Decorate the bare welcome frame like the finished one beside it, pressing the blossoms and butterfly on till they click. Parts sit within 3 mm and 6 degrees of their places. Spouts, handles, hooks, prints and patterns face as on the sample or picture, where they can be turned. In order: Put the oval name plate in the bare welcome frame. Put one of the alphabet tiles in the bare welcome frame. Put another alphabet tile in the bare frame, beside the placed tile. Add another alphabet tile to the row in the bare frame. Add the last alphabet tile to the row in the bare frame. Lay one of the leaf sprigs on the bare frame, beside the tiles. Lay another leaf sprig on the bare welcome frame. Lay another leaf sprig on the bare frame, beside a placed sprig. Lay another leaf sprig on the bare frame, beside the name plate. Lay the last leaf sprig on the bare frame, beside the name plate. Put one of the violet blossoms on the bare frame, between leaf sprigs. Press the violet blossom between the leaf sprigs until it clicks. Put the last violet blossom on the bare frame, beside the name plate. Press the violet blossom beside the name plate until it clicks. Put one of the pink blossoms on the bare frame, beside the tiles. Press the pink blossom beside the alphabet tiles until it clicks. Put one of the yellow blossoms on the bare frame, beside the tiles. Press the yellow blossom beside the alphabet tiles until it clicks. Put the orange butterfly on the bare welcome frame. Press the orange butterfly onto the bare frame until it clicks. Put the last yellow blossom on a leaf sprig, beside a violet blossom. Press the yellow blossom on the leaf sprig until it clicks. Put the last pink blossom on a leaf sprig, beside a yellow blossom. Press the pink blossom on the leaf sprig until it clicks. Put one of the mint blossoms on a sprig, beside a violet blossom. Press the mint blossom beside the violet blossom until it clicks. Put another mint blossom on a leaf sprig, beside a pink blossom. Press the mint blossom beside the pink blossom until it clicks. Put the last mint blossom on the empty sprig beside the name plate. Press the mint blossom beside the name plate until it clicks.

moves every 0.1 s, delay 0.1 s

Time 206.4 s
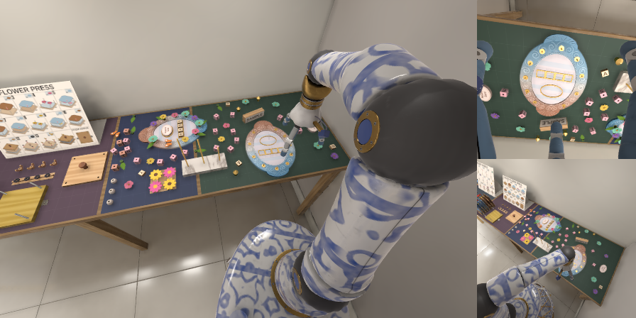C555 R548619357500600501402500518142t500418647i571541647m429541647e539531280 E511555

hold
R500497500
R500490500e500491500
R500482500e500482500
R500477500e500478500
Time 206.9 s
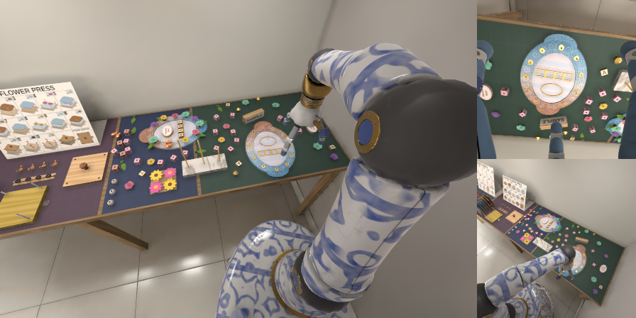C555 R548618357500600501402500518142t500418647i571541647m429541647e539532280 E511555

R500475500e500479499
R500477500e500480499
R500481500e500480500
R500488500e500481502
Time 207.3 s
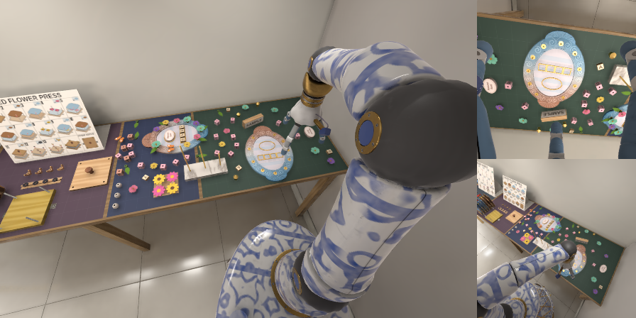C555 R548617357500600501402500518142t500418647i571541647m429541647e539531280 E511555

R501495500
hold
hold
hold
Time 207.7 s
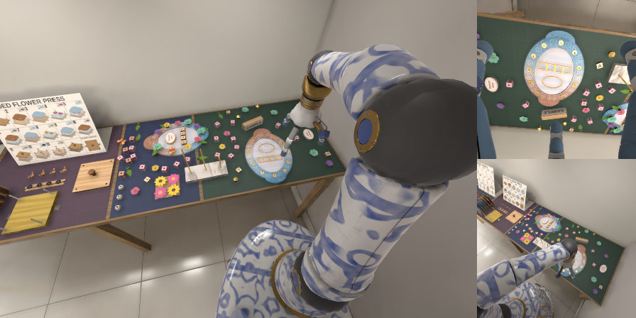C555 R548619357500600501402500518142t500418647i571541647m429541647e539531280 E511555

hold
E496500
E481500
E463499
E455499
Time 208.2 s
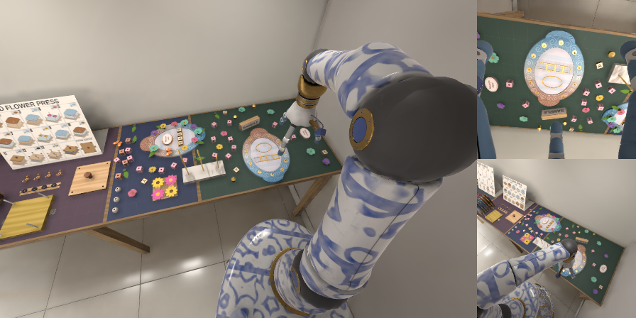C555 R543619359500600501401500514142t500418647i571541647m429541647e537531282 E508555

E466499
hold
hold
hold
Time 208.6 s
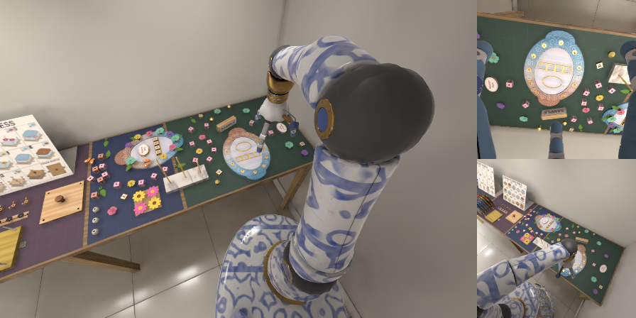C555 R525619364500600501400500500142t500418647i571541647m429541647e530531287 E500555

hold
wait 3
B505496506
B512489517
B521481529
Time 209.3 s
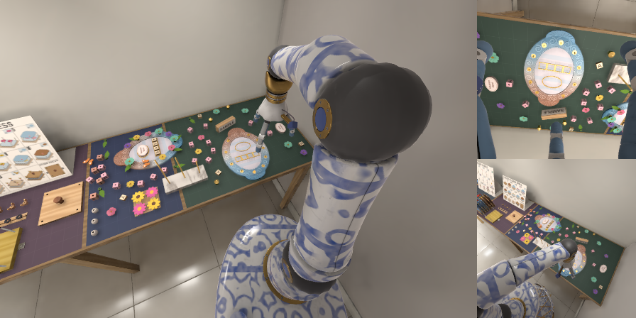C555 R525619364500600501400500500142t500418647i571541647m429541647e530531288 E500555

R501500501 B529475539
B536470547
B540467552
B542465555
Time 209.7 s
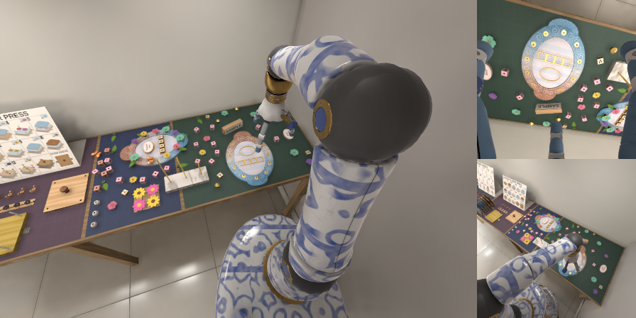C555 R524619364500600501400500500142t500418647i571541647m429541647e530531287 E500555

B542465556
B541467554
B537470549
B531474542
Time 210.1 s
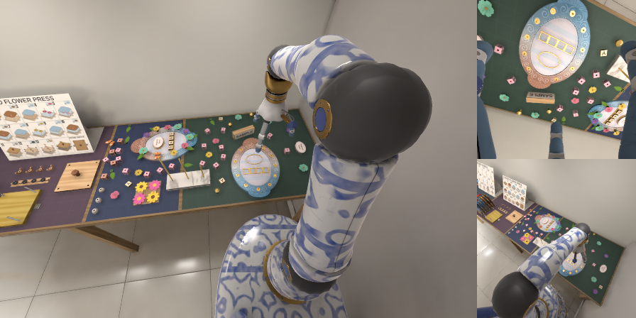C555 R524619364500600501400500500142t500418647i571541647m429541647e529531287 E500555

B523479532
B515486521
B507494509
hold
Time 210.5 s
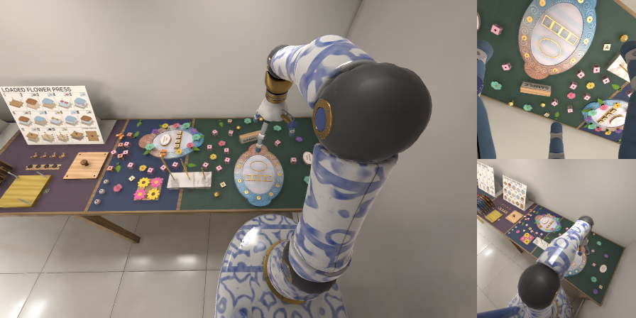C555 R524619364500600501400500500142t500418647i571541647m429541647e529531287 E500555

hold
hold
hold
hold
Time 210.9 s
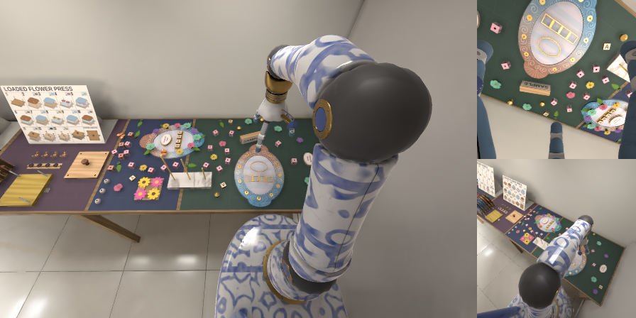C555 R524619364500600501400500500142t500418647i571541647m429541647e529531287 E500555

hold
R512507504500505500500t500505500i496498500m504498500
R525516509500511500500t500510500i491495500m509495500
R537523514500516500500t500511500i490494500m510494500
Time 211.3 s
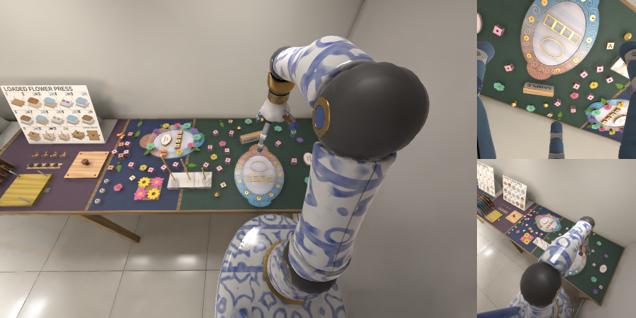C555 R528621366500600501400500505141t500422647i568539647m432539647e530531288 E500555

R544527517500519500500t500509500i491495500m509495500
R548529518500521500500t500507500i491495500m509495500
R549529518500521500500t500505500i491495500m509495500
R549529518501521500500t500505500i491495500m509495500
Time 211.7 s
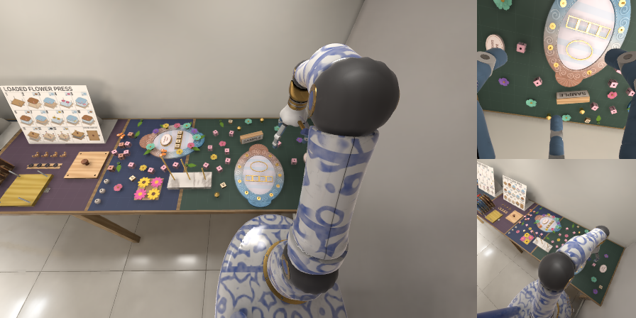C555 R547633373500600500406500533114t500434647i555532647m445532647e532535299 E500555

R549530518501521499500t500506500i491495500m509495500
R549530518500522499500t500508500i491494500m509495500
R548530518500522500500t500508500i492495500m508495500
R549530518501521500500t500508500i496498500m504498500
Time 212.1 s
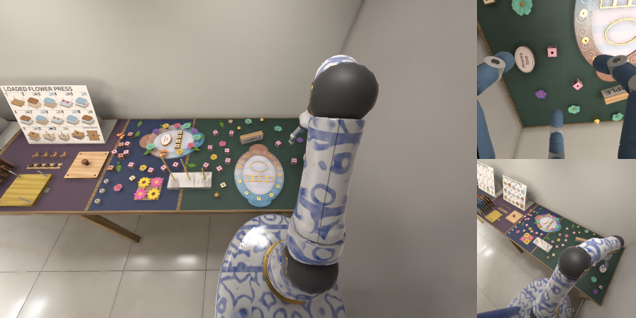C555 R568646380500600499421500562091t500442647i545526647m455526647e538544314 E500555

R548529518501520499500t500508500i497499500m503498500
R542526516501518499500t500497500e517530525
R535522513501516499500t500501500i492495499m508495499
R525516510501512499500t500502500i499499500m501500500
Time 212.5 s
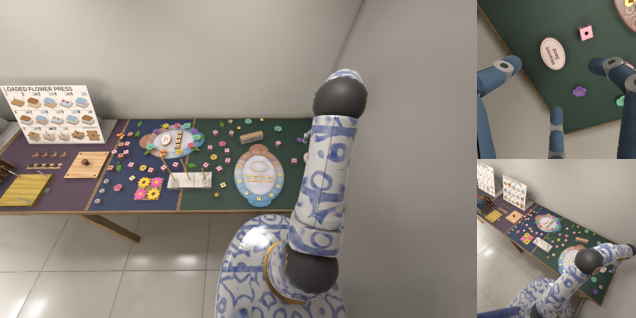C555 R588658387500600499442500582083t500447647i541524647m459524647e547558326 E500555

R518510507501508500500
R509504504t500504500m497502500
Rt500504500
R499500500
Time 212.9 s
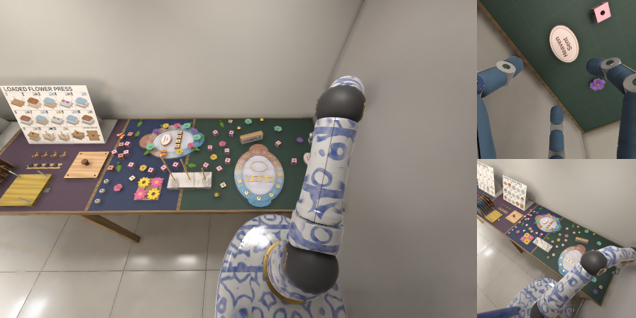C555 R595662390499600500451500587078t500451647i540523647m460523647e552565331 E500555

hold
R500501500
R499510500500501499500
R497521501
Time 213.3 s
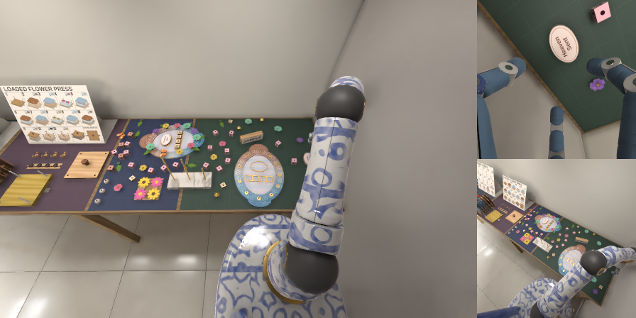C555 R594663390500600500451500587077t500453647i540523647m460524647e552565331 E500555

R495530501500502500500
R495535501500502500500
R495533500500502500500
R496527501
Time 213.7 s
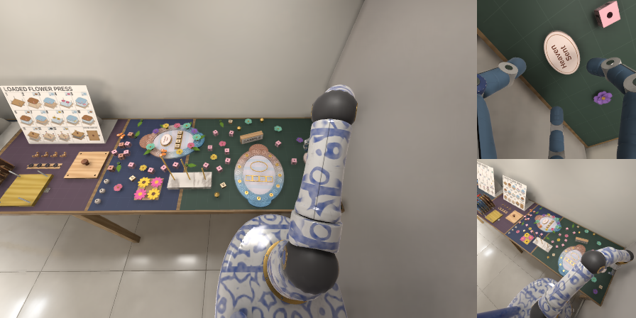C555 R593675390500600500453500588077t500453647i540523647m460524647e552570334 E500555

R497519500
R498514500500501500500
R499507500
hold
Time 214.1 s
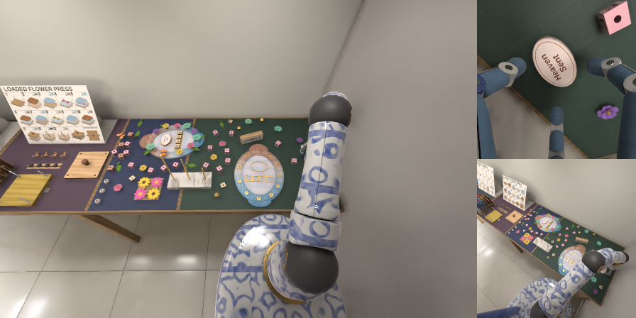C555 R591685391500600499454501589077t500453647i540523647m460524647e552575337 E500555

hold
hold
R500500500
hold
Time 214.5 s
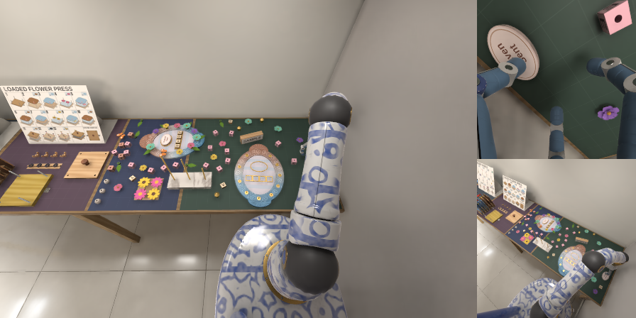C555 R591685391500600500454500589077t500453647i540523647m460524647e552575337 E500555

hold
R505493495501500500500t500502499i498499499m502499499
R512488488502501499500t500506499i492495499m508495499
R521494477502502499500t500502500i498499500m502499500
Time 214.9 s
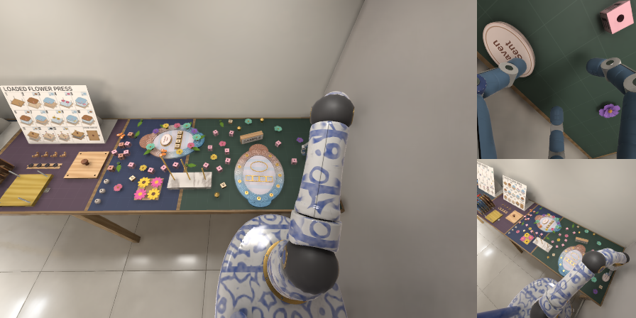C555 R593683389500600501455499589074t500455647i539522647m461523646e553574336 E500555

R527503470502502499500i501501500e512489490
R525507473502501499500
R518509480502501499500t500499500i502501500
R509511490501501499500m499500500
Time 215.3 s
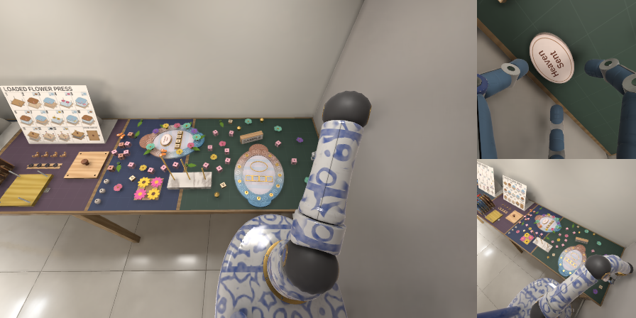C555 R603684378502600504457497590071t500456647i538522646m463522646e558569332 E500555

R503511497
hold
R500502500
hold
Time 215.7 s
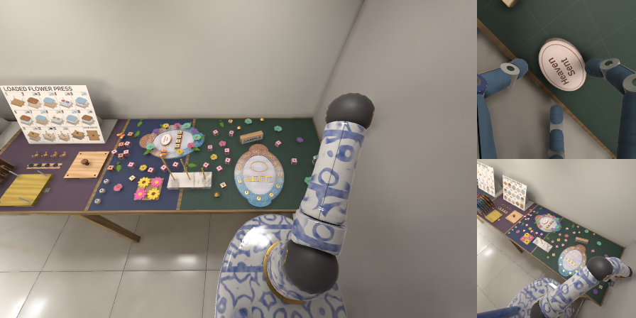C555 R605688377503600505457497590072t500456647i538522646m462522646e560570332 E500555

hold
R500504500
R500524499
R500542500
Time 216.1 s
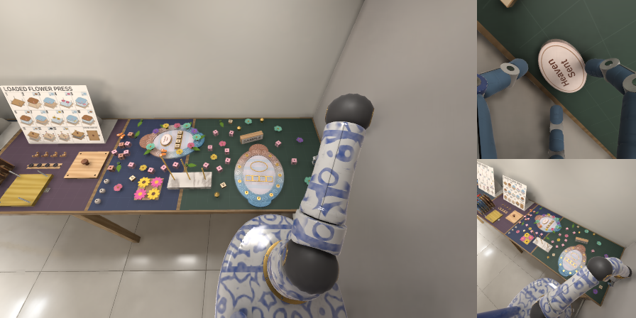C555 R605689377503600505457497590072t500456647i538522646m462522646e560571332 E500555

R500532500
R500502500500500500500
hold
hold
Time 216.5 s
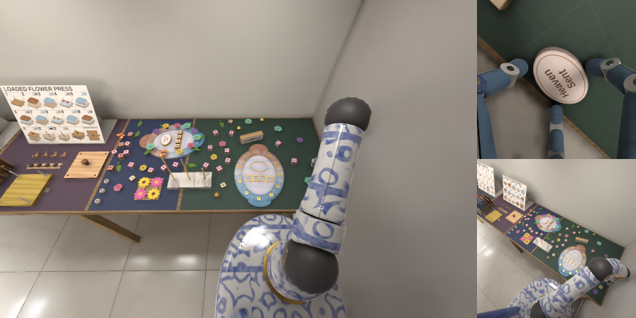C555 R605694377502600504458497591073t500456647i539522646m462522646e561574334 E500555

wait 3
R500500500501500500500
Rt500499500
hold
hold
R498501500501498499500
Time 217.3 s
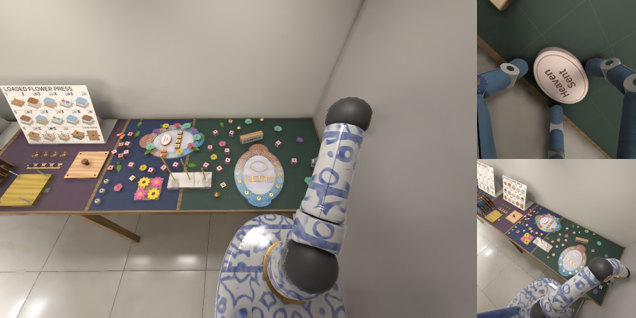C555 R605693377502600505458497591073t500456647i539522646m462522646e562574333 E500555

R497501499501497499500t500502500i498499500m502499500
R497501499501498500500t500505500i496497500m504498500
hold
R499501500t500505500i496497500m504498500
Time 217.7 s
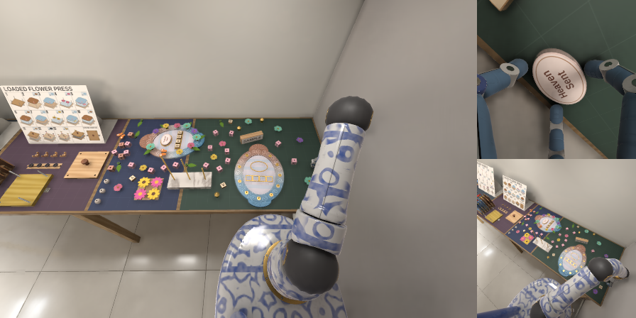C555 R604693376503600506455496589070t500456647i536522646m463521646e562573333 E500555

Rt500505500i496498500m504498500
Rt500505500i496498500m504498500
Rt500505500i496498500m500500501
Rt500505500i501500500m499500500
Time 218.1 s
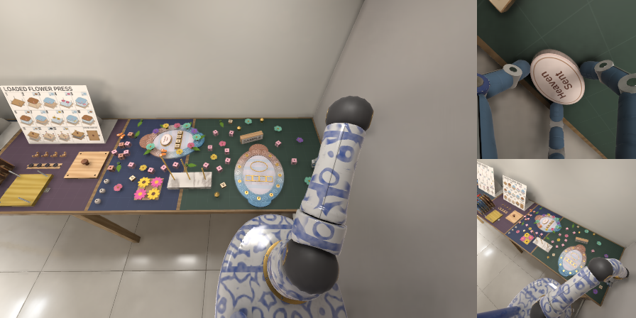C555 R604693376503600505455497589062t500459647i533519646m467519647e561573333 E500555

Rt500502499i498499499m503498499
Rt500505499i494496499m508495498
Rt500509498i488493497m512494497
Rt500511498m511494497
hold
Rt500510498
R499500501
R499497501
R500492500
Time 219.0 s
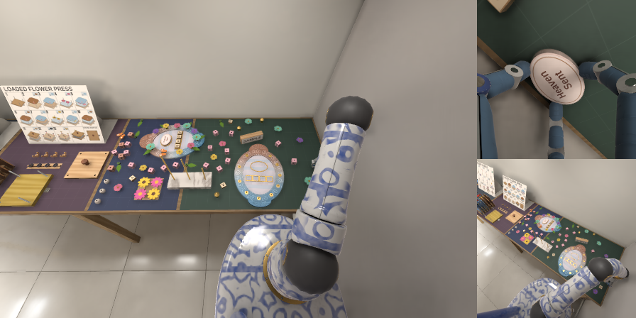C555 R604693376503600505455496589059t500461646i532518646m469517646e561573333 E500555

R501486500
R499481500500499500500
R492474501500495500500
R482471501500490500500
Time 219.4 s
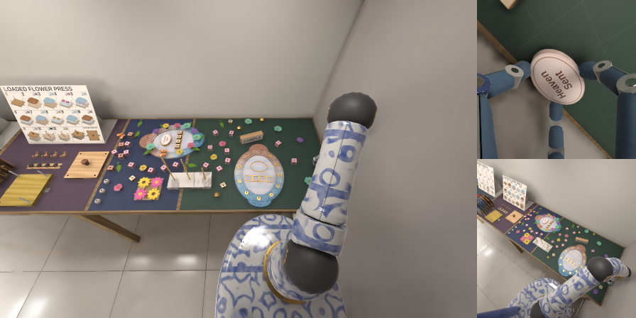C555 R603687376503600506454496589058t500461646i532518646m469517646e560569331 E500555

R465479501499481500500
R450490502498472500500i489493497m511496497
R444496502499468500500
R442499502499468500500
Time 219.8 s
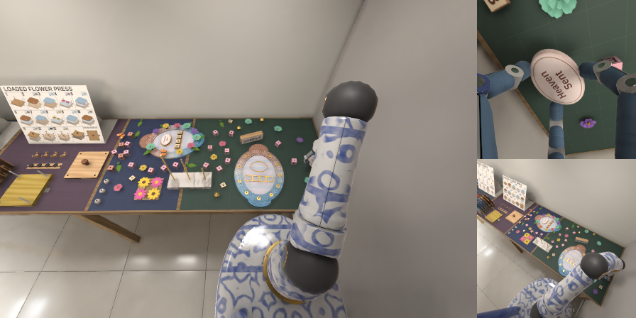C555 R589679377502600506432497573058t500461646i532518646m469518646e553560327 E500555

R442500502499468500500e477491498
R442501502499467500500e478493498
R442501502500467501500e481495498
R443500502500468501500
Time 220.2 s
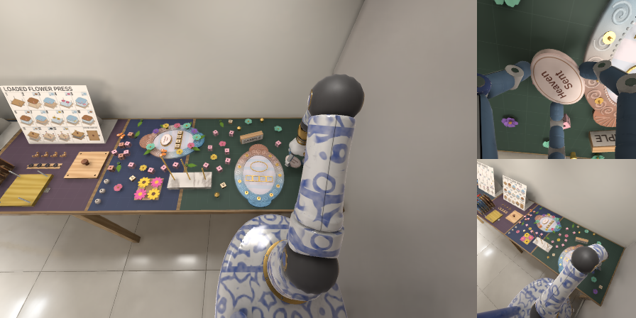C555 R561680378500600505403498526058t500461646i532518646m469518646e544556325 E500555

R443500502500468501500
R444500503500468500500
R451500502501472500500
R459500502501477501500
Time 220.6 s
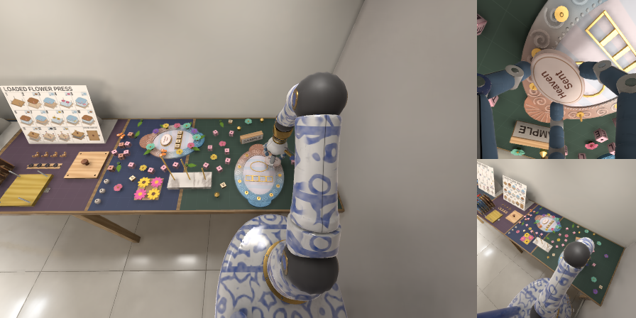C555 R536680379498600504403499478058t500461646i532518646m469518646e535555325 E500555

R471500501500483501500
R481500501500489501500
R490500500500494501500
R497500500
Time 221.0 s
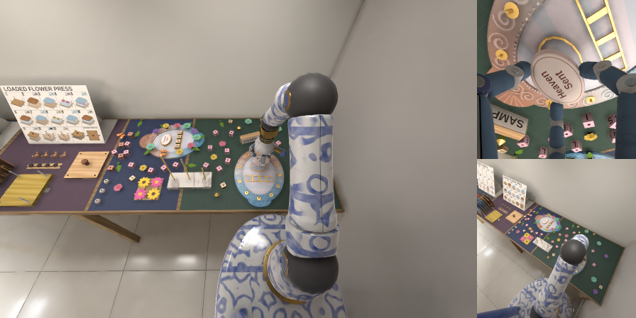C555 R525680380496600504410498457058t500461646i532518646m469518646e531555325 E500555

hold
hold
R500511499500502500500
R499521498
R499521499500502500500
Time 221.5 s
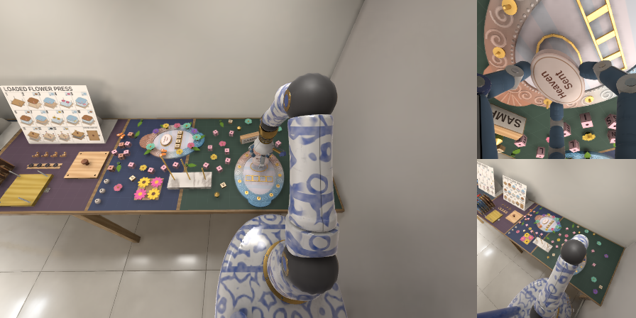C555 R524682380496600504410498456058t500461646i532518646m469518646e531556327 E500555

R499516500i488493496m510494497
R500511500
R500507500
R500504500
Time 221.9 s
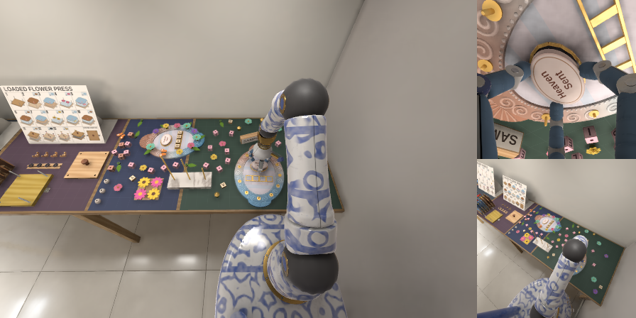C555 R524689379496600504409498458058t500461646i532518646m469518646e531561330 E500555

R500503500
hold
hold
Rt500507499i491495498m507496499
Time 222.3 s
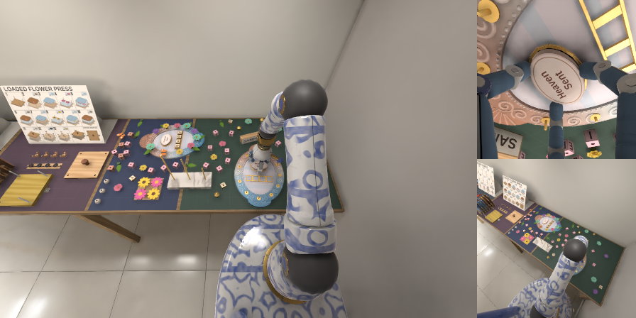C555 R524691380496600504409498458058t500461646i532518646m469518646e531562331 E500555

Rt500502500i497498500m503499500
Rt500499500i501500500m500501500
Rt500499500i501501500m499501500
R500501499t500498500i502501500
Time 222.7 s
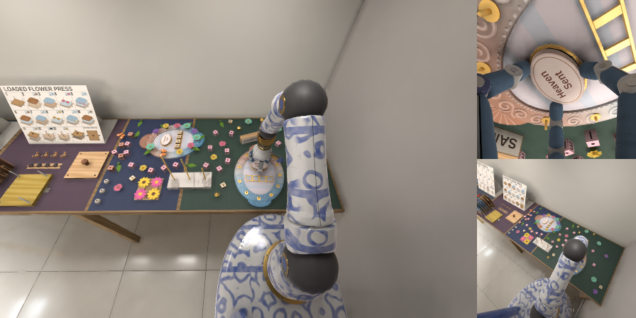C555 R524691380496600504409498458061t500459647i533519646m468519647e531562331 E500555

Rt500498500i502501500m498501500
Rt500498500
Rt500499500i502501500m497502500
Ri502501500
hold
Ri501501500m499501500
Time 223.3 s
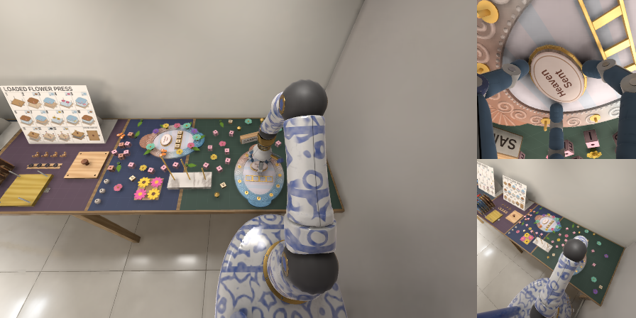C555 R524691379496600504409498458068t500457647i536521646m464521647e531562331 E500555

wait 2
R500487500
R500474500e498484487
R500469500e498481485
R500472500e500484486
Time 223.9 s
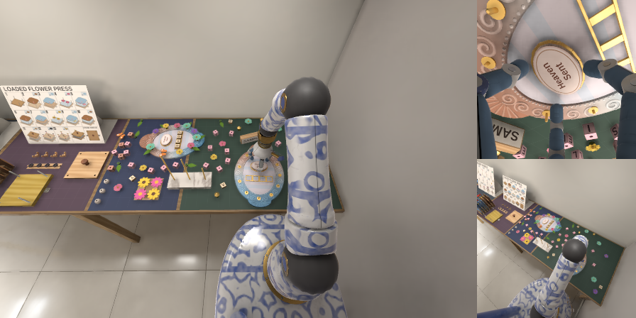C555 R524685379496600504409498458068t500457647i536521646m464521647e531558328 E500555

R500483500e501490491
R500494500e500497497
hold
hold
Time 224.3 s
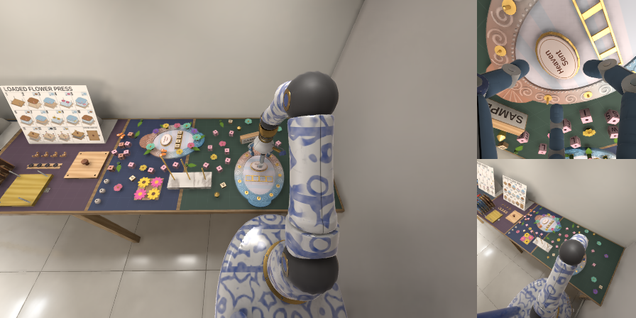C555 R524678379496600504409498458068t500457647i536521646m464521647e531554324 E500555

Ri501500500m499500500
Rt500494502i505503502m494503502
Rt500482503i516509503m484509503
Rt500470501i527516501m473515501
Rt500472499i528516498m473516498
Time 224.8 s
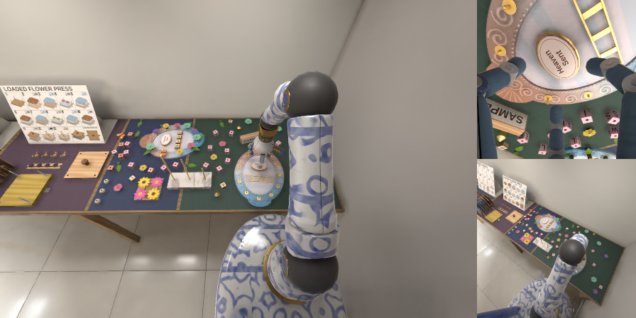C555 R524678380496600504409498458084t500449649i543525649m457525649e531554324 E500555

Rt500480497i519511497m481511497
Rt500490498
hold
Rt500498499
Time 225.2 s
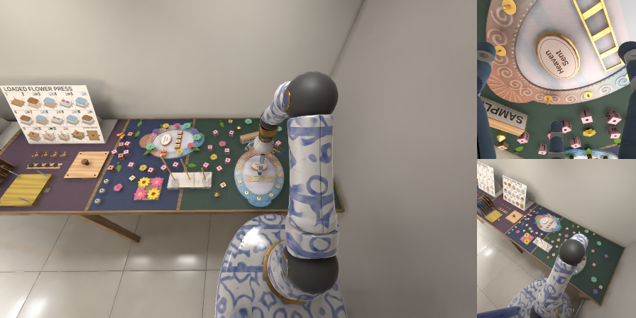C555 R524678380496600504409498458142t500420647i570540647m430540647e531554324 E500555

R502500499500501500500t500505500i498499500m502499500
R513499496499507500500t500513500i493496500m507496500
R527498491499514501500i490494500m510495500
R540497487499522501500t500509499i491495499m509495499
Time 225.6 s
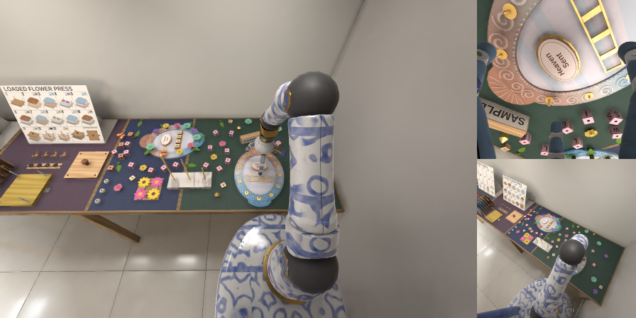C555 R526678379496600503408497462138t500425647i567539647m432539647e532553324 E500555

R549496484498527500500t500506499i491495499m508495499
R552496483498529499500i490494500m509495500
R553497482498530499500t500504500i489494500m510494500
R554496482498530500500t500506500i489494500m510494500e515496494
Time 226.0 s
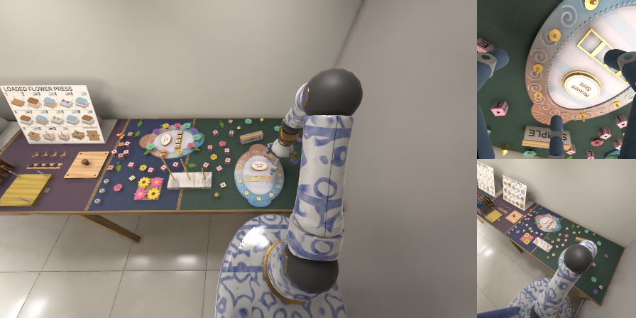C555 R546676372496600503400496499112t500435646i555532646m444532647e539550320 E500555

R554496482498530500500t500508500i490494500m510494500
R554496483499530499500t500508500i490494499m510494500
R554497482498530499500t500508500i490494495m510494497
R553497482498530499500t500508500i490494491m510494493
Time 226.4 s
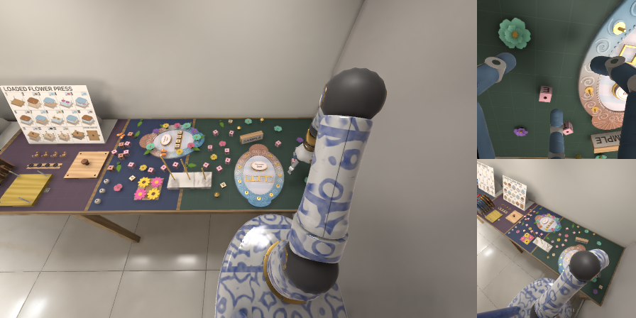C555 R569675364497600503410497543087t500444646i542524646m457525647e547549318 E500555

R552497483499529499500t500508500i489494488m510494489
R545497485499525499500t500510497i490494491m511494489
R537497488499520499500t500512492i496498495
R527498491499515499500t500512489i497498498m503498496
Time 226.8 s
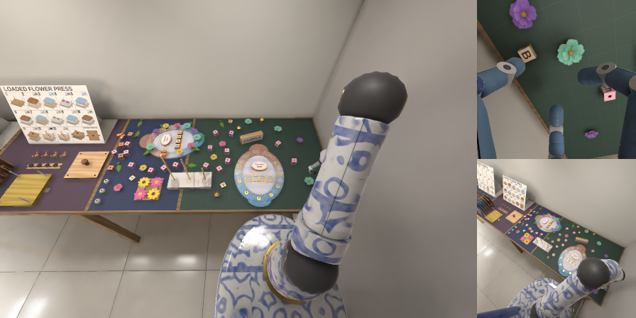C555 R589674357498600502433498574062t500453646i529517636m469518638e555550317 E500555

R519499494500511499500t500512490m502499499
R510500497t500507498i497498499m503498499
R503500499500501500500t500500503i494496497m507496497
Rt500496502i500500501m501500500
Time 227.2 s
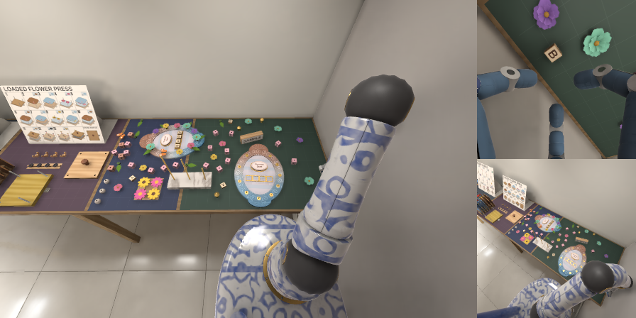C555 R600673354500600501450499587042t500470635i525514632m475514632e558551317 E500555

Rt500501496i502501501m498501501
R499501500t500504495
R499511498500497500500t500501498i499500500m500499500
R499523496500494500500t500502499i494497497m505497497e505511509
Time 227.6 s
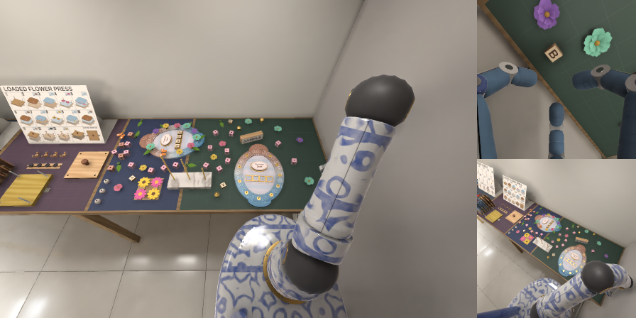C555 R600673354499600501450499587041t500469634i524514632m476514632e558551317 E500555

R499532496500493499500i500501500m500501500e509516512
R498535496500493499500i502501501e513518512
R499531497m497502502
R500524499500498500500
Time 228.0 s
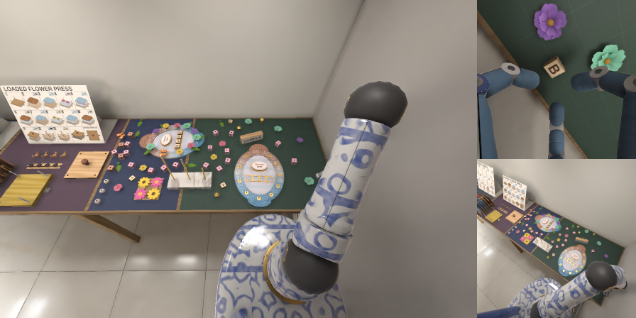C555 R600686352500600501442499581039t500471633i523513632m477514632e562558322 E500555

R500517499
R499512500
R500508500
R500505500
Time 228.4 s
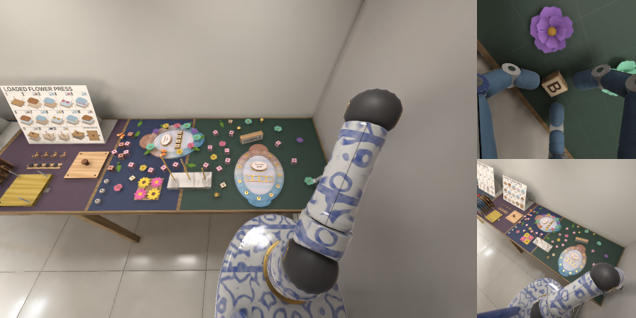C555 R600694352500600500441500580040t500472633i524514633m476514633e565563325 E500555

R500503500
hold
hold
hold
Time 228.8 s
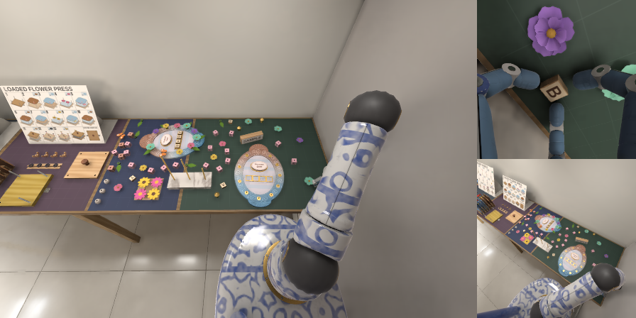C555 R600696352500600501441499580040t500472633i524514633m476514633e566564325 E500555

R500501500
R500503500
R500505500
R501505500
R501504500
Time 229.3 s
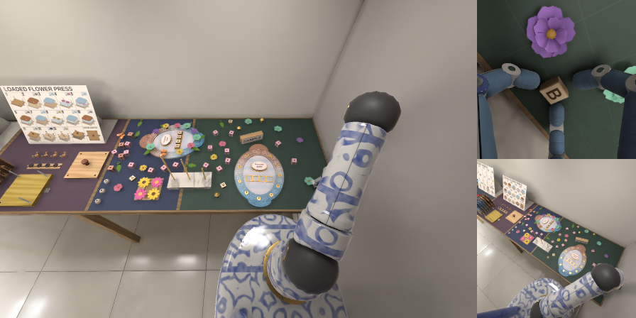C555 R600697352500600501441499580040t500472633i524514633m476514633e567565326 E500555

R500500500
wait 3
Rm499500500
hold
hold
R500497499
R500493499
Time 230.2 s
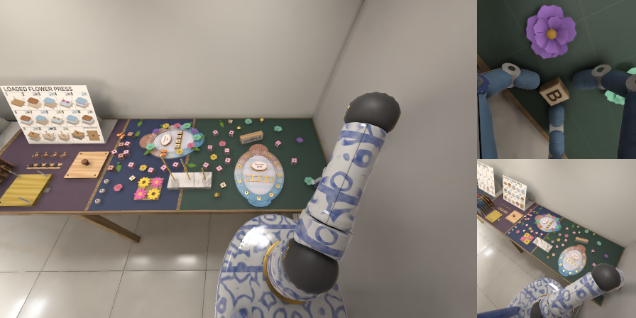C555 R600698352500600501441499580041t500472632i524514633m476514632e567565326 E500555

R500494499
hold
hold
R500499501
R499499502t500503500i498499500m502499500
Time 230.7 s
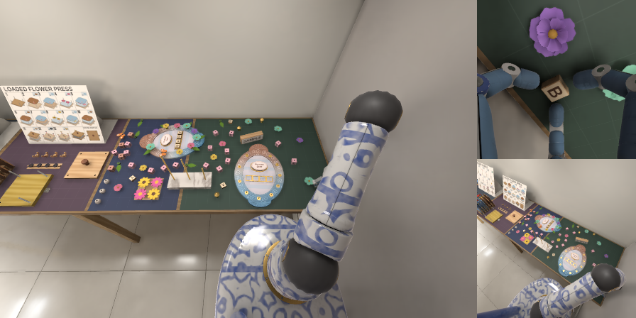C555 R600696352500600501441499580041t500471633i524514633m475514632e566564325 E500555

Rt500509500i493496500m507496500
Rt500503500i497498500m503498500
Rt500501499i497498498m503498498
Rt500499500i498499500m502499500
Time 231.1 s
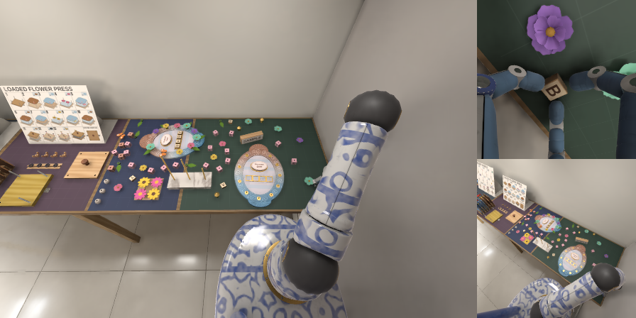C555 R600696352500600501441499580030t500477633i520512633m480512632e566564325 E500555

Rt500503500i496498500m504498500
Rt500504501m503498501
Rt500504500i496498500m504498500
Rt500500499i499500499m501499499
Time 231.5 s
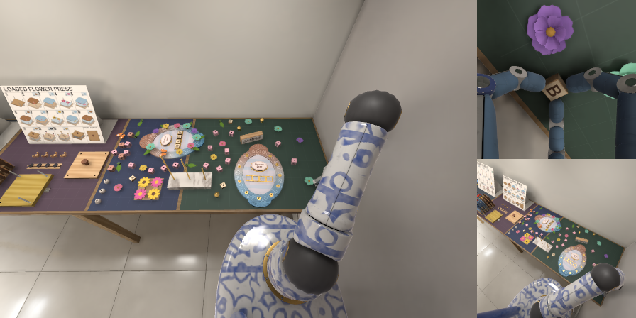C555 R600696352500600501441499580026t500478633i517510632m482511632e566564325 E500555

Rt500501498i498499498m503497497
Ri499499499
Rt500503499i498499500m503497499
hold
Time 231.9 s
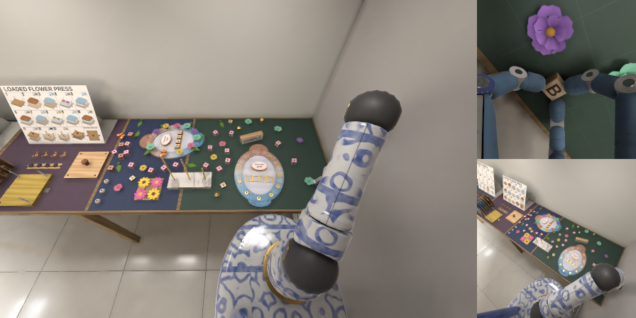C555 R600696352500600501441499580024t500478632i515509631m483511632e566564325 E500555

R500496500i499499500
R500492500
R500487500
R498482500
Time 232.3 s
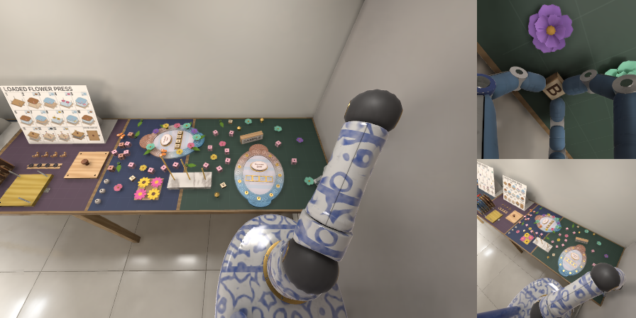C555 R600694352500600501441499580022t500478633i514508631m483511633e566563324 E500555

R491477500500506500500
R481475501500514500500m502496498
R466481503500523500500
R454491505499531500500
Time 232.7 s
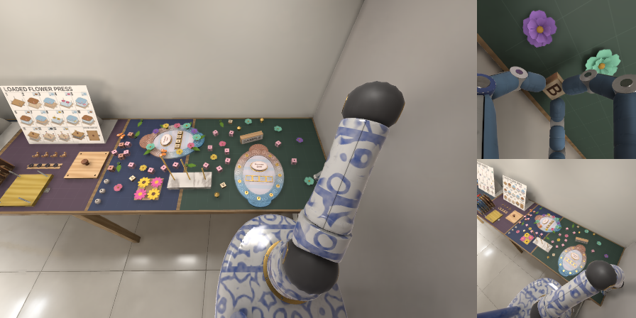C555 R595685352500600501449499586022t500478633i514508631m483511633e559556321 E500555

R449497505499535500500
R448499505500536500500
R449500504500536500500e455498502
R449500505500535500500e454500501
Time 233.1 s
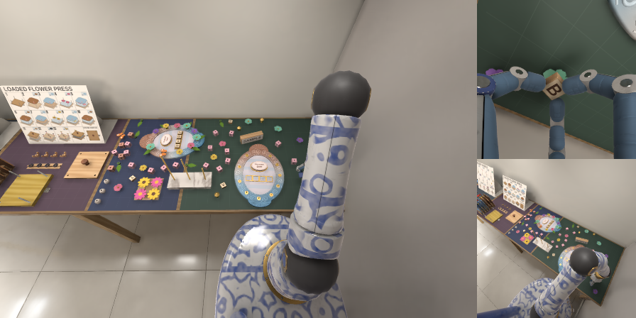C555 R577682354501600501490499599022t500478633i514508631m483511633e541552322 E500555

R449499506500535501500e455501498
R449499505500536501500
R449500504500536500500
R450500504500535500500
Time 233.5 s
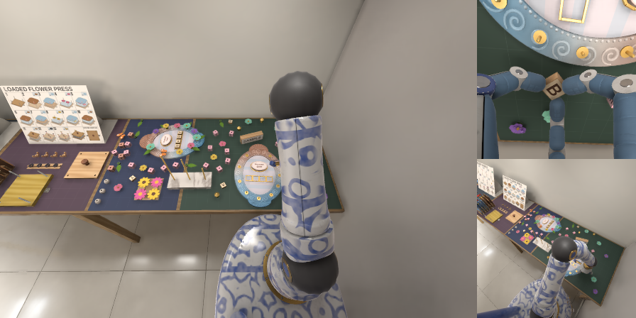C555 R552682357500600501549499587022t500478633i514508631m483511633e521553321 E500555

R456500504500530501500
R464500504500525501500
R474500503500519500500
R482499502500513500500
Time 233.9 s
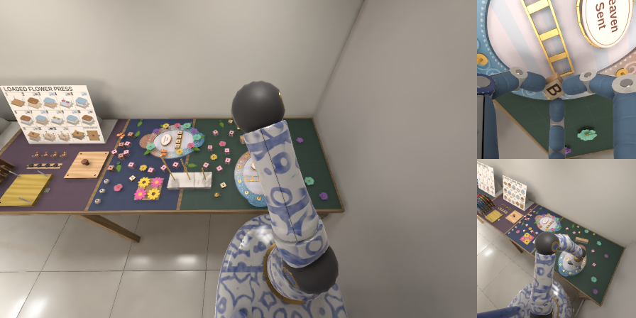C555 R532682359500600501582499557022t500478633i514508631m483511633e505555317 E500555

R491499501
hold
hold
R500512503500503501500
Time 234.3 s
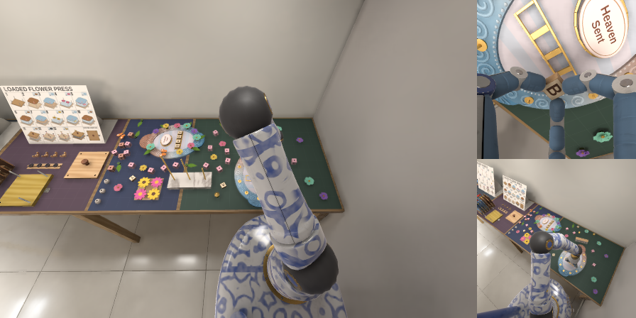C555 R527682359500600501588499547022t500478633i514508631m483511633e500556316 E500555

R499522505500506501500
R500522505500505500500
R500517502
R500512500500501500500
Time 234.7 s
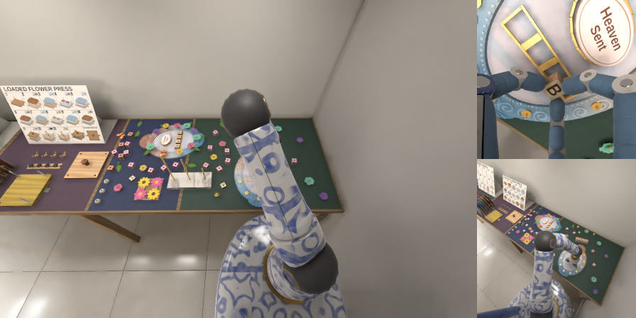C555 R527688360500600500591500542022t500478633i514508631m483511633e501561320 E500555

R500508501
R500505500e498505502
R500503500
R500502500
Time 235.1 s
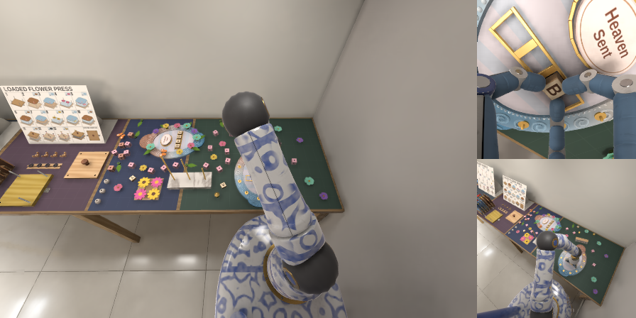C555 R527693361500600500591500540022t500478633i514508631m483511633e500564323 E500555

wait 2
Rt500502499m502497498
Rt500501500m501499500
Rt500499500m499500500
Rt500498500i501501500m499501500
Rt500497500i502501500m498501500
Rt500497500i503502500m497502500
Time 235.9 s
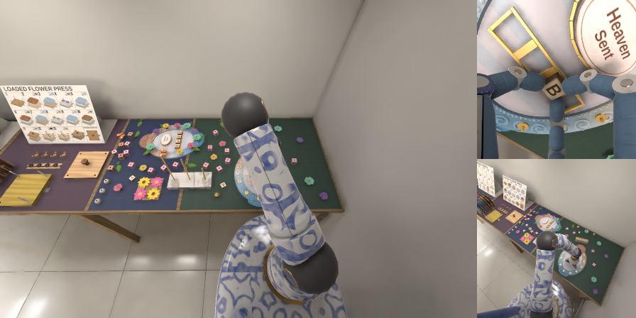C555 R527694361500600500591500541024t500477633i514508631m482511633e500564323 E500555

Rt500499500i505503501
Ri505503501
Rm499500500
Rt500501500
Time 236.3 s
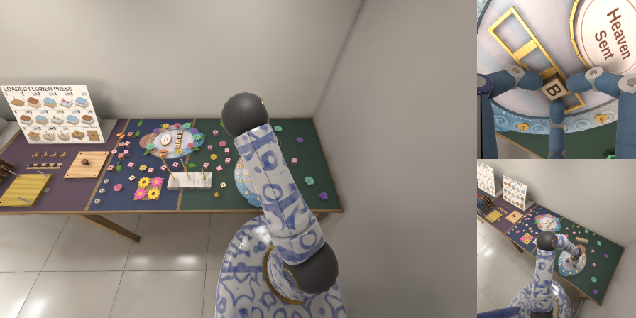C555 R527694361500600500591500541031t500475633i519511632m480513633e500564323 E500555

hold
hold
R500487500t500496500i504503501m496502500
R497475500501498500500
R485469497501490500500
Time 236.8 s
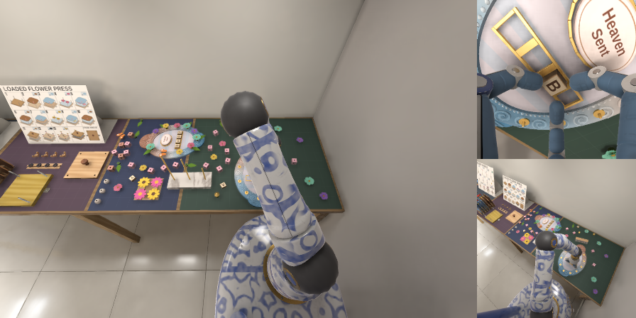C555 R527690361500600501591500541036t500474633i522513633m478513633e500563322 E500555

R472470495500480500500i502501500
R461475493499473500500
R456481492499469499500
R453485492500468499500
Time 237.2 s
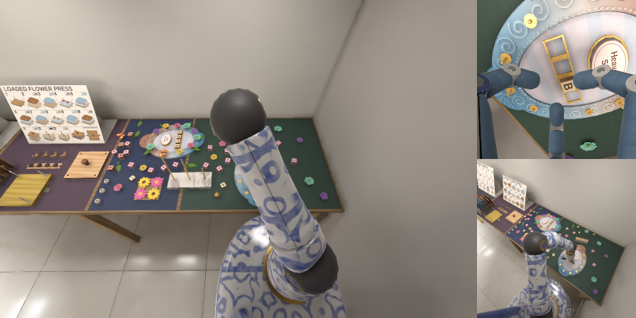C555 R513678359500600501574500568041t500472633i524514633m476514633e497553311 E500555

R453486492500467500500e487492478
R454486492499467500500
R455486493499469500500
R461488494500474501500
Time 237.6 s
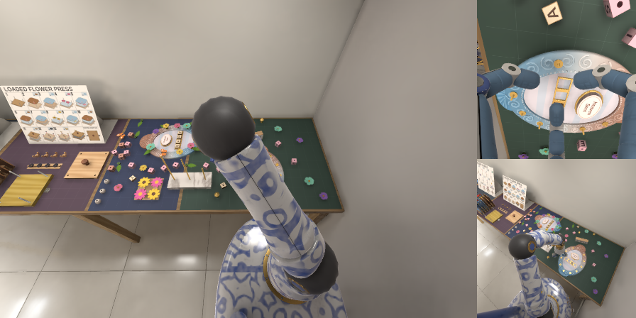C555 R493672355501600501532499595041t500472633i524514633m476514633e491550301 E500555

R470490495500479501500
R478493496500485500500
R485496497500490500500
R492498499500494500500
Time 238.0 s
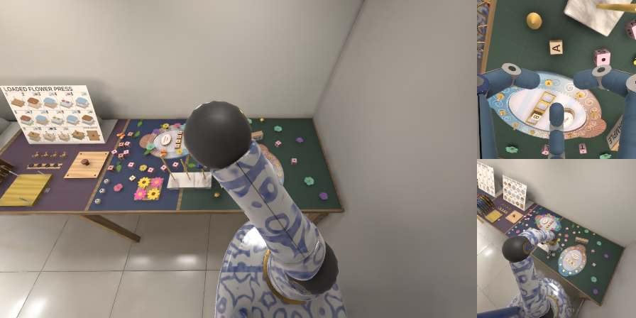C555 R481668353500600501504499600041t500472633i525514633m476514633e490548296 E500555

hold
hold
hold
R501513499
R501527499
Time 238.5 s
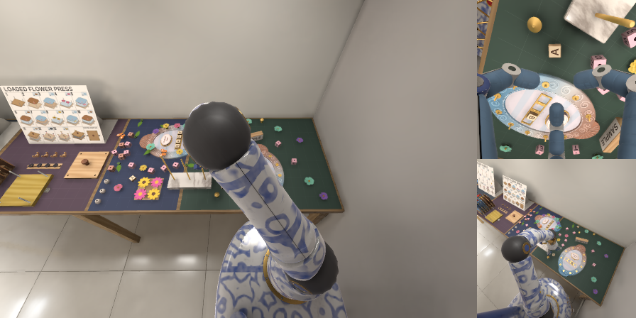C555 R479668353500600501500499600041t500472633i525514633m476514633e490548296 E500555

R501539500500500501500
R501544499
R502539499
R501530499e493519515
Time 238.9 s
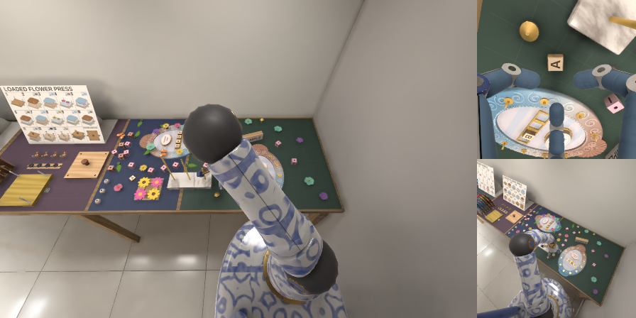C555 R479681353500600501500499600041t500472633i525514633m476514633e486556304 E500555

R500521499
R500514500
R500509500
R500506500
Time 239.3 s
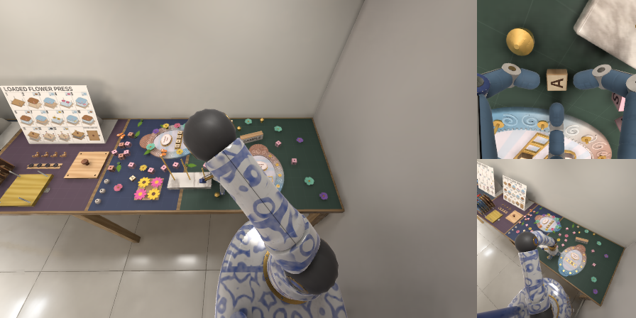C555 R480694353500600501500499600041t500472633i525514633m476514633e484563309 E500555

R500503500
hold
hold
R500500501
Rt500504500i497498500m503498500
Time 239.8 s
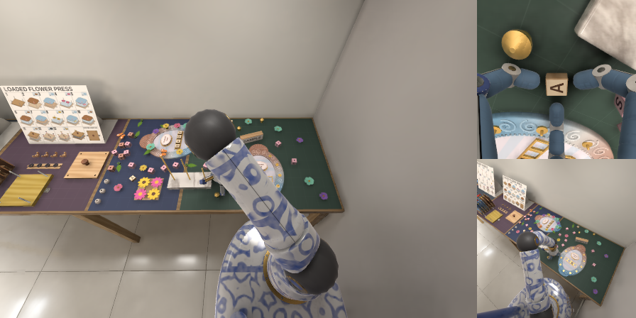C555 R480696353499600501500499600041t500472633i525514633m476514633e484564310 E500555

R501500501t500510500i493496500m508495500
Rt500502499i499499499m501499499
Rt500502498i497498498m503498498
Rt500502500i496498500m504498500
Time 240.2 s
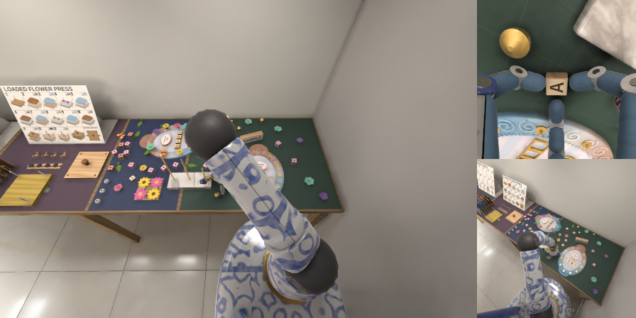C555 R480696353499600501500499600030t500478633i521512633m480512633e484564310 E500555

Ri497498501m504498501
Rt500503501i497498501m504498501
Rt500500499i499499499m501499499
Rt500501498i497498498m502499498
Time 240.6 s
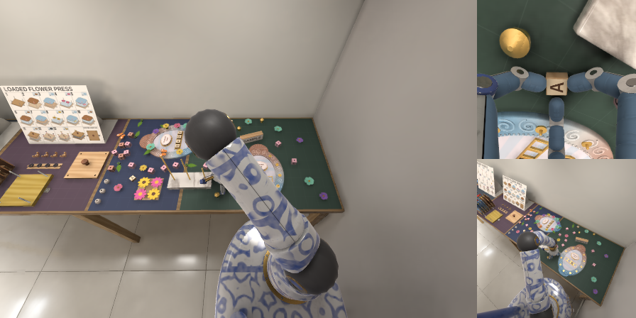C555 R480696353499600501500499600025t500479633i518511633m484510633e484564310 E500555

hold
R500499500t500503499i496497498m502499499
R500496500
R500492500i497496498
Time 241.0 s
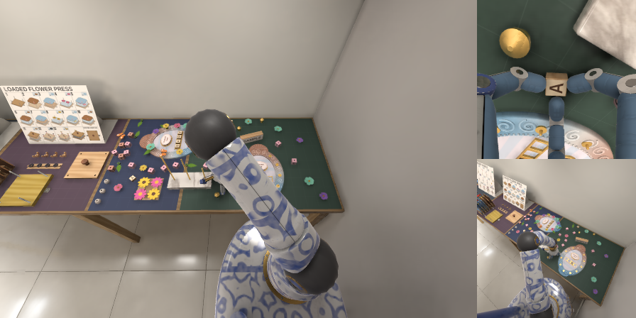C555 R480696353499600501500499600023t500479632i517511632m485509631e484564310 E500555

R500487500
R501483500499498500500
R504479500499491500500
R509478502500484500500
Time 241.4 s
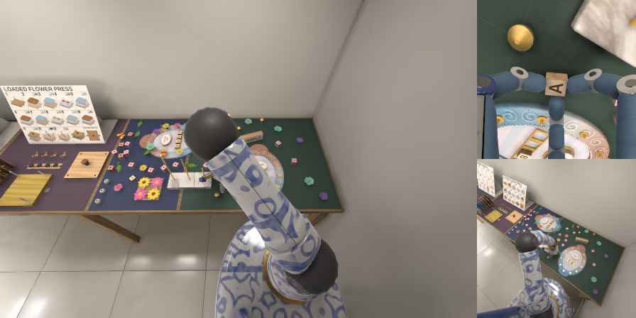C555 R480691353499600501499499600022t500479633i517511632m486508631e485560308 E500555

R514483503500475500500
R517490503500468500500
R518495504500465500500
R518497503500464499500i498495498
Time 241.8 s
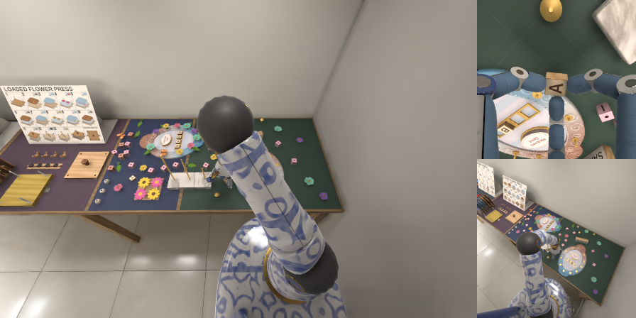C555 R485683354499600501464499593022t500479633i517511632m486508631e493554308 E500555

R518498503500464499500
R518499504500465500500
R518500504500465500500e519497509
R518500503500465500500e519497508
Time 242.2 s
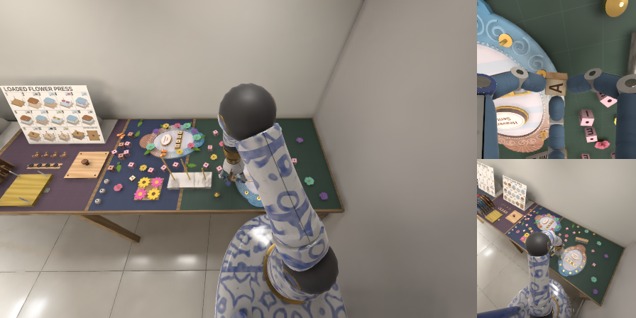C555 R494682356499600501421499561022t500479633i517511633m486508631e502551312 E500555

R518499503500464500500e521497508
R519499504500464500500e521498507
R518500504500465500500
R518500503500465500500
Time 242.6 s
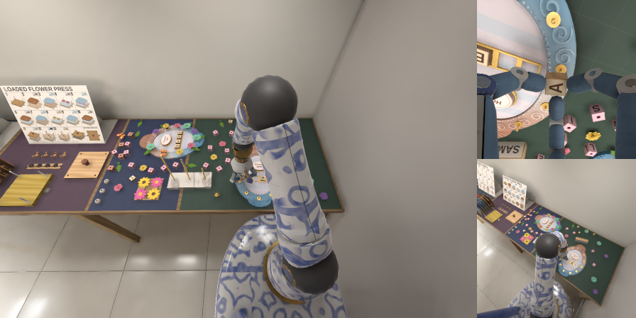C555 R502682357499600501401499511023t500479633i517511633m486508631e511550316 E500555

R518499503500465500500
R518499503500465500500
R518500503500464500500
R518500504500465500500
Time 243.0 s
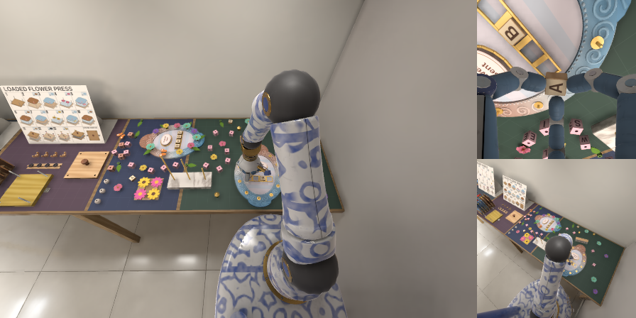C555 R509682358499600501406500466023t500479633i517511633m486508631e521550318 E500555

R516500503500470500500
R513500502501475500500
R509500502500482500500
R506499502500488500500
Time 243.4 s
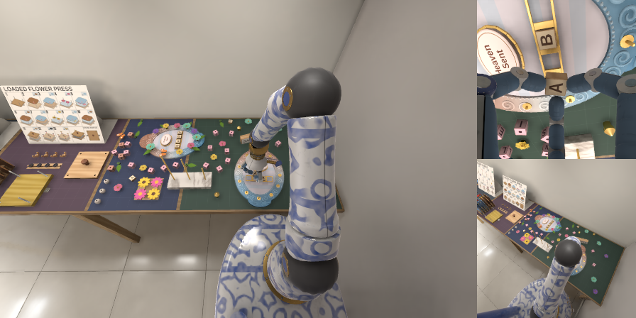C555 R517682360500600501437500422023t500479633i517511633m486508631e530550320 E500555

R503499501500494500500
R501500499
hold
R500500500500500500500
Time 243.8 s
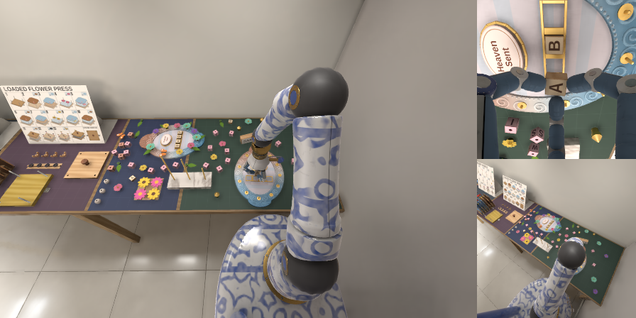C555 R518682360500600501446500416023t500479633i517511633m486508631e532550320 E500555

R500501500
R499511501500497500500
R499521502500495500500
R499521502500496500500
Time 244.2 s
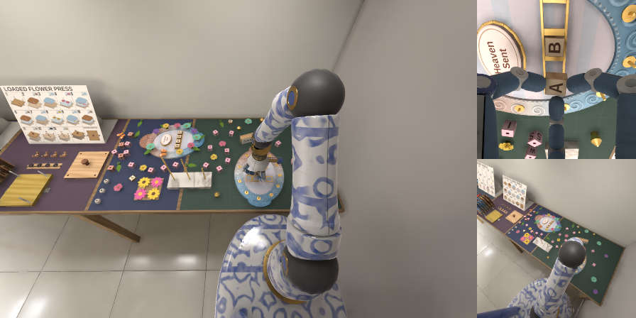C555 R518686361500600500449500414023t500479633i517511633m486508631e532551322 E500555

R499516501501498500500
R500511500
R500508500
R500505500
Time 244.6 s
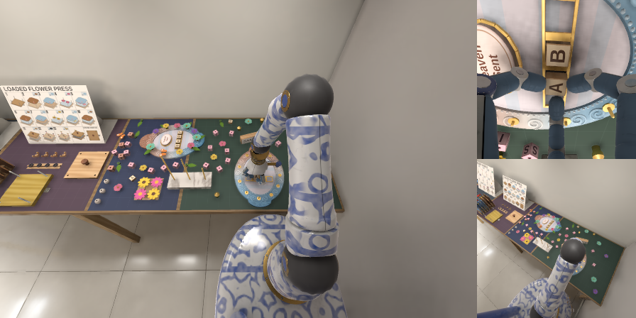C555 R518692361500600501451501413023t500479633i517511633m486508631e531556327 E500555

R500504500
hold
hold
hold
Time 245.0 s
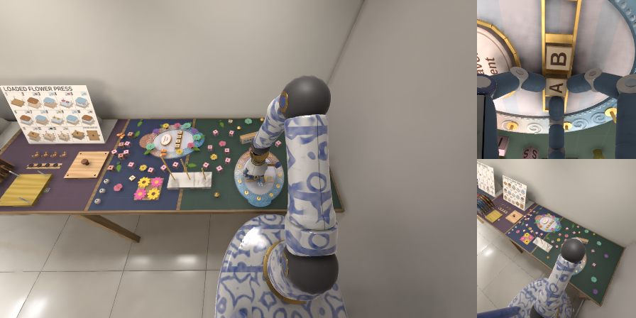C555 R518694361500600501451501413023t500479633i517511633m486508631e530558328 E500555

Ri499497499
Rt500501500i500499500
Rt500499500i501500500
Rt500498500i501501500m499501500
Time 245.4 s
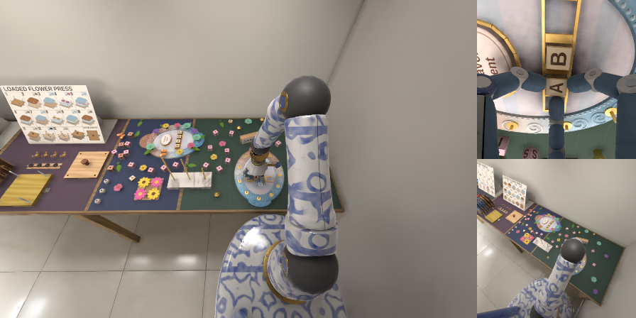C555 R518694361500600501451501413023t500479633i518511633m486508631e530558328 E500555

Rt500497500i502501500m498501500
Rt500497500i503502500m495503501
Ri502501500m495503501
Rt500500499m495502501
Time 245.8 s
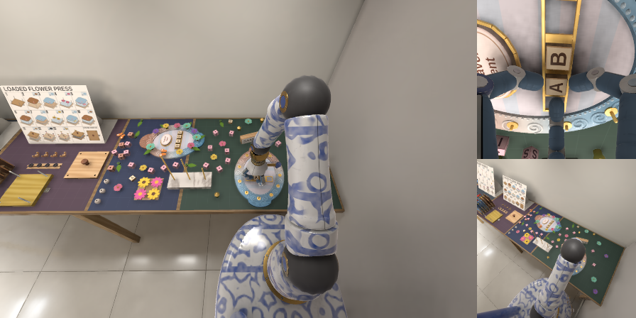C555 R518694361500600501451501413029t500476633i520512633m483510631e530558328 E500555

hold
Rm498501501
hold
hold
R501486500t500496501i504501500m496502500e500490492
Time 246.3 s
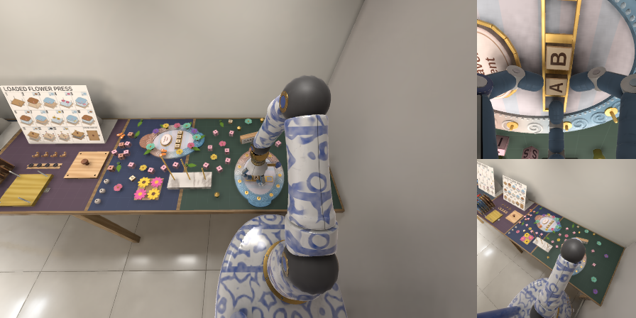C555 R518694361500600501451501413032t500476632i520513633m479512633e530558328 E500555

R500473501500502500500e502481484
R499470508501513500500t500497500m497502500e500483484
R498475517501526501500e495489488
R497482522502532501500e491495494
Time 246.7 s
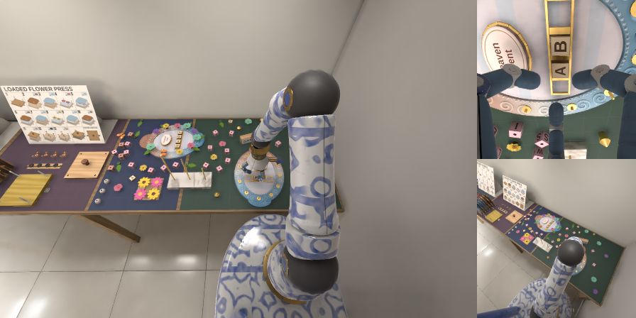C555 R518683364500600502440502420040t500472633i524514633m476514633e530552323 E500555

R497489523502534501500
R497494523502535501500
R497496523503535502500
R497496523503535502500
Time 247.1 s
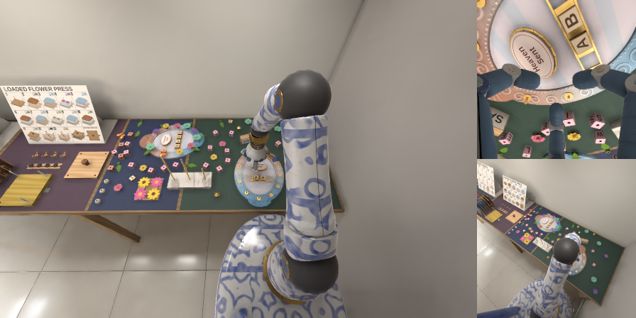C555 R516679374499600506408502461040t500472633i524514633m476514633e526552321 E500555

R498496523503535502500
R497497523503535503500
R497497522503535503500
R498496523503535503500
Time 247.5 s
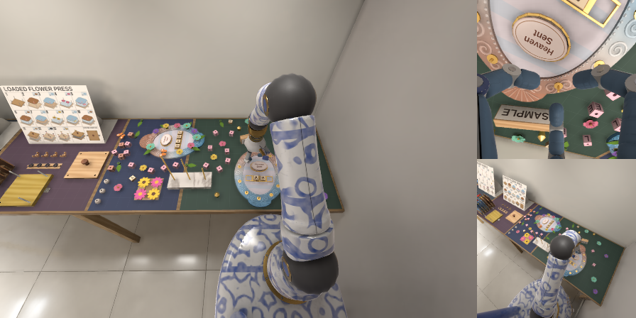C555 R515677384499599510401498514040t500472633i524514633m476514633e521554323 E500555

R497496523503534504500
R497496523503534505500e485509504
R497496522503535505500e484510504
R497496522503535505500
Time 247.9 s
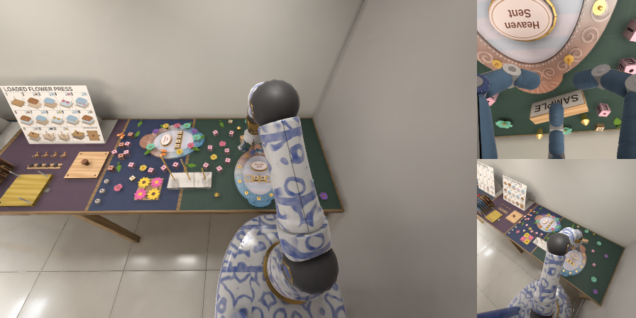C555 R514676393499599514418492556040t500472633i524514633m476514633e515558325 E500555

R498497523503534505500
R498496523503534505500
R497496522503533506500
R498497519503529506500
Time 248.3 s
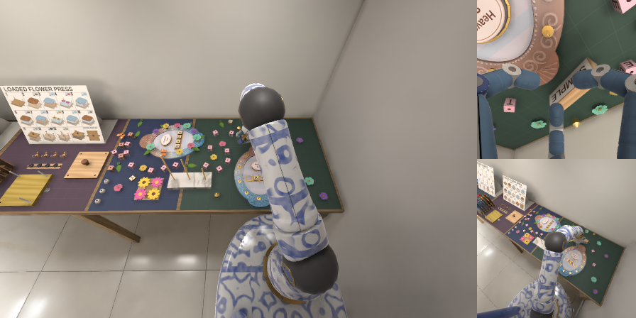C555 R513674403500598518458484589040t500472633i524514633m476514633e509563327 E500555

R498497516502524505500
R499498512502518503500
R499499508501512502500
R499499504501506502500
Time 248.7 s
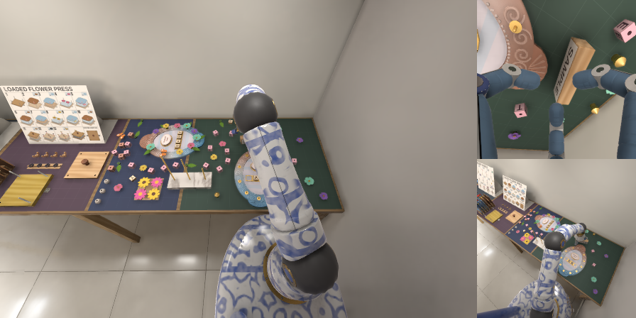C555 R512673410500598521495479598040t500472633i524514633m476514633e506568329 E500555

R500499501501502501500
hold
hold
hold
B504503500
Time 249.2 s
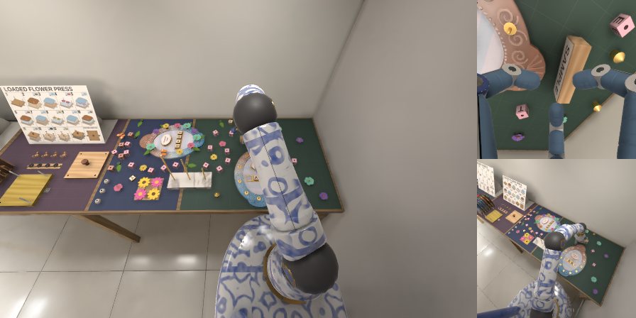C555 R512673411499598522501478598040t500472633i524514633m476514633e506568329 E500555

B511507500
B519512500
B526517499
B532520499
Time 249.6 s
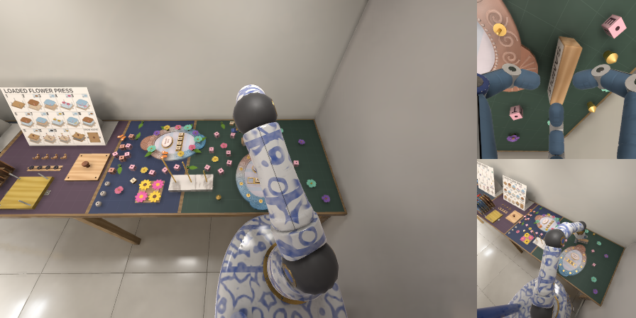C555 R512673411499598522501478598040t500472633i524514633m476514633e506568329 E500555

B535523499
B538525500
R500500500 B539525499
B538524499
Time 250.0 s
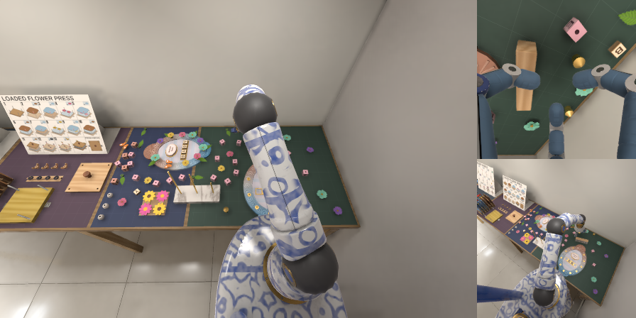C555 R512673411499598522501478598040t500472633i524514633m476514633e504568331 E500555

B535522499
B530520500
B525516500
B518512500
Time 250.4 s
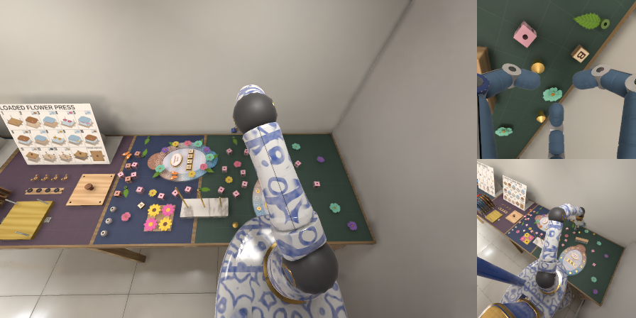C555 R512673411499598522501478598040t500472633i524514633m476514633e506568329 E500555

B511507500
hold
hold
hold
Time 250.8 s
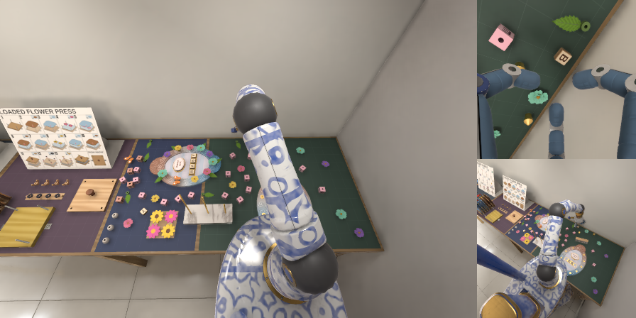C555 R512673411500598522501478598040t500472633i524514633m476514633e506568329 E500555

hold
hold
hold
R499510507497503501500
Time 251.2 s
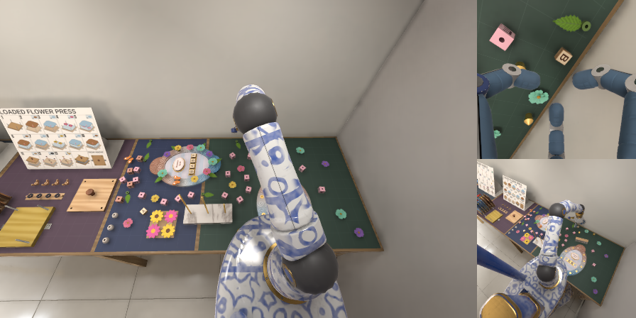C555 R512673411499598522501478598040t500472633i524514633m476514633e506568329 E500555

R498521515494507502500
R498531519493509503500
R498535518494509503500
R499533511496505502500
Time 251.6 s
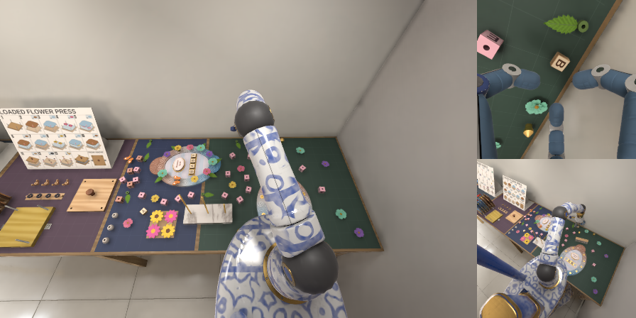C555 R511681416499599514510486599040t500472633i524514633m476514633e507580336 E500555

R499527505499502501500
R500519501
R500513500
R500509500
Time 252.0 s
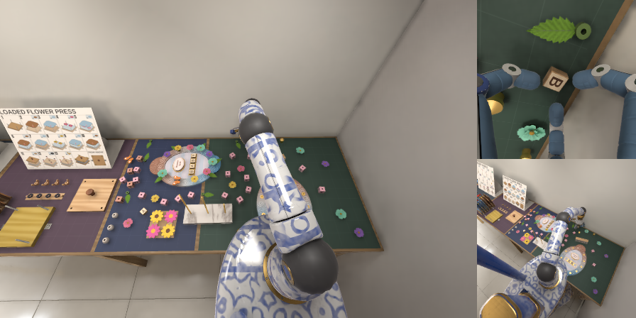C555 R511693419498599511515490598040t500472633i524514633m476514633e509593341 E500555

R500506500500500500500
hold
hold
hold
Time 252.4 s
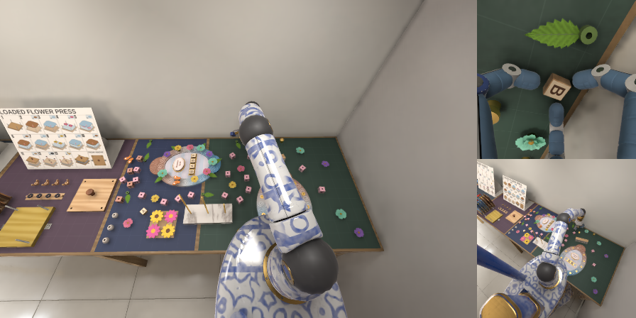C555 R511696419498599511515490598040t500472633i524514633m476514633e509595341 E500555

Rt500507500i495497500m505497500
Ri490495500m510494500
Ri495497500
Rt500503500i495497500m505497500
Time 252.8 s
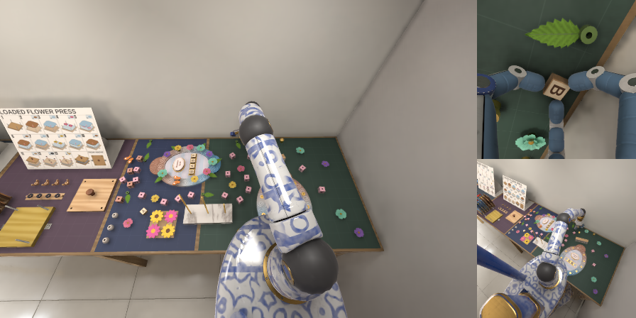C555 R511696419498599511515490598027t500478633i518511633m481511633e509595341 E500555

Ri499500499m500501499
Rt500503500
Rt500499500i498499499m502499499
Rt500501498i495497497m506497497
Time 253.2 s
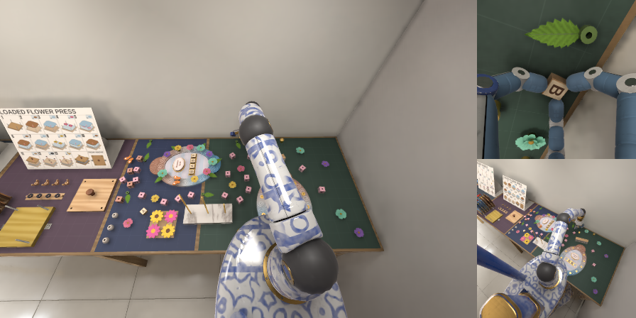C555 R511696419498599511515490598025t500481633i518510633m482510633e509595341 E500555

hold
Rt500501499m505498498
R500498500i495499498
R500495500
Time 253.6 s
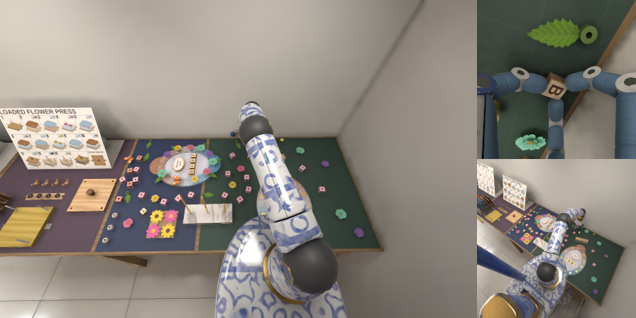C555 R511696419498599511515490598024t500480632i518509633m483509633e509595341 E500555

R500491500
R500487500
R501481498
R502475495
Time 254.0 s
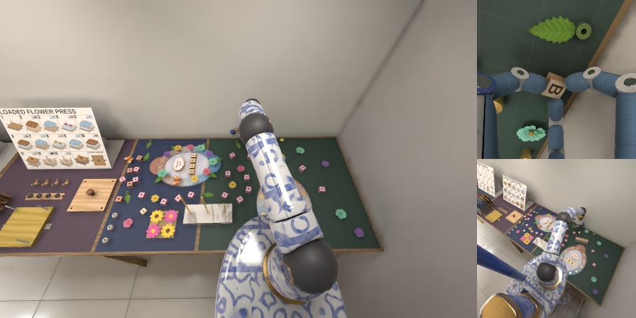C555 R511691419498599511515489598024t500480632i518509633m483509633e509592341 E500555

R505473484500499500500
R510478468499497500500
R514485455498496499500e497457479
R516491451498496499500e499460478
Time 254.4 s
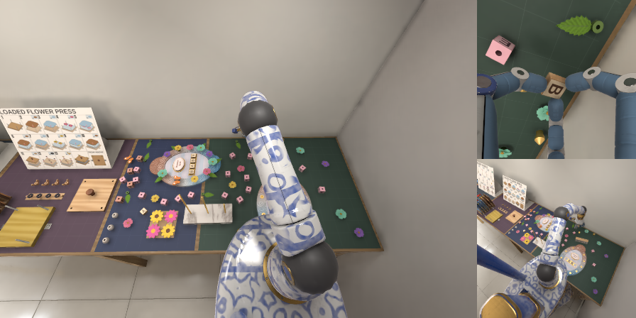C555 R513682412497599511513489599024t500480632i518509633m483509633e509578336 E500555

R516494450498496499500e503464479
R517494450498497500500e507467479
R515495454498497500500
R512496462498497499500
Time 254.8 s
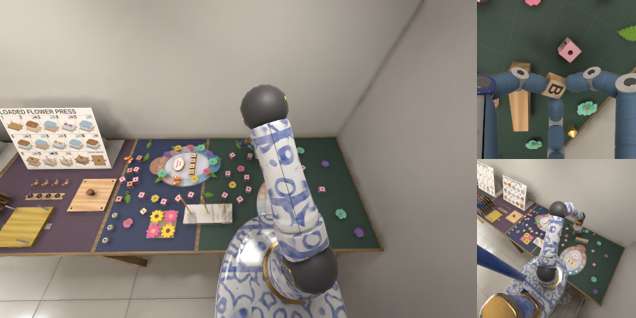C555 R520679391497599510508491599024t500480632i518509633m483509633e510561326 E500555

R509497471498498499500
R507498479498498500500
R505499487
hold
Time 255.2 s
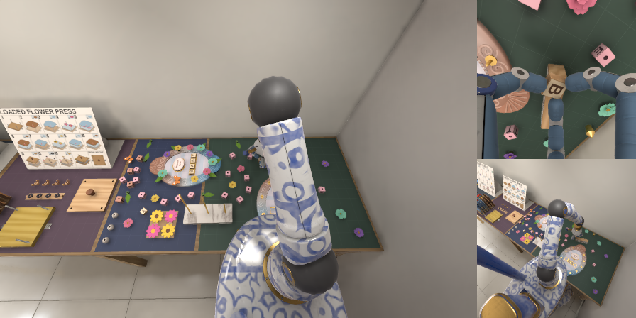C555 R524678377497600508504492600024t500480632i518509633m483509633e513554320 E500555

hold
hold
B497499500
B487497500
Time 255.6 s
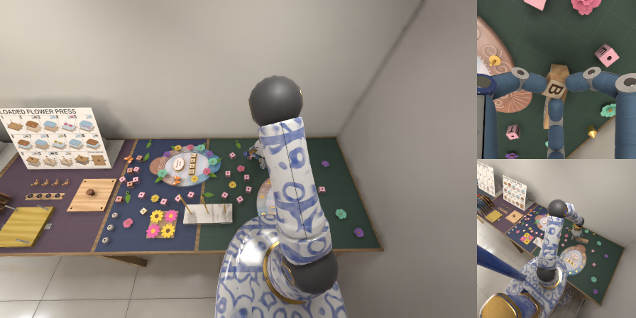C555 R525678376497600507503493600024t500480632i518509633m483509633e514553320 E500555

B474495500
B461493501
B452490501
B445489501
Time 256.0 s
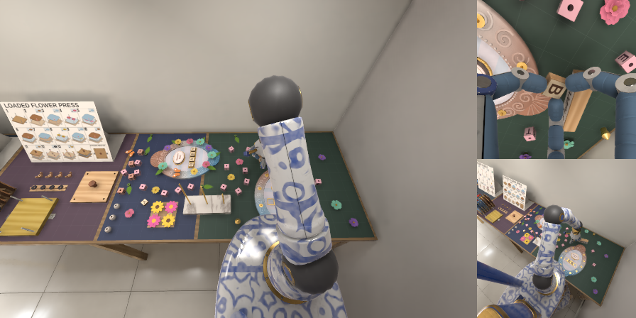C555 R525678376497600507503493600024t500480632i518509633m483509633e513553323 E500555

B441488501
B441488501
Ri495498497m505498497 B444489500
B451491500
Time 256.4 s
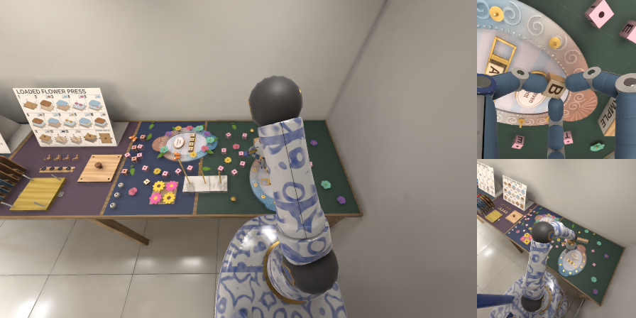C555 R525678376497600507503493600024t500480632i518509633m483509633e513553324 E500555

B461492501
B472494501
B486497500
hold
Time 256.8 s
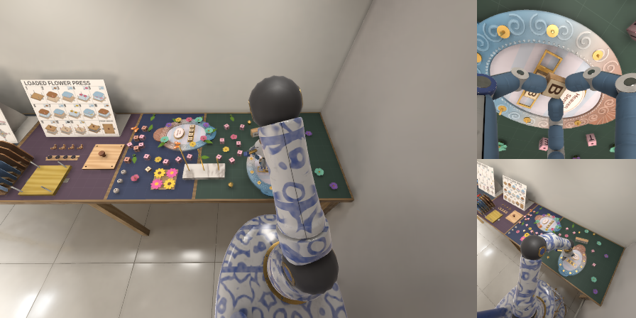C555 R525677376497600507503493600024t500480632i518509633m483509633e513553321 E500555

hold
hold
hold
hold
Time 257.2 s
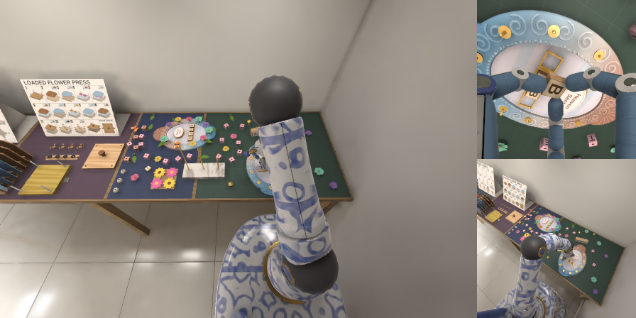C555 R525678376497600507503493600024t500480632i518509633m483509633e514553320 E500555

R500501500
R501505500504500501500
R502509500507500502500
R502509499507500503500
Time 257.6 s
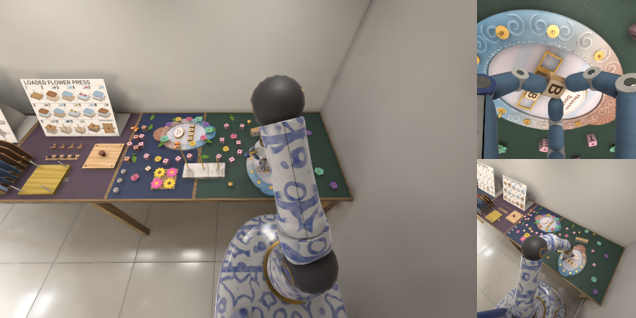C555 R525679376497600509503491600024t500480632i518509633m483509633e515553320 E500555

R502507499506500502500
R502504499504501501500
R501503500503501501500
hold
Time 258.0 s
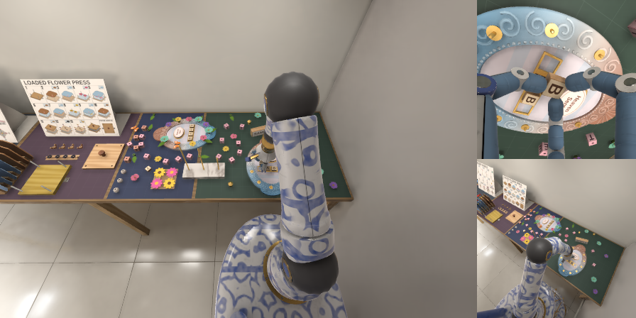C555 R526682376494598518505482598024t500480632i518509633m483509633e521552321 E500555

hold
hold
R500510499
R500520499499500501500
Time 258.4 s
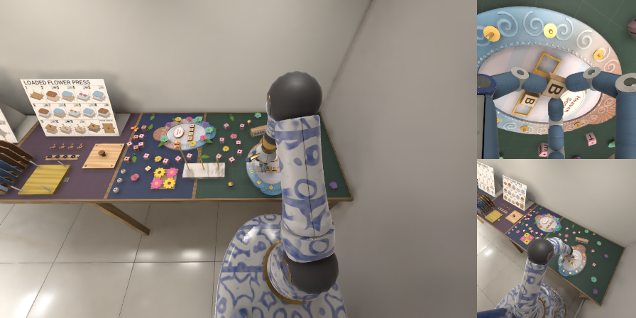C555 R526683376494598520505481598024t500480632i518509633m483509633e522552321 E500555

R500520500
R500515500
R500511500
R500507500
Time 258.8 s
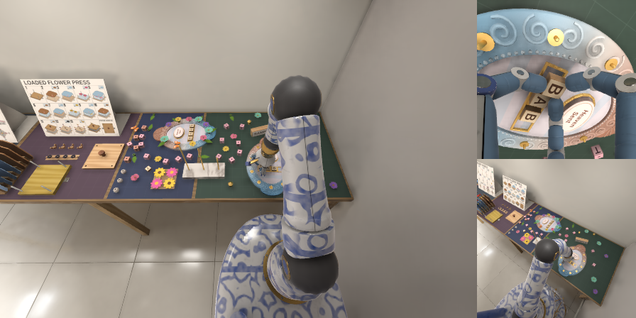C555 R526691376493598518505482598024t500480632i518509633m483509633e525557326 E500555

R500505500
R500503500
hold
hold
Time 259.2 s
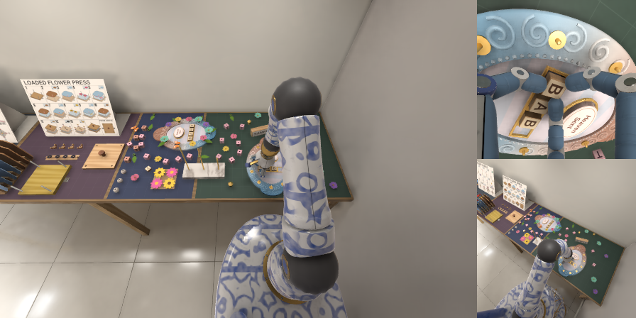C555 R526693376493598519505482598024t500480632i518509633m483509633e526559328 E500555

Rt500501500i496498497m504499498
Rt500501500i499499499m501500499
Rt500499500i501500500m499500500
Ri501501500m499501500
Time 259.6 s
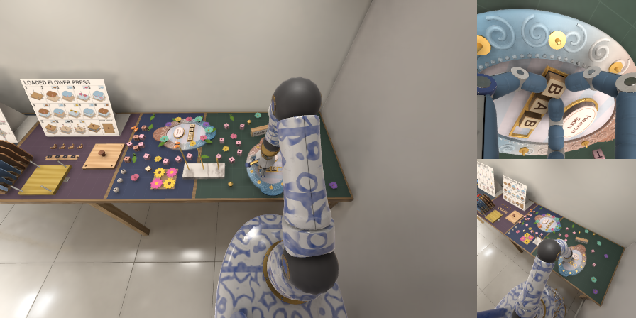C555 R526693376493598519505482598024t500479632i518509633m483509632e526559328 E500555

Rt500498500i502501500m498501500
Rm498501500
Ri501501500
hold
hold
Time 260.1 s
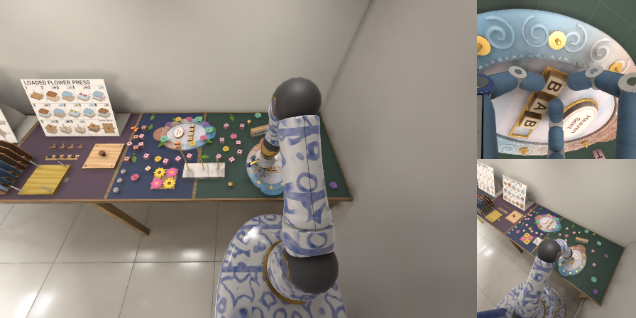C555 R526693376493598519505482598028t500478632i520510633m482510632e526559328 E500555

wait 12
R500486499i501501500m499501500
R497471499t500495500i505503500m494504500
R484461499499501499500i505503500
R469459500498501499500t500496500
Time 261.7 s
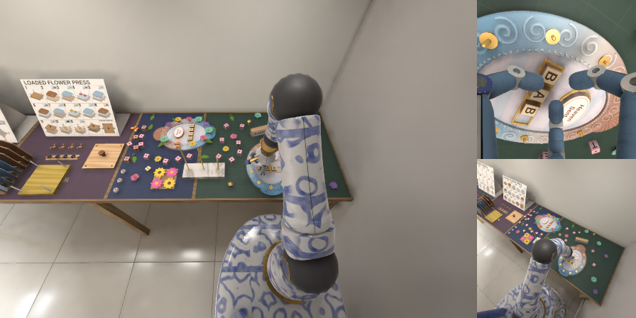C555 R524685376493598519505482598035t500475632i523512633m478512632e524555324 E500555

R457461499497500499500
R453465498497500498500i500501499
R451468498497500498500
R450468499497500499500i500501500
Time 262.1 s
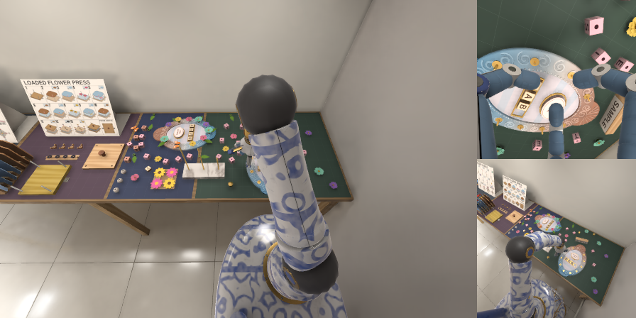C555 R506668375495599515505485599040t500472632i525513632m475514632e508548311 E500555

R450468498496500499500e475498479
R450467498496500499500e477500481
R450468498497500499500
R451468498497500499500
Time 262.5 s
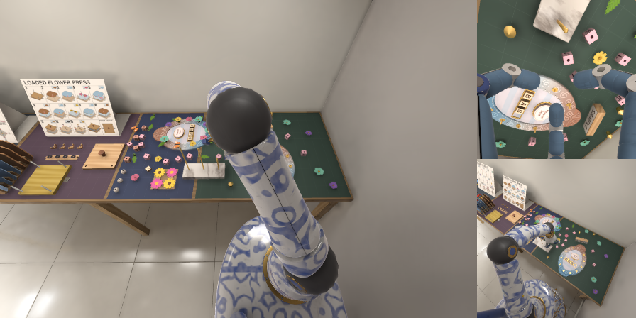C555 R484654374496599510505490599041t500472632i525514633m475514632e497547302 E500555

R450468499497499499500
R450468499497499499500
R450468499497500499500
R452470498497500499500
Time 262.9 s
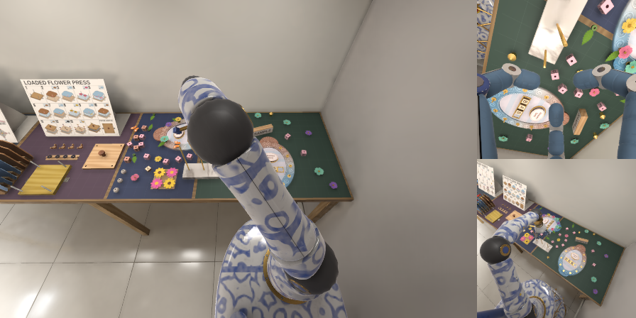C555 R462639373498600505505495600041t500472632i525514633m475514632e491549298 E500555

R457479498497500499500
R465491499497500500500
R480505500
R494513501499500500500
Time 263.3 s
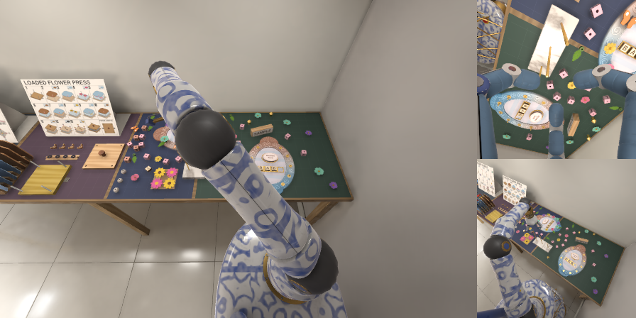C555 R445632372500600501505499600041t500472632i525514633m475514632e484556300 E500555

R500510500499500500500
hold
R500500500
hold
hold
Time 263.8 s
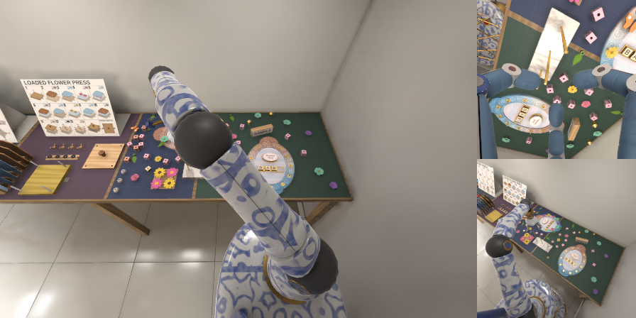C555 R444635372500600500505500600041t500472632i525514633m475514632e483558302 E500555

B501504500
B501511500
B502519500
B502527500
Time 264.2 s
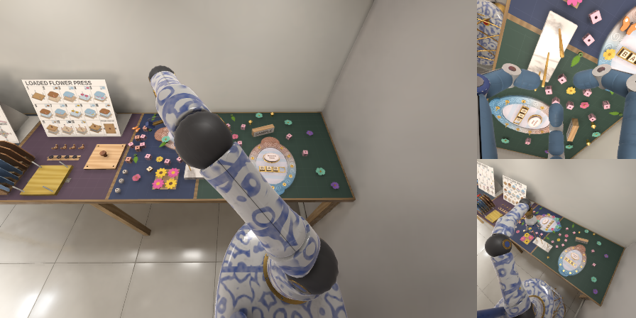C555 R444635372500600500505500600041t500472632i525514633m475514632e482558302 E500555

B503533500
B503539500
B504543500
B504546500
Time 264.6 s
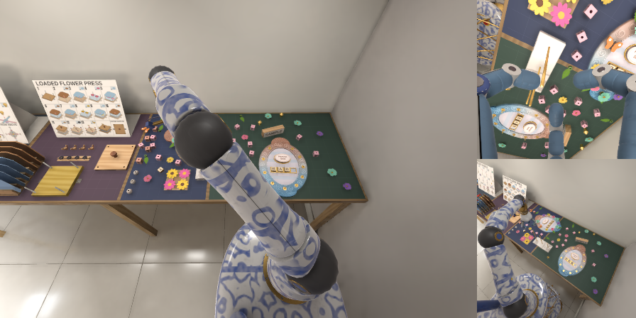C555 R444635372500600500505500600041t500472632i525514633m475514632e485558302 E500555

B504547500
B504547500
B505546500
B504544500
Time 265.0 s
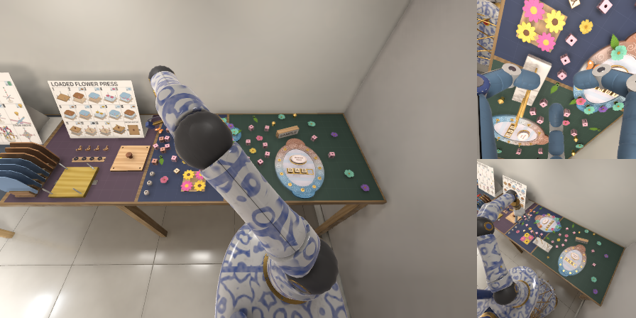C555 R444635372500600500505500600041t500472632i525514633m475514632e485558302 E500555

B504540500
B503535500
B503529500
B502522500
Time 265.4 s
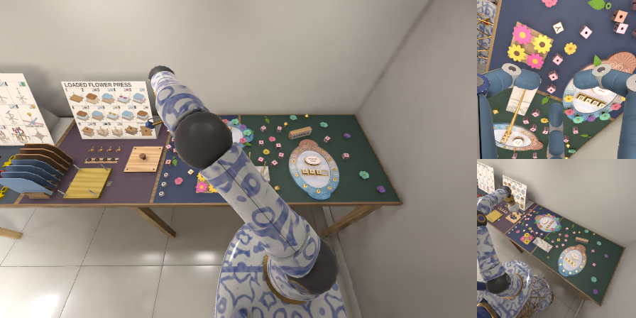C555 R444636372500600500505500600041t500472632i525514633m475514632e484558302 E500555

B501515500
B500507500
hold
hold
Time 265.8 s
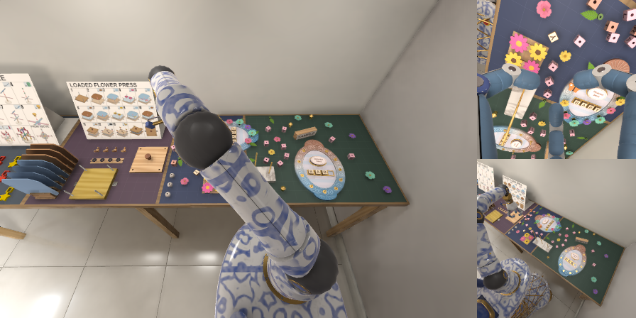C555 R444635372500600500505500600041t500472632i525514633m475514632e483558302 E500555

hold
hold
R500515499500505499500
R501531498500511498500
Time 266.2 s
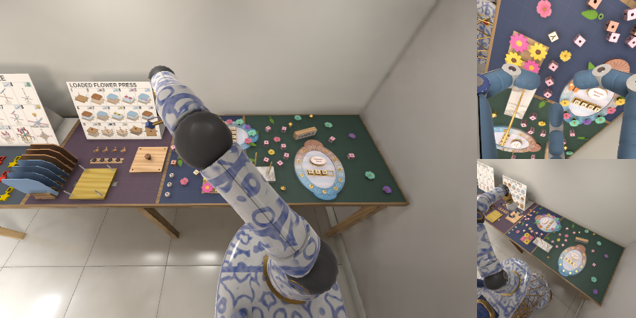C555 R444636372500600500506500600041t500472632i525514633m475514632e483558302 E500555

R500546498501516497500
R501554497501520497500
R501559496501521497500
R501558497502521497500
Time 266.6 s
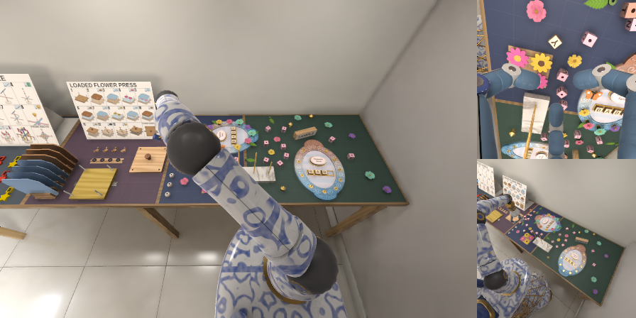C555 R444657371505600500531498595041t500472632i525514633m475514632e477565303 E500555

R501552497502518497500
R501543497502515498500e485526501
R501532498501512499500
R500521498501508499500
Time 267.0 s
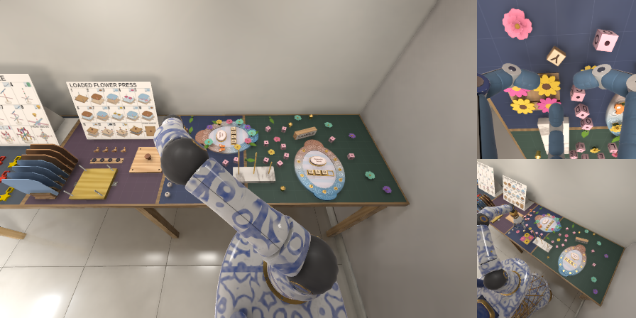C555 R445677370509600500553495585041t500472632i525514633m475514632e470577304 E500555

R501511500
R500503500
R500500500500500500500
hold
R501500500500500501500t500502500i497499500m502499500
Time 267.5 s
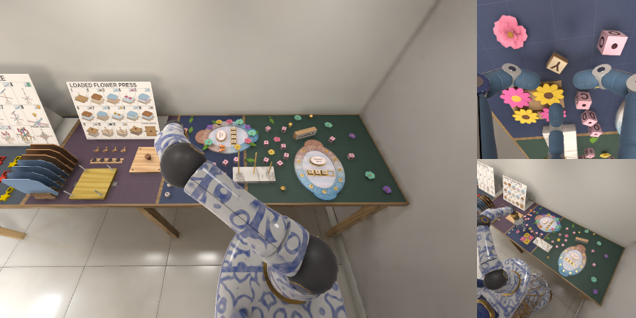C555 R445683370510600500559494581041t500472632i525514633m475514632e468581305 E500555

R501502500500500504500i497499499m502499499
R501506500500500507500t500504498i494497497m506497497
R501512501500500507500t500499500i499499500m501500500
R501517501500500505500t500502499i496497498m504498499
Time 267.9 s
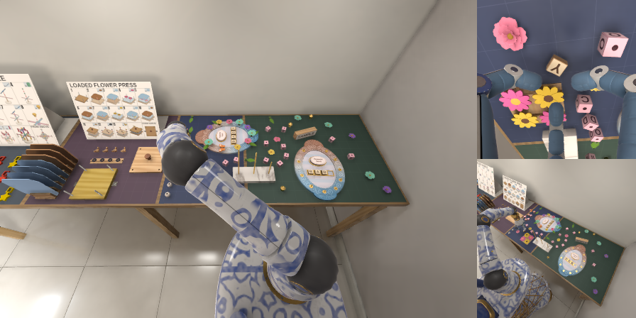C555 R445685370504600500559497581035t500475632i521513632m478512631e470579306 E500555

R501517500500500503500t500500502i502501502m499501502
R500513500t500500501
R500507500
hold
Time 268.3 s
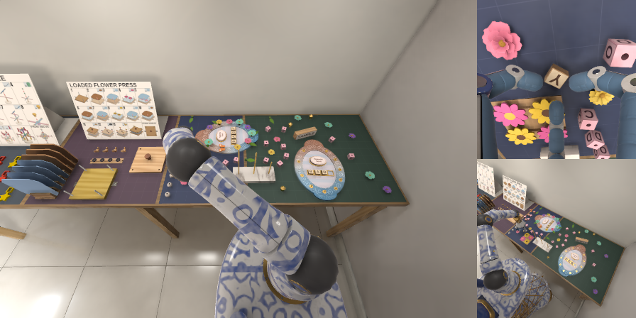C555 R445691370500600500559500581033t500475632i521512632m479512632e470581308 E500555

hold
hold
R500501500
R500503500
R500505500
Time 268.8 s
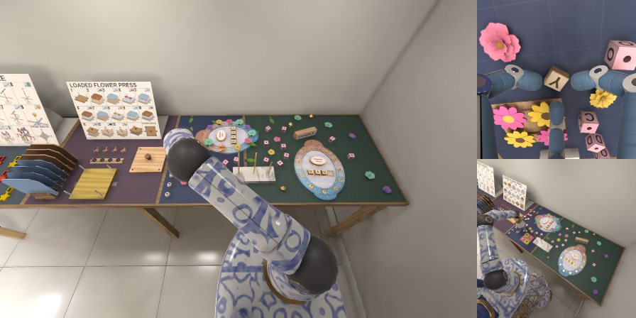C555 R445692370499600500559500581035t500475633i522513633m478513633e470582309 E500555

R500506500
R500505500
R501505500
R501505500
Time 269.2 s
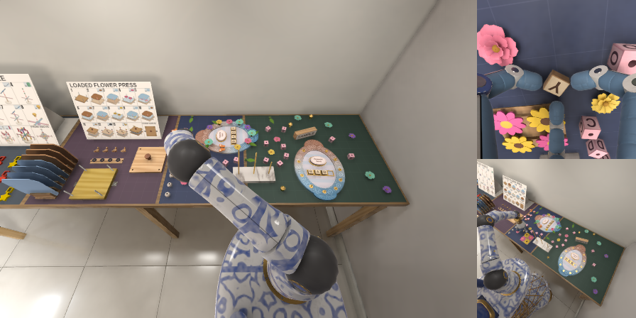C555 R445695370499600500559500581035t500475633i522513633m478513633e470584309 E500555

R500503500
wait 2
Rt500501500i499500500
Rt500505500i495497500m504497500
Rt500505500
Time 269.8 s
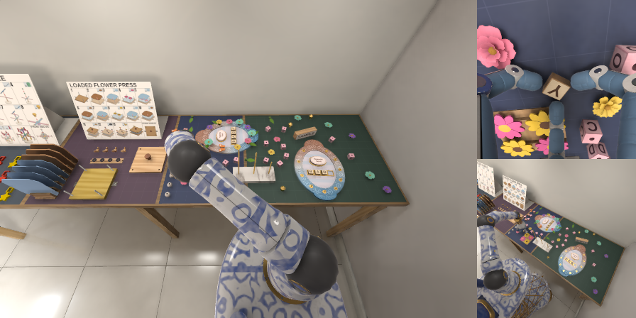C555 R445696370499600500559500581035t500475632i522513633m478513633e470585309 E500555

Rt500504500i495497500m504497500
Rt500503500i496497500m505498500
Rt500503500i500500499m500501500
Rt500499500i498499499m501500499
Rt500500498i495498497m504498497
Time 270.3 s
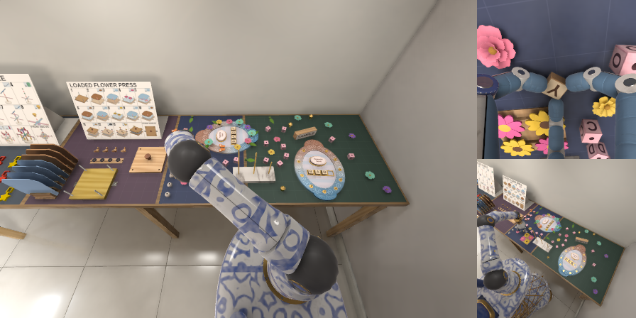C555 R445696370499600501559500581025t500481633i518510633m482510633e470584309 E500555

hold
Rt500501499
hold
R500499500
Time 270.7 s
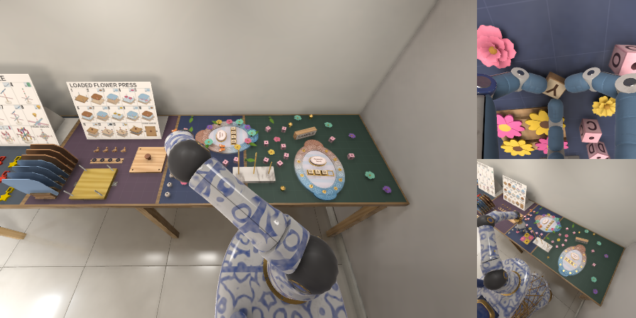C555 R445696370499600501559500581024t500480631i517509632m482509632e470584309 E500555

R500495500
R500490499
R501484499
R505478496500498500500
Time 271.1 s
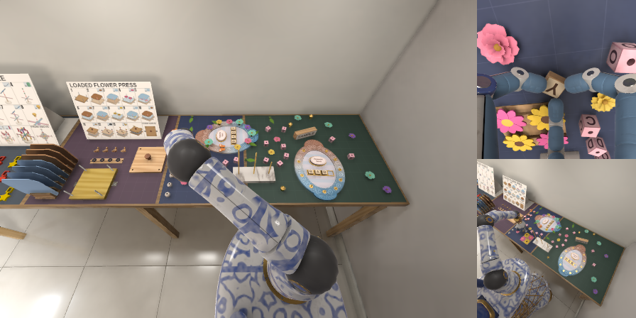C555 R445693370499600501559500581023t500480632i516509632m482509632e470583309 E500555

R511474491500496500500i497498499
R522477481500492500500
R534487471500487500500
R542494465499484499500e517465487
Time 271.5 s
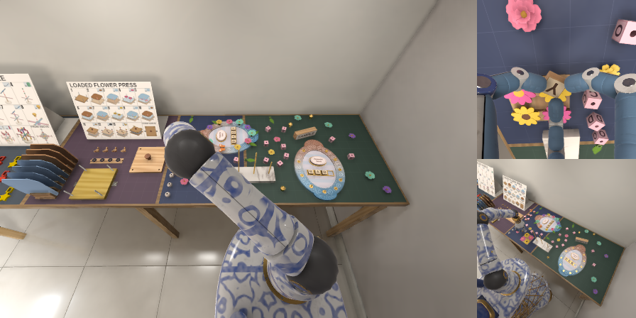C555 R450684365499600501554500584023t500480632i517509633m483509632e474571305 E500555

R546497465499483499500e520469490
R549499471500482499500
R553500478500481499500
R555500485499480500500
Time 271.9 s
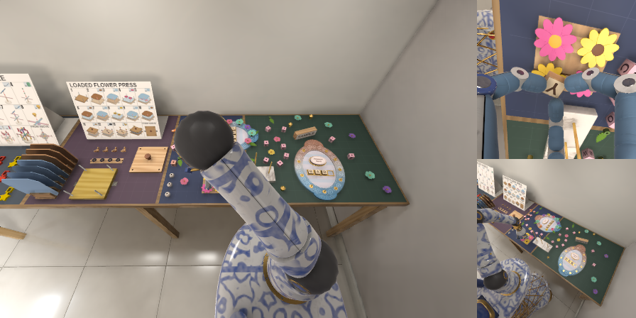C555 R472682350499600502527499596023t500480632i517509633m483509632e483557301 E500555

R556500492499479500500
R557500496499478499500
R557500496499479499500
R557499496500479500500
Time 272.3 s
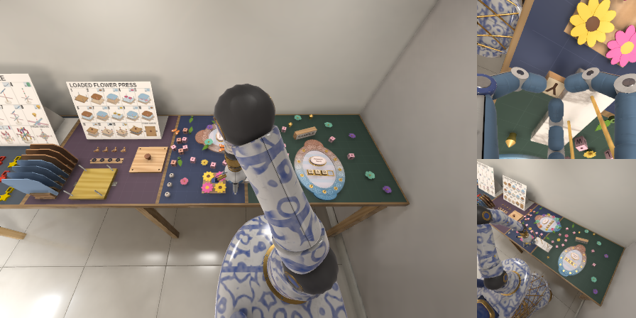C555 R497682347499600501495499600023t500480632i517509633m483509632e499549307 E500555

R557499497500479500500
R556500497500479499500
R556500497500478499500
R556500497499478500500i497498497m502498499
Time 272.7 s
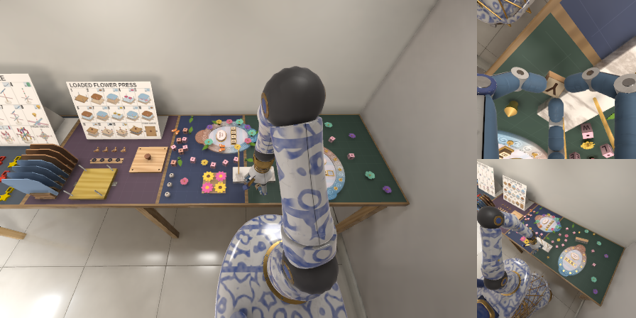C555 R522682345499600501464499593023t500480632i517509633m483509632e518545312 E500555

R557500496499479500500
R557500496500479499500
R557500496501479499500
R557500497500479500500e538502497
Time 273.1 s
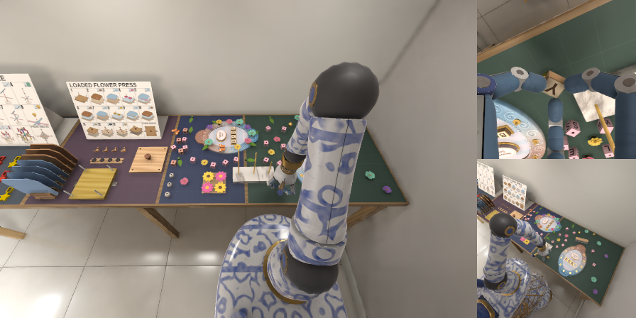C555 R547682344499600501436499577023t500479632i516509632m482509632e538544314 E500555

R556500497500479500500e537503496
R556500498500479499500e538504493
R557500499501479499500t500502499i498498499m503499499e538506491
R556500503501479500500
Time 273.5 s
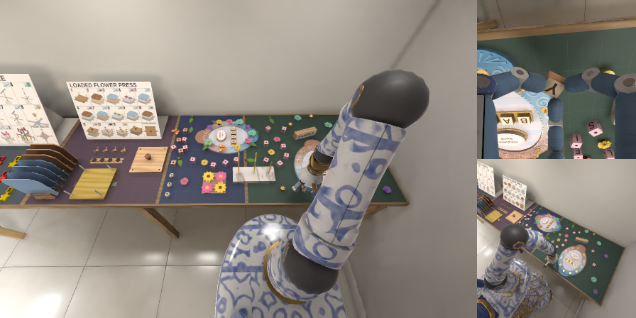C555 R572682342499600500415499552023t500479632i516509632m482509632e556546311 E500555

R555500510500479500500
R552500520500480499500
R548500528501482499500
R542500529501485499500
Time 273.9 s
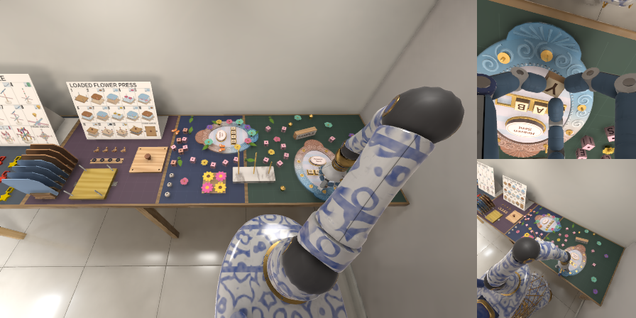C555 R596682348499600500403499524023t500479632i517508632m483509632e572551309 E500555

R535500525501487499500
R526500520501490499500
R518500514500493500500
R511500509500496500500
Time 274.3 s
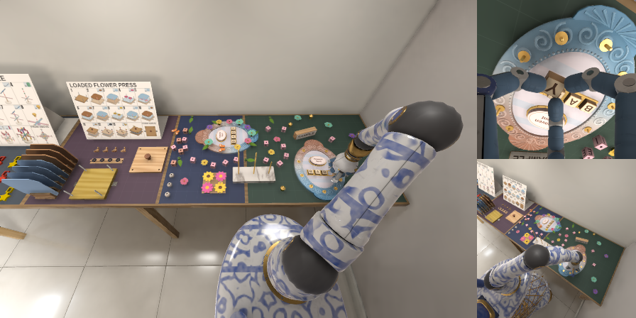C555 R610682358499600500400499506023t500479632i517508632m483509632e581559311 E500555

hold
R500500501501500499500
hold
hold
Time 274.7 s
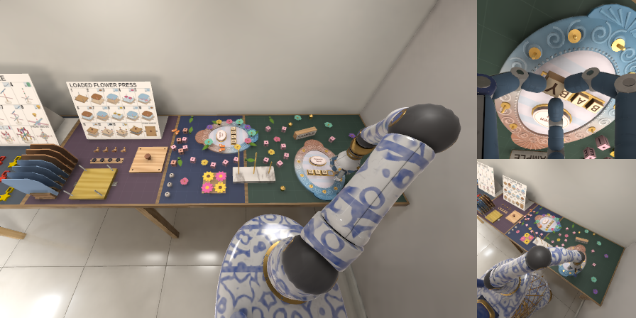C555 R612682360500600501400500503023t500479632i517508632m483509632e582561311 E500555

R499499505
R498499512500501500500
R497500516
R498500515500501499500
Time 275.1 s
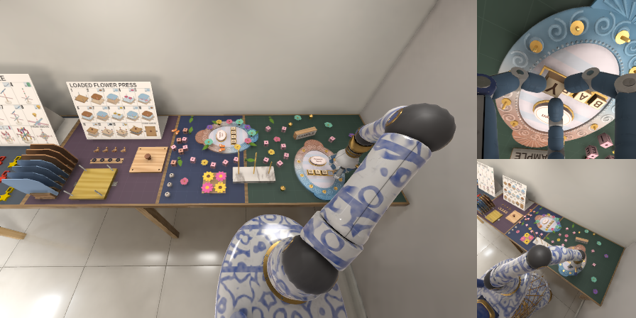C555 R611682363500600500400500504023t500479632i517508632m483509632e582562313 E500555

R499500511
R499500507
R500499505
hold
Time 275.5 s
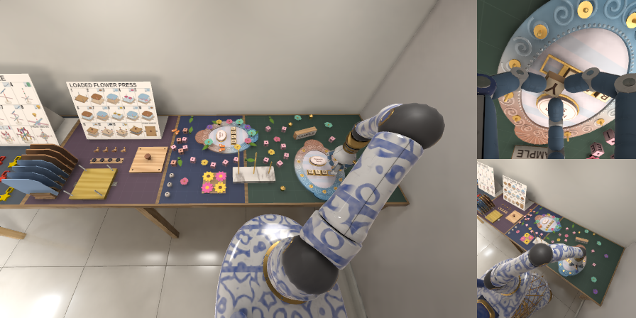C555 R611682367500600500400500505023t500479632i517508632m483509632e581564315 E500555

R499500500
hold
hold
R500506500t500503498i498498499
R500517500
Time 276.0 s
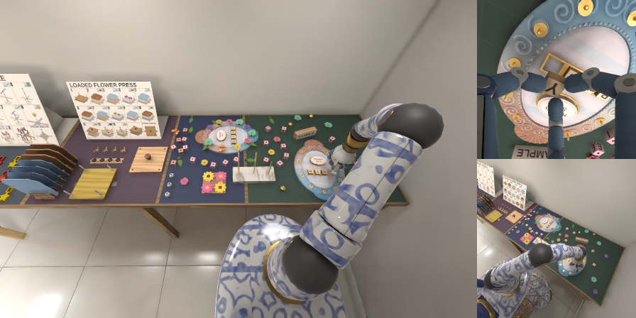C555 R610682368501600500400501505023t500479632i517508632m483509632e581564316 E500555

R501521500
R500518500
R500513500
R500509500
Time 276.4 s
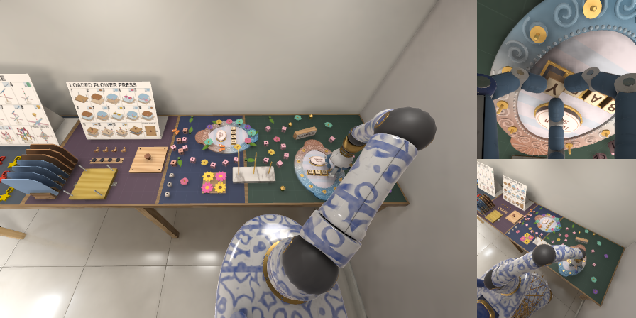C555 R610690368500600500400500505023t500480632i517508633m483509633e582569318 E500555

R500506499
R500504499
R500502500
hold
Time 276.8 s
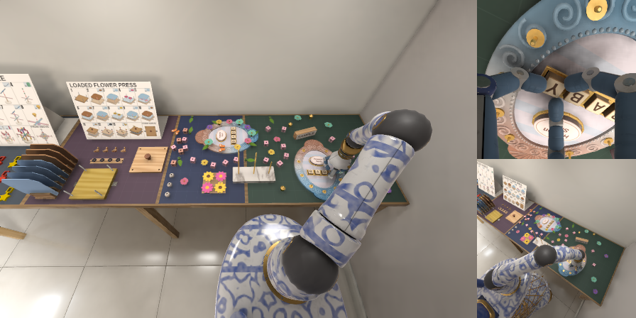C555 R611693368500600500400500505023t500480632i517508633m483509633e583571319 E500555

hold
Rt500501500i499499500m502498499
Rm501499500
Rt500499500i501500500m499500500
Rt500498500i502501500m498501500
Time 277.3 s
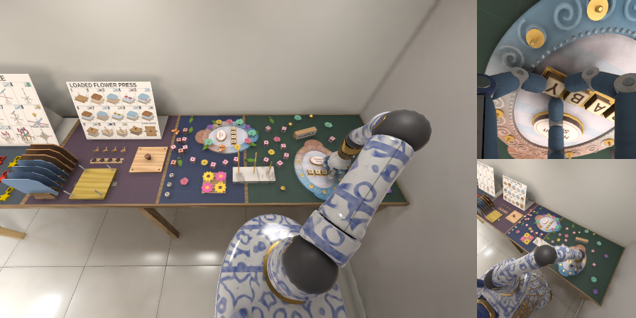C555 R611693368501600500400500505023t500479632i517508633m483509633e583571319 E500555

Rt500497500i502502500m498502500
Rt500497500i504503500m496503500
Ri503503500m497502500
hold
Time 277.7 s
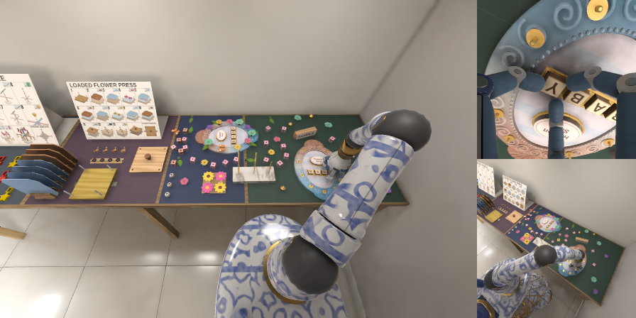C555 R611693368501600500400500505029t500477632i519510633m480511633e583571319 E500555

hold
Rt500500501
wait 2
R500486500t500504500i496498500m503498500
R496472501500502500500t500505500i495498500m505498500
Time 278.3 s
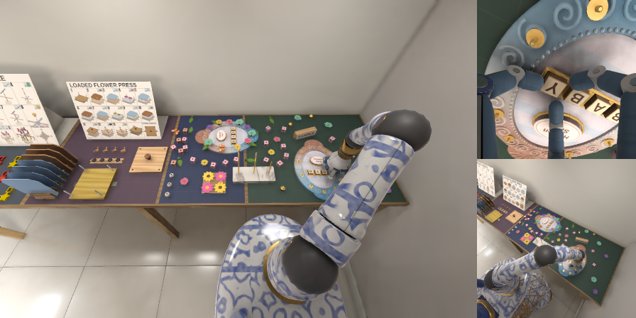C555 R611693368501600500400501505033t500476633i521512633m478512633e583571319 E500555

R480466504500511500500m505498500
R463468507500521501500t500502499i497498498m503498498
R453472510500527501500t500501500i499499500m501499500
R449477511499529500500t500501499i497498498m503498498
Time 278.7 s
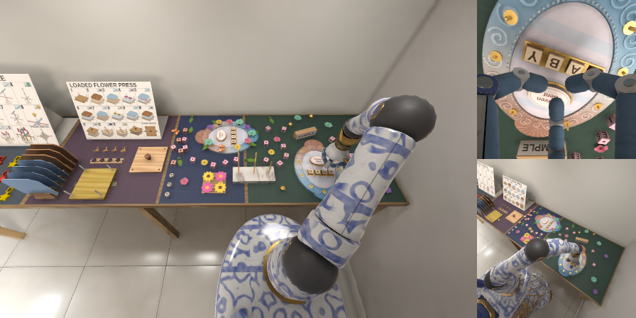C555 R600679370500600501404500526022t500481632i516509632m483509632e575561317 E500555

R447479511499530500500t500504497i493496496m507496496
R447479511499531501500t500500501i501500500m500500501
R447479511500531501500t500499501
R447480512500530500500e459488501
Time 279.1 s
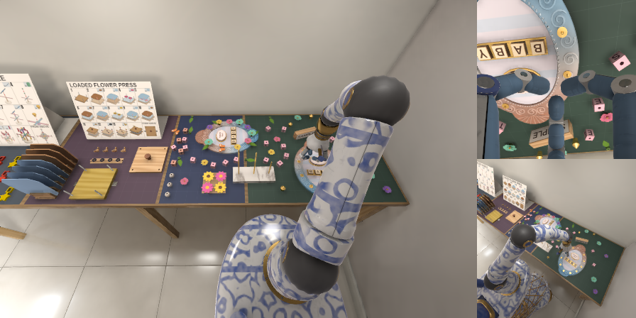C555 R577669375500600501425500567017t500482632i514507631m486508631e558552318 E500555

R447480512499530500500e460490500
R447479511499530501500m499501500e464492497
R448479511500531501500
R447479512500531500500
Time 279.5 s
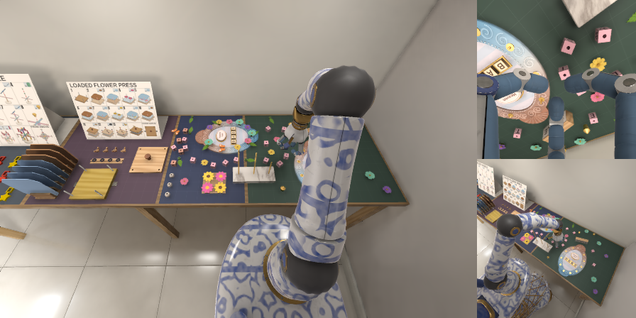C555 R556661380500600501457500590021t500481632i516509632m484509633e541548318 E500555

R447479512500530500500
R447480512500530500500
R448480512500531500500
R448482511500531501500
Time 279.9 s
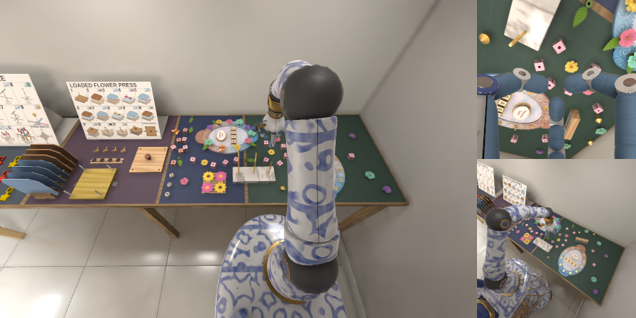C555 R533652385501600501502499600022t500481632i516509632m484509633e527546316 E500555

R452491510500533501500
R460505509500535500500
R474527506500535500500
R488544503501533500500
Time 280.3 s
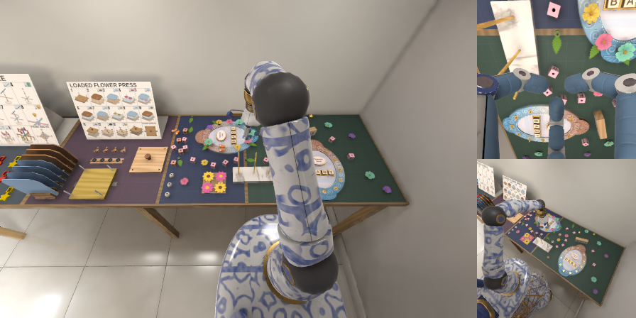C555 R512649389501600500550499587022t500481632i516509632m484509633e515550317 E500555

R497547501501528500500
R500541500501522501500
R501530499501516501500
R501520499500511500500
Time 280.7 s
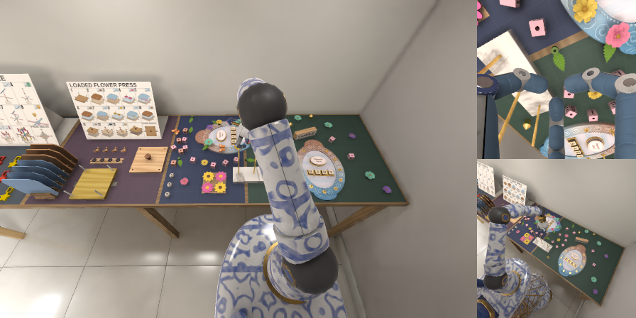C555 R508669390500600501583500556022t500481632i516509632m484509633e508559323 E500555

R500510500500505500500
R500503500
hold
hold
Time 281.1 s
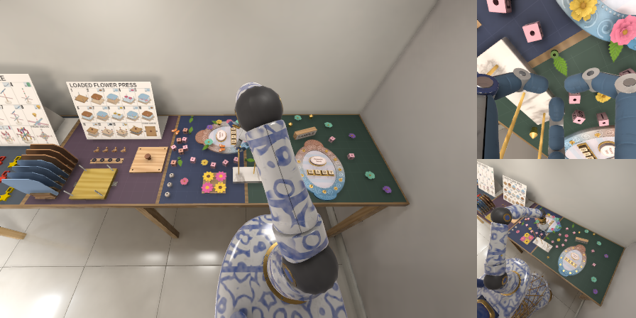C555 R508673390500600501587500550022t500481632i516509632m484509633e507561325 E500555

R499512500500493500500
R499525500500486500500
R499534500500483500500
R499537499500484501500
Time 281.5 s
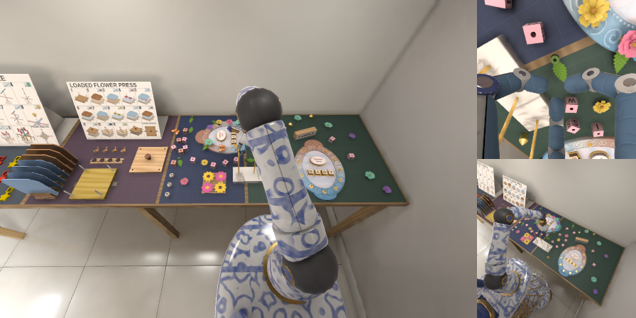C555 R508678390500600501581500559022t500481632i516509632m484509633e508564327 E500555

R499533499501489501500
R500525499
R500518499500499500500
R501513500
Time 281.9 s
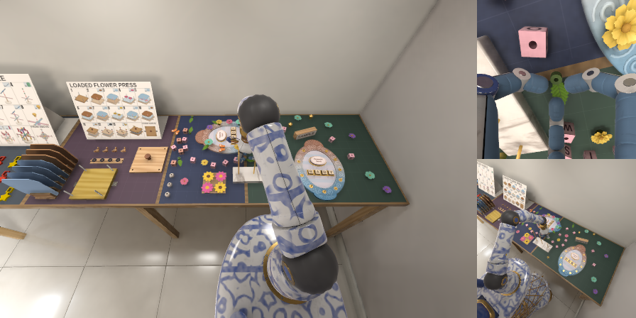C555 R508693390500600501570500571022t500481632i516509632m484509633e509572332 E500555

R501509500
R500505500
hold
R500501500
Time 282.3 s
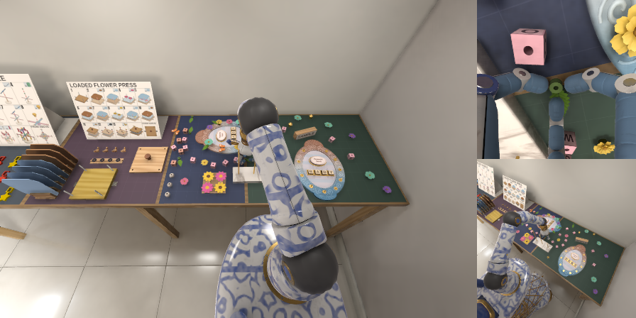C555 R508697390500600501570500571022t500481632i516509632m484509633e509575334 E500555

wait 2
Rt500503500i498499500m502499500
Rt500505500i496498500m504497500
hold
Rt500504500i496498500m504497500
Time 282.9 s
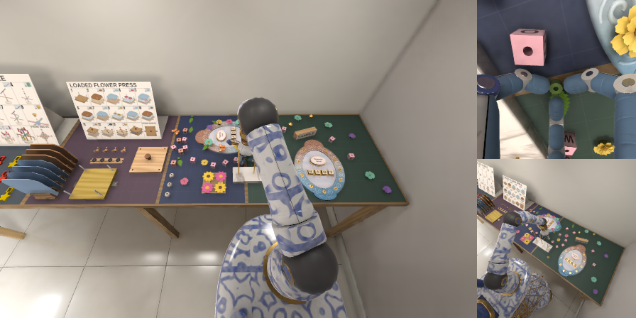C555 R508697390500600501570500571017t500484632i515508632m485508633e509575334 E500555

Rt500504500i496498500m505498500
Rt500499500i501501500m505498500
Rm502499500
Rt500502499i497498498m502499498
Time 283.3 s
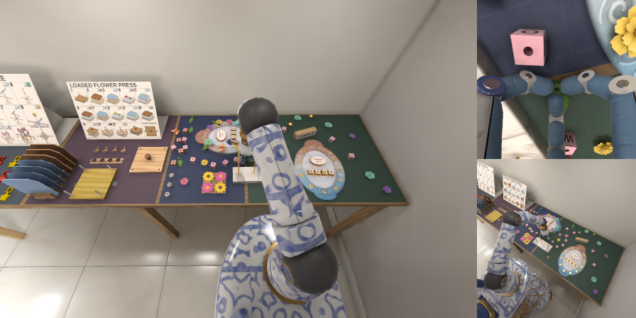C555 R508697390500600501570500571010t500487633i512507633m490506633e509575334 E500555

Ri495497498m502499497
Ri496498499m502499498
R500499500
R500496500i497498498
R500492500t500502498i496497498
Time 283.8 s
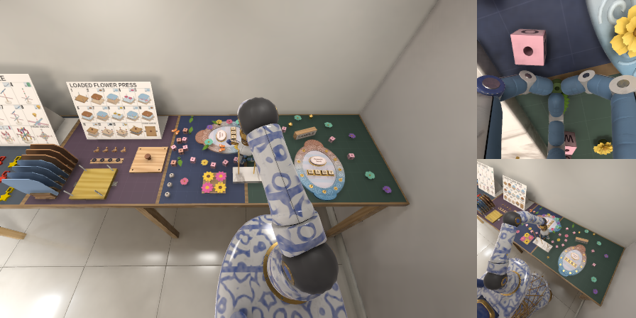C555 R508697390500600501570500571009t500487633i512507633m491505632e509575334 E500555

R500486500
R501480500
R506471498
R513463497500501500500
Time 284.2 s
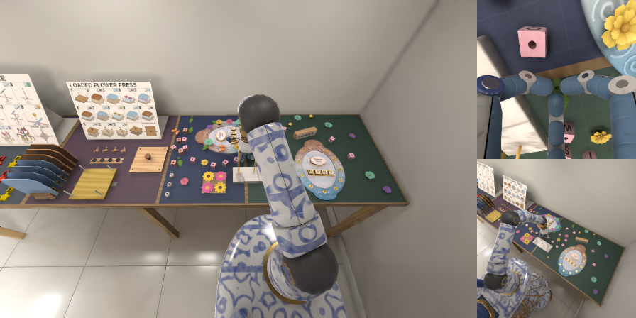C555 R508691390500600501570500571009t500487632i512507633m491505632e509571332 E500555

R525459495500502500500t500503498i496498497m503499498
R536459493500502500500i496497497
R544462491499503500500i495497496
R548468490499504500500
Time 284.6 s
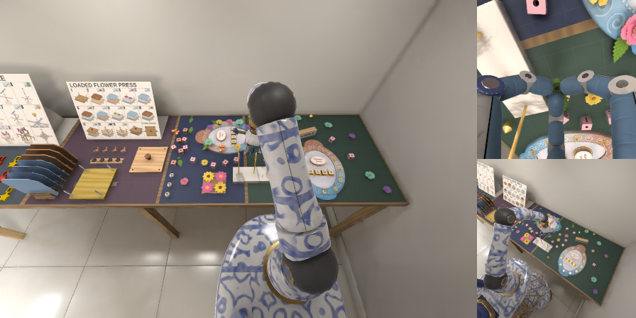C555 R516676388499600502571499570009t500487632i512507633m491505632e515558325 E500555

R551477488499504500500
R554485487499504499500
R556493486500505499500
R556498485500505500500
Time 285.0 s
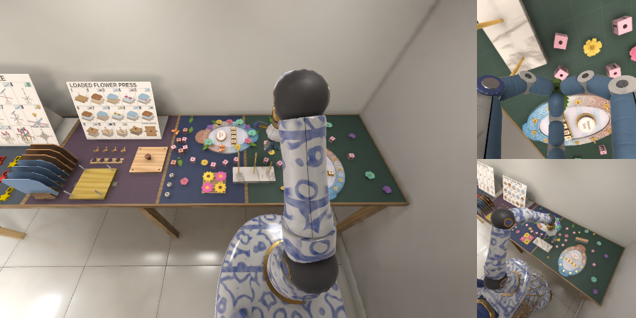C555 R540663383500600501576500565009t500487632i512507633m491505632e526550320 E500555

R557500484499505500500e523498499
R557500484500505500500e522500500
R556500484500505500500
R557500484500505499500
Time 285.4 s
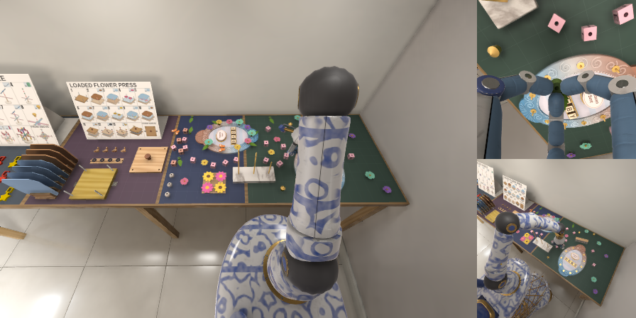C555 R562663377499600501580500560009t500487632i512507632m491505632e536549319 E500555

R557500485500505499500
R556500485500505500500
R556502484500505500500
R555506484500505500500
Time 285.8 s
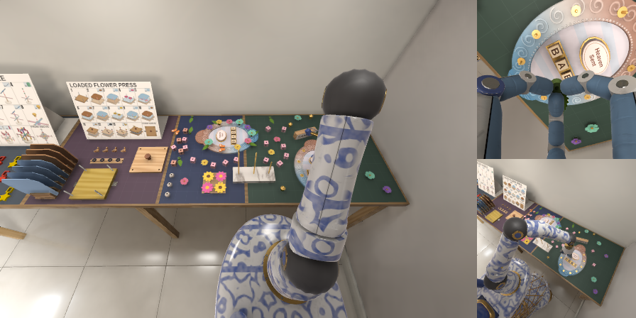C555 R590663369499600501585500553009t500487632i512507632m491505632e549550319 E500555

R550517485500505500500
R544528486500505499500
R533534488500504499500
R522533490500503499500
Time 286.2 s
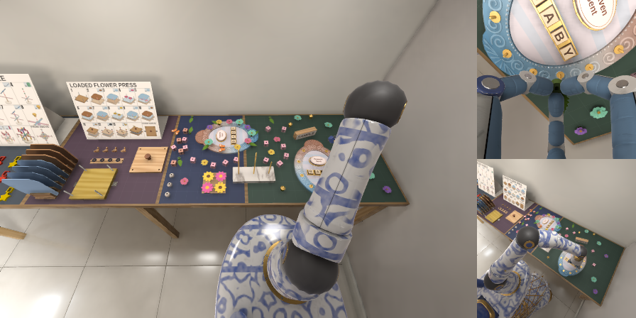C555 R612670362499600501589500547009t500487632i511507632m490505632e562558322 E500555

R515526493
R510518496500501499500
R504509498
hold
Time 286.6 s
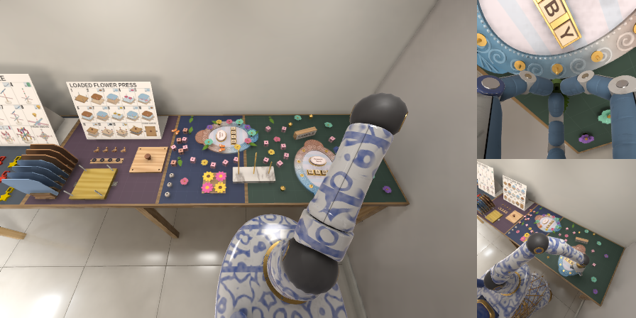C555 R620682359500600500590500544009t500487632i511507632m490505632e570565324 E500555

hold
hold
R501507500500499500500
R503514500500497500500
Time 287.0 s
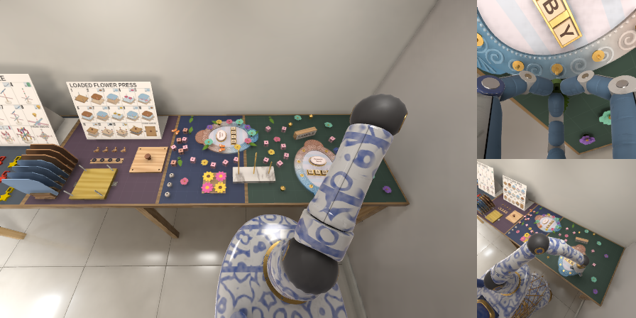C555 R620682358500600501590500544009t500487632i511507632m490505632e570566324 E500555

R502514500
R501510500
R500507499
R500506500
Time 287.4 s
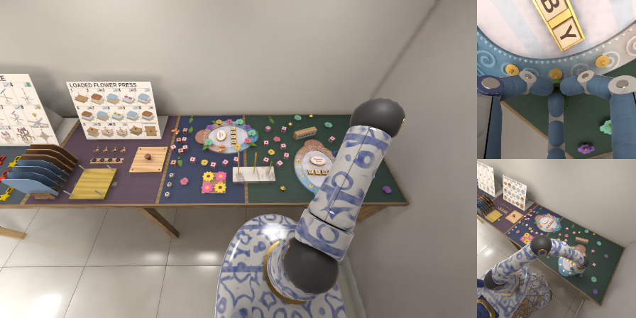C555 R621688358500600500589500546009t500487632i511507632m490505632e572569326 E500555

R500504500
R500502500
R500502499
hold
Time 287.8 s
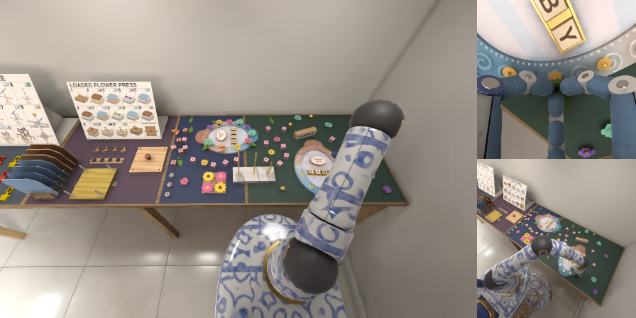C555 R621689359500600501589500546009t500487632i511507632m490505632e573570326 E500555

hold
R500499500
R500496501
R499496501
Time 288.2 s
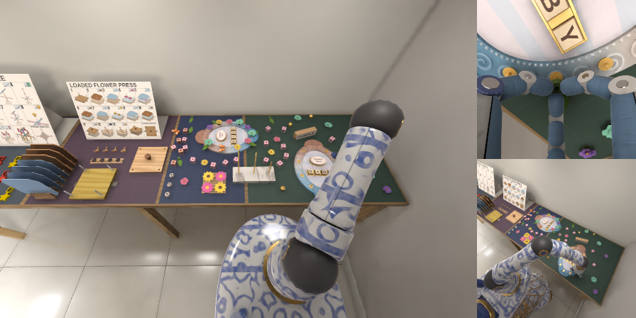C555 R621690358500600501589500546009t500487632i511507632m490505632e573570326 E500555

hold
R499501500
R500502500
R500502500
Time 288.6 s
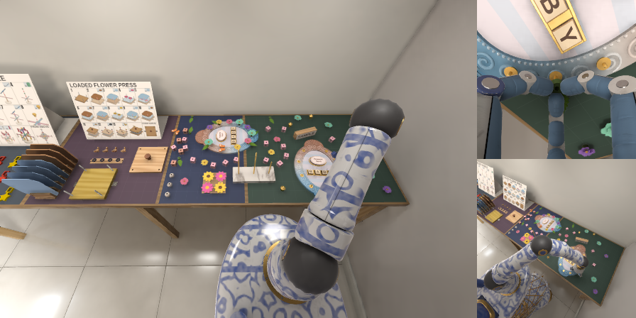C555 R621689359500600501589500546009t500487632i511507632m490505632e572570326 E500555

R500502500
hold
R500502500i495497496m502498500
hold
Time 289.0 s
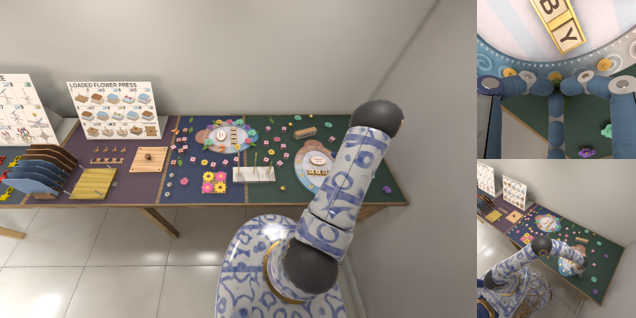C555 R621689359500600501589500546009t500487632i511507632m490505632e572570326 E500555

hold
R500500500
R500498500
R501498499m503499498
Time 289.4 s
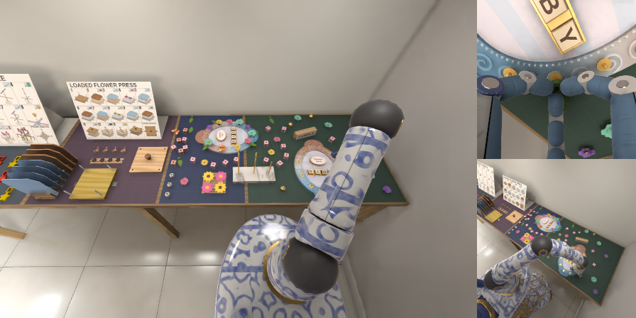C555 R621689359500600501589500546009t500487632i511507632m490505633e572570326 E500555

R502499498
R502501498
R501502499
R500502500
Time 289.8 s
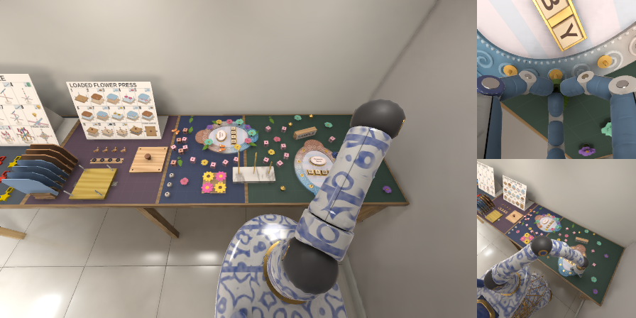C555 R621689358500600501589500546009t500487632i511507632m490505633e573570326 E500555

R500502500
R500503500
hold
hold
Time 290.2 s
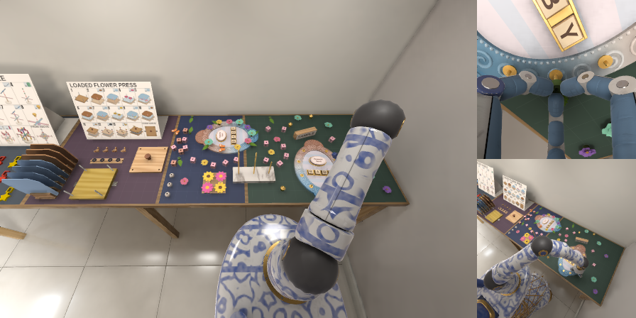C555 R622690358500600501589500546009t500487631i511507631m489506633e573570326 E500555

Rm505497497
R499500500
R499498500
R500497500
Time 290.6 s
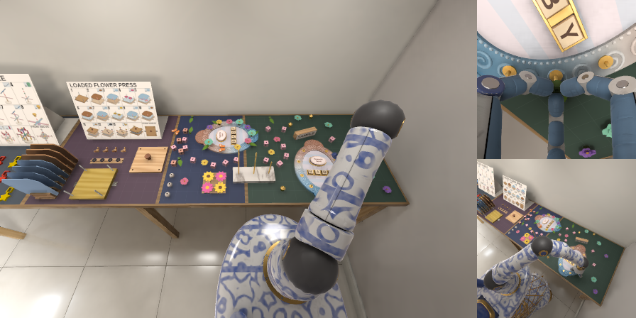C555 R621690358500600501589500546009t500487632i511507631m489506633e573570326 E500555

R499497500
R498499500
hold
R499501500
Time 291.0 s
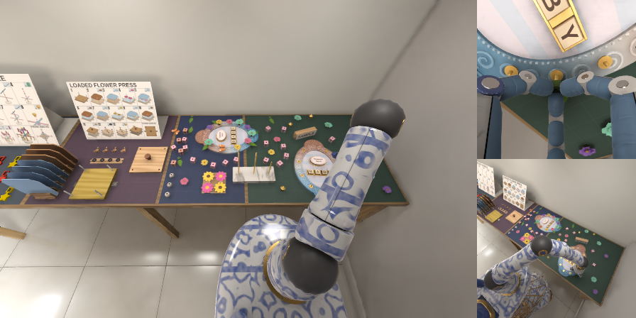C555 R621689358500600501589500546009t500487632i511507631m489506633e572570326 E500555

R500502500
R500503500
Rt500503499i497498498
R499502500500499500500
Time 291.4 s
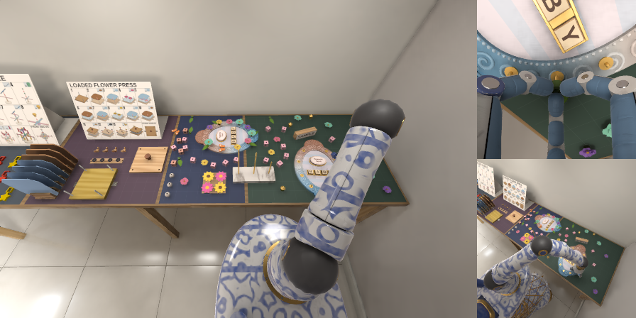C555 R621690358500600501589500546009t500487632i511507631m489506633e572570326 E500555

Rt500502499i497498499m504498497
Ri498499499
Rt500502499i497498499m505497496
R500502500t500503498i496498497m506497495
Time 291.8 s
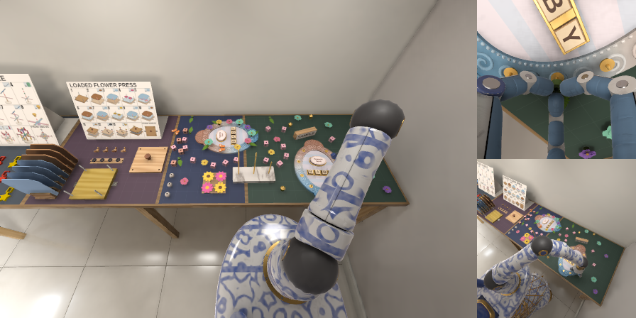C555 R621690358500600501588500547009t500488632i511507631m489506633e573570326 E500555

R500504500
R501506500i496498497
R501506500
R501505500i496498498
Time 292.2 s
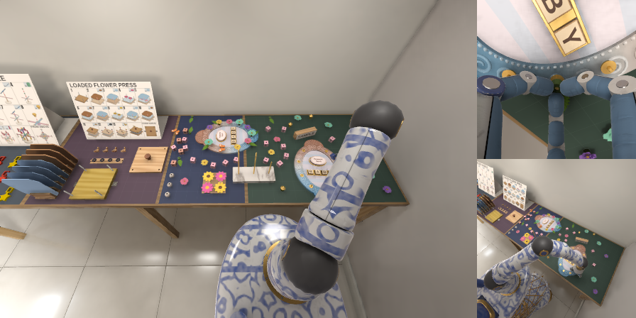C555 R621691358500600501588500547009t500488632i511507632m490506633e573571326 E500555

R500504500
R500502500
Rt500502499i496499498m504497497
Rt500501499i499499499m501499499
Rt500499500i501500500m499500500
Ri501501500m499501500
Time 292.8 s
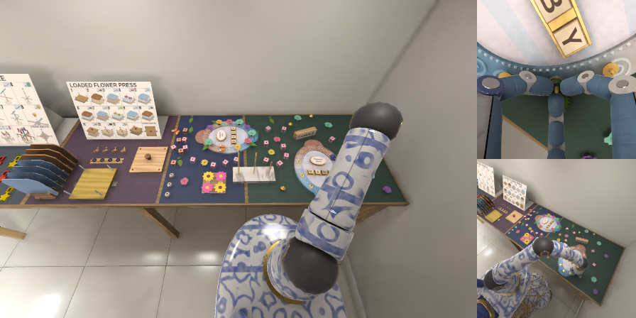C555 R621693358500600501588499547009t500487632i511507632m490505632e574572327 E500555

Rt500498500i502501500m498501500
Rt500497500i502502500m498502500
Ri502501500m497502500
hold
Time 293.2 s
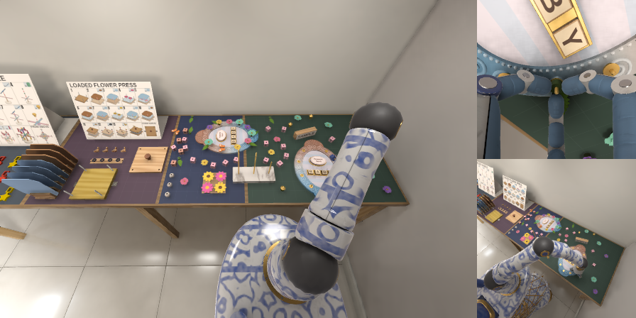C555 R621694358500600501588500547014t500485632i513508632m488507632e574572327 E500555

Ri501500501
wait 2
R500495500
R500489500t500500501
R500483500
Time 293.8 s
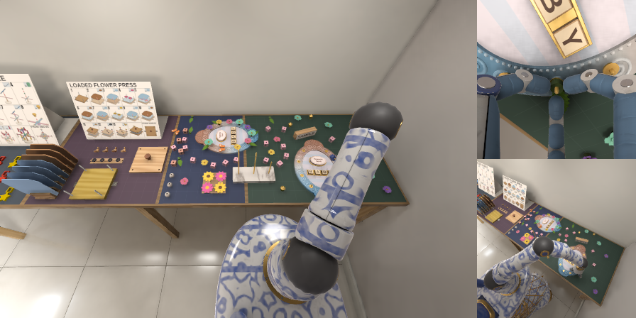C555 R621693358500600501588500547017t500484632i515509633m486508632e573572326 E500555

R500479500
R500480499
R500483500
R500491500
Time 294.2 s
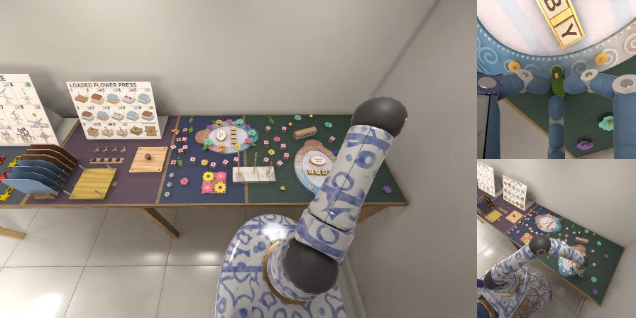C555 R621685358500600501588499547017t500484633i515509633m486508632e571567324 E500555

R500497500
hold
hold
R489498508501496500500t500498500i502501500m498501501
R476495516502491499500
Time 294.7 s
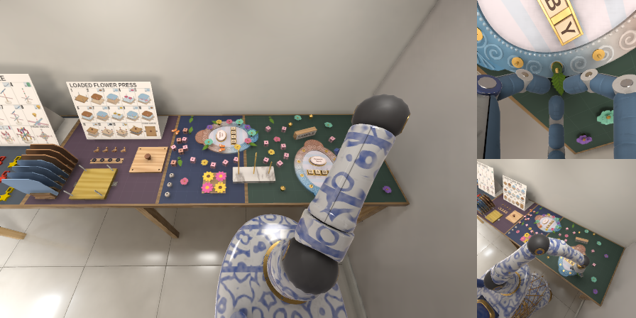C555 R621682358500600501588500547017t500484633i515509633m486508632e571565324 E500555

R464494524503486499500
R457494529503483500500m499501500
R453494531503482500500
R451494533504481499500
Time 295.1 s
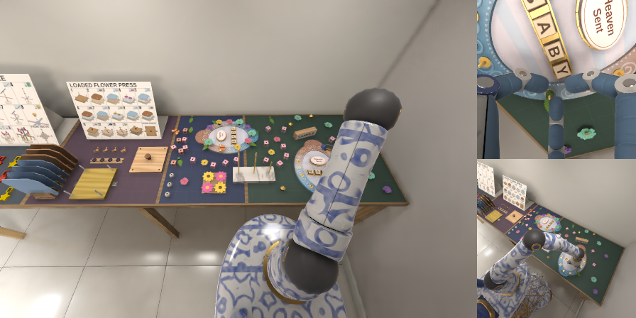C555 R607680368501600504578497563021t500482633i516510633m484509633e563562325 E500555

R451495533504481499500
R452495533504481499500
R452494532504481498500
R452494532504481498500
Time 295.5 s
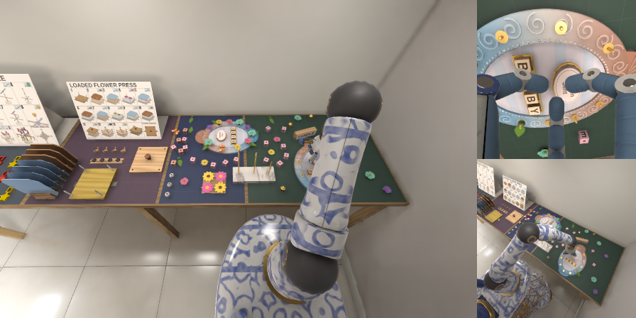C555 R585678383500599510557491582021t500482633i516510633m484509633e554560326 E500555

R451495533503481498500
R452495533503481497500
R451494532504482497500
R453494531504482497500
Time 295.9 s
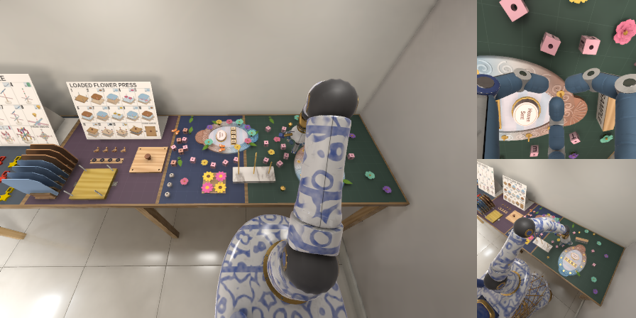C555 R564675397501599515530486594021t500482633i516510633m484509633e543561329 E500555

R459496528504484498500
R465497524503486498500
R475497517502490498500
R483498511502494499500
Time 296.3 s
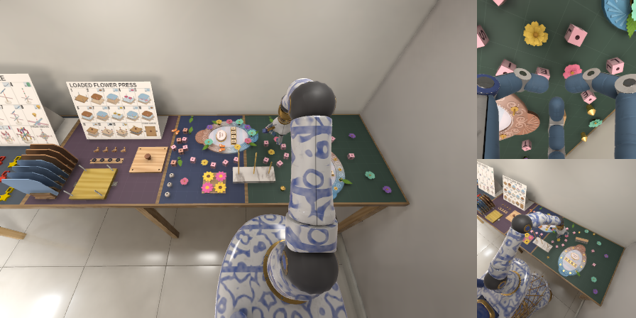C555 R546673410501598520506480598021t500482633i516510633m484509633e535564332 E500555

R491498506502497500500
hold
hold
R501500500500500500500
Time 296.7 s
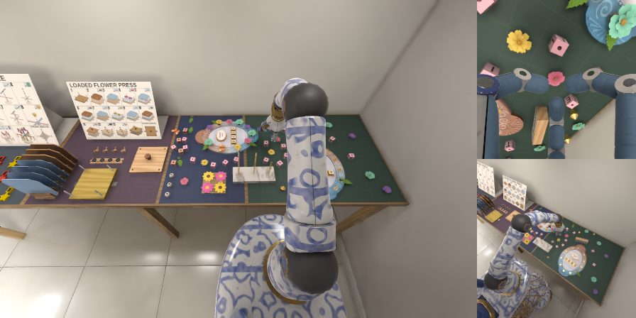C555 R541673413500598522500478598021t500482633i516510633m484509633e533565333 E500555

hold
B504499500
B510499500
B517498500
B523497499
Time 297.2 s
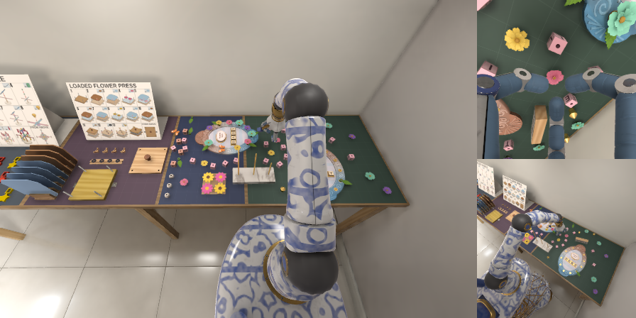C555 R541673413501598522500478598021t500482633i516510633m484509633e533565333 E500555

B528496499
B533495500
B537495500
B539495499
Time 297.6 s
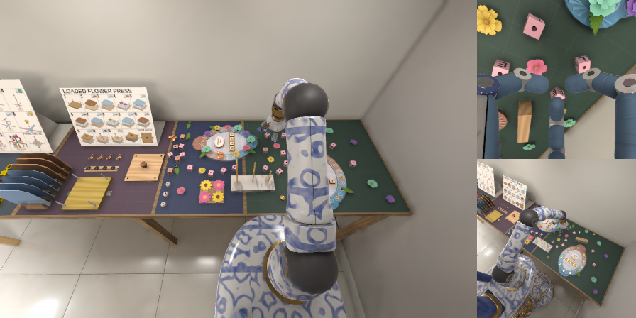C555 R541673413501598522500478598021t500482633i516510633m484509633e533565333 E500555

B540494499
B539494500
B538495500
B535495499
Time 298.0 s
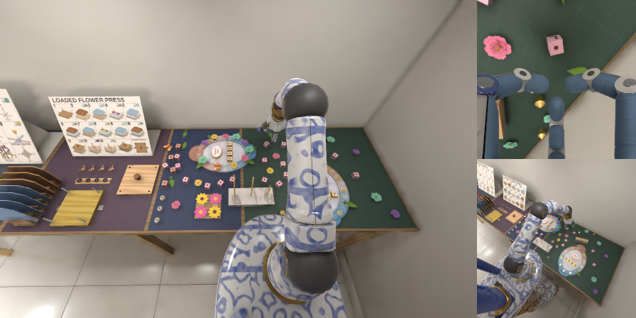C555 R541673413500598522500478598021t500482633i516510633m484509633e533565333 E500555

B531496499
B526496500
B521497500
B514498500
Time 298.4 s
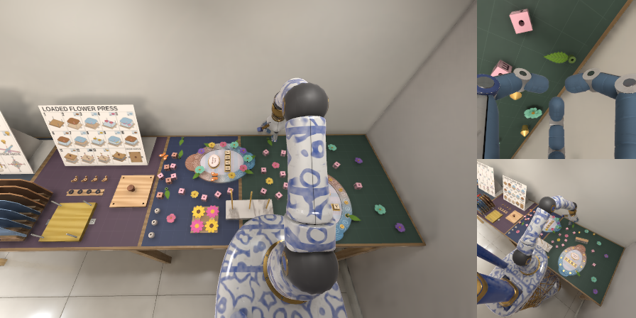C555 R541673413501598522500478598021t500482633i516510633m484509633e533565333 E500555

B507499500
hold
hold
hold
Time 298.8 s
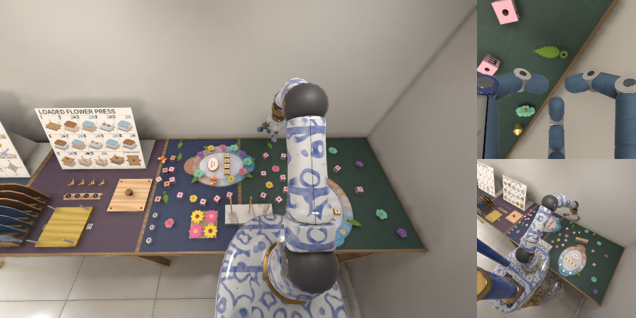C555 R541673413500598522500478598021t500482633i516510633m484509633e533565333 E500555

hold
R498510507496500500500
R497522514492500500500
R496533519490501500500
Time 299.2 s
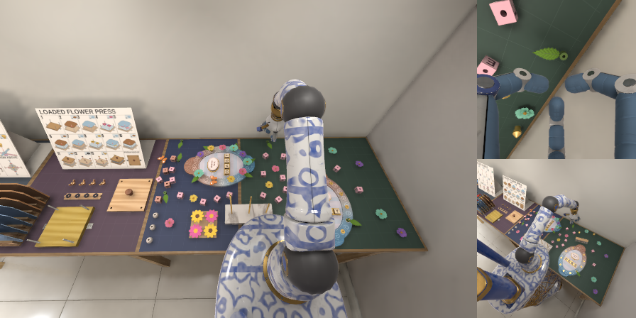C555 R540676415500598518500482598021t500482633i516510633m484509633e533568335 E500555

R496537519490501500500
R497534512494500500500
R499528505498500500500
R500519501
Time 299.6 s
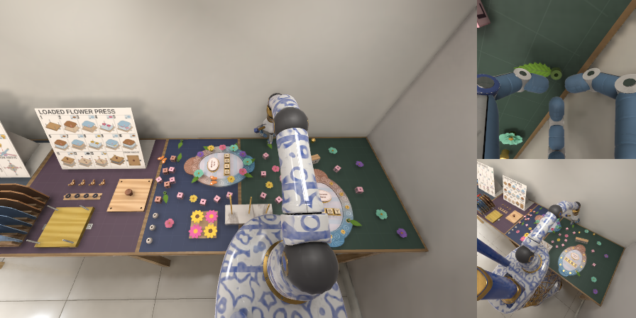C555 R539691420501600505500495600021t500482633i516510633m484509633e533590344 E500555

R500514500
R500509500
R500506500
hold
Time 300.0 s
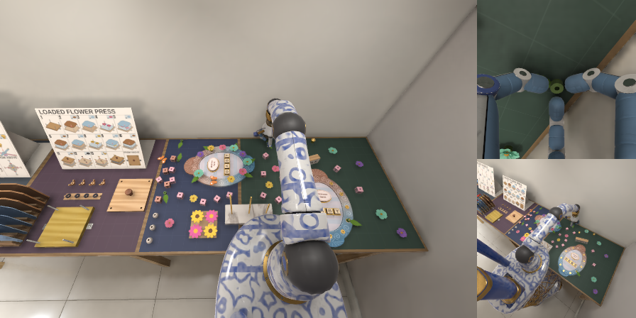C555 R539697421501600505501495600021t500482633i516510633m484509633e533596345 E500555

Rt500499500
hold
hold
R500489500
R500477500
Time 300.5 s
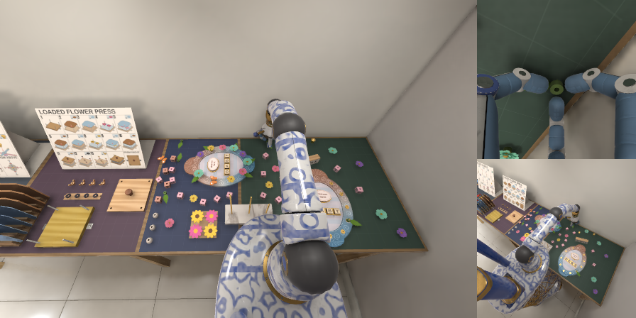C555 R539696421501600505501495600022t500481632i516510633m484509633e533596346 E500555

R500467500
R500461500
R500464500500500500500
R500471500
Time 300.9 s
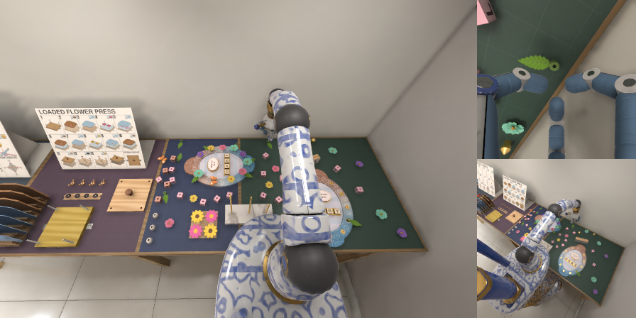C555 R539682421501600506501494600022t500481633i516510633m484509633e533587343 E500555

R500478501
R499484500
R500492500
R500497500
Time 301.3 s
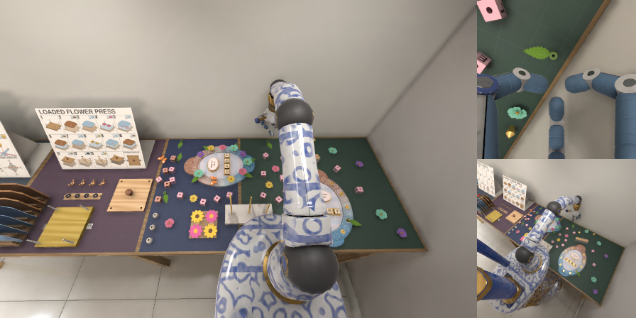C555 R539673421501600506501494600022t500481633i516510633m484509633e533582341 E500555

hold
hold
R500512500
R501525499
R501535499
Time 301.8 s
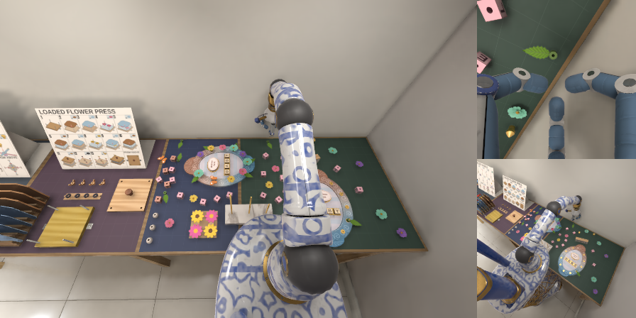C555 R539673421501600506501494600022t500481633i516510633m484509633e533583342 E500555

R501538500
R500533500
R500525500
R500517500
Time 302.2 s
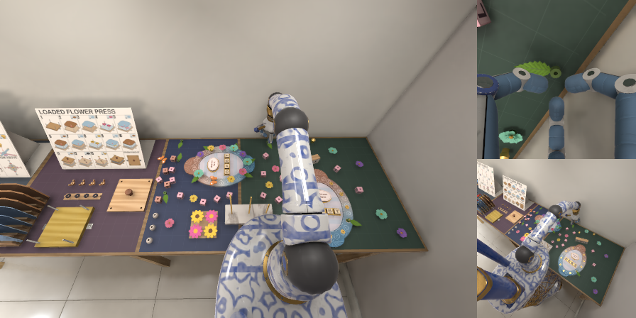C555 R539690421501600505501495600022t500481633i516510633m484509633e533591344 E500555

R500513499
R500509500
R500506500
R500503500
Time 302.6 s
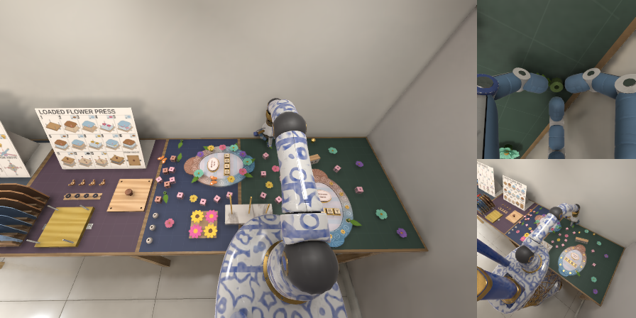C555 R539696421501600506501494600022t500481633i516510633m484509633e533596345 E500555

hold
hold
Rt500504501i496497500m504497500
hold
Rt500504501i495497500m504497500
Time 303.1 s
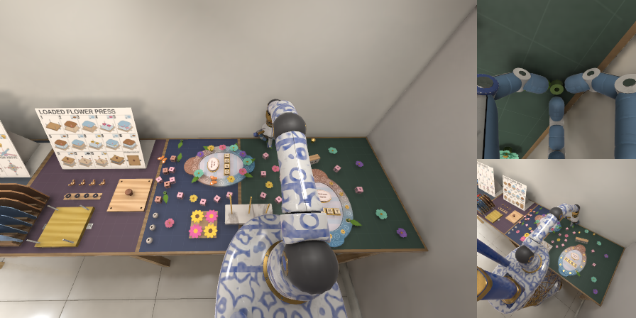C555 R539697421501600506501494600020t500482632i516509633m485509633e533596346 E500555

Rt500504500i495498500m505497500
Rt500504500i499500500m505498500
Rt500499500i499499499m501500499
R500501500t500501499i496497497m503498497
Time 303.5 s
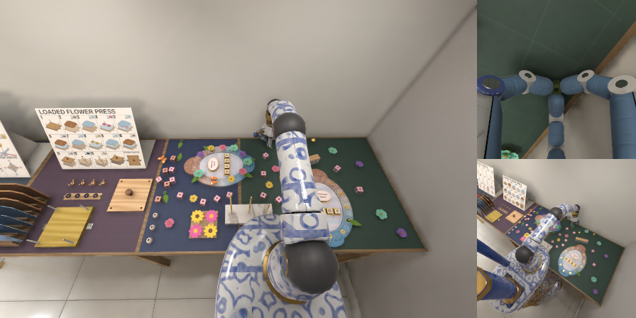C555 R539697421501600506501494600010t500487633i512507634m490506634e533596346 E500555

Rt500502498i494496496m504497496
Ri495497497m504498497
hold
R500498500
R500495500
R500489500
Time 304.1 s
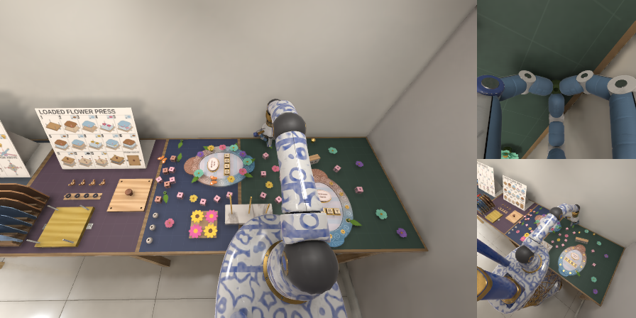C555 R539697421501600506501494600009t500487632i511506632m490506632e533596345 E500555

R500483500
R502477494500499500500
R506471484500497500500
R511474470500495500500
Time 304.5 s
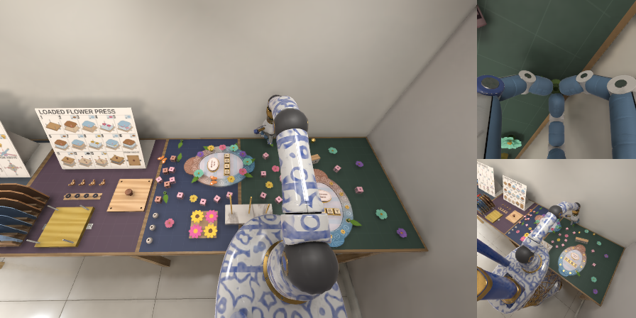C555 R539690420501600506500494600009t500487632i511506632m490506632e533590344 E500555

R516485456499493500500
R519494447499492500500
R521498443499491500500
R520499446499492500500t500503498m503497498
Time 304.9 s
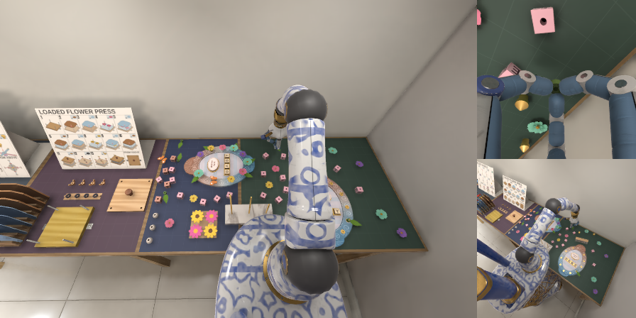C555 R546683403500600507490493599009t500487632i511506632m490506632e537569336 E500555

R517499453499493500500
R513500464498494500500
R509500474498496500500
R506500485499498500500
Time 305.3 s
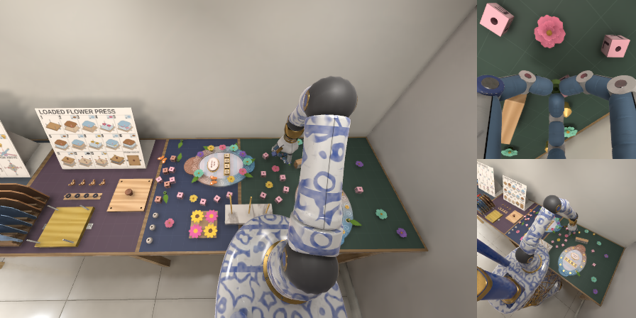C555 R553682382500600506479494598009t500487632i511506632m490506632e543558327 E500555

R503500494
hold
hold
hold
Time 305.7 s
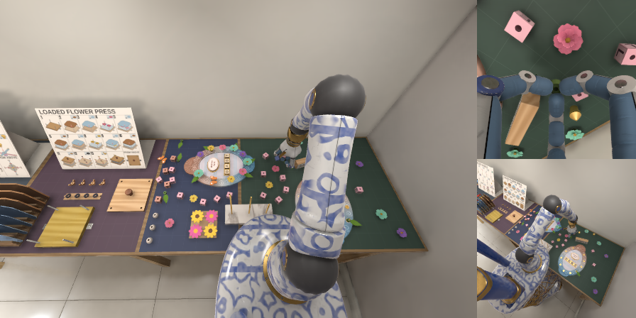C555 R554682378499600505478495597009t500487632i511506632m490506632e545556326 E500555

B496498500
B488495500
B479491500
B471488500
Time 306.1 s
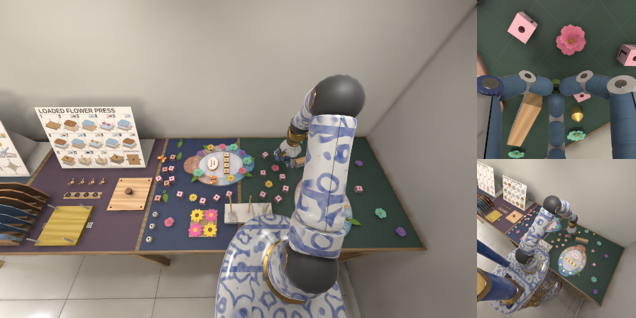C555 R555683378500600505478495597009t500487632i511506632m490506632e545556325 E500555

B464485501
B457482501
B452480501
B447478500
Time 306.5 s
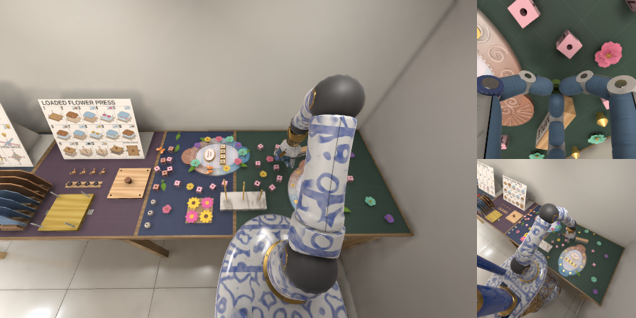C555 R555683378500600505478495597009t500487632i511506632m490506632e545556325 E500555

B444477500
B443476501
Ri497497498m502496498 B443476501
B443476501
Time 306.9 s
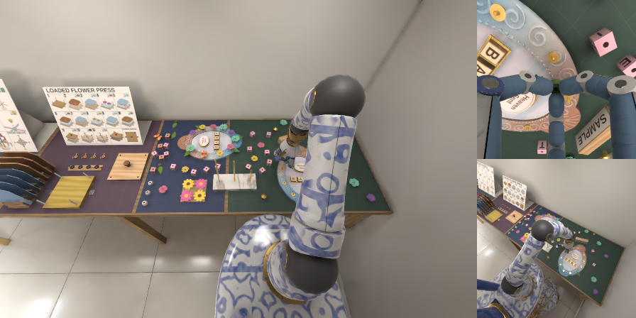C555 R554682378499600505478495597009t500487632i511506632m490506632e544556326 E500555

B445477500
B448479500
B453481501
B459483501
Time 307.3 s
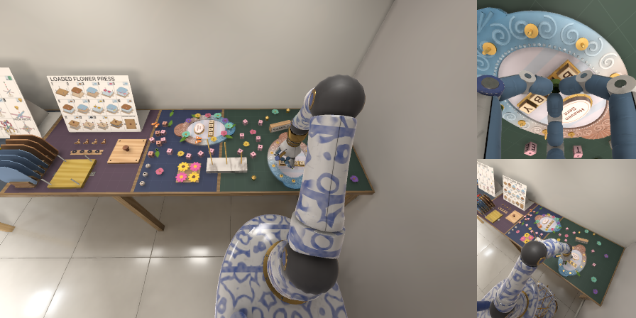C555 R554682378499600505478495597009t500487632i511506633m489504632e544556326 E500555

B465485500
B473489500
B481492500
Rm503499498 B489496500
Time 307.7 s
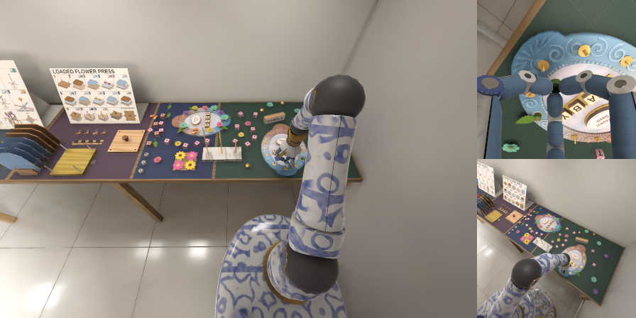C555 R554682378499600505478495597009t500487632i511506633m489504632e545556325 E500555

hold
hold
hold
hold
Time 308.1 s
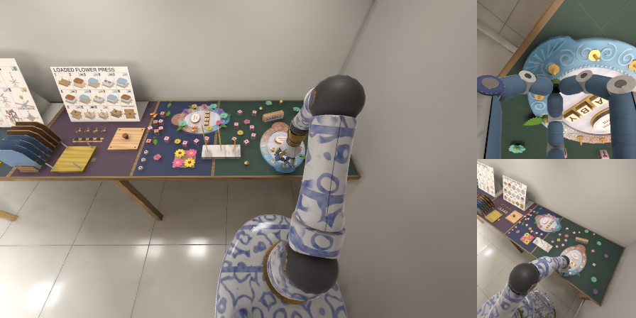C555 R555682378499600505478495597009t500487632i511506633m489504632e545556326 E500555

hold
hold
R502507501
R504514501
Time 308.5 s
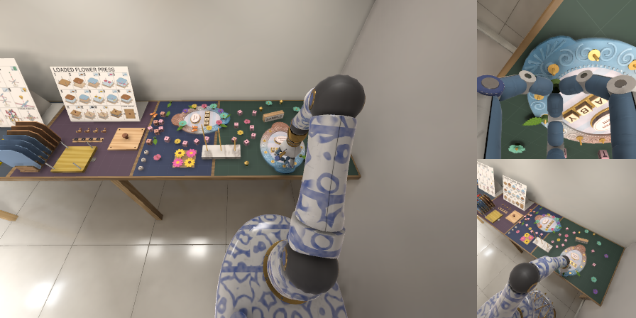C555 R554682378499600505478495597009t500487632i511506633m489504632e544556326 E500555

R503514501
R501511500
R500508500
R500505500
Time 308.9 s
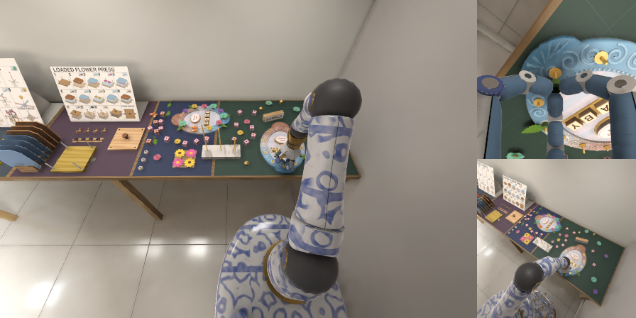C555 R556688379499600505478495597009t500487632i511506633m489504632e546560329 E500555

R500503500
R500502500
R500502500
hold
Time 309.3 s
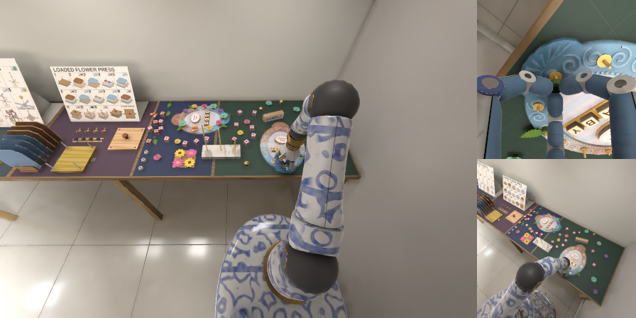C555 R556690379499600505478495597009t500487632i511506633m489504632e546561329 E500555

Ri497496497m503500498
R500499500
hold
hold
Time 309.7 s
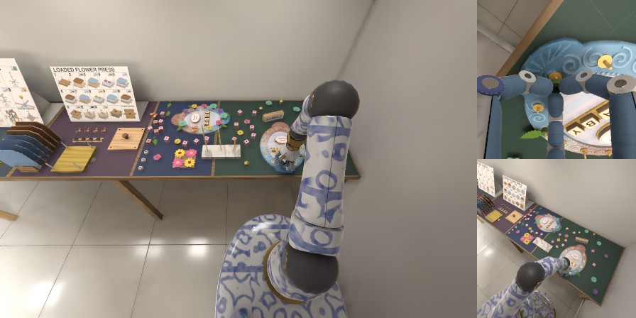C555 R556690379499600505478495597009t500487632i512505633m490505632e546561330 E500555

R500502500t500505497i494495496m505498498
R500505500t500505496i494495495m505497497
R500506500i493495495
R500506500500500499500
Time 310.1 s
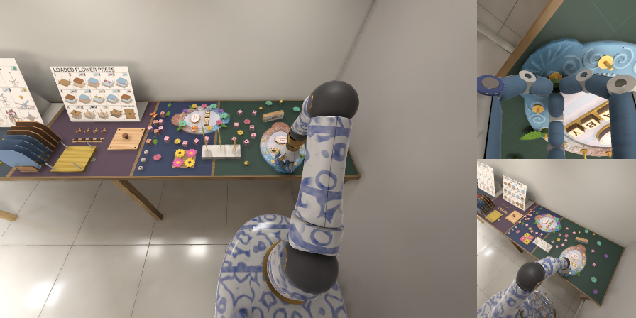C555 R556691379499600505478495597009t500487632i512505633m490505632e546562330 E500555

R500505500
R500504500
hold
Rt500504497i495497496m504498497
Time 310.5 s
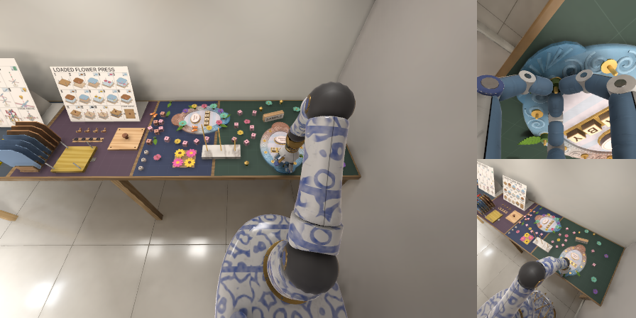C555 R556693379500600505478495597009t500487632i512505633m490505632e546563331 E500555

R500501500499501500500t500502499i498499499m501499499
Rt500499500i501500500m500501500
R500501500500500500500i501501500m499501500
Rt500498500i502501500m498502500
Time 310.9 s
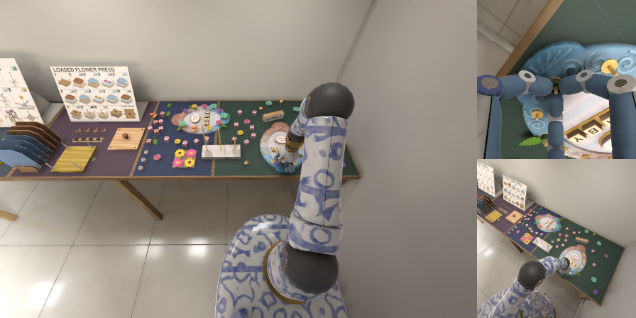C555 R556693379500600504478496598009t500486632i512505632m490505632e545564331 E500555

Rt500497500i503502500m497502500
hold
Rt500499500m498501500
Ri500501500
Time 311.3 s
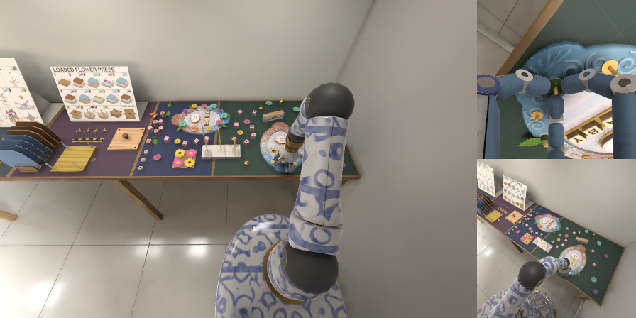C555 R556694379500600505478495597016t500483632i514507632m487507632e546564331 E500555

Rm499501501
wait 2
R500495499
R500489499
R500482500
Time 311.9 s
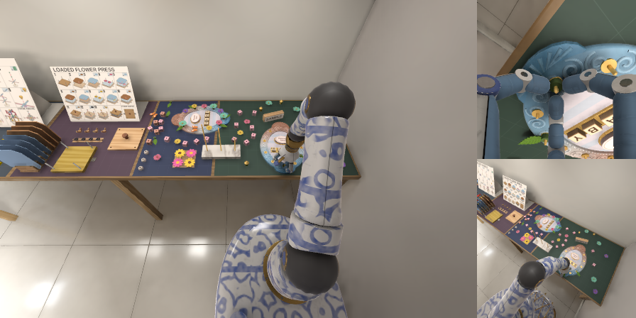C555 R556692379500600505478496597017t500483632i514508632m486508633e545563331 E500555

R500479501
R500480500
R500484500
R500491500
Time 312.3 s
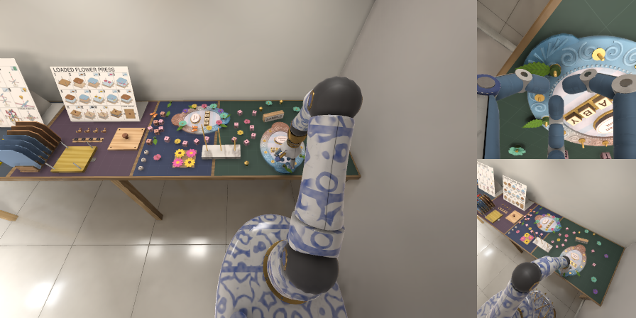C555 R556684379500600505478495597017t500483632i514508632m486508633e545558327 E500555

R500497500
hold
hold
R500510500499500500500t500499501i501501501m499501500
R500519500498500500500
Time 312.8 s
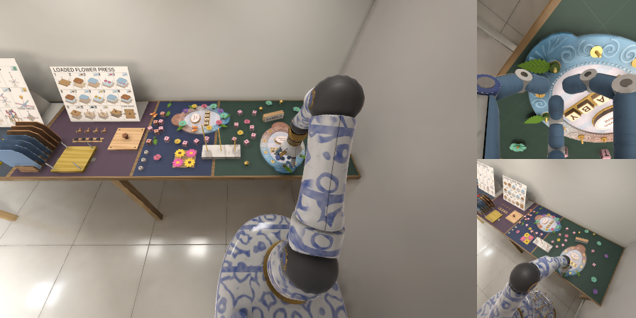C555 R556682379500600505478495597017t500483632i514508632m486508633e544557326 E500555

R500520500498500500500i501501500
R500516500498500500500
R500512499
R500509500
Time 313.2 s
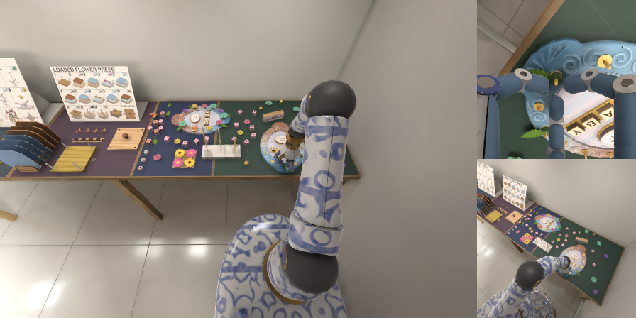C555 R556690379500600501478499598019t500482633i515509633m485508633e545562331 E500555

R500506500
R500505500499500500500
hold
hold
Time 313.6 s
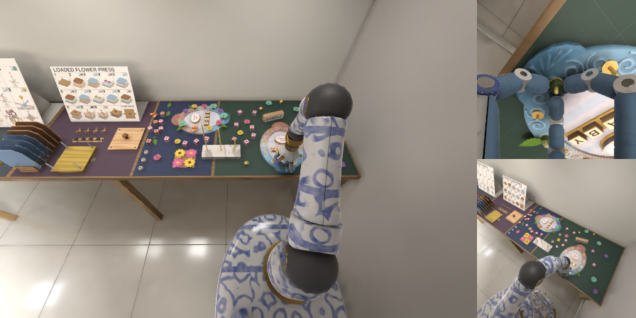C555 R556694379500600501478499598019t500482633i515509632m485508633e545565332 E500555

hold
Rt500506500i496498500m505498500
hold
Rt500505500i496498500m505497500
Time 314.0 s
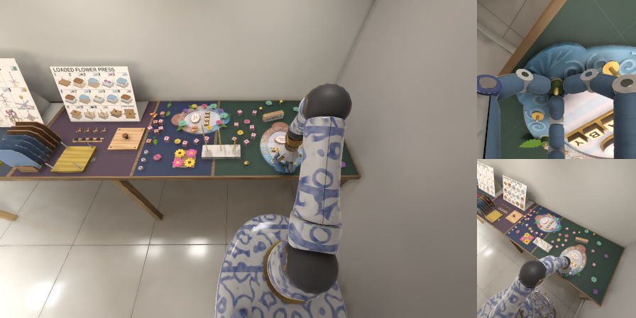C555 R556694379500600500478500598017t500484633i515508633m486508633e545565332 E500555

Rt500500499i496498500m505497500
Rt500501499i499499499m501499499
Rt500503497i497498497m503498496
Rt500504498
Rm503498498
R500500500500501500500t500502499i498499499m502499499
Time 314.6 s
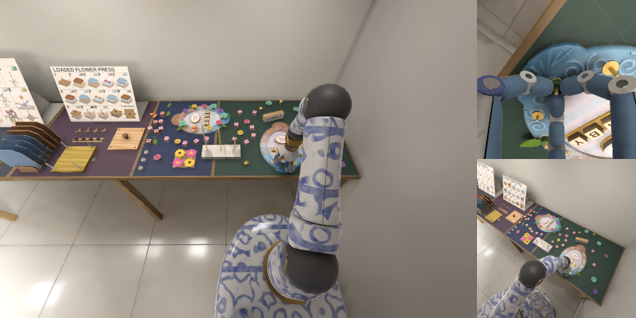C555 R556694379500600500478500598009t500487632i511507632m490506632e545565332 E500555

R500500500500503500500
R500500500500504500500i498498499m502498499
R500500500500504500500
R500500500500505500500
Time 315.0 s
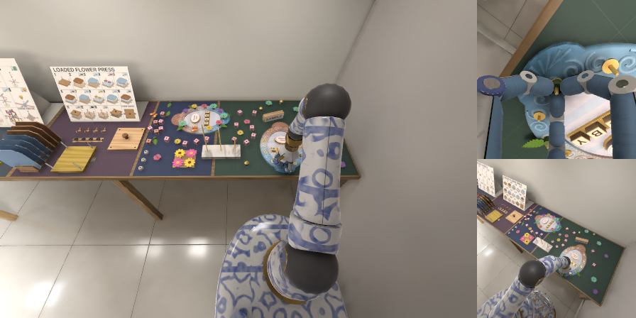C555 R556693379500600500483500598009t500488632i511507632m490506632e545565332 E500555

R500500500500505500500
R500501500500504500500
hold
hold
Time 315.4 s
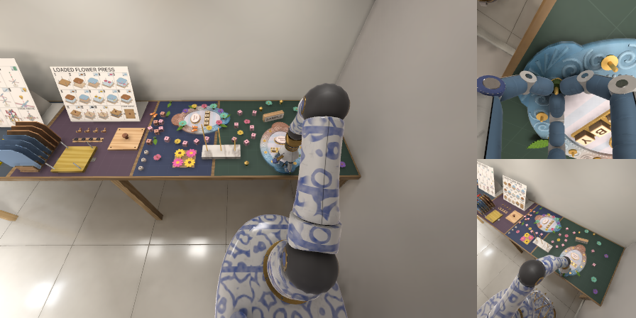C555 R556693379500600500489500599009t500487632i512506632m490506632e544565333 E500555

Ri497498498
hold
Rt500503499
hold
Rt500501500i498499499m501499500
Rt500499500i500499500m500499500
Ri501500500m499500500
Rt500498500i502501500m498501500
Rt500497500i503502500m497502500
hold
Ri501501500m498501500
hold
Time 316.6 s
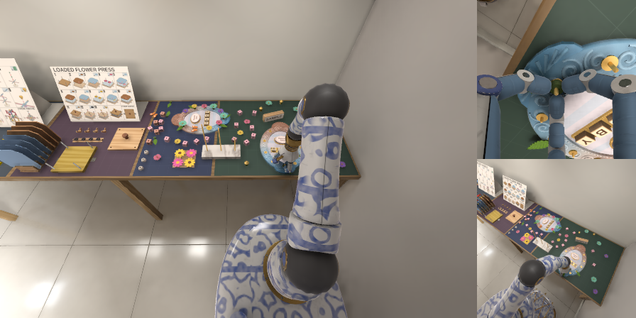C555 R556694379500600500489500599015t500484632i514508632m487508632e544565333 E500555

hold
Rm499500500
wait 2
R500494500
R500488500
R500483499
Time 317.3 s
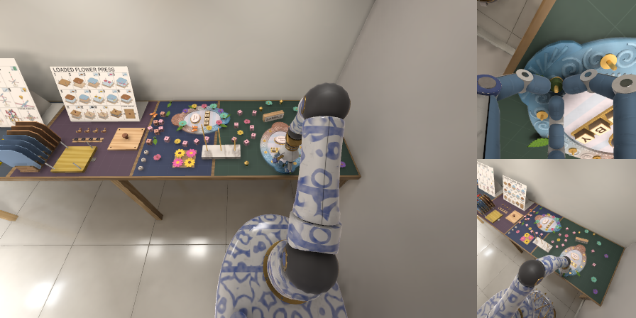C555 R556693379500600500489500599017t500484632i514508632m486508632e544564332 E500555

R500480499
R500480500
R500483501
R500491500
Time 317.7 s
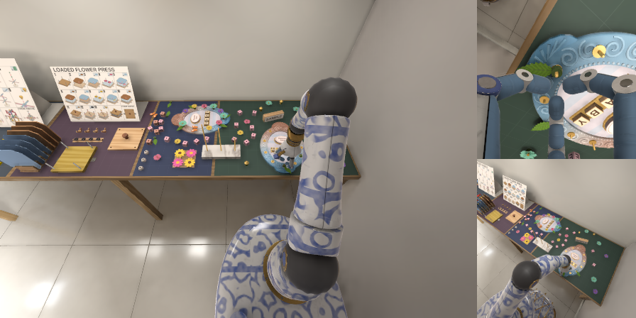C555 R556684379500600501489500599017t500484632i514508632m486508632e543559328 E500555

R500497500
hold
hold
R487499500t500497500i502501500m498501500
R472497499
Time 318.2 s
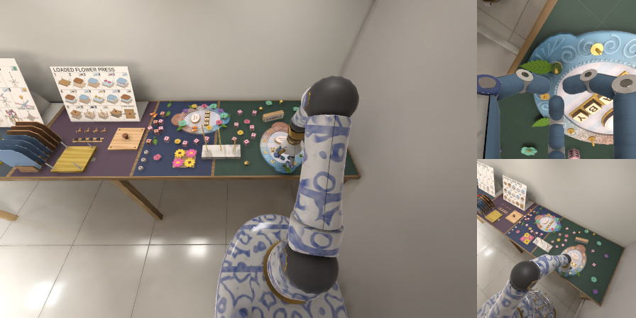C555 R556682379500600500489500599017t500484632i514508632m486508632e543558327 E500555

R459496498
R451495498
R447495498
R445495498
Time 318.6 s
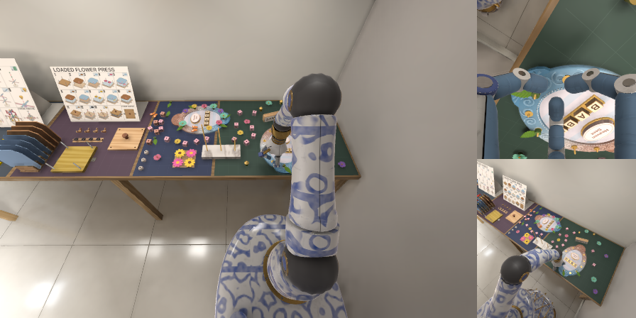C555 R536680378500600501489500599021t500481632i516509632m484509632e534556326 E500555

R445495498
R446495498
R446495498
R445495498
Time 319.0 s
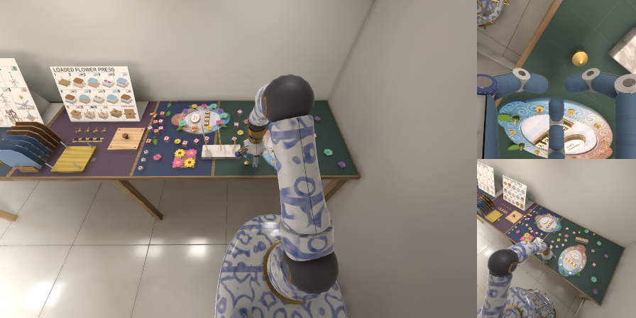C555 R512678377500600500489500599021t500481632i516509632m484509632e520555324 E500555

R445495497
R446495498
R446494499
R446494499
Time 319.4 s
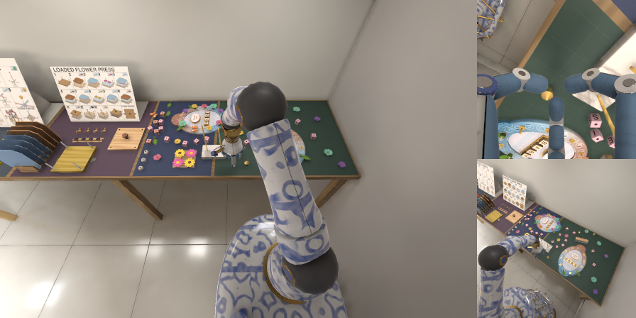C555 R488676376500600500489500599021t500481632i516509632m484509632e508557321 E500555

R446495498
R447495498
R454496498
R463497499
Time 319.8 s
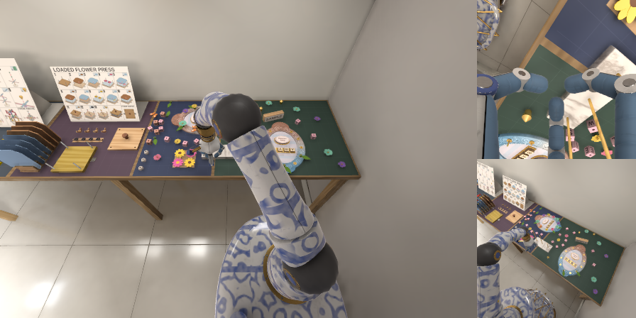C555 R465674376500600500489500599021t500481632i516509632m484509632e496561319 E500555

R473497499
R481498499
R490499500
hold
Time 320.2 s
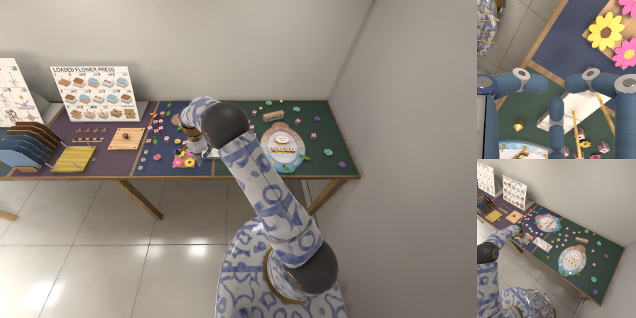C555 R454673375500600500489500599021t500481632i516509632m484509632e490565318 E500555

hold
hold
hold
hold
B503505500
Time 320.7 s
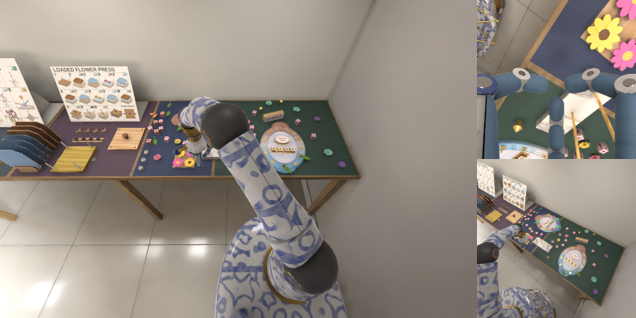C555 R453673375500600500489500599021t500481632i516509632m484509632e490566318 E500555

B508513500
B513523500
B518532500
B522540501
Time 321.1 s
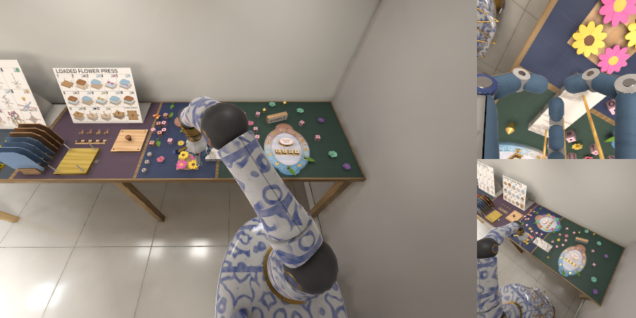C555 R453673375500600500489499599021t500481632i516509632m484509632e492566317 E500555

B526546501
B529551501
B531555500
B532558500
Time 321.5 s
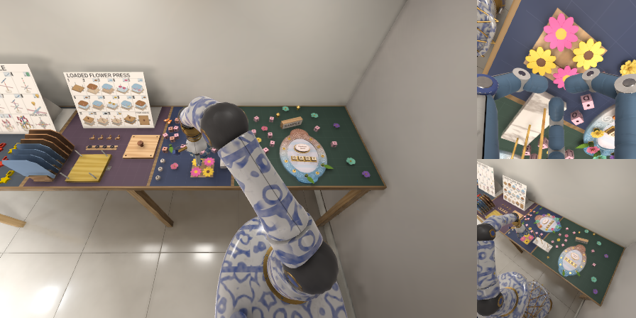C555 R453673375500600500489500599021t500481632i516509632m484509632e493566316 E500555

B532559501
B532557501
B531554500
B528550500
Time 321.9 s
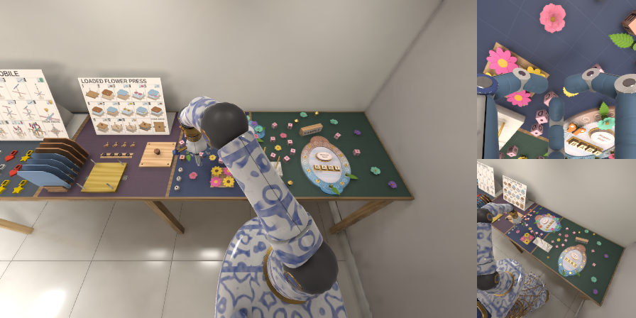C555 R453673375500600500489500599021t500481632i516509632m484509632e493566316 E500555

B525545501
B521538501
B517530500
B512521500
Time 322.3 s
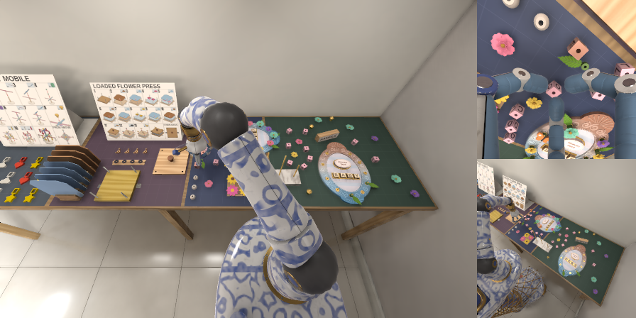C555 R454673375500600500489500599021t500481632i516509632m484509632e492566317 E500555

B507512500
hold
hold
hold
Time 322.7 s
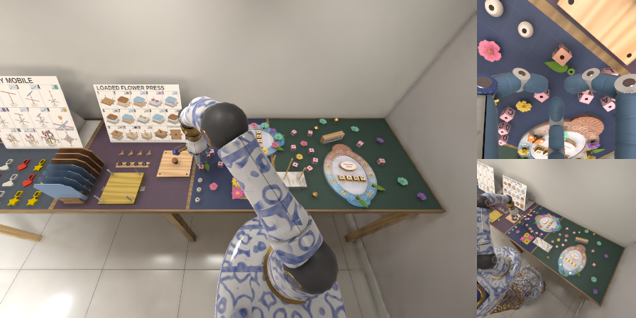C555 R453673375500600500489500599021t500481632i516509632m484509632e490566318 E500555

hold
hold
hold
R501504504500492500500
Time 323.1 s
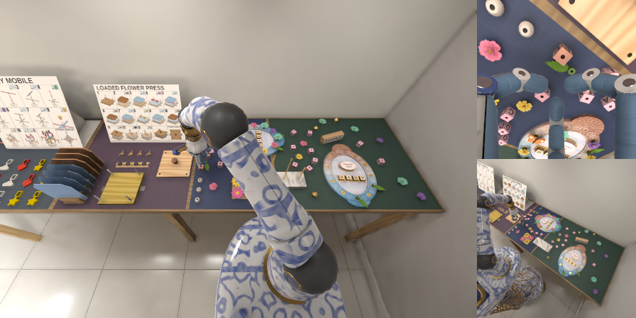C555 R453673375500600500489500599021t500481632i516509632m484509632e490566318 E500555

R502509510500482500500
R502513515500474500500
R503515517500469501500
R502515516500470501500
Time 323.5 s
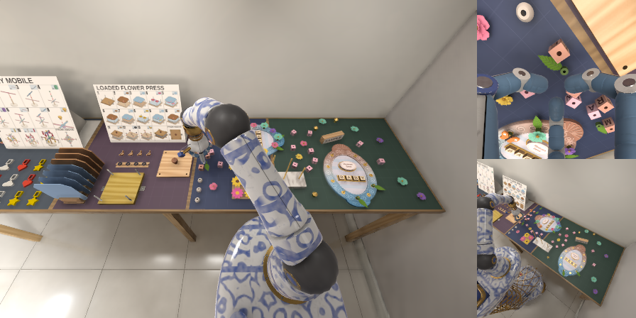C555 R454676379500600500466500594021t500481632i516509632m484509632e491570322 E500555

R502512513501475501500
R501509509501482500500
R502506506501488500500
R500503503500494500500
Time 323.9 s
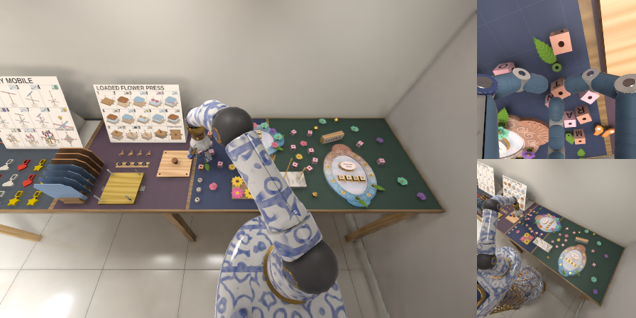C555 R455682385500600501432499573021t500481632i516509632m484509632e494576328 E500555

hold
hold
R501500500500508500500
R501502500500517500500
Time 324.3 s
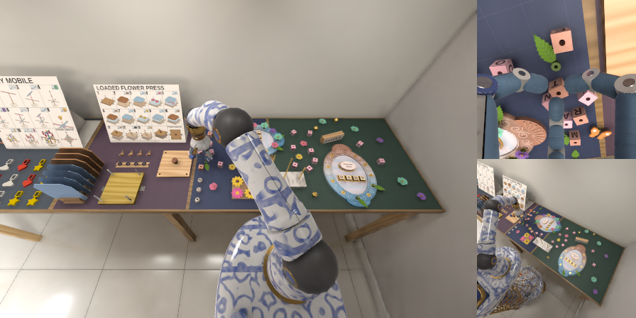C555 R455683386500600500430499572021t500481632i516509632m484509632e494578328 E500555

R500503500500525500500
R500505500500530500500
R500508500500532500500
R500512500500530500500
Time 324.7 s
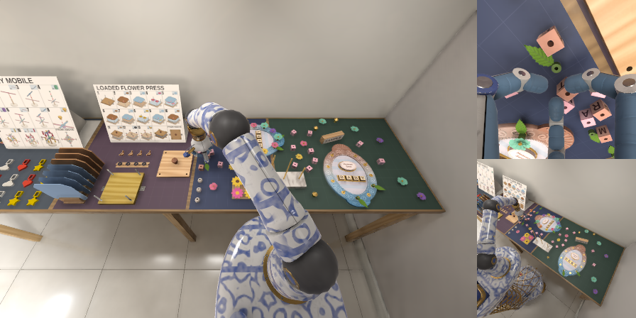C555 R455685386500600500463500593021t500481632i516509632m484509632e492578327 E500555

R500517500501521500500
R501522500501512500500
R500519500
R500514500
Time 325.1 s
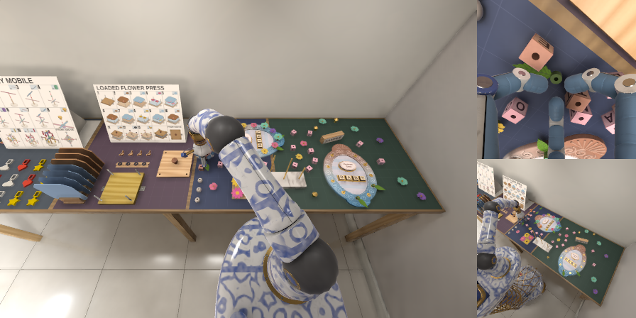C555 R455693386500600501490499600021t500481632i516509632m484509632e489583327 E500555

R500510500
R500507499
R500503500
hold
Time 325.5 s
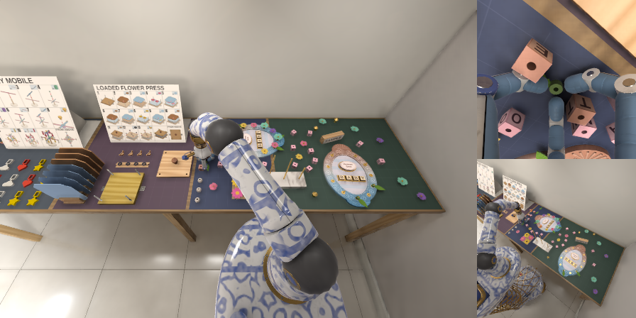C555 R455697386500600501490499600021t500481632i516509632m484509632e488586328 E500555

hold
Rt500503500i498499500m502499500
Rt500505500i496498500m504498500
Rt500505500
Rt500504500i496498500m504498500
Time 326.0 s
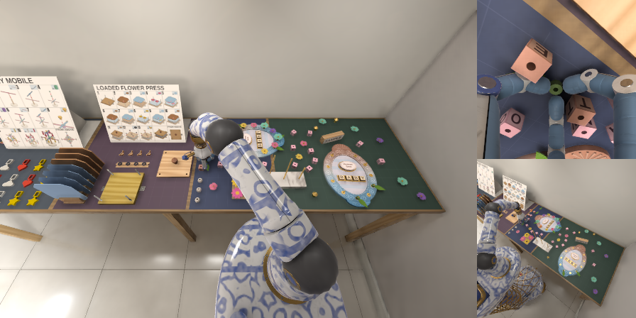C555 R455697386500600501490499599015t500485632i514508632m486508632e488586328 E500555

Rt500504500i496498500m504498500
Rt500504500i496498500m504498500
Rt500500499i498499498m502499498
Rt500502497i496498496m504497496
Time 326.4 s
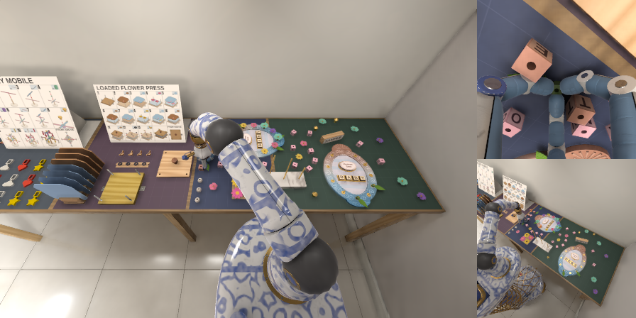C555 R455697386500600501490499599010t500488633i511507633m489507633e488586328 E500555

hold
hold
Rt500502499i497498498m504498498
R500497499
R500493499
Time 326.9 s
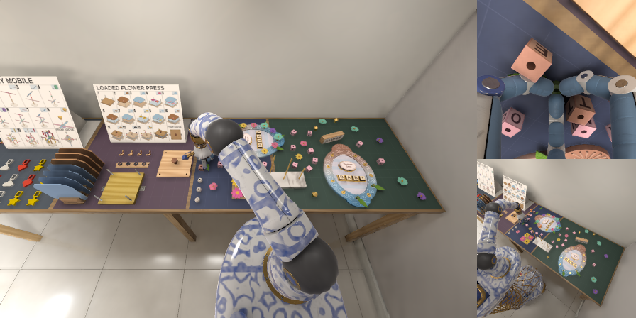C555 R455697386500600501490499599009t500487632i511506632m489506632e488586328 E500555

R500487500
R501481500
R504472496500501500500
R509465490
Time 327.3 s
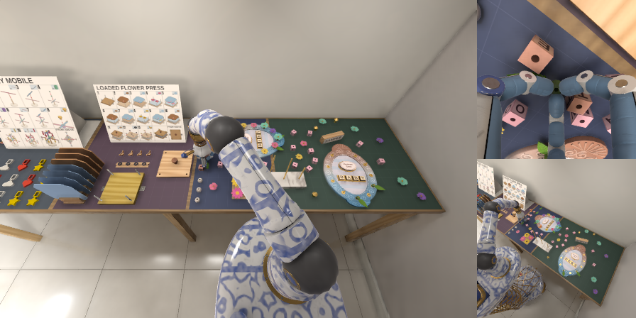C555 R455691386500600501490499599009t500487632i511506632m489506632e489582327 E500555

R519464479499503500500
R528467469499504500500
R532469463500505500500
R534471462500505499500
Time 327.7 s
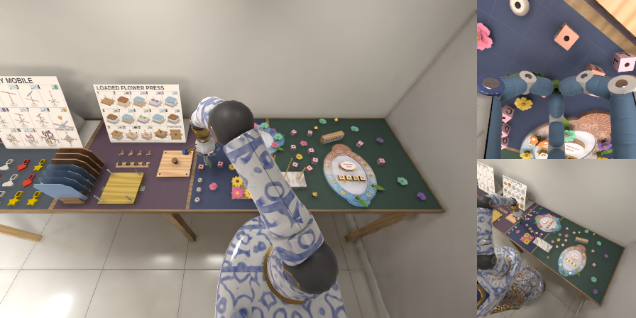C555 R463677377499600501494499600009t500487632i511506632m489506632e494564320 E500555

R537474462499505499500
R541478464498505499500
R546484469499506500500
R550490474499507500500
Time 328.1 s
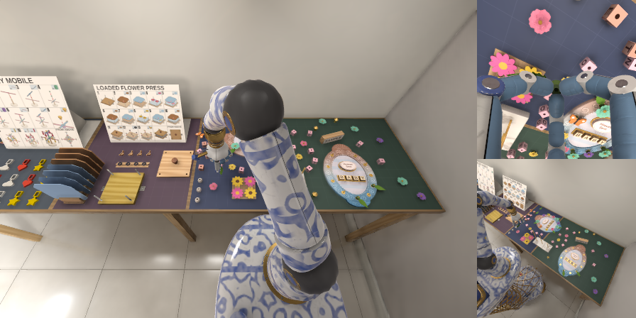C555 R476667363499600502501498600009t500487632i511506632m489506632e504546307 E500555

R553495478499508499500
R555499481499508499500
R556500482499508499500
R556500483499508499500i497499499m503497497
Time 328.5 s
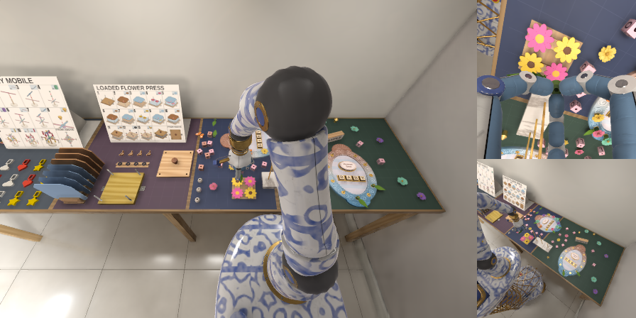C555 R501663351499600502512498599009t500487632i511506632m489506632e516538300 E500555

R556500483499508500500
R555500482499508500500
R555500482499508499500
R555500482499507499500
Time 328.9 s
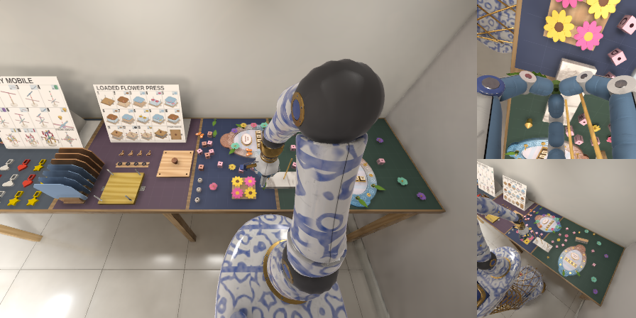C555 R526663343498600501524499597009t500487632i511506632m489506632e527534295 E500555

R555500483500507499500
R555500483500508499500
R555501483499508499500
R555501483499508499500
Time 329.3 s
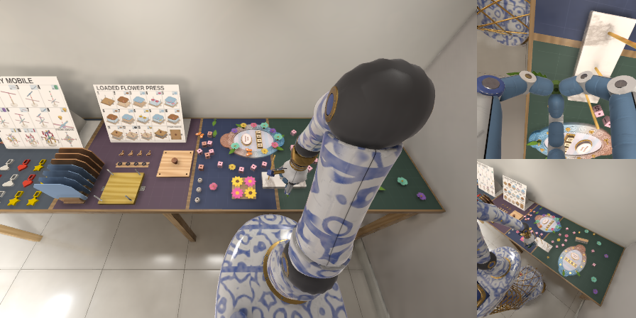C555 R549663335499600501535499594009t500487632i510506632m489506632e536532292 E500555

R556500483500508499500
R556500483500508500500
R556501484499508500500
R556504487499508499500
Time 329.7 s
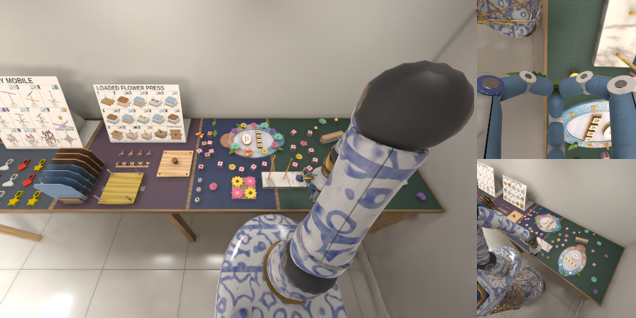C555 R574663327498600501546500589009t500487632i510506632m489506632e545533292 E500555

R555511494500507499500
R553519502500507499500e530521527
R549526511500507499500
R544530517500506499500
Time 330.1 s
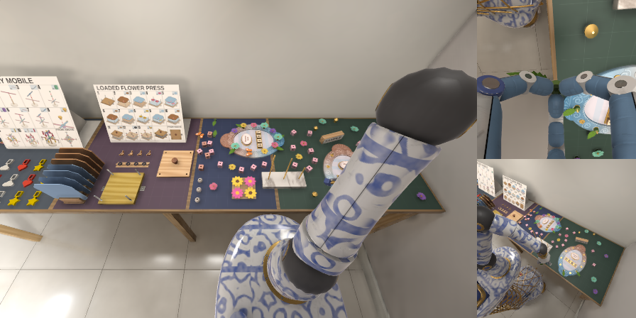C555 R597668324498600501556500583009t500487632i510506632m489506632e558539300 E500555

R537529518500505499500
R530524516500504499500
R521518512501503499500i499498499
R514512509501502499500
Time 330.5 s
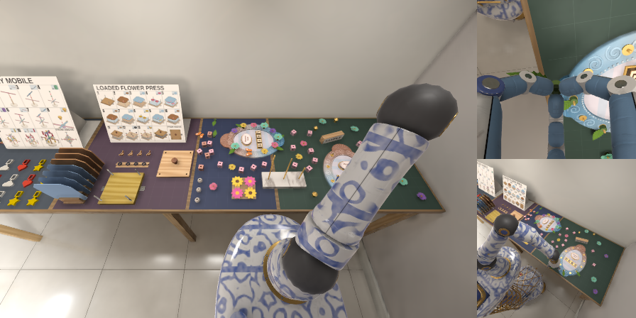C555 R613678330498600500562501579009t500487632i510506632m489506632e570552311 E500555

R507506505
R502502502t500501499i500499499m502498498
hold
hold
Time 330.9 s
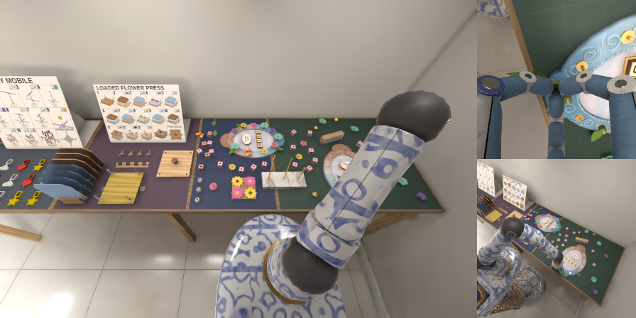C555 R618683333499600501564500577009t500487632i511506632m489506632e574556313 E500555

R501499510i499500500
R502498519500499499500
R501499519500498499500
R501500515t500502499i498499499m502499499
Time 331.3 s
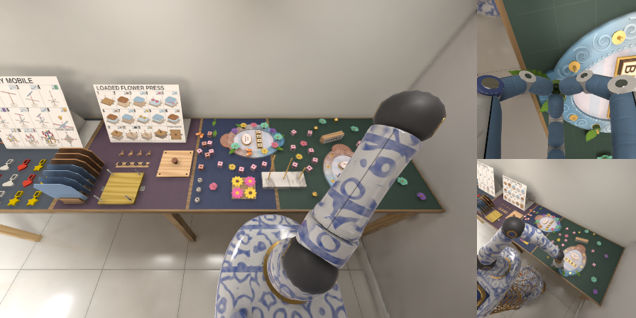C555 R618682337499600501563500577009t500487632i511506632m489505631e573557314 E500555

R501500511500499499500
R501499508
R500499504i498498499
hold
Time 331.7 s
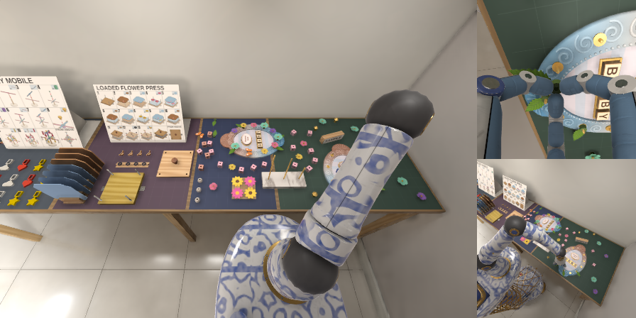C555 R619682342501600500562499579009t500487632i511506632m489505631e572558317 E500555

R500500500i498498498
hold
R500501500t500502499i497498498
R500507500500497500500
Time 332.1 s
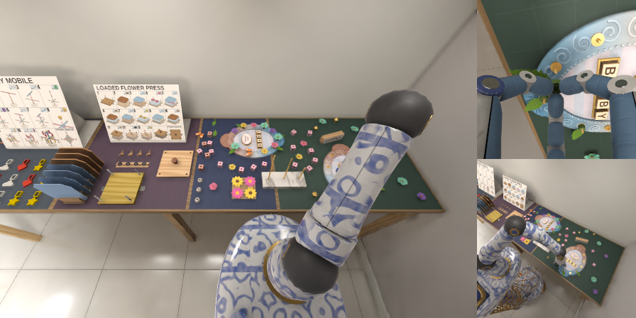C555 R619682342501600500562499579009t500487632i511506632m489505631e571558317 E500555

R500513500500495500500
R500514500500496500500
R501511500500498500500
R500507500t500503498i497497497
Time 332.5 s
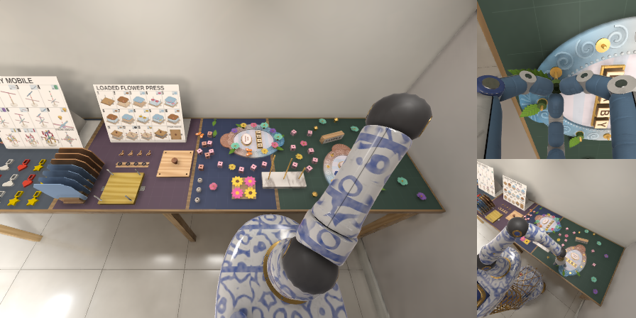C555 R619687342501600500558499582009t500487632i511506633m489505631e574561318 E500555

R500505500
R500503500
R500502500
hold
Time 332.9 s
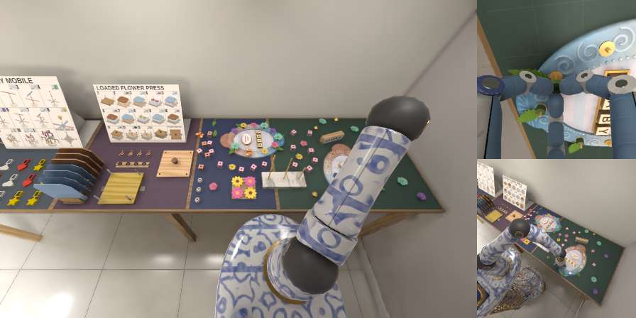C555 R619689342500600500557500582009t500487632i511506632m489505631e575563319 E500555

R500501500
hold
hold
R500502500i495496497m503499499
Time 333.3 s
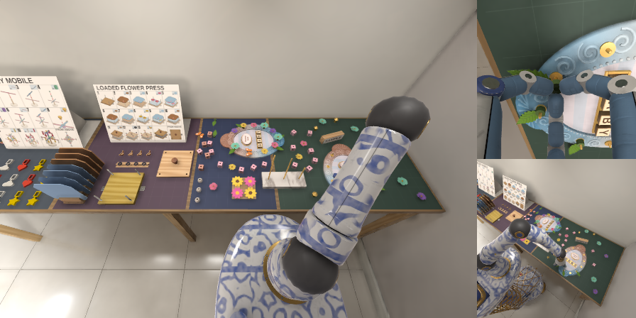C555 R619690342501600500557499582009t500487632i511506632m489505632e575563319 E500555

R500505500t500504498i494496496m505498498
R500506500i495496496m504498498
R500506500m503499498
R500506500
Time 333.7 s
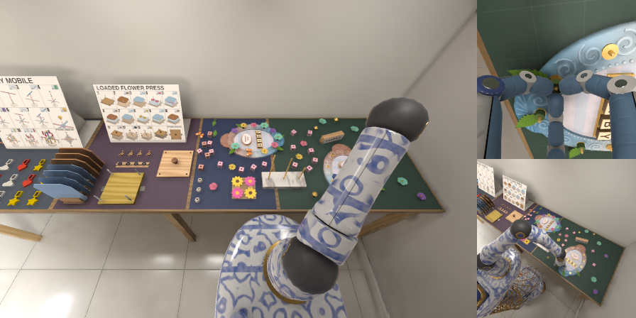C555 R619692342501600500557499582009t500487632i511506632m489505632e576564319 E500555

R500504500
Rm504499498
R500501500t500503498i496497497m503499498
Rt500501499i499499499m501500499
Rt500499500i501500500m499500500
Rt500498500i501501500m499501500
Rt500497500i502501500m498501500
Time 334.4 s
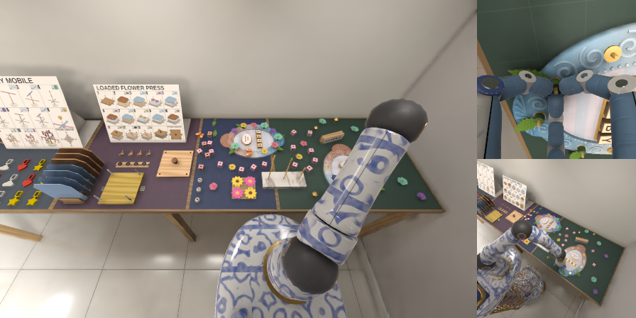C555 R619693342501600500557499582010t500487632i512506632m489505632e576565320 E500555

Ri502502500m498501500
Rm498502500
R500500500m498502501
Rt500499501i501501501
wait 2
R500495500
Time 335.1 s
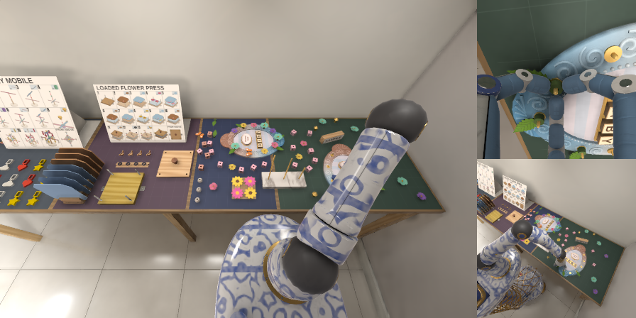C555 R619694342501600500557499582017t500483633i514508633m486508633e576565320 E500555

R500489500
R500483500
R500479500
R501480500
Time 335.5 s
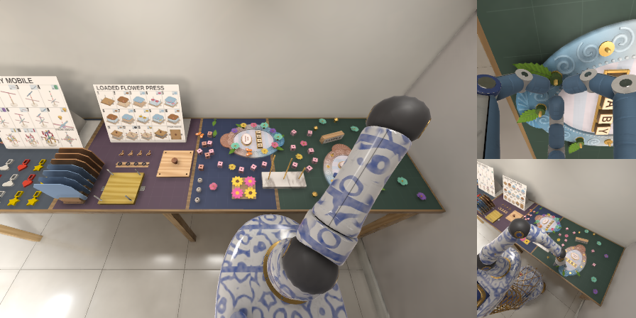C555 R619689342501600500557499582017t500483633i514508633m486508633e575562318 E500555

R500484500
R500490500
hold
hold
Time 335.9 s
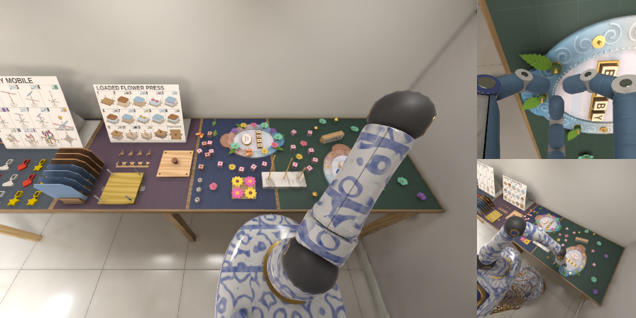C555 R619682342501600500557499582017t500483633i514508633m486508633e572558316 E500555

hold
R500489500500498500500t500498500i502501500m498501500
R500478500500495500500
R500477500500494500500
R500483500500495500500
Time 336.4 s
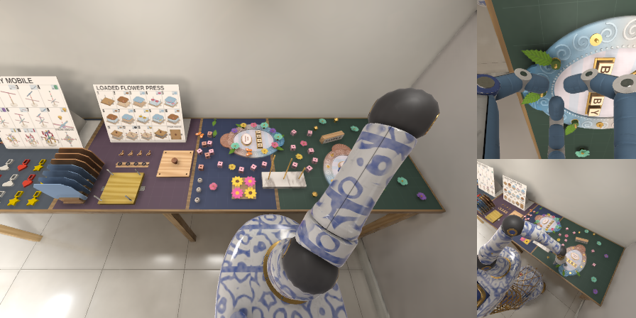C555 R619678342501600501554499584020t500482633i515509633m485509633e571555315 E500555

R500491500
R500497500
hold
hold
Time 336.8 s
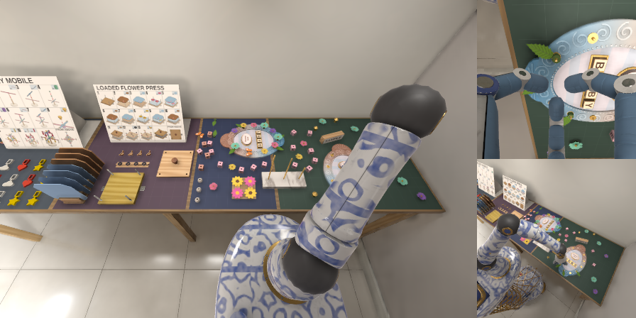C555 R619673342501600501551499586021t500481633i516509633m484509633e569553313 E500555

hold
B505502500
B513505500
B522508500
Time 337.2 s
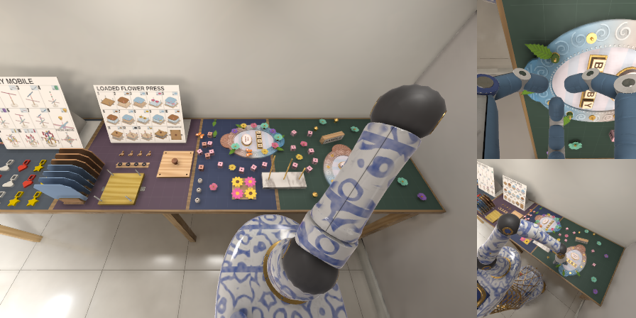C555 R619673342501600501551499586021t500481633i516509633m484509633e569553313 E500555

B529511500
B535513500
B538514500
B539515500
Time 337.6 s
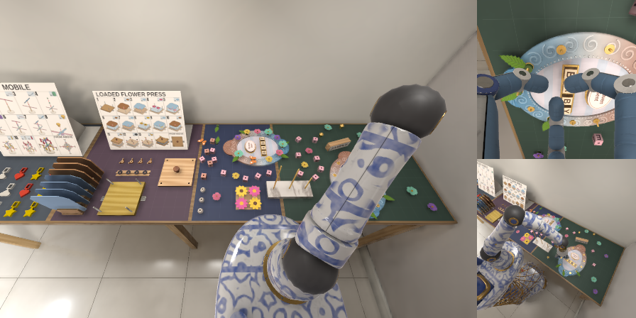C555 R619673342501600501551499586021t500481633i516509633m484509633e570553311 E500555

B538515500
B535513500
B529511500
B521508500
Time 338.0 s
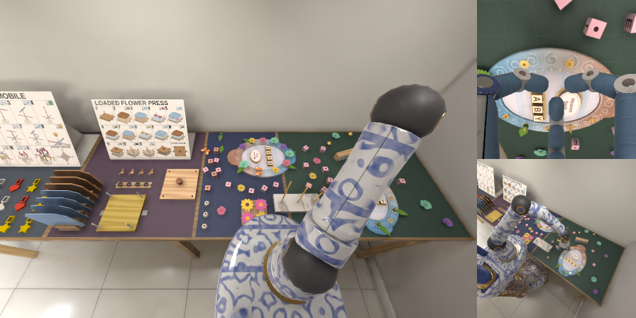C555 R619673342501600500551499586021t500481633i516509633m484509633e570553311 E500555

R500499499 B512504500
hold
hold
hold
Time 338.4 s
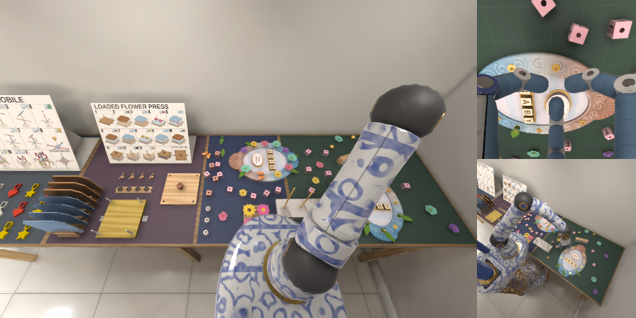C555 R619673342501600500551499586021t500481633i516509633m484509633e569553313 E500555

hold
hold
hold
R486500505
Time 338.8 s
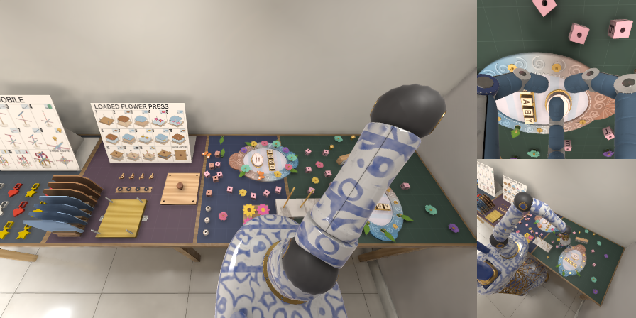C555 R619673342501600501551499586021t500481633i516509633m484509633e569553313 E500555

R470500511
R457499516
R450499519
R446500520
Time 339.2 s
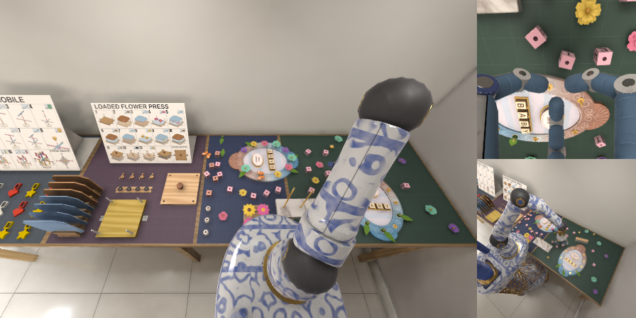C555 R608673347501600501551499586021t500481633i516509633m484509633e563550314 E500555

R444500520
R444499520
R445499521
R445500521
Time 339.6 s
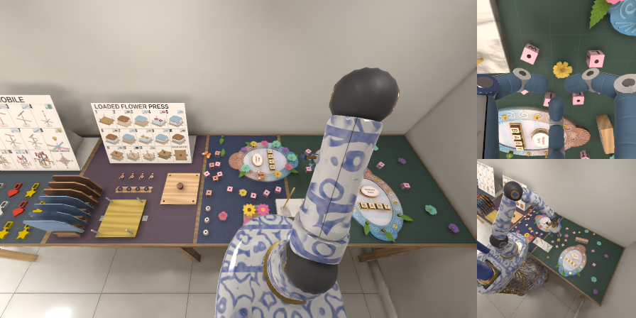C555 R581673357501600501551499586021t500481633i516509633m484509633e549548316 E500555

R444500520
R445500520
R445500521
R445500521
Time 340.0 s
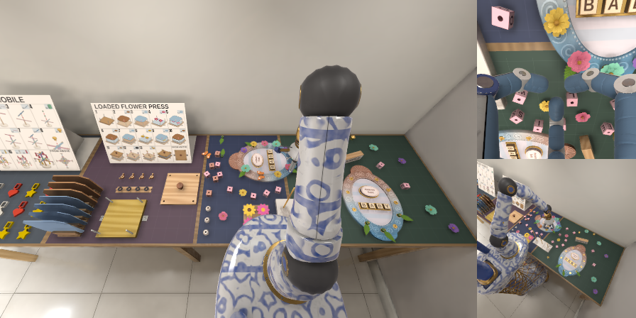C555 R556673366501600501551499586021t500481633i516509633m484509633e535548318 E500555

R445500520
R445500521
R445500521
R445499521500500500500
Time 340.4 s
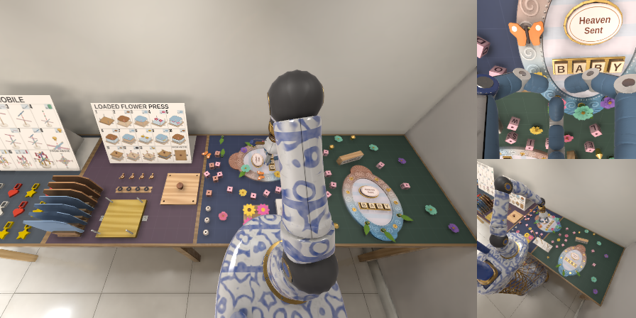C555 R532673375501600501551499586021t500481633i516509633m484509633e522551320 E500555

R445500521e468515504
R445500521
R445500521
R445500520
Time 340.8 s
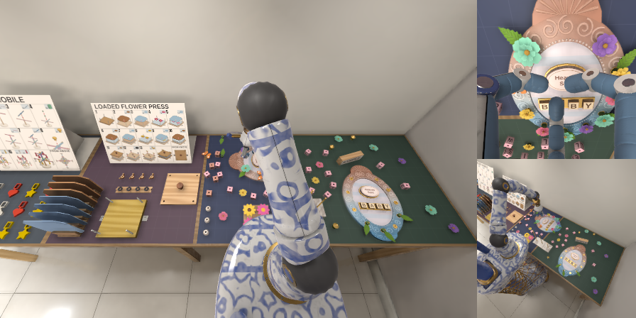C555 R507673384501600500551499586021t500481633i516509633m484509633e508557322 E500555

R446500520
R452500518
R460500515
R470500511
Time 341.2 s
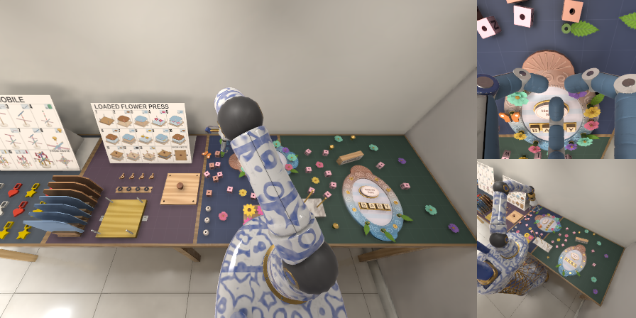C555 R485673393501600500551499586021t500481633i516509633m484509633e498567324 E500555

R479500508
R490500504
R497500501
hold
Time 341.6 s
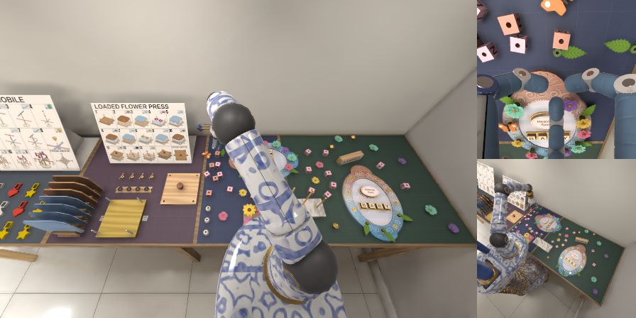C555 R477673395501600500551499586021t500481633i516509633m484509633e494572325 E500555

hold
R500505501500502497500
R499511501500506493500
R497516500501509490500
R497520500502510488500
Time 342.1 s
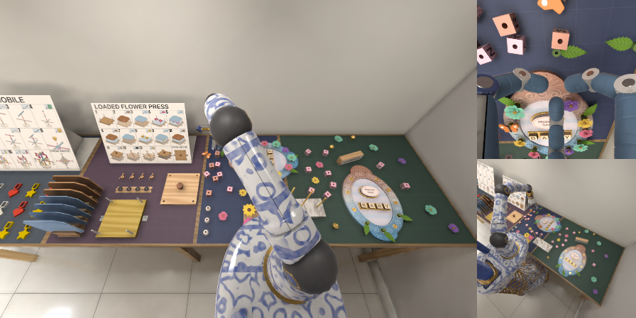C555 R477674396504600500553498585021t500481633i516509633m484509633e492576326 E500555

R496523501502510488500
R496525501502510489500
R498524500502507493500
R500521500501503497500
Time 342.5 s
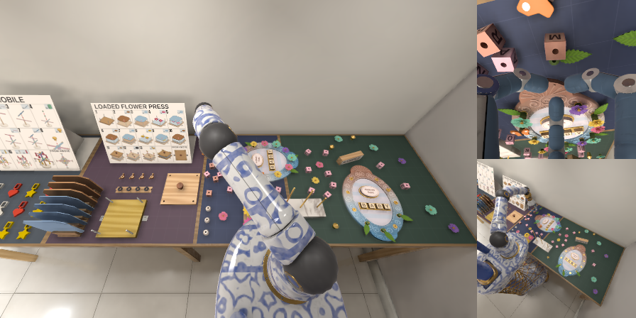C555 R476683396521598500564486576021t500481633i516509633m484509633e484589326 E500555

R501516500
R500511500
R500506499
hold
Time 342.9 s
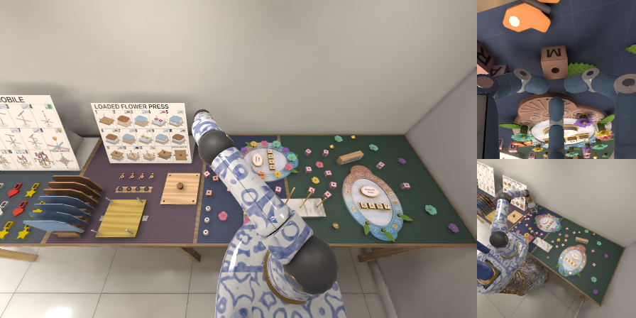C555 R476691396525597500567482573021t500482632i516509633m484509633e483595327 E500555

Rt500498502
Rt500497503
hold
R500506501t500497504
R500508501t500496504
R500500501t500496505i502499500
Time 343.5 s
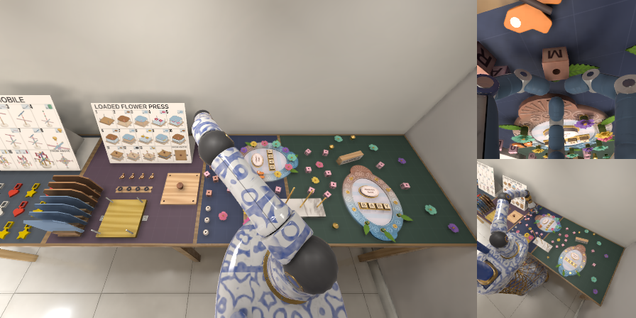C555 R476692396525597501567483573020t500483630i515510632m484509633e482595327 E500555

Rt500495506
Rt500495505
Ri500501500
hold
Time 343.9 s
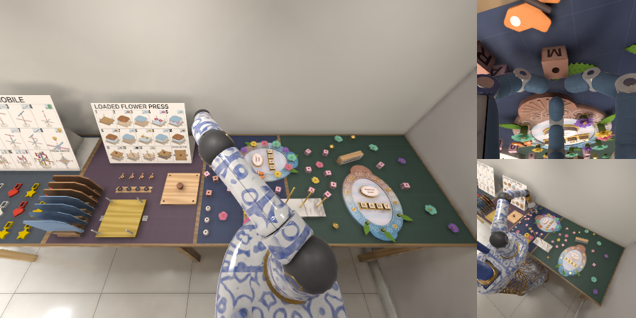C555 R476691396525597500567483573021t500482633i517509632m484509633e483594327 E500555

Ri499500500
R501500500
R502494499
R502487499500499500500t500501498i501500500m499501500
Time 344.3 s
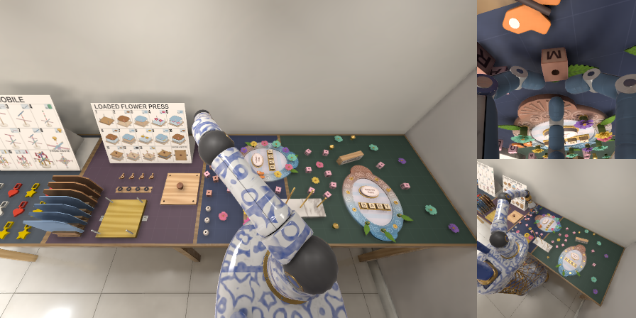C555 R476692396525597500567483573024t500478636i516510632m484509633e483594327 E500555

R501481500499496500500t500502497
R501479500498491501500t500502497m499501500
R501486500495481502500
R501493500493472503500
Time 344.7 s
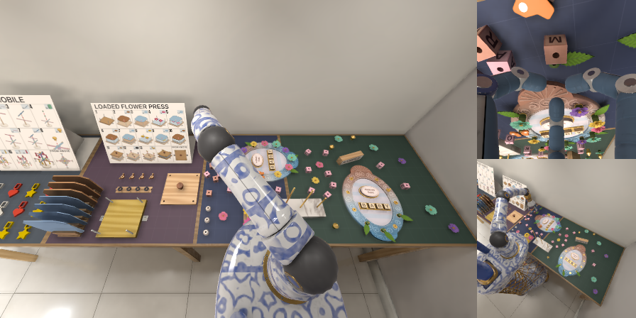C555 R476685396524597501561484577024t500479633i517510632m483510633e483589325 E500555

R501498500493468504500
R501499500493467504500
R501500500493466504500
R501501500494466505500
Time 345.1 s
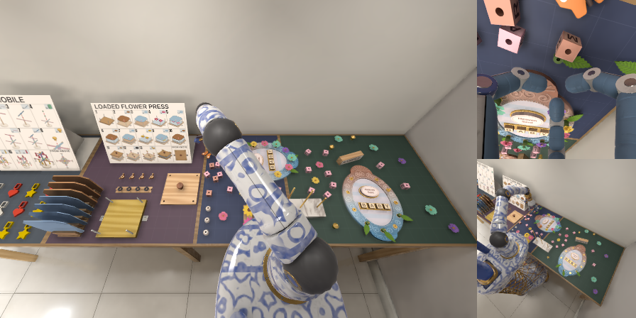C555 R477683396519598501521495598024t500480633i517510632m483510633e488584327 E500555

R501501499494467505500
R502501499495467504500
R502502500496466504500
R501502500496466504500
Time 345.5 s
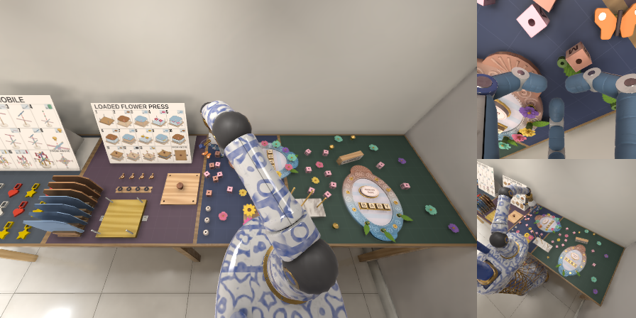C555 R477684396513599501471503596024t500480633i517510632m483510633e494581330 E500555

R501502500497466504500
R501502500497466505500
R501501500498466505500
R501501500499468504500
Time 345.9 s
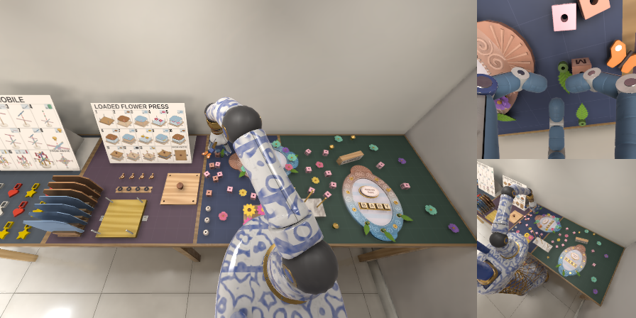C555 R478685396507600501431505573024t500480633i517510632m483510633e500579332 E500555

R501501500499472503500
R501501500499477503500
R501501500499483503500
R501501500500489502500
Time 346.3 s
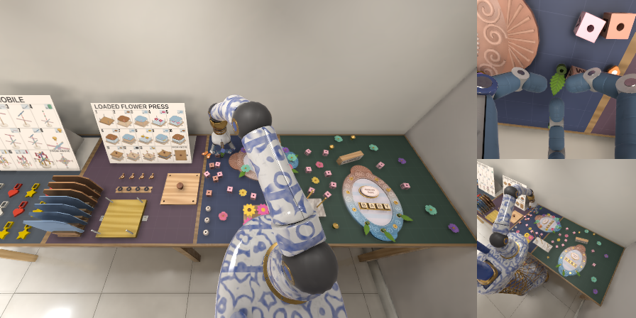C555 R478685396501600501405501531024t500480633i517510632m483510633e506578334 E500555

R500501500500495500500
R500500500500498500500
hold
hold
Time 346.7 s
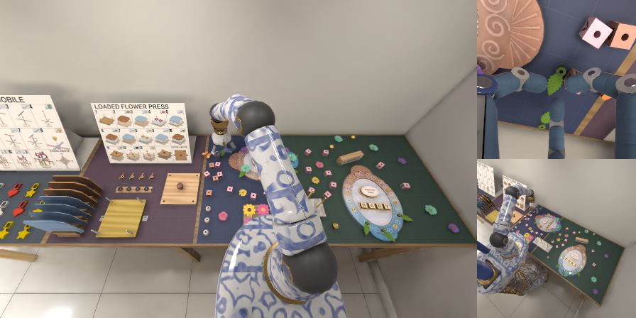C555 R478686396500600500402500521024t500480633i517510632m483510633e508578335 E500555

R500503500500501500500
R500507500
R500515500
R500520500
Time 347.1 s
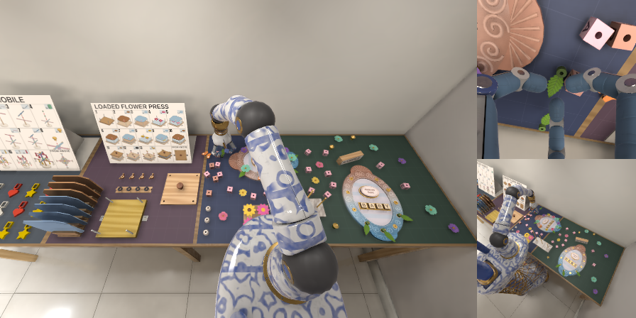C555 R478687396500600500402499521024t500480633i517510632m483510633e507579335 E500555

R500519499
R500514500
R500510500
R500506500
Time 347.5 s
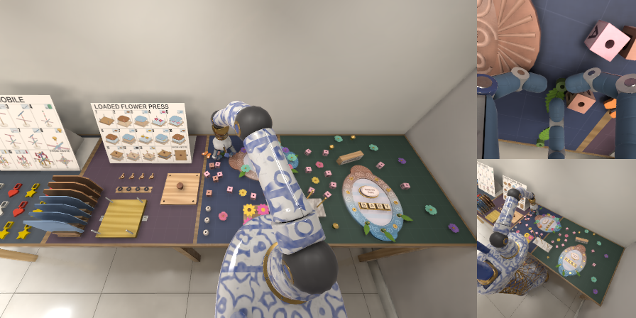C555 R478695396500600500402499521024t500480633i517510632m483510633e506584337 E500555

R500504499
hold
hold
R500503499500500494500
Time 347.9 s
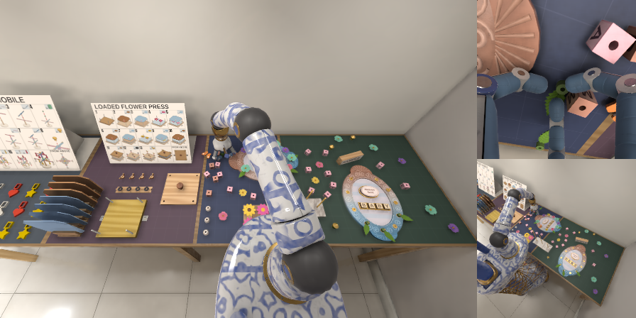C555 R478696396500600501402500521023t500481632i517510632m483510633e506585337 E500555

R499502500500500488500t500499502
R497501500499500491500t500498502
R497501500498501497500t500502501i498499500m502498500
R499501500498501500500t500506500i496498501m504497500
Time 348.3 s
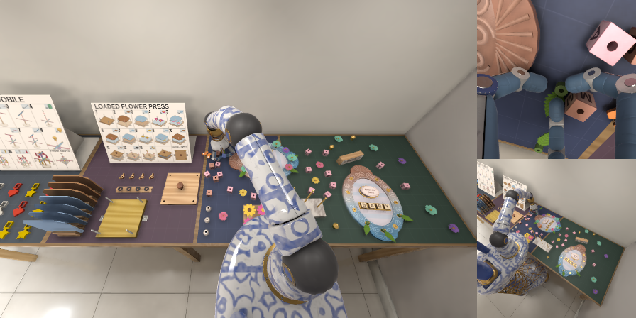C555 R478697396512599500403511521024t500480633i517510632m483510633e500589336 E500555

R499500500499500500500t500506499i496498500
Rt500505499i496498500m504498500
Rt500505499i500500499m504498500
Rt500504500i501501500m504498500
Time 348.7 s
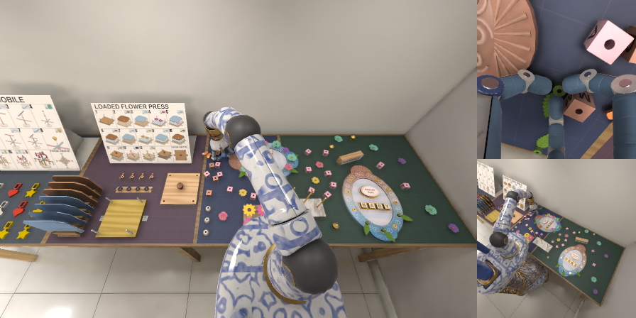C555 R477697396512599498403512521014t500486633i514508633m487507633e500590336 E500555

Rt500504500m500501500
Rt500499500i499500500m501500500
Rt500501499i496498498m503498498
Rt500501498i495497497m505497497
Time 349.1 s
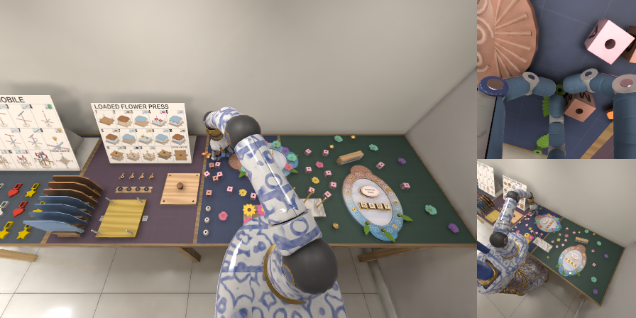C555 R477697396512599498403512521011t500490633i515508633m488507633e500590336 E500555

Rt500501499i497499498m503498498
hold
Ri497499498
R500496500
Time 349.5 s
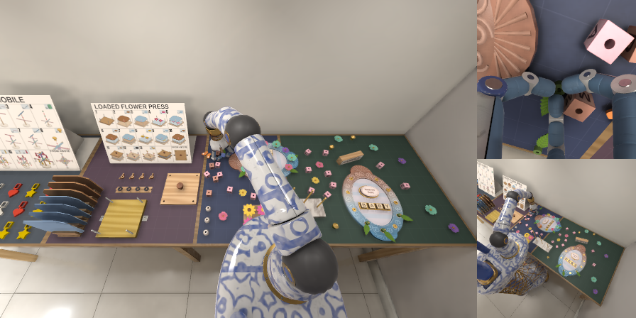C555 R477697396512599498403512521010t500490632i514507632m489506632e500590336 E500555

R500492500
R500486500
R502481500i497499499
R510474497500502500500
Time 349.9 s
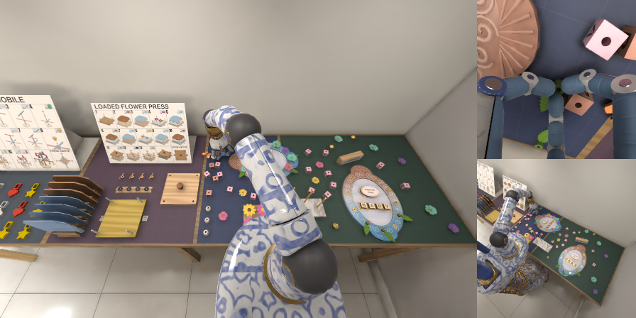C555 R477693396512599498403512521009t500489632i514507632m489505632e500588336 E500555

R520471494500504500500m503500498e509469492
R537479490500506500500e516467492
R551490487500509500500t500502499m503499498e524469494
R557496485500510501500t500501499e527473495
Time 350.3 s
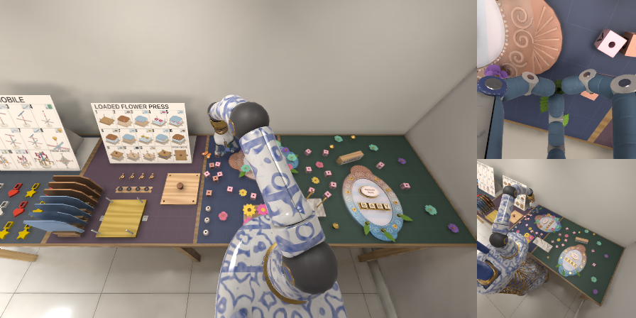C555 R486683394511599498404511527009t500489632i514507632m490506632e505575333 E500555

R557499485500510501500t500502499
R557500484499510500500t500501499
R557499485499510500500
R557499485500510500500
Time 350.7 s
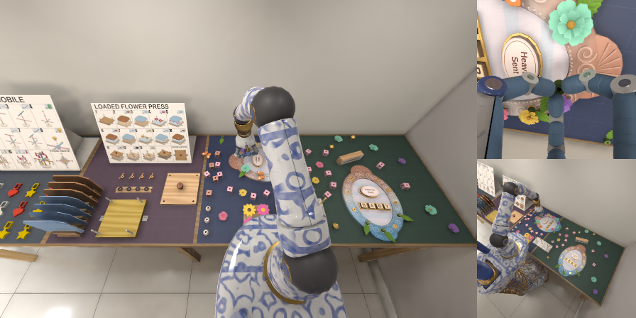C555 R511682387510599497409510541009t500489632i514507632m490506632e517565331 E500555

R557500485500510500500
R557500485499510500500
R556499485499510500500
R549499487500509500500
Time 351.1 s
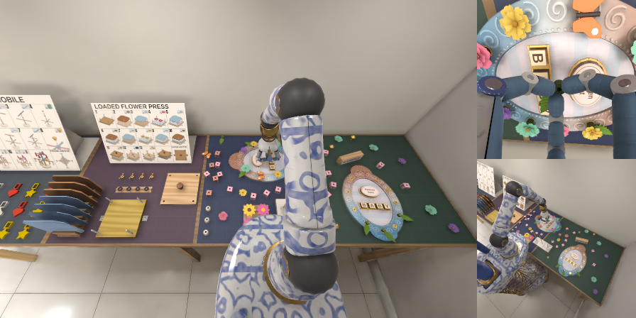C555 R536682380508600495417509554009t500489632i514507632m490506632e530559329 E500555

R541500489500507500500m502499499
R530500492500505500500
R520500495500504500500
R510500497
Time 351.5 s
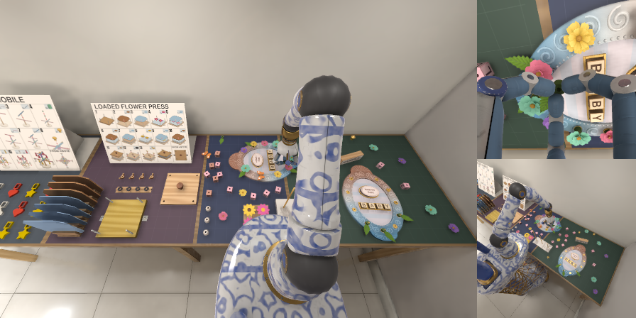C555 R553682376507600495423509563009t500489632i513507632m489505632e540557327 E500555

Ri498498498
hold
hold
B500499500
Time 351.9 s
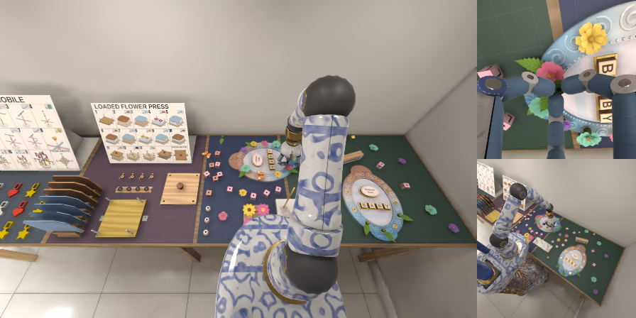C555 R557682374507600495424509565009t500489632i513507632m489505632e541557327 E500555

Rm503500499 B499495500
B497490500
B496484500
B495479500
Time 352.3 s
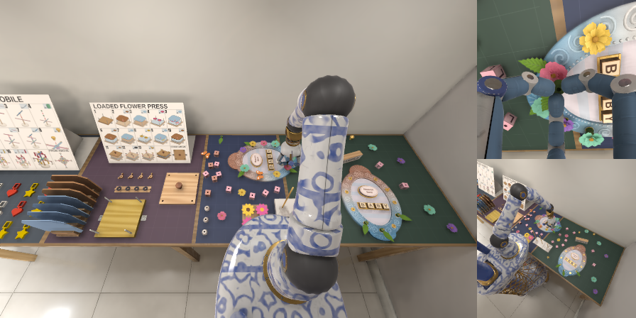C555 R557682374507600494424509564009t500489632i514507632m490506632e541557327 E500555

R501500500 B494475500
Rm502499498 B493470500
Ri497499499 B492465500
B490461500
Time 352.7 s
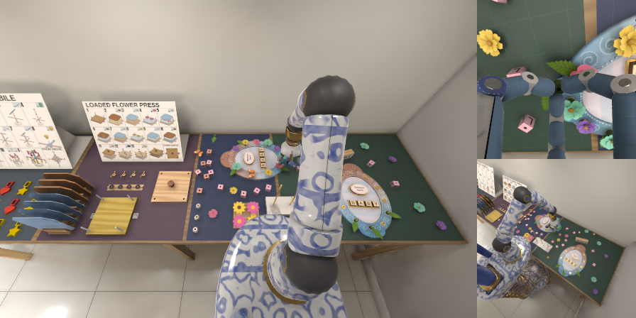C555 R557682374507600494424509564009t500489632i514507632m490506632e542557327 E500555

B489458500
B489455500
B489452500
Rm502498499 B488450499
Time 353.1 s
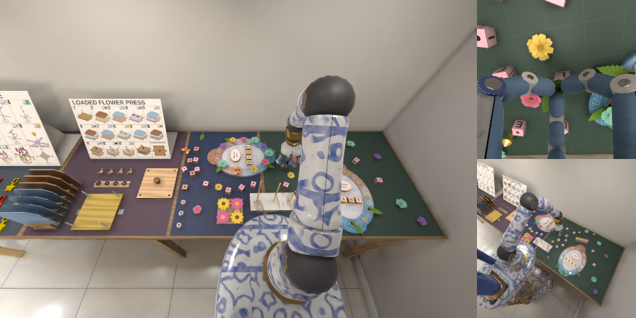C555 R557682375507600494424509564009t500489632i514507632m490506632e541557327 E500555

B487449499
B487447500
B487446500
Rt500502499 B487446500
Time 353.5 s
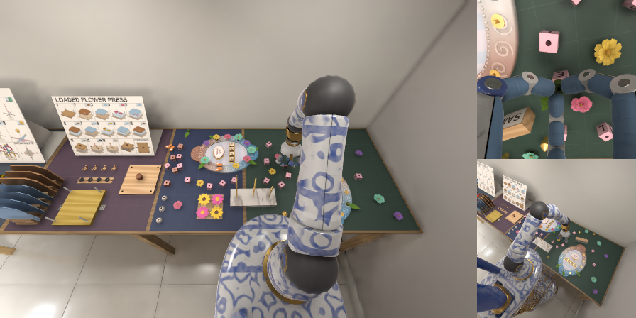C555 R557682375507600494424509564009t500489632i513507632m490506632e541557327 E500555

B487447500
B487448500
B488450500
B488452500
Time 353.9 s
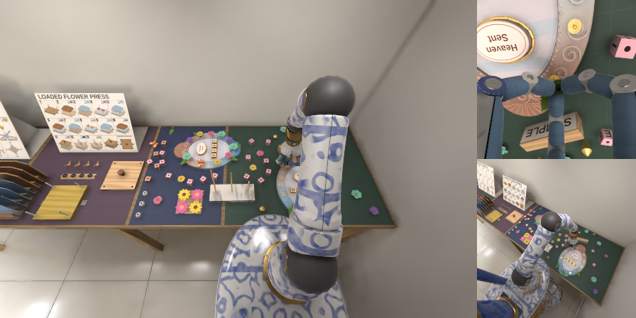C555 R557682374507600494424509564009t500489632i513507632m490506632e541557327 E500555

B489454500
B489457500
B490460500
B491464499
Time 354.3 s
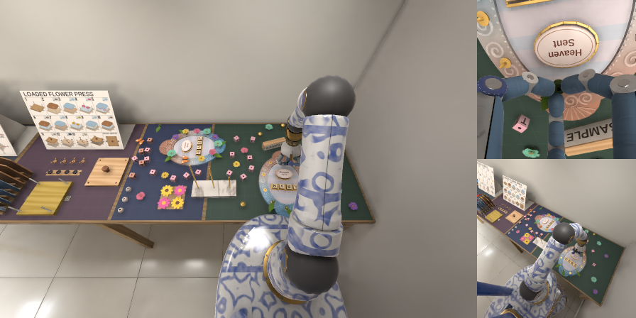C555 R557682375507600494424509564009t500489632i513507632m490506632e543557327 E500555

B493469499
B494473500
B495478501
B496483500
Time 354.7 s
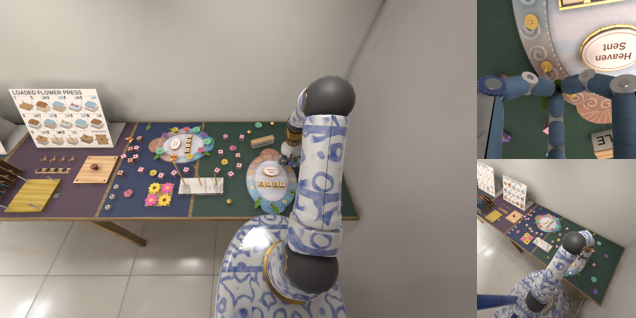C555 R557682374507600494424509564009t500489632i513507632m490506632e541557327 E500555

B497488500
B498493500
hold
hold
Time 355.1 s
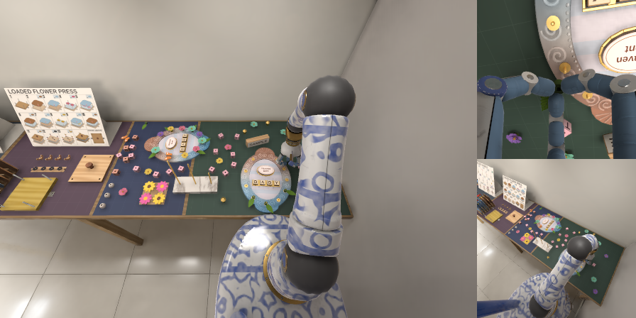C555 R557682374507600494424509565009t500489632i513507632m490506632e541557327 E500555

hold
hold
R497507500
R494514500
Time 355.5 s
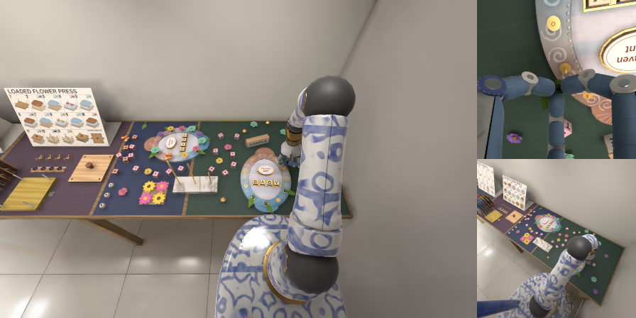C555 R557682374507600494424509565009t500489632i513507632m490506632e541557327 E500555

R495514500
R498510500i498500499m502497498
R499507500
R500506500
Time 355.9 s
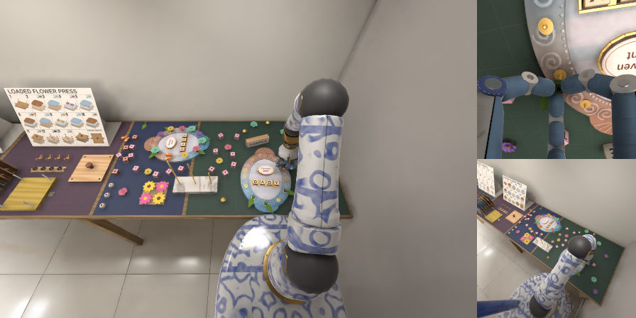C555 R555688374507600494424509564009t500489632i513507632m490506632e540561330 E500555

R500504500
R500502500
R500501500
hold
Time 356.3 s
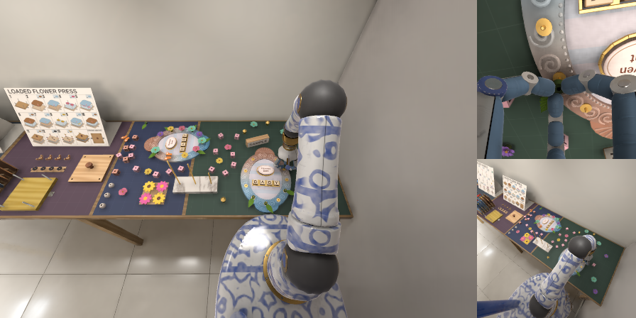C555 R555690375507600494424509564009t500489632i513507632m489505632e541562331 E500555

Ri498498499
hold
R500500500500500499500t500503499i497498498m504497497
R500502500t500504498i496497497m505497496
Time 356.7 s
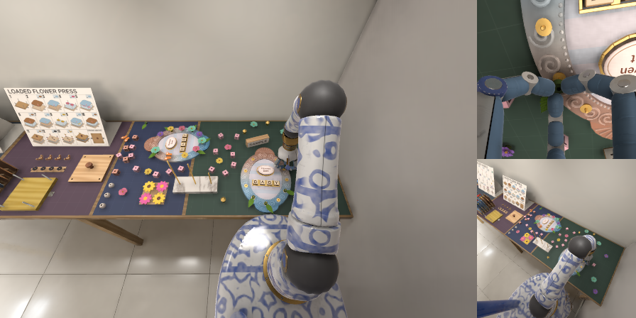C555 R555690375507600494424509564009t500489632i513507632m489505632e541562331 E500555

R500504500500499500500t500503498i497498498
R500506500500498500500
R500507500500498500500
R500505500500498500500
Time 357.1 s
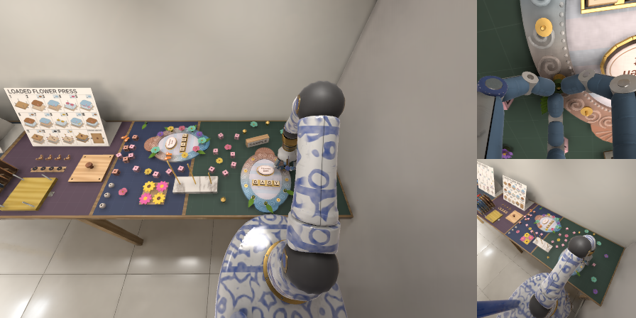C555 R555691375508600494424510564009t500489633i513507632m489505632e540563332 E500555

R500504500
hold
Rt500503498m503498498
Rt500501500i499500500m501500500
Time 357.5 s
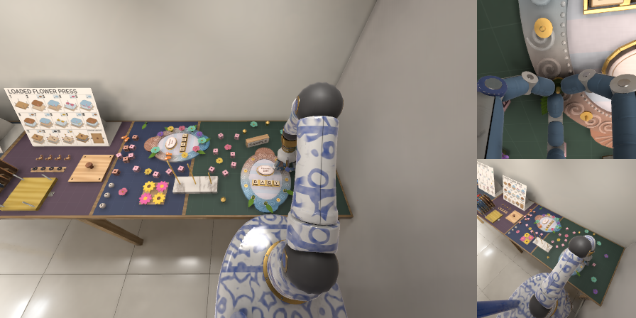C555 R555693375508600495422510562009t500489633i513506632m489505632e540564333 E500555

Rt500499500i500501500m500501500
Ri501501500m499501500
Rt500498500i502501500m498501500
Rt500497500i503502500m497502500
Rt500496500
Ri500501500
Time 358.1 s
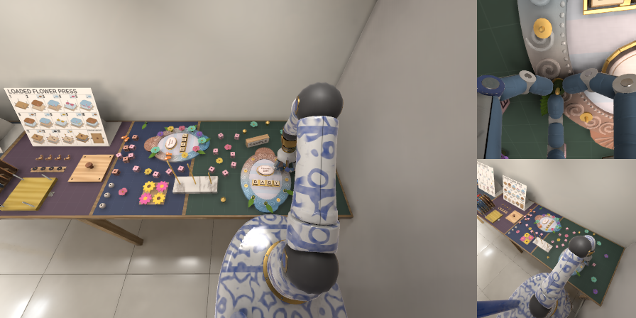C555 R555694375508600495422510562014t500486632i515508632m487506632e540564332 E500555

Rm499501500
Rm499501501
Ri499500501
hold
Rm500501500
R500499500
R500495500
R500489500
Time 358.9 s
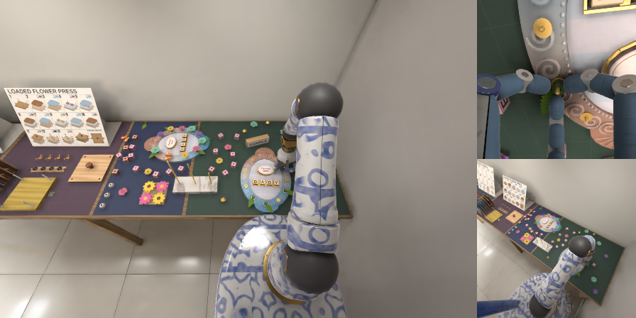C555 R555693375508600495422510562017t500484632i515509633m486508632e540564332 E500555

R500483500
R500480500
R500480499
R500483500
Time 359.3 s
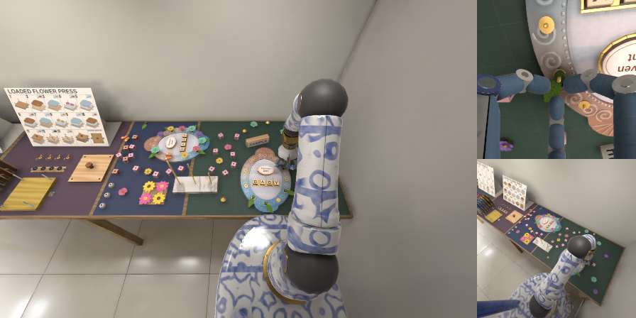C555 R555688375508600495422510562017t500484632i515509633m486508632e540560329 E500555

R500491500
hold
hold
R489497507502504500500t500497500i502501499m498501500
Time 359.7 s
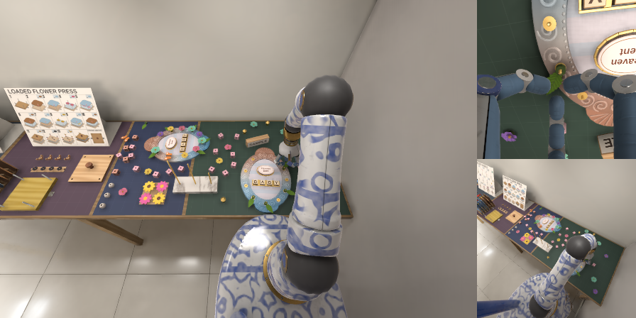C555 R555682375508600495422510562017t500484632i515509633m486508632e540557327 E500555

R476494516504510500500
R464493524506516501500i501501500
R456493529507519502500
R452493531507520502500
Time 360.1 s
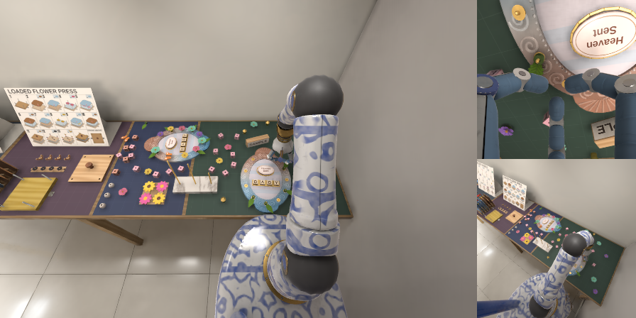C555 R546680381507600499432505573021t500481632i516509632m484509632e534558328 E500555

R451493532508521502500
R451493532508521503500
R452493532508521504500
R452493533508521505500
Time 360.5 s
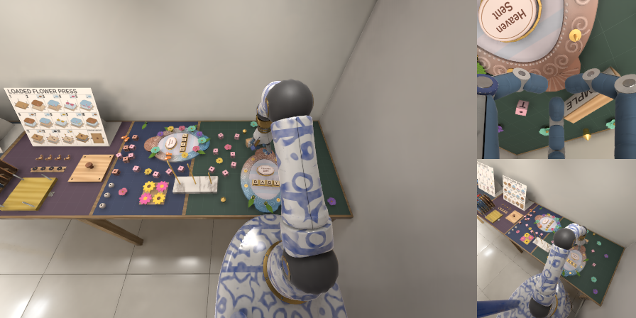C555 R524677395505600508458495590022t500481632i516510633m484509632e521561329 E500555

R452493532508521505500
R458494528506518505500
R465495523505515504500
R475496518505511503500
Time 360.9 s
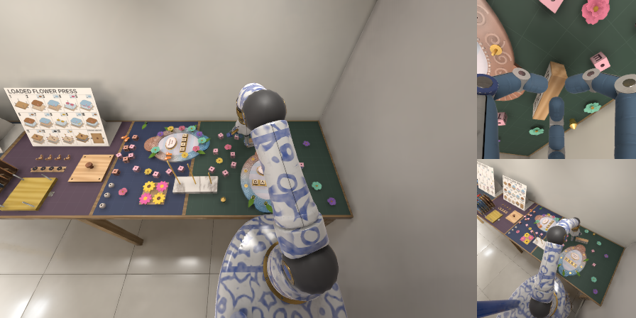C555 R504674409502599517487483598022t500481632i516510633m484509632e510568331 E500555

R483497512504507502500
R492499506502504502500
hold
hold
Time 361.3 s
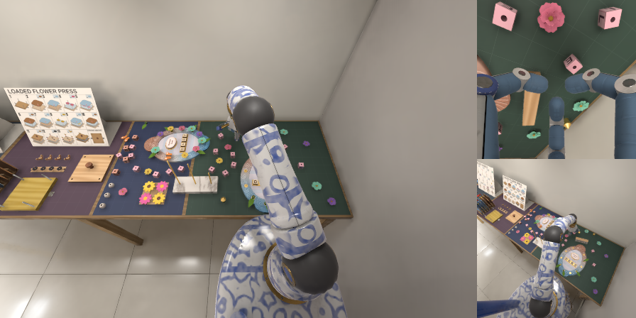C555 R496673415501598521500479598022t500481632i516510633m484509632e506572331 E500555

hold
B500501500
B501506500
B503512500
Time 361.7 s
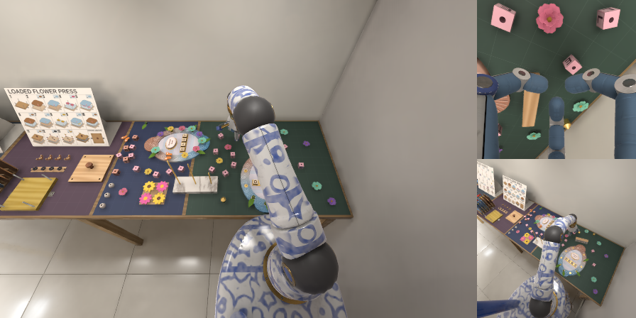C555 R495673415500598522500478598022t500481632i516510633m484509632e506572331 E500555

B505519500
B507525499
B508530499
B509535499
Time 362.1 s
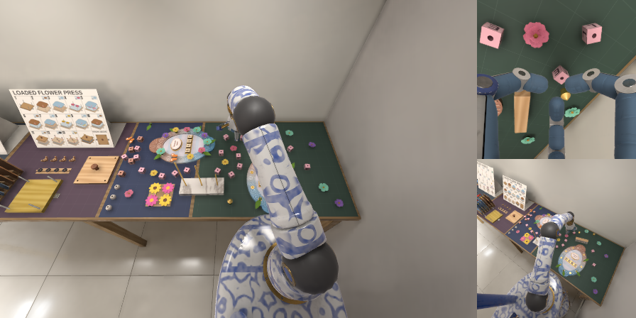C555 R495673415500598522500478598022t500481632i516510633m484509632e507572331 E500555

B510541500
B512546499
B513550499
B514553499
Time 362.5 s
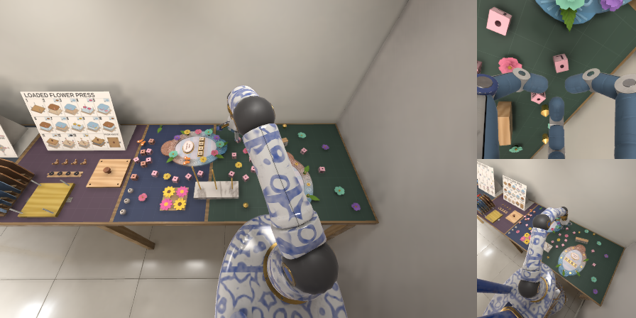C555 R495673415500598522500478598022t500481632i516510633m484509632e509572331 E500555

B515556499
B515559499
B515561499
B516563499
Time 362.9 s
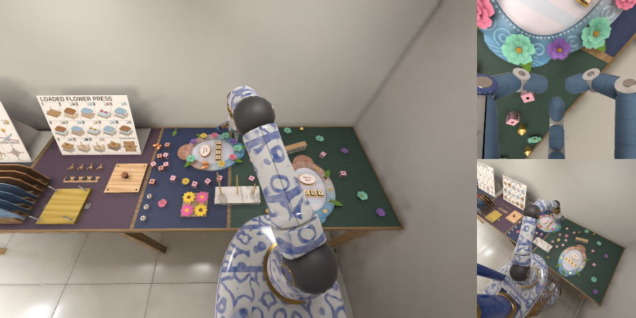C555 R495673415500598522500478598022t500481632i516510633m484509632e506572331 E500555

B517563499
B517563499
B516562499
B515561499
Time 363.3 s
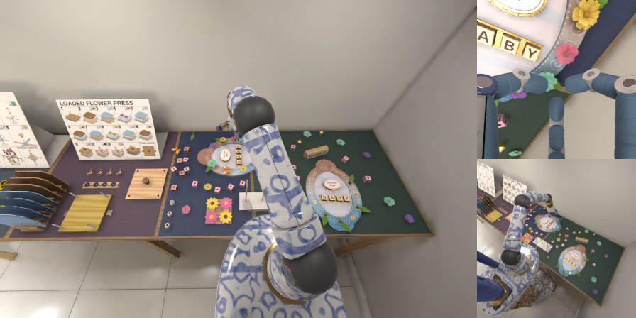C555 R495673415500598522500478598022t500481632i516510633m484509632e506572331 E500555

B515560499
B515557499
B514554499
B513550499
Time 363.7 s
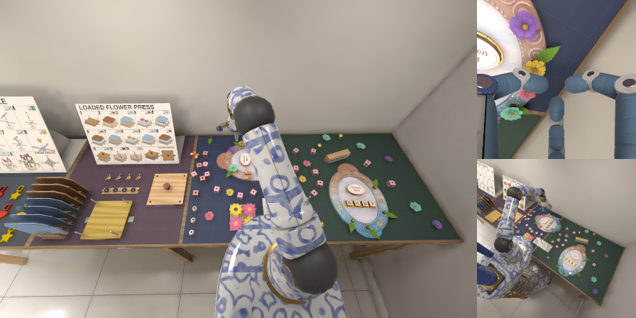C555 R496673415500598522500478598022t500481632i516510633m484509632e509572330 E500555

B512546499
B511541499
B509536499
B508530500
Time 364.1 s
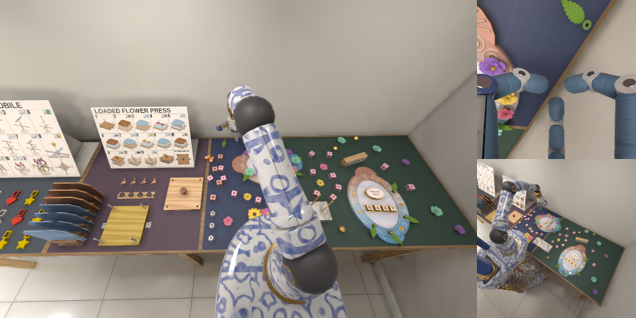C555 R496673415500598522500478598022t500481632i516510633m484509632e508572331 E500555

B506525500
B505519500
B503513499
B502506500
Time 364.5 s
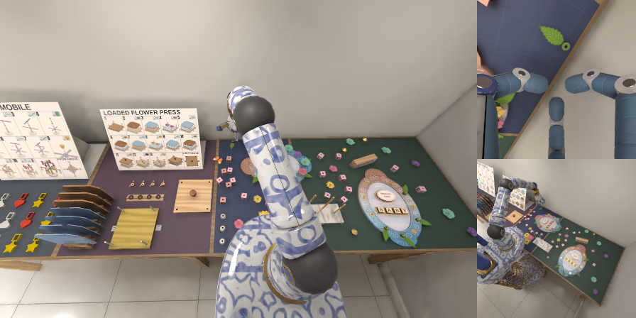C555 R496673415500598522500478598022t500481632i516510633m484509632e507572331 E500555

hold
hold
hold
hold
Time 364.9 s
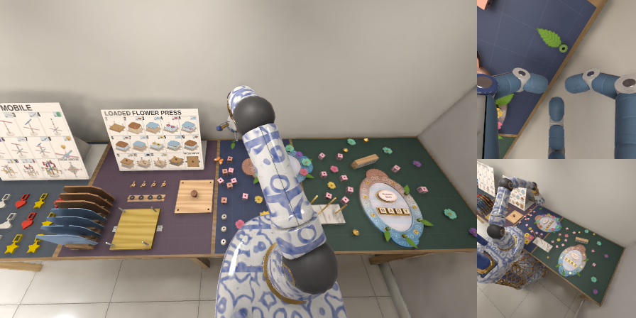C555 R495673415500598522500478598022t500481632i516510633m484509632e506572331 E500555

R496509504500499499500i500499500
R493518509500497498500t500503499i497498498m503498498
R490525512500496498500t500502500i498499500m502499500
R490527511500496498500t500502499i497498498m503498498
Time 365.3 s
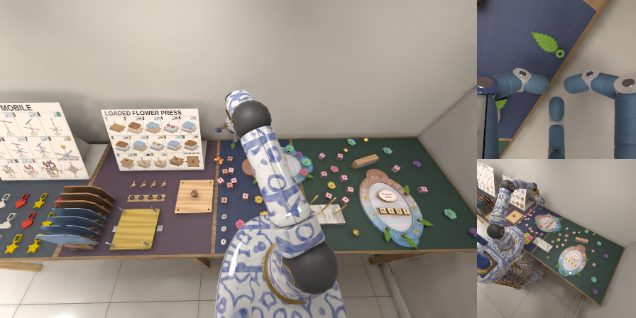C555 R494677417501598522498479598020t500482632i515509632m485509632e505576333 E500555

R493525507t500504498i494496497m506496497
R496520504500499499500t500500501i499499500m501500500
R499515501t500502500i497498499m503498499
R500511500t500499502i503502503m497502503
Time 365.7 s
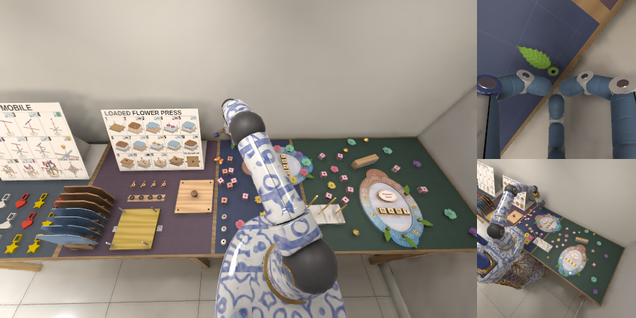C555 R491687420503598521494479598011t500485631i511506630m489506630e503588337 E500555

R500505500t500499501i503502502
Rm497502502
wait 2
R500501500
R500503500
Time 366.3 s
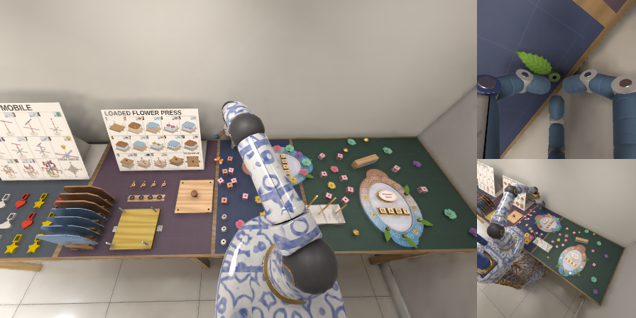C555 R491691420503598521494479598016t500484633i514508633m486508633e503590337 E500555

R501505500
R501506500
R500505500
R500505500
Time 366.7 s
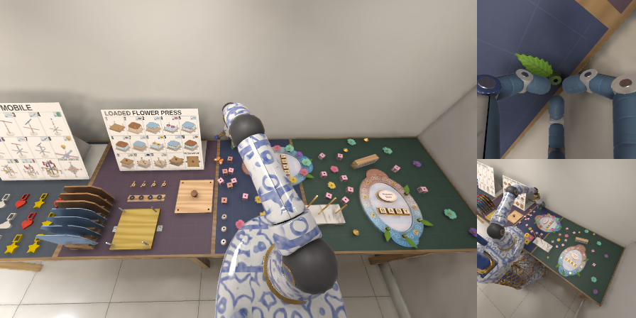C555 R491693420503598521494479598017t500484633i514508633m486508633e503591338 E500555

R500505500
R500506500
R500506500
R500505500
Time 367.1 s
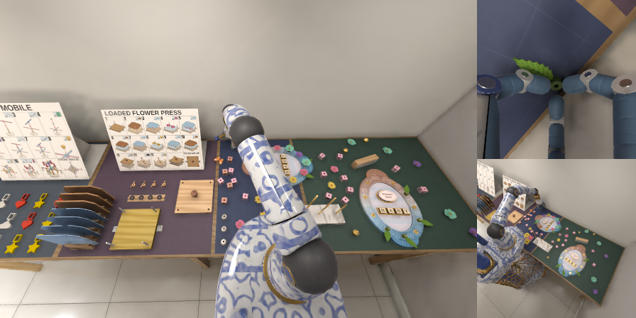C555 R491695420503598521494479598017t500484633i514508633m486508633e503593338 E500555

R500503500
R500499500
hold
hold
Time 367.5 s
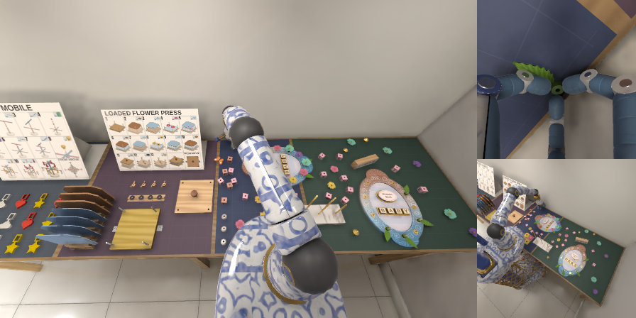C555 R491696420503598521494479598016t500484632i514508633m486508633e503593338 E500555

hold
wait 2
R501500502499500501500
R501500503498500501500t500503500i497499500m503498500
Rt500501499i498499499m502499499
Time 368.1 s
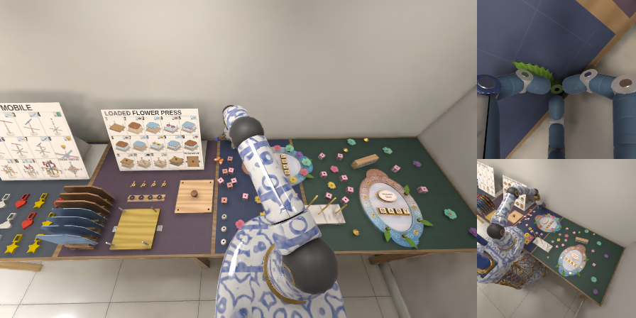C555 R491696420503598521494479598016t500484633i514508633m486508633e503594339 E500555

Rt500502499i497498498m503498498
Rt500502499m502498498
Rt500503501i498498501m502499501
Rt500501500i499499500m501499500
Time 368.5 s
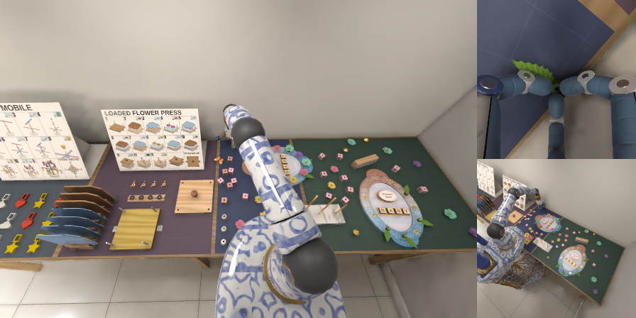C555 R491696421502598519494481598011t500486632i511507631m489507632e504595339 E500555

Ri498499499m502499499
Rt500502499i497498498m503498499
Rm502499499
Rm501500500
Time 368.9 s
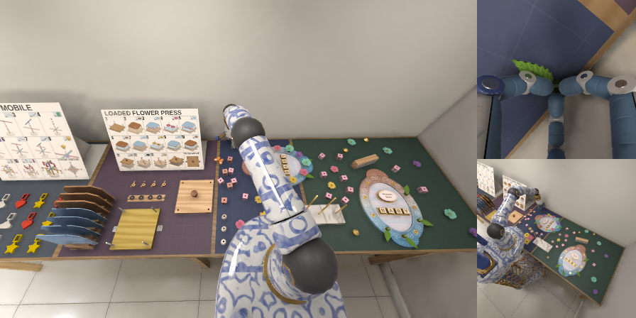C555 R491696421502598519494481598008t500487632i511506632m490506631e504595339 E500555

R500500499m501500500
R500500497499500501500
R500500495498500501500i499500500m501499500
R500500494497500500500t500500501i501501502m498501502
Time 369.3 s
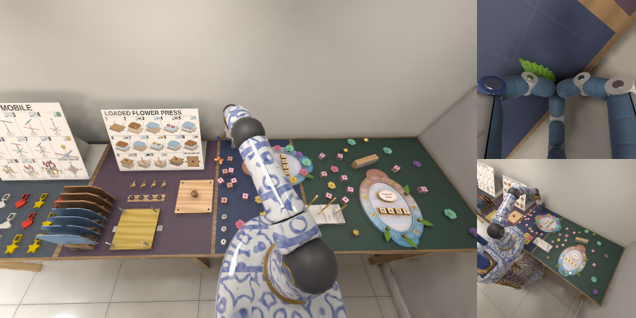C555 R491696420502598519494481598004t500489632i508504631m492505631e504594339 E500555

R500500495498500500500m497501503
Ri502501502m497501503
hold
R500500500t500499500i503501501m496501502
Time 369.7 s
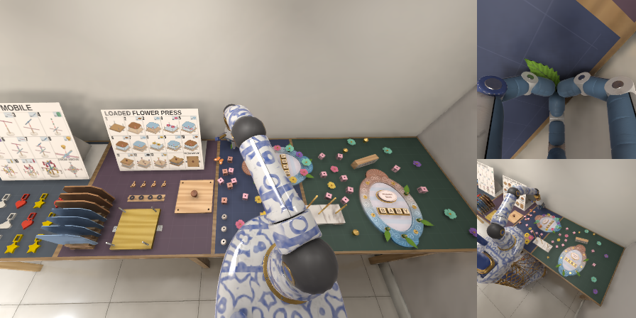C555 R491696419501599516494484598005t500489632i508505632m492505632e504594339 E500555

R500499500t500494500i508504501m491504502
R500497500i509505501m490505502
R501497502499501500500i505503500m491505501
R501497504496502501500i500501500m498501500
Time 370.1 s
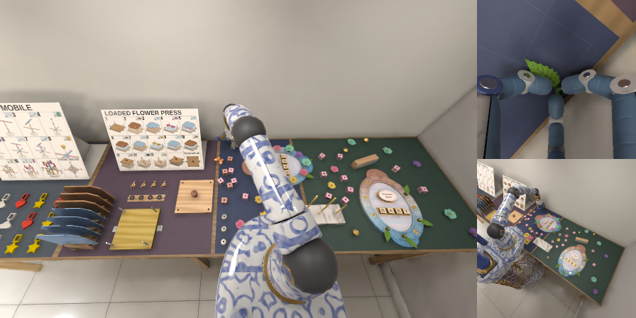C555 R491695419501599516494484598014t500486632i513507633m487507633e504593339 E500555

R501499506495503502500i498499500m502499499
R501500505495503502500m504498499
R501501503497502501500
R501503502
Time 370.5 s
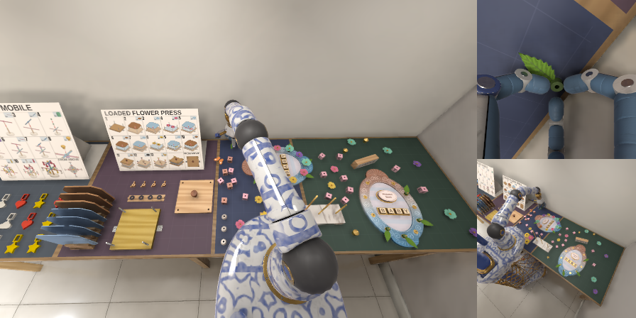C555 R491695420500600510498490599019t500483632i515509633m484509633e507600341 E500555

R501504501499500500500
R501505501
R500499500499500500500
R500497500
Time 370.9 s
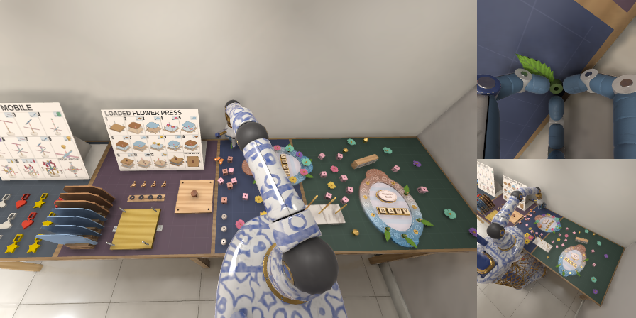C555 R491696421500600510499490600018t500483632i515508633m485508633e507602342 E500555

hold
hold
R501499501
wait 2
R502500501501500500500
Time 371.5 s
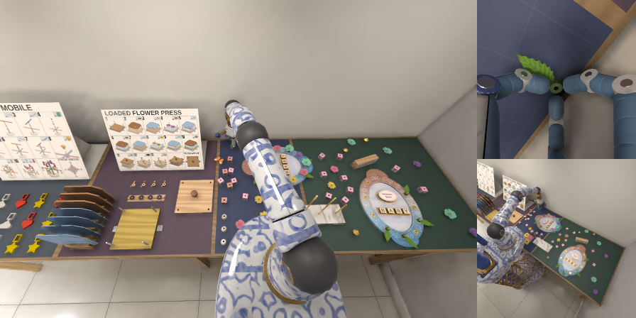C555 R491695421500600510499490600018t500483632i515508633m485508633e507601342 E500555

R502501501
R502502500
R501502500
hold
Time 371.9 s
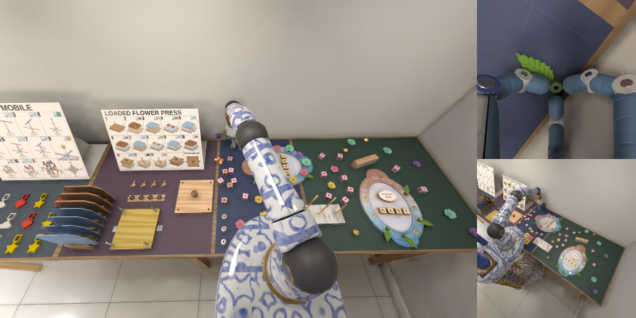C555 R492696421500599511499489599018t500483632i515508633m485508633e507600341 E500555

R500501500
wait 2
Rt500504500i495497500m504498500
hold
Rt500504500i495497500m505498500
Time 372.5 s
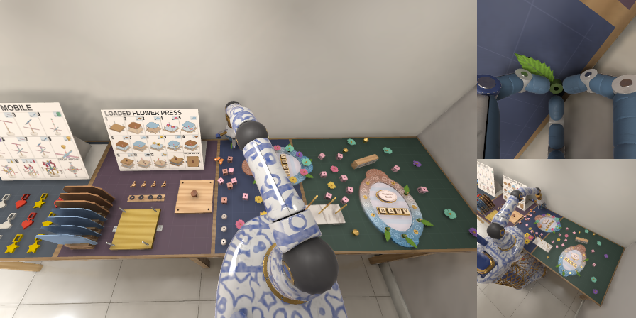C555 R492696421500599511499489599018t500483632i514508633m485508633e507600341 E500555

Rt500499500i499500500m505497500
Rt500500499i499499499m501499500
Rt500502498i496497497m503498497
Rt500504498i494497496m504498496
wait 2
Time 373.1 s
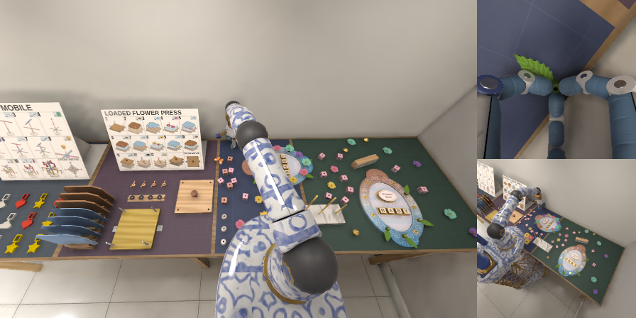C555 R492696421500599511499489599009t500486632i511506633m490506632e507600341 E500555

hold
R500500498
R500498496
R500496493
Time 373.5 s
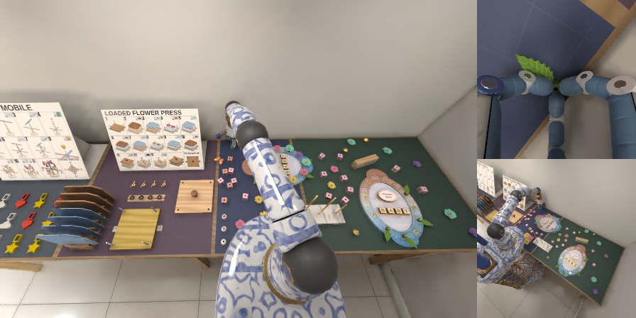C555 R492696421500599511499489599009t500487632i510507633m490506632e507600341 E500555

R500494492
R500491494
R500487498
R501482499
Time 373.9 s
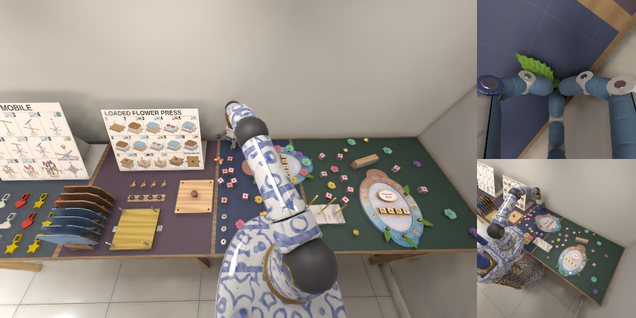C555 R492694418500599511499489599009t500487632i510507633m490506632e506595340 E500555

R502477498500502500500
R507478489499513501500
R513482479498524501500
R516488473498530501500
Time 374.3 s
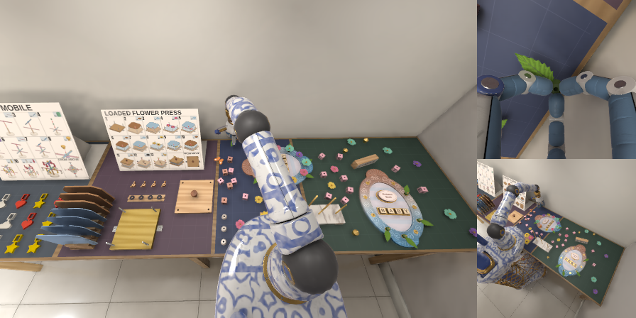C555 R493685416500599510507490599009t500487632i510507633m490506632e506586338 E500555

R516494471497533501500
R517498471497534501500
R517500472498533501500
R518500471498533500500i495496496m503498498
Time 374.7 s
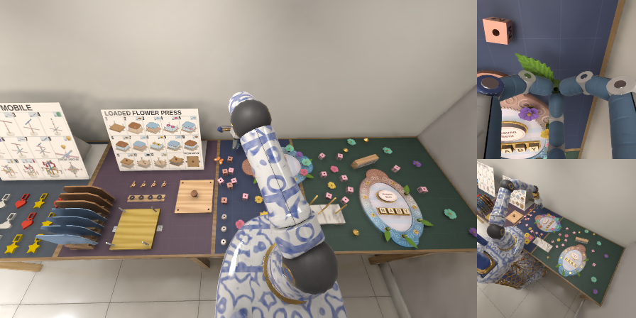C555 R500682404502600507553493585009t500487632i510507633m490506632e504574332 E500555

R517499471498534500500
R517499472498534499500
R517499471498533499500
R517500471499533499500
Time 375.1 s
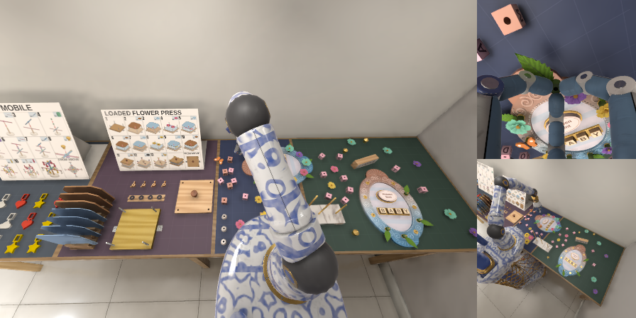C555 R508682391504600504588495548009t500487632i510506633m490506632e502567326 E500555

R517500471499533499500
R517500472499533498500
R517499473499532498500
R515499476499528498500e491496491
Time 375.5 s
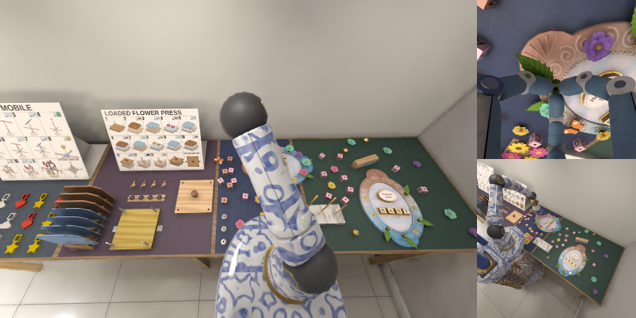C555 R515682378505600501600495500009t500487632i510506633m490506632e499562321 E500555

R512499481499523498500e491498493
R508500486499516499500e494499495
R506500490499511499500e497499497
R503500495t500504498m503499499
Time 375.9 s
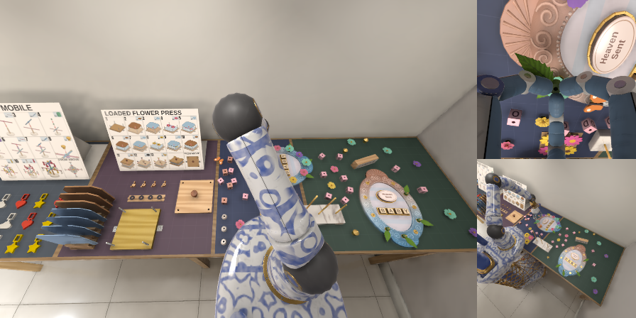C555 R521682369507600498593493465009t500487632i510506633m490506632e496561318 E500555

R501500498500502499500
hold
hold
hold
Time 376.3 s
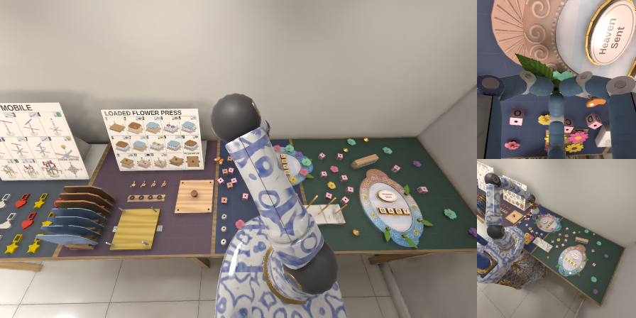C555 R521682368508600497591492460009t500487632i510507633m490506633e496561318 E500555

B500497500
B499492500
B498485501
B497479501
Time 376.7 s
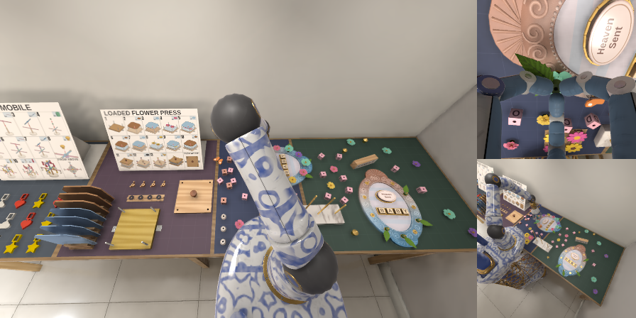C555 R521682368508600497591492460009t500487632i510507633m490506633e496561317 E500555

B497473501
B496468500
B495464501
B495459501
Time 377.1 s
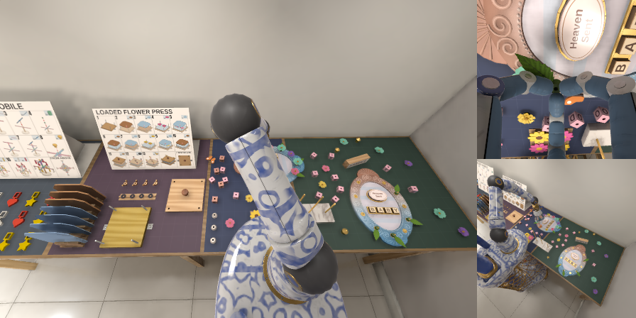C555 R521682368508600497591492460009t500487632i510507633m490506633e496561317 E500555

B495454501
B494450501
B493448501
B493445501
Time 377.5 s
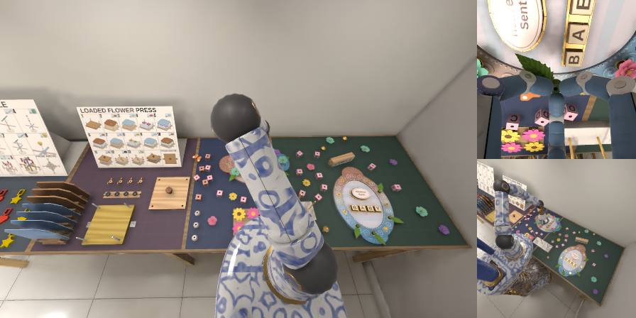C555 R521682368508600497591492460009t500487632i510507633m490506633e499561317 E500555

B493443501
B493441502
B493440502
B493440501
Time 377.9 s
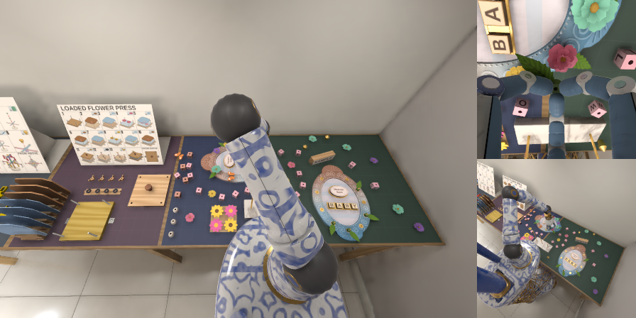C555 R521682368508600497591492460009t500487632i510507633m490506633e496561318 E500555

B492440501
B492441501
B493443502
B494446501
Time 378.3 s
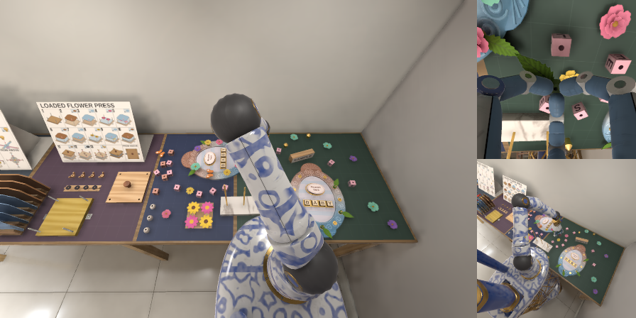C555 R521682368508600497591492460009t500487632i510507633m490506633e496561318 E500555

B494449501
B494452501
B494455501
B495460501
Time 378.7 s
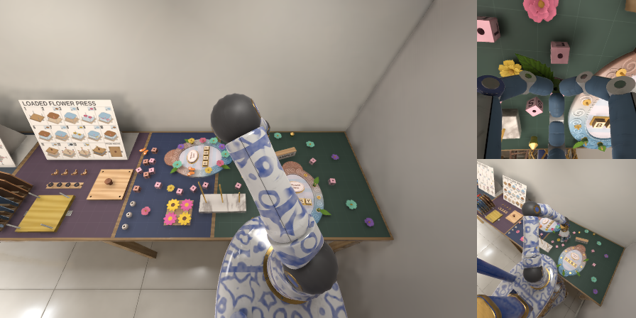C555 R521682368508600497591492460009t500487632i510507633m490506633e496561318 E500555

B496465501
B497470501
B497475501
B497481500
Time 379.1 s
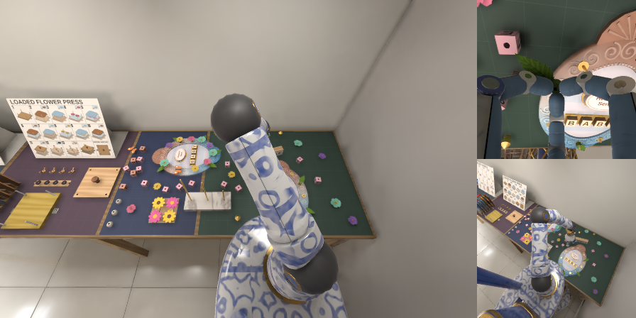C555 R521682368508600497591492460009t500487632i510507633m490506633e497561317 E500555

B498487500
B499494500
hold
Rt500503497i496496497m504499497
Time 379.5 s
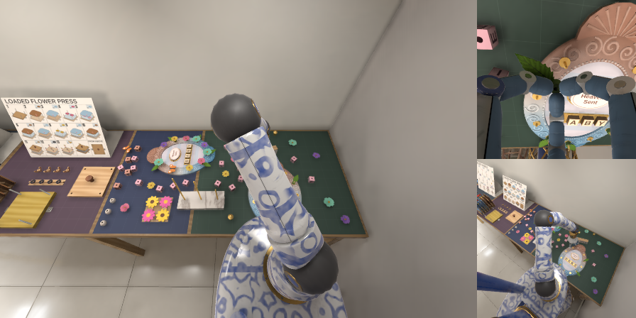C555 R521682368508600497591492460009t500487632i510507633m490506633e496561318 E500555

hold
hold
hold
hold
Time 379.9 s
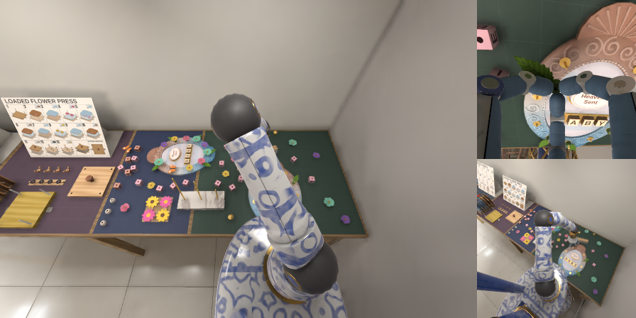C555 R521682368508600497591492460009t500487631i510506633m490507633e496561318 E500555

R507507502500504500500
R512513503500507500500
R511514503500506500500
R507512502501504500500
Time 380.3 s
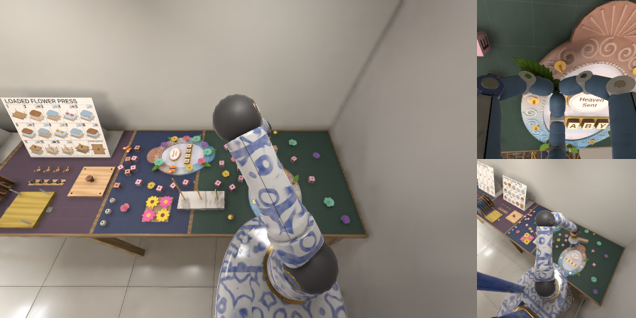C555 R524685369508600496589492455009t500487631i511506633m490507633e497563320 E500555

R503509501
R501506500
R500504500
R500503500i495497496m503497498
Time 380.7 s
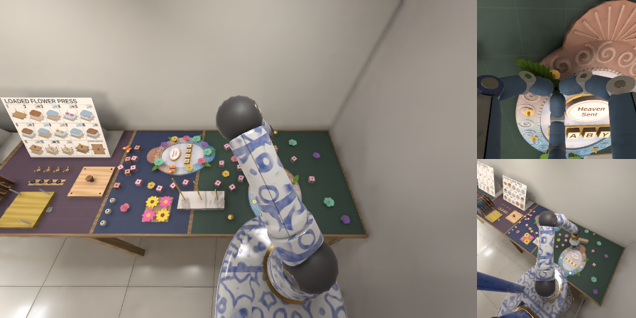C555 R526689369507600497587492452009t500487631i511506633m490507633e498566323 E500555

hold
hold
hold
R500502500t500503499i495497497
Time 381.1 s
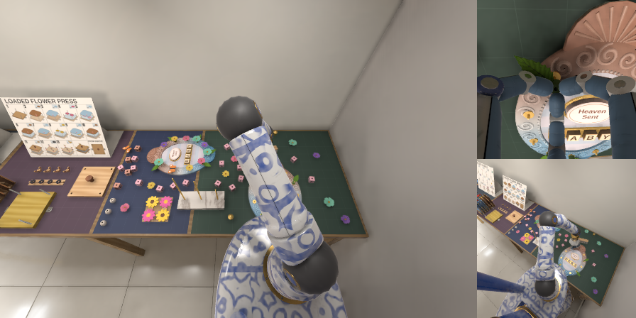C555 R526690369507600497587492452009t500487631i510506633m489506633e498566323 E500555

R500505500m504498497
R500506500500501500500m505498497
R500506499
R500506499500501501500
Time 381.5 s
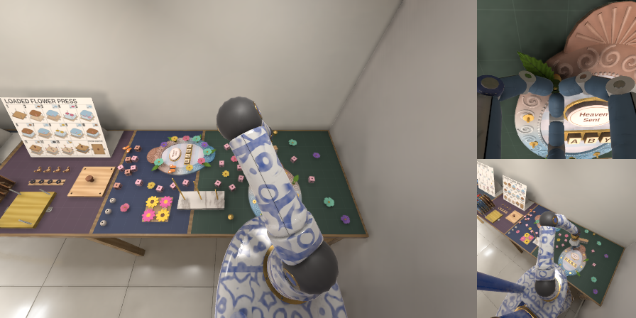C555 R526692369507600497587492452009t500487632i510506633m489506633e498567324 E500555

R500504500
R500502500500501500500t500504497i493497495m505497496
Rt500504498i495497497m504497497
Rt500501499i498499499m501499499
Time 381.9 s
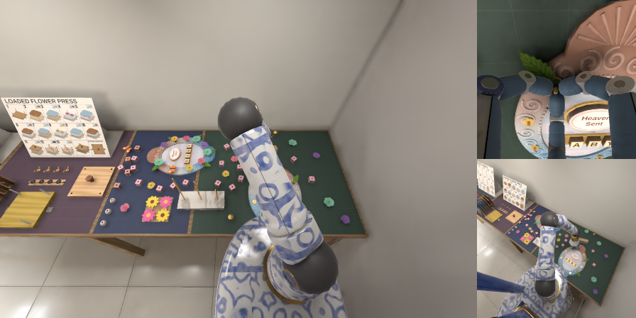C555 R525693369507600497587493451009t500487632i510506633m490507633e498568325 E500555

Rt500499500i501500500m499500500
Rt500498500i501501500m499501500
Rt500497500i502501500m498501500
Ri503501500m497501500
Rt500499500i503501500
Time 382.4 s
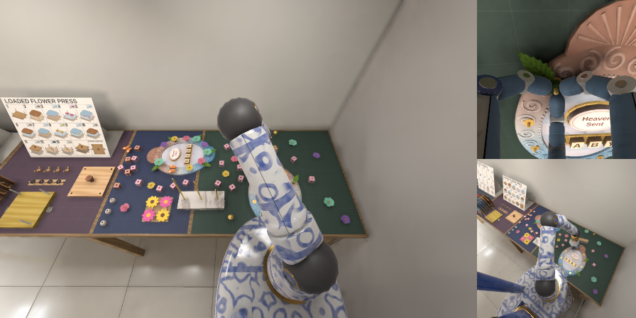C555 R525694369507600497586492450012t500485632i511507632m489507633e498568325 E500555

Ri503501500m498501500
Rt500500501
Ri501501500
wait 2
R500500500502500504500
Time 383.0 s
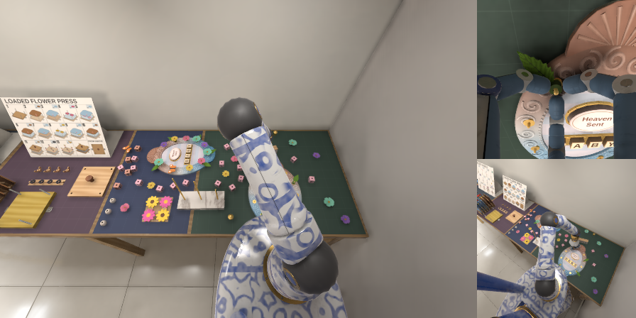C555 R525694369507600497586492450017t500484633i514508632m486508633e498568325 E500555

R500500500504500507500t500503500i498499500m502498500
R501500500503500506500t500505500i496498500m504497500
Rt500505500i496498500m504497500
Rt500499500i496498500m505498500
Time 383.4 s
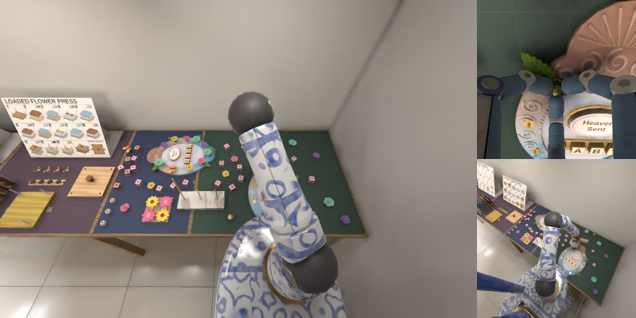C555 R525694370500600501587501450011t500487633i512507633m488507633e504566326 E500555

Rt500500499i500499500m501500500
R500500500t500503498i497498498m503498497
R500500500500499500500m503498497
R500500500500497500500
R500500500500495500500t500502499i498499498m502498498
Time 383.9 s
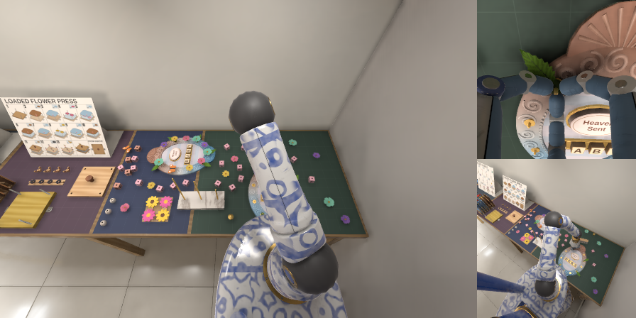C555 R525694370500600501587501451009t500487632i511506633m490506632e504565326 E500555

R500500500500494500500i498498498
R500500500500494500500
R500500500500494500500m502498499
R500501500500495500500
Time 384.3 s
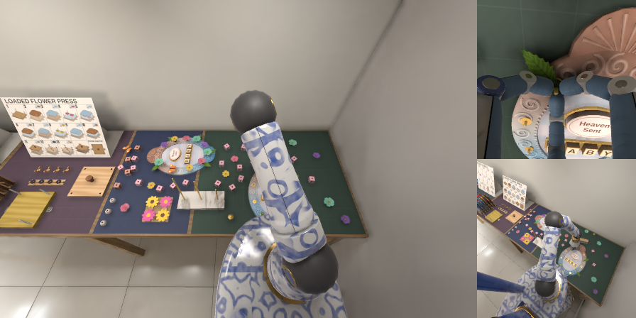C555 R525693370500600501591501458009t500487632i511507632m490506632e505565326 E500555

R500501500500497500500
hold
hold
Rt500501499i499499499m501499499
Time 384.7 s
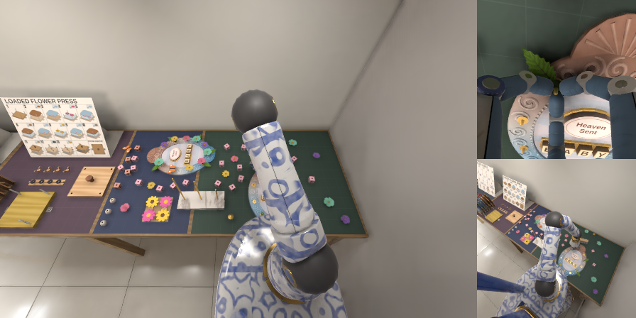C555 R525694370500600501593500463010t500487632i511507632m489506632e506565327 E500555

Rt500500499i499500500m501500500
Rt500499500i501501500m499501500
Rt500498500i502501500m498501500
Rt500497500i503502500m497502500
hold
Rm498501500
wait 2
Rt500500501i501500501
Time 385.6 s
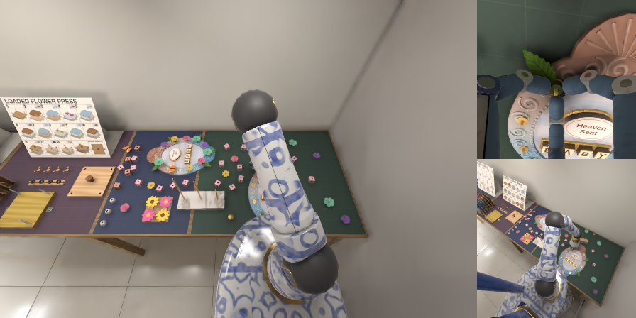C555 R525694370500600501593500463017t500484633i514509633m486508632e506565327 E500555

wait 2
Rt500505500i496497500m504498500
hold
Rt500505500i495497500
Rt500500499i499499499m500499500
Rt500502498i497498497m503498498
Ri496498496m504498497
Rt500503498
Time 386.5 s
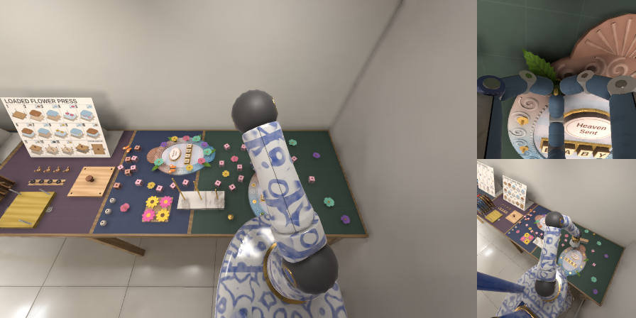C555 R525694370500600501593500463009t500487632i511506632m489507632e506565327 E500555

Ri497498498m503498498
R500499500500499500500
R500499500500498500500
R500499500500498500500
R500499500500497500500
R500500500500497500500t500502499i498498499m502498499
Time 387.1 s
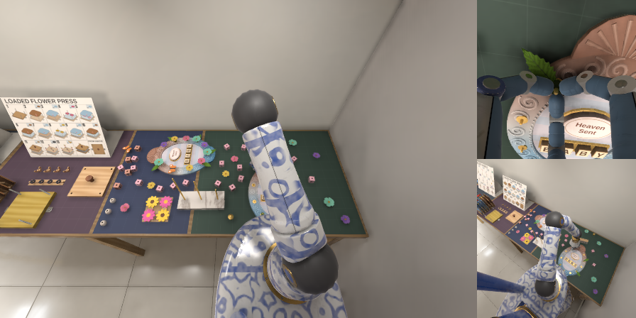C555 R525693370500600501594500465009t500488632i511506632m489507632e506565326 E500555

R500501500500497500500i498499499
hold
R501500500500499500500
hold
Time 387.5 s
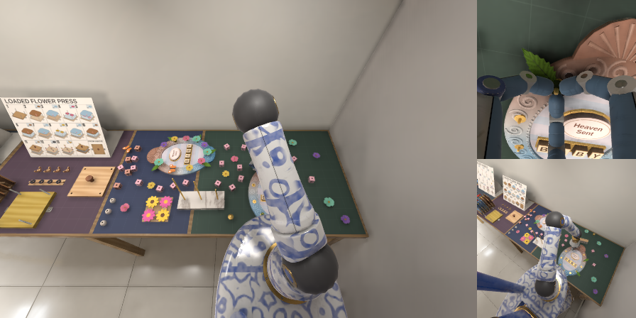C555 R525694370500600501595500468009t500488632i511506632m489506632e506564327 E500555

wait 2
Rt500501499i499499499m501499499
Rt500500499i499500500m501500500
Rt500499500i501501500m499501500
Rt500498500i502501500m498501500
Rt500497500i503502500m497502500
Rm498501500
hold
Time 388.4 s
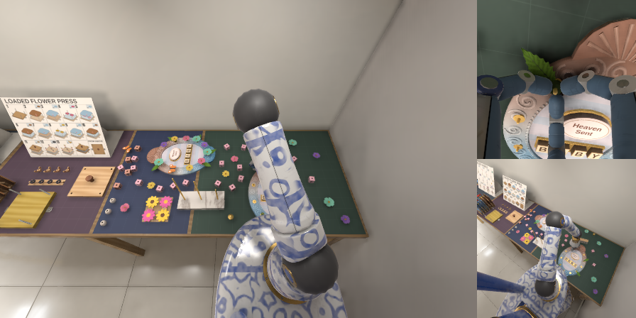C555 R526694370500600501595500469013t500485632i512507632m487507632e506564327 E500555

Ri501500500m499500500
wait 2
R500487500t500494500i505503500m495503500
R503474501500498500500t500488501i510506500m490506500
R518472506500491500500t500488501i510506500m490506500
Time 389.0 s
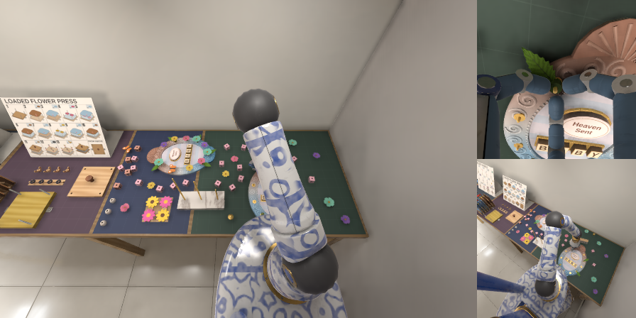C555 R526691369500600501595500469019t500483632i515508632m485508632e506563325 E500555

R535476512500482500500
R546484517500477500500
R550490517500475500500
R552493518500474500500
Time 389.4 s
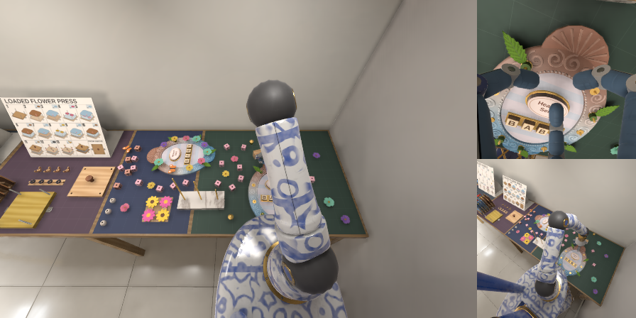C555 R536682373500600501599500487041t500471633i524514632m476514632e515558325 E500555

R553494518500474500500
R552494518500473500500
R551493518500473500500
R552493518501474500500
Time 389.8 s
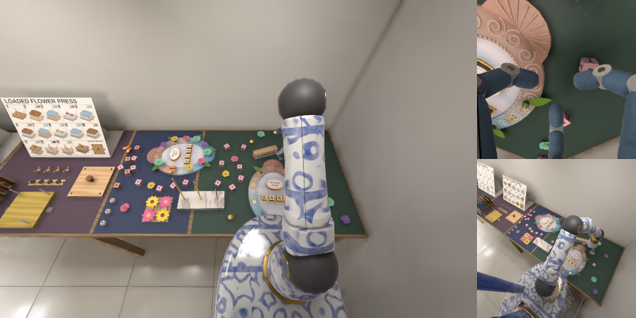C555 R562678382500600500595500531042t500471633i525514632m475514632e532561330 E500555

R552494518501474500500
R552494518501474500500
R550494518501475500500
R544494515501478499500
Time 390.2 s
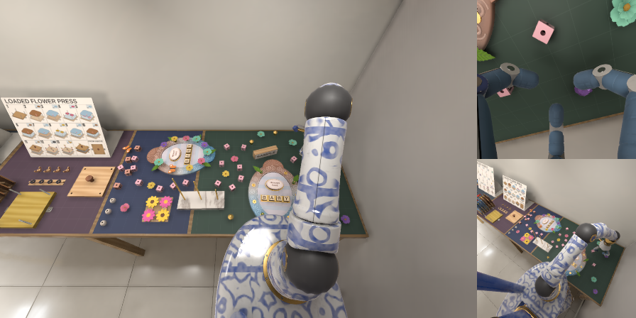C555 R585675390499600500575500566042t500471633i525514632m475514632e548567333 E500555

R535495512501482499500
R525497509500487500500
R518498507500491500500
R509499504501495500500
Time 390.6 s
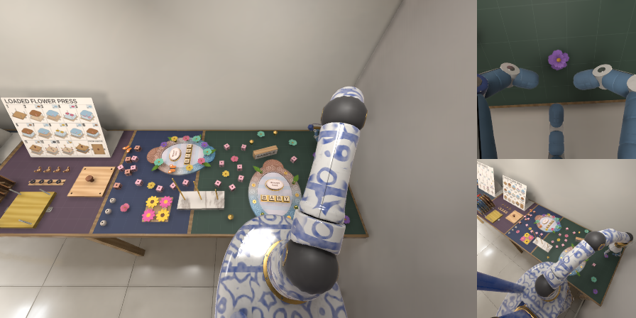C555 R601673395500600500554500584042t500471633i525514632m475514632e560575334 E500555

hold
hold
R500499500
hold
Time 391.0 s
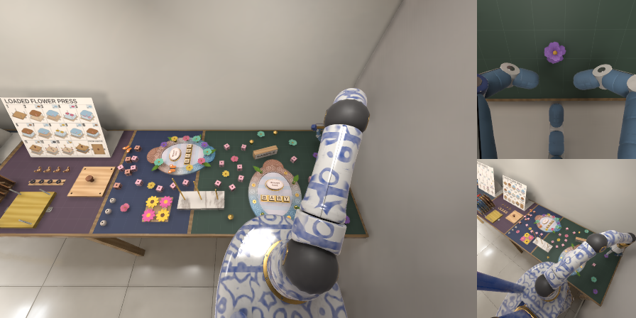C555 R603673396500600501550500586042t500471633i525514632m475514632e562576334 E500555

hold
R499502500500492500500t500498499i502501500m498501500
R499505500500483500500
R499508500500476500500t500499500e501503501
R498509499500471499500
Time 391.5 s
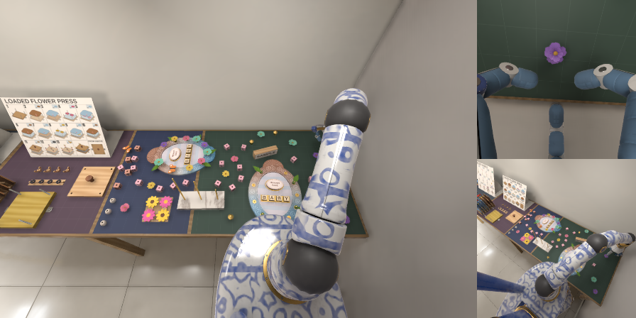C555 R603674396500600501539500592045t500469632i526515632m474515632e562576334 E500555

R497510499500468499500
R498510499500467500500
R499510499500466500500
R498509499500466500500
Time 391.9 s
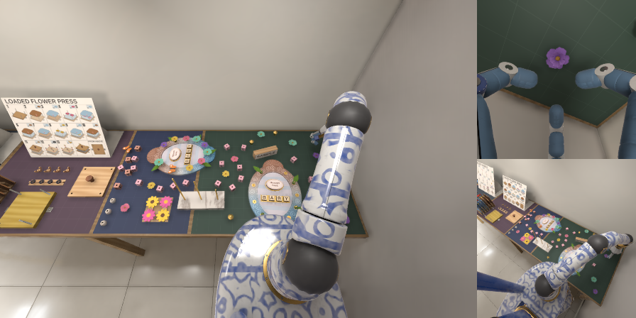C555 R602678396500600501493500600046t500469633i527515632m473515632e564578334 E500555

R498510500500467500500
R498511500500467500500
R498512500500468500500
R497514499500470500500
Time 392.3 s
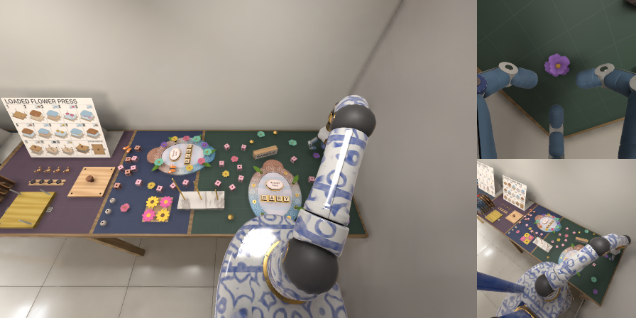C555 R601683396501600500445500584046t500469633i527515632m473515632e567580334 E500555

R498518499500478500500
R499519500500486500500
R500517500
R500513500501499500500
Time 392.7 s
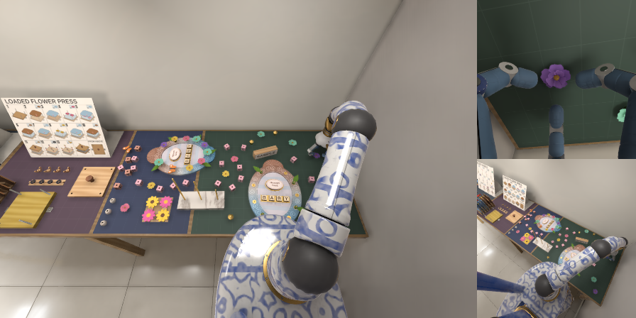C555 R600691395501600500420500560046t500469633i527515632m473515632e570584334 E500555

R500509500
R500506500
R500503500500500500500
hold
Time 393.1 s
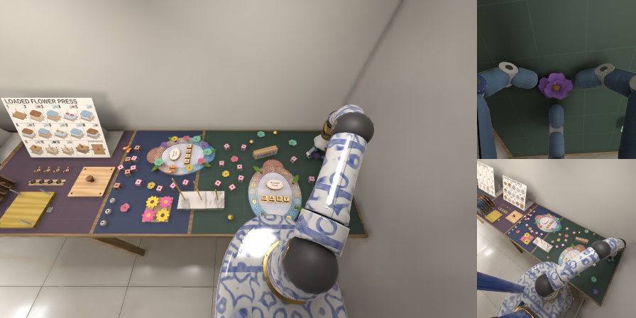C555 R600695396500600501419500559046t500469633i527515632m473515632e571587335 E500555

hold
Rt500501500i498499500m502499500
Rt500507500i496498500m504498500
Rt500508500i496498500
Rt500505500i496498500m504498500
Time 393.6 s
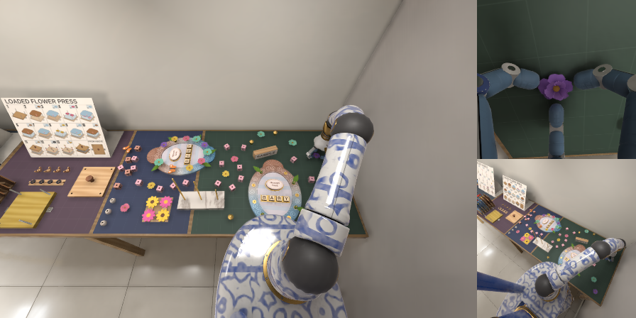C555 R600695396500600501419500559039t500473633i524514632m476514632e571587335 E500555

Rt500503500i496498500m504498500
Rt500498500i500499500m501500500
Rt500500499i498498499m502499499
Rt500501500i498499500m502499500
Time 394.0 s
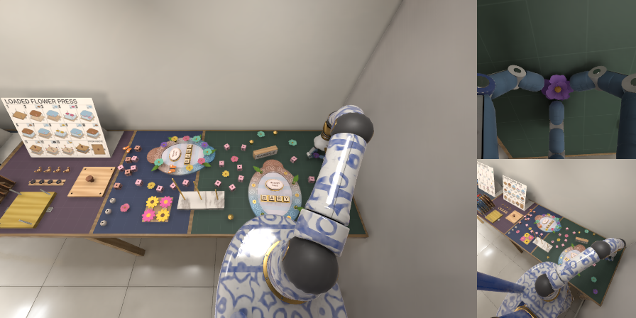C555 R600695396500600501419500559033t500476633i521512632m479513632e571587335 E500555

Rt500501499i498499499m502499499
Rt500501499i498499499m502498499
Rt500499500i499500500m500499500
Rt500501500i498499500m502499500
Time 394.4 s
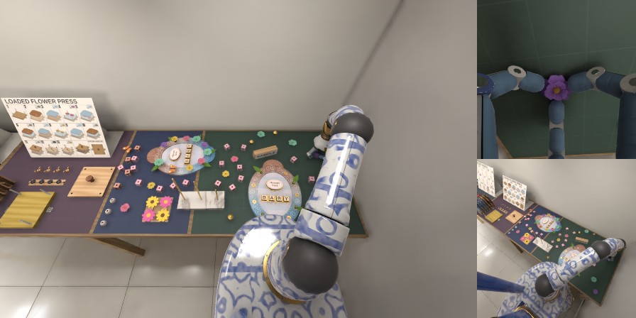C555 R600695396500600501419500559030t500477632i520511632m480512632e571587335 E500555

hold
Rm502499499
Rt500502499i498499499m502499499
R500496500
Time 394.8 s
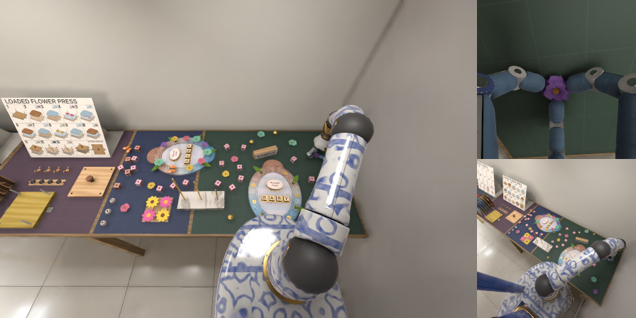C555 R600695396500600501419500559028t500477632i518511632m481511632e571587335 E500555

R500492500t500502500
R500487500
R499483499500501500500
R495479496500508500500i499499500m501499500
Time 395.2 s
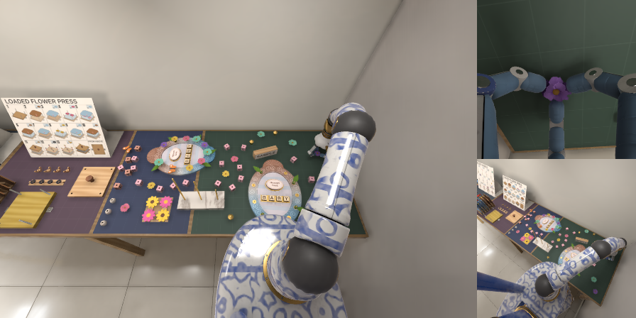C555 R600691396501600501419500559026t500479632i518510631m482511631e570585334 E500555

R490477492500517500500i499500500
R485483488499526500500
R482490485499532500500i500500501m500500501
R480495484500535500500t500499500
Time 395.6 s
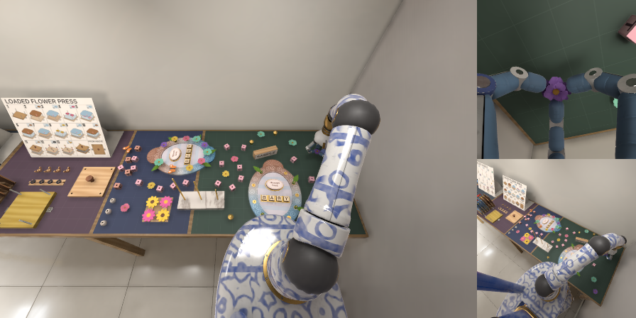C555 R595683392501600501441500580026t500479632i518511632m482510632e566575332 E500555

R479497483500535500500
R479499483499535501500i500500499
R480499484499535501500t500501500
R480499484500535500500m500500499
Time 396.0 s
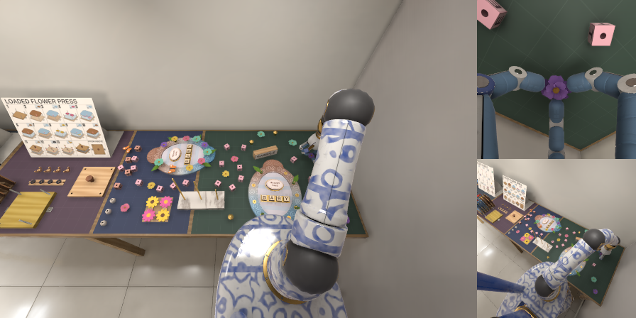C555 R586682384500600501490499600028t500478632i518511632m481511633e557567331 E500555

R479499483500535500500e474489498
R479499483499535500500e474490498
R480499484499535500500e477491497
R481499484500536500500m501500500
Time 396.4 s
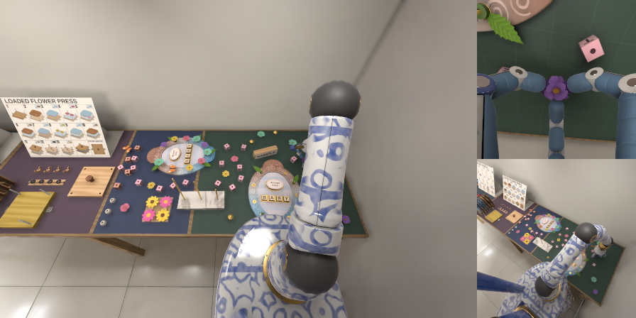C555 R578682378500600501536499593028t500478633i518511632m481511632e547561330 E500555

R480499483500535500500
R479499483499535500500
R479499484499535500500
R480499484500535500500
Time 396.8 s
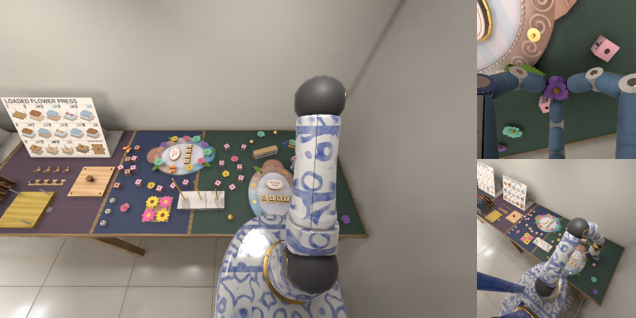C555 R569682371501600501579499562028t500478633i518511632m481511632e537557328 E500555

R480499484500534500500
R482499486499530500500
R486499488499525500500
R490500491500518500500
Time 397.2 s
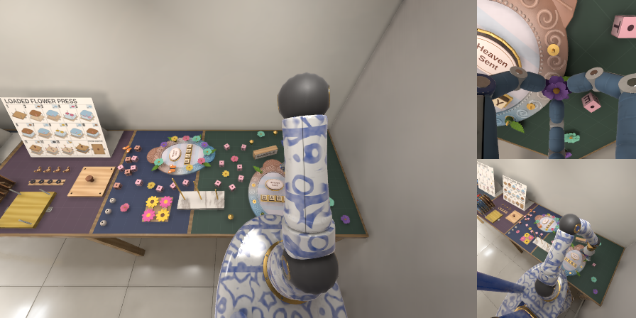C555 R560681364501600500599499511028t500478633i518511632m481511632e528555325 E500555

R493500494500512500500
R496500497500506500500
R499500499
hold
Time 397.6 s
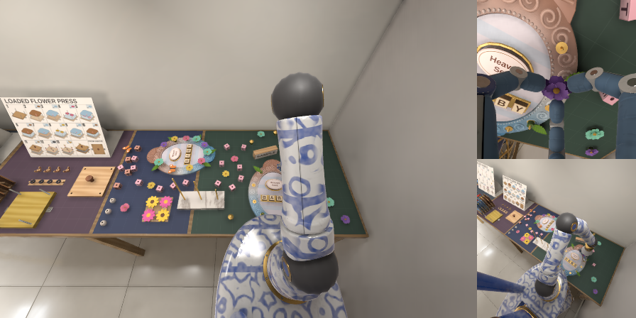C555 R557681361501600501600499495028t500478633i518511632m481511632e525554324 E500555

hold
B499500500
B492501500
B480502500
B466503500
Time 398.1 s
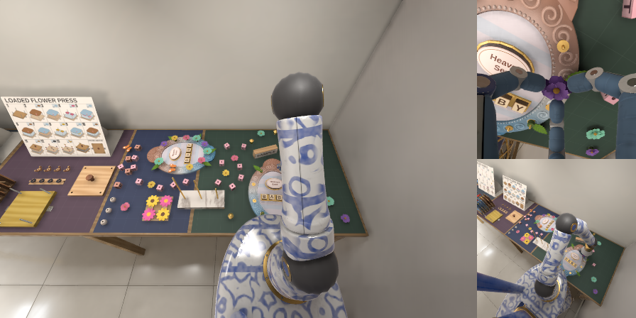C555 R557681361501600500600499496028t500478633i518511632m481511632e525554324 E500555

B454504500
B446505499
B441505499
R500499499500501500500 B441505500
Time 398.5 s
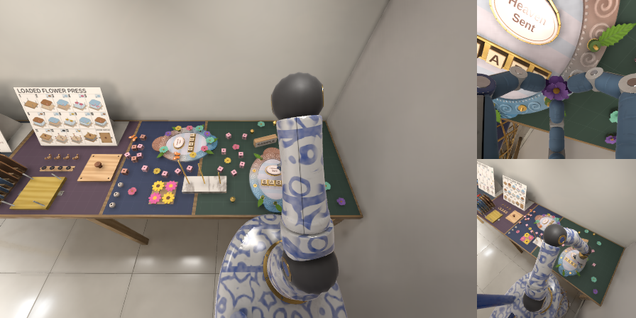C555 R557681361501600500600499496028t500478633i518511632m481511632e525554327 E500555

B445505500
B453504500
B463503500
B476502500
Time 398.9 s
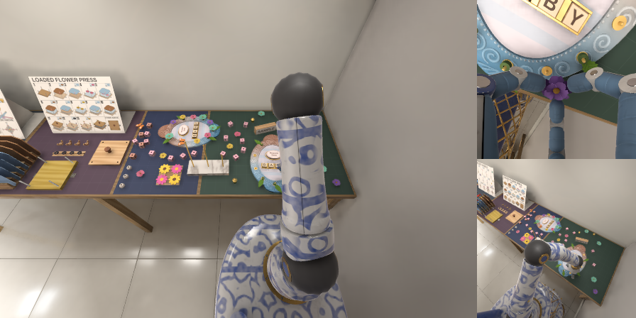C555 R557681361501600501600499495028t500478633i518511632m481511632e525554326 E500555

B490501499
R500501502
hold
Ri500500501
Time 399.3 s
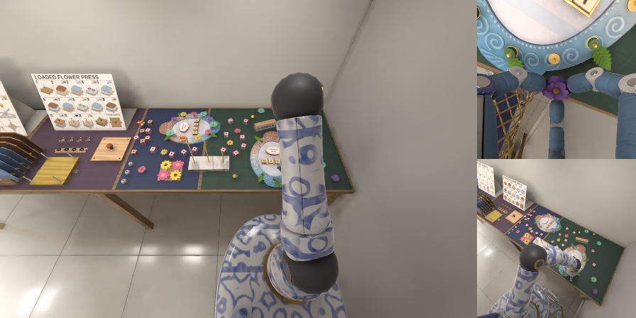C555 R557681361501600500600499495028t500478633i518511632m481511632e525554323 E500555

hold
hold
Rm500499500
hold
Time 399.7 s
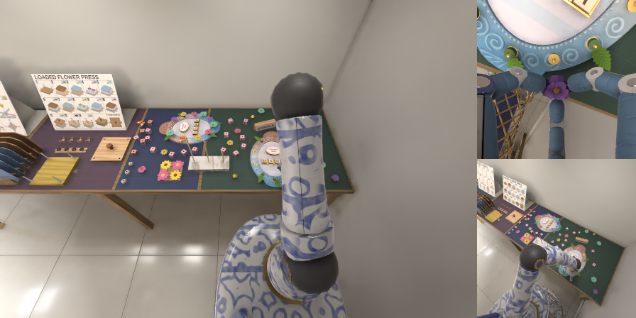C555 R557681361501600500600499495028t500478633i519511633m481511632e525554324 E500555

hold
R497509503500499500500
R495518505500498500500
R496519505501498500500
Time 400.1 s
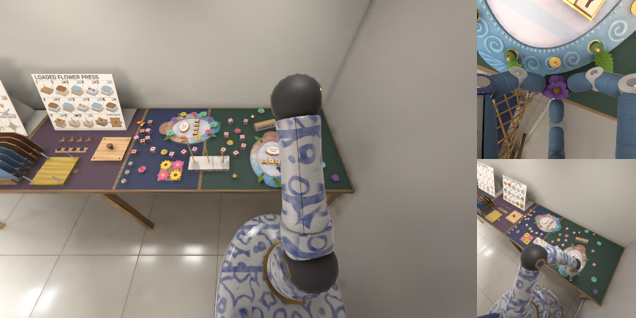C555 R556684362501600500600499496028t500478633i519511633m481511633e525555325 E500555

R498514503501498501500
R499510501
R500507500500500500500
R500505500
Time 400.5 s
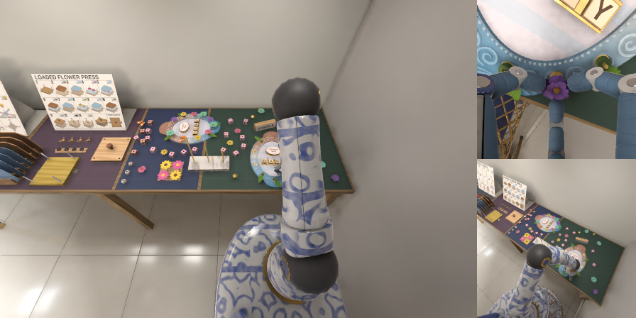C555 R556690363500600501600500498028t500478633i519511633m481511633e526559328 E500555

R500503500
hold
hold
hold
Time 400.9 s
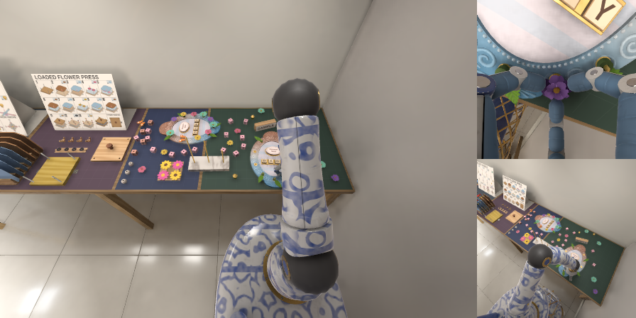C555 R556691363500600501600500498028t500478633i519511633m481511633e527560329 E500555

Rt500499500i501500500m499500500
Rt500498500i501501500m499501500
Rt500497500i502501500m498501500
Rt500498500i502501500m498501500
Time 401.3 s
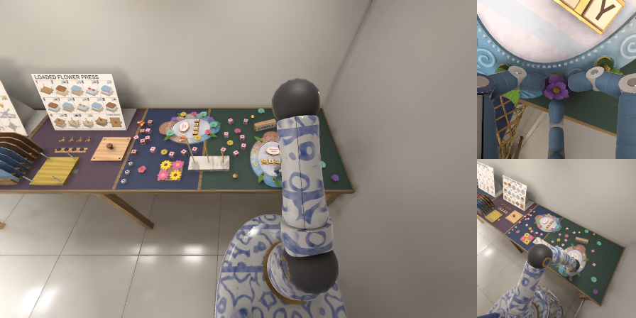C555 R556691363500600501600500498030t500477633i520512633m480511633e527560329 E500555

Ri502501500
hold
hold
hold
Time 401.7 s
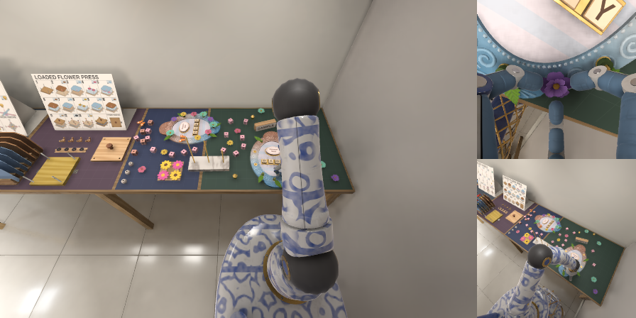C555 R556691363500600501600500498034t500475633i522513633m479512633e527560329 E500555

hold
hold
R500502500
R500504500t500501500i499499500m501500500
Rt500502499i498499499m502499499
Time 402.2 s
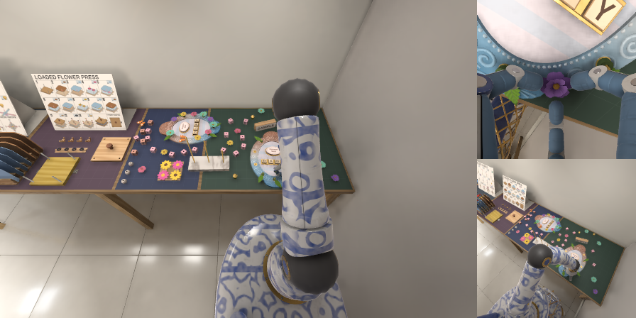C555 R556691363500600501600500498034t500475633i522513633m479512633e527560329 E500555

Rt500502500m502499500
R500500500500502500500t500501500m501499499
R500500500500505500500
R500501500500506500500i499499500m501500500
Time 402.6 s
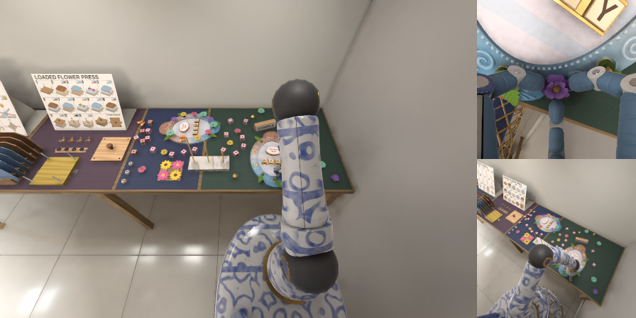C555 R556692363500600501600500497030t500477633i520512632m480511632e527561330 E500555

R500501500500506500500
R500501500500506500500
R500501500500504500500
R500500500500502500500
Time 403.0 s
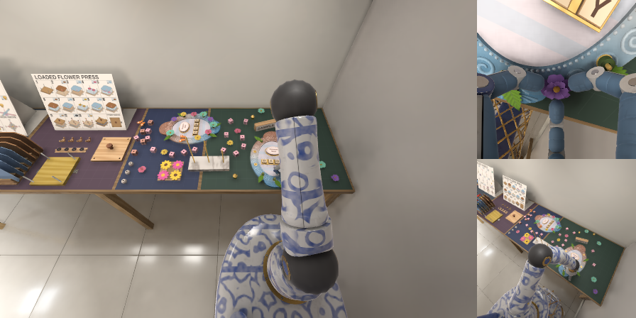C555 R555692363500600501599500489030t500477632i520511632m481511632e526562330 E500555

hold
hold
Rt500499500i501500500m499500500
Rt500498500i501501500m499501500
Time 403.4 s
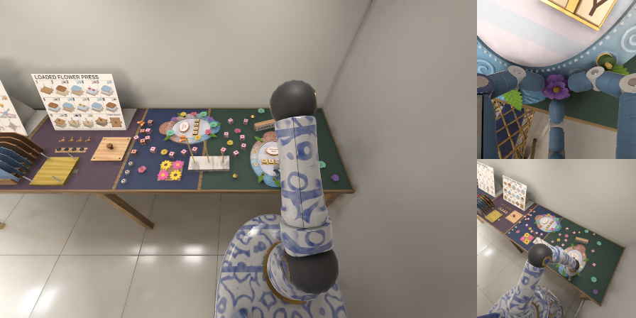C555 R555692363500600501599500486029t500477632i520511632m481511632e526562330 E500555

Rt500497500i502501500m498501500
Ri502502500m498501500
Ri502501500m498501500
hold
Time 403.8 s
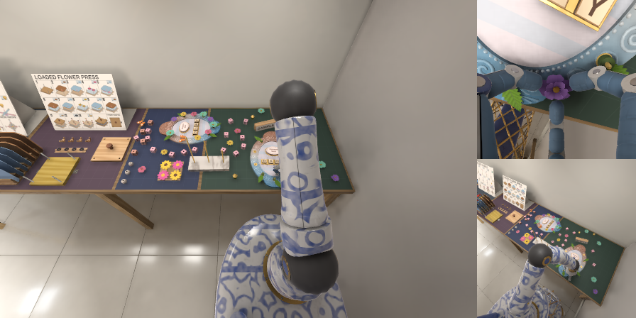C555 R555692363500600501599500486034t500474632i521512632m479512632e526562330 E500555

Rm499501500
hold
Rm499500500
hold
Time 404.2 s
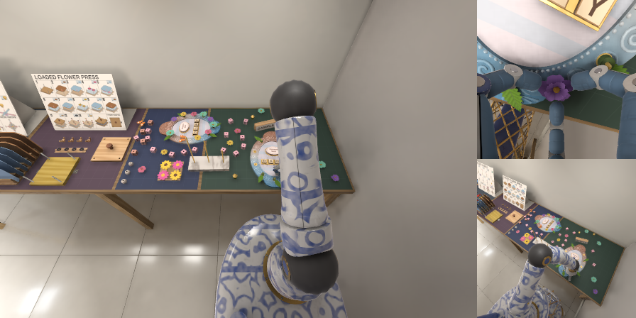C555 R555692363500600501599500486036t500474632i522513633m478513632e526562330 E500555

hold
Rt500497500i503502500m497502500
hold
hold
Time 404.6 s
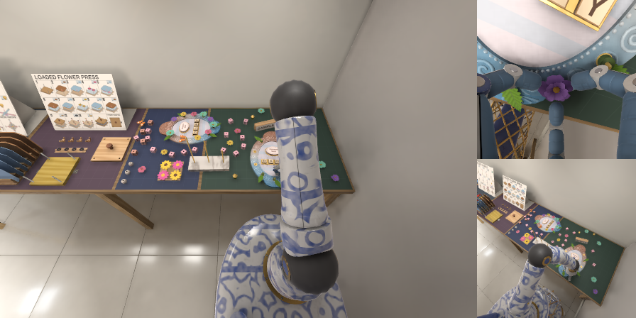C555 R555692363500600501599500486038t500473632i523513633m477513632e526562330 E500555

hold
R500496500
R500489500
R501488500
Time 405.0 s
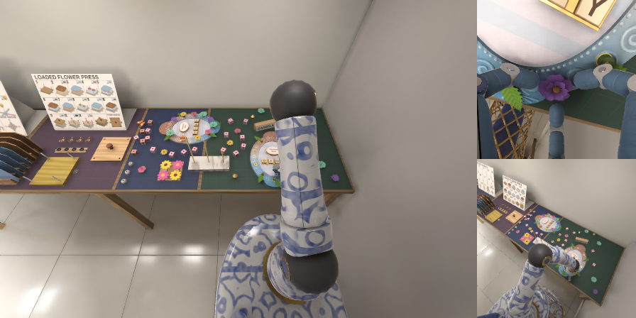C555 R555692363500600501599500486043t500471632i525515633m474515632e525561330 E500555

R501493500
hold
hold
Rt500504500i498499500m502499500
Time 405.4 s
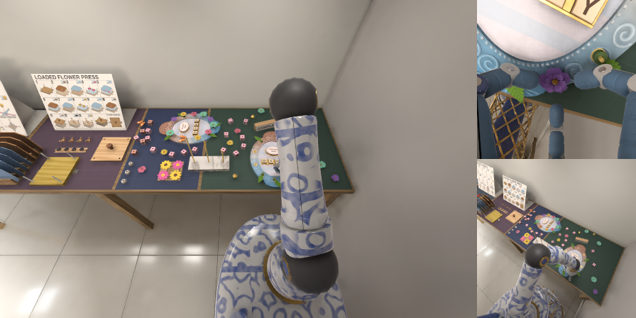C555 R556689364500600501599500486043t500471632i525515633m474515632e525559328 E500555

Rt500507500i496497500m504497500
hold
Ri496498500m504498500
Rt500502500i495498500m504498500
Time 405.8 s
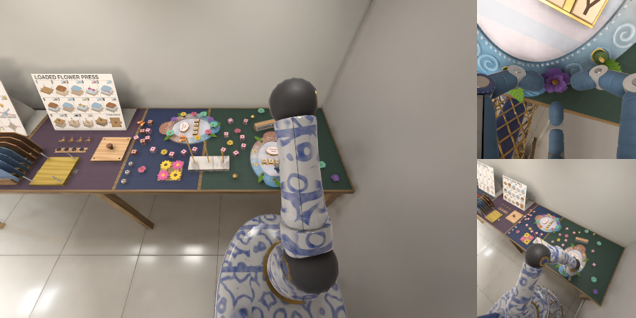C555 R556689364500600501599500486034t500477632i522513633m477513632e525559328 E500555

Rt500502500i496498500m504498500
Rt500502500i496497500m504498500
Rt500503500i496497500m504498500
Rt500503500i496497500m504498500
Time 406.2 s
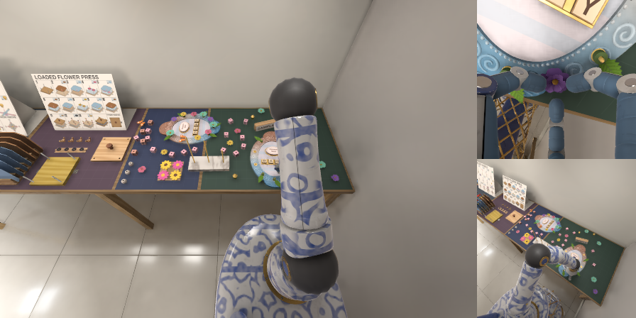C555 R556689364500600501599500486026t500479632i518510633m482511632e525559328 E500555

Rt500504500i495498500m504497500
Rt500504500i495498500m504497500
Rt500504500i495498500m504497500
Rt500504500i495497500m504498500
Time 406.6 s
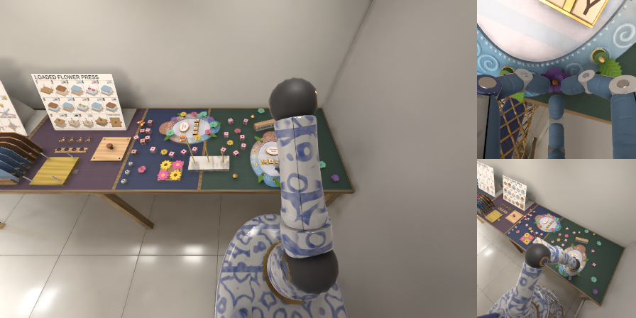C555 R556689364500600501599500486014t500484633i512507633m487507633e525559328 E500555

Rt500504500i496497500m505498500
Rt500504500i495497500m505498500
Rt500505500i495497500m505497500
Rt500505500m504497500
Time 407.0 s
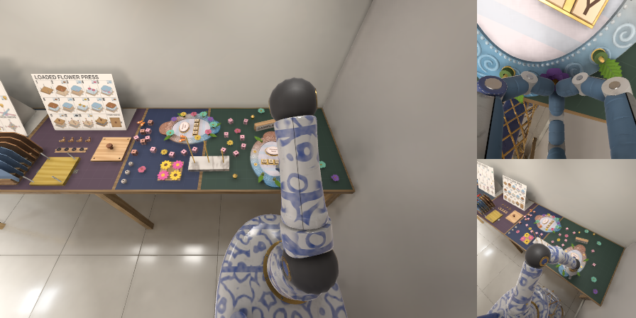C555 R556689364500600501599500486002t500489633i506504633m492505633e525559328 E500555

Rt500505500m504498499
Rt500501499i497498498m503499498
R501501500t500503497i494497495m505497496
R501503500
R500504500t500503498i495497496
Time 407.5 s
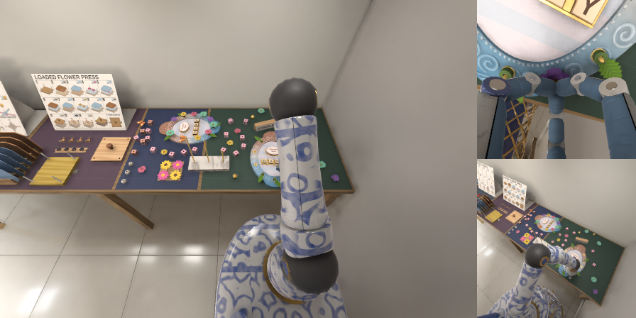C555 R556689364500600501599500486000t500492633i506503634m493504634e525559328 E500555

R500504500
R499505500
R499507500
hold
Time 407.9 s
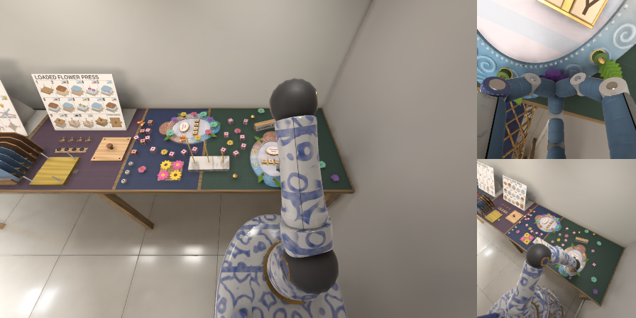C555 R556690364500600501599500486000t500492632i506503633m493503633e525560329 E500555

Rt500505497i492495495m508496495
Rt500512492i482490486m517491486
Rt500518486i476486475m524487476
R499504499t500517487i477487477m523487478
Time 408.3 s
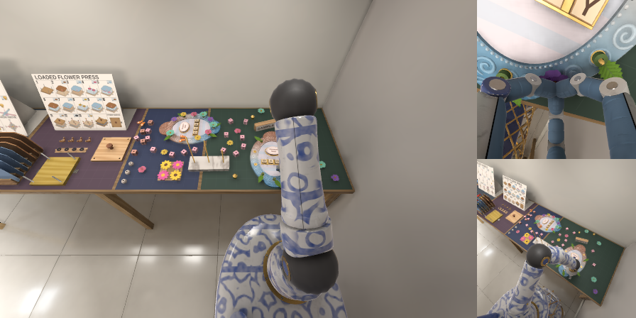C555 R556690364500600501599500486000t500493631i505503632m494503632e525560329 E500555

R499498499t500514489i480488481m520489482
R499491498500499500500t500513491i481489484m518490484
R502484498500495500500t500505495i490494490m510495490
R506481498500489500500t500490500i507505498m493504498
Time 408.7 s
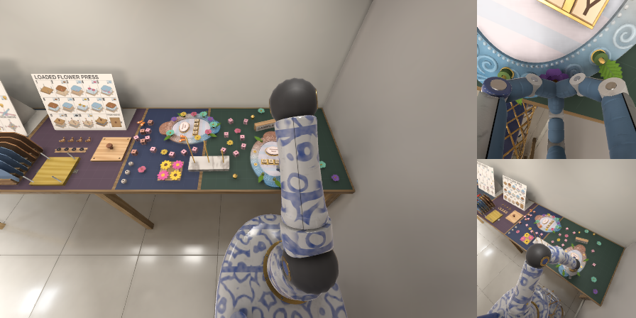C555 R556688363500600501599500486000t500493632i505502632m494503632e525559328 E500555

R512484497500479500500t500479501i520512500m481511500
R517489495500470500500t500478503i520512501m480511502
R520492494500466500500t500487502m486508502
R519493493499464500500
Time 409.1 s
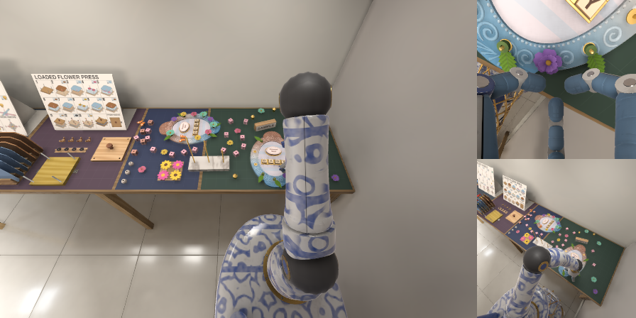C555 R561682362500600501599499516031t500475633i520511632m480511632e530554324 E500555

R519494493499464500500i502501500
R519494494500465500500t500500499
R519494494500465500500t500501499m500501500
R519495493500465500500
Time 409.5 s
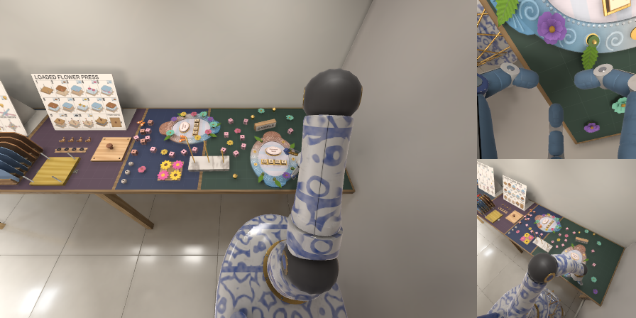C555 R569679359500600501576499565043t500470633i526515632m474514633e540550321 E500555

R520495494500465500500
R520495494500464500500
R519494494500464500500
R519494493500465500500
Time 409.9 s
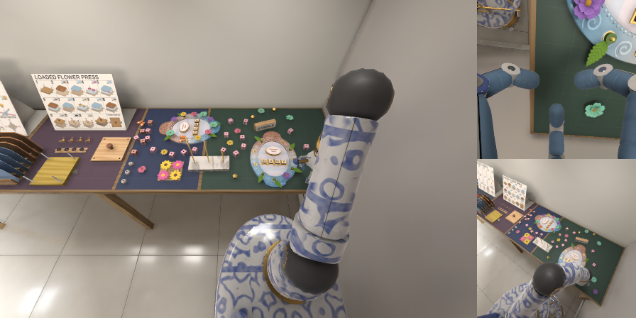C555 R577677356500600501538499592043t500471633i526515632m475515633e549548317 E500555

R519494493500465500500
R519495494500466500500
R516496495500470500500e512499493
R513496495500475500500
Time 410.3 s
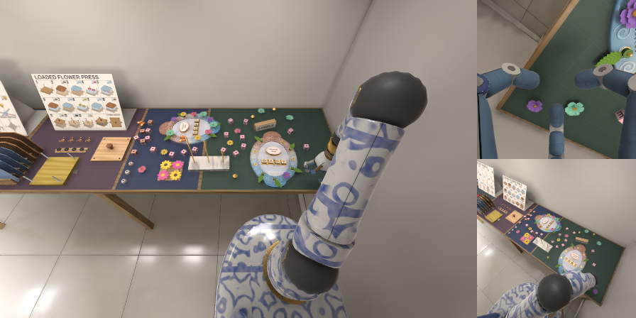C555 R586674353500600501479499598043t500471633i526515632m475515633e558547312 E500555

R510497497500481500500
R507498498500487500500
R503499499500494500500
hold
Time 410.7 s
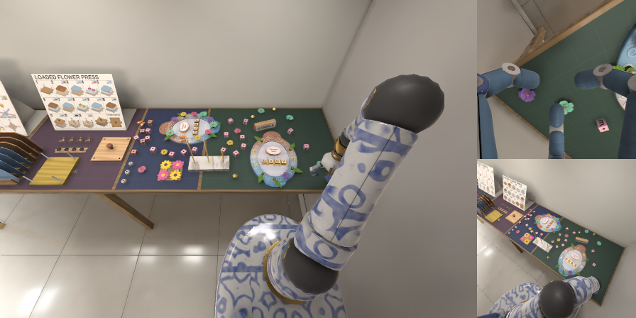C555 R591673352500600501451499587043t500471633i526515632m475515633e562547310 E500555

hold
B500499500
B504491500
B510477500
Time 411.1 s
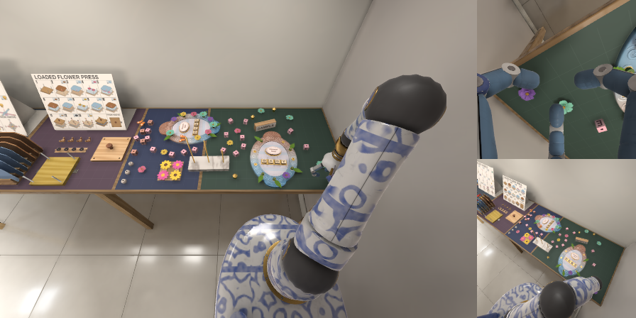C555 R591673352500600501450499587043t500471633i526515632m475515633e562547310 E500555

R502501501500500500500 B515464501
B518456501
B518456501
B515463500
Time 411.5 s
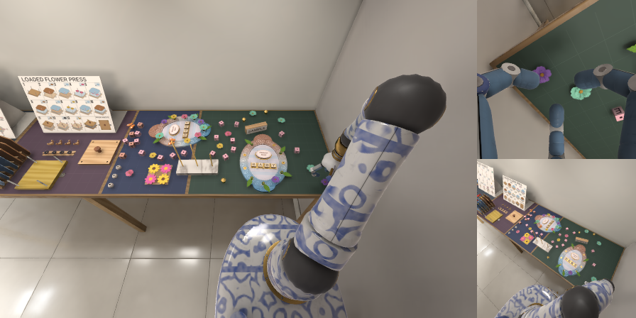C555 R591673352500600501450499587043t500471633i526515632m475515633e562547310 E500555

B510476500
hold
hold
hold
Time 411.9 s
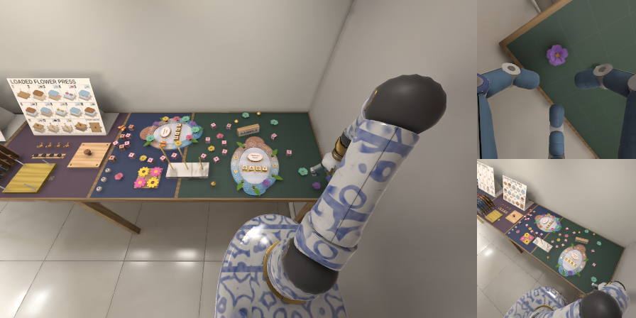C555 R591673351500600501450499587043t500471633i526515632m475515633e562547310 E500555

hold
hold
hold
R500505500500508500500t500499500
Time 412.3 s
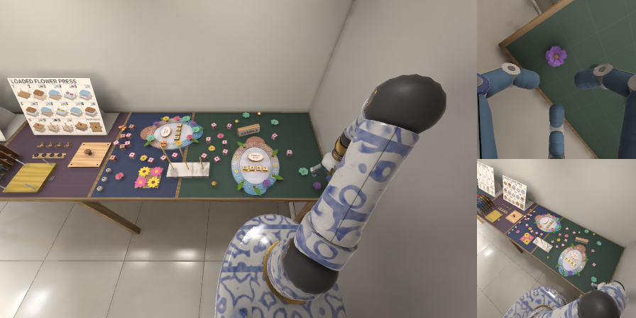C555 R591673352500600501450499587043t500471633i526515632m475515633e562547310 E500555

R500511499500517500500t500497500i501501500m498501500
R499516499500524500500
R499519499500529500500i501501500
R500522499500531500500
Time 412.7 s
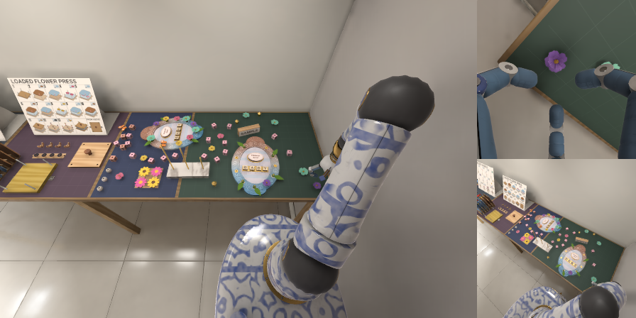C555 R591677351500600501471499596046t500469633i526515632m473515633e562549313 E500555

R500524499500529500500
R499524499500521500500
R499523499500512500500
R499519499500505500500
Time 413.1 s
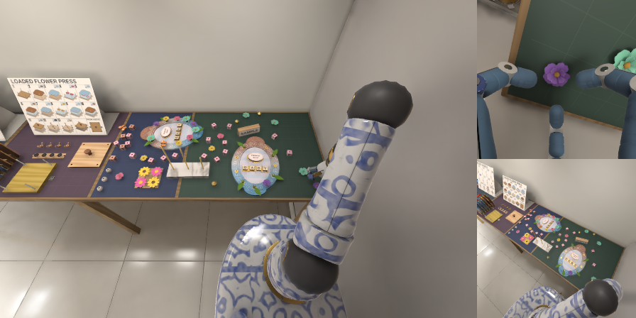C555 R590689351500600501513499599047t500468633i527516632m473516633e562555320 E500555

R500514500
R500510500
R500507500
hold
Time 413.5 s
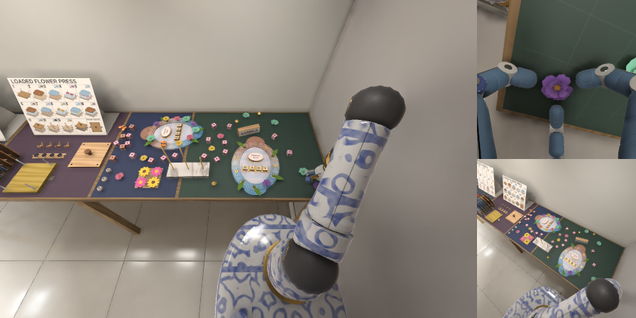C555 R590695351500600500516500599047t500468633i527516632m473516633e564560323 E500555

R500500500
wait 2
Rt500505500i496497500m504497500
Rt500509500
Ri496497500m504498500
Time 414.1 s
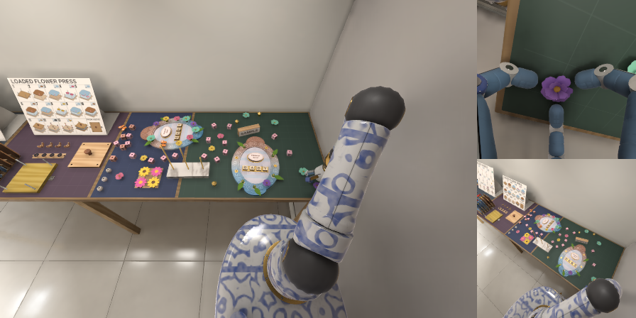C555 R590695351500600501516499599045t500469633i526515632m473515633e564561323 E500555

Rt500505500i496498500m505498500
Rt500499500i499500500m501500500
Rt500500499i497499499m503498499
Ri498499500m502499500
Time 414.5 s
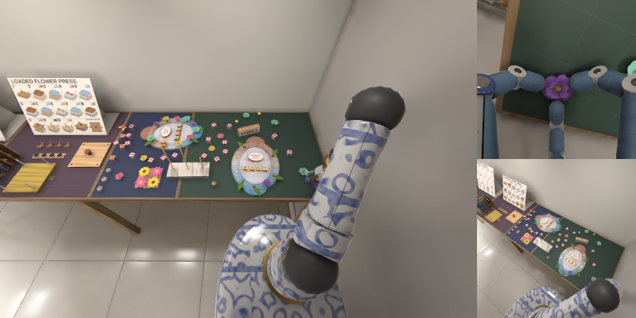C555 R590695351500600501516499599033t500476633i521512632m478513633e564561323 E500555

Ri498499499m502499499
R500498500t500501500i498498499m503498499
R500494500
R500488500i498499499
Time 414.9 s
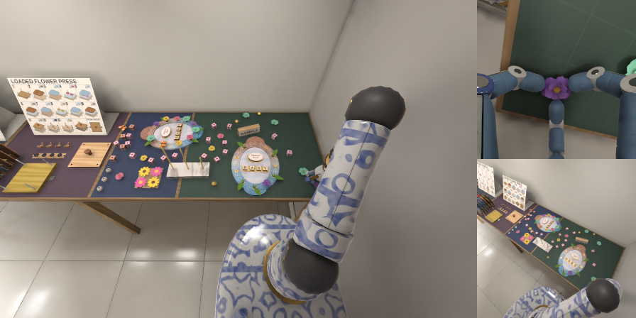C555 R590695351500600501515499599029t500477632i520511632m481511632e564560323 E500555

R500483500t500501499
R496480503500495500500m502499499
R489477510500485500500t500501500i498499500
R482480518500476500500
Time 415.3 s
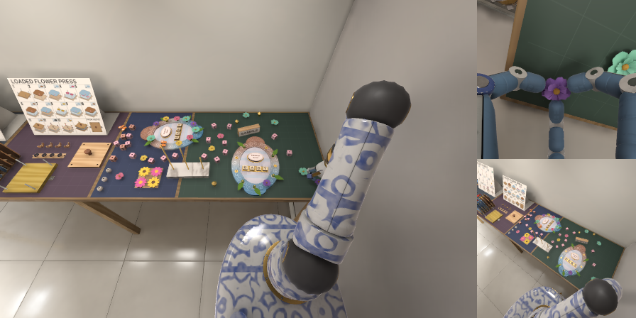C555 R590688352500600501513499599027t500478631i519511631m482510632e562556320 E500555

R477489523500468500500t500501500
R473496526500464500500t500502500
R473498527500463500500t500501500m501500500
R472499527500463500500
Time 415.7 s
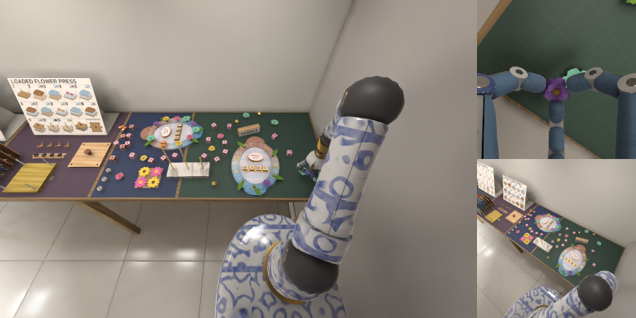C555 R579682362500600501462499592026t500479632i518510632m482510631e557553320 E500555

R473500527500463500500m500500501
R473500526500463500500
R472499526500463500500i500501500
R472499527501464500500e492509510
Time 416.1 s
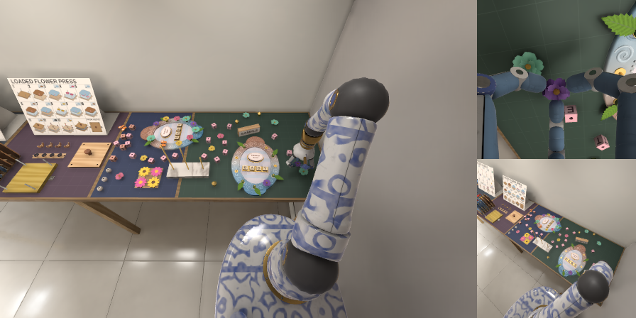C555 R567682374500600500418500557026t500479632i518510632m481511633e554556323 E500555

R473500527501464500500t500499500
R473499526500463500500
R473499526500463500500
R473499526501463500500
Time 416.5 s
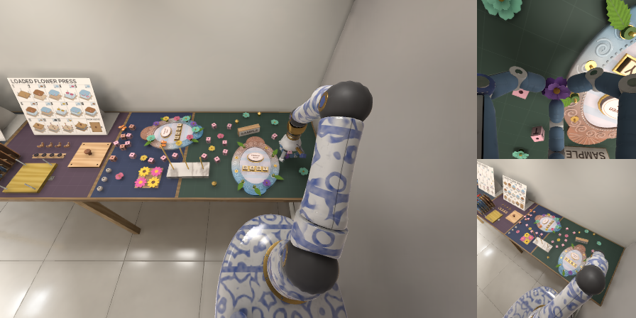C555 R555682386501600500400501504028t500478632i518511632m481511633e552561328 E500555

R472500526500463500500
R472500526500464500500
R473500527500464501500
R475499525501466501500
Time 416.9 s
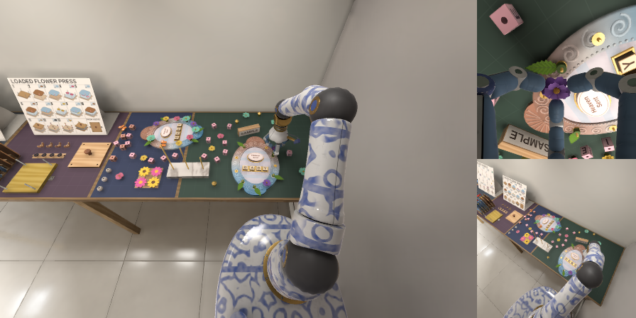C555 R544682396501600500410501457028t500478632i518511632m481511633e550568333 E500555

R478499521501470500500
R483499517501476500500
R488500512501483500500
R493500507500490500500
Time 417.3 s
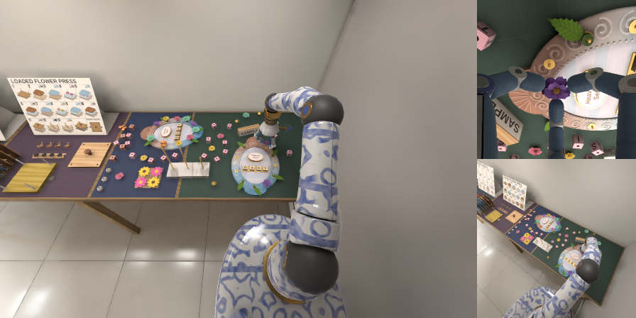C555 R534681406501600500441501420028t500478632i518511632m481511633e548576338 E500555

R497500503500496500500
hold
hold
hold
R505508500
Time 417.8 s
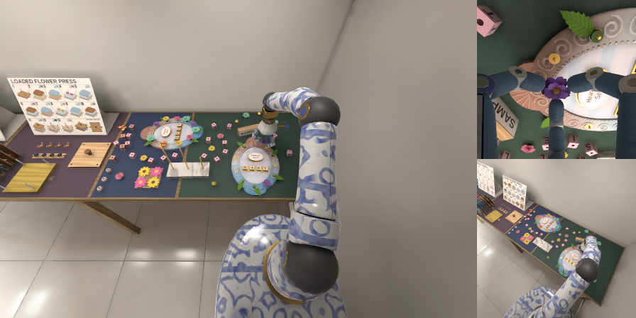C555 R532681408501600500446501416028t500478632i518511632m481511633e547578339 E500555

R510516501500499501500
R509517501
R505514501
R501510500501500500500
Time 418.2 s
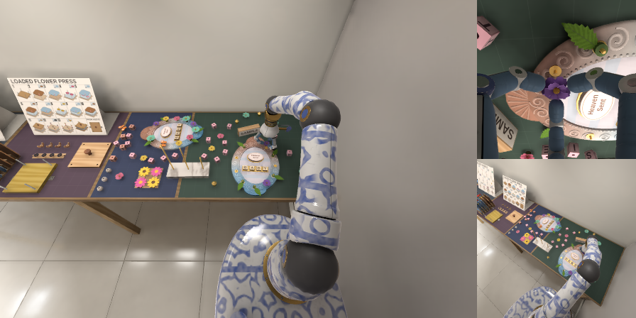C555 R535687408500600500447500415028t500478632i518511632m481511633e549581340 E500555

R500507500
R500504500
R500503500
hold
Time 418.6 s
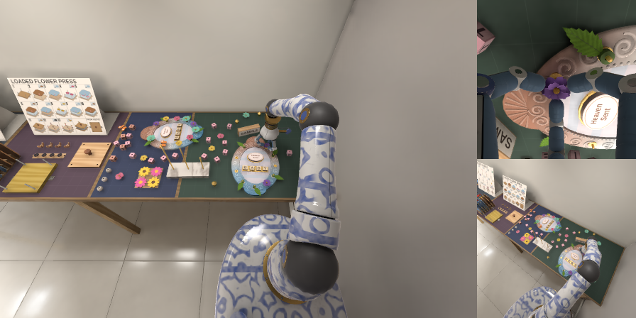C555 R536690408500600501447501415028t500478632i518511632m481511633e549583341 E500555

hold
Ri501500500m500500499
Rt500499501i502501501m498501500
Rt500498501i503501501m498502500
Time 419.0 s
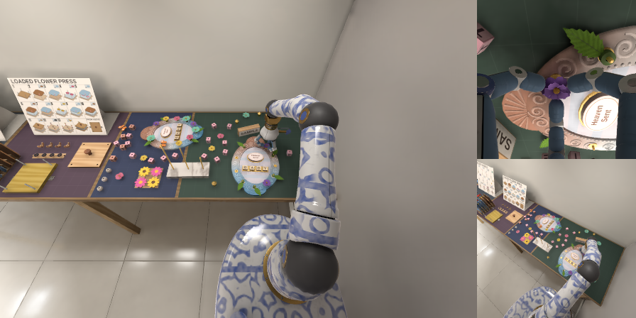C555 R536691408500600501447501415028t500478632i518511632m481511633e549583341 E500555

Rt500498500m498501500
hold
hold
hold
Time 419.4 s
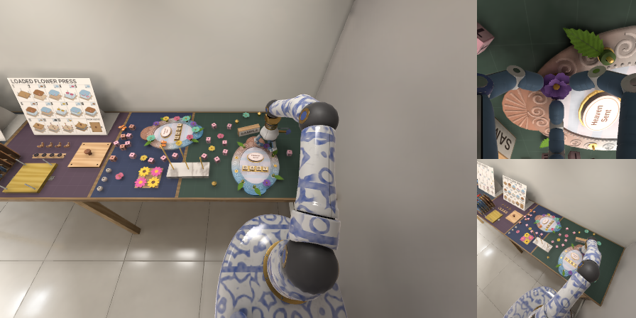C555 R536691408500600501447501415033t500476633i521512633m479512633e549583341 E500555

Rt500498500i502501500m498501500
Rt500495500i504503500m496503500
hold
hold
hold
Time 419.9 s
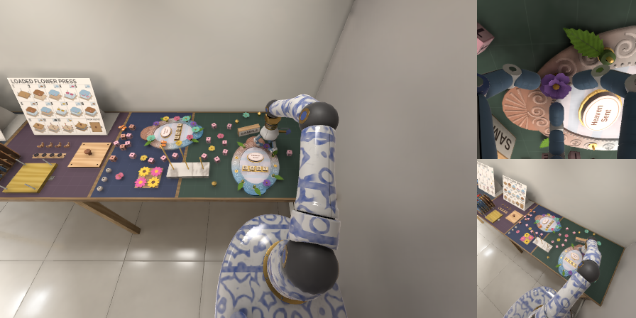C555 R536691408500600501447501415039t500472632i524514633m476514633e549583341 E500555

hold
R500499500
R500495500
R500492500
R500494499
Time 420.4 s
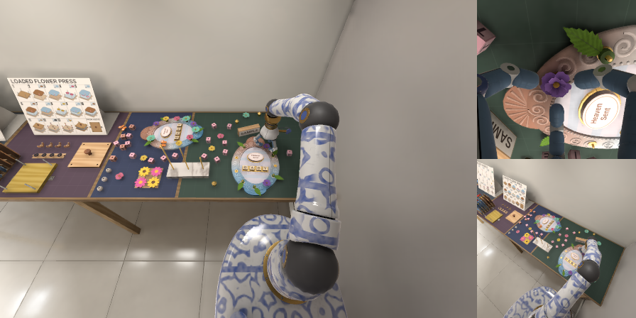C555 R536689408500600501447501415043t500471633i525515633m475515633e549583341 E500555

R500497499
hold
hold
Rt500504500i497498500m502498500
Rt500507500i495497500m504497500
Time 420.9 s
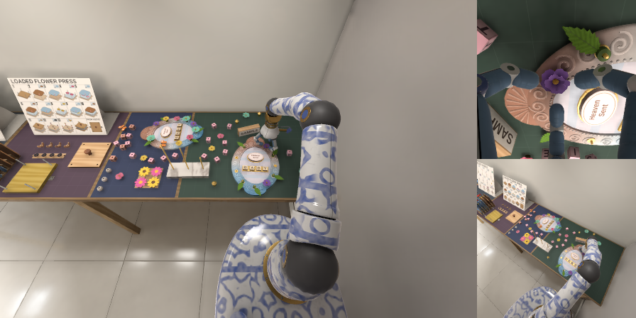C555 R536688408500600501447501415043t500471633i525515633m475515633e549582340 E500555

Rm504497500
Ri495497500m504498500
Rt500502500i495497500m504498500
Rt500502500i495497500m504498500
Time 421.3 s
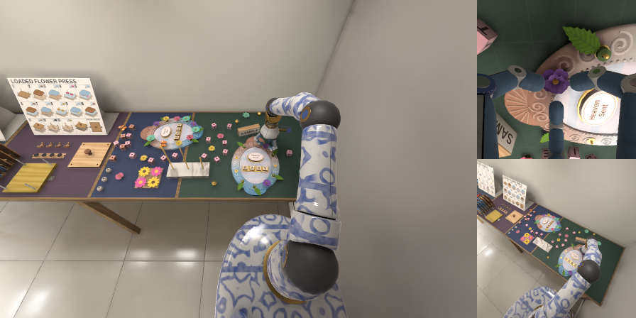C555 R536688408500600501447501415031t500477633i520512633m479512633e549582340 E500555

Rt500503500i495497500m504498500
Rt500503500i495497500m504498500
Rt500504500i495497500m504497500
Rt500504500i495497500m504497500
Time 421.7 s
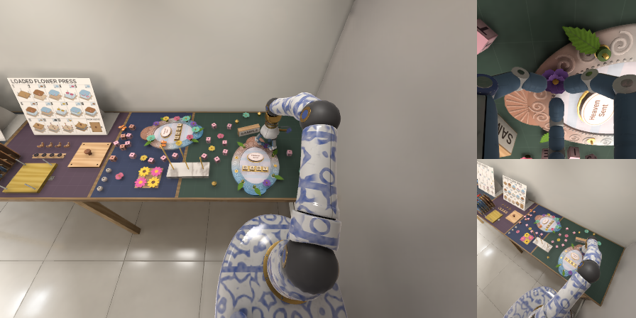C555 R536688408500600501447501415021t500480633i514508633m484510633e549582340 E500555

Rt500504500i495497500m504497500
Rt500504500i495497500m505498500
Rt500504500i495497499m505498500
Rt500505500i495497499m505498500
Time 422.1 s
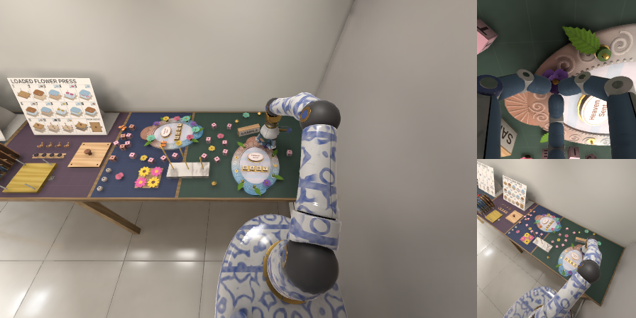C555 R536688408500600501447501415009t500485633i508505633m488506633e549582340 E500555

Rt500505500m505497500
Rt500505500m505497500
Rt500505499
R500501500t500501499m503499498
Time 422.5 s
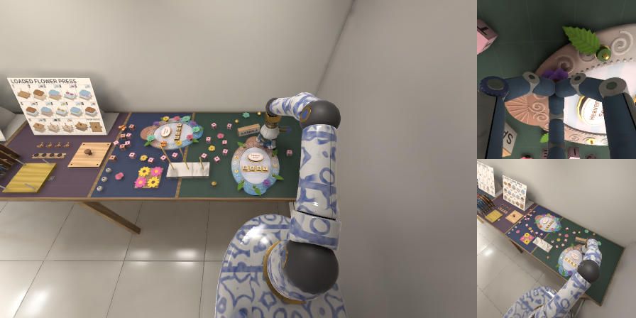C555 R536688408500600501447501415000t500491633i506503634m493504634e549582340 E500555

R500503500t500503498i495497497m505497496
R500504500
R500504500
R500505500
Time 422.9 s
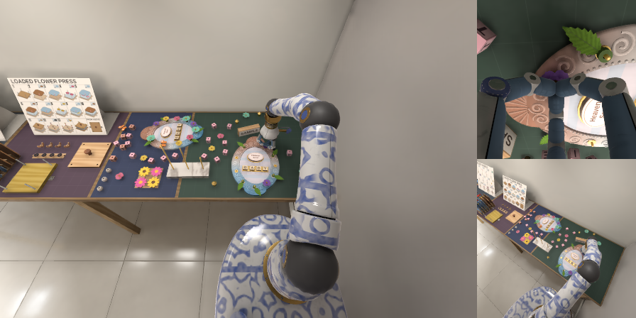C555 R536689408500600501447501415000t500491633i505503634m493504634e549582341 E500555

R500507500
Rt500510493i487493489m514493489
Rt500516487i479488479m521488479
Rt500519483i476486473m525486473
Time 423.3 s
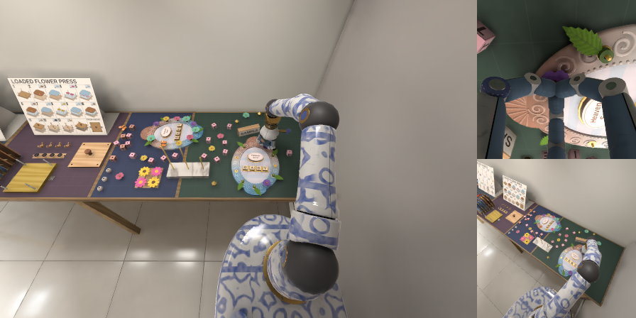C555 R536690408500600501447501415000t500492632i505502632m494504633e549583341 E500555

Rt500519484i476486474
R501503499t500517486i477488477m523487477
R501497500t500514489i480489482m520489482
R500490500499501499500t500513490i482490484m518490484
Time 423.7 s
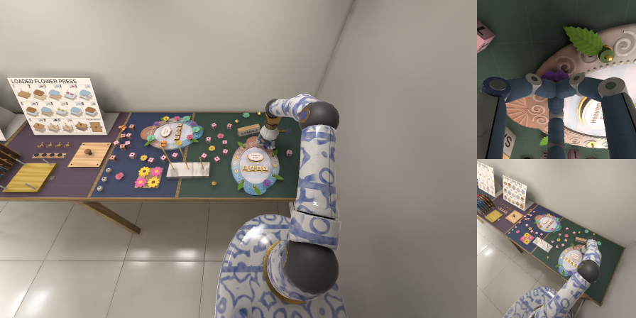C555 R536690408500600501447501415000t500493632i505502632m494503632e549583341 E500555

R498483500500505500500t500505494i490495490m510495490
R495481500500512500500t500491499i507505498m494504498
R492484500500523500500t500480501i519512501m482511501
R488489501499532500500t500480503i519512502m481512502
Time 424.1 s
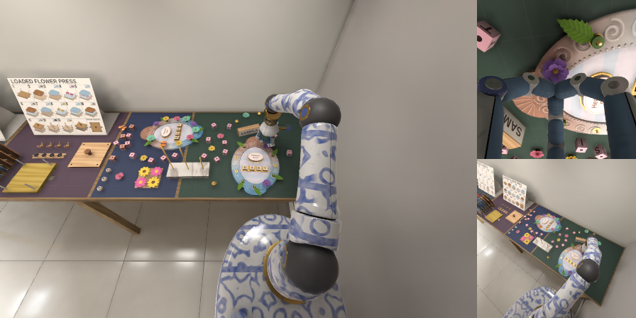C555 R535684408500600501439501421000t500490631i506502630m493503631e548579339 E500555

R486491501499536500500
R486492501500537500500
R486493501500537500500t500499499
R486493501500536500500
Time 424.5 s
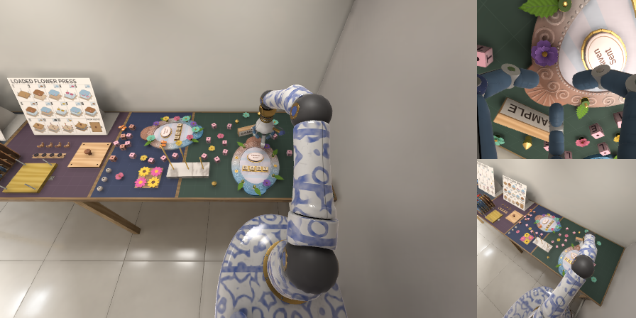C555 R529680408500600501408500461041t500471634i524514632m475514633e542576339 E500555

R486494501500536500500
R486494501500537500500
R486494501500537500500
R486494501499537500500
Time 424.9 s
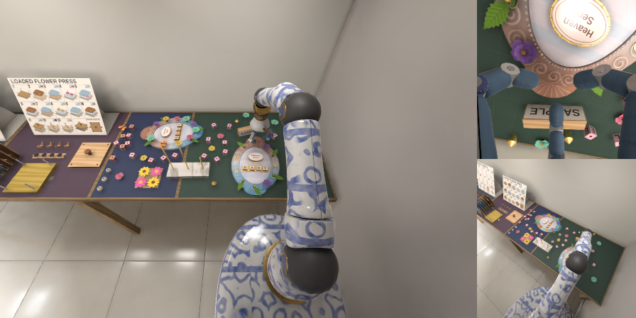C555 R522677409500600501403500523042t500471633i525514632m475515633e534574338 E500555

R486494501499537500500
R486494501500536500500
R487494501500532500500
R489495500500527500500
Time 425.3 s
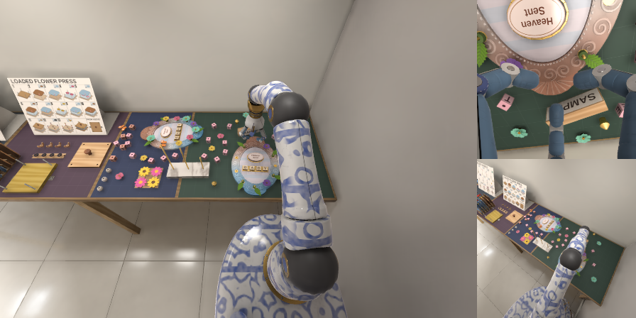C555 R516674409500600501429500570042t500471633i525514632m475515633e527574338 E500555

R493497500500520500500
R496498501500513500500
R498499501500506500500
hold
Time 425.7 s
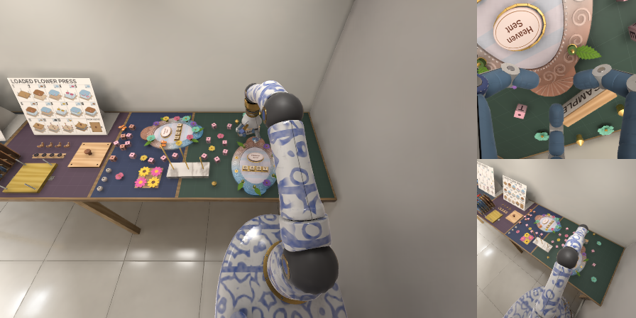C555 R513673410500600500450500587042t500471633i525514632m475515633e523574337 E500555

hold
R500500499500500500500
hold
R500499500 B500501500
B503507500
B509519500
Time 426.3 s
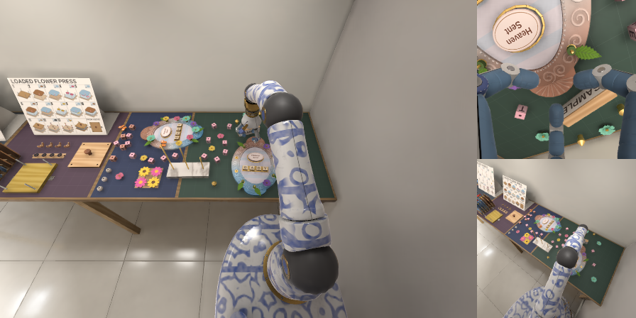C555 R513673409500600500451500587042t500471633i525514632m475515633e523574337 E500555

B516532500
B521543499
B523550499
B524552499
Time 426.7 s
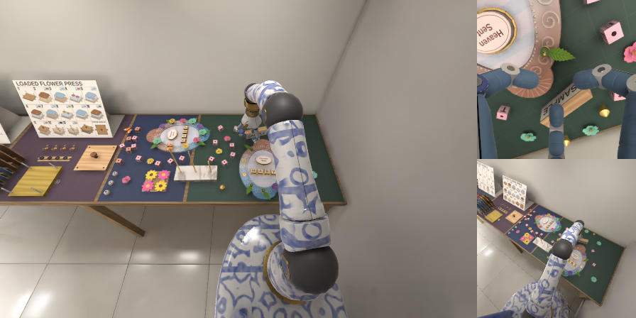C555 R513673410500600501450500587042t500471633i525514632m475515633e520574339 E500555

B524551500
B522546500
B517537500
B512524500
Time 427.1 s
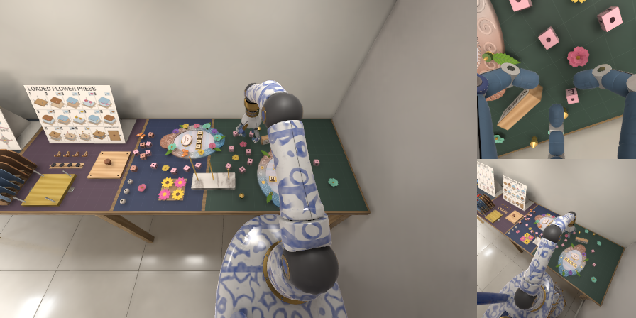C555 R513673409500600500450500587042t500471633i525514632m475515633e524574337 E500555

B506511500
hold
hold
hold
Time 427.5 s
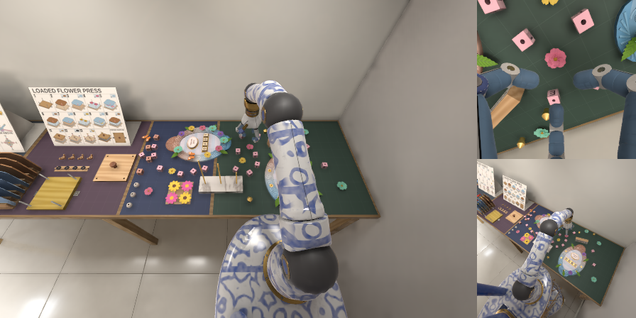C555 R513673409500600500450500587042t500471633i525514632m475515633e523574337 E500555

hold
hold
hold
R500503500500508500500t500498500i502502500m498501500
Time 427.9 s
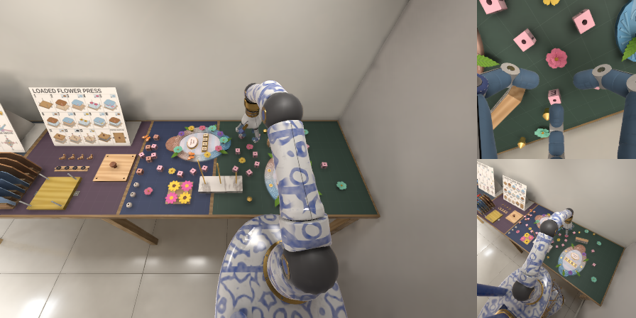C555 R513673410500600500450500587042t500471633i525514632m475515633e523574337 E500555

R500508500500516500500
R501512500500523500500i502501500m499501500
R501514500500529500500
R501515500500532500500
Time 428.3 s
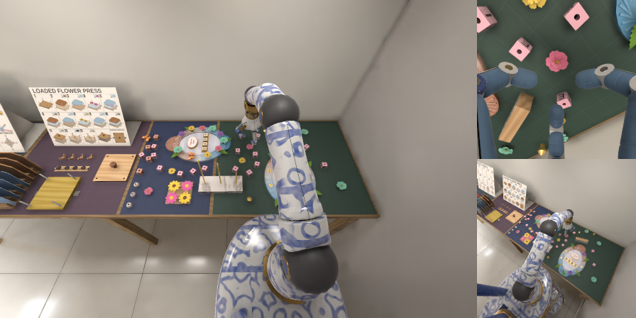C555 R513677410500600500476500597046t500469633i527516632m473516633e522576338 E500555

R500516501500532500500
R501518501500531500500
R500520500501529500500
R500521500501520500500
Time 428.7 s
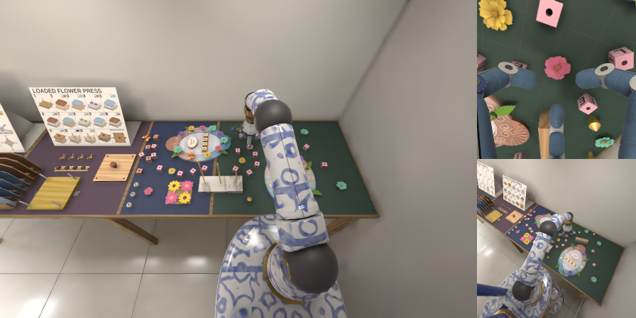C555 R513684410500600500523500597046t500469633i527516633m473516633e519580339 E500555

R501521500500511500500
R501518499500505500500
R500513500
R499509500
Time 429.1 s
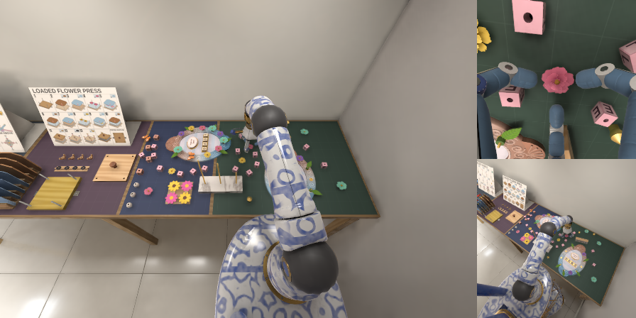C555 R513692410500600500538500592046t500469633i527516633m473516633e517586341 E500555

R500506500
R500503499
R500501499
hold
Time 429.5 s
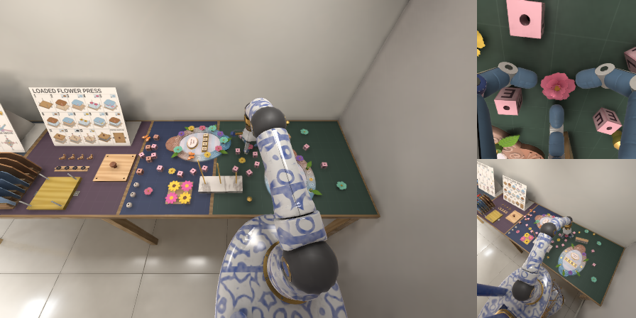C555 R513695410500600501538499592046t500469633i527516633m473516633e517588341 E500555

hold
Rt500504500i496498500m505497500
Rt500509500
Rt500506500i496498500
Rt500505500i496497500m504497500
Rt500502500i496497500
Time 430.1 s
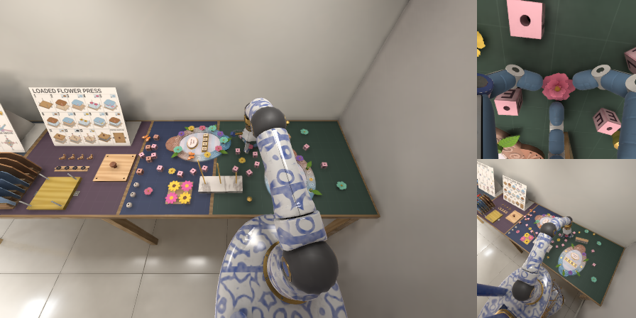C555 R513695410500600501538499592036t500476633i523514632m477513633e517587341 E500555

Rt500500499i498499499m503498498
Rt500500499i498499499m503499498
Rt500501499m503499498
Ri498499499
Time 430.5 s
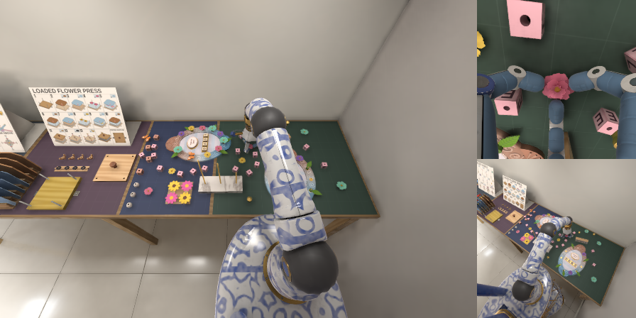C555 R513695410500600501538499592030t500477632i521512632m480511632e517587341 E500555

hold
R500498500m501499500
R500495500t500501500
R500490500
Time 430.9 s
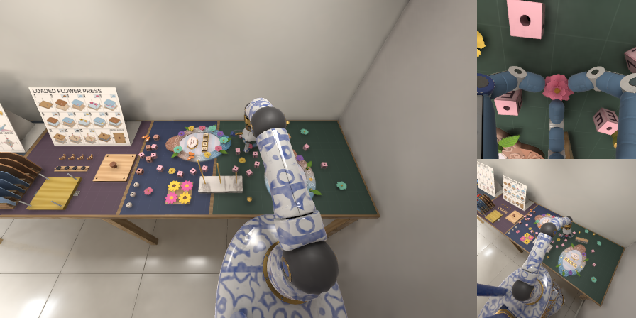C555 R513695410500600501538499592029t500477632i520511632m482511631e517587341 E500555

R500485500t500502500m502499500
R504480498500502500500
R511476493500505500500i498499499m502499499
R522478485500511500500
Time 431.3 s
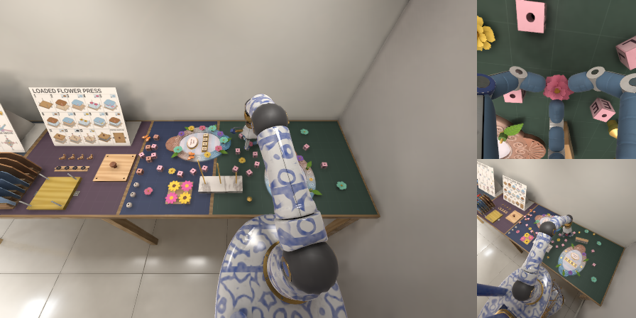C555 R514689409500600501539499592028t500478632i520511632m482511632e517583340 E500555

R535486475499517500500i498499500
R544493469499521500500m501499500
R547497468499522500500i500500501
R547498468499522500500
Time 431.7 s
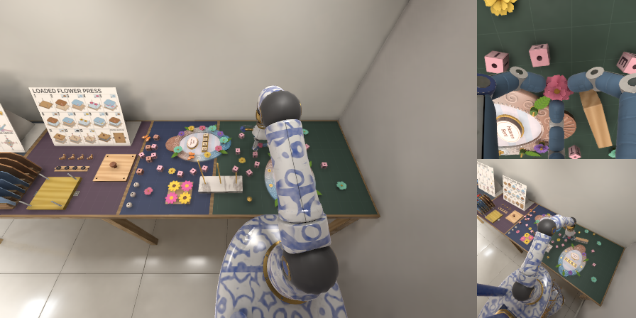C555 R525682402500600501556499583027t500479632i519511632m482510632e522570335 E500555

R546499468499522500500
R546499468500522499500t500500499m500500499
R546499469500522499500
R545498469499521500500
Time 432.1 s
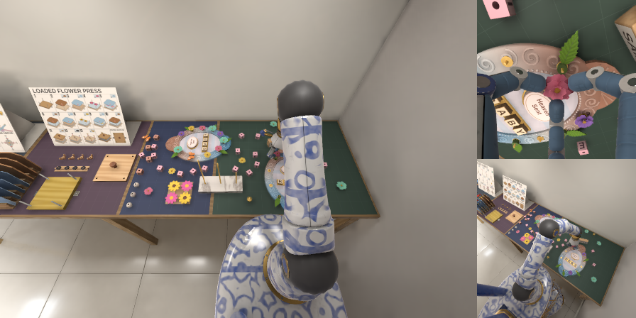C555 R545682387500600501580500560027t500479632i520511633m482510632e530561330 E500555

R546498469499521500500
R546499468499522500500t500501500
R545499468500522500500i499500499
R541499471500520500500m501499500
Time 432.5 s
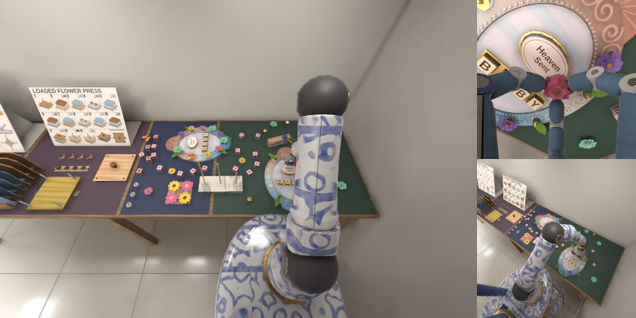C555 R568681372500600501596500526028t500478632i520511633m482511632e540557327 E500555

R536499476499517500500
R527499482499513499500i499499499
R519500487499509499500
R512500491500505500500
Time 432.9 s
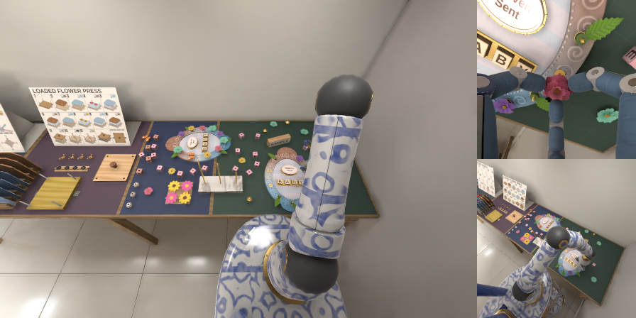C555 R583681361500600501600500500028t500478632i519511632m482511632e547555324 E500555

R505500496500502500500
hold
Rm501500500
hold
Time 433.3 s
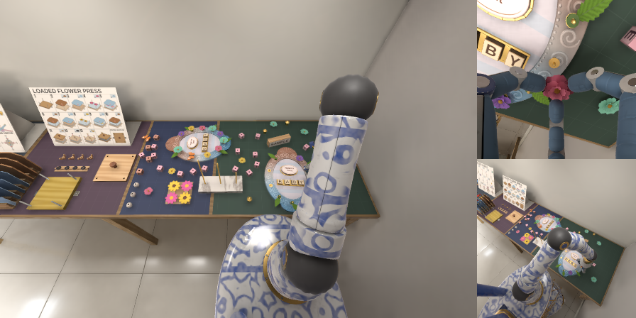C555 R587681359500600501600500495028t500478632i519511632m482510632e549555324 E500555

R499505501500501500500i500499500
R497514502500503500500
R497519502500503500500i500500501
R498517501
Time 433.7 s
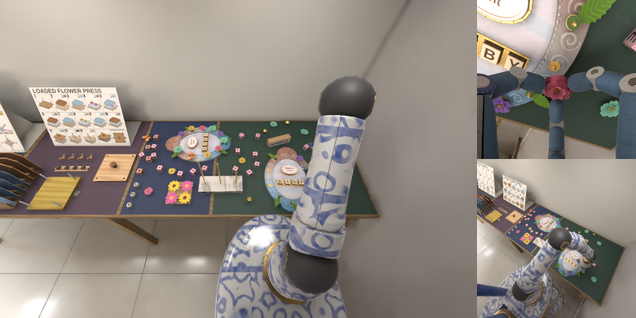C555 R586684359500600501600500494028t500478632i520511632m482511632e549557325 E500555

R499512501500501499500
R499508500i499500499
R500505500
R500504500
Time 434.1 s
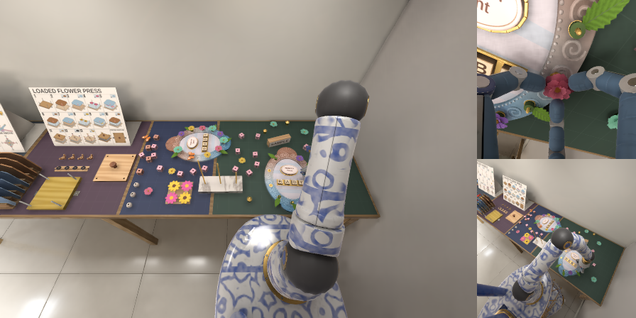C555 R585689360501600500600499492028t500478632i520511633m482511632e550561328 E500555

hold
R500501500
Rt500500501
Rt500499500m499500500
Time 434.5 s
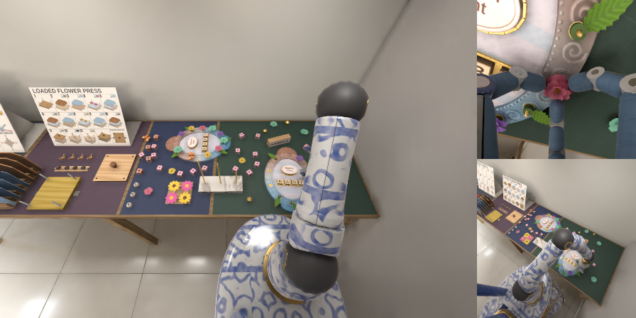C555 R585691360501600500600499492028t500478632i520512632m482511632e550561329 E500555

Ri501501500m499501500
Rt500498500i502501500m498501500
Rt500498500
hold
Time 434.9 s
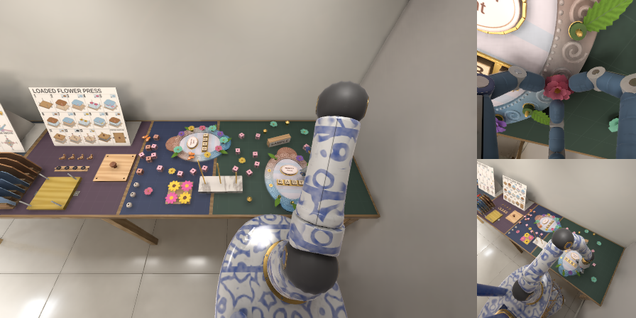C555 R585691360501600500600499492030t500477632i520512632m481512632e550561329 E500555

hold
hold
hold
R499499499
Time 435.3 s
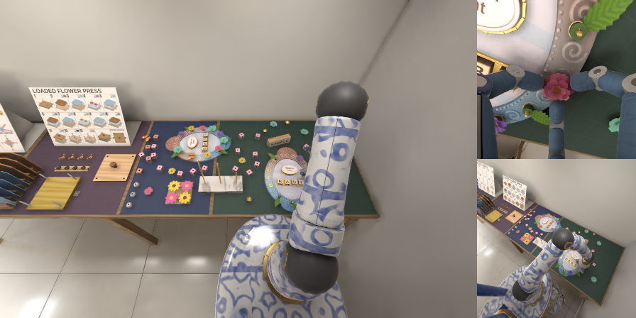C555 R585691360501600500600499492032t500476632i521513632m480512632e550561329 E500555

R499499498
R500500498500498500500
R501500499500495500500m499501500
R502500500500494500500
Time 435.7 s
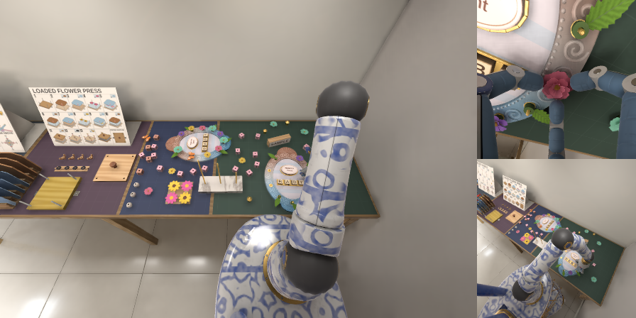C555 R585691359501600500600499493033t500476632i521513632m480512632e551561328 E500555

R502499501500494500500m499500500
R501500502500494500500
R500500502500494500500
R499500501500495500500
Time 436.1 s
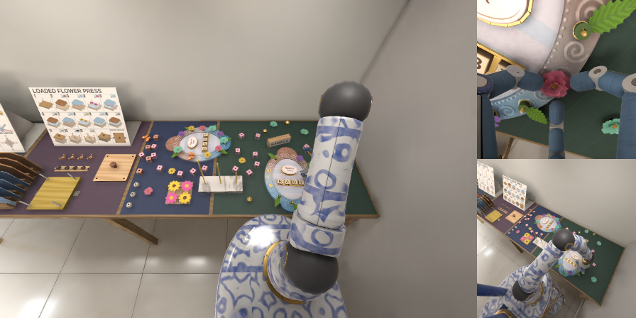C555 R586691359501600500600499502033t500476632i521513632m479512633e552561328 E500555

R498499501500495501500
R498500500500494500500
R499500499500494500500
R499500498500494500500
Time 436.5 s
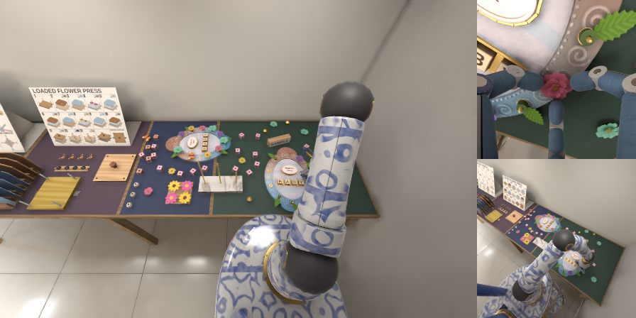C555 R585691360500600500600500509033t500476632i521513632m479512633e552561328 E500555

R500499498500495500500
R501500500500497500500
hold
hold
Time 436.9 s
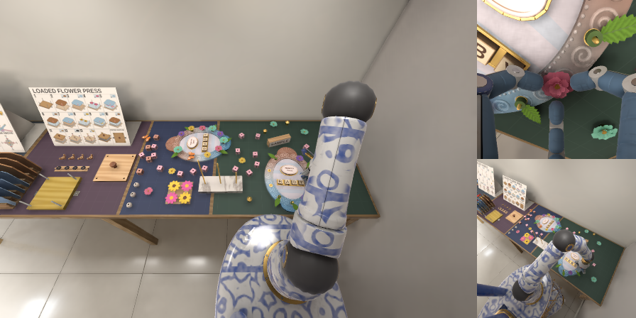C555 R585691359501600500598499517033t500476632i521513632m479512633e553560327 E500555

hold
Rt500495500i504502500m496503500
hold
hold
hold
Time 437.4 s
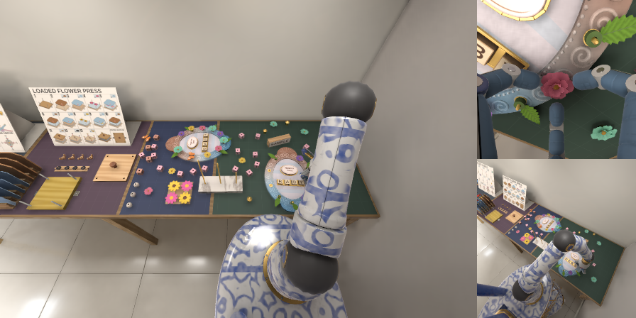C555 R585691359501600500598499518041t500471632i524514632m476514633e553561327 E500555

Rm499500500
hold
R500497500
R500493500
R501492500
R501495500
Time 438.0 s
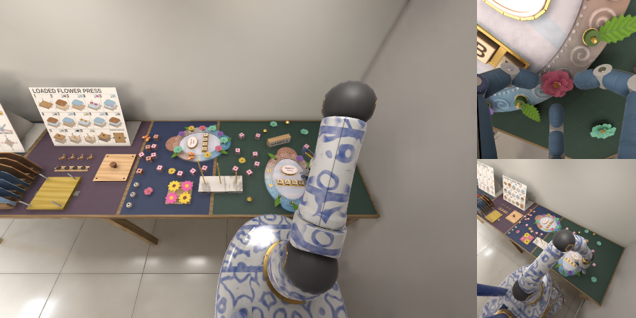C555 R585690359501600500598499518043t500470632i525515632m475515633e553560327 E500555

hold
hold
Rt500504500i498499500m502499500
Rt500506500i496498500m504497500
Ri496498500
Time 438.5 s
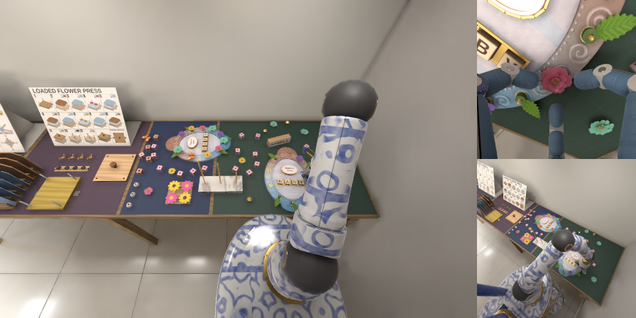C555 R586688359501600500598499518042t500471632i525514632m475515633e552559326 E500555

Rt500503500i496498500m504498500
Rt500502500i496498500m505498500
Rt500502500i496497500m505498500
Rt500503500i496497500m504497500
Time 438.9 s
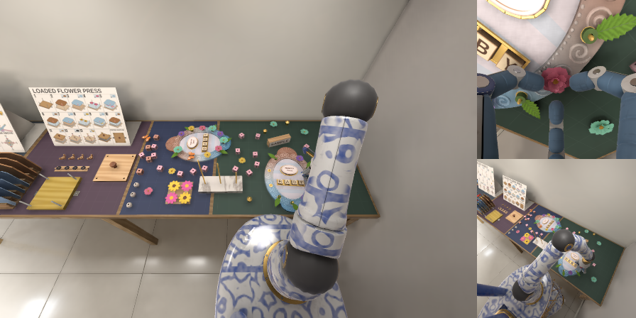C555 R586688359501600500598499518031t500477632i520512632m480512633e552559326 E500555

Rt500503500i496497500m504497500
Rt500504500i496498500m504497500
Rt500504500i496498500m505498500
Rt500504500i496498500m505498500
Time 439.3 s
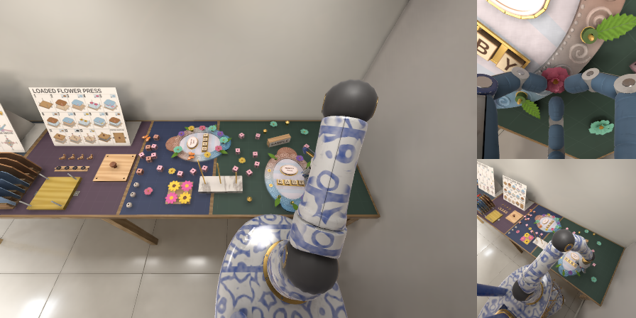C555 R586688359501600500598499518020t500481632i515509632m485508633e552559326 E500555

Rt500504500i496498500m505498500
Rt500504500i496498500m505497500
Rt500504500i496498500m504497500
Rt500504500i496497500m505497500
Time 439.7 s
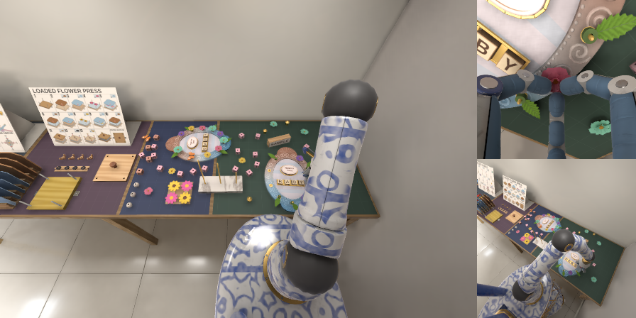C555 R586688359501600500598499518011t500485633i511507633m490506633e552559326 E500555

Rt500505500i496497500m505497500
Rt500505500i496497500
Rt500505500i495498499
Ri498500498m502499498
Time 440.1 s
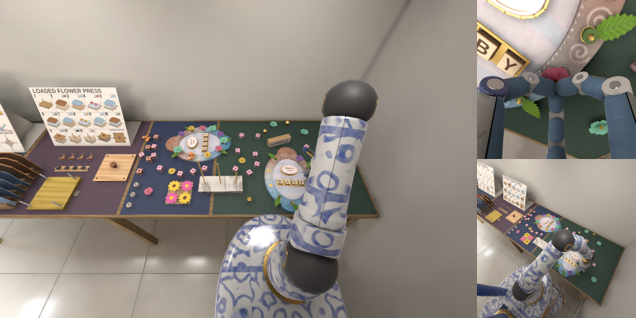C555 R586688359501600500598499518000t500491633i508504634m494503634e552559326 E500555

R500501500t500503498i495498497m505497496
R500503500i495497496
R500504500
R500504500
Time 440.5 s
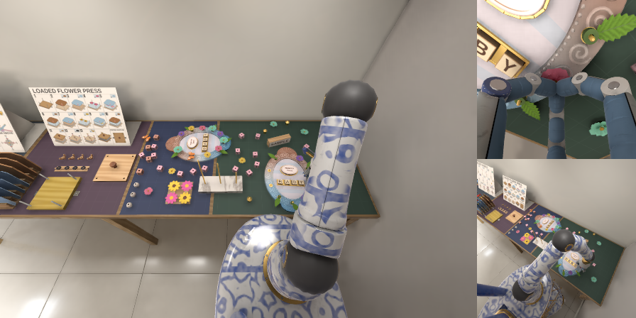C555 R586689359501600500598499518000t500492633i507504633m495503634e553559327 E500555

R500505500t500503498
R500507500
Rt500509494i486493490m513492490
Rt500516488i478488481m521488480
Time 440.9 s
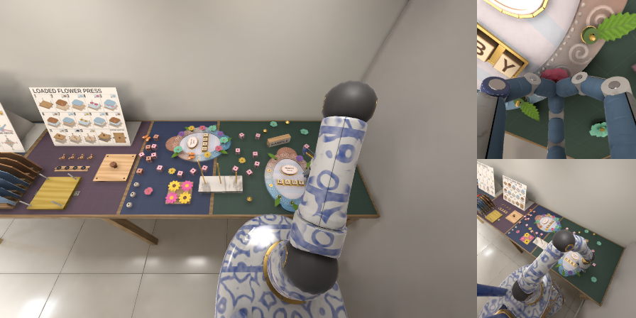C555 R586690360501600501598499518000t500492632i507503633m495503633e553560327 E500555

Rt500519484i474486474m525486473
R499505501i476487475
R499504501t500517487i477488478m523487477
R499498501t500514489i480490482m520489481
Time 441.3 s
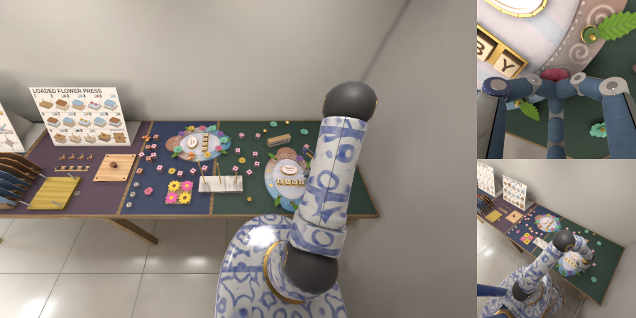C555 R586690359501600500598499517000t500493632i506502632m495502632e553560328 E500555

R498491502t500513490i482490484m519490483
R494483503500499500500t500505494i490495490m510494489
R486479504500497500500t500491500i506504498m494504498
R471483510500495500500t500480502i517511501m482511500
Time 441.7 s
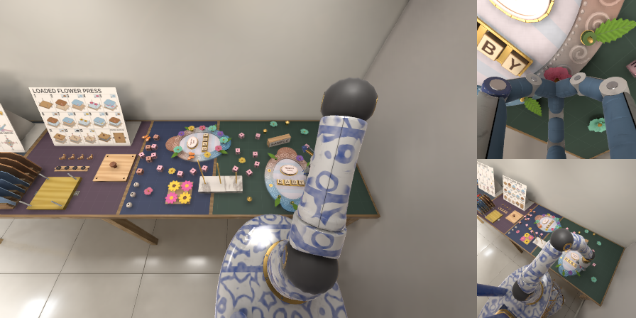C555 R584685360501600500598499519000t500492631i506502631m495502632e551558326 E500555

R456489515500492500500t500480503i518511502m482511501
R449492517500491500500i513508502
R448493518500491500500t500496500m494504501
R448494518500490500500
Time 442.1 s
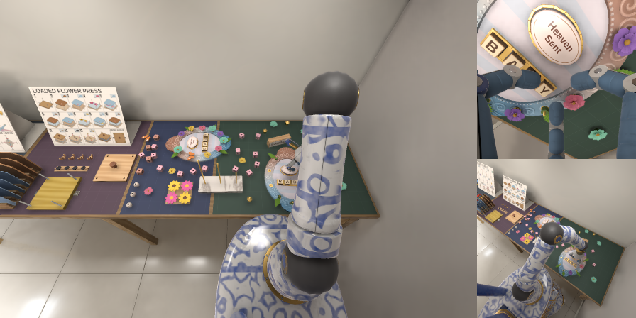C555 R565680367501600501595499530038t500472634i523513632m477513632e540553324 E500555

R448494518500490500500t500500499
R448494518500491501500
R448494518500491501500
R448494518500490500500
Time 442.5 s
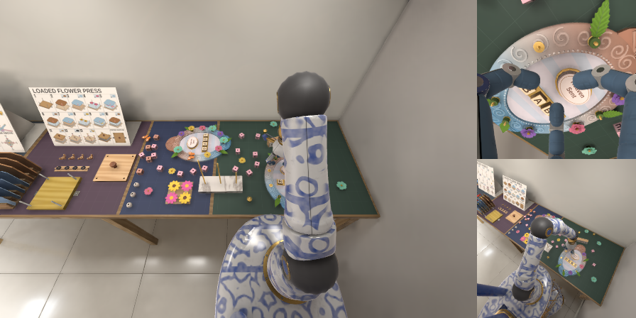C555 R542677375500600501590499543040t500472633i524514633m476514632e527553323 E500555

R448494518500490500500
R448494518500491500500
R450494517500491501500
R456494515500492501500
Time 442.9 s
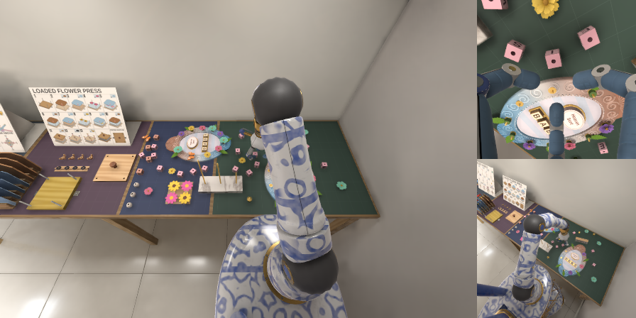C555 R519675382501600500583499556040t500472632i524514633m476514632e515556323 E500555

R464496512500493500500
R474497509501495500500
R482498506501497501500
R491499503
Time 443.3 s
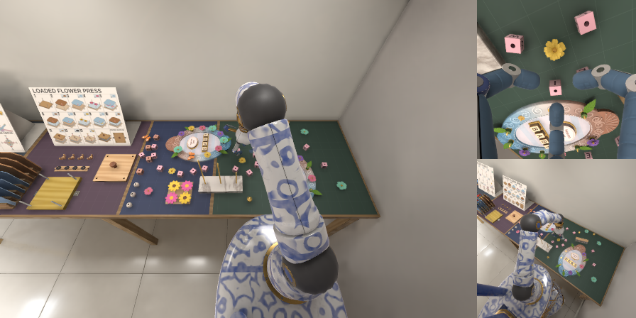C555 R505673387501600501577499563040t500472632i524514633m476514632e509559324 E500555

hold
R500499500500500500500
hold
R501501500500501500500t500498500i502501500m497501500
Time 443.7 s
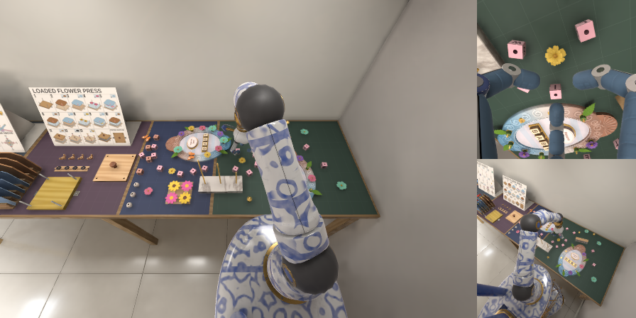C555 R503673388500600501577499564040t500472632i524514633m476514632e508560324 E500555

R500508500500508500500
R500516500500516500500t500498500i502501500m498501500
R499525500500524500500
R498531500500528500500
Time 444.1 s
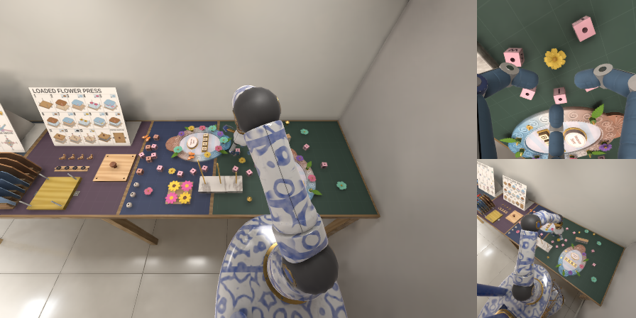C555 R503678388500600500586500550044t500470632i526515633m474515633e506562325 E500555

R499531500501521500500
R500528500501512501500
R500522500
R500516500500501500500
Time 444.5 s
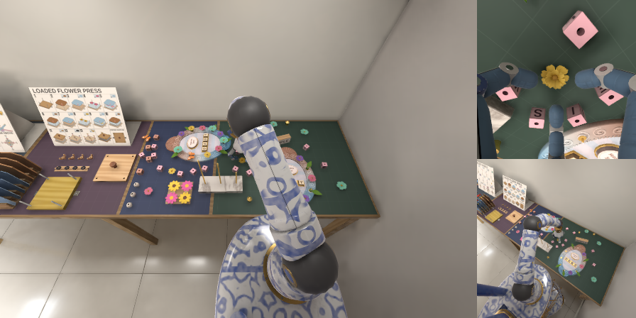C555 R503691388500600501597500525045t500470632i526515633m474515633e503570329 E500555

R500510499
R500506499
R500503500
hold
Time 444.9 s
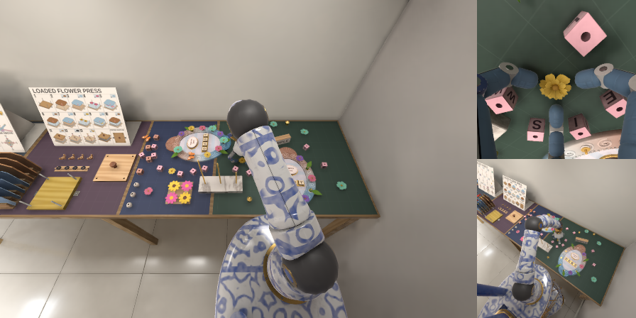C555 R502695388500600501597500525045t500470632i526515633m474515633e502574331 E500555

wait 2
Rt500504500i496498500m504498500
Rt500509500
Rt500506500i496498500m504498500
Rt500504500i496498500m504497500
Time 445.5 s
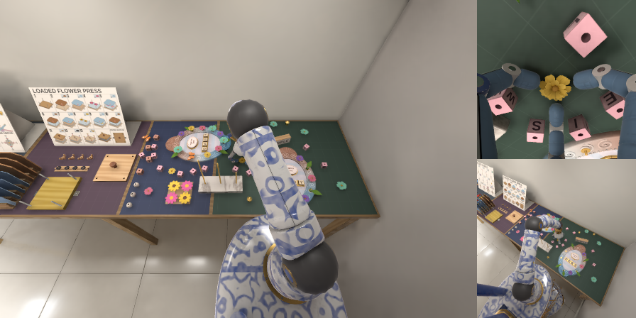C555 R502695388500600501597500525038t500474632i524514633m476514633e502574331 E500555

Rt500498500i499500500m501499500
Rt500500499i497498498m503498498
Rt500501500i498499500m502499500
Rt500500499i499499500m501499500
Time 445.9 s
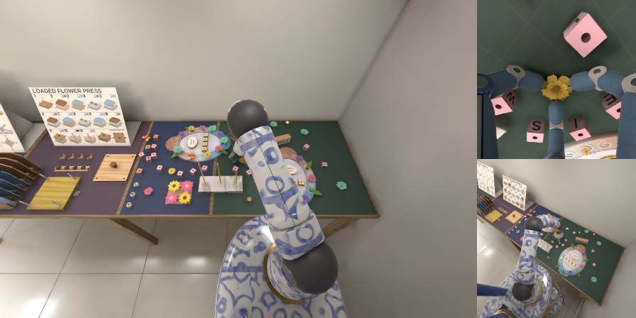C555 R502695388500600501597500525032t500476632i521512632m479512632e502574331 E500555

Rt500501500i498499500m502499500
Rt500499500i500499500m501500500
Rt500501500i498499499m502499499
hold
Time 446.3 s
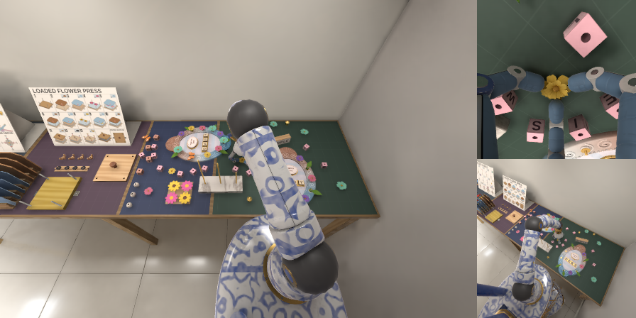C555 R502695388500600501597500525029t500477632i519511632m481511632e502574331 E500555

Rt500502500i498499499m502499499
hold
R501498500i498499499e497500498
R501494500t500502499m502499499
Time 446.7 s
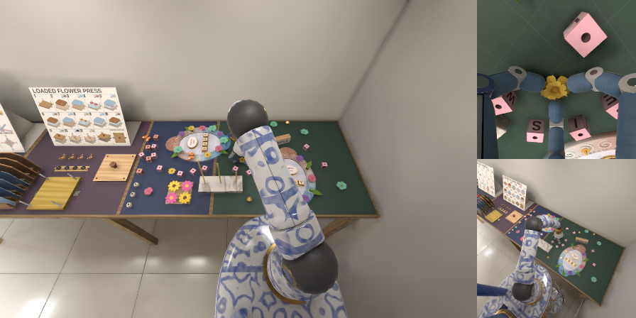C555 R502695388500600501597500525027t500478632i519511632m482510632e502574331 E500555

R499489500
R500484500i498499500
R503480497500496500500t500501500
R508477491500487500500m502499500
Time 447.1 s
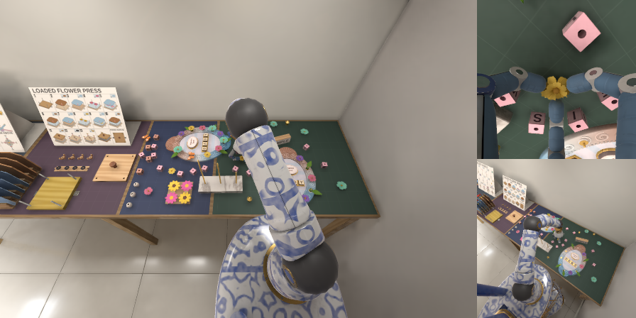C555 R503690388500600501597500525026t500479632i518510631m482510631e502571329 E500555

R515480484500478500500
R521487478500470500500m501500500
R523493476499465500500i499500500
R524497475499464500500t500500501
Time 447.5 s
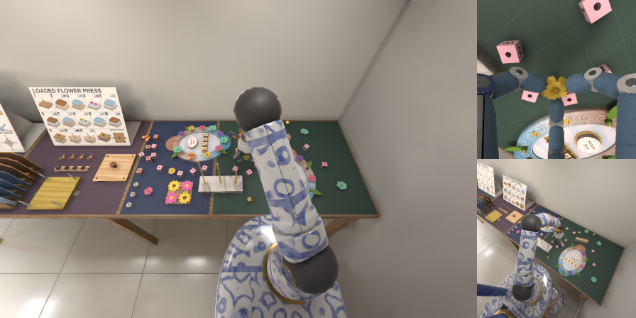C555 R509682382500600501585500553025t500479632i518510632m483510632e508561325 E500555

R524499475500464500500i500500499m499500500
R524499475500464500500
R523498475499464500500t500500499
R524498475499464499500i500499500m501500500
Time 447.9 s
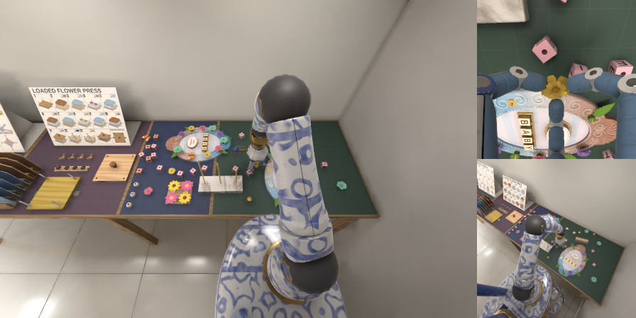C555 R519682371499600502544499590027t500478633i518511632m482510632e519553322 E500555

R524499475500464500500m501500500
R524499475500464500500
R522499477500467500500i499499500
R518499480499471500500t500501500
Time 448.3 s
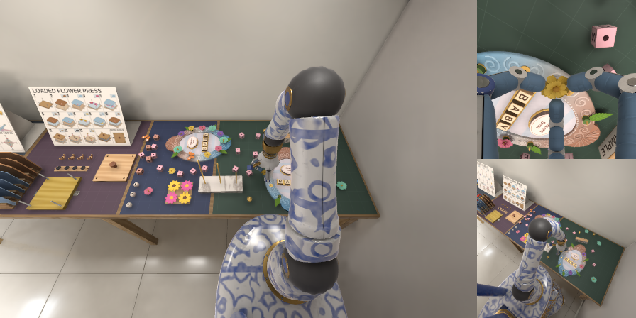C555 R528681361499600501498499600027t500478632i519511632m482511632e531548318 E500555

R514499484499477500500
R511499489500484500500
R507500493500491499500i499500500
hold
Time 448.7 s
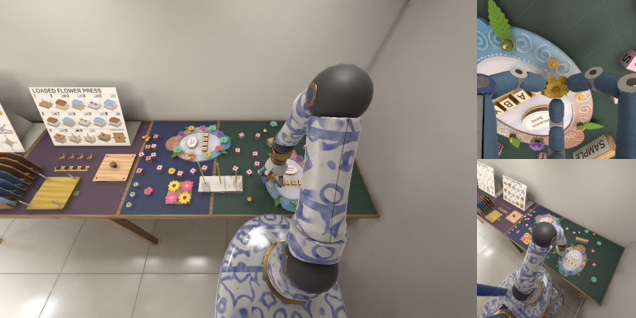C555 R536681353499600501459499591027t500478632i519510632m482511632e538546315 E500555

R500500500499500500500
hold
hold
R499509499500499500500
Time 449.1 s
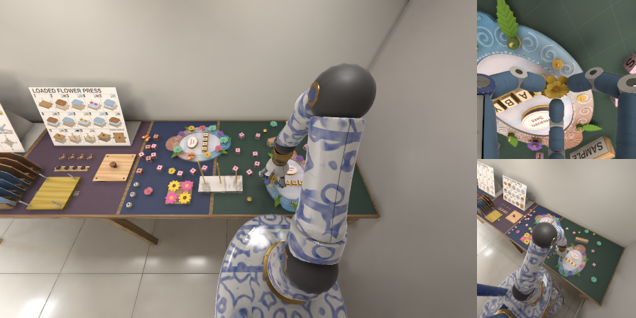C555 R537681352500600501454499589027t500478633i518511633m482511633e539546315 E500555

R498518499
R499519500500499500500
R499514500
R499509500
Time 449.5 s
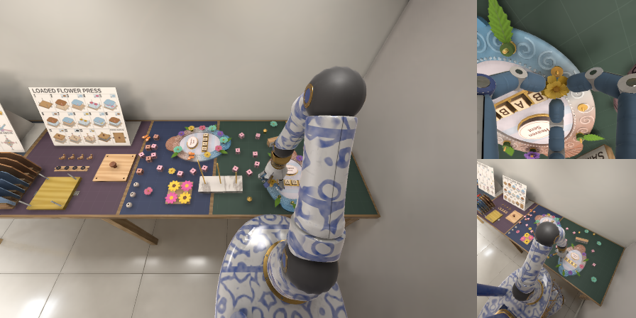C555 R536687352500600500453500588027t500478633i518511633m482511633e538549320 E500555

R500507500
R501505500
R500503499
hold
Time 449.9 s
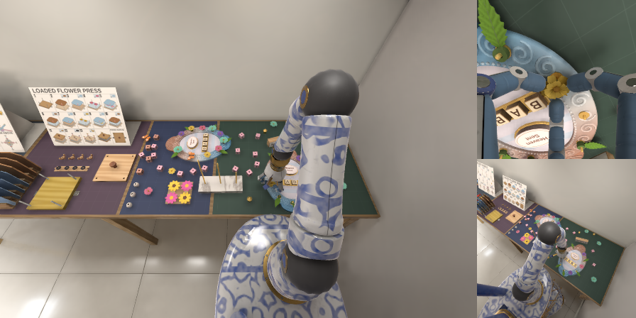C555 R536690352500600500453499588027t500478633i518511633m482511633e538552322 E500555

R500500500m499500500
Ri500500499m500499500
Rt500499500i501500500m499500500
Rt500498500i502501500m499501500
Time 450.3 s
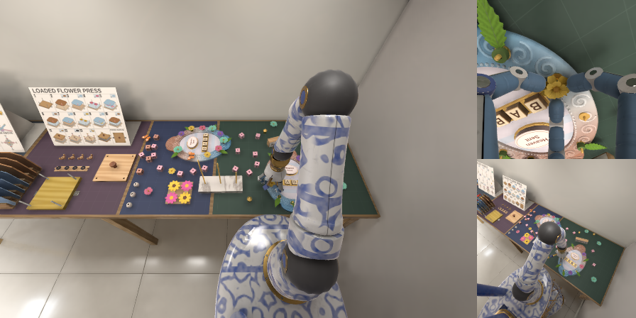C555 R536691352500600501453499588027t500478632i518511633m481511633e538552323 E500555

Rt500498500m498502500
Rm499501500
Ri501501500m499501500
hold
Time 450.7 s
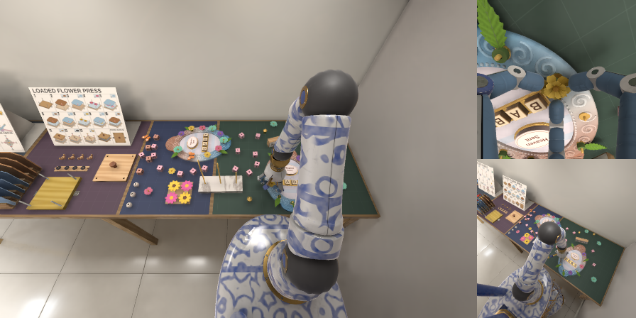C555 R536691352500600501453499588031t500476633i520512632m480512633e538552323 E500555

hold
hold
hold
Rt500499500i501500500m499500500
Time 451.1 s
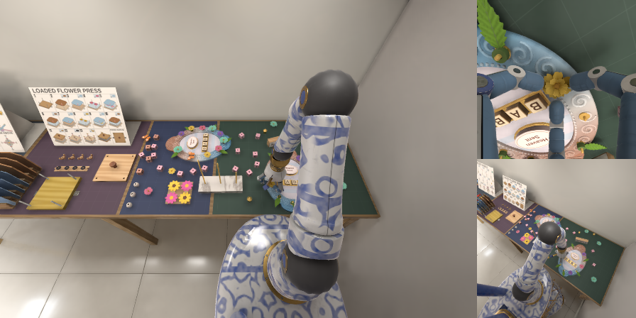C555 R536691352500600501453499588032t500476632i521512633m479512633e538552323 E500555

Rt500497500i502501500m498501500
Ri502501500m498501500
hold
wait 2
R500500500500506500500
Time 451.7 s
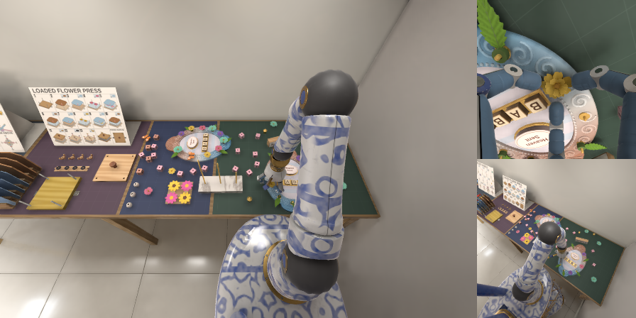C555 R536691352500600501453499588037t500473632i523513633m477513633e538552323 E500555

R500501500500514500500
R500501500500520500500
R500501500500523500500
R500501499500522499500
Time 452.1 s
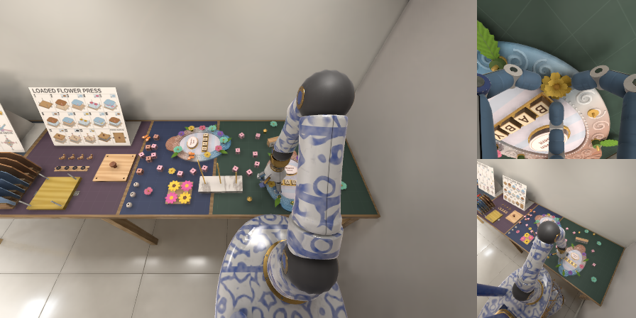C555 R536691352500600501470499595037t500473632i523513633m477513633e537552323 E500555

R499501500500518500500
R499501500500513500500
R500500500500509500500t500504500i498498500m503499500
R500500500500505500500t500502499i499499499m502499499
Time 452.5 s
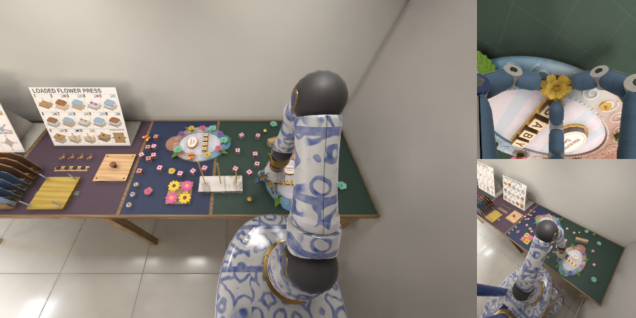C555 R536692352500600501497499600037t500473632i523513633m477513633e534553323 E500555

Ri499499499
Rt500499500i499500500
Rt500500501m501499500
Rt500501500
Rt500501500i499499500
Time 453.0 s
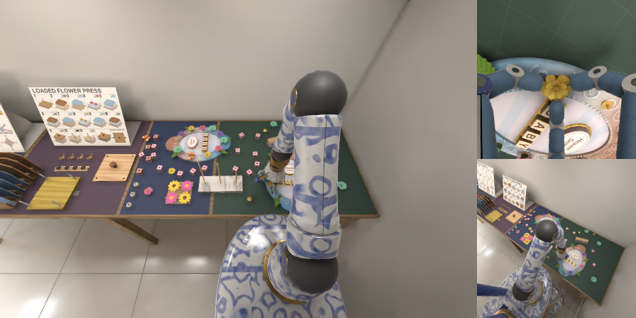C555 R536692352500600501502499600033t500475632i521512632m480512632e534553323 E500555

Rt500502500
Rt500501500
Rm501500500
Ri499500500
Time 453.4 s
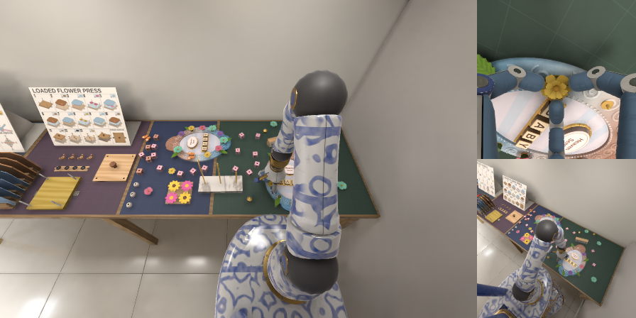C555 R536692352500600501501499600030t500477632i520512632m480511632e534553323 E500555

hold
Rm501499500
R500500500500497500500m499500500
R500500500500493500500t500501500i499499500m501499500
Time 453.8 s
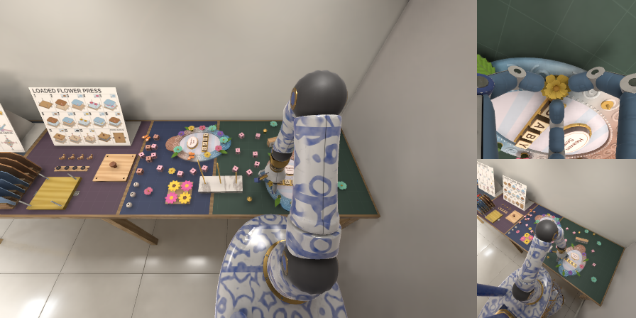C555 R536692352500600501501499600029t500477632i520512632m481511632e534553323 E500555

R500500500500488500500
R500500500500484500500
R500501500500481500500
R500501500500479500500t500501500
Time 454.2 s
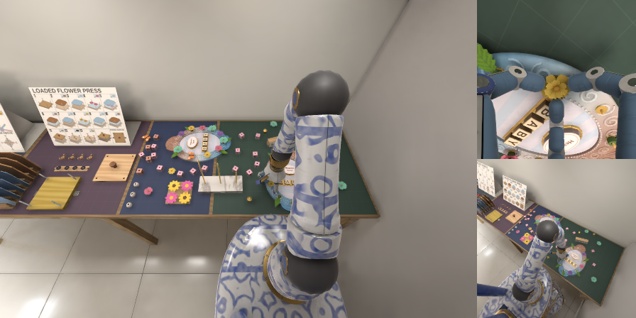C555 R536692352500600501485499599028t500477632i519511632m481511632e535553323 E500555

R500500499500482500500
R500500499500487500500i499499500
R500500500500491500500
R500500500500494500500
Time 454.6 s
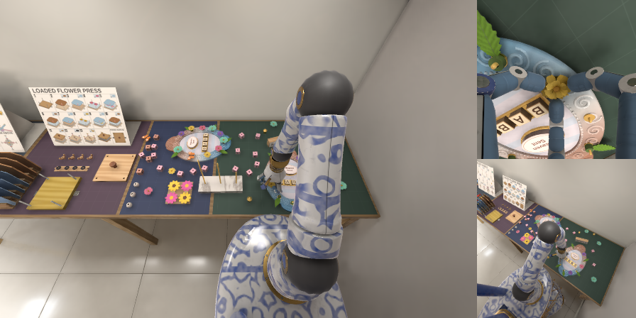C555 R536692352500600501459500591028t500478632i519511632m482511632e537553323 E500555

Ri499500500
R500500500500499500500
Ri500499500
Rt500499500i501500500m499500500
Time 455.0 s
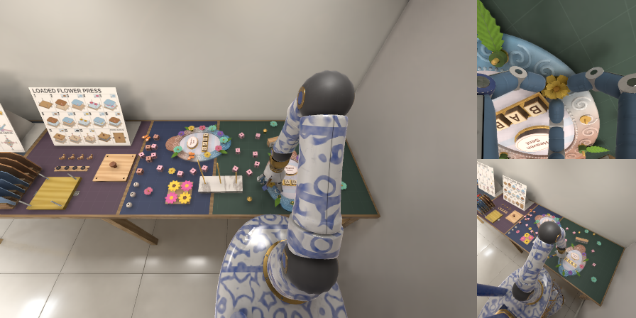C555 R536692352500600501454500589028t500478632i519511632m481511632e537553323 E500555

Rt500498500m499501500
Rt500497500i502501500m498501500
Rt500497500i503502500m497502500
hold
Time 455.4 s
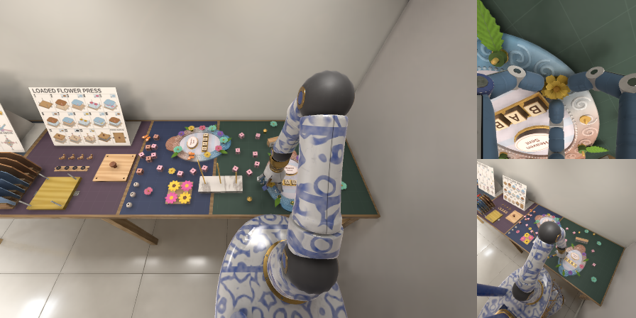C555 R536692352500600501454500589029t500476633i519511632m481511632e537553323 E500555

hold
hold
hold
Rt500497500i503502500m497502500
hold
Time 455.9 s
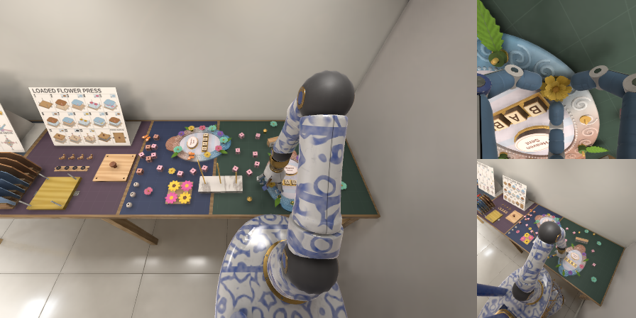C555 R536692352500600501454500589035t500474632i522513633m478513632e537553324 E500555

hold
hold
R500496500
R500490500
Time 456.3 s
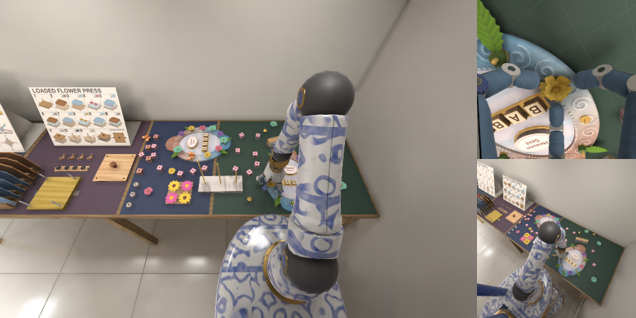C555 R536692352500600501454500589041t500471632i525514633m475514632e537553324 E500555

R500488500
R500493500
R500498501
hold
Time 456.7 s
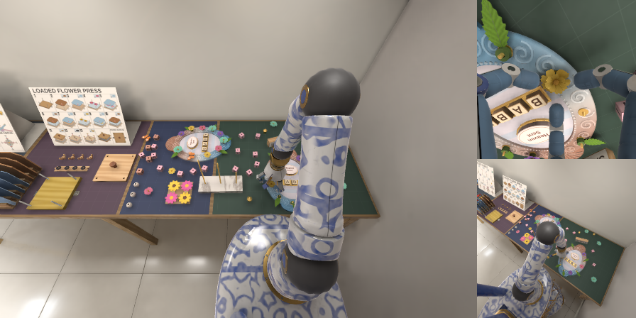C555 R536688352500600501454500589042t500471632i525515633m475514632e537550321 E500555

Rt500507500i496497500m504498500
hold
Ri496497500m504498500
Rt500503500i496498500m504497500
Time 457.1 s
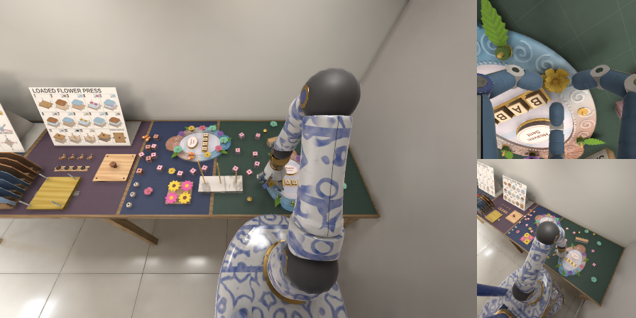C555 R536688352500600501454500589034t500477633i522513633m478513632e537550321 E500555

Ri496498500m504497500
Rt500502500i496498500m504498500
Rt500503500i496498500m504498500
Rt500503500i496498500m504498500
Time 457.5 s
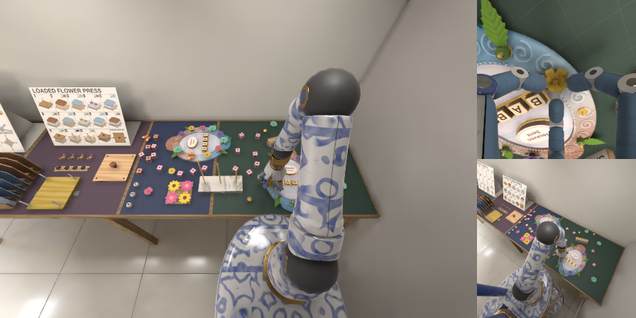C555 R536688352500600501454500589025t500480633i518510633m482510632e537550321 E500555

Rt500504500i496498500m504498500
Rt500504500i496497500m504498500
Rt500504500i496497500m504497500
Rt500504500i495497500m504497500
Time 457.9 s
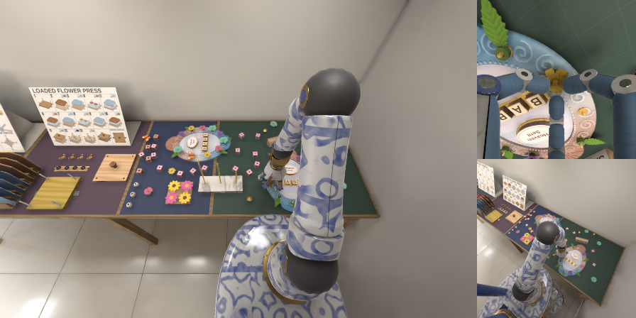C555 R536688352500600501454500589015t500484633i513508633m487508633e537550321 E500555

Rt500504500i495498500m504497500
Rt500505500i495498500m504498500
Rt500505500i495497500m505498500
Rt500505500i496497500m505498500
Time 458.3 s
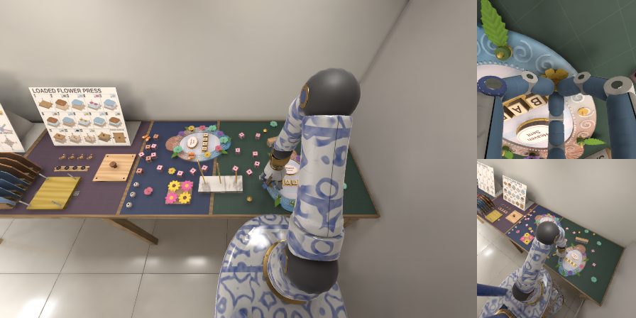C555 R536688352500600501454500589004t500489633i508505633m491505633e537550321 E500555

R500500500i499499499m502499499
R500502500t500503498i495497497m504498497
R500503500t500503497i495497496
R500504500m504497497
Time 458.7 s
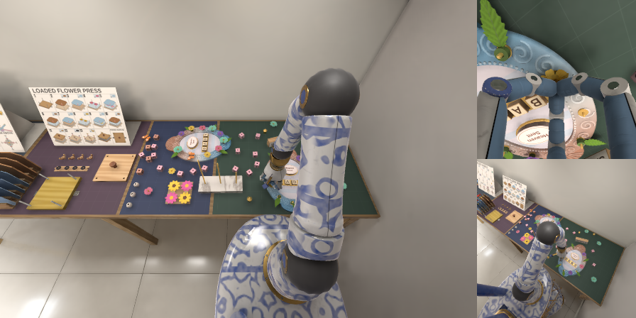C555 R536689352500600501454500589000t500492634i507504634m493504633e537551321 E500555

R500504500t500503498
R500506500t500506496i491495494m508495494
Rt500513490i483490484m517490485
R501505500t500519485i476486475m523487476
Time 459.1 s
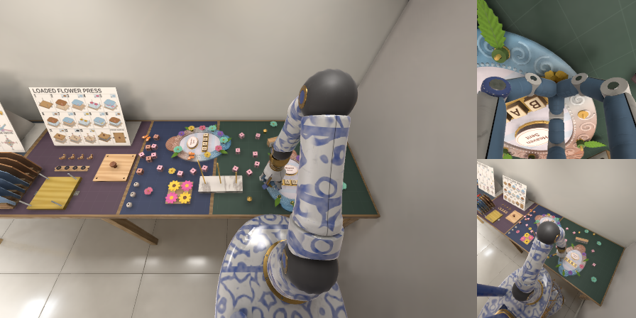C555 R536690352500600501454499589000t500492632i506504633m494503632e537551322 E500555

Rt500519484i476486474m523487475
Rt500518485i476486475m523487476
hold
R501500500t500515488i479488480m520489481
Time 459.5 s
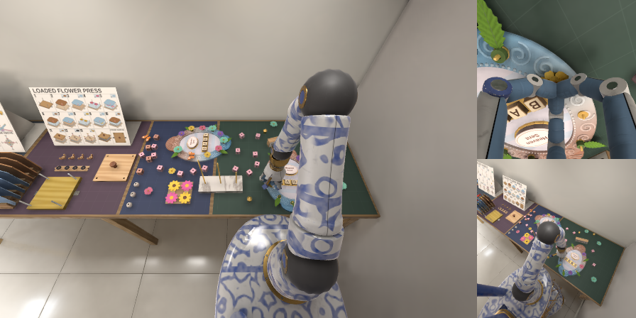C555 R536690352500600501454499589000t500494631i505503631m494503631e538552322 E500555

R501494500t500513490i481489484m518490484
R501484499t500510492i485491486m515492487
R500474499t500497499i499499495m501500495
R494469504500497500500t500482501i515509500m485509500
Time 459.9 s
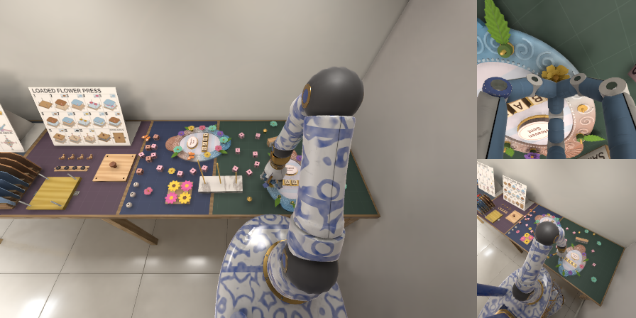C555 R536685352500600501454499589000t500493632i505503632m494502632e538549320 E500555

R485467510500493500500t500478502i521512501m480513501
R473474518500487500500t500481503m482511503
R462486526500482500500t500491501i510506501
R456496531500479500500
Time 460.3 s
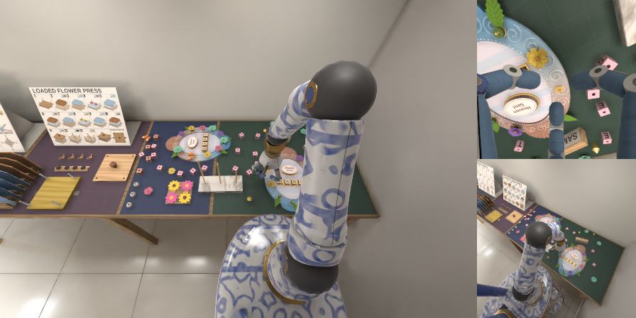C555 R527673358500600501442499581040t500471634i524513632m476514632e536543312 E500555

R454500531500478500500t500499499
R454501530500478500500t500500499
R454501531500478500500
R455500531500477501500
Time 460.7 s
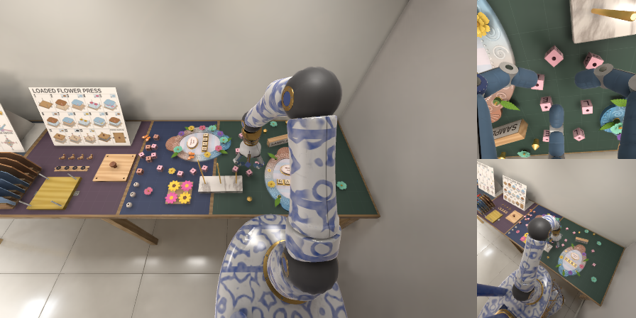C555 R507673371501600500418500558045t500469633i526515632m474515633e528549319 E500555

R455500531501477501500
R454500531501478501500
R454500531501478500500
R459501528501480500500
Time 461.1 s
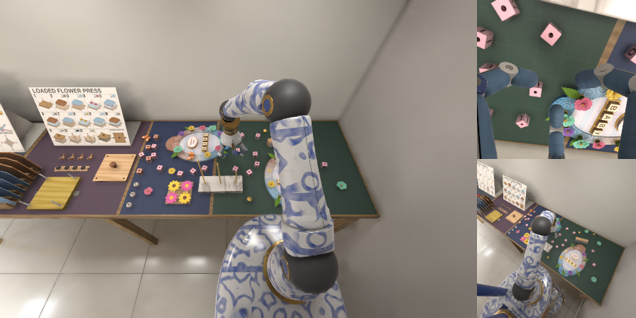C555 R487672385500600500404500527045t500469633i526515632m474515633e521560328 E500555

R466500523501484501500
R473500518501487501500
R481500513501491500500
R489500508501495500500
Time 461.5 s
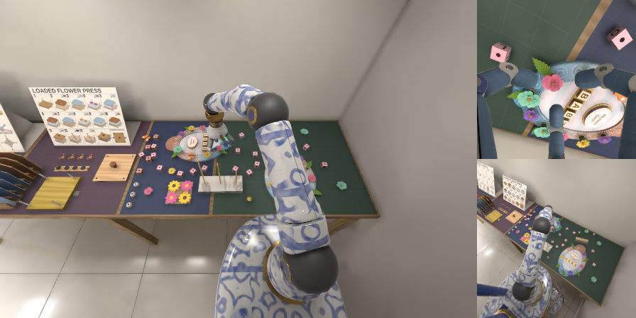C555 R473673394500600500400500504045t500469633i526515632m474515633e514572334 E500555

R495500503
hold
hold
hold
B500502500
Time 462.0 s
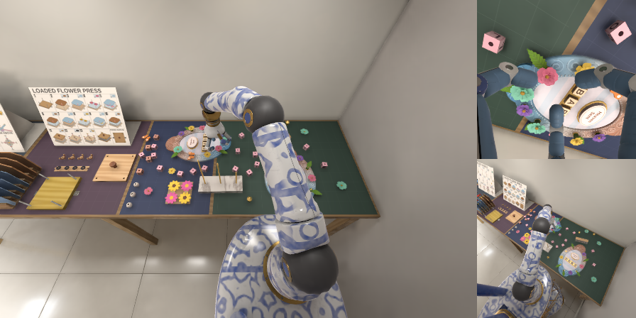C555 R471673396500600501400500501045t500469633i526515632m474515633e512574335 E500555

B502507500
B505515500
B507523500
B509531500
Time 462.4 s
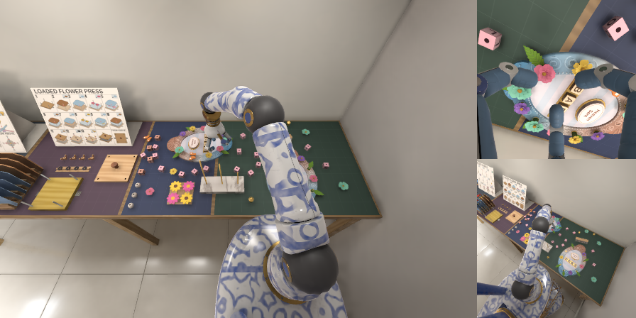C555 R471673396500600501400500501045t500469633i526515632m474515633e512574335 E500555

R500499500500499500500 B511537500
B513543500
B514549500
B516554500
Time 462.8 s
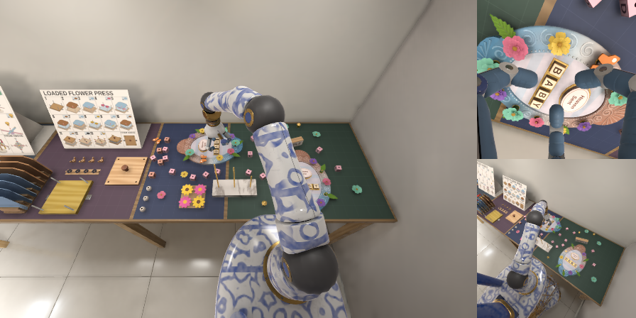C555 R471673396500600501400500500045t500469633i526515632m474515633e512574335 E500555

B517557500
B518560500
R500500500 B518562500
B518562500
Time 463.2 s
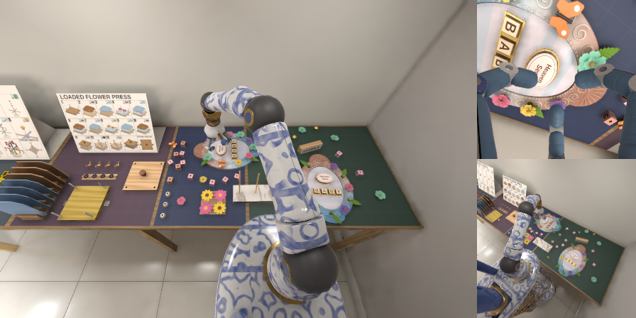C555 R471673396500600501400500500045t500469633i526515632m474515633e512574335 E500555

B518561500
B518560500
B517558500
B516554500
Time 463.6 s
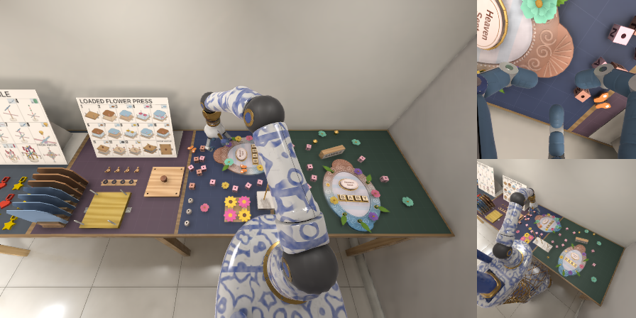C555 R471673396500600501400500500045t500469633i526515632m474515633e512574335 E500555

B515549500
B513544500
B511538500
B509531500
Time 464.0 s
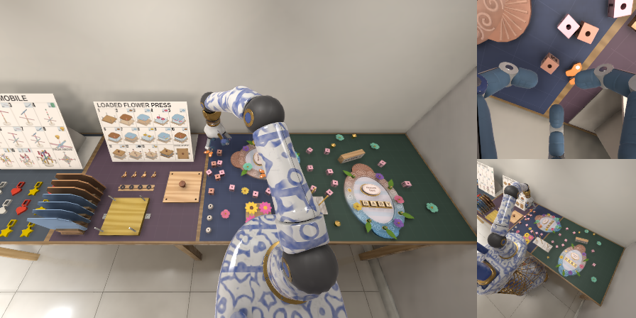C555 R471673396500600501400500500045t500469633i526515632m474515633e512574335 E500555

B507524500
B505516500
B503508500
hold
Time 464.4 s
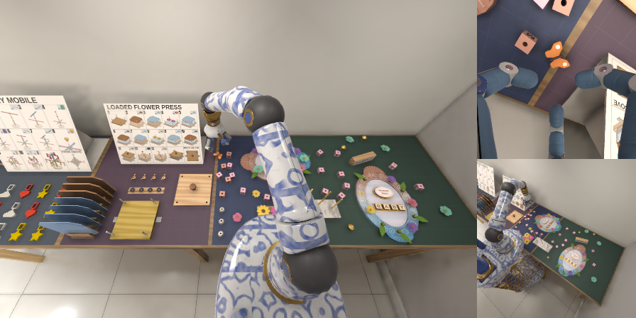C555 R471673396500600501400500500045t500469633i526515632m474515633e512574335 E500555

hold
hold
hold
R500490500500492500500
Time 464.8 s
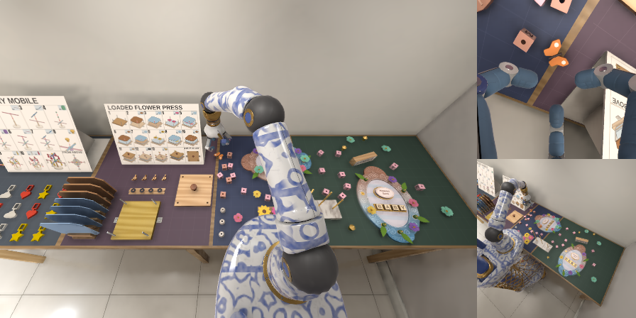C555 R471673396500600501400500500045t500469633i526515632m474515633e512574335 E500555

R500480500500483500500
R500471500500475500500
R500468500500470500500
R501477500500467500500
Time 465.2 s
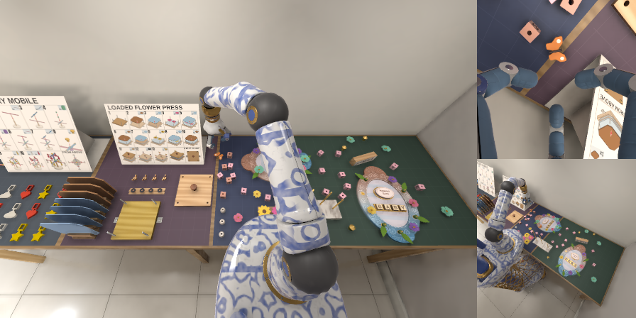C555 R471665396500600501403500477045t500469633i526515632m474515633e514571334 E500555

R501493499499466500500
R501515500499466500500
R501532500500467500500
R500538499500467500500
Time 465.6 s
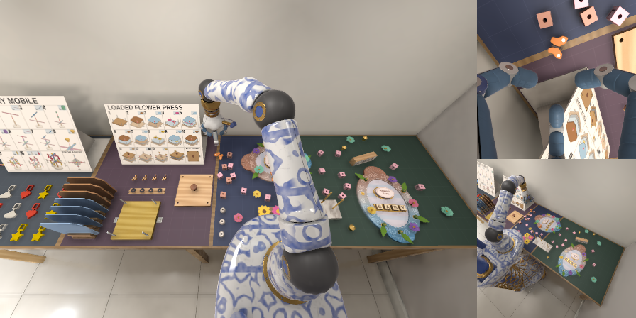C555 R471660396500600501422500438045t500469633i526515632m474515633e518571335 E500555

R501539499500466500500
R501539499501467501500
R501539499501471501500
R501534499500480500500
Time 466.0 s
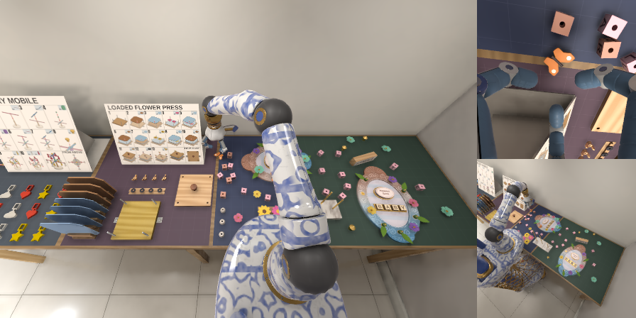C555 R472679395500600500468500405045t500469633i526515632m474515633e519581339 E500555

R500528500500490500500
R500520500
R501514499
R500510499
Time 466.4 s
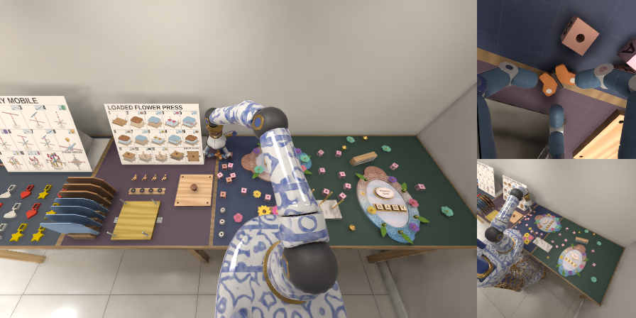C555 R472692395500600500487500401045t500469633i526515632m474515633e519589342 E500555

R500507500
hold
R500500500
hold
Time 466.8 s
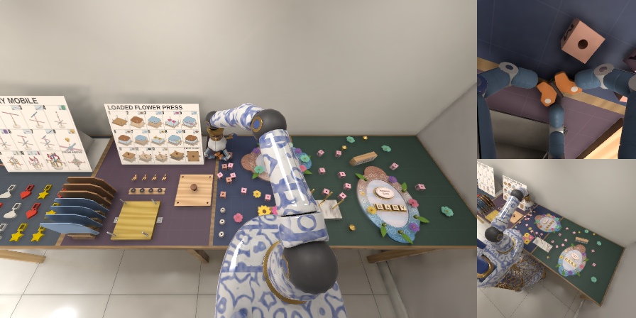C555 R472695395500600500487500401045t500469633i526515632m474515633e518591343 E500555

hold
hold
Rt500504500i496498500m504497500
Rt500509500
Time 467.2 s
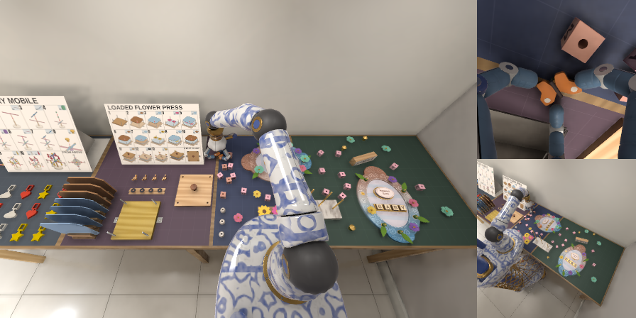C555 R472695395500600501487500401045t500469633i526515632m474515633e518591343 E500555

Rt500506500i496498500m504498500
Rt500504500i496498500m505498500
Rt500498499i496498500m500501500
Rt500499499i500500499m501500499
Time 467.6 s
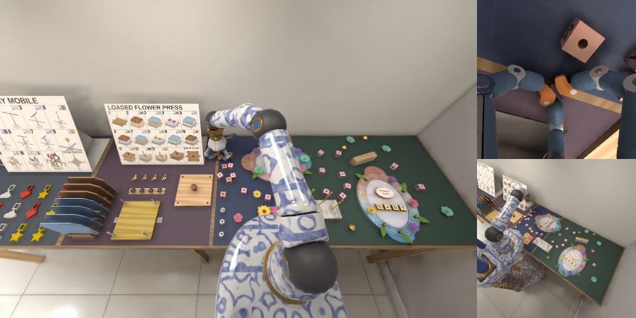C555 R472695395500600501487500401033t500476633i522513632m478513633e518591343 E500555

Rt500500499i500500499m500499500
Rt500501500i498499500m502498500
R500499500t500500501i500500501m500499500
R500498500t500500501i500499500m501500499
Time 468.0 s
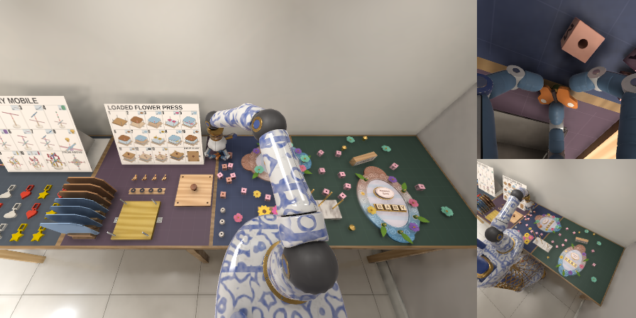C555 R472695395500600501487500401032t500476632i520512632m479512632e518591343 E500555

R500497500500501500500m501500500
R501498500500504500500t500501500i499500500
R501499501500507500500t500501499i499500500
R500499501500509500500t500503500i499500501m501499501
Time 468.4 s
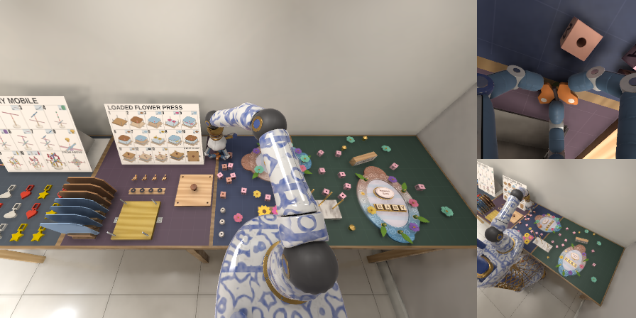C555 R472694395500600501486500401031t500476633i520511632m480512632e518590342 E500555

R500499501500513500500t500501500i500499500m501500500
R501499501500519500500m501499500
R501500501500525500500t500500499i499500499m501499499
R500500502500529500500i499500500
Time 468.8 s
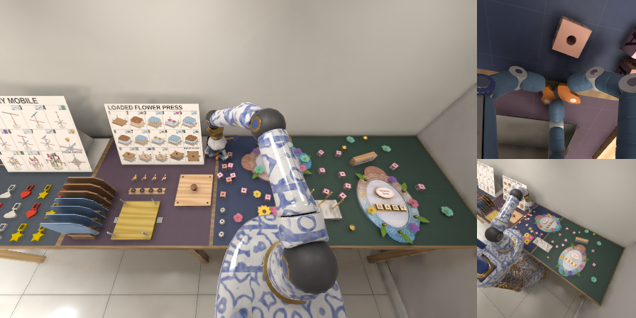C555 R472694396500600501465500407028t500478633i519510632m481511633e517589342 E500555

R500500502500528500500
R501500502500523500500
R501501501500517500500
R501501501500512500500t500501501m500500501
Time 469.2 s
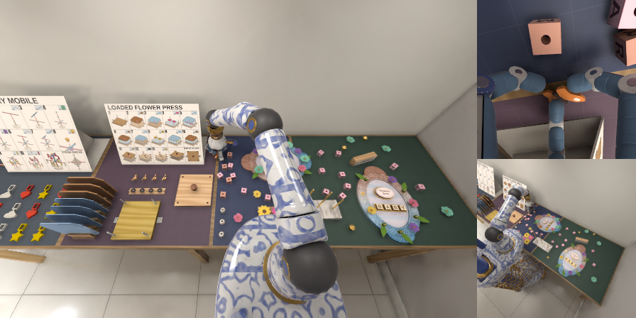C555 R472694397499600501431500428027t500478632i518511632m482510632e515589341 E500555

R500502500500508500500
R500503500500505499500
R500503500
R500504499
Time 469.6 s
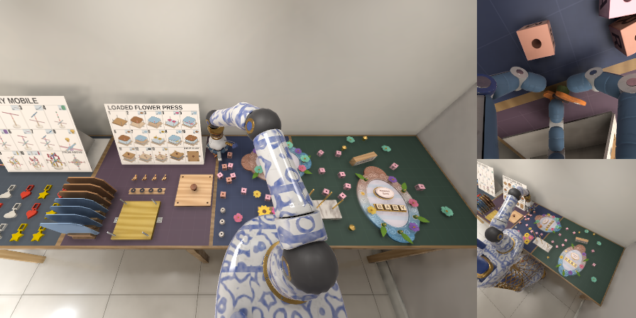C555 R472695397499600501422500438026t500479633i518511632m482510632e514589341 E500555

R501503499m500501501
hold
R500500500t500498500i502501501m498502501
Ri502501500
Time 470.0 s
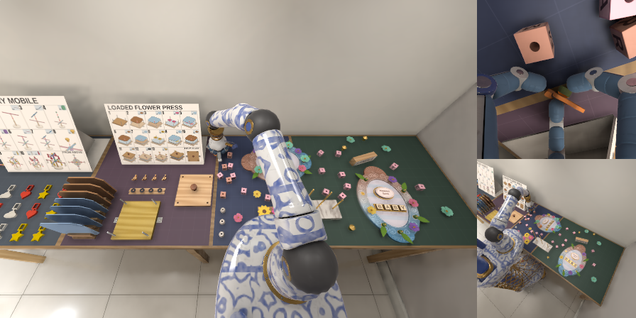C555 R473696397500600501421501439026t500479633i518511632m482511633e513589341 E500555

Rm497502500
hold
hold
hold
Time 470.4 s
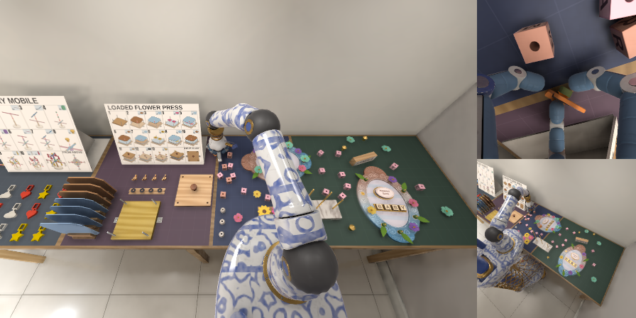C555 R473696397500600501421501438031t500477633i520511632m480512633e513590341 E500555

Rm499500500
Rt500498500i501501500m498501500
hold
Rt500497500i502501500m497501500
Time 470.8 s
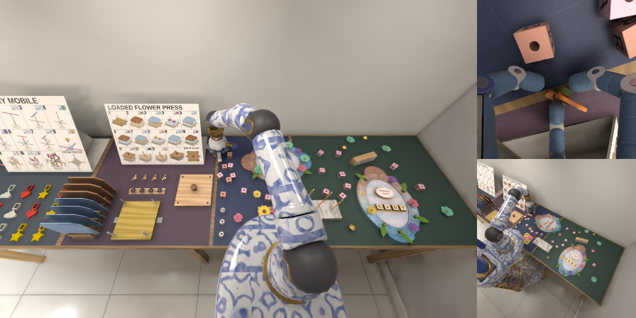C555 R473696397500600501421501438032t500477633i520512632m479513632e513590341 E500555

Rt500497500i503501500m496501500
R500500500500501501500m496501501
Rm497501501
hold
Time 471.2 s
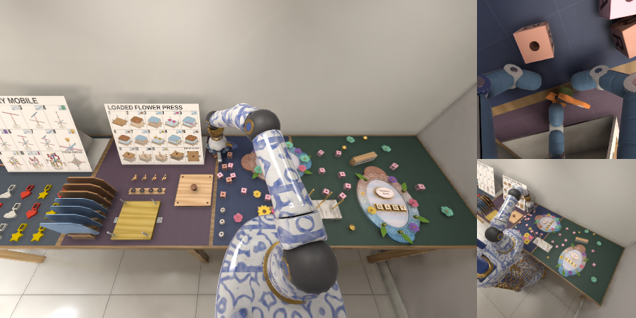C555 R473696397500600501421501439038t500473633i523513632m476514632e514589341 E500555

R500500500
Rm500501500
hold
R500498500m501500500
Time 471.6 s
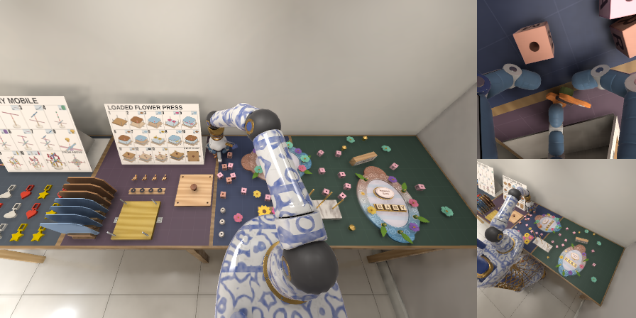C555 R473696397499600501421500439040t500473633i524513632m474514633e514589341 E500555

R500495500
R500492500m501499500
R500490500m501499500
R500487500
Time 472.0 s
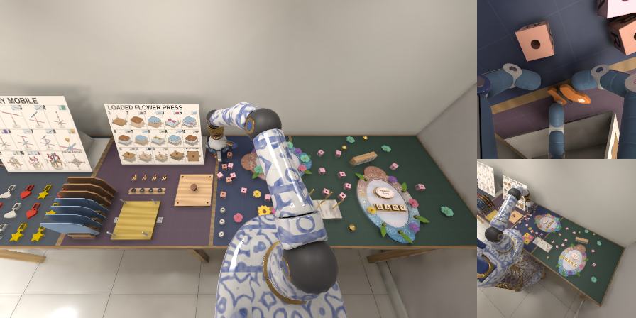C555 R473694397499600501421500439039t500473633i524513632m475514633e514588341 E500555

R500484500t500497500i503502500m498501500
R500480500499498500500
R500479500500496500500
R500488499500488499500m499501500
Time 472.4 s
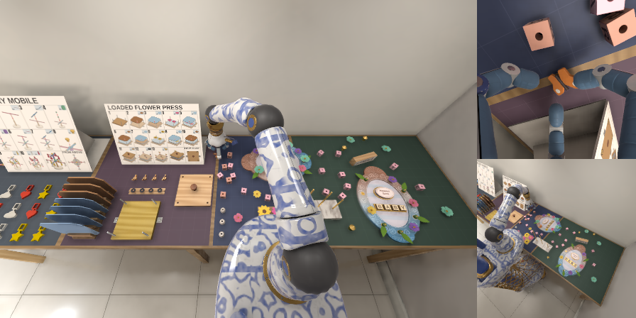C555 R472687397499600501421500438043t500470633i526514632m475514633e515584340 E500555

R499497498500480499500
R498503498500480500500
R498505498500483500500
R499504499500487500500
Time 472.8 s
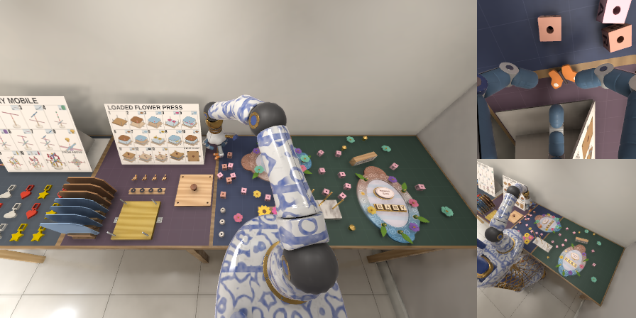C555 R472684396500600501435501424045t500470633i527515632m474515633e516583340 E500555

R499503500500491500500
R499502499
hold
hold
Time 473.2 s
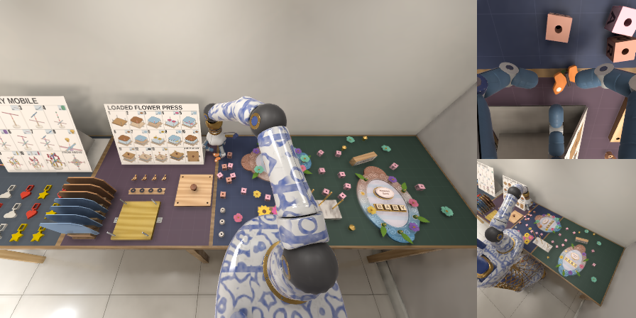C555 R472686396500600501450500414045t500470633i527515632m474515633e516584340 E500555

hold
hold
hold
Rm499501500
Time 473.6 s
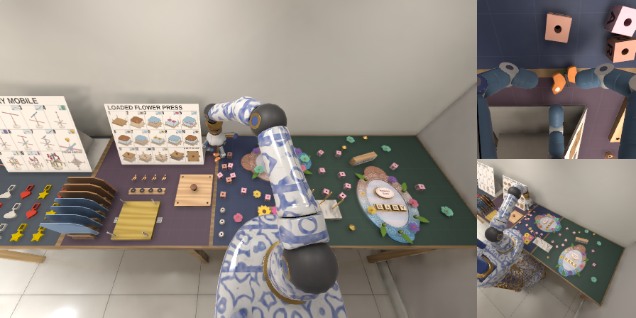C555 R472686396500600501450500414045t500470633i527515632m474515633e516584340 E500555

hold
Rm499502500
hold
hold
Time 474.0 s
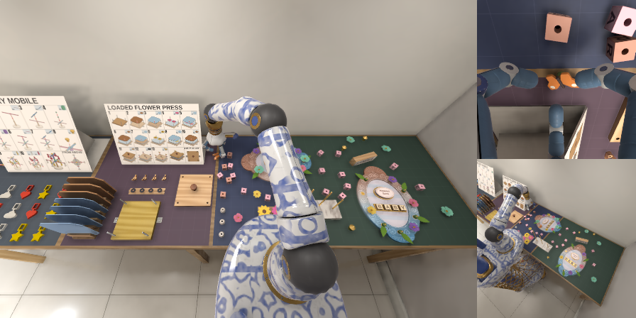C555 R472686396500600501450500414045t500470633i527515632m474515633e516584340 E500555

hold
hold
hold
hold
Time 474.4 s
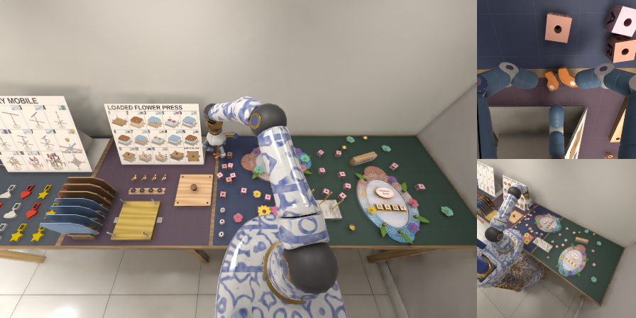C555 R472686396500600501449500414045t500470633i527515632m474515633e516584340 E500555

hold
hold
hold
hold
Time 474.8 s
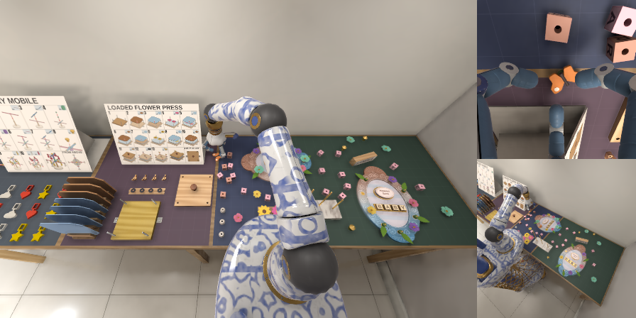C555 R472686396500600501449500414045t500470633i527515632m474515633e516584340 E500555

Rm498502500
hold
hold
hold
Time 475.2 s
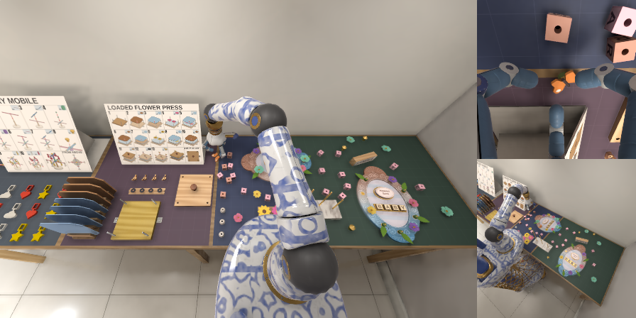C555 R472686396500600501449500414045t500470633i527515632m474515632e516584340 E500555

hold
hold
hold
hold
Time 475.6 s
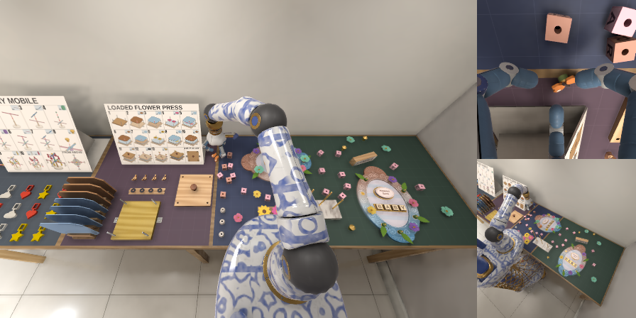C555 R472686396500600501449500414045t500470633i527515632m473515632e516584340 E500555

hold
hold
R502499499t500506500i496498500m504498500
R504499499500498500500
R504500499500492500500t500505500i496498500
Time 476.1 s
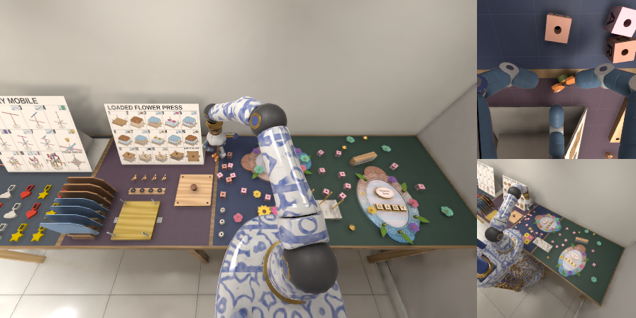C555 R472686396500600501449500414045t500470633i526515632m473515632e517584340 E500555

R502501500500485500500t500504500i496498500m504497500
R500501499500482500500i496498500m504497500
R500500499500482500500t500503500i496498500m504497500
R500500499500482500500t500503500i496498500m504498500
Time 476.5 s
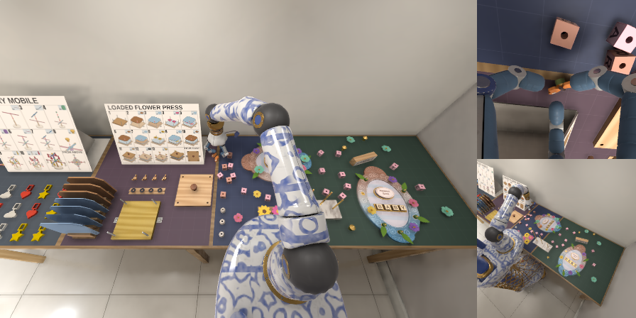C555 R473686396500600500467500406031t500477633i521512632m479512633e519584341 E500555

R501501499500482500500t500503500i496498500m504498500
R500501499500482500500t500503500i496497500m504498500
R500500498500483500500t500504500i496497500m504498500
R498499498500489500500t500504500i496497500m504498500
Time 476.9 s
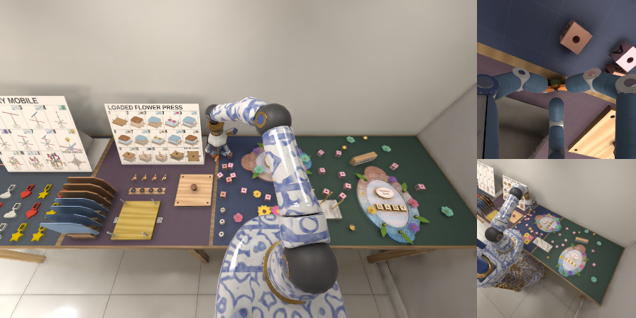C555 R473687395500600500494500400022t500481633i516509633m484509633e520585341 E500555

R495499498t500504500i496498500m504498500
R493500497t500504500i495498500m504497500
R493501497t500505500i495498500m504497500
R494502497t500505500i496497500m504497500
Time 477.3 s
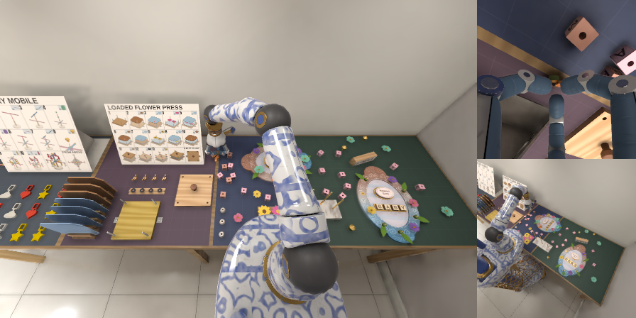C555 R472687394500600500504500400013t500485633i512507633m488507633e519585341 E500555

R494504496t500505500i496497500m505498500
R493506496t500505500i496497500m505498500
R493507497t500505500i496498500m505498500
R493507497t500503498i496498497m504498497
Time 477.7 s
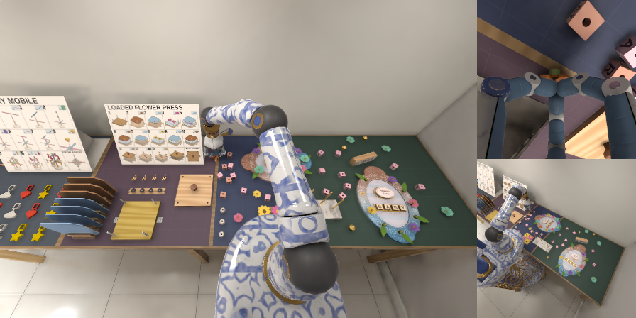C555 R468689393500600500504500400000t500492633i507504633m493504633e517586341 E500555

R494506497t500504497i495497496m505497496
R496506498
R497505499
R499505500
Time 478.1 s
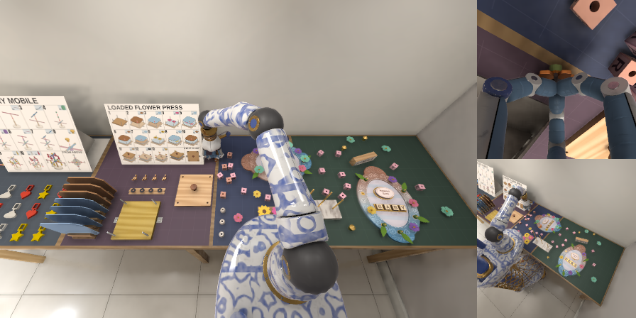C555 R466691392500600500504500400000t500493634i507504634m493504634e515588341 E500555

R502504501
R504502502
R504499503
R504499502
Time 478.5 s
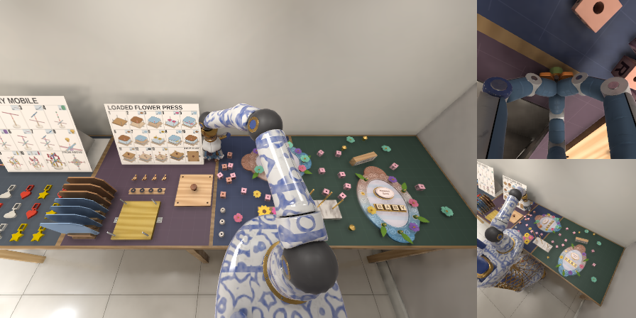C555 R466693392500600500504500400000t500493634i507504634m494504634e515590342 E500555

R504499502
R504500503
R504500503
R504501502
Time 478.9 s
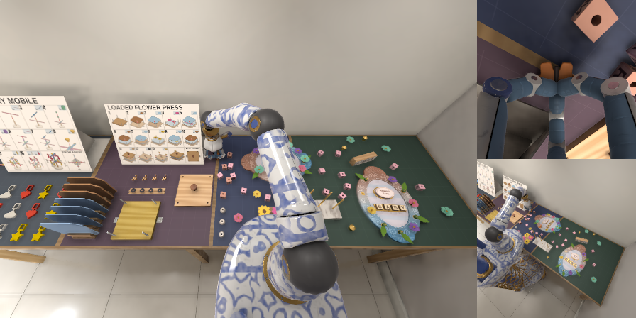C555 R468693393500600500504500400000t500493634i507504634m494504634e516590342 E500555

R504501502
R504501502
R503501502
hold
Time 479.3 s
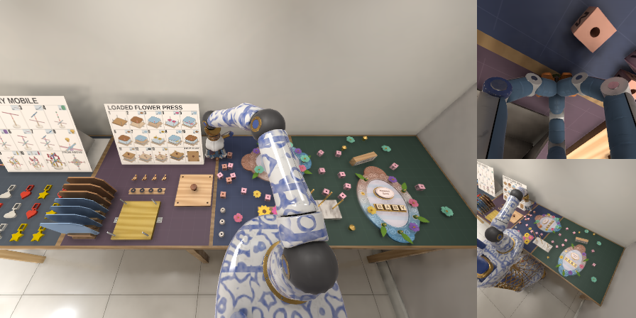C555 R470694394500600500504500400000t500493634i507504634m494504634e517590342 E500555

hold
R500499500t500507496i491495494m508495494
Rt500510493i487493490m512493490
R500497500i486492489m513492489
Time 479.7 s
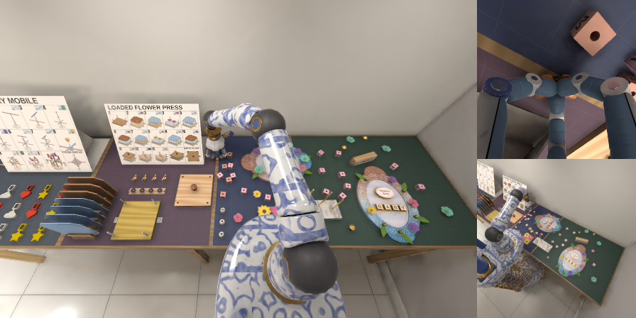C555 R470694394500600500504500400000t500493634i507504634m494504634e517590342 E500555

R500495500i487492490m511493491
R501494500t500502496i494497493m504497494
R501492500t500488499i509505498m489505499
R500489500t500479500i518511499m480511500
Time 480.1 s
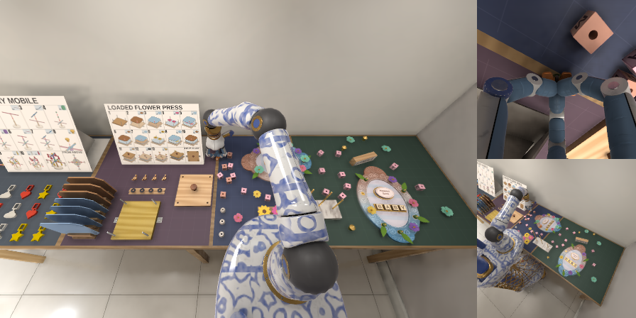C555 R470692395500600500504500400000t500493634i507504634m495504633e518589342 E500555

R500487499t500479502i519511501m481511501
R500486499
R500487500
R500493501
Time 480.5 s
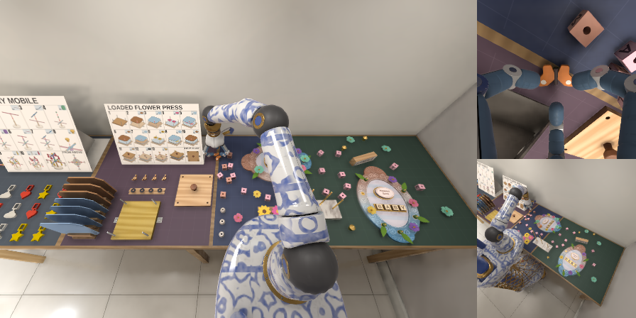C555 R470687394500600500504500400038t500472634i523513632m477513632e519586341 E500555

Rt500500498
hold
Rt500500499
hold
R502503500
R503507501500501500500
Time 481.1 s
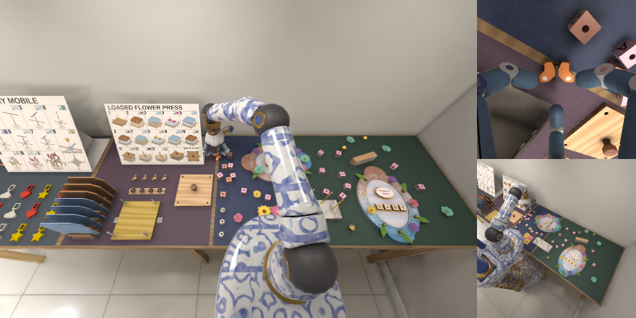C555 R470685395500600500504500400045t500470632i526515633m474515632e519585341 E500555

R503513501
R501518501
R500517500
R500513500
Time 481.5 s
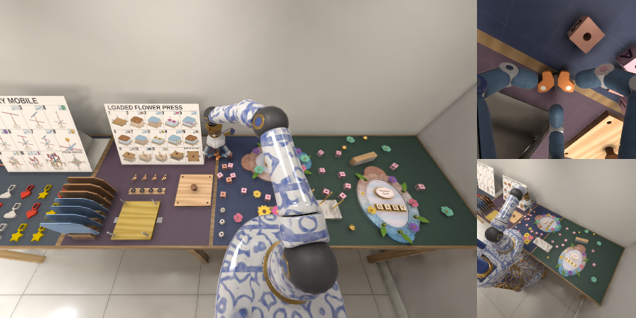C555 R471689395500600500503500400045t500470632i527515633m474515632e518588342 E500555

R500509500
R500506500
hold
hold
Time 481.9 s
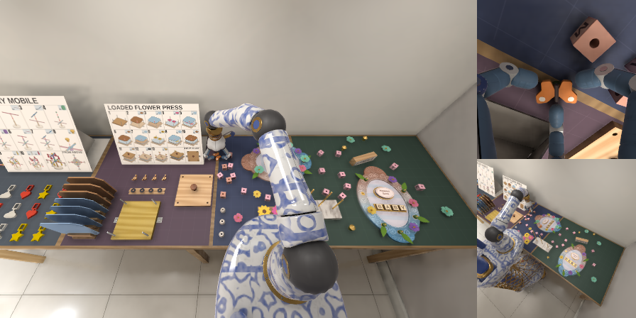C555 R471695395500600500503500400045t500470632i527515633m474515632e518591343 E500555

hold
Rt500504500i496498500m504498500
Rt500509500
Rt500506500i496498500m504498500
Rt500504500i496497500m504498500
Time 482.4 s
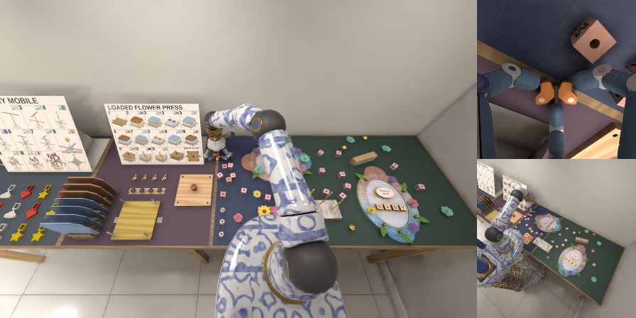C555 R471695395500600500503500400038t500474632i524514633m477514632e518591343 E500555

Rt500502500i496497500m504498500
Rt500499499i498499499m501499499
Rt500500499i497499498m502499499
Rt500498500i499500500m500500501
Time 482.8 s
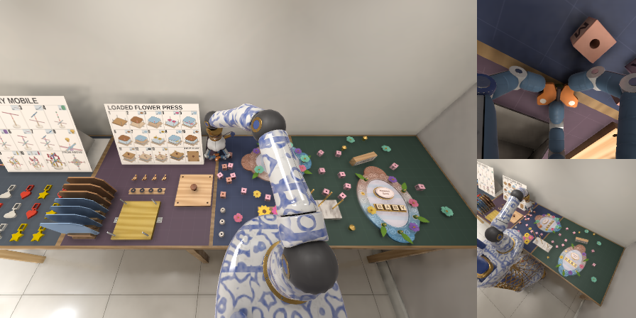C555 R471695395500600500503500400029t500478632i520511632m480511632e518591343 E500555

Rt500501500i498499499m502499499
Ri498499500m502499499
Rt500500501i500500501m501500500
Rt500501500i499499500m502499500
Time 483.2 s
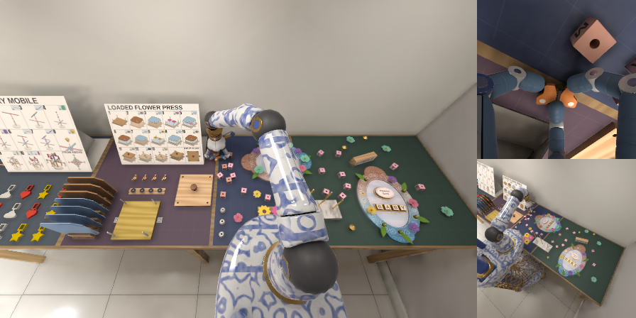C555 R471695395500600500503500400027t500477632i518511631m482511631e518591343 E500555

hold
Rt500502499i498499499
R500498500t500501501i500501501m499500501
R500494500m499501501
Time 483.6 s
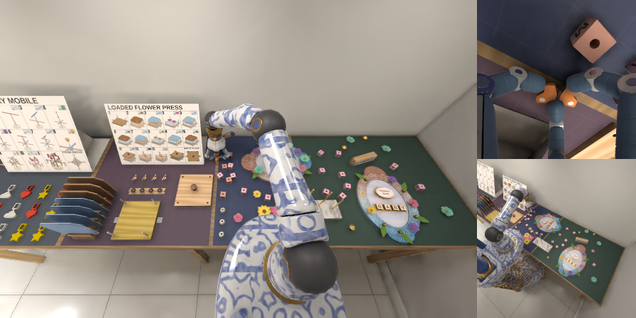C555 R471695395500600500503500400026t500478632i518510632m483510632e518591343 E500555

R500489500
R500483500
R507478498500502500500
R519475494500507500500
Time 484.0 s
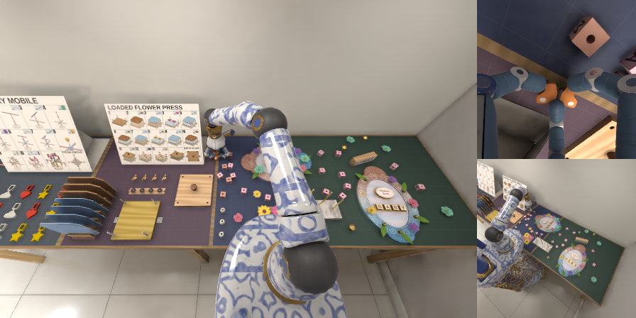C555 R471690395500600500503500400027t500479633i518511633m482511633e518588342 E500555

R534478490500512500500
R547488486500517500500e534469491
R555496483499520500500
R557499482499521500500
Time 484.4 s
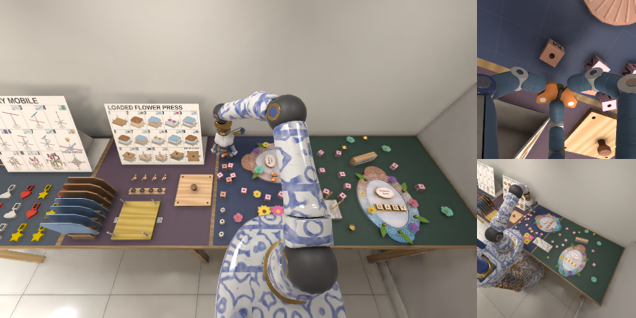C555 R485682391500600501486501401027t500479633i518511633m482511633e529575339 E500555

R557499482499521500500
R557499483499521500500
R557499483499521499500
R556499483499521499500
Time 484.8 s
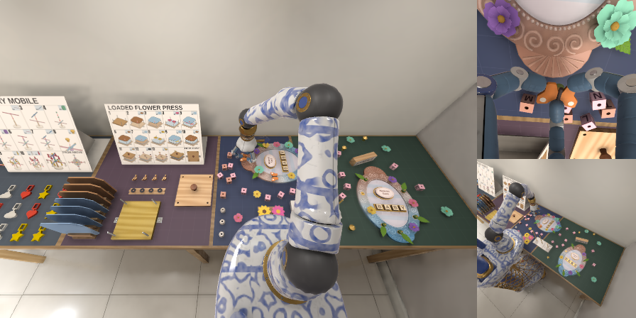C555 R510682383499600501455501411027t500479633i518511633m482511633e543565332 E500555

R556499483500521500500
R557499483500521500500
R557499482499521500500
R557500483499521500500
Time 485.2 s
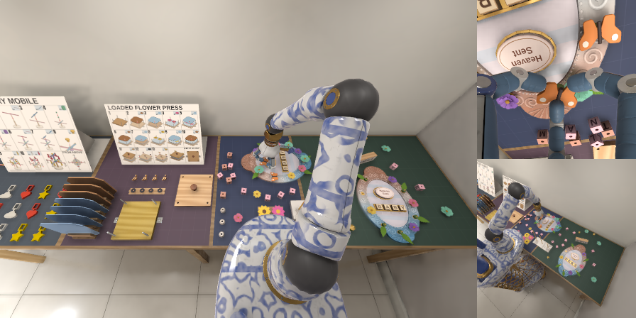C555 R534682375499600501429501429027t500479633i518511633m482511633e554558325 E500555

R556500483499520499500
R556499483499521499500
R556499483500521500500
R557500483500521500500
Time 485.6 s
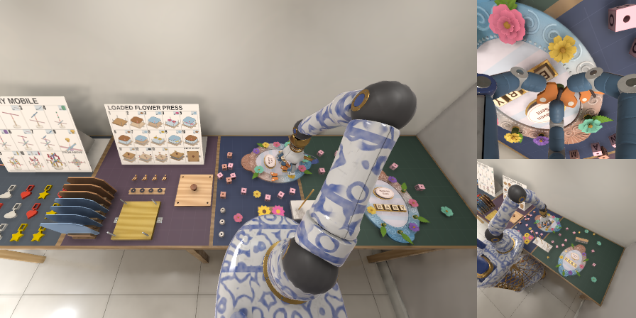C555 R556682369500600501413500452027t500479633i518511633m482511633e564555318 E500555

R557499483500521500500
R556499483500520500500
R556499483499520500500
R557500483499521499500
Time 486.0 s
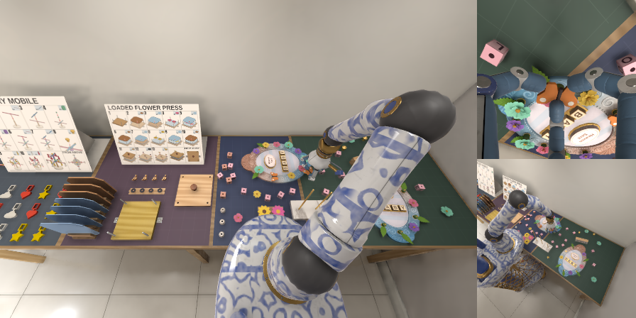C555 R584681360499600501401499486027t500479633i518511633m482511633e575555310 E500555

R557500483500521499500
R556499483500521500500
R556499483500521500500
R557500483500521499500
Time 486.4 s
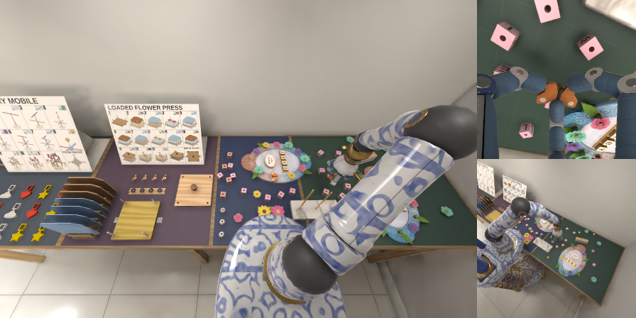C555 R609681352499600501402499518027t500479633i518511633m482511633e585558304 E500555

R553500484500519499500
R546500486500517500500
R537500489500514500500
R526499492500510499500
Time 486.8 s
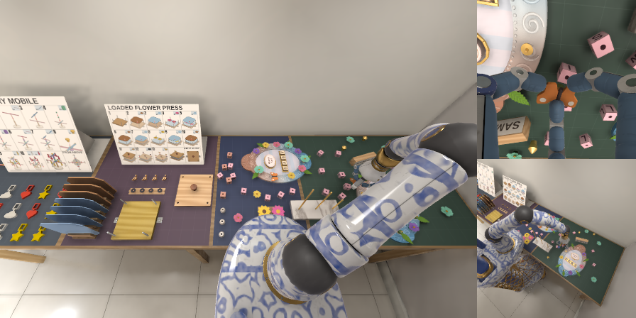C555 R632681345499600501411499545027t500479633i518511633m482511633e593563300 E500555

R516499495500506499500
hold
hold
hold
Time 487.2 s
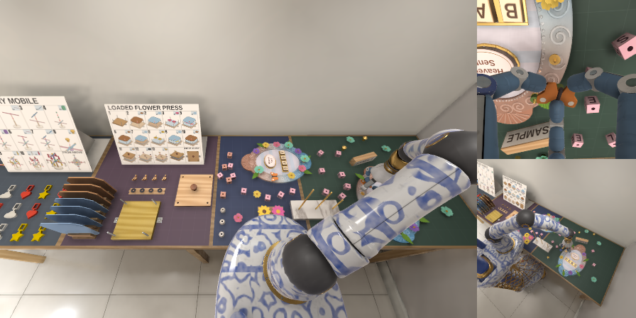C555 R640681343500600501416499554027t500479633i518511633m482511633e596566299 E500555

hold
R500500500
R500502499
R501509494500498500500
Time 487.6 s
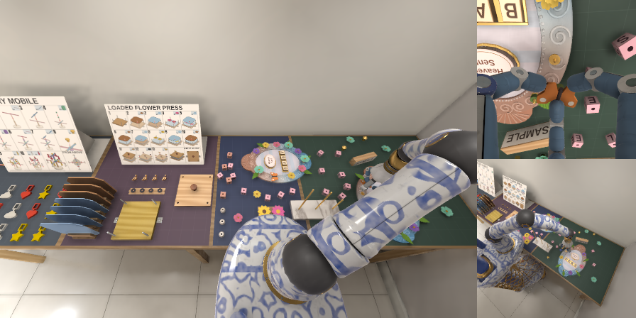C555 R640681343500600501416499554027t500479633i518511633m482511633e596566299 E500555

R503515489500496499500
R503516490500497499500
R502514493499498500500
R501512496
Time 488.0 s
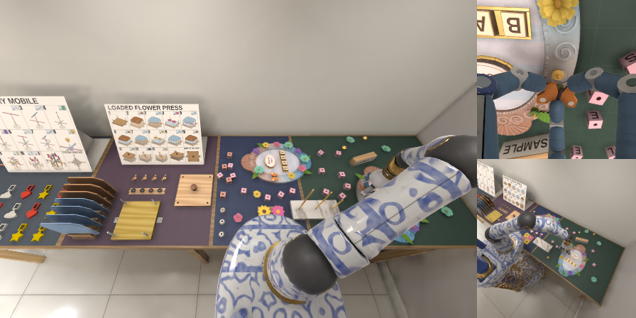C555 R641687339500600501414500551027t500479633i518511633m482511633e598568298 E500555

R500509498
R500505500
R500504500
R500503500
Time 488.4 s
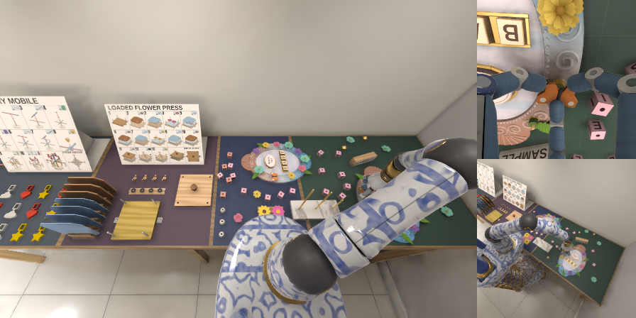C555 R641691338500600500413500550027t500479633i518511633m482511633e599570299 E500555

R500502500
hold
hold
hold
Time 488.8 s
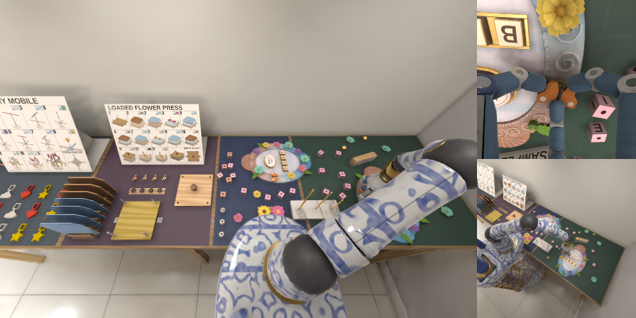C555 R641692338500600500413500550027t500479633i518511633m482511633e600571299 E500555

Rt500498500i502501500m498501500
hold
hold
hold
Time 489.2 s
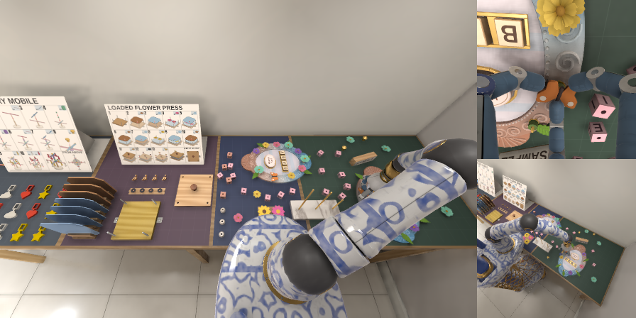C555 R641692338500600500413500550030t500477633i519512633m480512633e600571299 E500555

hold
hold
R499500500
R499501499t500498500i502501500m498501500
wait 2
R500500500
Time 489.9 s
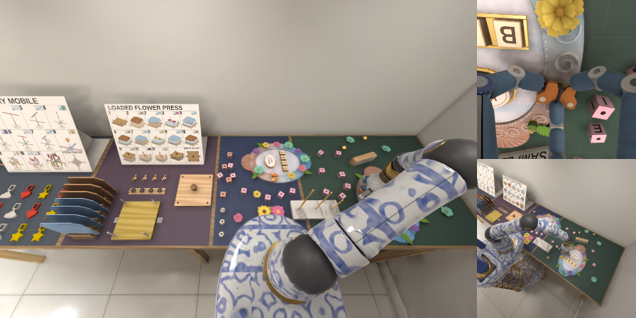C555 R641692338500600500413500550034t500475633i522513633m478513633e600571299 E500555

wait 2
R498501502500518500500
R496501503500533500500t500501500i499499500
R497501502500524499500t500502499i498499499m501499499
Rt500501500m502499500
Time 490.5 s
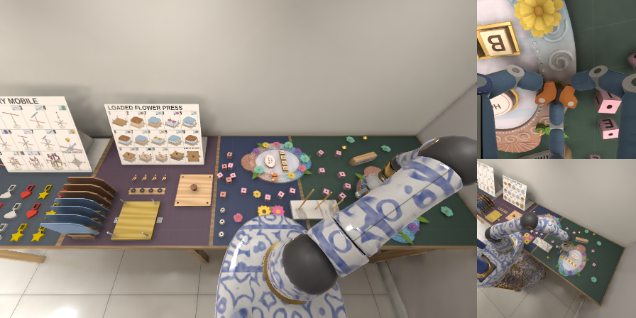C555 R640692339500600500428500570035t500475633i522513633m478513633e598571301 E500555

R500500500500495500500m501499499
R501499500500487500500
R501500500500485500500
R500500500500486500500t500501499
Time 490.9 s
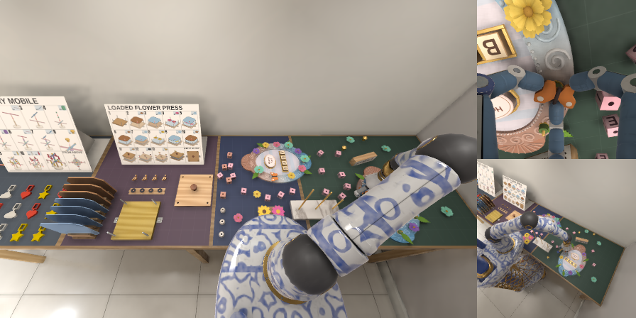C555 R640692339501600500427501568032t500476633i521512632m479512632e598571301 E500555

R500500500500488500500
R500499500500491500500
hold
R500500500
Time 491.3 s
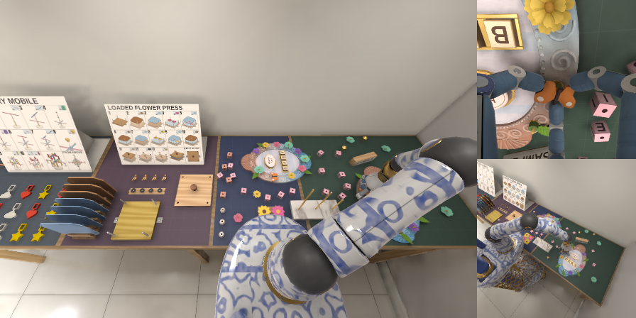C555 R640692339501600500416501554032t500477632i521512632m479512632e599571300 E500555

hold
hold
R500500500500494500500
R501500500500489500500
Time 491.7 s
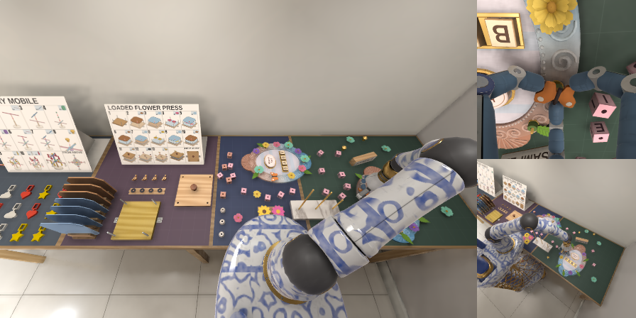C555 R640692339501600500416501554032t500477632i521512632m479512632e599571300 E500555

R501500500500487500500
R500499500500487500500
R500499500500490500500
R500500500500493500500
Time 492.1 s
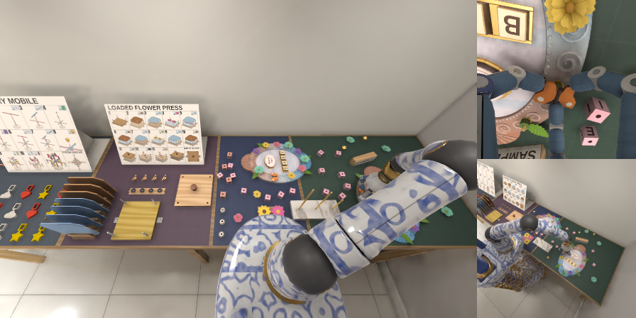C555 R641692339501600500407501537032t500477632i520512632m479512632e600572298 E500555

R500500501500496500500
hold
R500500500
hold
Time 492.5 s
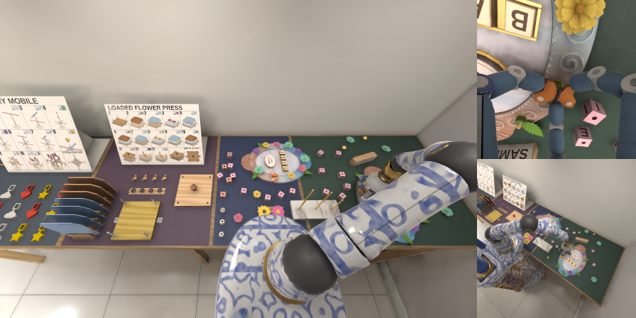C555 R641692339501600500405501531032t500477632i520512632m479512632e601572298 E500555

hold
Rm500500501
Rt500499500i501500500m500501501
Rt500498501m499501501
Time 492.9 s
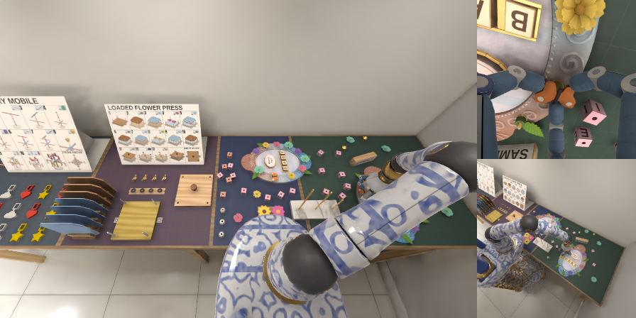C555 R641692339501600500405501531032t500477632i520512632m479512632e601572298 E500555

hold
hold
hold
Rt500495500i505503500m496503500
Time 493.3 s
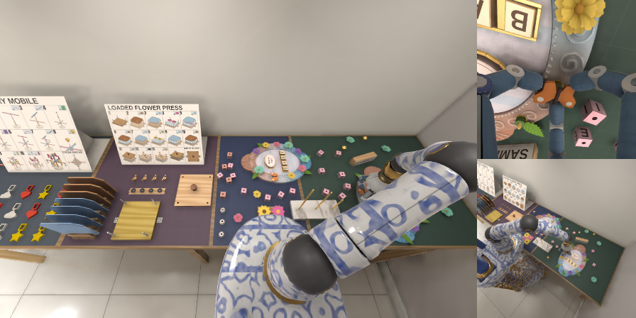C555 R641692339501600500405501531034t500475633i521512632m478513633e601572298 E500555

Rm495503500
Rt500496500
Rm498501500
hold
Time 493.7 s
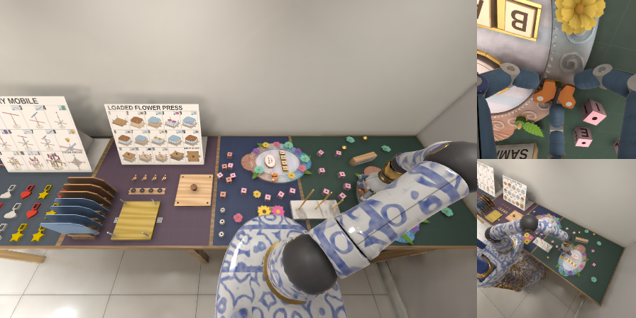C555 R641692339501600500405501531043t500471633i525514632m475515633e601572298 E500555

hold
R500500500500508500500
R499500500500522500500
R499497500500524500500
R499493499500513500500
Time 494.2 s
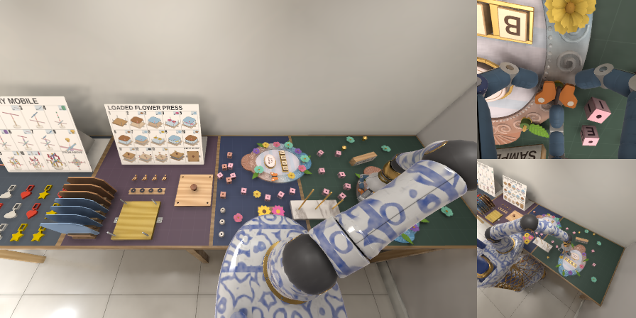C555 R641692339501600500411501545045t500470633i526515632m474515633e600572299 E500555

R499492501
R499495504
R500498506t500507500i496498500m504497500
R500500503
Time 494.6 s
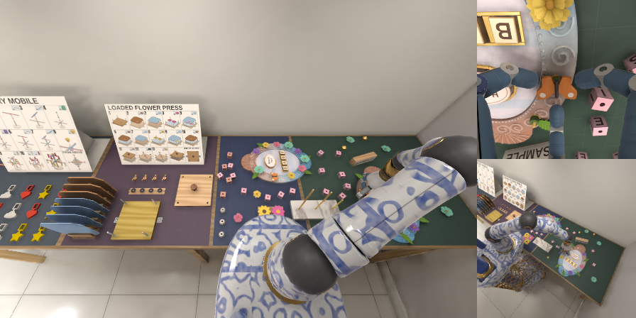C555 R640690339501600500417501555045t500470633i526515632m474515633e598570300 E500555

Ri496498500m505497500
Rt500503500i496498500m505498500
Rt500503500i496498500m505498500
Ri496498500m505497500
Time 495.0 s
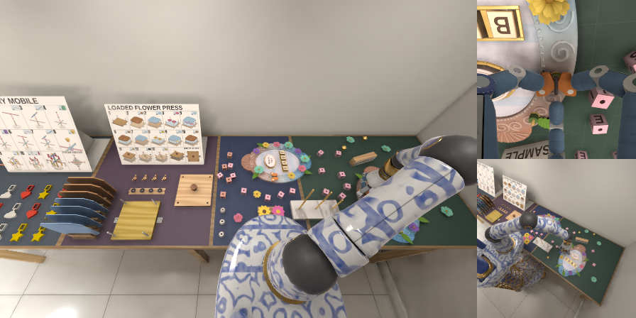C555 R640690340501600500417501555033t500477633i522513632m479512633e598570300 E500555

Rt500503500i496497500m504497500
Rt500503500i496497500m504497500
Rt500504500i496497500m505497500
Rt500504500i496498500m505497500
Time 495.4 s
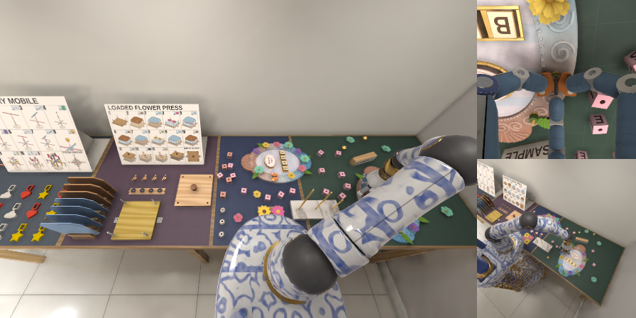C555 R640690340501600500417501555022t500480633i517510633m484509633e598570300 E500555

Rt500504500i496498500m505497500
Rt500505499i496498500m505497499
Rt500505499i496498500m505497499
Rt500505500i496498500m505497500
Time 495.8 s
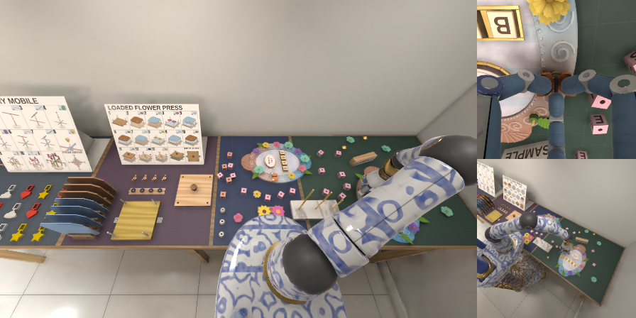C555 R640690340501600500417501555012t500485633i513507633m489506633e598570300 E500555

Rt500504500i496498500m504498500
Rt500505500i496497500m504498500
Rt500505500i495497500
Rt500501499i499499499m501499499
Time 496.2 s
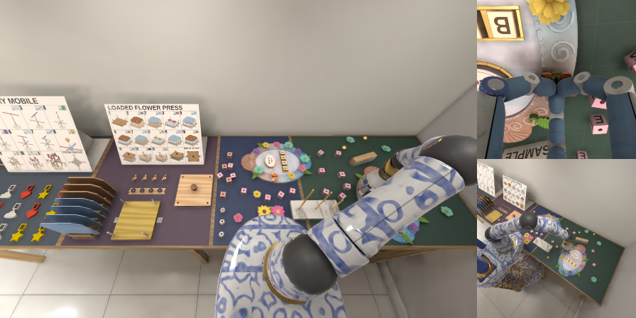C555 R640690340501600500417501555001t500491633i508505633m494503633e598570300 E500555

R500500500t500503498i496498497m505497497
R500502500i495498496
R500503500t500504498i495498497m505497497
R500504500
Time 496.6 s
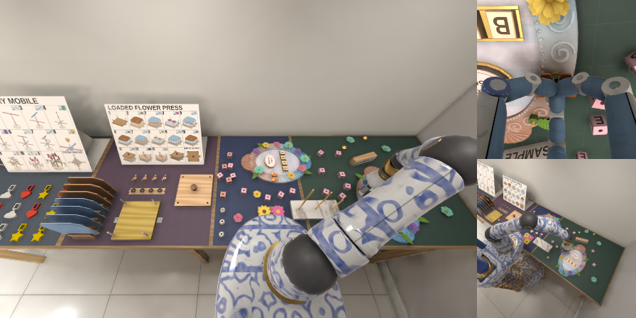C555 R640690340501600500417501555000t500492633i507504633m495503634e598570300 E500555

R500505500
R500506500
R500507500t500509493i487493490m513492489
Rt500516488i479488481m521487480
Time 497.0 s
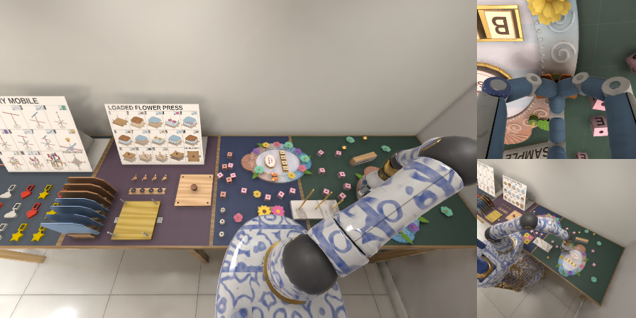C555 R641691341501600501417501555000t500493632i507504632m495504633e599571301 E500555

Rt500519484i476486475m524485473
Rt500518485m524486474
Rm524486475
R499506499
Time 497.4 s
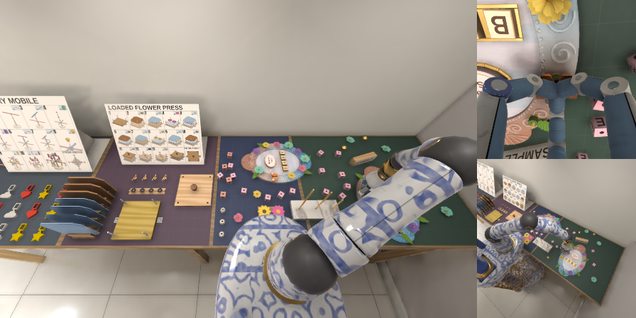C555 R641691341501600501417501555000t500494631i506503631m495503632e599571301 E500555

R499508499
R499509499i477487477
hold
hold
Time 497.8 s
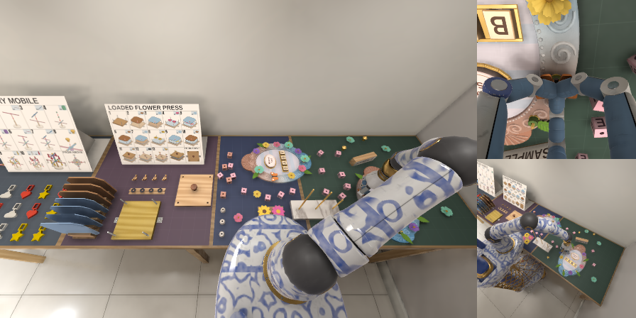C555 R641692341501600501417501555000t500494631i506503631m495503632e599571301 E500555

R499499499t500515488i480489481m521488480
R499490499t500514490i481490484m519489483
R500478500500501500500t500506494i489495490m511493489
R500467500t500491500i505504498m494503498
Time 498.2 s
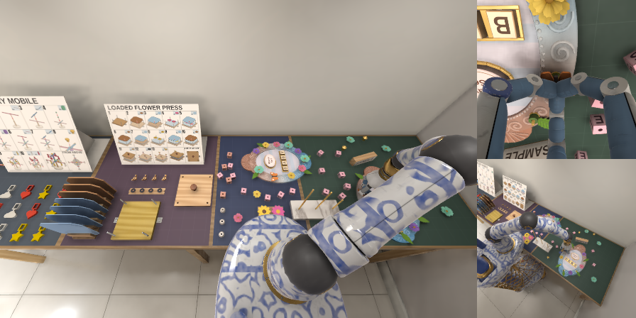C555 R640688340501600500417501555000t500494632i506503632m495503632e598570300 E500555

R500457500500502501500t500480502i517510501m482510500
R499449500500503501500t500480503i517511502m481511501
R494446500500503500500i513508502
R485450501500504500500t500495500
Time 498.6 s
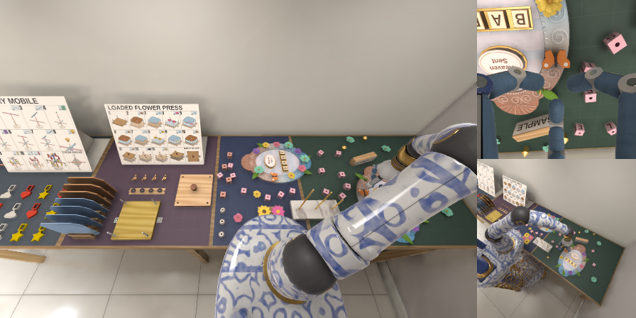C555 R640669340501600501419500558033t500474634i520512632m480512632e593560296 E500555

R468465501499505501500t500499499
R452482502499505501500
R445494502500504500500
R443500502500504500500
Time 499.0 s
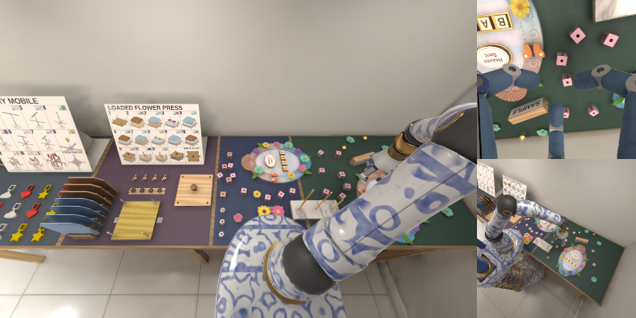C555 R624656341501600501423500564040t500472633i524514632m476514632e581547292 E500555

R443502502499504501500
R443502502499503501500
R442502502500503501500
R442502501500504501500
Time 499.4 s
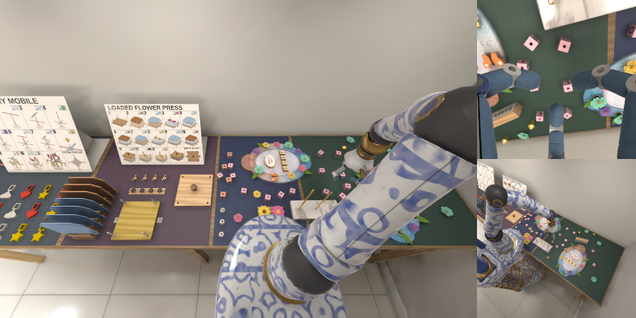C555 R599657342502600501427501568040t500472633i524514632m475514632e568539292 E500555

R443503501499504501500
R444503502499504501500
R444502502500504501500
R444502501500504501500
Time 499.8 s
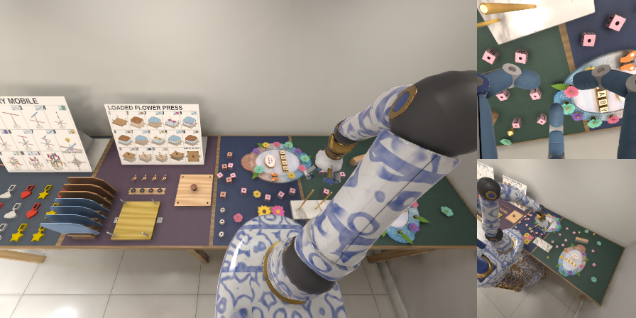C555 R577658343501600500431501572040t500472633i524514632m475514632e556535292 E500555

R443502502500503501500
R443502502500503500500
R444502502500504500500
R444502502500504501500
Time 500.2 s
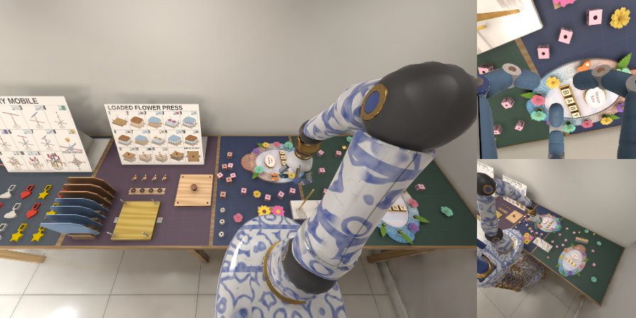C555 R549659344502600501435501576040t500472633i524514632m475514632e546533292 E500555

R444502502500504501500
R444502502500504501500
R443502502500504501500
R443502502500504501500
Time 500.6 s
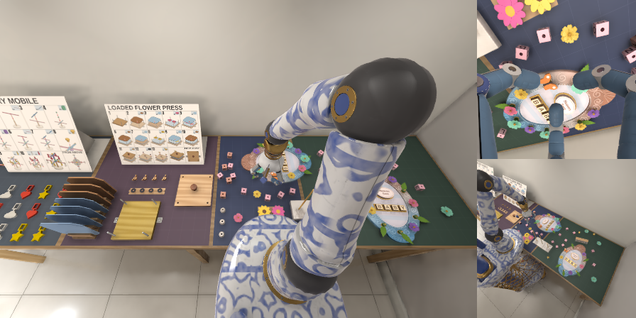C555 R527660344501600501439500580040t500472633i524514632m475514632e538533295 E500555

R444503502500504501500
R444503502500503501500
R444504502500503501500
R447508502500504501500
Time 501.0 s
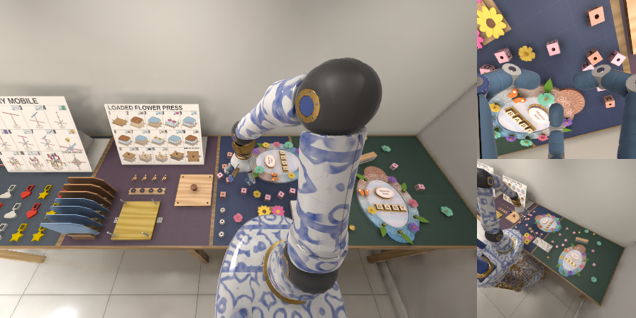C555 R499661345501600500445500583040t500472633i524514632m475514632e528536300 E500555

R461517502500504501500
R478524501500503500500
R491523501501502501500
R498518500501502501500
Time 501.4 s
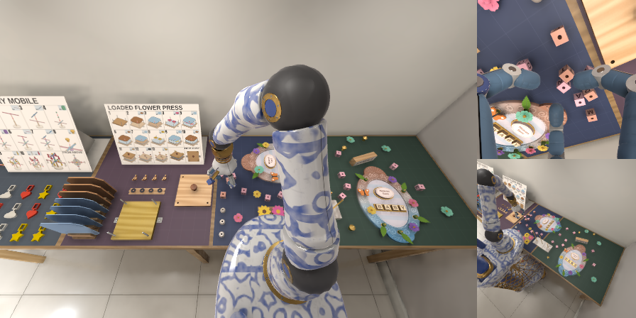C555 R484669346501600500449501586040t500472633i524514632m475514632e518542308 E500555

R501510500
hold
hold
hold
hold
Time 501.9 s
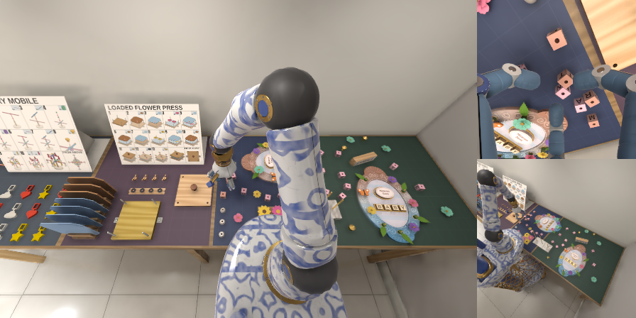C555 R484673346501600501450500587040t500472633i524514632m475514632e516544310 E500555

B500499500
B499493500
B497482500
B496470500
B495461500
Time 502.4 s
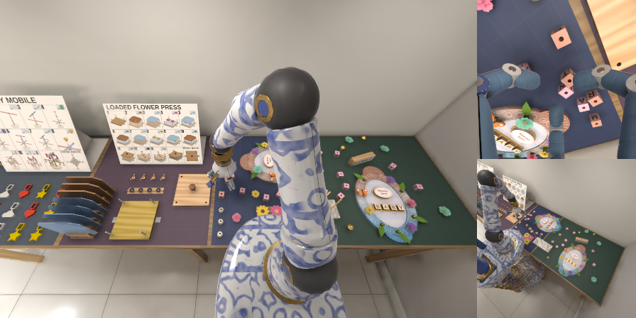C555 R484673346501600501450500587040t500472633i524514632m475514632e516544310 E500555

B494455501
B493453501
B493455501
B494460500
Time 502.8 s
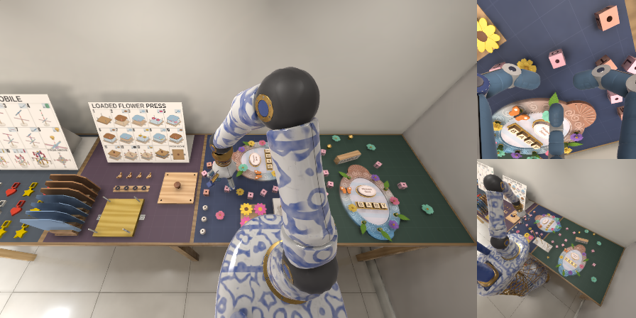C555 R484673346501600501450500587040t500472633i524514632m475514632e516544310 E500555

B496469500
B498481500
B499493500
hold
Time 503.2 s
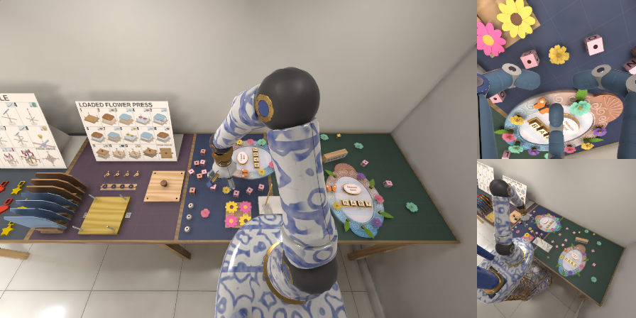C555 R484673346500600501450500587040t500472633i524514632m475514632e515544310 E500555

hold
hold
R500500500500502500500
R499505500500509500500t500497500i502501500m498501500
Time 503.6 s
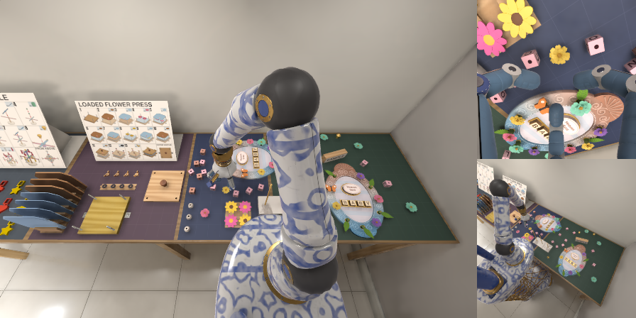C555 R484673346501600501450500587040t500472633i524514632m475514632e516544310 E500555

R499510500500518500500
R499514500500528500500t500498500
R498517500500534500500
R498519500501536500500
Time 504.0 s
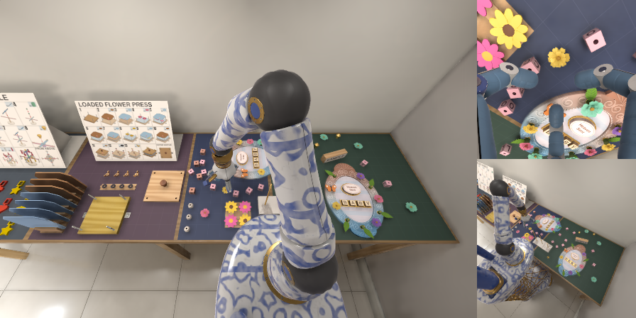C555 R483677346500600500474500597044t500470633i526515632m474515632e512546311 E500555

R499521500501536501500
R499524500501529501500
R499525500500520500500
R499522500500511500500
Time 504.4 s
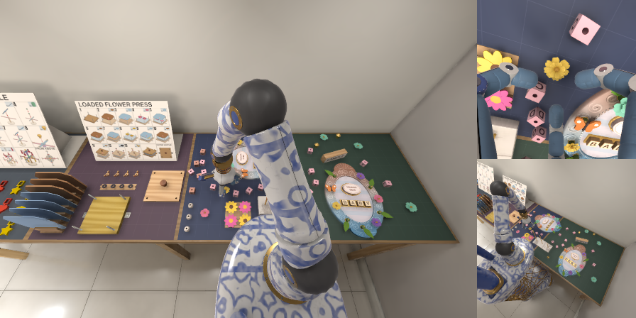C555 R483685346500600500521500598045t500469633i526515633m474515632e504552314 E500555

R500517499
R501511499
R500507500
R500504500
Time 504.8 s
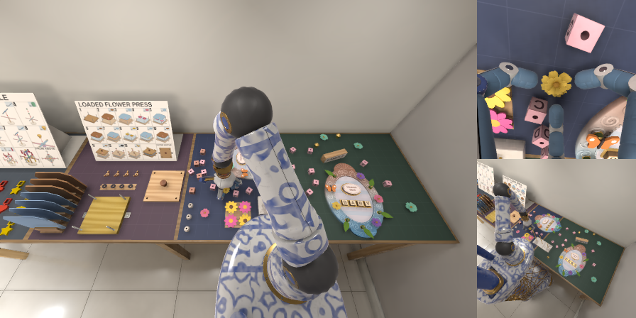C555 R483694346500600501534500594045t500469633i526515633m474515632e501557318 E500555

hold
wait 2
R499500500t500501500i498499500m502499500
Rt500506500i496498500m504498500
Rt500509500i496498500
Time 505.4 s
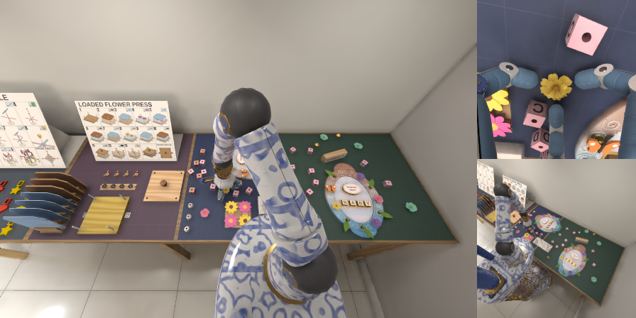C555 R482695346500600501534499594044t500470633i526515632m474515632e500558318 E500555

Rt500505500i496498500m504498500
Rt500503500i496497500m504498500
Rt500498500i499499500m501500500
Rt500500499i498498499m502499499
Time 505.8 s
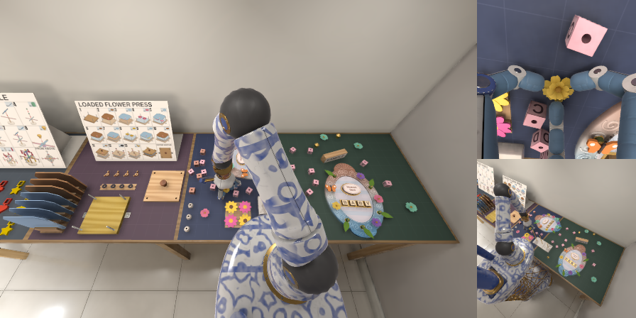C555 R482695346500600501534499594033t500477633i521513632m478513632e500558318 E500555

Rt500501500i498499500m502499500
Rt500500499i498499499m502499499
Rt500501499i497499499m502499499
Rt500501499m502498499
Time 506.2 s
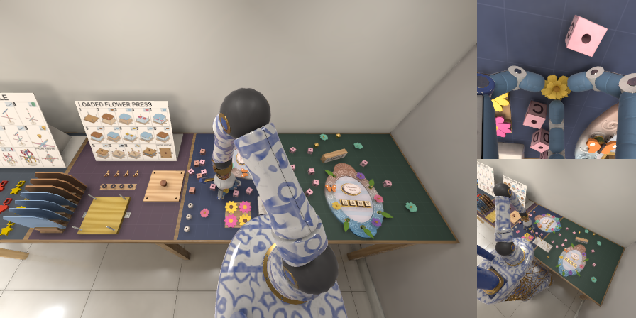C555 R482695346500600501534499594029t500477632i519511632m480511632e500558318 E500555

hold
R500499500t500501500
R500496500
R500492500t500501500i498499499
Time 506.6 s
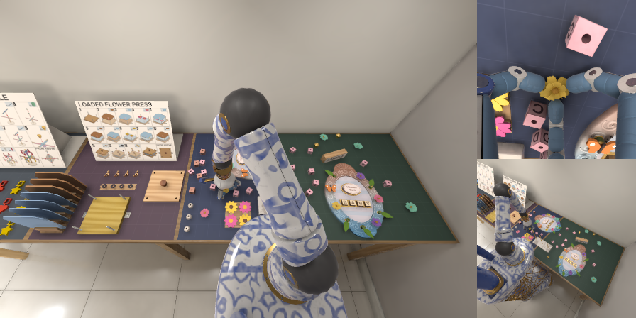C555 R482695346500600501534499594027t500478631i518510632m481510631e500558318 E500555

R500486500m502500500
R500480500t500502500
R500470500500499500500
R500460500500498500500i498499500m502499499
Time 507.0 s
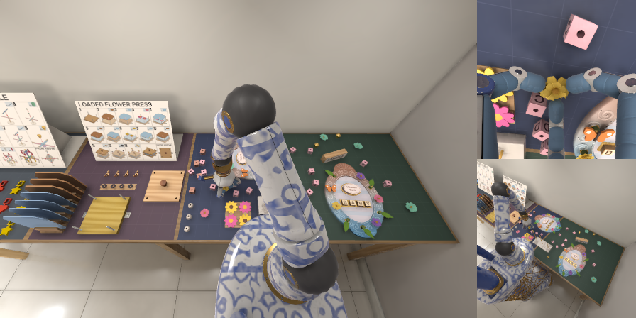C555 R482690346499600501534499594026t500478632i517510631m482510632e502554315 E500555

R500451500500496500500i499499500
R500445500499494500500m501499500
R501442501499493499500
R501441501499493499500t500499500m500499500
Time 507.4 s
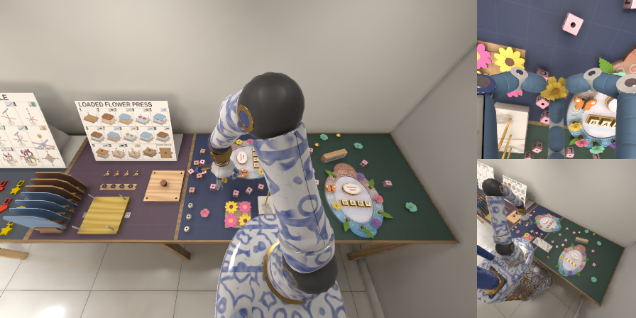C555 R482672346499600501530499596025t500479632i517510632m482510632e510542304 E500555

R502441500499492500500i500500501m500500499
R509445501500492500500
R527462502500491500500t500501500m500501500
R544481502499490499500i500500499
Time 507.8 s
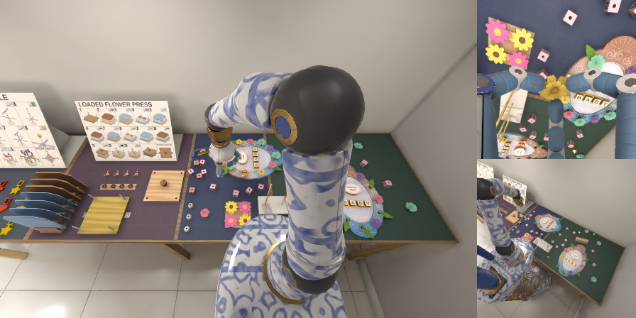C555 R484643346499600501517499598027t500478632i518510633m482510632e520533290 E500555

R554497503499491499500
R557508503500492500500
R557513502500493500500
R557513502500493499500
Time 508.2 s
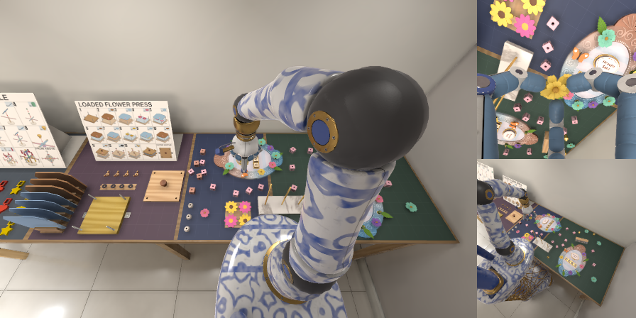C555 R503640347499600501505499600027t500478632i518510632m481511632e528530284 E500555

R557512502500493499500
R557512502500493499500
R557513502500493499500
R557513502500493499500
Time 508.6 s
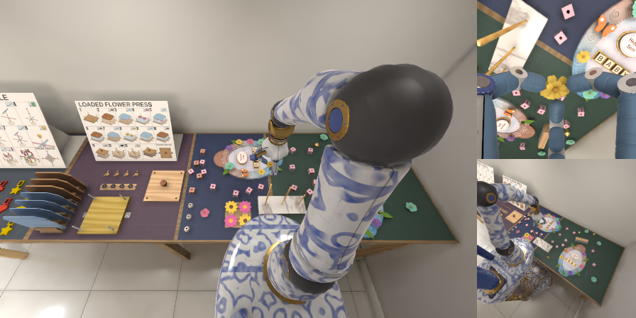C555 R531646348499600501493499600027t500478632i518510632m481511632e533530286 E500555

R557512503500492499500
R557512503500492499500
R557513503500493500500
R557513503500493500500
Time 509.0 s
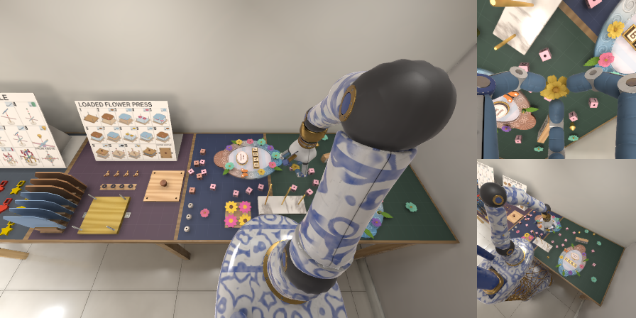C555 R556651349499600500481499598027t500478632i518510632m481511632e540532292 E500555

R558513502501493499500
R557512502501493499500
R557512503500493499500
R557513503500492499500
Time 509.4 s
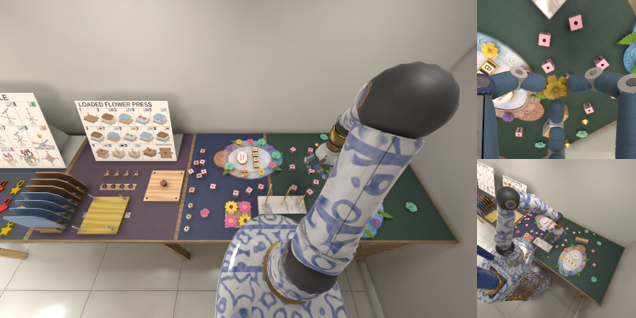C555 R581657350499600501471499596027t500478632i518510632m481511632e551538300 E500555

R557513503501492499500
R557512502501493499500
R557513503501493499500
R557513504501493499500
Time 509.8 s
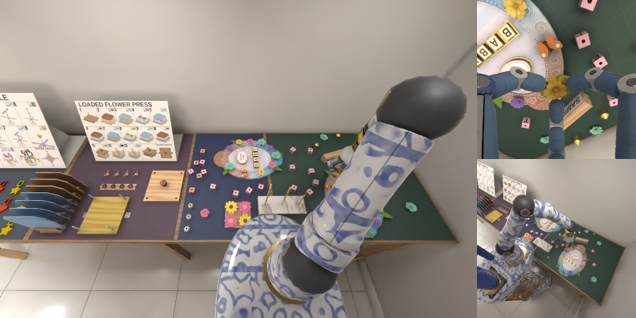C555 R606663350499600500460499592027t500478632i518510632m481511632e566546306 E500555

R557513503500493499500
R557513503500492499500
R556513504501492499500
R554514503501493499500
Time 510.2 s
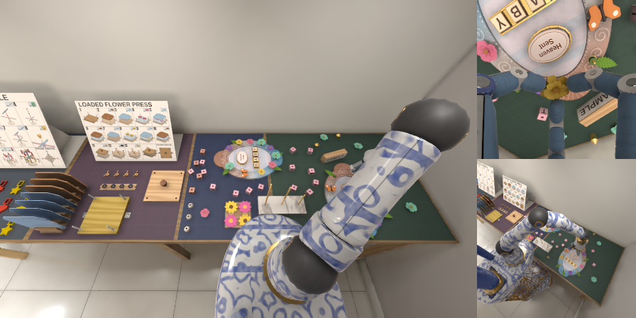C555 R632668351499600500450500587027t500478632i518510632m481511632e582558309 E500555

R544519502501494499500
R531523503501494499500
R515522503501496499500
R504518502501497499500
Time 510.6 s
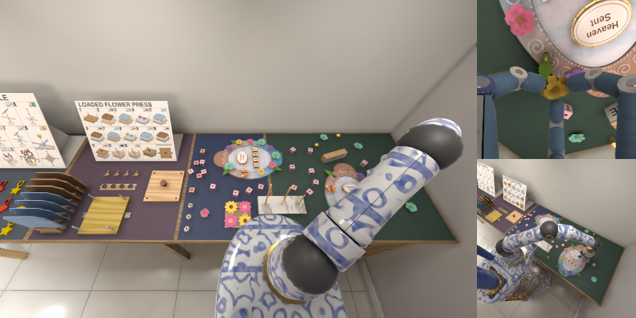C555 R649675351499600500443499582027t500478632i518510632m481511632e594574310 E500555

R499510501
hold
hold
hold
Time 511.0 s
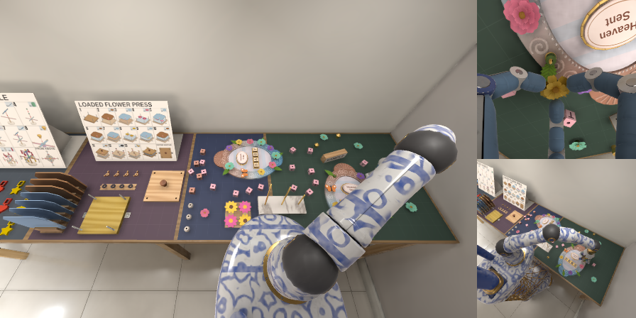C555 R652682352499600501439499580027t500478632i518510632m481511632e596577310 E500555

hold
R501505494499504500500
R501511488499508499500
R501512490500507499500
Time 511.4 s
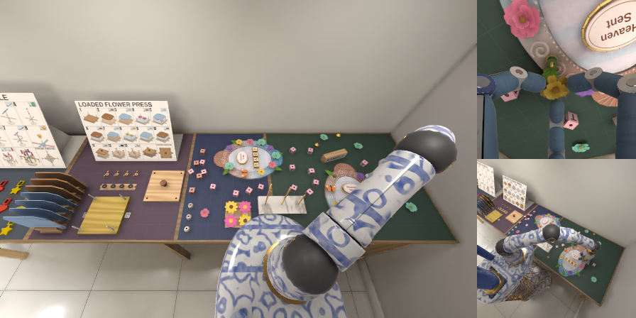C555 R652683350500600500443500582027t500478632i518510632m481511632e596578310 E500555

R500510495500504499500
R500508498
R499506500500500500500
R500504500
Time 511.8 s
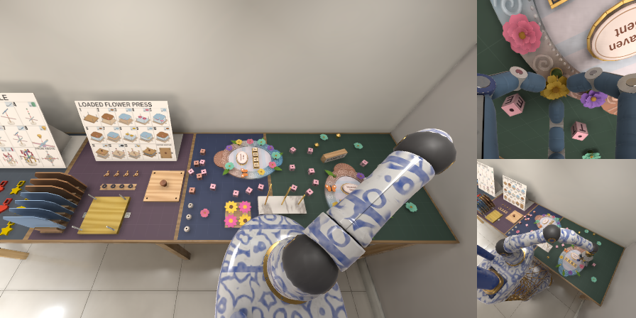C555 R652687348501600500447500585027t500478632i518510632m481511632e596579310 E500555

R500503500
hold
hold
hold
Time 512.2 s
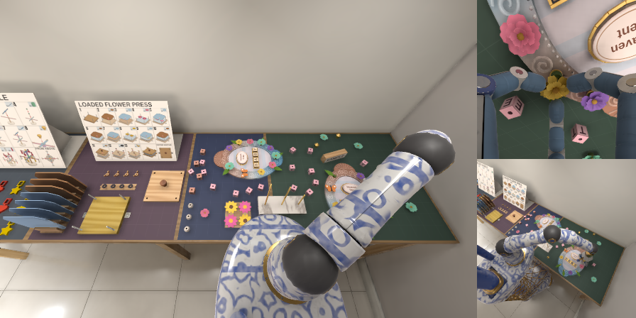C555 R652688348501600500447500585027t500478632i518510632m481511632e597579310 E500555

Rt500499500i501500500m499500500
Rt500498500i502501500m499501500
Rt500498500m498501500
hold
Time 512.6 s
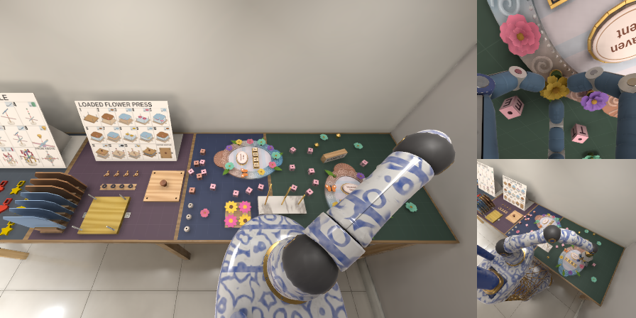C555 R652688348501600500447500585029t500477632i519511632m481511632e597579310 E500555

hold
hold
hold
hold
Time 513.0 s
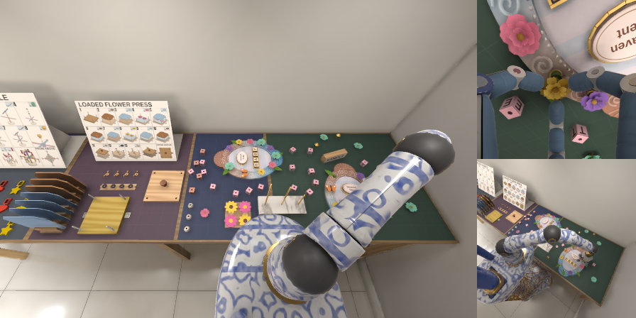C555 R652688348501600500447500585031t500476632i520511632m479512632e597579310 E500555

hold
R501500499
R502500499
R501500500500497500500
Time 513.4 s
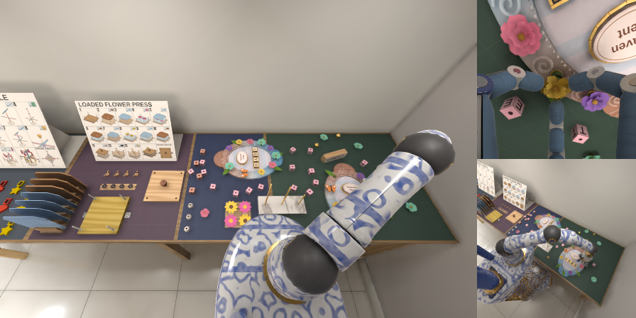C555 R652688348501600500447500585031t500476632i520511632m479512632e597579310 E500555

R500499501500495500500
R499499501500494500500
R498500501500493500500
R498500500500493500500
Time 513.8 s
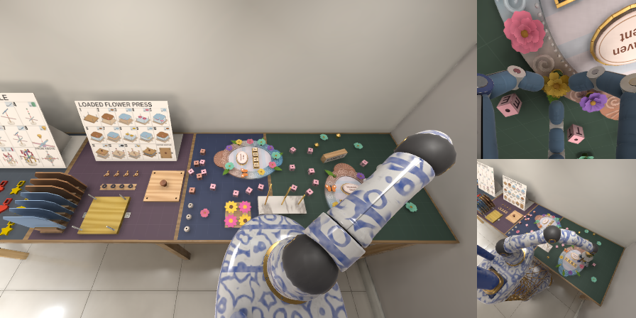C555 R652688348501600500441500581031t500476632i520511632m479512632e597580310 E500555

R499500499500494500500
R499500498500494500500i501501500
R500499498500493500500
R501499499500493500500
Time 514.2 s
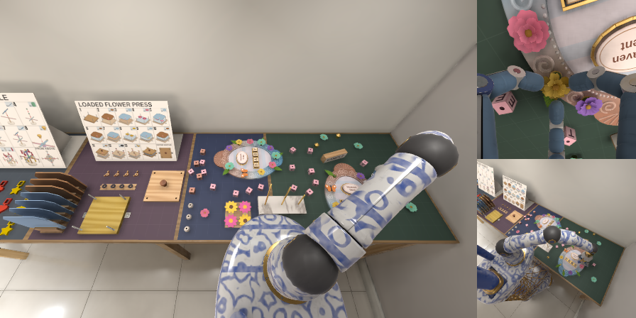C555 R652689348501600500433500574032t500476632i521512632m479512632e597579309 E500555

R502500499500494500500
R502500500500494500500
R501500501500494500500
hold
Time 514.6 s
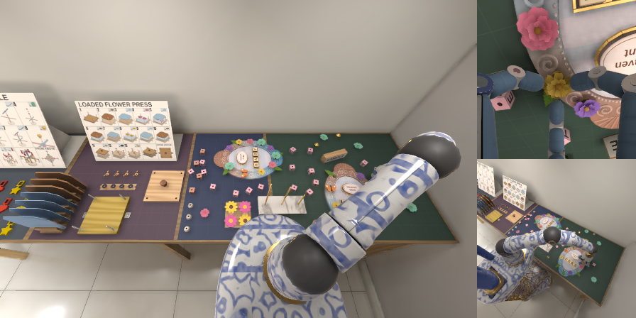C555 R653688348501600500426500567032t500476632i521512632m479512632e598579309 E500555

R499500501500499500500
hold
hold
hold
R499502500
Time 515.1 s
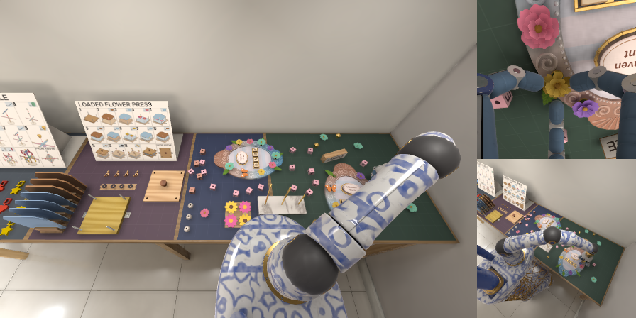C555 R652688348501600500425500566032t500476632i521512632m479512632e598580309 E500555

R499503500t500502500i498499500m501499500
R500502500t500501500i499499500
R500501500500499500500t500501500i499499500
R500501500500497500500m501500500
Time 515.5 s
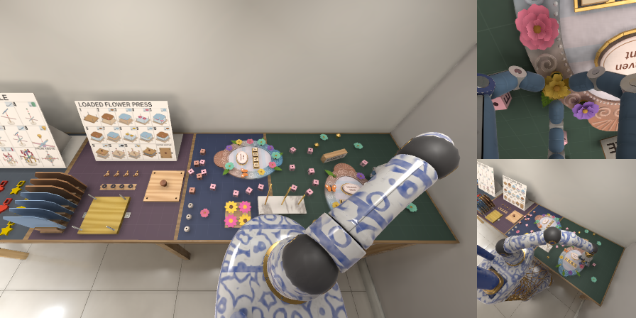C555 R652689348501600500425500566030t500477632i520512632m480511632e598580309 E500555

R500501500500494500500
R500501500500493500500i499500500
R500501500500494500500t500501500
hold
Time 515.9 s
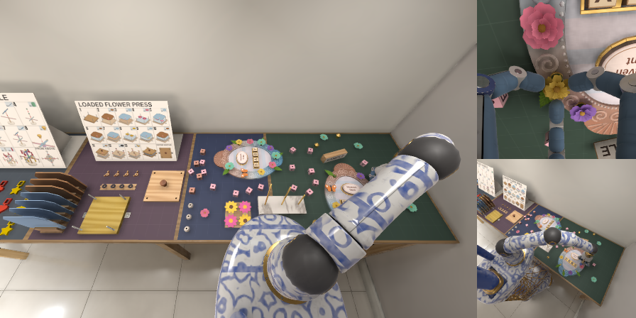C555 R652690348501600500420500560029t500478632i520511632m481511632e599580308 E500555

R500500500500499500500
Rt500499500
Rt500497500i502501500m498501500
Rt500496500i503501500m497502500
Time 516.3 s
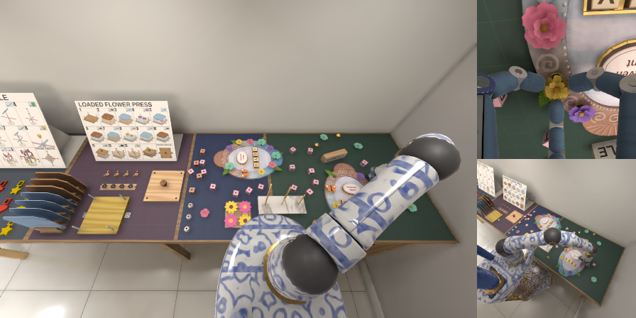C555 R652690348501600500418500558029t500477632i519511632m481511632e599580308 E500555

hold
hold
Ri501501500
hold
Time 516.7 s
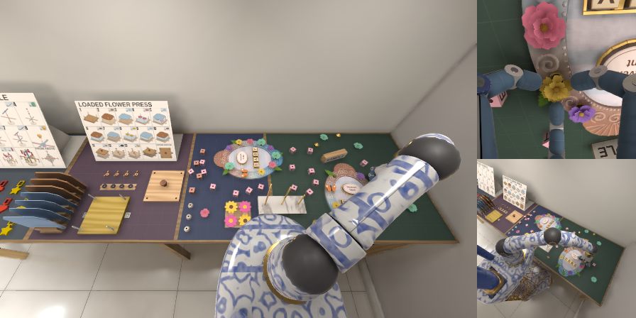C555 R652690348501600500418500558035t500474632i522512632m478513632e599580308 E500555

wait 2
Rt500497500i502501500m497501500
hold
Rt500498500
hold
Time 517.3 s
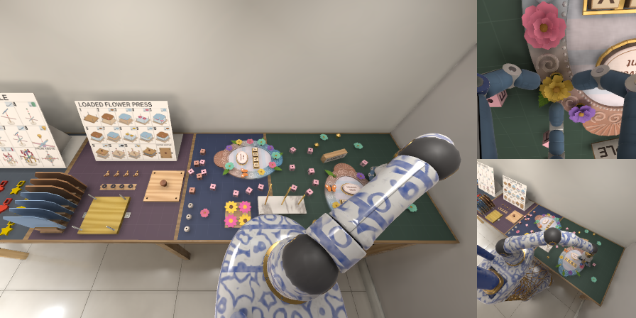C555 R652690348501600500418500558040t500472632i524514632m476514632e599580308 E500555

R500496500
R500489500
R500487500
R499492500
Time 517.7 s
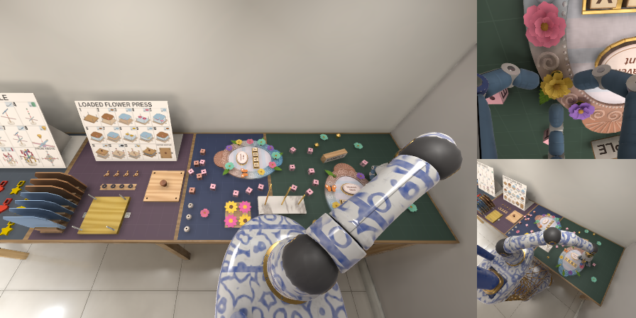C555 R652688348501600500418501558041t500471632i524514632m475514632e598579308 E500555

hold
hold
Rt500504500i498499500m502499500
Rt500506500i496498500m504498500
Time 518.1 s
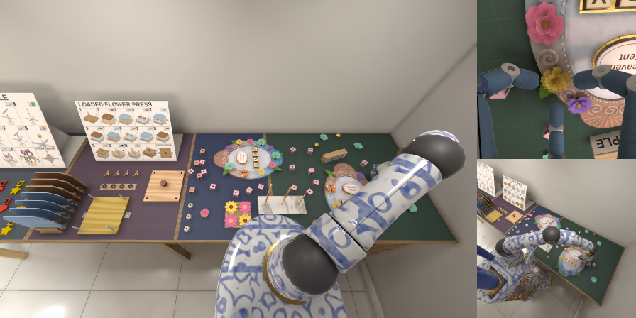C555 R652686348501600500418501558041t500471632i524514632m475514632e598578307 E500555

Ri496498500
Rt500504500i496498500m504498500
Ri496497500m504498500
Rt500502500i496497500m504498500
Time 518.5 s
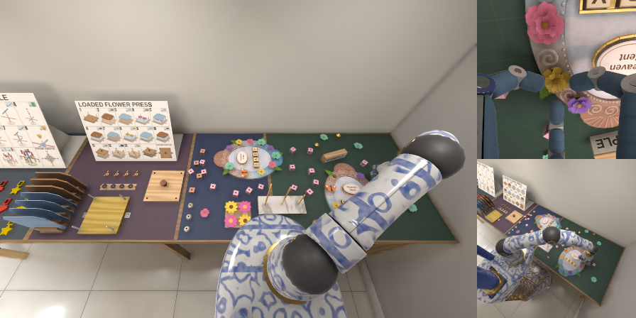C555 R652686348501600500418500558031t500477632i520512632m479512632e598578308 E500555

Rt500503500i496497500m504498500
Rt500503500i496498500m504498500
Rt500504500i496498500m504498500
Rt500504500i496498500m504498500
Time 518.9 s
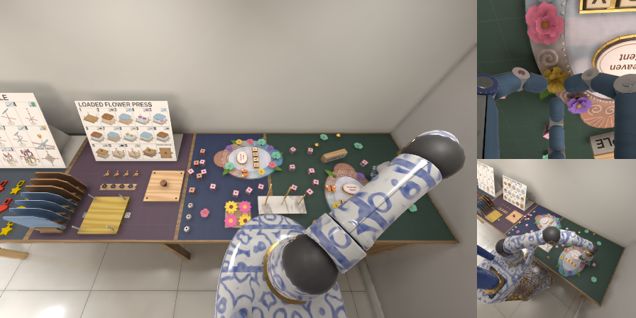C555 R652686348501600500418500558021t500481633i515509632m484509632e598578308 E500555

Rt500504500i496498500m504498500
Rt500504500i496498500m504497500
Rt500504500i496498500m504497500
Rt500504500i496497500m504497500
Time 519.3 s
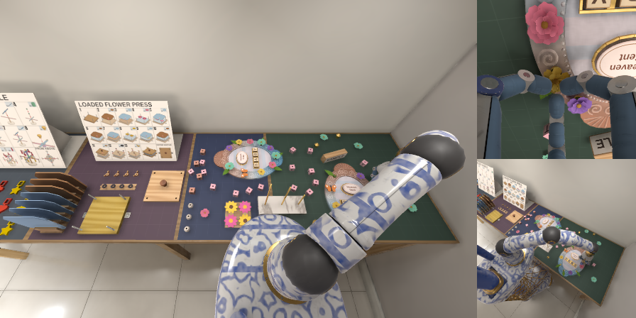C555 R652686348501600500418500558012t500485633i511506633m488507632e598578308 E500555

Rt500505500i496497500m504498500
Rt500505500i496497500m504498500
Rt500505500i496498500m504498500
Rt500503500i499500500m502499500
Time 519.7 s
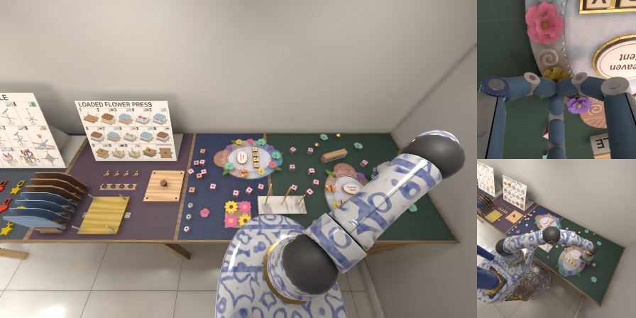C555 R652686348501600500418500558001t500491633i507504633m492504633e598578308 E500555

R500500500t500503498i495498497m504498497
R500501500t500503497i495497496
R500503500m504497497
R500505500t500503498
R500506500
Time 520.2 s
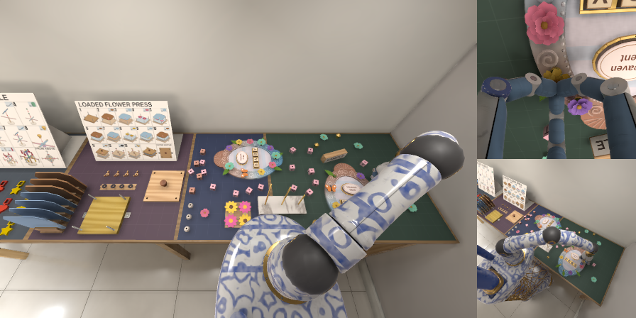C555 R652687348501600500418500558000t500492633i506504633m493504633e598578308 E500555

R500508500t500506496i491495494m508495494
R500509500t500513490i483490484m517490485
R500509500t500519485i476485475m523487476
Rt500518485i476486475m523487476
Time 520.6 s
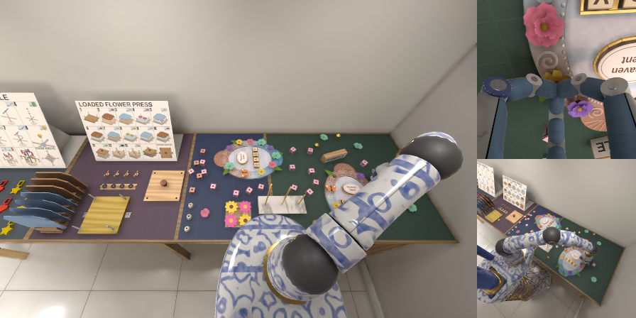C555 R652688348501600500418501558000t500494631i506503631m494503631e599579308 E500555

Ri476486476
hold
R500507501t500516487i477487478m522488479
R500499501t500514490i480488483m519489484
R499491500t500513491i482489485m517490485
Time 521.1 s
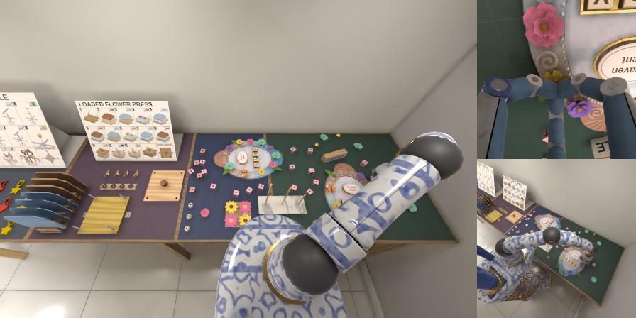C555 R652688348501600500418501558000t500494631i505503631m494503631e599579308 E500555

R491484500t500505494i490494490m509495490
R478481500500501500500t500490499i507504498m493505498
R462482500500503500500t500479502i518511501m482511501
R450484500500504500500t500480503i519512502m482512502
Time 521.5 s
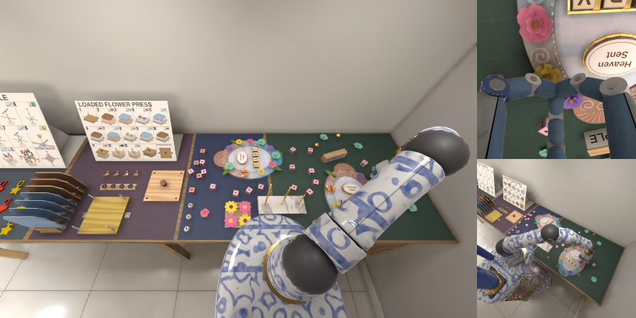C555 R647682348501600500419501558000t500491631i506503631m493503630e595572307 E500555

R444485500500503500500t500487502m487508502e467465503
R443486499499503501500
R442486499499504501500t500499499
R442486500500504501500i501500500
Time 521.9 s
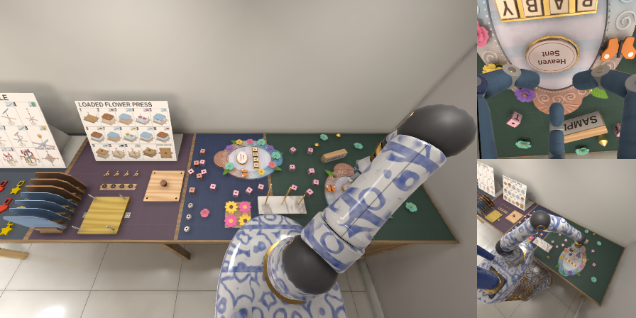C555 R625676348501600501422501562041t500471634i524514633m476514632e581557307 E500555

R442486500500504501500
R443487500499503501500
R443486500499503501500
R442486500499504501500
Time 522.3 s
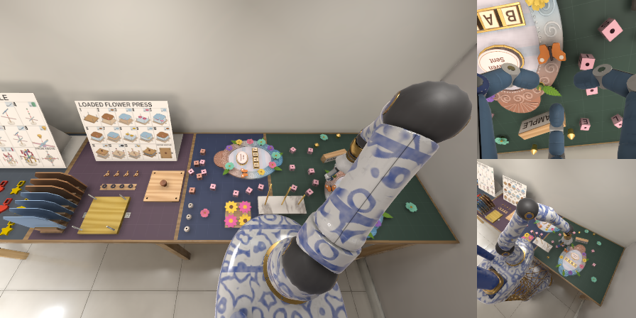C555 R599670348501600501425500567042t500471633i525514633m475514632e566546306 E500555

R442486500499504501500
R443487500500504501500
R443487500500503500500
R443486500499503500500
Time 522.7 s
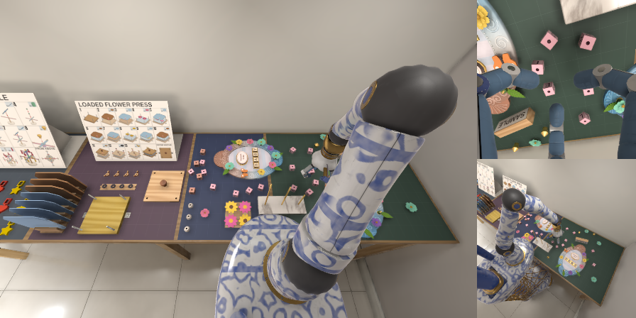C555 R574664348501600501430500571042t500471633i525514633m475514632e552538301 E500555

R443486500499504501500
R443487500500504501500
R443487500500503501500
R443486500499503501500
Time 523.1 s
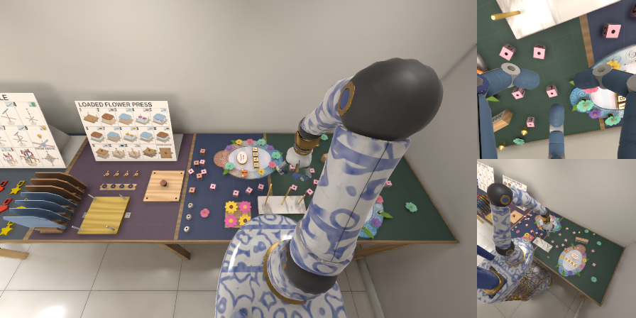C555 R549658348501600501434500575042t500471633i525514633m475514632e540534296 E500555

R443486500499504501500
R443487500500504501500
R443487501500503501500
R443486501500503501500
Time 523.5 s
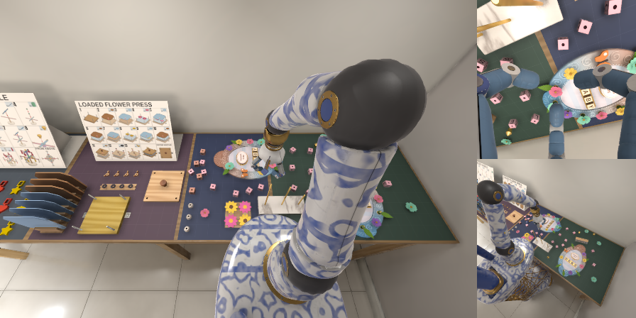C555 R524652348501600500438501578042t500471633i525514633m475514632e532532292 E500555

R443487501500504500500
R444488500500504500500
R444495500500504501500
R448507500500504501500
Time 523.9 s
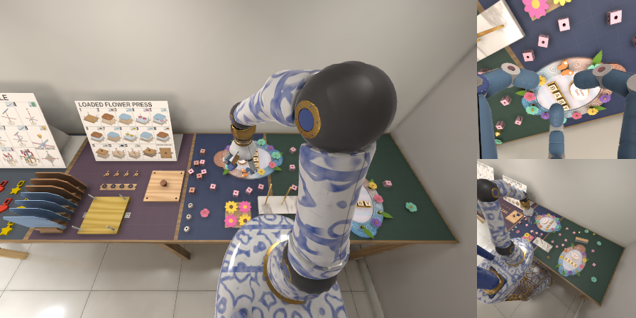C555 R499647349502600500442501582042t500471633i525514633m475514632e525533291 E500555

R464528500500504501500
R483546500500504501500
R495549500500504501500
R500542500
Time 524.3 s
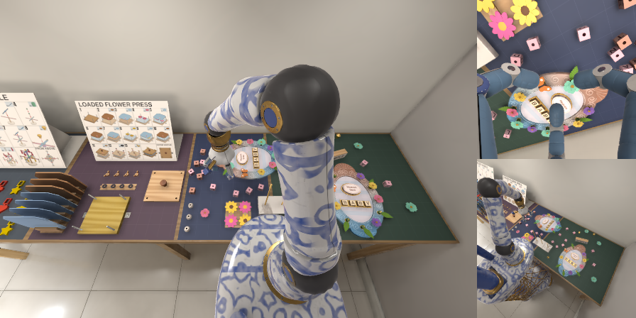C555 R482657348501600500448501585042t500471633i525514633m475514632e515539301 E500555

R502531500501502501500
R502521500
R501510500
R500503500
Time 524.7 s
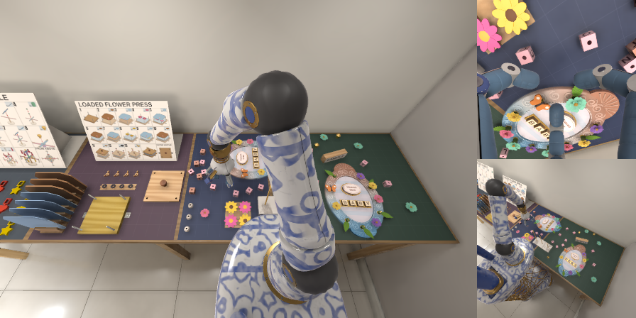C555 R482672349501600500450500587042t500471633i525514633m475514632e511545308 E500555

hold
hold
B498501500
B493505500
B485511500
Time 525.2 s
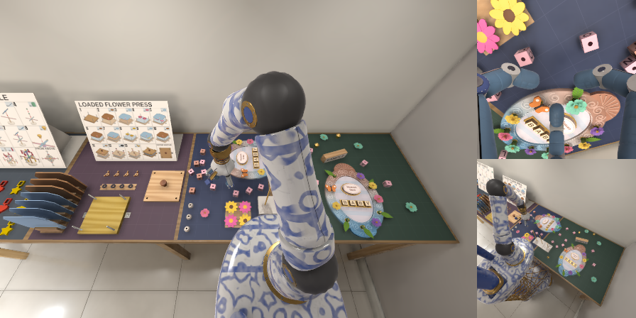C555 R482673348500600500450500587042t500471633i525514633m475514632e510545308 E500555

B477516499
B472520499
B468522499
B466524499
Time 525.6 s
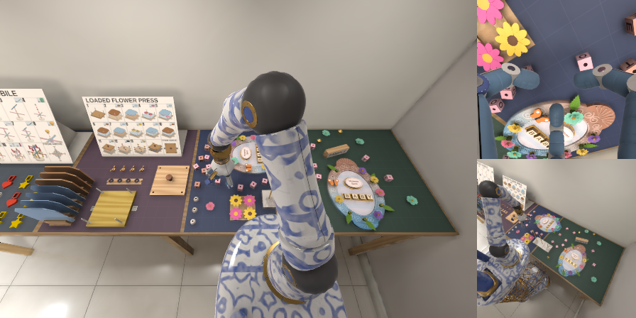C555 R482673349500600500450500587042t500471633i525514633m475514632e509545307 E500555

B467524499
B469522499
B473518499
B479514499
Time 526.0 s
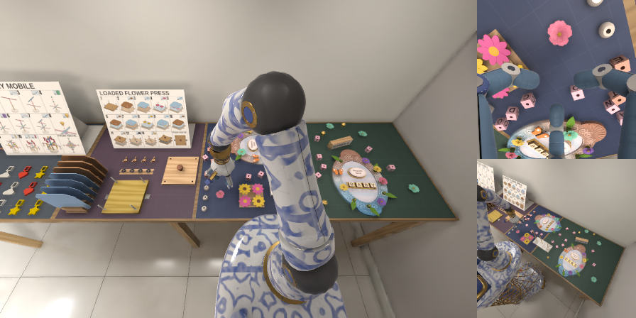C555 R482673349500600500450500587042t500471633i525514633m475514632e511545309 E500555

B486510500
hold
hold
hold
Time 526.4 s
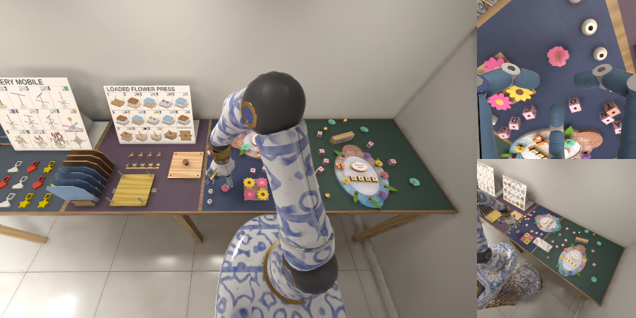C555 R482673349501600501450500587042t500471633i525514633m475514632e511545309 E500555

hold
hold
R500511500500502500500t500498500i502501500m498501500
R499524500500504500500
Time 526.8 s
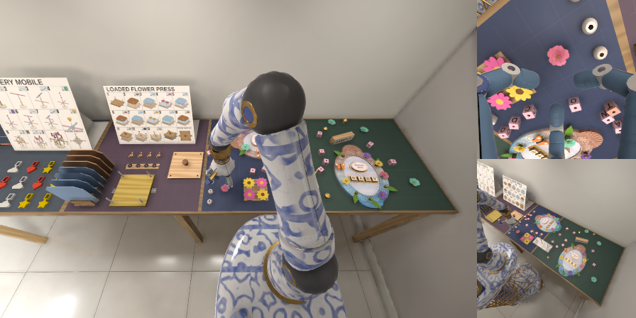C555 R482673349500600500450500587042t500471633i525514633m475514632e510545309 E500555

R498532499500505501500t500498500m498501500
R499534499501505501500
R500530499501504500500
R499524499500502500500
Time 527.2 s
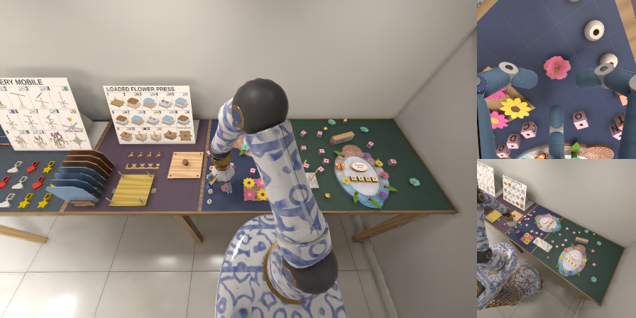C555 R482685348500600501456499590046t500469633i527515633m473516632e505552315 E500555

R500517500
R501512500
R500508500
R500505500
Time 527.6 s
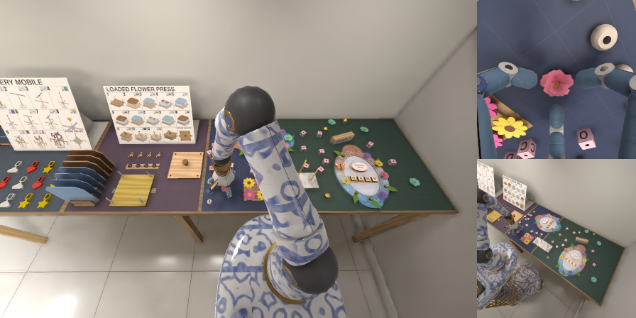C555 R481693348500600500458500591046t500469633i527515633m473516632e502558319 E500555

R500502500
hold
hold
Rt500504500i495498500m504497500
Rt500509500
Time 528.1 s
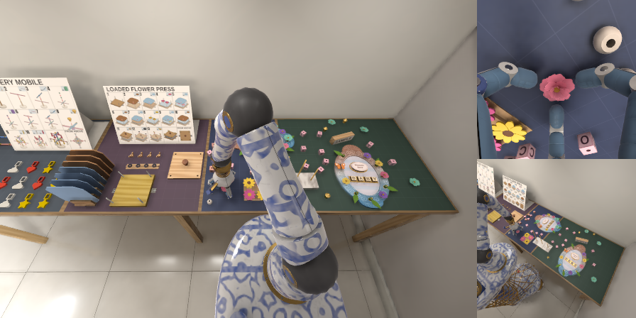C555 R481695348500600501458499591046t500469633i527515633m473516632e502559320 E500555

Rt500506500i496498500m504498500
Rt500505500i496497500m504498500
Rt500499500i499499500m501500500
Rt500500499i497498499m503499499
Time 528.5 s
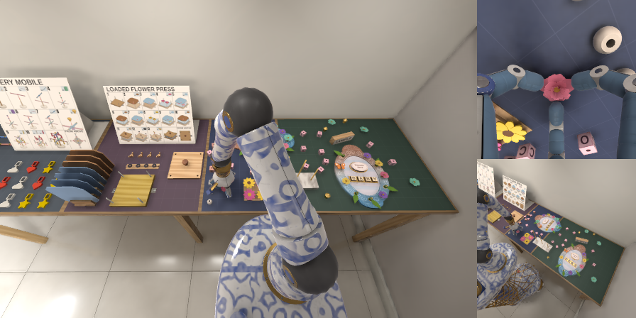C555 R481695348500600501458499591034t500476633i522513633m478513632e502559320 E500555

Rt500498500i499500500m501500500
Rt500501499i497498499m503498499
R500498500t500501500i499499500m501499500
R500494500i498499499m501499499
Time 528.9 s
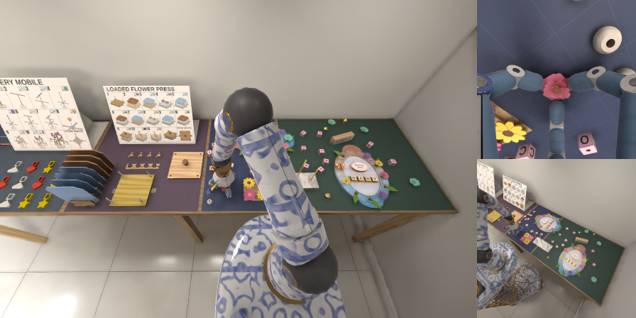C555 R481695348500600501458499591031t500476632i520512632m480512632e502559320 E500555

R500489500t500501500i498499499m502499499
R500484500t500502499
R506480497500502500500
R514475492500506500500m502499500
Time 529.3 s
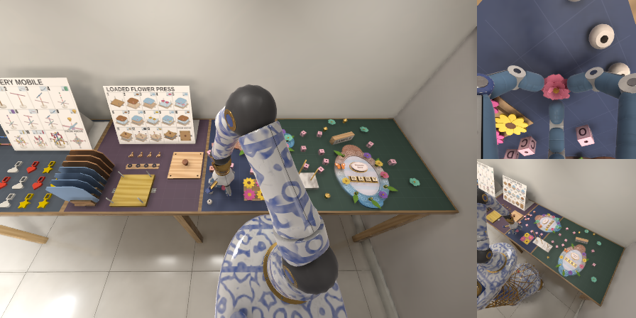C555 R481691348500600501458499591029t500477632i518511632m481511632e503556318 E500555

R527478484500511500500i498499500
R540486476500516500500
R549493475499520500500t500502500
R552497478499522500500m501499499
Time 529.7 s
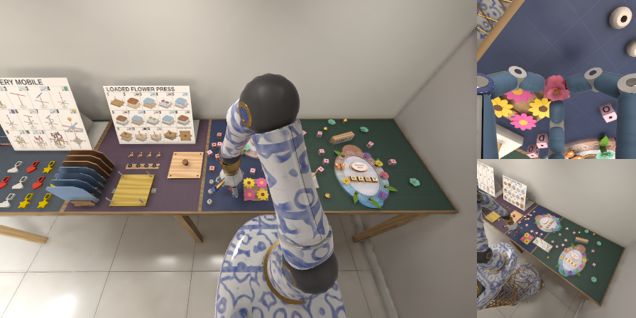C555 R490683343499600501469499595027t500478632i518510632m482511632e511546311 E500555

R554499483499523500500t500501500
R556499489500524499500i499499500m500499500
R557499493500524499500i500499500
R557500496499524500500
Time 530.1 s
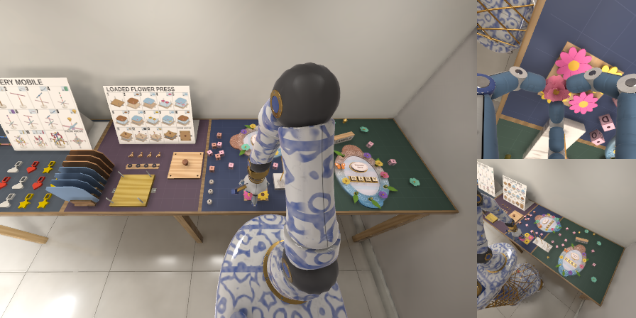C555 R516681334499600501507499600026t500478632i517510632m482511632e523542309 E500555

R558500497499525500500
R558500497500525499500m500501500
R557500497500524499500
R557500497500524499500
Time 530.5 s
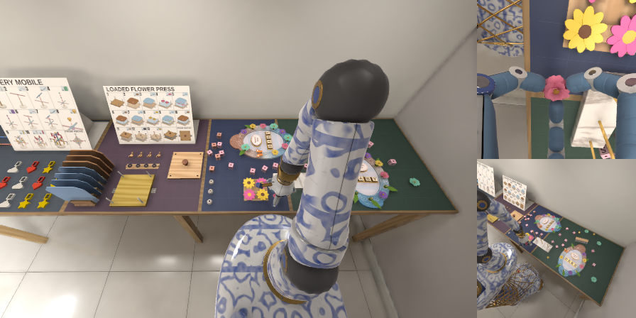C555 R542681332499600501543500590027t500478632i518510632m481511632e539541309 E500555

R557500497500524500500
R557500497500524500500i500501500m500499500
R558500496499524499500t500499500
R557500497499524499500
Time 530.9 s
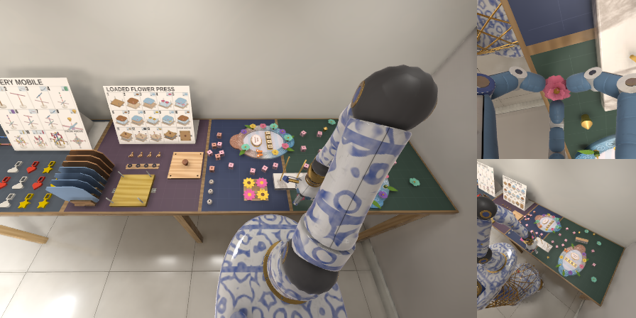C555 R567681331499600501573500568027t500478632i518510633m481511632e554542307 E500555

R557501497500524499500i500499500
R558500497500524499500t500501500
R557500498500524500500
R557500501500524500500
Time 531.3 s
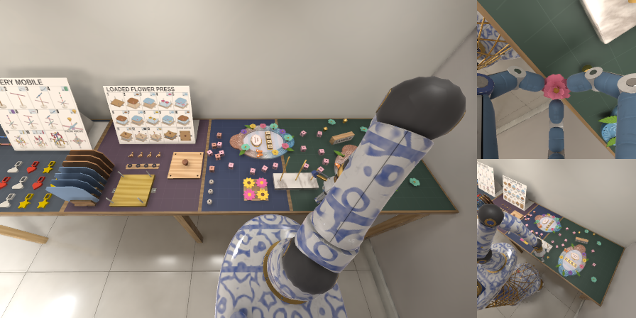C555 R589682329499600501591500542029t500477632i518511633m481511632e566546306 E500555

R557500507500524499500
R555500514500523499500
R549500518500521499500
R541501518500518499500
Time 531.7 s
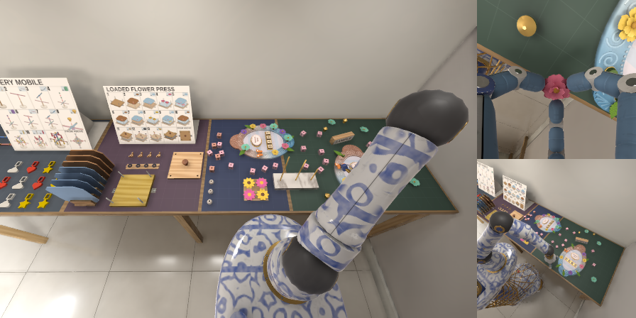C555 R617681332499600501600501502028t500477633i519510633m481511632e575554309 E500555

R532500515500513499500i499500500
R523500511500509499500
R513500507501506499500
R505500503i499500499
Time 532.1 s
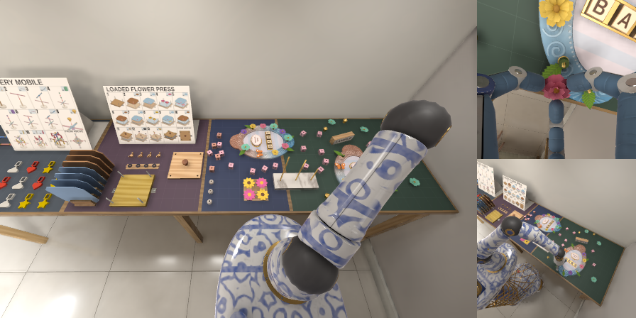C555 R632681338499600500598501481028t500478633i518511633m481511632e580562314 E500555

Rm501500500
hold
hold
R498507503500497500500
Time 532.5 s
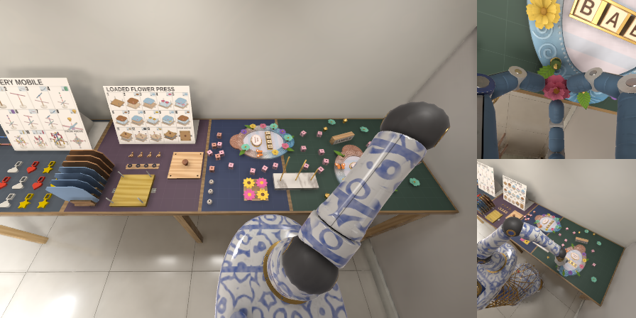C555 R634682339500600501598500478028t500478633i518511632m481511633e580562314 E500555

R497513505499495499500
R498513504499496499500
R499510502500497500500
R500507500
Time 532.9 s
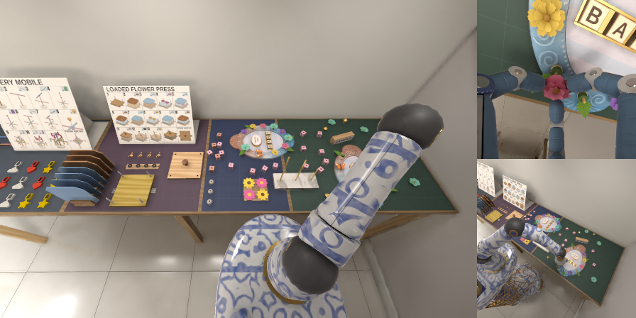C555 R633685340500600500599500483028t500478633i518511632m481511633e581565316 E500555

R500506500
R500504500
R500502499
hold
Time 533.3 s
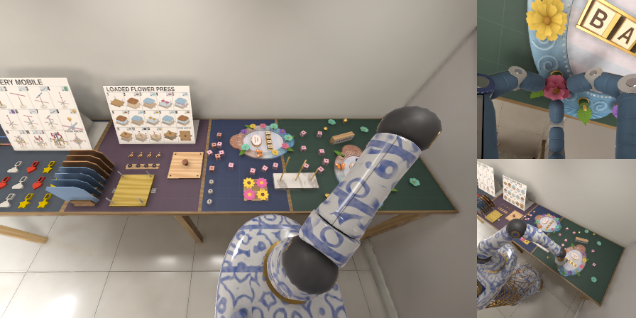C555 R633689340500600500599500485028t500478633i518511632m481511633e582567316 E500555

R500500500
hold
Rt500499500i501500500m499500500
Rt500498500i501501500m498501500
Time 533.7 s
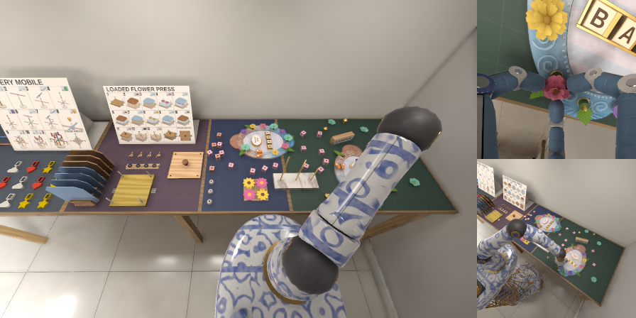C555 R633689340500600500599500485028t500478632i518511632m481511633e582567316 E500555

Ri502501500
Rt500498500
Rt500499500
Ri501501500
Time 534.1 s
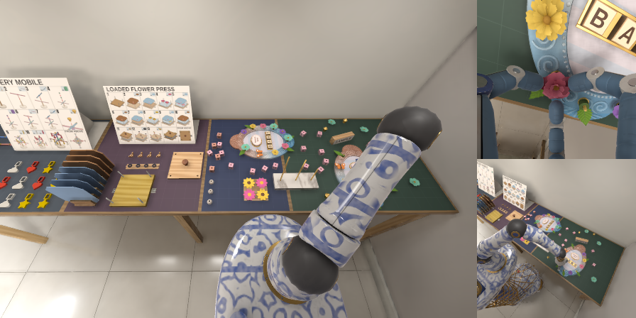C555 R633689340500600500599500485032t500476633i520512632m479512633e582567316 E500555

Ri501501500
hold
hold
hold
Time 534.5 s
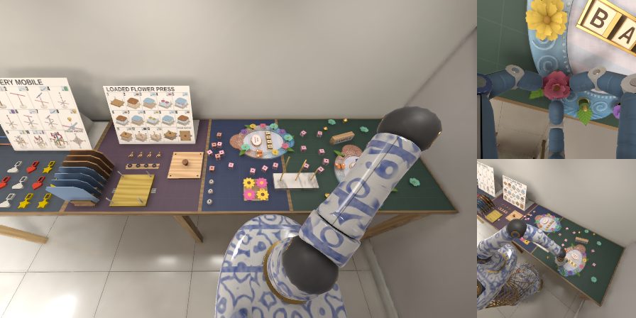C555 R633689340500600500599500485033t500475633i521512632m479512633e582567316 E500555

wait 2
Rt500498500i503501500m498501500
hold
Rm498501500
hold
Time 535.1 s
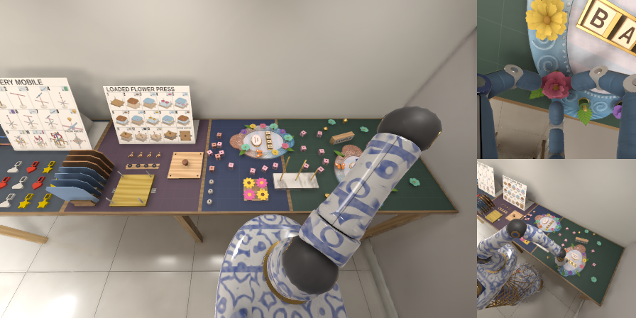C555 R633689340500600500599500485036t500474633i523513632m478513633e582567316 E500555

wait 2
Rt500498500i502501500m498501500
hold
Rt500498500
hold
R500497500
R500493500
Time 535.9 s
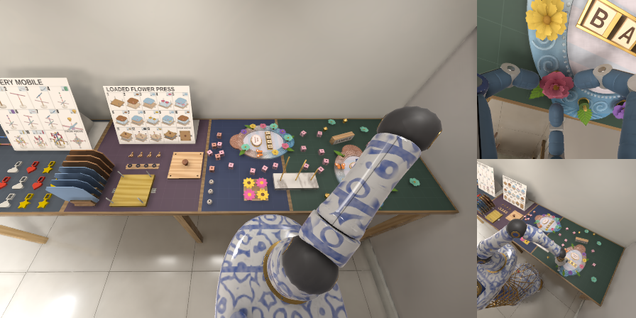C555 R633689340500600500599500485042t500471632i525515632m475514633e582567316 E500555

R500492500
hold
R501499500
Rt500504500i498499500m503499500
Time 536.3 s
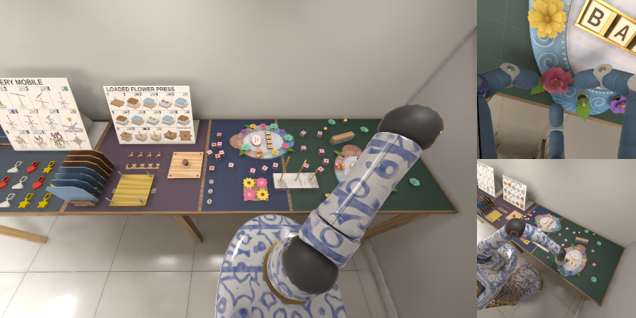C555 R633686340500600501599500485042t500471632i525515632m475514633e582565316 E500555

Rt500506500i496498500m505497500
Ri496498500
Rt500504500i496498500m505497499
Ri496498500m505497499
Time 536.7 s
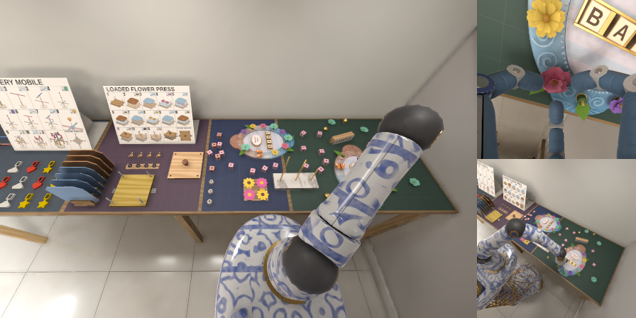C555 R633686340500600500599500485033t500476632i522513632m479512633e582565316 E500555

Rt500502500i496498500m505497500
Rt500503500i496497500m504498500
Rt500503500i496497500m504498500
Rt500504500i496497500m504498500
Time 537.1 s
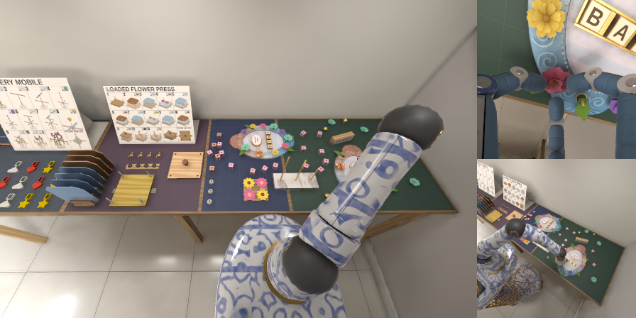C555 R633686340500600500599500485023t500480633i517510633m485509633e582565316 E500555

Rt500504500i496498500m504498500
Rt500504500i496498500m504498500
Rt500504500i496498500m504497500
Rt500504500i496498500m504497500
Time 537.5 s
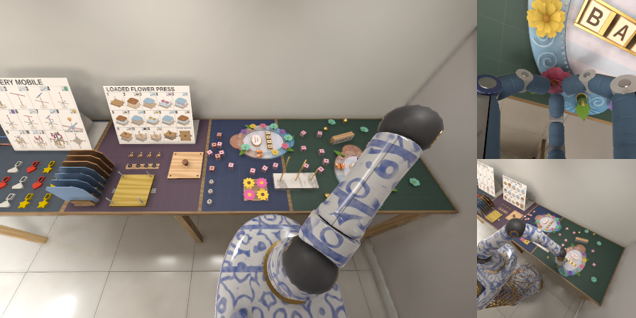C555 R633686340500600500599500485013t500484633i513507633m489506633e582565316 E500555

Rt500505500i496498500m504497500
Rt500505500i496498500m505498500
Rt500505500i496497500m504498500
Rt500505500i495497500
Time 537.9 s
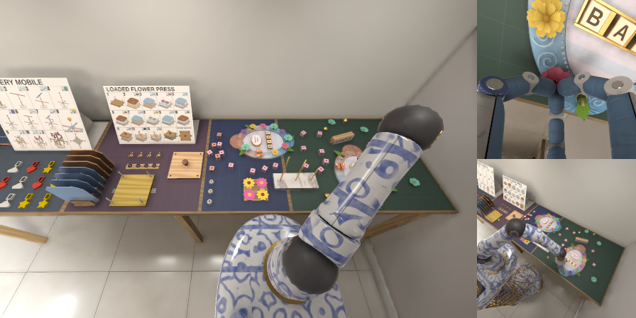C555 R633686340500600500599500485002t500490633i508505633m494503633e582565316 E500555

Rt500503499i497499499m501499499
Rt500503498i496498497m505497497
R500501500t500503497i496498496m506497496
R500503500
R500505500t500503498
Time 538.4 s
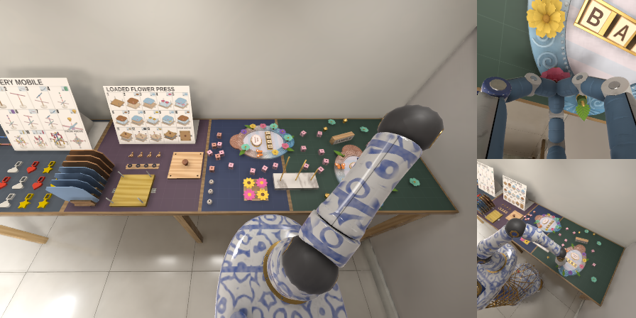C555 R633687340500600500599500485000t500492633i507504633m494503634e582566316 E500555

R500506500
R499508500i496498498
R499510500t500509494i487493491m513492490
Rt500516488i479488481m521488480
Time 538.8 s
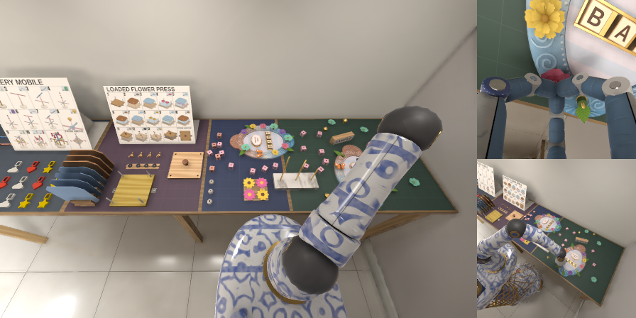C555 R634688341501600501599499485000t500492632i507504632m495503632e583566316 E500555

Rt500519485i475486475m525485474
Rm524486475
Ri477487477
R499507500t500516487i478488479m523487478
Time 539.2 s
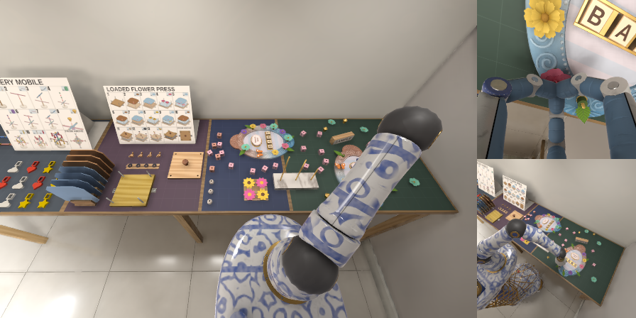C555 R634688341501600501599499485000t500494631i506503631m495503631e583567317 E500555

R499499500t500514490i481490483m520488482
R499490501t500512491i483490485m518489484
R499478500500498500500t500504495i491495491m510494490
R499468500501495500500t500488500i508505499m492505499
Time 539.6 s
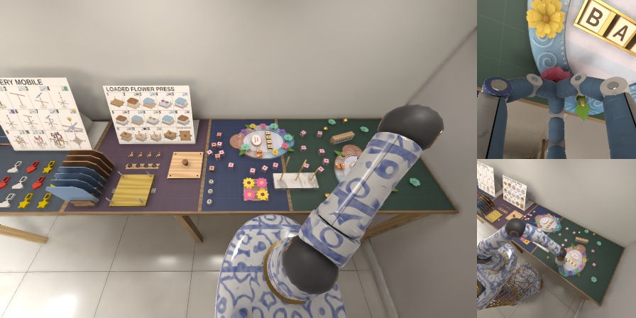C555 R633685340500600500599500485000t500494632i506503632m495503632e581565316 E500555

R499458501502489500500t500479501i520512501m479512500
R496452504502482500500t500477503i520513502m479513501
R483459515502477499500m485509502
R471473527502475499500t500494501m493504501
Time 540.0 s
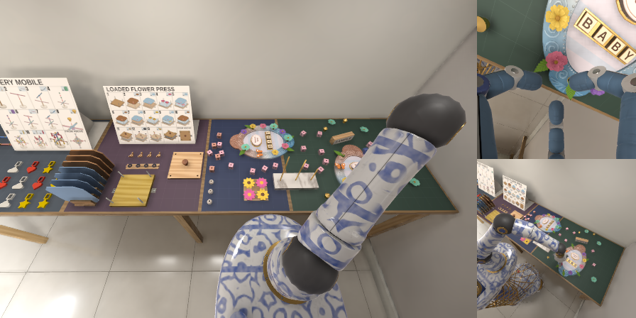C555 R631667342501600503600499506039t500471633i523513632m477513632e576555310 E500555

R463487535502475499500
R460496537503477499500t500500499
R458500538503479499500
R458500538502479499500
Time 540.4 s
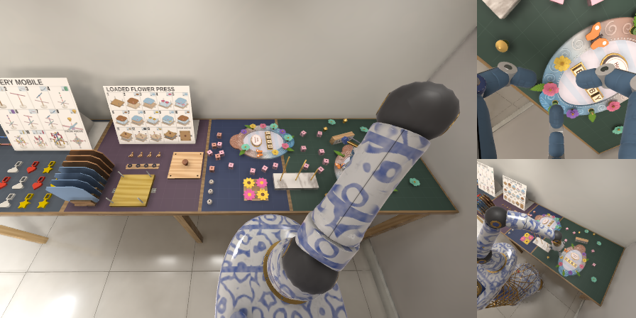C555 R617661355501600507593496537047t500468633i527516632m473515633e568549309 E500555

R458500538502479499500
R458500538503479499500
R459500538503479498500
R459500538503479498500
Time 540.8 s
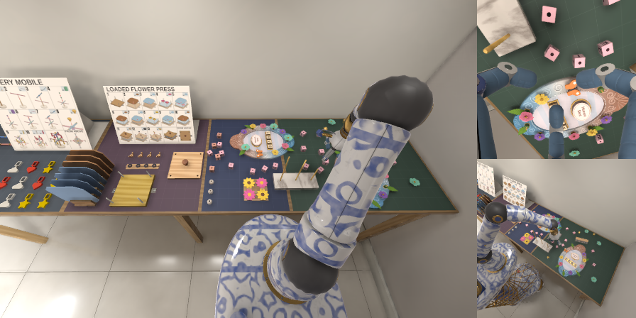C555 R599662372501599510576493564047t500468633i527516632m473515633e561549313 E500555

R459500538503479498500
R458500538503479497500
R458500538503479497500
R459501538503479497500
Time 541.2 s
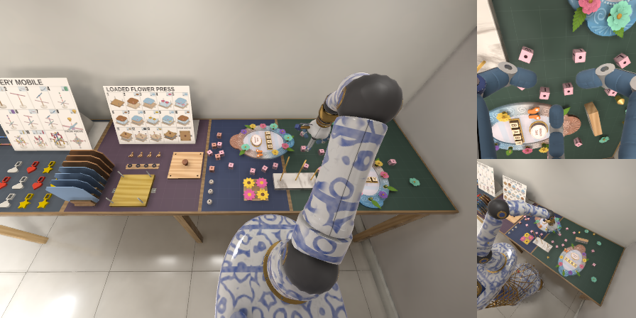C555 R578662391501599515548487587047t500468633i527516632m473515633e555552319 E500555

R459503537503478497500
R461506535503478496500
R472515525503480497500
R484523514503483497500
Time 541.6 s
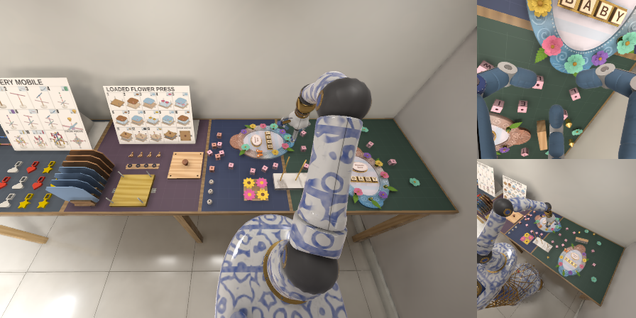C555 R561664407501598518516482597047t500468633i527516632m473515633e549558327 E500555

R494523506502488498500
R498518501502493499500
R500510500501497500500
hold
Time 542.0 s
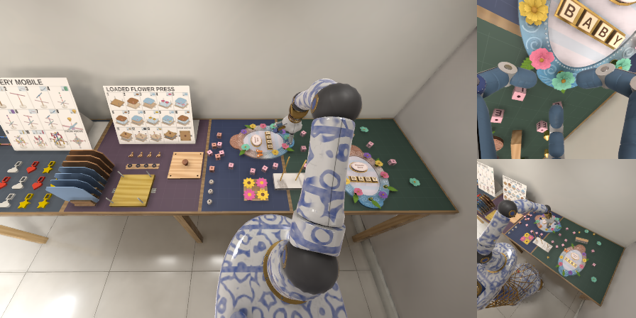C555 R558673409500598521500479598047t500468633i527516632m473515633e549564331 E500555

hold
hold
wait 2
B503495500
B507486500
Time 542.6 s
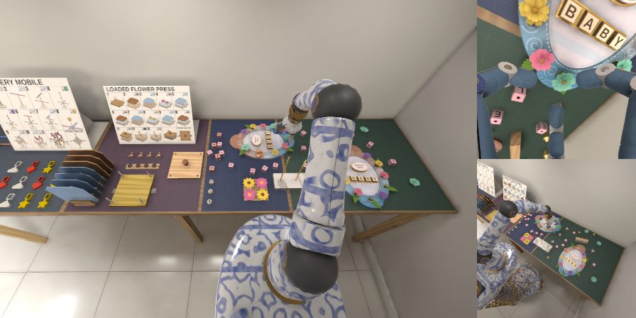C555 R559673409500598521500479598047t500468633i527516632m473515633e549564331 E500555

B512477501
R502500500500500500500 B517468501
B521460501
B524453501
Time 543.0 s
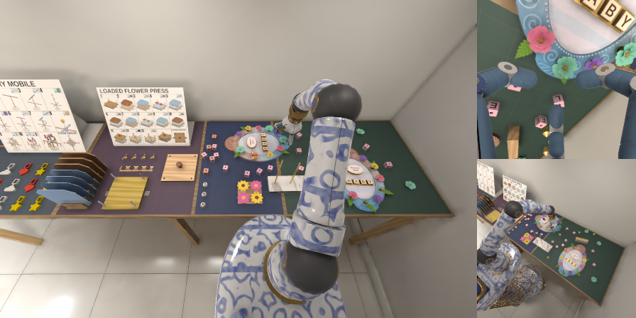C555 R559673409500598521500479598047t500468633i527516632m473515633e551564332 E500555

B527448501
B529444501
B531442501
B531441501
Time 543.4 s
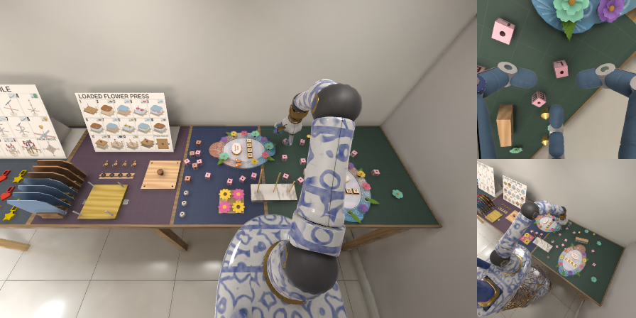C555 R559673409501598521500479598047t500468633i527516632m473515633e549564331 E500555

B530441502
B529444502
B527448501
B524454501
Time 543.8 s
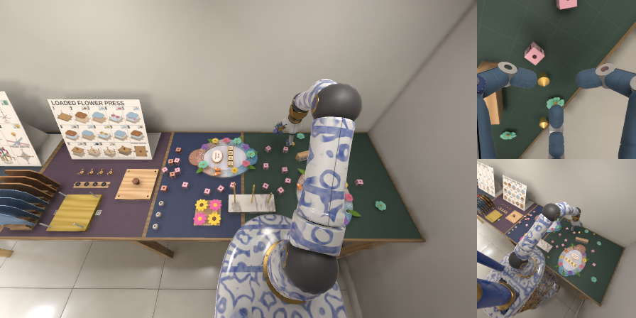C555 R559673409500598521500479598047t500468633i527516632m473515633e552564332 E500555

B521460501
B517468501
B512477500
B507487500
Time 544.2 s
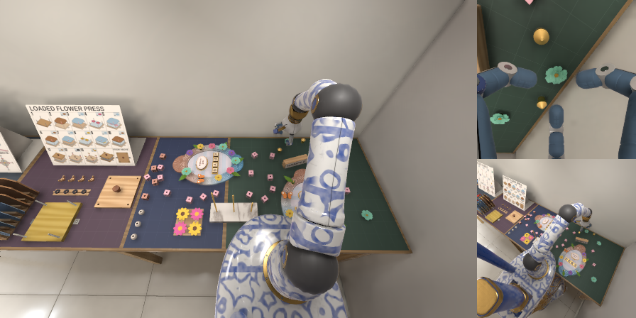C555 R558673409500598521500479598047t500468633i527516632m473515633e549564331 E500555

hold
hold
hold
hold
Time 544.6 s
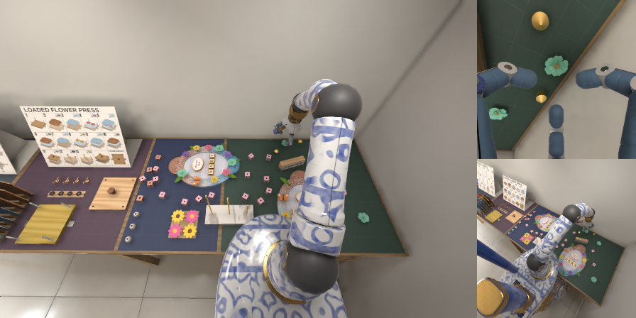C555 R559673409500598521500479598047t500468633i527516632m473515633e550564331 E500555

R503508505497503501500
R506516510494507502500
R508523514492509502500
R509525514492510501500
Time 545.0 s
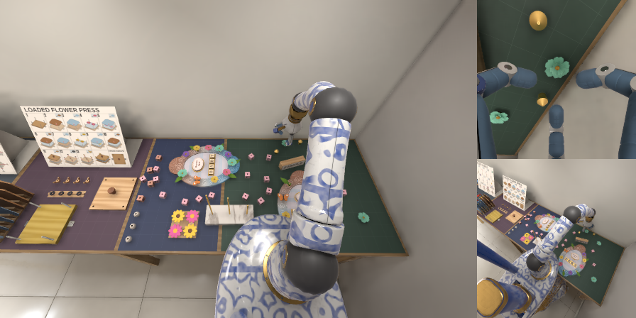C555 R560676411500599516505484599047t500468633i527516632m473515633e550569334 E500555

R507522512494508501500
R505519508496505501500
R503514503498503500500
R501511501
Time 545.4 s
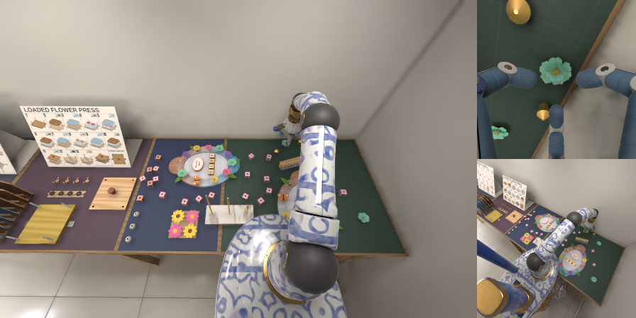C555 R562685416499600507516493598047t500468633i527516632m473515633e550585341 E500555

hold
hold
hold
hold
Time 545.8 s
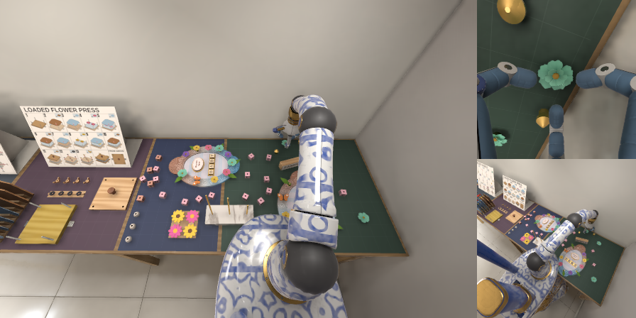C555 R563689416499600506518494598047t500468633i527516632m473515633e550588342 E500555

R500501500
R500503500
R499504500
R499505500
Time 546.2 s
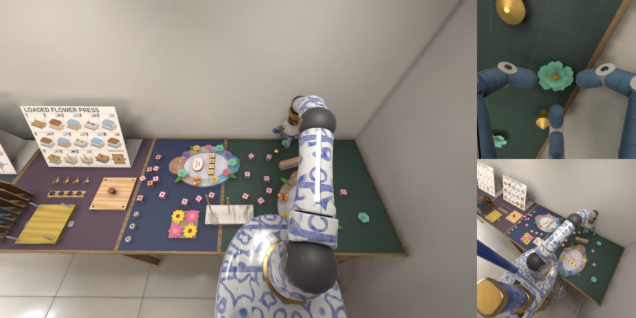C555 R563690416500600506518494598047t500468633i527516632m473515633e550588342 E500555

R500505500
R500505500
R500505500
R500506500
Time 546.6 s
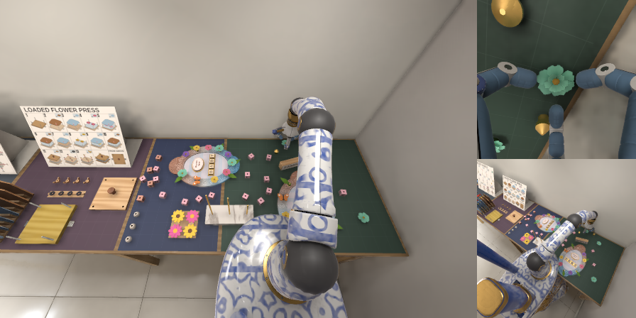C555 R563692416500600506518494598047t500468633i527516632m473515633e550590343 E500555

R500506500
R500505500
R500505500
hold
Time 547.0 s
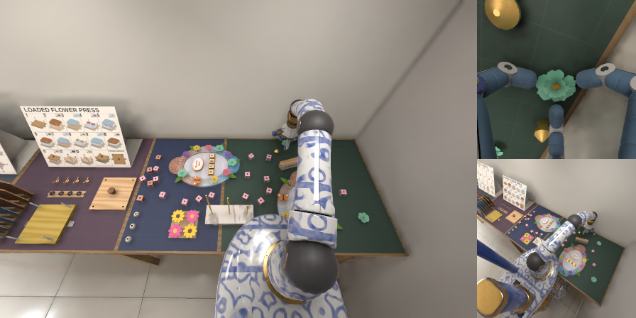C555 R563695416500600506518494598047t500468633i527516632m473515633e550592343 E500555

R500501499
hold
hold
Rt500502500i498499500m502499500
Rt500504500i496497500m504498500
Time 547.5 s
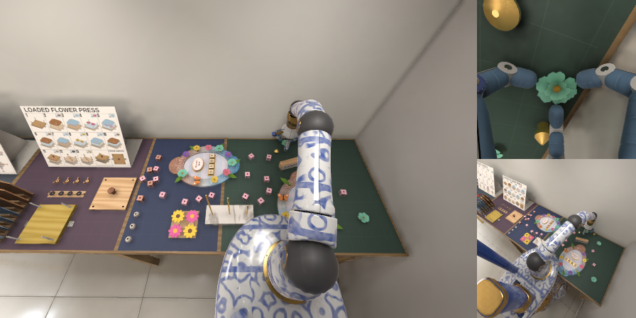C555 R563695416500600506518494598047t500468633i527516632m473515633e550592343 E500555

Rm504498500
Rt500503500i496498500m504498500
Ri499499499m502499499
Rt500503499i498499499m502499499
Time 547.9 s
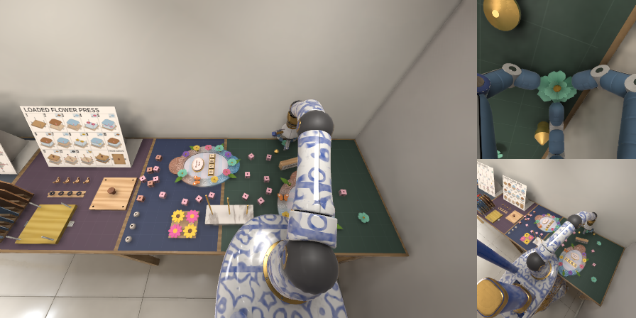C555 R563695416500600506518494598038t500473633i523513632m477513633e550592343 E500555

Ri498499499m502499499
hold
R500499500
R500496500t500502500
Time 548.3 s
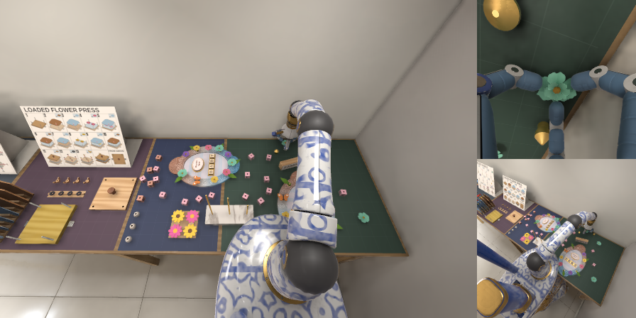C555 R563695416500600506518494598034t500475632i522513632m479512632e550592343 E500555

R500492500
R500487500i498499500m502499500
R500482499m502499499
R501476491499500500500m502499499
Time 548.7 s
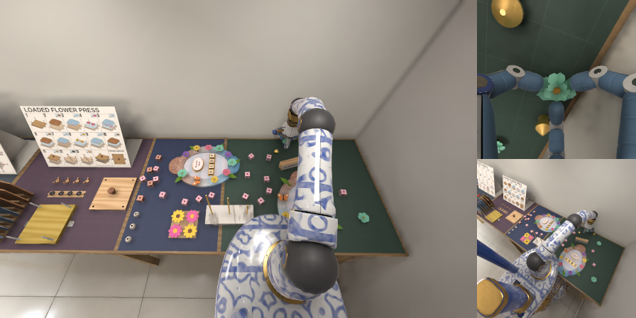C555 R563691416500600506518494598033t500476632i521512632m479512632e550590343 E500555

R503472481t500501500
R506477465498501500500m501500500
R508486451498502500500
R510491445498502500500m500500501
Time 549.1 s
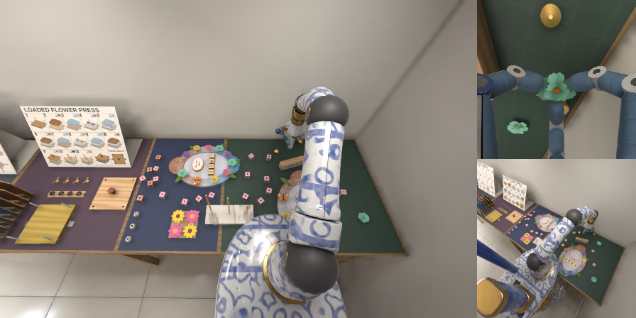C555 R565681405500600505519495598032t500476632i521512632m480512632e551576337 E500555

R510492445497502500500
R508494451497502500500t500499500i500499500
R506496460497501500500i501500500
R505497471498501500500i500501500
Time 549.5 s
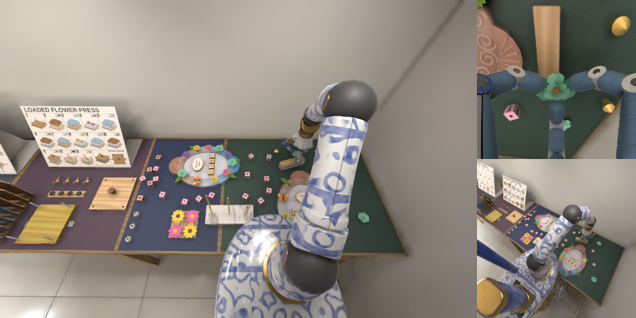C555 R568678383500600503522497598033t500476633i521512632m479512633e552559327 E500555

R504498481498501500500
R502499490i499500500
hold
Rt500501500i500499500
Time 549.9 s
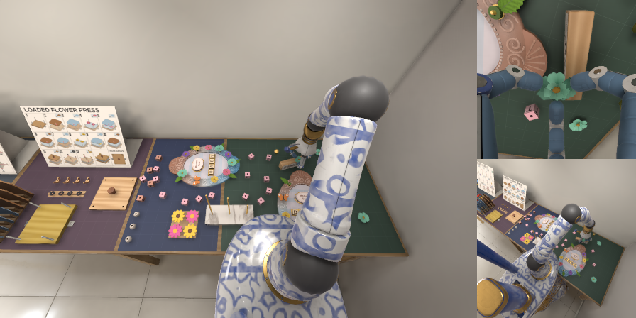C555 R569678375500600501522499597033t500475633i521513632m479512633e553555323 E500555

hold
hold
B495498500
B486495500
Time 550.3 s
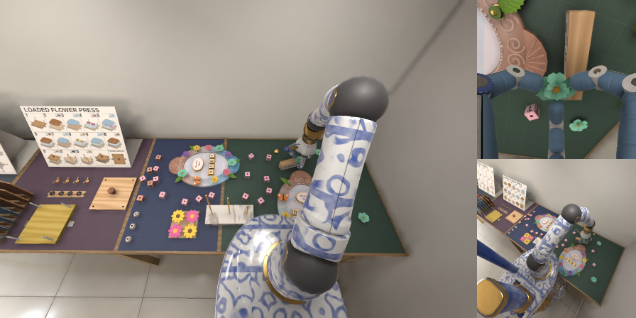C555 R570678375500600500523500597033t500476633i521512632m479512633e553555323 E500555

B476490499
B467487499
B459484499
R500499499 B453481498
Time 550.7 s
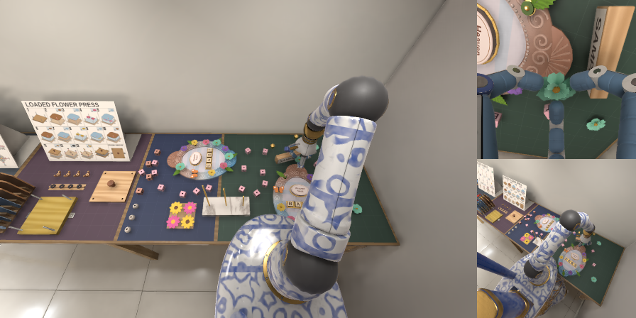C555 R569678375500600500523500597033t500476633i522512632m479512633e552555325 E500555

B448479498
B445478498
B444478498
B445479498
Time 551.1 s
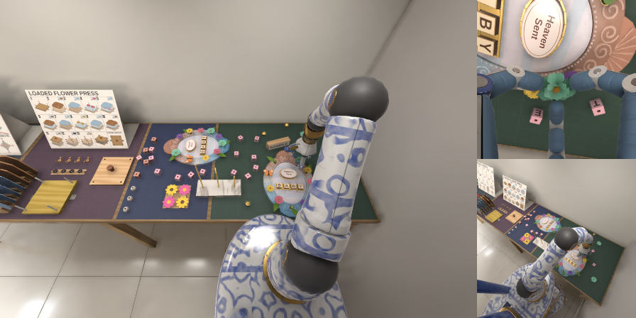C555 R569678375500600500523500597033t500476633i522512632m479512633e553555323 E500555

B448480498
B453481499
B459483499
B466486499
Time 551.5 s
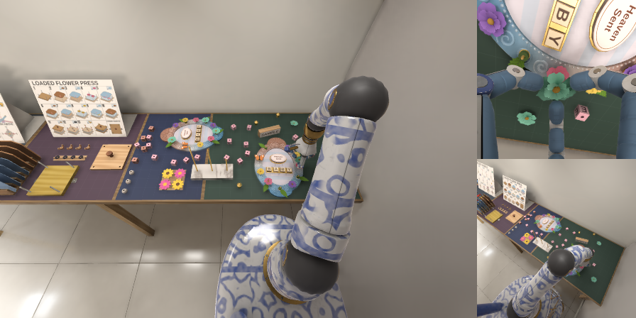C555 R569678376500600501523499597033t500476633i522512632m479512633e552555325 E500555

B475490499
B485494499
hold
hold
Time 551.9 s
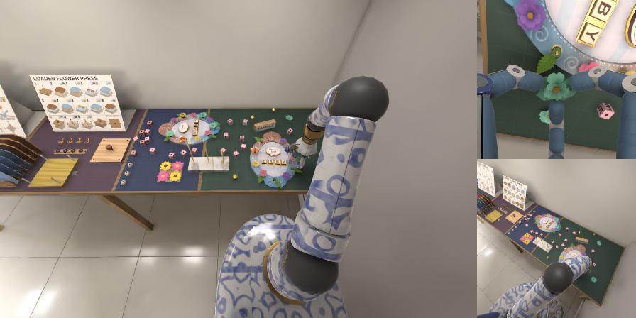C555 R569677376500600501523499597033t500476633i522512632m479512633e553555323 E500555

R499501501 B500500500
R498504500500498500500
R497508500500496500500
R496509501500495500500
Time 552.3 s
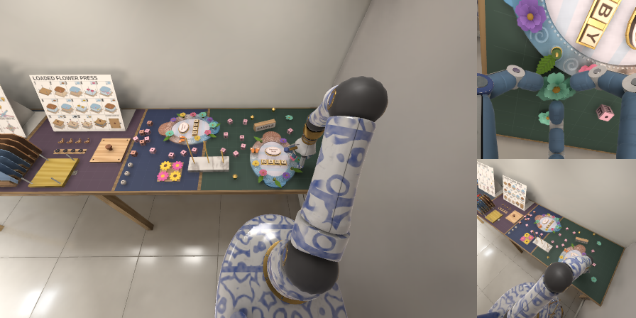C555 R569679376500600500521500598033t500476633i522512632m479512633e553556323 E500555

R497507502
R499503501500498500500
hold
hold
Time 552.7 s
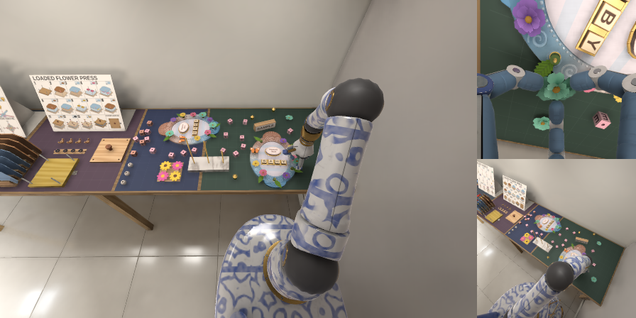C555 R568681376500600500516500599033t500476633i522512632m479512633e553557325 E500555

Ri499500500
R499501499
R495506498501498499500
R491512497501497499500
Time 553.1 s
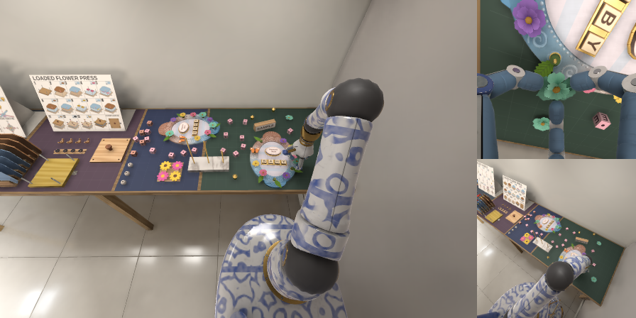C555 R568682376500600500516500599033t500476633i521512632m479512633e553557325 E500555

R493513497500497500500
R497511498
R499508500
R499506500
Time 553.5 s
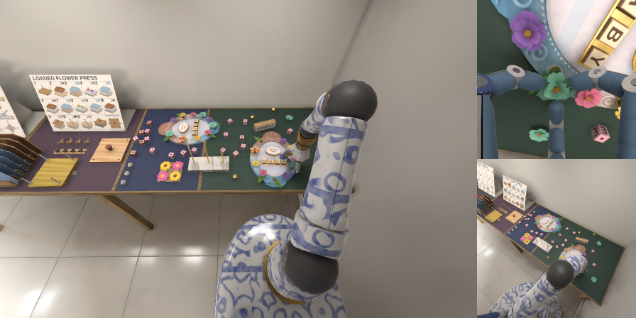C555 R565687375501600501512499599033t500476633i521512632m479512633e552560327 E500555

R500504500
R501502500
R500501500
hold
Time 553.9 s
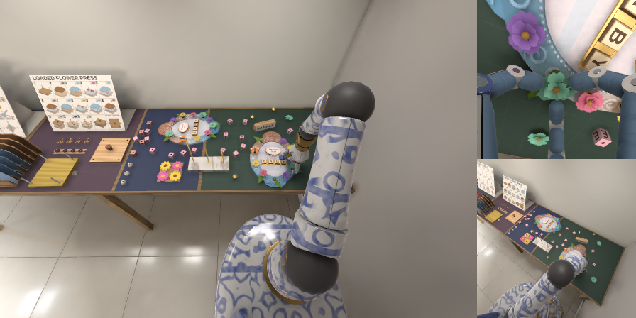C555 R565689375501600501512499599033t500476633i521512632m479512633e553561328 E500555

hold
Rt500499500i501500500m499500500
Rt500498500i501501500m499501500
Rt500498500i502501500m498501500
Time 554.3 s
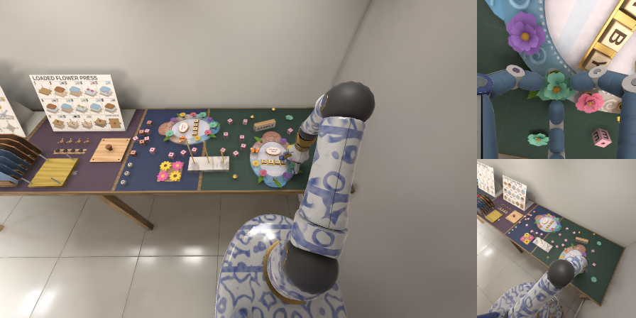C555 R565689375501600501512499599034t500475633i522513633m479512633e553561328 E500555

hold
hold
hold
R500500499t500497500i502501500m497502500
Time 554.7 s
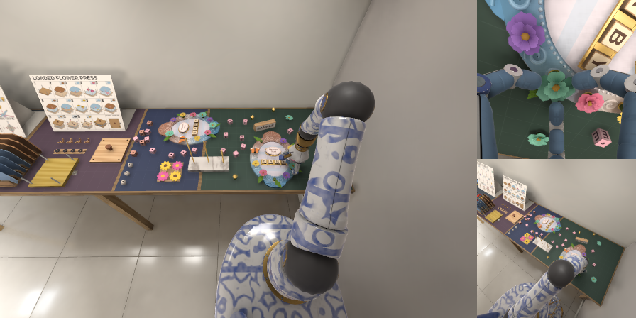C555 R565689375501600501512499599037t500473633i523513633m477513633e553561328 E500555

R500500498
R500499498i502501500
hold
R500500500
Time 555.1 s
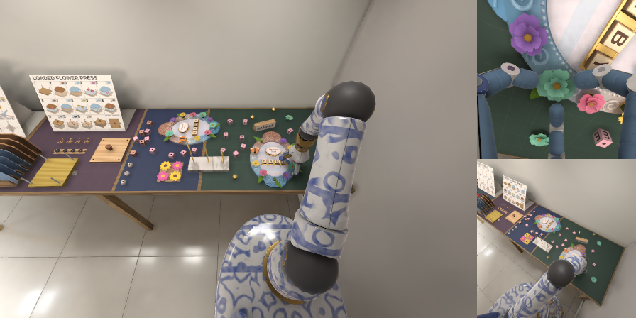C555 R565689374501600501512499599043t500471633i525515633m475515633e553561328 E500555

hold
R500500500500501500500
R500500500500507500500
R499501500500515500500
R499502500500518500500
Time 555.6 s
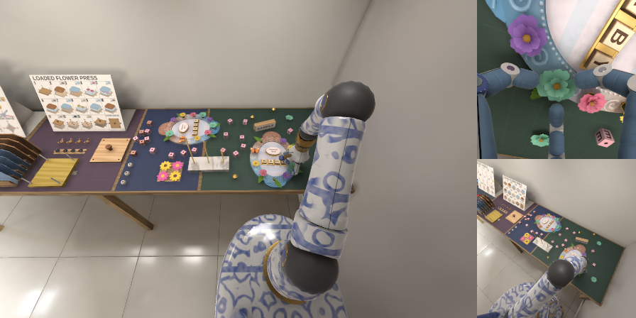C555 R565689374501600501517499599043t500471633i525515633m474515633e552561328 E500555

R500501500500518500500
R500501500500516500500
R500501500500511500500t500504500i498499500m503498500
R500500500500505500500t500503499i498499499m502499499
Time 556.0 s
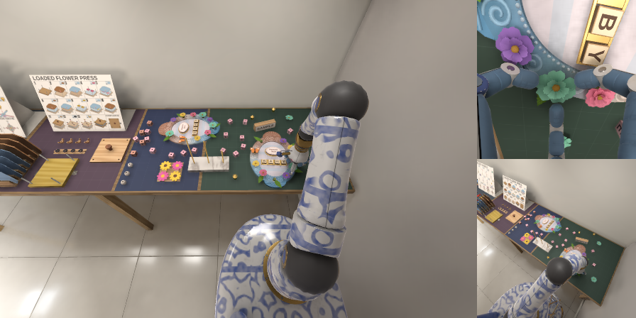C555 R565690375500600501542499591043t500471633i525515633m474515633e550561329 E500555

R500500499500502500500
hold
R500500500500499500500m501499500
R500500500500497500500
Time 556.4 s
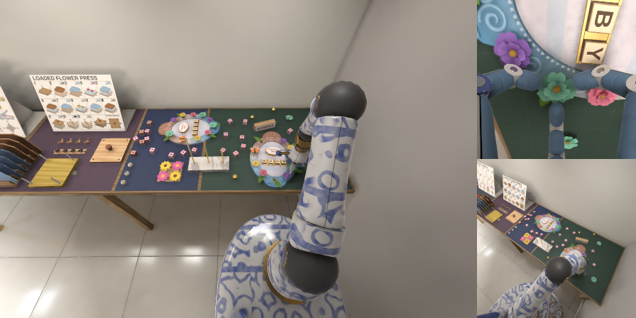C555 R565690374500600501547499588038t500474632i524514632m476514632e549561329 E500555

R500500500500494500500
R500500500500490500500
R500501500500488500500
R500501500500488500500i499499500
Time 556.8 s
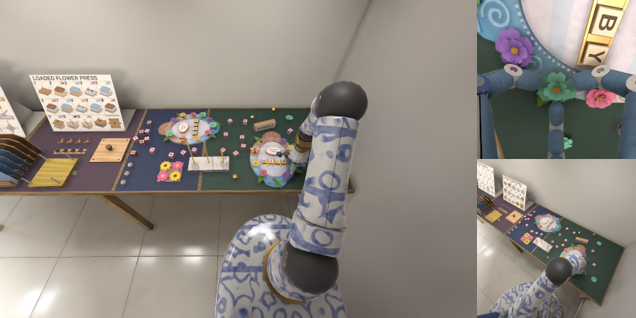C555 R565690374501600501538499592038t500474632i524514632m477513632e550561329 E500555

R500500500500490500500t500501501i499499501
R500500500500493500500m501500500
R500500500500495500500t500501500i499500500
R500500500500497500500m502499500
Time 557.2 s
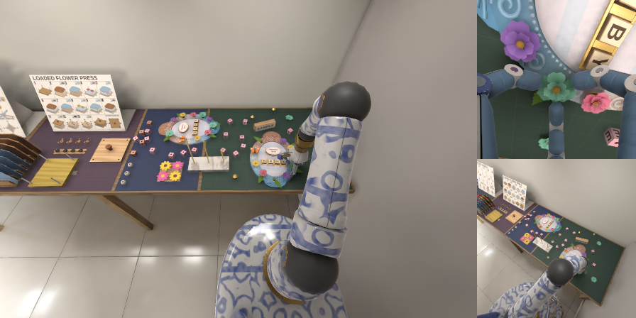C555 R565690374501600501524499597037t500474633i523513633m477513632e551561329 E500555

hold
Rt500499500m501500500
Rt500498500i502501500m498501500
Rt500497500i503501500m496502500
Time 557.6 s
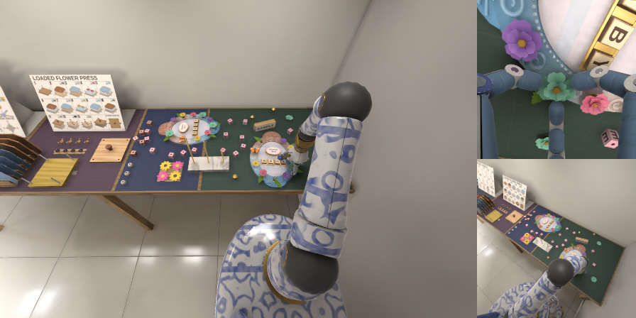C555 R565690374501600501521499598035t500474632i523513632m478512632e552561328 E500555

Rt500497500
hold
hold
hold
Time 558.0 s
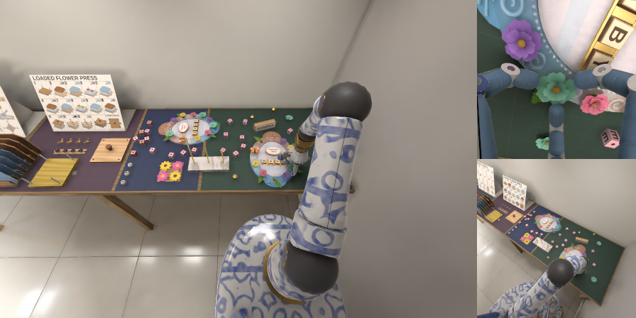C555 R565690374501600501522499598042t500471632i525514632m475514632e552561328 E500555

R500499500
R500498500t500498501i499499500m501499500
hold
Rt500502500i497499500m503498500
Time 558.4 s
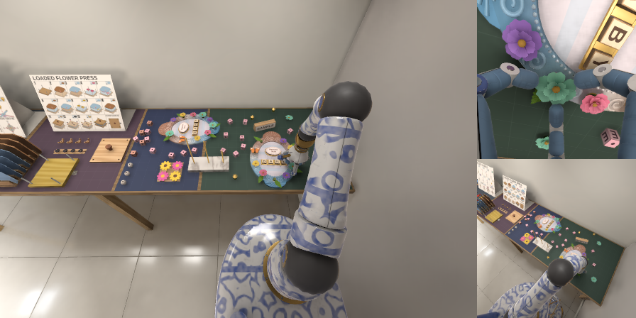C555 R565690374501600501522499598043t500470633i525514632m475514632e552561328 E500555

hold
Rt500504499
Rt500502499
R500500500500499500500i499499500
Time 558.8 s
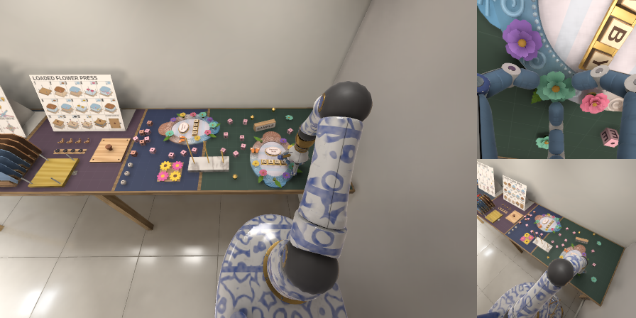C555 R565690374501600501522499598038t500472633i523513632m477513632e552561328 E500555

R500500500500497500500t500501500m501500500
R500501500500495500500
R500501500500495500500
R500501500500495500500t500501500i499499500m501499500
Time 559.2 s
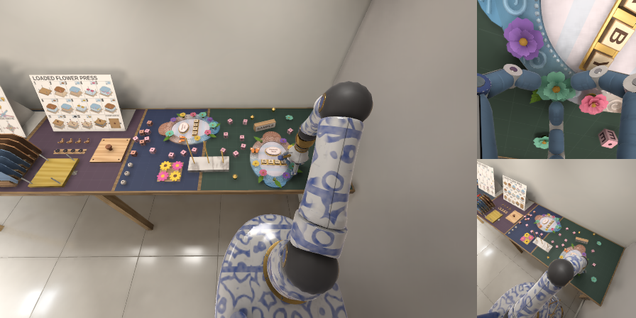C555 R565690375501600501517499598036t500473632i522513632m478513632e552561328 E500555

hold
hold
Rt500500499i500501500m500501500
Rt500498500i502502500m498502500
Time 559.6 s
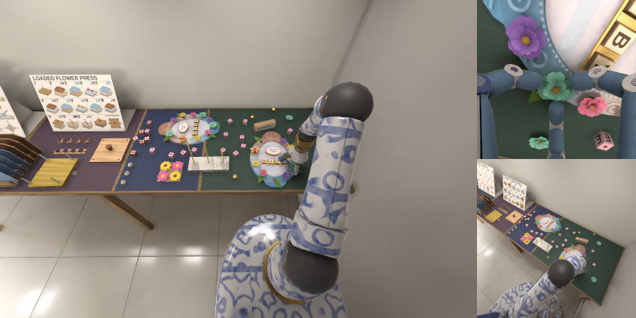C555 R565690375501600501513499599035t500474633i521512632m478512632e553562328 E500555

Rt500497500i504502500m496502500
hold
hold
hold
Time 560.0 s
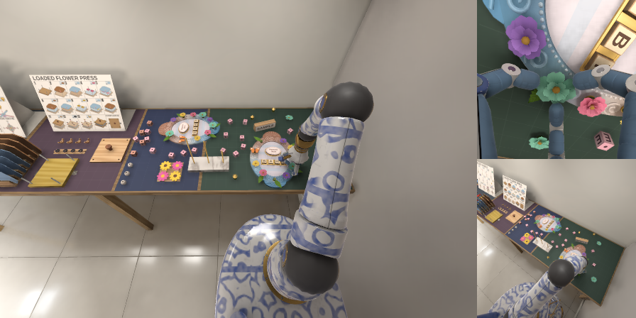C555 R565690375501600501513499599040t500472632i524514632m476514632e553562328 E500555

hold
Rt500497500i503502500m498502500
hold
hold
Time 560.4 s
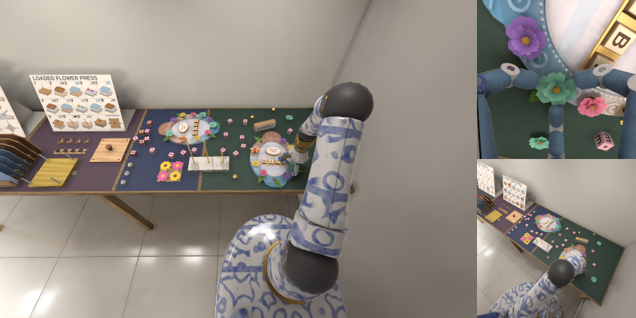C555 R565690375501600501513499599044t500470632i526515632m474515632e553562328 E500555

hold
R500496500
R500489500
R500487500
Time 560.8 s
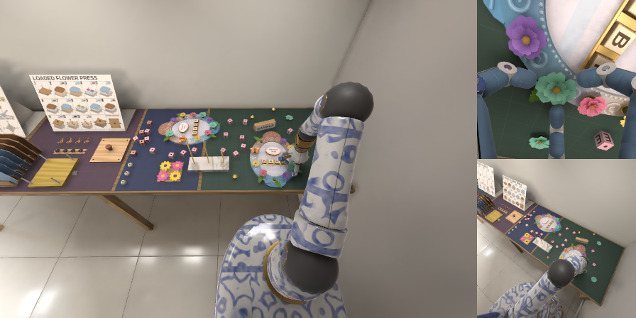C555 R565690374501600501513499599048t500468632i528516632m473516633e552561328 E500555

R500492501
hold
hold
Rt500502500i497498500m502498500
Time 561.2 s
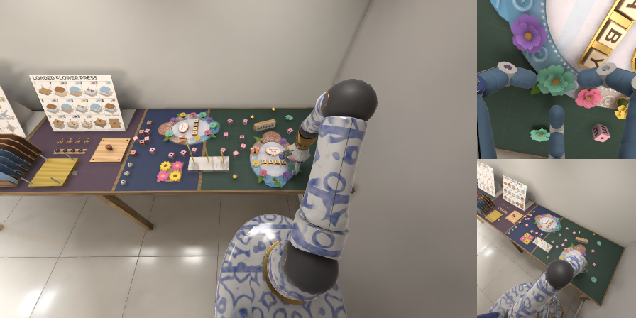C555 R565686375501600501513499599048t500468632i528516632m473516633e552559327 E500555

Rt500504500i495497500m504497500
hold
Ri496498500m504498500
Rt500506500i496498500m504498500
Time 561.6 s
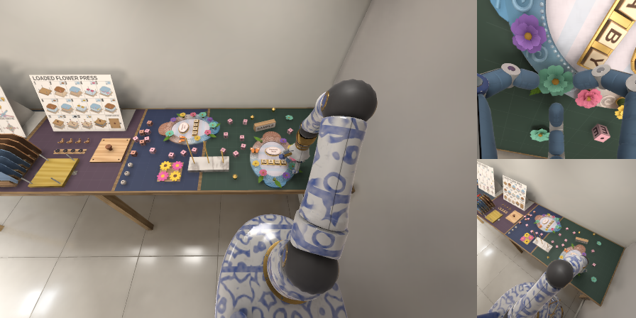C555 R565686375501600501513499599040t500471632i524514632m476514632e552559327 E500555

Ri496498500m504498500
Ri496498500m504498500
Rt500503500i496498500m504498500
Rt500503500i496498500m504498500
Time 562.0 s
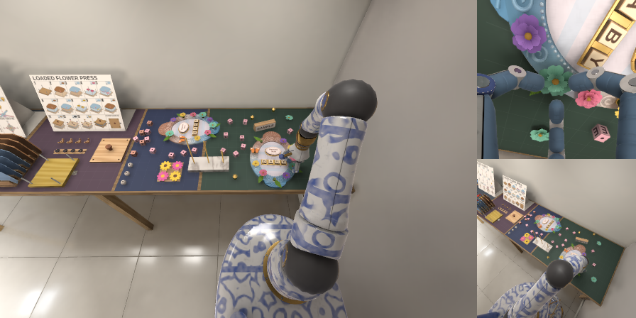C555 R565686375501600501513499599030t500477632i520512632m480512633e552559327 E500555

Rt500503500i496497500m504497500
Rt500503500i496497500m504497500
Rt500504500i496497500m504497500
Rt500504500i496498500m504498500
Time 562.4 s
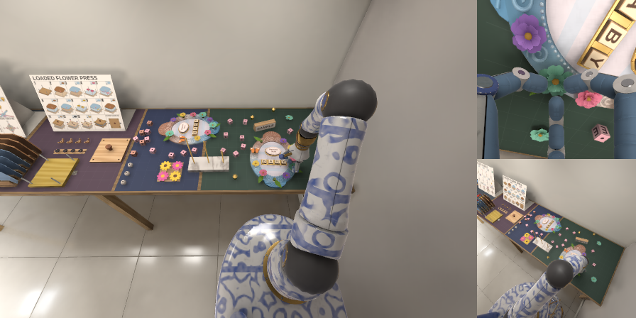C555 R565686375501600501513499599019t500481633i515508633m485508633e552559327 E500555

Rt500504500i495498500m505498500
Rt500504500i495498500m505498500
Rt500504500i496497500m504497500
Rt500505500i496497500m504497500
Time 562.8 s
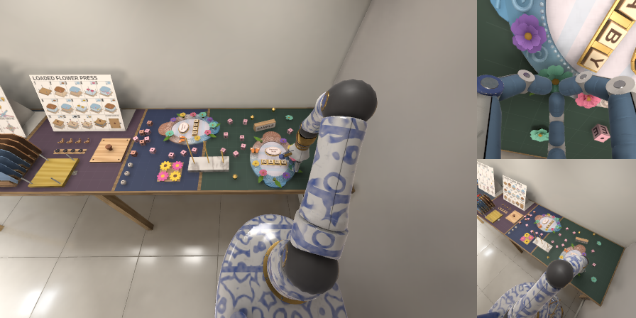C555 R565686375501600501513499599008t500486633i509506633m491506633e552559327 E500555

Rt500505500i496497500m504497500
Rt500505500i496498500m504498500
Rt500505500
Rt500501499i497499498m503499498
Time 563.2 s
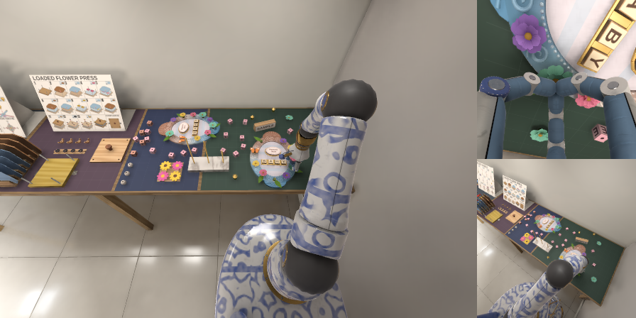C555 R565686375501600501513499599000t500492634i507504634m493503634e552559327 E500555

R500501500t500503498i494497496m506497496
R500503500
R500505500
R500506500t500503498
R500508499
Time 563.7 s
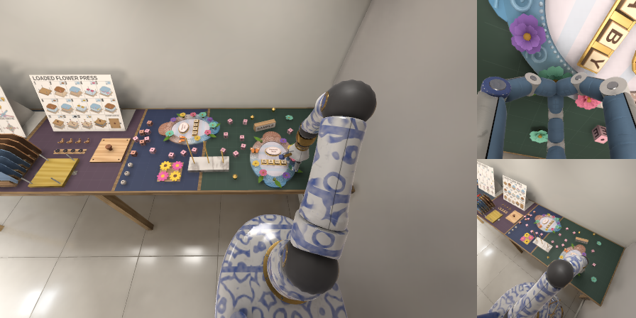C555 R565687375501600501513499599000t500492633i506503634m493503634e552560327 E500555

R500510499
R500510499t500506496i490496494m510496494
Rt500513491i482491485m518491485
Rt500518485i475487475m525487475
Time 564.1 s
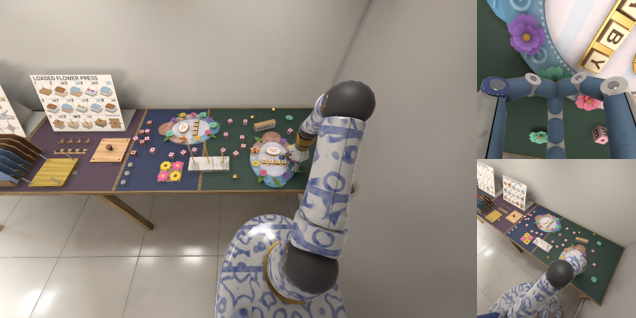C555 R565688375501600501513499599000t500492632i507503633m493502633e552560328 E500555

Rt500518486i475486475m525487475
R500507499t500517488i477487478m523487478
R500499499t500514490i480489482m520489482
R502491500t500512491i482490484m519490484
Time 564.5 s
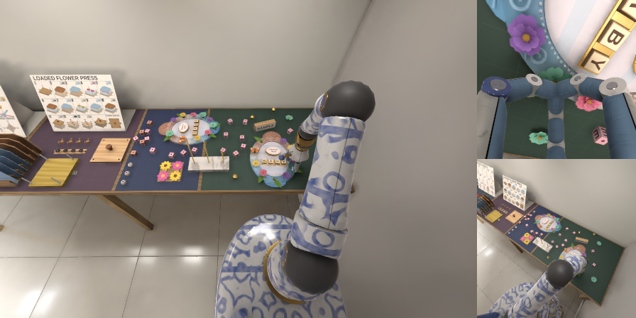C555 R565688375501600501513499599000t500494631i505503631m494502631e552560328 E500555

R509484502t500504495i490495490m510495490
R519481503t500488499i508505498m492505498
R534483507t500478501i521512500m480512500
R546486509t500478503i521513502m479513502
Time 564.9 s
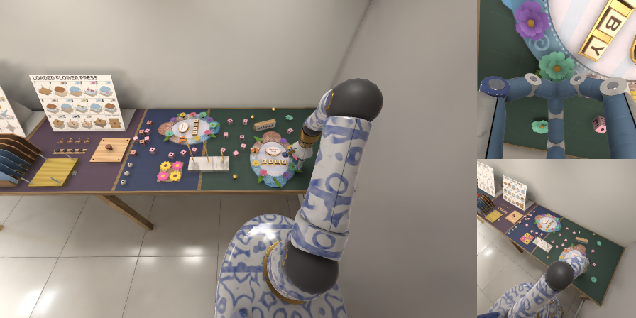C555 R569682375501600501513499599000t500491630i506503630m493503631e554557325 E500555

R552487510t500486502m485509502
R551487510i507504501
R544489508500500500500
R537491507
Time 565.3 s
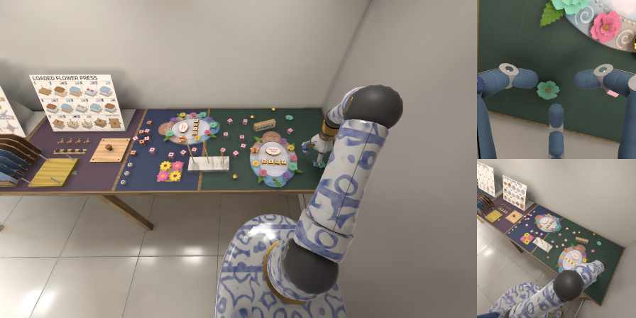C555 R587677379500600501513499599044t500469633i526515632m474515633e564560323 E500555

R527493505
R518495503
R509498502
hold
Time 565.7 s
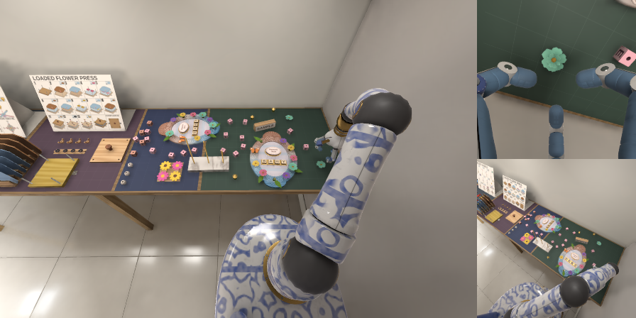C555 R602673382500600500513500599047t500468633i527516633m473515633e570564323 E500555

R500500500
hold
R500501500500499500500t500498501i502501502m498502502
R499509499500492500500t500498502
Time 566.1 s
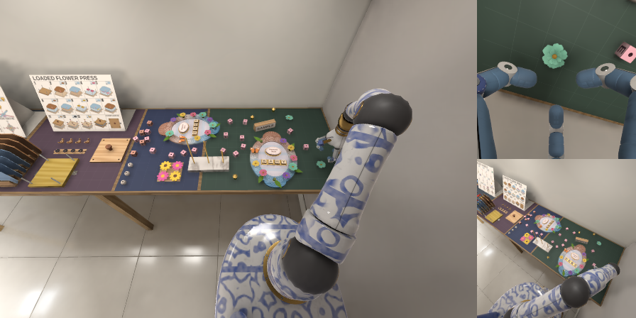C555 R603673382500600500513499599047t500468633i527516633m473516633e570564323 E500555

R499519498500485500500
R500529498500480500500m499500501
R500535498501479500500
R500532499501485500500
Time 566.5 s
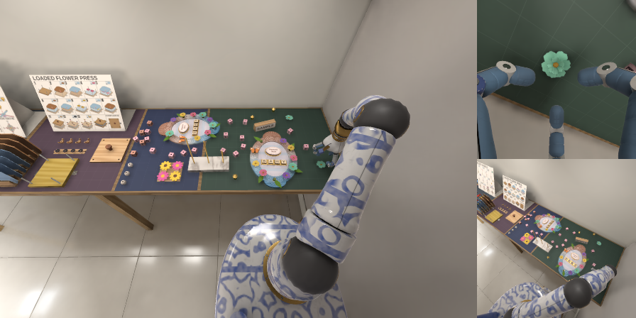C555 R603681381500600500493500600051t500466635i529517634m471517635e573568324 E500555

R499525499500493500500
R500518500
R500513500
R500509499
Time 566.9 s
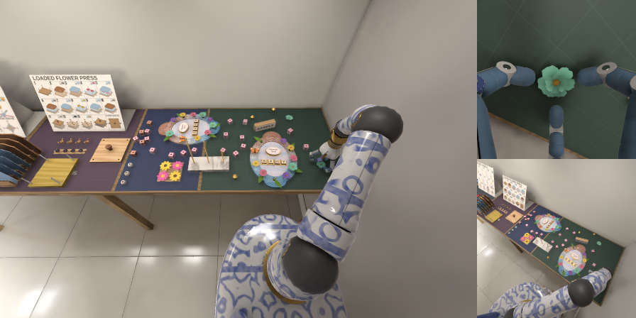C555 R603693381500600500479500598052t500466635i529517634m470517635e576575327 E500555

R500506500
hold
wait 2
Rt500503497i498499498m503499497
Rt500505497i496498498m505498497
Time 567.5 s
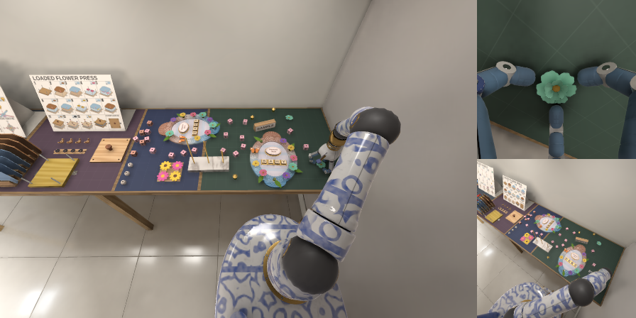C555 R603695381500600500479500598052t500466635i529517634m470517635e576577328 E500555

Rm504498498
Rt500502500i497498500m504497500
Ri496497500m504497500
Rt500501500
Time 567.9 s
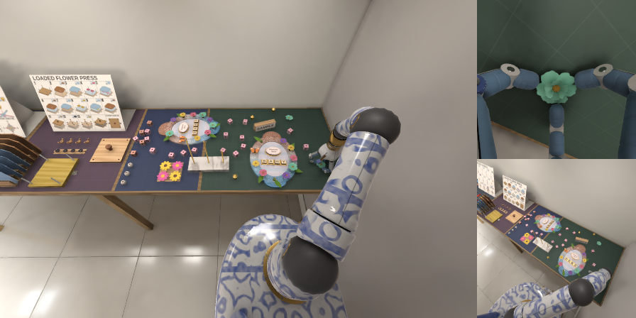C555 R603695381500600500479500598042t500471632i525515633m475515632e576577328 E500555

Ri496498499m503498499
Rt500502499i496498498m504498499
Rt500501500i499500500m501500500
Rt500502499i498499499m502499499
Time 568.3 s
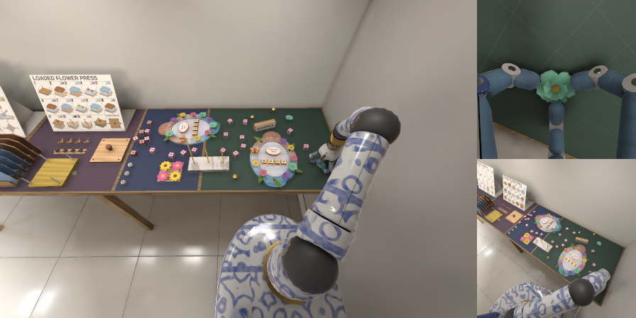C555 R603695381500600500479500598036t500472632i522512632m478512632e576577328 E500555

hold
Rt500503499i497498499m502499499
Rt500502500
R500496500m502499500
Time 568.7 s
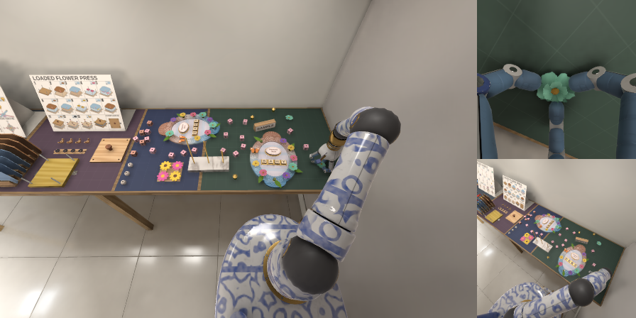C555 R603695381500600500479500598032t500474632i520511632m480512631e576577328 E500555

R500492500
R500487499t500501500i499500500
R499483499500498500500
R491478497500494500500i500500501m500499500
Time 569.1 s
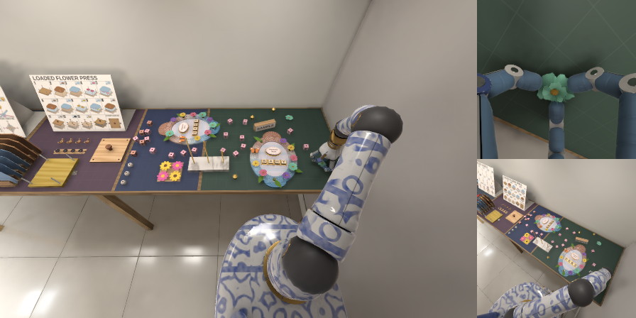C555 R603692381500600501479499598030t500474632i519511631m481511632e576575327 E500555

R481475494500489500500m500500501
R465482489500480500500
R453491485499471500500
R447496484499468500500m500500499
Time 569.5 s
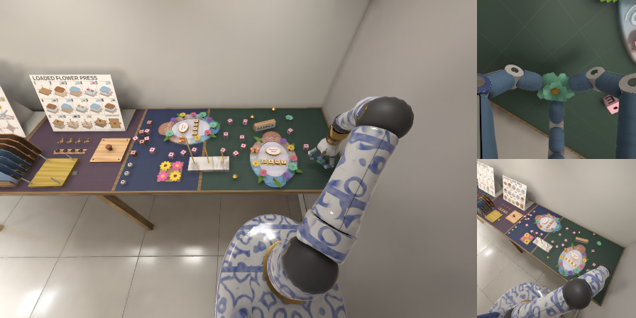C555 R595683378501600501462499593031t500474632i519511633m480511633e572565323 E500555

R446498483500468500500
R446498483500467500500
R447498483499467500500
R447499483499468501500
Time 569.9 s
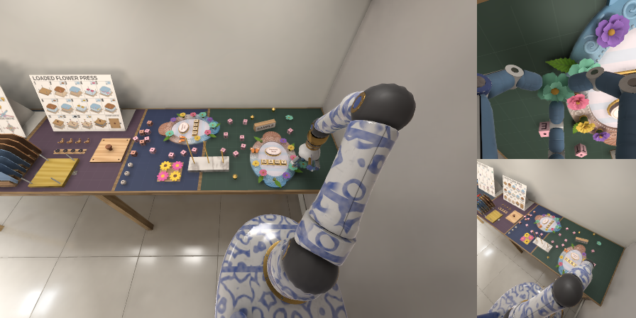C555 R571682371501600502423500563031t500474632i519511633m480512632e563556320 E500555

R448499484499469501500
R455498486499473500500
R463499488499478500500
R473499491500484501500
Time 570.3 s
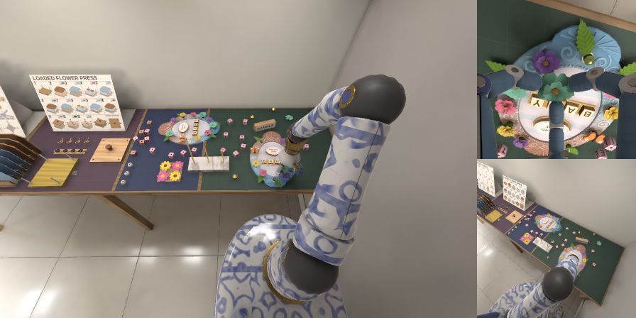C555 R549681364501600501402501522032t500475632i519511633m480512632e555551319 E500555

R482500494500489501500
R491500497500494500500
hold
hold
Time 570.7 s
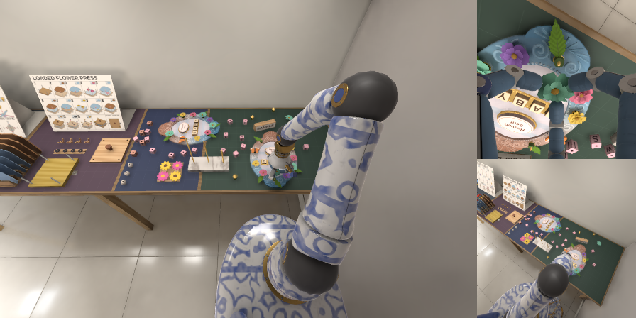C555 R541681362501600501400501504032t500475632i519511633m480512632e551550319 E500555

hold
hold
R500507496500496501500
R500513492500492501500
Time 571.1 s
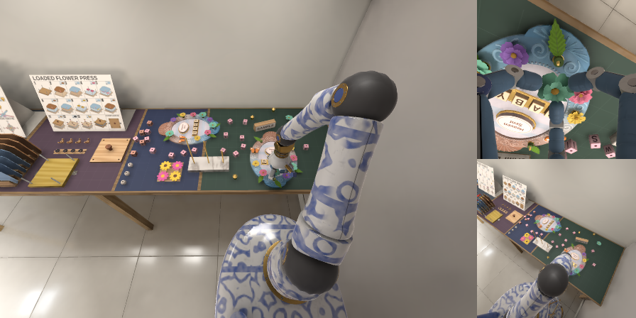C555 R540681361501600501400501504032t500475632i519511633m480512632e552550318 E500555

R500514493500494500500
R499511496500497500500
R500508499
R500506499
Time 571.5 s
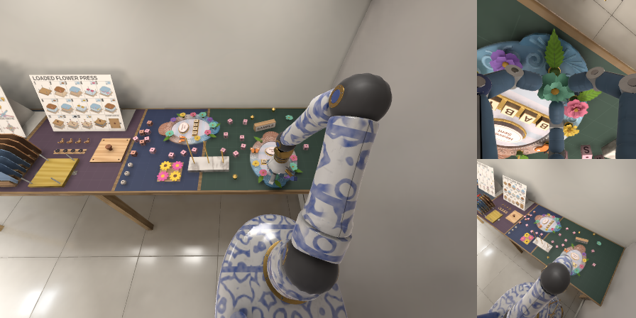C555 R540687359500600501400500495032t500475632i519511633m480512632e552553321 E500555

R500504500
R500503500
hold
Rt500500501
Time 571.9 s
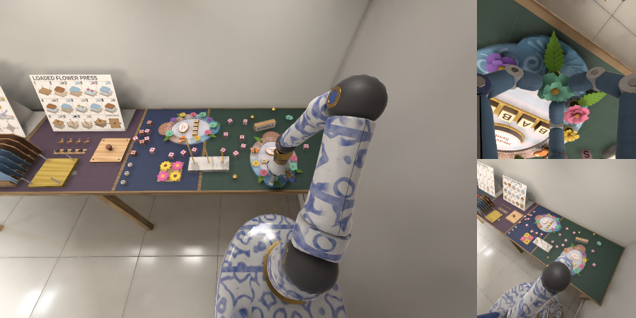C555 R540689359500600501400500495032t500475632i519511633m480512632e552554322 E500555

Rt500500501
Rt500499500i501500500m499500500
Rt500499499i501501500m499501500
Rt500498499i502501500m498501500
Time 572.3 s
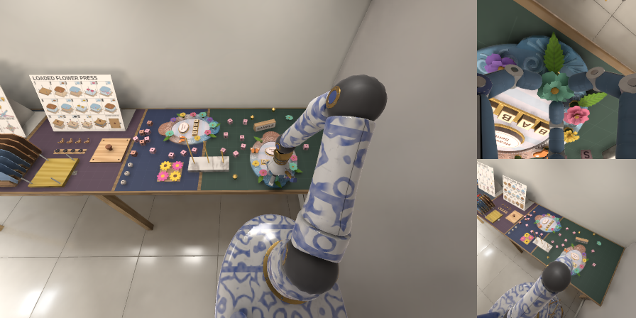C555 R540689359500600501400500495032t500474633i520511633m480512632e552554323 E500555

Ri502501500m498501500
hold
hold
hold
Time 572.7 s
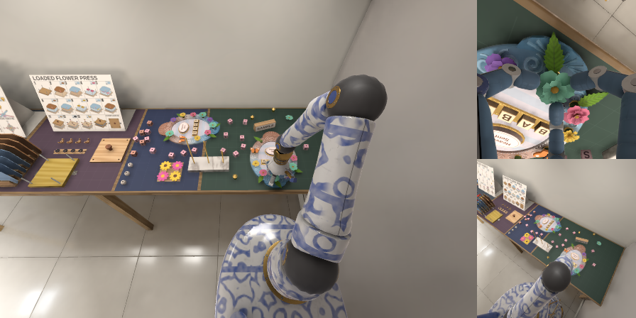C555 R540689359500600501400500495037t500472632i522513633m478513632e552554322 E500555

hold
hold
Rt500498500i501501500m499501500
hold
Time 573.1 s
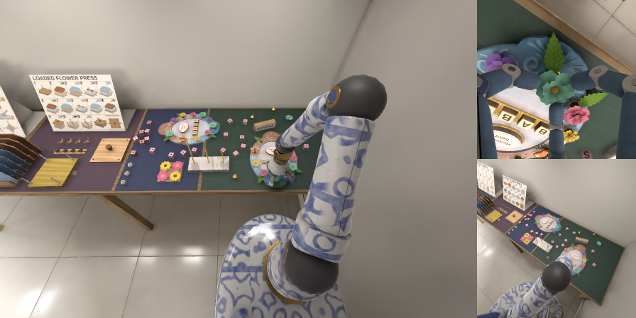C555 R540689359500600501400500495037t500472632i522513633m477513632e552554322 E500555

Ri501501500m499501500
Ri502501500m499501501
R500500500t500498501i501500499m499500500
hold
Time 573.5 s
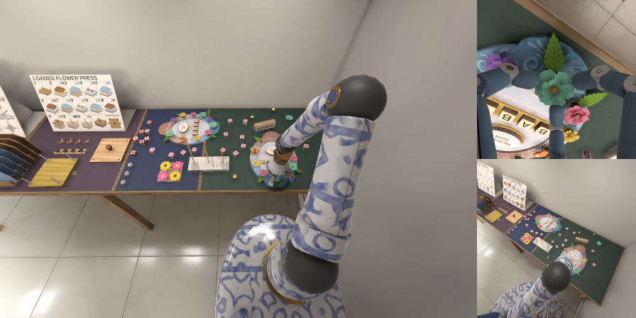C555 R540689359500600501400500495040t500470632i523514633m476514632e552554323 E500555

Rt500499501i501500500
Ri500500499m501500500
Ri499500500
Ri499500500
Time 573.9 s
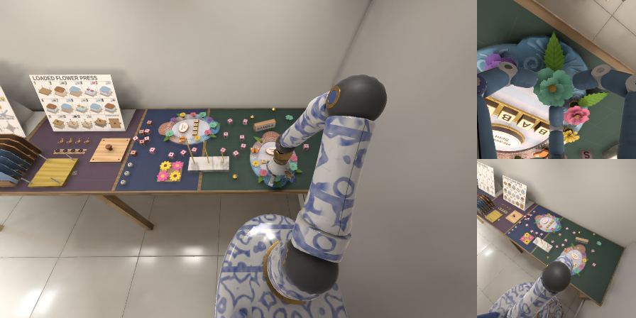C555 R540689359500600501400500495042t500468633i524514632m476514632e552554323 E500555

R501500500
hold
hold
hold
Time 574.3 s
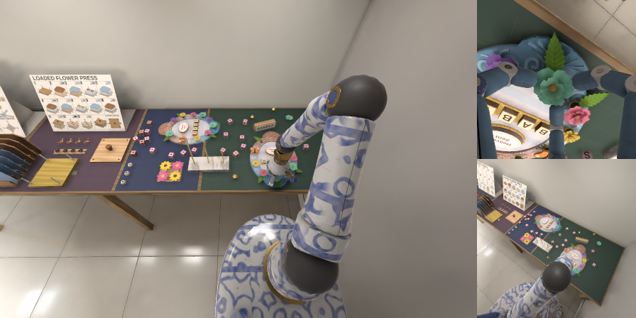C555 R540689359500600501400500495041t500468633i523514632m477514632e552554323 E500555

hold
Ri501500500
hold
Ri500499500
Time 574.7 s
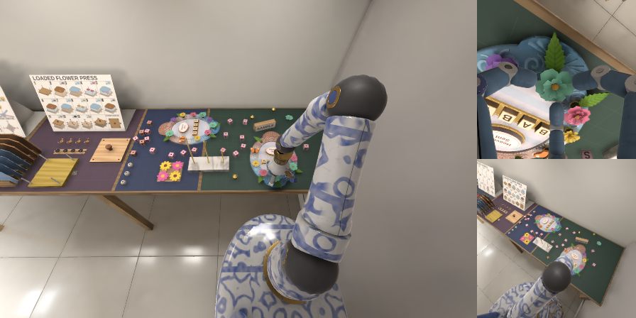C555 R540689359500600501400500495042t500468633i524514632m477514632e552554323 E500555

R501501500
R502502501t500501499m501499500
Rt500504499i499500500
hold
R500500499t500503500
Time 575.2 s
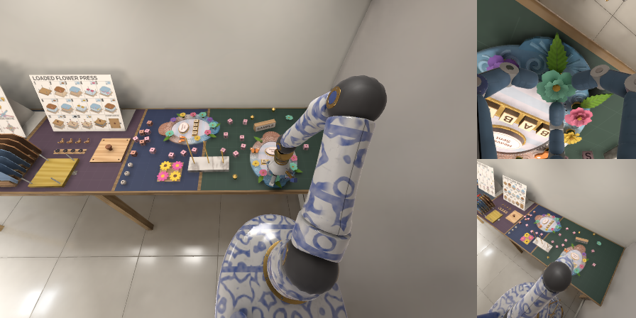C555 R541690359500600501400500495039t500471633i523513632m477513632e552555323 E500555

Ri499500500m501499500
hold
R500500500
Rt500501500i499499500m501500500
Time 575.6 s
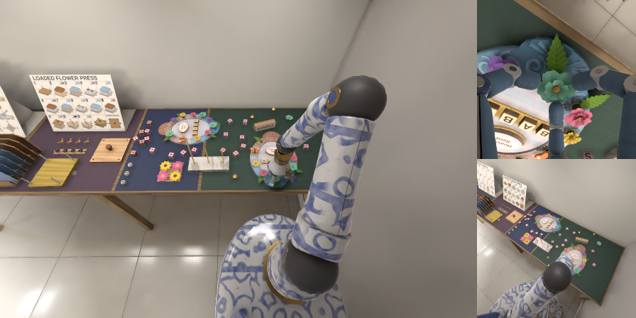C555 R541690359500600501400500495037t500473633i522513632m478512632e552555323 E500555

hold
R500500500500502500500
R500501500500504500500t500502500m501499500
R500501500500504500500
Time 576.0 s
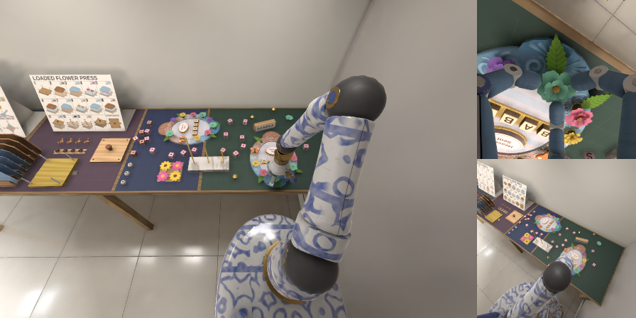C555 R541690359500600501400500497035t500473633i522513632m479513632e552555323 E500555

R500501500500504500500t500501499i499499500
Rt500501499m501499499
hold
Rm501500500
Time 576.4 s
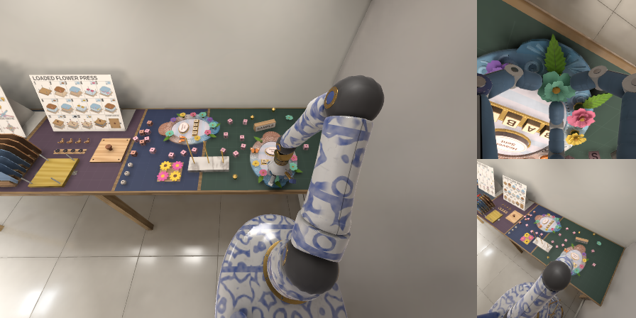C555 R541690359500600501400500502034t500474632i521512632m479512632e551555323 E500555

Rt500499501i501501500m499500501
Rt500498501i502501500m498501501
Rt500497500i503502500m498501500
Rt500497500i503502500m497502500
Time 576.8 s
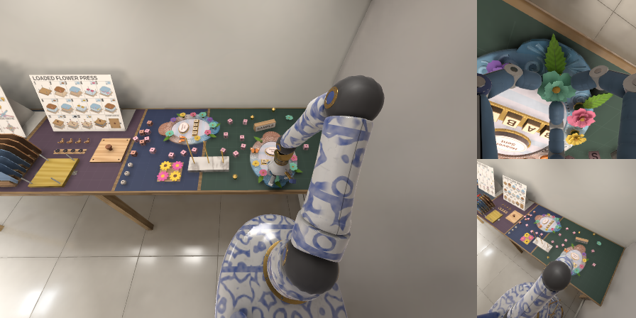C555 R541690359500600501400500502036t500473633i523513632m478513633e551555323 E500555

hold
hold
Rm498501500
hold
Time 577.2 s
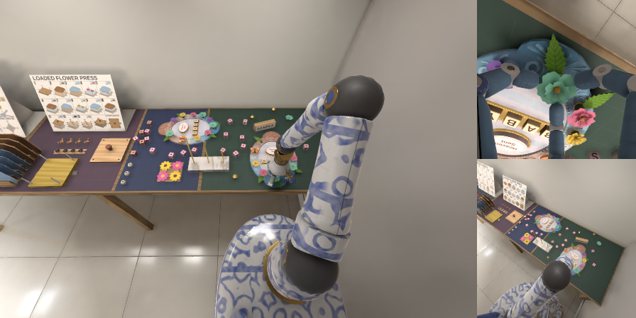C555 R541690359500600501400500502042t500471633i525515632m476514633e551555323 E500555

hold
hold
Rt500499499i502501500m499501499
Rt500498500m498501500
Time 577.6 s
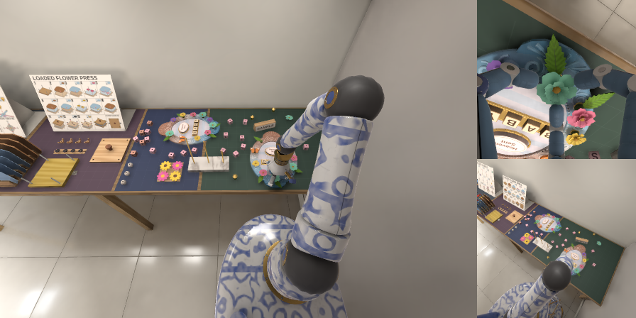C555 R541690359500600501400500502043t500470633i525515632m474515633e551555323 E500555

Rt500498500i502501500
hold
R500499500
R500493500
R500487500
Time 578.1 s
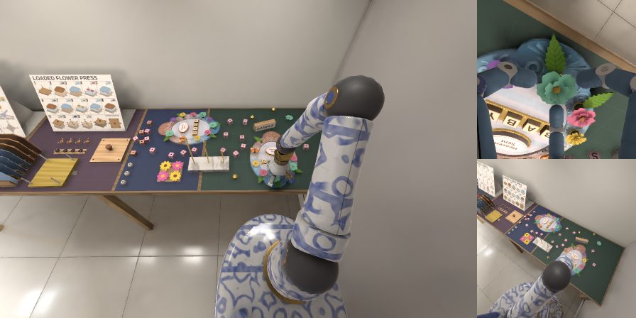C555 R541690359500600501400500502047t500468633i527516632m473516633e551555323 E500555

R499489500
R499495500
hold
hold
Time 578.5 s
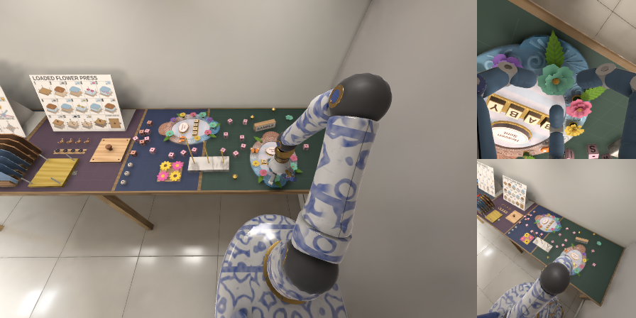C555 R541686359500600501400500502047t500468633i527516632m473516633e552553321 E500555

Rt500501500i498499500m502499500
Rt500504500i496498500m505497500
hold
Ri496497500m505497500
Rt500506500i496497500m505497500
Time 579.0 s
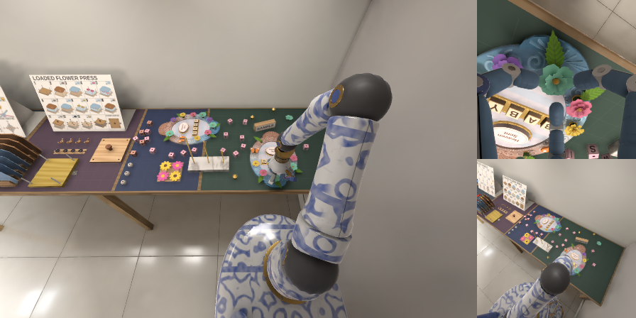C555 R541686359500600501400500502039t500472633i524514632m477513633e552553321 E500555

Ri496497500m505497500
Ri496498500m505497500
Rt500503500i496498500m505497500
Rt500503500i496498500m505497500
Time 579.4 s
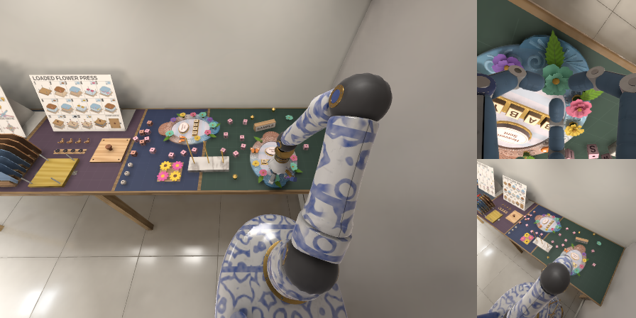C555 R541686359500600501400500502029t500477633i520511632m482510633e552553321 E500555

Rt500504500i496498500m505497500
Rt500504500i496498500m505497500
Rt500504500i496498500m505497500
Rt500505499i496498500m505497499
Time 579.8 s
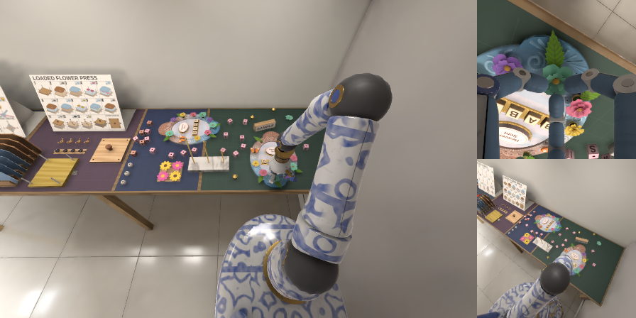C555 R541686359500600501400500502016t500482633i515509633m489507633e552553321 E500555

Rt500505499i496497500m505497499
Rt500505500i496497500m505497500
Rt500504500i496497500m504498500
Rt500504500i495498500
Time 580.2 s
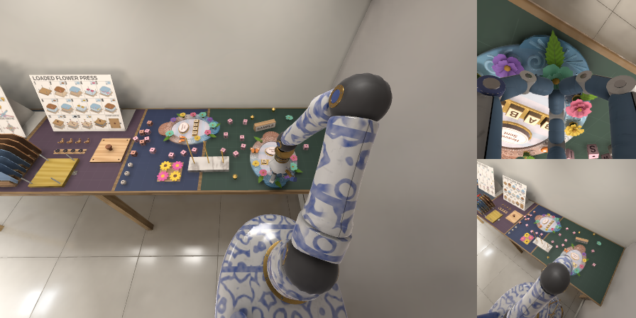C555 R541686359500600501400500502004t500488633i510505633m495503633e552553321 E500555

Rt500505500i495498500
Rt500505500i495497499
R500501500t500505500
R500503500t500502498i496498497m505497497
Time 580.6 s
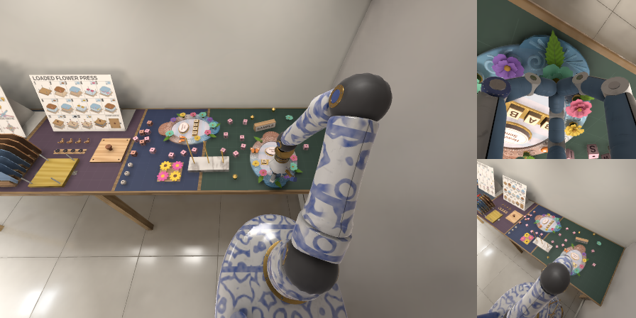C555 R541686359500600501400500502000t500492634i507504634m494503634e552553321 E500555

R500505500t500503497i495497496
R500506500
R500508500t500506496i491496494m508495494
R500509500t500513490i482490485m517490485
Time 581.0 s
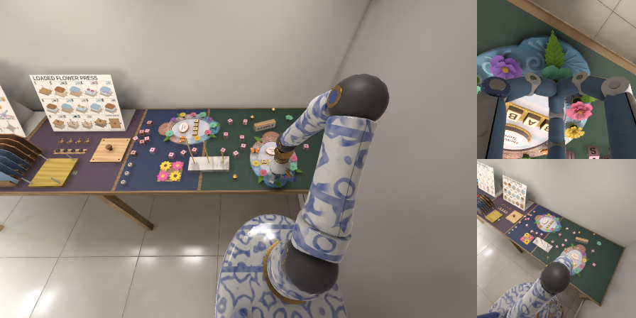C555 R541688359500600501400500502000t500492633i508504633m494503633e552554322 E500555

R500510500t500519485i475486476m524486475
Rt500519485i476487475m524485474
R501508499i476487476m524486475
hold
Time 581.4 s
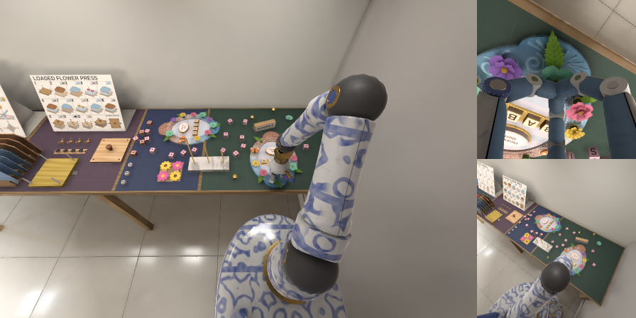C555 R541688360500600502400500502000t500494631i506502631m495503631e551554323 E500555

R501507499t500517487i477488478m523487477
R501500499t500514490i480490483m520488482
R501491500499501500500t500513491i481490485m519489484
R504485507499506500500t500506494i489495490m511493490
R509483517500512500500t500491499i506505498m493504498
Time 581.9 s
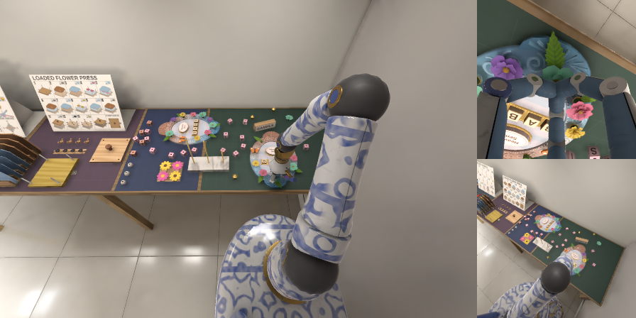C555 R541687359500600501400500502000t500493632i506502632m495503632e552553321 E500555

R517485532500522500500t500479501i519512500m480512500
R523488544500531500500t500478502i521513502m478513502
R526490550500535500500t500484501
R526490551500536500500
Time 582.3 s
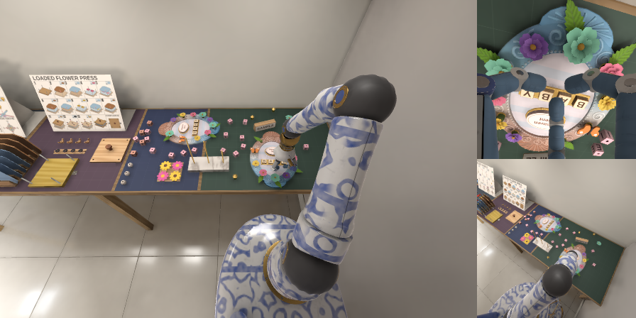C555 R548680372500600501406500534031t500475633i520511632m480511632e554554321 E500555

R526490550500536500500
R526490550501535499500
R523492545501531499500
R519493537501526500500
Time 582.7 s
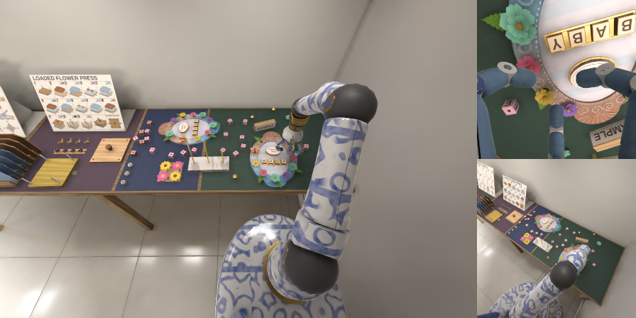C555 R559676394500600500437500578048t500468633i528516633m473516633e555564329 E500555

R515495527501519500500
R510496519501513499500
R505498510501507499500
hold
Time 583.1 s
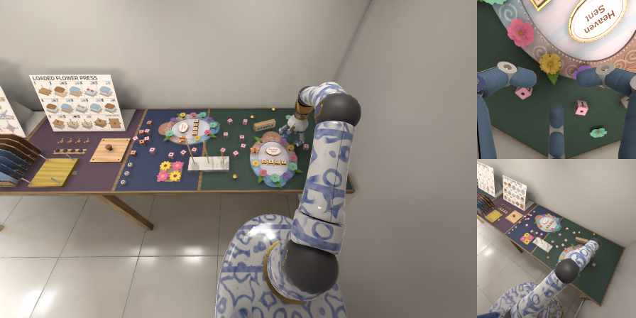C555 R566673406500600500464500593048t500468633i528516633m473516633e555573335 E500555

hold
R500499500
hold
R500500500 B503500500
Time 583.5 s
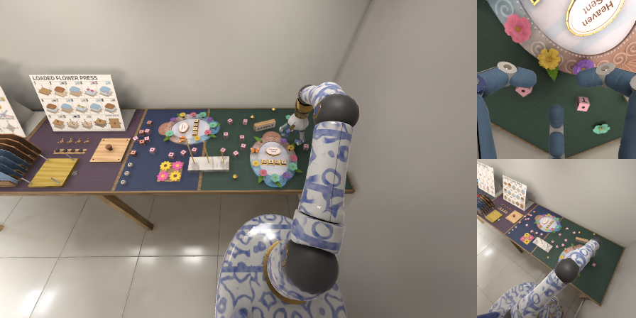C555 R566673407500600501465500594048t500468633i528516633m473516633e555573335 E500555

B508499500
B514498500
B520496500
B525496501
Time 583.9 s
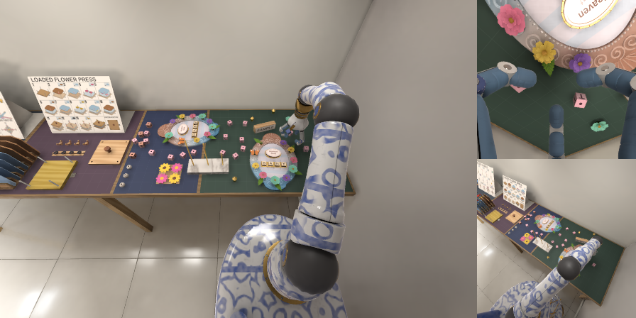C555 R566673407500600501465499594048t500468633i528516633m473516633e554573334 E500555

B529495501
B533495500
B537494500
B539494501
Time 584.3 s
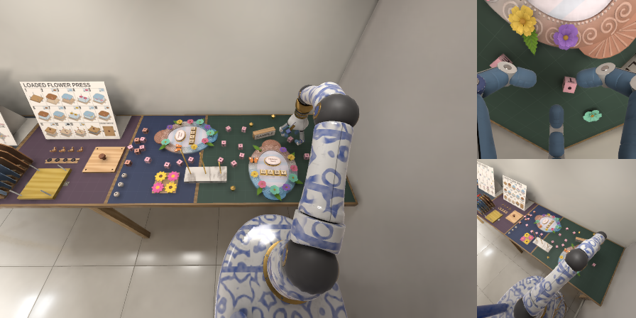C555 R566673407500600501465499594048t500468633i528516633m473516633e554573333 E500555

B541493501
B541493500
B541494500
B539494501
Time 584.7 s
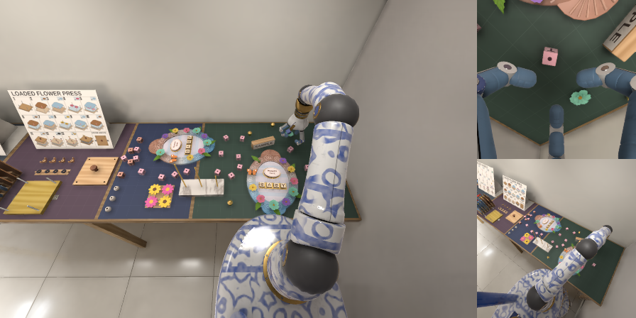C555 R566673407500600501465499594048t500468633i528516633m473516633e554573333 E500555

B537494501
B534494501
B531495500
B526496500
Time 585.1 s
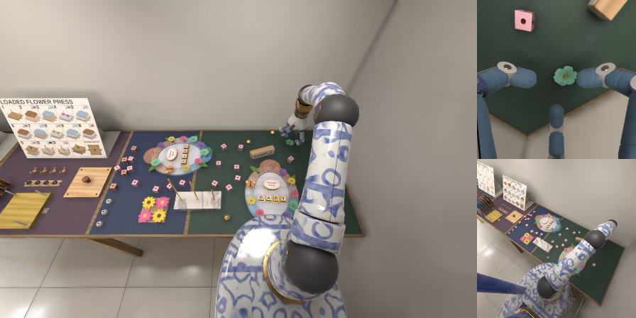C555 R566673407500600501465499594048t500468633i528516633m473516633e554573335 E500555

B520497500
B515498500
B509499500
hold
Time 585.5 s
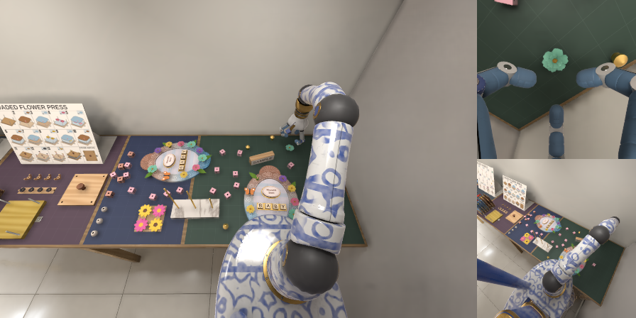C555 R566673407500600501465499594048t500468633i528516633m473516633e555573335 E500555

hold
hold
hold
hold
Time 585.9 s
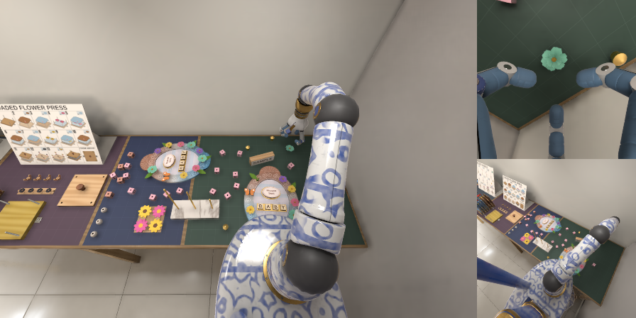C555 R566673407500600501465499594048t500468633i528516633m473516633e555573335 E500555

hold
R501509500500493500500t500499501i502501502m498501502
R502520500500485500500
R503529500500479500500
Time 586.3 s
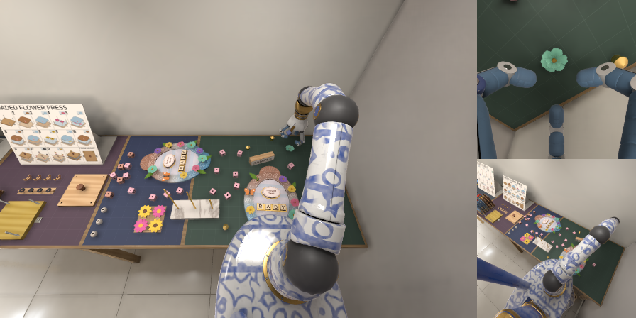C555 R566676407500600501458499591049t500467633i529516634m472516634e555574336 E500555

R503533499500478500500t500499501
R503531499501484500500
R502525500501492500500t500499501
R500518500
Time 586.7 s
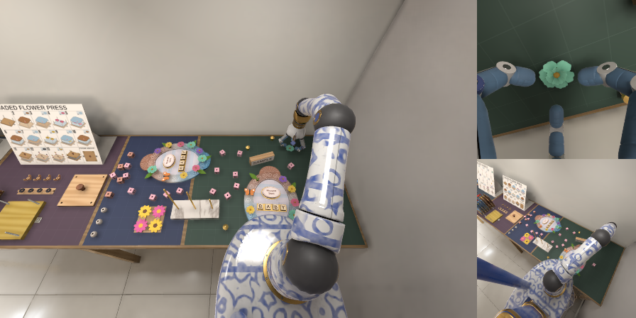C555 R568689407500600501436500577051t500466634i529517635m471517635e558582338 E500555

R499513500
R500509499
R500506500
R500503500
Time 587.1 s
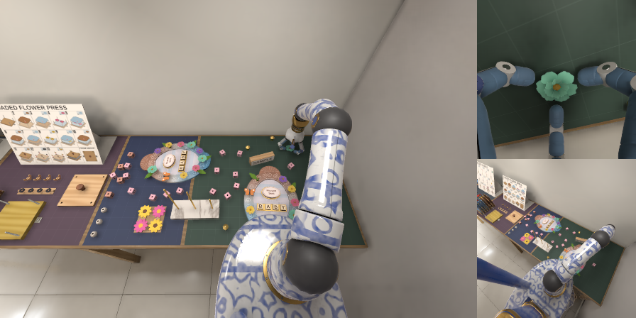C555 R568694407500600501435499576052t500466635i529517635m471517635e559586340 E500555

hold
hold
Rt500503498i497499498m502499498
Rt500506498i496498498m504498498
Rt500505498i496498498m504498498
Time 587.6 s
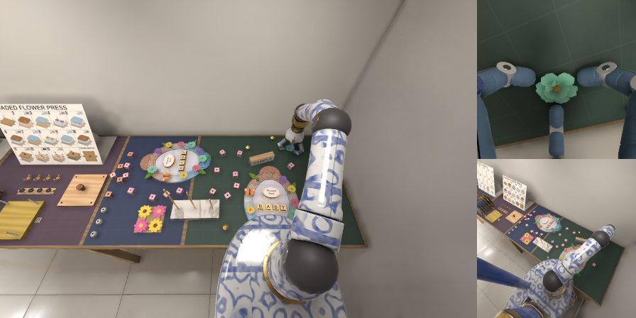C555 R568695407500600501435499576049t500468634i528516634m472516634e559587340 E500555

Ri497498499m503498499
Ri495497500m504497500
Ri496498500m504498500
Ri497498500m504498499
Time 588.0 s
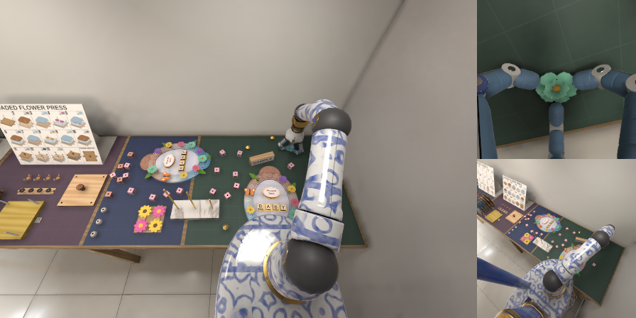C555 R568695407500600501435499576039t500472632i523513633m476513633e559587340 E500555

Rt500502499i496498498m504498498
Rt500501500i499500500m501499500
Rt500502500i498499499m502499499
Rm502499499
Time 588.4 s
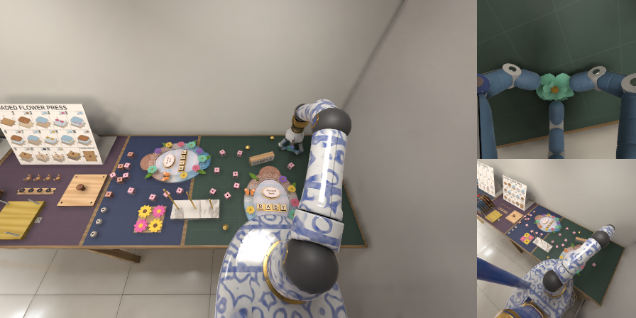C555 R568695407500600501435499576034t500472632i521512632m479512632e559587340 E500555

Rt500503499i497498499m503498499
R500499500
R500496500
R500492500t500501500i499500500
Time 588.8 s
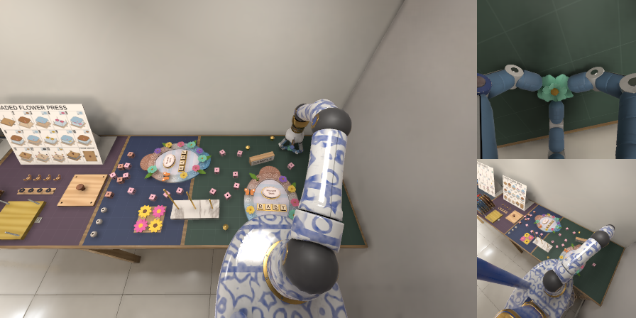C555 R568695407500600501435499576030t500475632i519511632m481511632e559587340 E500555

R500488500m501500500
R500483500
R500474500500498500500
R498467498500494500500i500500501m500499500
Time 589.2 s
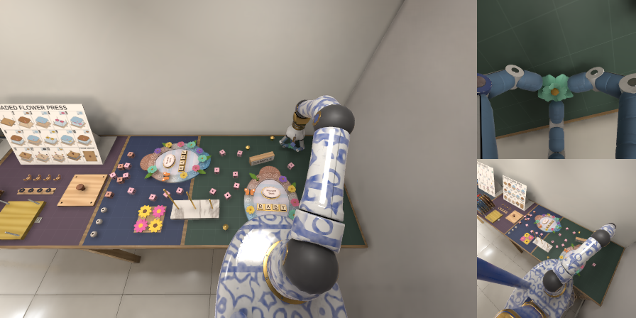C555 R568689407500600501435499576030t500475632i519511632m481511632e558583339 E500555

R490472490499483500500
R480482481499472500500m500499500
R472492474500466500500t500499500i500500499m500501500
R468498469500465500500
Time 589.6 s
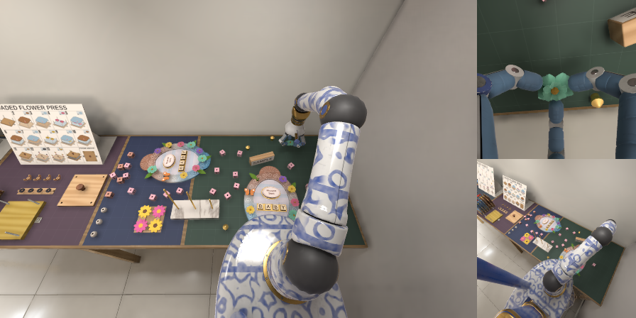C555 R562678402500600501415500553031t500475632i519511633m480511632e558573334 E500555

R466501467499465500500
R465502467499465500500t500501500m501499500
R465503467499466500500
R465502466499466500500
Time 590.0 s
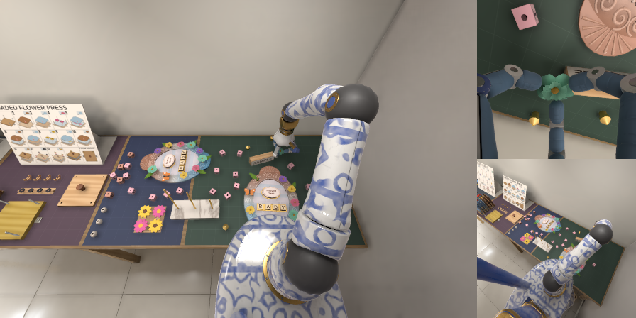C555 R548679389501600501400500508032t500474632i520512632m480512633e556562328 E500555

R466502467500466500500
R466502467500466500500
R466502467499466500500m501500499
R467502468499467500500
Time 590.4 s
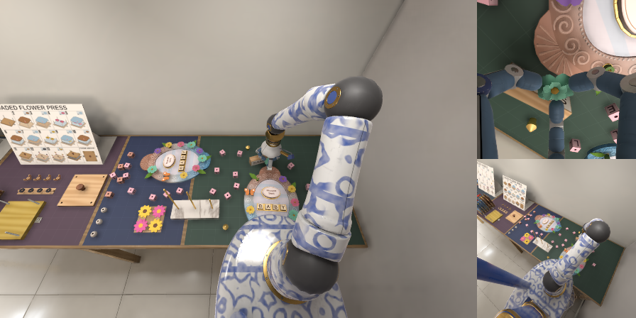C555 R533680375501600502410501457032t500474632i520512632m480511633e552556324 E500555

R471502472499471500500
R476501477499476501500
R483501484499483501500
R489501489500489500500
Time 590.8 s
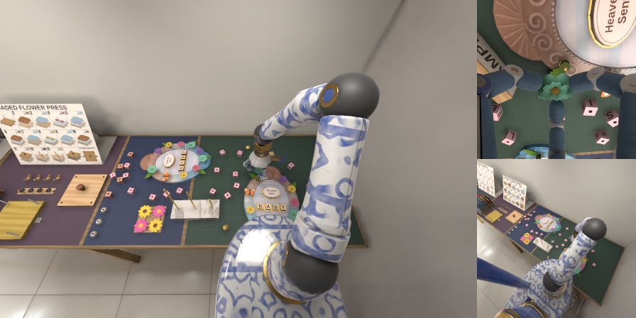C555 R519681362500600501439501421032t500474632i520512632m481512632e548553322 E500555

R494500494500494500500
hold
hold
hold
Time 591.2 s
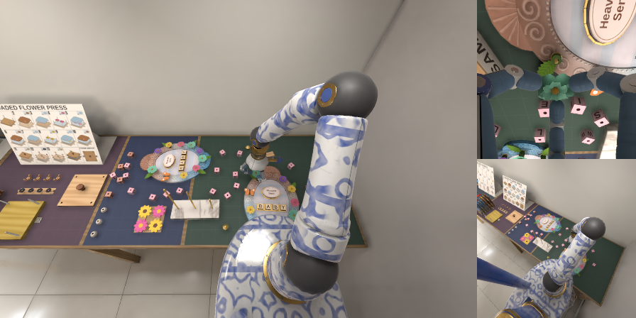C555 R517681359501600501446501416032t500474632i520512632m481512632e546552322 E500555

R505507499500498500500
R509514498500497500500
R508515499499497500500
R504512499
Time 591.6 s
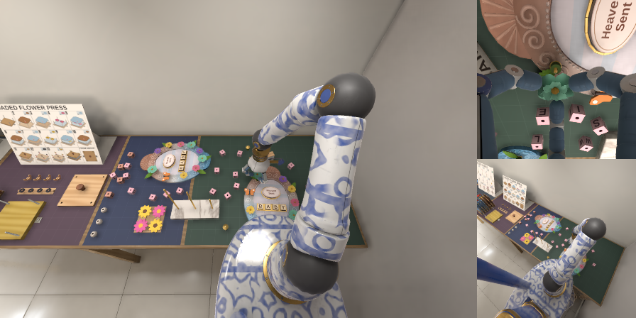C555 R519684359500600501448501415032t500474632i520512632m481512632e547554323 E500555

R502508499
R501505500
R500504500
R499503500
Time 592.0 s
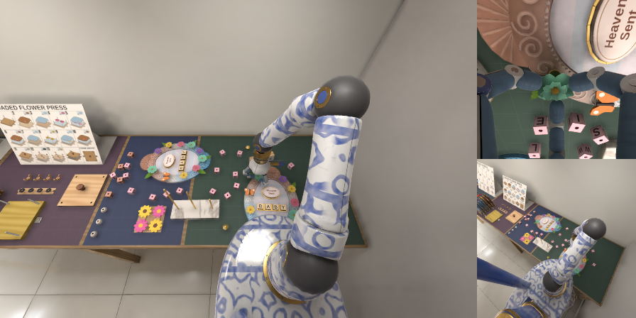C555 R520688359501600500449500414032t500474632i520512632m481512632e547557326 E500555

hold
R500500500
hold
Rt500499500i501500500m499500500
Rt500498500i501501500m499501500
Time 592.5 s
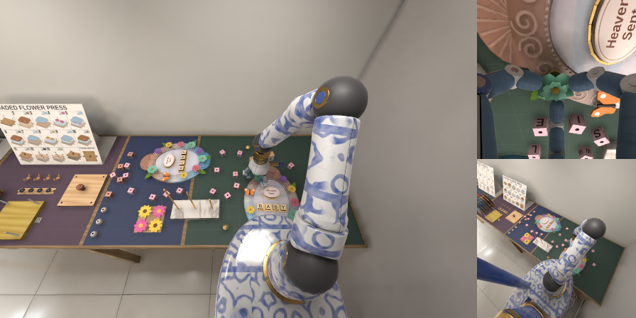C555 R520689359501600500449500414032t500474632i520512632m481512632e547557326 E500555

Rt500497500i502501500m498501500
hold
Rt500499500
hold
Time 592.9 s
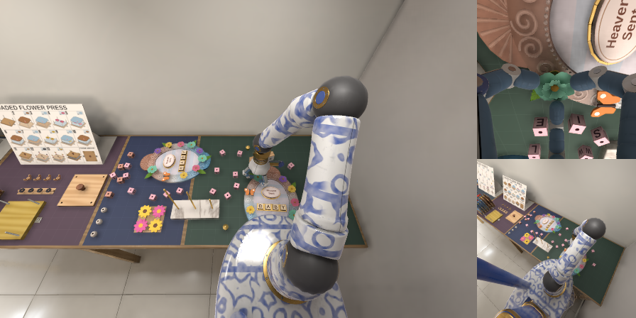C555 R520689359501600500449500414036t500471633i522513632m479513633e547557326 E500555

Rt500501500
hold
hold
hold
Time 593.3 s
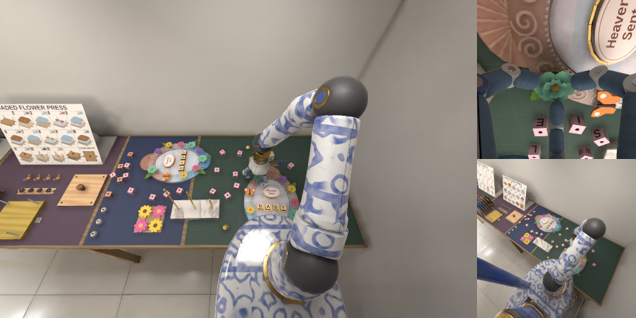C555 R520689359501600500449500414037t500472633i522513632m478513633e547557326 E500555

hold
R501500501t500497500i503502500m497502500
hold
R501500500t500498500m497502500
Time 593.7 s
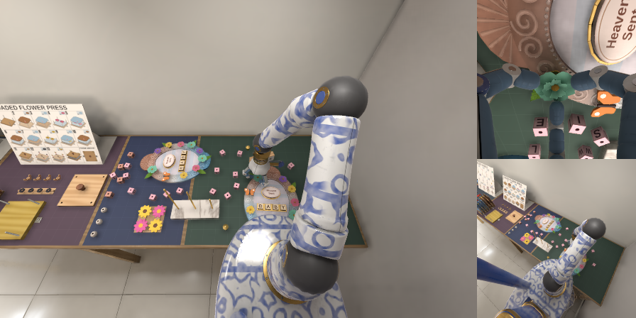C555 R520689359501600500449500414038t500471633i523513632m478513633e547557326 E500555

Rm498501500
Rt500501500
Ri501500500
Rt500498500i503502500m497501500
Rt500498500
Ri502501500m498501500
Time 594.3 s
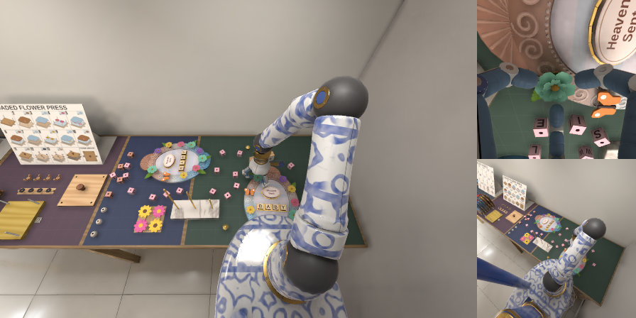C555 R520689359501600500449500414046t500469633i527515632m473516633e547557326 E500555

hold
R500499500
R500495500
R500491500
R500493500
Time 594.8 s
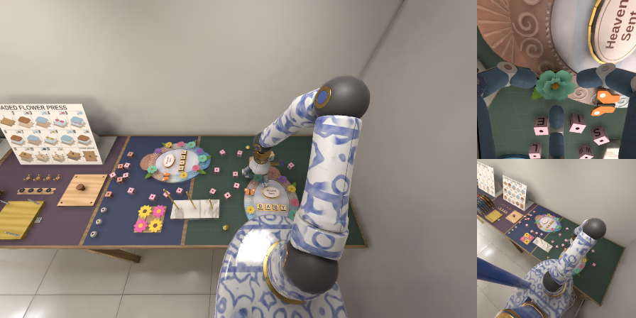C555 R520688359501600500449500414048t500468633i528516632m472516633e547557326 E500555

R500497501501500501500
R499499501
hold
hold
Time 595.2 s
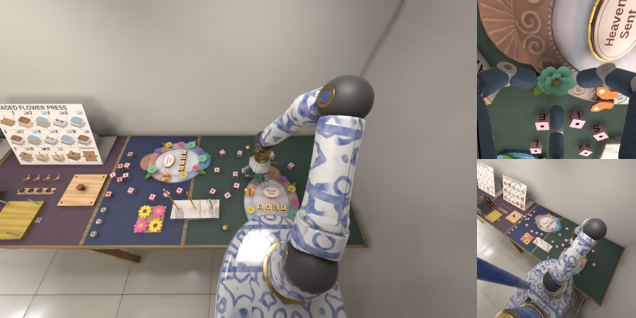C555 R520686359500600501449501414048t500468633i528516632m472516633e548555324 E500555

Rt500502500i498499500m503498500
Rt500504500i496498500m504497500
Rt500504500i496498500m504497500
Ri496498500m505498500
Rt500506500i496498500m505498500
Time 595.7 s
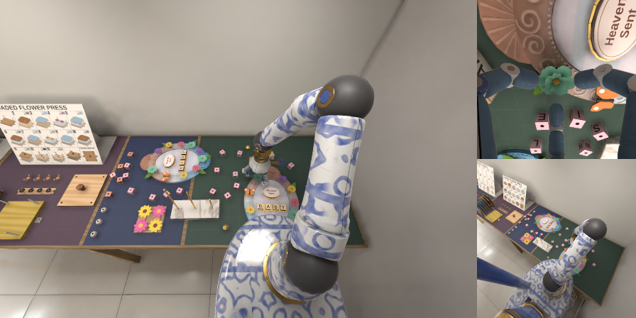C555 R520686359500600501449501414041t500472633i525514632m475514633e548555324 E500555

Ri496498500m505498500
Ri496498500m504497500
Rt500503500i496497500m504497500
Rt500503500i496497500m504497500
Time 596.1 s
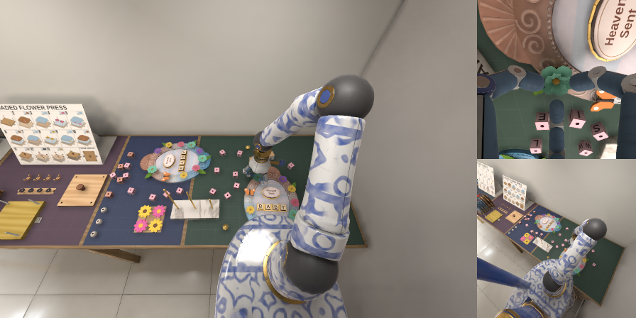C555 R520686359500600501449501414031t500477633i521512632m480512633e548555324 E500555

Rt500503500i496497500m505497500
Rt500504500i496498500m505497500
Rt500504500i496498500m505497500
Rt500504500i496498500m505497500
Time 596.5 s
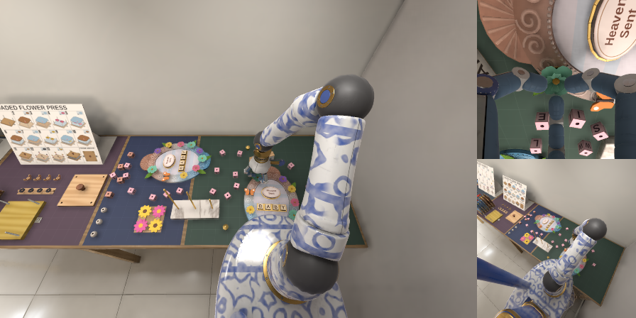C555 R520686359500600501449501414021t500480633i516509632m485508633e548555324 E500555

Rt500504500i496498500m505497500
Rt500505500i496498500m505497500
Rt500505500i496498500m505497500
Rt500505500i496497500m504498500
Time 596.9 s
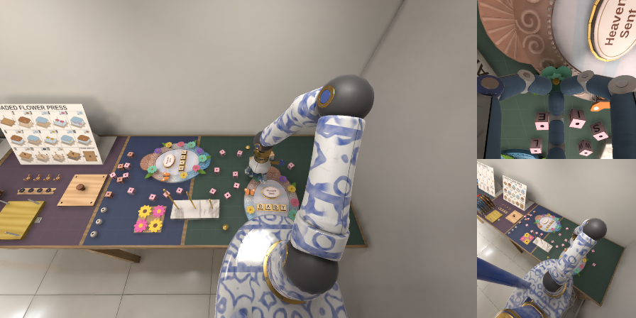C555 R520686359500600501449501414008t500486633i511506633m492504633e548555324 E500555

Rt500505500i496497500
Rt500505500i495497500m502499499
R500501500t500501499i499500499
R500503500t500503497i496498496m505497496
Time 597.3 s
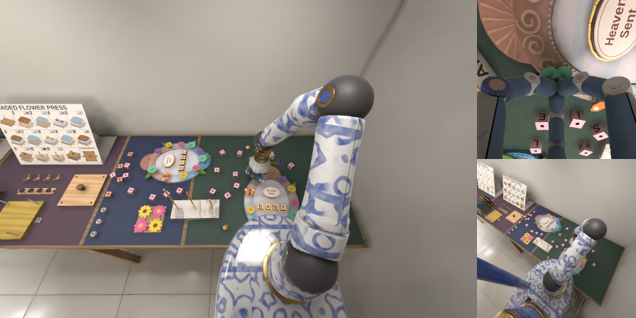C555 R520686359500600501449501414000t500492634i508504634m494503634e548555324 E500555

R500505500i496498496
R501506500
R501507499t500503499i496498498
R501508499t500509494i487493491m513492490
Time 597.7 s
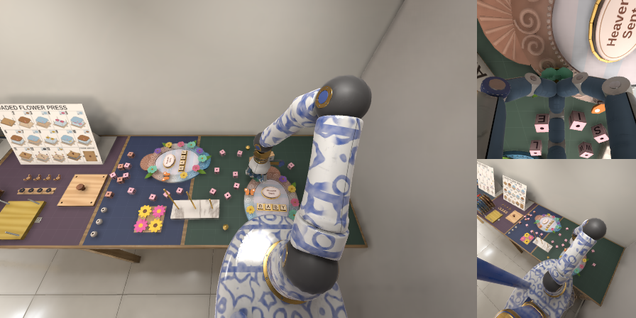C555 R520688359500600501449501414000t500492632i507504632m495503633e547556326 E500555

R501509500t500516489i480489482m521488481
Rt500519485i476487476m524486474
Rt500518486i477487477m524486476
hold
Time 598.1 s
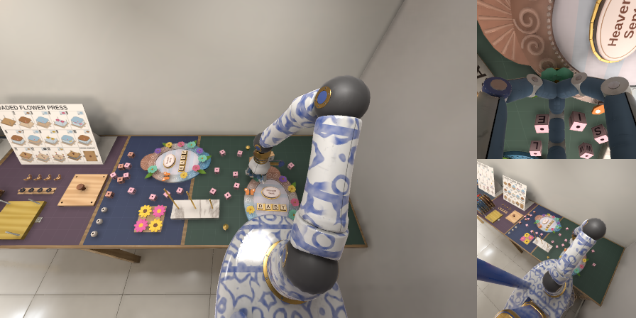C555 R520688360499600501449501414000t500494631i506503631m495503631e547557326 E500555

R501506499
R502499499
R502489499t500517487i477487478
R505478500t500508492i486492486m515491485
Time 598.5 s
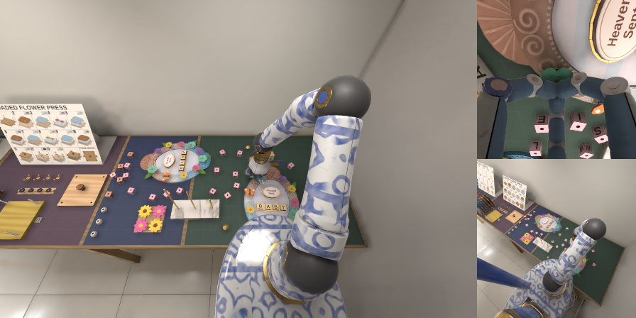C555 R520688359500600501449501414000t500494631i506503631m495503632e548556325 E500555

R511471500t500492498i503503496m496502496
R520464501t500480501i516510500m482510500
R527457502t500480503i518511502m481512502
R531454501t500487502m485509503
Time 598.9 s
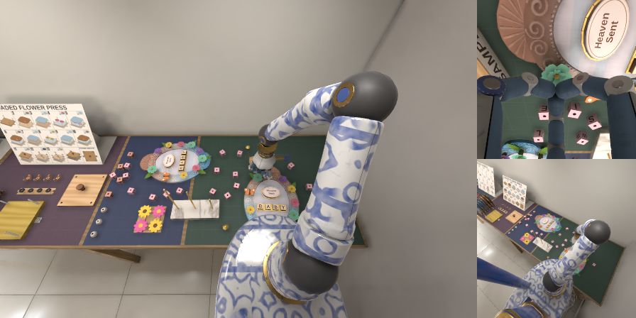C555 R525676359500600501449501414009t500485631i510505629m491505630e553549317 E500555

R532454501
R532453502i502502501
R533453502
R533453502
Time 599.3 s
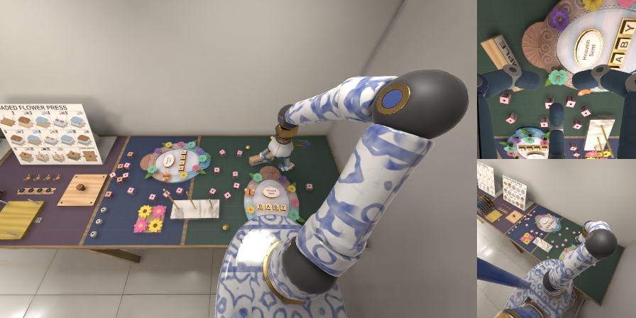C555 R539655360500600501449501414039t500472633i524513632m476514633e559540301 E500555

R532453502499499500500
R532453502
R531454502
R528460502
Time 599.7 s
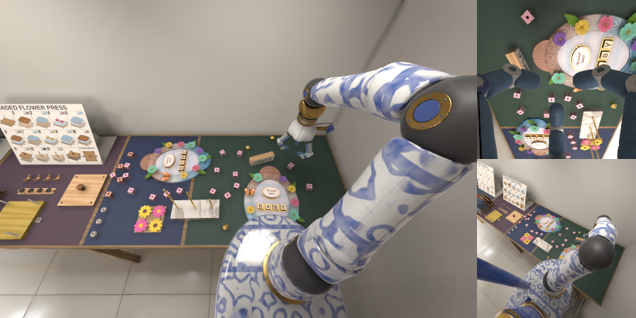C555 R553635360500600501450501414040t500472633i524514633m476514633e558534288 E500555

R523467502
R517476501
R511484501
R506491501
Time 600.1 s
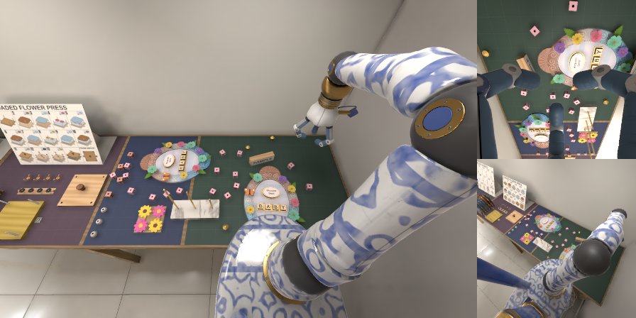C555 R563620361500600501450501414040t500472633i524514633m476514633e557532283 E500555

hold
hold
hold
hold
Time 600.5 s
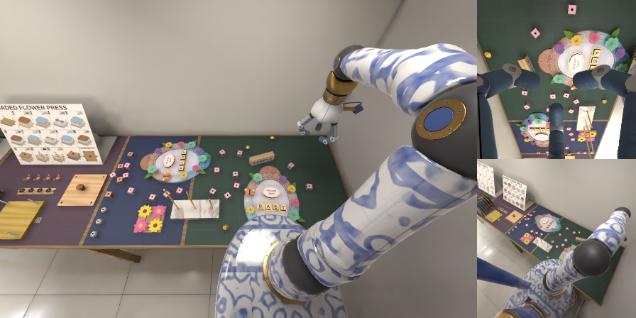C555 R564618361500600500450500414040t500472633i524514633m476514633e557532283 E500555

hold
hold
hold
hold
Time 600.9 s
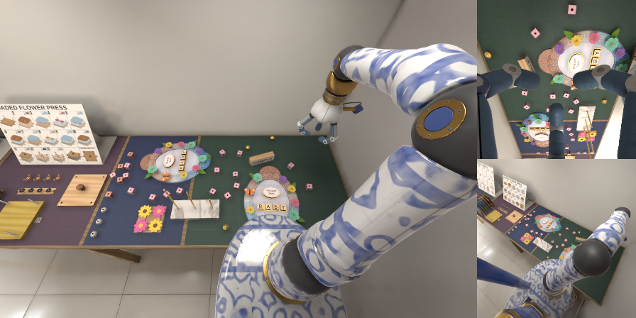C555 R564618361500600500450500414040t500472633i524514633m476514633e557532283 E500555

hold
hold
hold
hold
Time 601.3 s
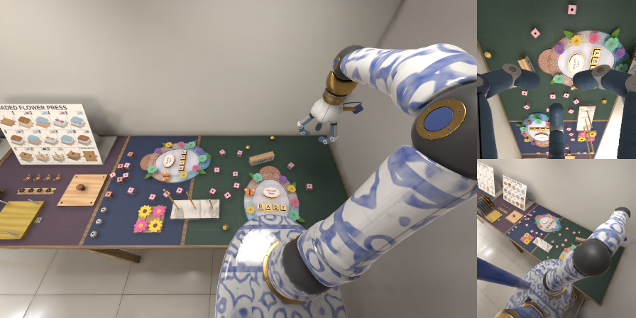C555 R564618361500600500450500414040t500472633i524514633m476514633e557532283 E500555

done
